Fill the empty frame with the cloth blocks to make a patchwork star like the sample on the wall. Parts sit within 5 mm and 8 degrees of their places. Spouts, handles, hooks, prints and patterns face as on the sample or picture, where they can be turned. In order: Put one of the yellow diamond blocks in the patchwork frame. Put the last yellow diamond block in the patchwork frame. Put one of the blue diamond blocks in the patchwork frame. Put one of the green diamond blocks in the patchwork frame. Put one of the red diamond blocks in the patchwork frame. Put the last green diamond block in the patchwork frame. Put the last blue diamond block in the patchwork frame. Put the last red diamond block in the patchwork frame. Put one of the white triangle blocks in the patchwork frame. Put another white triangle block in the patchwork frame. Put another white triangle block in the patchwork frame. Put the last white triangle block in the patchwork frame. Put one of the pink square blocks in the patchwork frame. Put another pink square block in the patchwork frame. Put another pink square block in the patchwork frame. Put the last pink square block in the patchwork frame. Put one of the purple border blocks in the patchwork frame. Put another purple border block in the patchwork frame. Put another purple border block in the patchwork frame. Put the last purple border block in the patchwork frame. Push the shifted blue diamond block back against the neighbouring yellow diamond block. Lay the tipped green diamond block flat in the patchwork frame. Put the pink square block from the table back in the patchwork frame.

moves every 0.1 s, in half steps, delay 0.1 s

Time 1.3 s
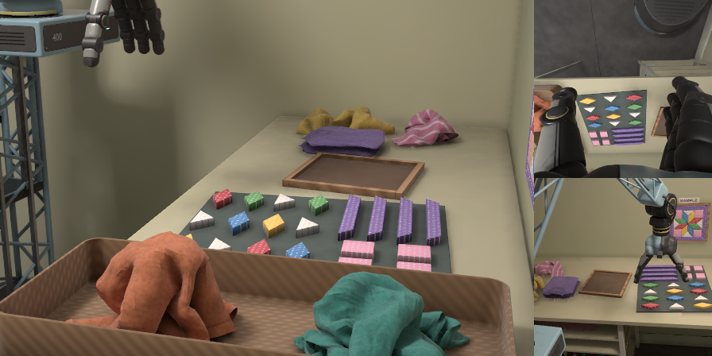C516 R433532587500600500532500595152t500408676i530590678m500590678r470590678e369392653

hold
Ri500503499r500503499
Ri500513494r500513494
Ri500520490r500520490
Ri500528483r500528483
Ri500522485r500522485
Ri500512491r500512491
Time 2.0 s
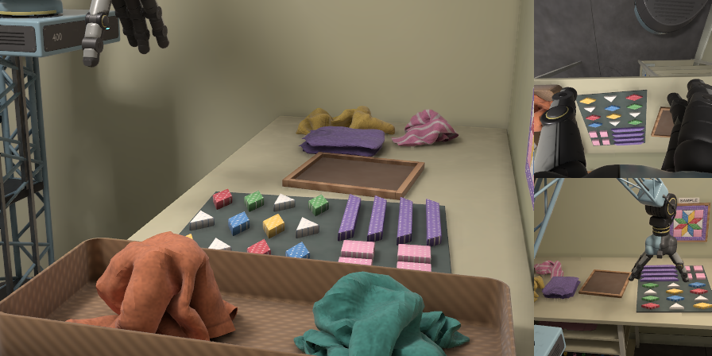C516 R433532587500600500532500595152t500407676i530618663m500590678r470618663e369392653

Ri500506494r500506494
hold
Ri500503497r500503497
Ri500503497r500503497 B504500496
Ri500503497r500503497 B513500484
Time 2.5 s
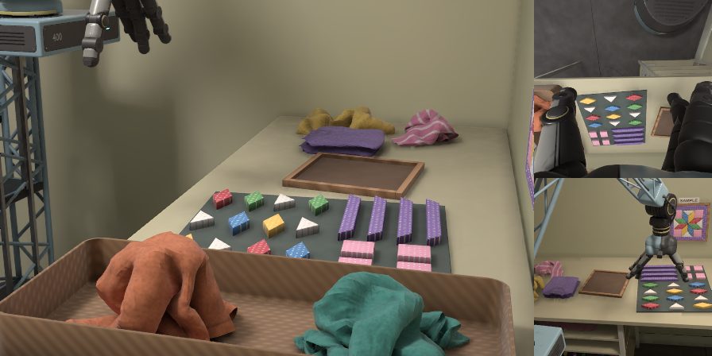C516 R433532587500600500532500595152t500407676i530620661m500590678r470620661e369392653

Ri500503497r500503497 B526499468
R500502497i500503497r500503497 B538498454
Ri500503497r500503497 B547498445
Ri500506495r500506495 B552497439
R501500499 B553497435
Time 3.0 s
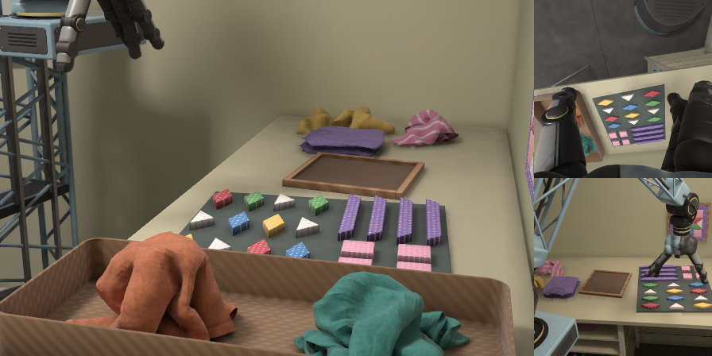C516 R427532564500600500548500588152t500407676i530618663m500590678r470618663e376392640

Ri500508493r500508493 B552497438
Ri500503497r500503497 B547498445
B538498455
B527499468
R497498503 B514499484
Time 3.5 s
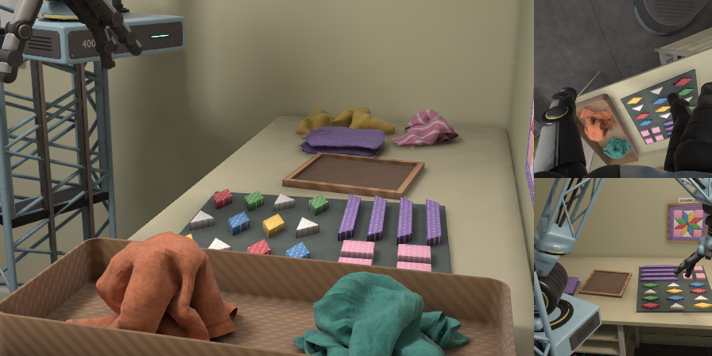C516 R417532540500600501564499577152t500407676i530624657m500590678r470624657e382392625

R503498503
R501498504
hold
hold
hold
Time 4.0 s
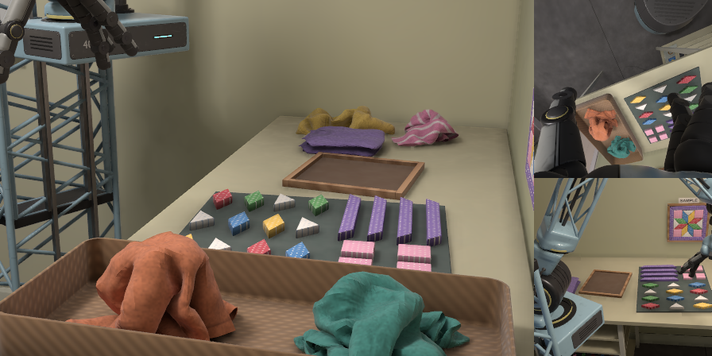C516 R417532540500600500565500576152t500407676i530624657m500590678r470624657e382392625

hold
R501500499t500504500m500496500
R504504499500502500500t500507500m500493500
R508508497500508500500t500510500m500490500
R517514494500514500500t500510500m500490500
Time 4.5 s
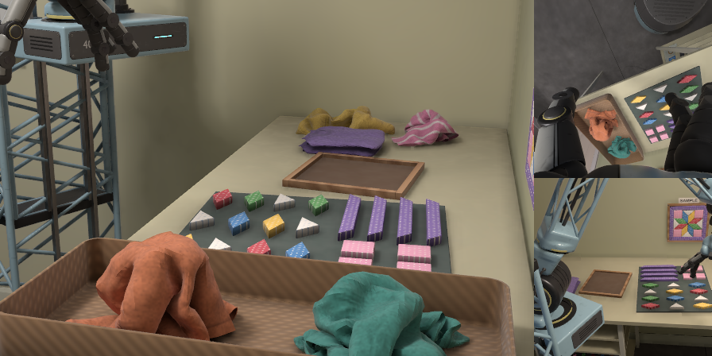C516 R418533539500600500567499574145t500414676i530624657m500583679r470624657e383393624

R525520491500518500500t500510499m500490499
R531526488500522500500t500508499m500490499
R532530487500526500500t500507500m500490500
R535532487501528499500t500506500m500490500
R537532485500528497500t500507500m500489500
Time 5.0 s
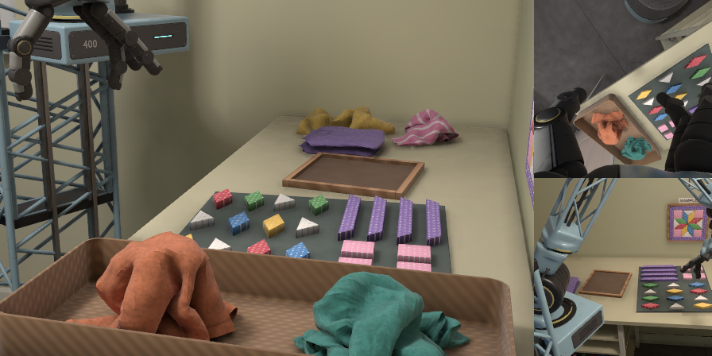C516 R426540536501600501582499558117t500426676i530624657m500567678r470624657e388397616

R537530485499528499500t500508500m500488500
R535530487500526500500t500508500m500488500
R537530488500526500500t500508499m500488500
R535532487499528499500t500508500m500488500
R535530487499528499500t500509500m500488500
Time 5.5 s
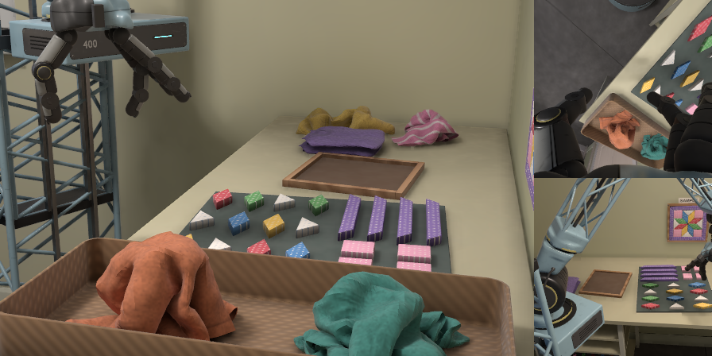C516 R436549532502600501594498534089t500437676i530624657m500549678r470624657e396402609

R535530487499526499500t500509500m500489500
R537532485499526499500t500510500m500489500
R537530485500528500500t500509500m500488500
R537530488500528500500t500510500m500488500
R535530487499526499500t500510500m500495500
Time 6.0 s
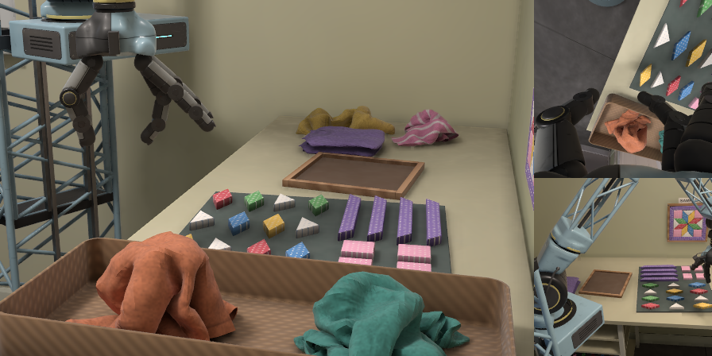C516 R446557528502600500600498508059t500449676i530624657m500532678r470624657e405409602

R534532488499526499500t500512500m500496500
R535530487499526499500t500512500m500498500
R534528488499524499500t500512500
R525522491499520499500t500508500
R518516493499516499500t500504499i500498501m500492498r500498501
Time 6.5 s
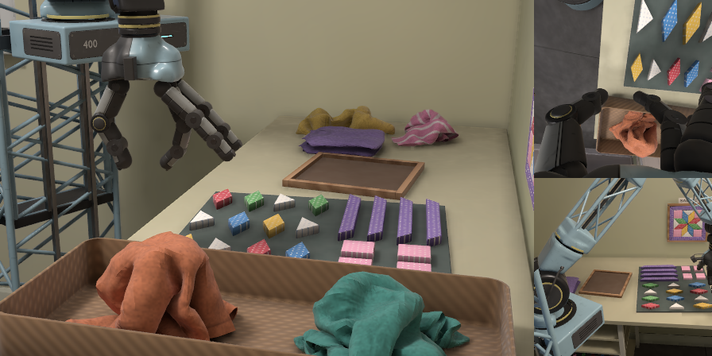C516 R455565525503600499599497485040t500465676i530624657m500528678r470624657e413415598

R513510496t500502500i500501500m500499500r500501500
R506504497500504500500t500504500
Rt500505499i500500501m500496499r500500501
R500500500t500511497i500494505m500487496r500494505
Rt500502500i500500501m500502501r500500501
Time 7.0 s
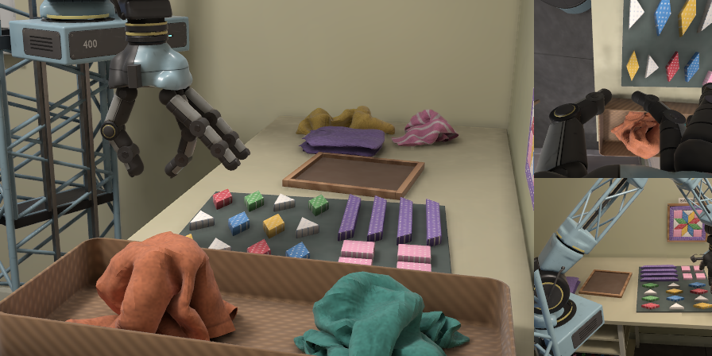C516 R456567524503600499598497480027t500471675i530623658m500521676r470623658e415416597

Rm500507502
Ri500504497r500504497
R503504506
R509510511
R522526524
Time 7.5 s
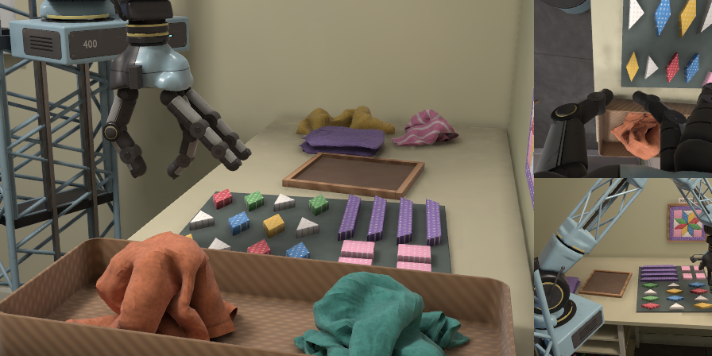C516 R457568525503600499598497480033t500471676i530625657m500527678r470625657e416416597

R532544536
R539562543500498503500
R539570543
R529566533
R515552520500500500500
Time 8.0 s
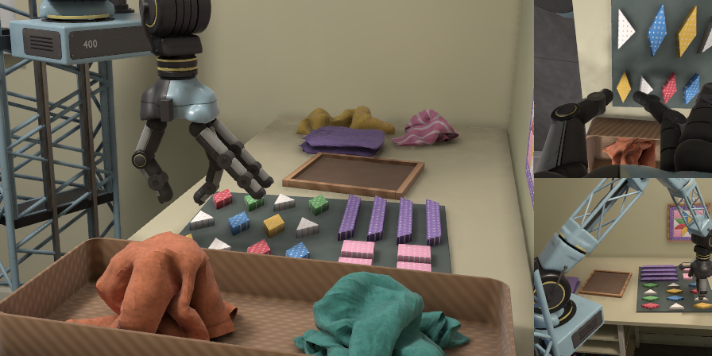C516 R466584535502600499598498481033t500471676i530625657m500527678r470625657e426423594

R506532508
R503516503
R500504500
hold
hold
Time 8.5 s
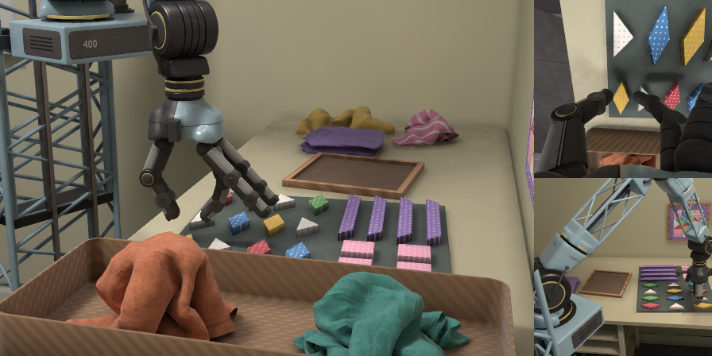C516 R467588536502600500598498481033t500471676i530625657m500527678r470625657e428425593

hold
R500502500
R500506500
R497516500500498500500
R497524500
R499528499
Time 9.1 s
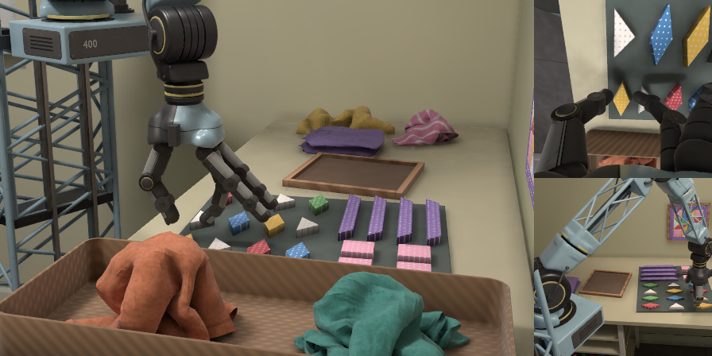C516 R467592536502600500598498482033t500471676i530625657m500527678r470625657e428427591

R501526499
R500520500
R499510501
R500502500
R500500500
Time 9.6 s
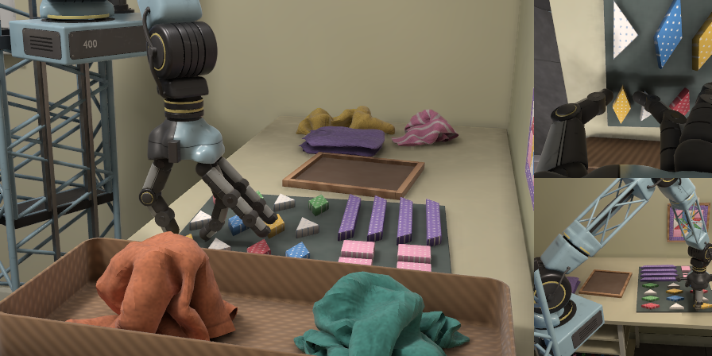C516 R467596536502600500598498482033t500471676i530625657m500527678r470625657e429430589

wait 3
R500500500
R500504500
hold
R500504500
R500504500
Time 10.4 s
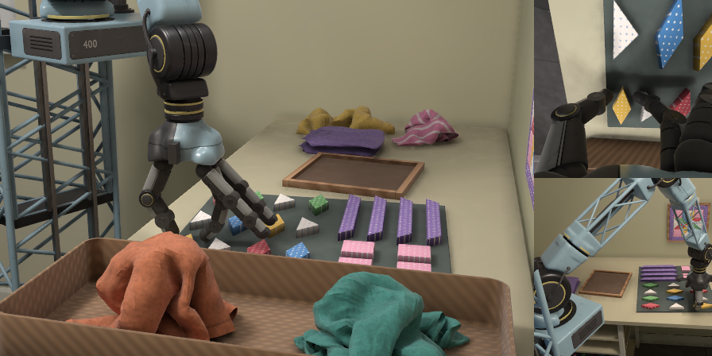C516 R467597536502600500598498482033t500471676i530625657m500527678r470625657e430431589

R500504500
R500504500
R500504500
R500506500
R500506500
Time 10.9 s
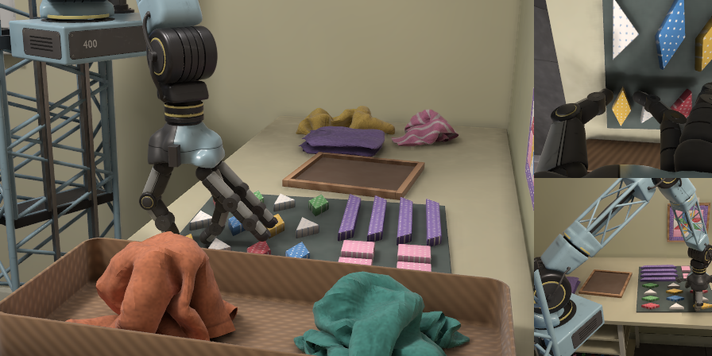C516 R467598536502600500598498482033t500471676i530625657m500527678r470625657e430432588

R499504501
R500500500t500499500 B500500500
hold
hold
hold
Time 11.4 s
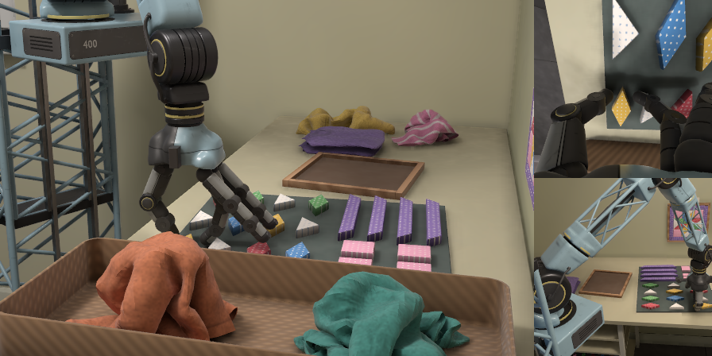C516 R467598536502600500598498482033t500471676i530625657m500527678r470625657e430432588

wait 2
Rt500503500m500496500
Rt500504500m500495500
Rt500504500m500495500
Rt500504500m500495500
Rt500504500m500495500
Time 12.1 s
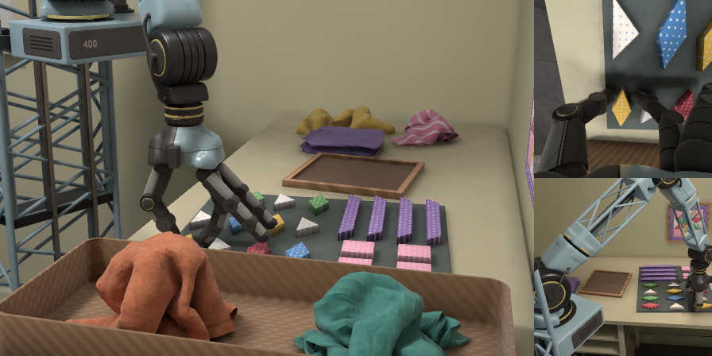C516 R467598536502600500598498482026t500474676i530625657m500523678r470625657e430432588

Rt500504500m500495500
Rt500504500m500495500
Rt500504500m500495500
Rt500504500m500495500
Rt500504500m500494500
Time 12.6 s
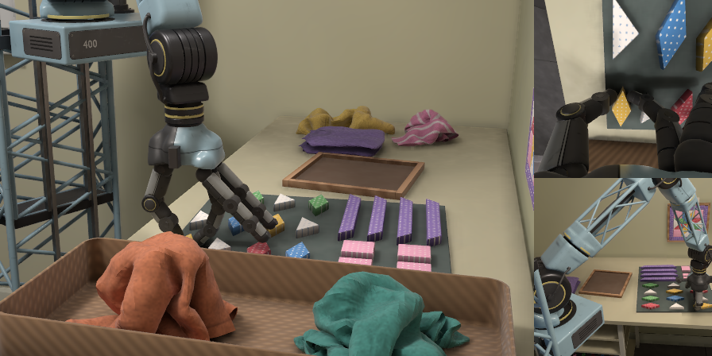C516 R467598536502600500598498482013t500479676i530625657m500516678r470625657e430432588

Rt500504500m500494499
Rt500501499m500496498
Rt500502499i500496503m500495498r500496503
Ri500495505m500496498r500495505
Rt500504499i500494505m500495498r500494505
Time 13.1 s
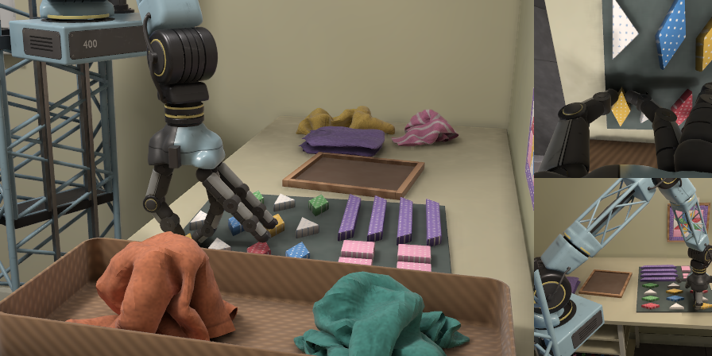C516 R467598536502600500598498482010t500480676i530622659m500513678r470622659e430432588

R499500501i500493506r500493506
hold
hold
Ri500500499r500500499
hold
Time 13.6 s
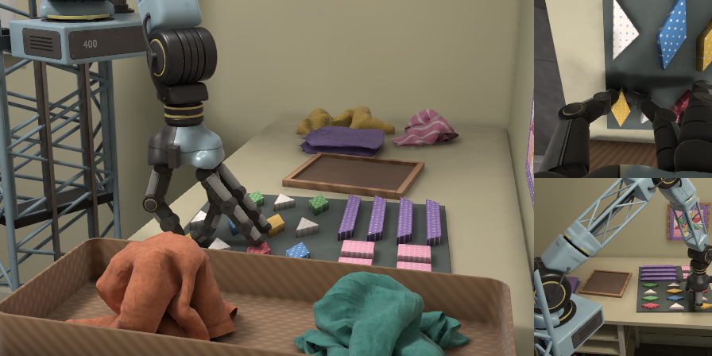C516 R467598536502600500598498482009t500481676i530615665m500513678r470615665e430432588

hold
Ri500496503r500496503
hold
hold
R500494500
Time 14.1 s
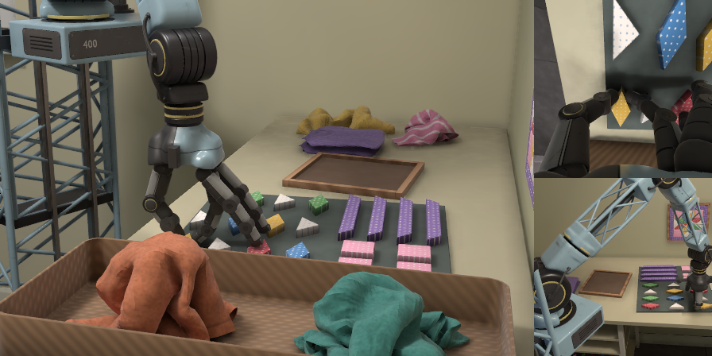C516 R467598536502600500598498482009t500481676i530612667m500513678r470612667e430432588

R499484499
R499464499
R501446501
R506438506500504500500
R513442512500508500500
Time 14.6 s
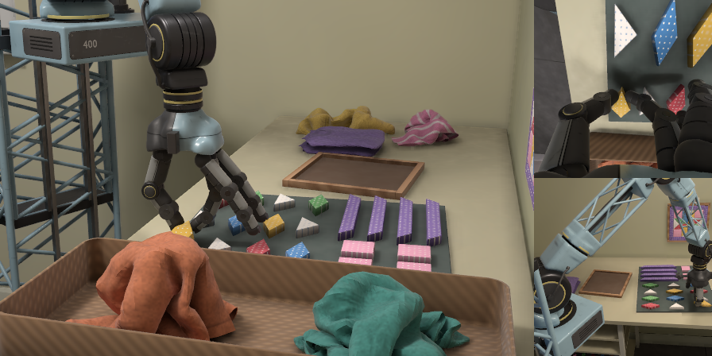C516 R467589536502600499598498481009t500481676i530611668m500513678r470611668e428424593

R530460529501518501500
R546480547501532501500
R566494564500544500500
R578498578500550500500
R581500583500552500500
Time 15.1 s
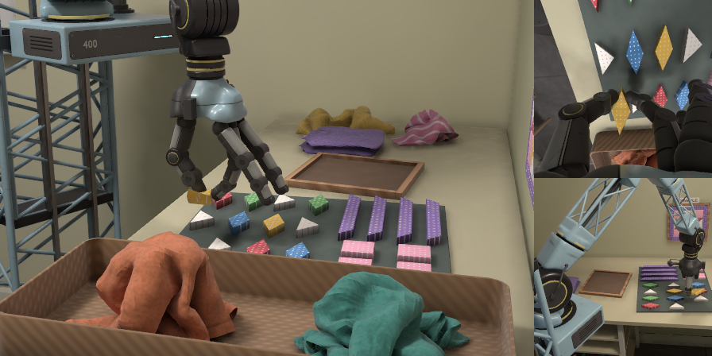C516 R479582548502600499589498454009t500481676i530611668m500513678r470611668e440418605

R582500582500554500500
R581498581500554500500
R581498581500552500500
R581500581500552500500
R579500582500552500500
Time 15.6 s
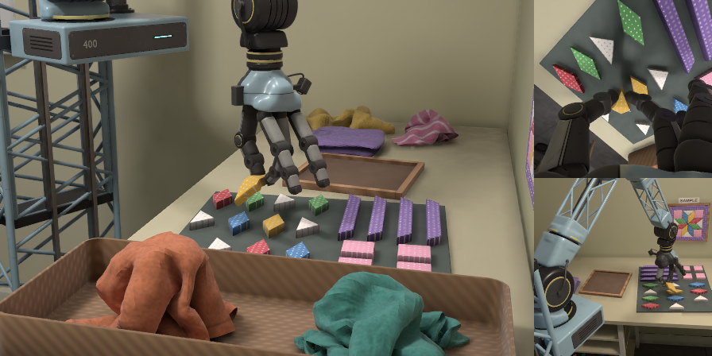C516 R501582570501600498555498417009t500481676i530611668m500513678r470611668e461417624

R579500582500552500500
R582500582500554500500
R585500582500554500500
R584500583500554500500
R582500585500554500500
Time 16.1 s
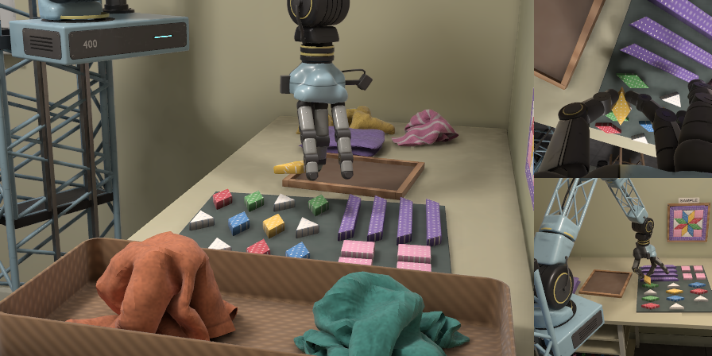C516 R524582593500600499507499400009t500481676i530611668m500513678r470611668e478420646

R586500586499556499500
R591500590499560499500
R589500592499560499500
R586502586500556500500
R572508572501548499500
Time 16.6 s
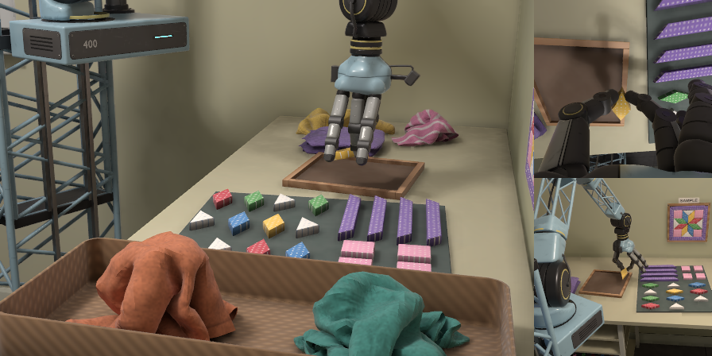C516 R548582617499600498453498412009t500481676i530611668m500513678r470611668e491428672

R556518557500538497500
R536518538499524499500
R519514518500512500500
R507508507501506499500
hold
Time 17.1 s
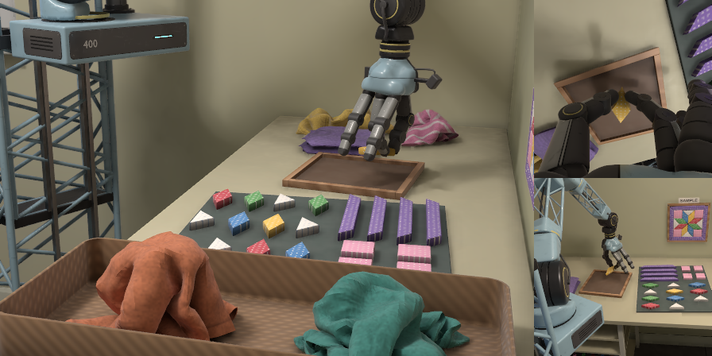C516 R559586628498600499432498427009t500481676i530611668m500513678r470611668e496434680

hold
hold
R499504496
R498510493500502500500
R500526492
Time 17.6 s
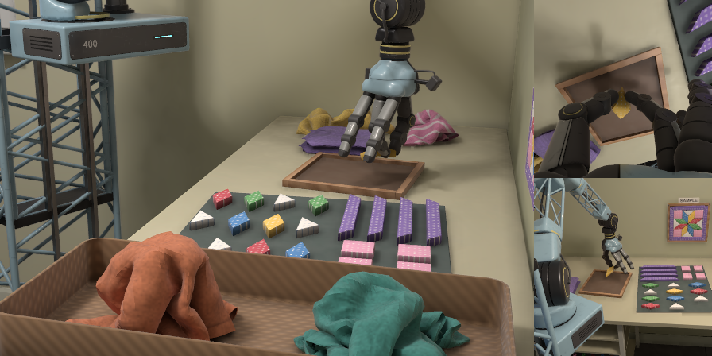C516 R559586628499600499432498427009t500481676i530611668m500513678r470611668e497435679

R498540490500502500500
R498546493500502500500
R499544499
R500530500
R500516500
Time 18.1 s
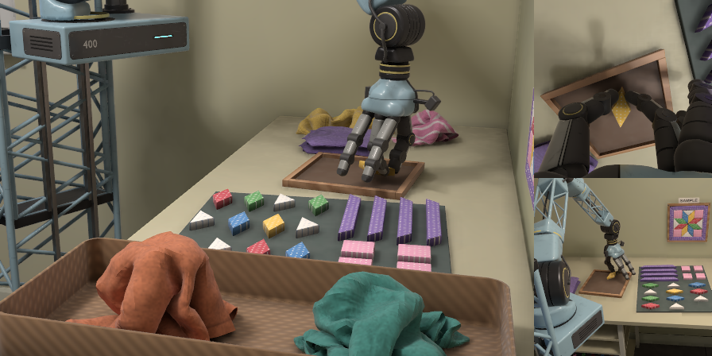C516 R559597626499600499430498428009t500481676i530611668m500513678r470611668e501442676

hold
hold
hold
R497500503t500502499m500498499
R496500504t500501500m500499500
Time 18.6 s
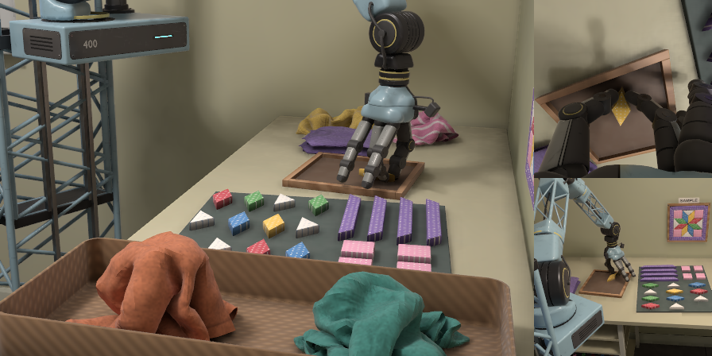C516 R559598626499600499430498428009t500481676i530611668m500513678r470611668e501442676

R494500503t500499500m500501500
R496500501
R499498501t500498500m500501500
R499496501t500498500m500501500
R499492499t500495500i500501499m500505500r500501499
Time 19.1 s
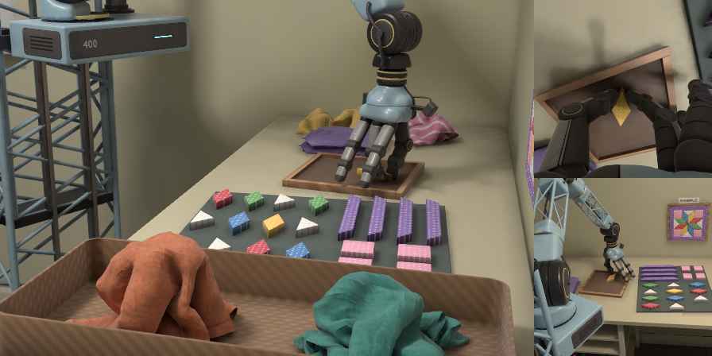C516 R558598627499600499430498428012t500479676i530611668m500515678r470611668e500441677

R499484499t500492500i500507495m500510500r500507495
R496468496500502500500t500491500i500510492m500511500r500510492
R491456489500504500500t500494500i500510492r500510492
R477458472500512500500t500498500i500508494r500507494
R460472453500522500500i500505496r500505496
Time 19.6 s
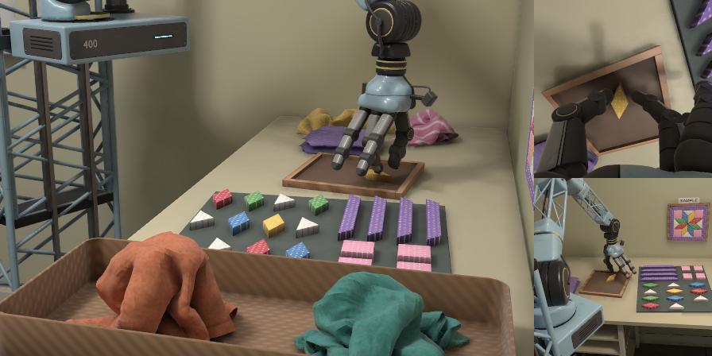C516 R556590625499600499429498430032t500470676i530620660m500526679r470620660e497435677

R442486430500530500500
R429496412501536501500i500501499
R420500404501540501500
R416498400500542500500
R416498400500544500500e491500449
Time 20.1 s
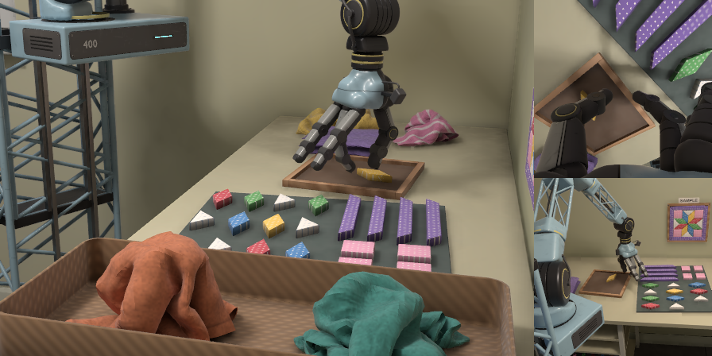C516 R538588604498600500410498457033t500470676i530624657m500527679r470624657e493432664

R416500400500544500500
R418502401500542500500
R416500400499542501500
R419500402499540501500
R428502411500538500500
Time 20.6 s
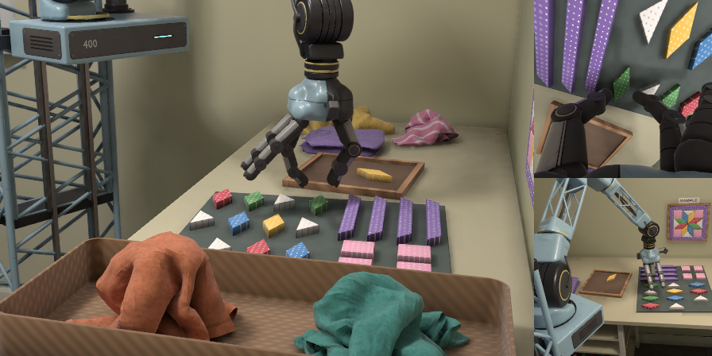C516 R515588577498600500400498496033t500470676i530624657m500527679r470624657e489434648

R439508428500532500500
R454514447499524501500
R474514469499512501500
R488510486500506500500
hold
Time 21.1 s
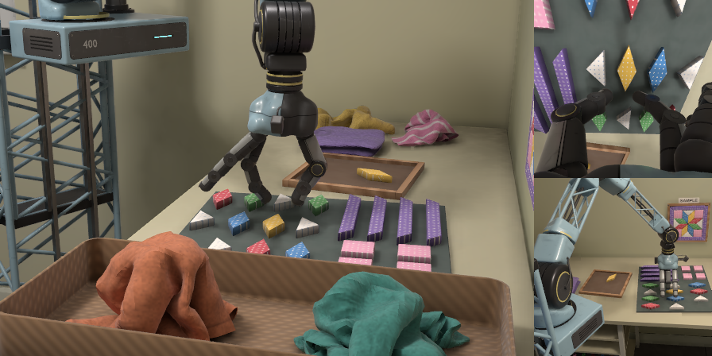C516 R503591562498600501402498519033t500470676i530625657m500527679r470624657e488437639

R499502499
hold
hold
R499504499t500502500m500497500
R497512500500498500500t500505500m500494500
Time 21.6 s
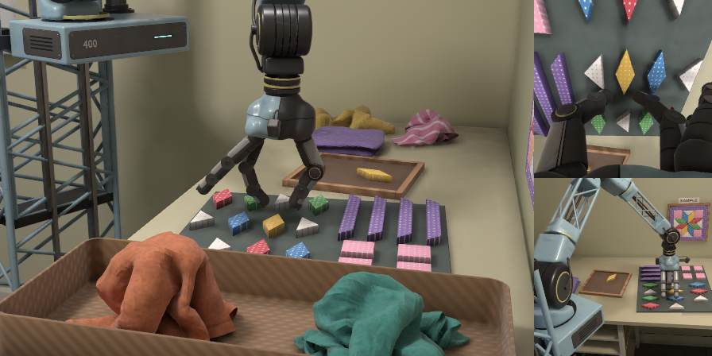C516 R503591561498600501402498520033t500470676i530625657m500527679r470624657e488438638

R496524499t500505500
R496530499t500505500m500494500
R497526500t500505500m500494500
R499518501t500505500m500494500
R500508500t500505500m500494500
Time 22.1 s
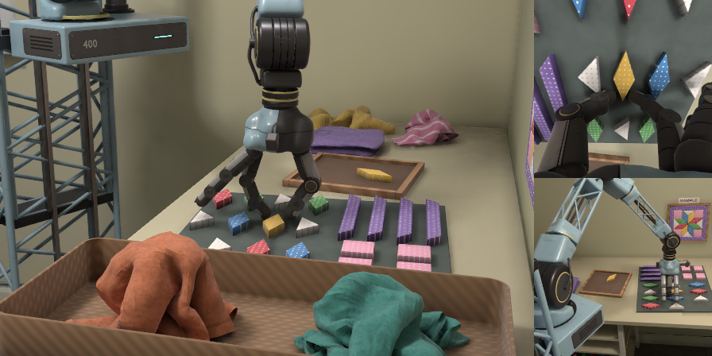C516 R502597561498600501402498519018t500477676i530625657m500518679r470624657e489442635

Rt500505500m500494500
Rt500505500m500494500
Rt500501500m500497499
Rt500503499i500496503m500494497r500497503
Ri500493506r500494505
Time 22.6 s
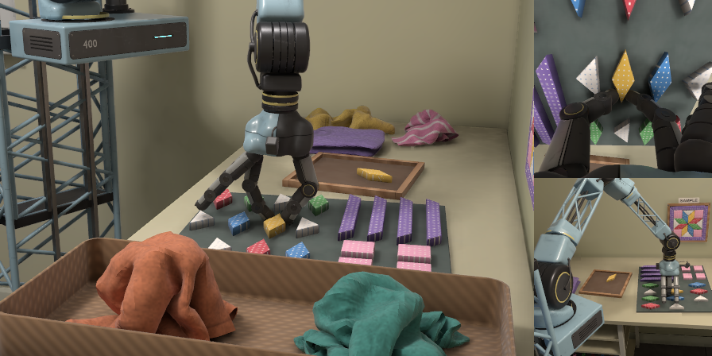C516 R502598561498600501402498519010t500481677i530624657m500514679r470624657e489442635

Rt500505498i500493506m500493497
R500494500i500493505m500494498r500496504
R500486500i500493505r500495504
R500466500
R499448501i500496503r500499501
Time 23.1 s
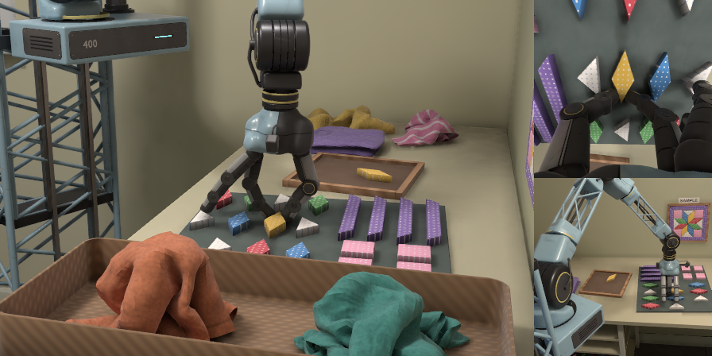C516 R502596561499600501402498519009t500481676i530614665m500513679r470616665e488439637

R500440506500498500500
R505442515500494500500
R511458535499488501500
R517478558500482500500
R524492584500474500500e500474555
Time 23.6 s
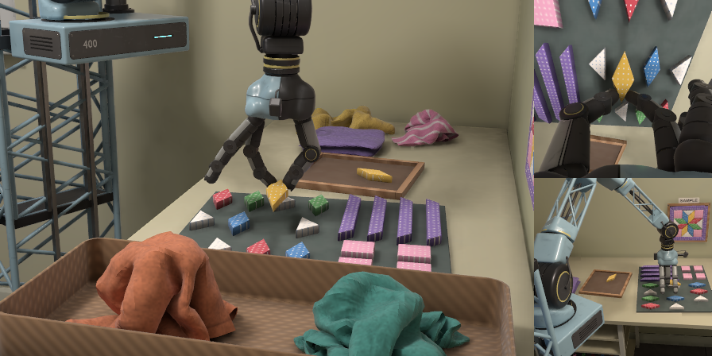C516 R503582567499600500401499512009t500481676i530611668m500513679r470617664e485429645

R529498603501468501500e501472565
R533500618501466501500
R536500621500464500500
R535502622500462500500
R536500624500462500500
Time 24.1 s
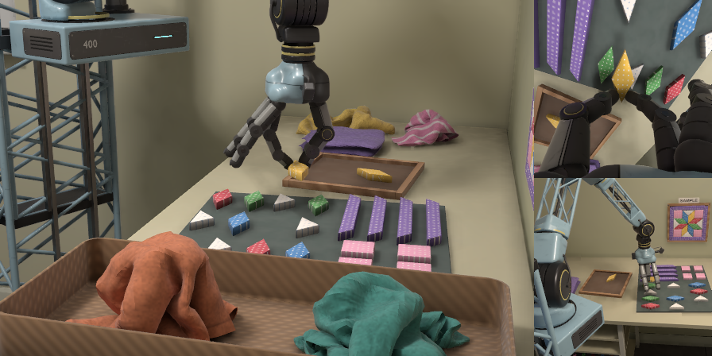C516 R512582596499600499402499481009t500481676i530611668m500513679r470617664e484421663

R535500622501462501500
R536500621501462501500
R535502622500464500500
R535500622500464500500
R532500617501464501500
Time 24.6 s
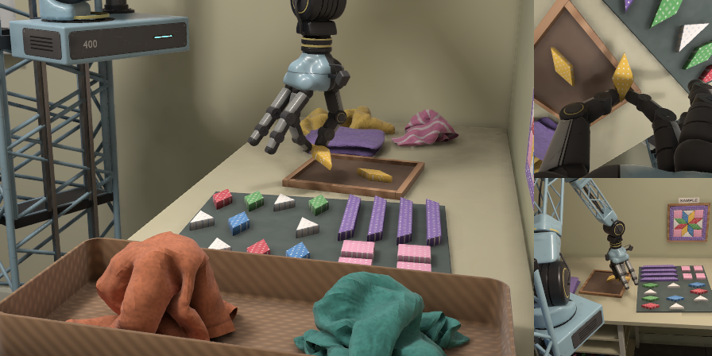C516 R522582630499600498415498447009t500481676i530611668m500513679r470617664e482416682

R530504607501466501500
R526512586501474499500
R520518563501480499500
R511518535501488499500
R506512517
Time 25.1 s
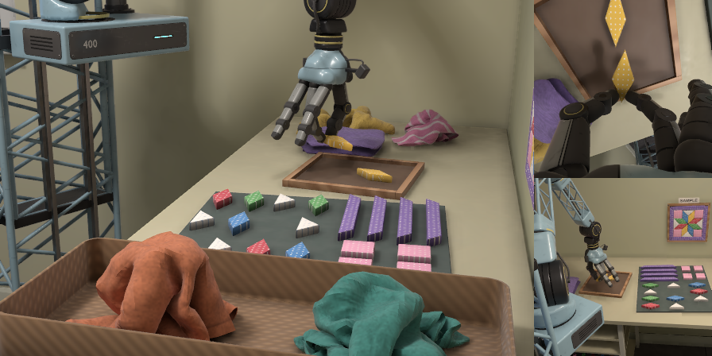C516 R529585654499600498432498427009t500481676i530611668m500513679r470617664e483417692

R500504506
hold
hold
hold
R501504499500498500500
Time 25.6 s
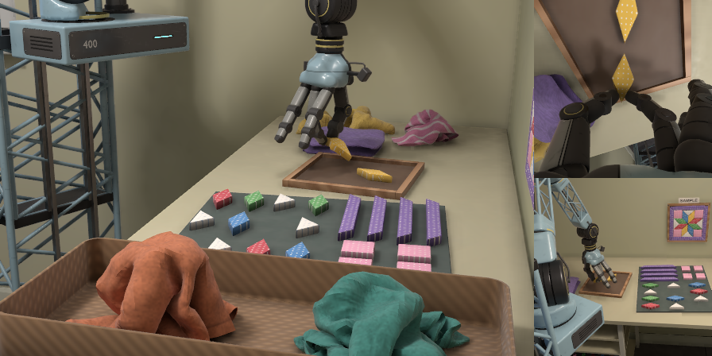C516 R529586655499600499432499427009t500481676i530611668m500513679r470617664e483417692

R501512499
R500526497
R499538499
R499546499
R500544500
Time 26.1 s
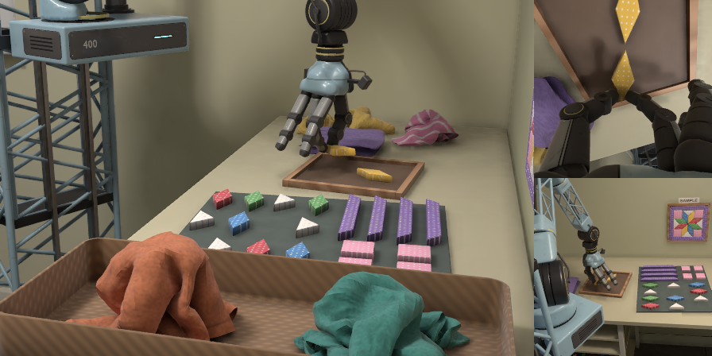C516 R529592655499600499433498426009t500481676i530611668m500513679r470617664e487422689

R500530500
R500514500
R500506500500500500500
hold
R500500500
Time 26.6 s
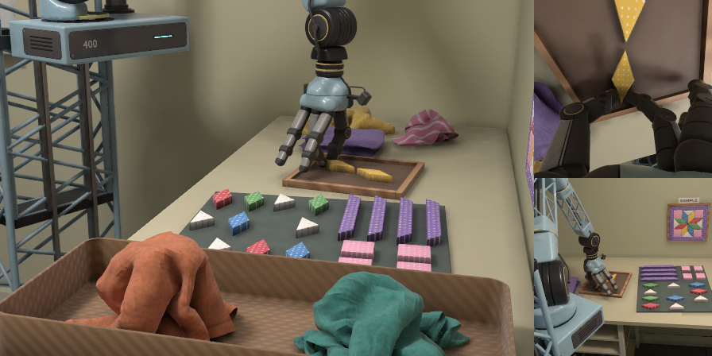C516 R529598655499600499432498426009t500481676i530611668m500513679r470617664e490425688

hold
Rt500503499m500495499
R501500499t500501500m500498500
R504500496t500499500m500500499
R504500496m500501499
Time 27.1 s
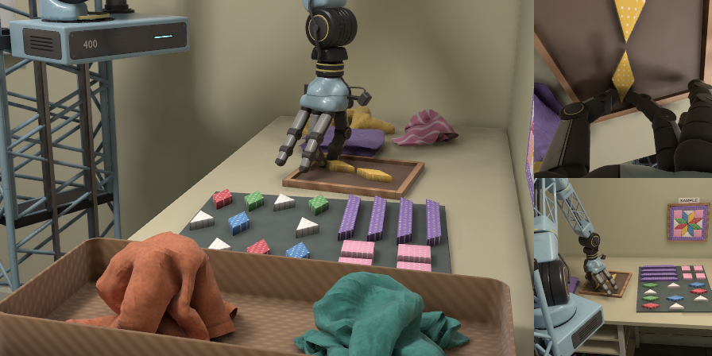C516 R529598654499600499432498426009t500481676i530611668m500514679r470617664e490425688

R504500496t500499500
R500498497t500499500m500501500
R499496499t500496500m500503500
R500492500t500493500i500505497m500508500r500503498
R500484500t500491500i500509493m500511500r500505496
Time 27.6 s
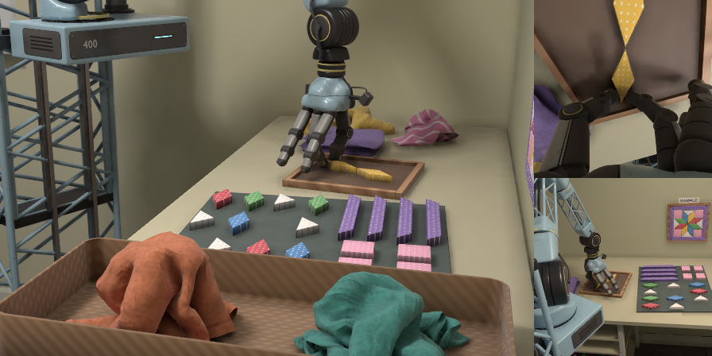C516 R530598654499600499432498426015t500478676i530611668m500516678r470617664e490425688

R497468494t500491500i500510492m500510500r500506495
R491456486500504500500t500495500i500508493
R484460468500512500500t500498500i500506495r500504496
R475472445500518500500i500504497
R463486417501526501500r500502498
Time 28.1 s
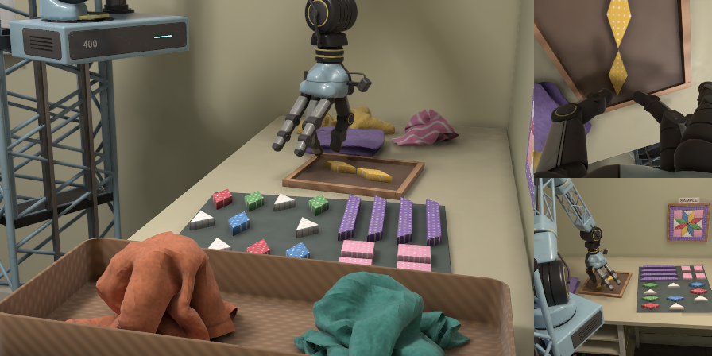C516 R528589649499600499428498430034t500470676i530623658m500527678r470622660e485419686

R452494400501532501500
R447500388500536500500r500503497
R446500384500538500500r500505496
R444500382500538500500
R444500382500538500500
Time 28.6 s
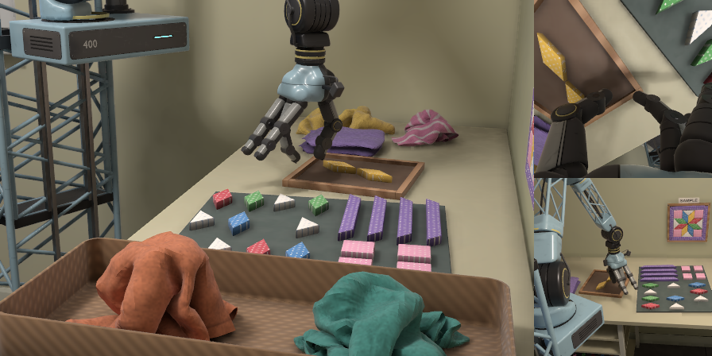C516 R514588620499600500410499457034t500470676i530625657m500528678r470621660e483419667

R443500384499538501500
R444500382499536501500
R444498382500536500500
R444498382499538499500
R447500388497536500500
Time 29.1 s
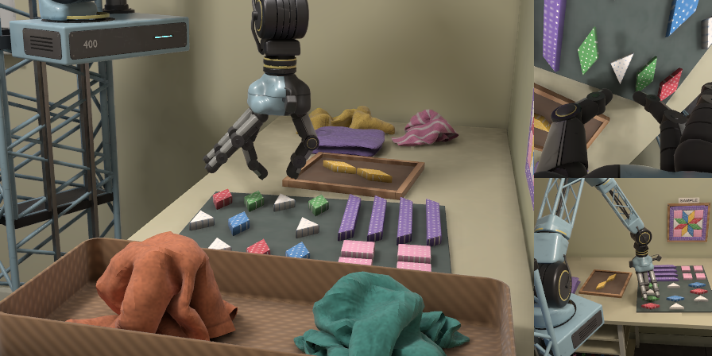C516 R499588588498600501400499491035t500470676i530625657m500528678r470623658e482423648

R451502398499534501500
R459510416500528500500
R469516437499520499500
R482514464497512500500
R493508485
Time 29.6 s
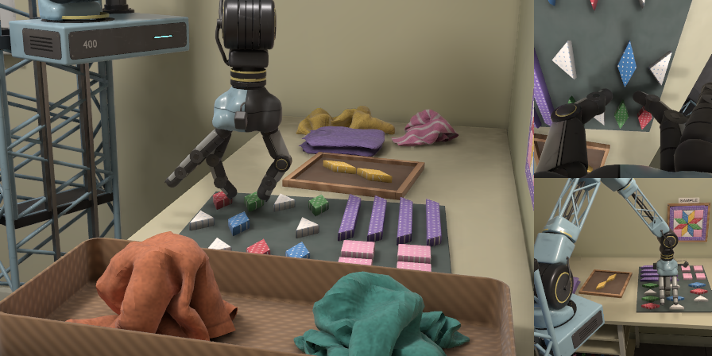C516 R487590565499600501402499517035t500470676i530625657m500528678r470623658e481430635

R497504494
R499502499500500500500
R500500500
hold
R500500500t500503500m500497500r500501499
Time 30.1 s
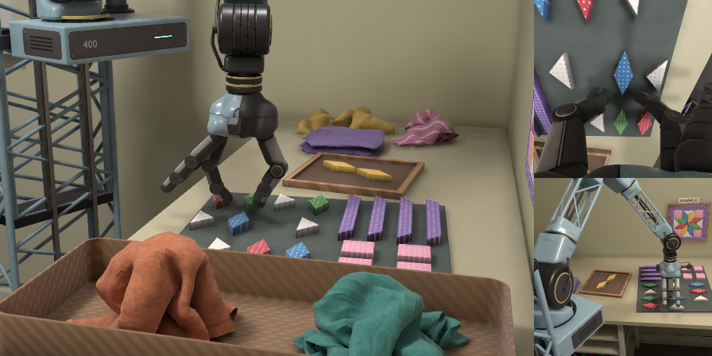C516 R487591564498600500402498519034t500470676i530625657m500528678r470623658e481431635

R500504500t500506500m500494500
R501512501t500506500
R501524501t500506500m500494500r500502498e511518494
R500532500t500506500m500494500
R500526500t500506500m500494500
R500516500t500506500m500494500
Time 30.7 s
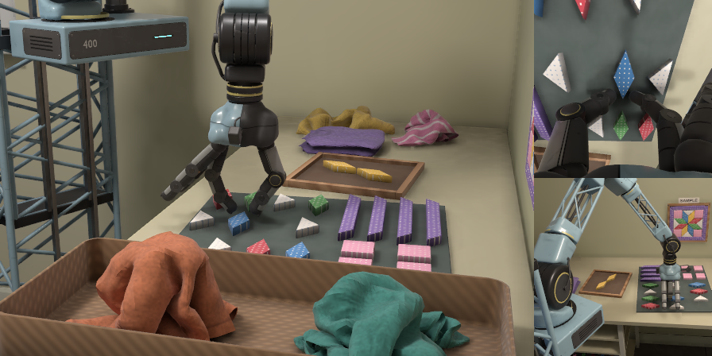C516 R487597564498600500402498519018t500478676i530625657m500519679r470622659e483435633

R500506500t500506500m500494500
Rt500506500m500499500
Rt500503499m500496498r500502498
Rt500503498i500497503m500494497r500499500
Ri500495505r500498502
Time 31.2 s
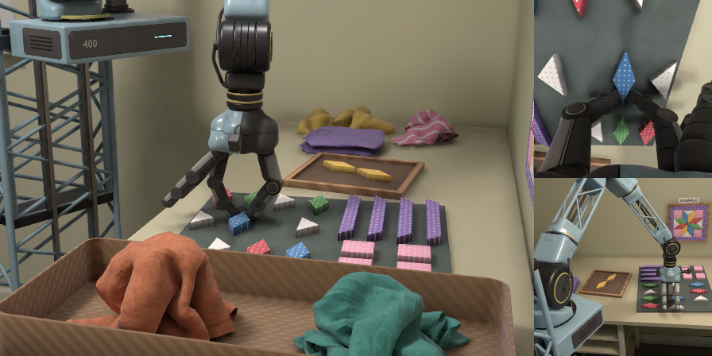C516 R487598564498600500402498519009t500483677i530625657m500516678r470621660e483436632

Ri500494505r500498502
Ri500495504r500499500
R500494500
R500484500r500499501
R500462500i500502498m500496499r500494504
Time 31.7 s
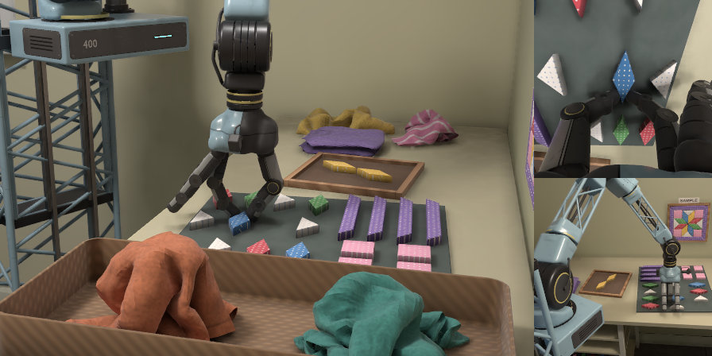C516 R487597564498600500402498519009t500483676i530614666m500515678r470616663e483435633

R500444503
R503438508500496500500r500498502
R509442517500488500500r500498501
R518462539501474501500
R528484563501458501500m500495498r500502498
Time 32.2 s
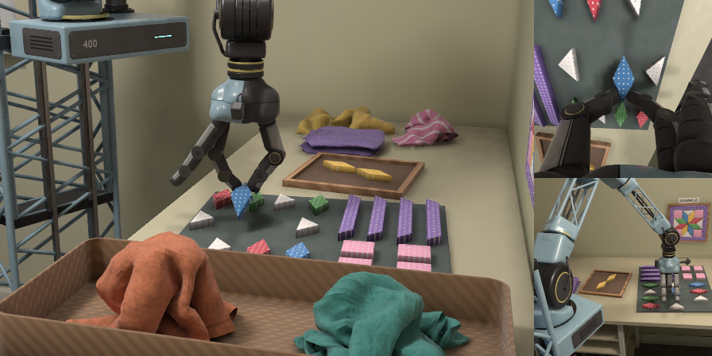C516 R488583567499600500401499512009t500483676i530611668m500515678r470612668e479424641

R543496586500444500500
R548500600500434500500
R550500609500428500500
R552500611500426500500
R552500611501426501500
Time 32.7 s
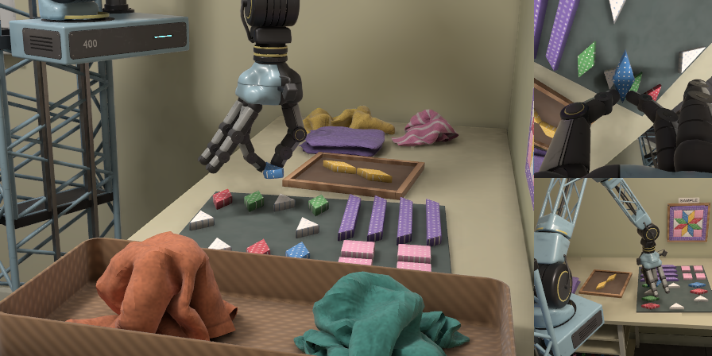C516 R501582592499600499411498454009t500483676i530611668m500515678r470611668e477416654

R553500612501426501500
R554500611500426500500
R552500611500426500500
R550502607501430501500
R548504600503434500500
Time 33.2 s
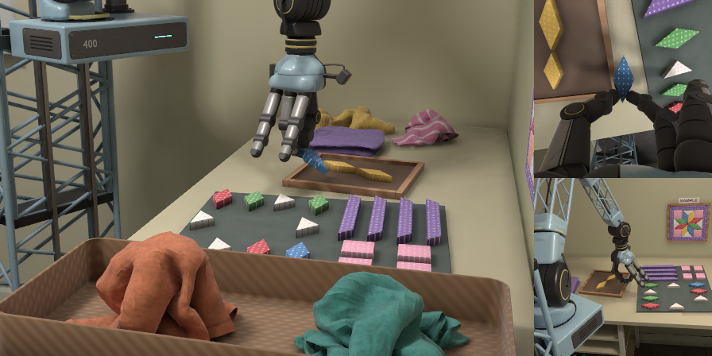C516 R515582623499600498463497407009t500483676i530611668m500515678r470611668e477412667

R540510583501444499500
R529518562501458499500
R518518539503476500500
R509512517501490501500
hold
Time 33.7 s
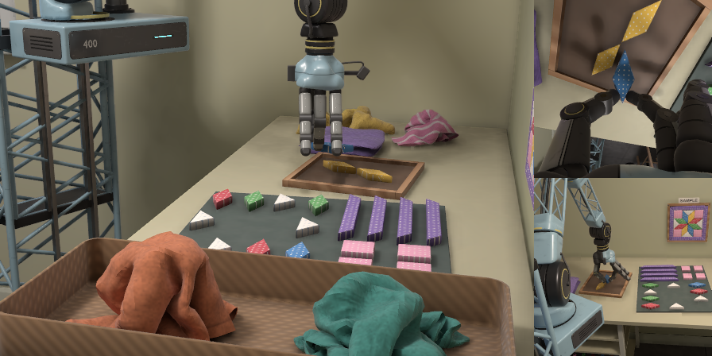C516 R524585640500600498502498400009t500483676i530611668m500515678r470611668e479414671

R500502500501500499500
hold
hold
R499504501
R497510500
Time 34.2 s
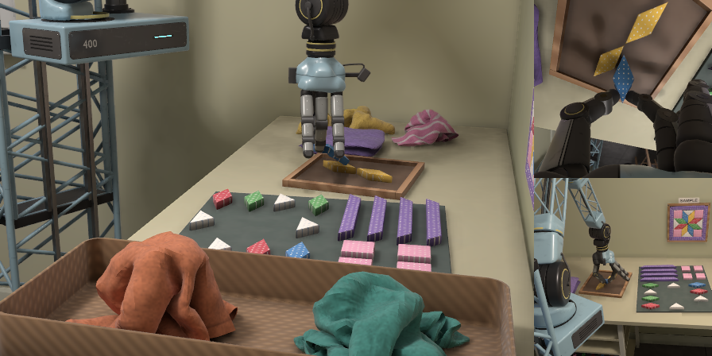C516 R524586640500600499503499400009t500483676i530611668m500515678r470611668e479414670

R497526497
R499538499
R500546500
R500544500
R500530500
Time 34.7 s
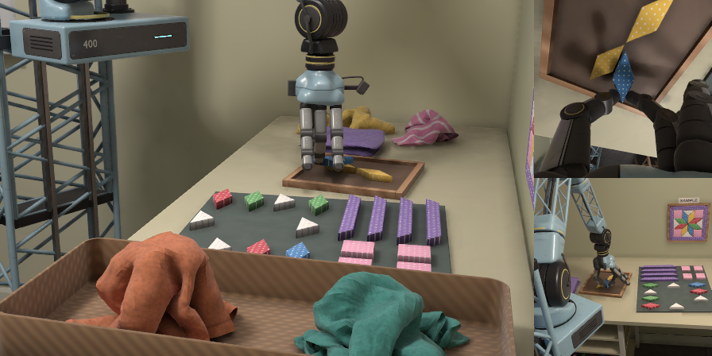C516 R523595640500600499503499400009t500483676i530611668m500515678r470611668e485421667

R500516500
hold
hold
R500500500
hold
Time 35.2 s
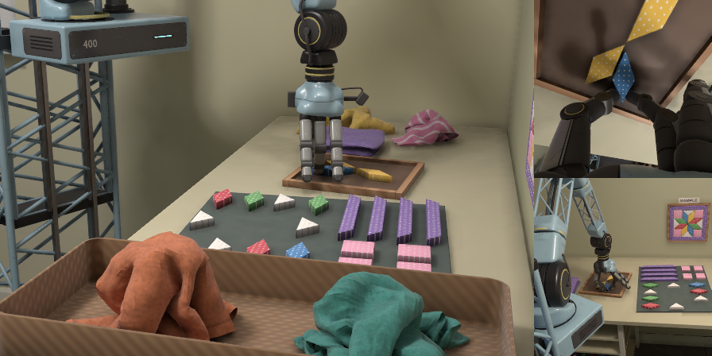C516 R523598640500600499503499400009t500483676i530611668m500515678r470611668e486422666

Rt500502499i500504497m500497499r500505497
R503500500t500501500i500502499m500499500r500502499
R506500500t500499500i500501500m500501500r500499500
R507500498
R506500500t500499500m500501500r500497502
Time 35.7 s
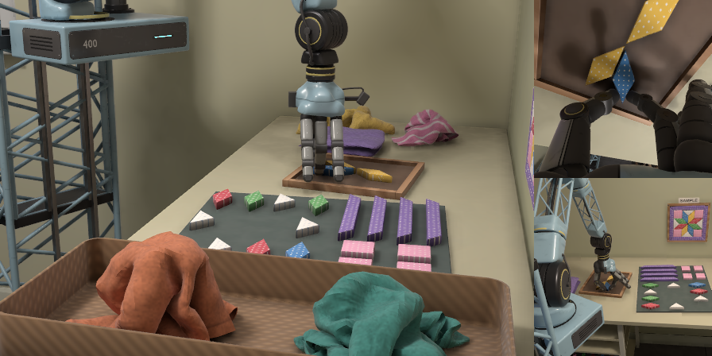C516 R524598640500600499503499400010t500482676i530612667m500516678r470611668e486423666

Rt500499500m500501500r500501500
R500498500t500496500m500503500
R500492500t500493500i500505496m500508500r500504497
R499484499t500490500i500508494m500510500r500508494
R496470496500498500500i500510492m500509500r500509492
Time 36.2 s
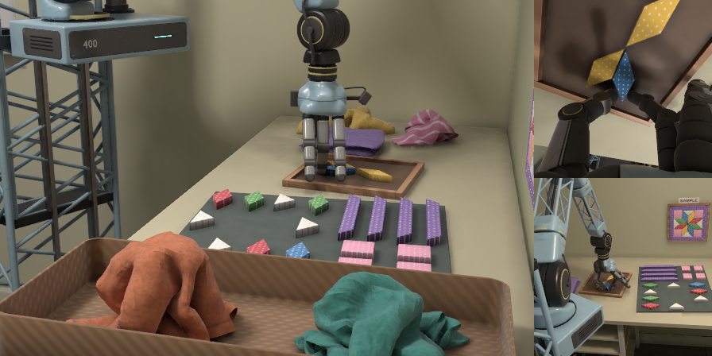C516 R525597640500600499503499400020t500477676i530612668m500521678r470613667e485421667

R493458487500494500500r500509492
R482458469500482500500i500508493r500506494
R471470450499468501500i500505496r500505496
R462484430500456500500i500505496
R455494420500448500500i500504496
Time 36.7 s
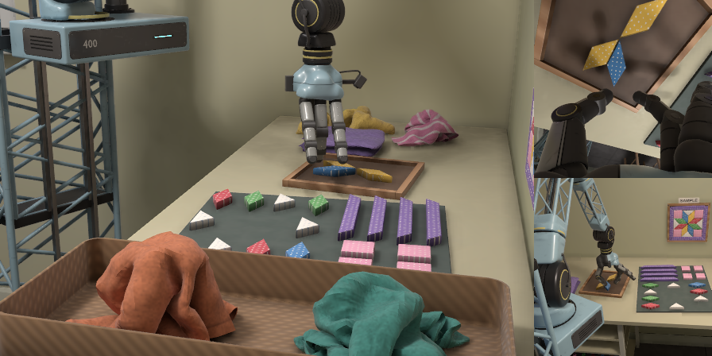C516 R520588632500600498521498402034t500471676i530622660m500528678r470624657e477414659

R450500413500446500500
R452500415500446500500i500503497
R452500415501446501500
R449500415501446501500
R450500413500446500500
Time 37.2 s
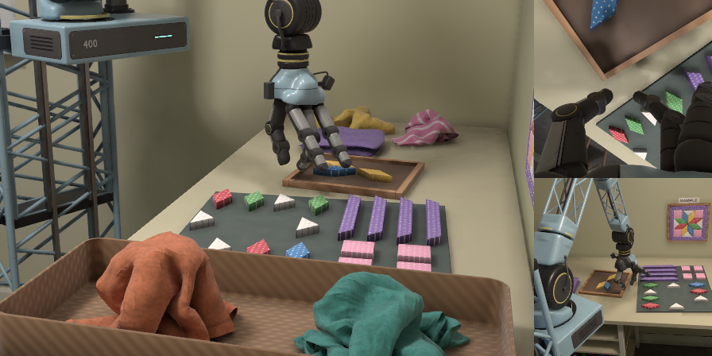C516 R507588609501600499567499426034t500471676i530622660m500528678r470625657e465414635

R452500415500446500500i500504496
R452502415500446500500
R452504417500448500500
R458510429500456500500
R468514444500466500500
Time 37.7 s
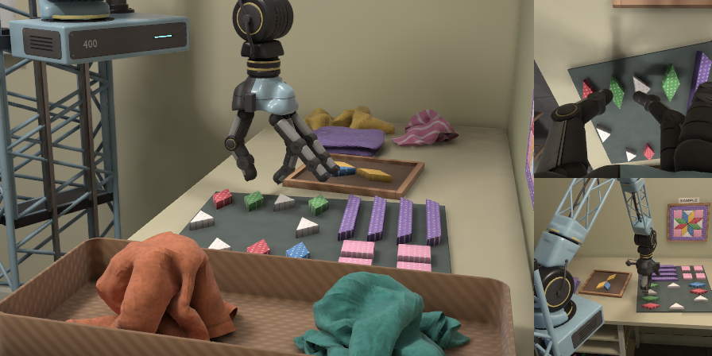C516 R494588586502600500595498468034t500471676i530622659m500528678r470625657e449416614

R481514468500480500500
R491510486499490501500
hold
R500500500499500499500
hold
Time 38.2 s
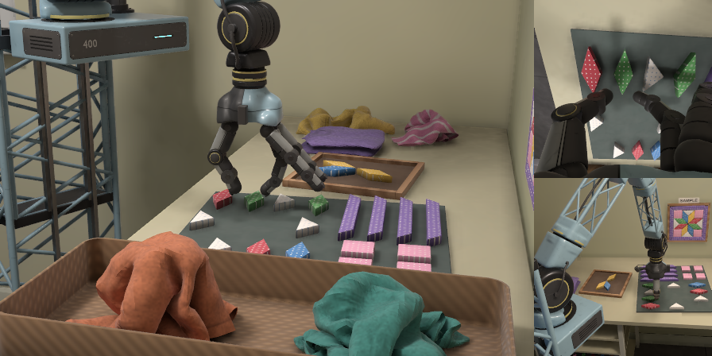C516 R490591580501600500598499482034t500471676i530622659m500528678r470625657e447418610

hold
R500506500t500503500i500503498m500498500
R500512500t500506500m500495500
R500524500m500495500
R500532503t500506500m500495500
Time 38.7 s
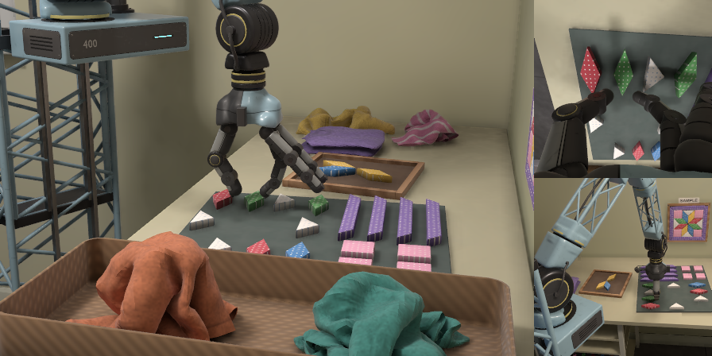C516 R490593580502600499598498481028t500474676i530624658m500525678r470625657e448420609

R500528503t500506500m500495500
R500516500t500506500m500495500
Rt500506500m500495500
Rt500506500m500495500
Rt500506500m500495500
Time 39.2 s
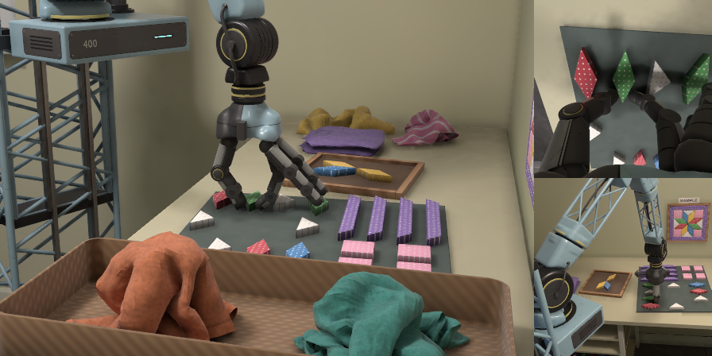C516 R490598580502600499598498481013t500482676i530625657m500518678r470625657e450423608

Rt500501500m500499500
Rt500503499i500497502m500495498r500498501
R500502500i500493506r500496504
R500500500t500504498m500493498r500493506
R500496500i500494505m500494498r500492506
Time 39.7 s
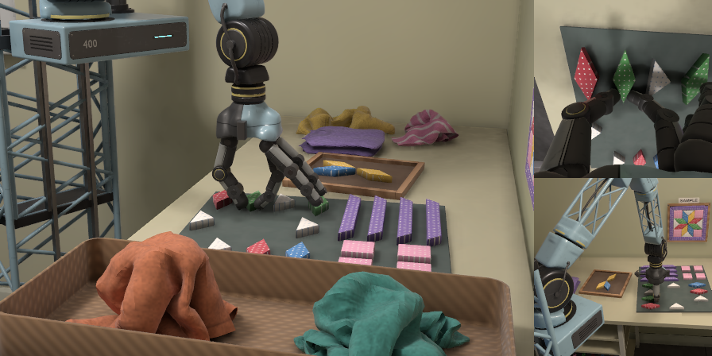C516 R490598580502600500598498481009t500484676i530620660m500516678r470622659e450423608

R500486500i500493505r500494505
R500464500i500493505r500495503
R501444501t500504499r500495503
R506436506500502500500
R512442514501506501500
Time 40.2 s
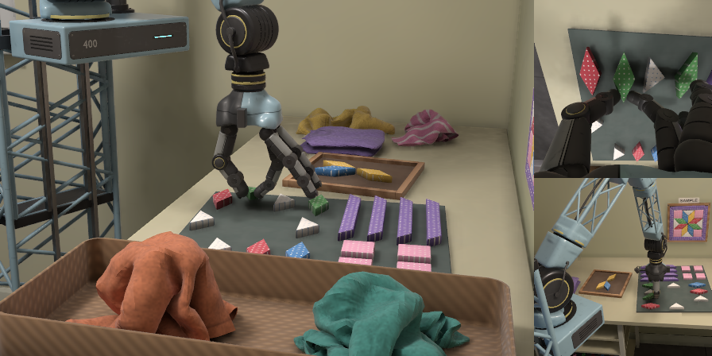C516 R490589580502600499598498481009t500484676i530612667m500516678r470612667e445415612

R527462532501514501500
R546482553500520500500
R562494574500526500500
R574498588500530500500
R578500592500532500500
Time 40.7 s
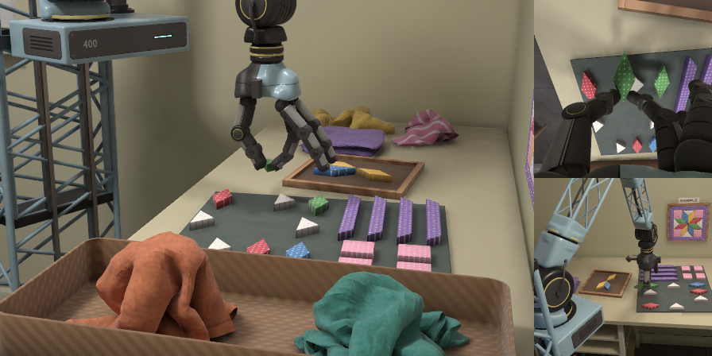C516 R502582594502600499593498464009t500484676i530611667m500516678r470611667e455411626

R578502592500534500500
R577502591500534500500
R578502592500534500500
R569508581500528500500
R552516561500520500500
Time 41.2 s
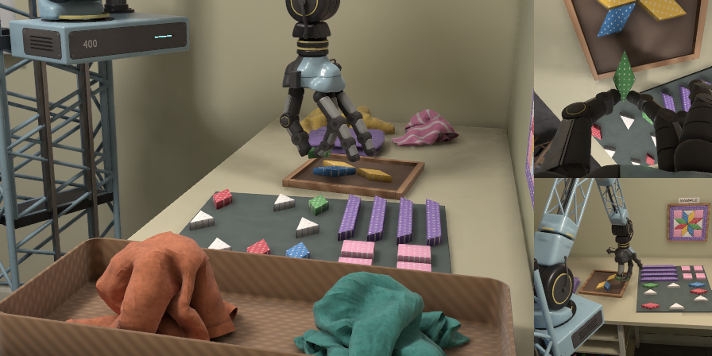C516 R523582619501600499577499436009t500484676i530611667m500516678r470611667e471414646

R533518538500514497500
R517514519501508499500
R506506508500502500500
hold
hold
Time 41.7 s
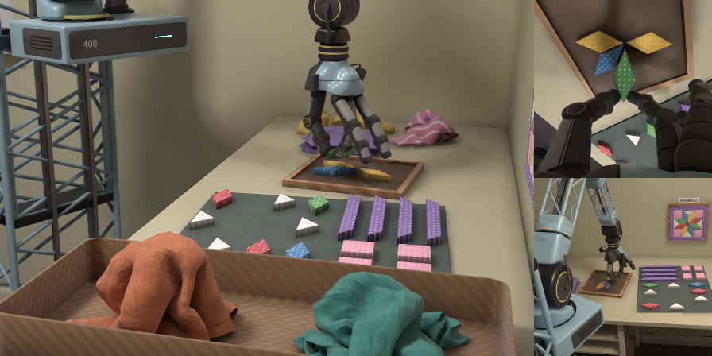C516 R530586626501600499571499429009t500484676i530611667m500516678r470611667e476416651

hold
R501504499
R501512499
R501526499
R503540500
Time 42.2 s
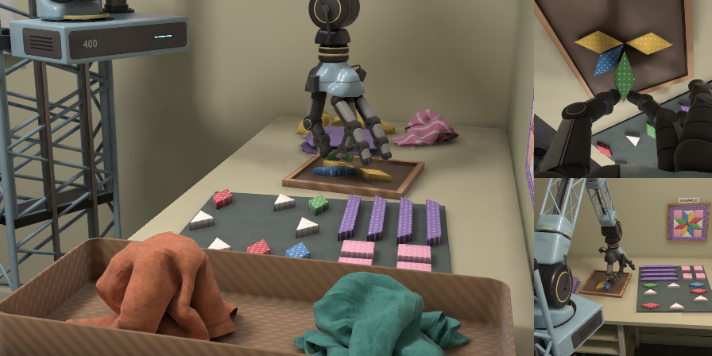C516 R530588626501600499571498429009t500484676i530611667m500516678r470611667e478418650

R501546501
R500544500
R499530499
R497516500
hold
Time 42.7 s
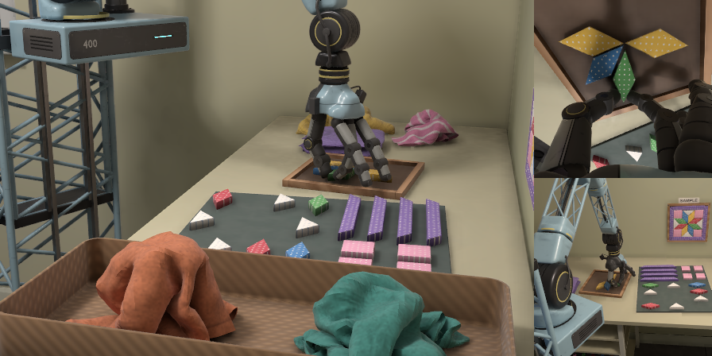C516 R530598626501600499571499429009t500484676i530611667m500516678r470611667e483425648

hold
R500500500
hold
Rt500503499m500496499
R503500503t500501500m500499500
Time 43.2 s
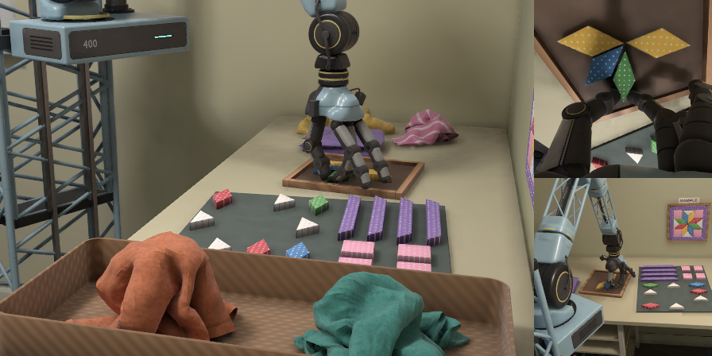C516 R530598626501600499571498429009t500484676i530611667m500516678r470611667e483425648

R504500504t500499500m500501500
R504500504
R503500503t500499500m500501500
R501498501t500499500
R501496501t500496500m500503500
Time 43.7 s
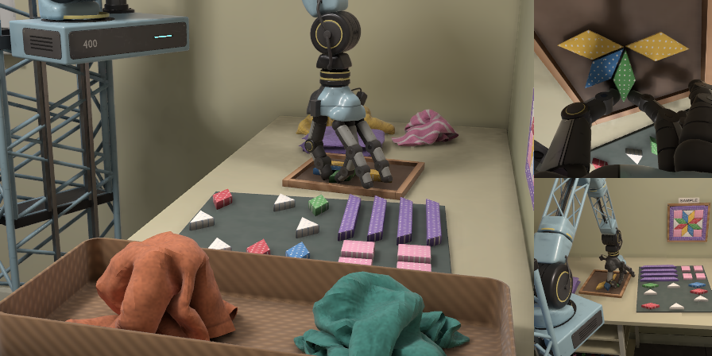C516 R531598627501600499571498429012t500483676i530611667m500518679r470611667e483425648

R500490500t500492500i500504497m500506500r500505497
R499482499t500490499i500509494m500509499r500509494
R493466496500498500500t500490499i500511492m500508499r500510492
R483454492500496500500i500508493m500505500r500508494
R461460479500488500500i500504496m500502500r500506495
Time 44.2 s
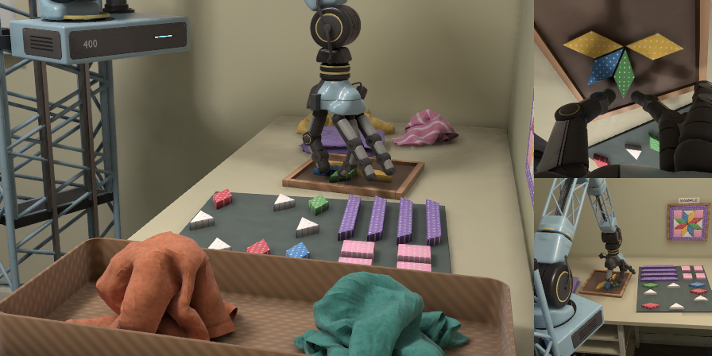C516 R530593626501600499572498430031t500473676i530621660m500527678r470619661e479420649

R440474464500480500500i500503497
R416490452501474501500
R397498442501468501500r500502498
R390500438500464500500
R389500437500464500500i500505496
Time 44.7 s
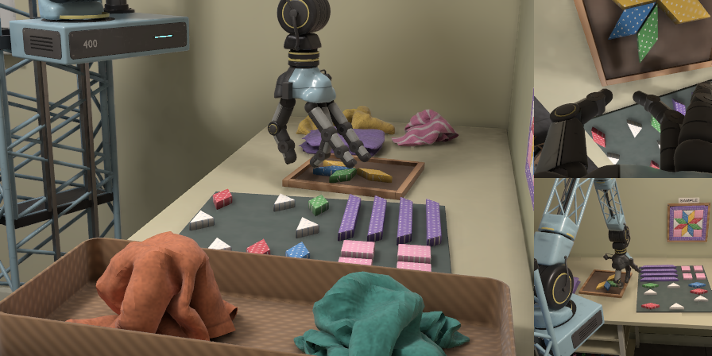C516 R509588615502600499586498449034t500470676i530621660m500527678r470622659e464413635

R391500440501466501500
R396502441501468501500
R411508451501472501500i500501499
R433514463501480501500
R460516478499488501500
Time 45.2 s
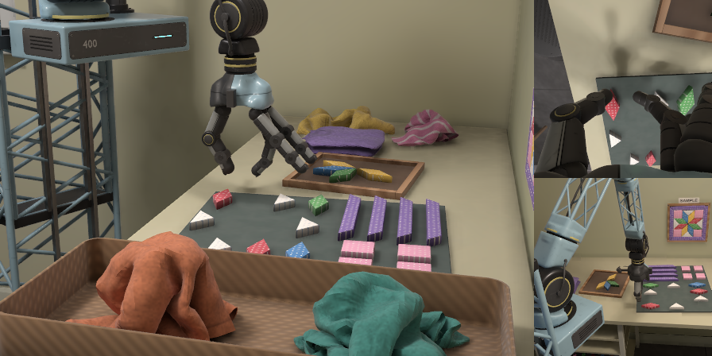C516 R482589600502600500597498477034t500470676i530625657m500527678r470622659e447411619

R480512489499494501500
hold
R499500499
hold
hold
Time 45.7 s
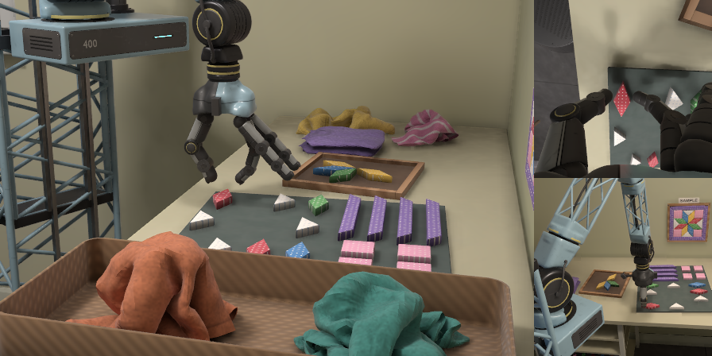C516 R478591597502600500598498481034t500470676i530625657m500527678r470622659e446412617

R500506500t500501500m500499500
R500512500t500504500m500495500
R501524501
R501532501t500504500m500495500
R500528500t500504500m500495500
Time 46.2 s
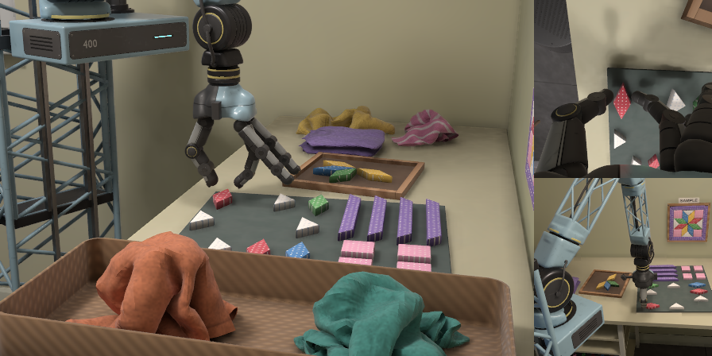C516 R478595598501600500598499481027t500473676i530625657m500523678r470622659e450416616

R499516499t500504500m500495500
R500506500t500504500m500495500
Rt500504500m500495500
Rt500504500m500495500
Rt500504500m500495500
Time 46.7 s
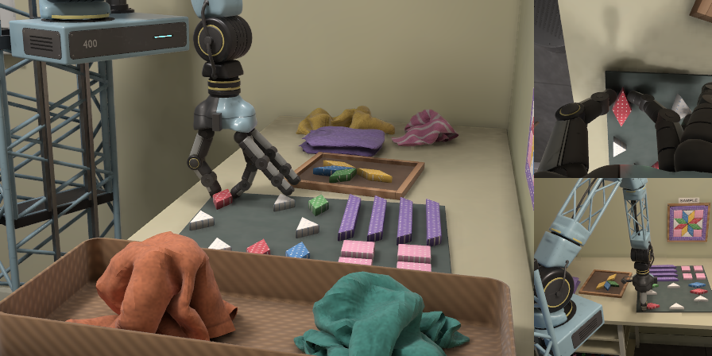C516 R478598597501600500598499481015t500478675i530625657m500517678r470622659e451417615

Rt500504500m500495500
Rt500501500m500499500
Rt500502499i500498502m500496498r500501499
R500494500i500495504r500498501
R500484500t500503499i500494505m500494498r500497503
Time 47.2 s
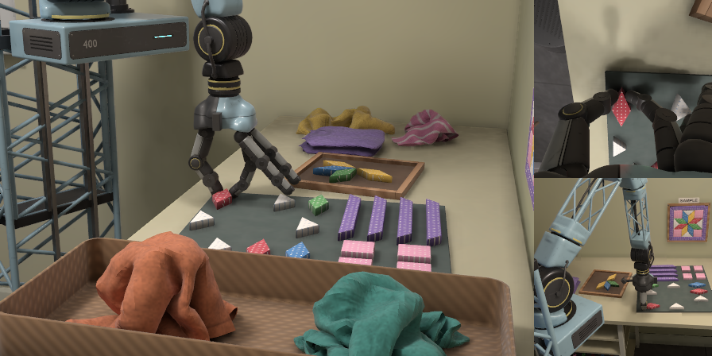C516 R478598597501600500598499481010t500480676i530624658m500514678r470622660e451417615

R500464500i500495504r500497502
R499444501i500493505m500496499
R504436507500498500500i500493505r500499501
R514442514i500494505r500495503
R535464530500498500500
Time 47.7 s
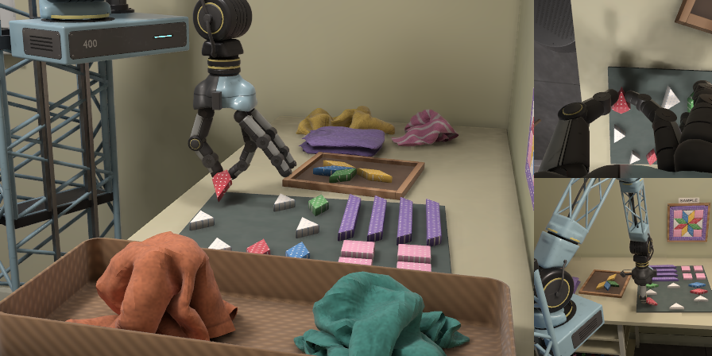C516 R479585598502600499598498482009t500480676i530614665m500513678r470618663e443407622

R556484551500496500500i500497502r500498502
R575496572501494501500i500501499r500498502
R588498585501492501500
R594500590500492500500i500500499r500502498
R596500593501492499500
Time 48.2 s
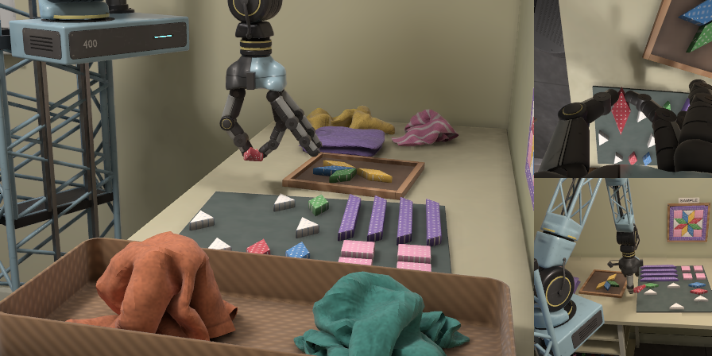C516 R497582616501600500599499487009t500480676i530613666m500513678r470610669e456407635

R596500593501492499500i500498501
R595500592499492499500
R595500594500492500500
R598500594501492499500
R594500587501492499500
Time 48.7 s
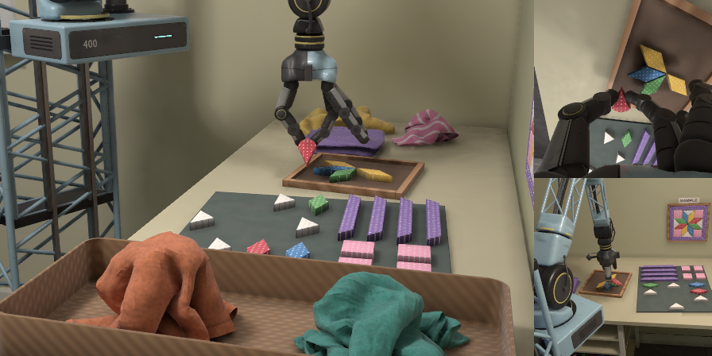C516 R524582641501600500600499494009t500480676i530611667m500513678r470611668e470411651

R585504585500494500500
R571512571499494499500
R553518551
R533516529
R514512514501498499500
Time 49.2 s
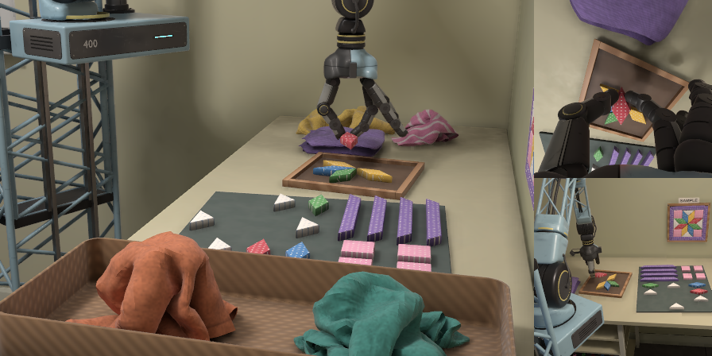C516 R543585660501600499600499499009t500480676i530611667m500513678r470612668e481418661

hold
hold
R500500500
hold
hold
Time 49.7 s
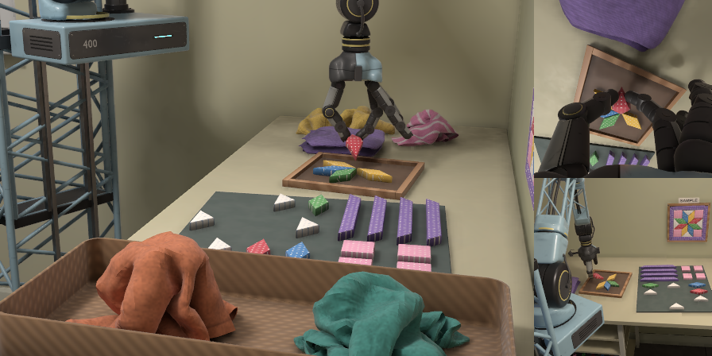C516 R545586661501600500600499500009t500480676i530611667m500513678r470612668e482419661

R499504499
R497510500
R499526501
R499540501
R499546501
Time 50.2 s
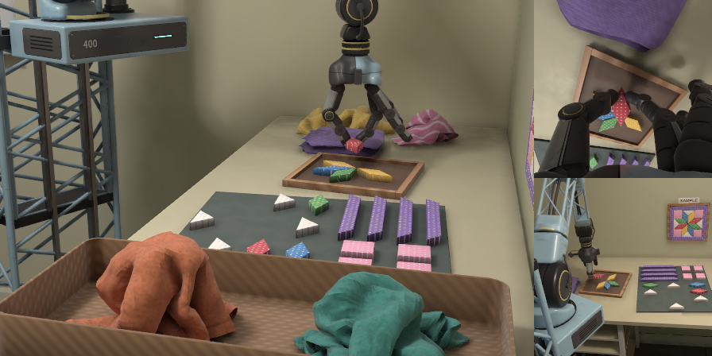C516 R544590661501600500600499500009t500480676i530611667m500513678r470612668e485422661

R500542500
R500530500
R499516499
R499506499
hold
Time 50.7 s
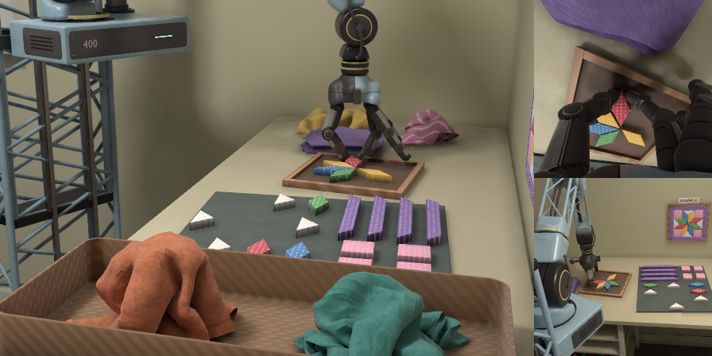C516 R544598662501600500600499500009t500480676i530611667m500513678r470612668e489427661

hold
R500498497m500497499r500504497
R501498496t500501500m500499500r500502499
R503500494t500499500m500501500r500501500
R501500496
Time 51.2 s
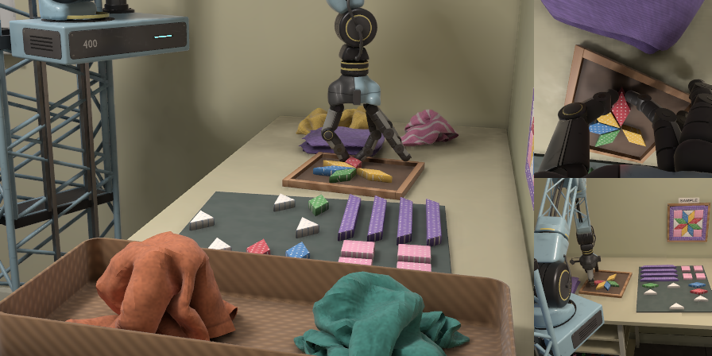C516 R544598661502600500600498500010t500480676i530611667m500514679r470613667e489427661

R500498497t500499500m500501500r500499501
R499496499t500498500m500501500
R499490499t500497500m500503500
R499482499t500493500i500504497m500508500r500505497
R497466494t500490500i500509494m500512500r500509493
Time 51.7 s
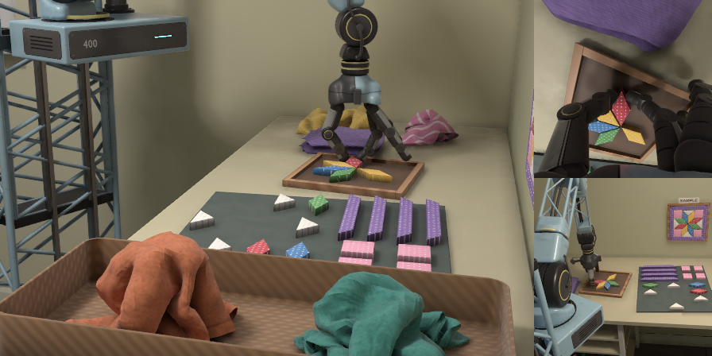C516 R544597660502600500600498500015t500478676i530611667m500516678r470611668e487425660

R494456483500502500500t500492500i500510492
R488460461500504500500t500496500i500509493r500506495
R479474435500504500500r500505495
R473488407501506501500i500504497r500505496
R467496387501508501500
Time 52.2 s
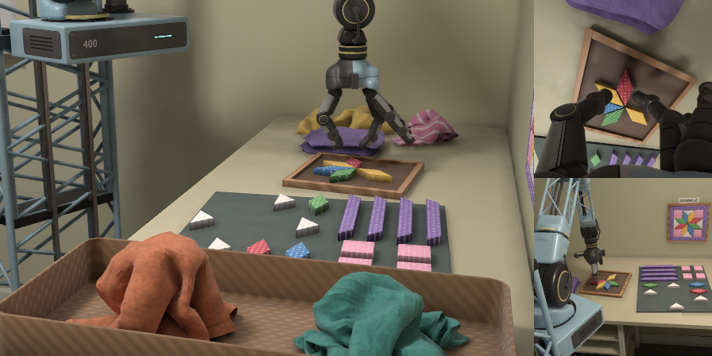C516 R541588649502600500600498497034t500470676i530623658m500527679r470619662e479419652

R464500376500510500500r500503497
R462502375500510500500r500505496
R461500373500510500500
R461500373500510500500
R462500378500510500500
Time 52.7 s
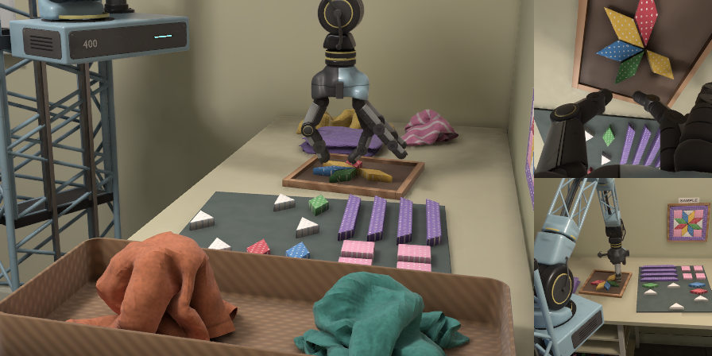C516 R531588616502600500599498488034t500470676i530625657m500527679r470623659e470421631

R465502386499508501500e466514434
R471510406499506501500
R480516431499506499500
R488514461
R495508482
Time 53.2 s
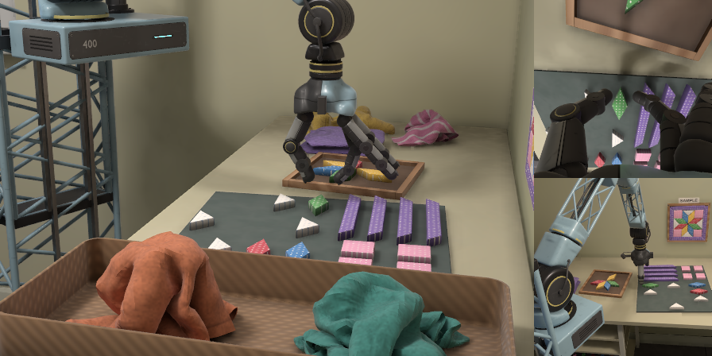C516 R523590590502600500598498481034t500470676i530625657m500527679r470624658e464425618

hold
R500502500
R500500500
hold
Rt500502500m500497500r500501499
R499506501t500505500m500494500
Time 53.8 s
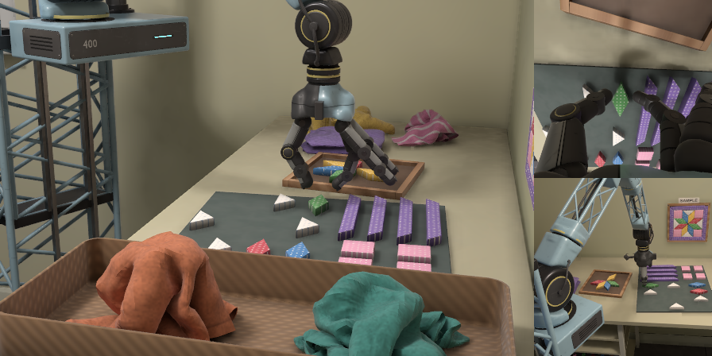C516 R523591589502600500598498481034t500470676i530625657m500527679r470624658e464425618

R496512501t500505500
R494524500t500505500m500494500
R497532500t500505500m500494500
R499528499t500505500m500494500
R500516500t500505500m500494499
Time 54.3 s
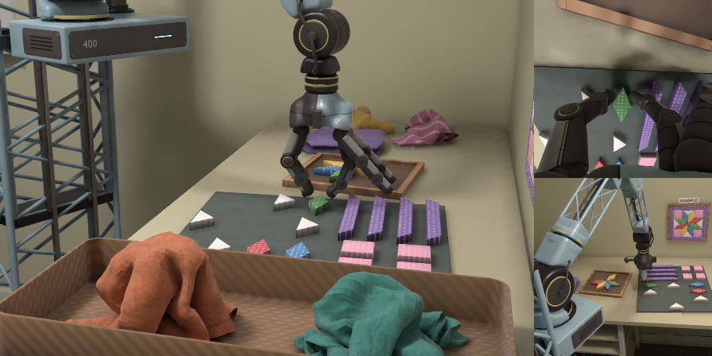C516 R522597589502600500598498481019t500476676i530625657m500519679r470623659e466429616

R499506501t500505500m500494499
Rt500505500m500494500
Rt500502500m500499500
Rt500502499i500499501m500496498r500501499
Ri500496503m500495497r500498502
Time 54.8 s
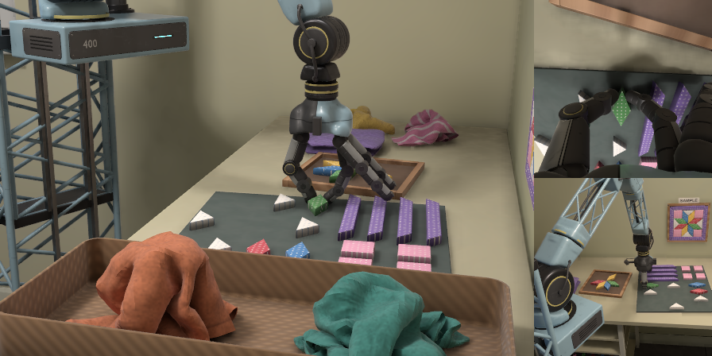C516 R522598589502600500598498481011t500480676i530625657m500514679r470623659e467430616

Rt500504499i500495505m500493498r500497503
Ri500495504m500494498r500496503
R500494500i500493505
R500484500i500494505m500495498r500497502
R500464500i500494504r500495503
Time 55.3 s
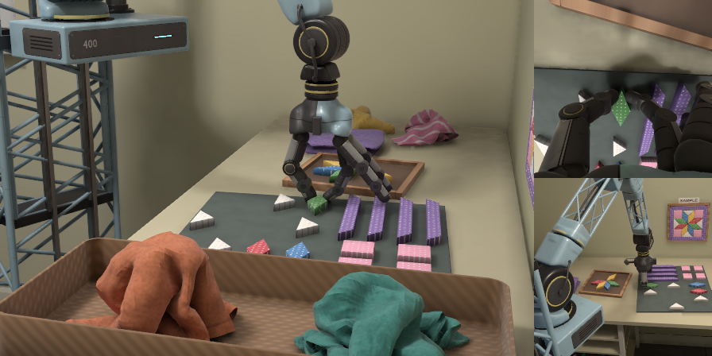C516 R522597589502600500598498481009t500481676i530616664m500513678r470617663e466429616

R500446500i500495503r500495504
R503438506500502500500i500498501r500495503
R509442517501504501500i500499501
R523460539500510500500
R535482562500516500500
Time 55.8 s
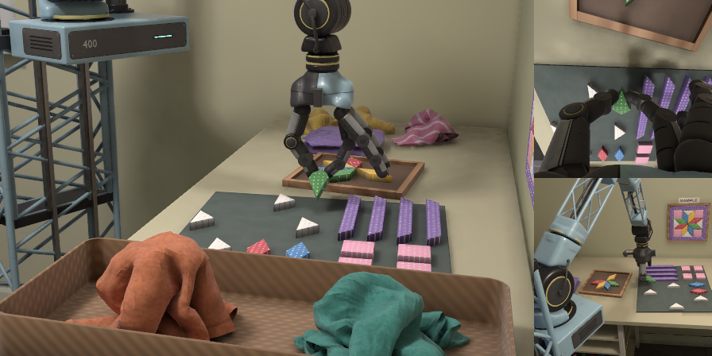C516 R524583592502600500598498479009t500481676i530612667m500513678r470611667e462419623

R548496588500522500500
R557498602500526500500
R561498612500528500500
R563500616500530500500
R564500618500530500500
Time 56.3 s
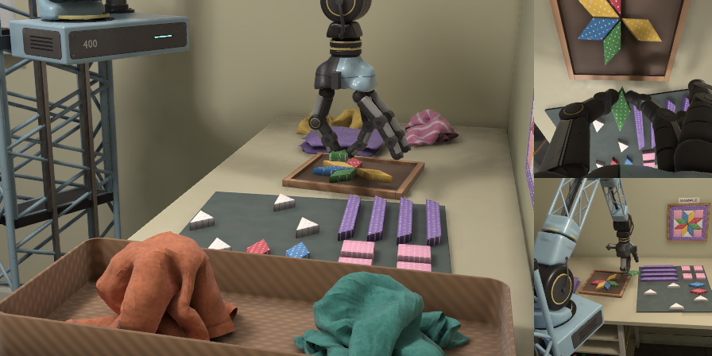C516 R538582618502600499590498457009t500481676i530611668m500513678r470610667e475418643

R563500616500528500500
R561500612500528500500
R557504605500526500500
R547512587500520500500
R535518564501516499500
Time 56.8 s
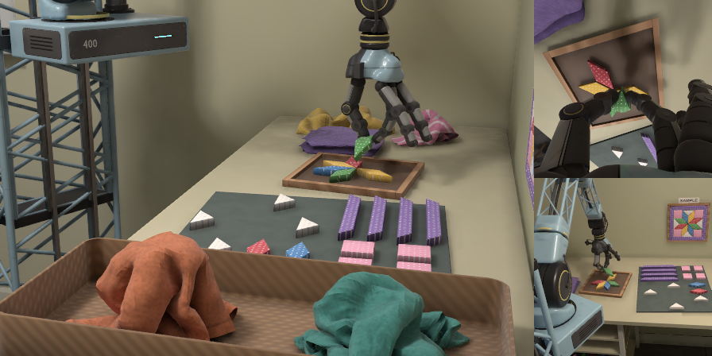C516 R555583648501600499576499434009t500481676i530611668m500513678r470611667e486422665

R519516535501510499500
R507512515500504500500
R503504506
hold
hold
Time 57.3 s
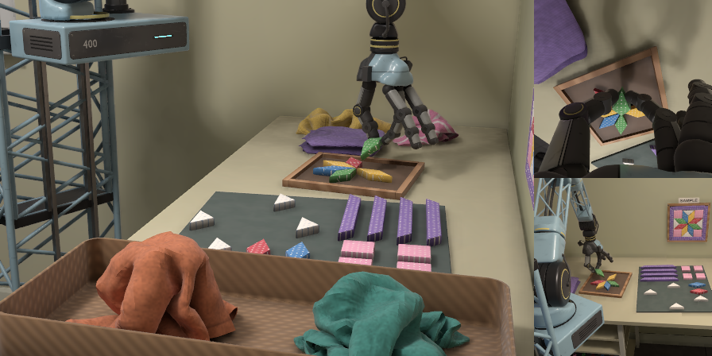C516 R559586655500600499571499430009t500481676i530611668m500513678r470611667e488425669

hold
R500504500
R500512500
R500526500
R501540501
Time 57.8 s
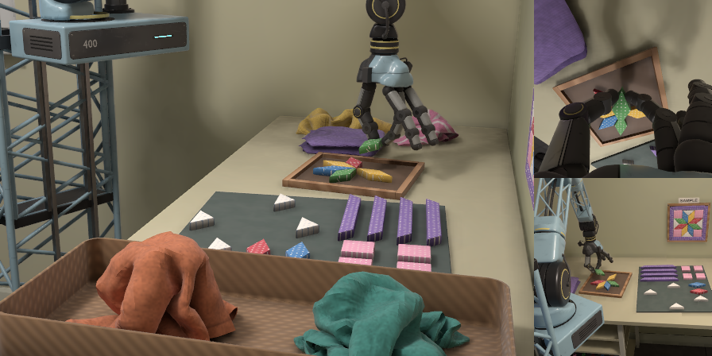C516 R559588655501600499571499430009t500481676i530611668m500513678r470611667e490427669

R501546501
R500544500
R499530499
R499516499
hold
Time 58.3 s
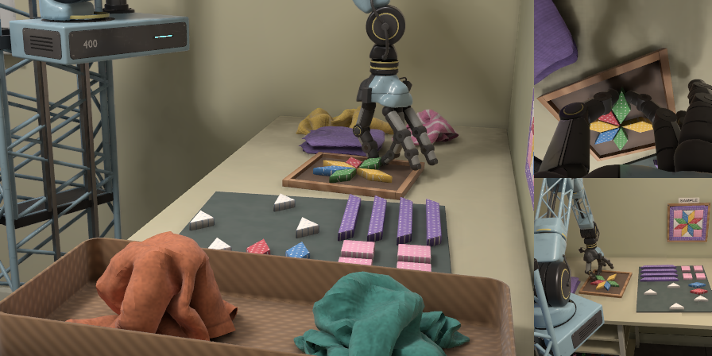C516 R559598655501600499571499430009t500481676i530611668m500513678r470611667e494433668

hold
hold
R499500499t500502499m500498499
R497500497t500499500m500499500
R496500496m500501500
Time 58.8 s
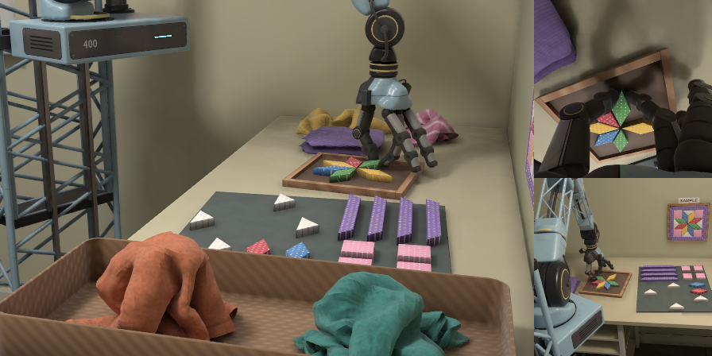C516 R559598655501600499571499430010t500481676i530611668m500514678r470611667e494433668

Rt500499500
R499498499t500499500m500501500
R499496499t500498500m500501500
R499490499t500495500i500501499m500505500r500501499
R499480499t500492500i500507495m500509500r500507495
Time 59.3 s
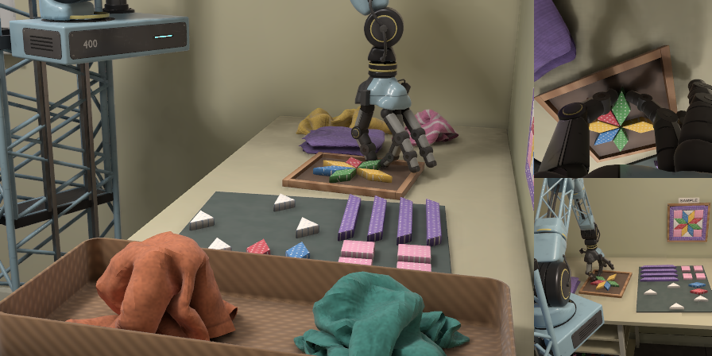C516 R558598654501600499571499430014t500478676i530611668m500515678r470611667e494432667

R498466493500498500500t500491500i500510492m500512500r500510493
R493454482500496500500t500494500i500510492
R485460458500494500500i500507494r500507495
R476476433500492500500i500505496r500505496
R466490406500488500500
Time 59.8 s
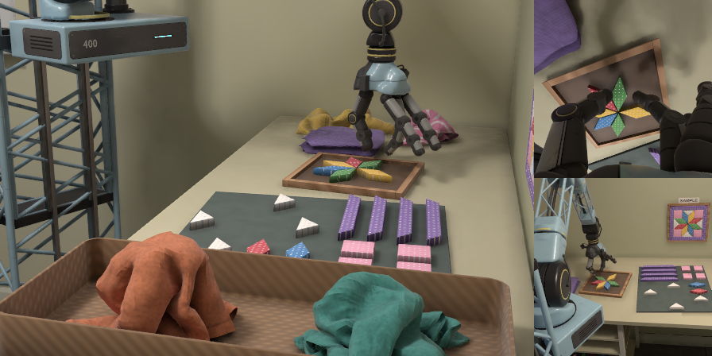C516 R556589648501600498574498432034t500470676i530622659m500527678r470622659e488425662

R457496386500486500500t500500499r500502498
R455498376500484500500
R455500374501484501500
R454500375501484501500
R454500375500484500500
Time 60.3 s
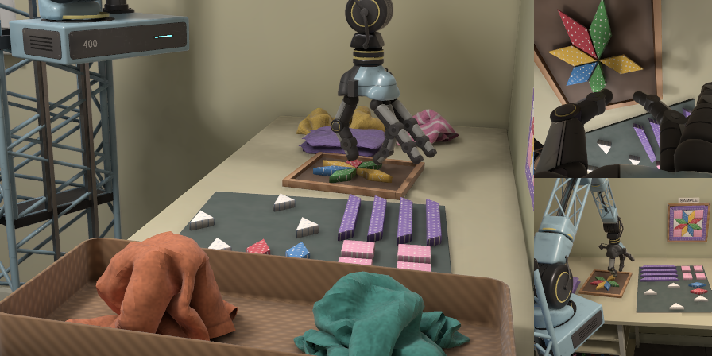C516 R544588616501600499583499444035t500470676i530625657m500528678r470625657e479425639

R454500375500484500500
R454500375500484500500
R454500375500484500500
R455500374500484500500
R454500375500484500500
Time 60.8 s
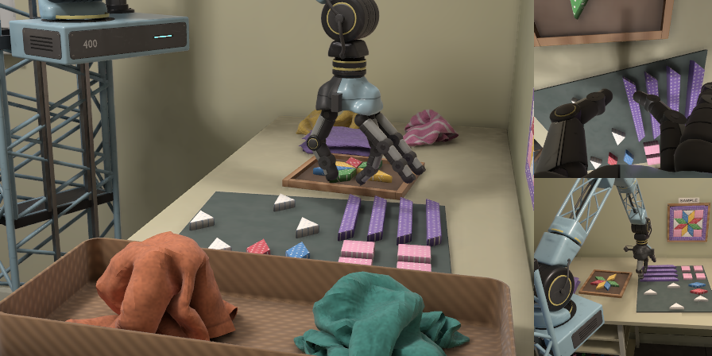C516 R531588582501600500591499458035t500470676i530624657m500528678r470625657e467429617

R454500375499484499500
R454500375499484499500
R455500376500484500500e449534429
R455502379499484501500e451538433
R457502386499486501500e458538443
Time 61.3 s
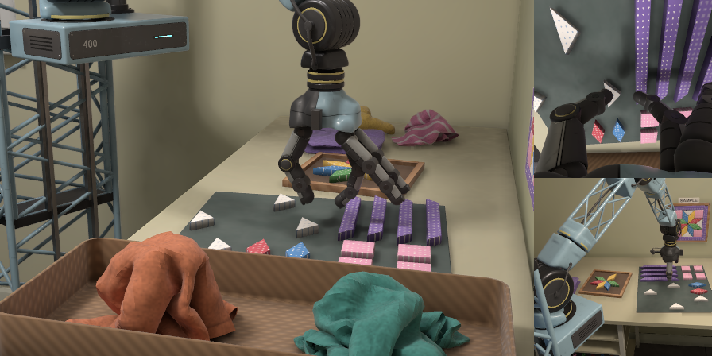C516 R519588548501600500596499472035t500470676i530624657m500528678r470625657e453437597

R466508409499488499500e469536454
R476516433499490499500
R485514458
R493510482
R497504494
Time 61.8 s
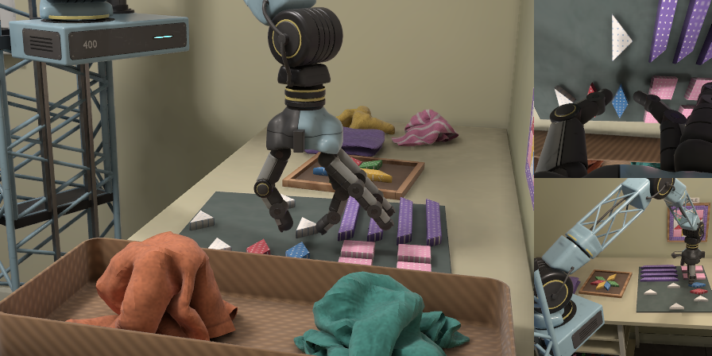C516 R512591528502600500598498481035t500470676i530624657m500528678r470625657e448445589

hold
R500500500
hold
Rt500501500m500497499
R500504500500498500500t500504500m500494499
R497512500m500494500
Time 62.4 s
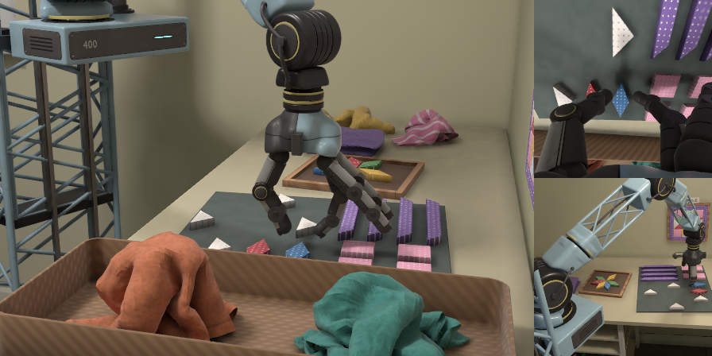C516 R512591528502600499598498481033t500470676i530624657m500527678r470625657e448445589

R497524500t500504500
R497532500t500504500m500496500
R499528499t500504500m500495500
R500516500t500504500m500495500
Rt500504500m500495500
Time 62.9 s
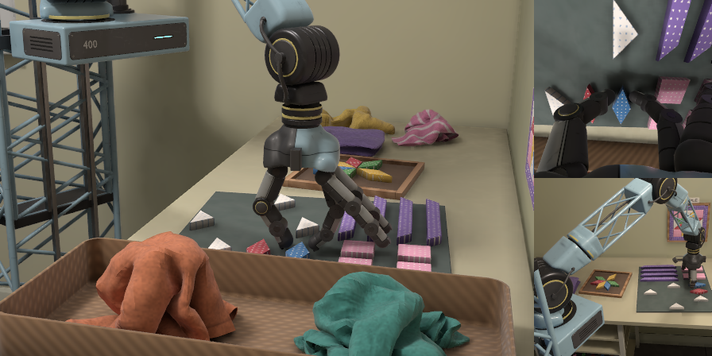C516 R511597528502600499598498482020t500476675i530624657m500519678r470625657e449449587

R500502500t500504500m500495500
Rt500504500m500495500
Rt500504500m500495500
Rt500499500m500498499
Rt500501500i500498502m500495498r500496504
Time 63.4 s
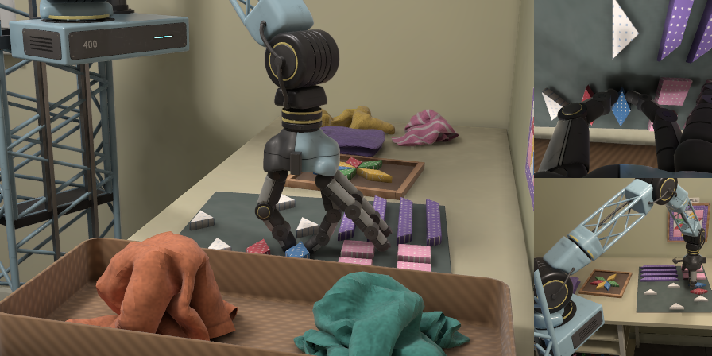C516 R511598528502600499598498482010t500480676i530624657m500514679r470625657e449450587

Rt500501499i500495504r500493506
R499494501t500504499i500494505r500493506
R499486501i500495504r500495504
R500466500i500494505r500495504
R501448501i500494504r500495503
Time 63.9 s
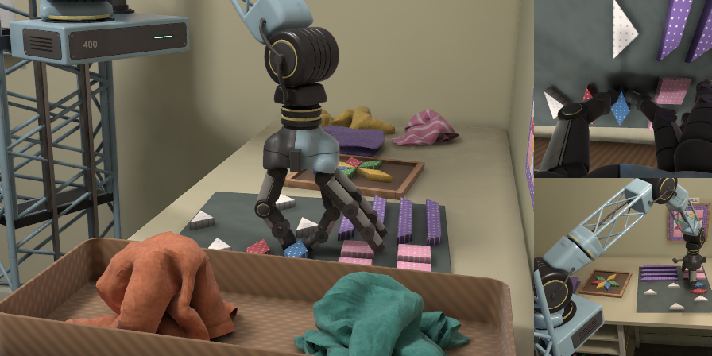C516 R511596528502600499598498482009t500480676i530619662m500513678r470618663e448447588

R503438506r500496503
R507442513500504500500r500497502
R516458532501512501500i500497502r500497502
R525478555501520501500
R537492577500528500500
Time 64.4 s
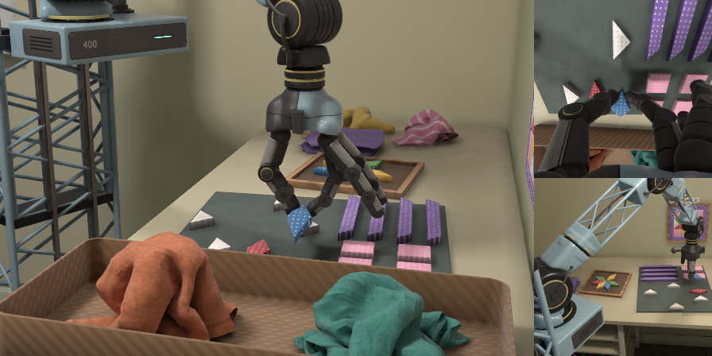C516 R513582533502600500597498476009t500481676i530612667m500513678r470612667e449437595

R547498598500534500500
R552498611500538500500
R554498614500538500500
R553500615500538500500
R553500615500540500500
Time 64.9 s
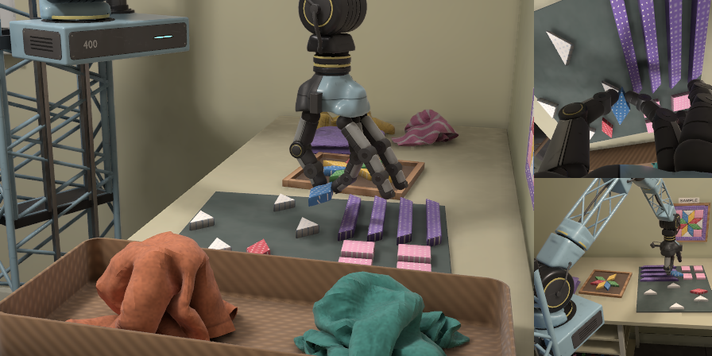C516 R527582561501600499583498445009t500481676i530610668m500513678r470611668e463429613

R554500616500540500500
R556500615500540500500
R554500614503540500500
R553500615501538499500
R553500615500538500500
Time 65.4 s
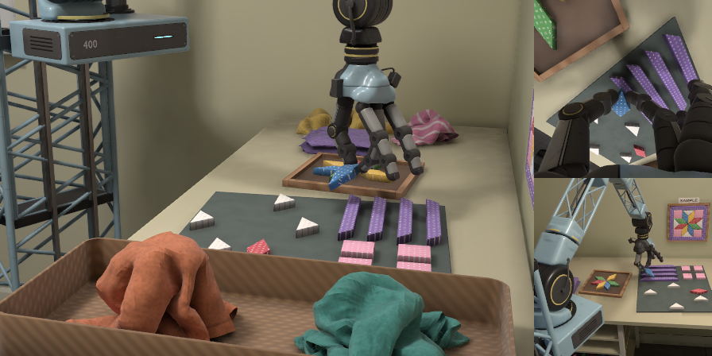C516 R542582592501600499556498417009t500481676i530610668m500513678r470611668e477425636

R554498616500540500500
R554500614500540500500
R553500612500538500500
R552502611500536500500
R547504601500534500500
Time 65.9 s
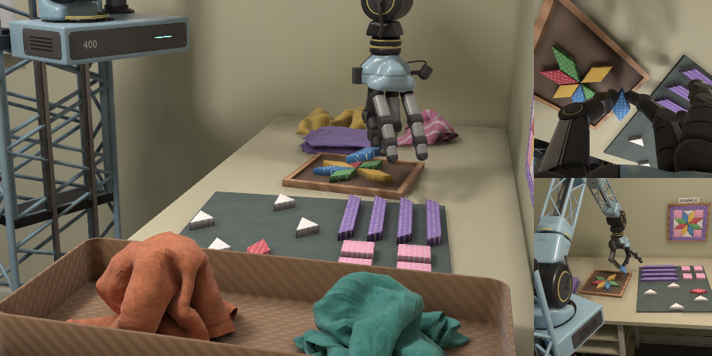C516 R556582623500600498522498402009t500481676i530610668m500513678r470611668e488426660

R537512580500528500500
R528518560501520499500
R518516534501512499500
R507510515500506500500
R501504504
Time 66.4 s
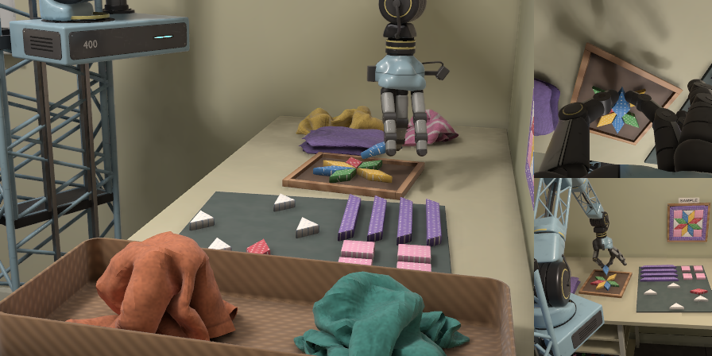C516 R564585640500600498502498400009t500481676i530610668m500513678r470611668e493430671

hold
hold
hold
R499504501
R499512501500502500500
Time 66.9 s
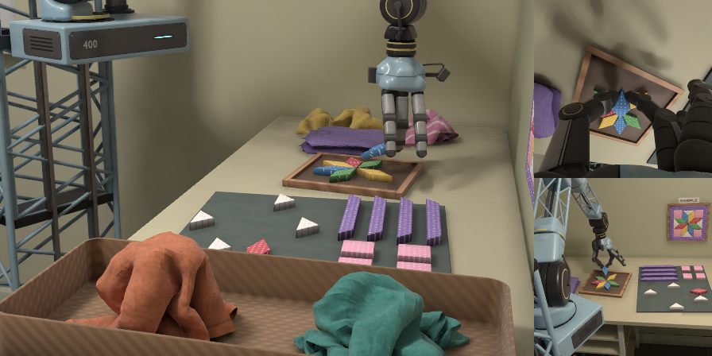C516 R565586641500600498501498400009t500481676i530610668m500513678r470611668e493431671

R499526501
R499538501
R497546500
R500544500
R500530500
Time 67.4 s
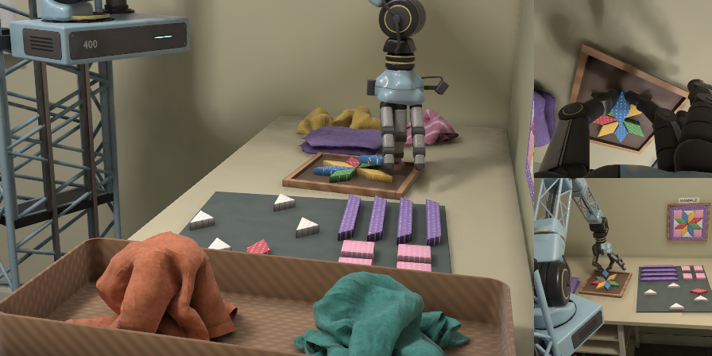C516 R564595641499600498500498400009t500481676i530610668m500513678r470611668e497437670

R500516500
hold
hold
hold
R496500499t500502499m500497499
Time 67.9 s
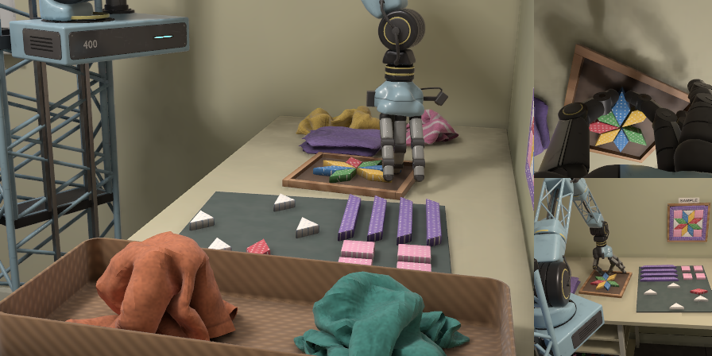C516 R564598641499600498500498400009t500481676i530610668m500513678r470611668e498438670

R493500499t500501500m500499500
R494500500500498500500t500499500m500501500
R496500499
R499498499t500499500m500501500
R499496499t500498500m500501500
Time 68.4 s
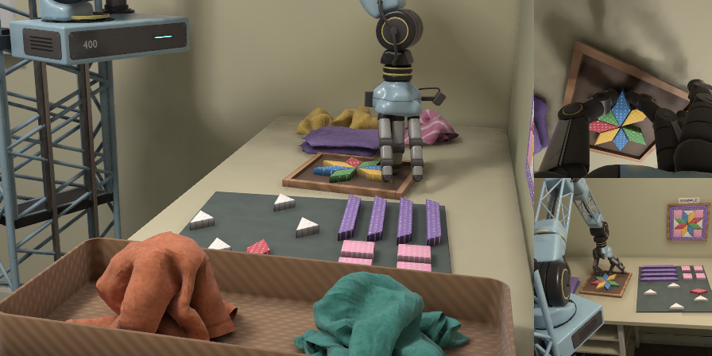C516 R563598641500600498501498400011t500480676i530610668m500514678r470611668e497438669

R500492500t500497500m500503500
R499484499t500493500i500505497m500508500r500505497
R497468494500498500500t500490500i500509493m500512500r500509493
R491456486500496500500t500492500i500511492r500510492e477466486
R481460468500490500500t500496500i500509493r500508493
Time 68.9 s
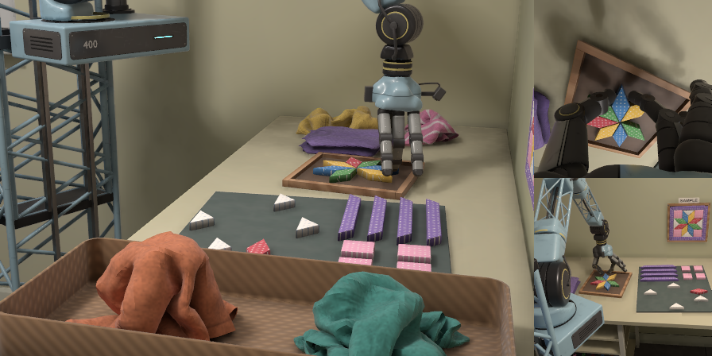C516 R563593640500600498502498400028t500472676i530616664m500523678r470616664e494433668

R469472445500484500500i500506495r500506495
R456486422501476501500r500504497
R447494402501470501500i500501499
R440500389500466500500i500504497
R437500387500464500500
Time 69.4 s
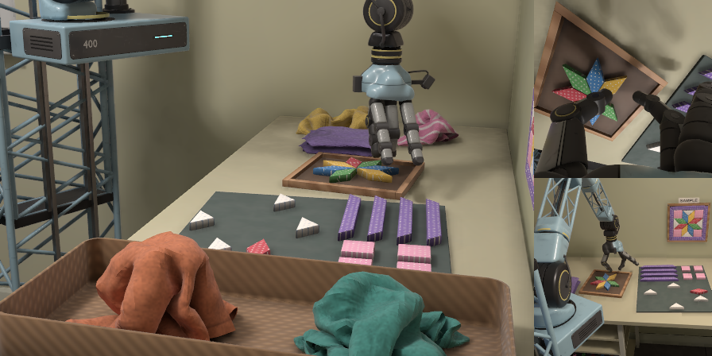C516 R552588620500600498523498403034t500470676i530622660m500527678r470625657e486428651

R437498387500464500500i500502498
R436500385501466501500
R436500385501466501500
R437500387500464500500
R437500387500464500500
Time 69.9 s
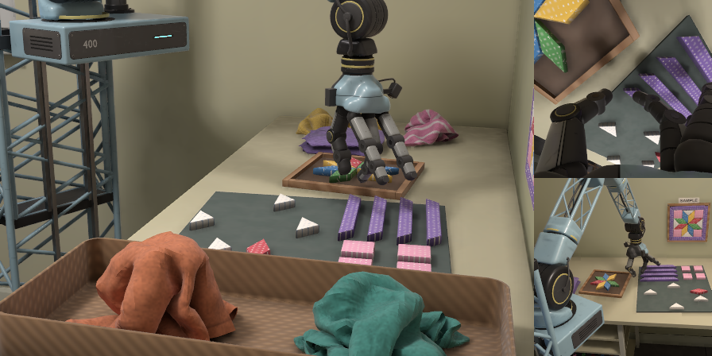C516 R535588589501600499555499416034t500470676i530625657m500527678r470625657e473427627

R437500387500466500500
R438500385500466500500
R437500387500464500500
R437500387500464500500
R436500385500466500500
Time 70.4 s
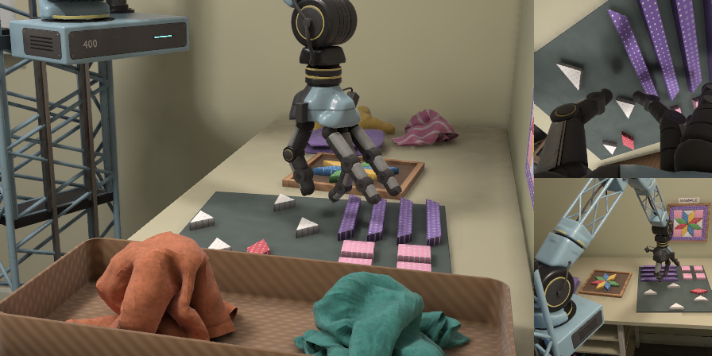C516 R517588558501600499580499440034t500470676i530625657m500527678r470625657e457431605

R438500385500466500500
R439500388500466500500
R439500391500466500500
R444502399499468499500
R455510417499474499500
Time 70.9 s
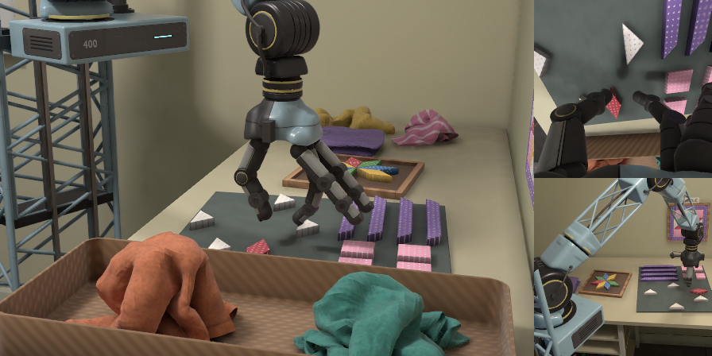C516 R500588527501600500595499469034t500470676i530625657m500527678r470625657e440440587

R466516440499482501500
R481514465499490501500
R491508483499496499500
R497504494499498499500
hold
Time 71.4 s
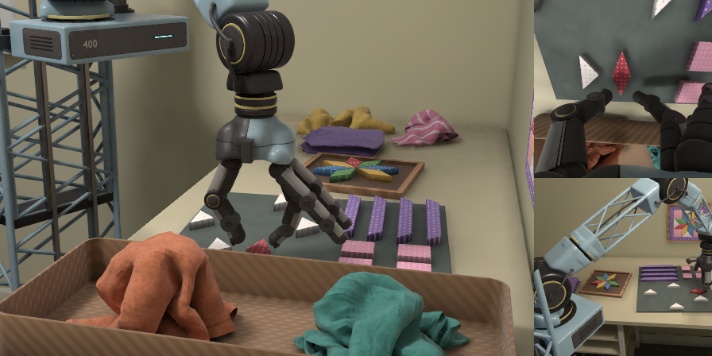C516 R494591515502600500598498482034t500470676i530625657m500527678r470625657e436446582

hold
hold
R496504501t500502500m500497500
R496512501t500505500m500494500
R496524501t500505500
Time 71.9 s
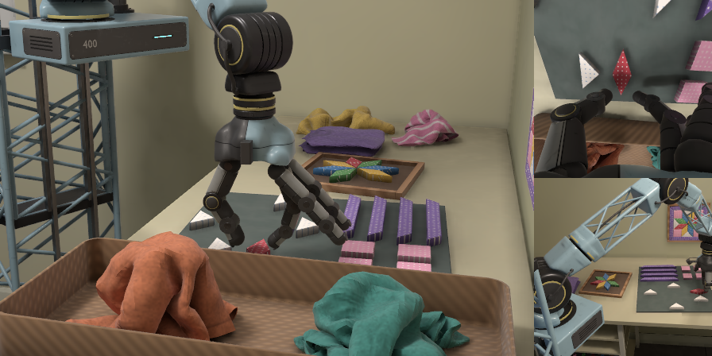C516 R494592516502600500598498482032t500470676i530625657m500526678r470625657e436446582

R499532501t500505500m500494500
R500528500t500505500m500494500
R500516500t500505500m500494500
R499506501t500505500m500494500
Rt500505500m500494500
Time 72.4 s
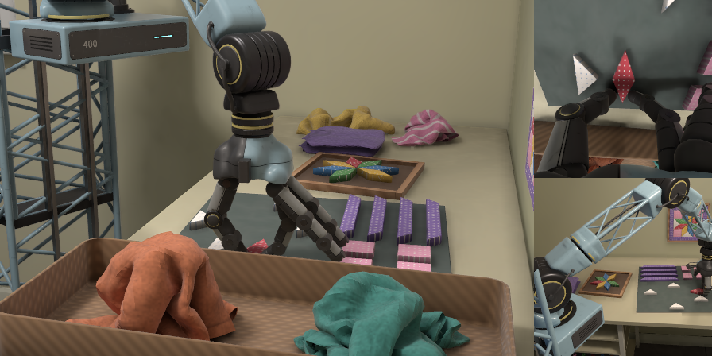C516 R493598516502600500598498482016t500478676i530625657m500517678r470625657e437450581

R500500500t500505500m500494500
Rt500501500m500498499
Rt500503498i500497502m500495497r500498502
Ri500494505r500495504
Rt500504499i500493506m500494498r500494505
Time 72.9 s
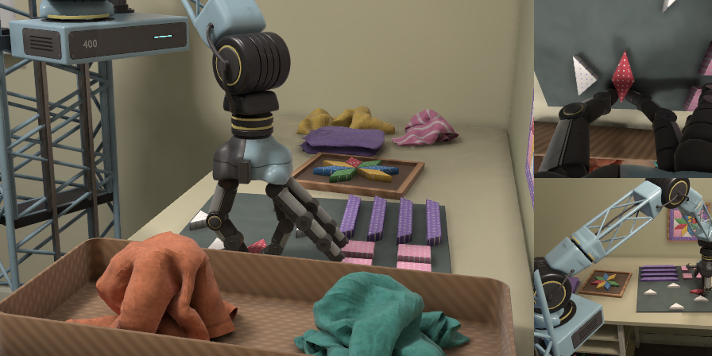C516 R493598516502600500598498482010t500480676i530623658m500514678r470624658e437450581

R500494500i500494505r500495504
R500484500i500492506r500494505
R500464500
R500446503e485468510
R504436507
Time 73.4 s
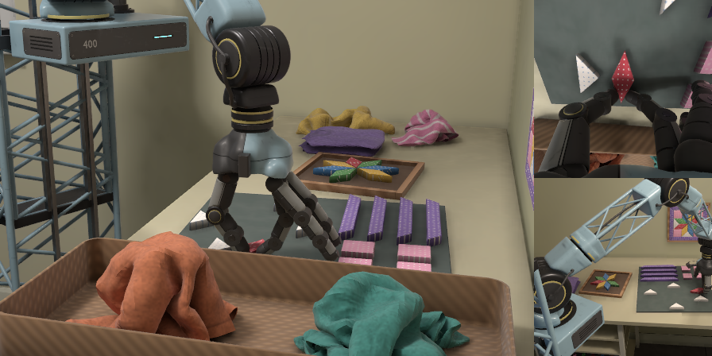C516 R493593516502600499598498482009t500481676i530613666m500513678r470615665e435445582

R507442515i500498501r500500499
R519460538501498501500
R531480560501496501500r500499500
R544492584500494500500r500497502
R551498602500494500500
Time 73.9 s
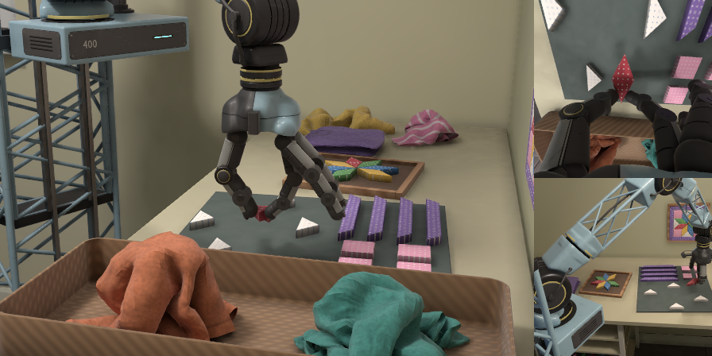C516 R498582526502600500599498484009t500481676i530610668m500513678r470614665e437435590

R556500615500492500500
R557500616500492500500
R557500616501492501500
R559500618501492501500
R559502618501494499500
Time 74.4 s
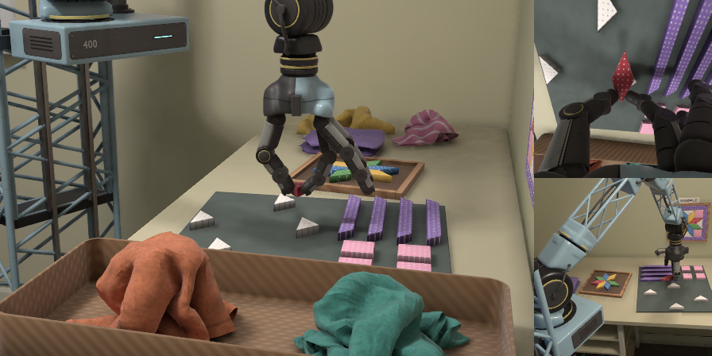C516 R514582557501600499600499491009t500481676i530610668m500513678r470611667e450427604

R559500618501494499500
R557498616500492500500
R557500616501492501500
R559500618501492501500
R557500616500492500500
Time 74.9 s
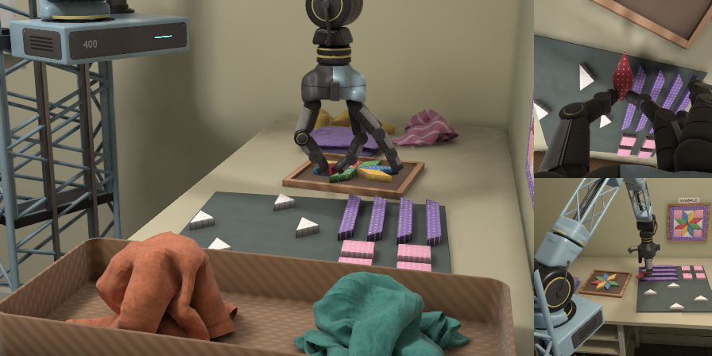C516 R530582590501600500600499498009t500481676i530610668m500513678r470611667e463423619

R556500612501492499500
R551504605501494499500
R541512584500496500500e535508536
R532518564500496500500
R519518538
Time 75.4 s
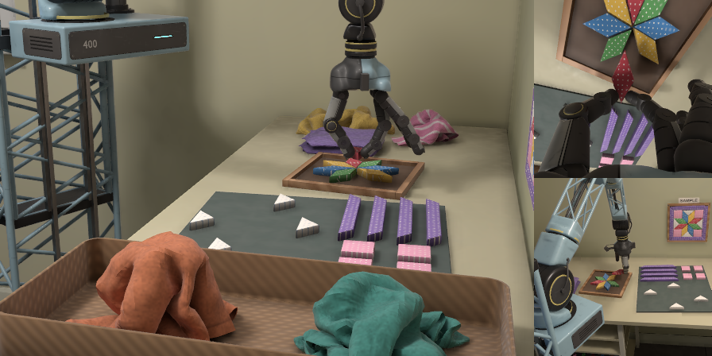C516 R544584617501600499600499504009t500481676i530610668m500513678r470611667e473424632

R507512518
hold
hold
hold
R500504500
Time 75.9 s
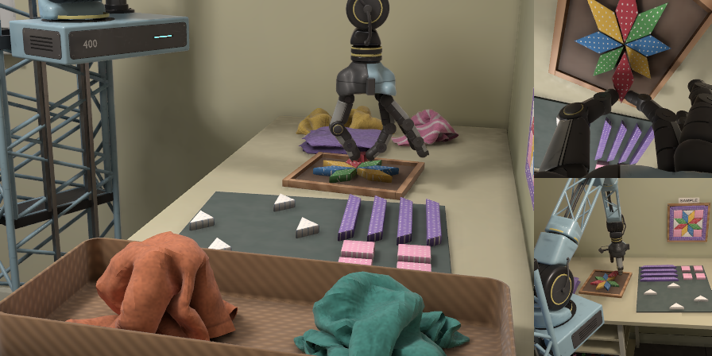C516 R545586621502600500600498504009t500481676i530610668m500513678r470611667e475425633

R501512499
R500526497500498500500
R499540499
R500546500
R500542500
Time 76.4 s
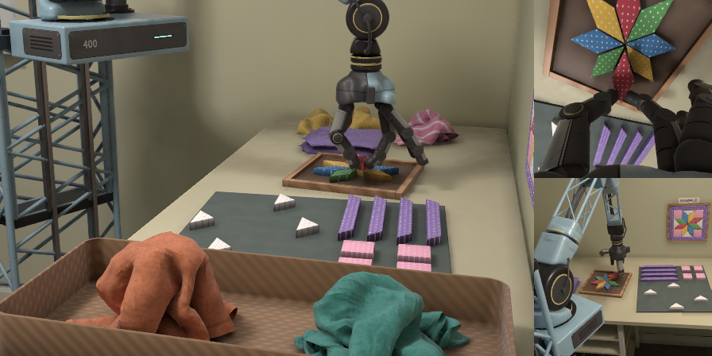C516 R545592620501600500600499505009t500481676i530610668m500513678r470611667e478430631

R500530500
R499516499
hold
hold
hold
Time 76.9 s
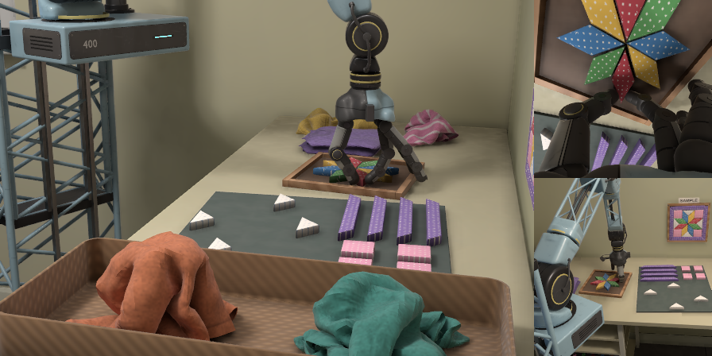C516 R545598620502600500600498505009t500481676i530610668m500513678r470611667e480433631

R500500503t500502499m500498499
R500500506t500500499m500499500
R500500506t500499500m500501500
R501498504t500499500
R500498503t500499500m500501499
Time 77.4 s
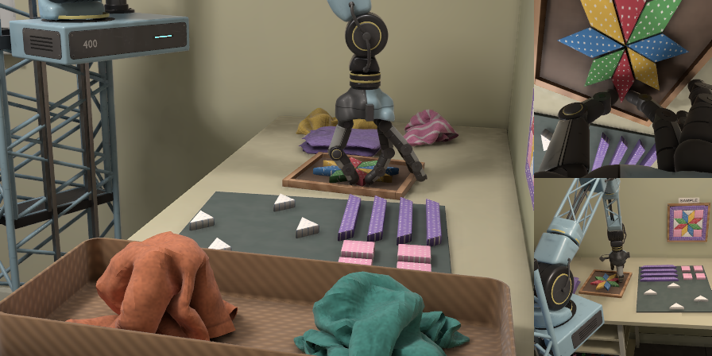C516 R545598621502600500600498505011t500480676i530610668m500515679r470611667e481433631

Rt500498500m500501500
R500492500t500495500i500501499m500505500r500501499
R499482499t500492500i500507495m500510500r500507495
R497468494t500492500i500510493m500511500r500510493
R493458487t500495500i500509493r500510493
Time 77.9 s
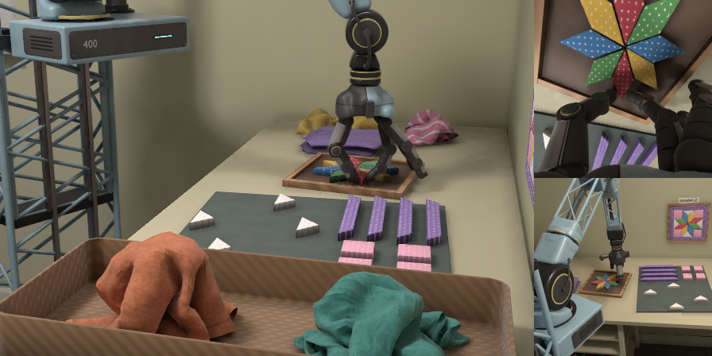C516 R545595621502600500600498505023t500474676i530614665m500521678r470614665e479430632

R482460466500498500500t500498500i500508494r500507494
R471472444500496500500m500501500r500504496
R460486417503494500500r500502498
R450496399503492500500i500501499r500503497
R443500386500492500500r500503497
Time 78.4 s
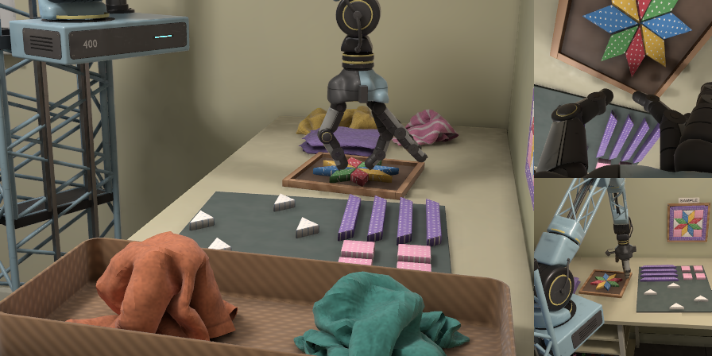C516 R538588606502600500600498509032t500471676i530624657m500527678r470620661e468426621

R441500385500492500500r500505496
R443500384500492500500
R443500381499492499500r500505496
R444500388499492499500r500504496
R449502398500494500500r500502498
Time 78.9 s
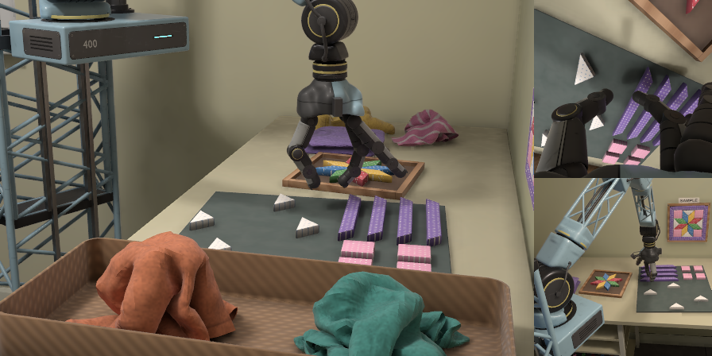C516 R522588575503600500598497517032t500471676i530625657m500527678r470623658e452429604

R459510416500496500500
R469516437500496500500
R481514465
R491508483
R497504494499500499500
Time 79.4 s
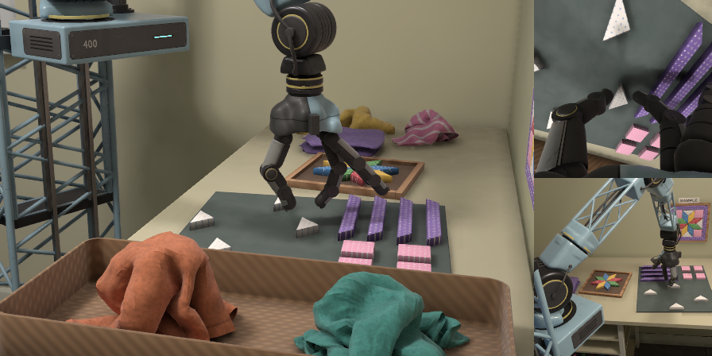C516 R513591557503600501598497521032t500471676i530625657m500527678r470625657e446434595

hold
hold
hold
R501496501
R500492500
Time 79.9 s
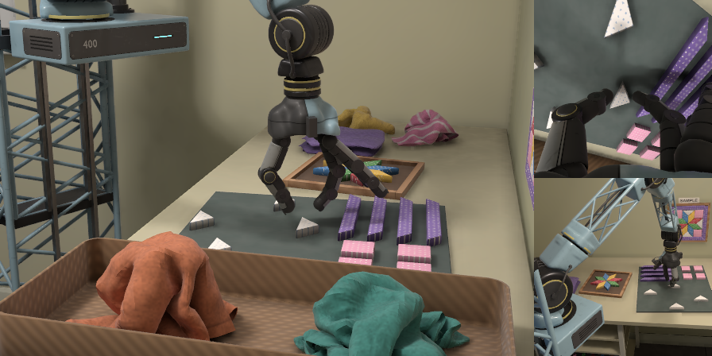C516 R513591557504600501598496521032t500471676i530625657m500527678r470625657e446434595

R500486500
R500484500
R500496500
R500510500
R500516500
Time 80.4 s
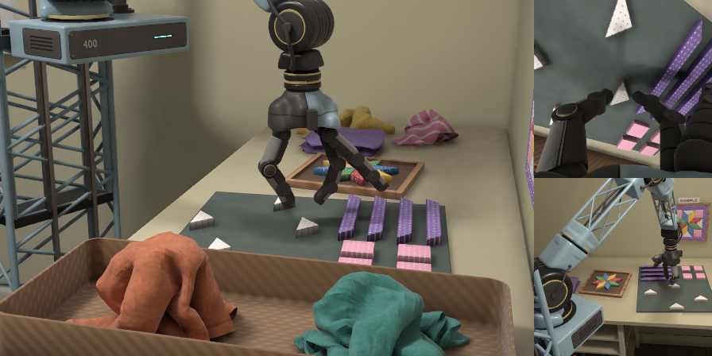C516 R513589557504600500598496521032t500471676i530625657m500527678r470625657e445433595

R500510500
R500504500
hold
hold
hold
R500504500t500504500m500496500
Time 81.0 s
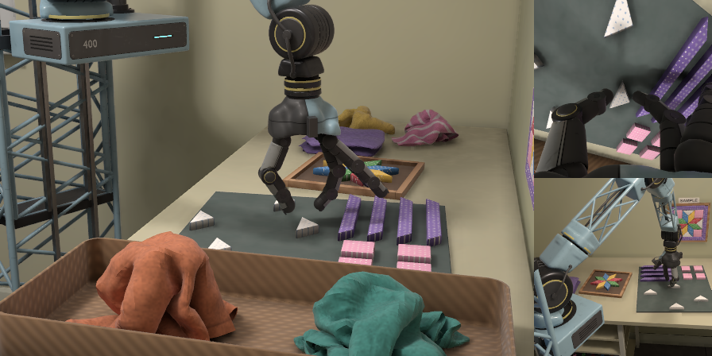C516 R513591557504600501598496521032t500471676i530625657m500527678r470625657e446434595

R500510500t500506500m500494500
R500520500
R500528500t500506500m500494500
R500528500t500506500m500494500
R500520500t500506500m500494500
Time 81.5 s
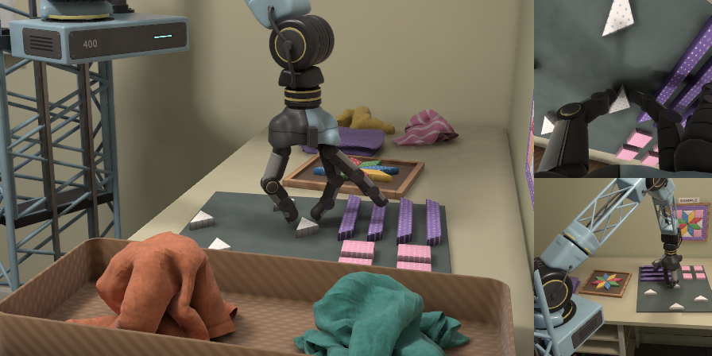C516 R513597557503600501598497521017t500478676i530625657m500519678r470625657e448438594

R499510499t500506500m500494500
R499504499t500506500m500494500
Rt500501499m500498499
Rt500503498i500497502m500494497r500497502
Ri500493506r500494505
Rt500503499i500493506m500495498r500493506
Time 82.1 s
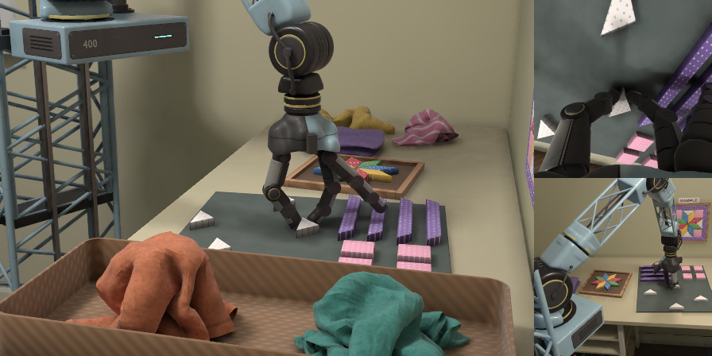C516 R513598557504600501598496521009t500482676i530623658m500515678r470623658e448438593

Ri500493505r500494505
R500494500i500493505r500492506
R500486500i500494504
R500468503
R502454507500504500500r500497502
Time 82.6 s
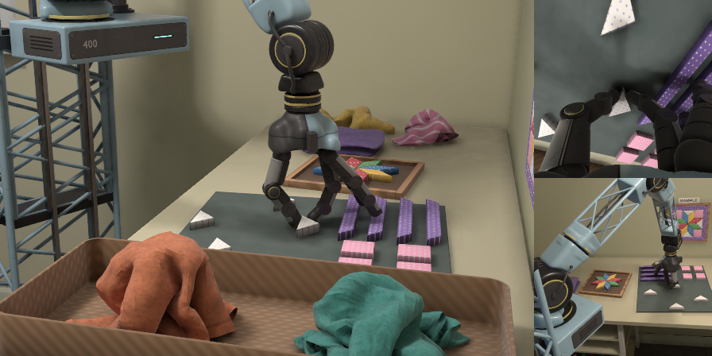C516 R513596557503600501598497521009t500482676i530613666m500515678r470613666e447436594

R509452522503512500500
R518462542504520501500
R530478567506534500500
R538492593507546498500
R544498607508552497500
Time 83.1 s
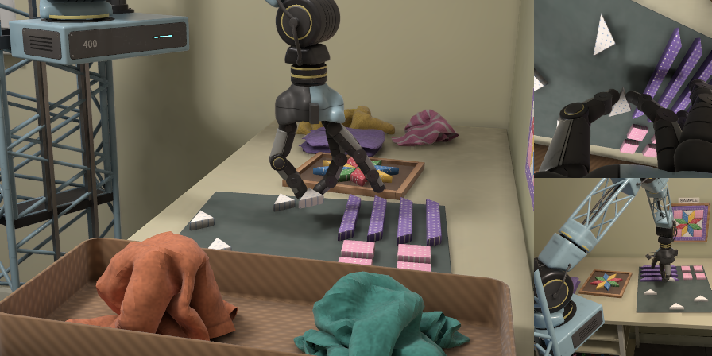C516 R518586569504600503600496500009t500482676i530612667m500515678r470611668e451428604

R547500615508556497500
R546500619507560496500
R549500622507560493500
R547498621507560493500
R546498617507558493500
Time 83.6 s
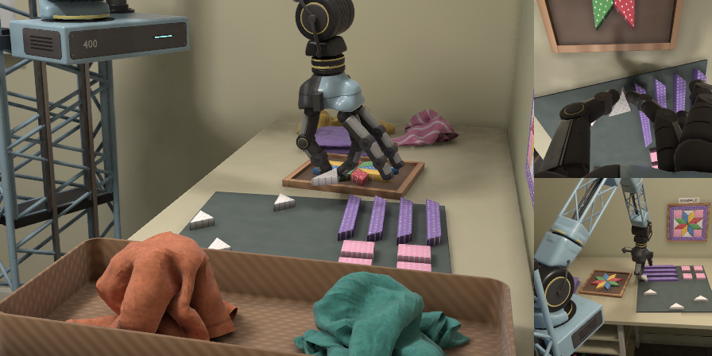C516 R531586601511599506584493447009t500482676i530612667m500515678r470611668e465421623

R544500612506554491500
R542500607504552493500
R537500597504548493500e535488581
R536498590501544493500e530490579
R534498583501540493500e530494581
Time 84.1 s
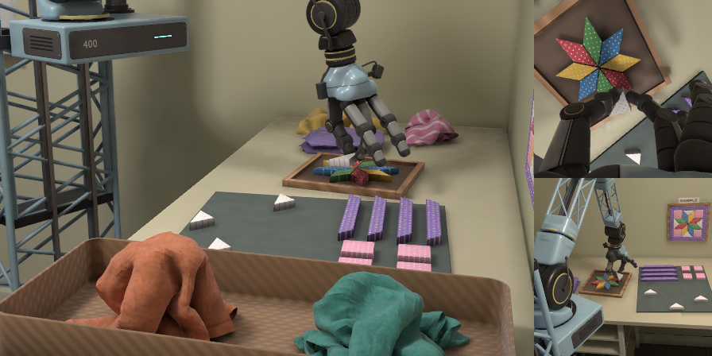C516 R543586629520598502548492412009t500482676i530612667m500515678r470611668e475417646

R531500580501538493500e527496584
R530502576500538494500e526498586
R528500574500536494500e524500590
R528502569500534494500e524504596
R525508563499530496500e523512600
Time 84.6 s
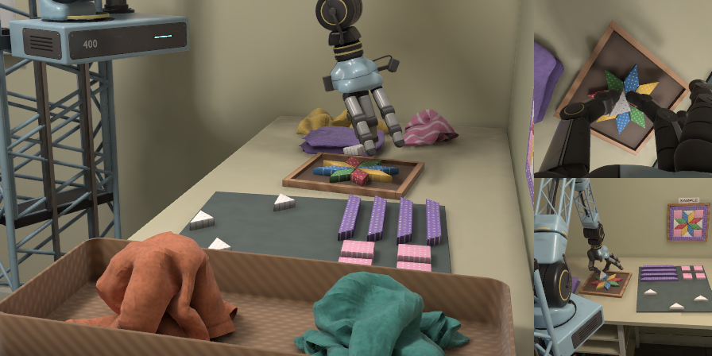C516 R551586650525597495513491401009t500482676i530612667m500515678r470611668e482417670

R519508546499522496500e517512577
R509506525499512496500e509508545
R502504507499504499500e506504520
R500502500e503502506
R501500501500500500500
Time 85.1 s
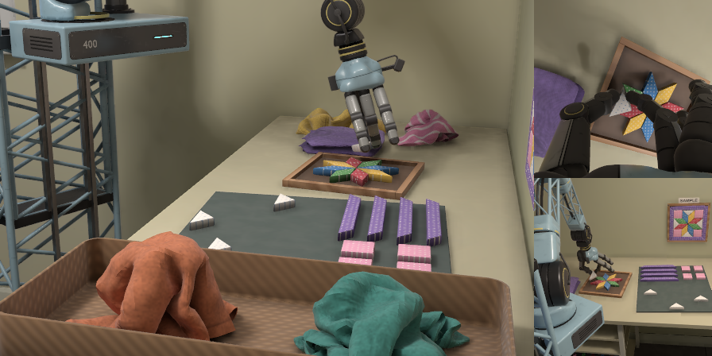C516 R555588658526596490498490401009t500482676i530611667m500515678r470611668e485419681

hold
hold
R499504501
R499508501500496500500
R499518501500494500500
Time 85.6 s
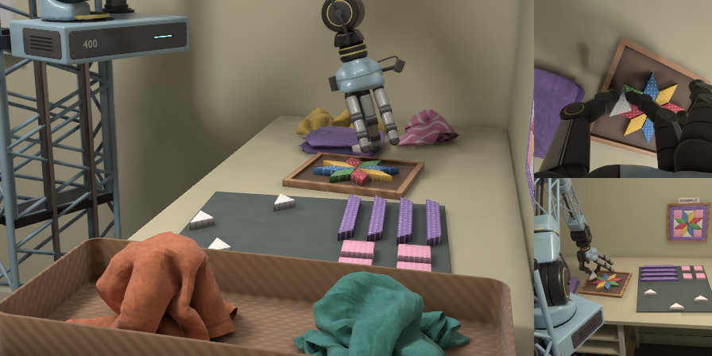C516 R555589659526596490499490401009t500482676i530611667m500515678r470611668e486420681

R499528501500494500500
R499526501500494500500
R499516501
R499508499
hold
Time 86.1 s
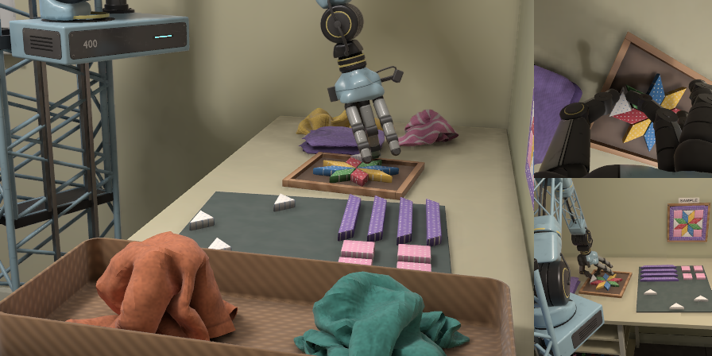C516 R555595659526596491503490401009t500482676i530611667m500515678r470611668e488423679

R500500500
hold
Ri500499501m500496499
R500500500t500501499m500498499
Rt500499500i500500499m500501500
R500502500i500500499
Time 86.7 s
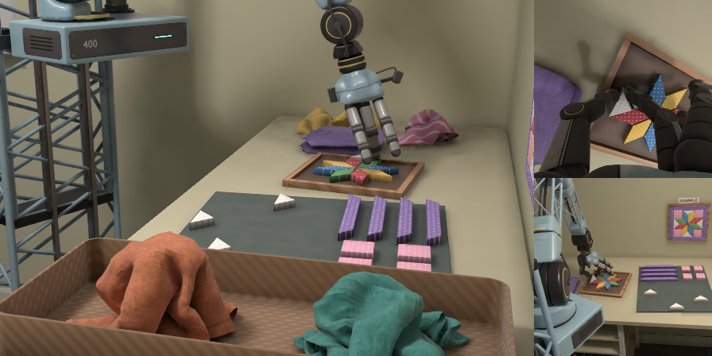C516 R555595659526596491503490401010t500481676i530611668m500515678r470611668e489424678

Rt500499500i500501499m500501500
Rt500499500m500501500
R500498500t500498500m500502500
R500494500t500494500i500502499m500506500r500502498
R499488499t500491500i500507495m500509500r500508494
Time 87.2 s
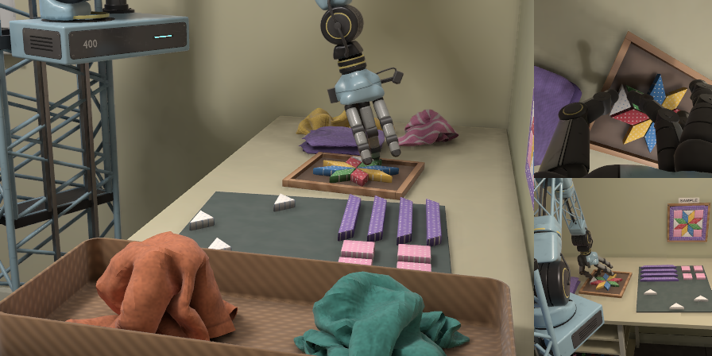C516 R555595659526596491503490401016t500479676i530612666m500518678r470611667e489423679

R497478497i500509494m500508500r500511492
R497468497i500509493
R490472485500494503500i500506495r500507495
R480480469501488504500i500504497
R466492445501482504500r500502498
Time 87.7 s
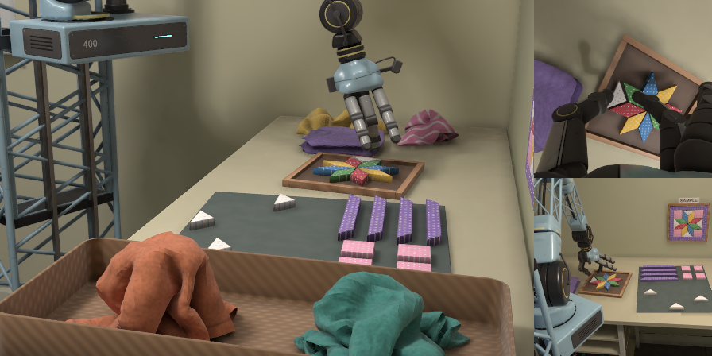C516 R552588656525596492508490401031t500472676i530623658m500526678r470624658e484418674

R453496427502476507500r500501499
R443498412502472510500e470492404
R437500401502468510500r500504497e469494411
R432500395499464510500r500503497e466496412
R427500391499462510500r500501498e462498410
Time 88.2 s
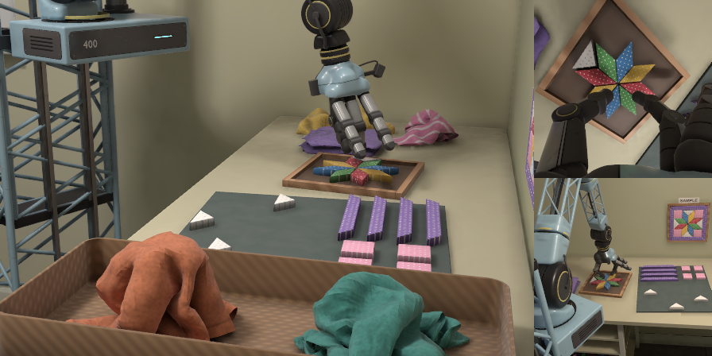C516 R537588632519598498535491407031t500471676i530625657m500526678r470624657e475416650

R429500392499464513500e459500413
R432500392497464511500e459504419
R430500391496464510500r500501500
R429500392496464510500r500500501
R432500395496466510500r500500501
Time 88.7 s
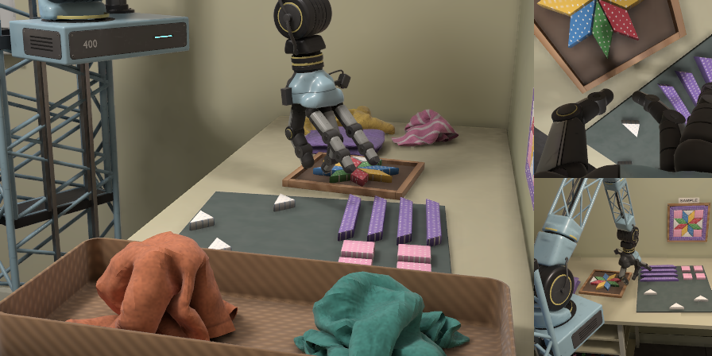C516 R517588603510600501566494425031t500471676i530625657m500526678r470626656e463416629

R433502399495466511500
R440506412494470509500
R455512432494478506500r500501499
R469514454496486504500
R484512473497492503500
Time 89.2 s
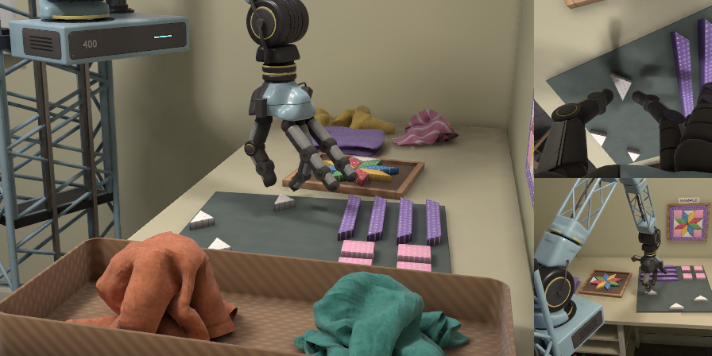C516 R503590582503600499583496444031t500471676i530625657m500526678r470623658e456419617

R494508489499496501500
hold
hold
hold
R500504500t500504500m500496500
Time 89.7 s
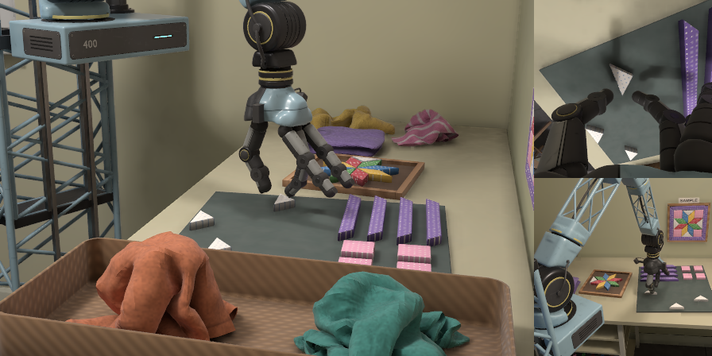C516 R502591580503600498584497445031t500471676i530625657m500526678r470624658e456420616

R499510499t500505500m500494500
R499520499t500505500
R499528499t500505500m500494500
R500528500t500505500m500494500
R500520500t500505500m500494500
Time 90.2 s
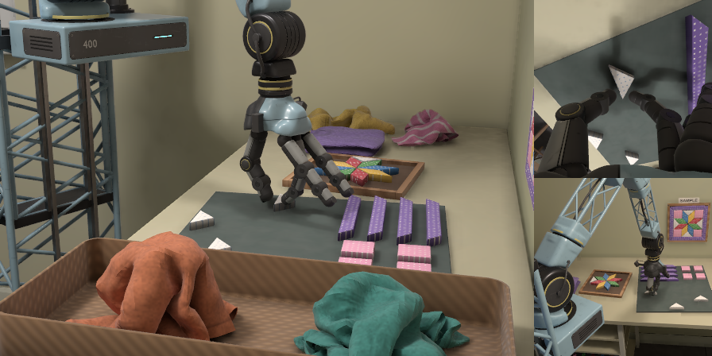C516 R502597580503600498583497445017t500478676i530625657m500518679r470623658e459424614

R500510500t500505500m500494500
Rt500505500m500498500
Rt500505500
Rt500502499i500499501m500494498r500500499
Ri500496504m500493497r500497502
Rt500503498i500495505m500492497r500496503
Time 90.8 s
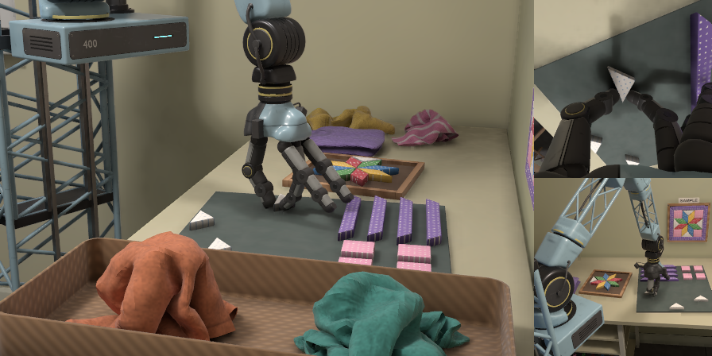C516 R502598580503600498583497445010t500482676i530624657m500515679r470622660e459425613

R500500500i500495505m500493498r500498502
R500494500i500496503
R500486500
R500468503i500497502r500501499
R503452508i500495504
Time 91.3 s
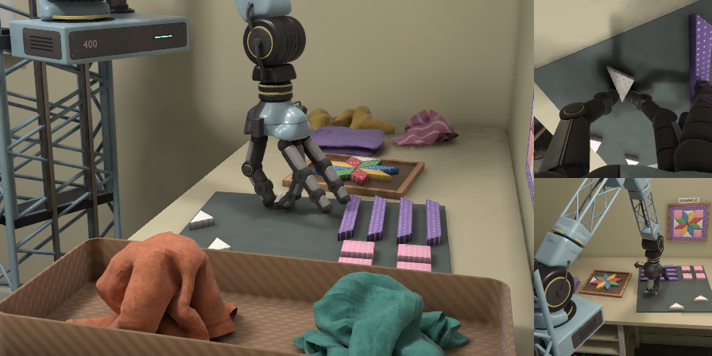C516 R502596580503600498583497445009t500482676i530617663m500514679r470617664e458423615

R508452524497502500500
R515462545494504503500
R525478572492504503500e530474570
R533492596490506504500i500501499e540482577
R534500605489508506500e548488585
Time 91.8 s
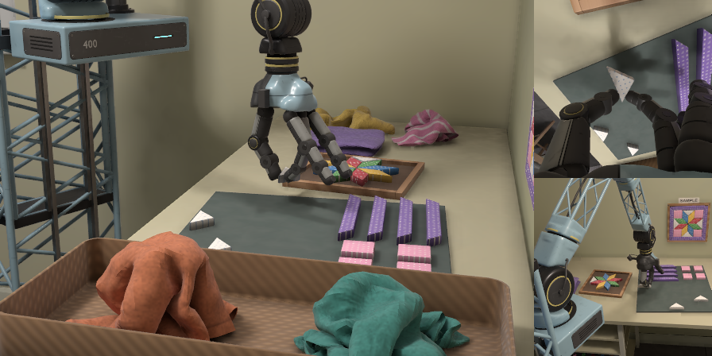C516 R506586592502600493582495443009t500482676i530613667m500514679r470614666e462414630

R539500610486508506500e548492588
R539500615486508506500i500499501e547496590
R539500618487508504500e543500588
R539500615489508506500e537504574
R537500608489506506500i500501499e531508563
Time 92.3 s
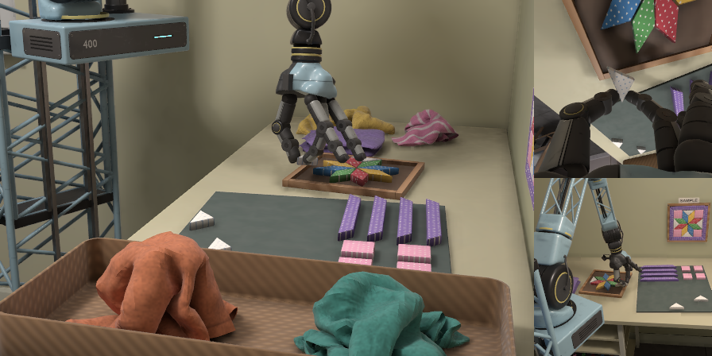C516 R516586623496598482578492438009t500482676i530613667m500514679r470614666e474413653

R533504596489506506500e532512564
R527508579493506504500
R518510556494504503500i500499500
R510508530
R504504513i500497502
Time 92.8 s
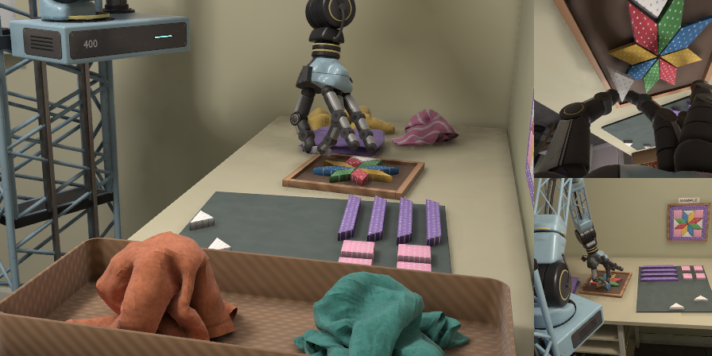C516 R524588644490596474575490435009t500482676i530613666m500514679r470614666e481417667

R500502503
hold
hold
hold
R499504499
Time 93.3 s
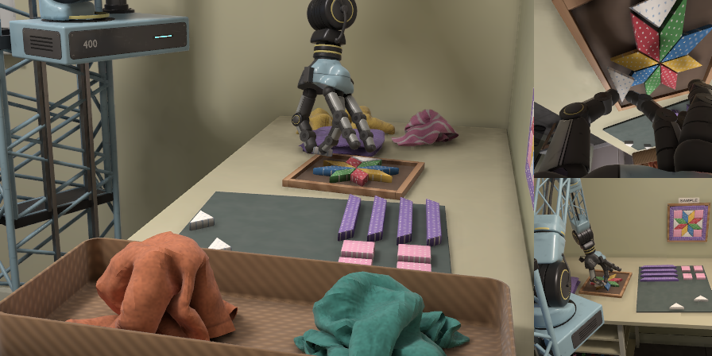C516 R524588645490596474575490435009t500482676i530611668m500514679r470614666e481417668

R499510499
R499522499
R499528499
R500524500
R499516501
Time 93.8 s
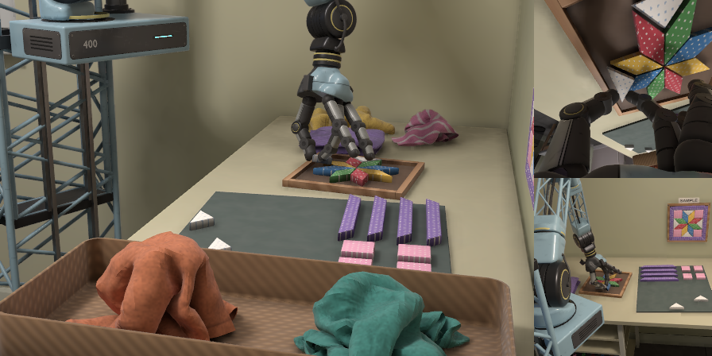C516 R524594645490596474575490435009t500482676i530611668m500514679r470614666e485421668

hold
hold
hold
R500500500500502500500t500502499m500497499r500502499
R500502500t500499500m500499500r500501500
Rm500501500
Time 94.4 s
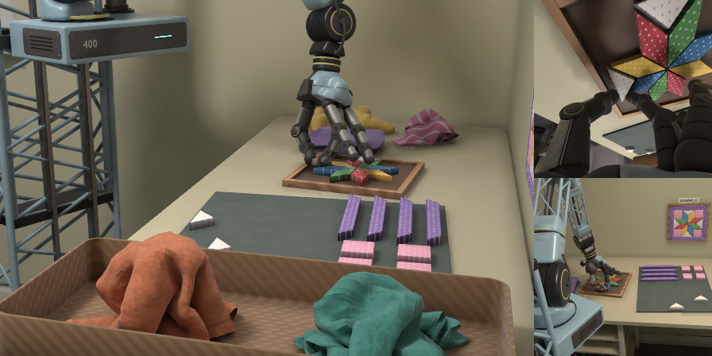C516 R524595645490596474575490434010t500481676i530611668m500514679r470614666e486422669

Rt500499500
Rt500499500m500502500
R500498500t500499500
R500492500t500495500i500501499m500505500
R499486499t500492500i500507495m500509500r500506495
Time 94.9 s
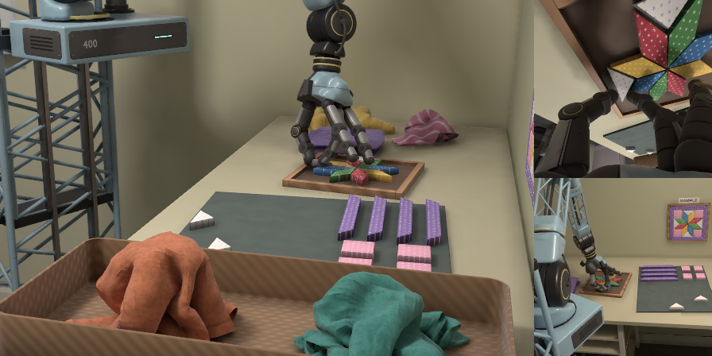C516 R524595645490596474575490434013t500480676i530611668m500516679r470613667e485421669

R497476497500498500500t500491500i500510492m500510500
R496468493t500494500i500511492r500509492
R485472478501492499500t500498500i500508494r500509492
R472484459504486499500m500501499r500509492
R455494434507480498500i500502498
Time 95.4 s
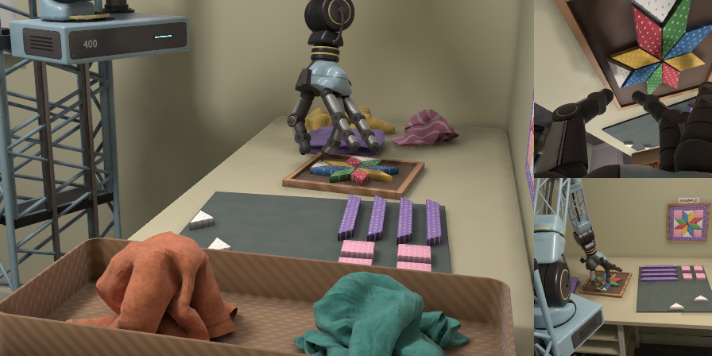C516 R521588641492596474578490438032t500471676i530623658m500527679r470617664e479415665

R443498415507472498500r500507494
R435500406508468497500e461482437
R432500404510468498500r500503497e462484438
R439498411508470500500r500504496e461488437
R448498422507474498500e459492433
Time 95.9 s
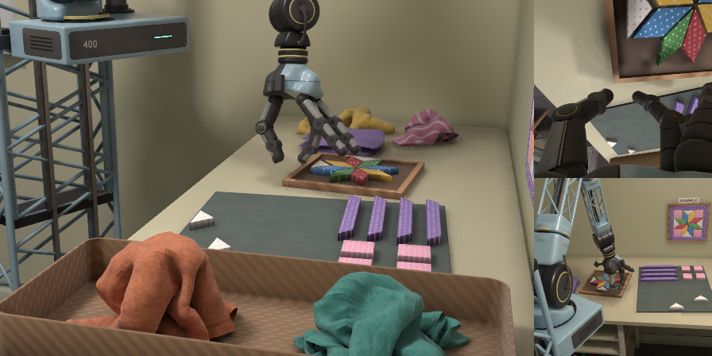C516 R505588618500598481591492460032t500471676i530625657m500526678r470621660e469411648

R451500427507476498500e456496430
R453500430506478500500e452498426
R455500434506478500500e448500425
R456500436507478501500e445500425
R456500436507478501500e441504426
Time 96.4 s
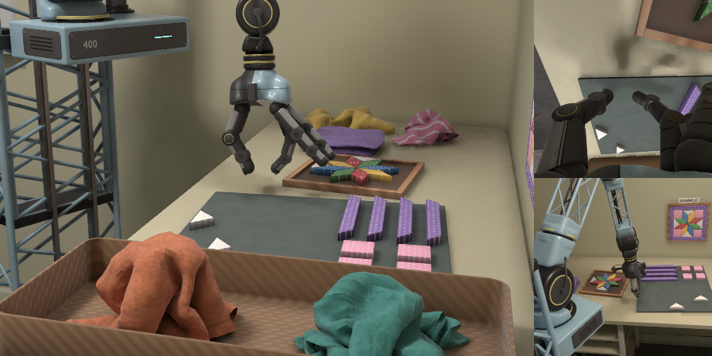C516 R493588599504599487598494482032t500471676i530625657m500526678r470621660e455410628

R456500436507478501500e436506428
R455500434507478501500e435508432
R455500432506476500500e435510435
R449502426507474501500e435512438
R445502419509472503500e438516440
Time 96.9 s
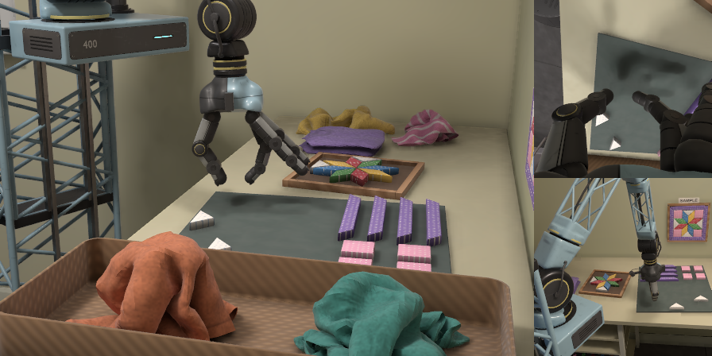C516 R480588581505600495600495503032t500471676i530625657m500526678r470621660e438413610

R451506425506474503500
R459514439506480503500
R472514459503486503500
R485512478501492501500
R497506494
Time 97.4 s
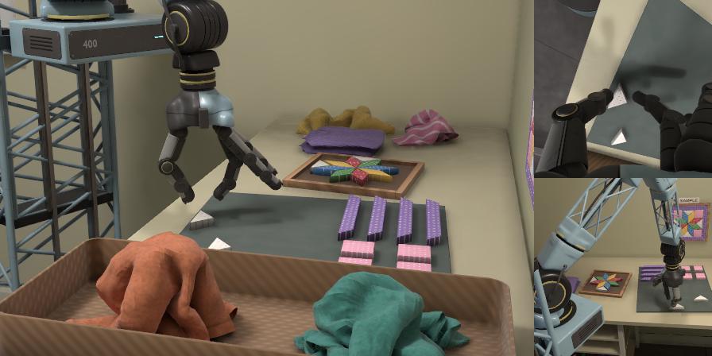C516 R469590565503600501597497522032t500471676i530625657m500526678r470621660e427418598

hold
R500500500
hold
Rt500502499r500504496
R500502500t500505499m500496500
R499506501500502500500t500506500
R500518500m500496500r500504496
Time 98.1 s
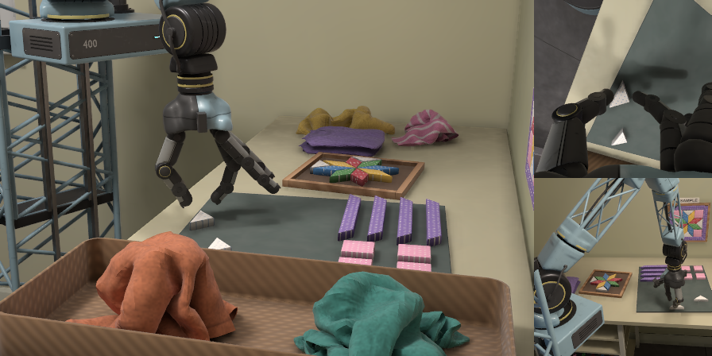C516 R469591565503600501597497522028t500474676i530625657m500525678r470621661e427419598

R500528500500502500500t500504500m500495500
R500530500500502500500t500505500
R500522500t500505500m500495500
R501512501t500505500m500495500
R501504501t500505500m500495500
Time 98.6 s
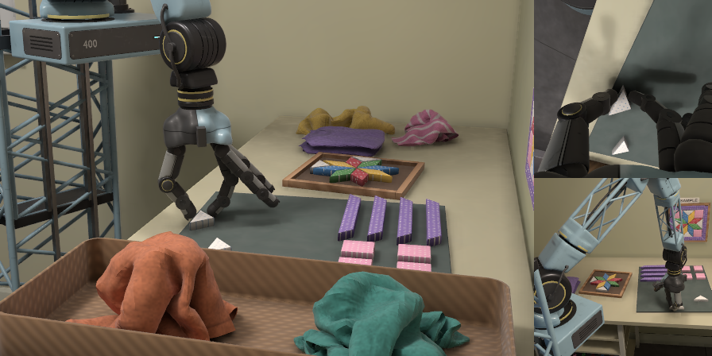C516 R469598565503600501598497521014t500481676i530625657m500518678r470620661e430423595

R500500500t500499500m500495500
Rt500501499m500498499
Rt500503499i500495504m500496498r500502498
Ri500493506r500500499
Ri500493506r500499501
R500496500i500492506m500496499
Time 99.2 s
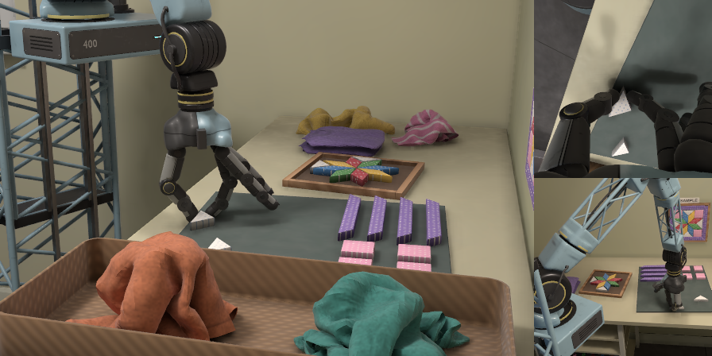C516 R469598565503600501598497521011t500482676i530620661m500516678r470617664e430423595

R500488500r500501499
R501472501i500495504
R504454504500498500500
R516452515503490500500i500497502r500498502
R530460529506480500500i500499500r500496503
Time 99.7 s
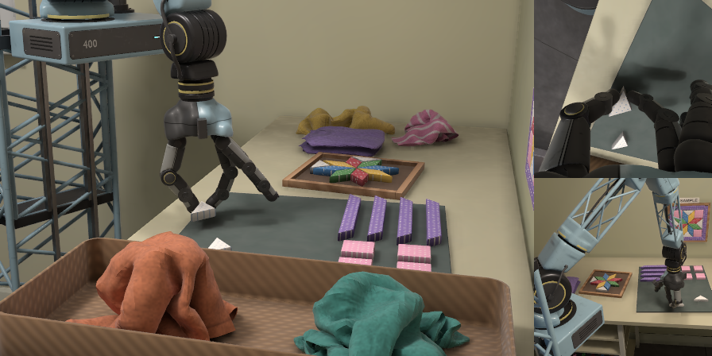C516 R470590565503600501597497522011t500482676i530613667m500516678r470617663e427418599

R555476547507466501500
R578490566509454503500i500499500r500499500
R592500580511446503500i500499501r500499500
R598502586511442503500r500498501
R599500587511440505500
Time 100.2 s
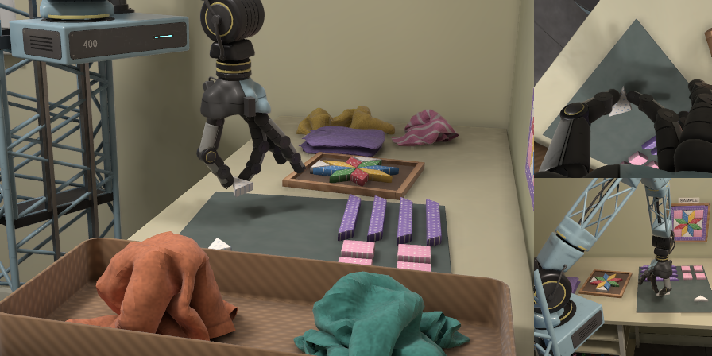C516 R489586582500600509581495558011t500482676i530611667m500516678r470613666e434420600

R602500590510438507500
R604502591510438507500
R602502590509440508500
R601500589509442508500
R598500586507444510500
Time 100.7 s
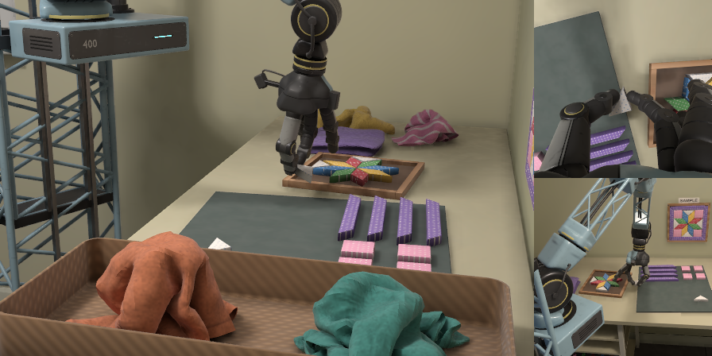C516 R516586607485598514536492593011t500482676i530610668m500516678r470611667e455431603

R581504572504452510500
R563510558503462506500
R542510537500476503500
R519508518501488501500
R507504507500496500500
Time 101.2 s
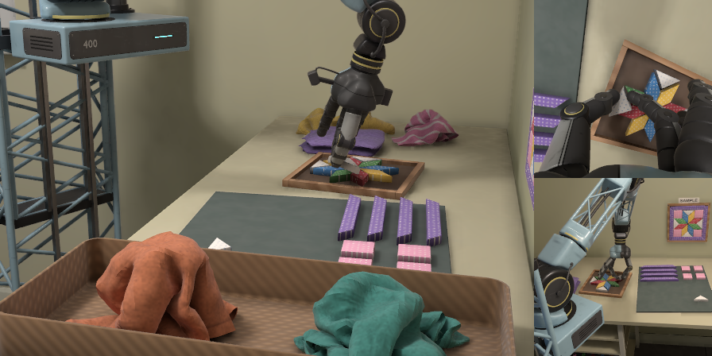C516 R534588623474596510501490600011t500482676i530610668m500516678r470611667e470440609

hold
hold
R497504500
R497510500
R497522500
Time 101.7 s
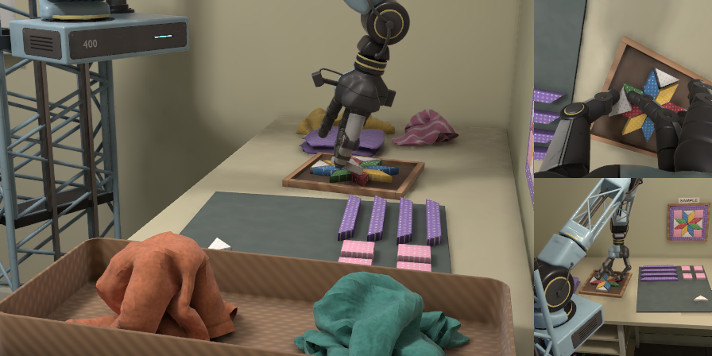C516 R534589623474596509500490600011t500482676i530610668m500516678r470611667e470441609

R497530500
R499524501
R499512501
R499506501
hold
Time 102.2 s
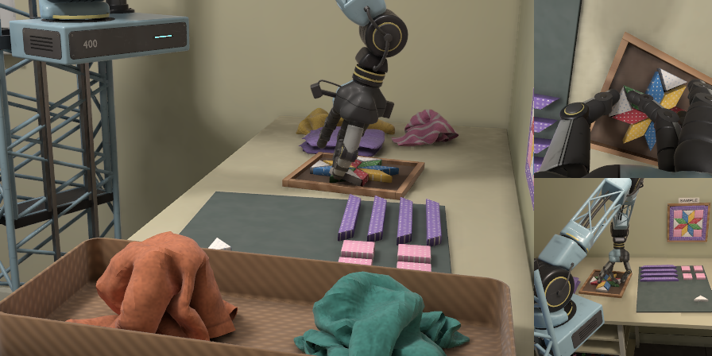C516 R533594623474596509500490600011t500482676i530610668m500516678r470611667e472444609

hold
hold
hold
Rt500501500m500499500
R500502500t500499500m500501500
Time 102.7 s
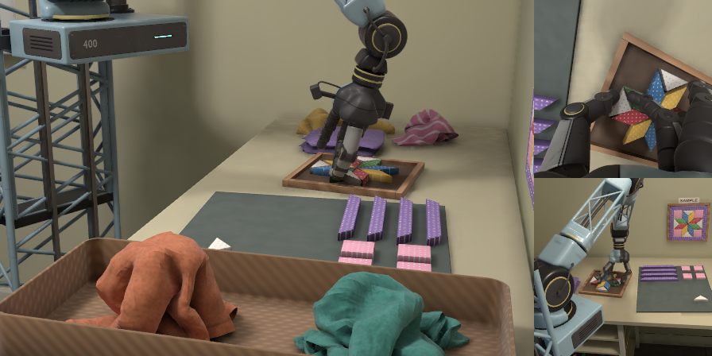C516 R533595623474596510500490600011t500482676i530610668m500516678r470611667e472444609

hold
Rt500499500m500501500
R500500500t500499500m500502500
R500494500t500497499m500504500
R500488500t500493499i500504497m500508500r500504497
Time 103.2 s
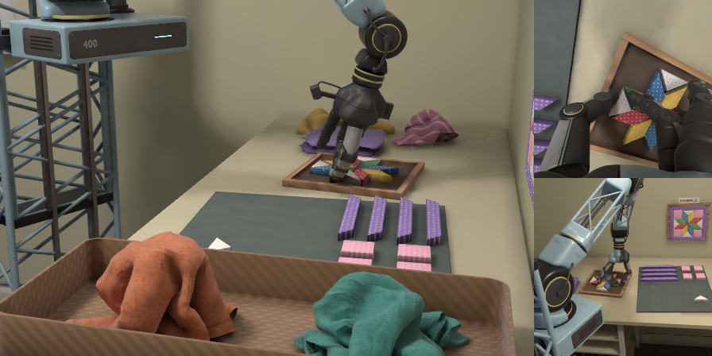C516 R533594623474596510500490600015t500480676i530610668m500518678r470611667e472444609

R499476499500502500500t500491500i500509494m500509500r500508494
R497468494i500511492r500510492
R488472480500508500500i500509493m500503500r500509493
R477482464500516497500i500505495r500506495
R462492438500526494500r500504497
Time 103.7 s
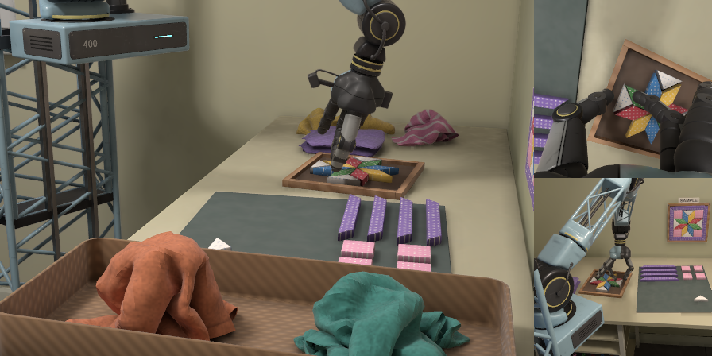C516 R531588619476596511507490599031t500472676i530622659m500527678r470622659e467439608

R450496419498536493500i500503497
R442500402496544493500i500503497
R434500395496546493500i500503497
R433498391494548492500i500503497
R432500390494548492500i500503497
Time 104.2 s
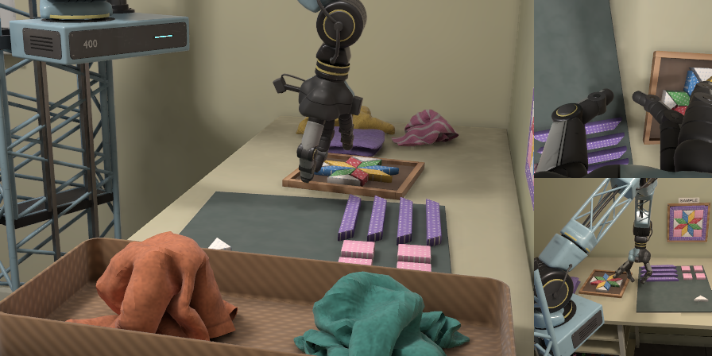C516 R515588593488598515545492589032t500472676i530619662m500527678r470625657e449432598

R433500391493548493500i500503497
R433500391491548494500
R433498394491548494500i500503497
R434498392491548494500
R433498391491548497500i500505496
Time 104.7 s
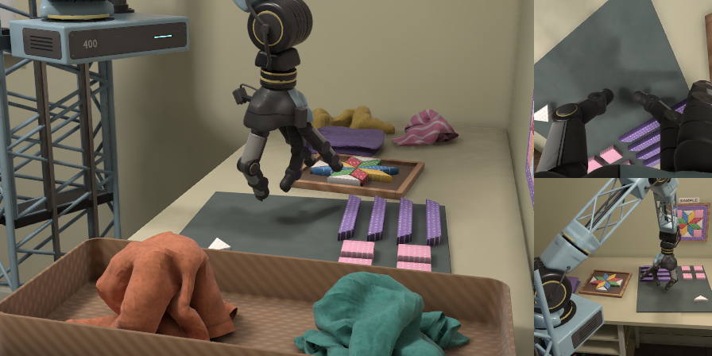C516 R497588563500599511580494560032t500472676i530616665m500527678r470625657e433429592

R434500392490548499500
R437500398490546499500i500505496
R443502406490542499500i500505496
R453510424492534500500i500504496
R466516445494524500500
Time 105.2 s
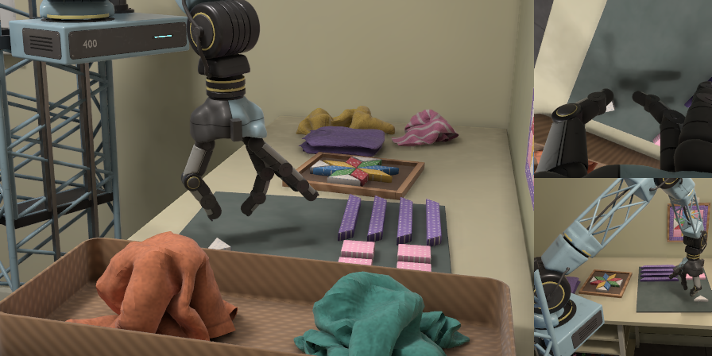C516 R481589536503600503597496523032t500472676i530621660m500527678r470625657e426431588

R481514468496514501500i500504496
R490510485497508500500
R499504496
hold
hold
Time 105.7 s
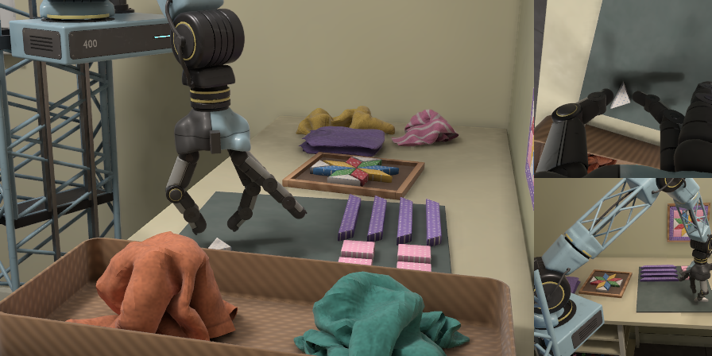C516 R478591532504600501599496516032t500472676i530621660m500527678r470625657e426433586

hold
R501504501t500504500i500504497m500497500
R501510501t500505500m500495500
R503520500t500505500
R503528500t500505500m500495500
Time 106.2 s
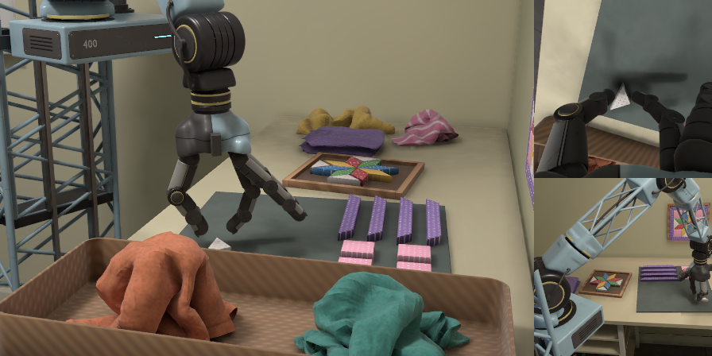C516 R479593532504600501599496516024t500475676i530624657m500523678r470625657e427434585

R501528499t500505500m500495500
R500522500t500505500m500495500
Rt500505500m500495500
R500502500t500505500m500495500
Rt500505500m500495500
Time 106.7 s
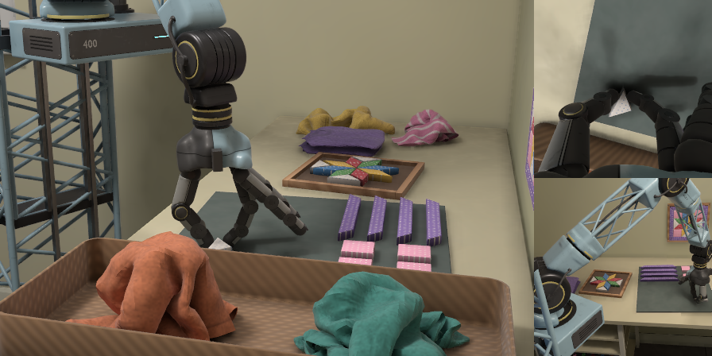C516 R479598532504600501599496516011t500482676i530625657m500516678r470625657e428437584

Rt500501500m500499500
Rt500503499i500497503m500496498r500497503
Ri500494505r500494505
R500500500t500504499i500493506m500494498r500494505
R500494500
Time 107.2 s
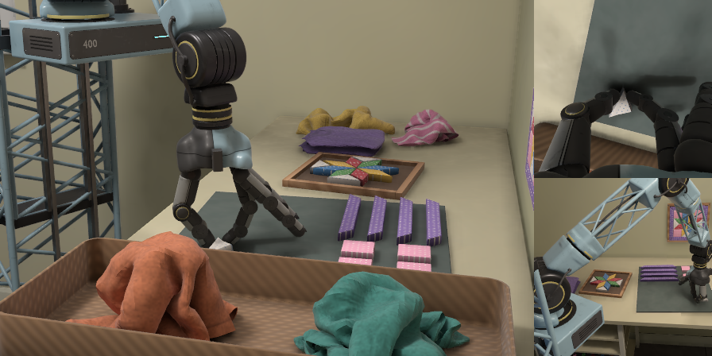C516 R479598532504600501599496516009t500483676i530620661m500515678r470620661e428437584

R500486500i500494504r500495504
R500466503r500494504
R503452506500504500500i500495503
R513452515500514500500i500496503r500496503
R526464528503526500500
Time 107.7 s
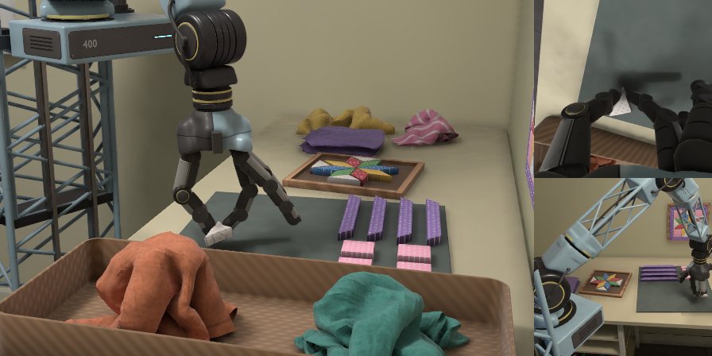C516 R480589533504600500599496511009t500483676i530612666m500515678r470613666e427431588

R539480546504542499500
R549492559504556499500
R558498570504566499500
R565500574506570497500
R562500577506572497500
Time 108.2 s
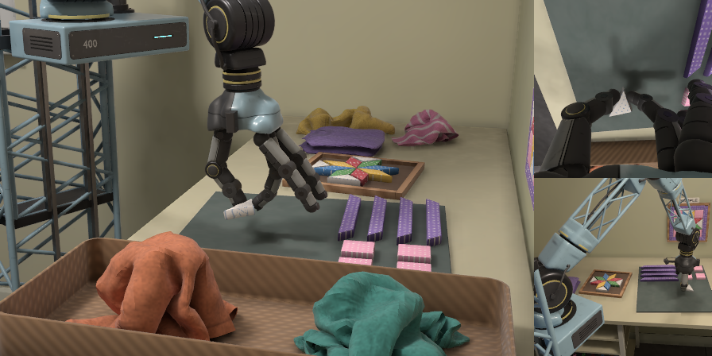C516 R494586549506600502591495458009t500483676i530610668m500515678r470612667e441425599

R562500577504574496500
R565500577503574494500
R562500577503572494500
R561500575501570493500
R561498572501568493500
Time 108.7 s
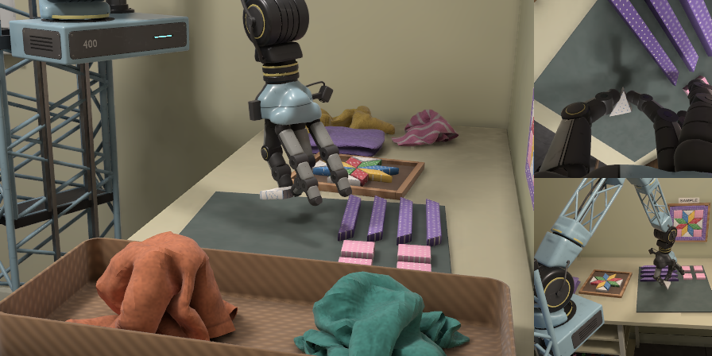C516 R511586570512599499542494410009t500483676i530610668m500515678r470612667e458421617

R556498568500564494500
R552500561500558494500
R548500560499554496500
R545500554499550496500
R545500554499548496500e545504577
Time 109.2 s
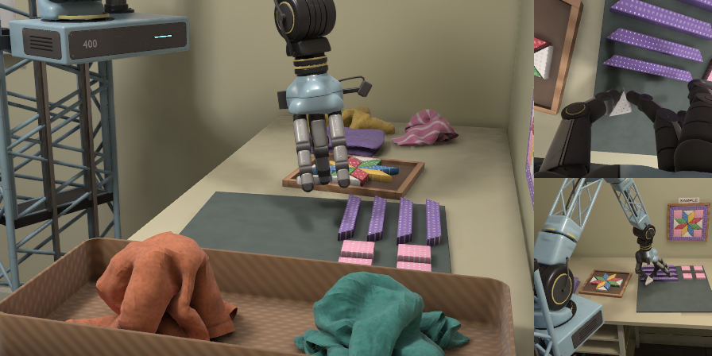C516 R525586587514599491488493401009t500483676i530610668m500515678r470612667e473420638

R542500552497548497500e542506577
R541498550497546497500e540508577
R542498549497544497500e540512583
R539500546497544497500e544518593
R539500546497544497500
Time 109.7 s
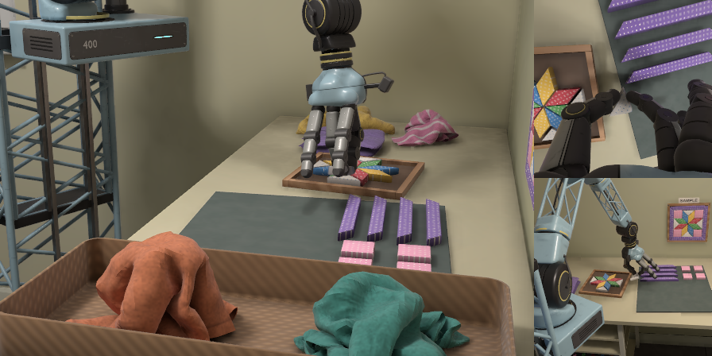C516 R536586600511598484446492416009t500483676i530610668m500515678r470612667e485423660

R540500547496542499500
R539500546496542499500
R540500547494544497500
R540500547496544499500
R543500550496546499500
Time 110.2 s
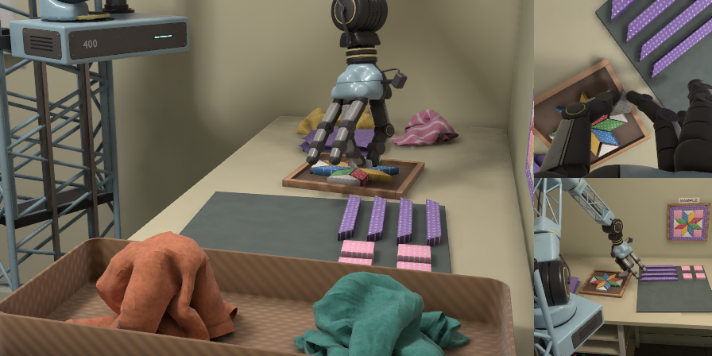C516 R547586613504597478417491446009t500483676i530610668m500515678r470612667e495432688

R546502553496550499500
R552500561494558500500
R552502561494556500500
R543508550494546500500
R527510532497534500500
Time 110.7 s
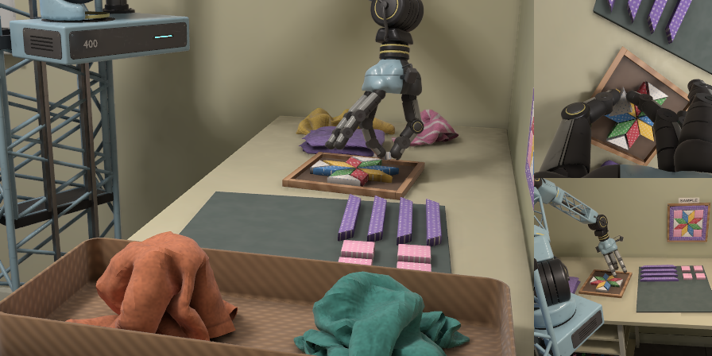C516 R560587628492596474401490492009t500483676i530610668m500515678r470612667e502451713

R514510517497520500500
R507506507
R501502501
R500500500501500499500
R500500500
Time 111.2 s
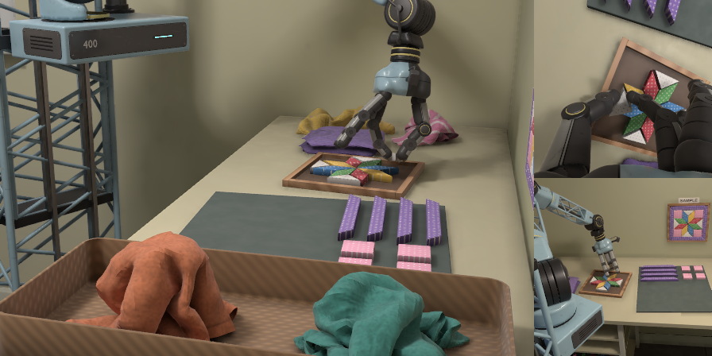C516 R562588630490596474401490501009t500483676i530610668m500515678r470612667e503456716

hold
R500502497
R500506497500496500500
R503514497500492500500
R503524497500488500500
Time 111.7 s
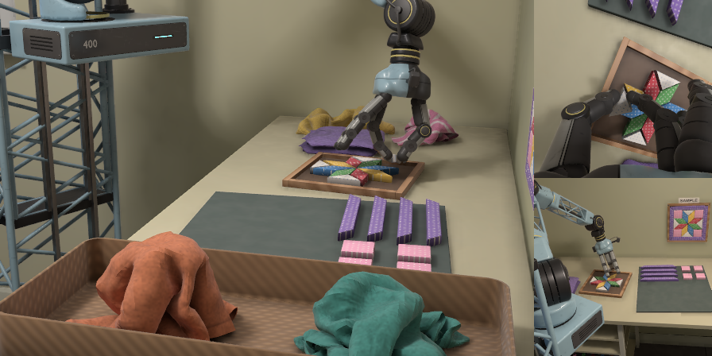C516 R563590630491596474401490498009t500483676i530610668m500515678r470612667e503456715

R503528497500490500500
R500522497500494500500
R500512500
hold
R500500500
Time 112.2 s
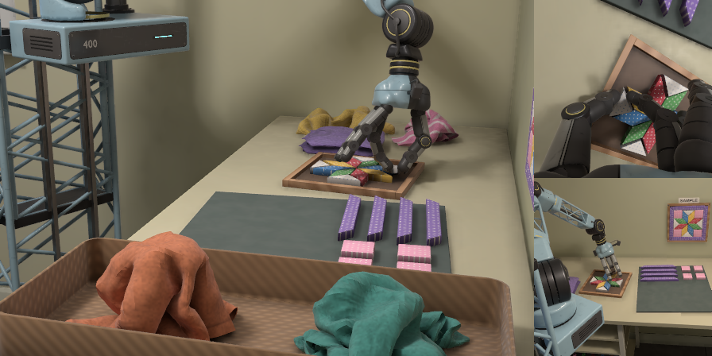C516 R563595629492596473401490493009t500483676i530610668m500515678r470612667e505458714

hold
hold
R500500500t500502499m500497499
R500502500t500501500m500499500
Rt500499500m500501500
hold
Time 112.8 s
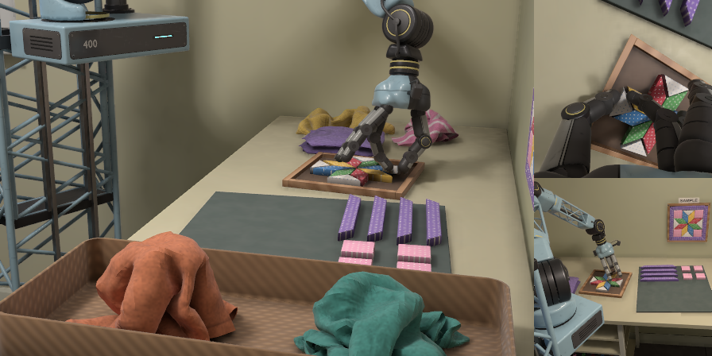C516 R563595629492596473401490493010t500483676i530610668m500516679r470612667e505458714

Rt500498500m500501500
R500496500m500501500
R500492500t500495500m500504500
R499486499t500492500i500507495m500507500r500506495
R497476497t500490499i500510492m500510499r500509493
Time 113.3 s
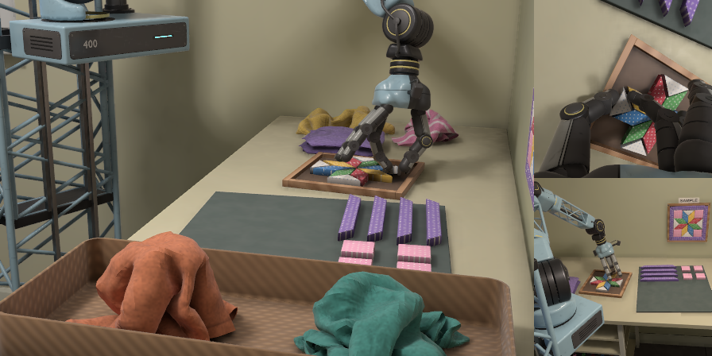C516 R563594629492596473401490493016t500480677i530611668m500519679r470612667e504457714

R497468492t500489499i500511491m500511499r500510492
R494472475503502500500t500489500i500508494m500511500r500508494
R488484452504504501500t500492500i500505496m500507500r500505496
R482494421504506501500
R477498400506506500500i500500499r500501499
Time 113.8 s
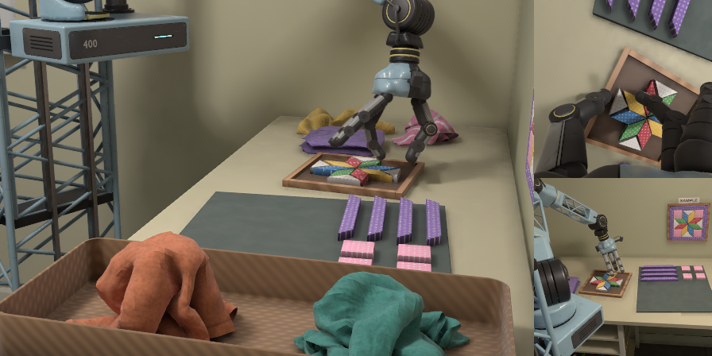C516 R561588622491597475401490495043t500466676i530624658m500533678r470624658e504453706

R472500382507506501500i500504497
R469500373508508500500
R471500372508508500500i500504496r500502498
R471498372508508500500
R469500373508508500500
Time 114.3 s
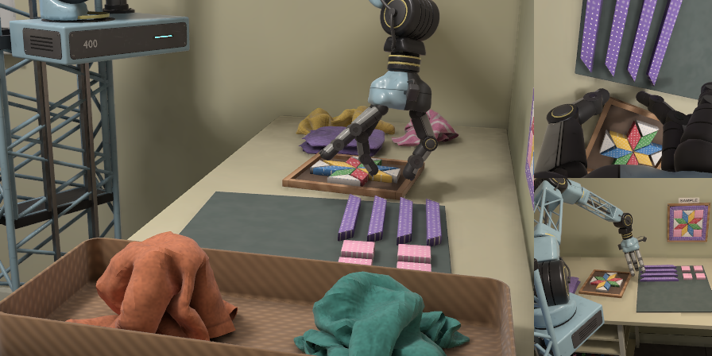C516 R554588589489598483401489501045t500465676i530625657m500533678r470623659e507455677

R469500373507508498500
R469500373507508498500e492530395
R469500373507508498500
R471500372507508498500
R469500370507508498500
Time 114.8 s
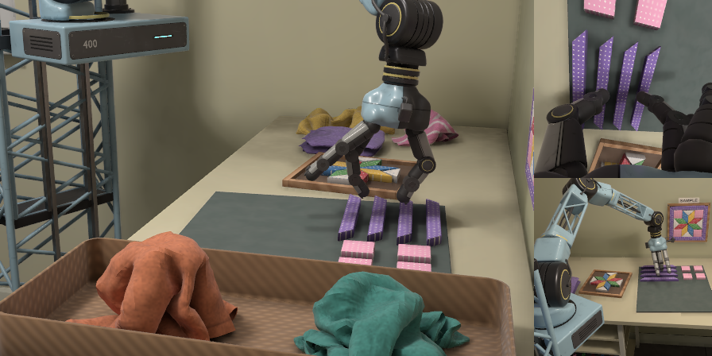C516 R545588555488599491401489508045t500464676i530625657m500533678r470623659e504464646

R471500372507508498500
R471500375507508498500
R471500380507506498500
R471502389506506497500
R477510408504506499500
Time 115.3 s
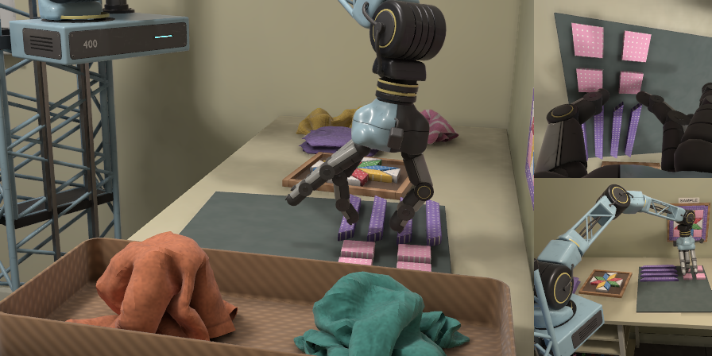C516 R537588521488599499402488514045t500464676i530625657m500533678r470623659e492481614

R483516431503504497500
R492516459501502499500
R497508480
R500504494
R499502499
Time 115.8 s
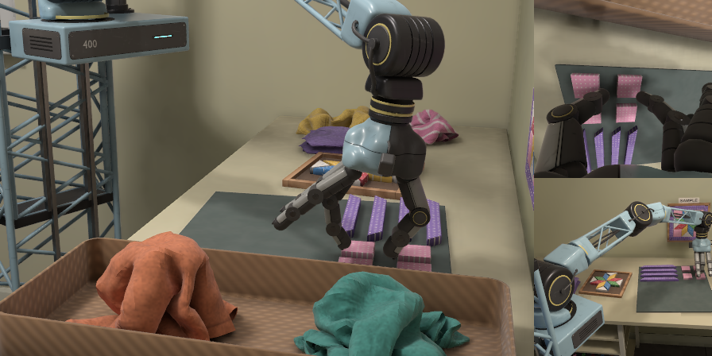C516 R534591507488599502402488517045t500464676i530625657m500533678r470623659e484492602

hold
hold
R499502501501502499500
R496506501
R494514500500502500500
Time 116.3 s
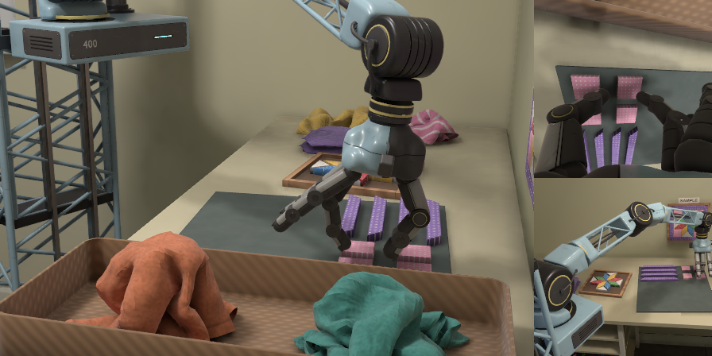C516 R534591507489599502402489518045t500464676i530625657m500533678r470623659e484492602

R496522501
R497524500
R499518499
R499510499
R497508500
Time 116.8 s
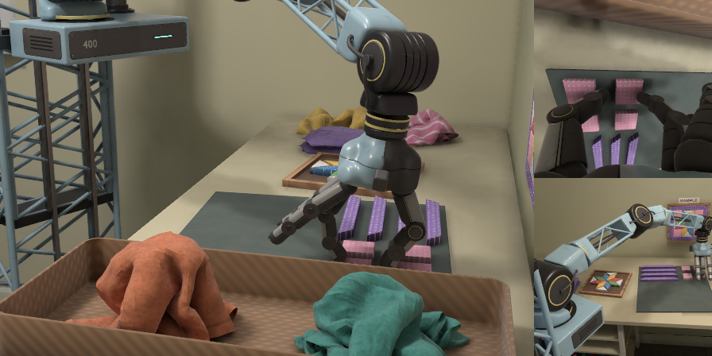C516 R533596508489599502402488518046t500464676i530625657m500534678r470623659e484495601

R490508502
R483508503m500500501
R486506503
R493502502m500500501
hold
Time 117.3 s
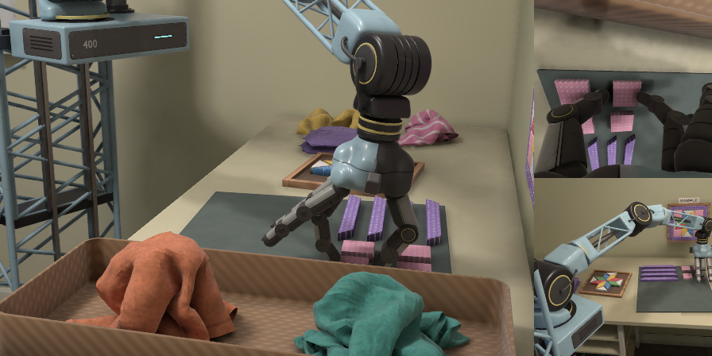C516 R530597508489599502402489518046t500464676i530625657m500534678r470623659e485492603

hold
R500500500
hold
Rt500501500r500502498
R499500501t500505500
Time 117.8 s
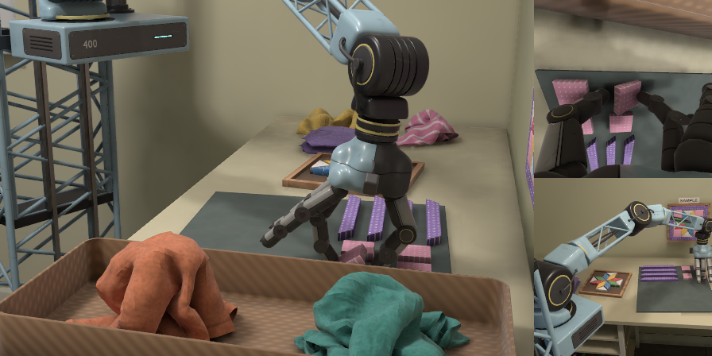C516 R530597508489599502402489518046t500464676i530625657m500534678r470623659e485492603

R497500500t500508500
R496500501t500511500
R494500500t500501499i500499501m500496499r500502498
R493498502t500503499i500494505m500489498r500499501
R493498502t500503498i500493506m500487497r500494505
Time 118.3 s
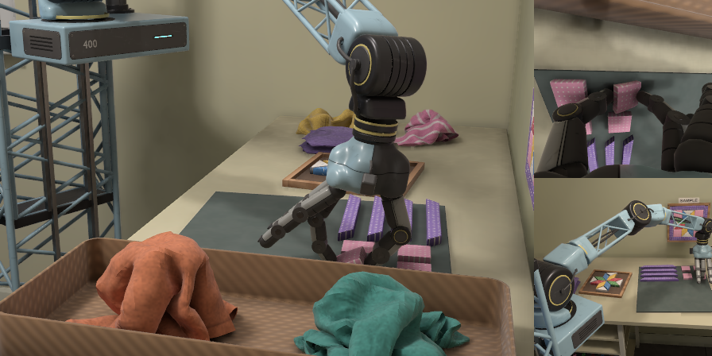C516 R529597508489599502402489518036t500472676i530624657m500532678r470621660e485490603

R493498502t500500501i500501499m500501500r500501499e506496508
R493500502t500502501m500502502r500505496
R493494502499502496500t500503501m500500502
R494488500498500490500
R493486502498500490500m500495500
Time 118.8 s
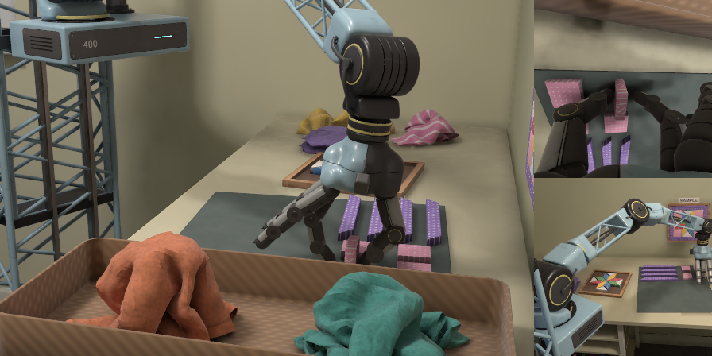C516 R527596509491600502402491519028t500475676i530624657m500526678r470623658e487486606

R493488502497500492500t500502499m500497499
Rt500505499i500496504m500493498r500499501
Rt500501500i500501500m500498500r500502498
Rt500502499i500499501m500497499r500501499
Rt500498501i500502498m500501501r500502498
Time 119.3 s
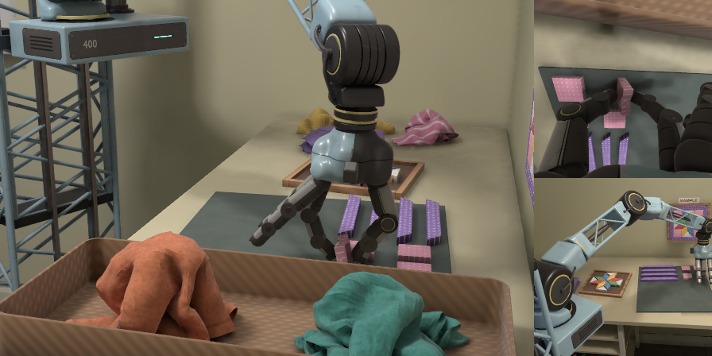C516 R526594509496600500402496518018t500479675i530624658m500520677r470623659e487481607

Rt500500501i500501499
R500500500501500499500t500503501m500497501
R500500500t500505500
Rm500495500
Rt500503499m500496499
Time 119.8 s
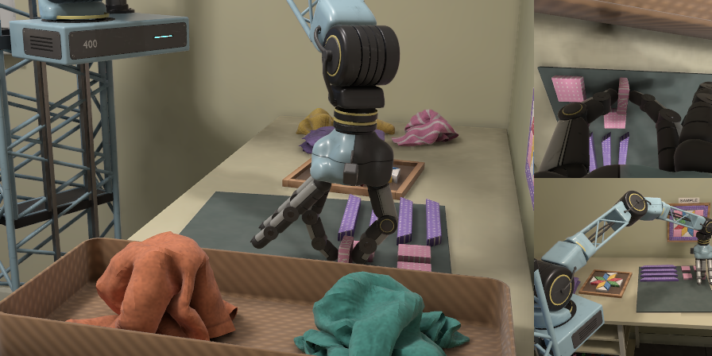C516 R526594509497600501402497518014t500481676i530622659m500518678r470622660e486481607

Rt500505498i500499501m500492497r500499500
Ri500494505m500491496r500494505
R500496500t500506498i500491507m500490496r500492506
R500490500i500491507m500491497r500493505
R499476501i500492506r500495503
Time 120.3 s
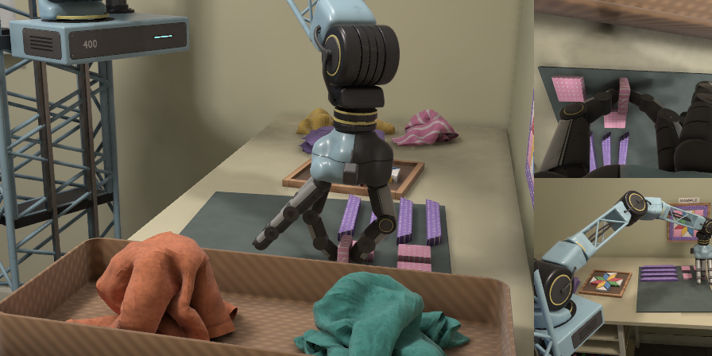C516 R526594509497600501402497518011t500482676i530616665m500517678r470612667e486480607

R499466504i500492505r500499501
R500466517500494503500
R499474535500488506500
R500486564502480507500i500495503r500502499
R497492586500470508500i500493504
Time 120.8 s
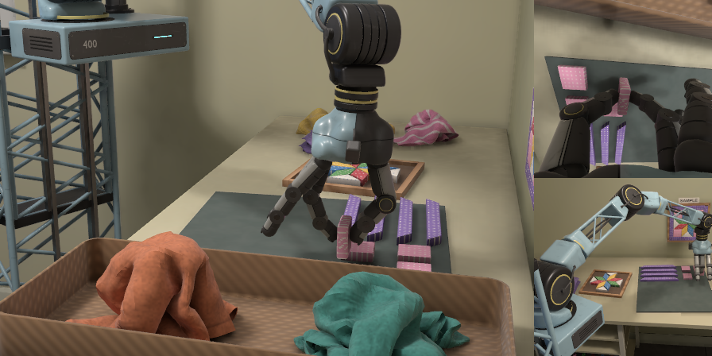C516 R526587514495600501401495512011t500482676i530606671m500517678r470608670e489471614

R496498608500464511500
R498500620500460514500
R498500626499458516500e536448610
R497498627497458514500e532452614
R497498627496458513500
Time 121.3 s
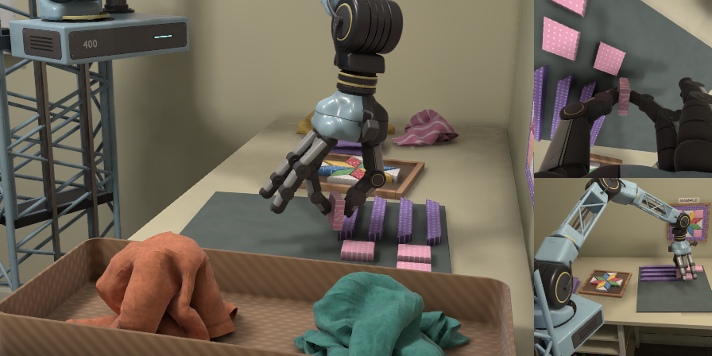C516 R525586545485599496404484477011t500482676i530600675m500517678r470608670e498454641

R495500629495458514500i500498500
R495500629495460514500
R498500629495460514500i500498501r500499500
R497500627493458513500i500497501
R495500629492458511500r500498501
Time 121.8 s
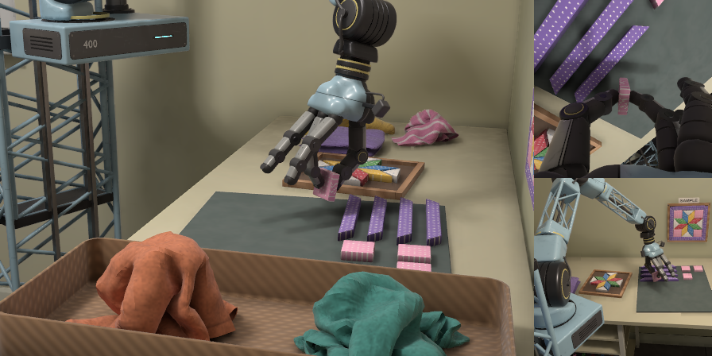C516 R524586580478596483423472443011t500482676i530597675m500517678r470607671e500442673

R494502627492460511500r500495503
R495500623492460509500
R495502617492462509500
R495500615490464507500
R496506596492470506500
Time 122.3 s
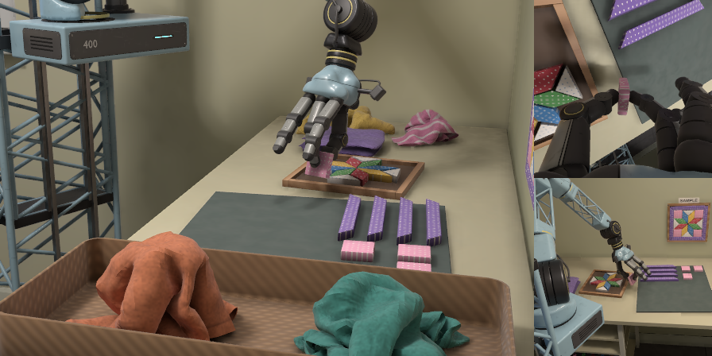C516 R522587613480592467452461421011t500482676i530594676m500517678r470602673e496436705

R497508572493476504500
R497510544497484503500
R498508523
R500504508500498500500
hold
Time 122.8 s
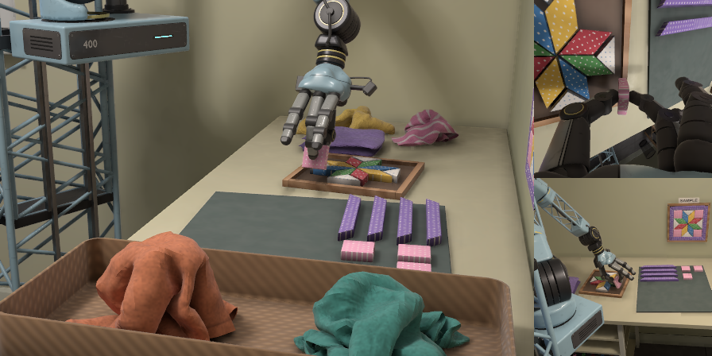C516 R522588627484590460466457417011t500482676i530594676m500517678r470602674e493437717

hold
hold
R499506499
R497512500
R497524500
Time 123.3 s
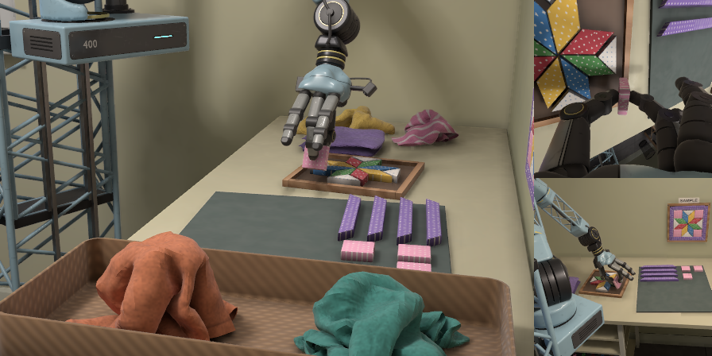C516 R522589628484590459467456416011t500482676i530594676m500517678r470602674e493438717

R497532500
R497526500
R499516501
R500506500
hold
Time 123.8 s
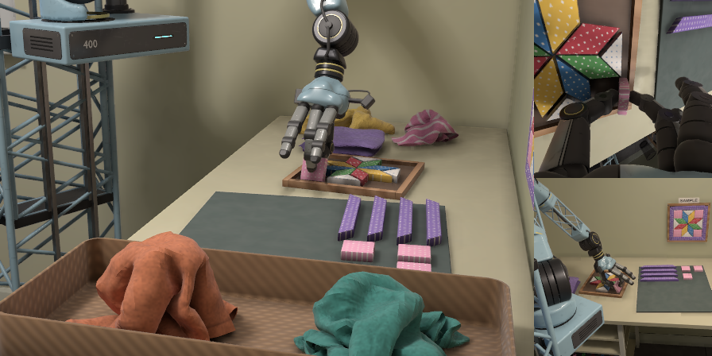C516 R521595628484590459467456416011t500482676i530594676m500517678r470602674e496442716

hold
hold
Rt500503499m500495498
Rt500499500m500499500
Rm500501500
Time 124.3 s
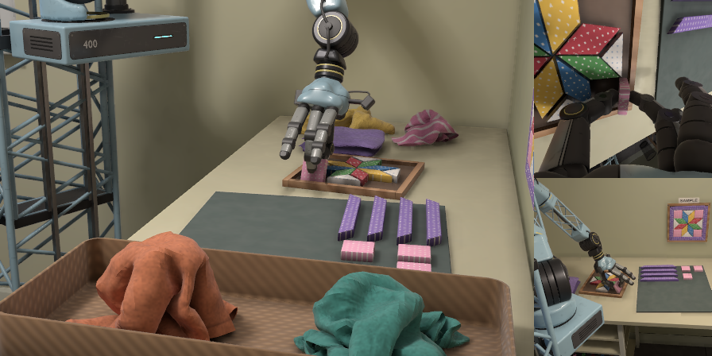C516 R521595628484590459466456416012t500482676i530594676m500517678r470602674e496441716

Rt500499500
Rt500499500m500501500
Rt500499500m500501500
Rt500494500i500502499m500505500r500501499
Ri500515492r500512492
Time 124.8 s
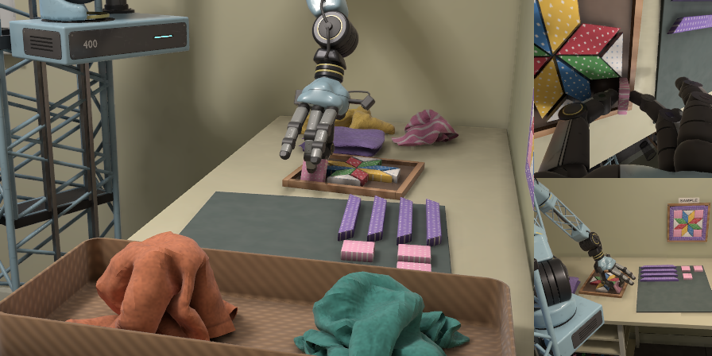C516 R521595628484590459466456416017t500479676i530595676m500520678r470602674e496441716

Ri500520489r500517488
Ri500517490
Ri500514490r500512491
Ri500512491r500508494
R500500503r500505496
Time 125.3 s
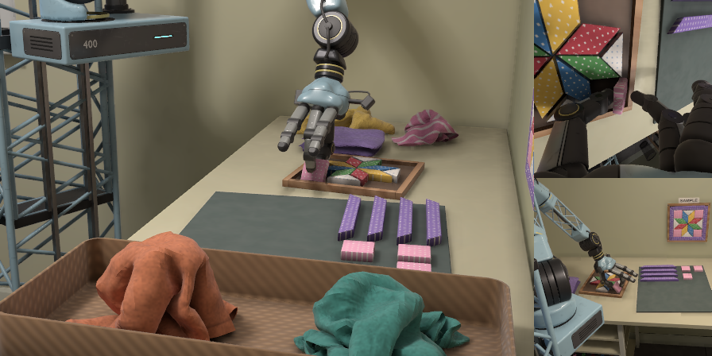C516 R521595628484590459466456416025t500475676i530619661m500524678r470622659e496441716

R502498507i500505496r500502498
R504496510
R506494511i500501499
R504488513r500503497
R505482515
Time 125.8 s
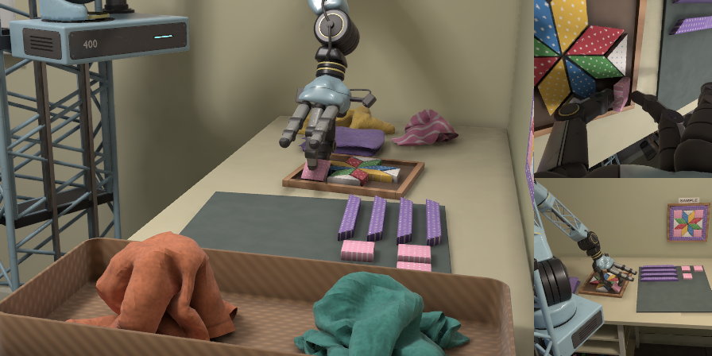C516 R522594630484590459466456416025t500475676i530624657m500524678r470622660e495441719

R506482520
R507484521
R507490515
R503494508
R501498504
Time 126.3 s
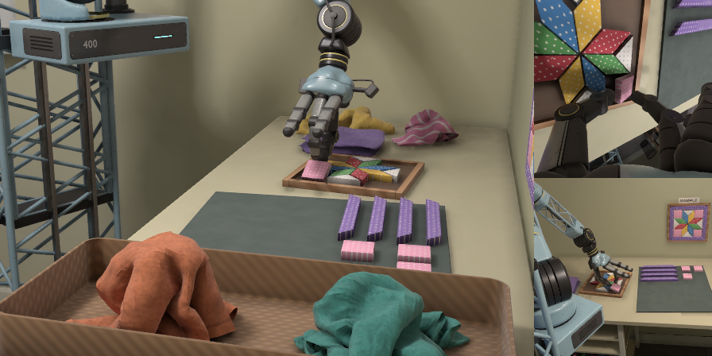C516 R524590635484590459467456416025t500475676i530624657m500524678r470622659e492439722

hold
hold
hold
R499498499t500497500m500503500
R500494500t500493500m500506500
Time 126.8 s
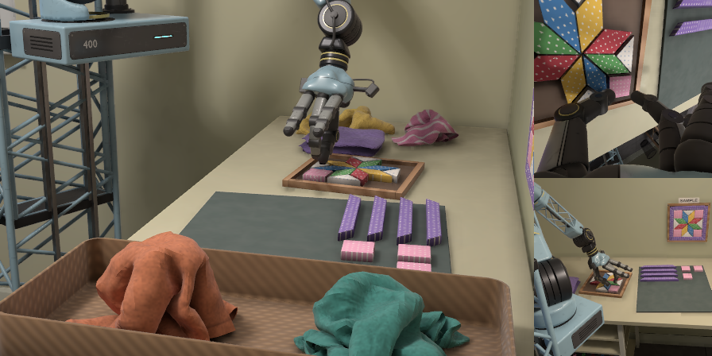C516 R524590635484590459467456416026t500474676i530624657m500524678r470622659e492439723

R500490500t500490500m500509500
R500488497
R500490492500502500500
R501496484501506501500
R505498463503514500500
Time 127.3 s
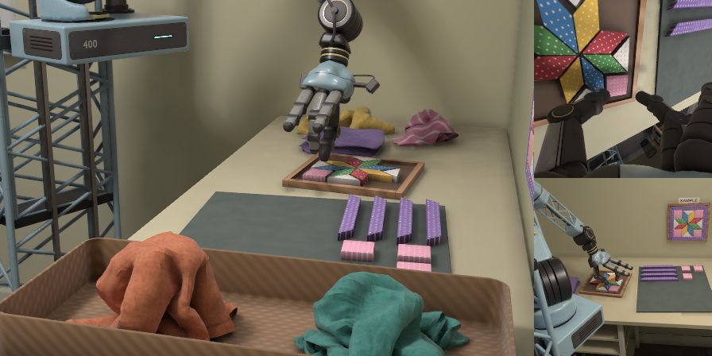C516 R524588633483590460465457417045t500465676i530624657m500533678r470622659e492437721

R507500438506522497500
R510500409507530496500
R511500391508538494500
R513500380508542494500
R513498374510544493500
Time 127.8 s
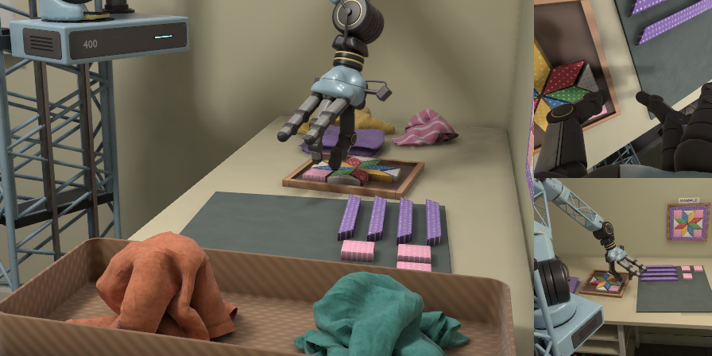C516 R527588609476593472440463429045t500464676i530624657m500533678r470622659e500442697

R515498372508544491500
R513500371507544490500
R513500374505544489500
R513498374505544489500
R513498374505544489500
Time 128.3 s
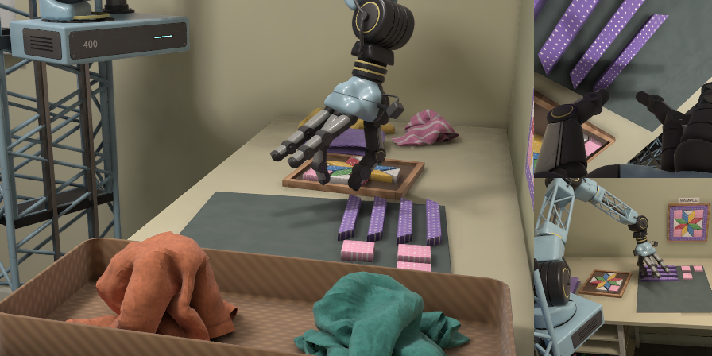C516 R531588574476596489413473459045t500464676i530624657m500533678r470622659e504452664

R513500374503544489500
R513502374501544487500
R512500375501542487500
R511500380501540487500
R511504391498538487500
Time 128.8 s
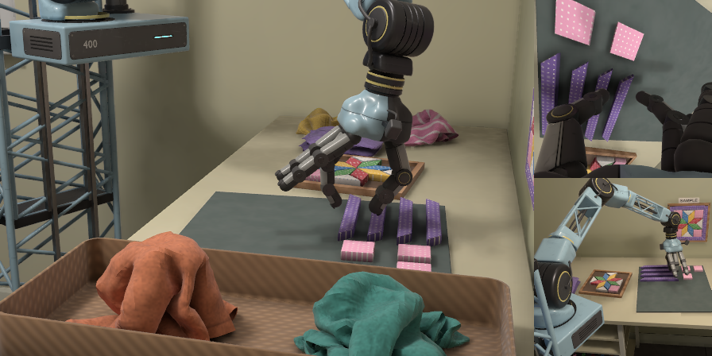C516 R534588540483599500402483498045t500464676i530624657m500533678r470622659e500468633

R508510414498532490500
R507514438498522493500
R506514462497514494500
R503508483499506496500
R501502496
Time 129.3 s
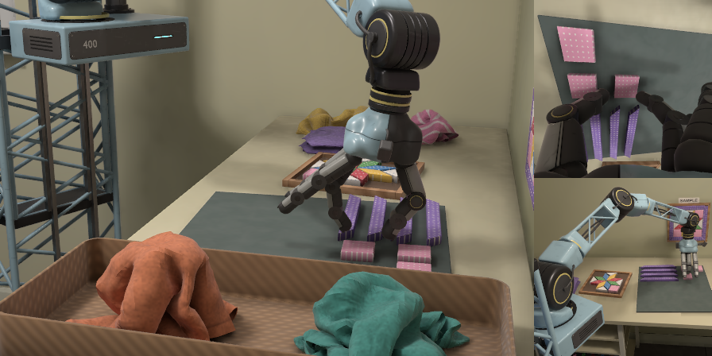C516 R536591525488599503402488517045t500464676i530624657m500533678r470622659e495479619

R501500499499500499500
hold
hold
R499502501
R497506500
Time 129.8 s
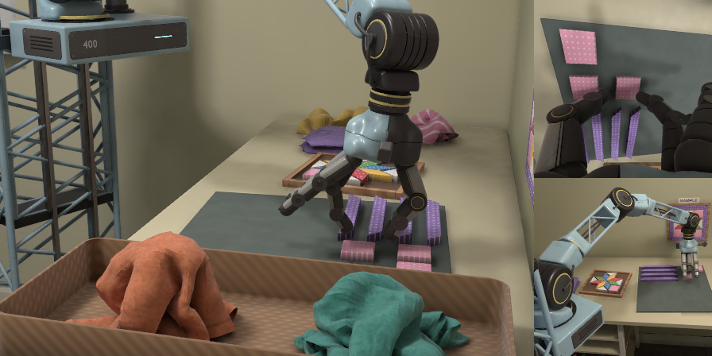C516 R536591525489599502402489517045t500464676i530624657m500533678r470622659e495478619

R499516501500502500500
R499522501
R500524500
R500520500
R497512500
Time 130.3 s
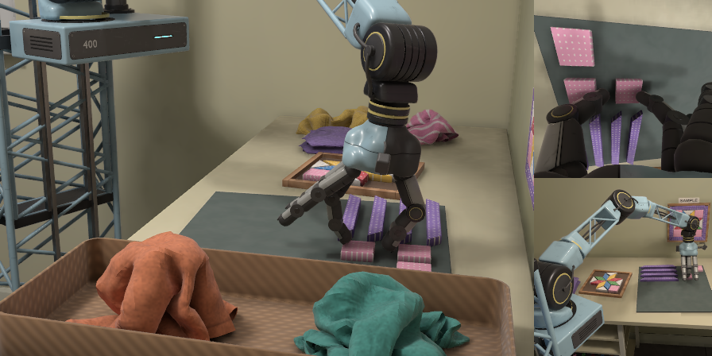C516 R536596525489599502402488518045t500464676i530624657m500533678r470622659e495481618

R496508501
R490508502
R485510505m500501501
R486508503
R492502503
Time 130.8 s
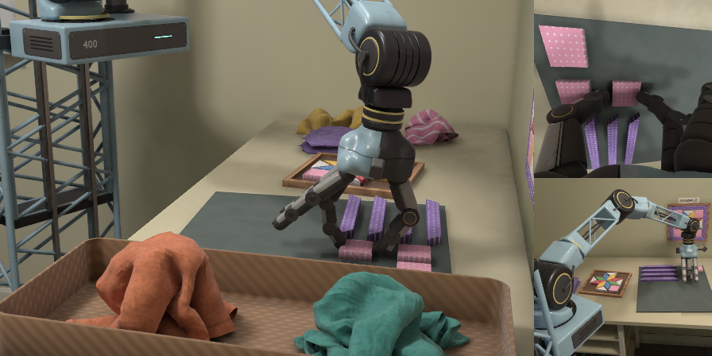C516 R533597526489599502402488518045t500464676i530624657m500533678r470622659e495480619

R496502501e504502504
hold
hold
hold
Rt500502500r500503498
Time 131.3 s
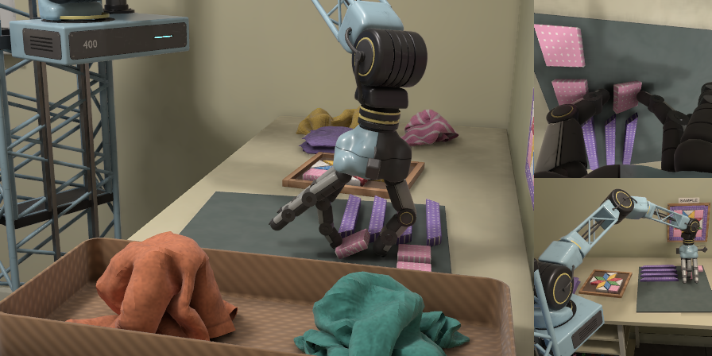C516 R533597526489599502402489518046t500464676i530624657m500534678r470622659e496480620

R497500500t500505500
R494500500t500508500
R493500502t500511500
R493500502t500502500i500499501m500495499r500500501
R493500502t500503499i500494505m500488498r500494505
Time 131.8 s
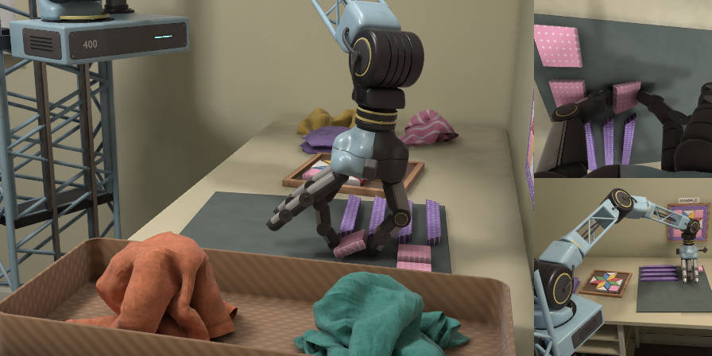C516 R531597526489599502402489518036t500473676i530624657m500533678r470625657e496479620

R494498500t500502500i500501500m500497500r500499500
R493498502t500504500m500497500r500501499
R493492502500500494500m500497501
R493488502498500490500
R493486502498500490500m500495500
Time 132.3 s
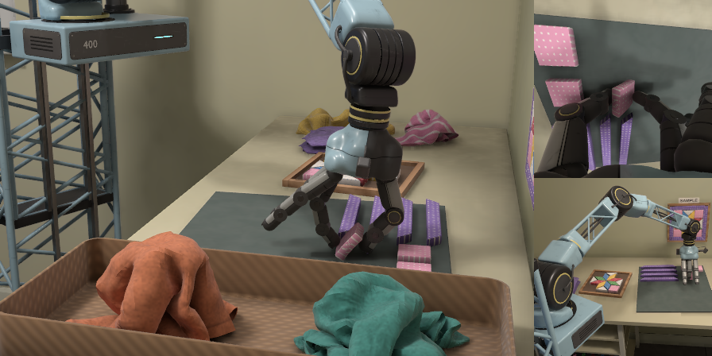C516 R530596526493600502402493518025t500476676i530624657m500525678r470622659e495475621

R496490501498500493500t500502500m500497499r500502498
R497494500499500496500t500505499i500496504m500493498r500499500
Rt500501500i500500501m500499500r500502498
Rt500499500m500500501r500505496
Ri500501499r500505496
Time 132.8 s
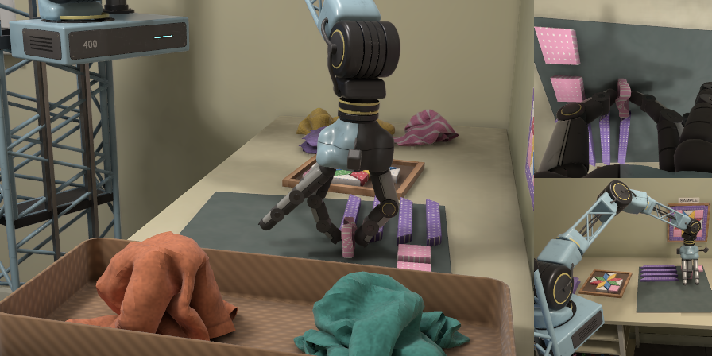C516 R529595527496600501402496518019t500478675i530624658m500520678r470621660e494471621

Rt500501500m500500501r500504496
Rt500504500m500496500r500501499
Ri500502498m500494499
Rt500504500
Rt500502499i500501499m500496498r500501499
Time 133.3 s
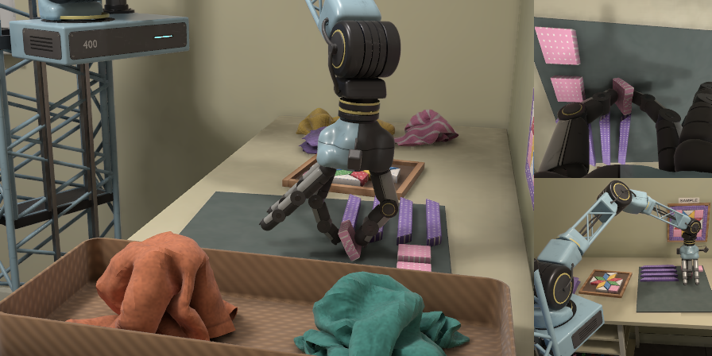C516 R529595527496600501402496518016t500479676i530622659m500518678r470623659e494471621

Rt500505498i500498502m500492497r500498502
R500498500i500493506r500493506
R500494500t500506498i500491507m500493498r500491507
R500488500i500491507r500491507
R500476503t500506498i500493505r500493505
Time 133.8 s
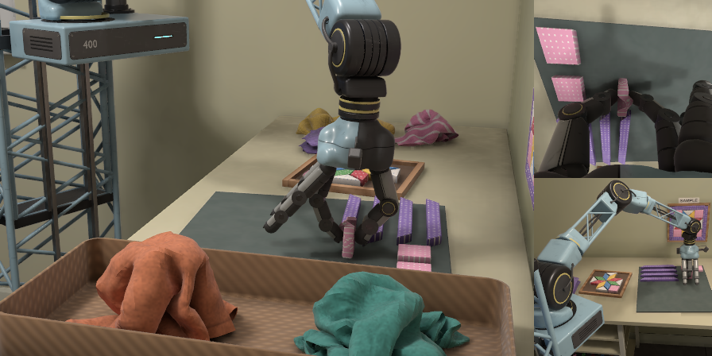C516 R529593527496600501402496518012t500480676i530614666m500516677r470614666e494470621

R500466506500498500500i500494504r500494504
R505466518500492503500i500497502
R509476537501484504500i500496502r500496502
R518488565502472510500i500496502r500496502
R523496589500462514500i500496502r500495503
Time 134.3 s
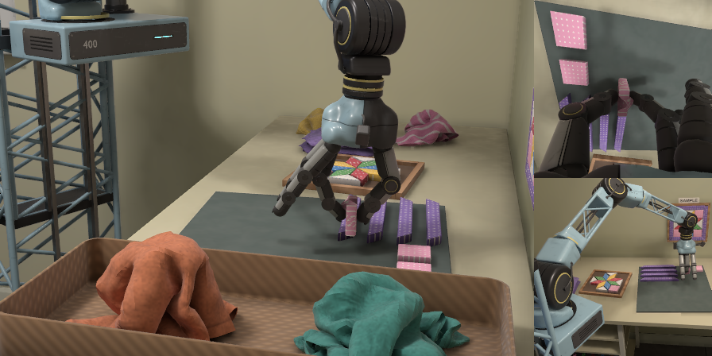C516 R531586535493600501400493506012t500481676i530606671m500516677r470606671e496463629

R529500608499452516500i500495503r500494503e534476591
R532500620497448517500i500494503e534476605
R532500622496446518500e529476614
R532500625495446517500r500496502e523476617
R532500625493446516500i500497501r500496502e518478620
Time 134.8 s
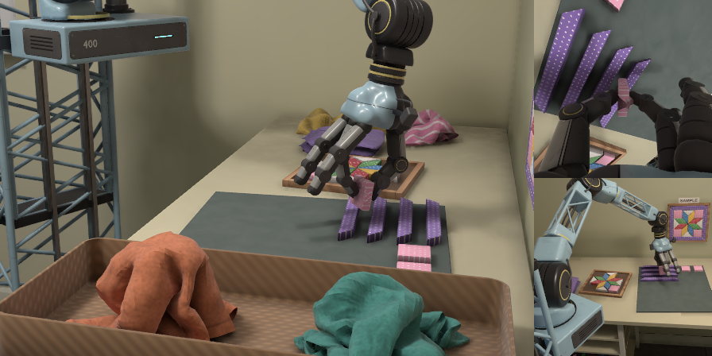C516 R539587566480598490411478459012t500481676i530599675m500516677r470599674e504456657

R532500625492446514500e512480623
R531500627489446514500i500497501
R529500625489448514500
R529500620489450512500
R526502611489452509500
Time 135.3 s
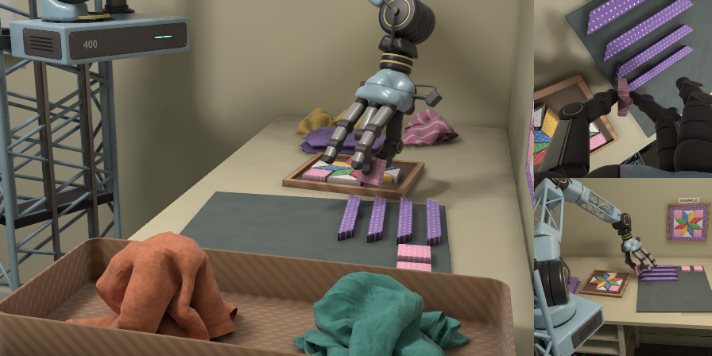C516 R548587600479593470445463425012t500481676i530595676m500516677r470596676e505450691

R520506592490460507500
R515510568492472506500
R509510539494484503500
R503506520499492501500
hold
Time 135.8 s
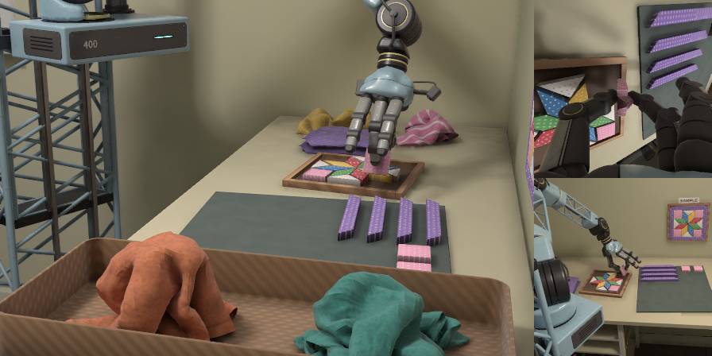C516 R551588616483590459466456417012t500481676i530595676m500516677r470596676e503450707

R500502500
hold
hold
R500504500
R499512499
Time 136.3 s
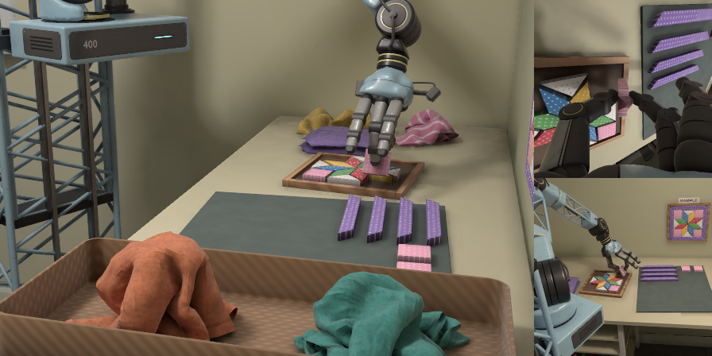C516 R551589616483590460467456416012t500481676i530595676m500516677r470596676e503451707

R499524499
R499530499
R500526500
R499516501
hold
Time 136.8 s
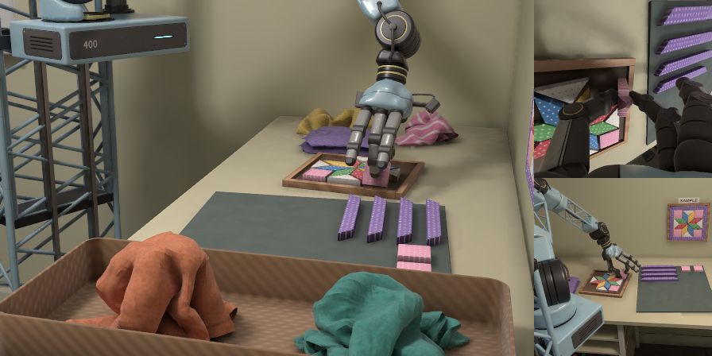C516 R551595616483590460466456417012t500481676i530595676m500516677r470596676e505455707

R499502499499498499500
Rt500506497i500499500m500495499r500499500
R500500500500500500500
hold
hold
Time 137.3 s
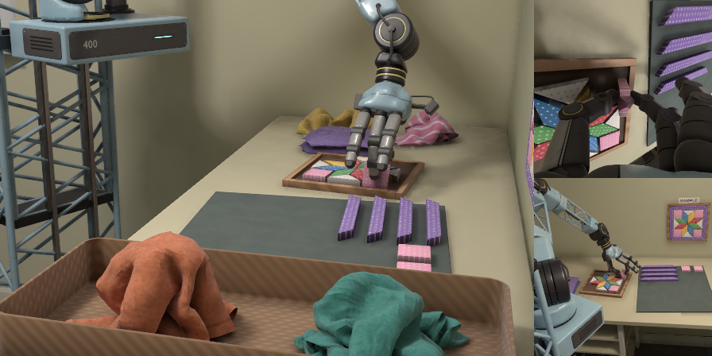C516 R551595616484590459467456417012t500482675i530594676m500517678r470595676e505455707

Rt500504499m500495499
Rt500501500m500498500
Rt500499500m500500499
Rm500501500
Rt500499500
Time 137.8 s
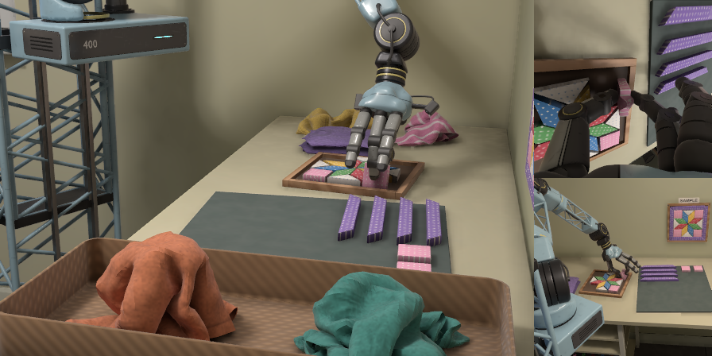C516 R551595616484590459467456417015t500480675i530594676m500518678r470595676e505455707

Rt500499500m500501500
Rt500497500i500502499m500503500r500502499
Rt500496500m500504500
Ri500511495m500504500r500511495
Rt500497500i500516492r500519489
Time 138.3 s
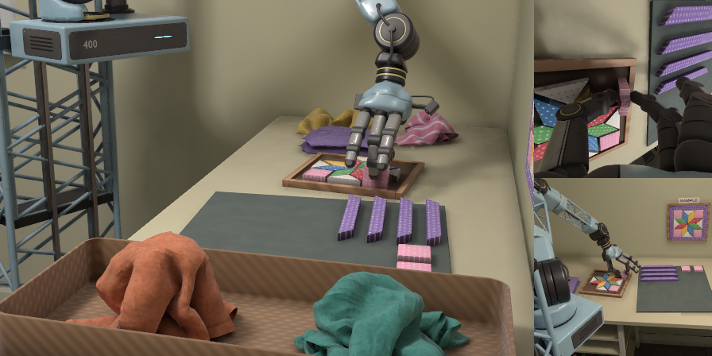C516 R551595616484590459467456417022t500477675i530598675m500522678r470598675e505455707

Ri500520488r500519489
R501498504t500498501i500518488r500515490
R503496508i500513490r500511491
R503494511i500508493r500507494
R504492513i500503497
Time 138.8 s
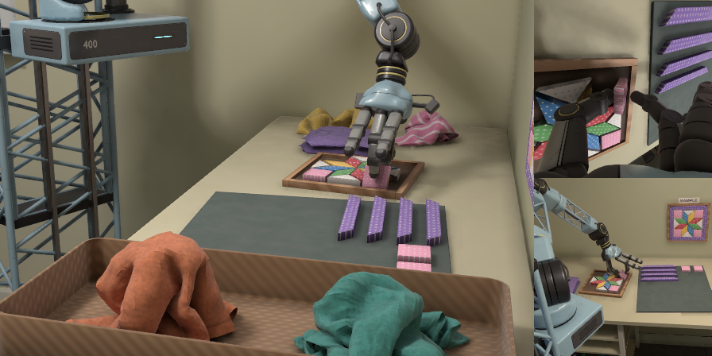C516 R552595617484590459467456417025t500474676i530620661m500523678r470619662e505455708

R505486515i500505496r500503497
R506482517i500505496r500505496
R507482518i500505496
R507486518
R504492513i500501499
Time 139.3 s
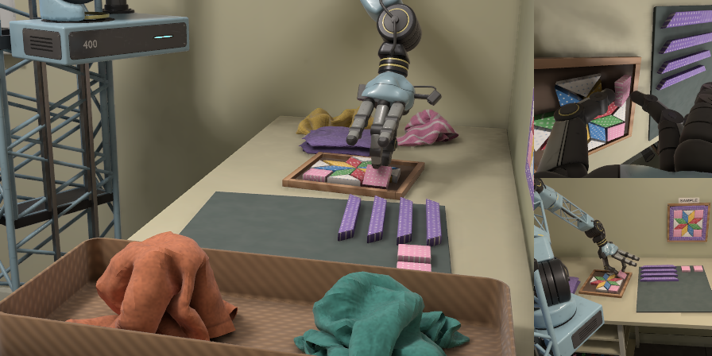C516 R554591622484590459467456416026t500474676i530624657m500523678r470623659e503452712

R502496507
hold
hold
R500500500
hold
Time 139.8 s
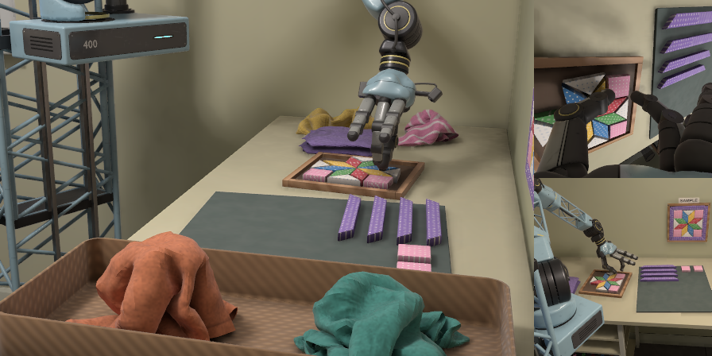C516 R554590623484590459467456417026t500474676i530625657m500523678r470623658e503452712

Rt500499500m500501500
R500496500t500495500m500505500
R499494499t500492500m500508500
R499490499t500491500m500509500
R499488499
R500490492500496500500
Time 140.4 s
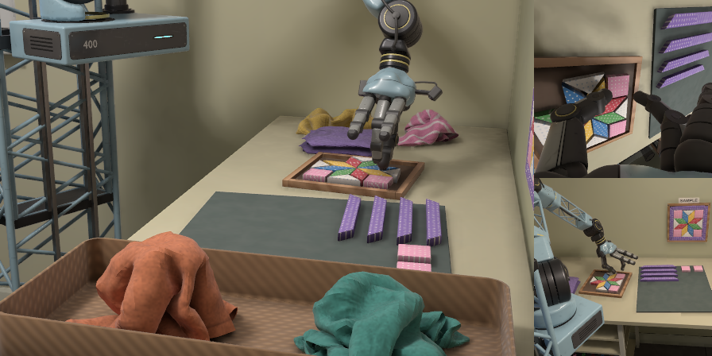C516 R554589623484590459467456416041t500467676i530625657m500531678r470623658e502451712

R498496479501490499500
R495500453504480499500
R494498428507470498500
R493498412507464498500
R491498405507460498500e492464395
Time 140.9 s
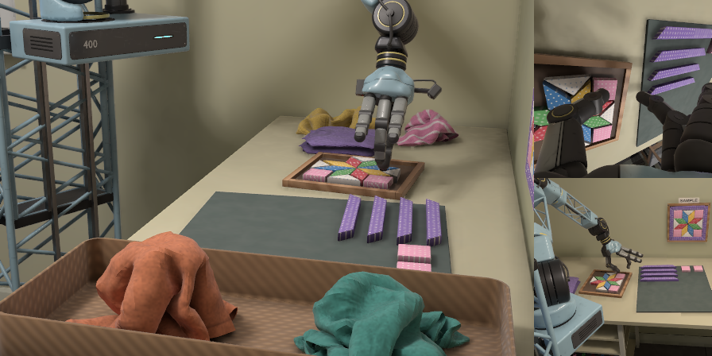C516 R553588611492591460482459410046t500464676i530625657m500533678r470623658e501444697

R493498404508460500500e491472397
R493498404508460500500e490478398
R493500404508460500500e485482394
R491500405508460500500e481486390
R493498404508460500500e477490389
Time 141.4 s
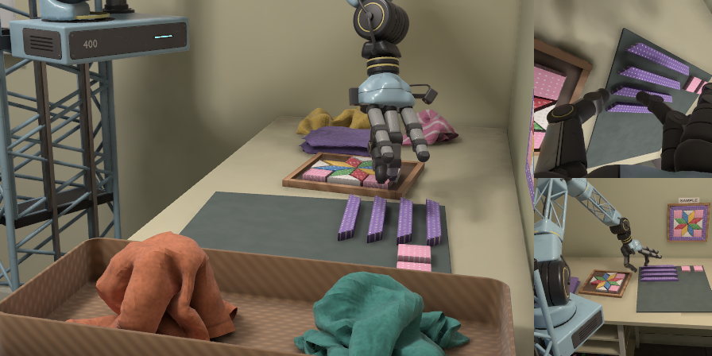C516 R552588585505594467518466408046t500464676i530625657m500533678r470623658e498439669

R493498404508460500500e475496390
R493498401509460503500e475506393
R492500398509458503500e477516397
R494500397509456503500e478524401
R494500397507456504500e471528394
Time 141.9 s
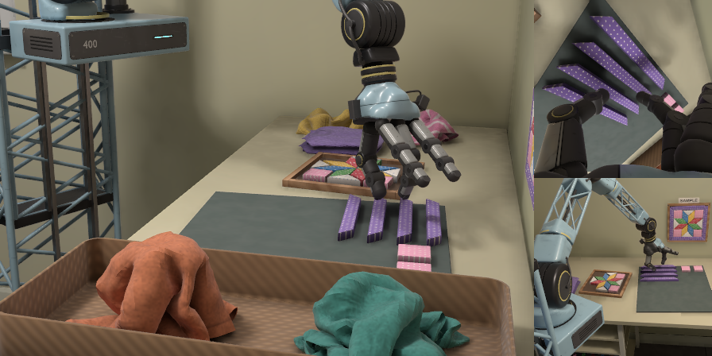C516 R550588559514597478553474420046t500464676i530625657m500533678r470623658e492443641

R494500394507456504500e463534389
R492500387507452504500
R494500380507450507500
R494500383504452507500
R495502395503456506500
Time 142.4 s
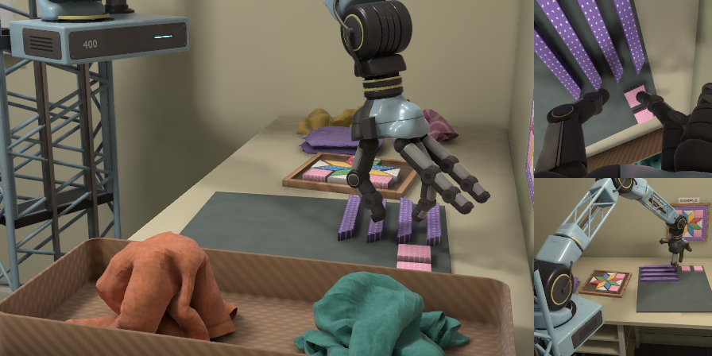C516 R548588528514599491585483450046t500464676i530625657m500533678r470623658e483458612

R494502408503460506500
R496510421503466506500
R497516434501474504500
R499514458500484503500
R500510480500492500500
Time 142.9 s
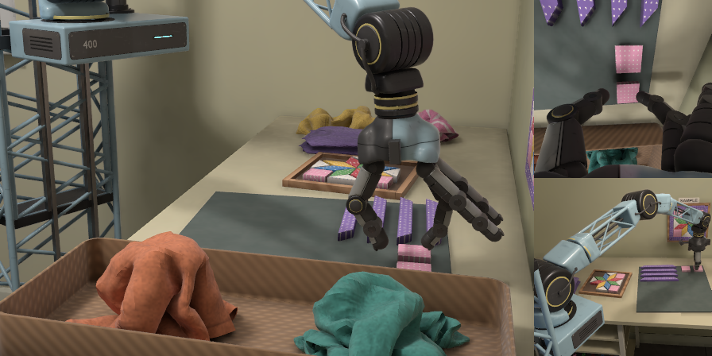C516 R547590506511599498597489479046t500464676i530625657m500533678r470623658e476482595

hold
R500502500499500499500
hold
hold
R500504500
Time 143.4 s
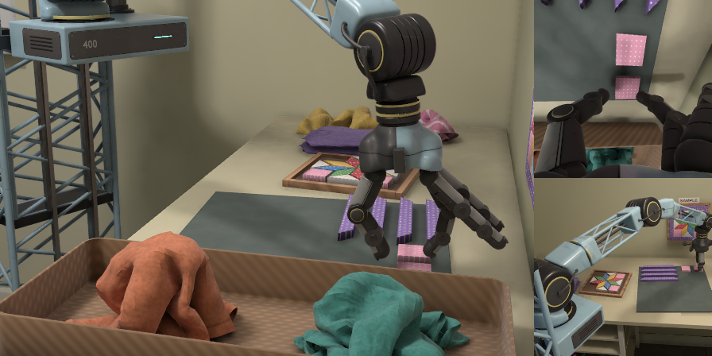C516 R547591505511599498598489482046t500464676i530625657m500533678r470623658e476482595

R500506500
R500514500500502500500
R501522499
R501524499
R500518500
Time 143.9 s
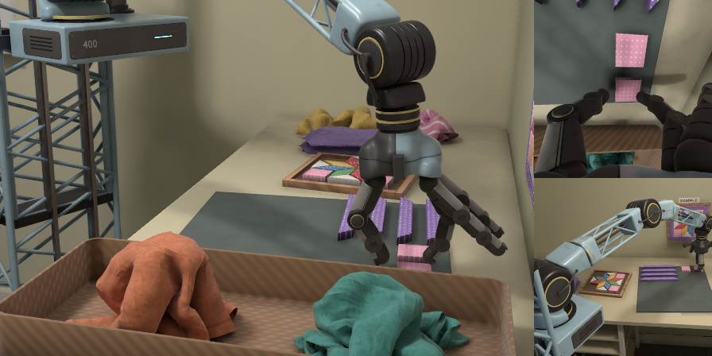C516 R547595505511599498598489481046t500464676i530625657m500533678r470623658e476486594

R500510500
R503508500
R510510498
R514506500
R513504498
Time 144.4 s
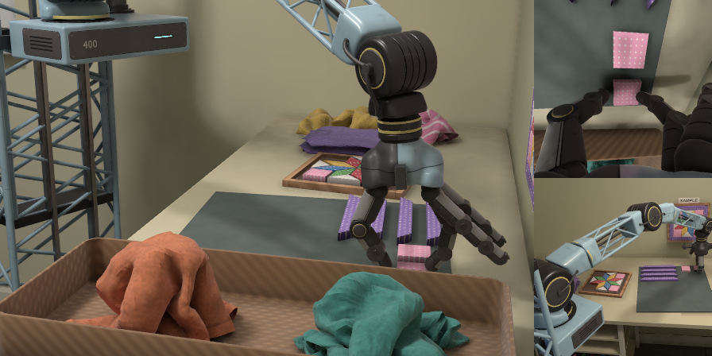C516 R549597504511599498597488481045t500464676i530625657m500533678r470623658e476490594

R508504500
R503504500
hold
hold
R501500499t500504500r500501499
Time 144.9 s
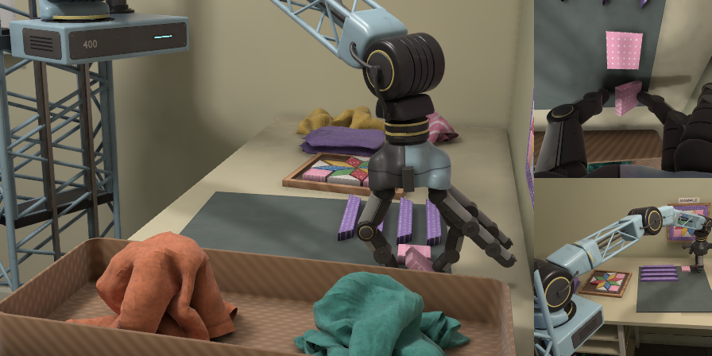C516 R550597504511599498597489481047t500464676i530625657m500534678r470623658e476492593

R503500500t500507500
R503500500t500510500m500499500
R506500500t500501500m500498500
R507500498t500501499i500497502m500493499r500500499
R507500498t500505498i500493506m500488498r500495504
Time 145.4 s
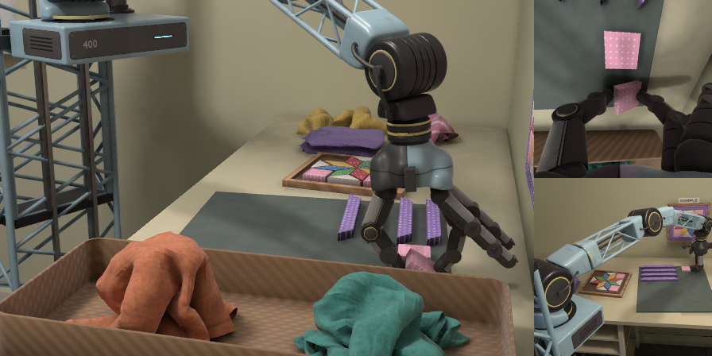C516 R551597504511599498597489481039t500471676i530625657m500533678r470622659e476495593

R507500498i500493506r500492506
R507498498t500503501i500503498m500501501r500506495
R508494497501500504500t500503501m500501501
R508490500502500507500m500498501
R503496503502500507500
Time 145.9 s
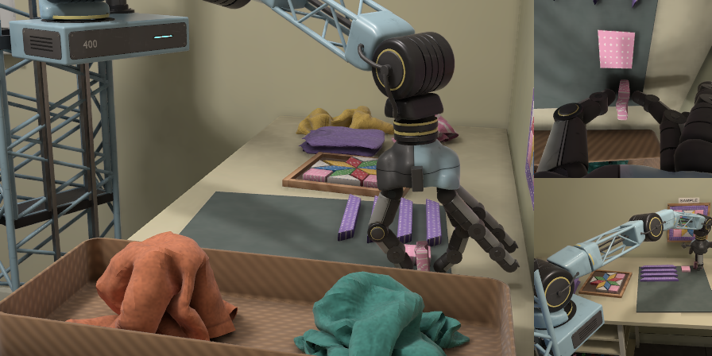C516 R553596503509600498598491481027t500475676i530623658m500526678r470622660e475506592

hold
R499498501t500503499m500498499
Rt500501500m500501500
Rm500499500
Rt500503499i500498501m500495499r500498501
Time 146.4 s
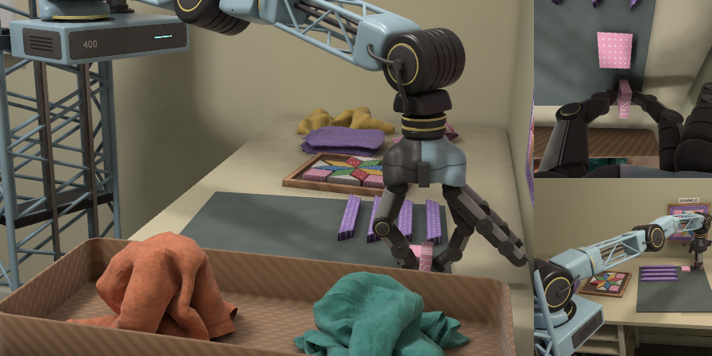C516 R554595504507600499598493481021t500478676i530624657m500522677r470624657e474510591

Rt500505499i500493506m500492498r500493506
Rt500503500i500501499m500499501r500501499
Rt500503501m500499502
Rt500499500i500503497m500499500
Rt500502499i500496503m500494498r500501499
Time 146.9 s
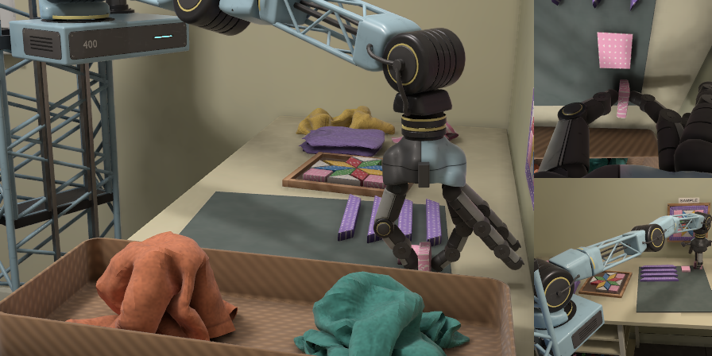C516 R554595504507600499598493481014t500481676i530624658m500519678r470621660e474510591

Rt500503498i500493506m500493497r500494505
Rt500506498i500492506m500493498r500491507
R500498500i500492506r500491507
R500492500i500492506r500494504
R500478500i500492505r500497502
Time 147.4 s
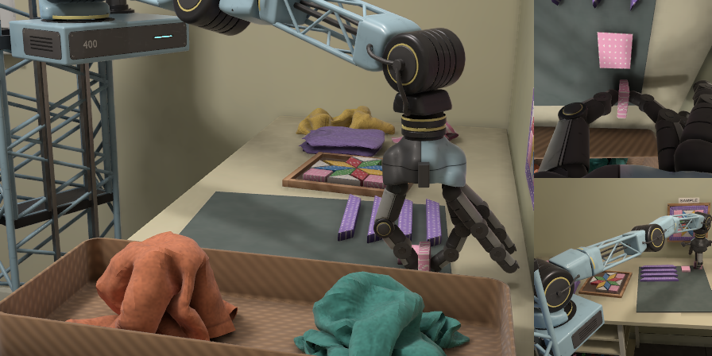C516 R554595504507600499598493481012t500482675i530614665m500517677r470611669e474510592

R499464504500498500500i500492505
R500464514499496499500i500492505r500496502
R503474528499492499500i500492505
R504484540500490497500i500492505r500496502
R504492551500488497500i500493503r500495503e518408536
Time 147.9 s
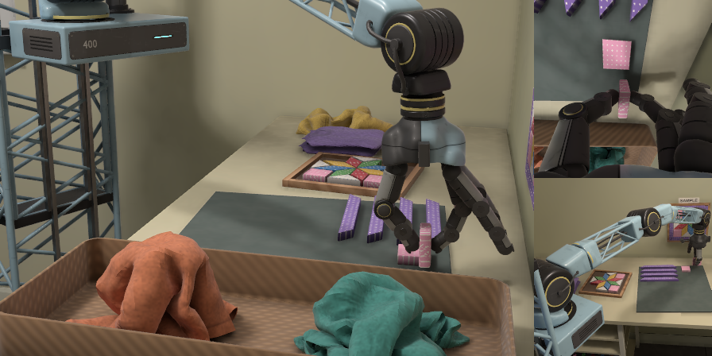C516 R554588508508600499599492485012t500482675i530602673m500517678r470605672e478487597

R504496562499484496500r500494503e519408543
R504498571500482494500e513414541
R504498585501478493500i500498501
R505498599501474493500r500497501
R506498612501470493500
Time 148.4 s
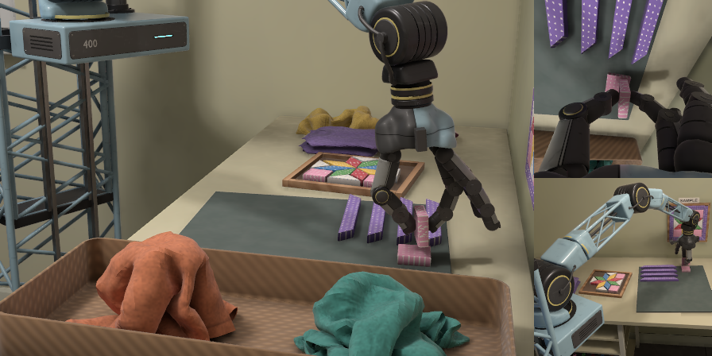C516 R555588528514599500599486503012t500482675i530596676m500517678r470599675e481462608

R508500619503468491500m500493497r500497501
R508500624503466491500
R509500629503466491500
R509500629506466491500
R509500626506466491500e486460517
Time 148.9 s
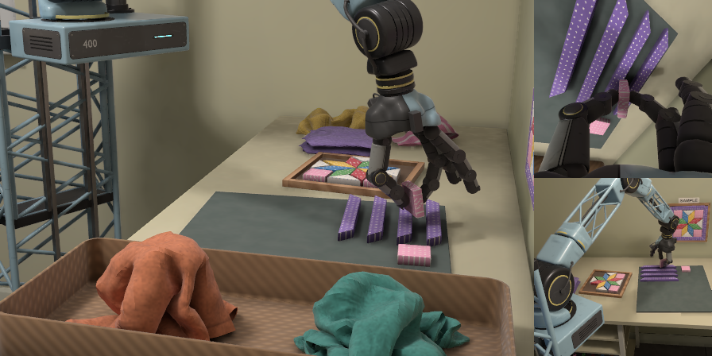C516 R558588562521597506592478533012t500482675i530595676m500517677r470595676e477443616

R509500623507468493500e488466516
R511500627508468491500e489474512
R509500626508466491500
R508502624508466491500
R511500624508466494500
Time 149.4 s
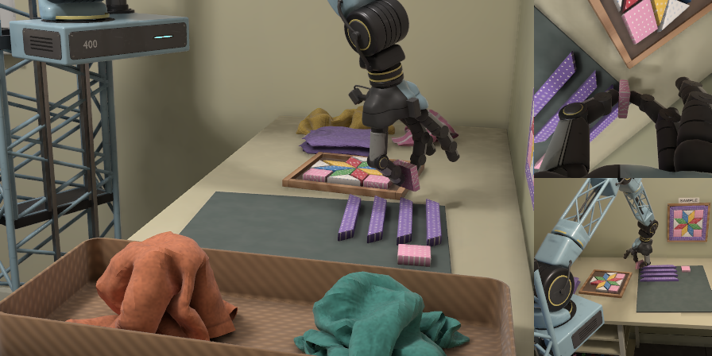C516 R561588597526595519575468558012t500482675i530595676m500517677r470595676e474435619

R511502624508466494500
R511502627510466493500
R509500626511466494500
R511500621510468496500e514506511
R511502619510468496500e519510515
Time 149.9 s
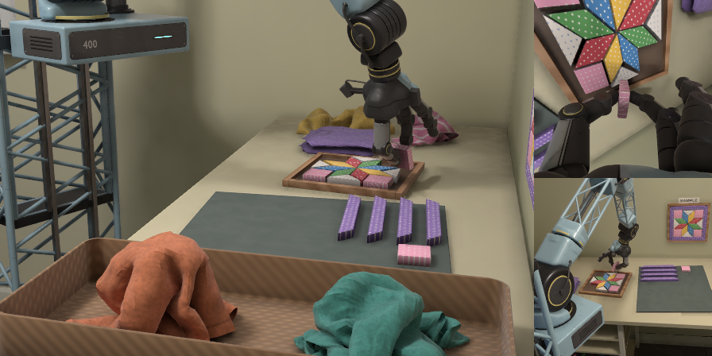C516 R564588632523591533551460576012t500482675i530595676m500517677r470595676e476435622

R509504603510472496500
R507508579508480497500
R505510552504486499500
R503508528503492500500
R502504510
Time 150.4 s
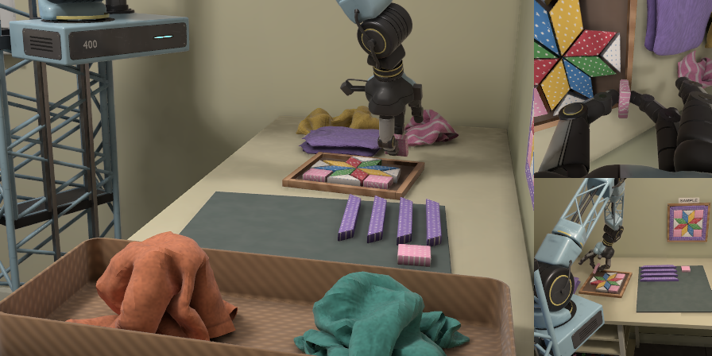C516 R566589654517589542533454583012t500482675i530595676m500517677r470595676e480439624

R500500500501500499500
hold
hold
hold
R499506499
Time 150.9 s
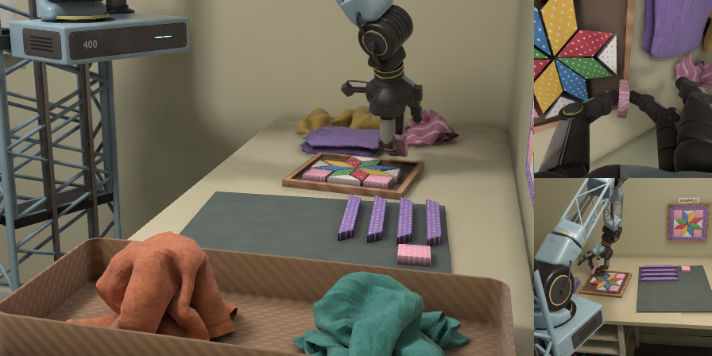C516 R566590655518588543532453582012t500482675i530595676m500517677r470595676e480439624

R497512500
R497524500
R497530500
R499526499
R499516499
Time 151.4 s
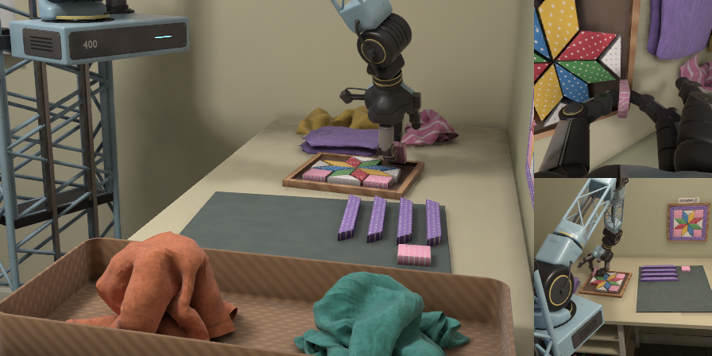C516 R566595655517588543533453582012t500482675i530595676m500517677r470595676e482443622

R500508500
hold
R500502500
hold
R500500500
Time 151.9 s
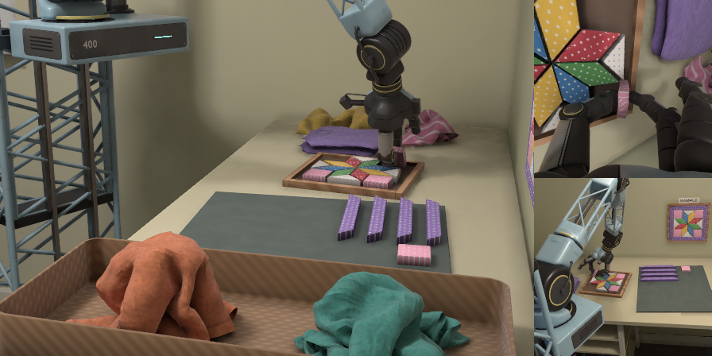C516 R566596655518588543532453582012t500483675i530595676m500518677r470595676e482444621

hold
hold
hold
R500500500
hold
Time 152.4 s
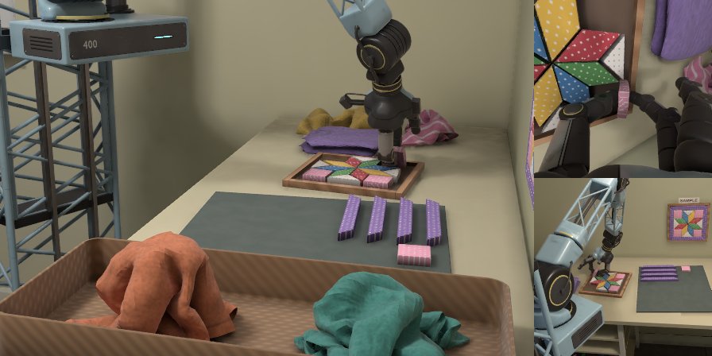C516 R566596655518588543533453582012t500483675i530595676m500518677r470595676e482444622

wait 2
Rm500493498r500499500
Rt500502499m500497499
R499502499t500499500m500499500r500501500
Rm500501500r500501500
Rt500499500
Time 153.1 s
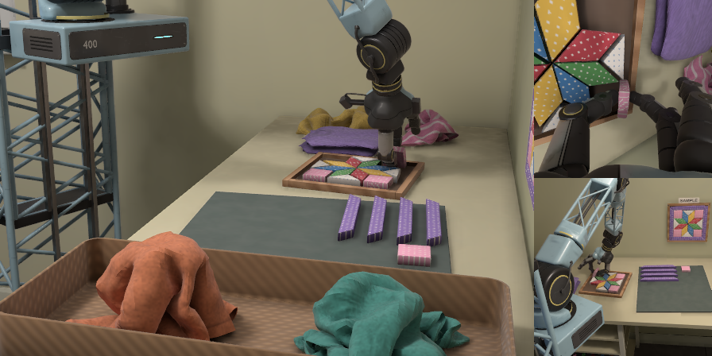C516 R565596655518588543533453582013t500482675i530595676m500518677r470595676e482444621

R500502500t500499500m500501500
Rt500498500m500501500
Rt500497500m500503500
Rm500503500
Rm500503500
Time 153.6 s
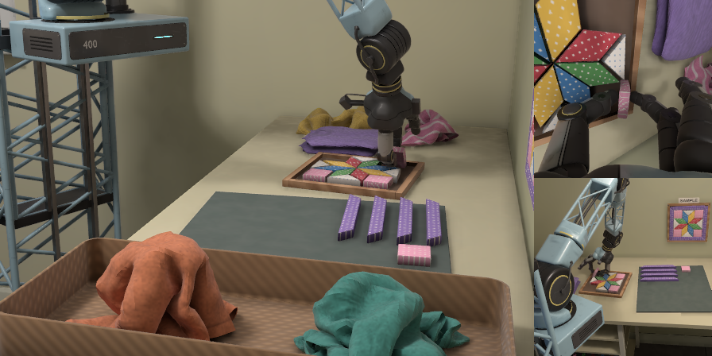C516 R565596655518588543533453582018t500479675i530595676m500521677r470595676e482444621

Rt500498500i500502499m500501500r500502499
R500500497m500499500
R498498493t500498500m500498500
R496496490
R494492489t500498500i500504498r500504498
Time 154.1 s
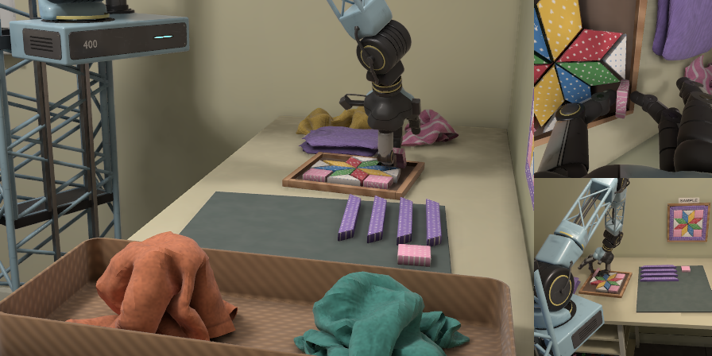C516 R565596654518588543533453582020t500478675i530596675m500522677r470597675e481444621

R494488486t500498501i500515492m500501501r500515492
R493482482t500498501i500517490m500502501r500517490
R491482480t500498501i500516490r500516489
R491484480i500515489r500514490
R494490486i500511491r500511492
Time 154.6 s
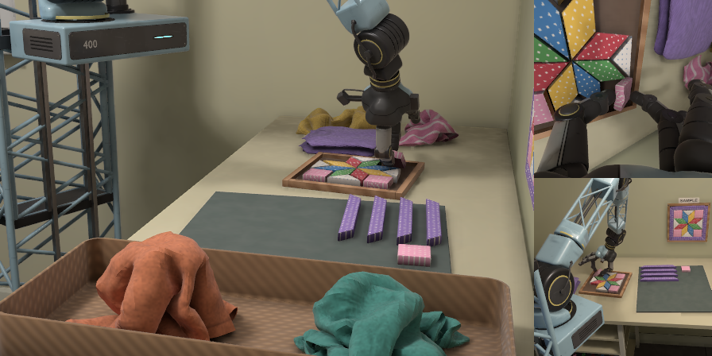C516 R563592649518588543532453582024t500475676i530614665m500523678r470615665e478441619

R497496492i500507494m500501500r500507494
R499498496i500504497
Rr500502498
hold
hold
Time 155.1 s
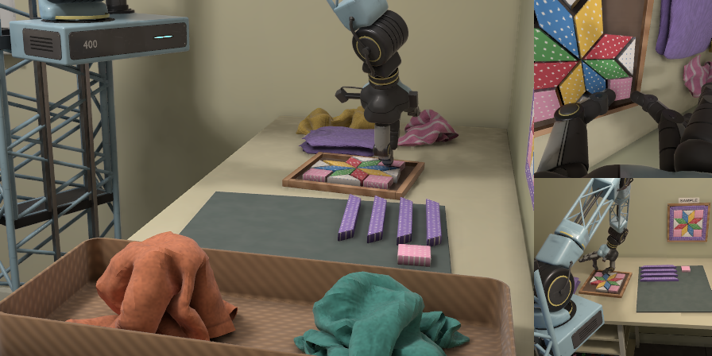C516 R563591647518588543532453582025t500475676i530625657m500523678r470620661e477440619

R500498500t500497500m500502500r500505496
R500494500t500494500m500505500
R500490500t500491500m500508500r500502498
R499488499t500492500m500508500
R500490492t500494500
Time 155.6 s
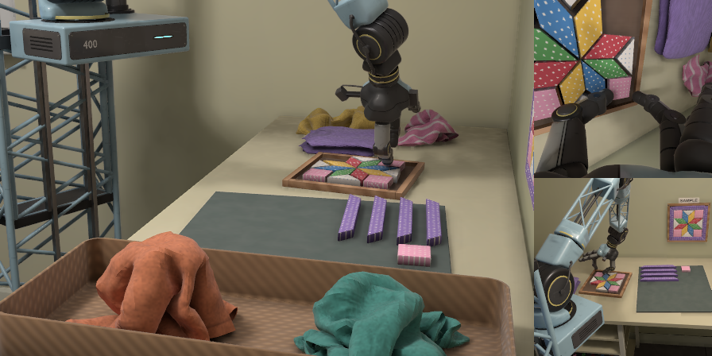C516 R563590647518588543533453582037t500469676i530625657m500529678r470625657e477439619

R498496482499500501500
R496500458497498503500
R496500432496498501500
R494498405493496502500
R491498388492494503500e493510482
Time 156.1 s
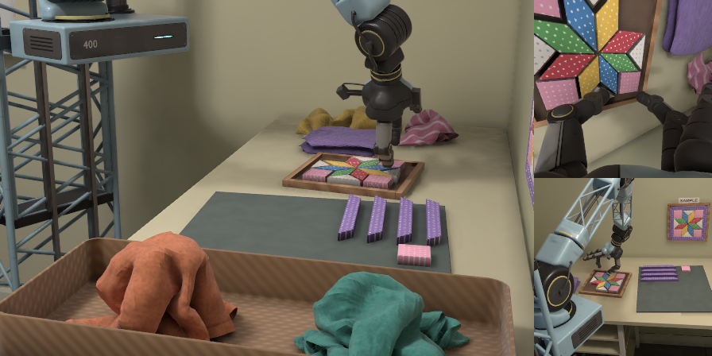C516 R562589636516590541532456584045t500465676i530625657m500533678r470624657e475440616

R491500377490494504500e494514480
R492500373490496504500e495520476
R491500371492496503500e494524475
R491500374492494503500
R491498374489494503500
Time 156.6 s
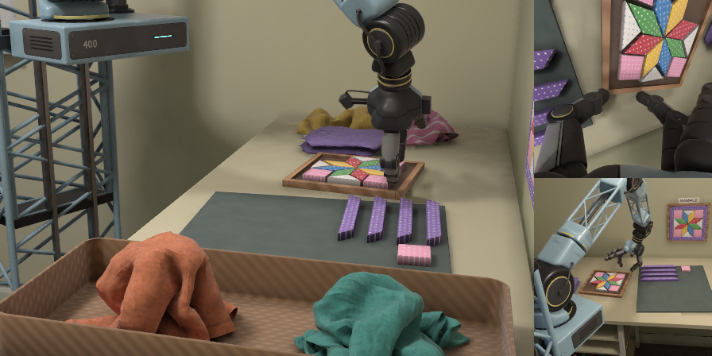C516 R559589602511593535529463589045t500465676i530625657m500533678r470624657e473446609

R492500373489496503500
R491500374489494503500
R489500373489494503500
R492498373489496503500
R492500373489496503500
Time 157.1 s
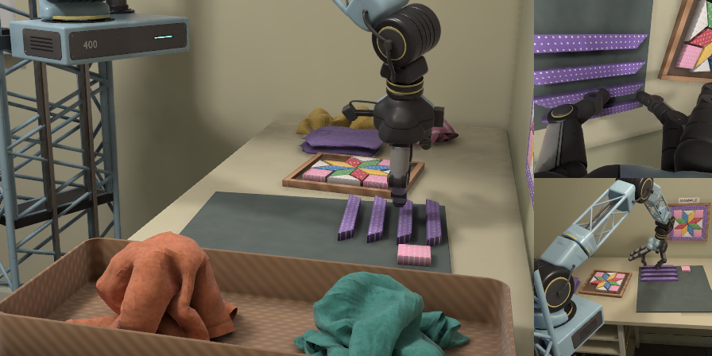C516 R556589566507596527524473593045t500465676i530625657m500533678r470624657e472458600

R491502374490494502500
R492502376490494502500
R492502384490496502500
R494502394490496502500
R494508411490496502500
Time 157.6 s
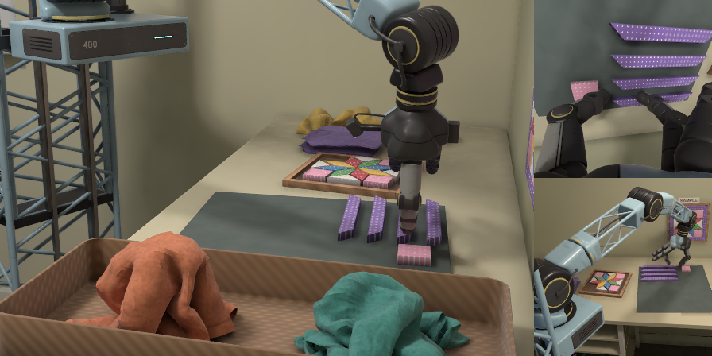C516 R554589533504598519520481596045t500465676i530625657m500533678r470624657e472481592

R496514432492496500500
R499516458
R501510479
R501506493
hold
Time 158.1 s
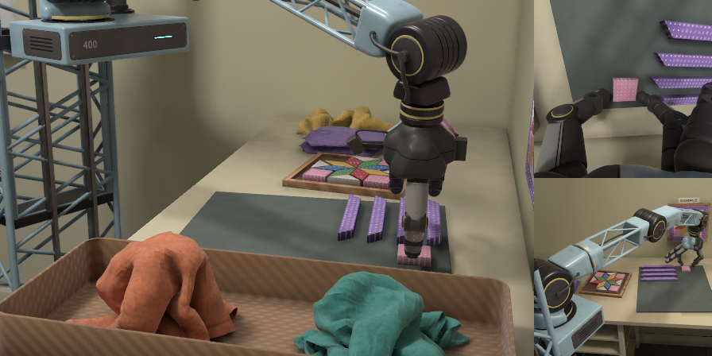C516 R553592519503599515518485597045t500465676i530625657m500533678r470624657e473497590

hold
R503502497
R506506497
R506516497
R504522499
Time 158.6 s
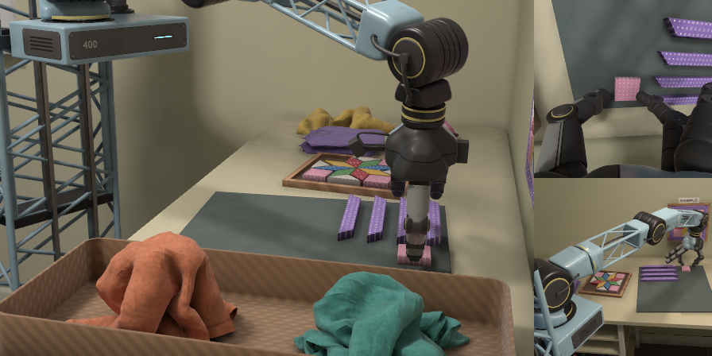C516 R553593518503599515518485597045t500465676i530625657m500533678r470624657e473502591

R504524499
R500520500
R500516500
R500516503499502501500
R503516508
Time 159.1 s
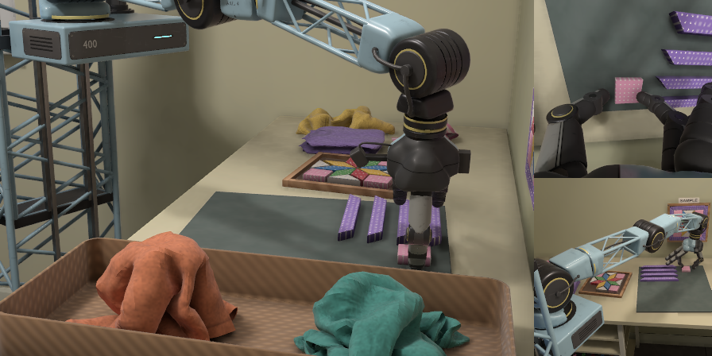C516 R554596518503599515518484597046t500465676i530625657m500534677r470624657e474507591

R503516514m500500502
R502510513
R502510510
hold
hold
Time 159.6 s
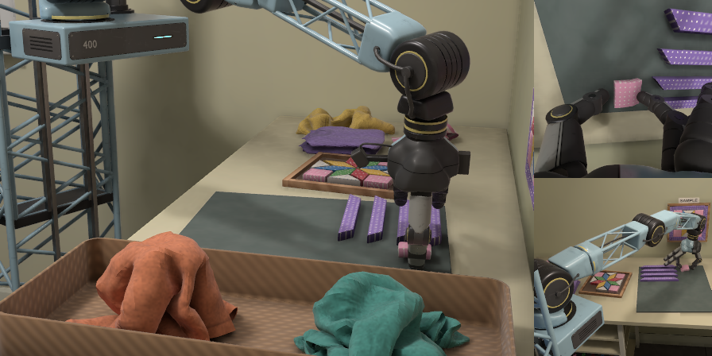C516 R554597521503599514519486597048t500463676i530625657m500535679r470624657e474500591

Rt500502500
Rm500497500
Rm500498500
R500510503t500506500
R500510506t500509500
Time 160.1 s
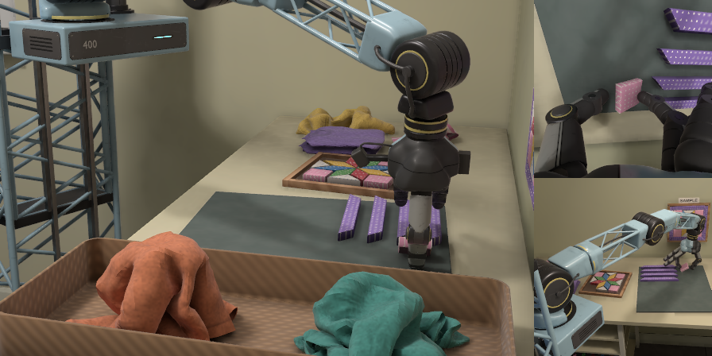C516 R555597521503599514519486597049t500463676i530625657m500535679r470624657e474499591

Rt500512500
R500510508t500501500m500496499
R502508510t500500499i500498502m500492498r500496503
R500508511t500500499i500494505m500491498r500493506
R502508510t500504499i500492507m500491499r500493506
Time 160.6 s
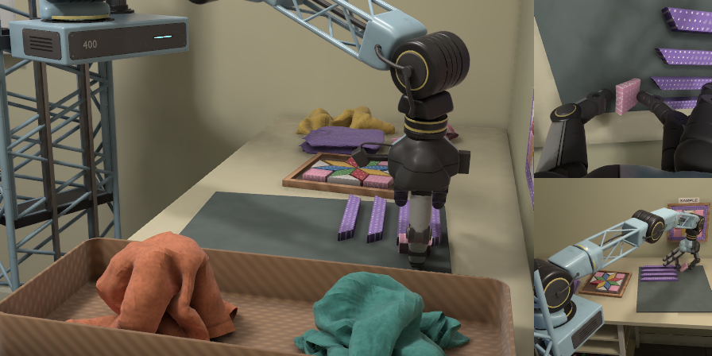C516 R555597522503599513519486597040t500468676i530624658m500532677r470622659e474496592

R502506510i500492506r500492506
R502502510497500500500i500493506m500495499r500492506
R500496508492500500500t500504499m500495499r500492506
R500490508490500502500t500504499i500494504m500495499r500492505
R500486506492500503500t500504499m500495499r500493504
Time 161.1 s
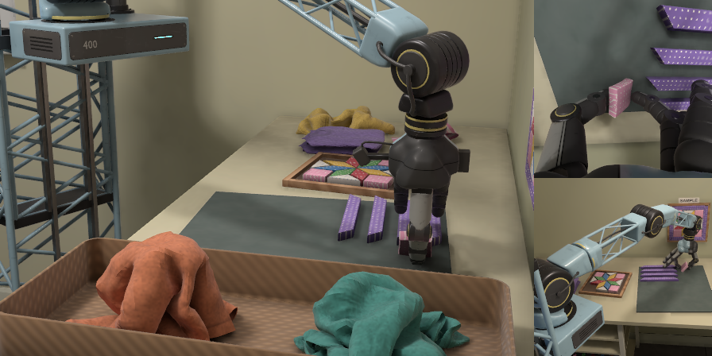C516 R555597525502600510519490598027t500473675i530614666m500523676r470611668e475487593

R500490503t500504500i500495503r500494504
Rt500499501i500515488m500502502r500518487
Rt500501502m500501503r500519486
Rt500499501i500513490m500501501r500515488
Rt500499501i500505496m500501501r500506495
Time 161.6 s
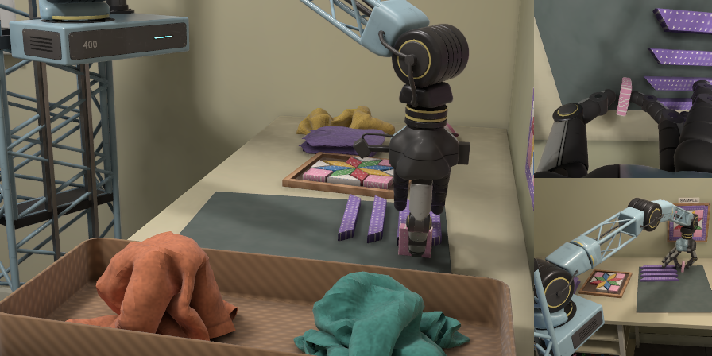C516 R555596525501600507519493598024t500475675i530622659m500522678r470621660e475485594

Rt500502500m500498500
Rt500504500m500496500
Rm500495500
Rt500504500m500495500
Rt500504500m500496500
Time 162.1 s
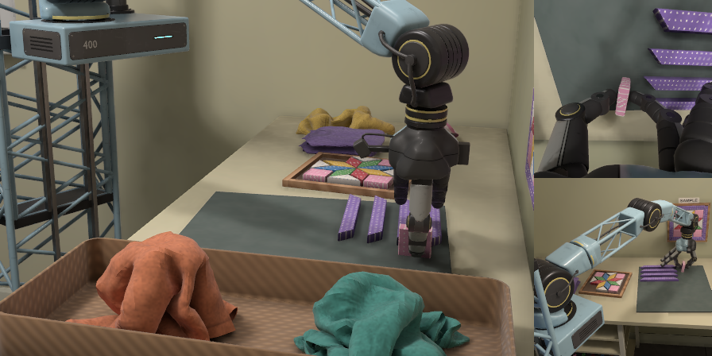C516 R555596525501600507519493598017t500478676i530625657m500518678r470623658e475485594

Rt500501500m500499500
Rt500502499i500499501m500496498r500500499
Rt500504498i500495504m500491496r500496503
Ri500491508r500492506
Rt500505498r500492506
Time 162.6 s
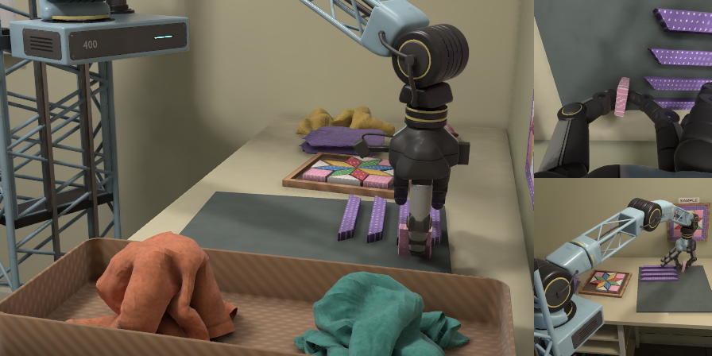C516 R555596525501600507519493598012t500480675i530621660m500516677r470618663e475485594

Ri500492506r500495504
Rt500504499i500492506r500498501
R500494500i500492506
R500488500i500492505r500500499
R499474501i500496502
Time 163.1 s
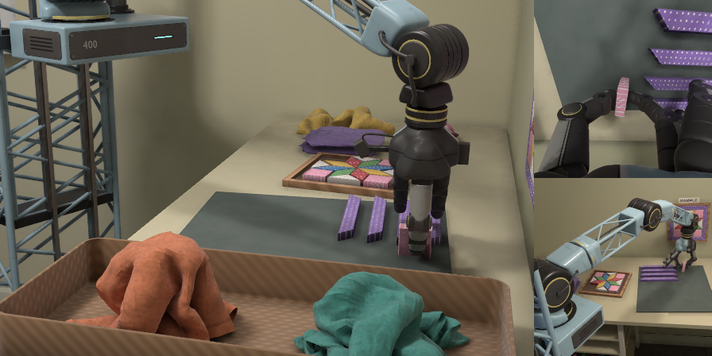C516 R555595525501600507519493598012t500480675i530610669m500516677r470605672e475484594

R499464507
R496466524501500499500i500496502m500492498r500505497e499446513
R494478547504502499500i500494503
R489490575507504498500
R485496599510504498500t500505499i500495503m500492497
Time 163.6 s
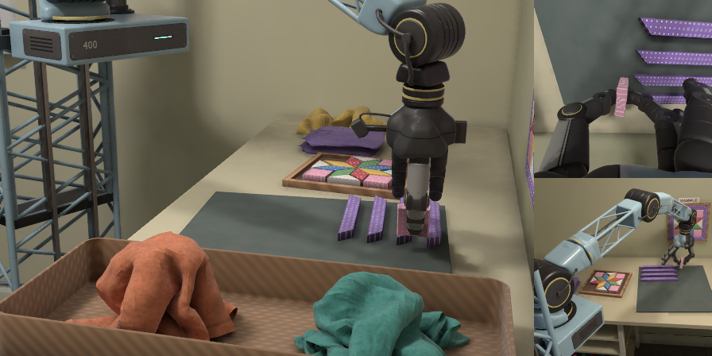C516 R554588533502600509520491598012t500480675i530602673m500516678r470606671e474468598

R484498618510504498500i500495502
R483498628510504498500
R481498629513504498500
R481498629514504497500i500498501
R481500629513506498500
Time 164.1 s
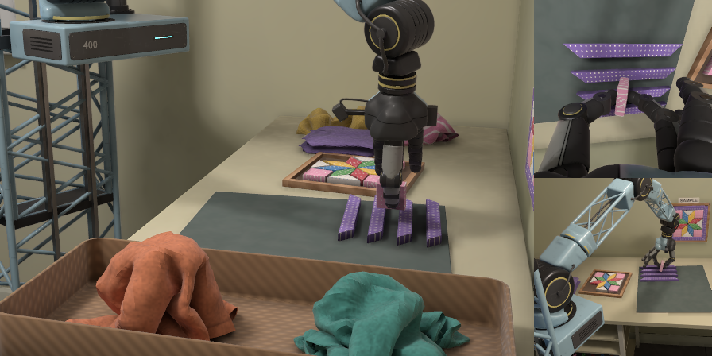C516 R550587566505598517524482595012t500480676i530596676m500516678r470608670e470446606

R483500630513506498500
R483500630513504498500e492454528
R481500629514504497500e493460527
R481500629514504497500e490464521
R483500630511504497500
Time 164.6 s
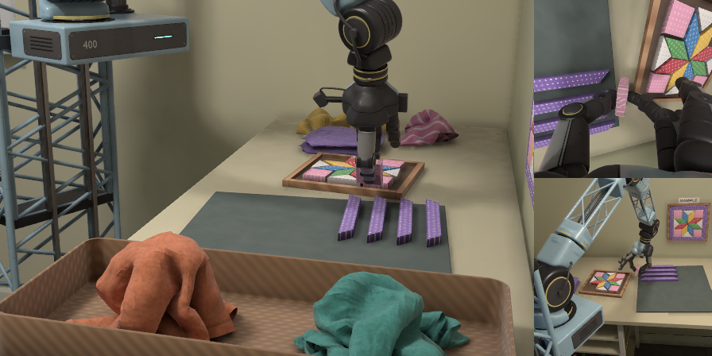C516 R545588602509596527528471592012t500481676i530595677m500516678r470608670e468433614

R483500628511504497500
R483500630514504497500
R483500628513506496500
R483502628513506496500
R481502626511504497500
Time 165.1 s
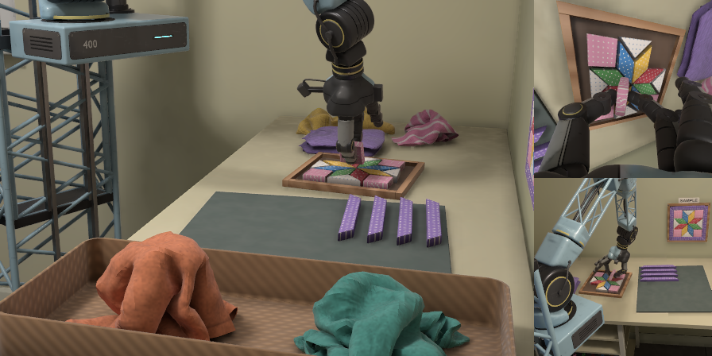C516 R540588638514592536531462587012t500481676i530595677m500516678r470608670e466427618

R482502616511504497500e503496508
R486504598510504496500
R490508574508502497500
R494508544
R498506520
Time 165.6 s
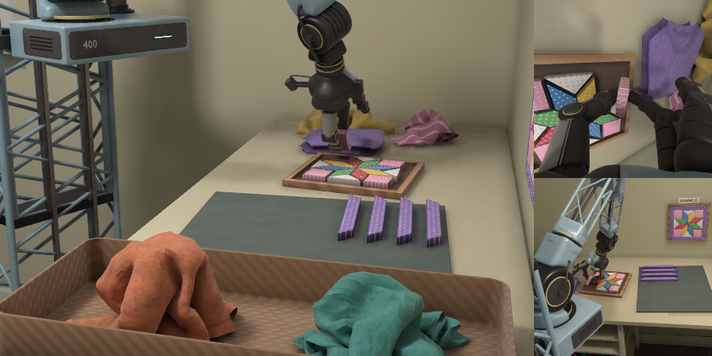C516 R536589665517589543533454583012t500481676i530595677m500516678r470608670e468428619

R500504508
hold
hold
hold
R500504497
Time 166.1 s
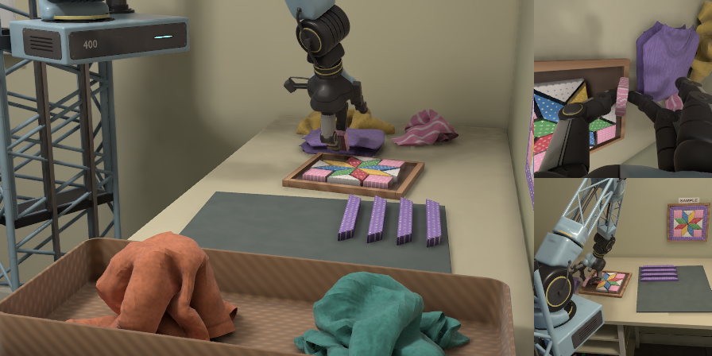C516 R536590666517589543533454582012t500481676i530595677m500516678r470608670e468429619

R501512496
R504524496
R506530494
R503526497
R500516500
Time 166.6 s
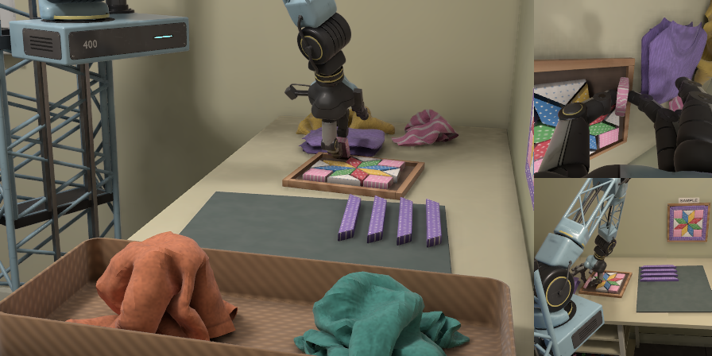C516 R537595665517589543533454582012t500481676i530595677m500516678r470608670e471434616

hold
R500502500
hold
hold
Rt500503499m500494498
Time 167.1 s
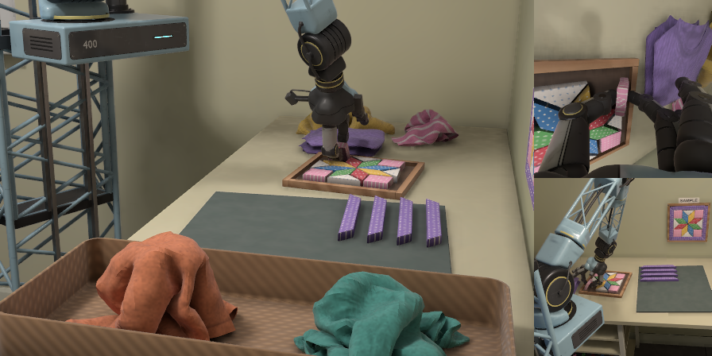C516 R537596665517589543533454582012t500481675i530595677m500516678r470608670e471434616

Rt500501499m500498499
Rt500499500m500501500
hold
Rt500499500
Rt500498500m500501500
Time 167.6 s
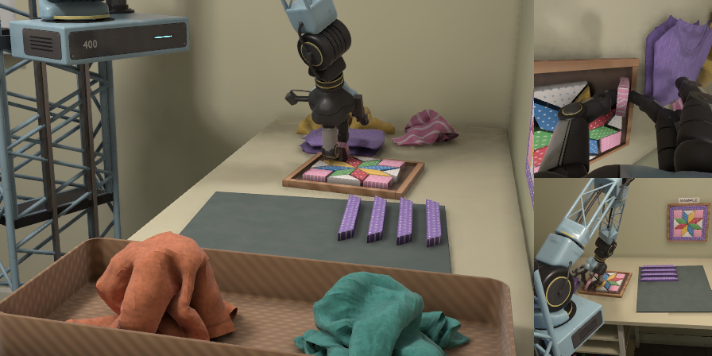C516 R537596665517589543533454582015t500480675i530595677m500518678r470608670e471435616

Rt500496500m500503500
Rt500495500i500510495m500506500r500506496
Rt500494501i500517491m500505500r500507495
Rt500494501i500517490m500503500
R499500499t500493501i500516489r500511491
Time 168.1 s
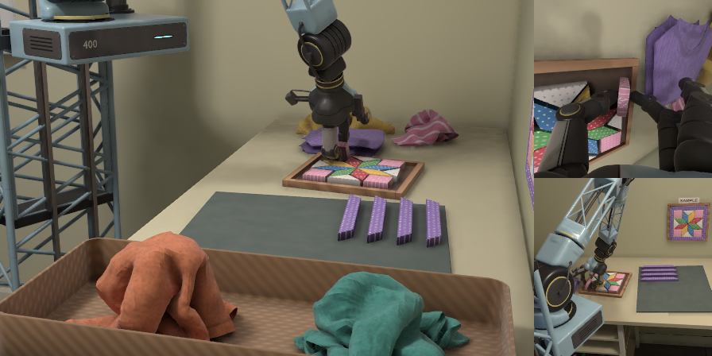C516 R537596665517589543533454582022t500478675i530606671m500523678r470612667e471434616

R497500494i500514489
R496500490t500493502i500511491r500509492
R496496487t500493502i500507494r500508493
R494492486i500504497r500505496
R493488485r500505496
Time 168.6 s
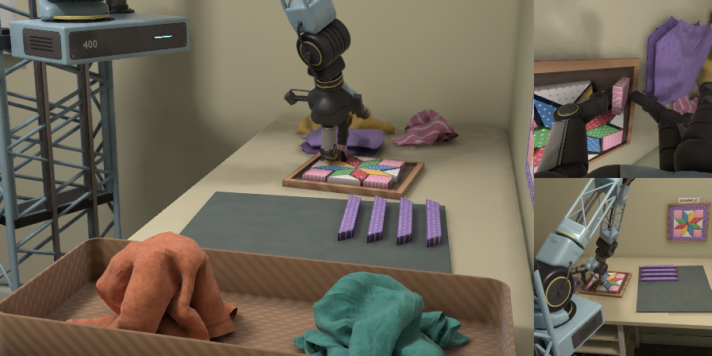C516 R536595663517589543533454582027t500473676i530623658m500523678r470621660e469433615

R493482482
R494482480t500502500
R493486482t500504499r500502498
R493492487
R497496494
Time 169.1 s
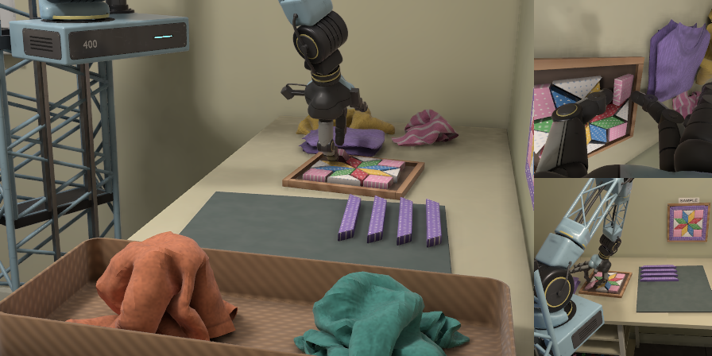C516 R534592659517589543533454582028t500472676i530625657m500523678r470623659e465430614

R500500497
Rt500501500
hold
hold
R500494500t500499500m500502500
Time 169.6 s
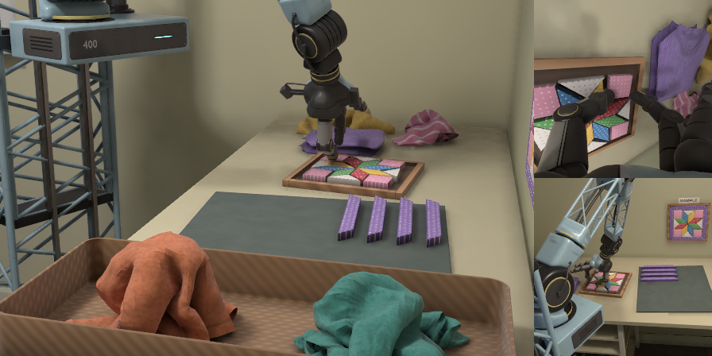C516 R534592658517589543533454582026t500474676i530625657m500523678r470623659e465430614

R500488500t500495500m500505500
R500474497t500492500m500508500
R500464494496500501500t500492500m500508500
R500462480486500506500t500494500e506444572
R501466470476500510500e520440603
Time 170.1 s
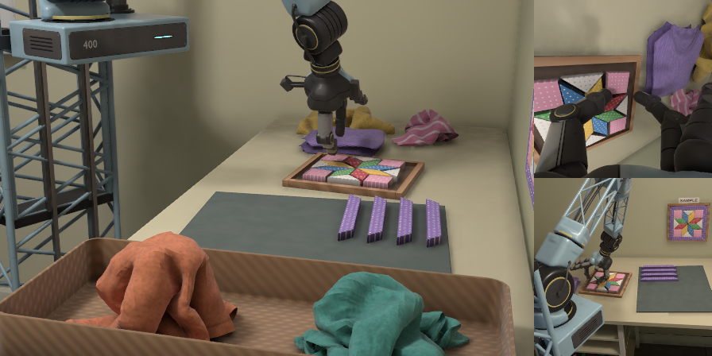C516 R534586657516590541533456583041t500467676i530625657m500531678r470623659e464423621

R505478463469500512500e527452607
R503490456465500513500e532468603
R503496453463500515500e534478597
R502498458465500513500e533488590
R502498466473500510500e527494573
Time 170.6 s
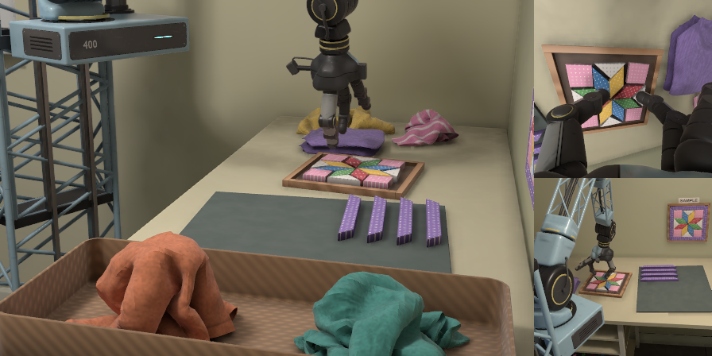C516 R534582645505599514536485592045t500465676i530625657m500533678r470623659e471414645

R500498480483500506500e519498549
R500500492490500504500e512498528
R500500497
hold
hold
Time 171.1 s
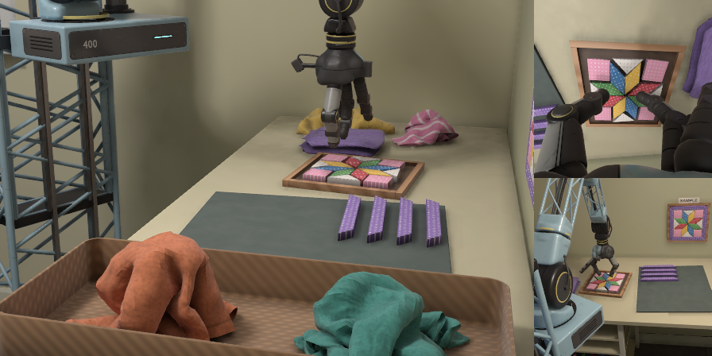C516 R534582641501600503537497593045t500464676i530625657m500533678r470623659e474414652

hold
Rt500497501i500498501m500503501r500501499
Rt500485505i500491508m500517504r500494505
Rt500463505i500479515m500534504r500485511
Rt500449500i500473517m500549500r500477515
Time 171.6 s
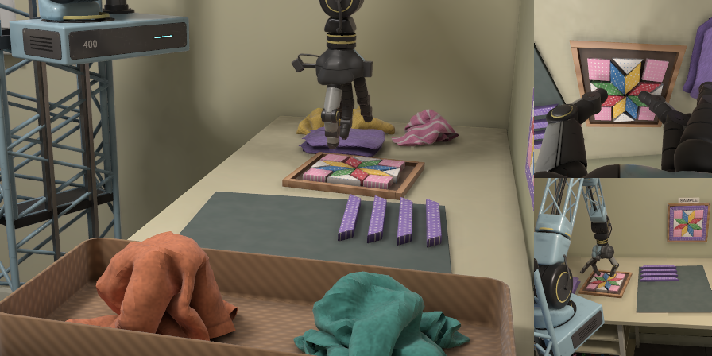C516 R534582641501600503537497593074t500451680i530617663m500549682r470615665e474414652

Rt500456496i500474515m500537497r500481511
Rm500522496
Ri500494502m500511497
Rr500504497
Rr500505497
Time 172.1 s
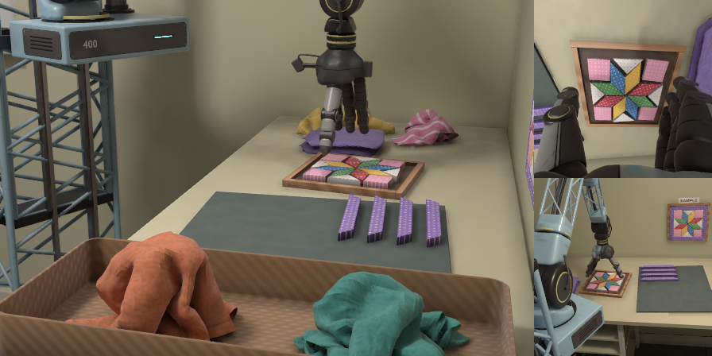C516 R534582641501600503537497593152t500409677i530591678m500590679r470590680e474414652

Rt500502499i500496500m500497499r500497498
R500500497t500506500i500493500m500493500r500494498
R500502494500504500500t500509500i500490500m500490500r500490498
R500502489500506500500t500510499i500490499m500490499r500493497
R500502483501510499500t500509499i500490500m500490500r500493499
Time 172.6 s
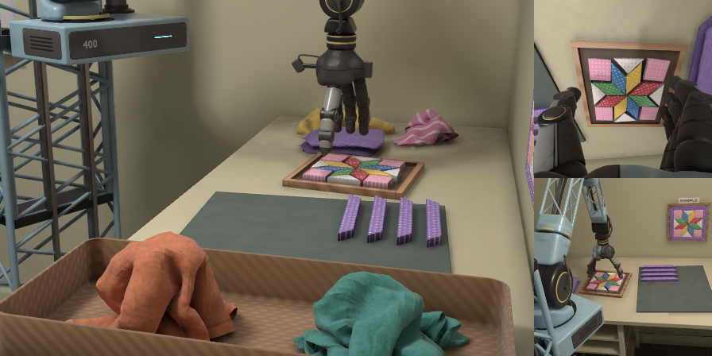C516 R534582640501600503539497592139t500417677i530580679m500579679r470580679e474414652

R498502476501514499500t500508499i500490499m500490499r500492499
R499504472500516500500t500507500i500490500m500490500r500491500
R501504470500518500500t500506500i500489500m500489500r500489500
R499504469500518500500t500507500i500489500m500489500r500489500
R499504466501518499500t500507499i500488500m500488500r500489500
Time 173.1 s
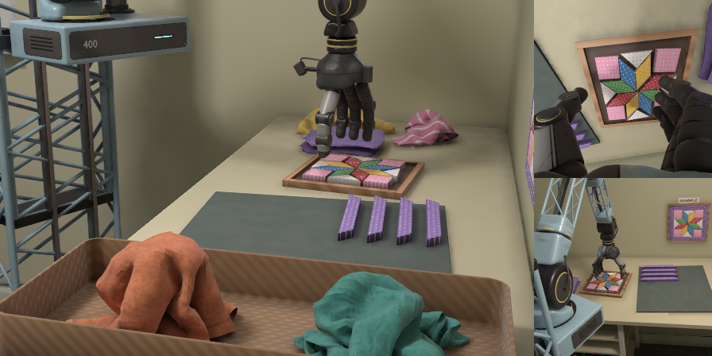C516 R534583632502600503553496585112t500428677i530564678m500564678r470566678e474416648

R501506467501518499500t500508499i500488500m500488500r500489500
R499506469500518500500t500508499i500488500m500488500r500489500
R499504469500518500500t500509500i500489500m500488500r500488500
R499504469499518499500t500510500i500489500m500489500r500488500
R498504468500518500500t500511500i500488500m500489500r500488500
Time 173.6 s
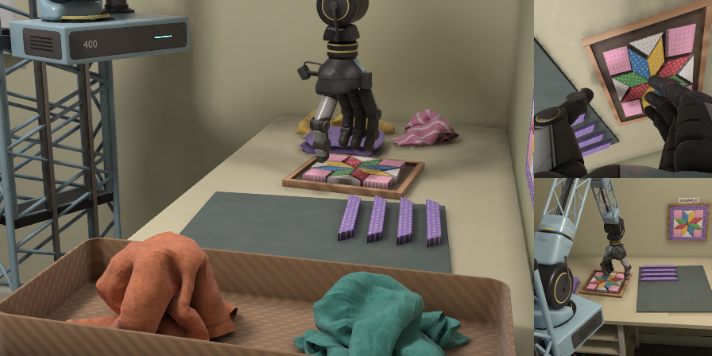C516 R534584624503600503567496574083t500439676i530547678m500546678r470549678e474418645

R499504469500518500500t500511500i500488500m500488500r500488500
R501504467501518499500t500510500i500488500m500488500r500488500
R501504467500518497500t500510500i500488500m500488500r500488500
R498504468500516500500t500511500i500489500m500489500r500488500
R499504469500516500500t500512500i500495500m500495500r500494500
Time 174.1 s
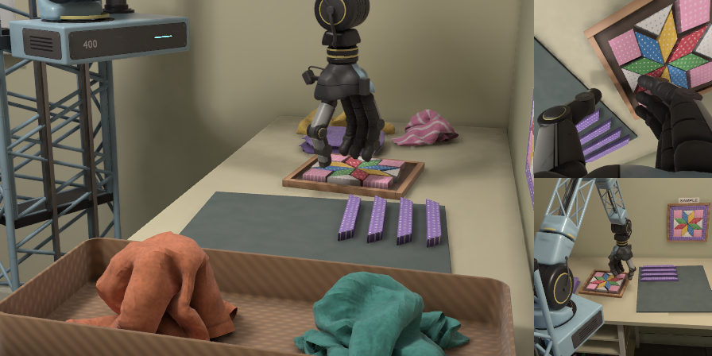C516 R534586615504600503578495562052t500454676i530529678m500529678r470531678e475420641

R499506469500518500500t500512500i500496500m500496500r500495500
R499504469499518499500t500512500r500496500
R499504469500518497500t500512500
R499504469501518499500t500502499i500498499m500498499e504508493
R499504466500518500500t500507498i500495499m500495499r500495499e507510496
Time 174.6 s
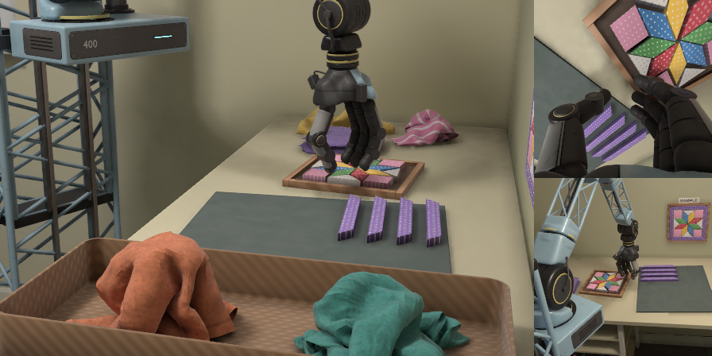C516 R534587606505600503588494548032t500469676i530525678m500525678r470525678e475422638

R502504469500518500500t500502500i500499500m500499500r500499500e504510493
R499504469500518500500t500502500
R498506468499518499500t500507498i500498499m500498499r500498499
R499504469499518499500t500501500i500502500m500502500r500502500
R501504467501518499500t500501500i500500499m500501500r500500499
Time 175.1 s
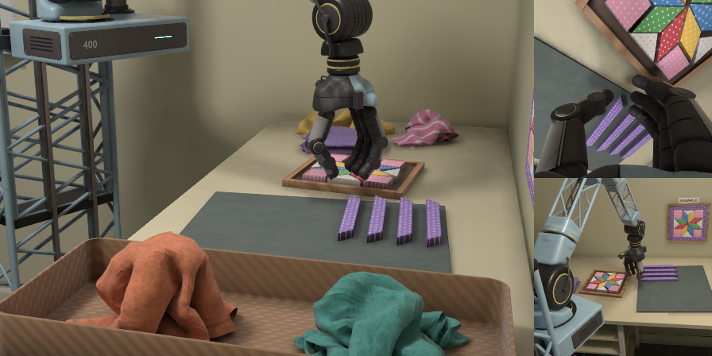C516 R534588598506600502595494532025t500474674i530522677m500522677r470522677e476425636

R501504467501518499500t500499502i500502501m500503501r500502501
R499506469500518500500
R498504470499518499500t500500501
R499504469499518499500
R498504468500518500500
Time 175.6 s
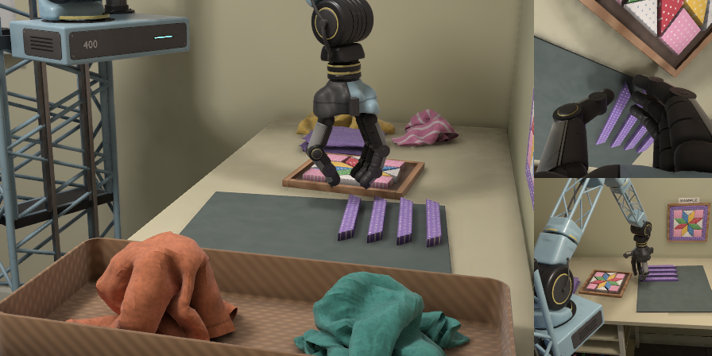C516 R534590589507600501599493515029t500473676i530524678m500525678r470525678e477427633

R499504469500518500500
R502504469499518499500
R499504469499518499500
R498506468501518499500
R501504467501518499500
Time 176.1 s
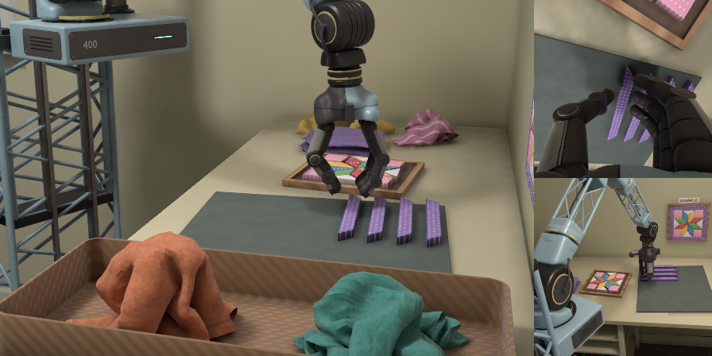C516 R534591580508600500600492498029t500473676i530524678m500525678r470525678e478431630

R499504469499518499500
R501504473499516499500
R501504476500514500500
R498504479500512500500
R500502486499508499500
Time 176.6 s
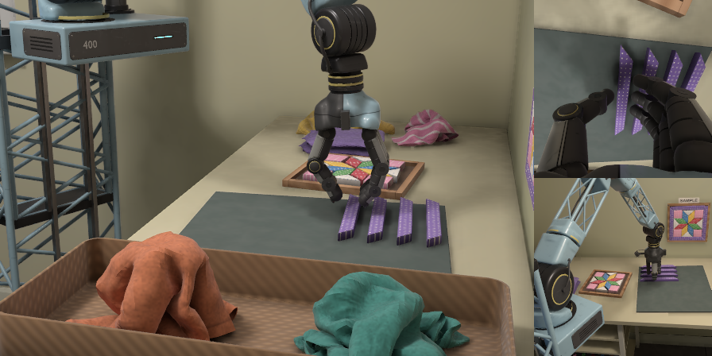C516 R534592573508600499598492483029t500473676i530524678m500525678r470525678e479434628

hold
hold
R500500500500500500500
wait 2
R500504500
R501510501
R501522501
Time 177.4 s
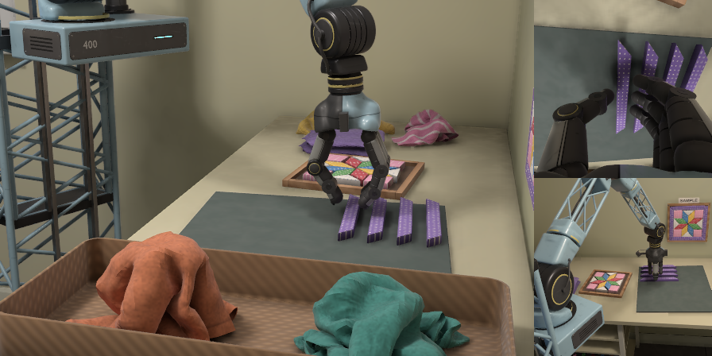C516 R534593572508600498598491482029t500473676i530524678m500525678r470525678e479435627

R500530503
R499526501
R500516500
hold
hold
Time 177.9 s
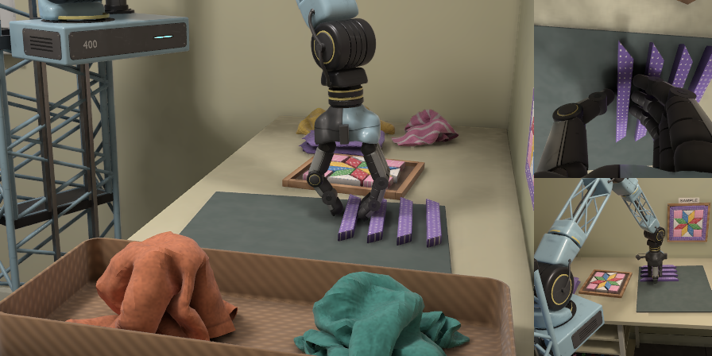C516 R534598572508600498598492481028t500474676i530524678m500525678r470525678e481438626

Rt500502500i500497500m500497500r500497500
Rt500504500i500495500m500495500r500494500
R503506500i500495500m500495500
Rt500504501i500495500m500495500r500494500
Rt500504500i500496500m500496500
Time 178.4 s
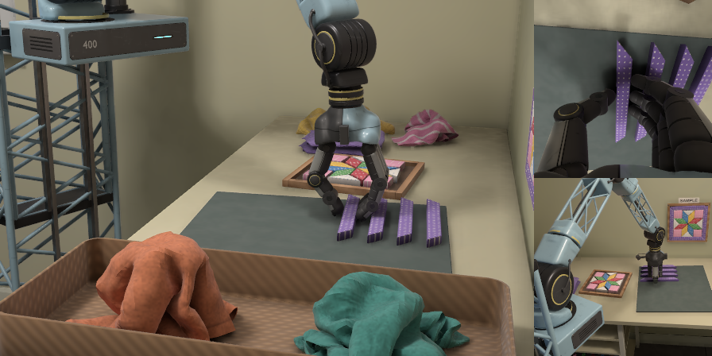C516 R535598572508600498598492482022t500475676i530520678m500520678r470520678e481438626

Rt500501500i500499500m500499500r500499500
R503508500t500504498i500498499m500499499r500498499
hold
Rt500506499i500497499m500497499r500496499
R501502501
R501494501
R500478503r500497499
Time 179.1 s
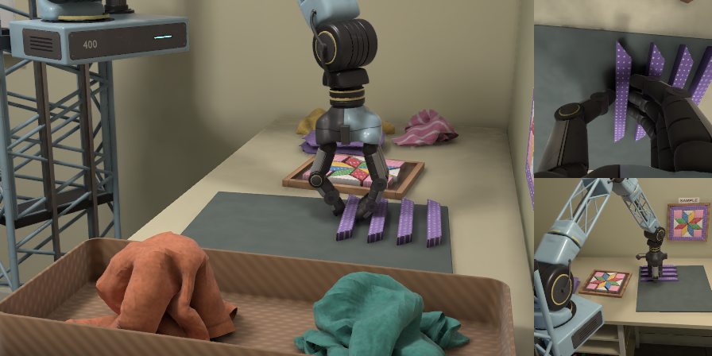C516 R535598572508600498598492482019t500476676i530519678m500519678r470518679e481438626

R499460504500496500500e490472516
R496456513500488500500e488468516
R496468524500478500500e482468510
R495482540500464497500e477472503
R493492557501450499500e476474496
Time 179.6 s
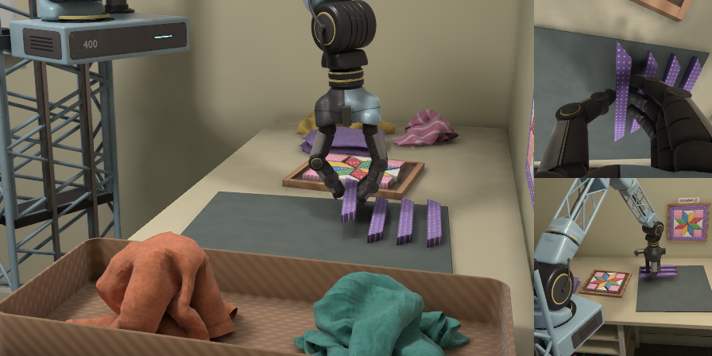C516 R535589576509600499599491494019t500476676i530519678m500519678r470518679e477430629

R490498568500438500500
R489500572500434500500
R489500575501432499500
R489500575501432499500
R487500577503432500500
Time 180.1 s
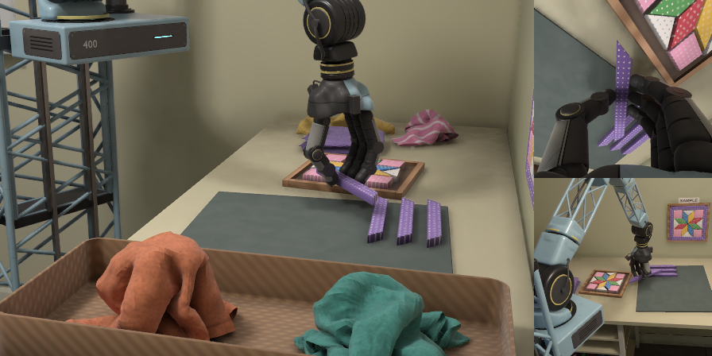C516 R532589595509599504585490552019t500476676i530519678m500519678r470518679e470424627

R490500577503432500500
R490502568503438500500
R491506558503446500500
R495518543503462500500
R498530528503476500500e515518495
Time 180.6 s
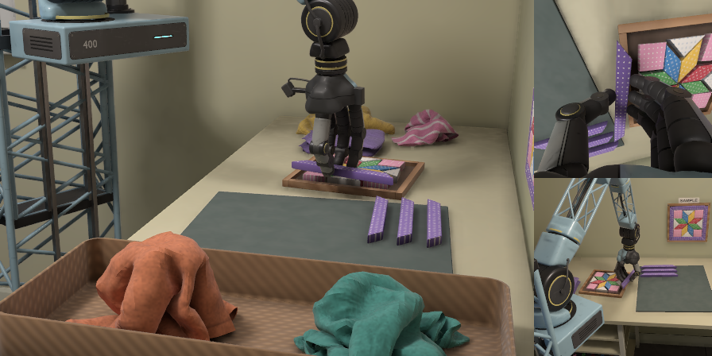C516 R529590614505599510543489590019t500476676i530519678m500519678r470518679e468423626

R497532514501486501500e517520497
R500524506
R501514504
R502506507
R503502511
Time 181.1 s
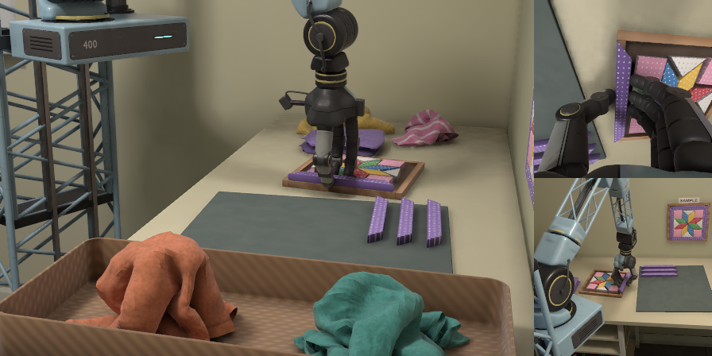C516 R529596617504599511535488593019t500476676i530519678m500519678r470518678e471426625

R505502515
R506502514
R503502511t500506498m500499500
hold
hold
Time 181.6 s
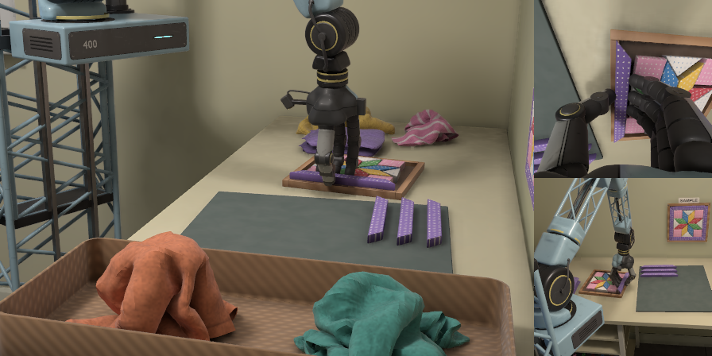C516 R530596619504599511535488593019t500476676i530518678m500518678r470518678e472426627

hold
hold
R501504504504500499500
R504504504507500496500
R504506504510500496500
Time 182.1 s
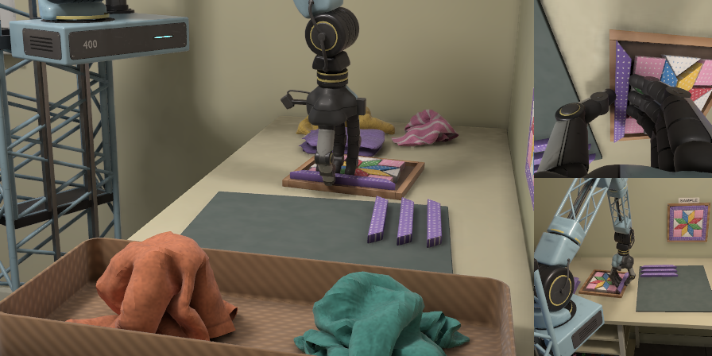C516 R530596620505599513535486593019t500476676i530518678m500518678r470518678e471427624

R506506506508500497500
R506504506506500497500
hold
R503506506
hold
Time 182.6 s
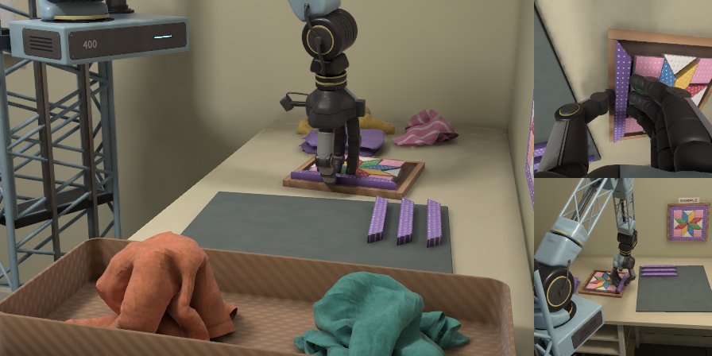C516 R530596620507598517535482592019t500476676i530518678m500518678r470518678e469428620

R500500500500500500500
hold
hold
hold
R500500500
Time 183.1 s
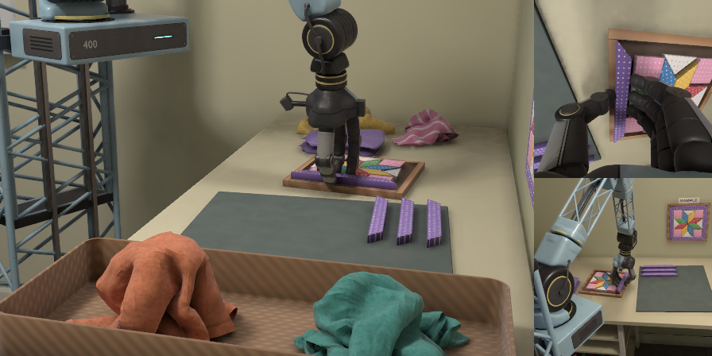C516 R530596620507598517535482592019t500476676i530519678m500519678r470518679e469428620

hold
hold
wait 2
R500502503t500503500i500499500m500499500r500499500
R503504506t500499500i500501500m500501500r500501500
R504506507503500500500
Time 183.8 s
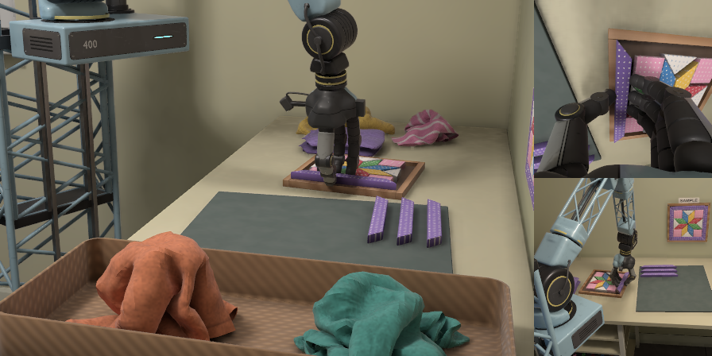C516 R530596620507598517535482592020t500476676i530519678m500519678r470518679e469428620

R503506506t500499500m500501500r500501500
Ri500502500m500502500r500502500
Rt500498500i500503500m500503500r500503500
Rt500495500i500507500m500507500r500507500
Rt500494500i500508500m500507500r500508500
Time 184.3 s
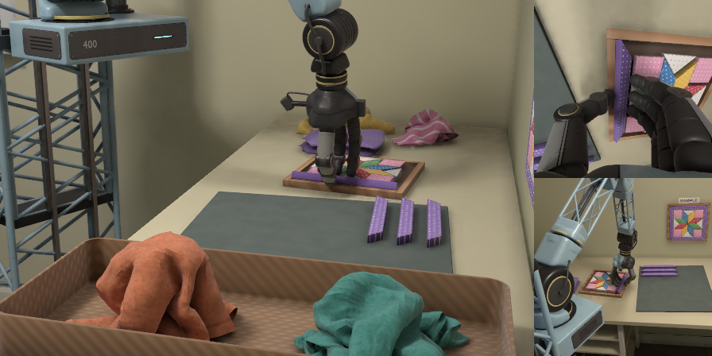C516 R531596620507598517535482592023t500474676i530520678m500521678r470520678e469428620

Rt500494500i500508500r500507500
Rt500494501i500507501
Rt500494501i500503500
Ri500499500
R500502500t500494501
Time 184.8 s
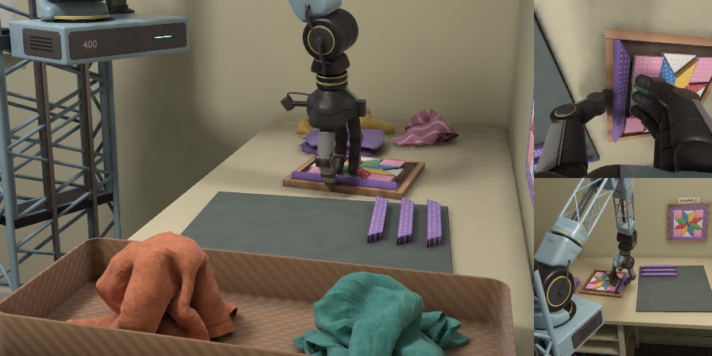C516 R531596621507598518535481592031t500471675i530529678m500526678r470527678e469428620

R500496500t500494502i500498500
R500490503t500494502r500499500
R503484508t500498501m500499500
R506486517t500503500
R509494522t500505499r500499500
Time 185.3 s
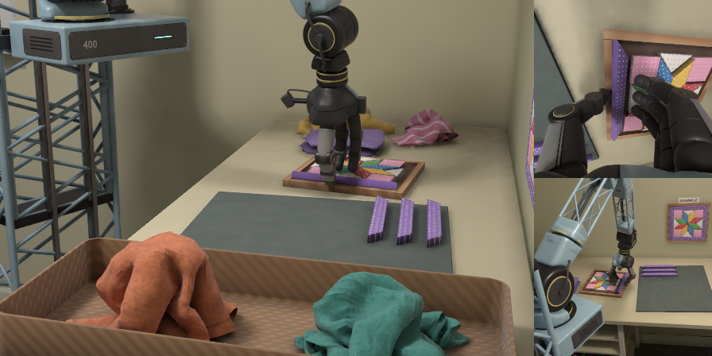C516 R531593622507598518535481592037t500466676i530527678m500526678r470527678e468426621

R507502518t500505499
R504506510
R501508504t500503500
R499510501
R499510501
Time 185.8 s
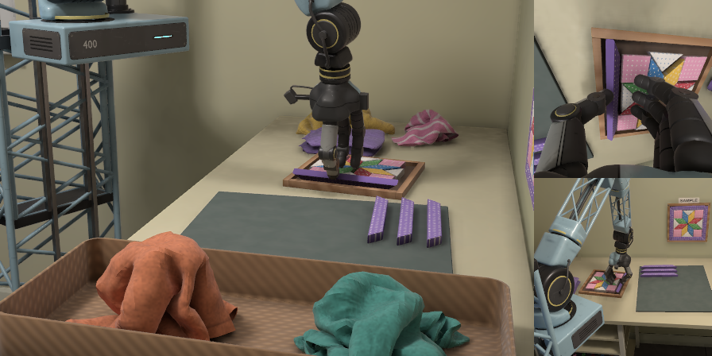C516 R533594625507598517535481592030t500473675i530527678m500526678r470526678e469426623

R500510503
Rt500499502
Rt500498502
hold
R500506503t500497502
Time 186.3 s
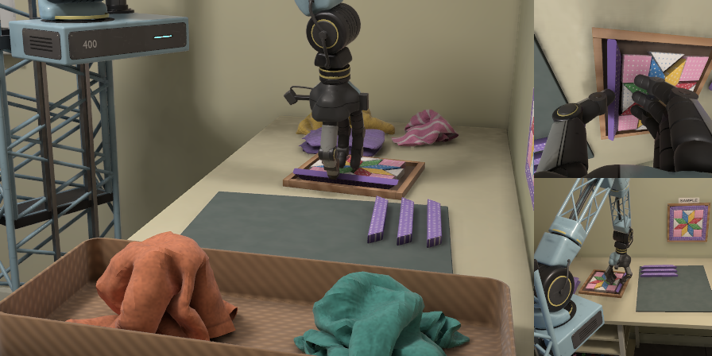C516 R532594625507598517535482592029t500474675i530527678m500526678r470526678e470426623

R500502503
R500494503t500497502
R499482501t500497501
R500476494500504500500
R503480483500512500500t500500499
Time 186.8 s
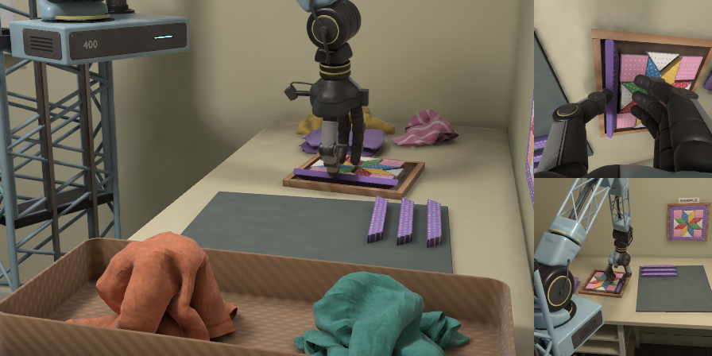C516 R533590625507598517536482592032t500471677i530527678m500526678r470526678e468424624

R508490466500524500500t500501499
R513498446499538501500
R517500430496550501500
R520500419494560503500
R522498408496566504500
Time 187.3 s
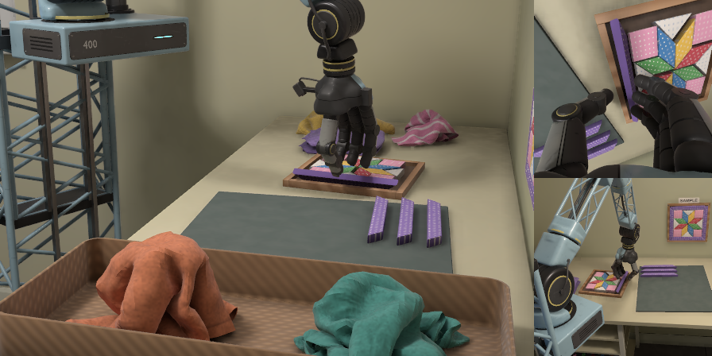C516 R536589609511599511569484571031t500471676i530527678m500526678r470526678e469424625

R524498406497568503500e529516516
R522500405496568504500e533522521
R524500406496568504500e537528519
R524500409496566504500
R522502413496562504500
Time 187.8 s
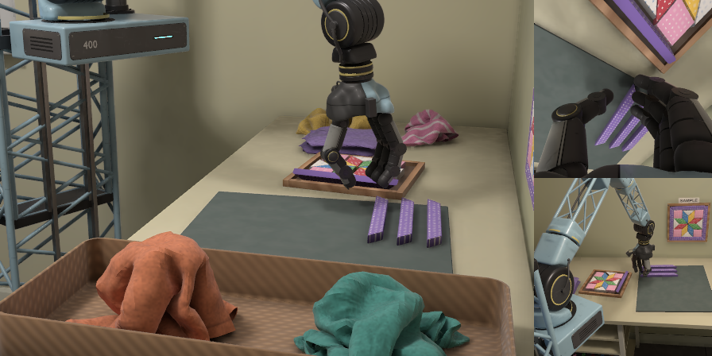C516 R543589583511599502598489515031t500471676i530526678m500526678r470526678e478431629

R519508429497552503500
R513516446499540501500
R508516463499526501500
R504510482499514501500
R503506494
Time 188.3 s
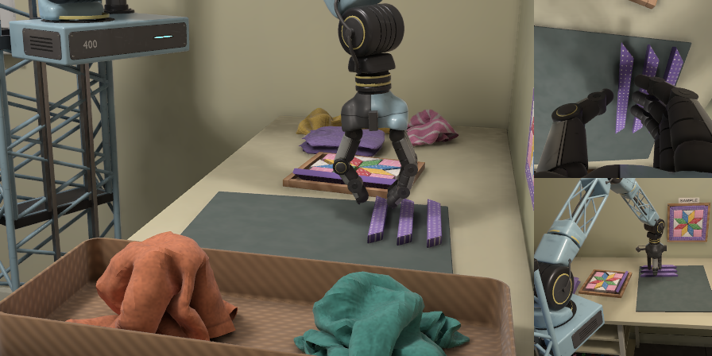C516 R546592569508600499598492482031t500471676i530526678m500526678r470526678e484440629

hold
hold
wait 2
Rm500501500
R500494500t500499500i500501500r500501500
R500488500
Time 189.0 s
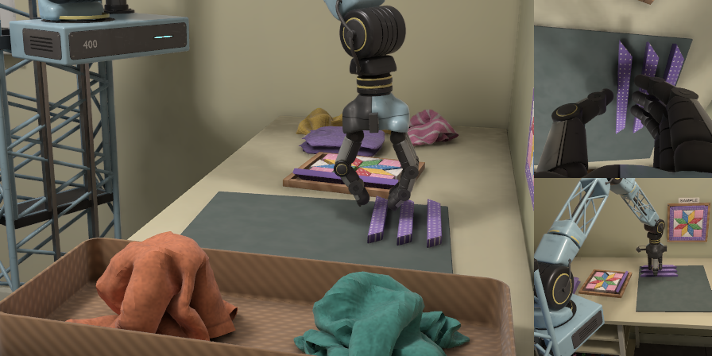C516 R546592569508600498598492482032t500471676i530527678m500526678r470526678e484440629

R499482499
R499478501
R499482504500498500500
R497490509500492500500
R495496523500480500500
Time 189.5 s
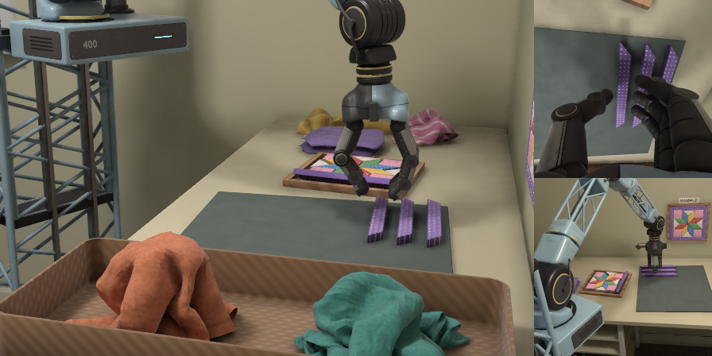C516 R546588570508600498598492484033t500471676i530527678m500527678r470527678e483437630

R491498538501468499500
R484500560501452499500
R482500574500440497500
R480500581500432497500
R479500585501428499500
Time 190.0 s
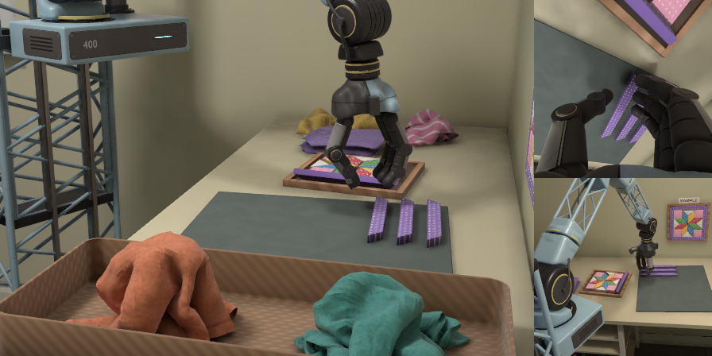C516 R542587587510599502594490532033t500471676i530527678m500527678r470527678e476429629

R480500587503428500500e474476495
R480500587504428499500e479480496
R480502584504430499500e481486493
R482504580503434500500e486490492
R486510564503446500500e494498492
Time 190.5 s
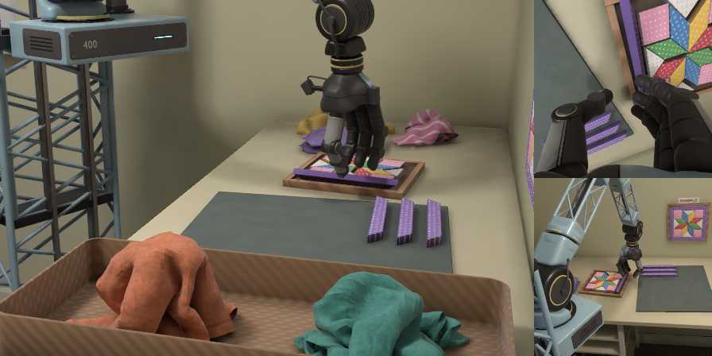C516 R537588611507599510554488583033t500471676i530527678m500527678r470527678e470424628

R490516548503462500500e500506492
R495518528503478500500e504510493
R496512513501488501500e503508494
Re501504496
hold
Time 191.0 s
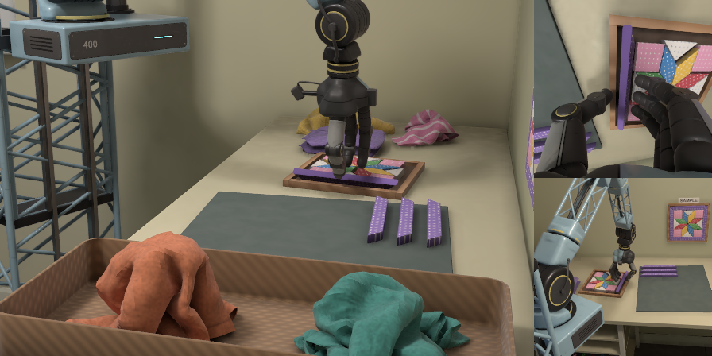C516 R535591618505599512535487593033t500471676i530527678m500527678r470527678e471425626

R500500500
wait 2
R500504500
R503508500499500499500
R503512500497500500500
R504516501496500501500
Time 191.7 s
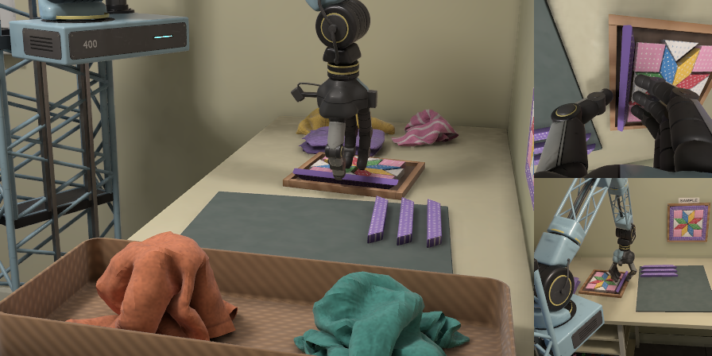C516 R535592618505599512535487593033t500471676i530527678m500527678r470527678e472426627

R504516501
R501510499497500500500
R499504496
R499500496
R497500492
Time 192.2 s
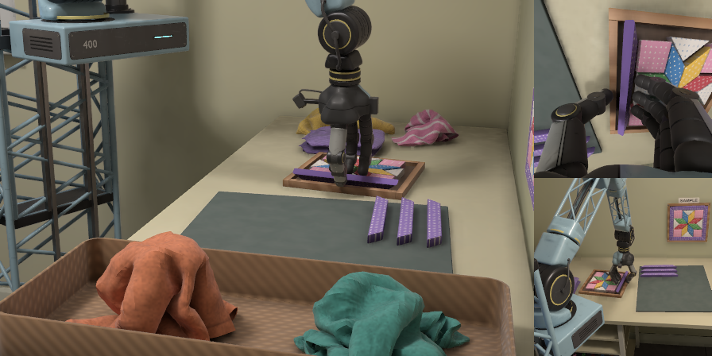C516 R536595618504599510535489593033t500471676i530527678m500527678r470527678e474428628

R496500487
R494500486
R494500486
R496500487
hold
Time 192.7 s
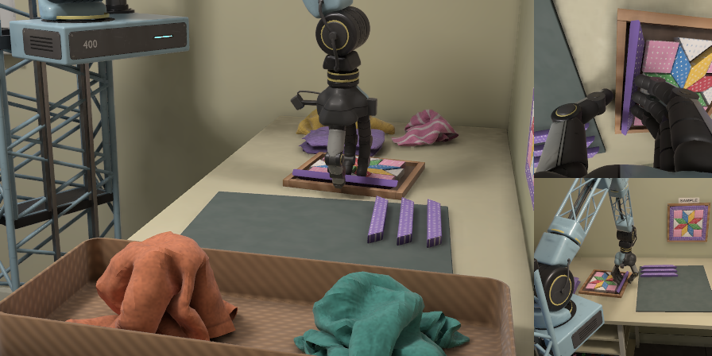C516 R534595614504599510535489593033t500471676i530527678m500527678r470527678e473428626

hold
R500500503
R503500508
R504498513
R506498517
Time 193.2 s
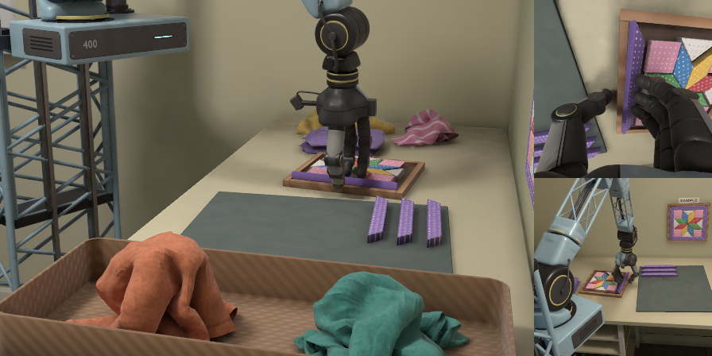C516 R535595615504599510535489593033t500471676i530527678m500527678r470527678e473428626

R507500518
R507500518
R506500520
R506500517
R504500513
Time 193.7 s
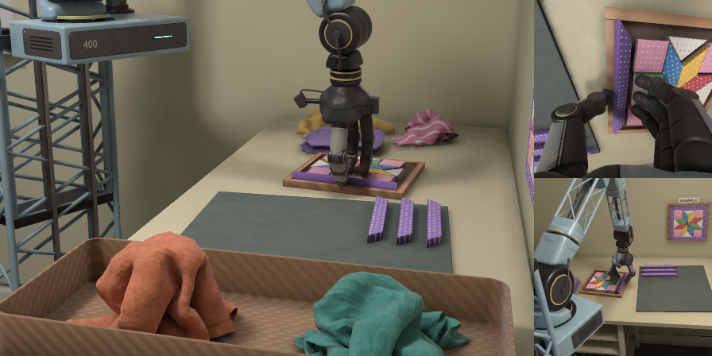C516 R537595620504599510535489593033t500471676i530527678m500527678r470527678e475428629

hold
R500500503
hold
R501500501
Rt500501499
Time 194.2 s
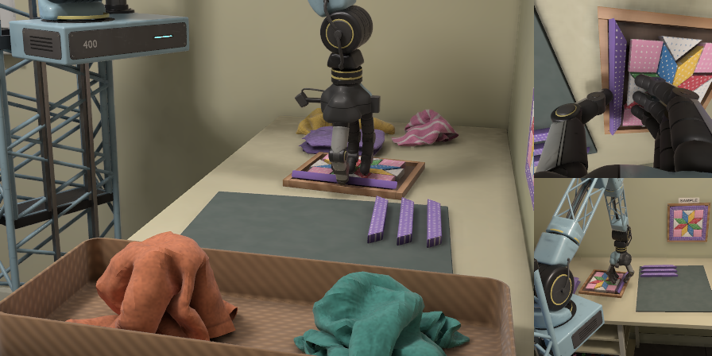C516 R537595621504599510535490593034t500470676i530527678m500527678r470527678e475428630

hold
hold
Rt500501500
hold
hold
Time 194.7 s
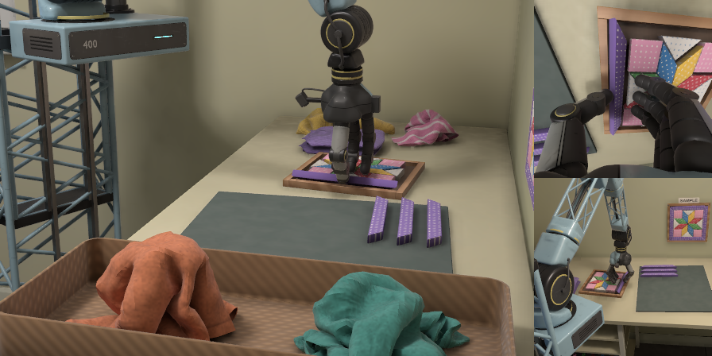C516 R537595621504599510535489593033t500471675i530527678m500527678r470527678e476428630

R499502501
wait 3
R499494499500502500500
R499486496t500500501
R497480494
R496478493
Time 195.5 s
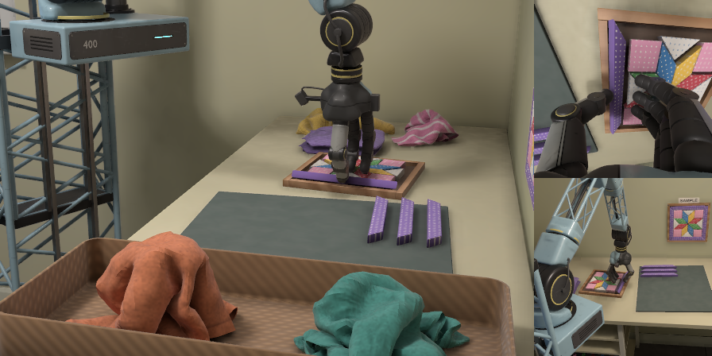C516 R537593621504599509536490593033t500471676i530527678m500527678r470527678e474426630

R497486497
R501494504
R506498514
R509500520
R506500514t500500499
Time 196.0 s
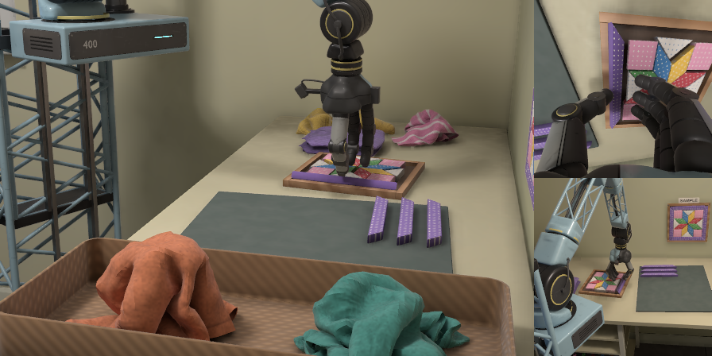C516 R537591622504599510536490593033t500471676i530527678m500527678r470527678e474424632

R503502506
R500506503
R499510501
R500514500
R500514500
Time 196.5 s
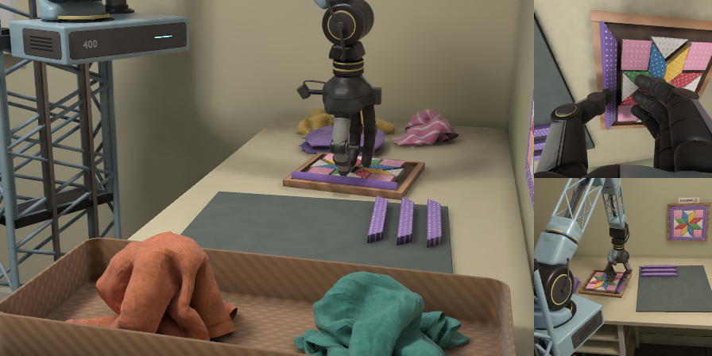C516 R538592624504599510536490593033t500471676i530527678m500527678r470527678e475426632

R500510500
Rt500500501
hold
hold
hold
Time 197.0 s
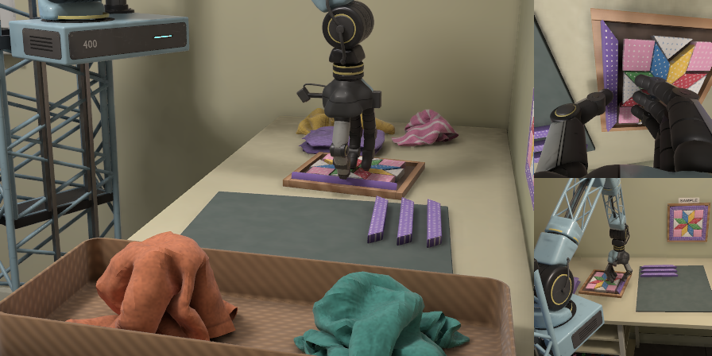C516 R538593623504600509536490593033t500471676i530527678m500527678r470527678e476426632

R500506500
R499508499
R499508496
R499508496e500506494
Re501506496
R499506499t500497501
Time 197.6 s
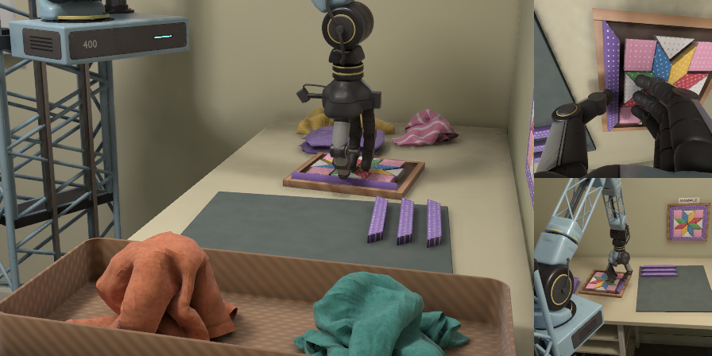C516 R538593623504600509536490593030t500473675i530527678m500527678r470527678e476426632

Rt500496502
hold
Rt500495502
hold
R499502499t500494502
R499498499
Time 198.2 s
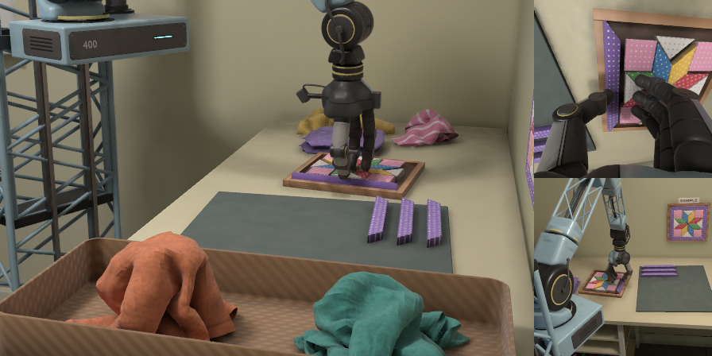C516 R538593623504600509536490593031t500472676i530527678m500527678r470527678e476426632

R497492497t500494501
R497486494
R494488483t500501499
R488496472t500503499
R485502463
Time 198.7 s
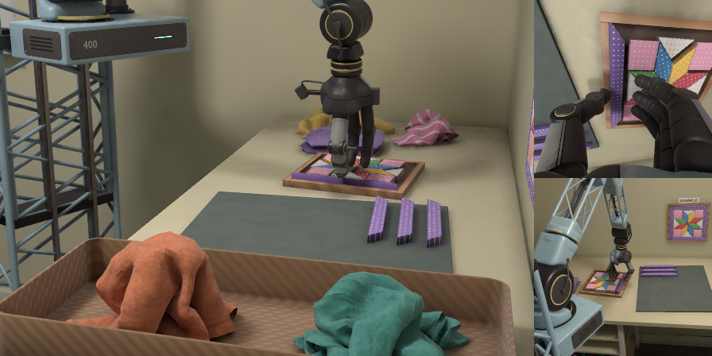C516 R536591619504599509536490593035t500468677i530527678m500527678r470527678e473425630

R485504463
R490510473
R494516483
R498516493
R499512499
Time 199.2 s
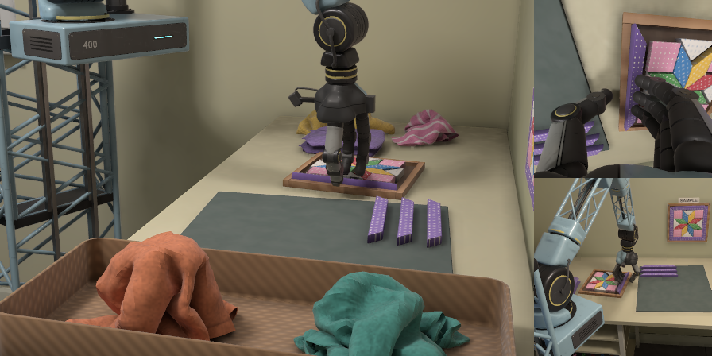C516 R534594613504599510536489593034t500470676i530527678m500527678r470527678e472427625

R499508499
R499504496
R497506492
R496508490i500499500
R496510490
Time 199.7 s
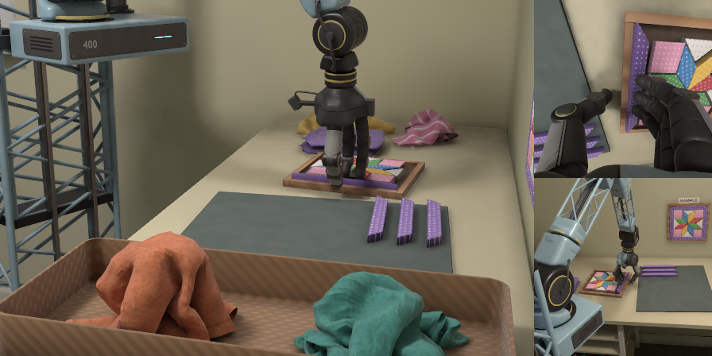C516 R533595612505599510536489593036t500470676i530529678m500529678r470529678e472428624

Ri500497500r500498500
R496510493499500501500i500496500m500497500r500497500
R497510494i500495500m500496500r500496500
Ri500494499r500495499
Ri500493499m500494499
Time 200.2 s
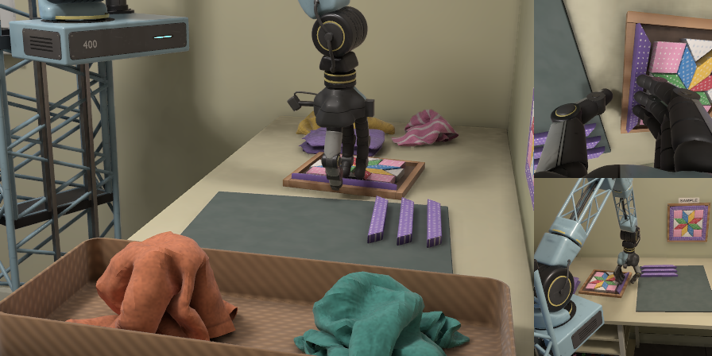C516 R533595612505599511536488593037t500470676i530530679m500530679r470529678e471428623

R497510494i500493499r500494499
Ri500493499m500494499r500494499
R496510493i500492499m500494499
R496510490m500494499r500495499
R494510489
Ri500498499m500499500r500499500
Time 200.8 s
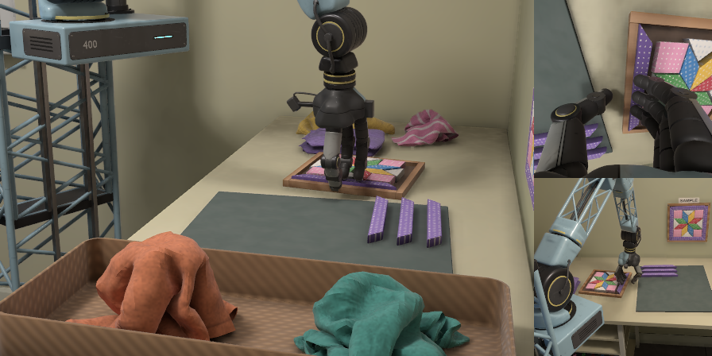C516 R533596610504599511536488592030t500470676i530523678m500523678r470524677e471429622

R499502499i500503500m500503500r500502500
R500500500i500504501r500503501
Ri500504501m500504501
Rm500504501r500503501
Ri500504501
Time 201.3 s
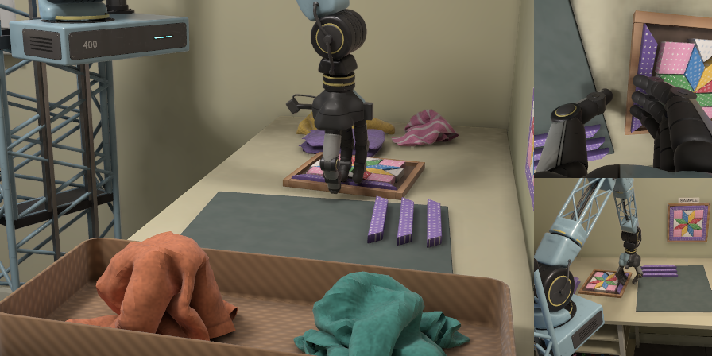C516 R532596610504599510536489593032t500470676i530525678m500525678r470525678e471429622

Rm500504501r500503501
Rt500502500m500503501
R500496500
R500488500
R501474499500502500500i500501500r500501500
R503462494500506500500i500499500m500499500r500499500
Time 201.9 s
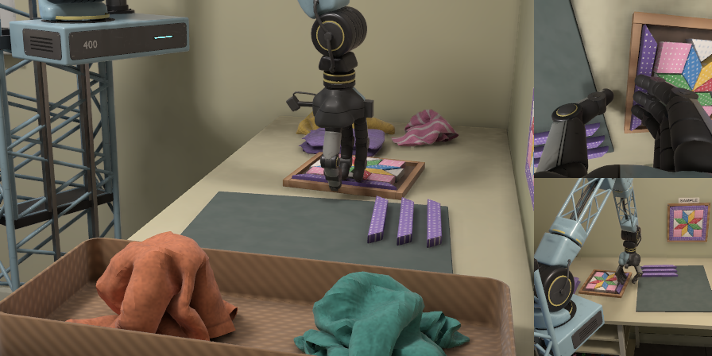C516 R533593610504599510536489593033t500472676i530528679m500528679r470528679e470427623

R505466483500516500500m500498500e493478516
R509478470499530501500e502490516
R518490453499546501500e509502511
R520496439497560500500
R524498432497568500500
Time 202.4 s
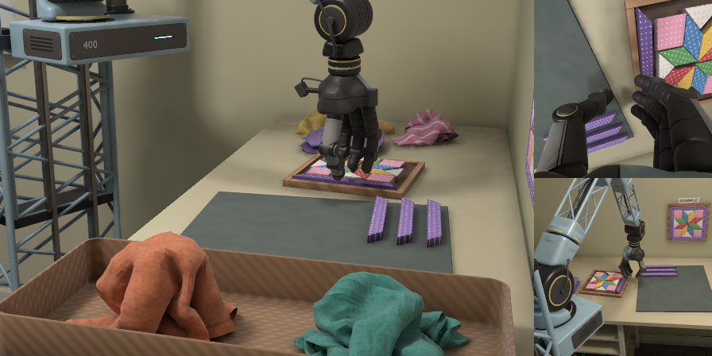C516 R536588599506600507566490575031t500472676i530527678m500526678r470527679e471425627

R526500427497572503500
R524502426497574503500
R527500426499572501500
R526500430499570501500
R524502432499566501500
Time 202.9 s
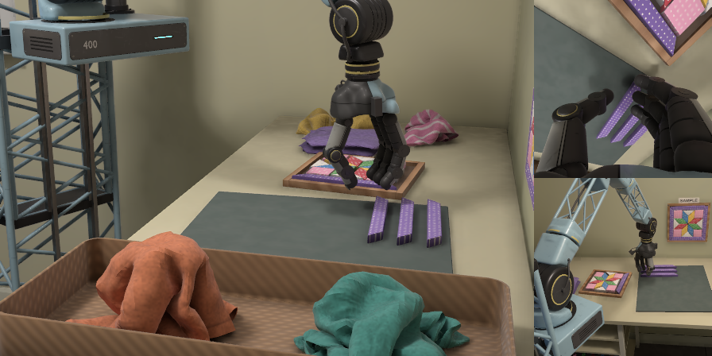C516 R543588579507600502599493516031t500472676i530527678m500526678r470527679e479433629

R522510446499554501500
R515514459499542501500
R508516474497526500500
R504512487497512500500
hold
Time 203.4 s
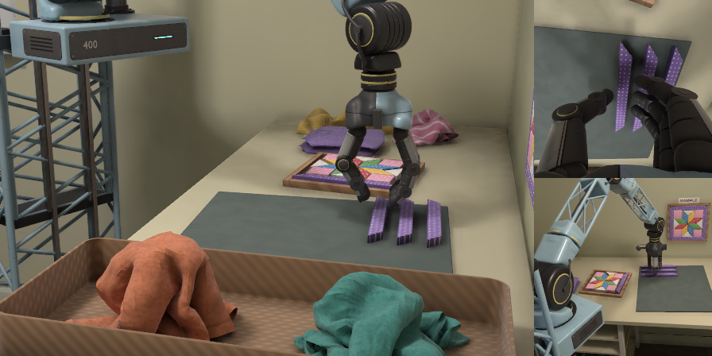C516 R547591569505600499598495481031t500472676i530527678m500526678r470527679e485441629

hold
R499500501500500500500
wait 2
R500504500
R500510500e507508504
R501522501500502500500
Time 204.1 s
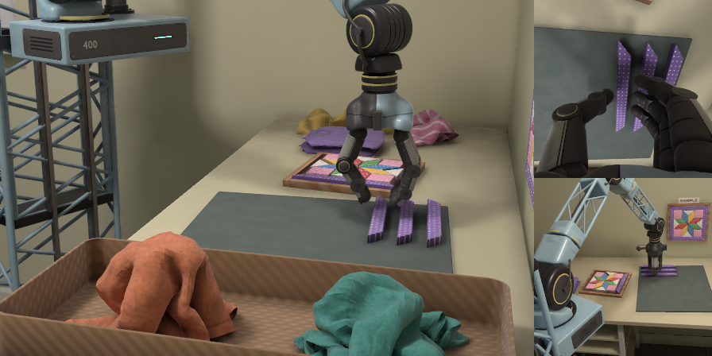C516 R547592569505600499598495481031t500472676i530527678m500526678r470527679e486442630

R503530503
R501526504
R501514501
R500506500
Ri500501500m500501500r500501500
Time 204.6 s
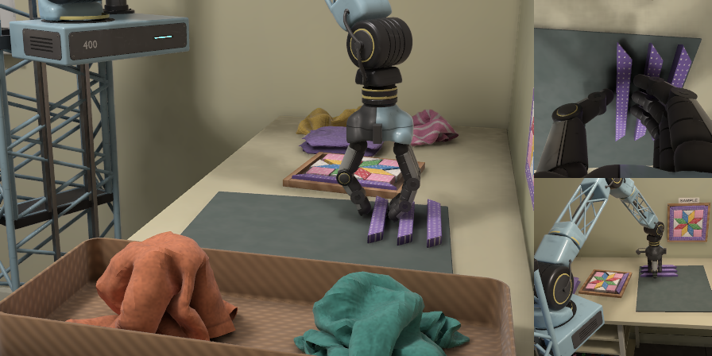C516 R547597570505600499598495480030t500472676i530526678m500526678r470526678e488445629

hold
Rr500501500
Rt500502500i500499500m500499500r500498500
Rt500506500i500495500m500495500r500495500
Rr500495500
Rt500506500i500496500m500495500r500495500
R501500499t500506500i500495500m500495500r500495500
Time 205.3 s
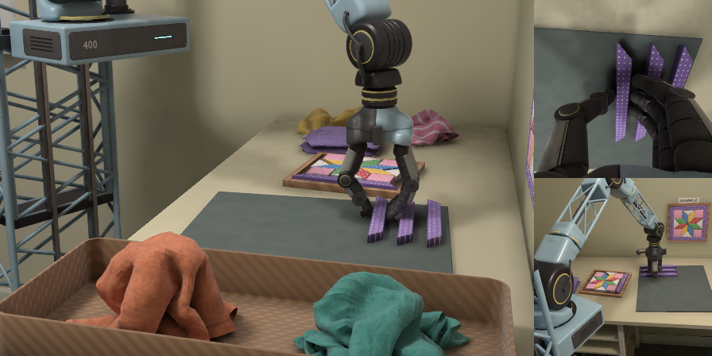C516 R547598570505600499598495480022t500476676i530521678m500521678r470521678e488446629

Rt500502499i500499500m500499500r500499500
Rt500505498i500498499m500499499r500498499
Rm500499499
R500500500t500507498i500497499m500497499r500496499
hold
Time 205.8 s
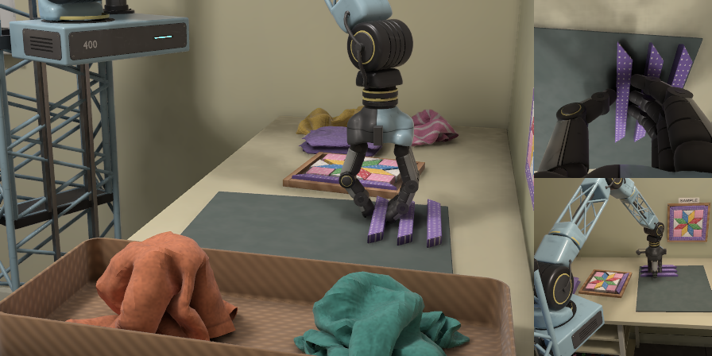C516 R547598570505600499598495480020t500477676i530520678m500520678r470520678e488446629

R500494500
R500486500
R500470503
R500458508500504500500
R503458528500514500500
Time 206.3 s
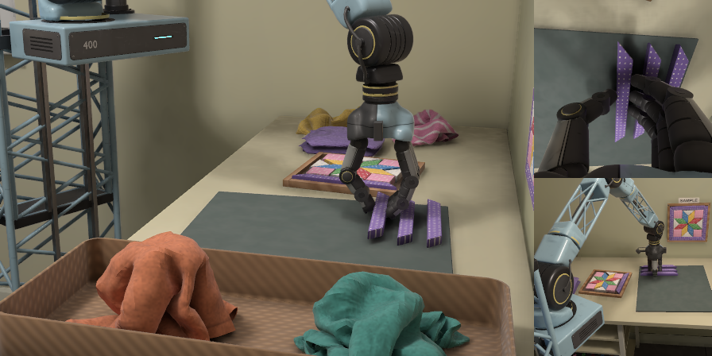C516 R547593570505600498598495480019t500478676i530521678m500520678r470520679e486442631

R507470551500526500500
R511482580499540499500
R513494604500554500500
R515498614500560500500
R515500614499560499500e529488614
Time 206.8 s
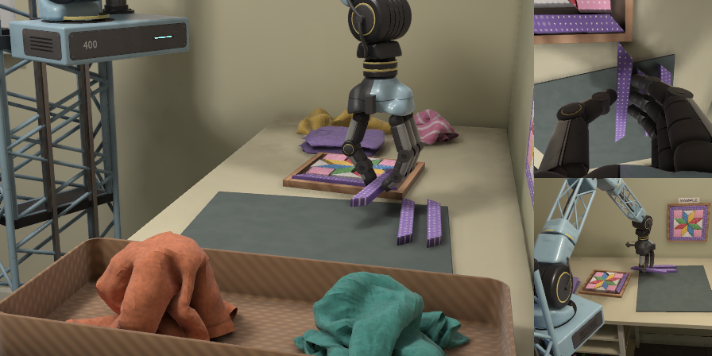C516 R550588590505600497584494447019t500478676i530521678m500520678r470520679e491434651

R515500614499558499500e525492618
R515498617500558500500e521498617
R515500614500560500500
R515500614500560500500
R516500616497558500500
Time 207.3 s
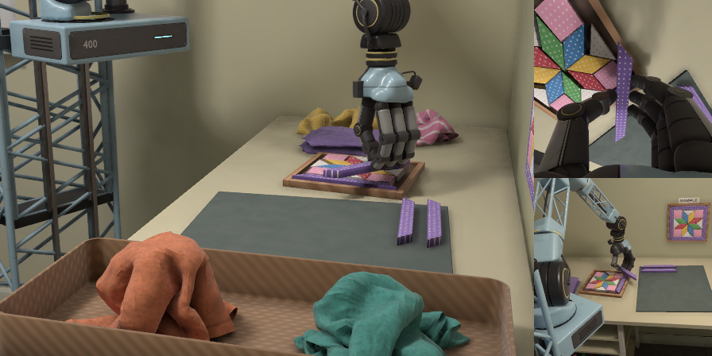C516 R554588621503600494542493410019t500478676i530521678m500520678r470520679e496434683

R515500614497558500500
R515500614500560500500
R515500611500560500500
R516502610499558501500e491532613
R513512596499548501500e493536593
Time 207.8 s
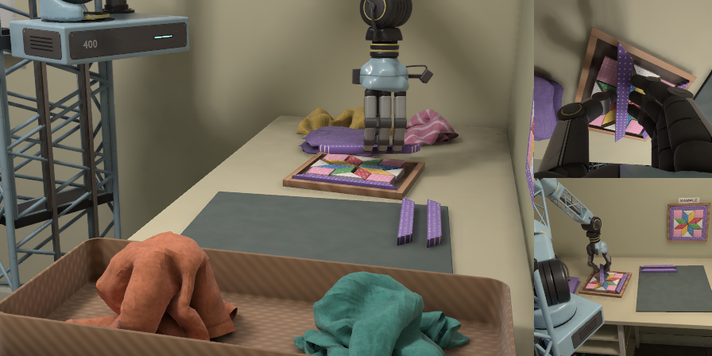C516 R558588652499600492487492401019t500478676i530521678m500520678r470520679e495439714

R508524569500534500500e498534562
R505530535500522500500e506530531
R503530517500510500500e510524510
R500522503e508514500
R497510494
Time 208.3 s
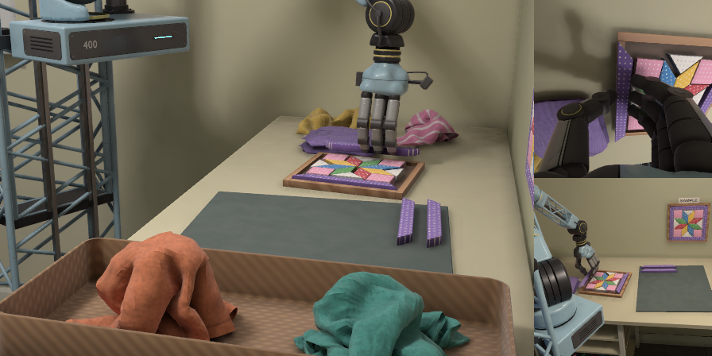C516 R560595666496600491464491407019t500478676i530521678m500520678r470520679e496447724

R496502490
R494500486
R496500487
R497498492
R499498496
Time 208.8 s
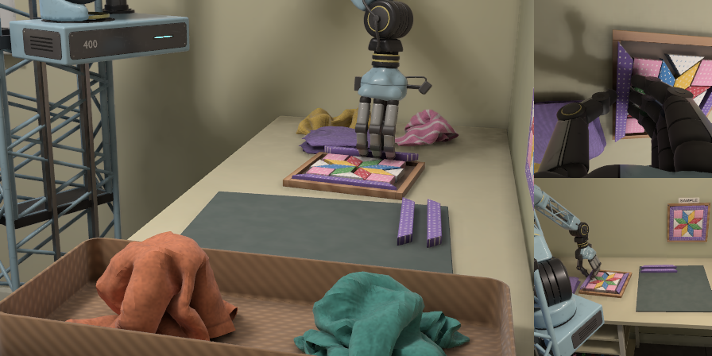C516 R559595663496600492464491407019t500478676i530521678m500520678r470520679e497446722

hold
hold
R499500499497500500500
R499502499493500502500
R499502499492500503500
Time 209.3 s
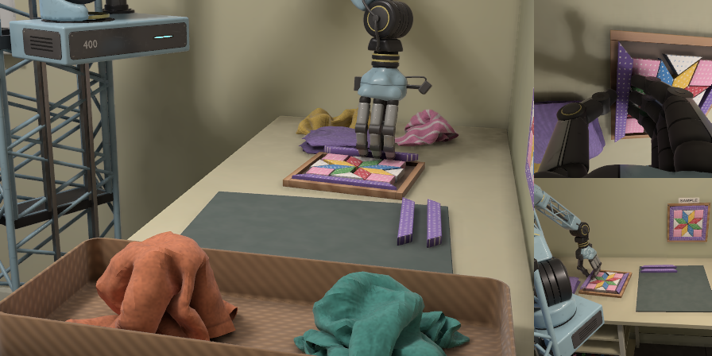C516 R559595662496599490464490407019t500478676i530521678m500520678r470520679e497447723

R499502499492498503500
R497502497494498503500
hold
hold
hold
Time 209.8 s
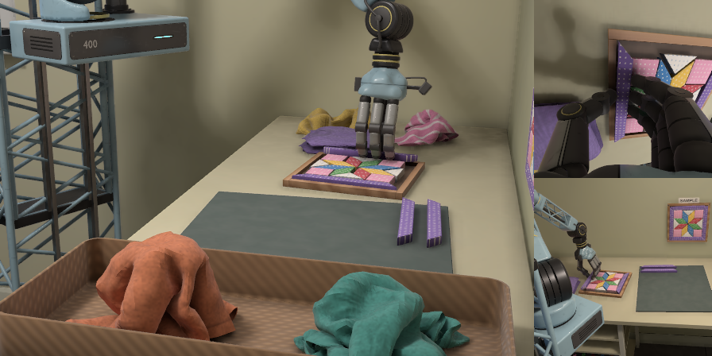C516 R558595662494599486465484408019t500478676i530521678m500520678r470519678e497449727

R500500500
Rt500505499r500497499
R499500499t500502500i500499500m500499500r500499500
Rt500499500i500501500m500501500r500501500
R497502497
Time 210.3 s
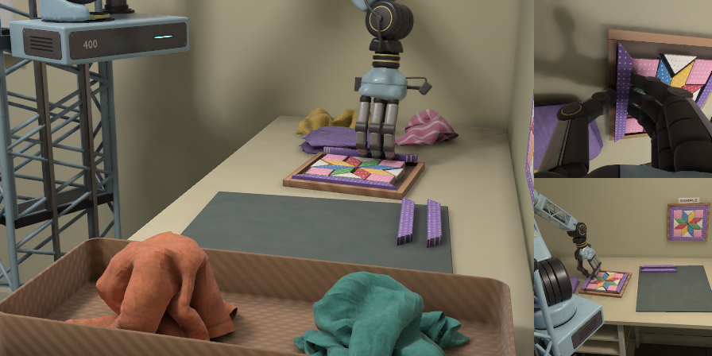C516 R558595662494599485465484408020t500477677i530521678m500520678r470519679e497449727

R499500496i500501500m500502500r500501500
R500494497t500500499i500502500r500502500
R499486499t500498500i500503500m500503500r500503500
R497480494t500494500i500505500m500505500r500506500
R494480489t500495500m500504500
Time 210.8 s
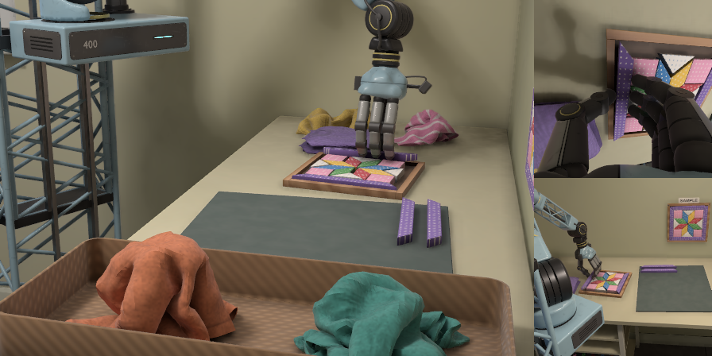C516 R558594662494599485465484408024t500475676i530523678m500523678r470522679e496447726

R491488480t500497500i500502500
R491496475
R494504480
R497510492
R499512501
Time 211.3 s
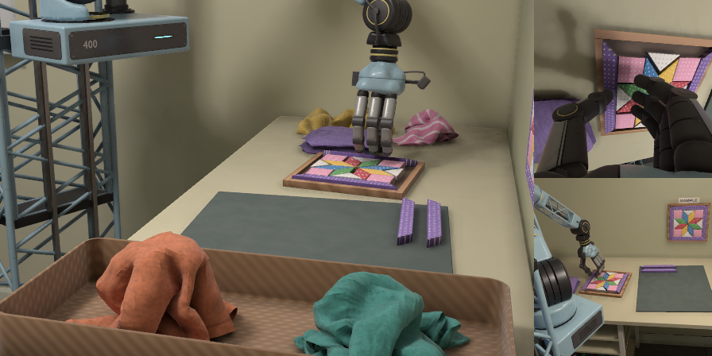C516 R556592657494599486465484408031t500471676i530526678m500526678r470526679e496446723

R499510501
hold
hold
R500502500
Rt500500499
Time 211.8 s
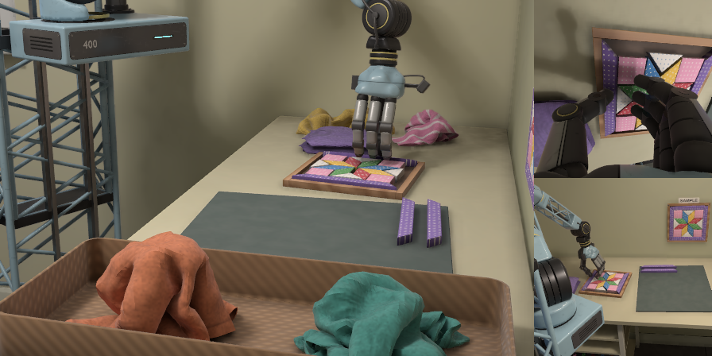C516 R556594657494599486465484407031t500472676i530526678m500526678r470526679e497447723

Rm500499500r500499500
R499498499t500501500
R499490499t500501500
R500480500
R500472497
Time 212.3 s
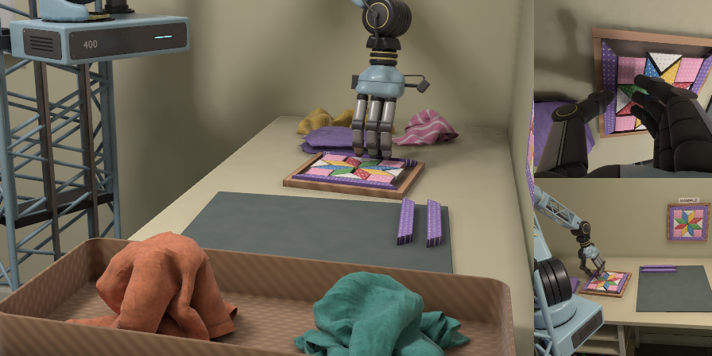C516 R556592657494599486465484408030t500472676i530526678m500525678r470526679e496446723

R500474486500492500500
R501484470500482500500
R500494442501468499500e508484449
R501498418503456500500
R502498402503448500500
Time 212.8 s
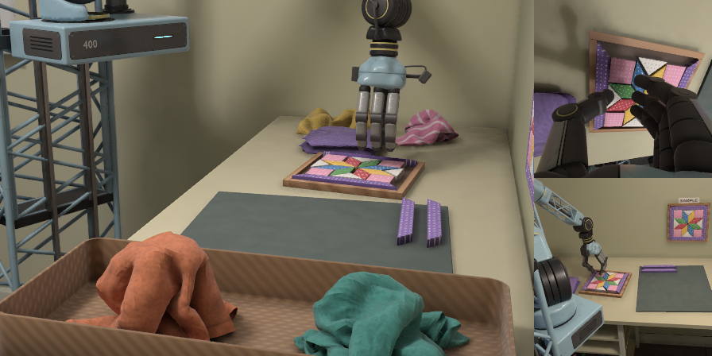C516 R556588648497599485483485403029t500472676i530526678m500525678r470526679e496441713

R502498397506444500500
R501500395506442500500
R501500395503442500500
R501500398503442500500
R504498398504442501500
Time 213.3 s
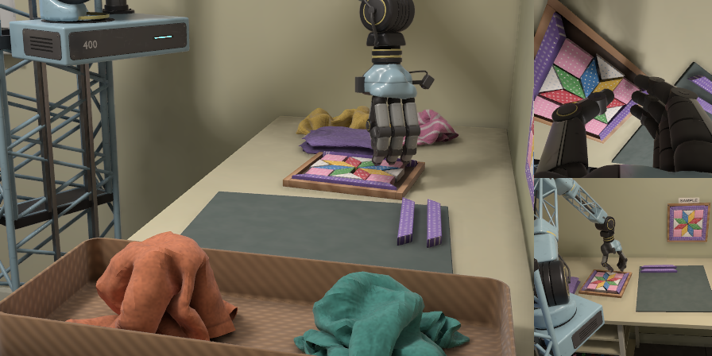C516 R557588620503599489536488407029t500472676i530526678m500525678r470526679e497436680

R502498394504442501500
R501500392503442503500e488510388
R502500391501440501500e487516393
R504500390501438501500e482522391
R501500387503438503500e480530391
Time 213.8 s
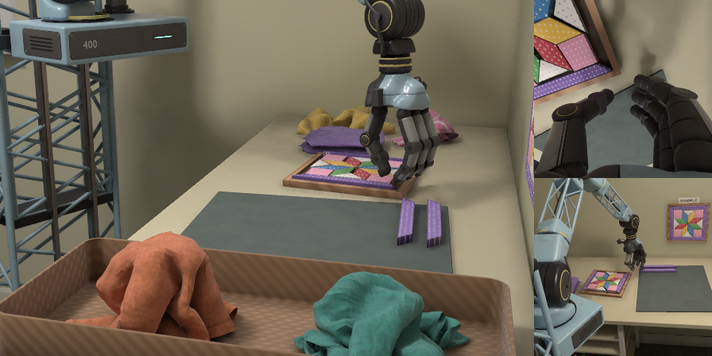C516 R558588591506600494580492441029t500472676i530526678m500525678r470526679e493439649

R501506395503442503500
R503512416501452501500
R502516441500466500500
R501512467500482500500
R501508487500494500500
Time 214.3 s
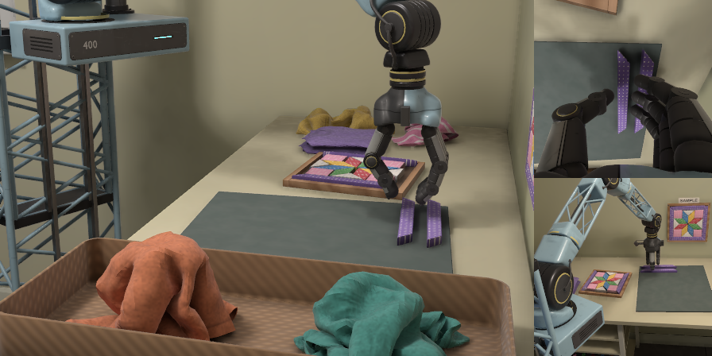C516 R559591568505600499598495481029t500472676i530526678m500525678r470526679e490448630

hold
hold
hold
R499496501t500498500i500501500m500502500r500502499
R499492501
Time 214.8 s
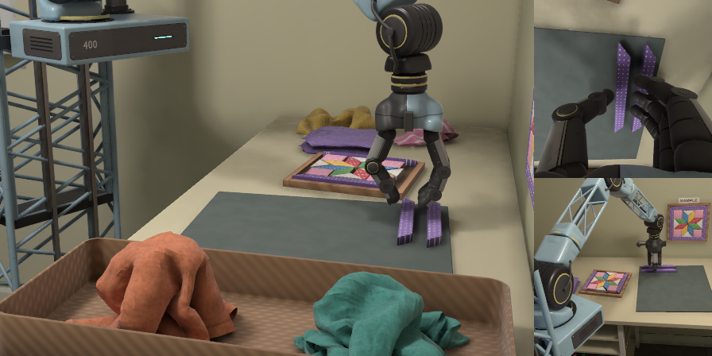C516 R559591568505600499598495482030t500472676i530526678m500525678r470526678e490449630

R499486499
R500482500500498500500
R499486507500496500500
R498494520500492500500
R497500544500480503500
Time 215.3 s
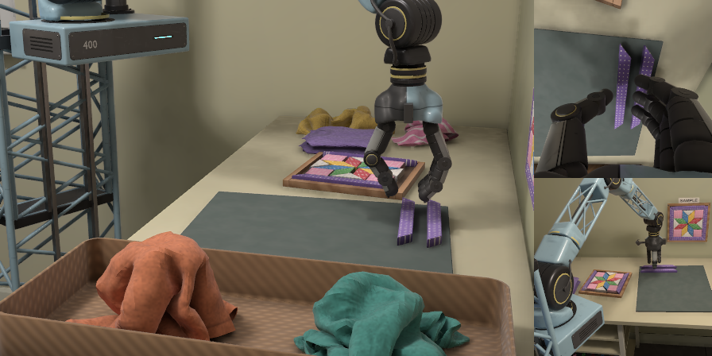C516 R558588569506600499599494485033t500471676i530527678m500527678r470527678e489445631

R494500572500468506500
R493498599500458506500
R491498619499448504500
R488500628500444506500
R488500633499442507500e501464562
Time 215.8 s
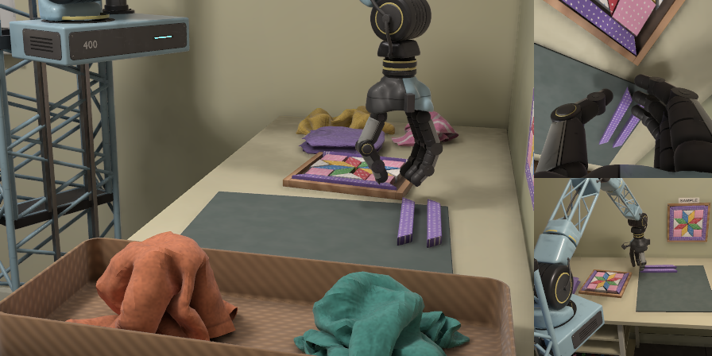C516 R556588597502600500596499527033t500471676i530527678m500527678r470527678e488436642

R490500632499442507500e504466568
R490500635497442506500e503470566
R488500633497444506500
R488500633497444506500
R490500629497444506500
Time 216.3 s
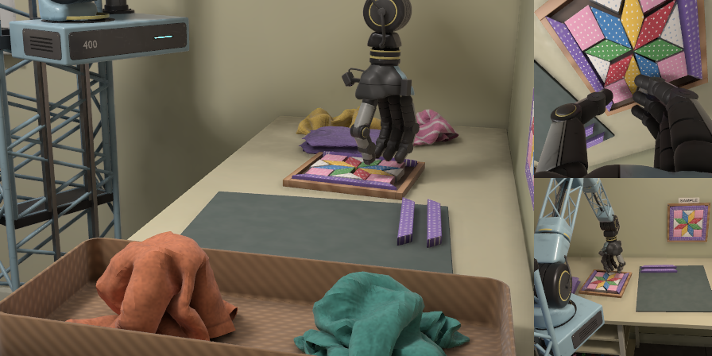C516 R553588634498600496568504573033t500471676i530527678m500527678r470527678e488427660

R489502620496448504500
R490508599496458504500
R494512575497468503500
R495512543499480501500
R497508517500492500500
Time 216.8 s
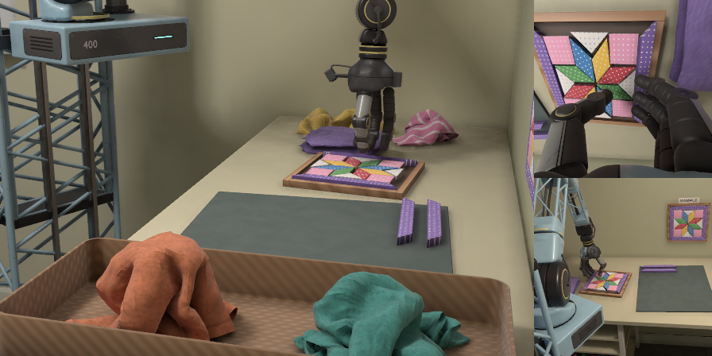C516 R551590657497600492537509593033t500471676i530527678m500527678r470527678e489425674

R500504506
hold
R500500500
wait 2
R499504499
R499508499
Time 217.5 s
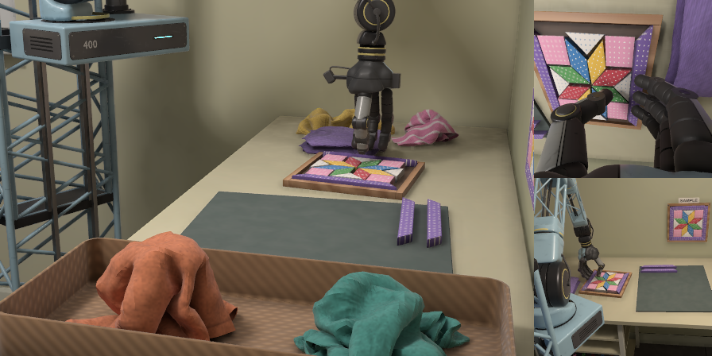C516 R551591658497600492536509593033t500471676i530527678m500527678r470527678e490426674

R499512499500498500500
R499514499
R499510496
R497506494
R497504492
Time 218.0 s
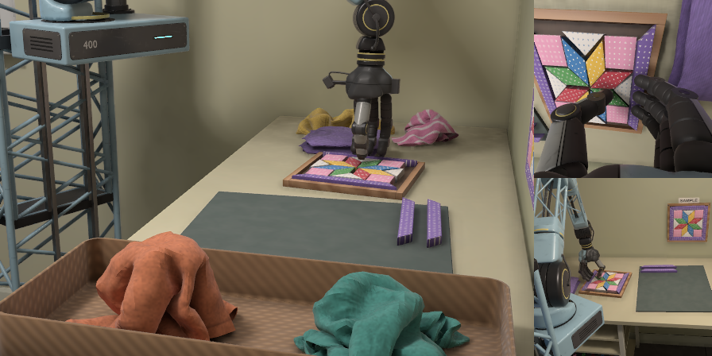C516 R551594657497600492536509593033t500471676i530527678m500527678r470527678e491427673

R497506492
R497504494
hold
R499504496
hold
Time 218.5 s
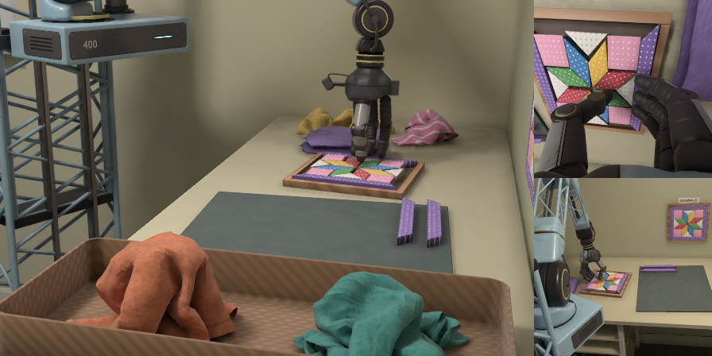C516 R550594656497600492536508593033t500471676i530527678m500527678r470527678e491428672

R499504499
hold
hold
hold
hold
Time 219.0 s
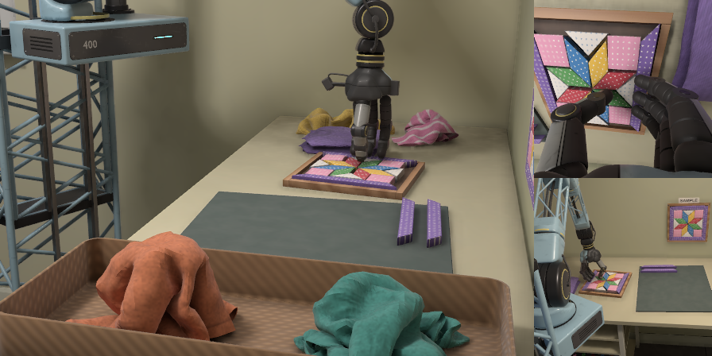C516 R550594656497600492536508593033t500471676i530527678m500527678r470527678e491428671

hold
R499500499
R499494499t500501500
R500480497t500504499i500498500m500498500r500499500
R500468494500502500500t500507498i500496499m500496499r500497500
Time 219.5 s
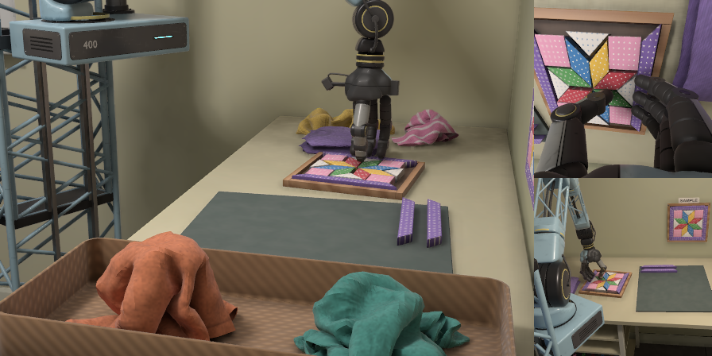C516 R550593656497600492536508593033t500471676i530527678m500527678r470527678e490426672

R501470482500510500500t500501500i500499500m500499500r500500501
R504482462501518499500t500500501i500499500m500499500r500501500
R507492435503528497500t500497501i500501500m500501500r500499500
R508496411504538499500r500499500e502512455
R511498391504548499500t500499500
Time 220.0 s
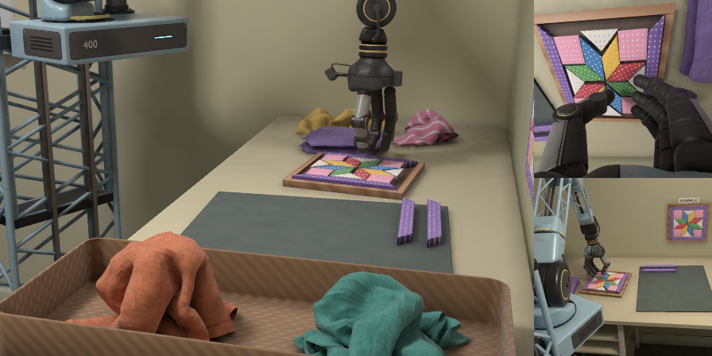C516 R551588645497600494551507586029t500473676i530525678m500525678r470526678e488425665

R512500381504554496500
R510502377504554496500
R509500375504554496500
R512500378503556494500
R512500375501556493500
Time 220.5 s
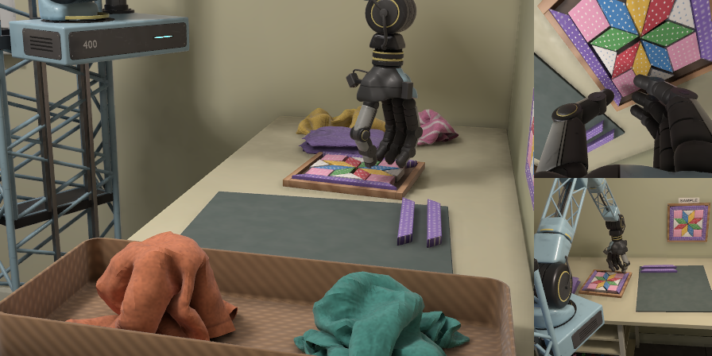C516 R554588613498600499586502550030t500472676i530526678m500526678r470526678e488432647

R512500375501554493500
R512500378500554494500
R509502384500552494500e508540460
R509504395500546494500
R508510416499538496500
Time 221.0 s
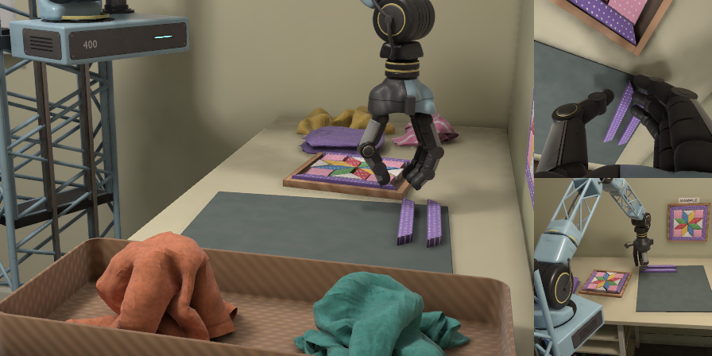C516 R557588580503600500600497501030t500472676i530526678m500526678r470526678e489443634

R505516438499528496500
R504514465499516496500
R503508483497508497500
R501502496
hold
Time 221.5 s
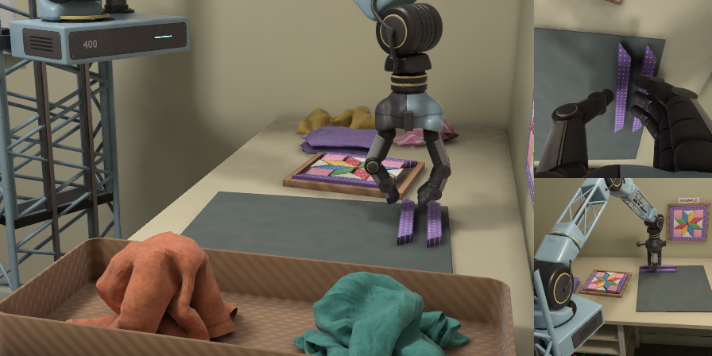C516 R559591567505600499598495482030t500472676i530526678m500526678r470526678e490449630

hold
hold
R499506501
R499512501500502500500
R499522499
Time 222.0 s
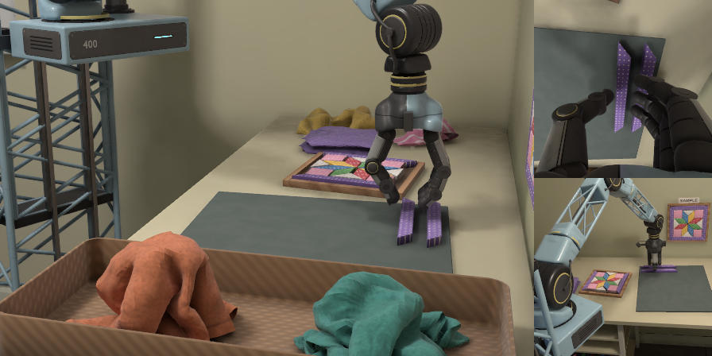C516 R559592568505600498598494482030t500472676i530526678m500526678r470526678e491449630

R499528499500502500500
R500526500500502500500
R500514500
R500506500
hold
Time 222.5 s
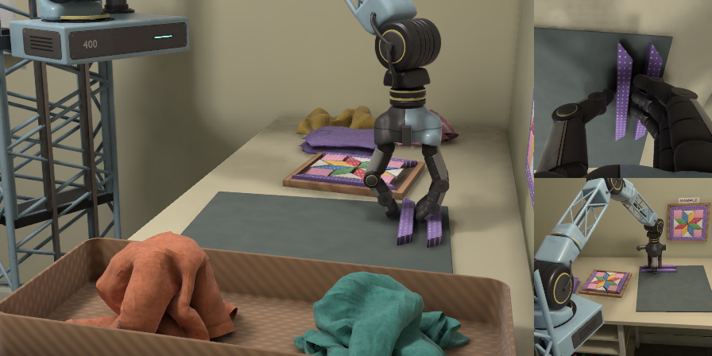C516 R558597567505600498598494480029t500472676i530525677m500525678r470525678e492452629

Ri500501501m500501501
hold
Rt500501500i500500501m500500501r500499500
Rt500505500i500497500m500496500r500496500
Ri500496500m500495500
R501502501i500496500m500495500r500496500
Rt500505500i500496500m500495500r500495500
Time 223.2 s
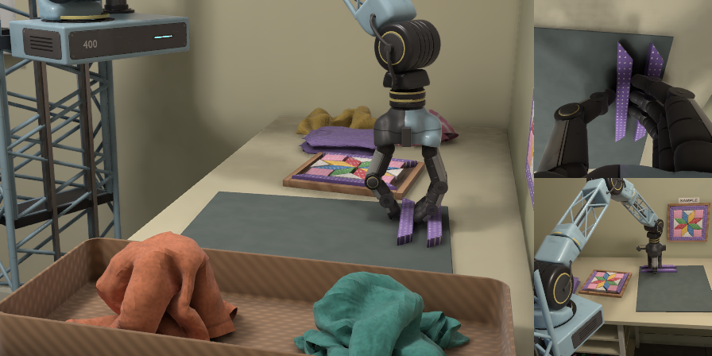C516 R559598568505600498598494480021t500476676i530521678m500521678r470521678e492453629

Rt500499500i500496500m500500501
Rt500502499i500500499m500499499r500500499
Rt500505498i500499499m500498499r500500499
hold
R500498500r500499500
R500492500i500498500r500498500
R500484500m500497499
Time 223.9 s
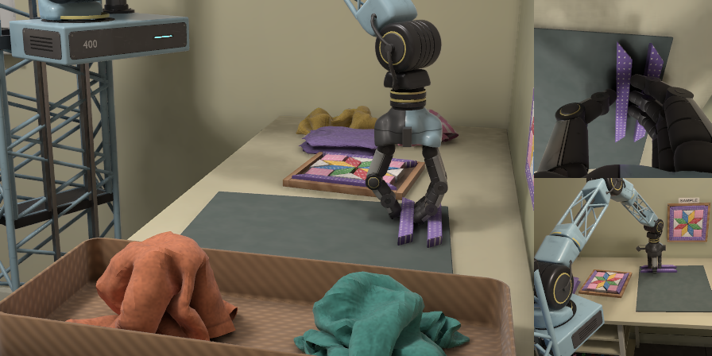C516 R559598568505600498598495480019t500477675i530520678m500520678r470520678e492452629

R497470503500502500500
R494458509
R489458526
R480470547500502500500
R467484577500504500500
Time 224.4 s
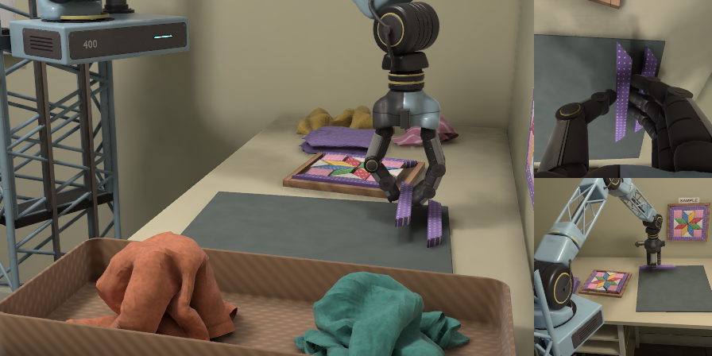C516 R557589572506600498598494479019t500477675i530520678m500520678r470520678e489443634

R458494598501506499500
R450498613501506499500e487440562
R447500618500506500500
R447500621500506500500
R447498621500506500500
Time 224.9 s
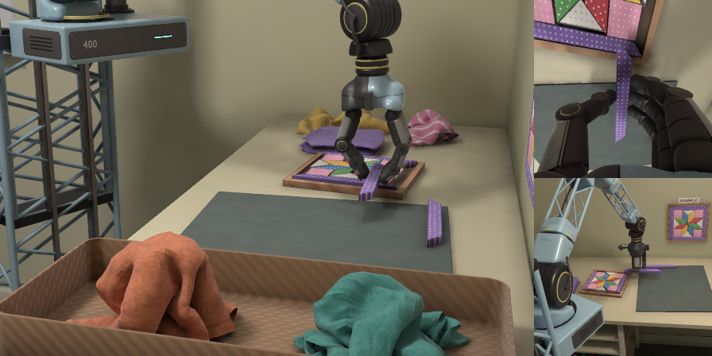C516 R545588600507600498596493474019t500477675i530520678m500520678r470520678e485426650

R446498620500506500500
R447500621500506500500
R447500621501506501500
R447500618501506501500
R451500614500506500500
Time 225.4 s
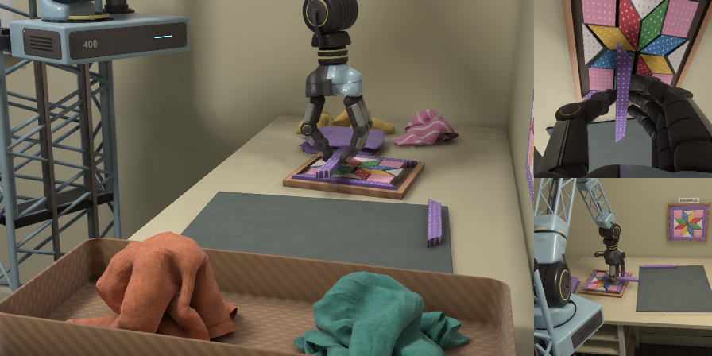C516 R530588633508600497595492468019t500477675i530520678m500520678r470520678e480415667

R455504604500506500500
R465514580
R476526554501502501500
R486532529503502500500
R495530511
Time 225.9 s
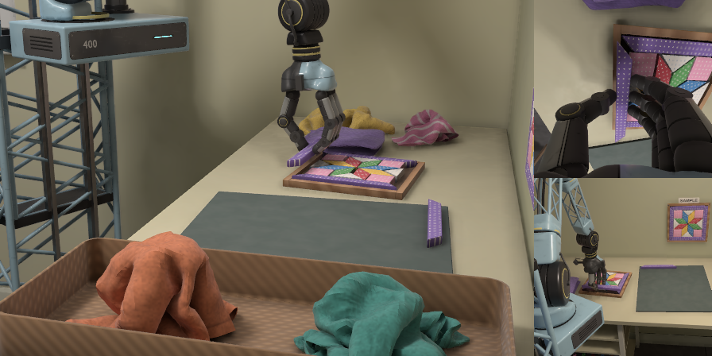C516 R520592656508600496593491465019t500477675i530520678m500520678r470520678e480414676

R501518501500500500500
R507506498
R511500497
R513500493
R511500494
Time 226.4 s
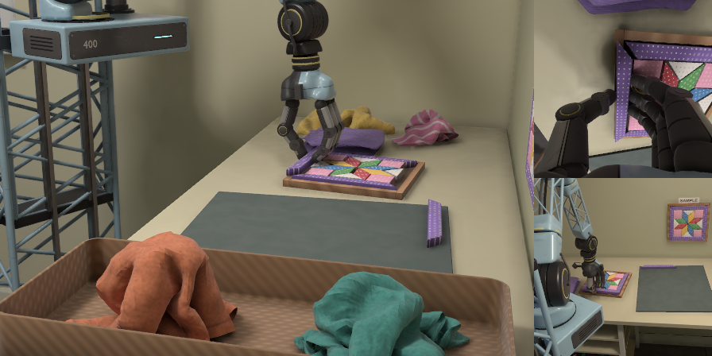C516 R522595656508600496593491464019t500477675i530520678m500520678r470520678e482417675

R507500498
hold
hold
R501502499499500496500
R501502499497500492500
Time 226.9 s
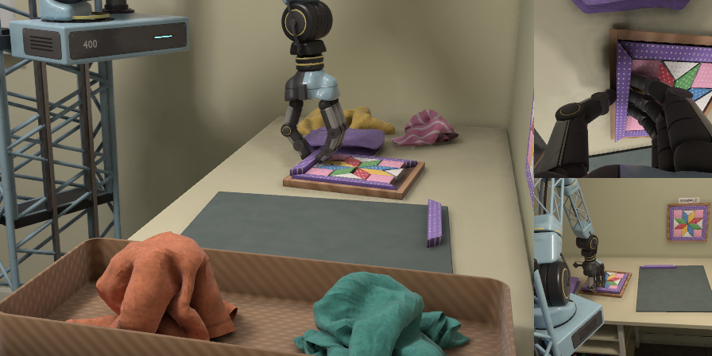C516 R523595655508600496593491464019t500477675i530520678m500520678r470520678e482417675

R500502497497500492500
R500502497497500492500
hold
R501502499
hold
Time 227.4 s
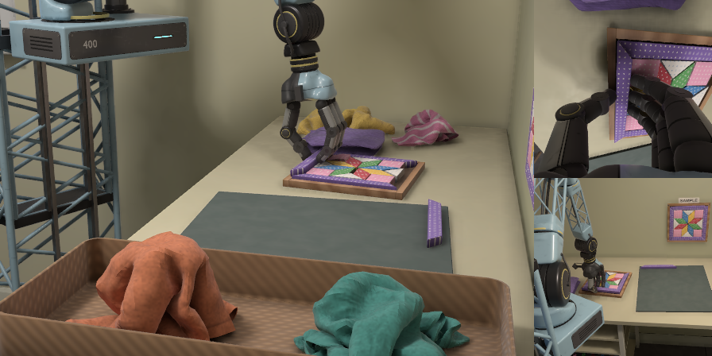C516 R523595655515599494592484465019t500477676i530520678m500520678r470520678e481416672

hold
R500500500
hold
hold
hold
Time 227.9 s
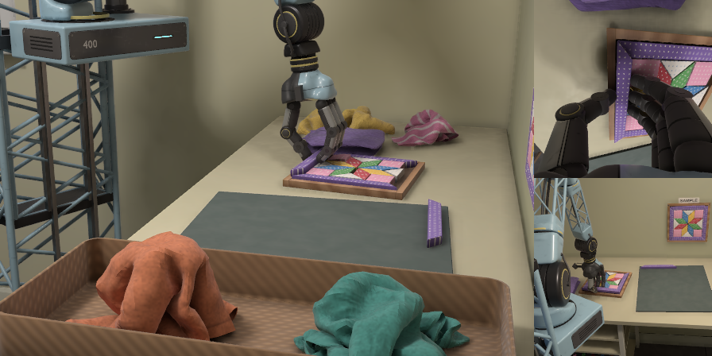C516 R523595655515599494592484465019t500477676i530520678m500520678r470519678e481416672

R500500500
hold
hold
hold
Rt500504499
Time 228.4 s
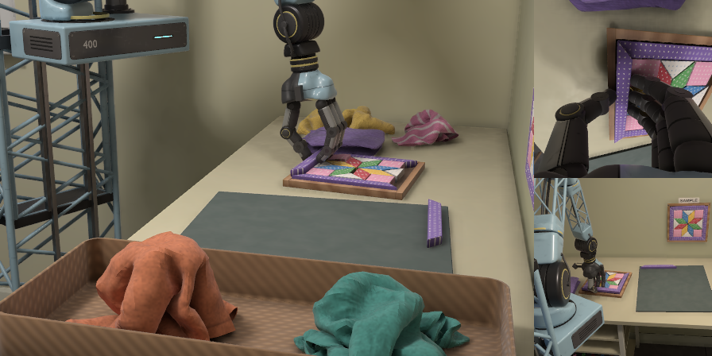C516 R523595655515599494592484465019t500477676i530520678m500520678r470519678e481416672

Rt500502500i500499500m500499500r500499500
R503502500t500499500i500501500m500501500r500501500
hold
R501502499t500499500i500501500m500501500
Rt500499500i500502500m500502500r500502500
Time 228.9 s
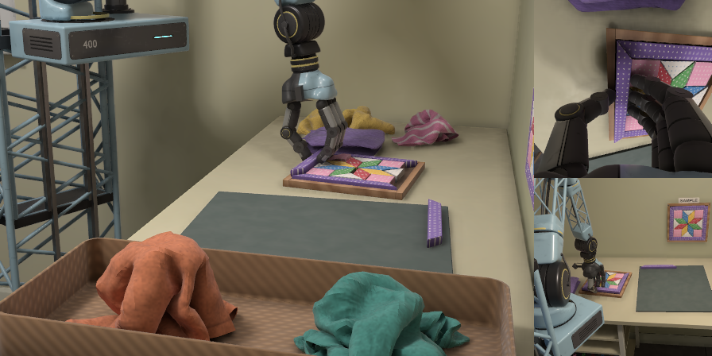C516 R523595655515599494592484465021t500475676i530521678m500520678r470520678e482416672

Rt500498500i500502500m500502500r500502500
Rt500496500i500504500m500504500r500504500
Rt500496500
Rt500496500
Rt500496500
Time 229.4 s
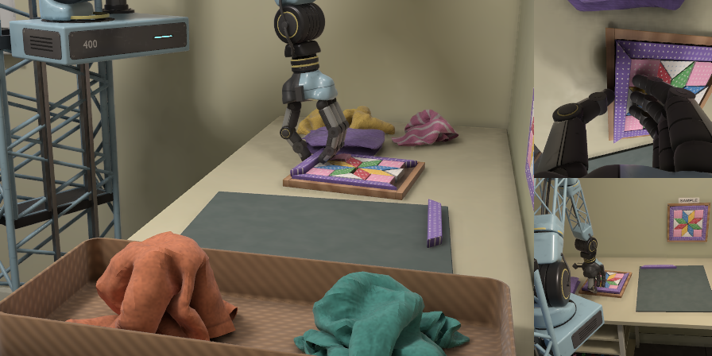C516 R524595655515599494592484465028t500473675i530524678m500524678r470524678e482417671

R500500500t500499500
Rt500501500r500501500
R500498500i500501500m500501500
R500494500r500501500
R500484500m500501500r500501500
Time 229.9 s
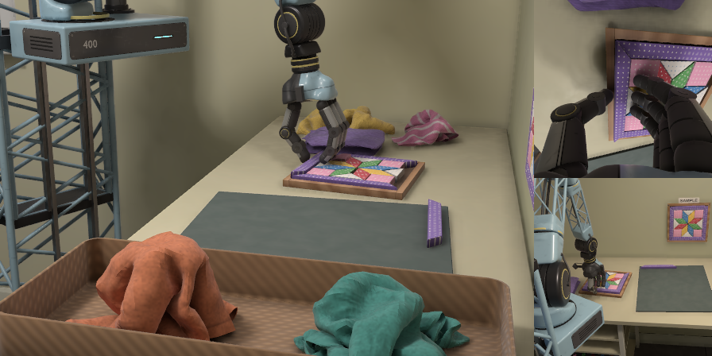C516 R524595655515599494592484465030t500471675i530525678m500525678r470525678e481416672

R501476499m500501500
R510476496
R522488491
R527498490
R522500491
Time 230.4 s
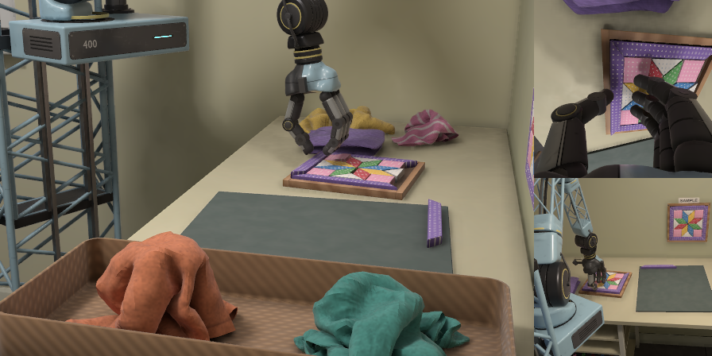C516 R527591654515599494592484465031t500472675i530526678m500526678r470526678e480414674

R511498494
R504498499
hold
hold
hold
R497500494
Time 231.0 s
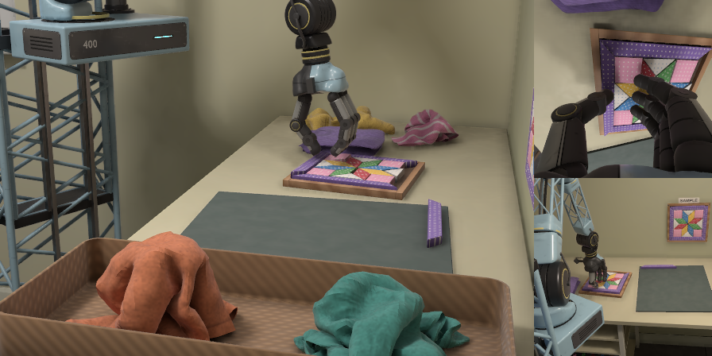C516 R529591653515599494592484465031t500472675i530526678m500526678r470526678e480415675

R493500487
R488500475
R482500466
R484504471
R490506479
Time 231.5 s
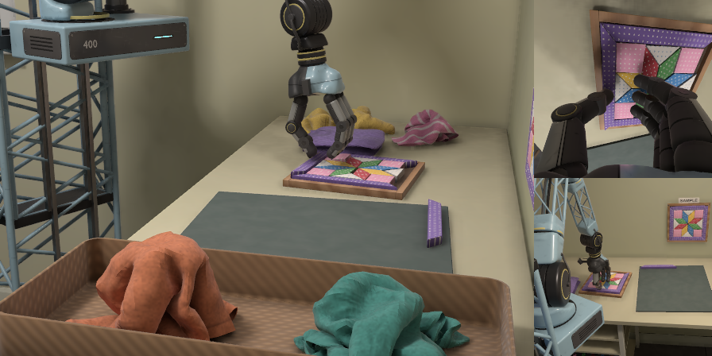C516 R526591646515599494592484465031t500472675i530526678m500526678r470526678e479414668

R496512490
R497514497
R499512499
hold
R500504500
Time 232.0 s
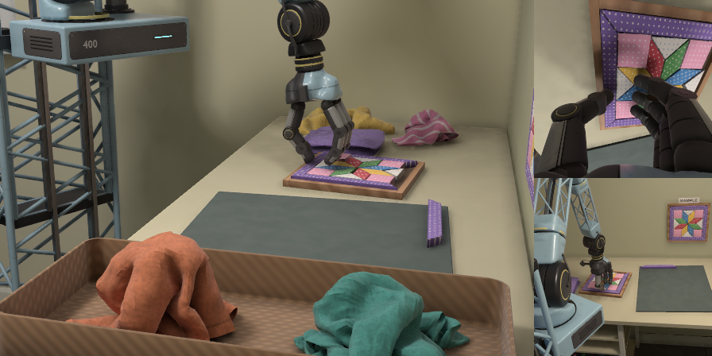C516 R525594645515599494592484465030t500472675i530526678m500526678r470526678e480416666

hold
Rt500499501
hold
Rt500498501i500501500r500501500
R501498499
R501492499
R500480500
R501470496
R508474486500498500500
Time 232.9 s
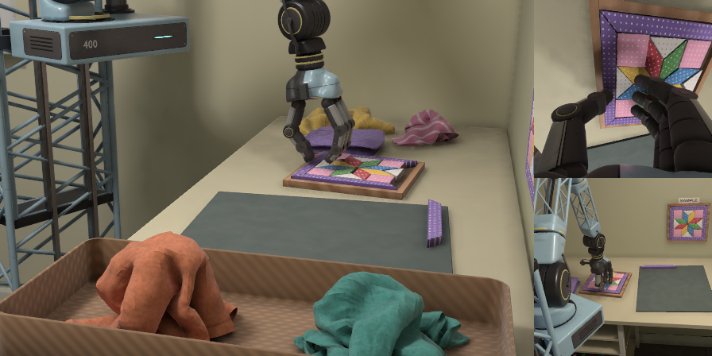C516 R526591645515599494592484465032t500471676i530527678m500526678r470527678e478413667

R518486470
R532494444500498503500
R544498423501496504500
R555500406501494504500
R560500394501492504500
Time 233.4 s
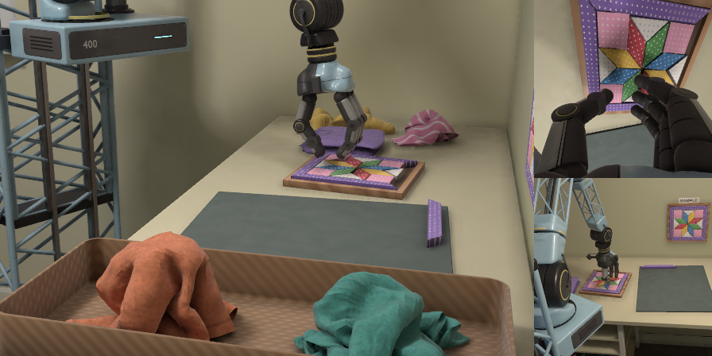C516 R534588631513599495594487467032t500471676i530527678m500526678r470527678e480417660

R563500391500492503500e525544449
R564500390501494501500e526548450
R564498390501494501500e525552449
R564498390500492503500e523558444
R563500389500492503500e523564444
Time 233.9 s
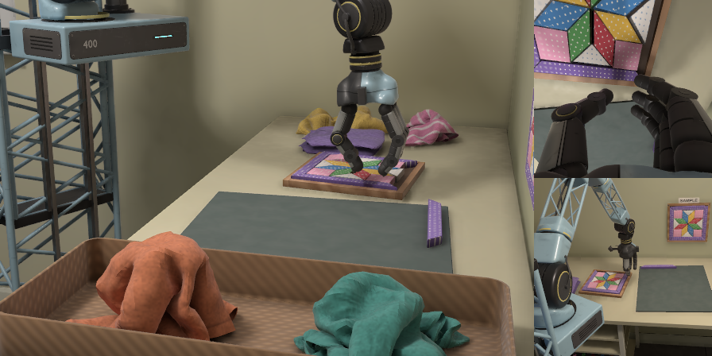C516 R551588601509600498596491474032t500471676i530527678m500526678r470527678e487431646

R564500390500494503500e523568444
R562502396500494503500e522572446
R556504404499494501500
R545512421499494501500
R534516444
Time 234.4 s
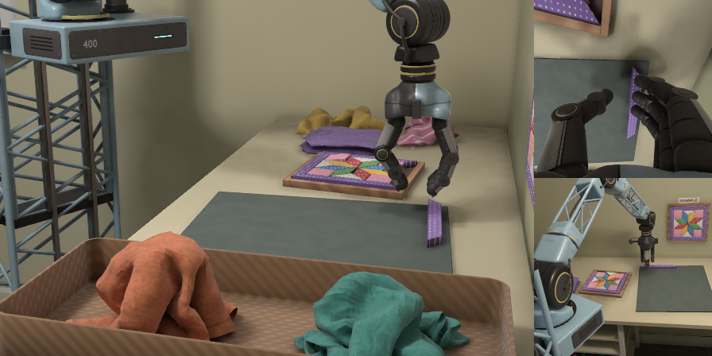C516 R567589573505600499598495480032t500471676i530527678m500526678r470527678e493452632

R521514467499498499500
R510508484
hold
hold
hold
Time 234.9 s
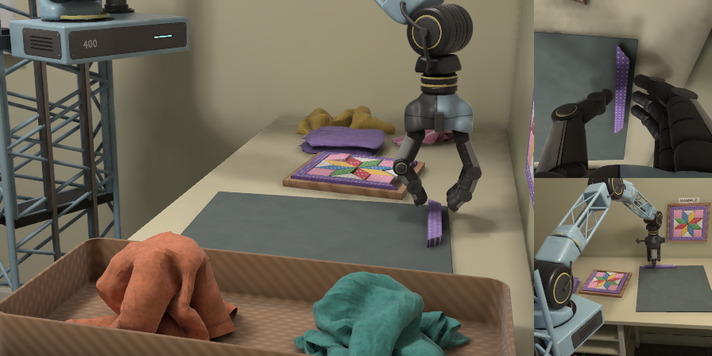C516 R571591566505600499598495481032t500471676i530527678m500526678r470527678e494457629

hold
hold
R499506499
R500512497500502500500
R499522496
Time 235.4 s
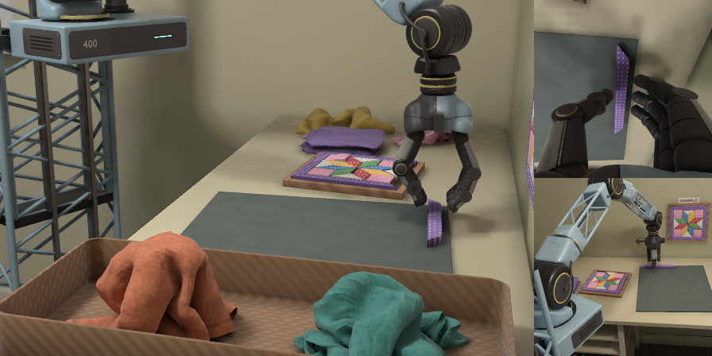C516 R571593566505600498598495481032t500471676i530527678m500526678r470527678e494458628

R497528494500502500500
R497526497
R500516500
R500506500
hold
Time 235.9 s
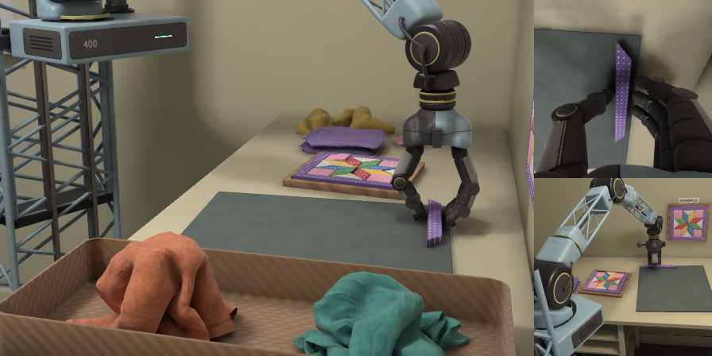C516 R571598565505600498598495480032t500471676i530527678m500526678r470527678e495462627

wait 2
Rt500502500i500498500m500498500r500498500
Rt500506500i500494500m500495500r500495500
Rm500495500
Rt500505500i500494500m500495500r500495500
Rt500506500i500494500m500495500r500495500
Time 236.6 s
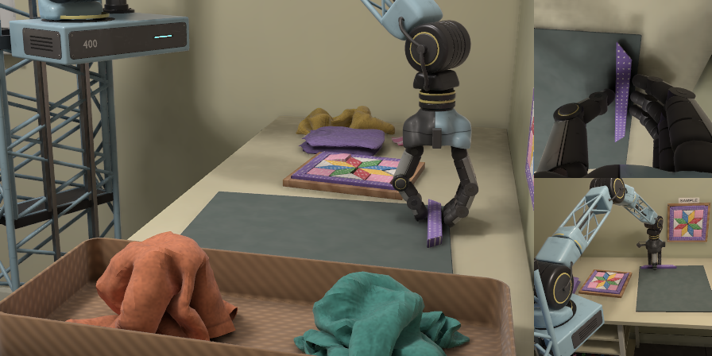C516 R570598565505600498598495480023t500475676i530522678m500522678r470522678e495462627

Rm500495500r500495500
Rt500502499i500499499m500499499r500500499
Rt500505498i500498499m500498499r500499499
hold
Rt500506498i500496499m500497499r500497499
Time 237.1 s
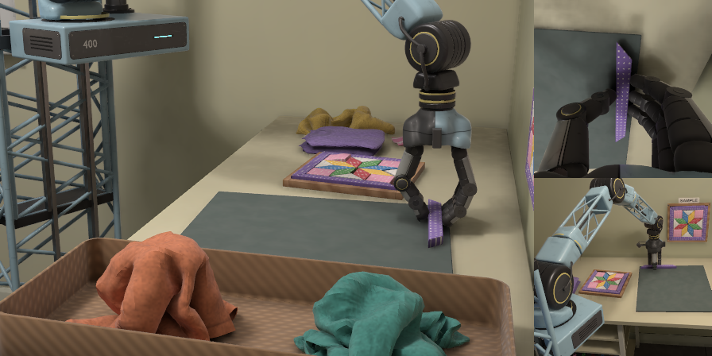C516 R570598565505600498598495480020t500477676i530520678m500520678r470521678e495462627

hold
hold
R499494501
R499484501
R499468501500498500500
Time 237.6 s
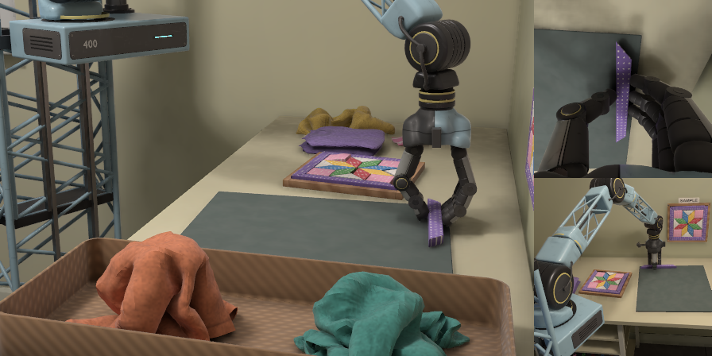C516 R570596565505600498598495480019t500477676i530519678m500520678r470520678e494460627

R500458503500494500500
R500460511500484500500
R500470520500472500500
R498486531500456500500
R498494540500442500500
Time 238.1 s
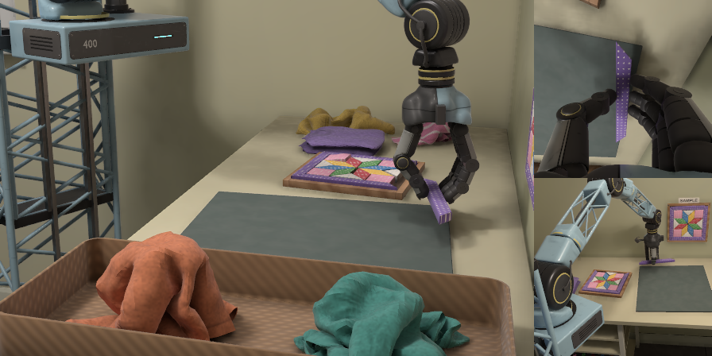C516 R570588570506600499600494502019t500477676i530519678m500520678r470520678e491452628

R497498547501434501500
R498498548501430501500e487482496
R499500550501428499500e489484495
R500500552501428499500
R498500551501428501500
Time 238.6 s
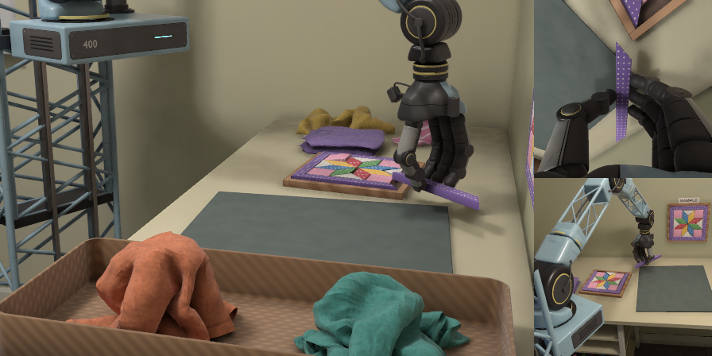C516 R570588584506600503577493563019t500477676i530519678m500520678r470520678e488447627

R497500550501428501500
R499500550503428500500
R500500552503428500500
R498500551503428500500
R498500551500428500500
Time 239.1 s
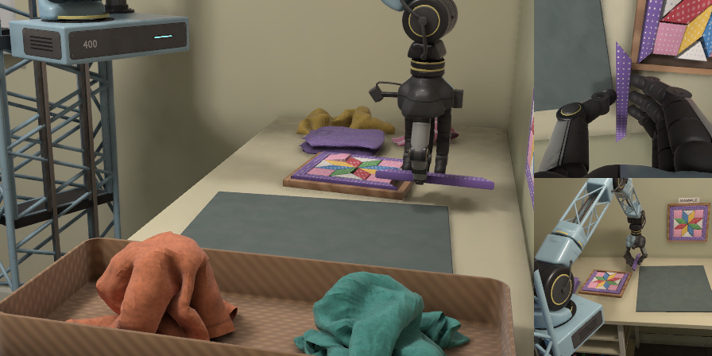C516 R570588598502600507519493598019t500477676i530519678m500520678r470520678e485445624

R498500551500428500500
R500500552501428501500
R501500551501428501500e501500501
R498500551503428500500e501498504
R500500552503428500500e501500504
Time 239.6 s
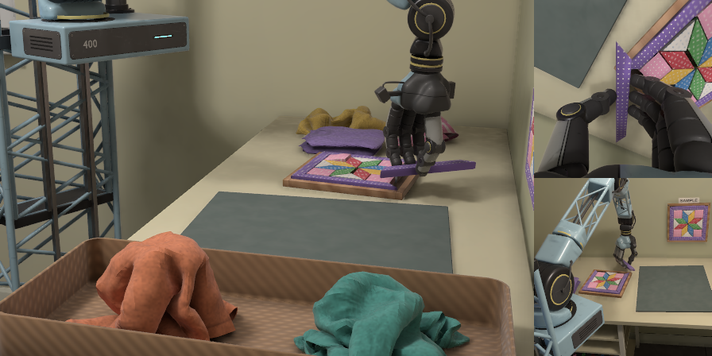C516 R569588612497600507452492587019t500477676i530519678m500520678r470520678e485444624

R499500550501428501500e503502503
R499500550501432501500e503502503
R498502545501440501500e504504504
R498514534501454501500e507512501
R500526523500468500500e511518500
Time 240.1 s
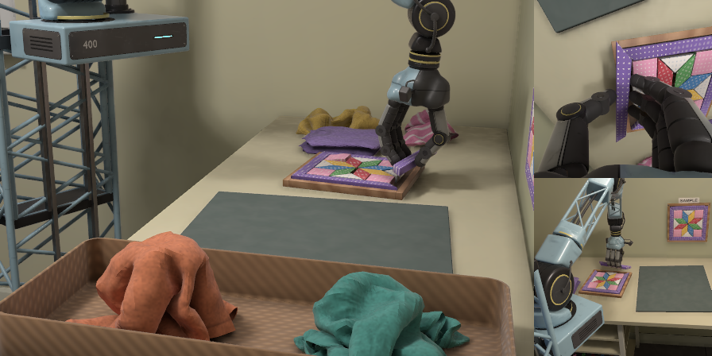C516 R569589624492600505411491546019t500477676i530519678m500520678r470520678e486446625

R500532511500482500500
R500528506
R497518503500498500500
R493508504
R487500504
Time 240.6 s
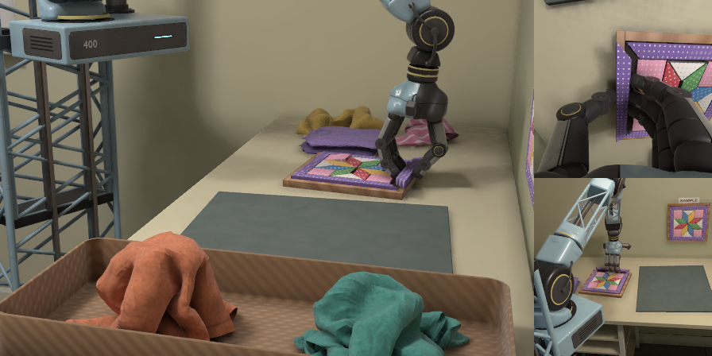C516 R568595626492600504408491537019t500477676i530519678m500519678r470520678e488449625

R485500505
R489500503
R494500503
hold
R499500501
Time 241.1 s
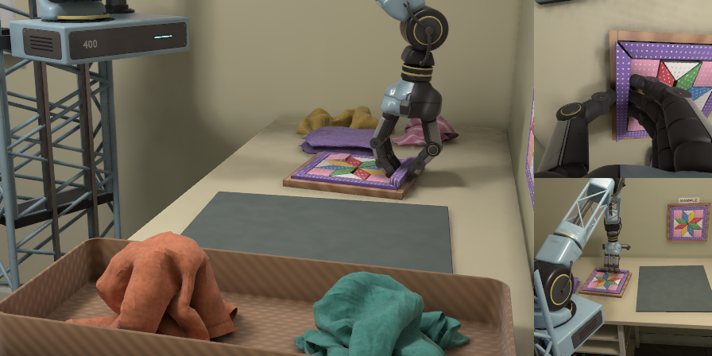C516 R566595627492600504408491537019t500477676i530519678m500520678r470520678e487448625

hold
hold
R500502500501500501500
R499502501503500506500
R499504501503502508500
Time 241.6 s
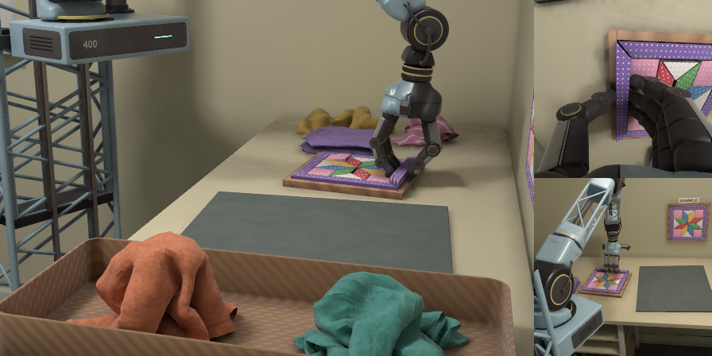C516 R566595627490599505408489537019t500477676i530519678m500520678r470520678e487449625

R499504501503500508500
R499502501503500506500
hold
hold
R497502500t500505498i500498499r500499500
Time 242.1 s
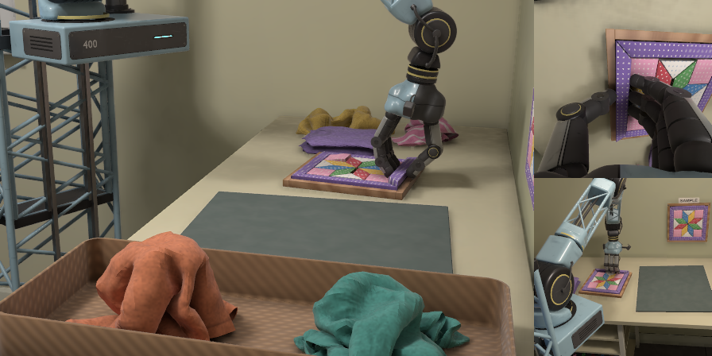C516 R566595627486599506409484538019t500477676i530519678m500519678r470520678e488451625

Rt500502500i500499500m500499500
R496502501t500499500i500501500m500501500r500501500
hold
R497500500t500499500i500501500m500501500r500501500
R497494500t500499500i500502500m500502500r500502500
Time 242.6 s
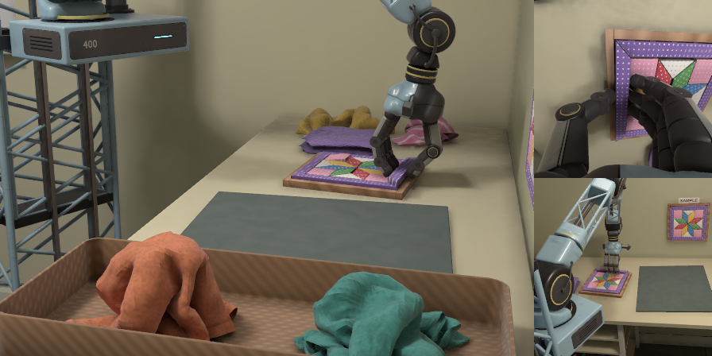C516 R566595627486599506409485538021t500476676i530520678m500520678r470521678e488451625

R497482500t500497500i500503500m500504500r500504500
R496474501t500495500i500506500m500505500r500505500
R486480506t500496500r500503500
R476492510t500498500r500502500
R475498509
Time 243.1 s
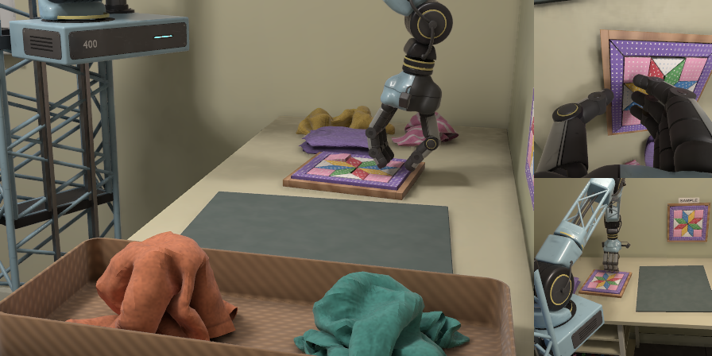C516 R562591629486599506409484538031t500471676i530526678m500525678r470525678e486446625

R482498507
R490500504
hold
hold
R503500506
R509500514
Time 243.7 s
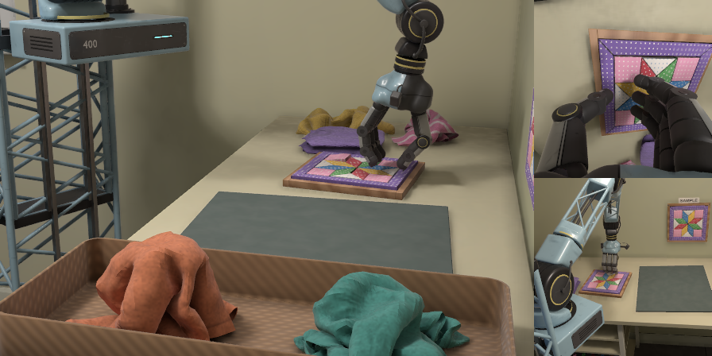C516 R560591630486599506409484538031t500471676i530526678m500526678r470526678e485444625

R512502522
R510504524
R507510515
R503516506
R500514500
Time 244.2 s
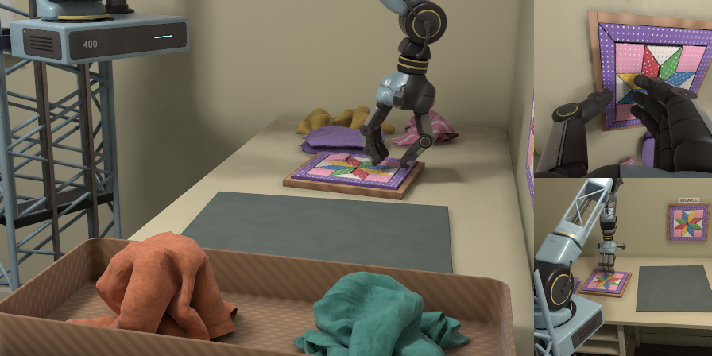C516 R562593635485599506409484538031t500471676i530526678m500526678r470526678e487446627

R500508500
hold
Rt500499500
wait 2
R497500500
R496494501t500498501
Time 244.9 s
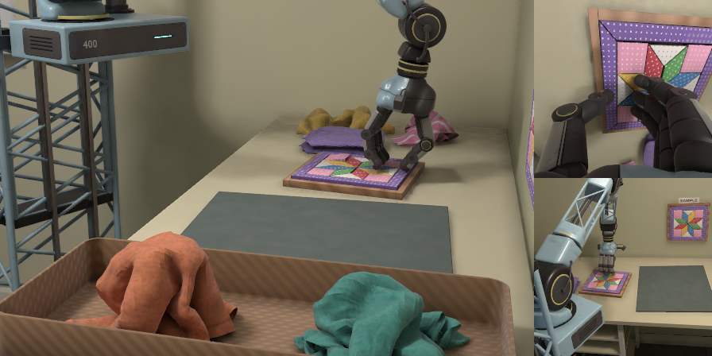C516 R563594635486599506409485538030t500472675i530526678m500526678r470526678e487446627

R492482506
R485472513
R469474529
R451484545t500501500
R432492562
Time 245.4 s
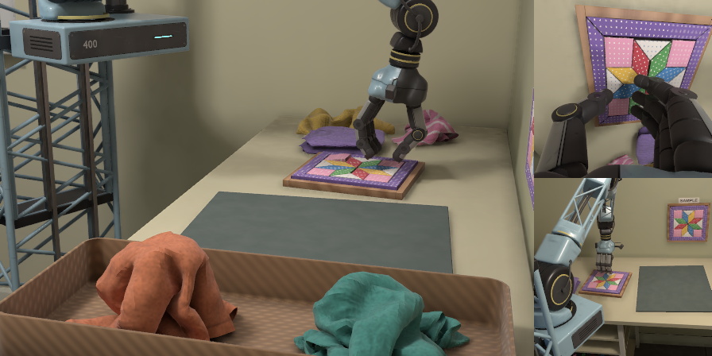C516 R556589641486599506409485538031t500471676i530526678m500526678r470526678e484438629

R422496572
R421500574e484452537
R426502568
R442506552
R458512535
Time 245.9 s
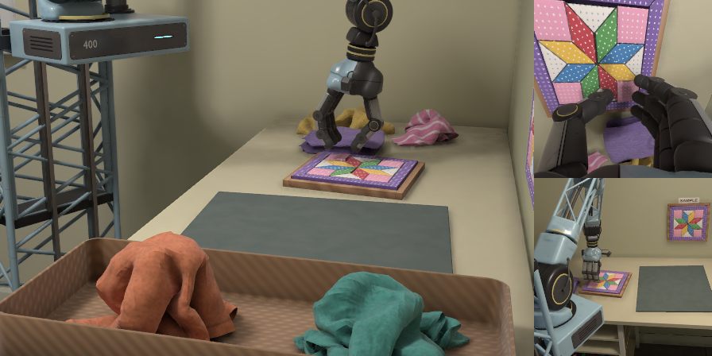C516 R536589659486599506409485538030t500472676i530526678m500526678r470526678e480427638

R478516520
R490514510
R499510501
R500508500
R500510500
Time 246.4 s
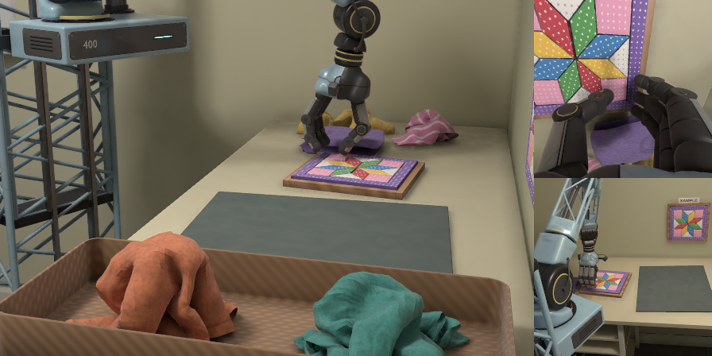C516 R533592662486599506409484538030t500472676i530526678m500526678r470526678e481428639

R500512500
hold
R499508499t500499500
Rt500498500
R497506500t500497501
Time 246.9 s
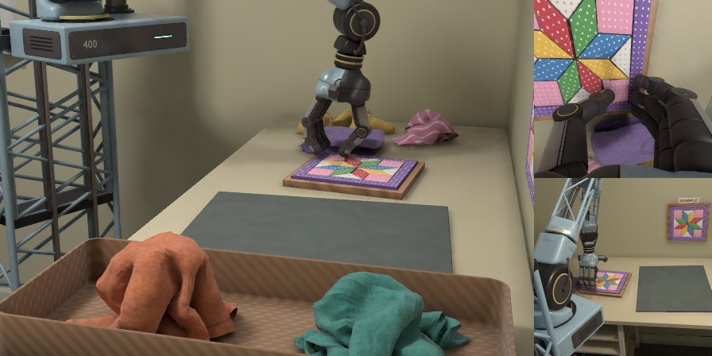C516 R534593662486599506409485538028t500474675i530526678m500526678r470526678e482428639

hold
Rt500496501
Rt500496502
R497506497
R496506493t500495502
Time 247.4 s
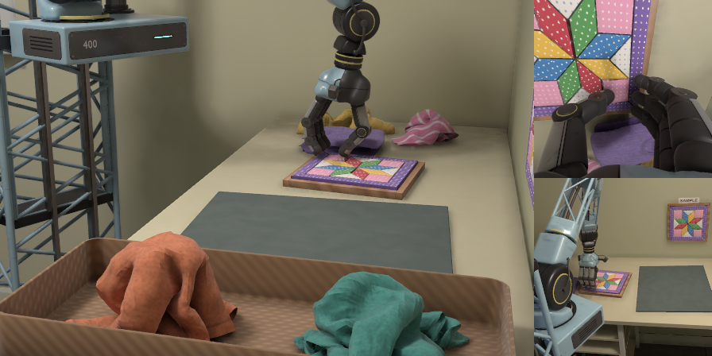C516 R533593662486599506409485538030t500473675i530526678m500526678r470526678e481428639

R494506486
R494504477
R492506473
R494504480
R496500490t500499500
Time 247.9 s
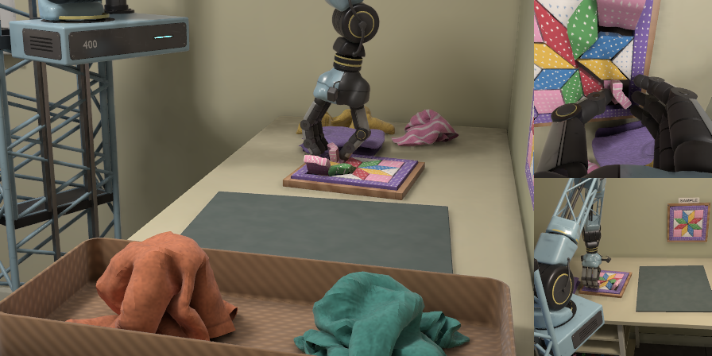C516 R532594657486599506409485538033t500470677i530526678m500526678r470526678e480429636

hold
R500500503t500501500
R503500508
R506500517
R509500522t500502500
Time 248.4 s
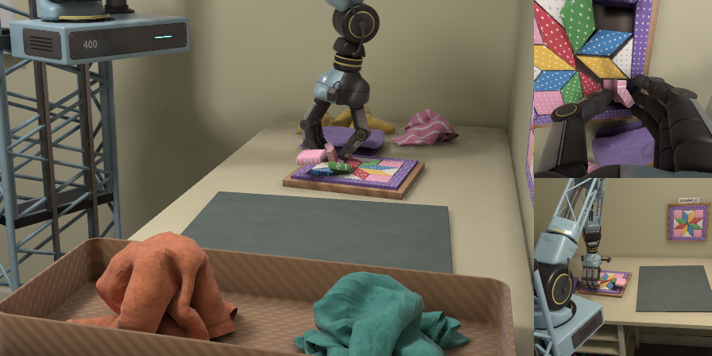C516 R533594658486599506409484538032t500470677i530526678m500526678r470526678e481429637

R510500527t500502499
R512500528
R509500525
R506500520
R503498511
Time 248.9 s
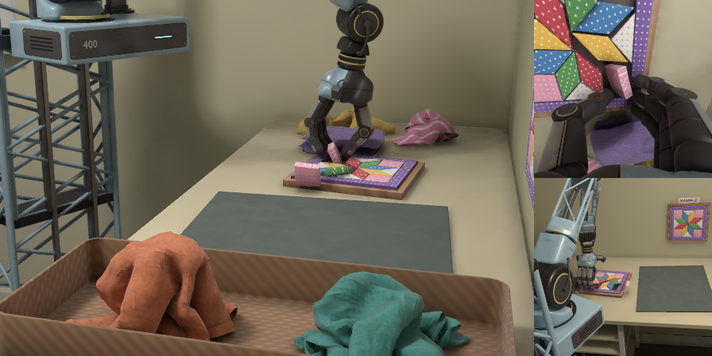C516 R535594665485599506409484538030t500472676i530526678m500526678r470526678e483430641

R501498504
R501500501
hold
hold
hold
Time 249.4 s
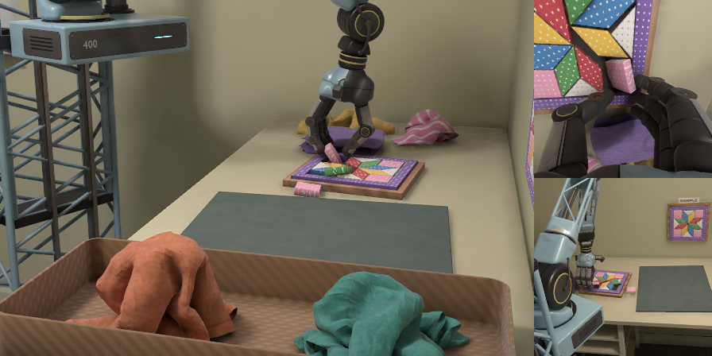C516 R536594666486599506409484538030t500472676i530526678m500526678r470526678e483430641

hold
hold
Rt500499501
hold
hold
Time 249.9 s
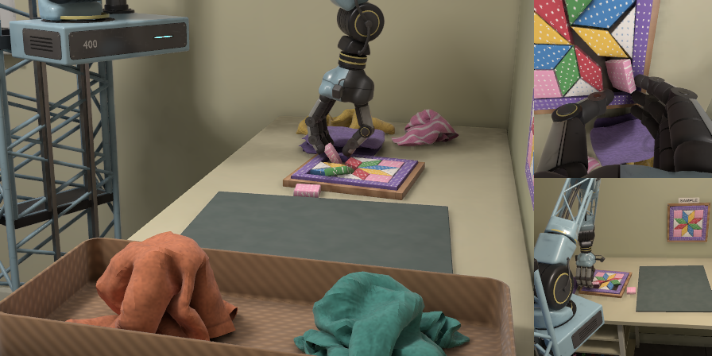C516 R536594666486599506409484538030t500472676i530526678m500526678r470526678e483430641

R500498500500500497500
R499498501497500492500t500499500
R494494503493498482500
R490492504488498475500
R485490505488498475500
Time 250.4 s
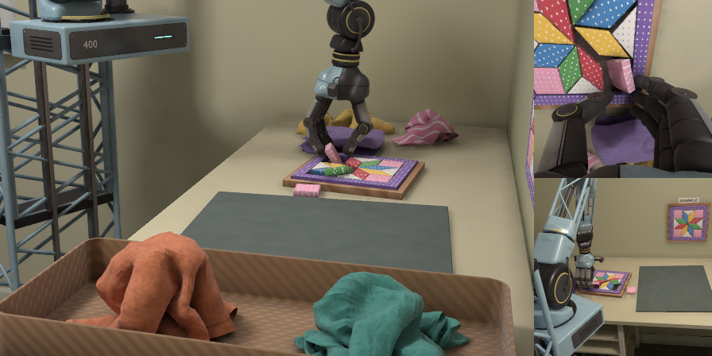C516 R535593666498600501407497538031t500471676i530526678m500526678r470526678e481423648

R482492507493498479500
R482494507496498487500t500501500
R483496506497498494500
R487498504499498499500
R490500502
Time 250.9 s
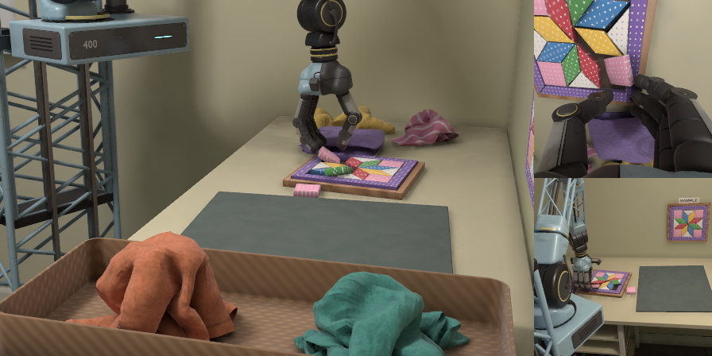C516 R531592668509600497407509536031t500472676i530526678m500526678r470526678e479417660

R493500490
R493500482
R490500476
R490500473
R493500479
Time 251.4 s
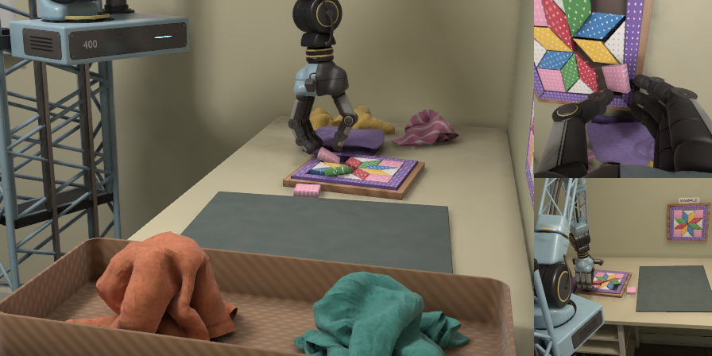C516 R528592663508600497407509536030t500472676i530526678m500526678r470526678e478416657

R496500487
hold
R499500499
hold
hold
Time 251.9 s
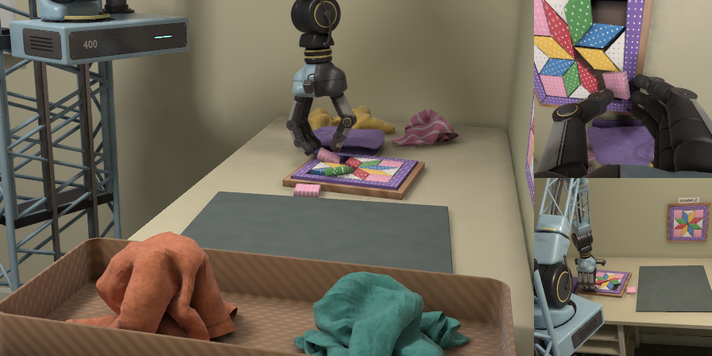C516 R528592661508600497407509536030t500472676i530526678m500526678r470526678e477416656

R501502499
R504506499
R506506497e507506501
R507504498e506506503
R506502500e504504501
R506502500e503504500
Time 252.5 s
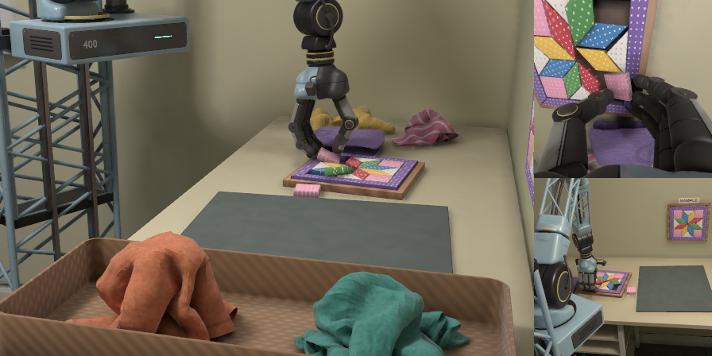C516 R529593661508600497407509536030t500472676i530526678m500526678r470526678e479418656

R510502501e504504499
R513502501e506506497
R514504500e506506497
R514504500e507508498
R511502500e504506499
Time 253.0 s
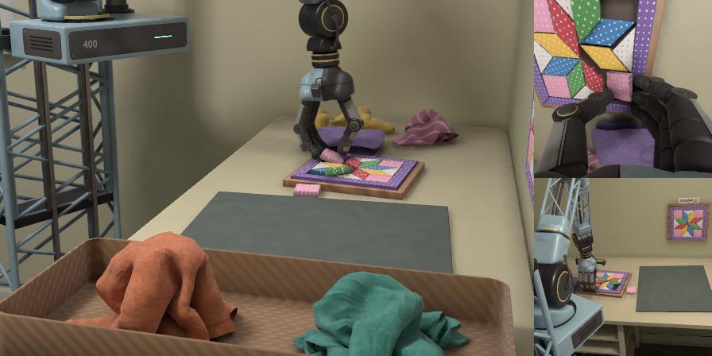C516 R533594661508600497407509536030t500472676i530526678m500526678r470526678e480419655

R507502501e503504500
R504502501e503502500
Re503502500
hold
hold
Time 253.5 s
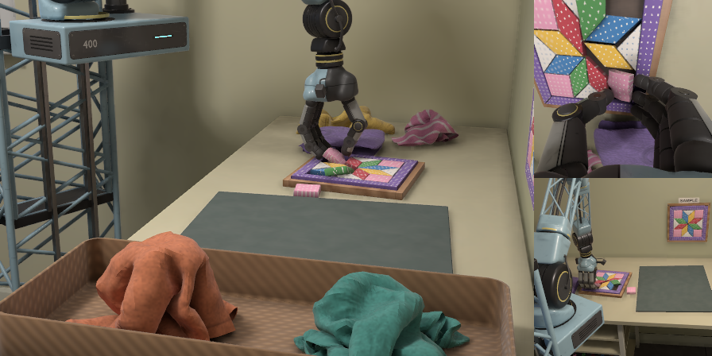C516 R534594661508600497407509536030t500472676i530526678m500526678r470526678e481420655

hold
R497500500
R492500503m500501500
R487500504
R487498504i500501500
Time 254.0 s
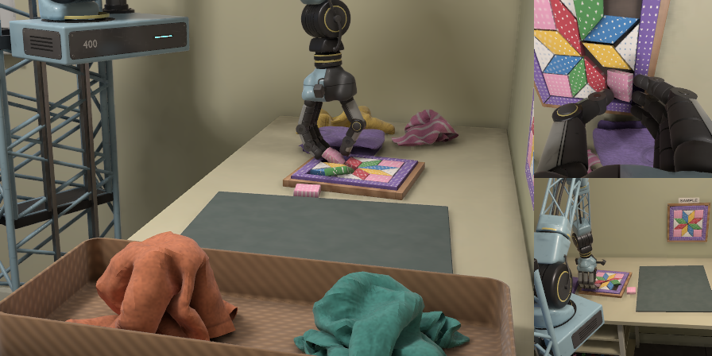C516 R532594662508600497407509536031t500472676i530526678m500526678r470526678e481419656

R489498503
R492492503
R496484501
R499476501
R500472500
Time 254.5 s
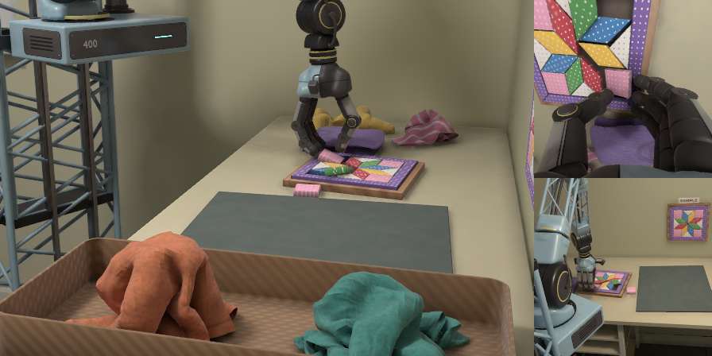C516 R531591663508600497407509536031t500472676i530527678m500526678r470526678e478416656

R500478500
R499486499
hold
R500498500
hold
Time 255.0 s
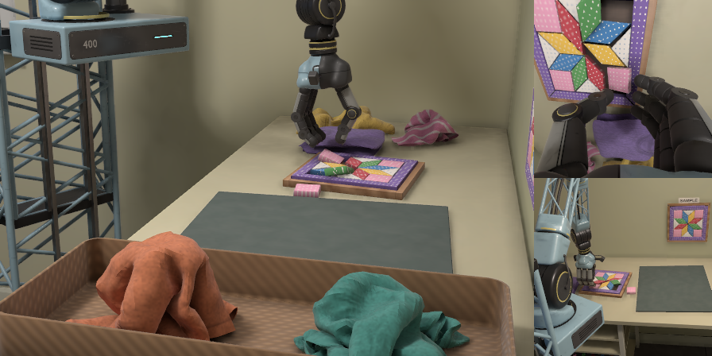C516 R530587663508600497407509536031t500472676i530527678m500526678r470526678e475414655

hold
Rt500499500r500501500
Rt500490503i500513503m500509503r500515504
Rt500470507i500545504m500530506r500542505
Rt500450504i500577491m500550503r500574493
Rt500445497i500581477m500551497r500578479
Rt500462494m500537494r500557475
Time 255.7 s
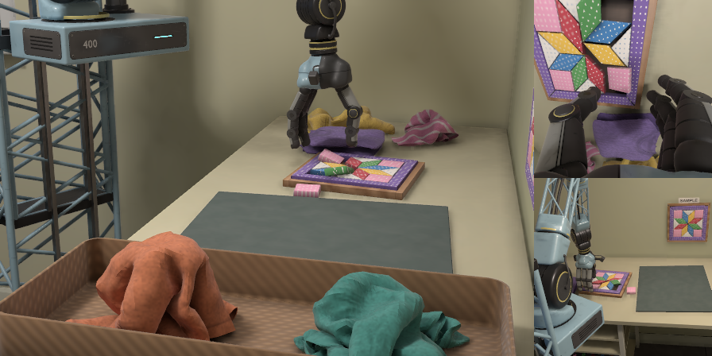C516 R530588663508600497407509536118t500430682i530597675m500572683r470594676e475414655

Ri500523486
Rt500488496i500510492r500512490
Rt500493497
Rt500499499m500499500
R500496500t500505500m500495500
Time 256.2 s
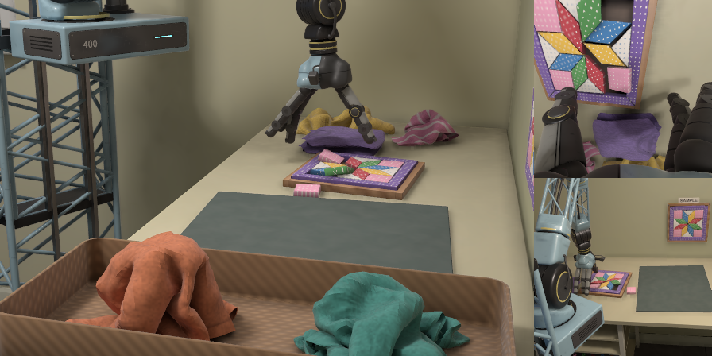C516 R530588663508600497407509536152t500408676i530625657m500590678r470624657e475414655

R500492500t500508500m500492500
R501484499t500510499m500490499
R503480500t500510499m500490499
R506486497t500509499m500490499
R510494496501500499500t500507500m500490500
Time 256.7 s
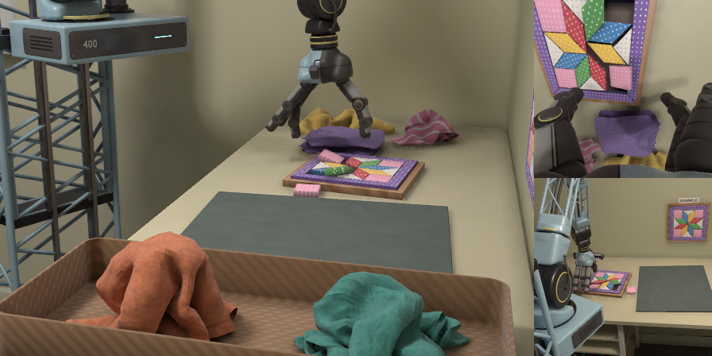C516 R531584662508600497407509536130t500422676i530625657m500575678r470624657e473412654

R515498495t500506500m500490500
R518498495501500496500t500506500m500489500
R518500495t500507500m500489500
R520500494501500496500t500508499m500488500
R521500493t500508499m500488500e503506494
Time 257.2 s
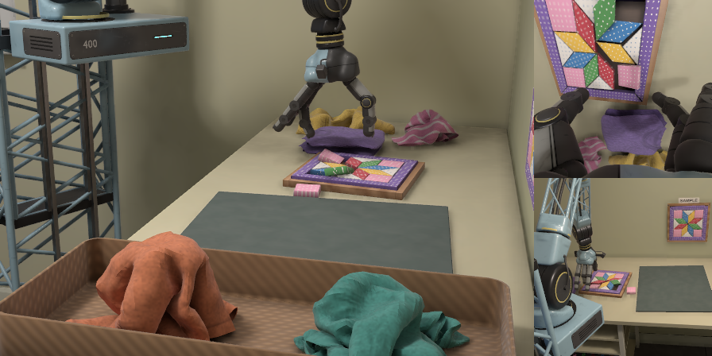C516 R536584661511599498407511536104t500431676i530625657m500559678r470624657e473413652

R518500493503500497500t500508500m500488500e504506496
R518500495501500496500t500508500m500489500e503506494
R520500494501500496500t500509500m500489500e503506491
R520500494t500510500m500488500
R520498494501500496500t500510500m500488500
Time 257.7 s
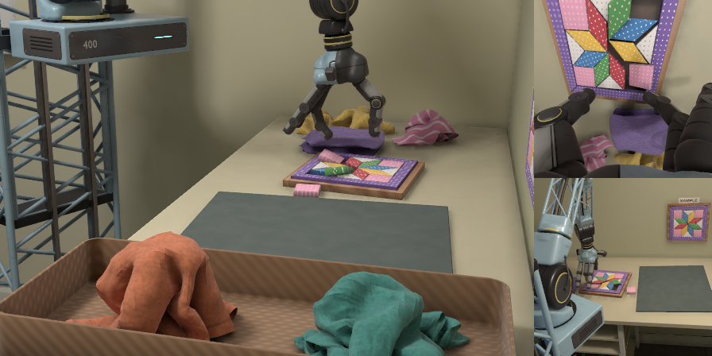C516 R542584659514599500408513536076t500443676i530625657m500541678r470624657e474415650

R520500494t500510500m500495500
R520500494501500496500t500510500m500495500
R521500493t500511500
R518500493501500496500t500512500
R520500494t500503500m500499500
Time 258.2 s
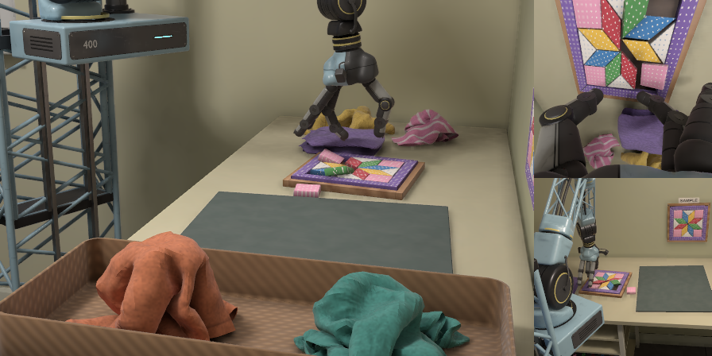C516 R547584658517599501408516536053t500457676i530625657m500533678r470624657e475417647

R520500494501500496500t500504499i500498501m500491498r500499501
R520500494t500501500i500499500m500500501r500501500
R520498494501500496500t500505500i500501499m500501500
R520498494m500504501
R520500494501500496500t500501500i500501500m500500499r500499501
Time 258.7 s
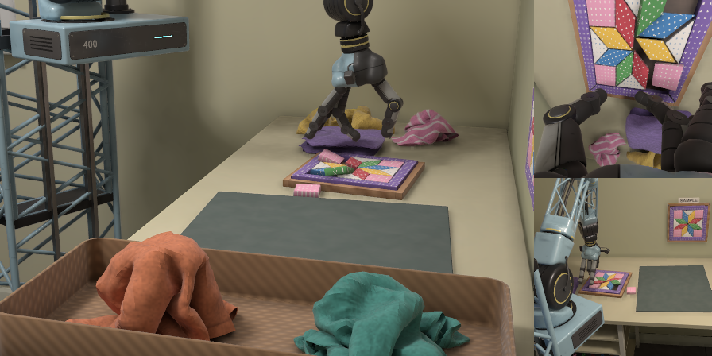C516 R553584656520598502409518536046t500462676i530625656m500532678r470626656e476419645

R520502494t500505499i500495504m500490498r500497503
R520500494503500497500t500502500i500499501m500501500r500499500
R520500494501500496500i500501499
R520498494
R520500497501500496500
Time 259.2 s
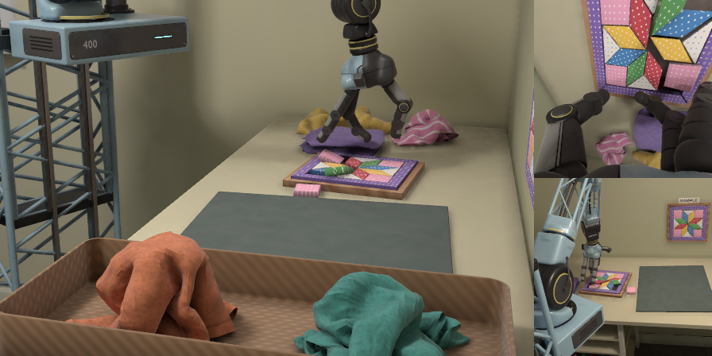C516 R558584654523597503409520536044t500465676i530623659m500532678r470624657e477421642

R520500494
R520500491501502496500
R520500494r500500501
R518502495501500496500
R517506494r500500501
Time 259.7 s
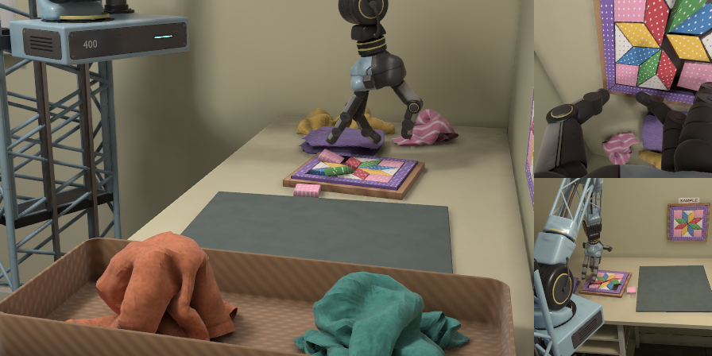C516 R564584653526596504410523537045t500465676i530623659m500533678r470625656e478424640

R514514494
R510520498501500499500
R506520500r500501499
R503512497
hold
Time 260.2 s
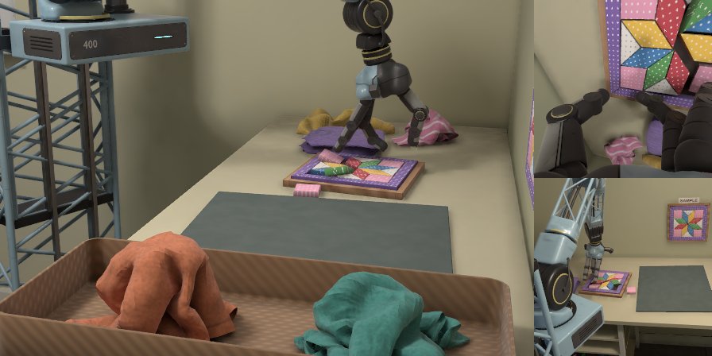C516 R567588652527596505410523537045t500465676i530623659m500533678r470623658e481428638

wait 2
R500502500
R499508501
R497516500
R497520500500502500500
R500516500
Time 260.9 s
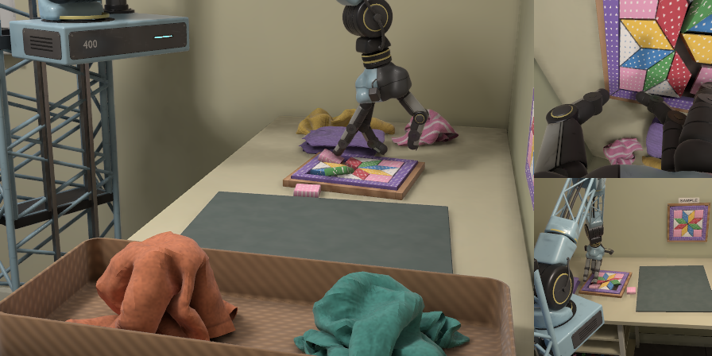C516 R566591652527596505410523538045t500465676i530623659m500533678r470623658e482429639

R500508500
R500502500i500502498
R503502500
R508502500i500505495
R511500500i500502498
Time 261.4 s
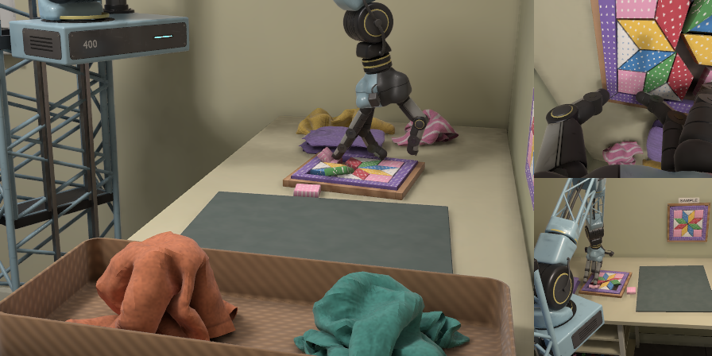C516 R567592652526596505410523538045t500465676i530625657m500533678r470623658e483431639

R513500498i500502498
R511500500i500502498
R508502500
hold
Ri500501498
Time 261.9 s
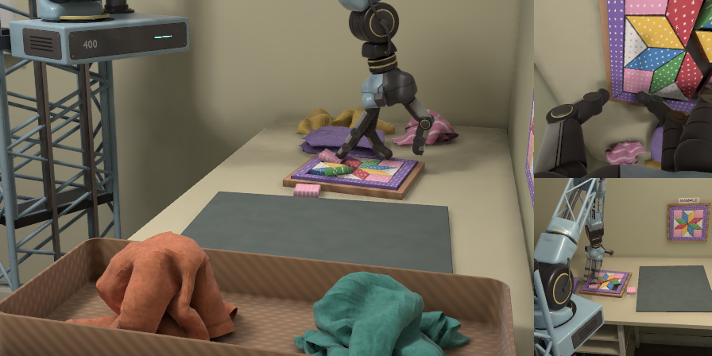C516 R570592652526596505410523538045t500465676i530627654m500533678r470623658e484432638

R500500500
hold
Ri500500499
Ri500499500
Ri500499500
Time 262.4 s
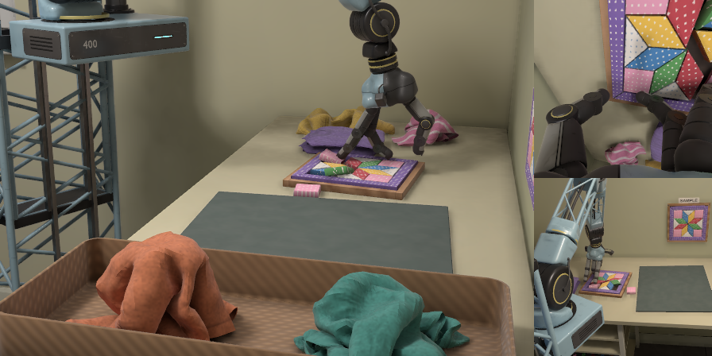C516 R570592652526596505410523538045t500465676i530625656m500533678r470623658e484432638

Ri500502497
R503502500i500503496
R506502500i500505494
R506500500i500506493
R506500500i500507492
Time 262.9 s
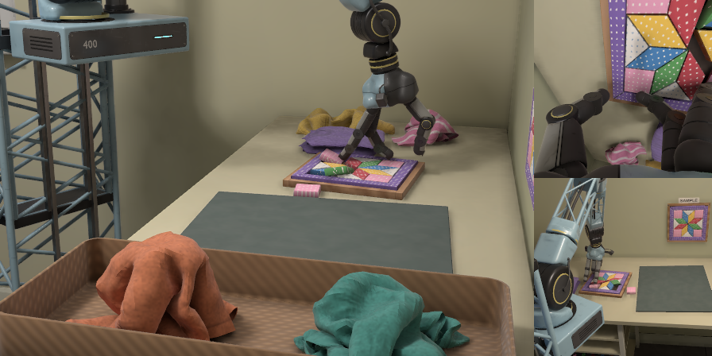C516 R570592652526596505410523538045t500465676i530624658m500533678r470623658e484432638

R508500500i500507491
Ri500505495
Ri500502498
Ri500501499
Ri500501500
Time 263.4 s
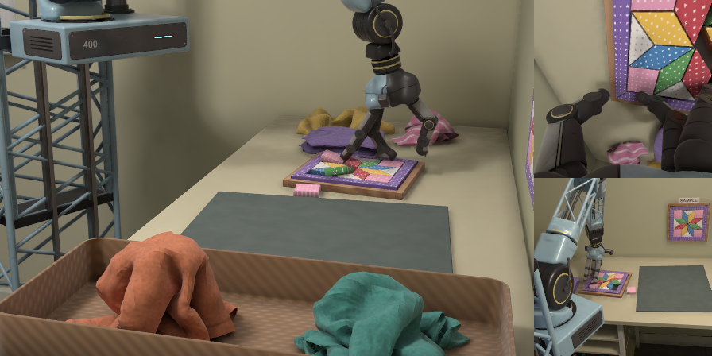C516 R571592652527596505411523538045t500465676i530626656m500533678r470623658e484433638

Ri500501499
Ri500499500
Ri500499501
hold
R500496500
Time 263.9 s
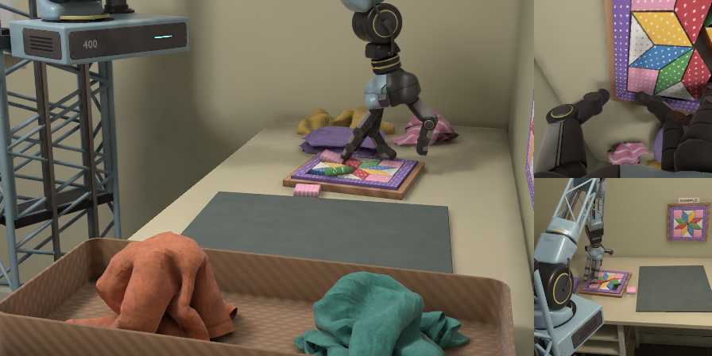C516 R571592652527596505411523538045t500465676i530625656m500533678r470623658e484433638

R500490500
R500478500
R497466500
R485466505499500496500
R469474509500500492500
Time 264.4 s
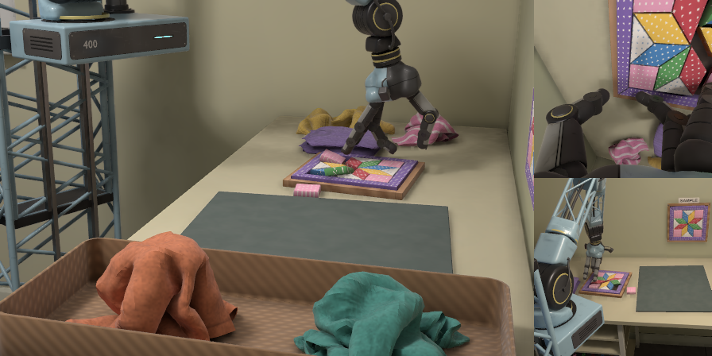C516 R571587652528596504411524538045t500465676i530625657m500533678r470623658e481428639

R454480516500502489500
R441484518498502487500
R441486521498502487500
R451488516498502490500
R468496508498502493500
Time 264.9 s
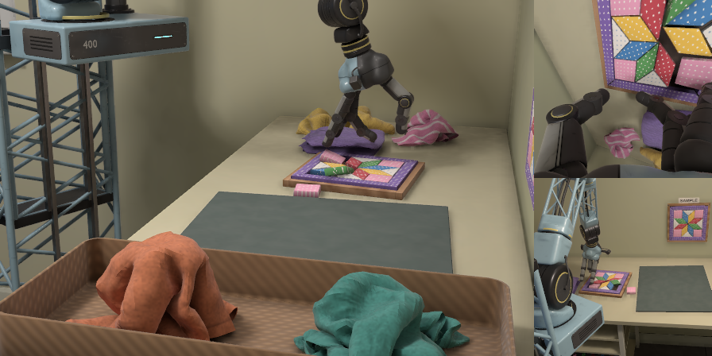C516 R558582657538592503415534539045t500465676i530625657m500533678r470623658e476415655

R485508505
R494520503
R497528500500500500500
R500524500
R501514501
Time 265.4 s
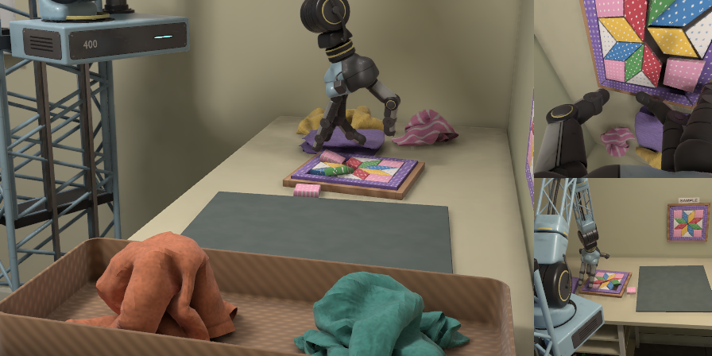C516 R554586657541591502416537540045t500465676i530625657m500533678r470623658e480417661

hold
R503500497
R507500496
R510500496
R511500494
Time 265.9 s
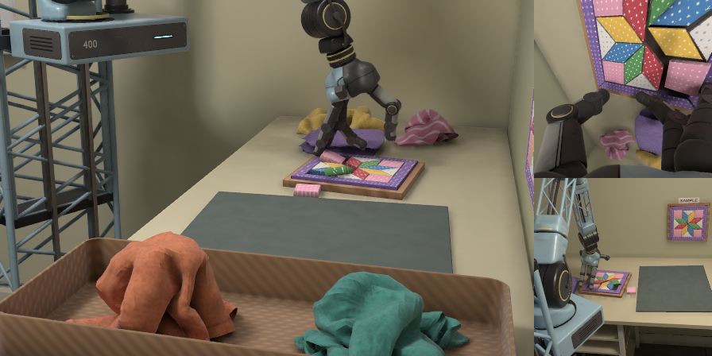C516 R556588657541591502416537540045t500465676i530625657m500533678r470623658e481418660

R511500497
R507500498
R504500499
hold
hold
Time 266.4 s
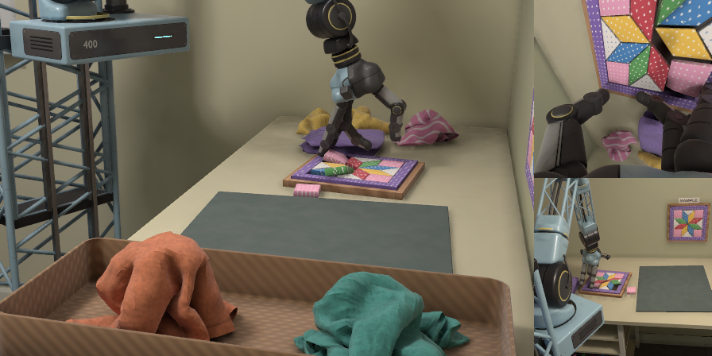C516 R558587656541591502416537540045t500465676i530625657m500533678r470623658e481419659

hold
hold
hold
R497500500
R493500502
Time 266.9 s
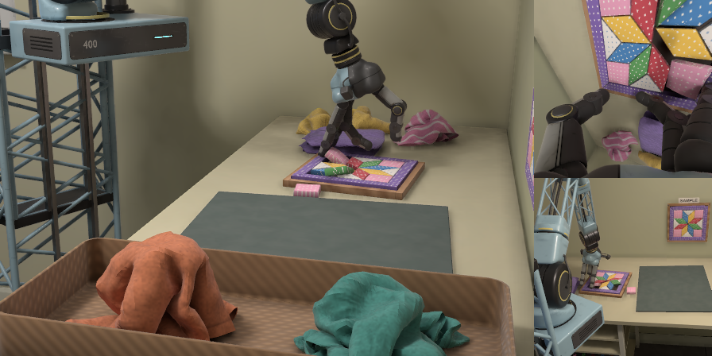C516 R558588656541591502416537540045t500465676i530625657m500533678r470623658e481419659

R490500504
R490500504
R490500504
R492498503i500503497
R496496501
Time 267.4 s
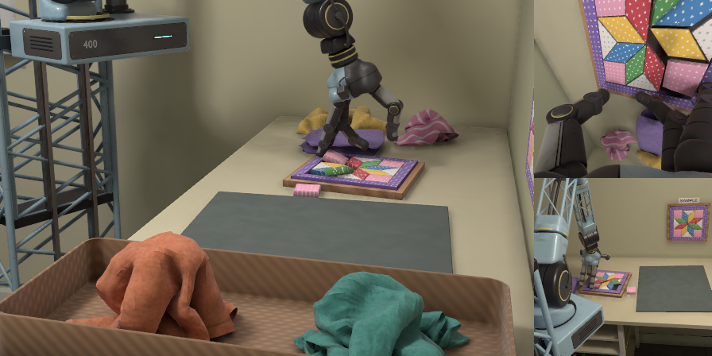C516 R556587657540591502416536539045t500465676i530621660m500533678r470623658e481418661

R497488500
R500478500
R500478500
R500488500i500500501
R500494500
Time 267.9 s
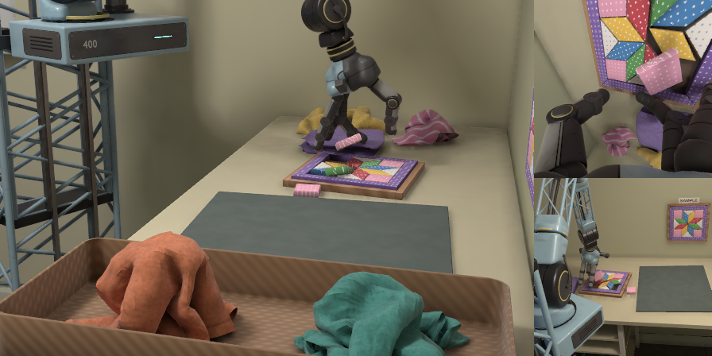C516 R555583657541591502416537540045t500465676i530625656m500533678r470623658e478415660

hold
hold
hold
hold
hold
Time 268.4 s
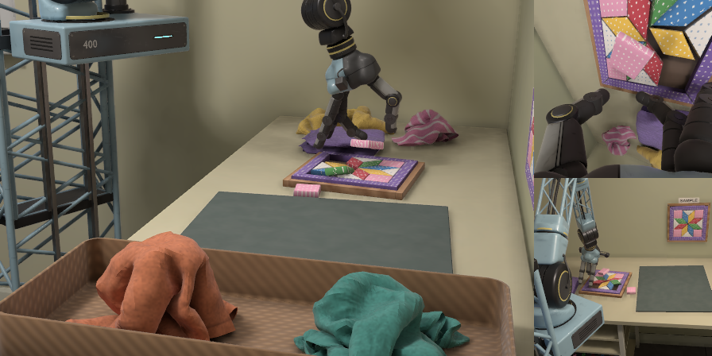C516 R555583657541591502416537540045t500465676i530624658m500533678r470623658e478415660

hold
hold
hold
hold
hold
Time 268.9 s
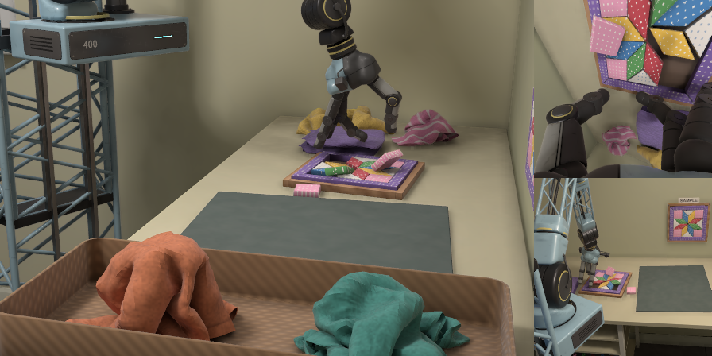C516 R555583657541591502416537540045t500465676i530624658m500533678r470623658e478415660

hold
hold
hold
R501500496
R504500490500502506500
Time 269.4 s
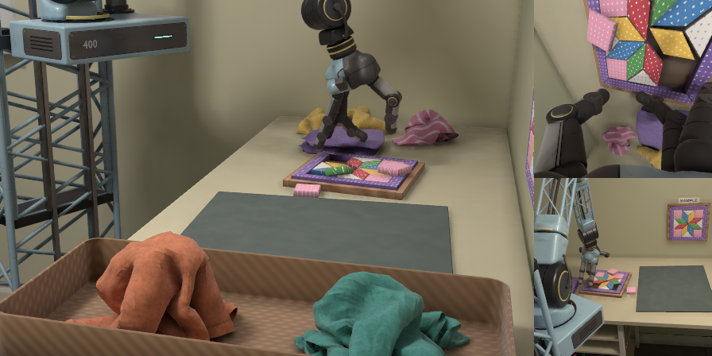C516 R555583657541591502416537540045t500465676i530624658m500533678r470623658e478415659

R508500477502508513500
R516500460502514518500e495518434
R522500443502518527500e499530421
R526500433505522535500e506546416
R530502423508526538500
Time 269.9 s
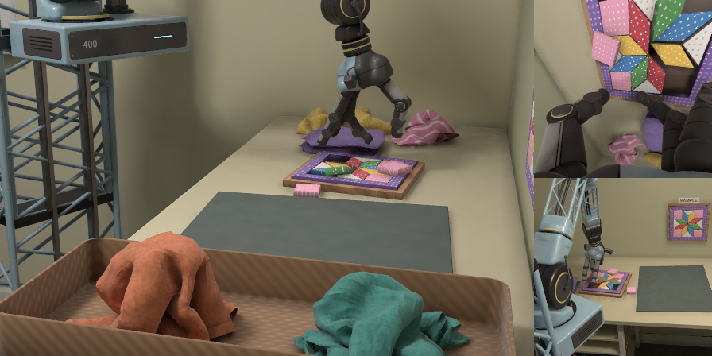C516 R559583647524597499416521550045t500465676i530624658m500533678r470623658e477422642

R531506422511528538500
R527514432510526532500
R519522446509520525500
R509520467505512515500
R505512486502506507500
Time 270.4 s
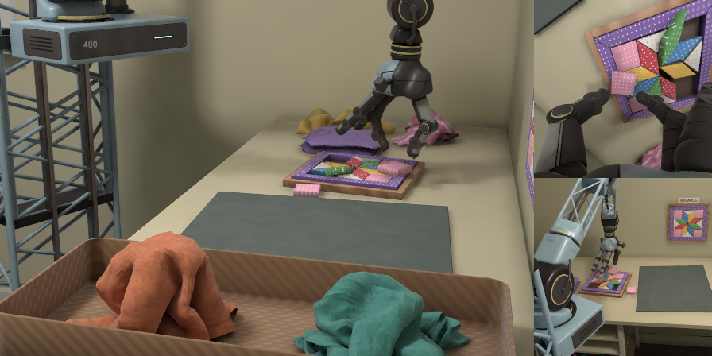C516 R565586629495600507427492568045t500465676i530624658m500533678r470623658e484440628

R501504496500502503500
hold
hold
hold
R501502501
R501506501
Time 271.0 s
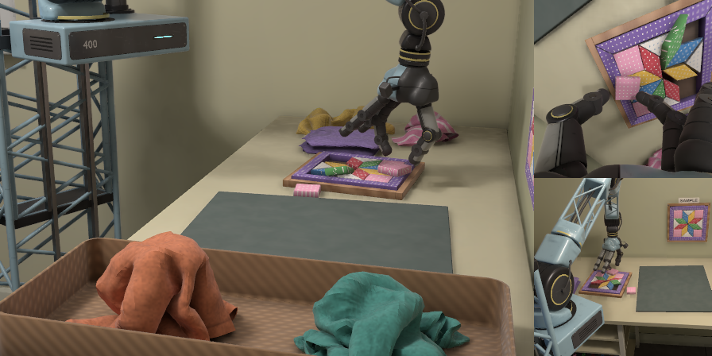C516 R565587628493599507428490569045t500465676i530624658m500533678r470623658e484441628

R501514501
R500522500
R500522500
R500518500
R499510501
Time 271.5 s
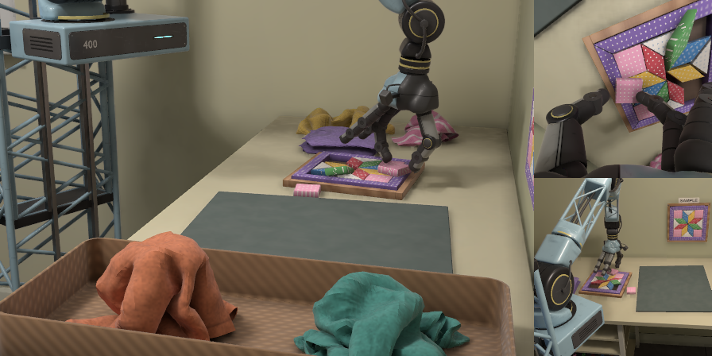C516 R565592629493599507428490569045t500465676i530624658m500533677r470623658e486444627

R496512501m500500501
R492512506
R487512510m500501502
R489512509
R494508506m500498501
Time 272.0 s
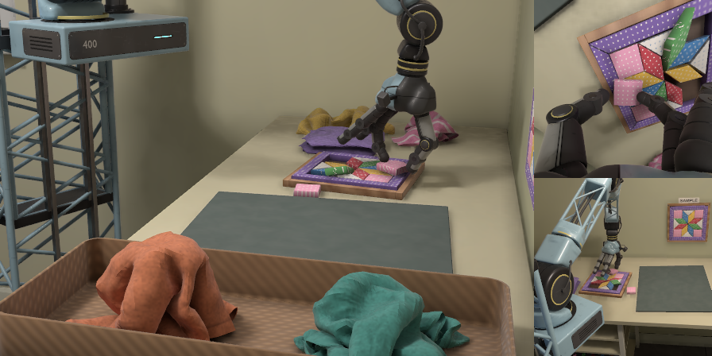C516 R564593630492599508428489569047t500465676i530624658m500535678r470623658e486443628

R497506503m500497501
hold
Rm500496501
R500504497
Rm500495500
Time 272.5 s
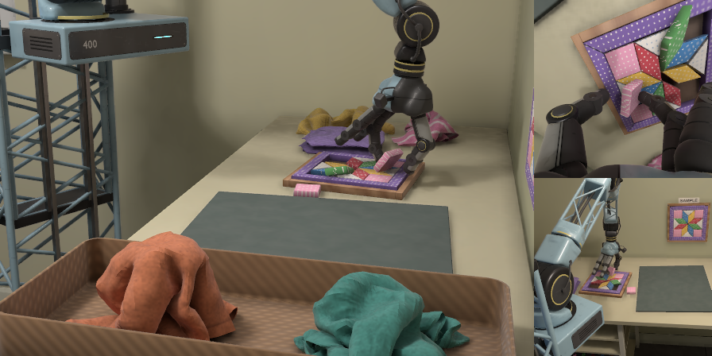C516 R563593631492599508428489569048t500465676i530624658m500536679r470623658e486443628

Rm500494500
Rm500495500
Rt500503500m500498499
R499504499496500496500t500507500
R496502501t500510500m500499500
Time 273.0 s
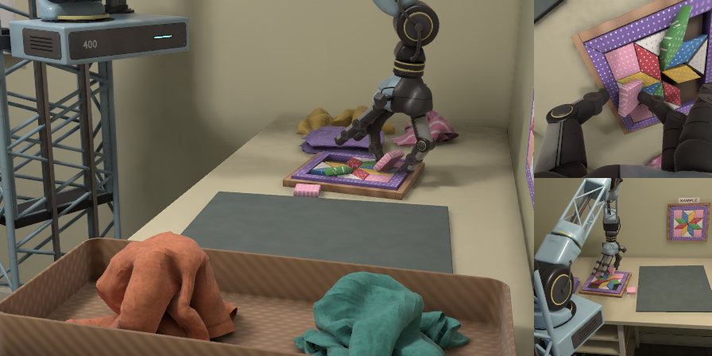C516 R563593631493599508428489569046t500466676i530624658m500535678r470623658e486442628

R494500503496500496500t500499500m500498500
R494502503496500496500t500500499i500499501m500494499r500499500
R494500506t500500499i500494505m500491498r500495504
R494500506i500490508r500492507
R494500506t500504499m500493499r500493506
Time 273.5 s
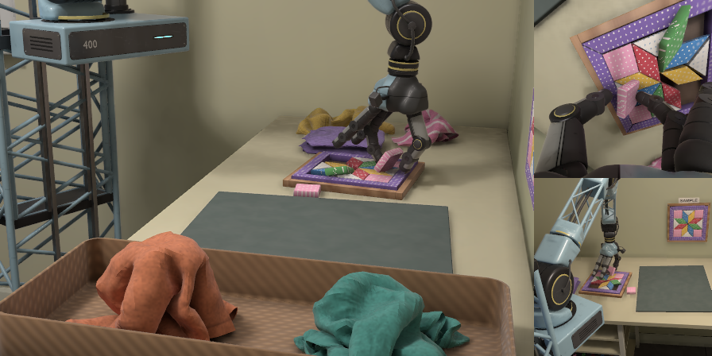C516 R562593632495600504428494569035t500470675i530621661m500529677r470617664e485440630

R494496506t500505500i500492506m500495500r500494504
R494492506499500499500t500501501i500509492m500502502r500510491
R496490504497500497500t500502501m500500502
R497490503497500497500t500503501m500498502
R499492501
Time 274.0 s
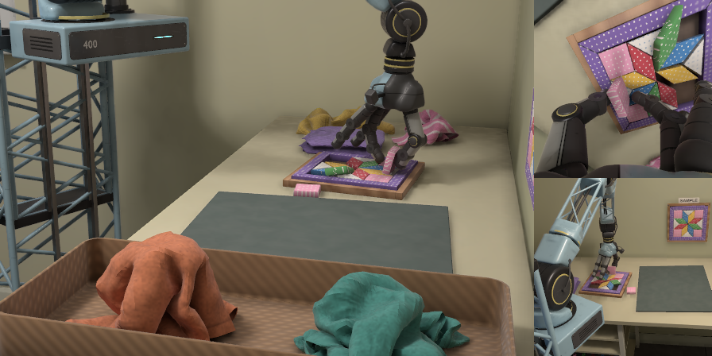C516 R560592634497600503428496569029t500474675i530622659m500526678r470617664e484437632

Rt500500501m500499500
Rt500504499i500498502m500494498r500505496
Rt500501500i500501500m500498500r500506495
Rt500503499i500499501m500495499r500504496
Rt500499500i500501499m500501500r500503497
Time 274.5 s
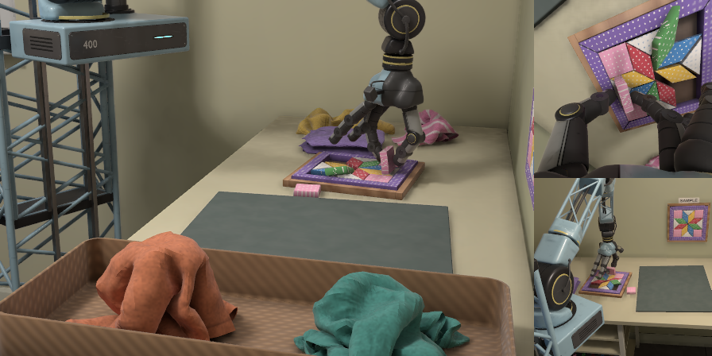C516 R560591634497600503428496569020t500477676i530624657m500521678r470622659e484436633

Rt500500501m500501500r500502498
hold
hold
R499500499500490500500t500502500m500499501
R497500497500478500500t500506499m500496500
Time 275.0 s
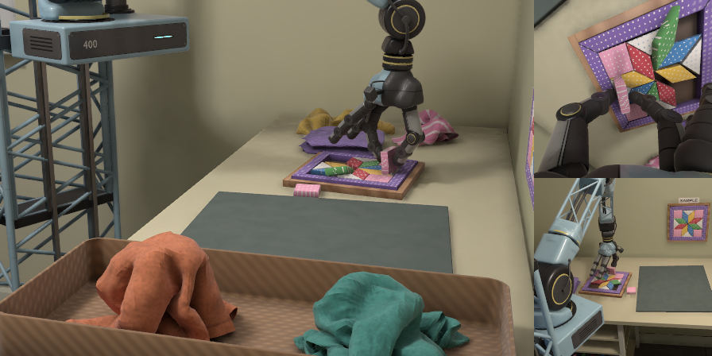C516 R560591634497600503427496568021t500477676i530625657m500521678r470625657e484436632

R497500497501474499500
R497498497501474499500t500501500m500499500
R497496497500484500500t500503499i500498502m500495499r500498502
R499492501t500505498i500493506m500491497r500493506
R499486504500506500500i500493506
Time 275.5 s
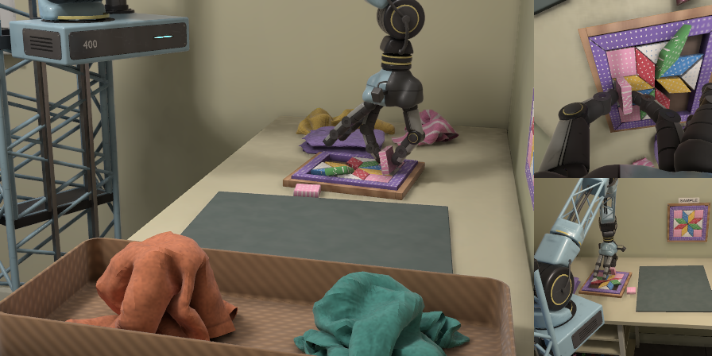C516 R560590633497600502415496553014t500480676i530624657m500518678r470624658e482436629

R499482504500516500500t500506498i500492506m500492497r500492506
R494486506500530500500i500492506r500492506
R492494511500542500500t500506498i500492506r500492506e505480532
R490498516499556499500i500492505r500492505e506478542
R490498519499566499500i500492505r500492505
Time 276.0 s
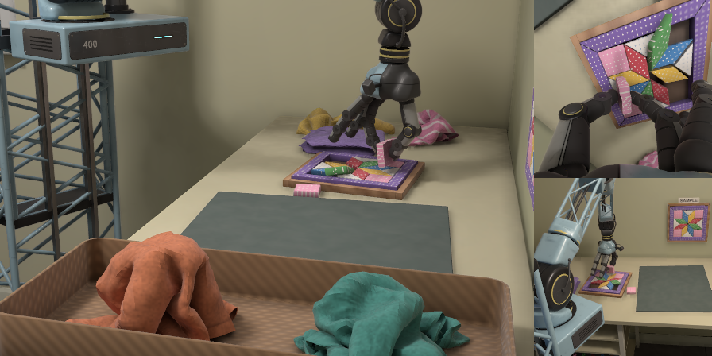C516 R558587635498600503432496574012t500481676i530612667m500516677r470612667e482431636

R486500517499570499500i500492505r500492505
R489498517499572499500i500492505r500492505
R486498520499572501500i500492505r500492504
R486500520499572501500
R488500519499572499500
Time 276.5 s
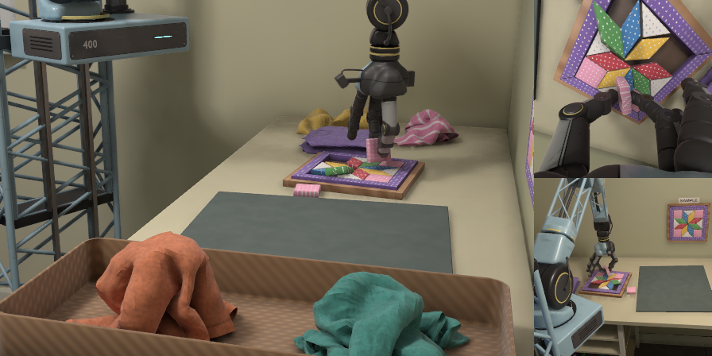C516 R555587640500600502494498600012t500481676i530600674m500516677r470599674e484427648

R489498520499572499500m500493498r500496502e510486559
R486500520499572501500
R489500520499570501500
R488498519499570501500
R488498519499572501500
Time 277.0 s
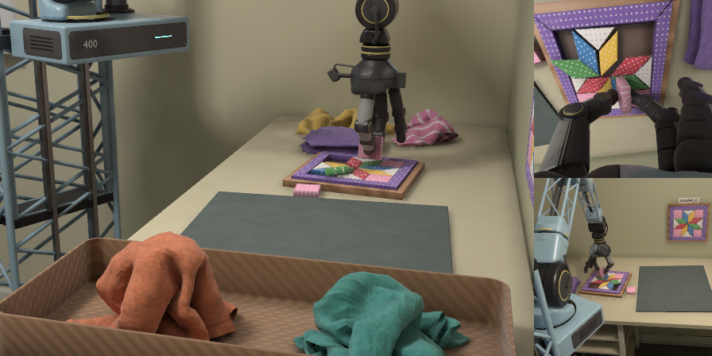C516 R552587645501600500559499581012t500481676i530598675m500517678r470595676e486424663

R489500520499572501500
R489500520499572501500
R488500519499572501500
R488500519500572500500e504500554
R488500519500572500500
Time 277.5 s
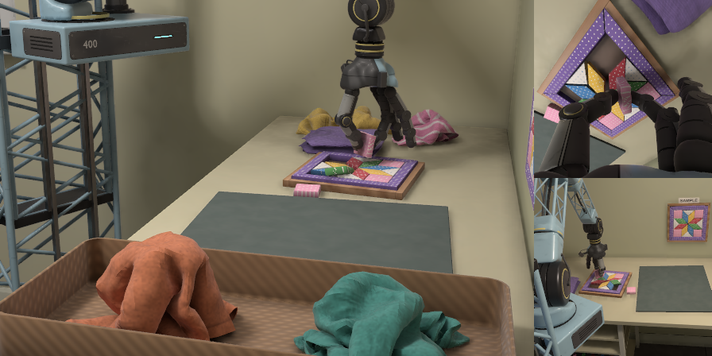C516 R549587650499600499597501524012t500481676i530598676m500517678r470595677e488423677

R488500519500570503500
R488500519500570503500
R488500519501572501500
R488498519500572500500
R488498519499570501500
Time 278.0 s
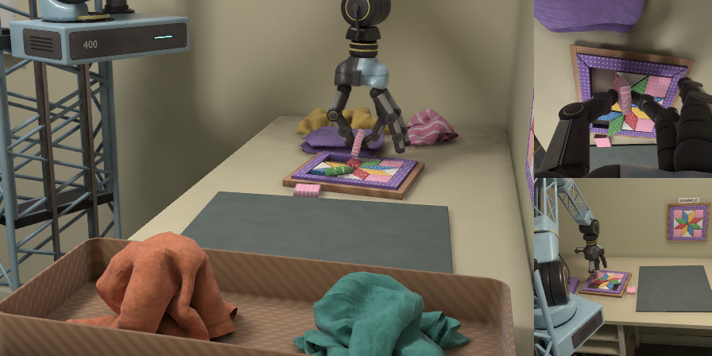C516 R545587656498600501590502457012t500481676i530598676m500517678r470595677e489424689

R489500520501570501500
R488500519501572501500e501506542
R488500516501572501500e501506545
R489500520500572500500e499506541
R488502519500570500500e496504538
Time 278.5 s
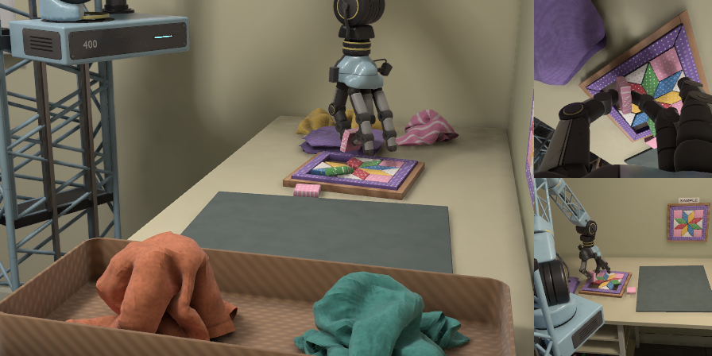C516 R542587661498600503542504409012t500481676i530598676m500517678r470595677e489425701

R486500517503570500500e495504537
R488500519503570500500
R489500517500564500500
R490504513500552500500
R493506510501538499500
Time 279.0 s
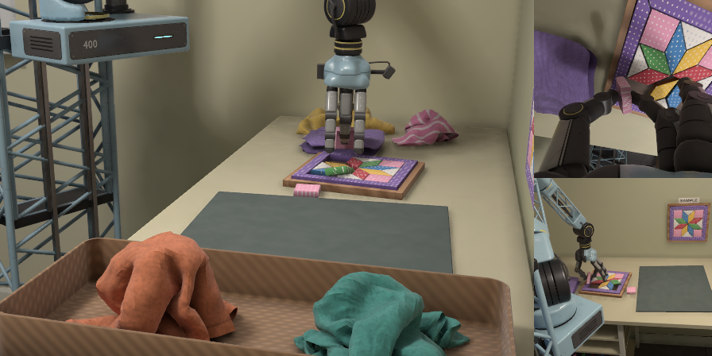C516 R539588666500600504479504402012t500481676i530598676m500517678r470595677e487426710

R496506504501524499500
R497504503500510500500
hold
R500500500500500500500
hold
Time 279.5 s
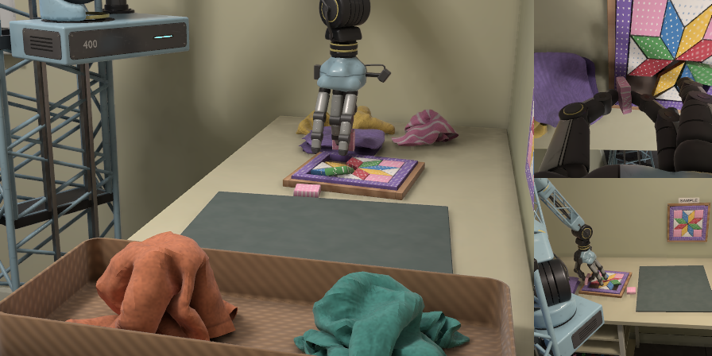C516 R538589667501600505464505407012t500481676i530598676m500517678r470595677e487427711

hold
R497500497503504500500
R496502493507508498500
R496504487511512497500
R494506486511514497500
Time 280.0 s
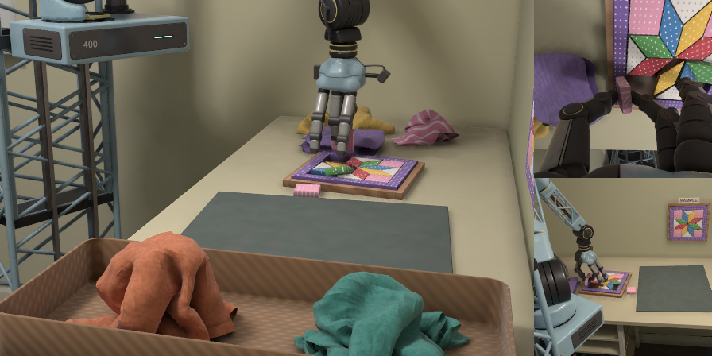C516 R538589666502600508460508409012t500481676i530598676m500517678r470595677e488426706

R494508489508510497500
R497510497
R499508499
R500504500
hold
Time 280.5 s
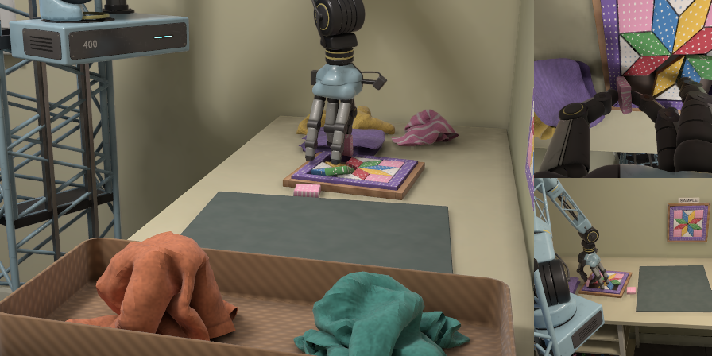C516 R537591664505599513455513412012t500481676i530598676m500517678r470595677e489426701

R500500500500502500500
hold
hold
Rt500504498m500495498
Rt500501499m500498499
Rt500499500m500501500
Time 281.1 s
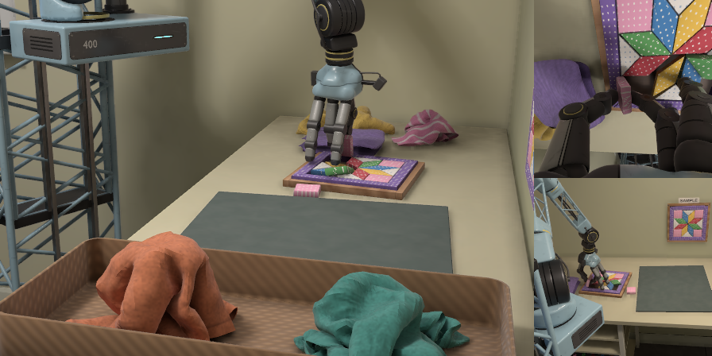C516 R537591664505599513455513412012t500481676i530598676m500517678r470595677e489426701

hold
Rt500499500m500501500
Rt500499500m500501500
Rt500497500m500503500
Rt500496500m500503500
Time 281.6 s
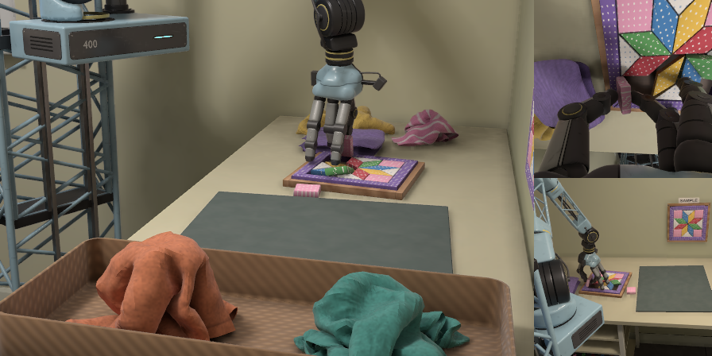C516 R537591664505599513455513412016t500479676i530598676m500519678r470595677e489426701

Ri500508496r500509496
Ri500515491m500502500r500517491
Ri500515491r500517490
R499500499i500512492r500514490
R499498499i500510492r500512491
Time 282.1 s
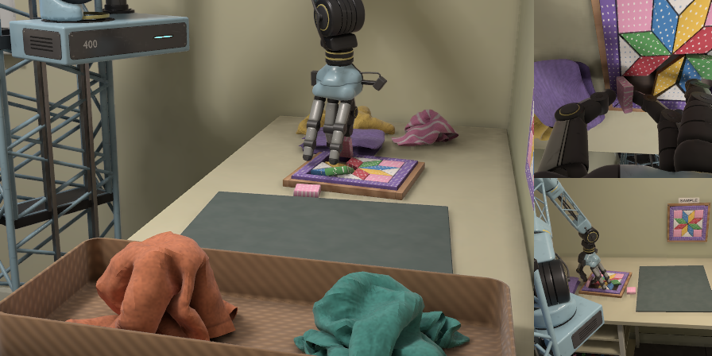C516 R537591664505599513455513412023t500476676i530612667m500522678r470610668e489426701

R499494496i500507494r500512491
R496492493r500509493
R494488489
R494482489
R494478489e490488504
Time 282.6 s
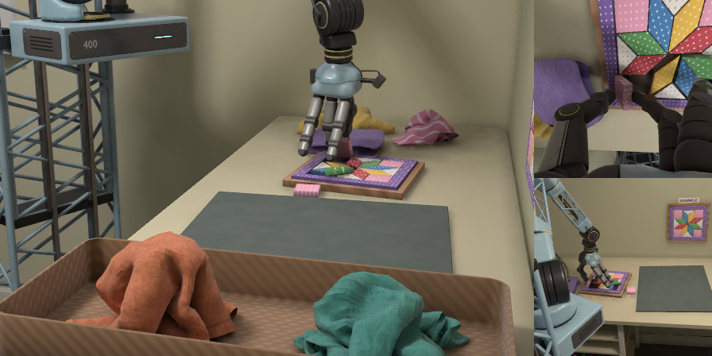C516 R536589663505599513455513412023t500476676i530616664m500522678r470624658e488424701

R494478489
R496478493
R497478494i500506495
R499482499i500504496
R500488500i500505496
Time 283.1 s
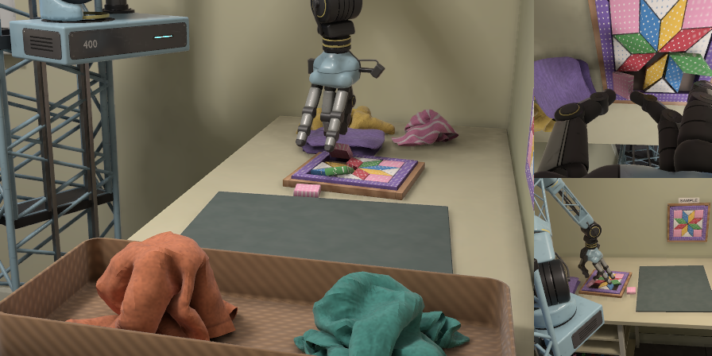C516 R535583660505599513455514412023t500476676i530618663m500522678r470624657e485421701

R500494500i500505496
R500496500i500508493
Ri500505496
Ri500503497
hold
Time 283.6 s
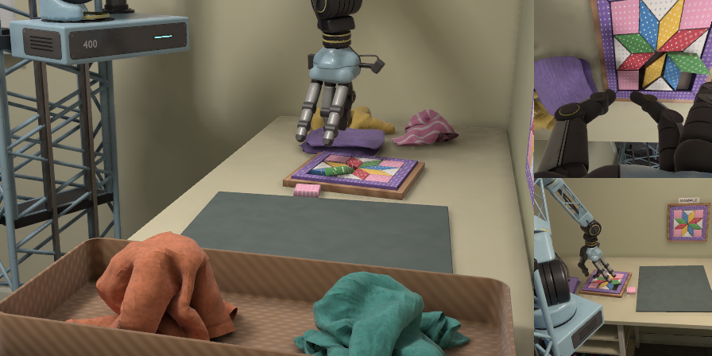C516 R535582661505599513455513412023t500476676i530624658m500522678r470624657e484420702

hold
R499500499504498501500
R497500497509498503500
R496500493519496507500
R493500490530494512500
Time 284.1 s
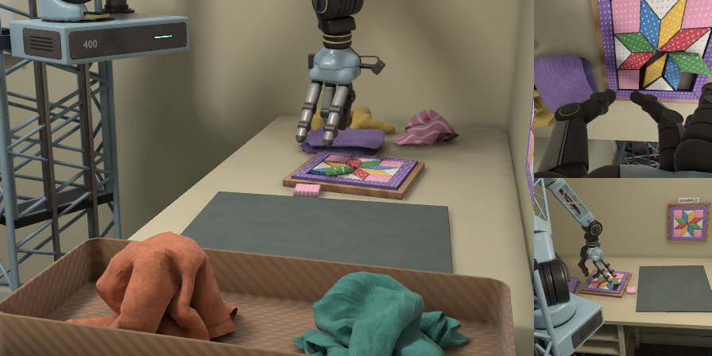C516 R535582660503598517455517412023t500476676i530625657m500522678r470624657e486421697

R493502485537492516500
R493504485539494518500
R494506489531496516500e534546441
R496508493521498510500e526538461
R496508499511498505500
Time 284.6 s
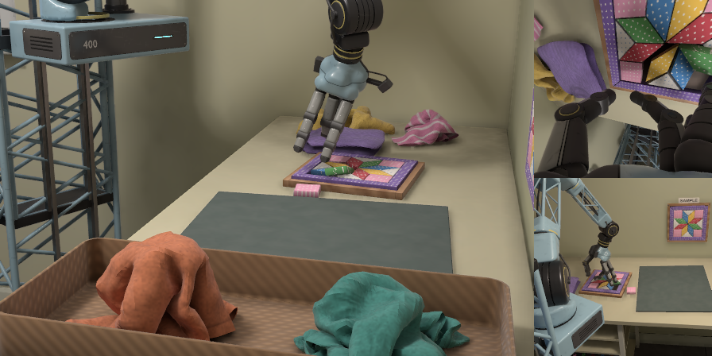C516 R533583658489589545456536418023t500476676i530625657m500522678r470624657e494431681

R497506497504500501500
hold
hold
hold
R500502503
R501504504
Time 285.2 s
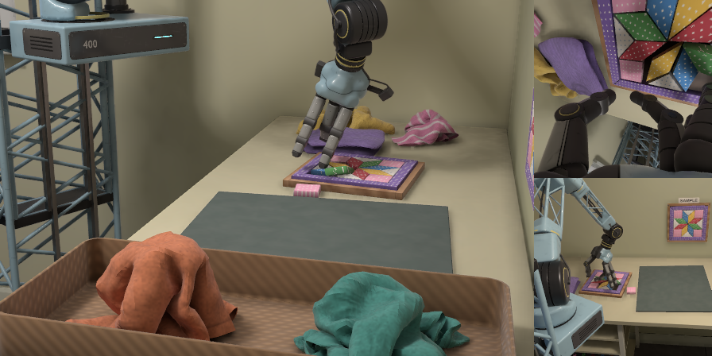C516 R533584658488587548456538419023t500476676i530625657m500522678r470624657e495433680

R500508503
R500510500
R500514500
R500518500
R500518500
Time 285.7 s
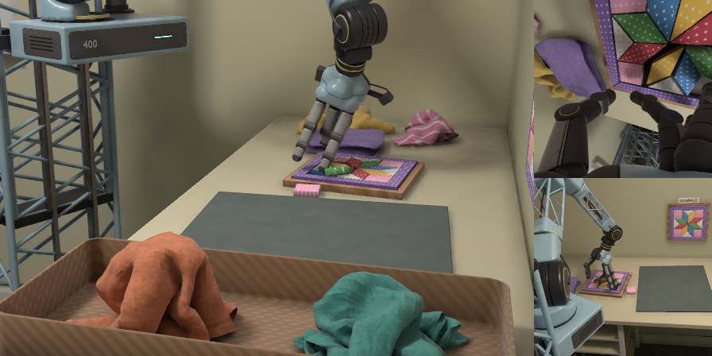C516 R533587658488587548456538419023t500476676i530625657m500522678r470624657e497435679

R500514500
R501508501
R501502504
R502500507
R502500510
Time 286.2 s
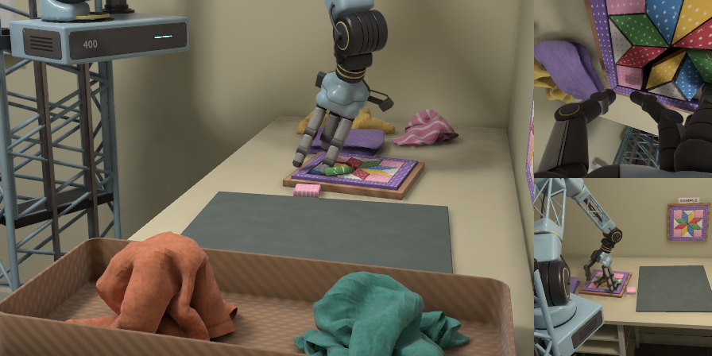C516 R533589659488587548456538419023t500476676i530625657m500522678r470624657e497436679

R504500513
R504498513
R503498511
R503500508
R503500506
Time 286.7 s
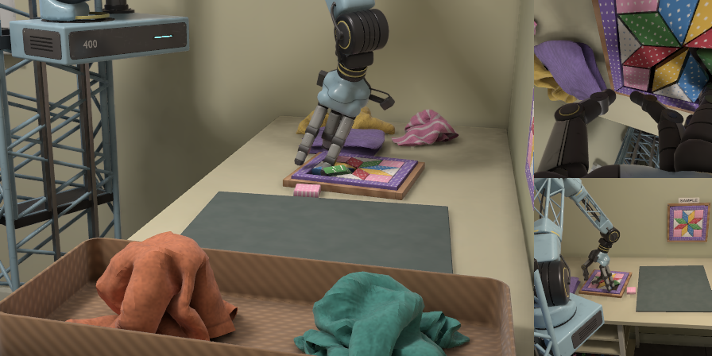C516 R534589662488587548456538419023t500476676i530625656m500522678r470624657e497436681

hold
hold
hold
hold
R499500501
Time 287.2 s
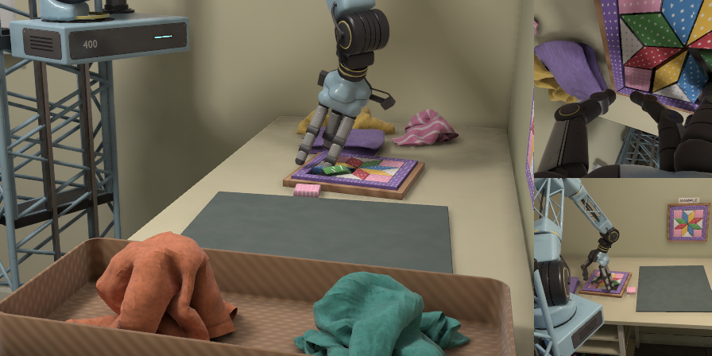C516 R534589663488587548456538419023t500476676i530625656m500522678r470624657e497436681

R500500503
R501500504
R503500506
R502500507
R502500507
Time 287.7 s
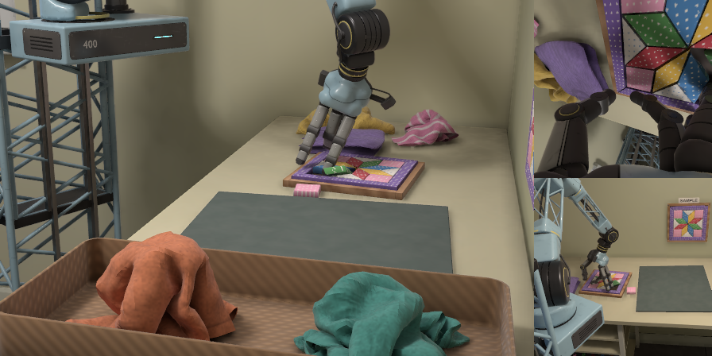C516 R535589664488587548456538419023t500476676i530625656m500522678r470624657e497436681

Ri500499501
R500500503
hold
hold
hold
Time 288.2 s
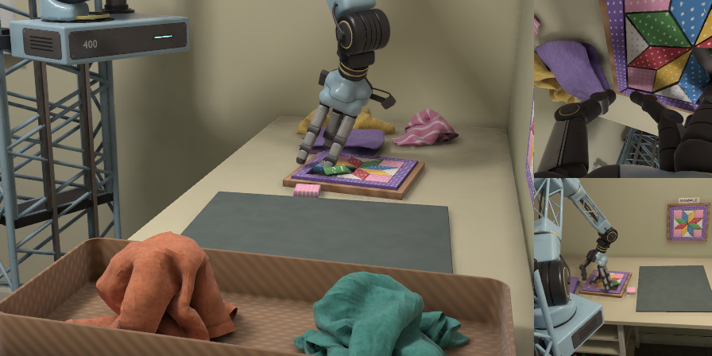C516 R535589665488587548456538419023t500476676i530626656m500522678r470624657e497436682

Ri500498502
R499500499
R499500496
R499500496i500498502
R499500496
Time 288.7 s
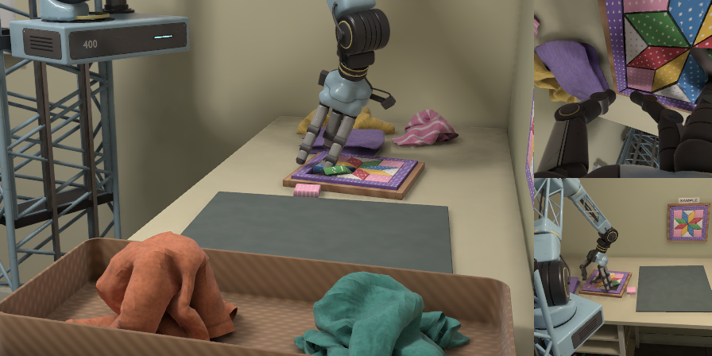C516 R535589664488587548456538419023t500476676i530624657m500522678r470624657e497436681

R497500497i500499500
R494500497i500500499
R493500499i500502498
R487500502i500505496
R482500505
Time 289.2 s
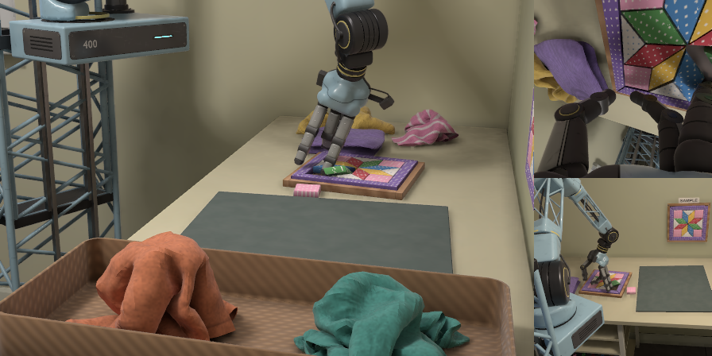C516 R533589664488587548456538419023t500476676i530623659m500522678r470624657e497435681

R486500503i500503497
R490500502i500500499e500500506
Ri500499501
hold
hold
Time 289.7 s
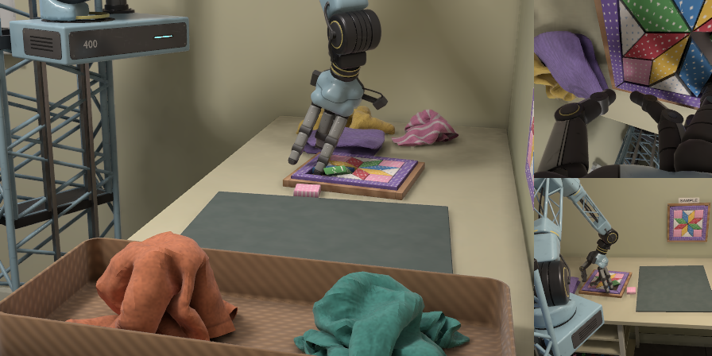C516 R531589664488587548456538419023t500476676i530625656m500522678r470624657e496434682

hold
hold
hold
hold
R504500499
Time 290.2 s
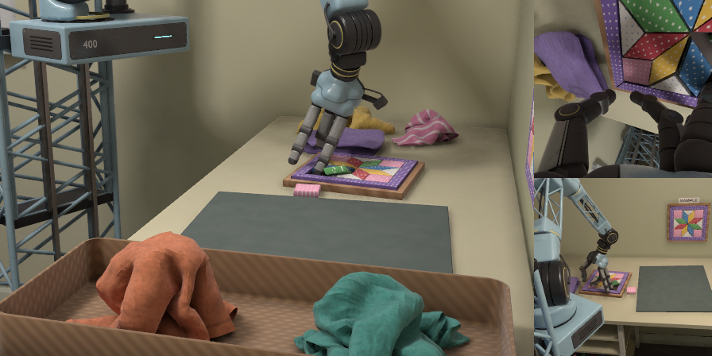C516 R531589664488587548456538419023t500476676i530625657m500522678r470624657e496434682

R507500498
R513500496
R518500493
R518500493
R511500497
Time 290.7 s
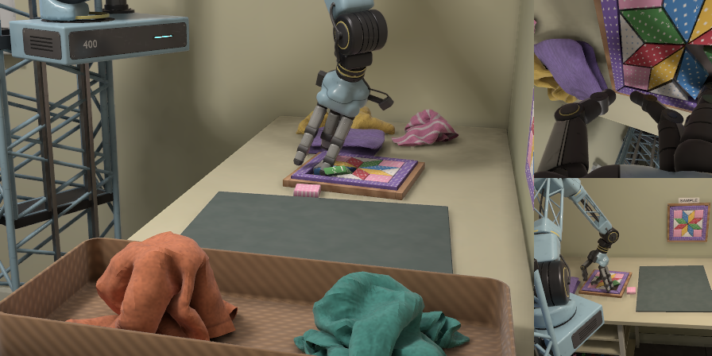C516 R535590663488587548456538419023t500476676i530625657m500522678r470624657e497436681

hold
R501498501
R501498504
hold
R500500506
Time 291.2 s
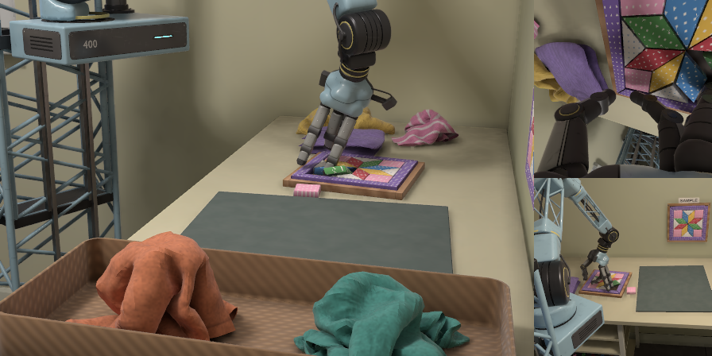C516 R535589663488587548456538419023t500476676i530625657m500522678r470624657e498436681

R500500506
R501500504
hold
R499498499
R494498497
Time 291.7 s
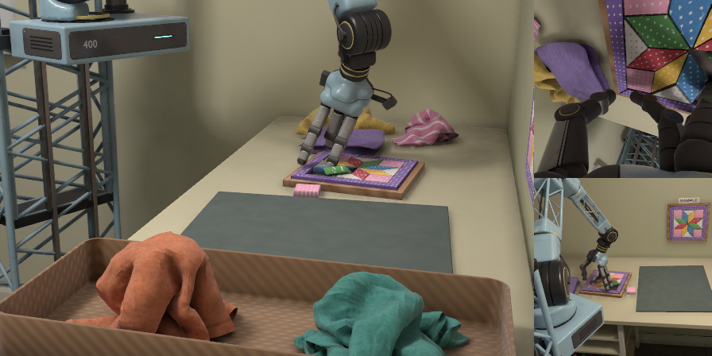C516 R535589664488587548456538419023t500476676i530625657m500522678r470624657e497436682

hold
R497500497
hold
hold
hold
R497494500t500497500m500503500
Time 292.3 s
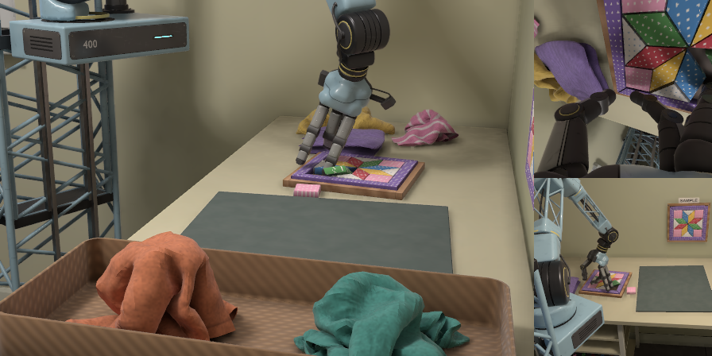C516 R535589664488587548456538419023t500476676i530625657m500522678r470624657e497436681

R497488500
R500476500t500497500
R500470497500498500500
R500474489496492499500
R500484477491484497500
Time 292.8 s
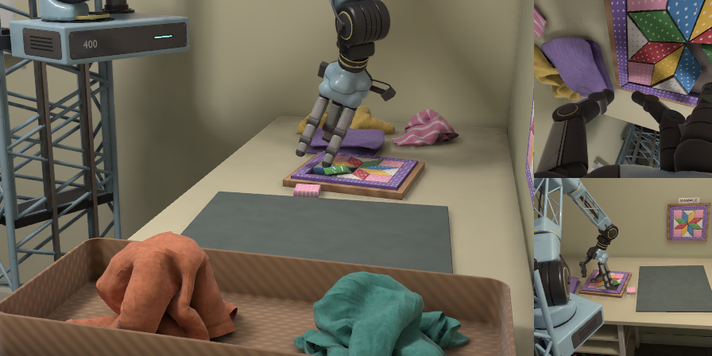C516 R534583663487588546458537417029t500473676i530625657m500525678r470624657e495432682

R499492460484470493500e498496523
R496496441477456489500
R494498425471446484500
R494500414469440481500
R494502411470440477500
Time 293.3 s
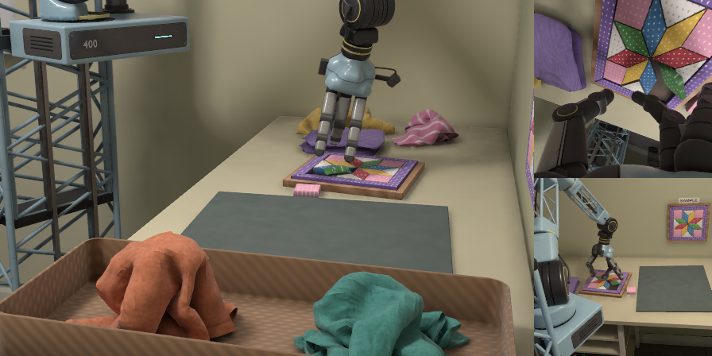C516 R533583645484597520500521402029t500472676i530625657m500525678r470624657e492429687

R494506417473442474500
R492516431480454478500
R495522448486466483500
R497522469491480489500
R498514484496492493500
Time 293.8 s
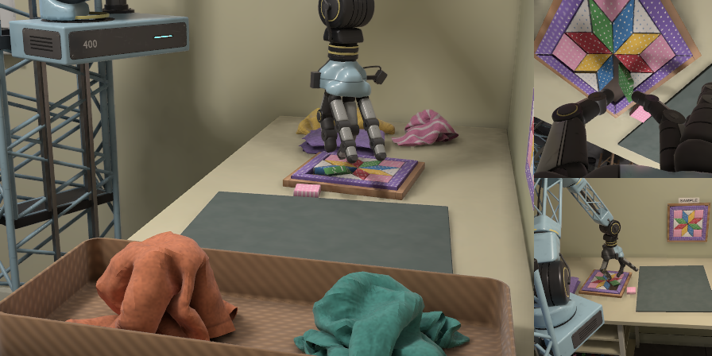C516 R532587628498600501539502408029t500472676i530625657m500525678r470624657e489424679

R499506496497498497500
R500502500
hold
hold
R503502500
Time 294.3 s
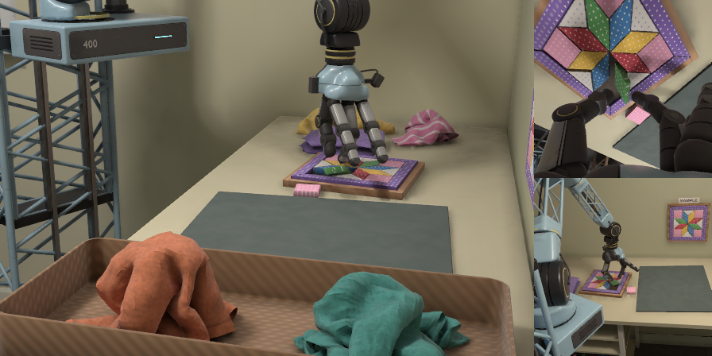C516 R532588628499600500540500408029t500472676i530625657m500525678r470624657e489424678

R506506500
R509514503500498500500e510514504
R509520503e513518501
R506524503e513516496
R501522499e510514493
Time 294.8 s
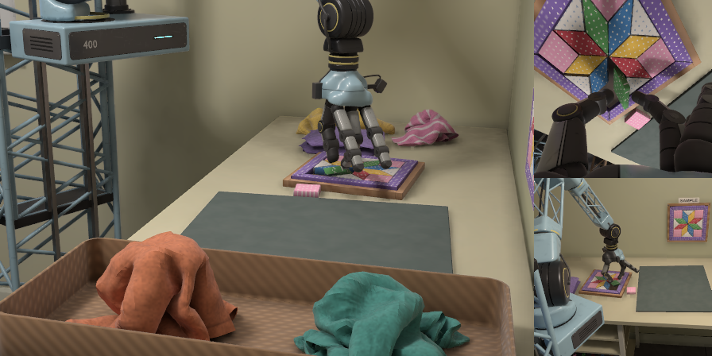C516 R534592628499600500541500409029t500472676i530625657m500525678r470624657e492428678

R499516499e507510496
R499508501
hold
R500500500
hold
hold
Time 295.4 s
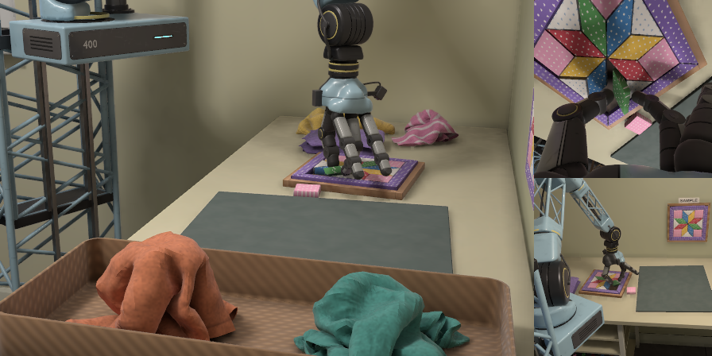C516 R534594628499600500541500409029t500472676i530625657m500525678r470624657e493429678

Rt500502500m500499500
R499498501t500501500m500498500
R497496506t500504499i500497503m500494498r500498502
R494492509t500502500i500500499m500498500r500500499
R493492510t500502499i500499500m500497499r500499500
R495494511t500500501i500502498m500501501r500501498
R496498510t500501500i500501500m500498500r500503497
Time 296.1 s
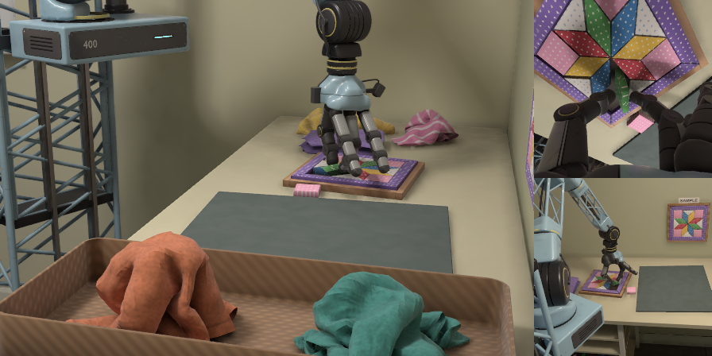C516 R533593630499600500541500409023t500475675i530623658m500521677r470620661e491427679

R496498507t500504499i500497503m500495499r500501499
Rt500501500i500500501m500501500r500503497
R499500501t500499500i500501499m500502501r500503497
R499506501r500507494
R500508500m500502501
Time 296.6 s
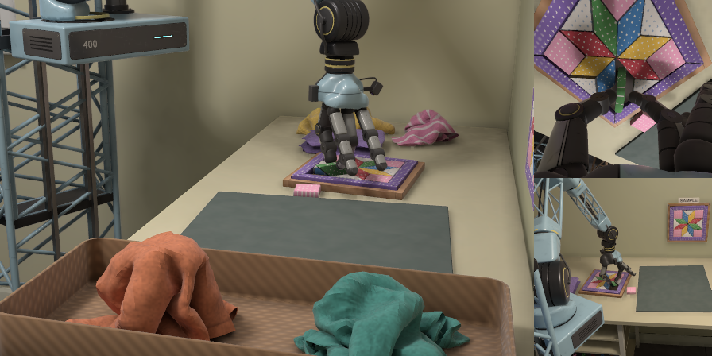C516 R533593632499600500541500409022t500476675i530624658m500521678r470617664e491427680

R500508500i500502498
R500506500i500503497
hold
hold
hold
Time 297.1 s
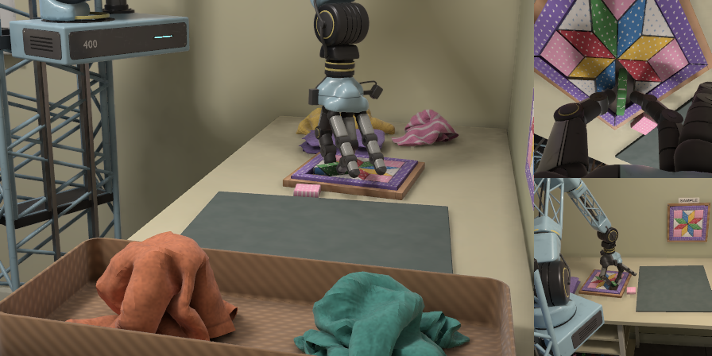C516 R533595632499600500541500409024t500475675i530622659m500522678r470624658e492428679

Ri500504496
hold
Rt500501500i500503497m500498500
Rt500504500m500495500
R500500503500502500500
R501502504t500504501i500503497m500495500
R500502503500502500500t500504501m500496500
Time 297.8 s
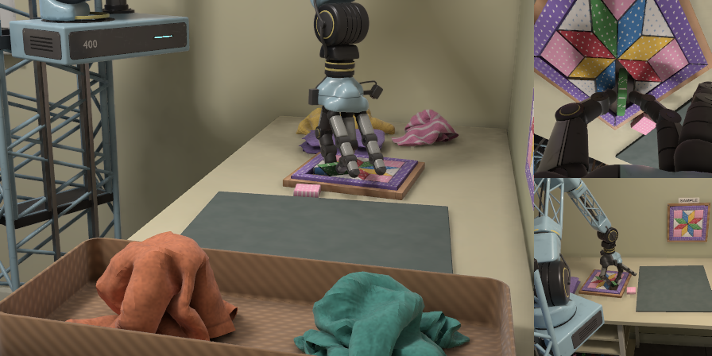C516 R533595632499600500540500408017t500478675i530621660m500518678r470624658e492428680

Rt500504500
R500500500t500502499i500502498m500495498r500499500
Rt500502498i500499500m500494497r500496503
Rt500504499i500498502m500493498r500495504
R500492500t500504499i500498502r500497502
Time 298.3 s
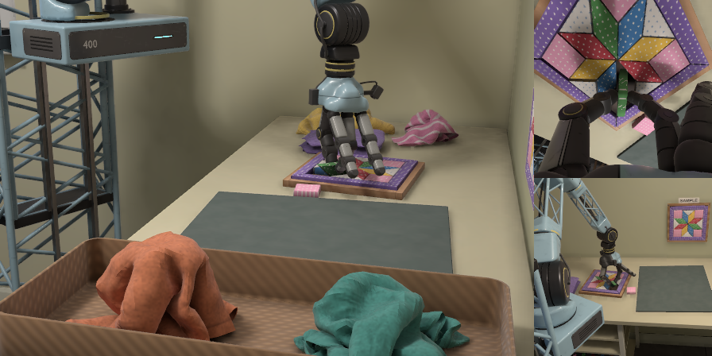C516 R533595632499600500539500408012t500480676i530618663m500515678r470618663e492428680

R500484500i500499500r500499500
R500476500i500499500
R500474500i500499501
R500480500i500494504
R499488501500500500500
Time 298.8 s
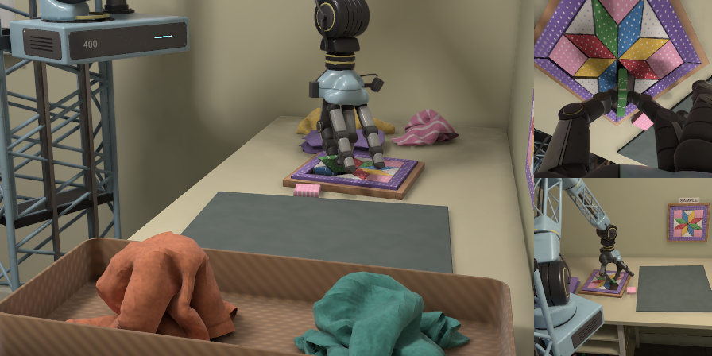C516 R533590632500600500539500408012t500480676i530616664m500515678r470610669e489425681

Ri500498501r500505496
Ri500498501
hold
hold
R500494500
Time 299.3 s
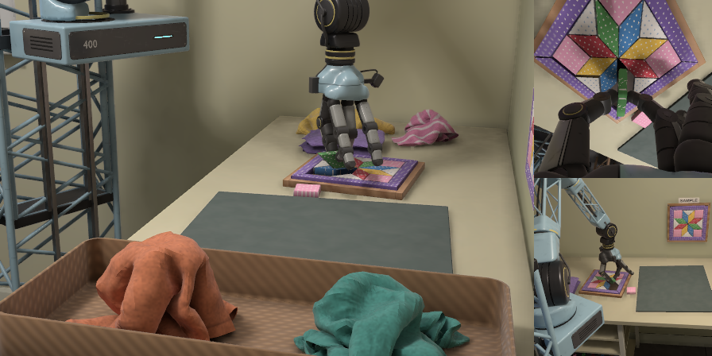C516 R533589633500600500539500408012t500480676i530609669m500515678r470610669e489424682

R499488501501500501500
R494476509506500508500
R490468519510500515500
R485470533519502527500
R478478546526504536500
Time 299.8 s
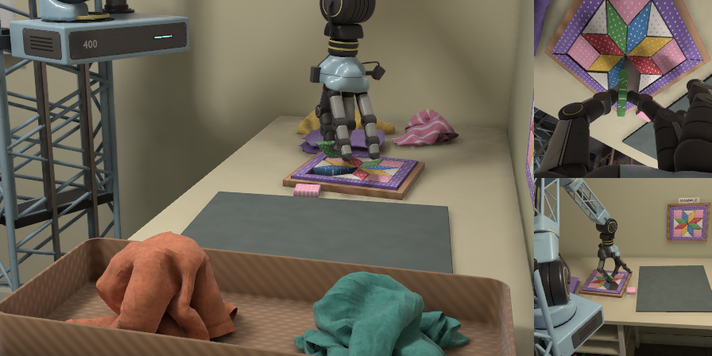C516 R530582637488599508538512408012t500480676i530609669m500515678r470610669e489424684

R475492551529504545500e538550501
R474500556531506546500e545564494
R477504550526508539500
R481504537520508531500
R488502521515504520500
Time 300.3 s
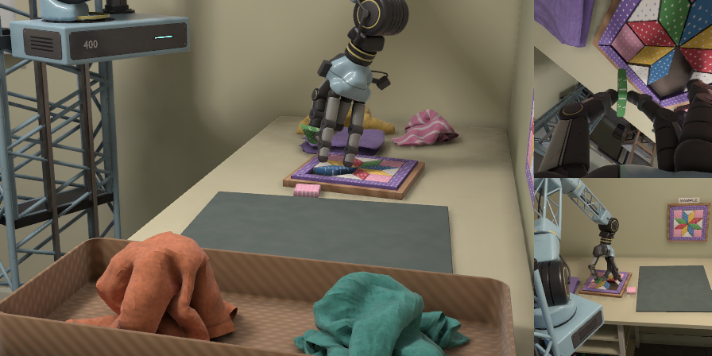C516 R523581651457584532523544413012t500480676i530609669m500515678r470610669e498437682

R494502509507502510500
R497500503504502504500
hold
hold
R499502501
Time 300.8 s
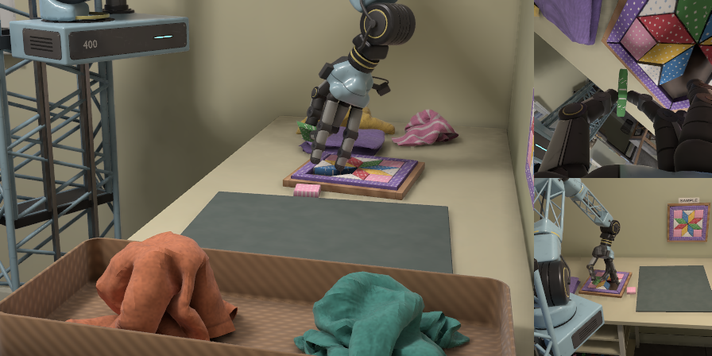C516 R523581652453581535520549415012t500480676i530609669m500515678r470610669e499439681

R499504501
R501510501500498500500
R503514500
R503516500
R503514500
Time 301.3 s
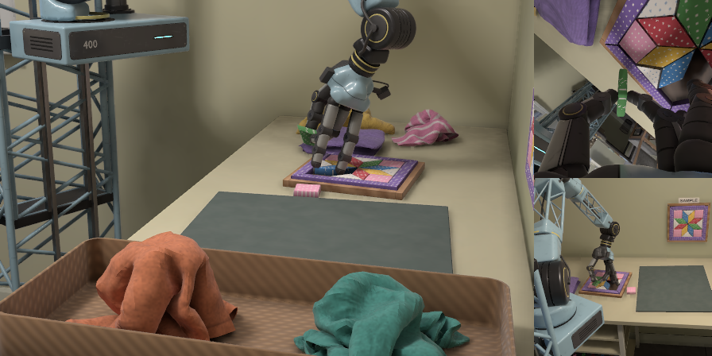C516 R523584652453581535520549415012t500480676i530609669m500515678r470610669e500441680

R501508499500498500500
R501504499
R501500496
R501500493
R501500493
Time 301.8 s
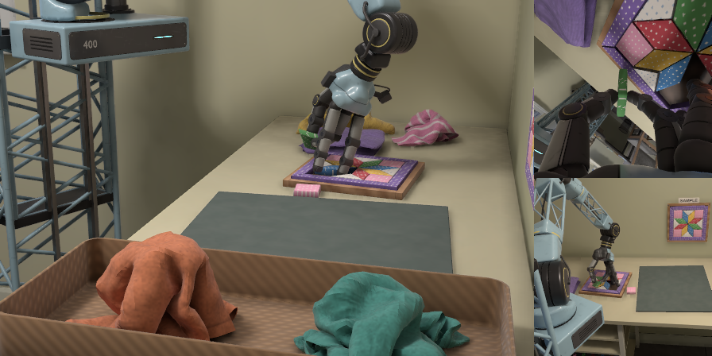C516 R524585651452581535521549415012t500480676i530609669m500515678r470610669e501442680

R501500493
hold
R501500496
hold
hold
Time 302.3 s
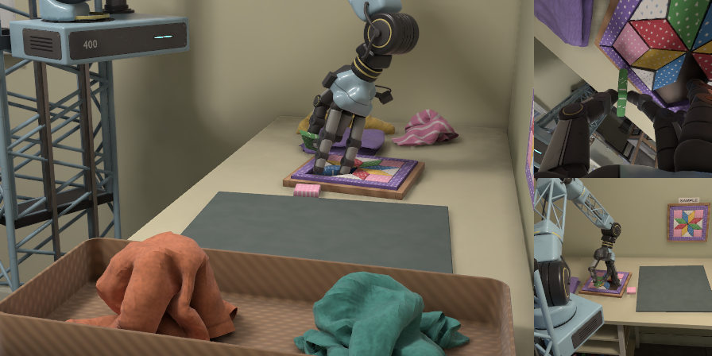C516 R524585650452581535521549415012t500480676i530609669m500515678r470610669e501443679

hold
R500498503
R504498507
R510500515
R513500521
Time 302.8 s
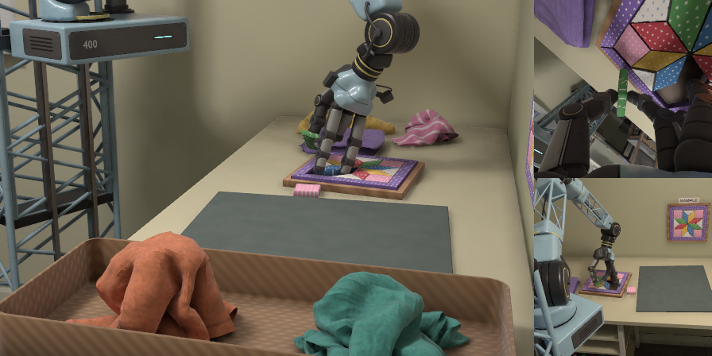C516 R525585652452581535521549415012t500480676i530609669m500515678r470610669e501443680

R513500521
R510500518
R504500513
hold
R497498503
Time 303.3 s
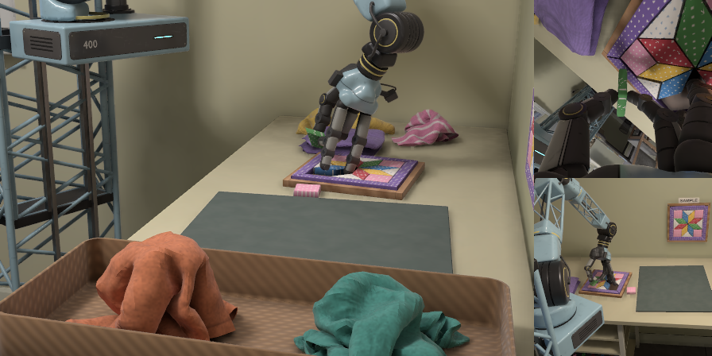C516 R527585656452581535521549415012t500480676i530609669m500515678r470610669e501443682

R494500503
R494500503
R496500501
hold
R499500496e502502507
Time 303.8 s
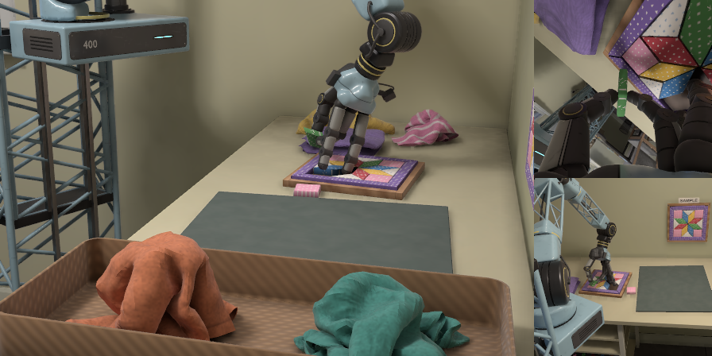C516 R526585656452581535521549415012t500480676i530609669m500515678r470610669e501442682

R500498494
R500498494
hold
hold
hold
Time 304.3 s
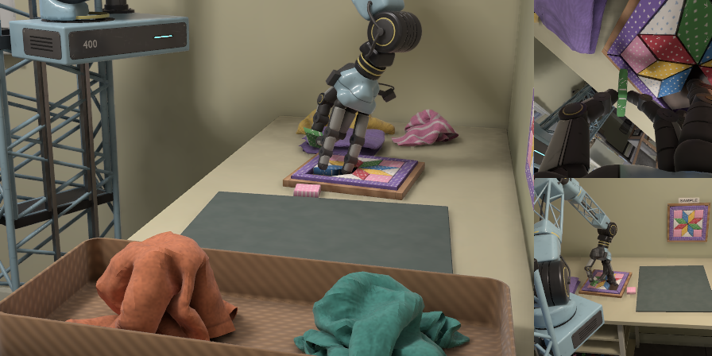C516 R526585655452581535521549415012t500480676i530609669m500515678r470610669e501443683

R499500496
R496500493
R490500487
R487500482
R488500483
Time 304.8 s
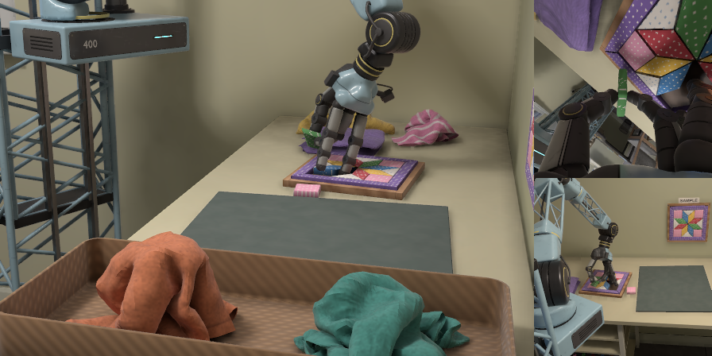C516 R525585653452581535521549415012t500480676i530609669m500515678r470610669e501443681

R493500487
R498500493
R501500493
R501500493
R503500494
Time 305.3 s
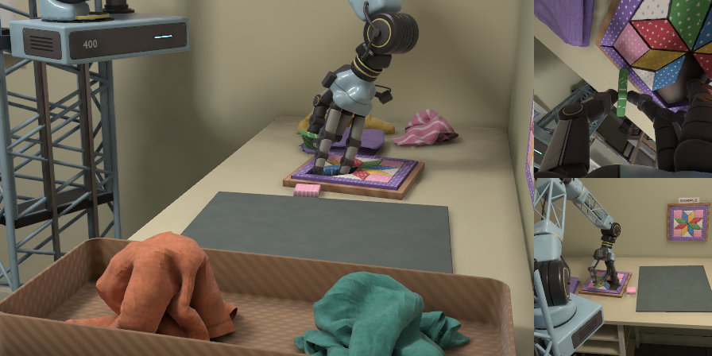C516 R524585650452581535521549415012t500480676i530609669m500515678r470610669e501443680

R501500496
R501500496
hold
hold
hold
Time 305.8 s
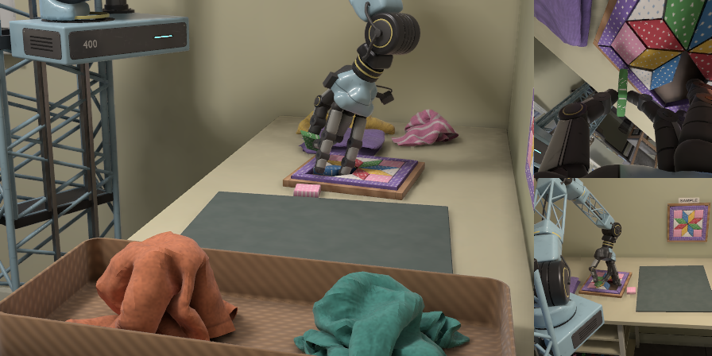C516 R524585650452581535521549415012t500480676i530609669m500515678r470610669e501443679

R497500503
R497498506
R497494509
R496488507
R496482504
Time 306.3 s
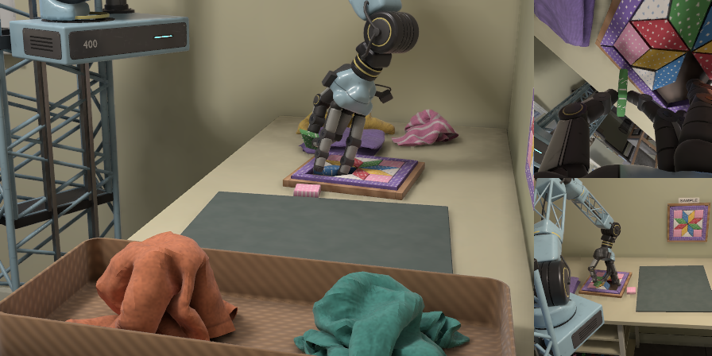C516 R524584651452581535521549415012t500480676i530609669m500515678r470610669e501442680

R499478501
R499482501
R500490500
R503496497499500499500
R506502491497500494500
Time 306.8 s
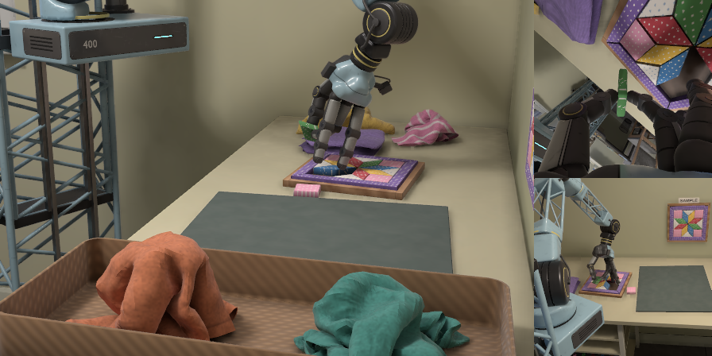C516 R524581651453581534521548415012t500480676i530609669m500515678r470610669e499439681

R512508481494496483500
R522516468491494472500
R530524457488496463500
R534528450484496459500e480470489
R530524451482498461500e480470489
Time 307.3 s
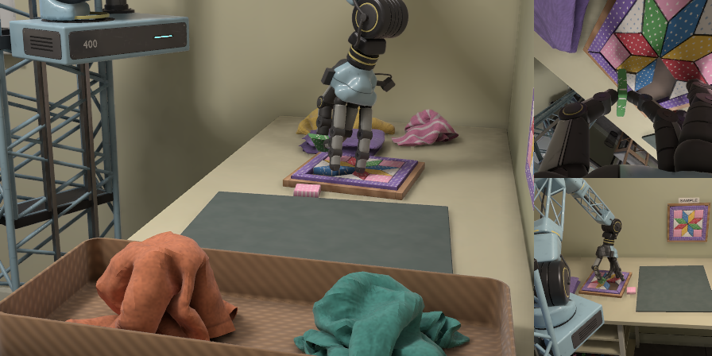C516 R531586642475594525535533412012t500480676i530609669m500515678r470610669e495433678

R525518460485500466500e481474485
R517510474491500478500
R507506487496500487500
R503502497497500494500
hold
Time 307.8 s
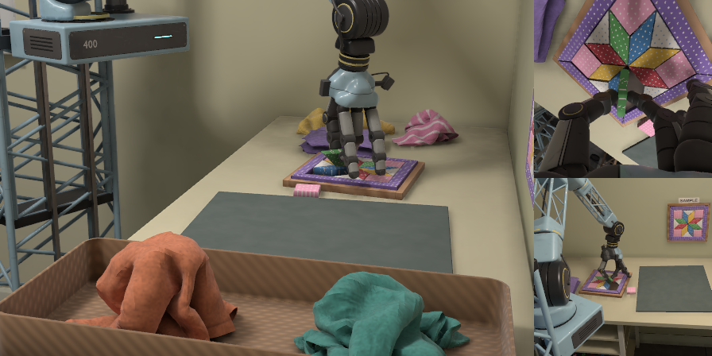C516 R535589636492598517540519410012t500480676i530609669m500515678r470610669e493429675

hold
R501502499
R501504499500498500500
R500506500
R500508500503498500500
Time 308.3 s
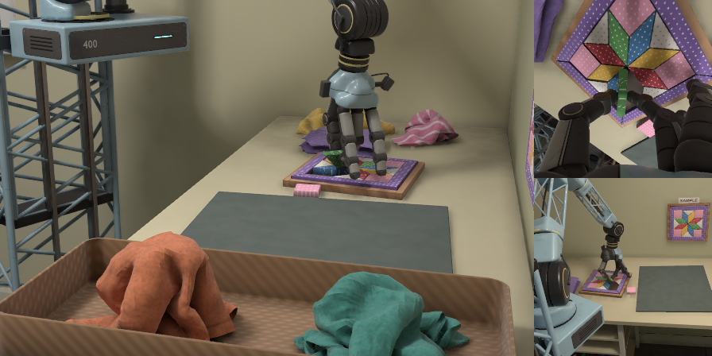C516 R535590636492598517541519411012t500480676i530609669m500515678r470610669e493430675

R499506499
R499504499500498500500
hold
hold
hold
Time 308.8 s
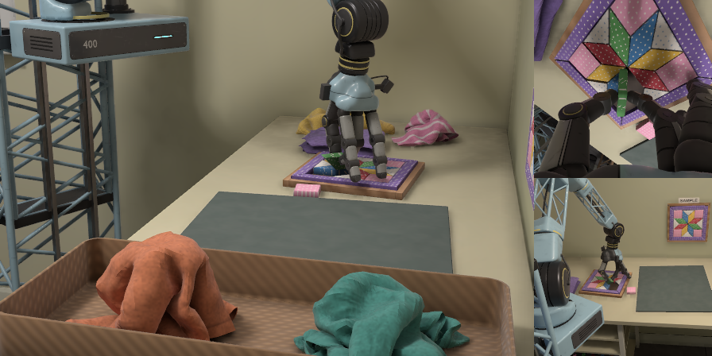C516 R535591636491598518542520412012t500480676i530609669m500515678r470610669e493431674

Rt500503499i500499500m500496498r500504497
Rt500501500i500499500m500498500r500502499
Rt500499500i500501500m500501500r500501500
Ri500501500
Rt500499500m500501500
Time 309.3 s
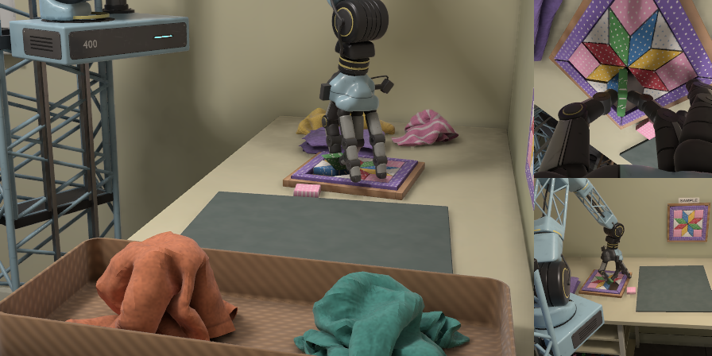C516 R535591635491598518542520411014t500479676i530609669m500517679r470610669e493431674

Rt500499500m500501500
Rt500497500m500503500
Rt500495500i500505496m500505500r500506496
Rt500497500i500510493r500508494
Ri500512491
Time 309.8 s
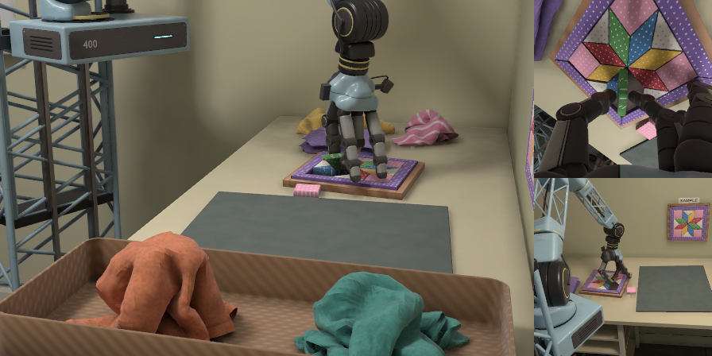C516 R535591635491598518542520411022t500475676i530613666m500521679r470613667e493431674

Ri500510492r500508494
Ri500507495r500508493
Rm500500499
R500500497i500503498r500505496
hold
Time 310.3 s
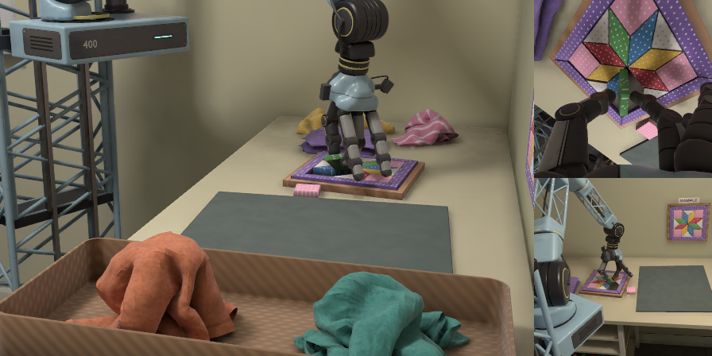C516 R535591635491598518542520411023t500475676i530624657m500522678r470621661e493431674

R501498496r500504496
R503496494r500502498
R504494493
R503490491
R504484490
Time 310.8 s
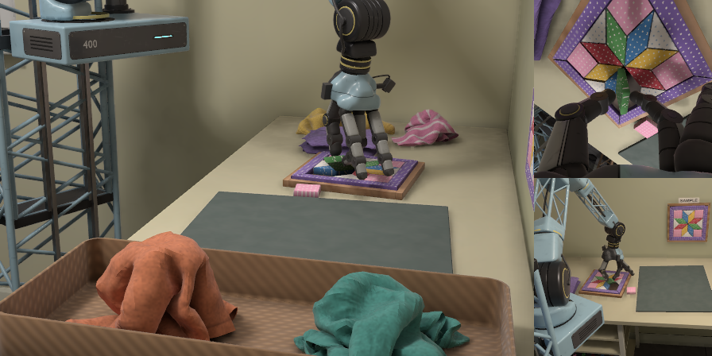C516 R536590634491598518542520412023t500475676i530625657m500522678r470625657e493430673

R504480490
R504478493
R503478494
R501480499
R500482500
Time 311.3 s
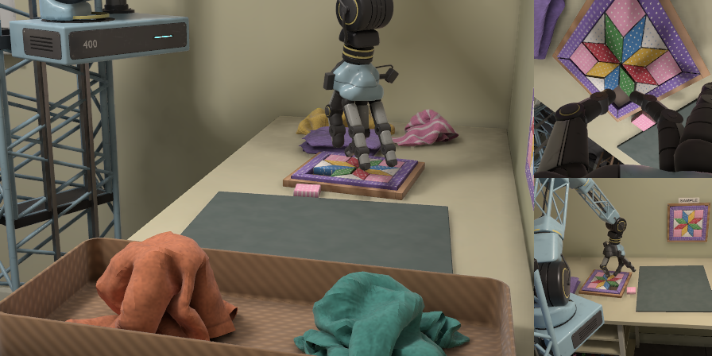C516 R537584632492598518542520411023t500475676i530625657m500522678r470625657e491428674

R500486500
R500488500
hold
R500496500
hold
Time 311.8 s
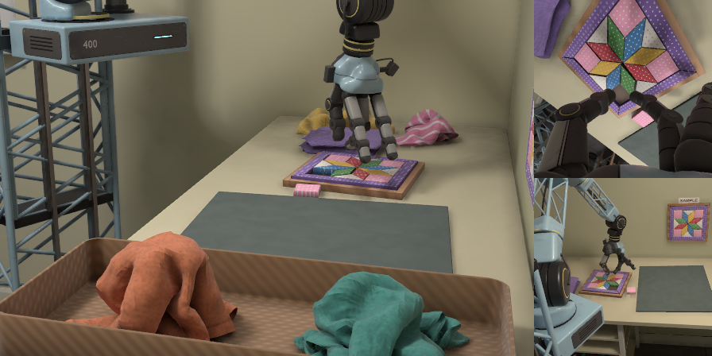C516 R537581632491598518542520411023t500475676i530625657m500522678r470625657e490426674

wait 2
R494500500501498501500t500497499m500504500
R487500502500494503500t500494499m500507500
R468500508500482508500t500490500m500510500
R445500514500468517500t500491500m500509500
R418500521498454526500e505502541
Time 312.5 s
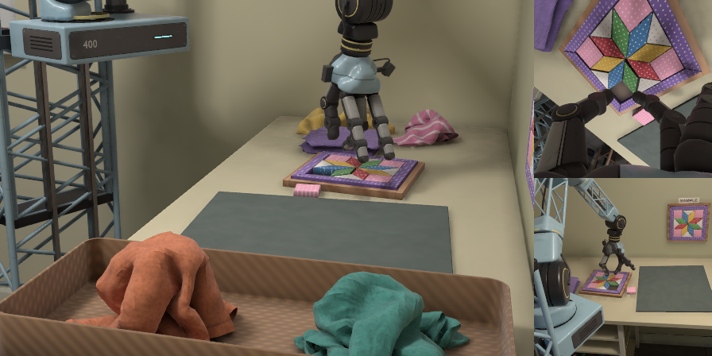C516 R532581633485597517550522416037t500469676i530625657m500529678r470625657e490426676

R399500524496444530500e505502561
R392500529494442533500e501502574
R396504527489444531500e499504582
R416510521488454524500e501508576
R438514518490468519500e505514561
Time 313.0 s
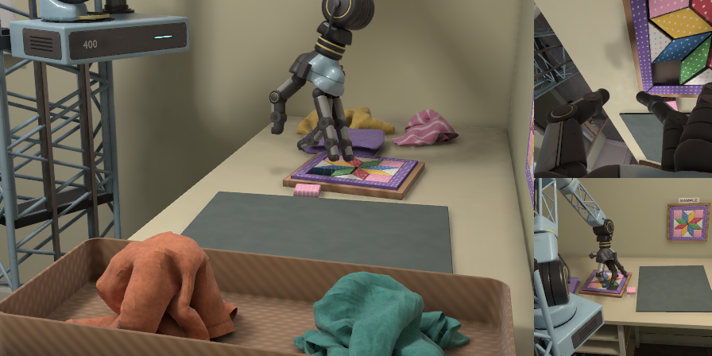C516 R505582639457590497577535447046t500464676i530625657m500534678r470625657e490425693

R465514508495482511500e508516538
R484510502497492506500e506512520
R494506500e504506507
Re503502503
hold
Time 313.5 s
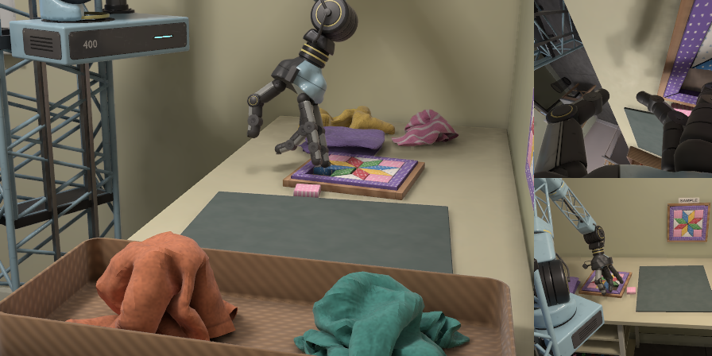C516 R498585641452587488581538455046t500464676i530625657m500534678r470625657e491428699

hold
R499502501
R501506501
R503512503
R504516504500498500500
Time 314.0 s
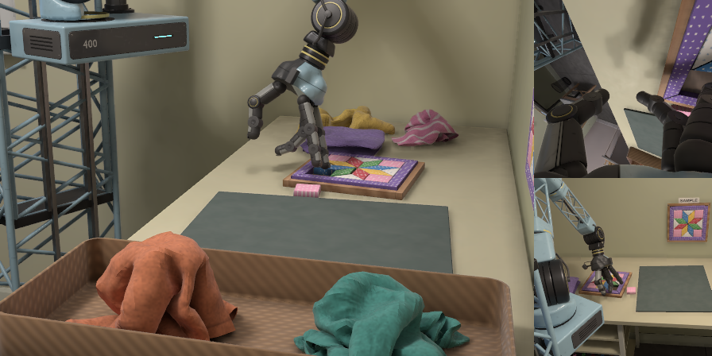C516 R498586641452587488580539455046t500464676i530625657m500534678r470625657e492429699

R504516504
R503514503
R503508500
hold
R506500497
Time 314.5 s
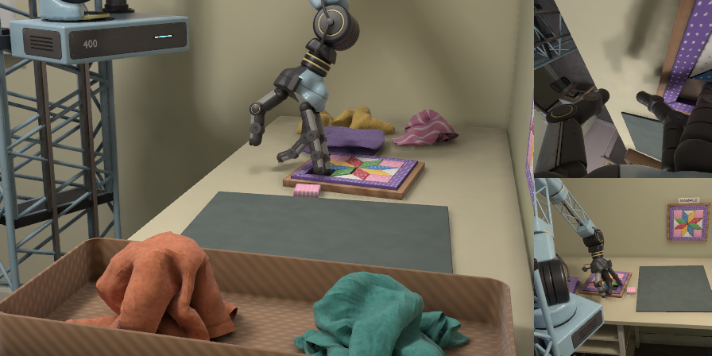C516 R499589642452587488581539456046t500464676i530625657m500534678r470625657e493431699

R508500497
R508500497
R507500496
R506500497
hold
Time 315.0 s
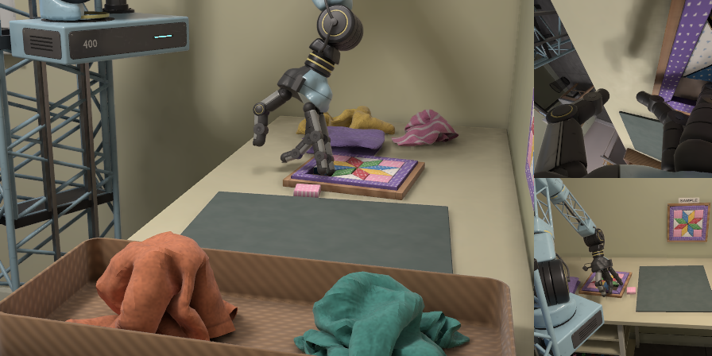C516 R501589641452587488581539456046t500464676i530625657m500534678r470625657e494432698

hold
hold
R499498499
R496498499
R493494499
R492490500
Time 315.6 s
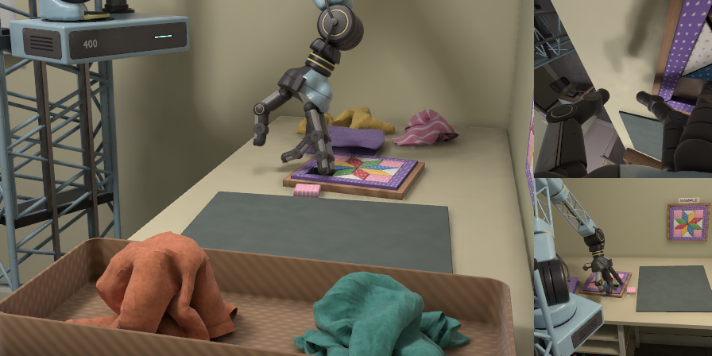C516 R501589641452587488581539456046t500464676i530625657m500534678r470625657e494431698

R492482500
R494476500
R500480500
R501488499
R503494494500498497500
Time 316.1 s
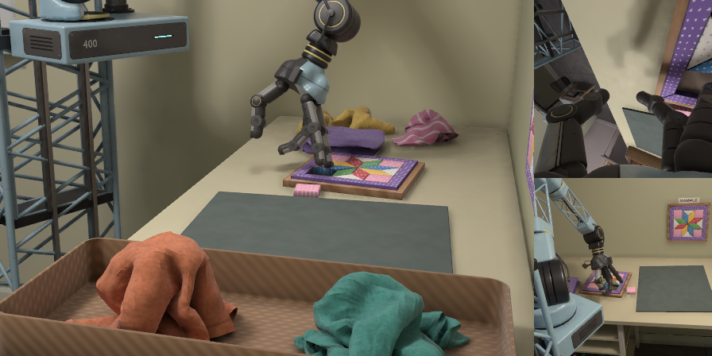C516 R500584641452587488581538456046t500464676i530625657m500534678r470625657e491428698

R505496489500496494500
R511496472504490484500
R518498453507484476500
R523496436509482467500e471460441
R528498430511480460500e469462431
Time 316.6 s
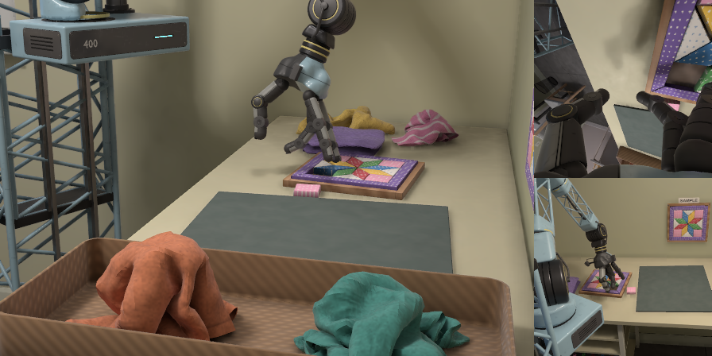C516 R503584633466593487589528465046t500464676i530625657m500534678r470625657e486421689

R526502433509482462500e469466420
R520506444509486470500e476476418
R516510457507490476500e479486421
R516512463507492479500e479488418
R513514460507492479500e476492410
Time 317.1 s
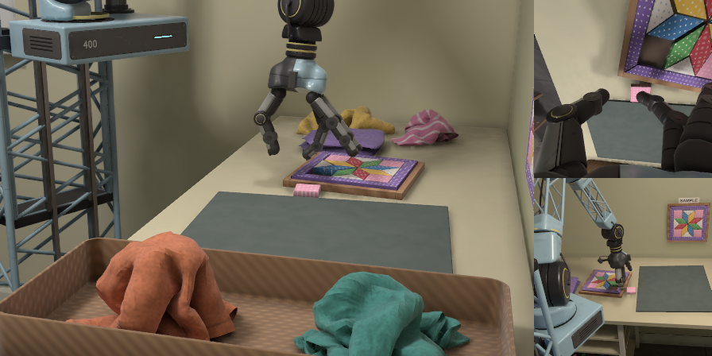C516 R510585618495600492598503479046t500464676i530625657m500534678r470625657e480415668

R512522462508492480500e477500406
R512532467507492481500e480512403
R509532476505496486500e484514418
R504522487503498491500e491512446
R501512499
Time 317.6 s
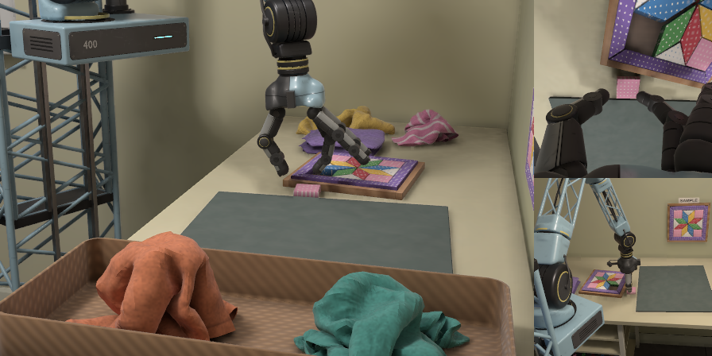C516 R513592609510599497598490484046t500464676i530625657m500534678r470625657e476418648

R501504501501500499500
hold
hold
hold
R500502500
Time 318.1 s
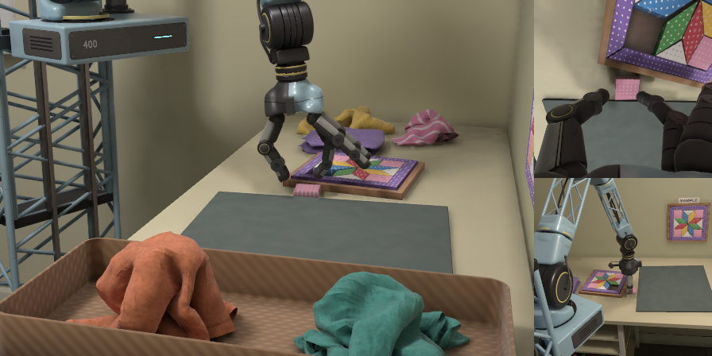C516 R514593610511599498598489485046t500464676i530625657m500534678r470625657e476418647

R499506499
R499516499
R499524499
R500524497
R501518499
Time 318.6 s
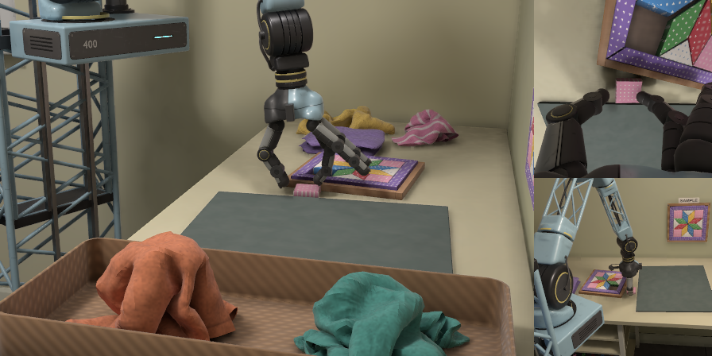C516 R513597609511599498598489485046t500464676i530625657m500533677r470625657e477421643

R501510501
R501510501
R506510500m500498501
R511510500m500497501
R511508500m500495501
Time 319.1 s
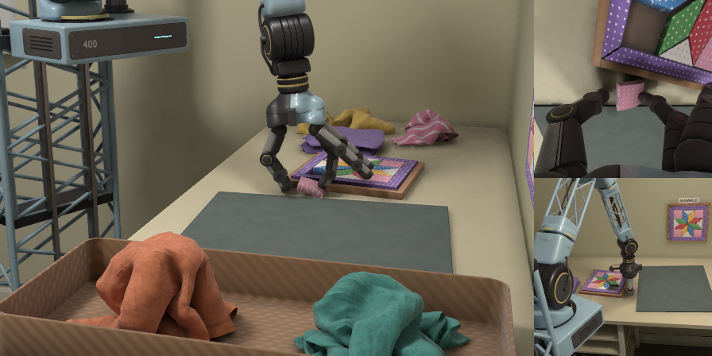C516 R516599609512599498598488485048t500464676i530625657m500536678r470625657e478422642

R506506500m500495501
R503506500
hold
Rm500497500
hold
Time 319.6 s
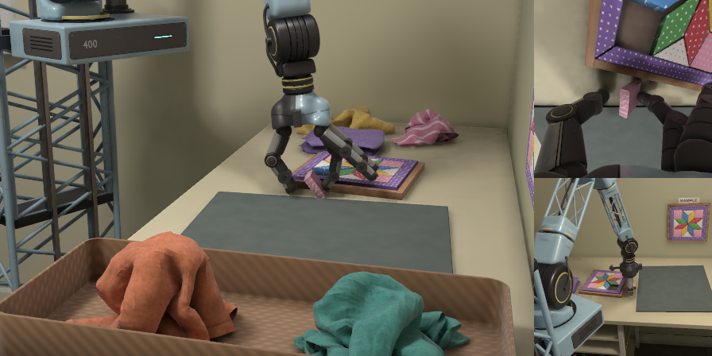C516 R517599609512599498598488485046t500464676i530625657m500534678r470625657e479423643

Rt500501500m500498500
Rt500505500m500499500
R499504501t500508500
R501504501t500511500m500499500
R503504500t500500499i500499501m500496500r500499501
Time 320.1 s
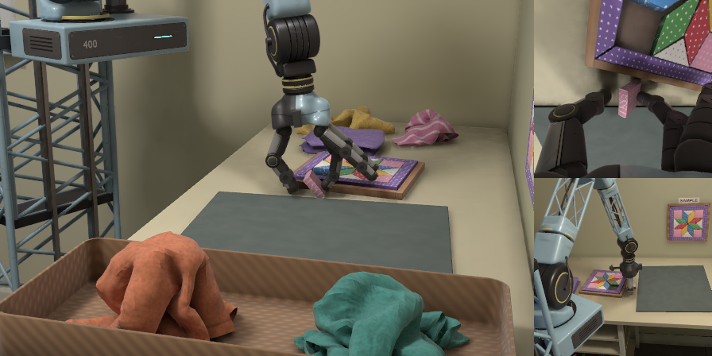C516 R517599609512599498598488485040t500471676i530625657m500534678r470625657e479423643

R506504500t500500499i500496503m500492498r500494505
R506504500i500493506r500493506
R506502500t500503499i500493506m500490498r500493506
R506500500i500492506m500494500r500492506
R506496500500500506500t500502500i500492506r500492506
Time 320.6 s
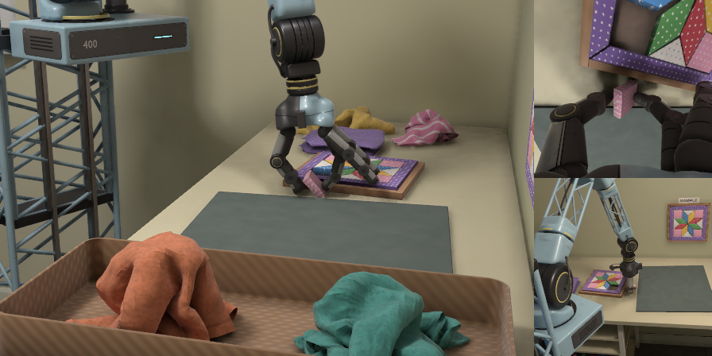C516 R519599608512599498598488485029t500472675i530617664m500525676r470617664e481424645

R506490500502500510500t500502500m500497500r500492505
R507488501502500510500t500502500i500494504m500497500r500493505
R504490499502500510500t500504500i500495503m500496500r500494504
R501494499t500504500i500494504m500496500r500493504
Rt500499501i500516488m500502502r500517487
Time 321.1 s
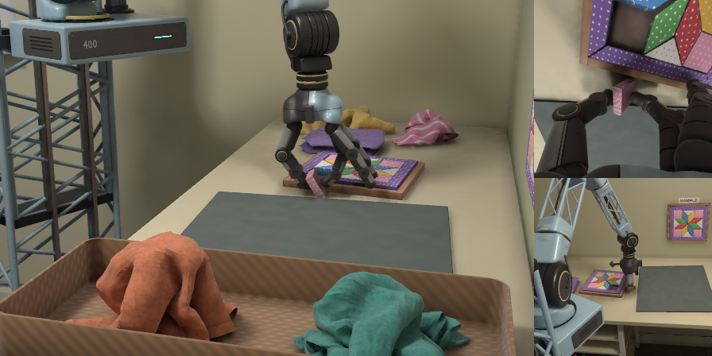C516 R521597608504600499599496485021t500476674i530608670m500520676r470606671e486426654

hold
Rt500500501i500513490m500499500r500515489
R500500500t500500501i500505495m500500501r500506495
Rm500499500
R500498500i500502498
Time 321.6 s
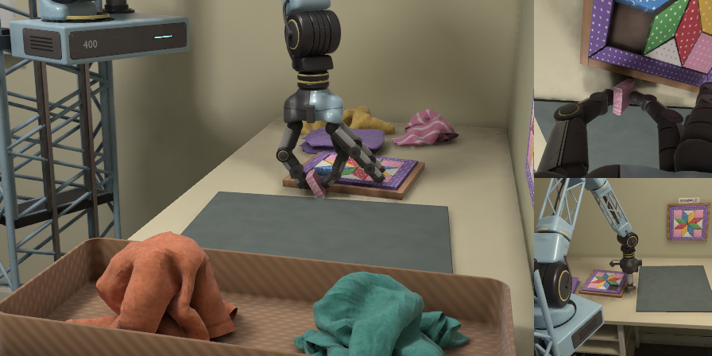C516 R520597608504600499599496485023t500475676i530623658m500522678r470624657e486426654

R503498500
R506496500
R510494498m500501500
R513492498e507502518
R513492498e509504517
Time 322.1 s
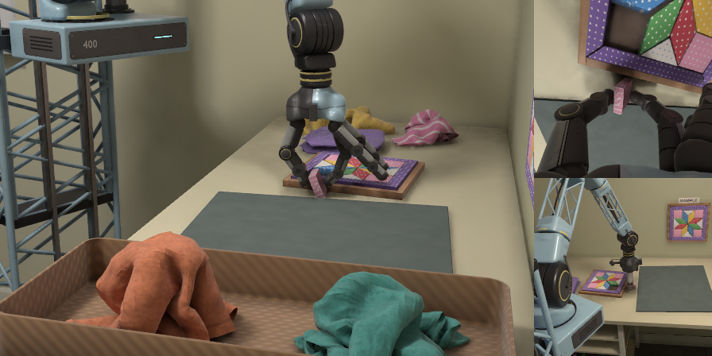C516 R522595608504600499599496485024t500475676i530625656m500522678r470625657e487426656

R513496498e506504508
R511500497e504504504
R508500497e503504503
R506500500e501502501
R501504499e501504499
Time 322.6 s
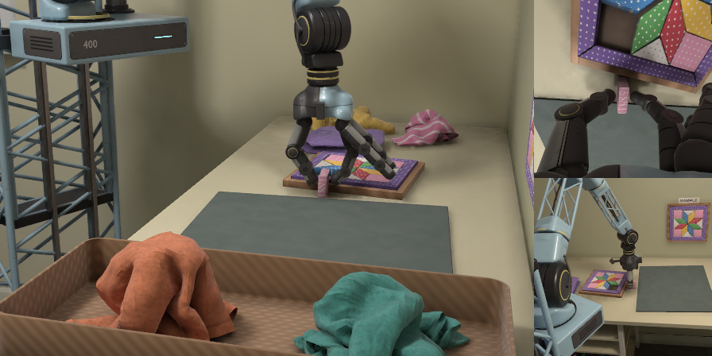C516 R525595608504600499599496485024t500475676i530625656m500522678r470625657e488427658

R500508497e504506496
R500508500e504504496
R500506500e503502497
Re501502499
hold
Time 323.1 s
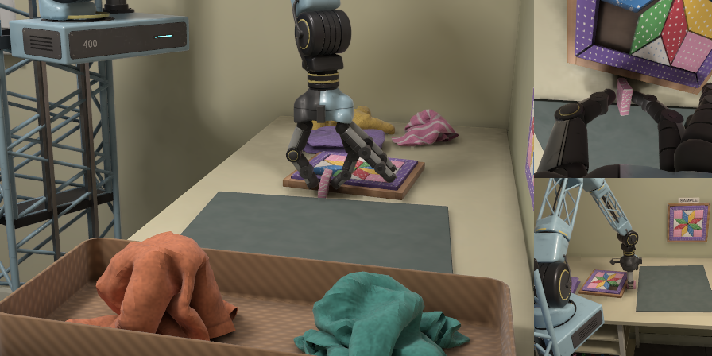C516 R525597607504600499599496485024t500475676i530625656m500522678r470625657e489428657

hold
Rt500503500m500498500
Rt500505500m500496500
Rt500505500m500496500
Rt500505500m500496500
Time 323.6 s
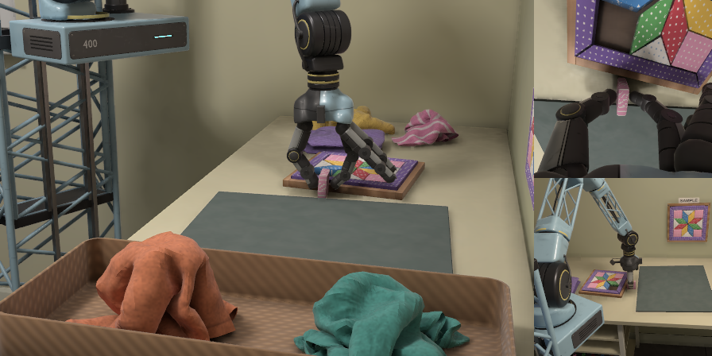C516 R525597607504600499599496485017t500479676i530625656m500519678r470625657e488428657

Rt500504500m500496500
Rt500503499i500498502m500496499r500499501
Rt500505498i500493506m500492497r500495504
Ri500493506r500491508
Rt500506498i500492506m500491497
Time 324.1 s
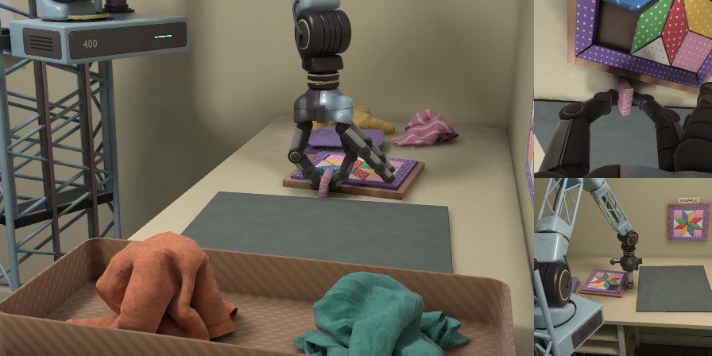C516 R525597607504600499599496485012t500481676i530620661m500517677r470620661e488428657

Ri500492506r500492506
R500498500i500492506r500492506
R500492500i500492505r500492506
R499482501i500492505r500492505
R499468501i500492505r500496503
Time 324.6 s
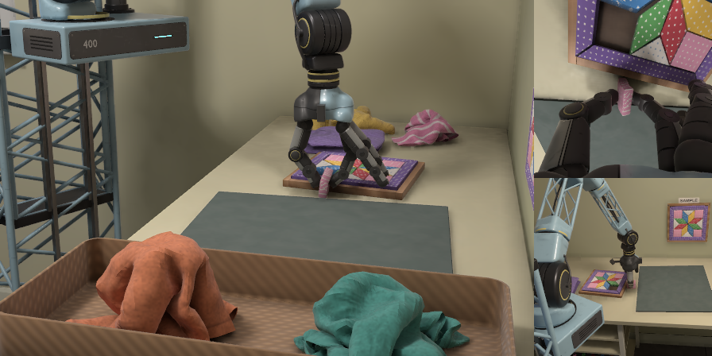C516 R525595608504600499599496485012t500482676i530608669m500517677r470608670e488427658

R497462509500502503500i500492505
R496470527500506506500i500492505r500498501
R492484551500512508500i500493503r500500499
R489494575502518513500
R485498591505520515500
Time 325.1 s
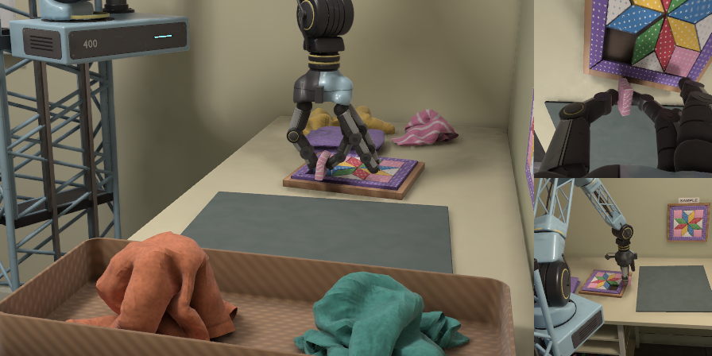C516 R523588618498600500597502476012t500482676i530597675m500517677r470602674e487423671

R487500588505518515500i500498501
R489502570504516513500
R491502544503510508500
R495502520501506504500
R499502507
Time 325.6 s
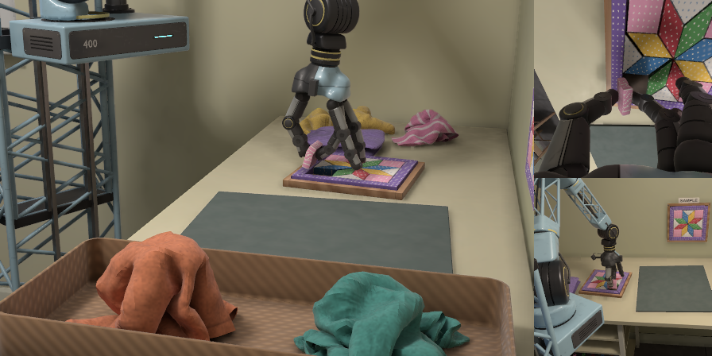C516 R520589634489599503593512464012t500482676i530595676m500517677r470602674e489424684

hold
hold
hold
hold
hold
R500504500501498501500
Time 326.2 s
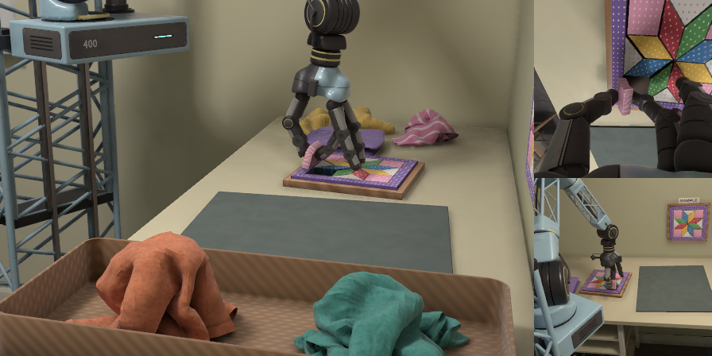C516 R520589634489599504593512464012t500482676i530595676m500517677r470602674e489424684

R501508501
R501510499
R500508500
hold
R500502500
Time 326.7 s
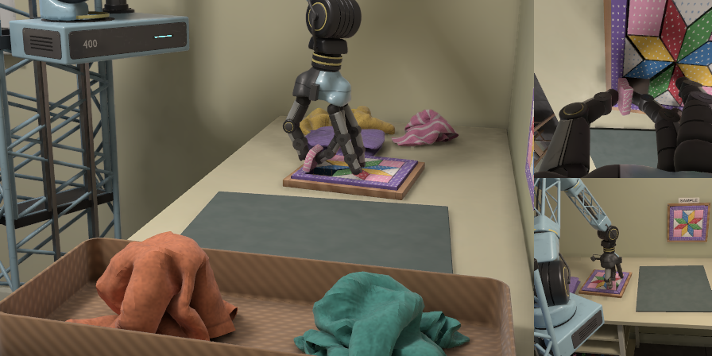C516 R521591635488599504593513465012t500482676i530595676m500517677r470602674e491426683

hold
R499500499
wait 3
R500502500
R499502501
R497502500e501504504
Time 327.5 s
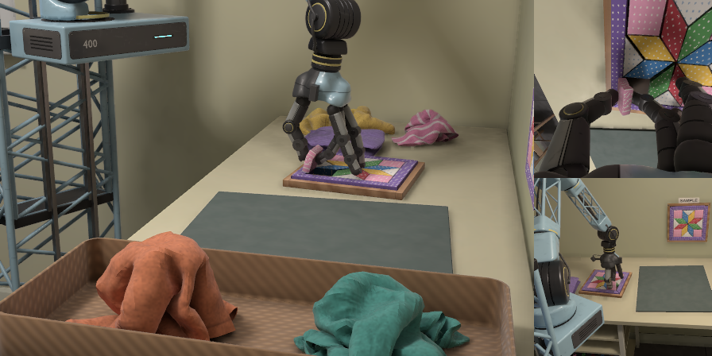C516 R521591634488599504593513465012t500482676i530595676m500517677r470602674e491426683

Re501504504
hold
hold
Rt500503499m500496499r500503498
Rt500499500m500499500r500501500
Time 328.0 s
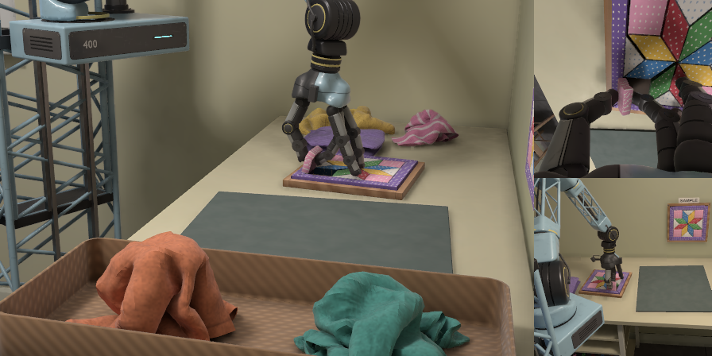C516 R520592634488599504593513465012t500482676i530595676m500517678r470601674e491426683

Rm500501500
R500500500t500499500
Rt500499500m500501500
Rt500498500i500502499m500501500
Rt500495500i500505497m500504500r500504498
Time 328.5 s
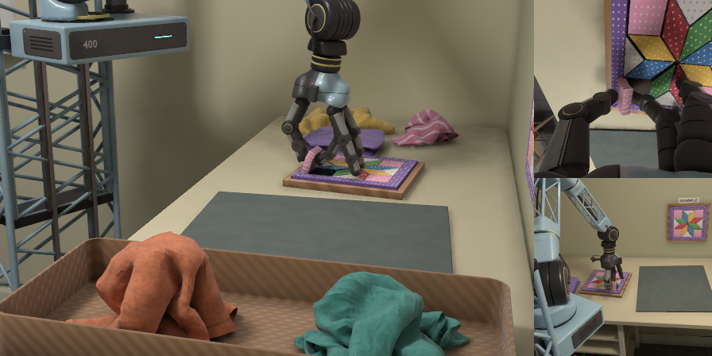C516 R520592634488599504593513465016t500479676i530595676m500518678r470602674e491426683

Rt500496500
Ri500514493r500510493
Ri500519489r500512491
Ri500519488r500510493
Ri500512491r500515488
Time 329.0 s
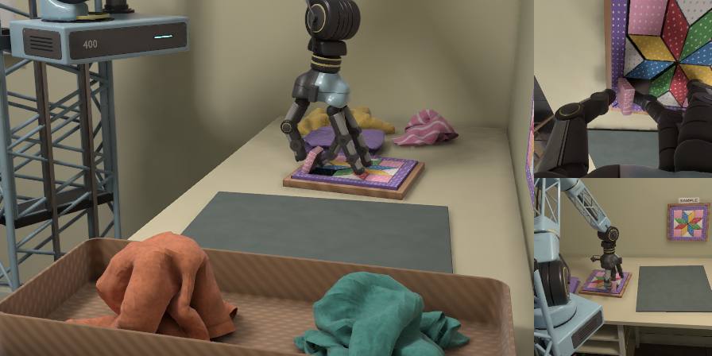C516 R520592634488599504593513465023t500476676i530615665m500522678r470610669e491427683

R504498499i500508493
R507494498i500505496r500509492
R508490497r500509492
R510486496i500505496r500509492
R513482496i500502498
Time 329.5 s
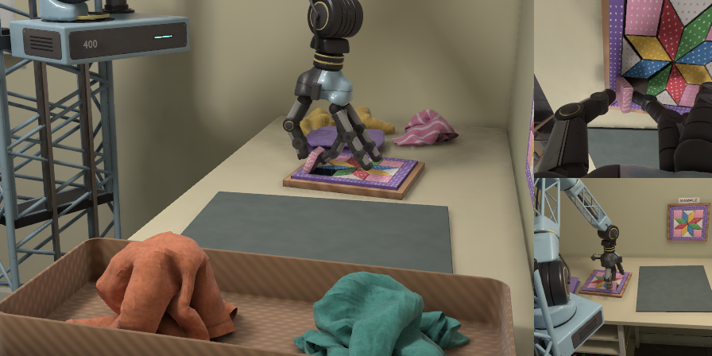C516 R522590634488599504593513465023t500476676i530624658m500522678r470621661e491426684

R513478496r500505496
R510476496i500501499
R507476496i500503497r500501499
R504480499
R501484499
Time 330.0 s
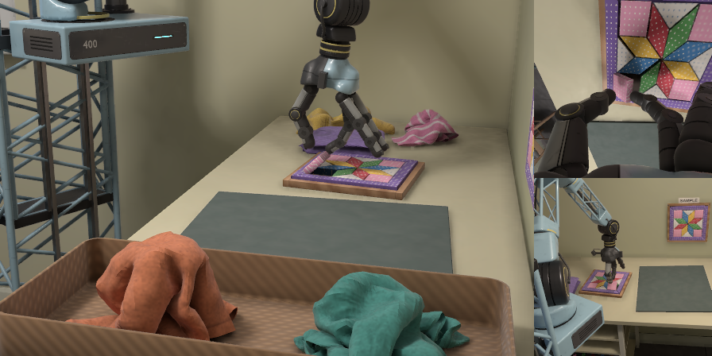C516 R525584633488599504593513465023t500476676i530623659m500522678r470625657e488423685

R500490500
R500494500
hold
hold
hold
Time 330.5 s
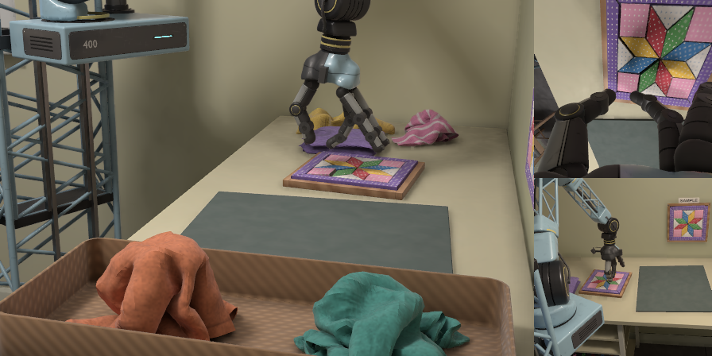C516 R525582633488599504593513465023t500476676i530622659m500522678r470625657e488422685

hold
R500494500t500498500m500503500
R500486500t500494500m500506500
R496468501t500491500m500509500
R490448504t500489500m500511500e471466516
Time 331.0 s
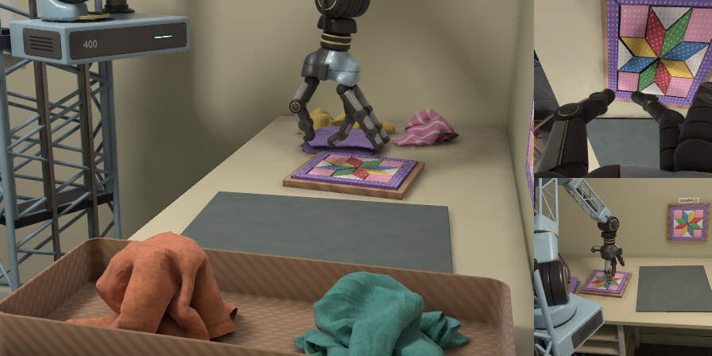C516 R525579633488599504593513465033t500471676i530622659m500527678r470625657e486420686

R483430509500500497500t500488500m500511500e457452522
R478426512499500496500t500488500m500512500e445446522
R473436513499500496500t500487500m500512500e444448518
R469452515499500496500t500487500m500512500
R466472518t500487500m500512500
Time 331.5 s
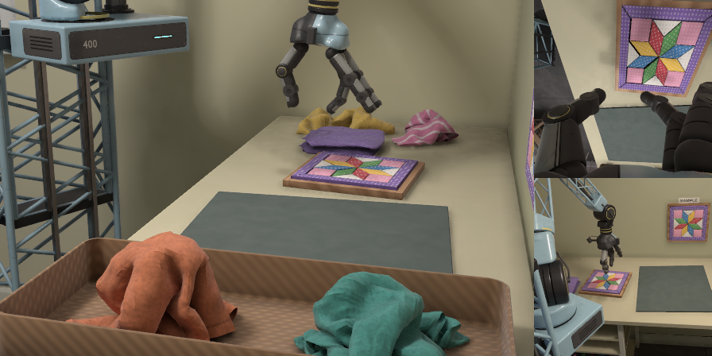C516 R518562636492600503593508465067t500454676i530622659m500544678r470625657e472406691

R466488518497500497500t500487500m500512500
R468498519499500496500t500489500m500510500
R466500518499500496500
R465500516499500496500
R468498519499500496500
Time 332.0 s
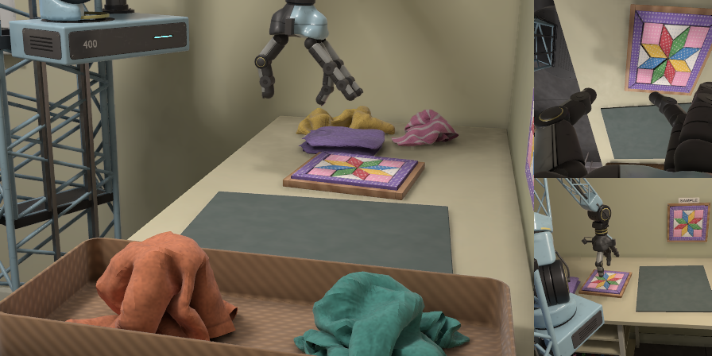C516 R509560641496600501594504465093t500441676i530622659m500557678r470625657e463399692

R469500518499500496500
R471500516499500496500
R475500512
R483498509499500499500e487494510
R490500504
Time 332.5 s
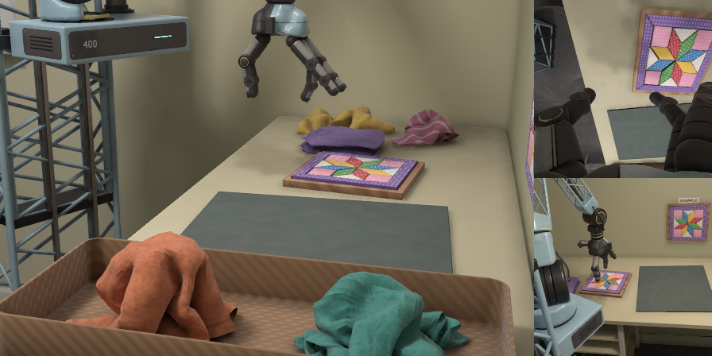C516 R502560645500600500594500465094t500440676i530622659m500558678r470625657e457396693

hold
hold
hold
R499500501
hold
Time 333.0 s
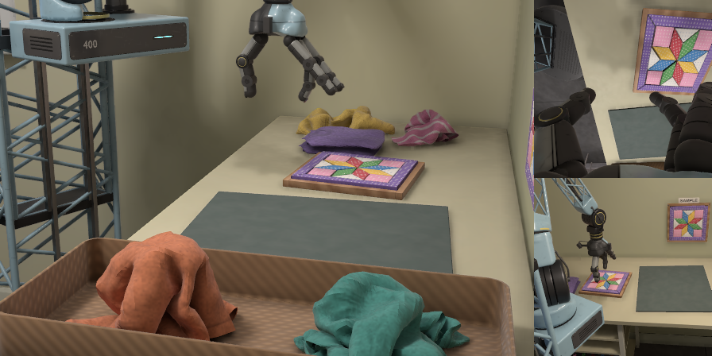C516 R502560645500600500594500465094t500440676i530622659m500558678r470625657e456395693

hold
hold
hold
hold
hold
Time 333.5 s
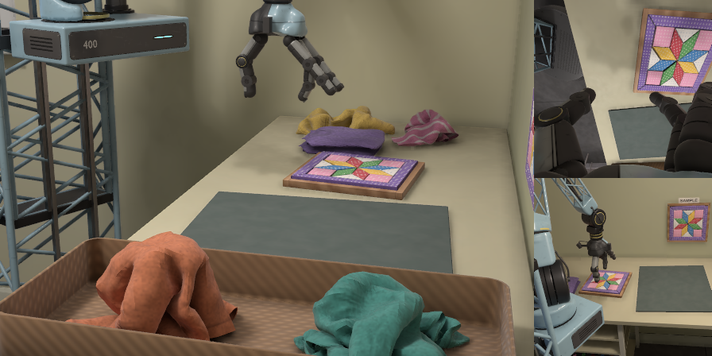C516 R502560645500600500594500465094t500440676i530622659m500558678r470625657e456395693

hold
hold
hold
hold
hold
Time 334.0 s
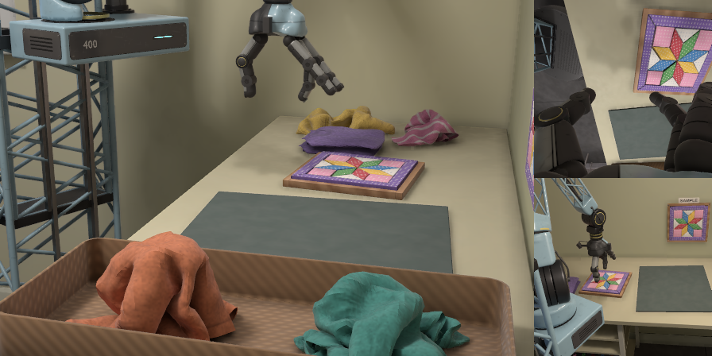C516 R502560645500600500594500465094t500440676i530622659m500558678r470625657e456395693

done
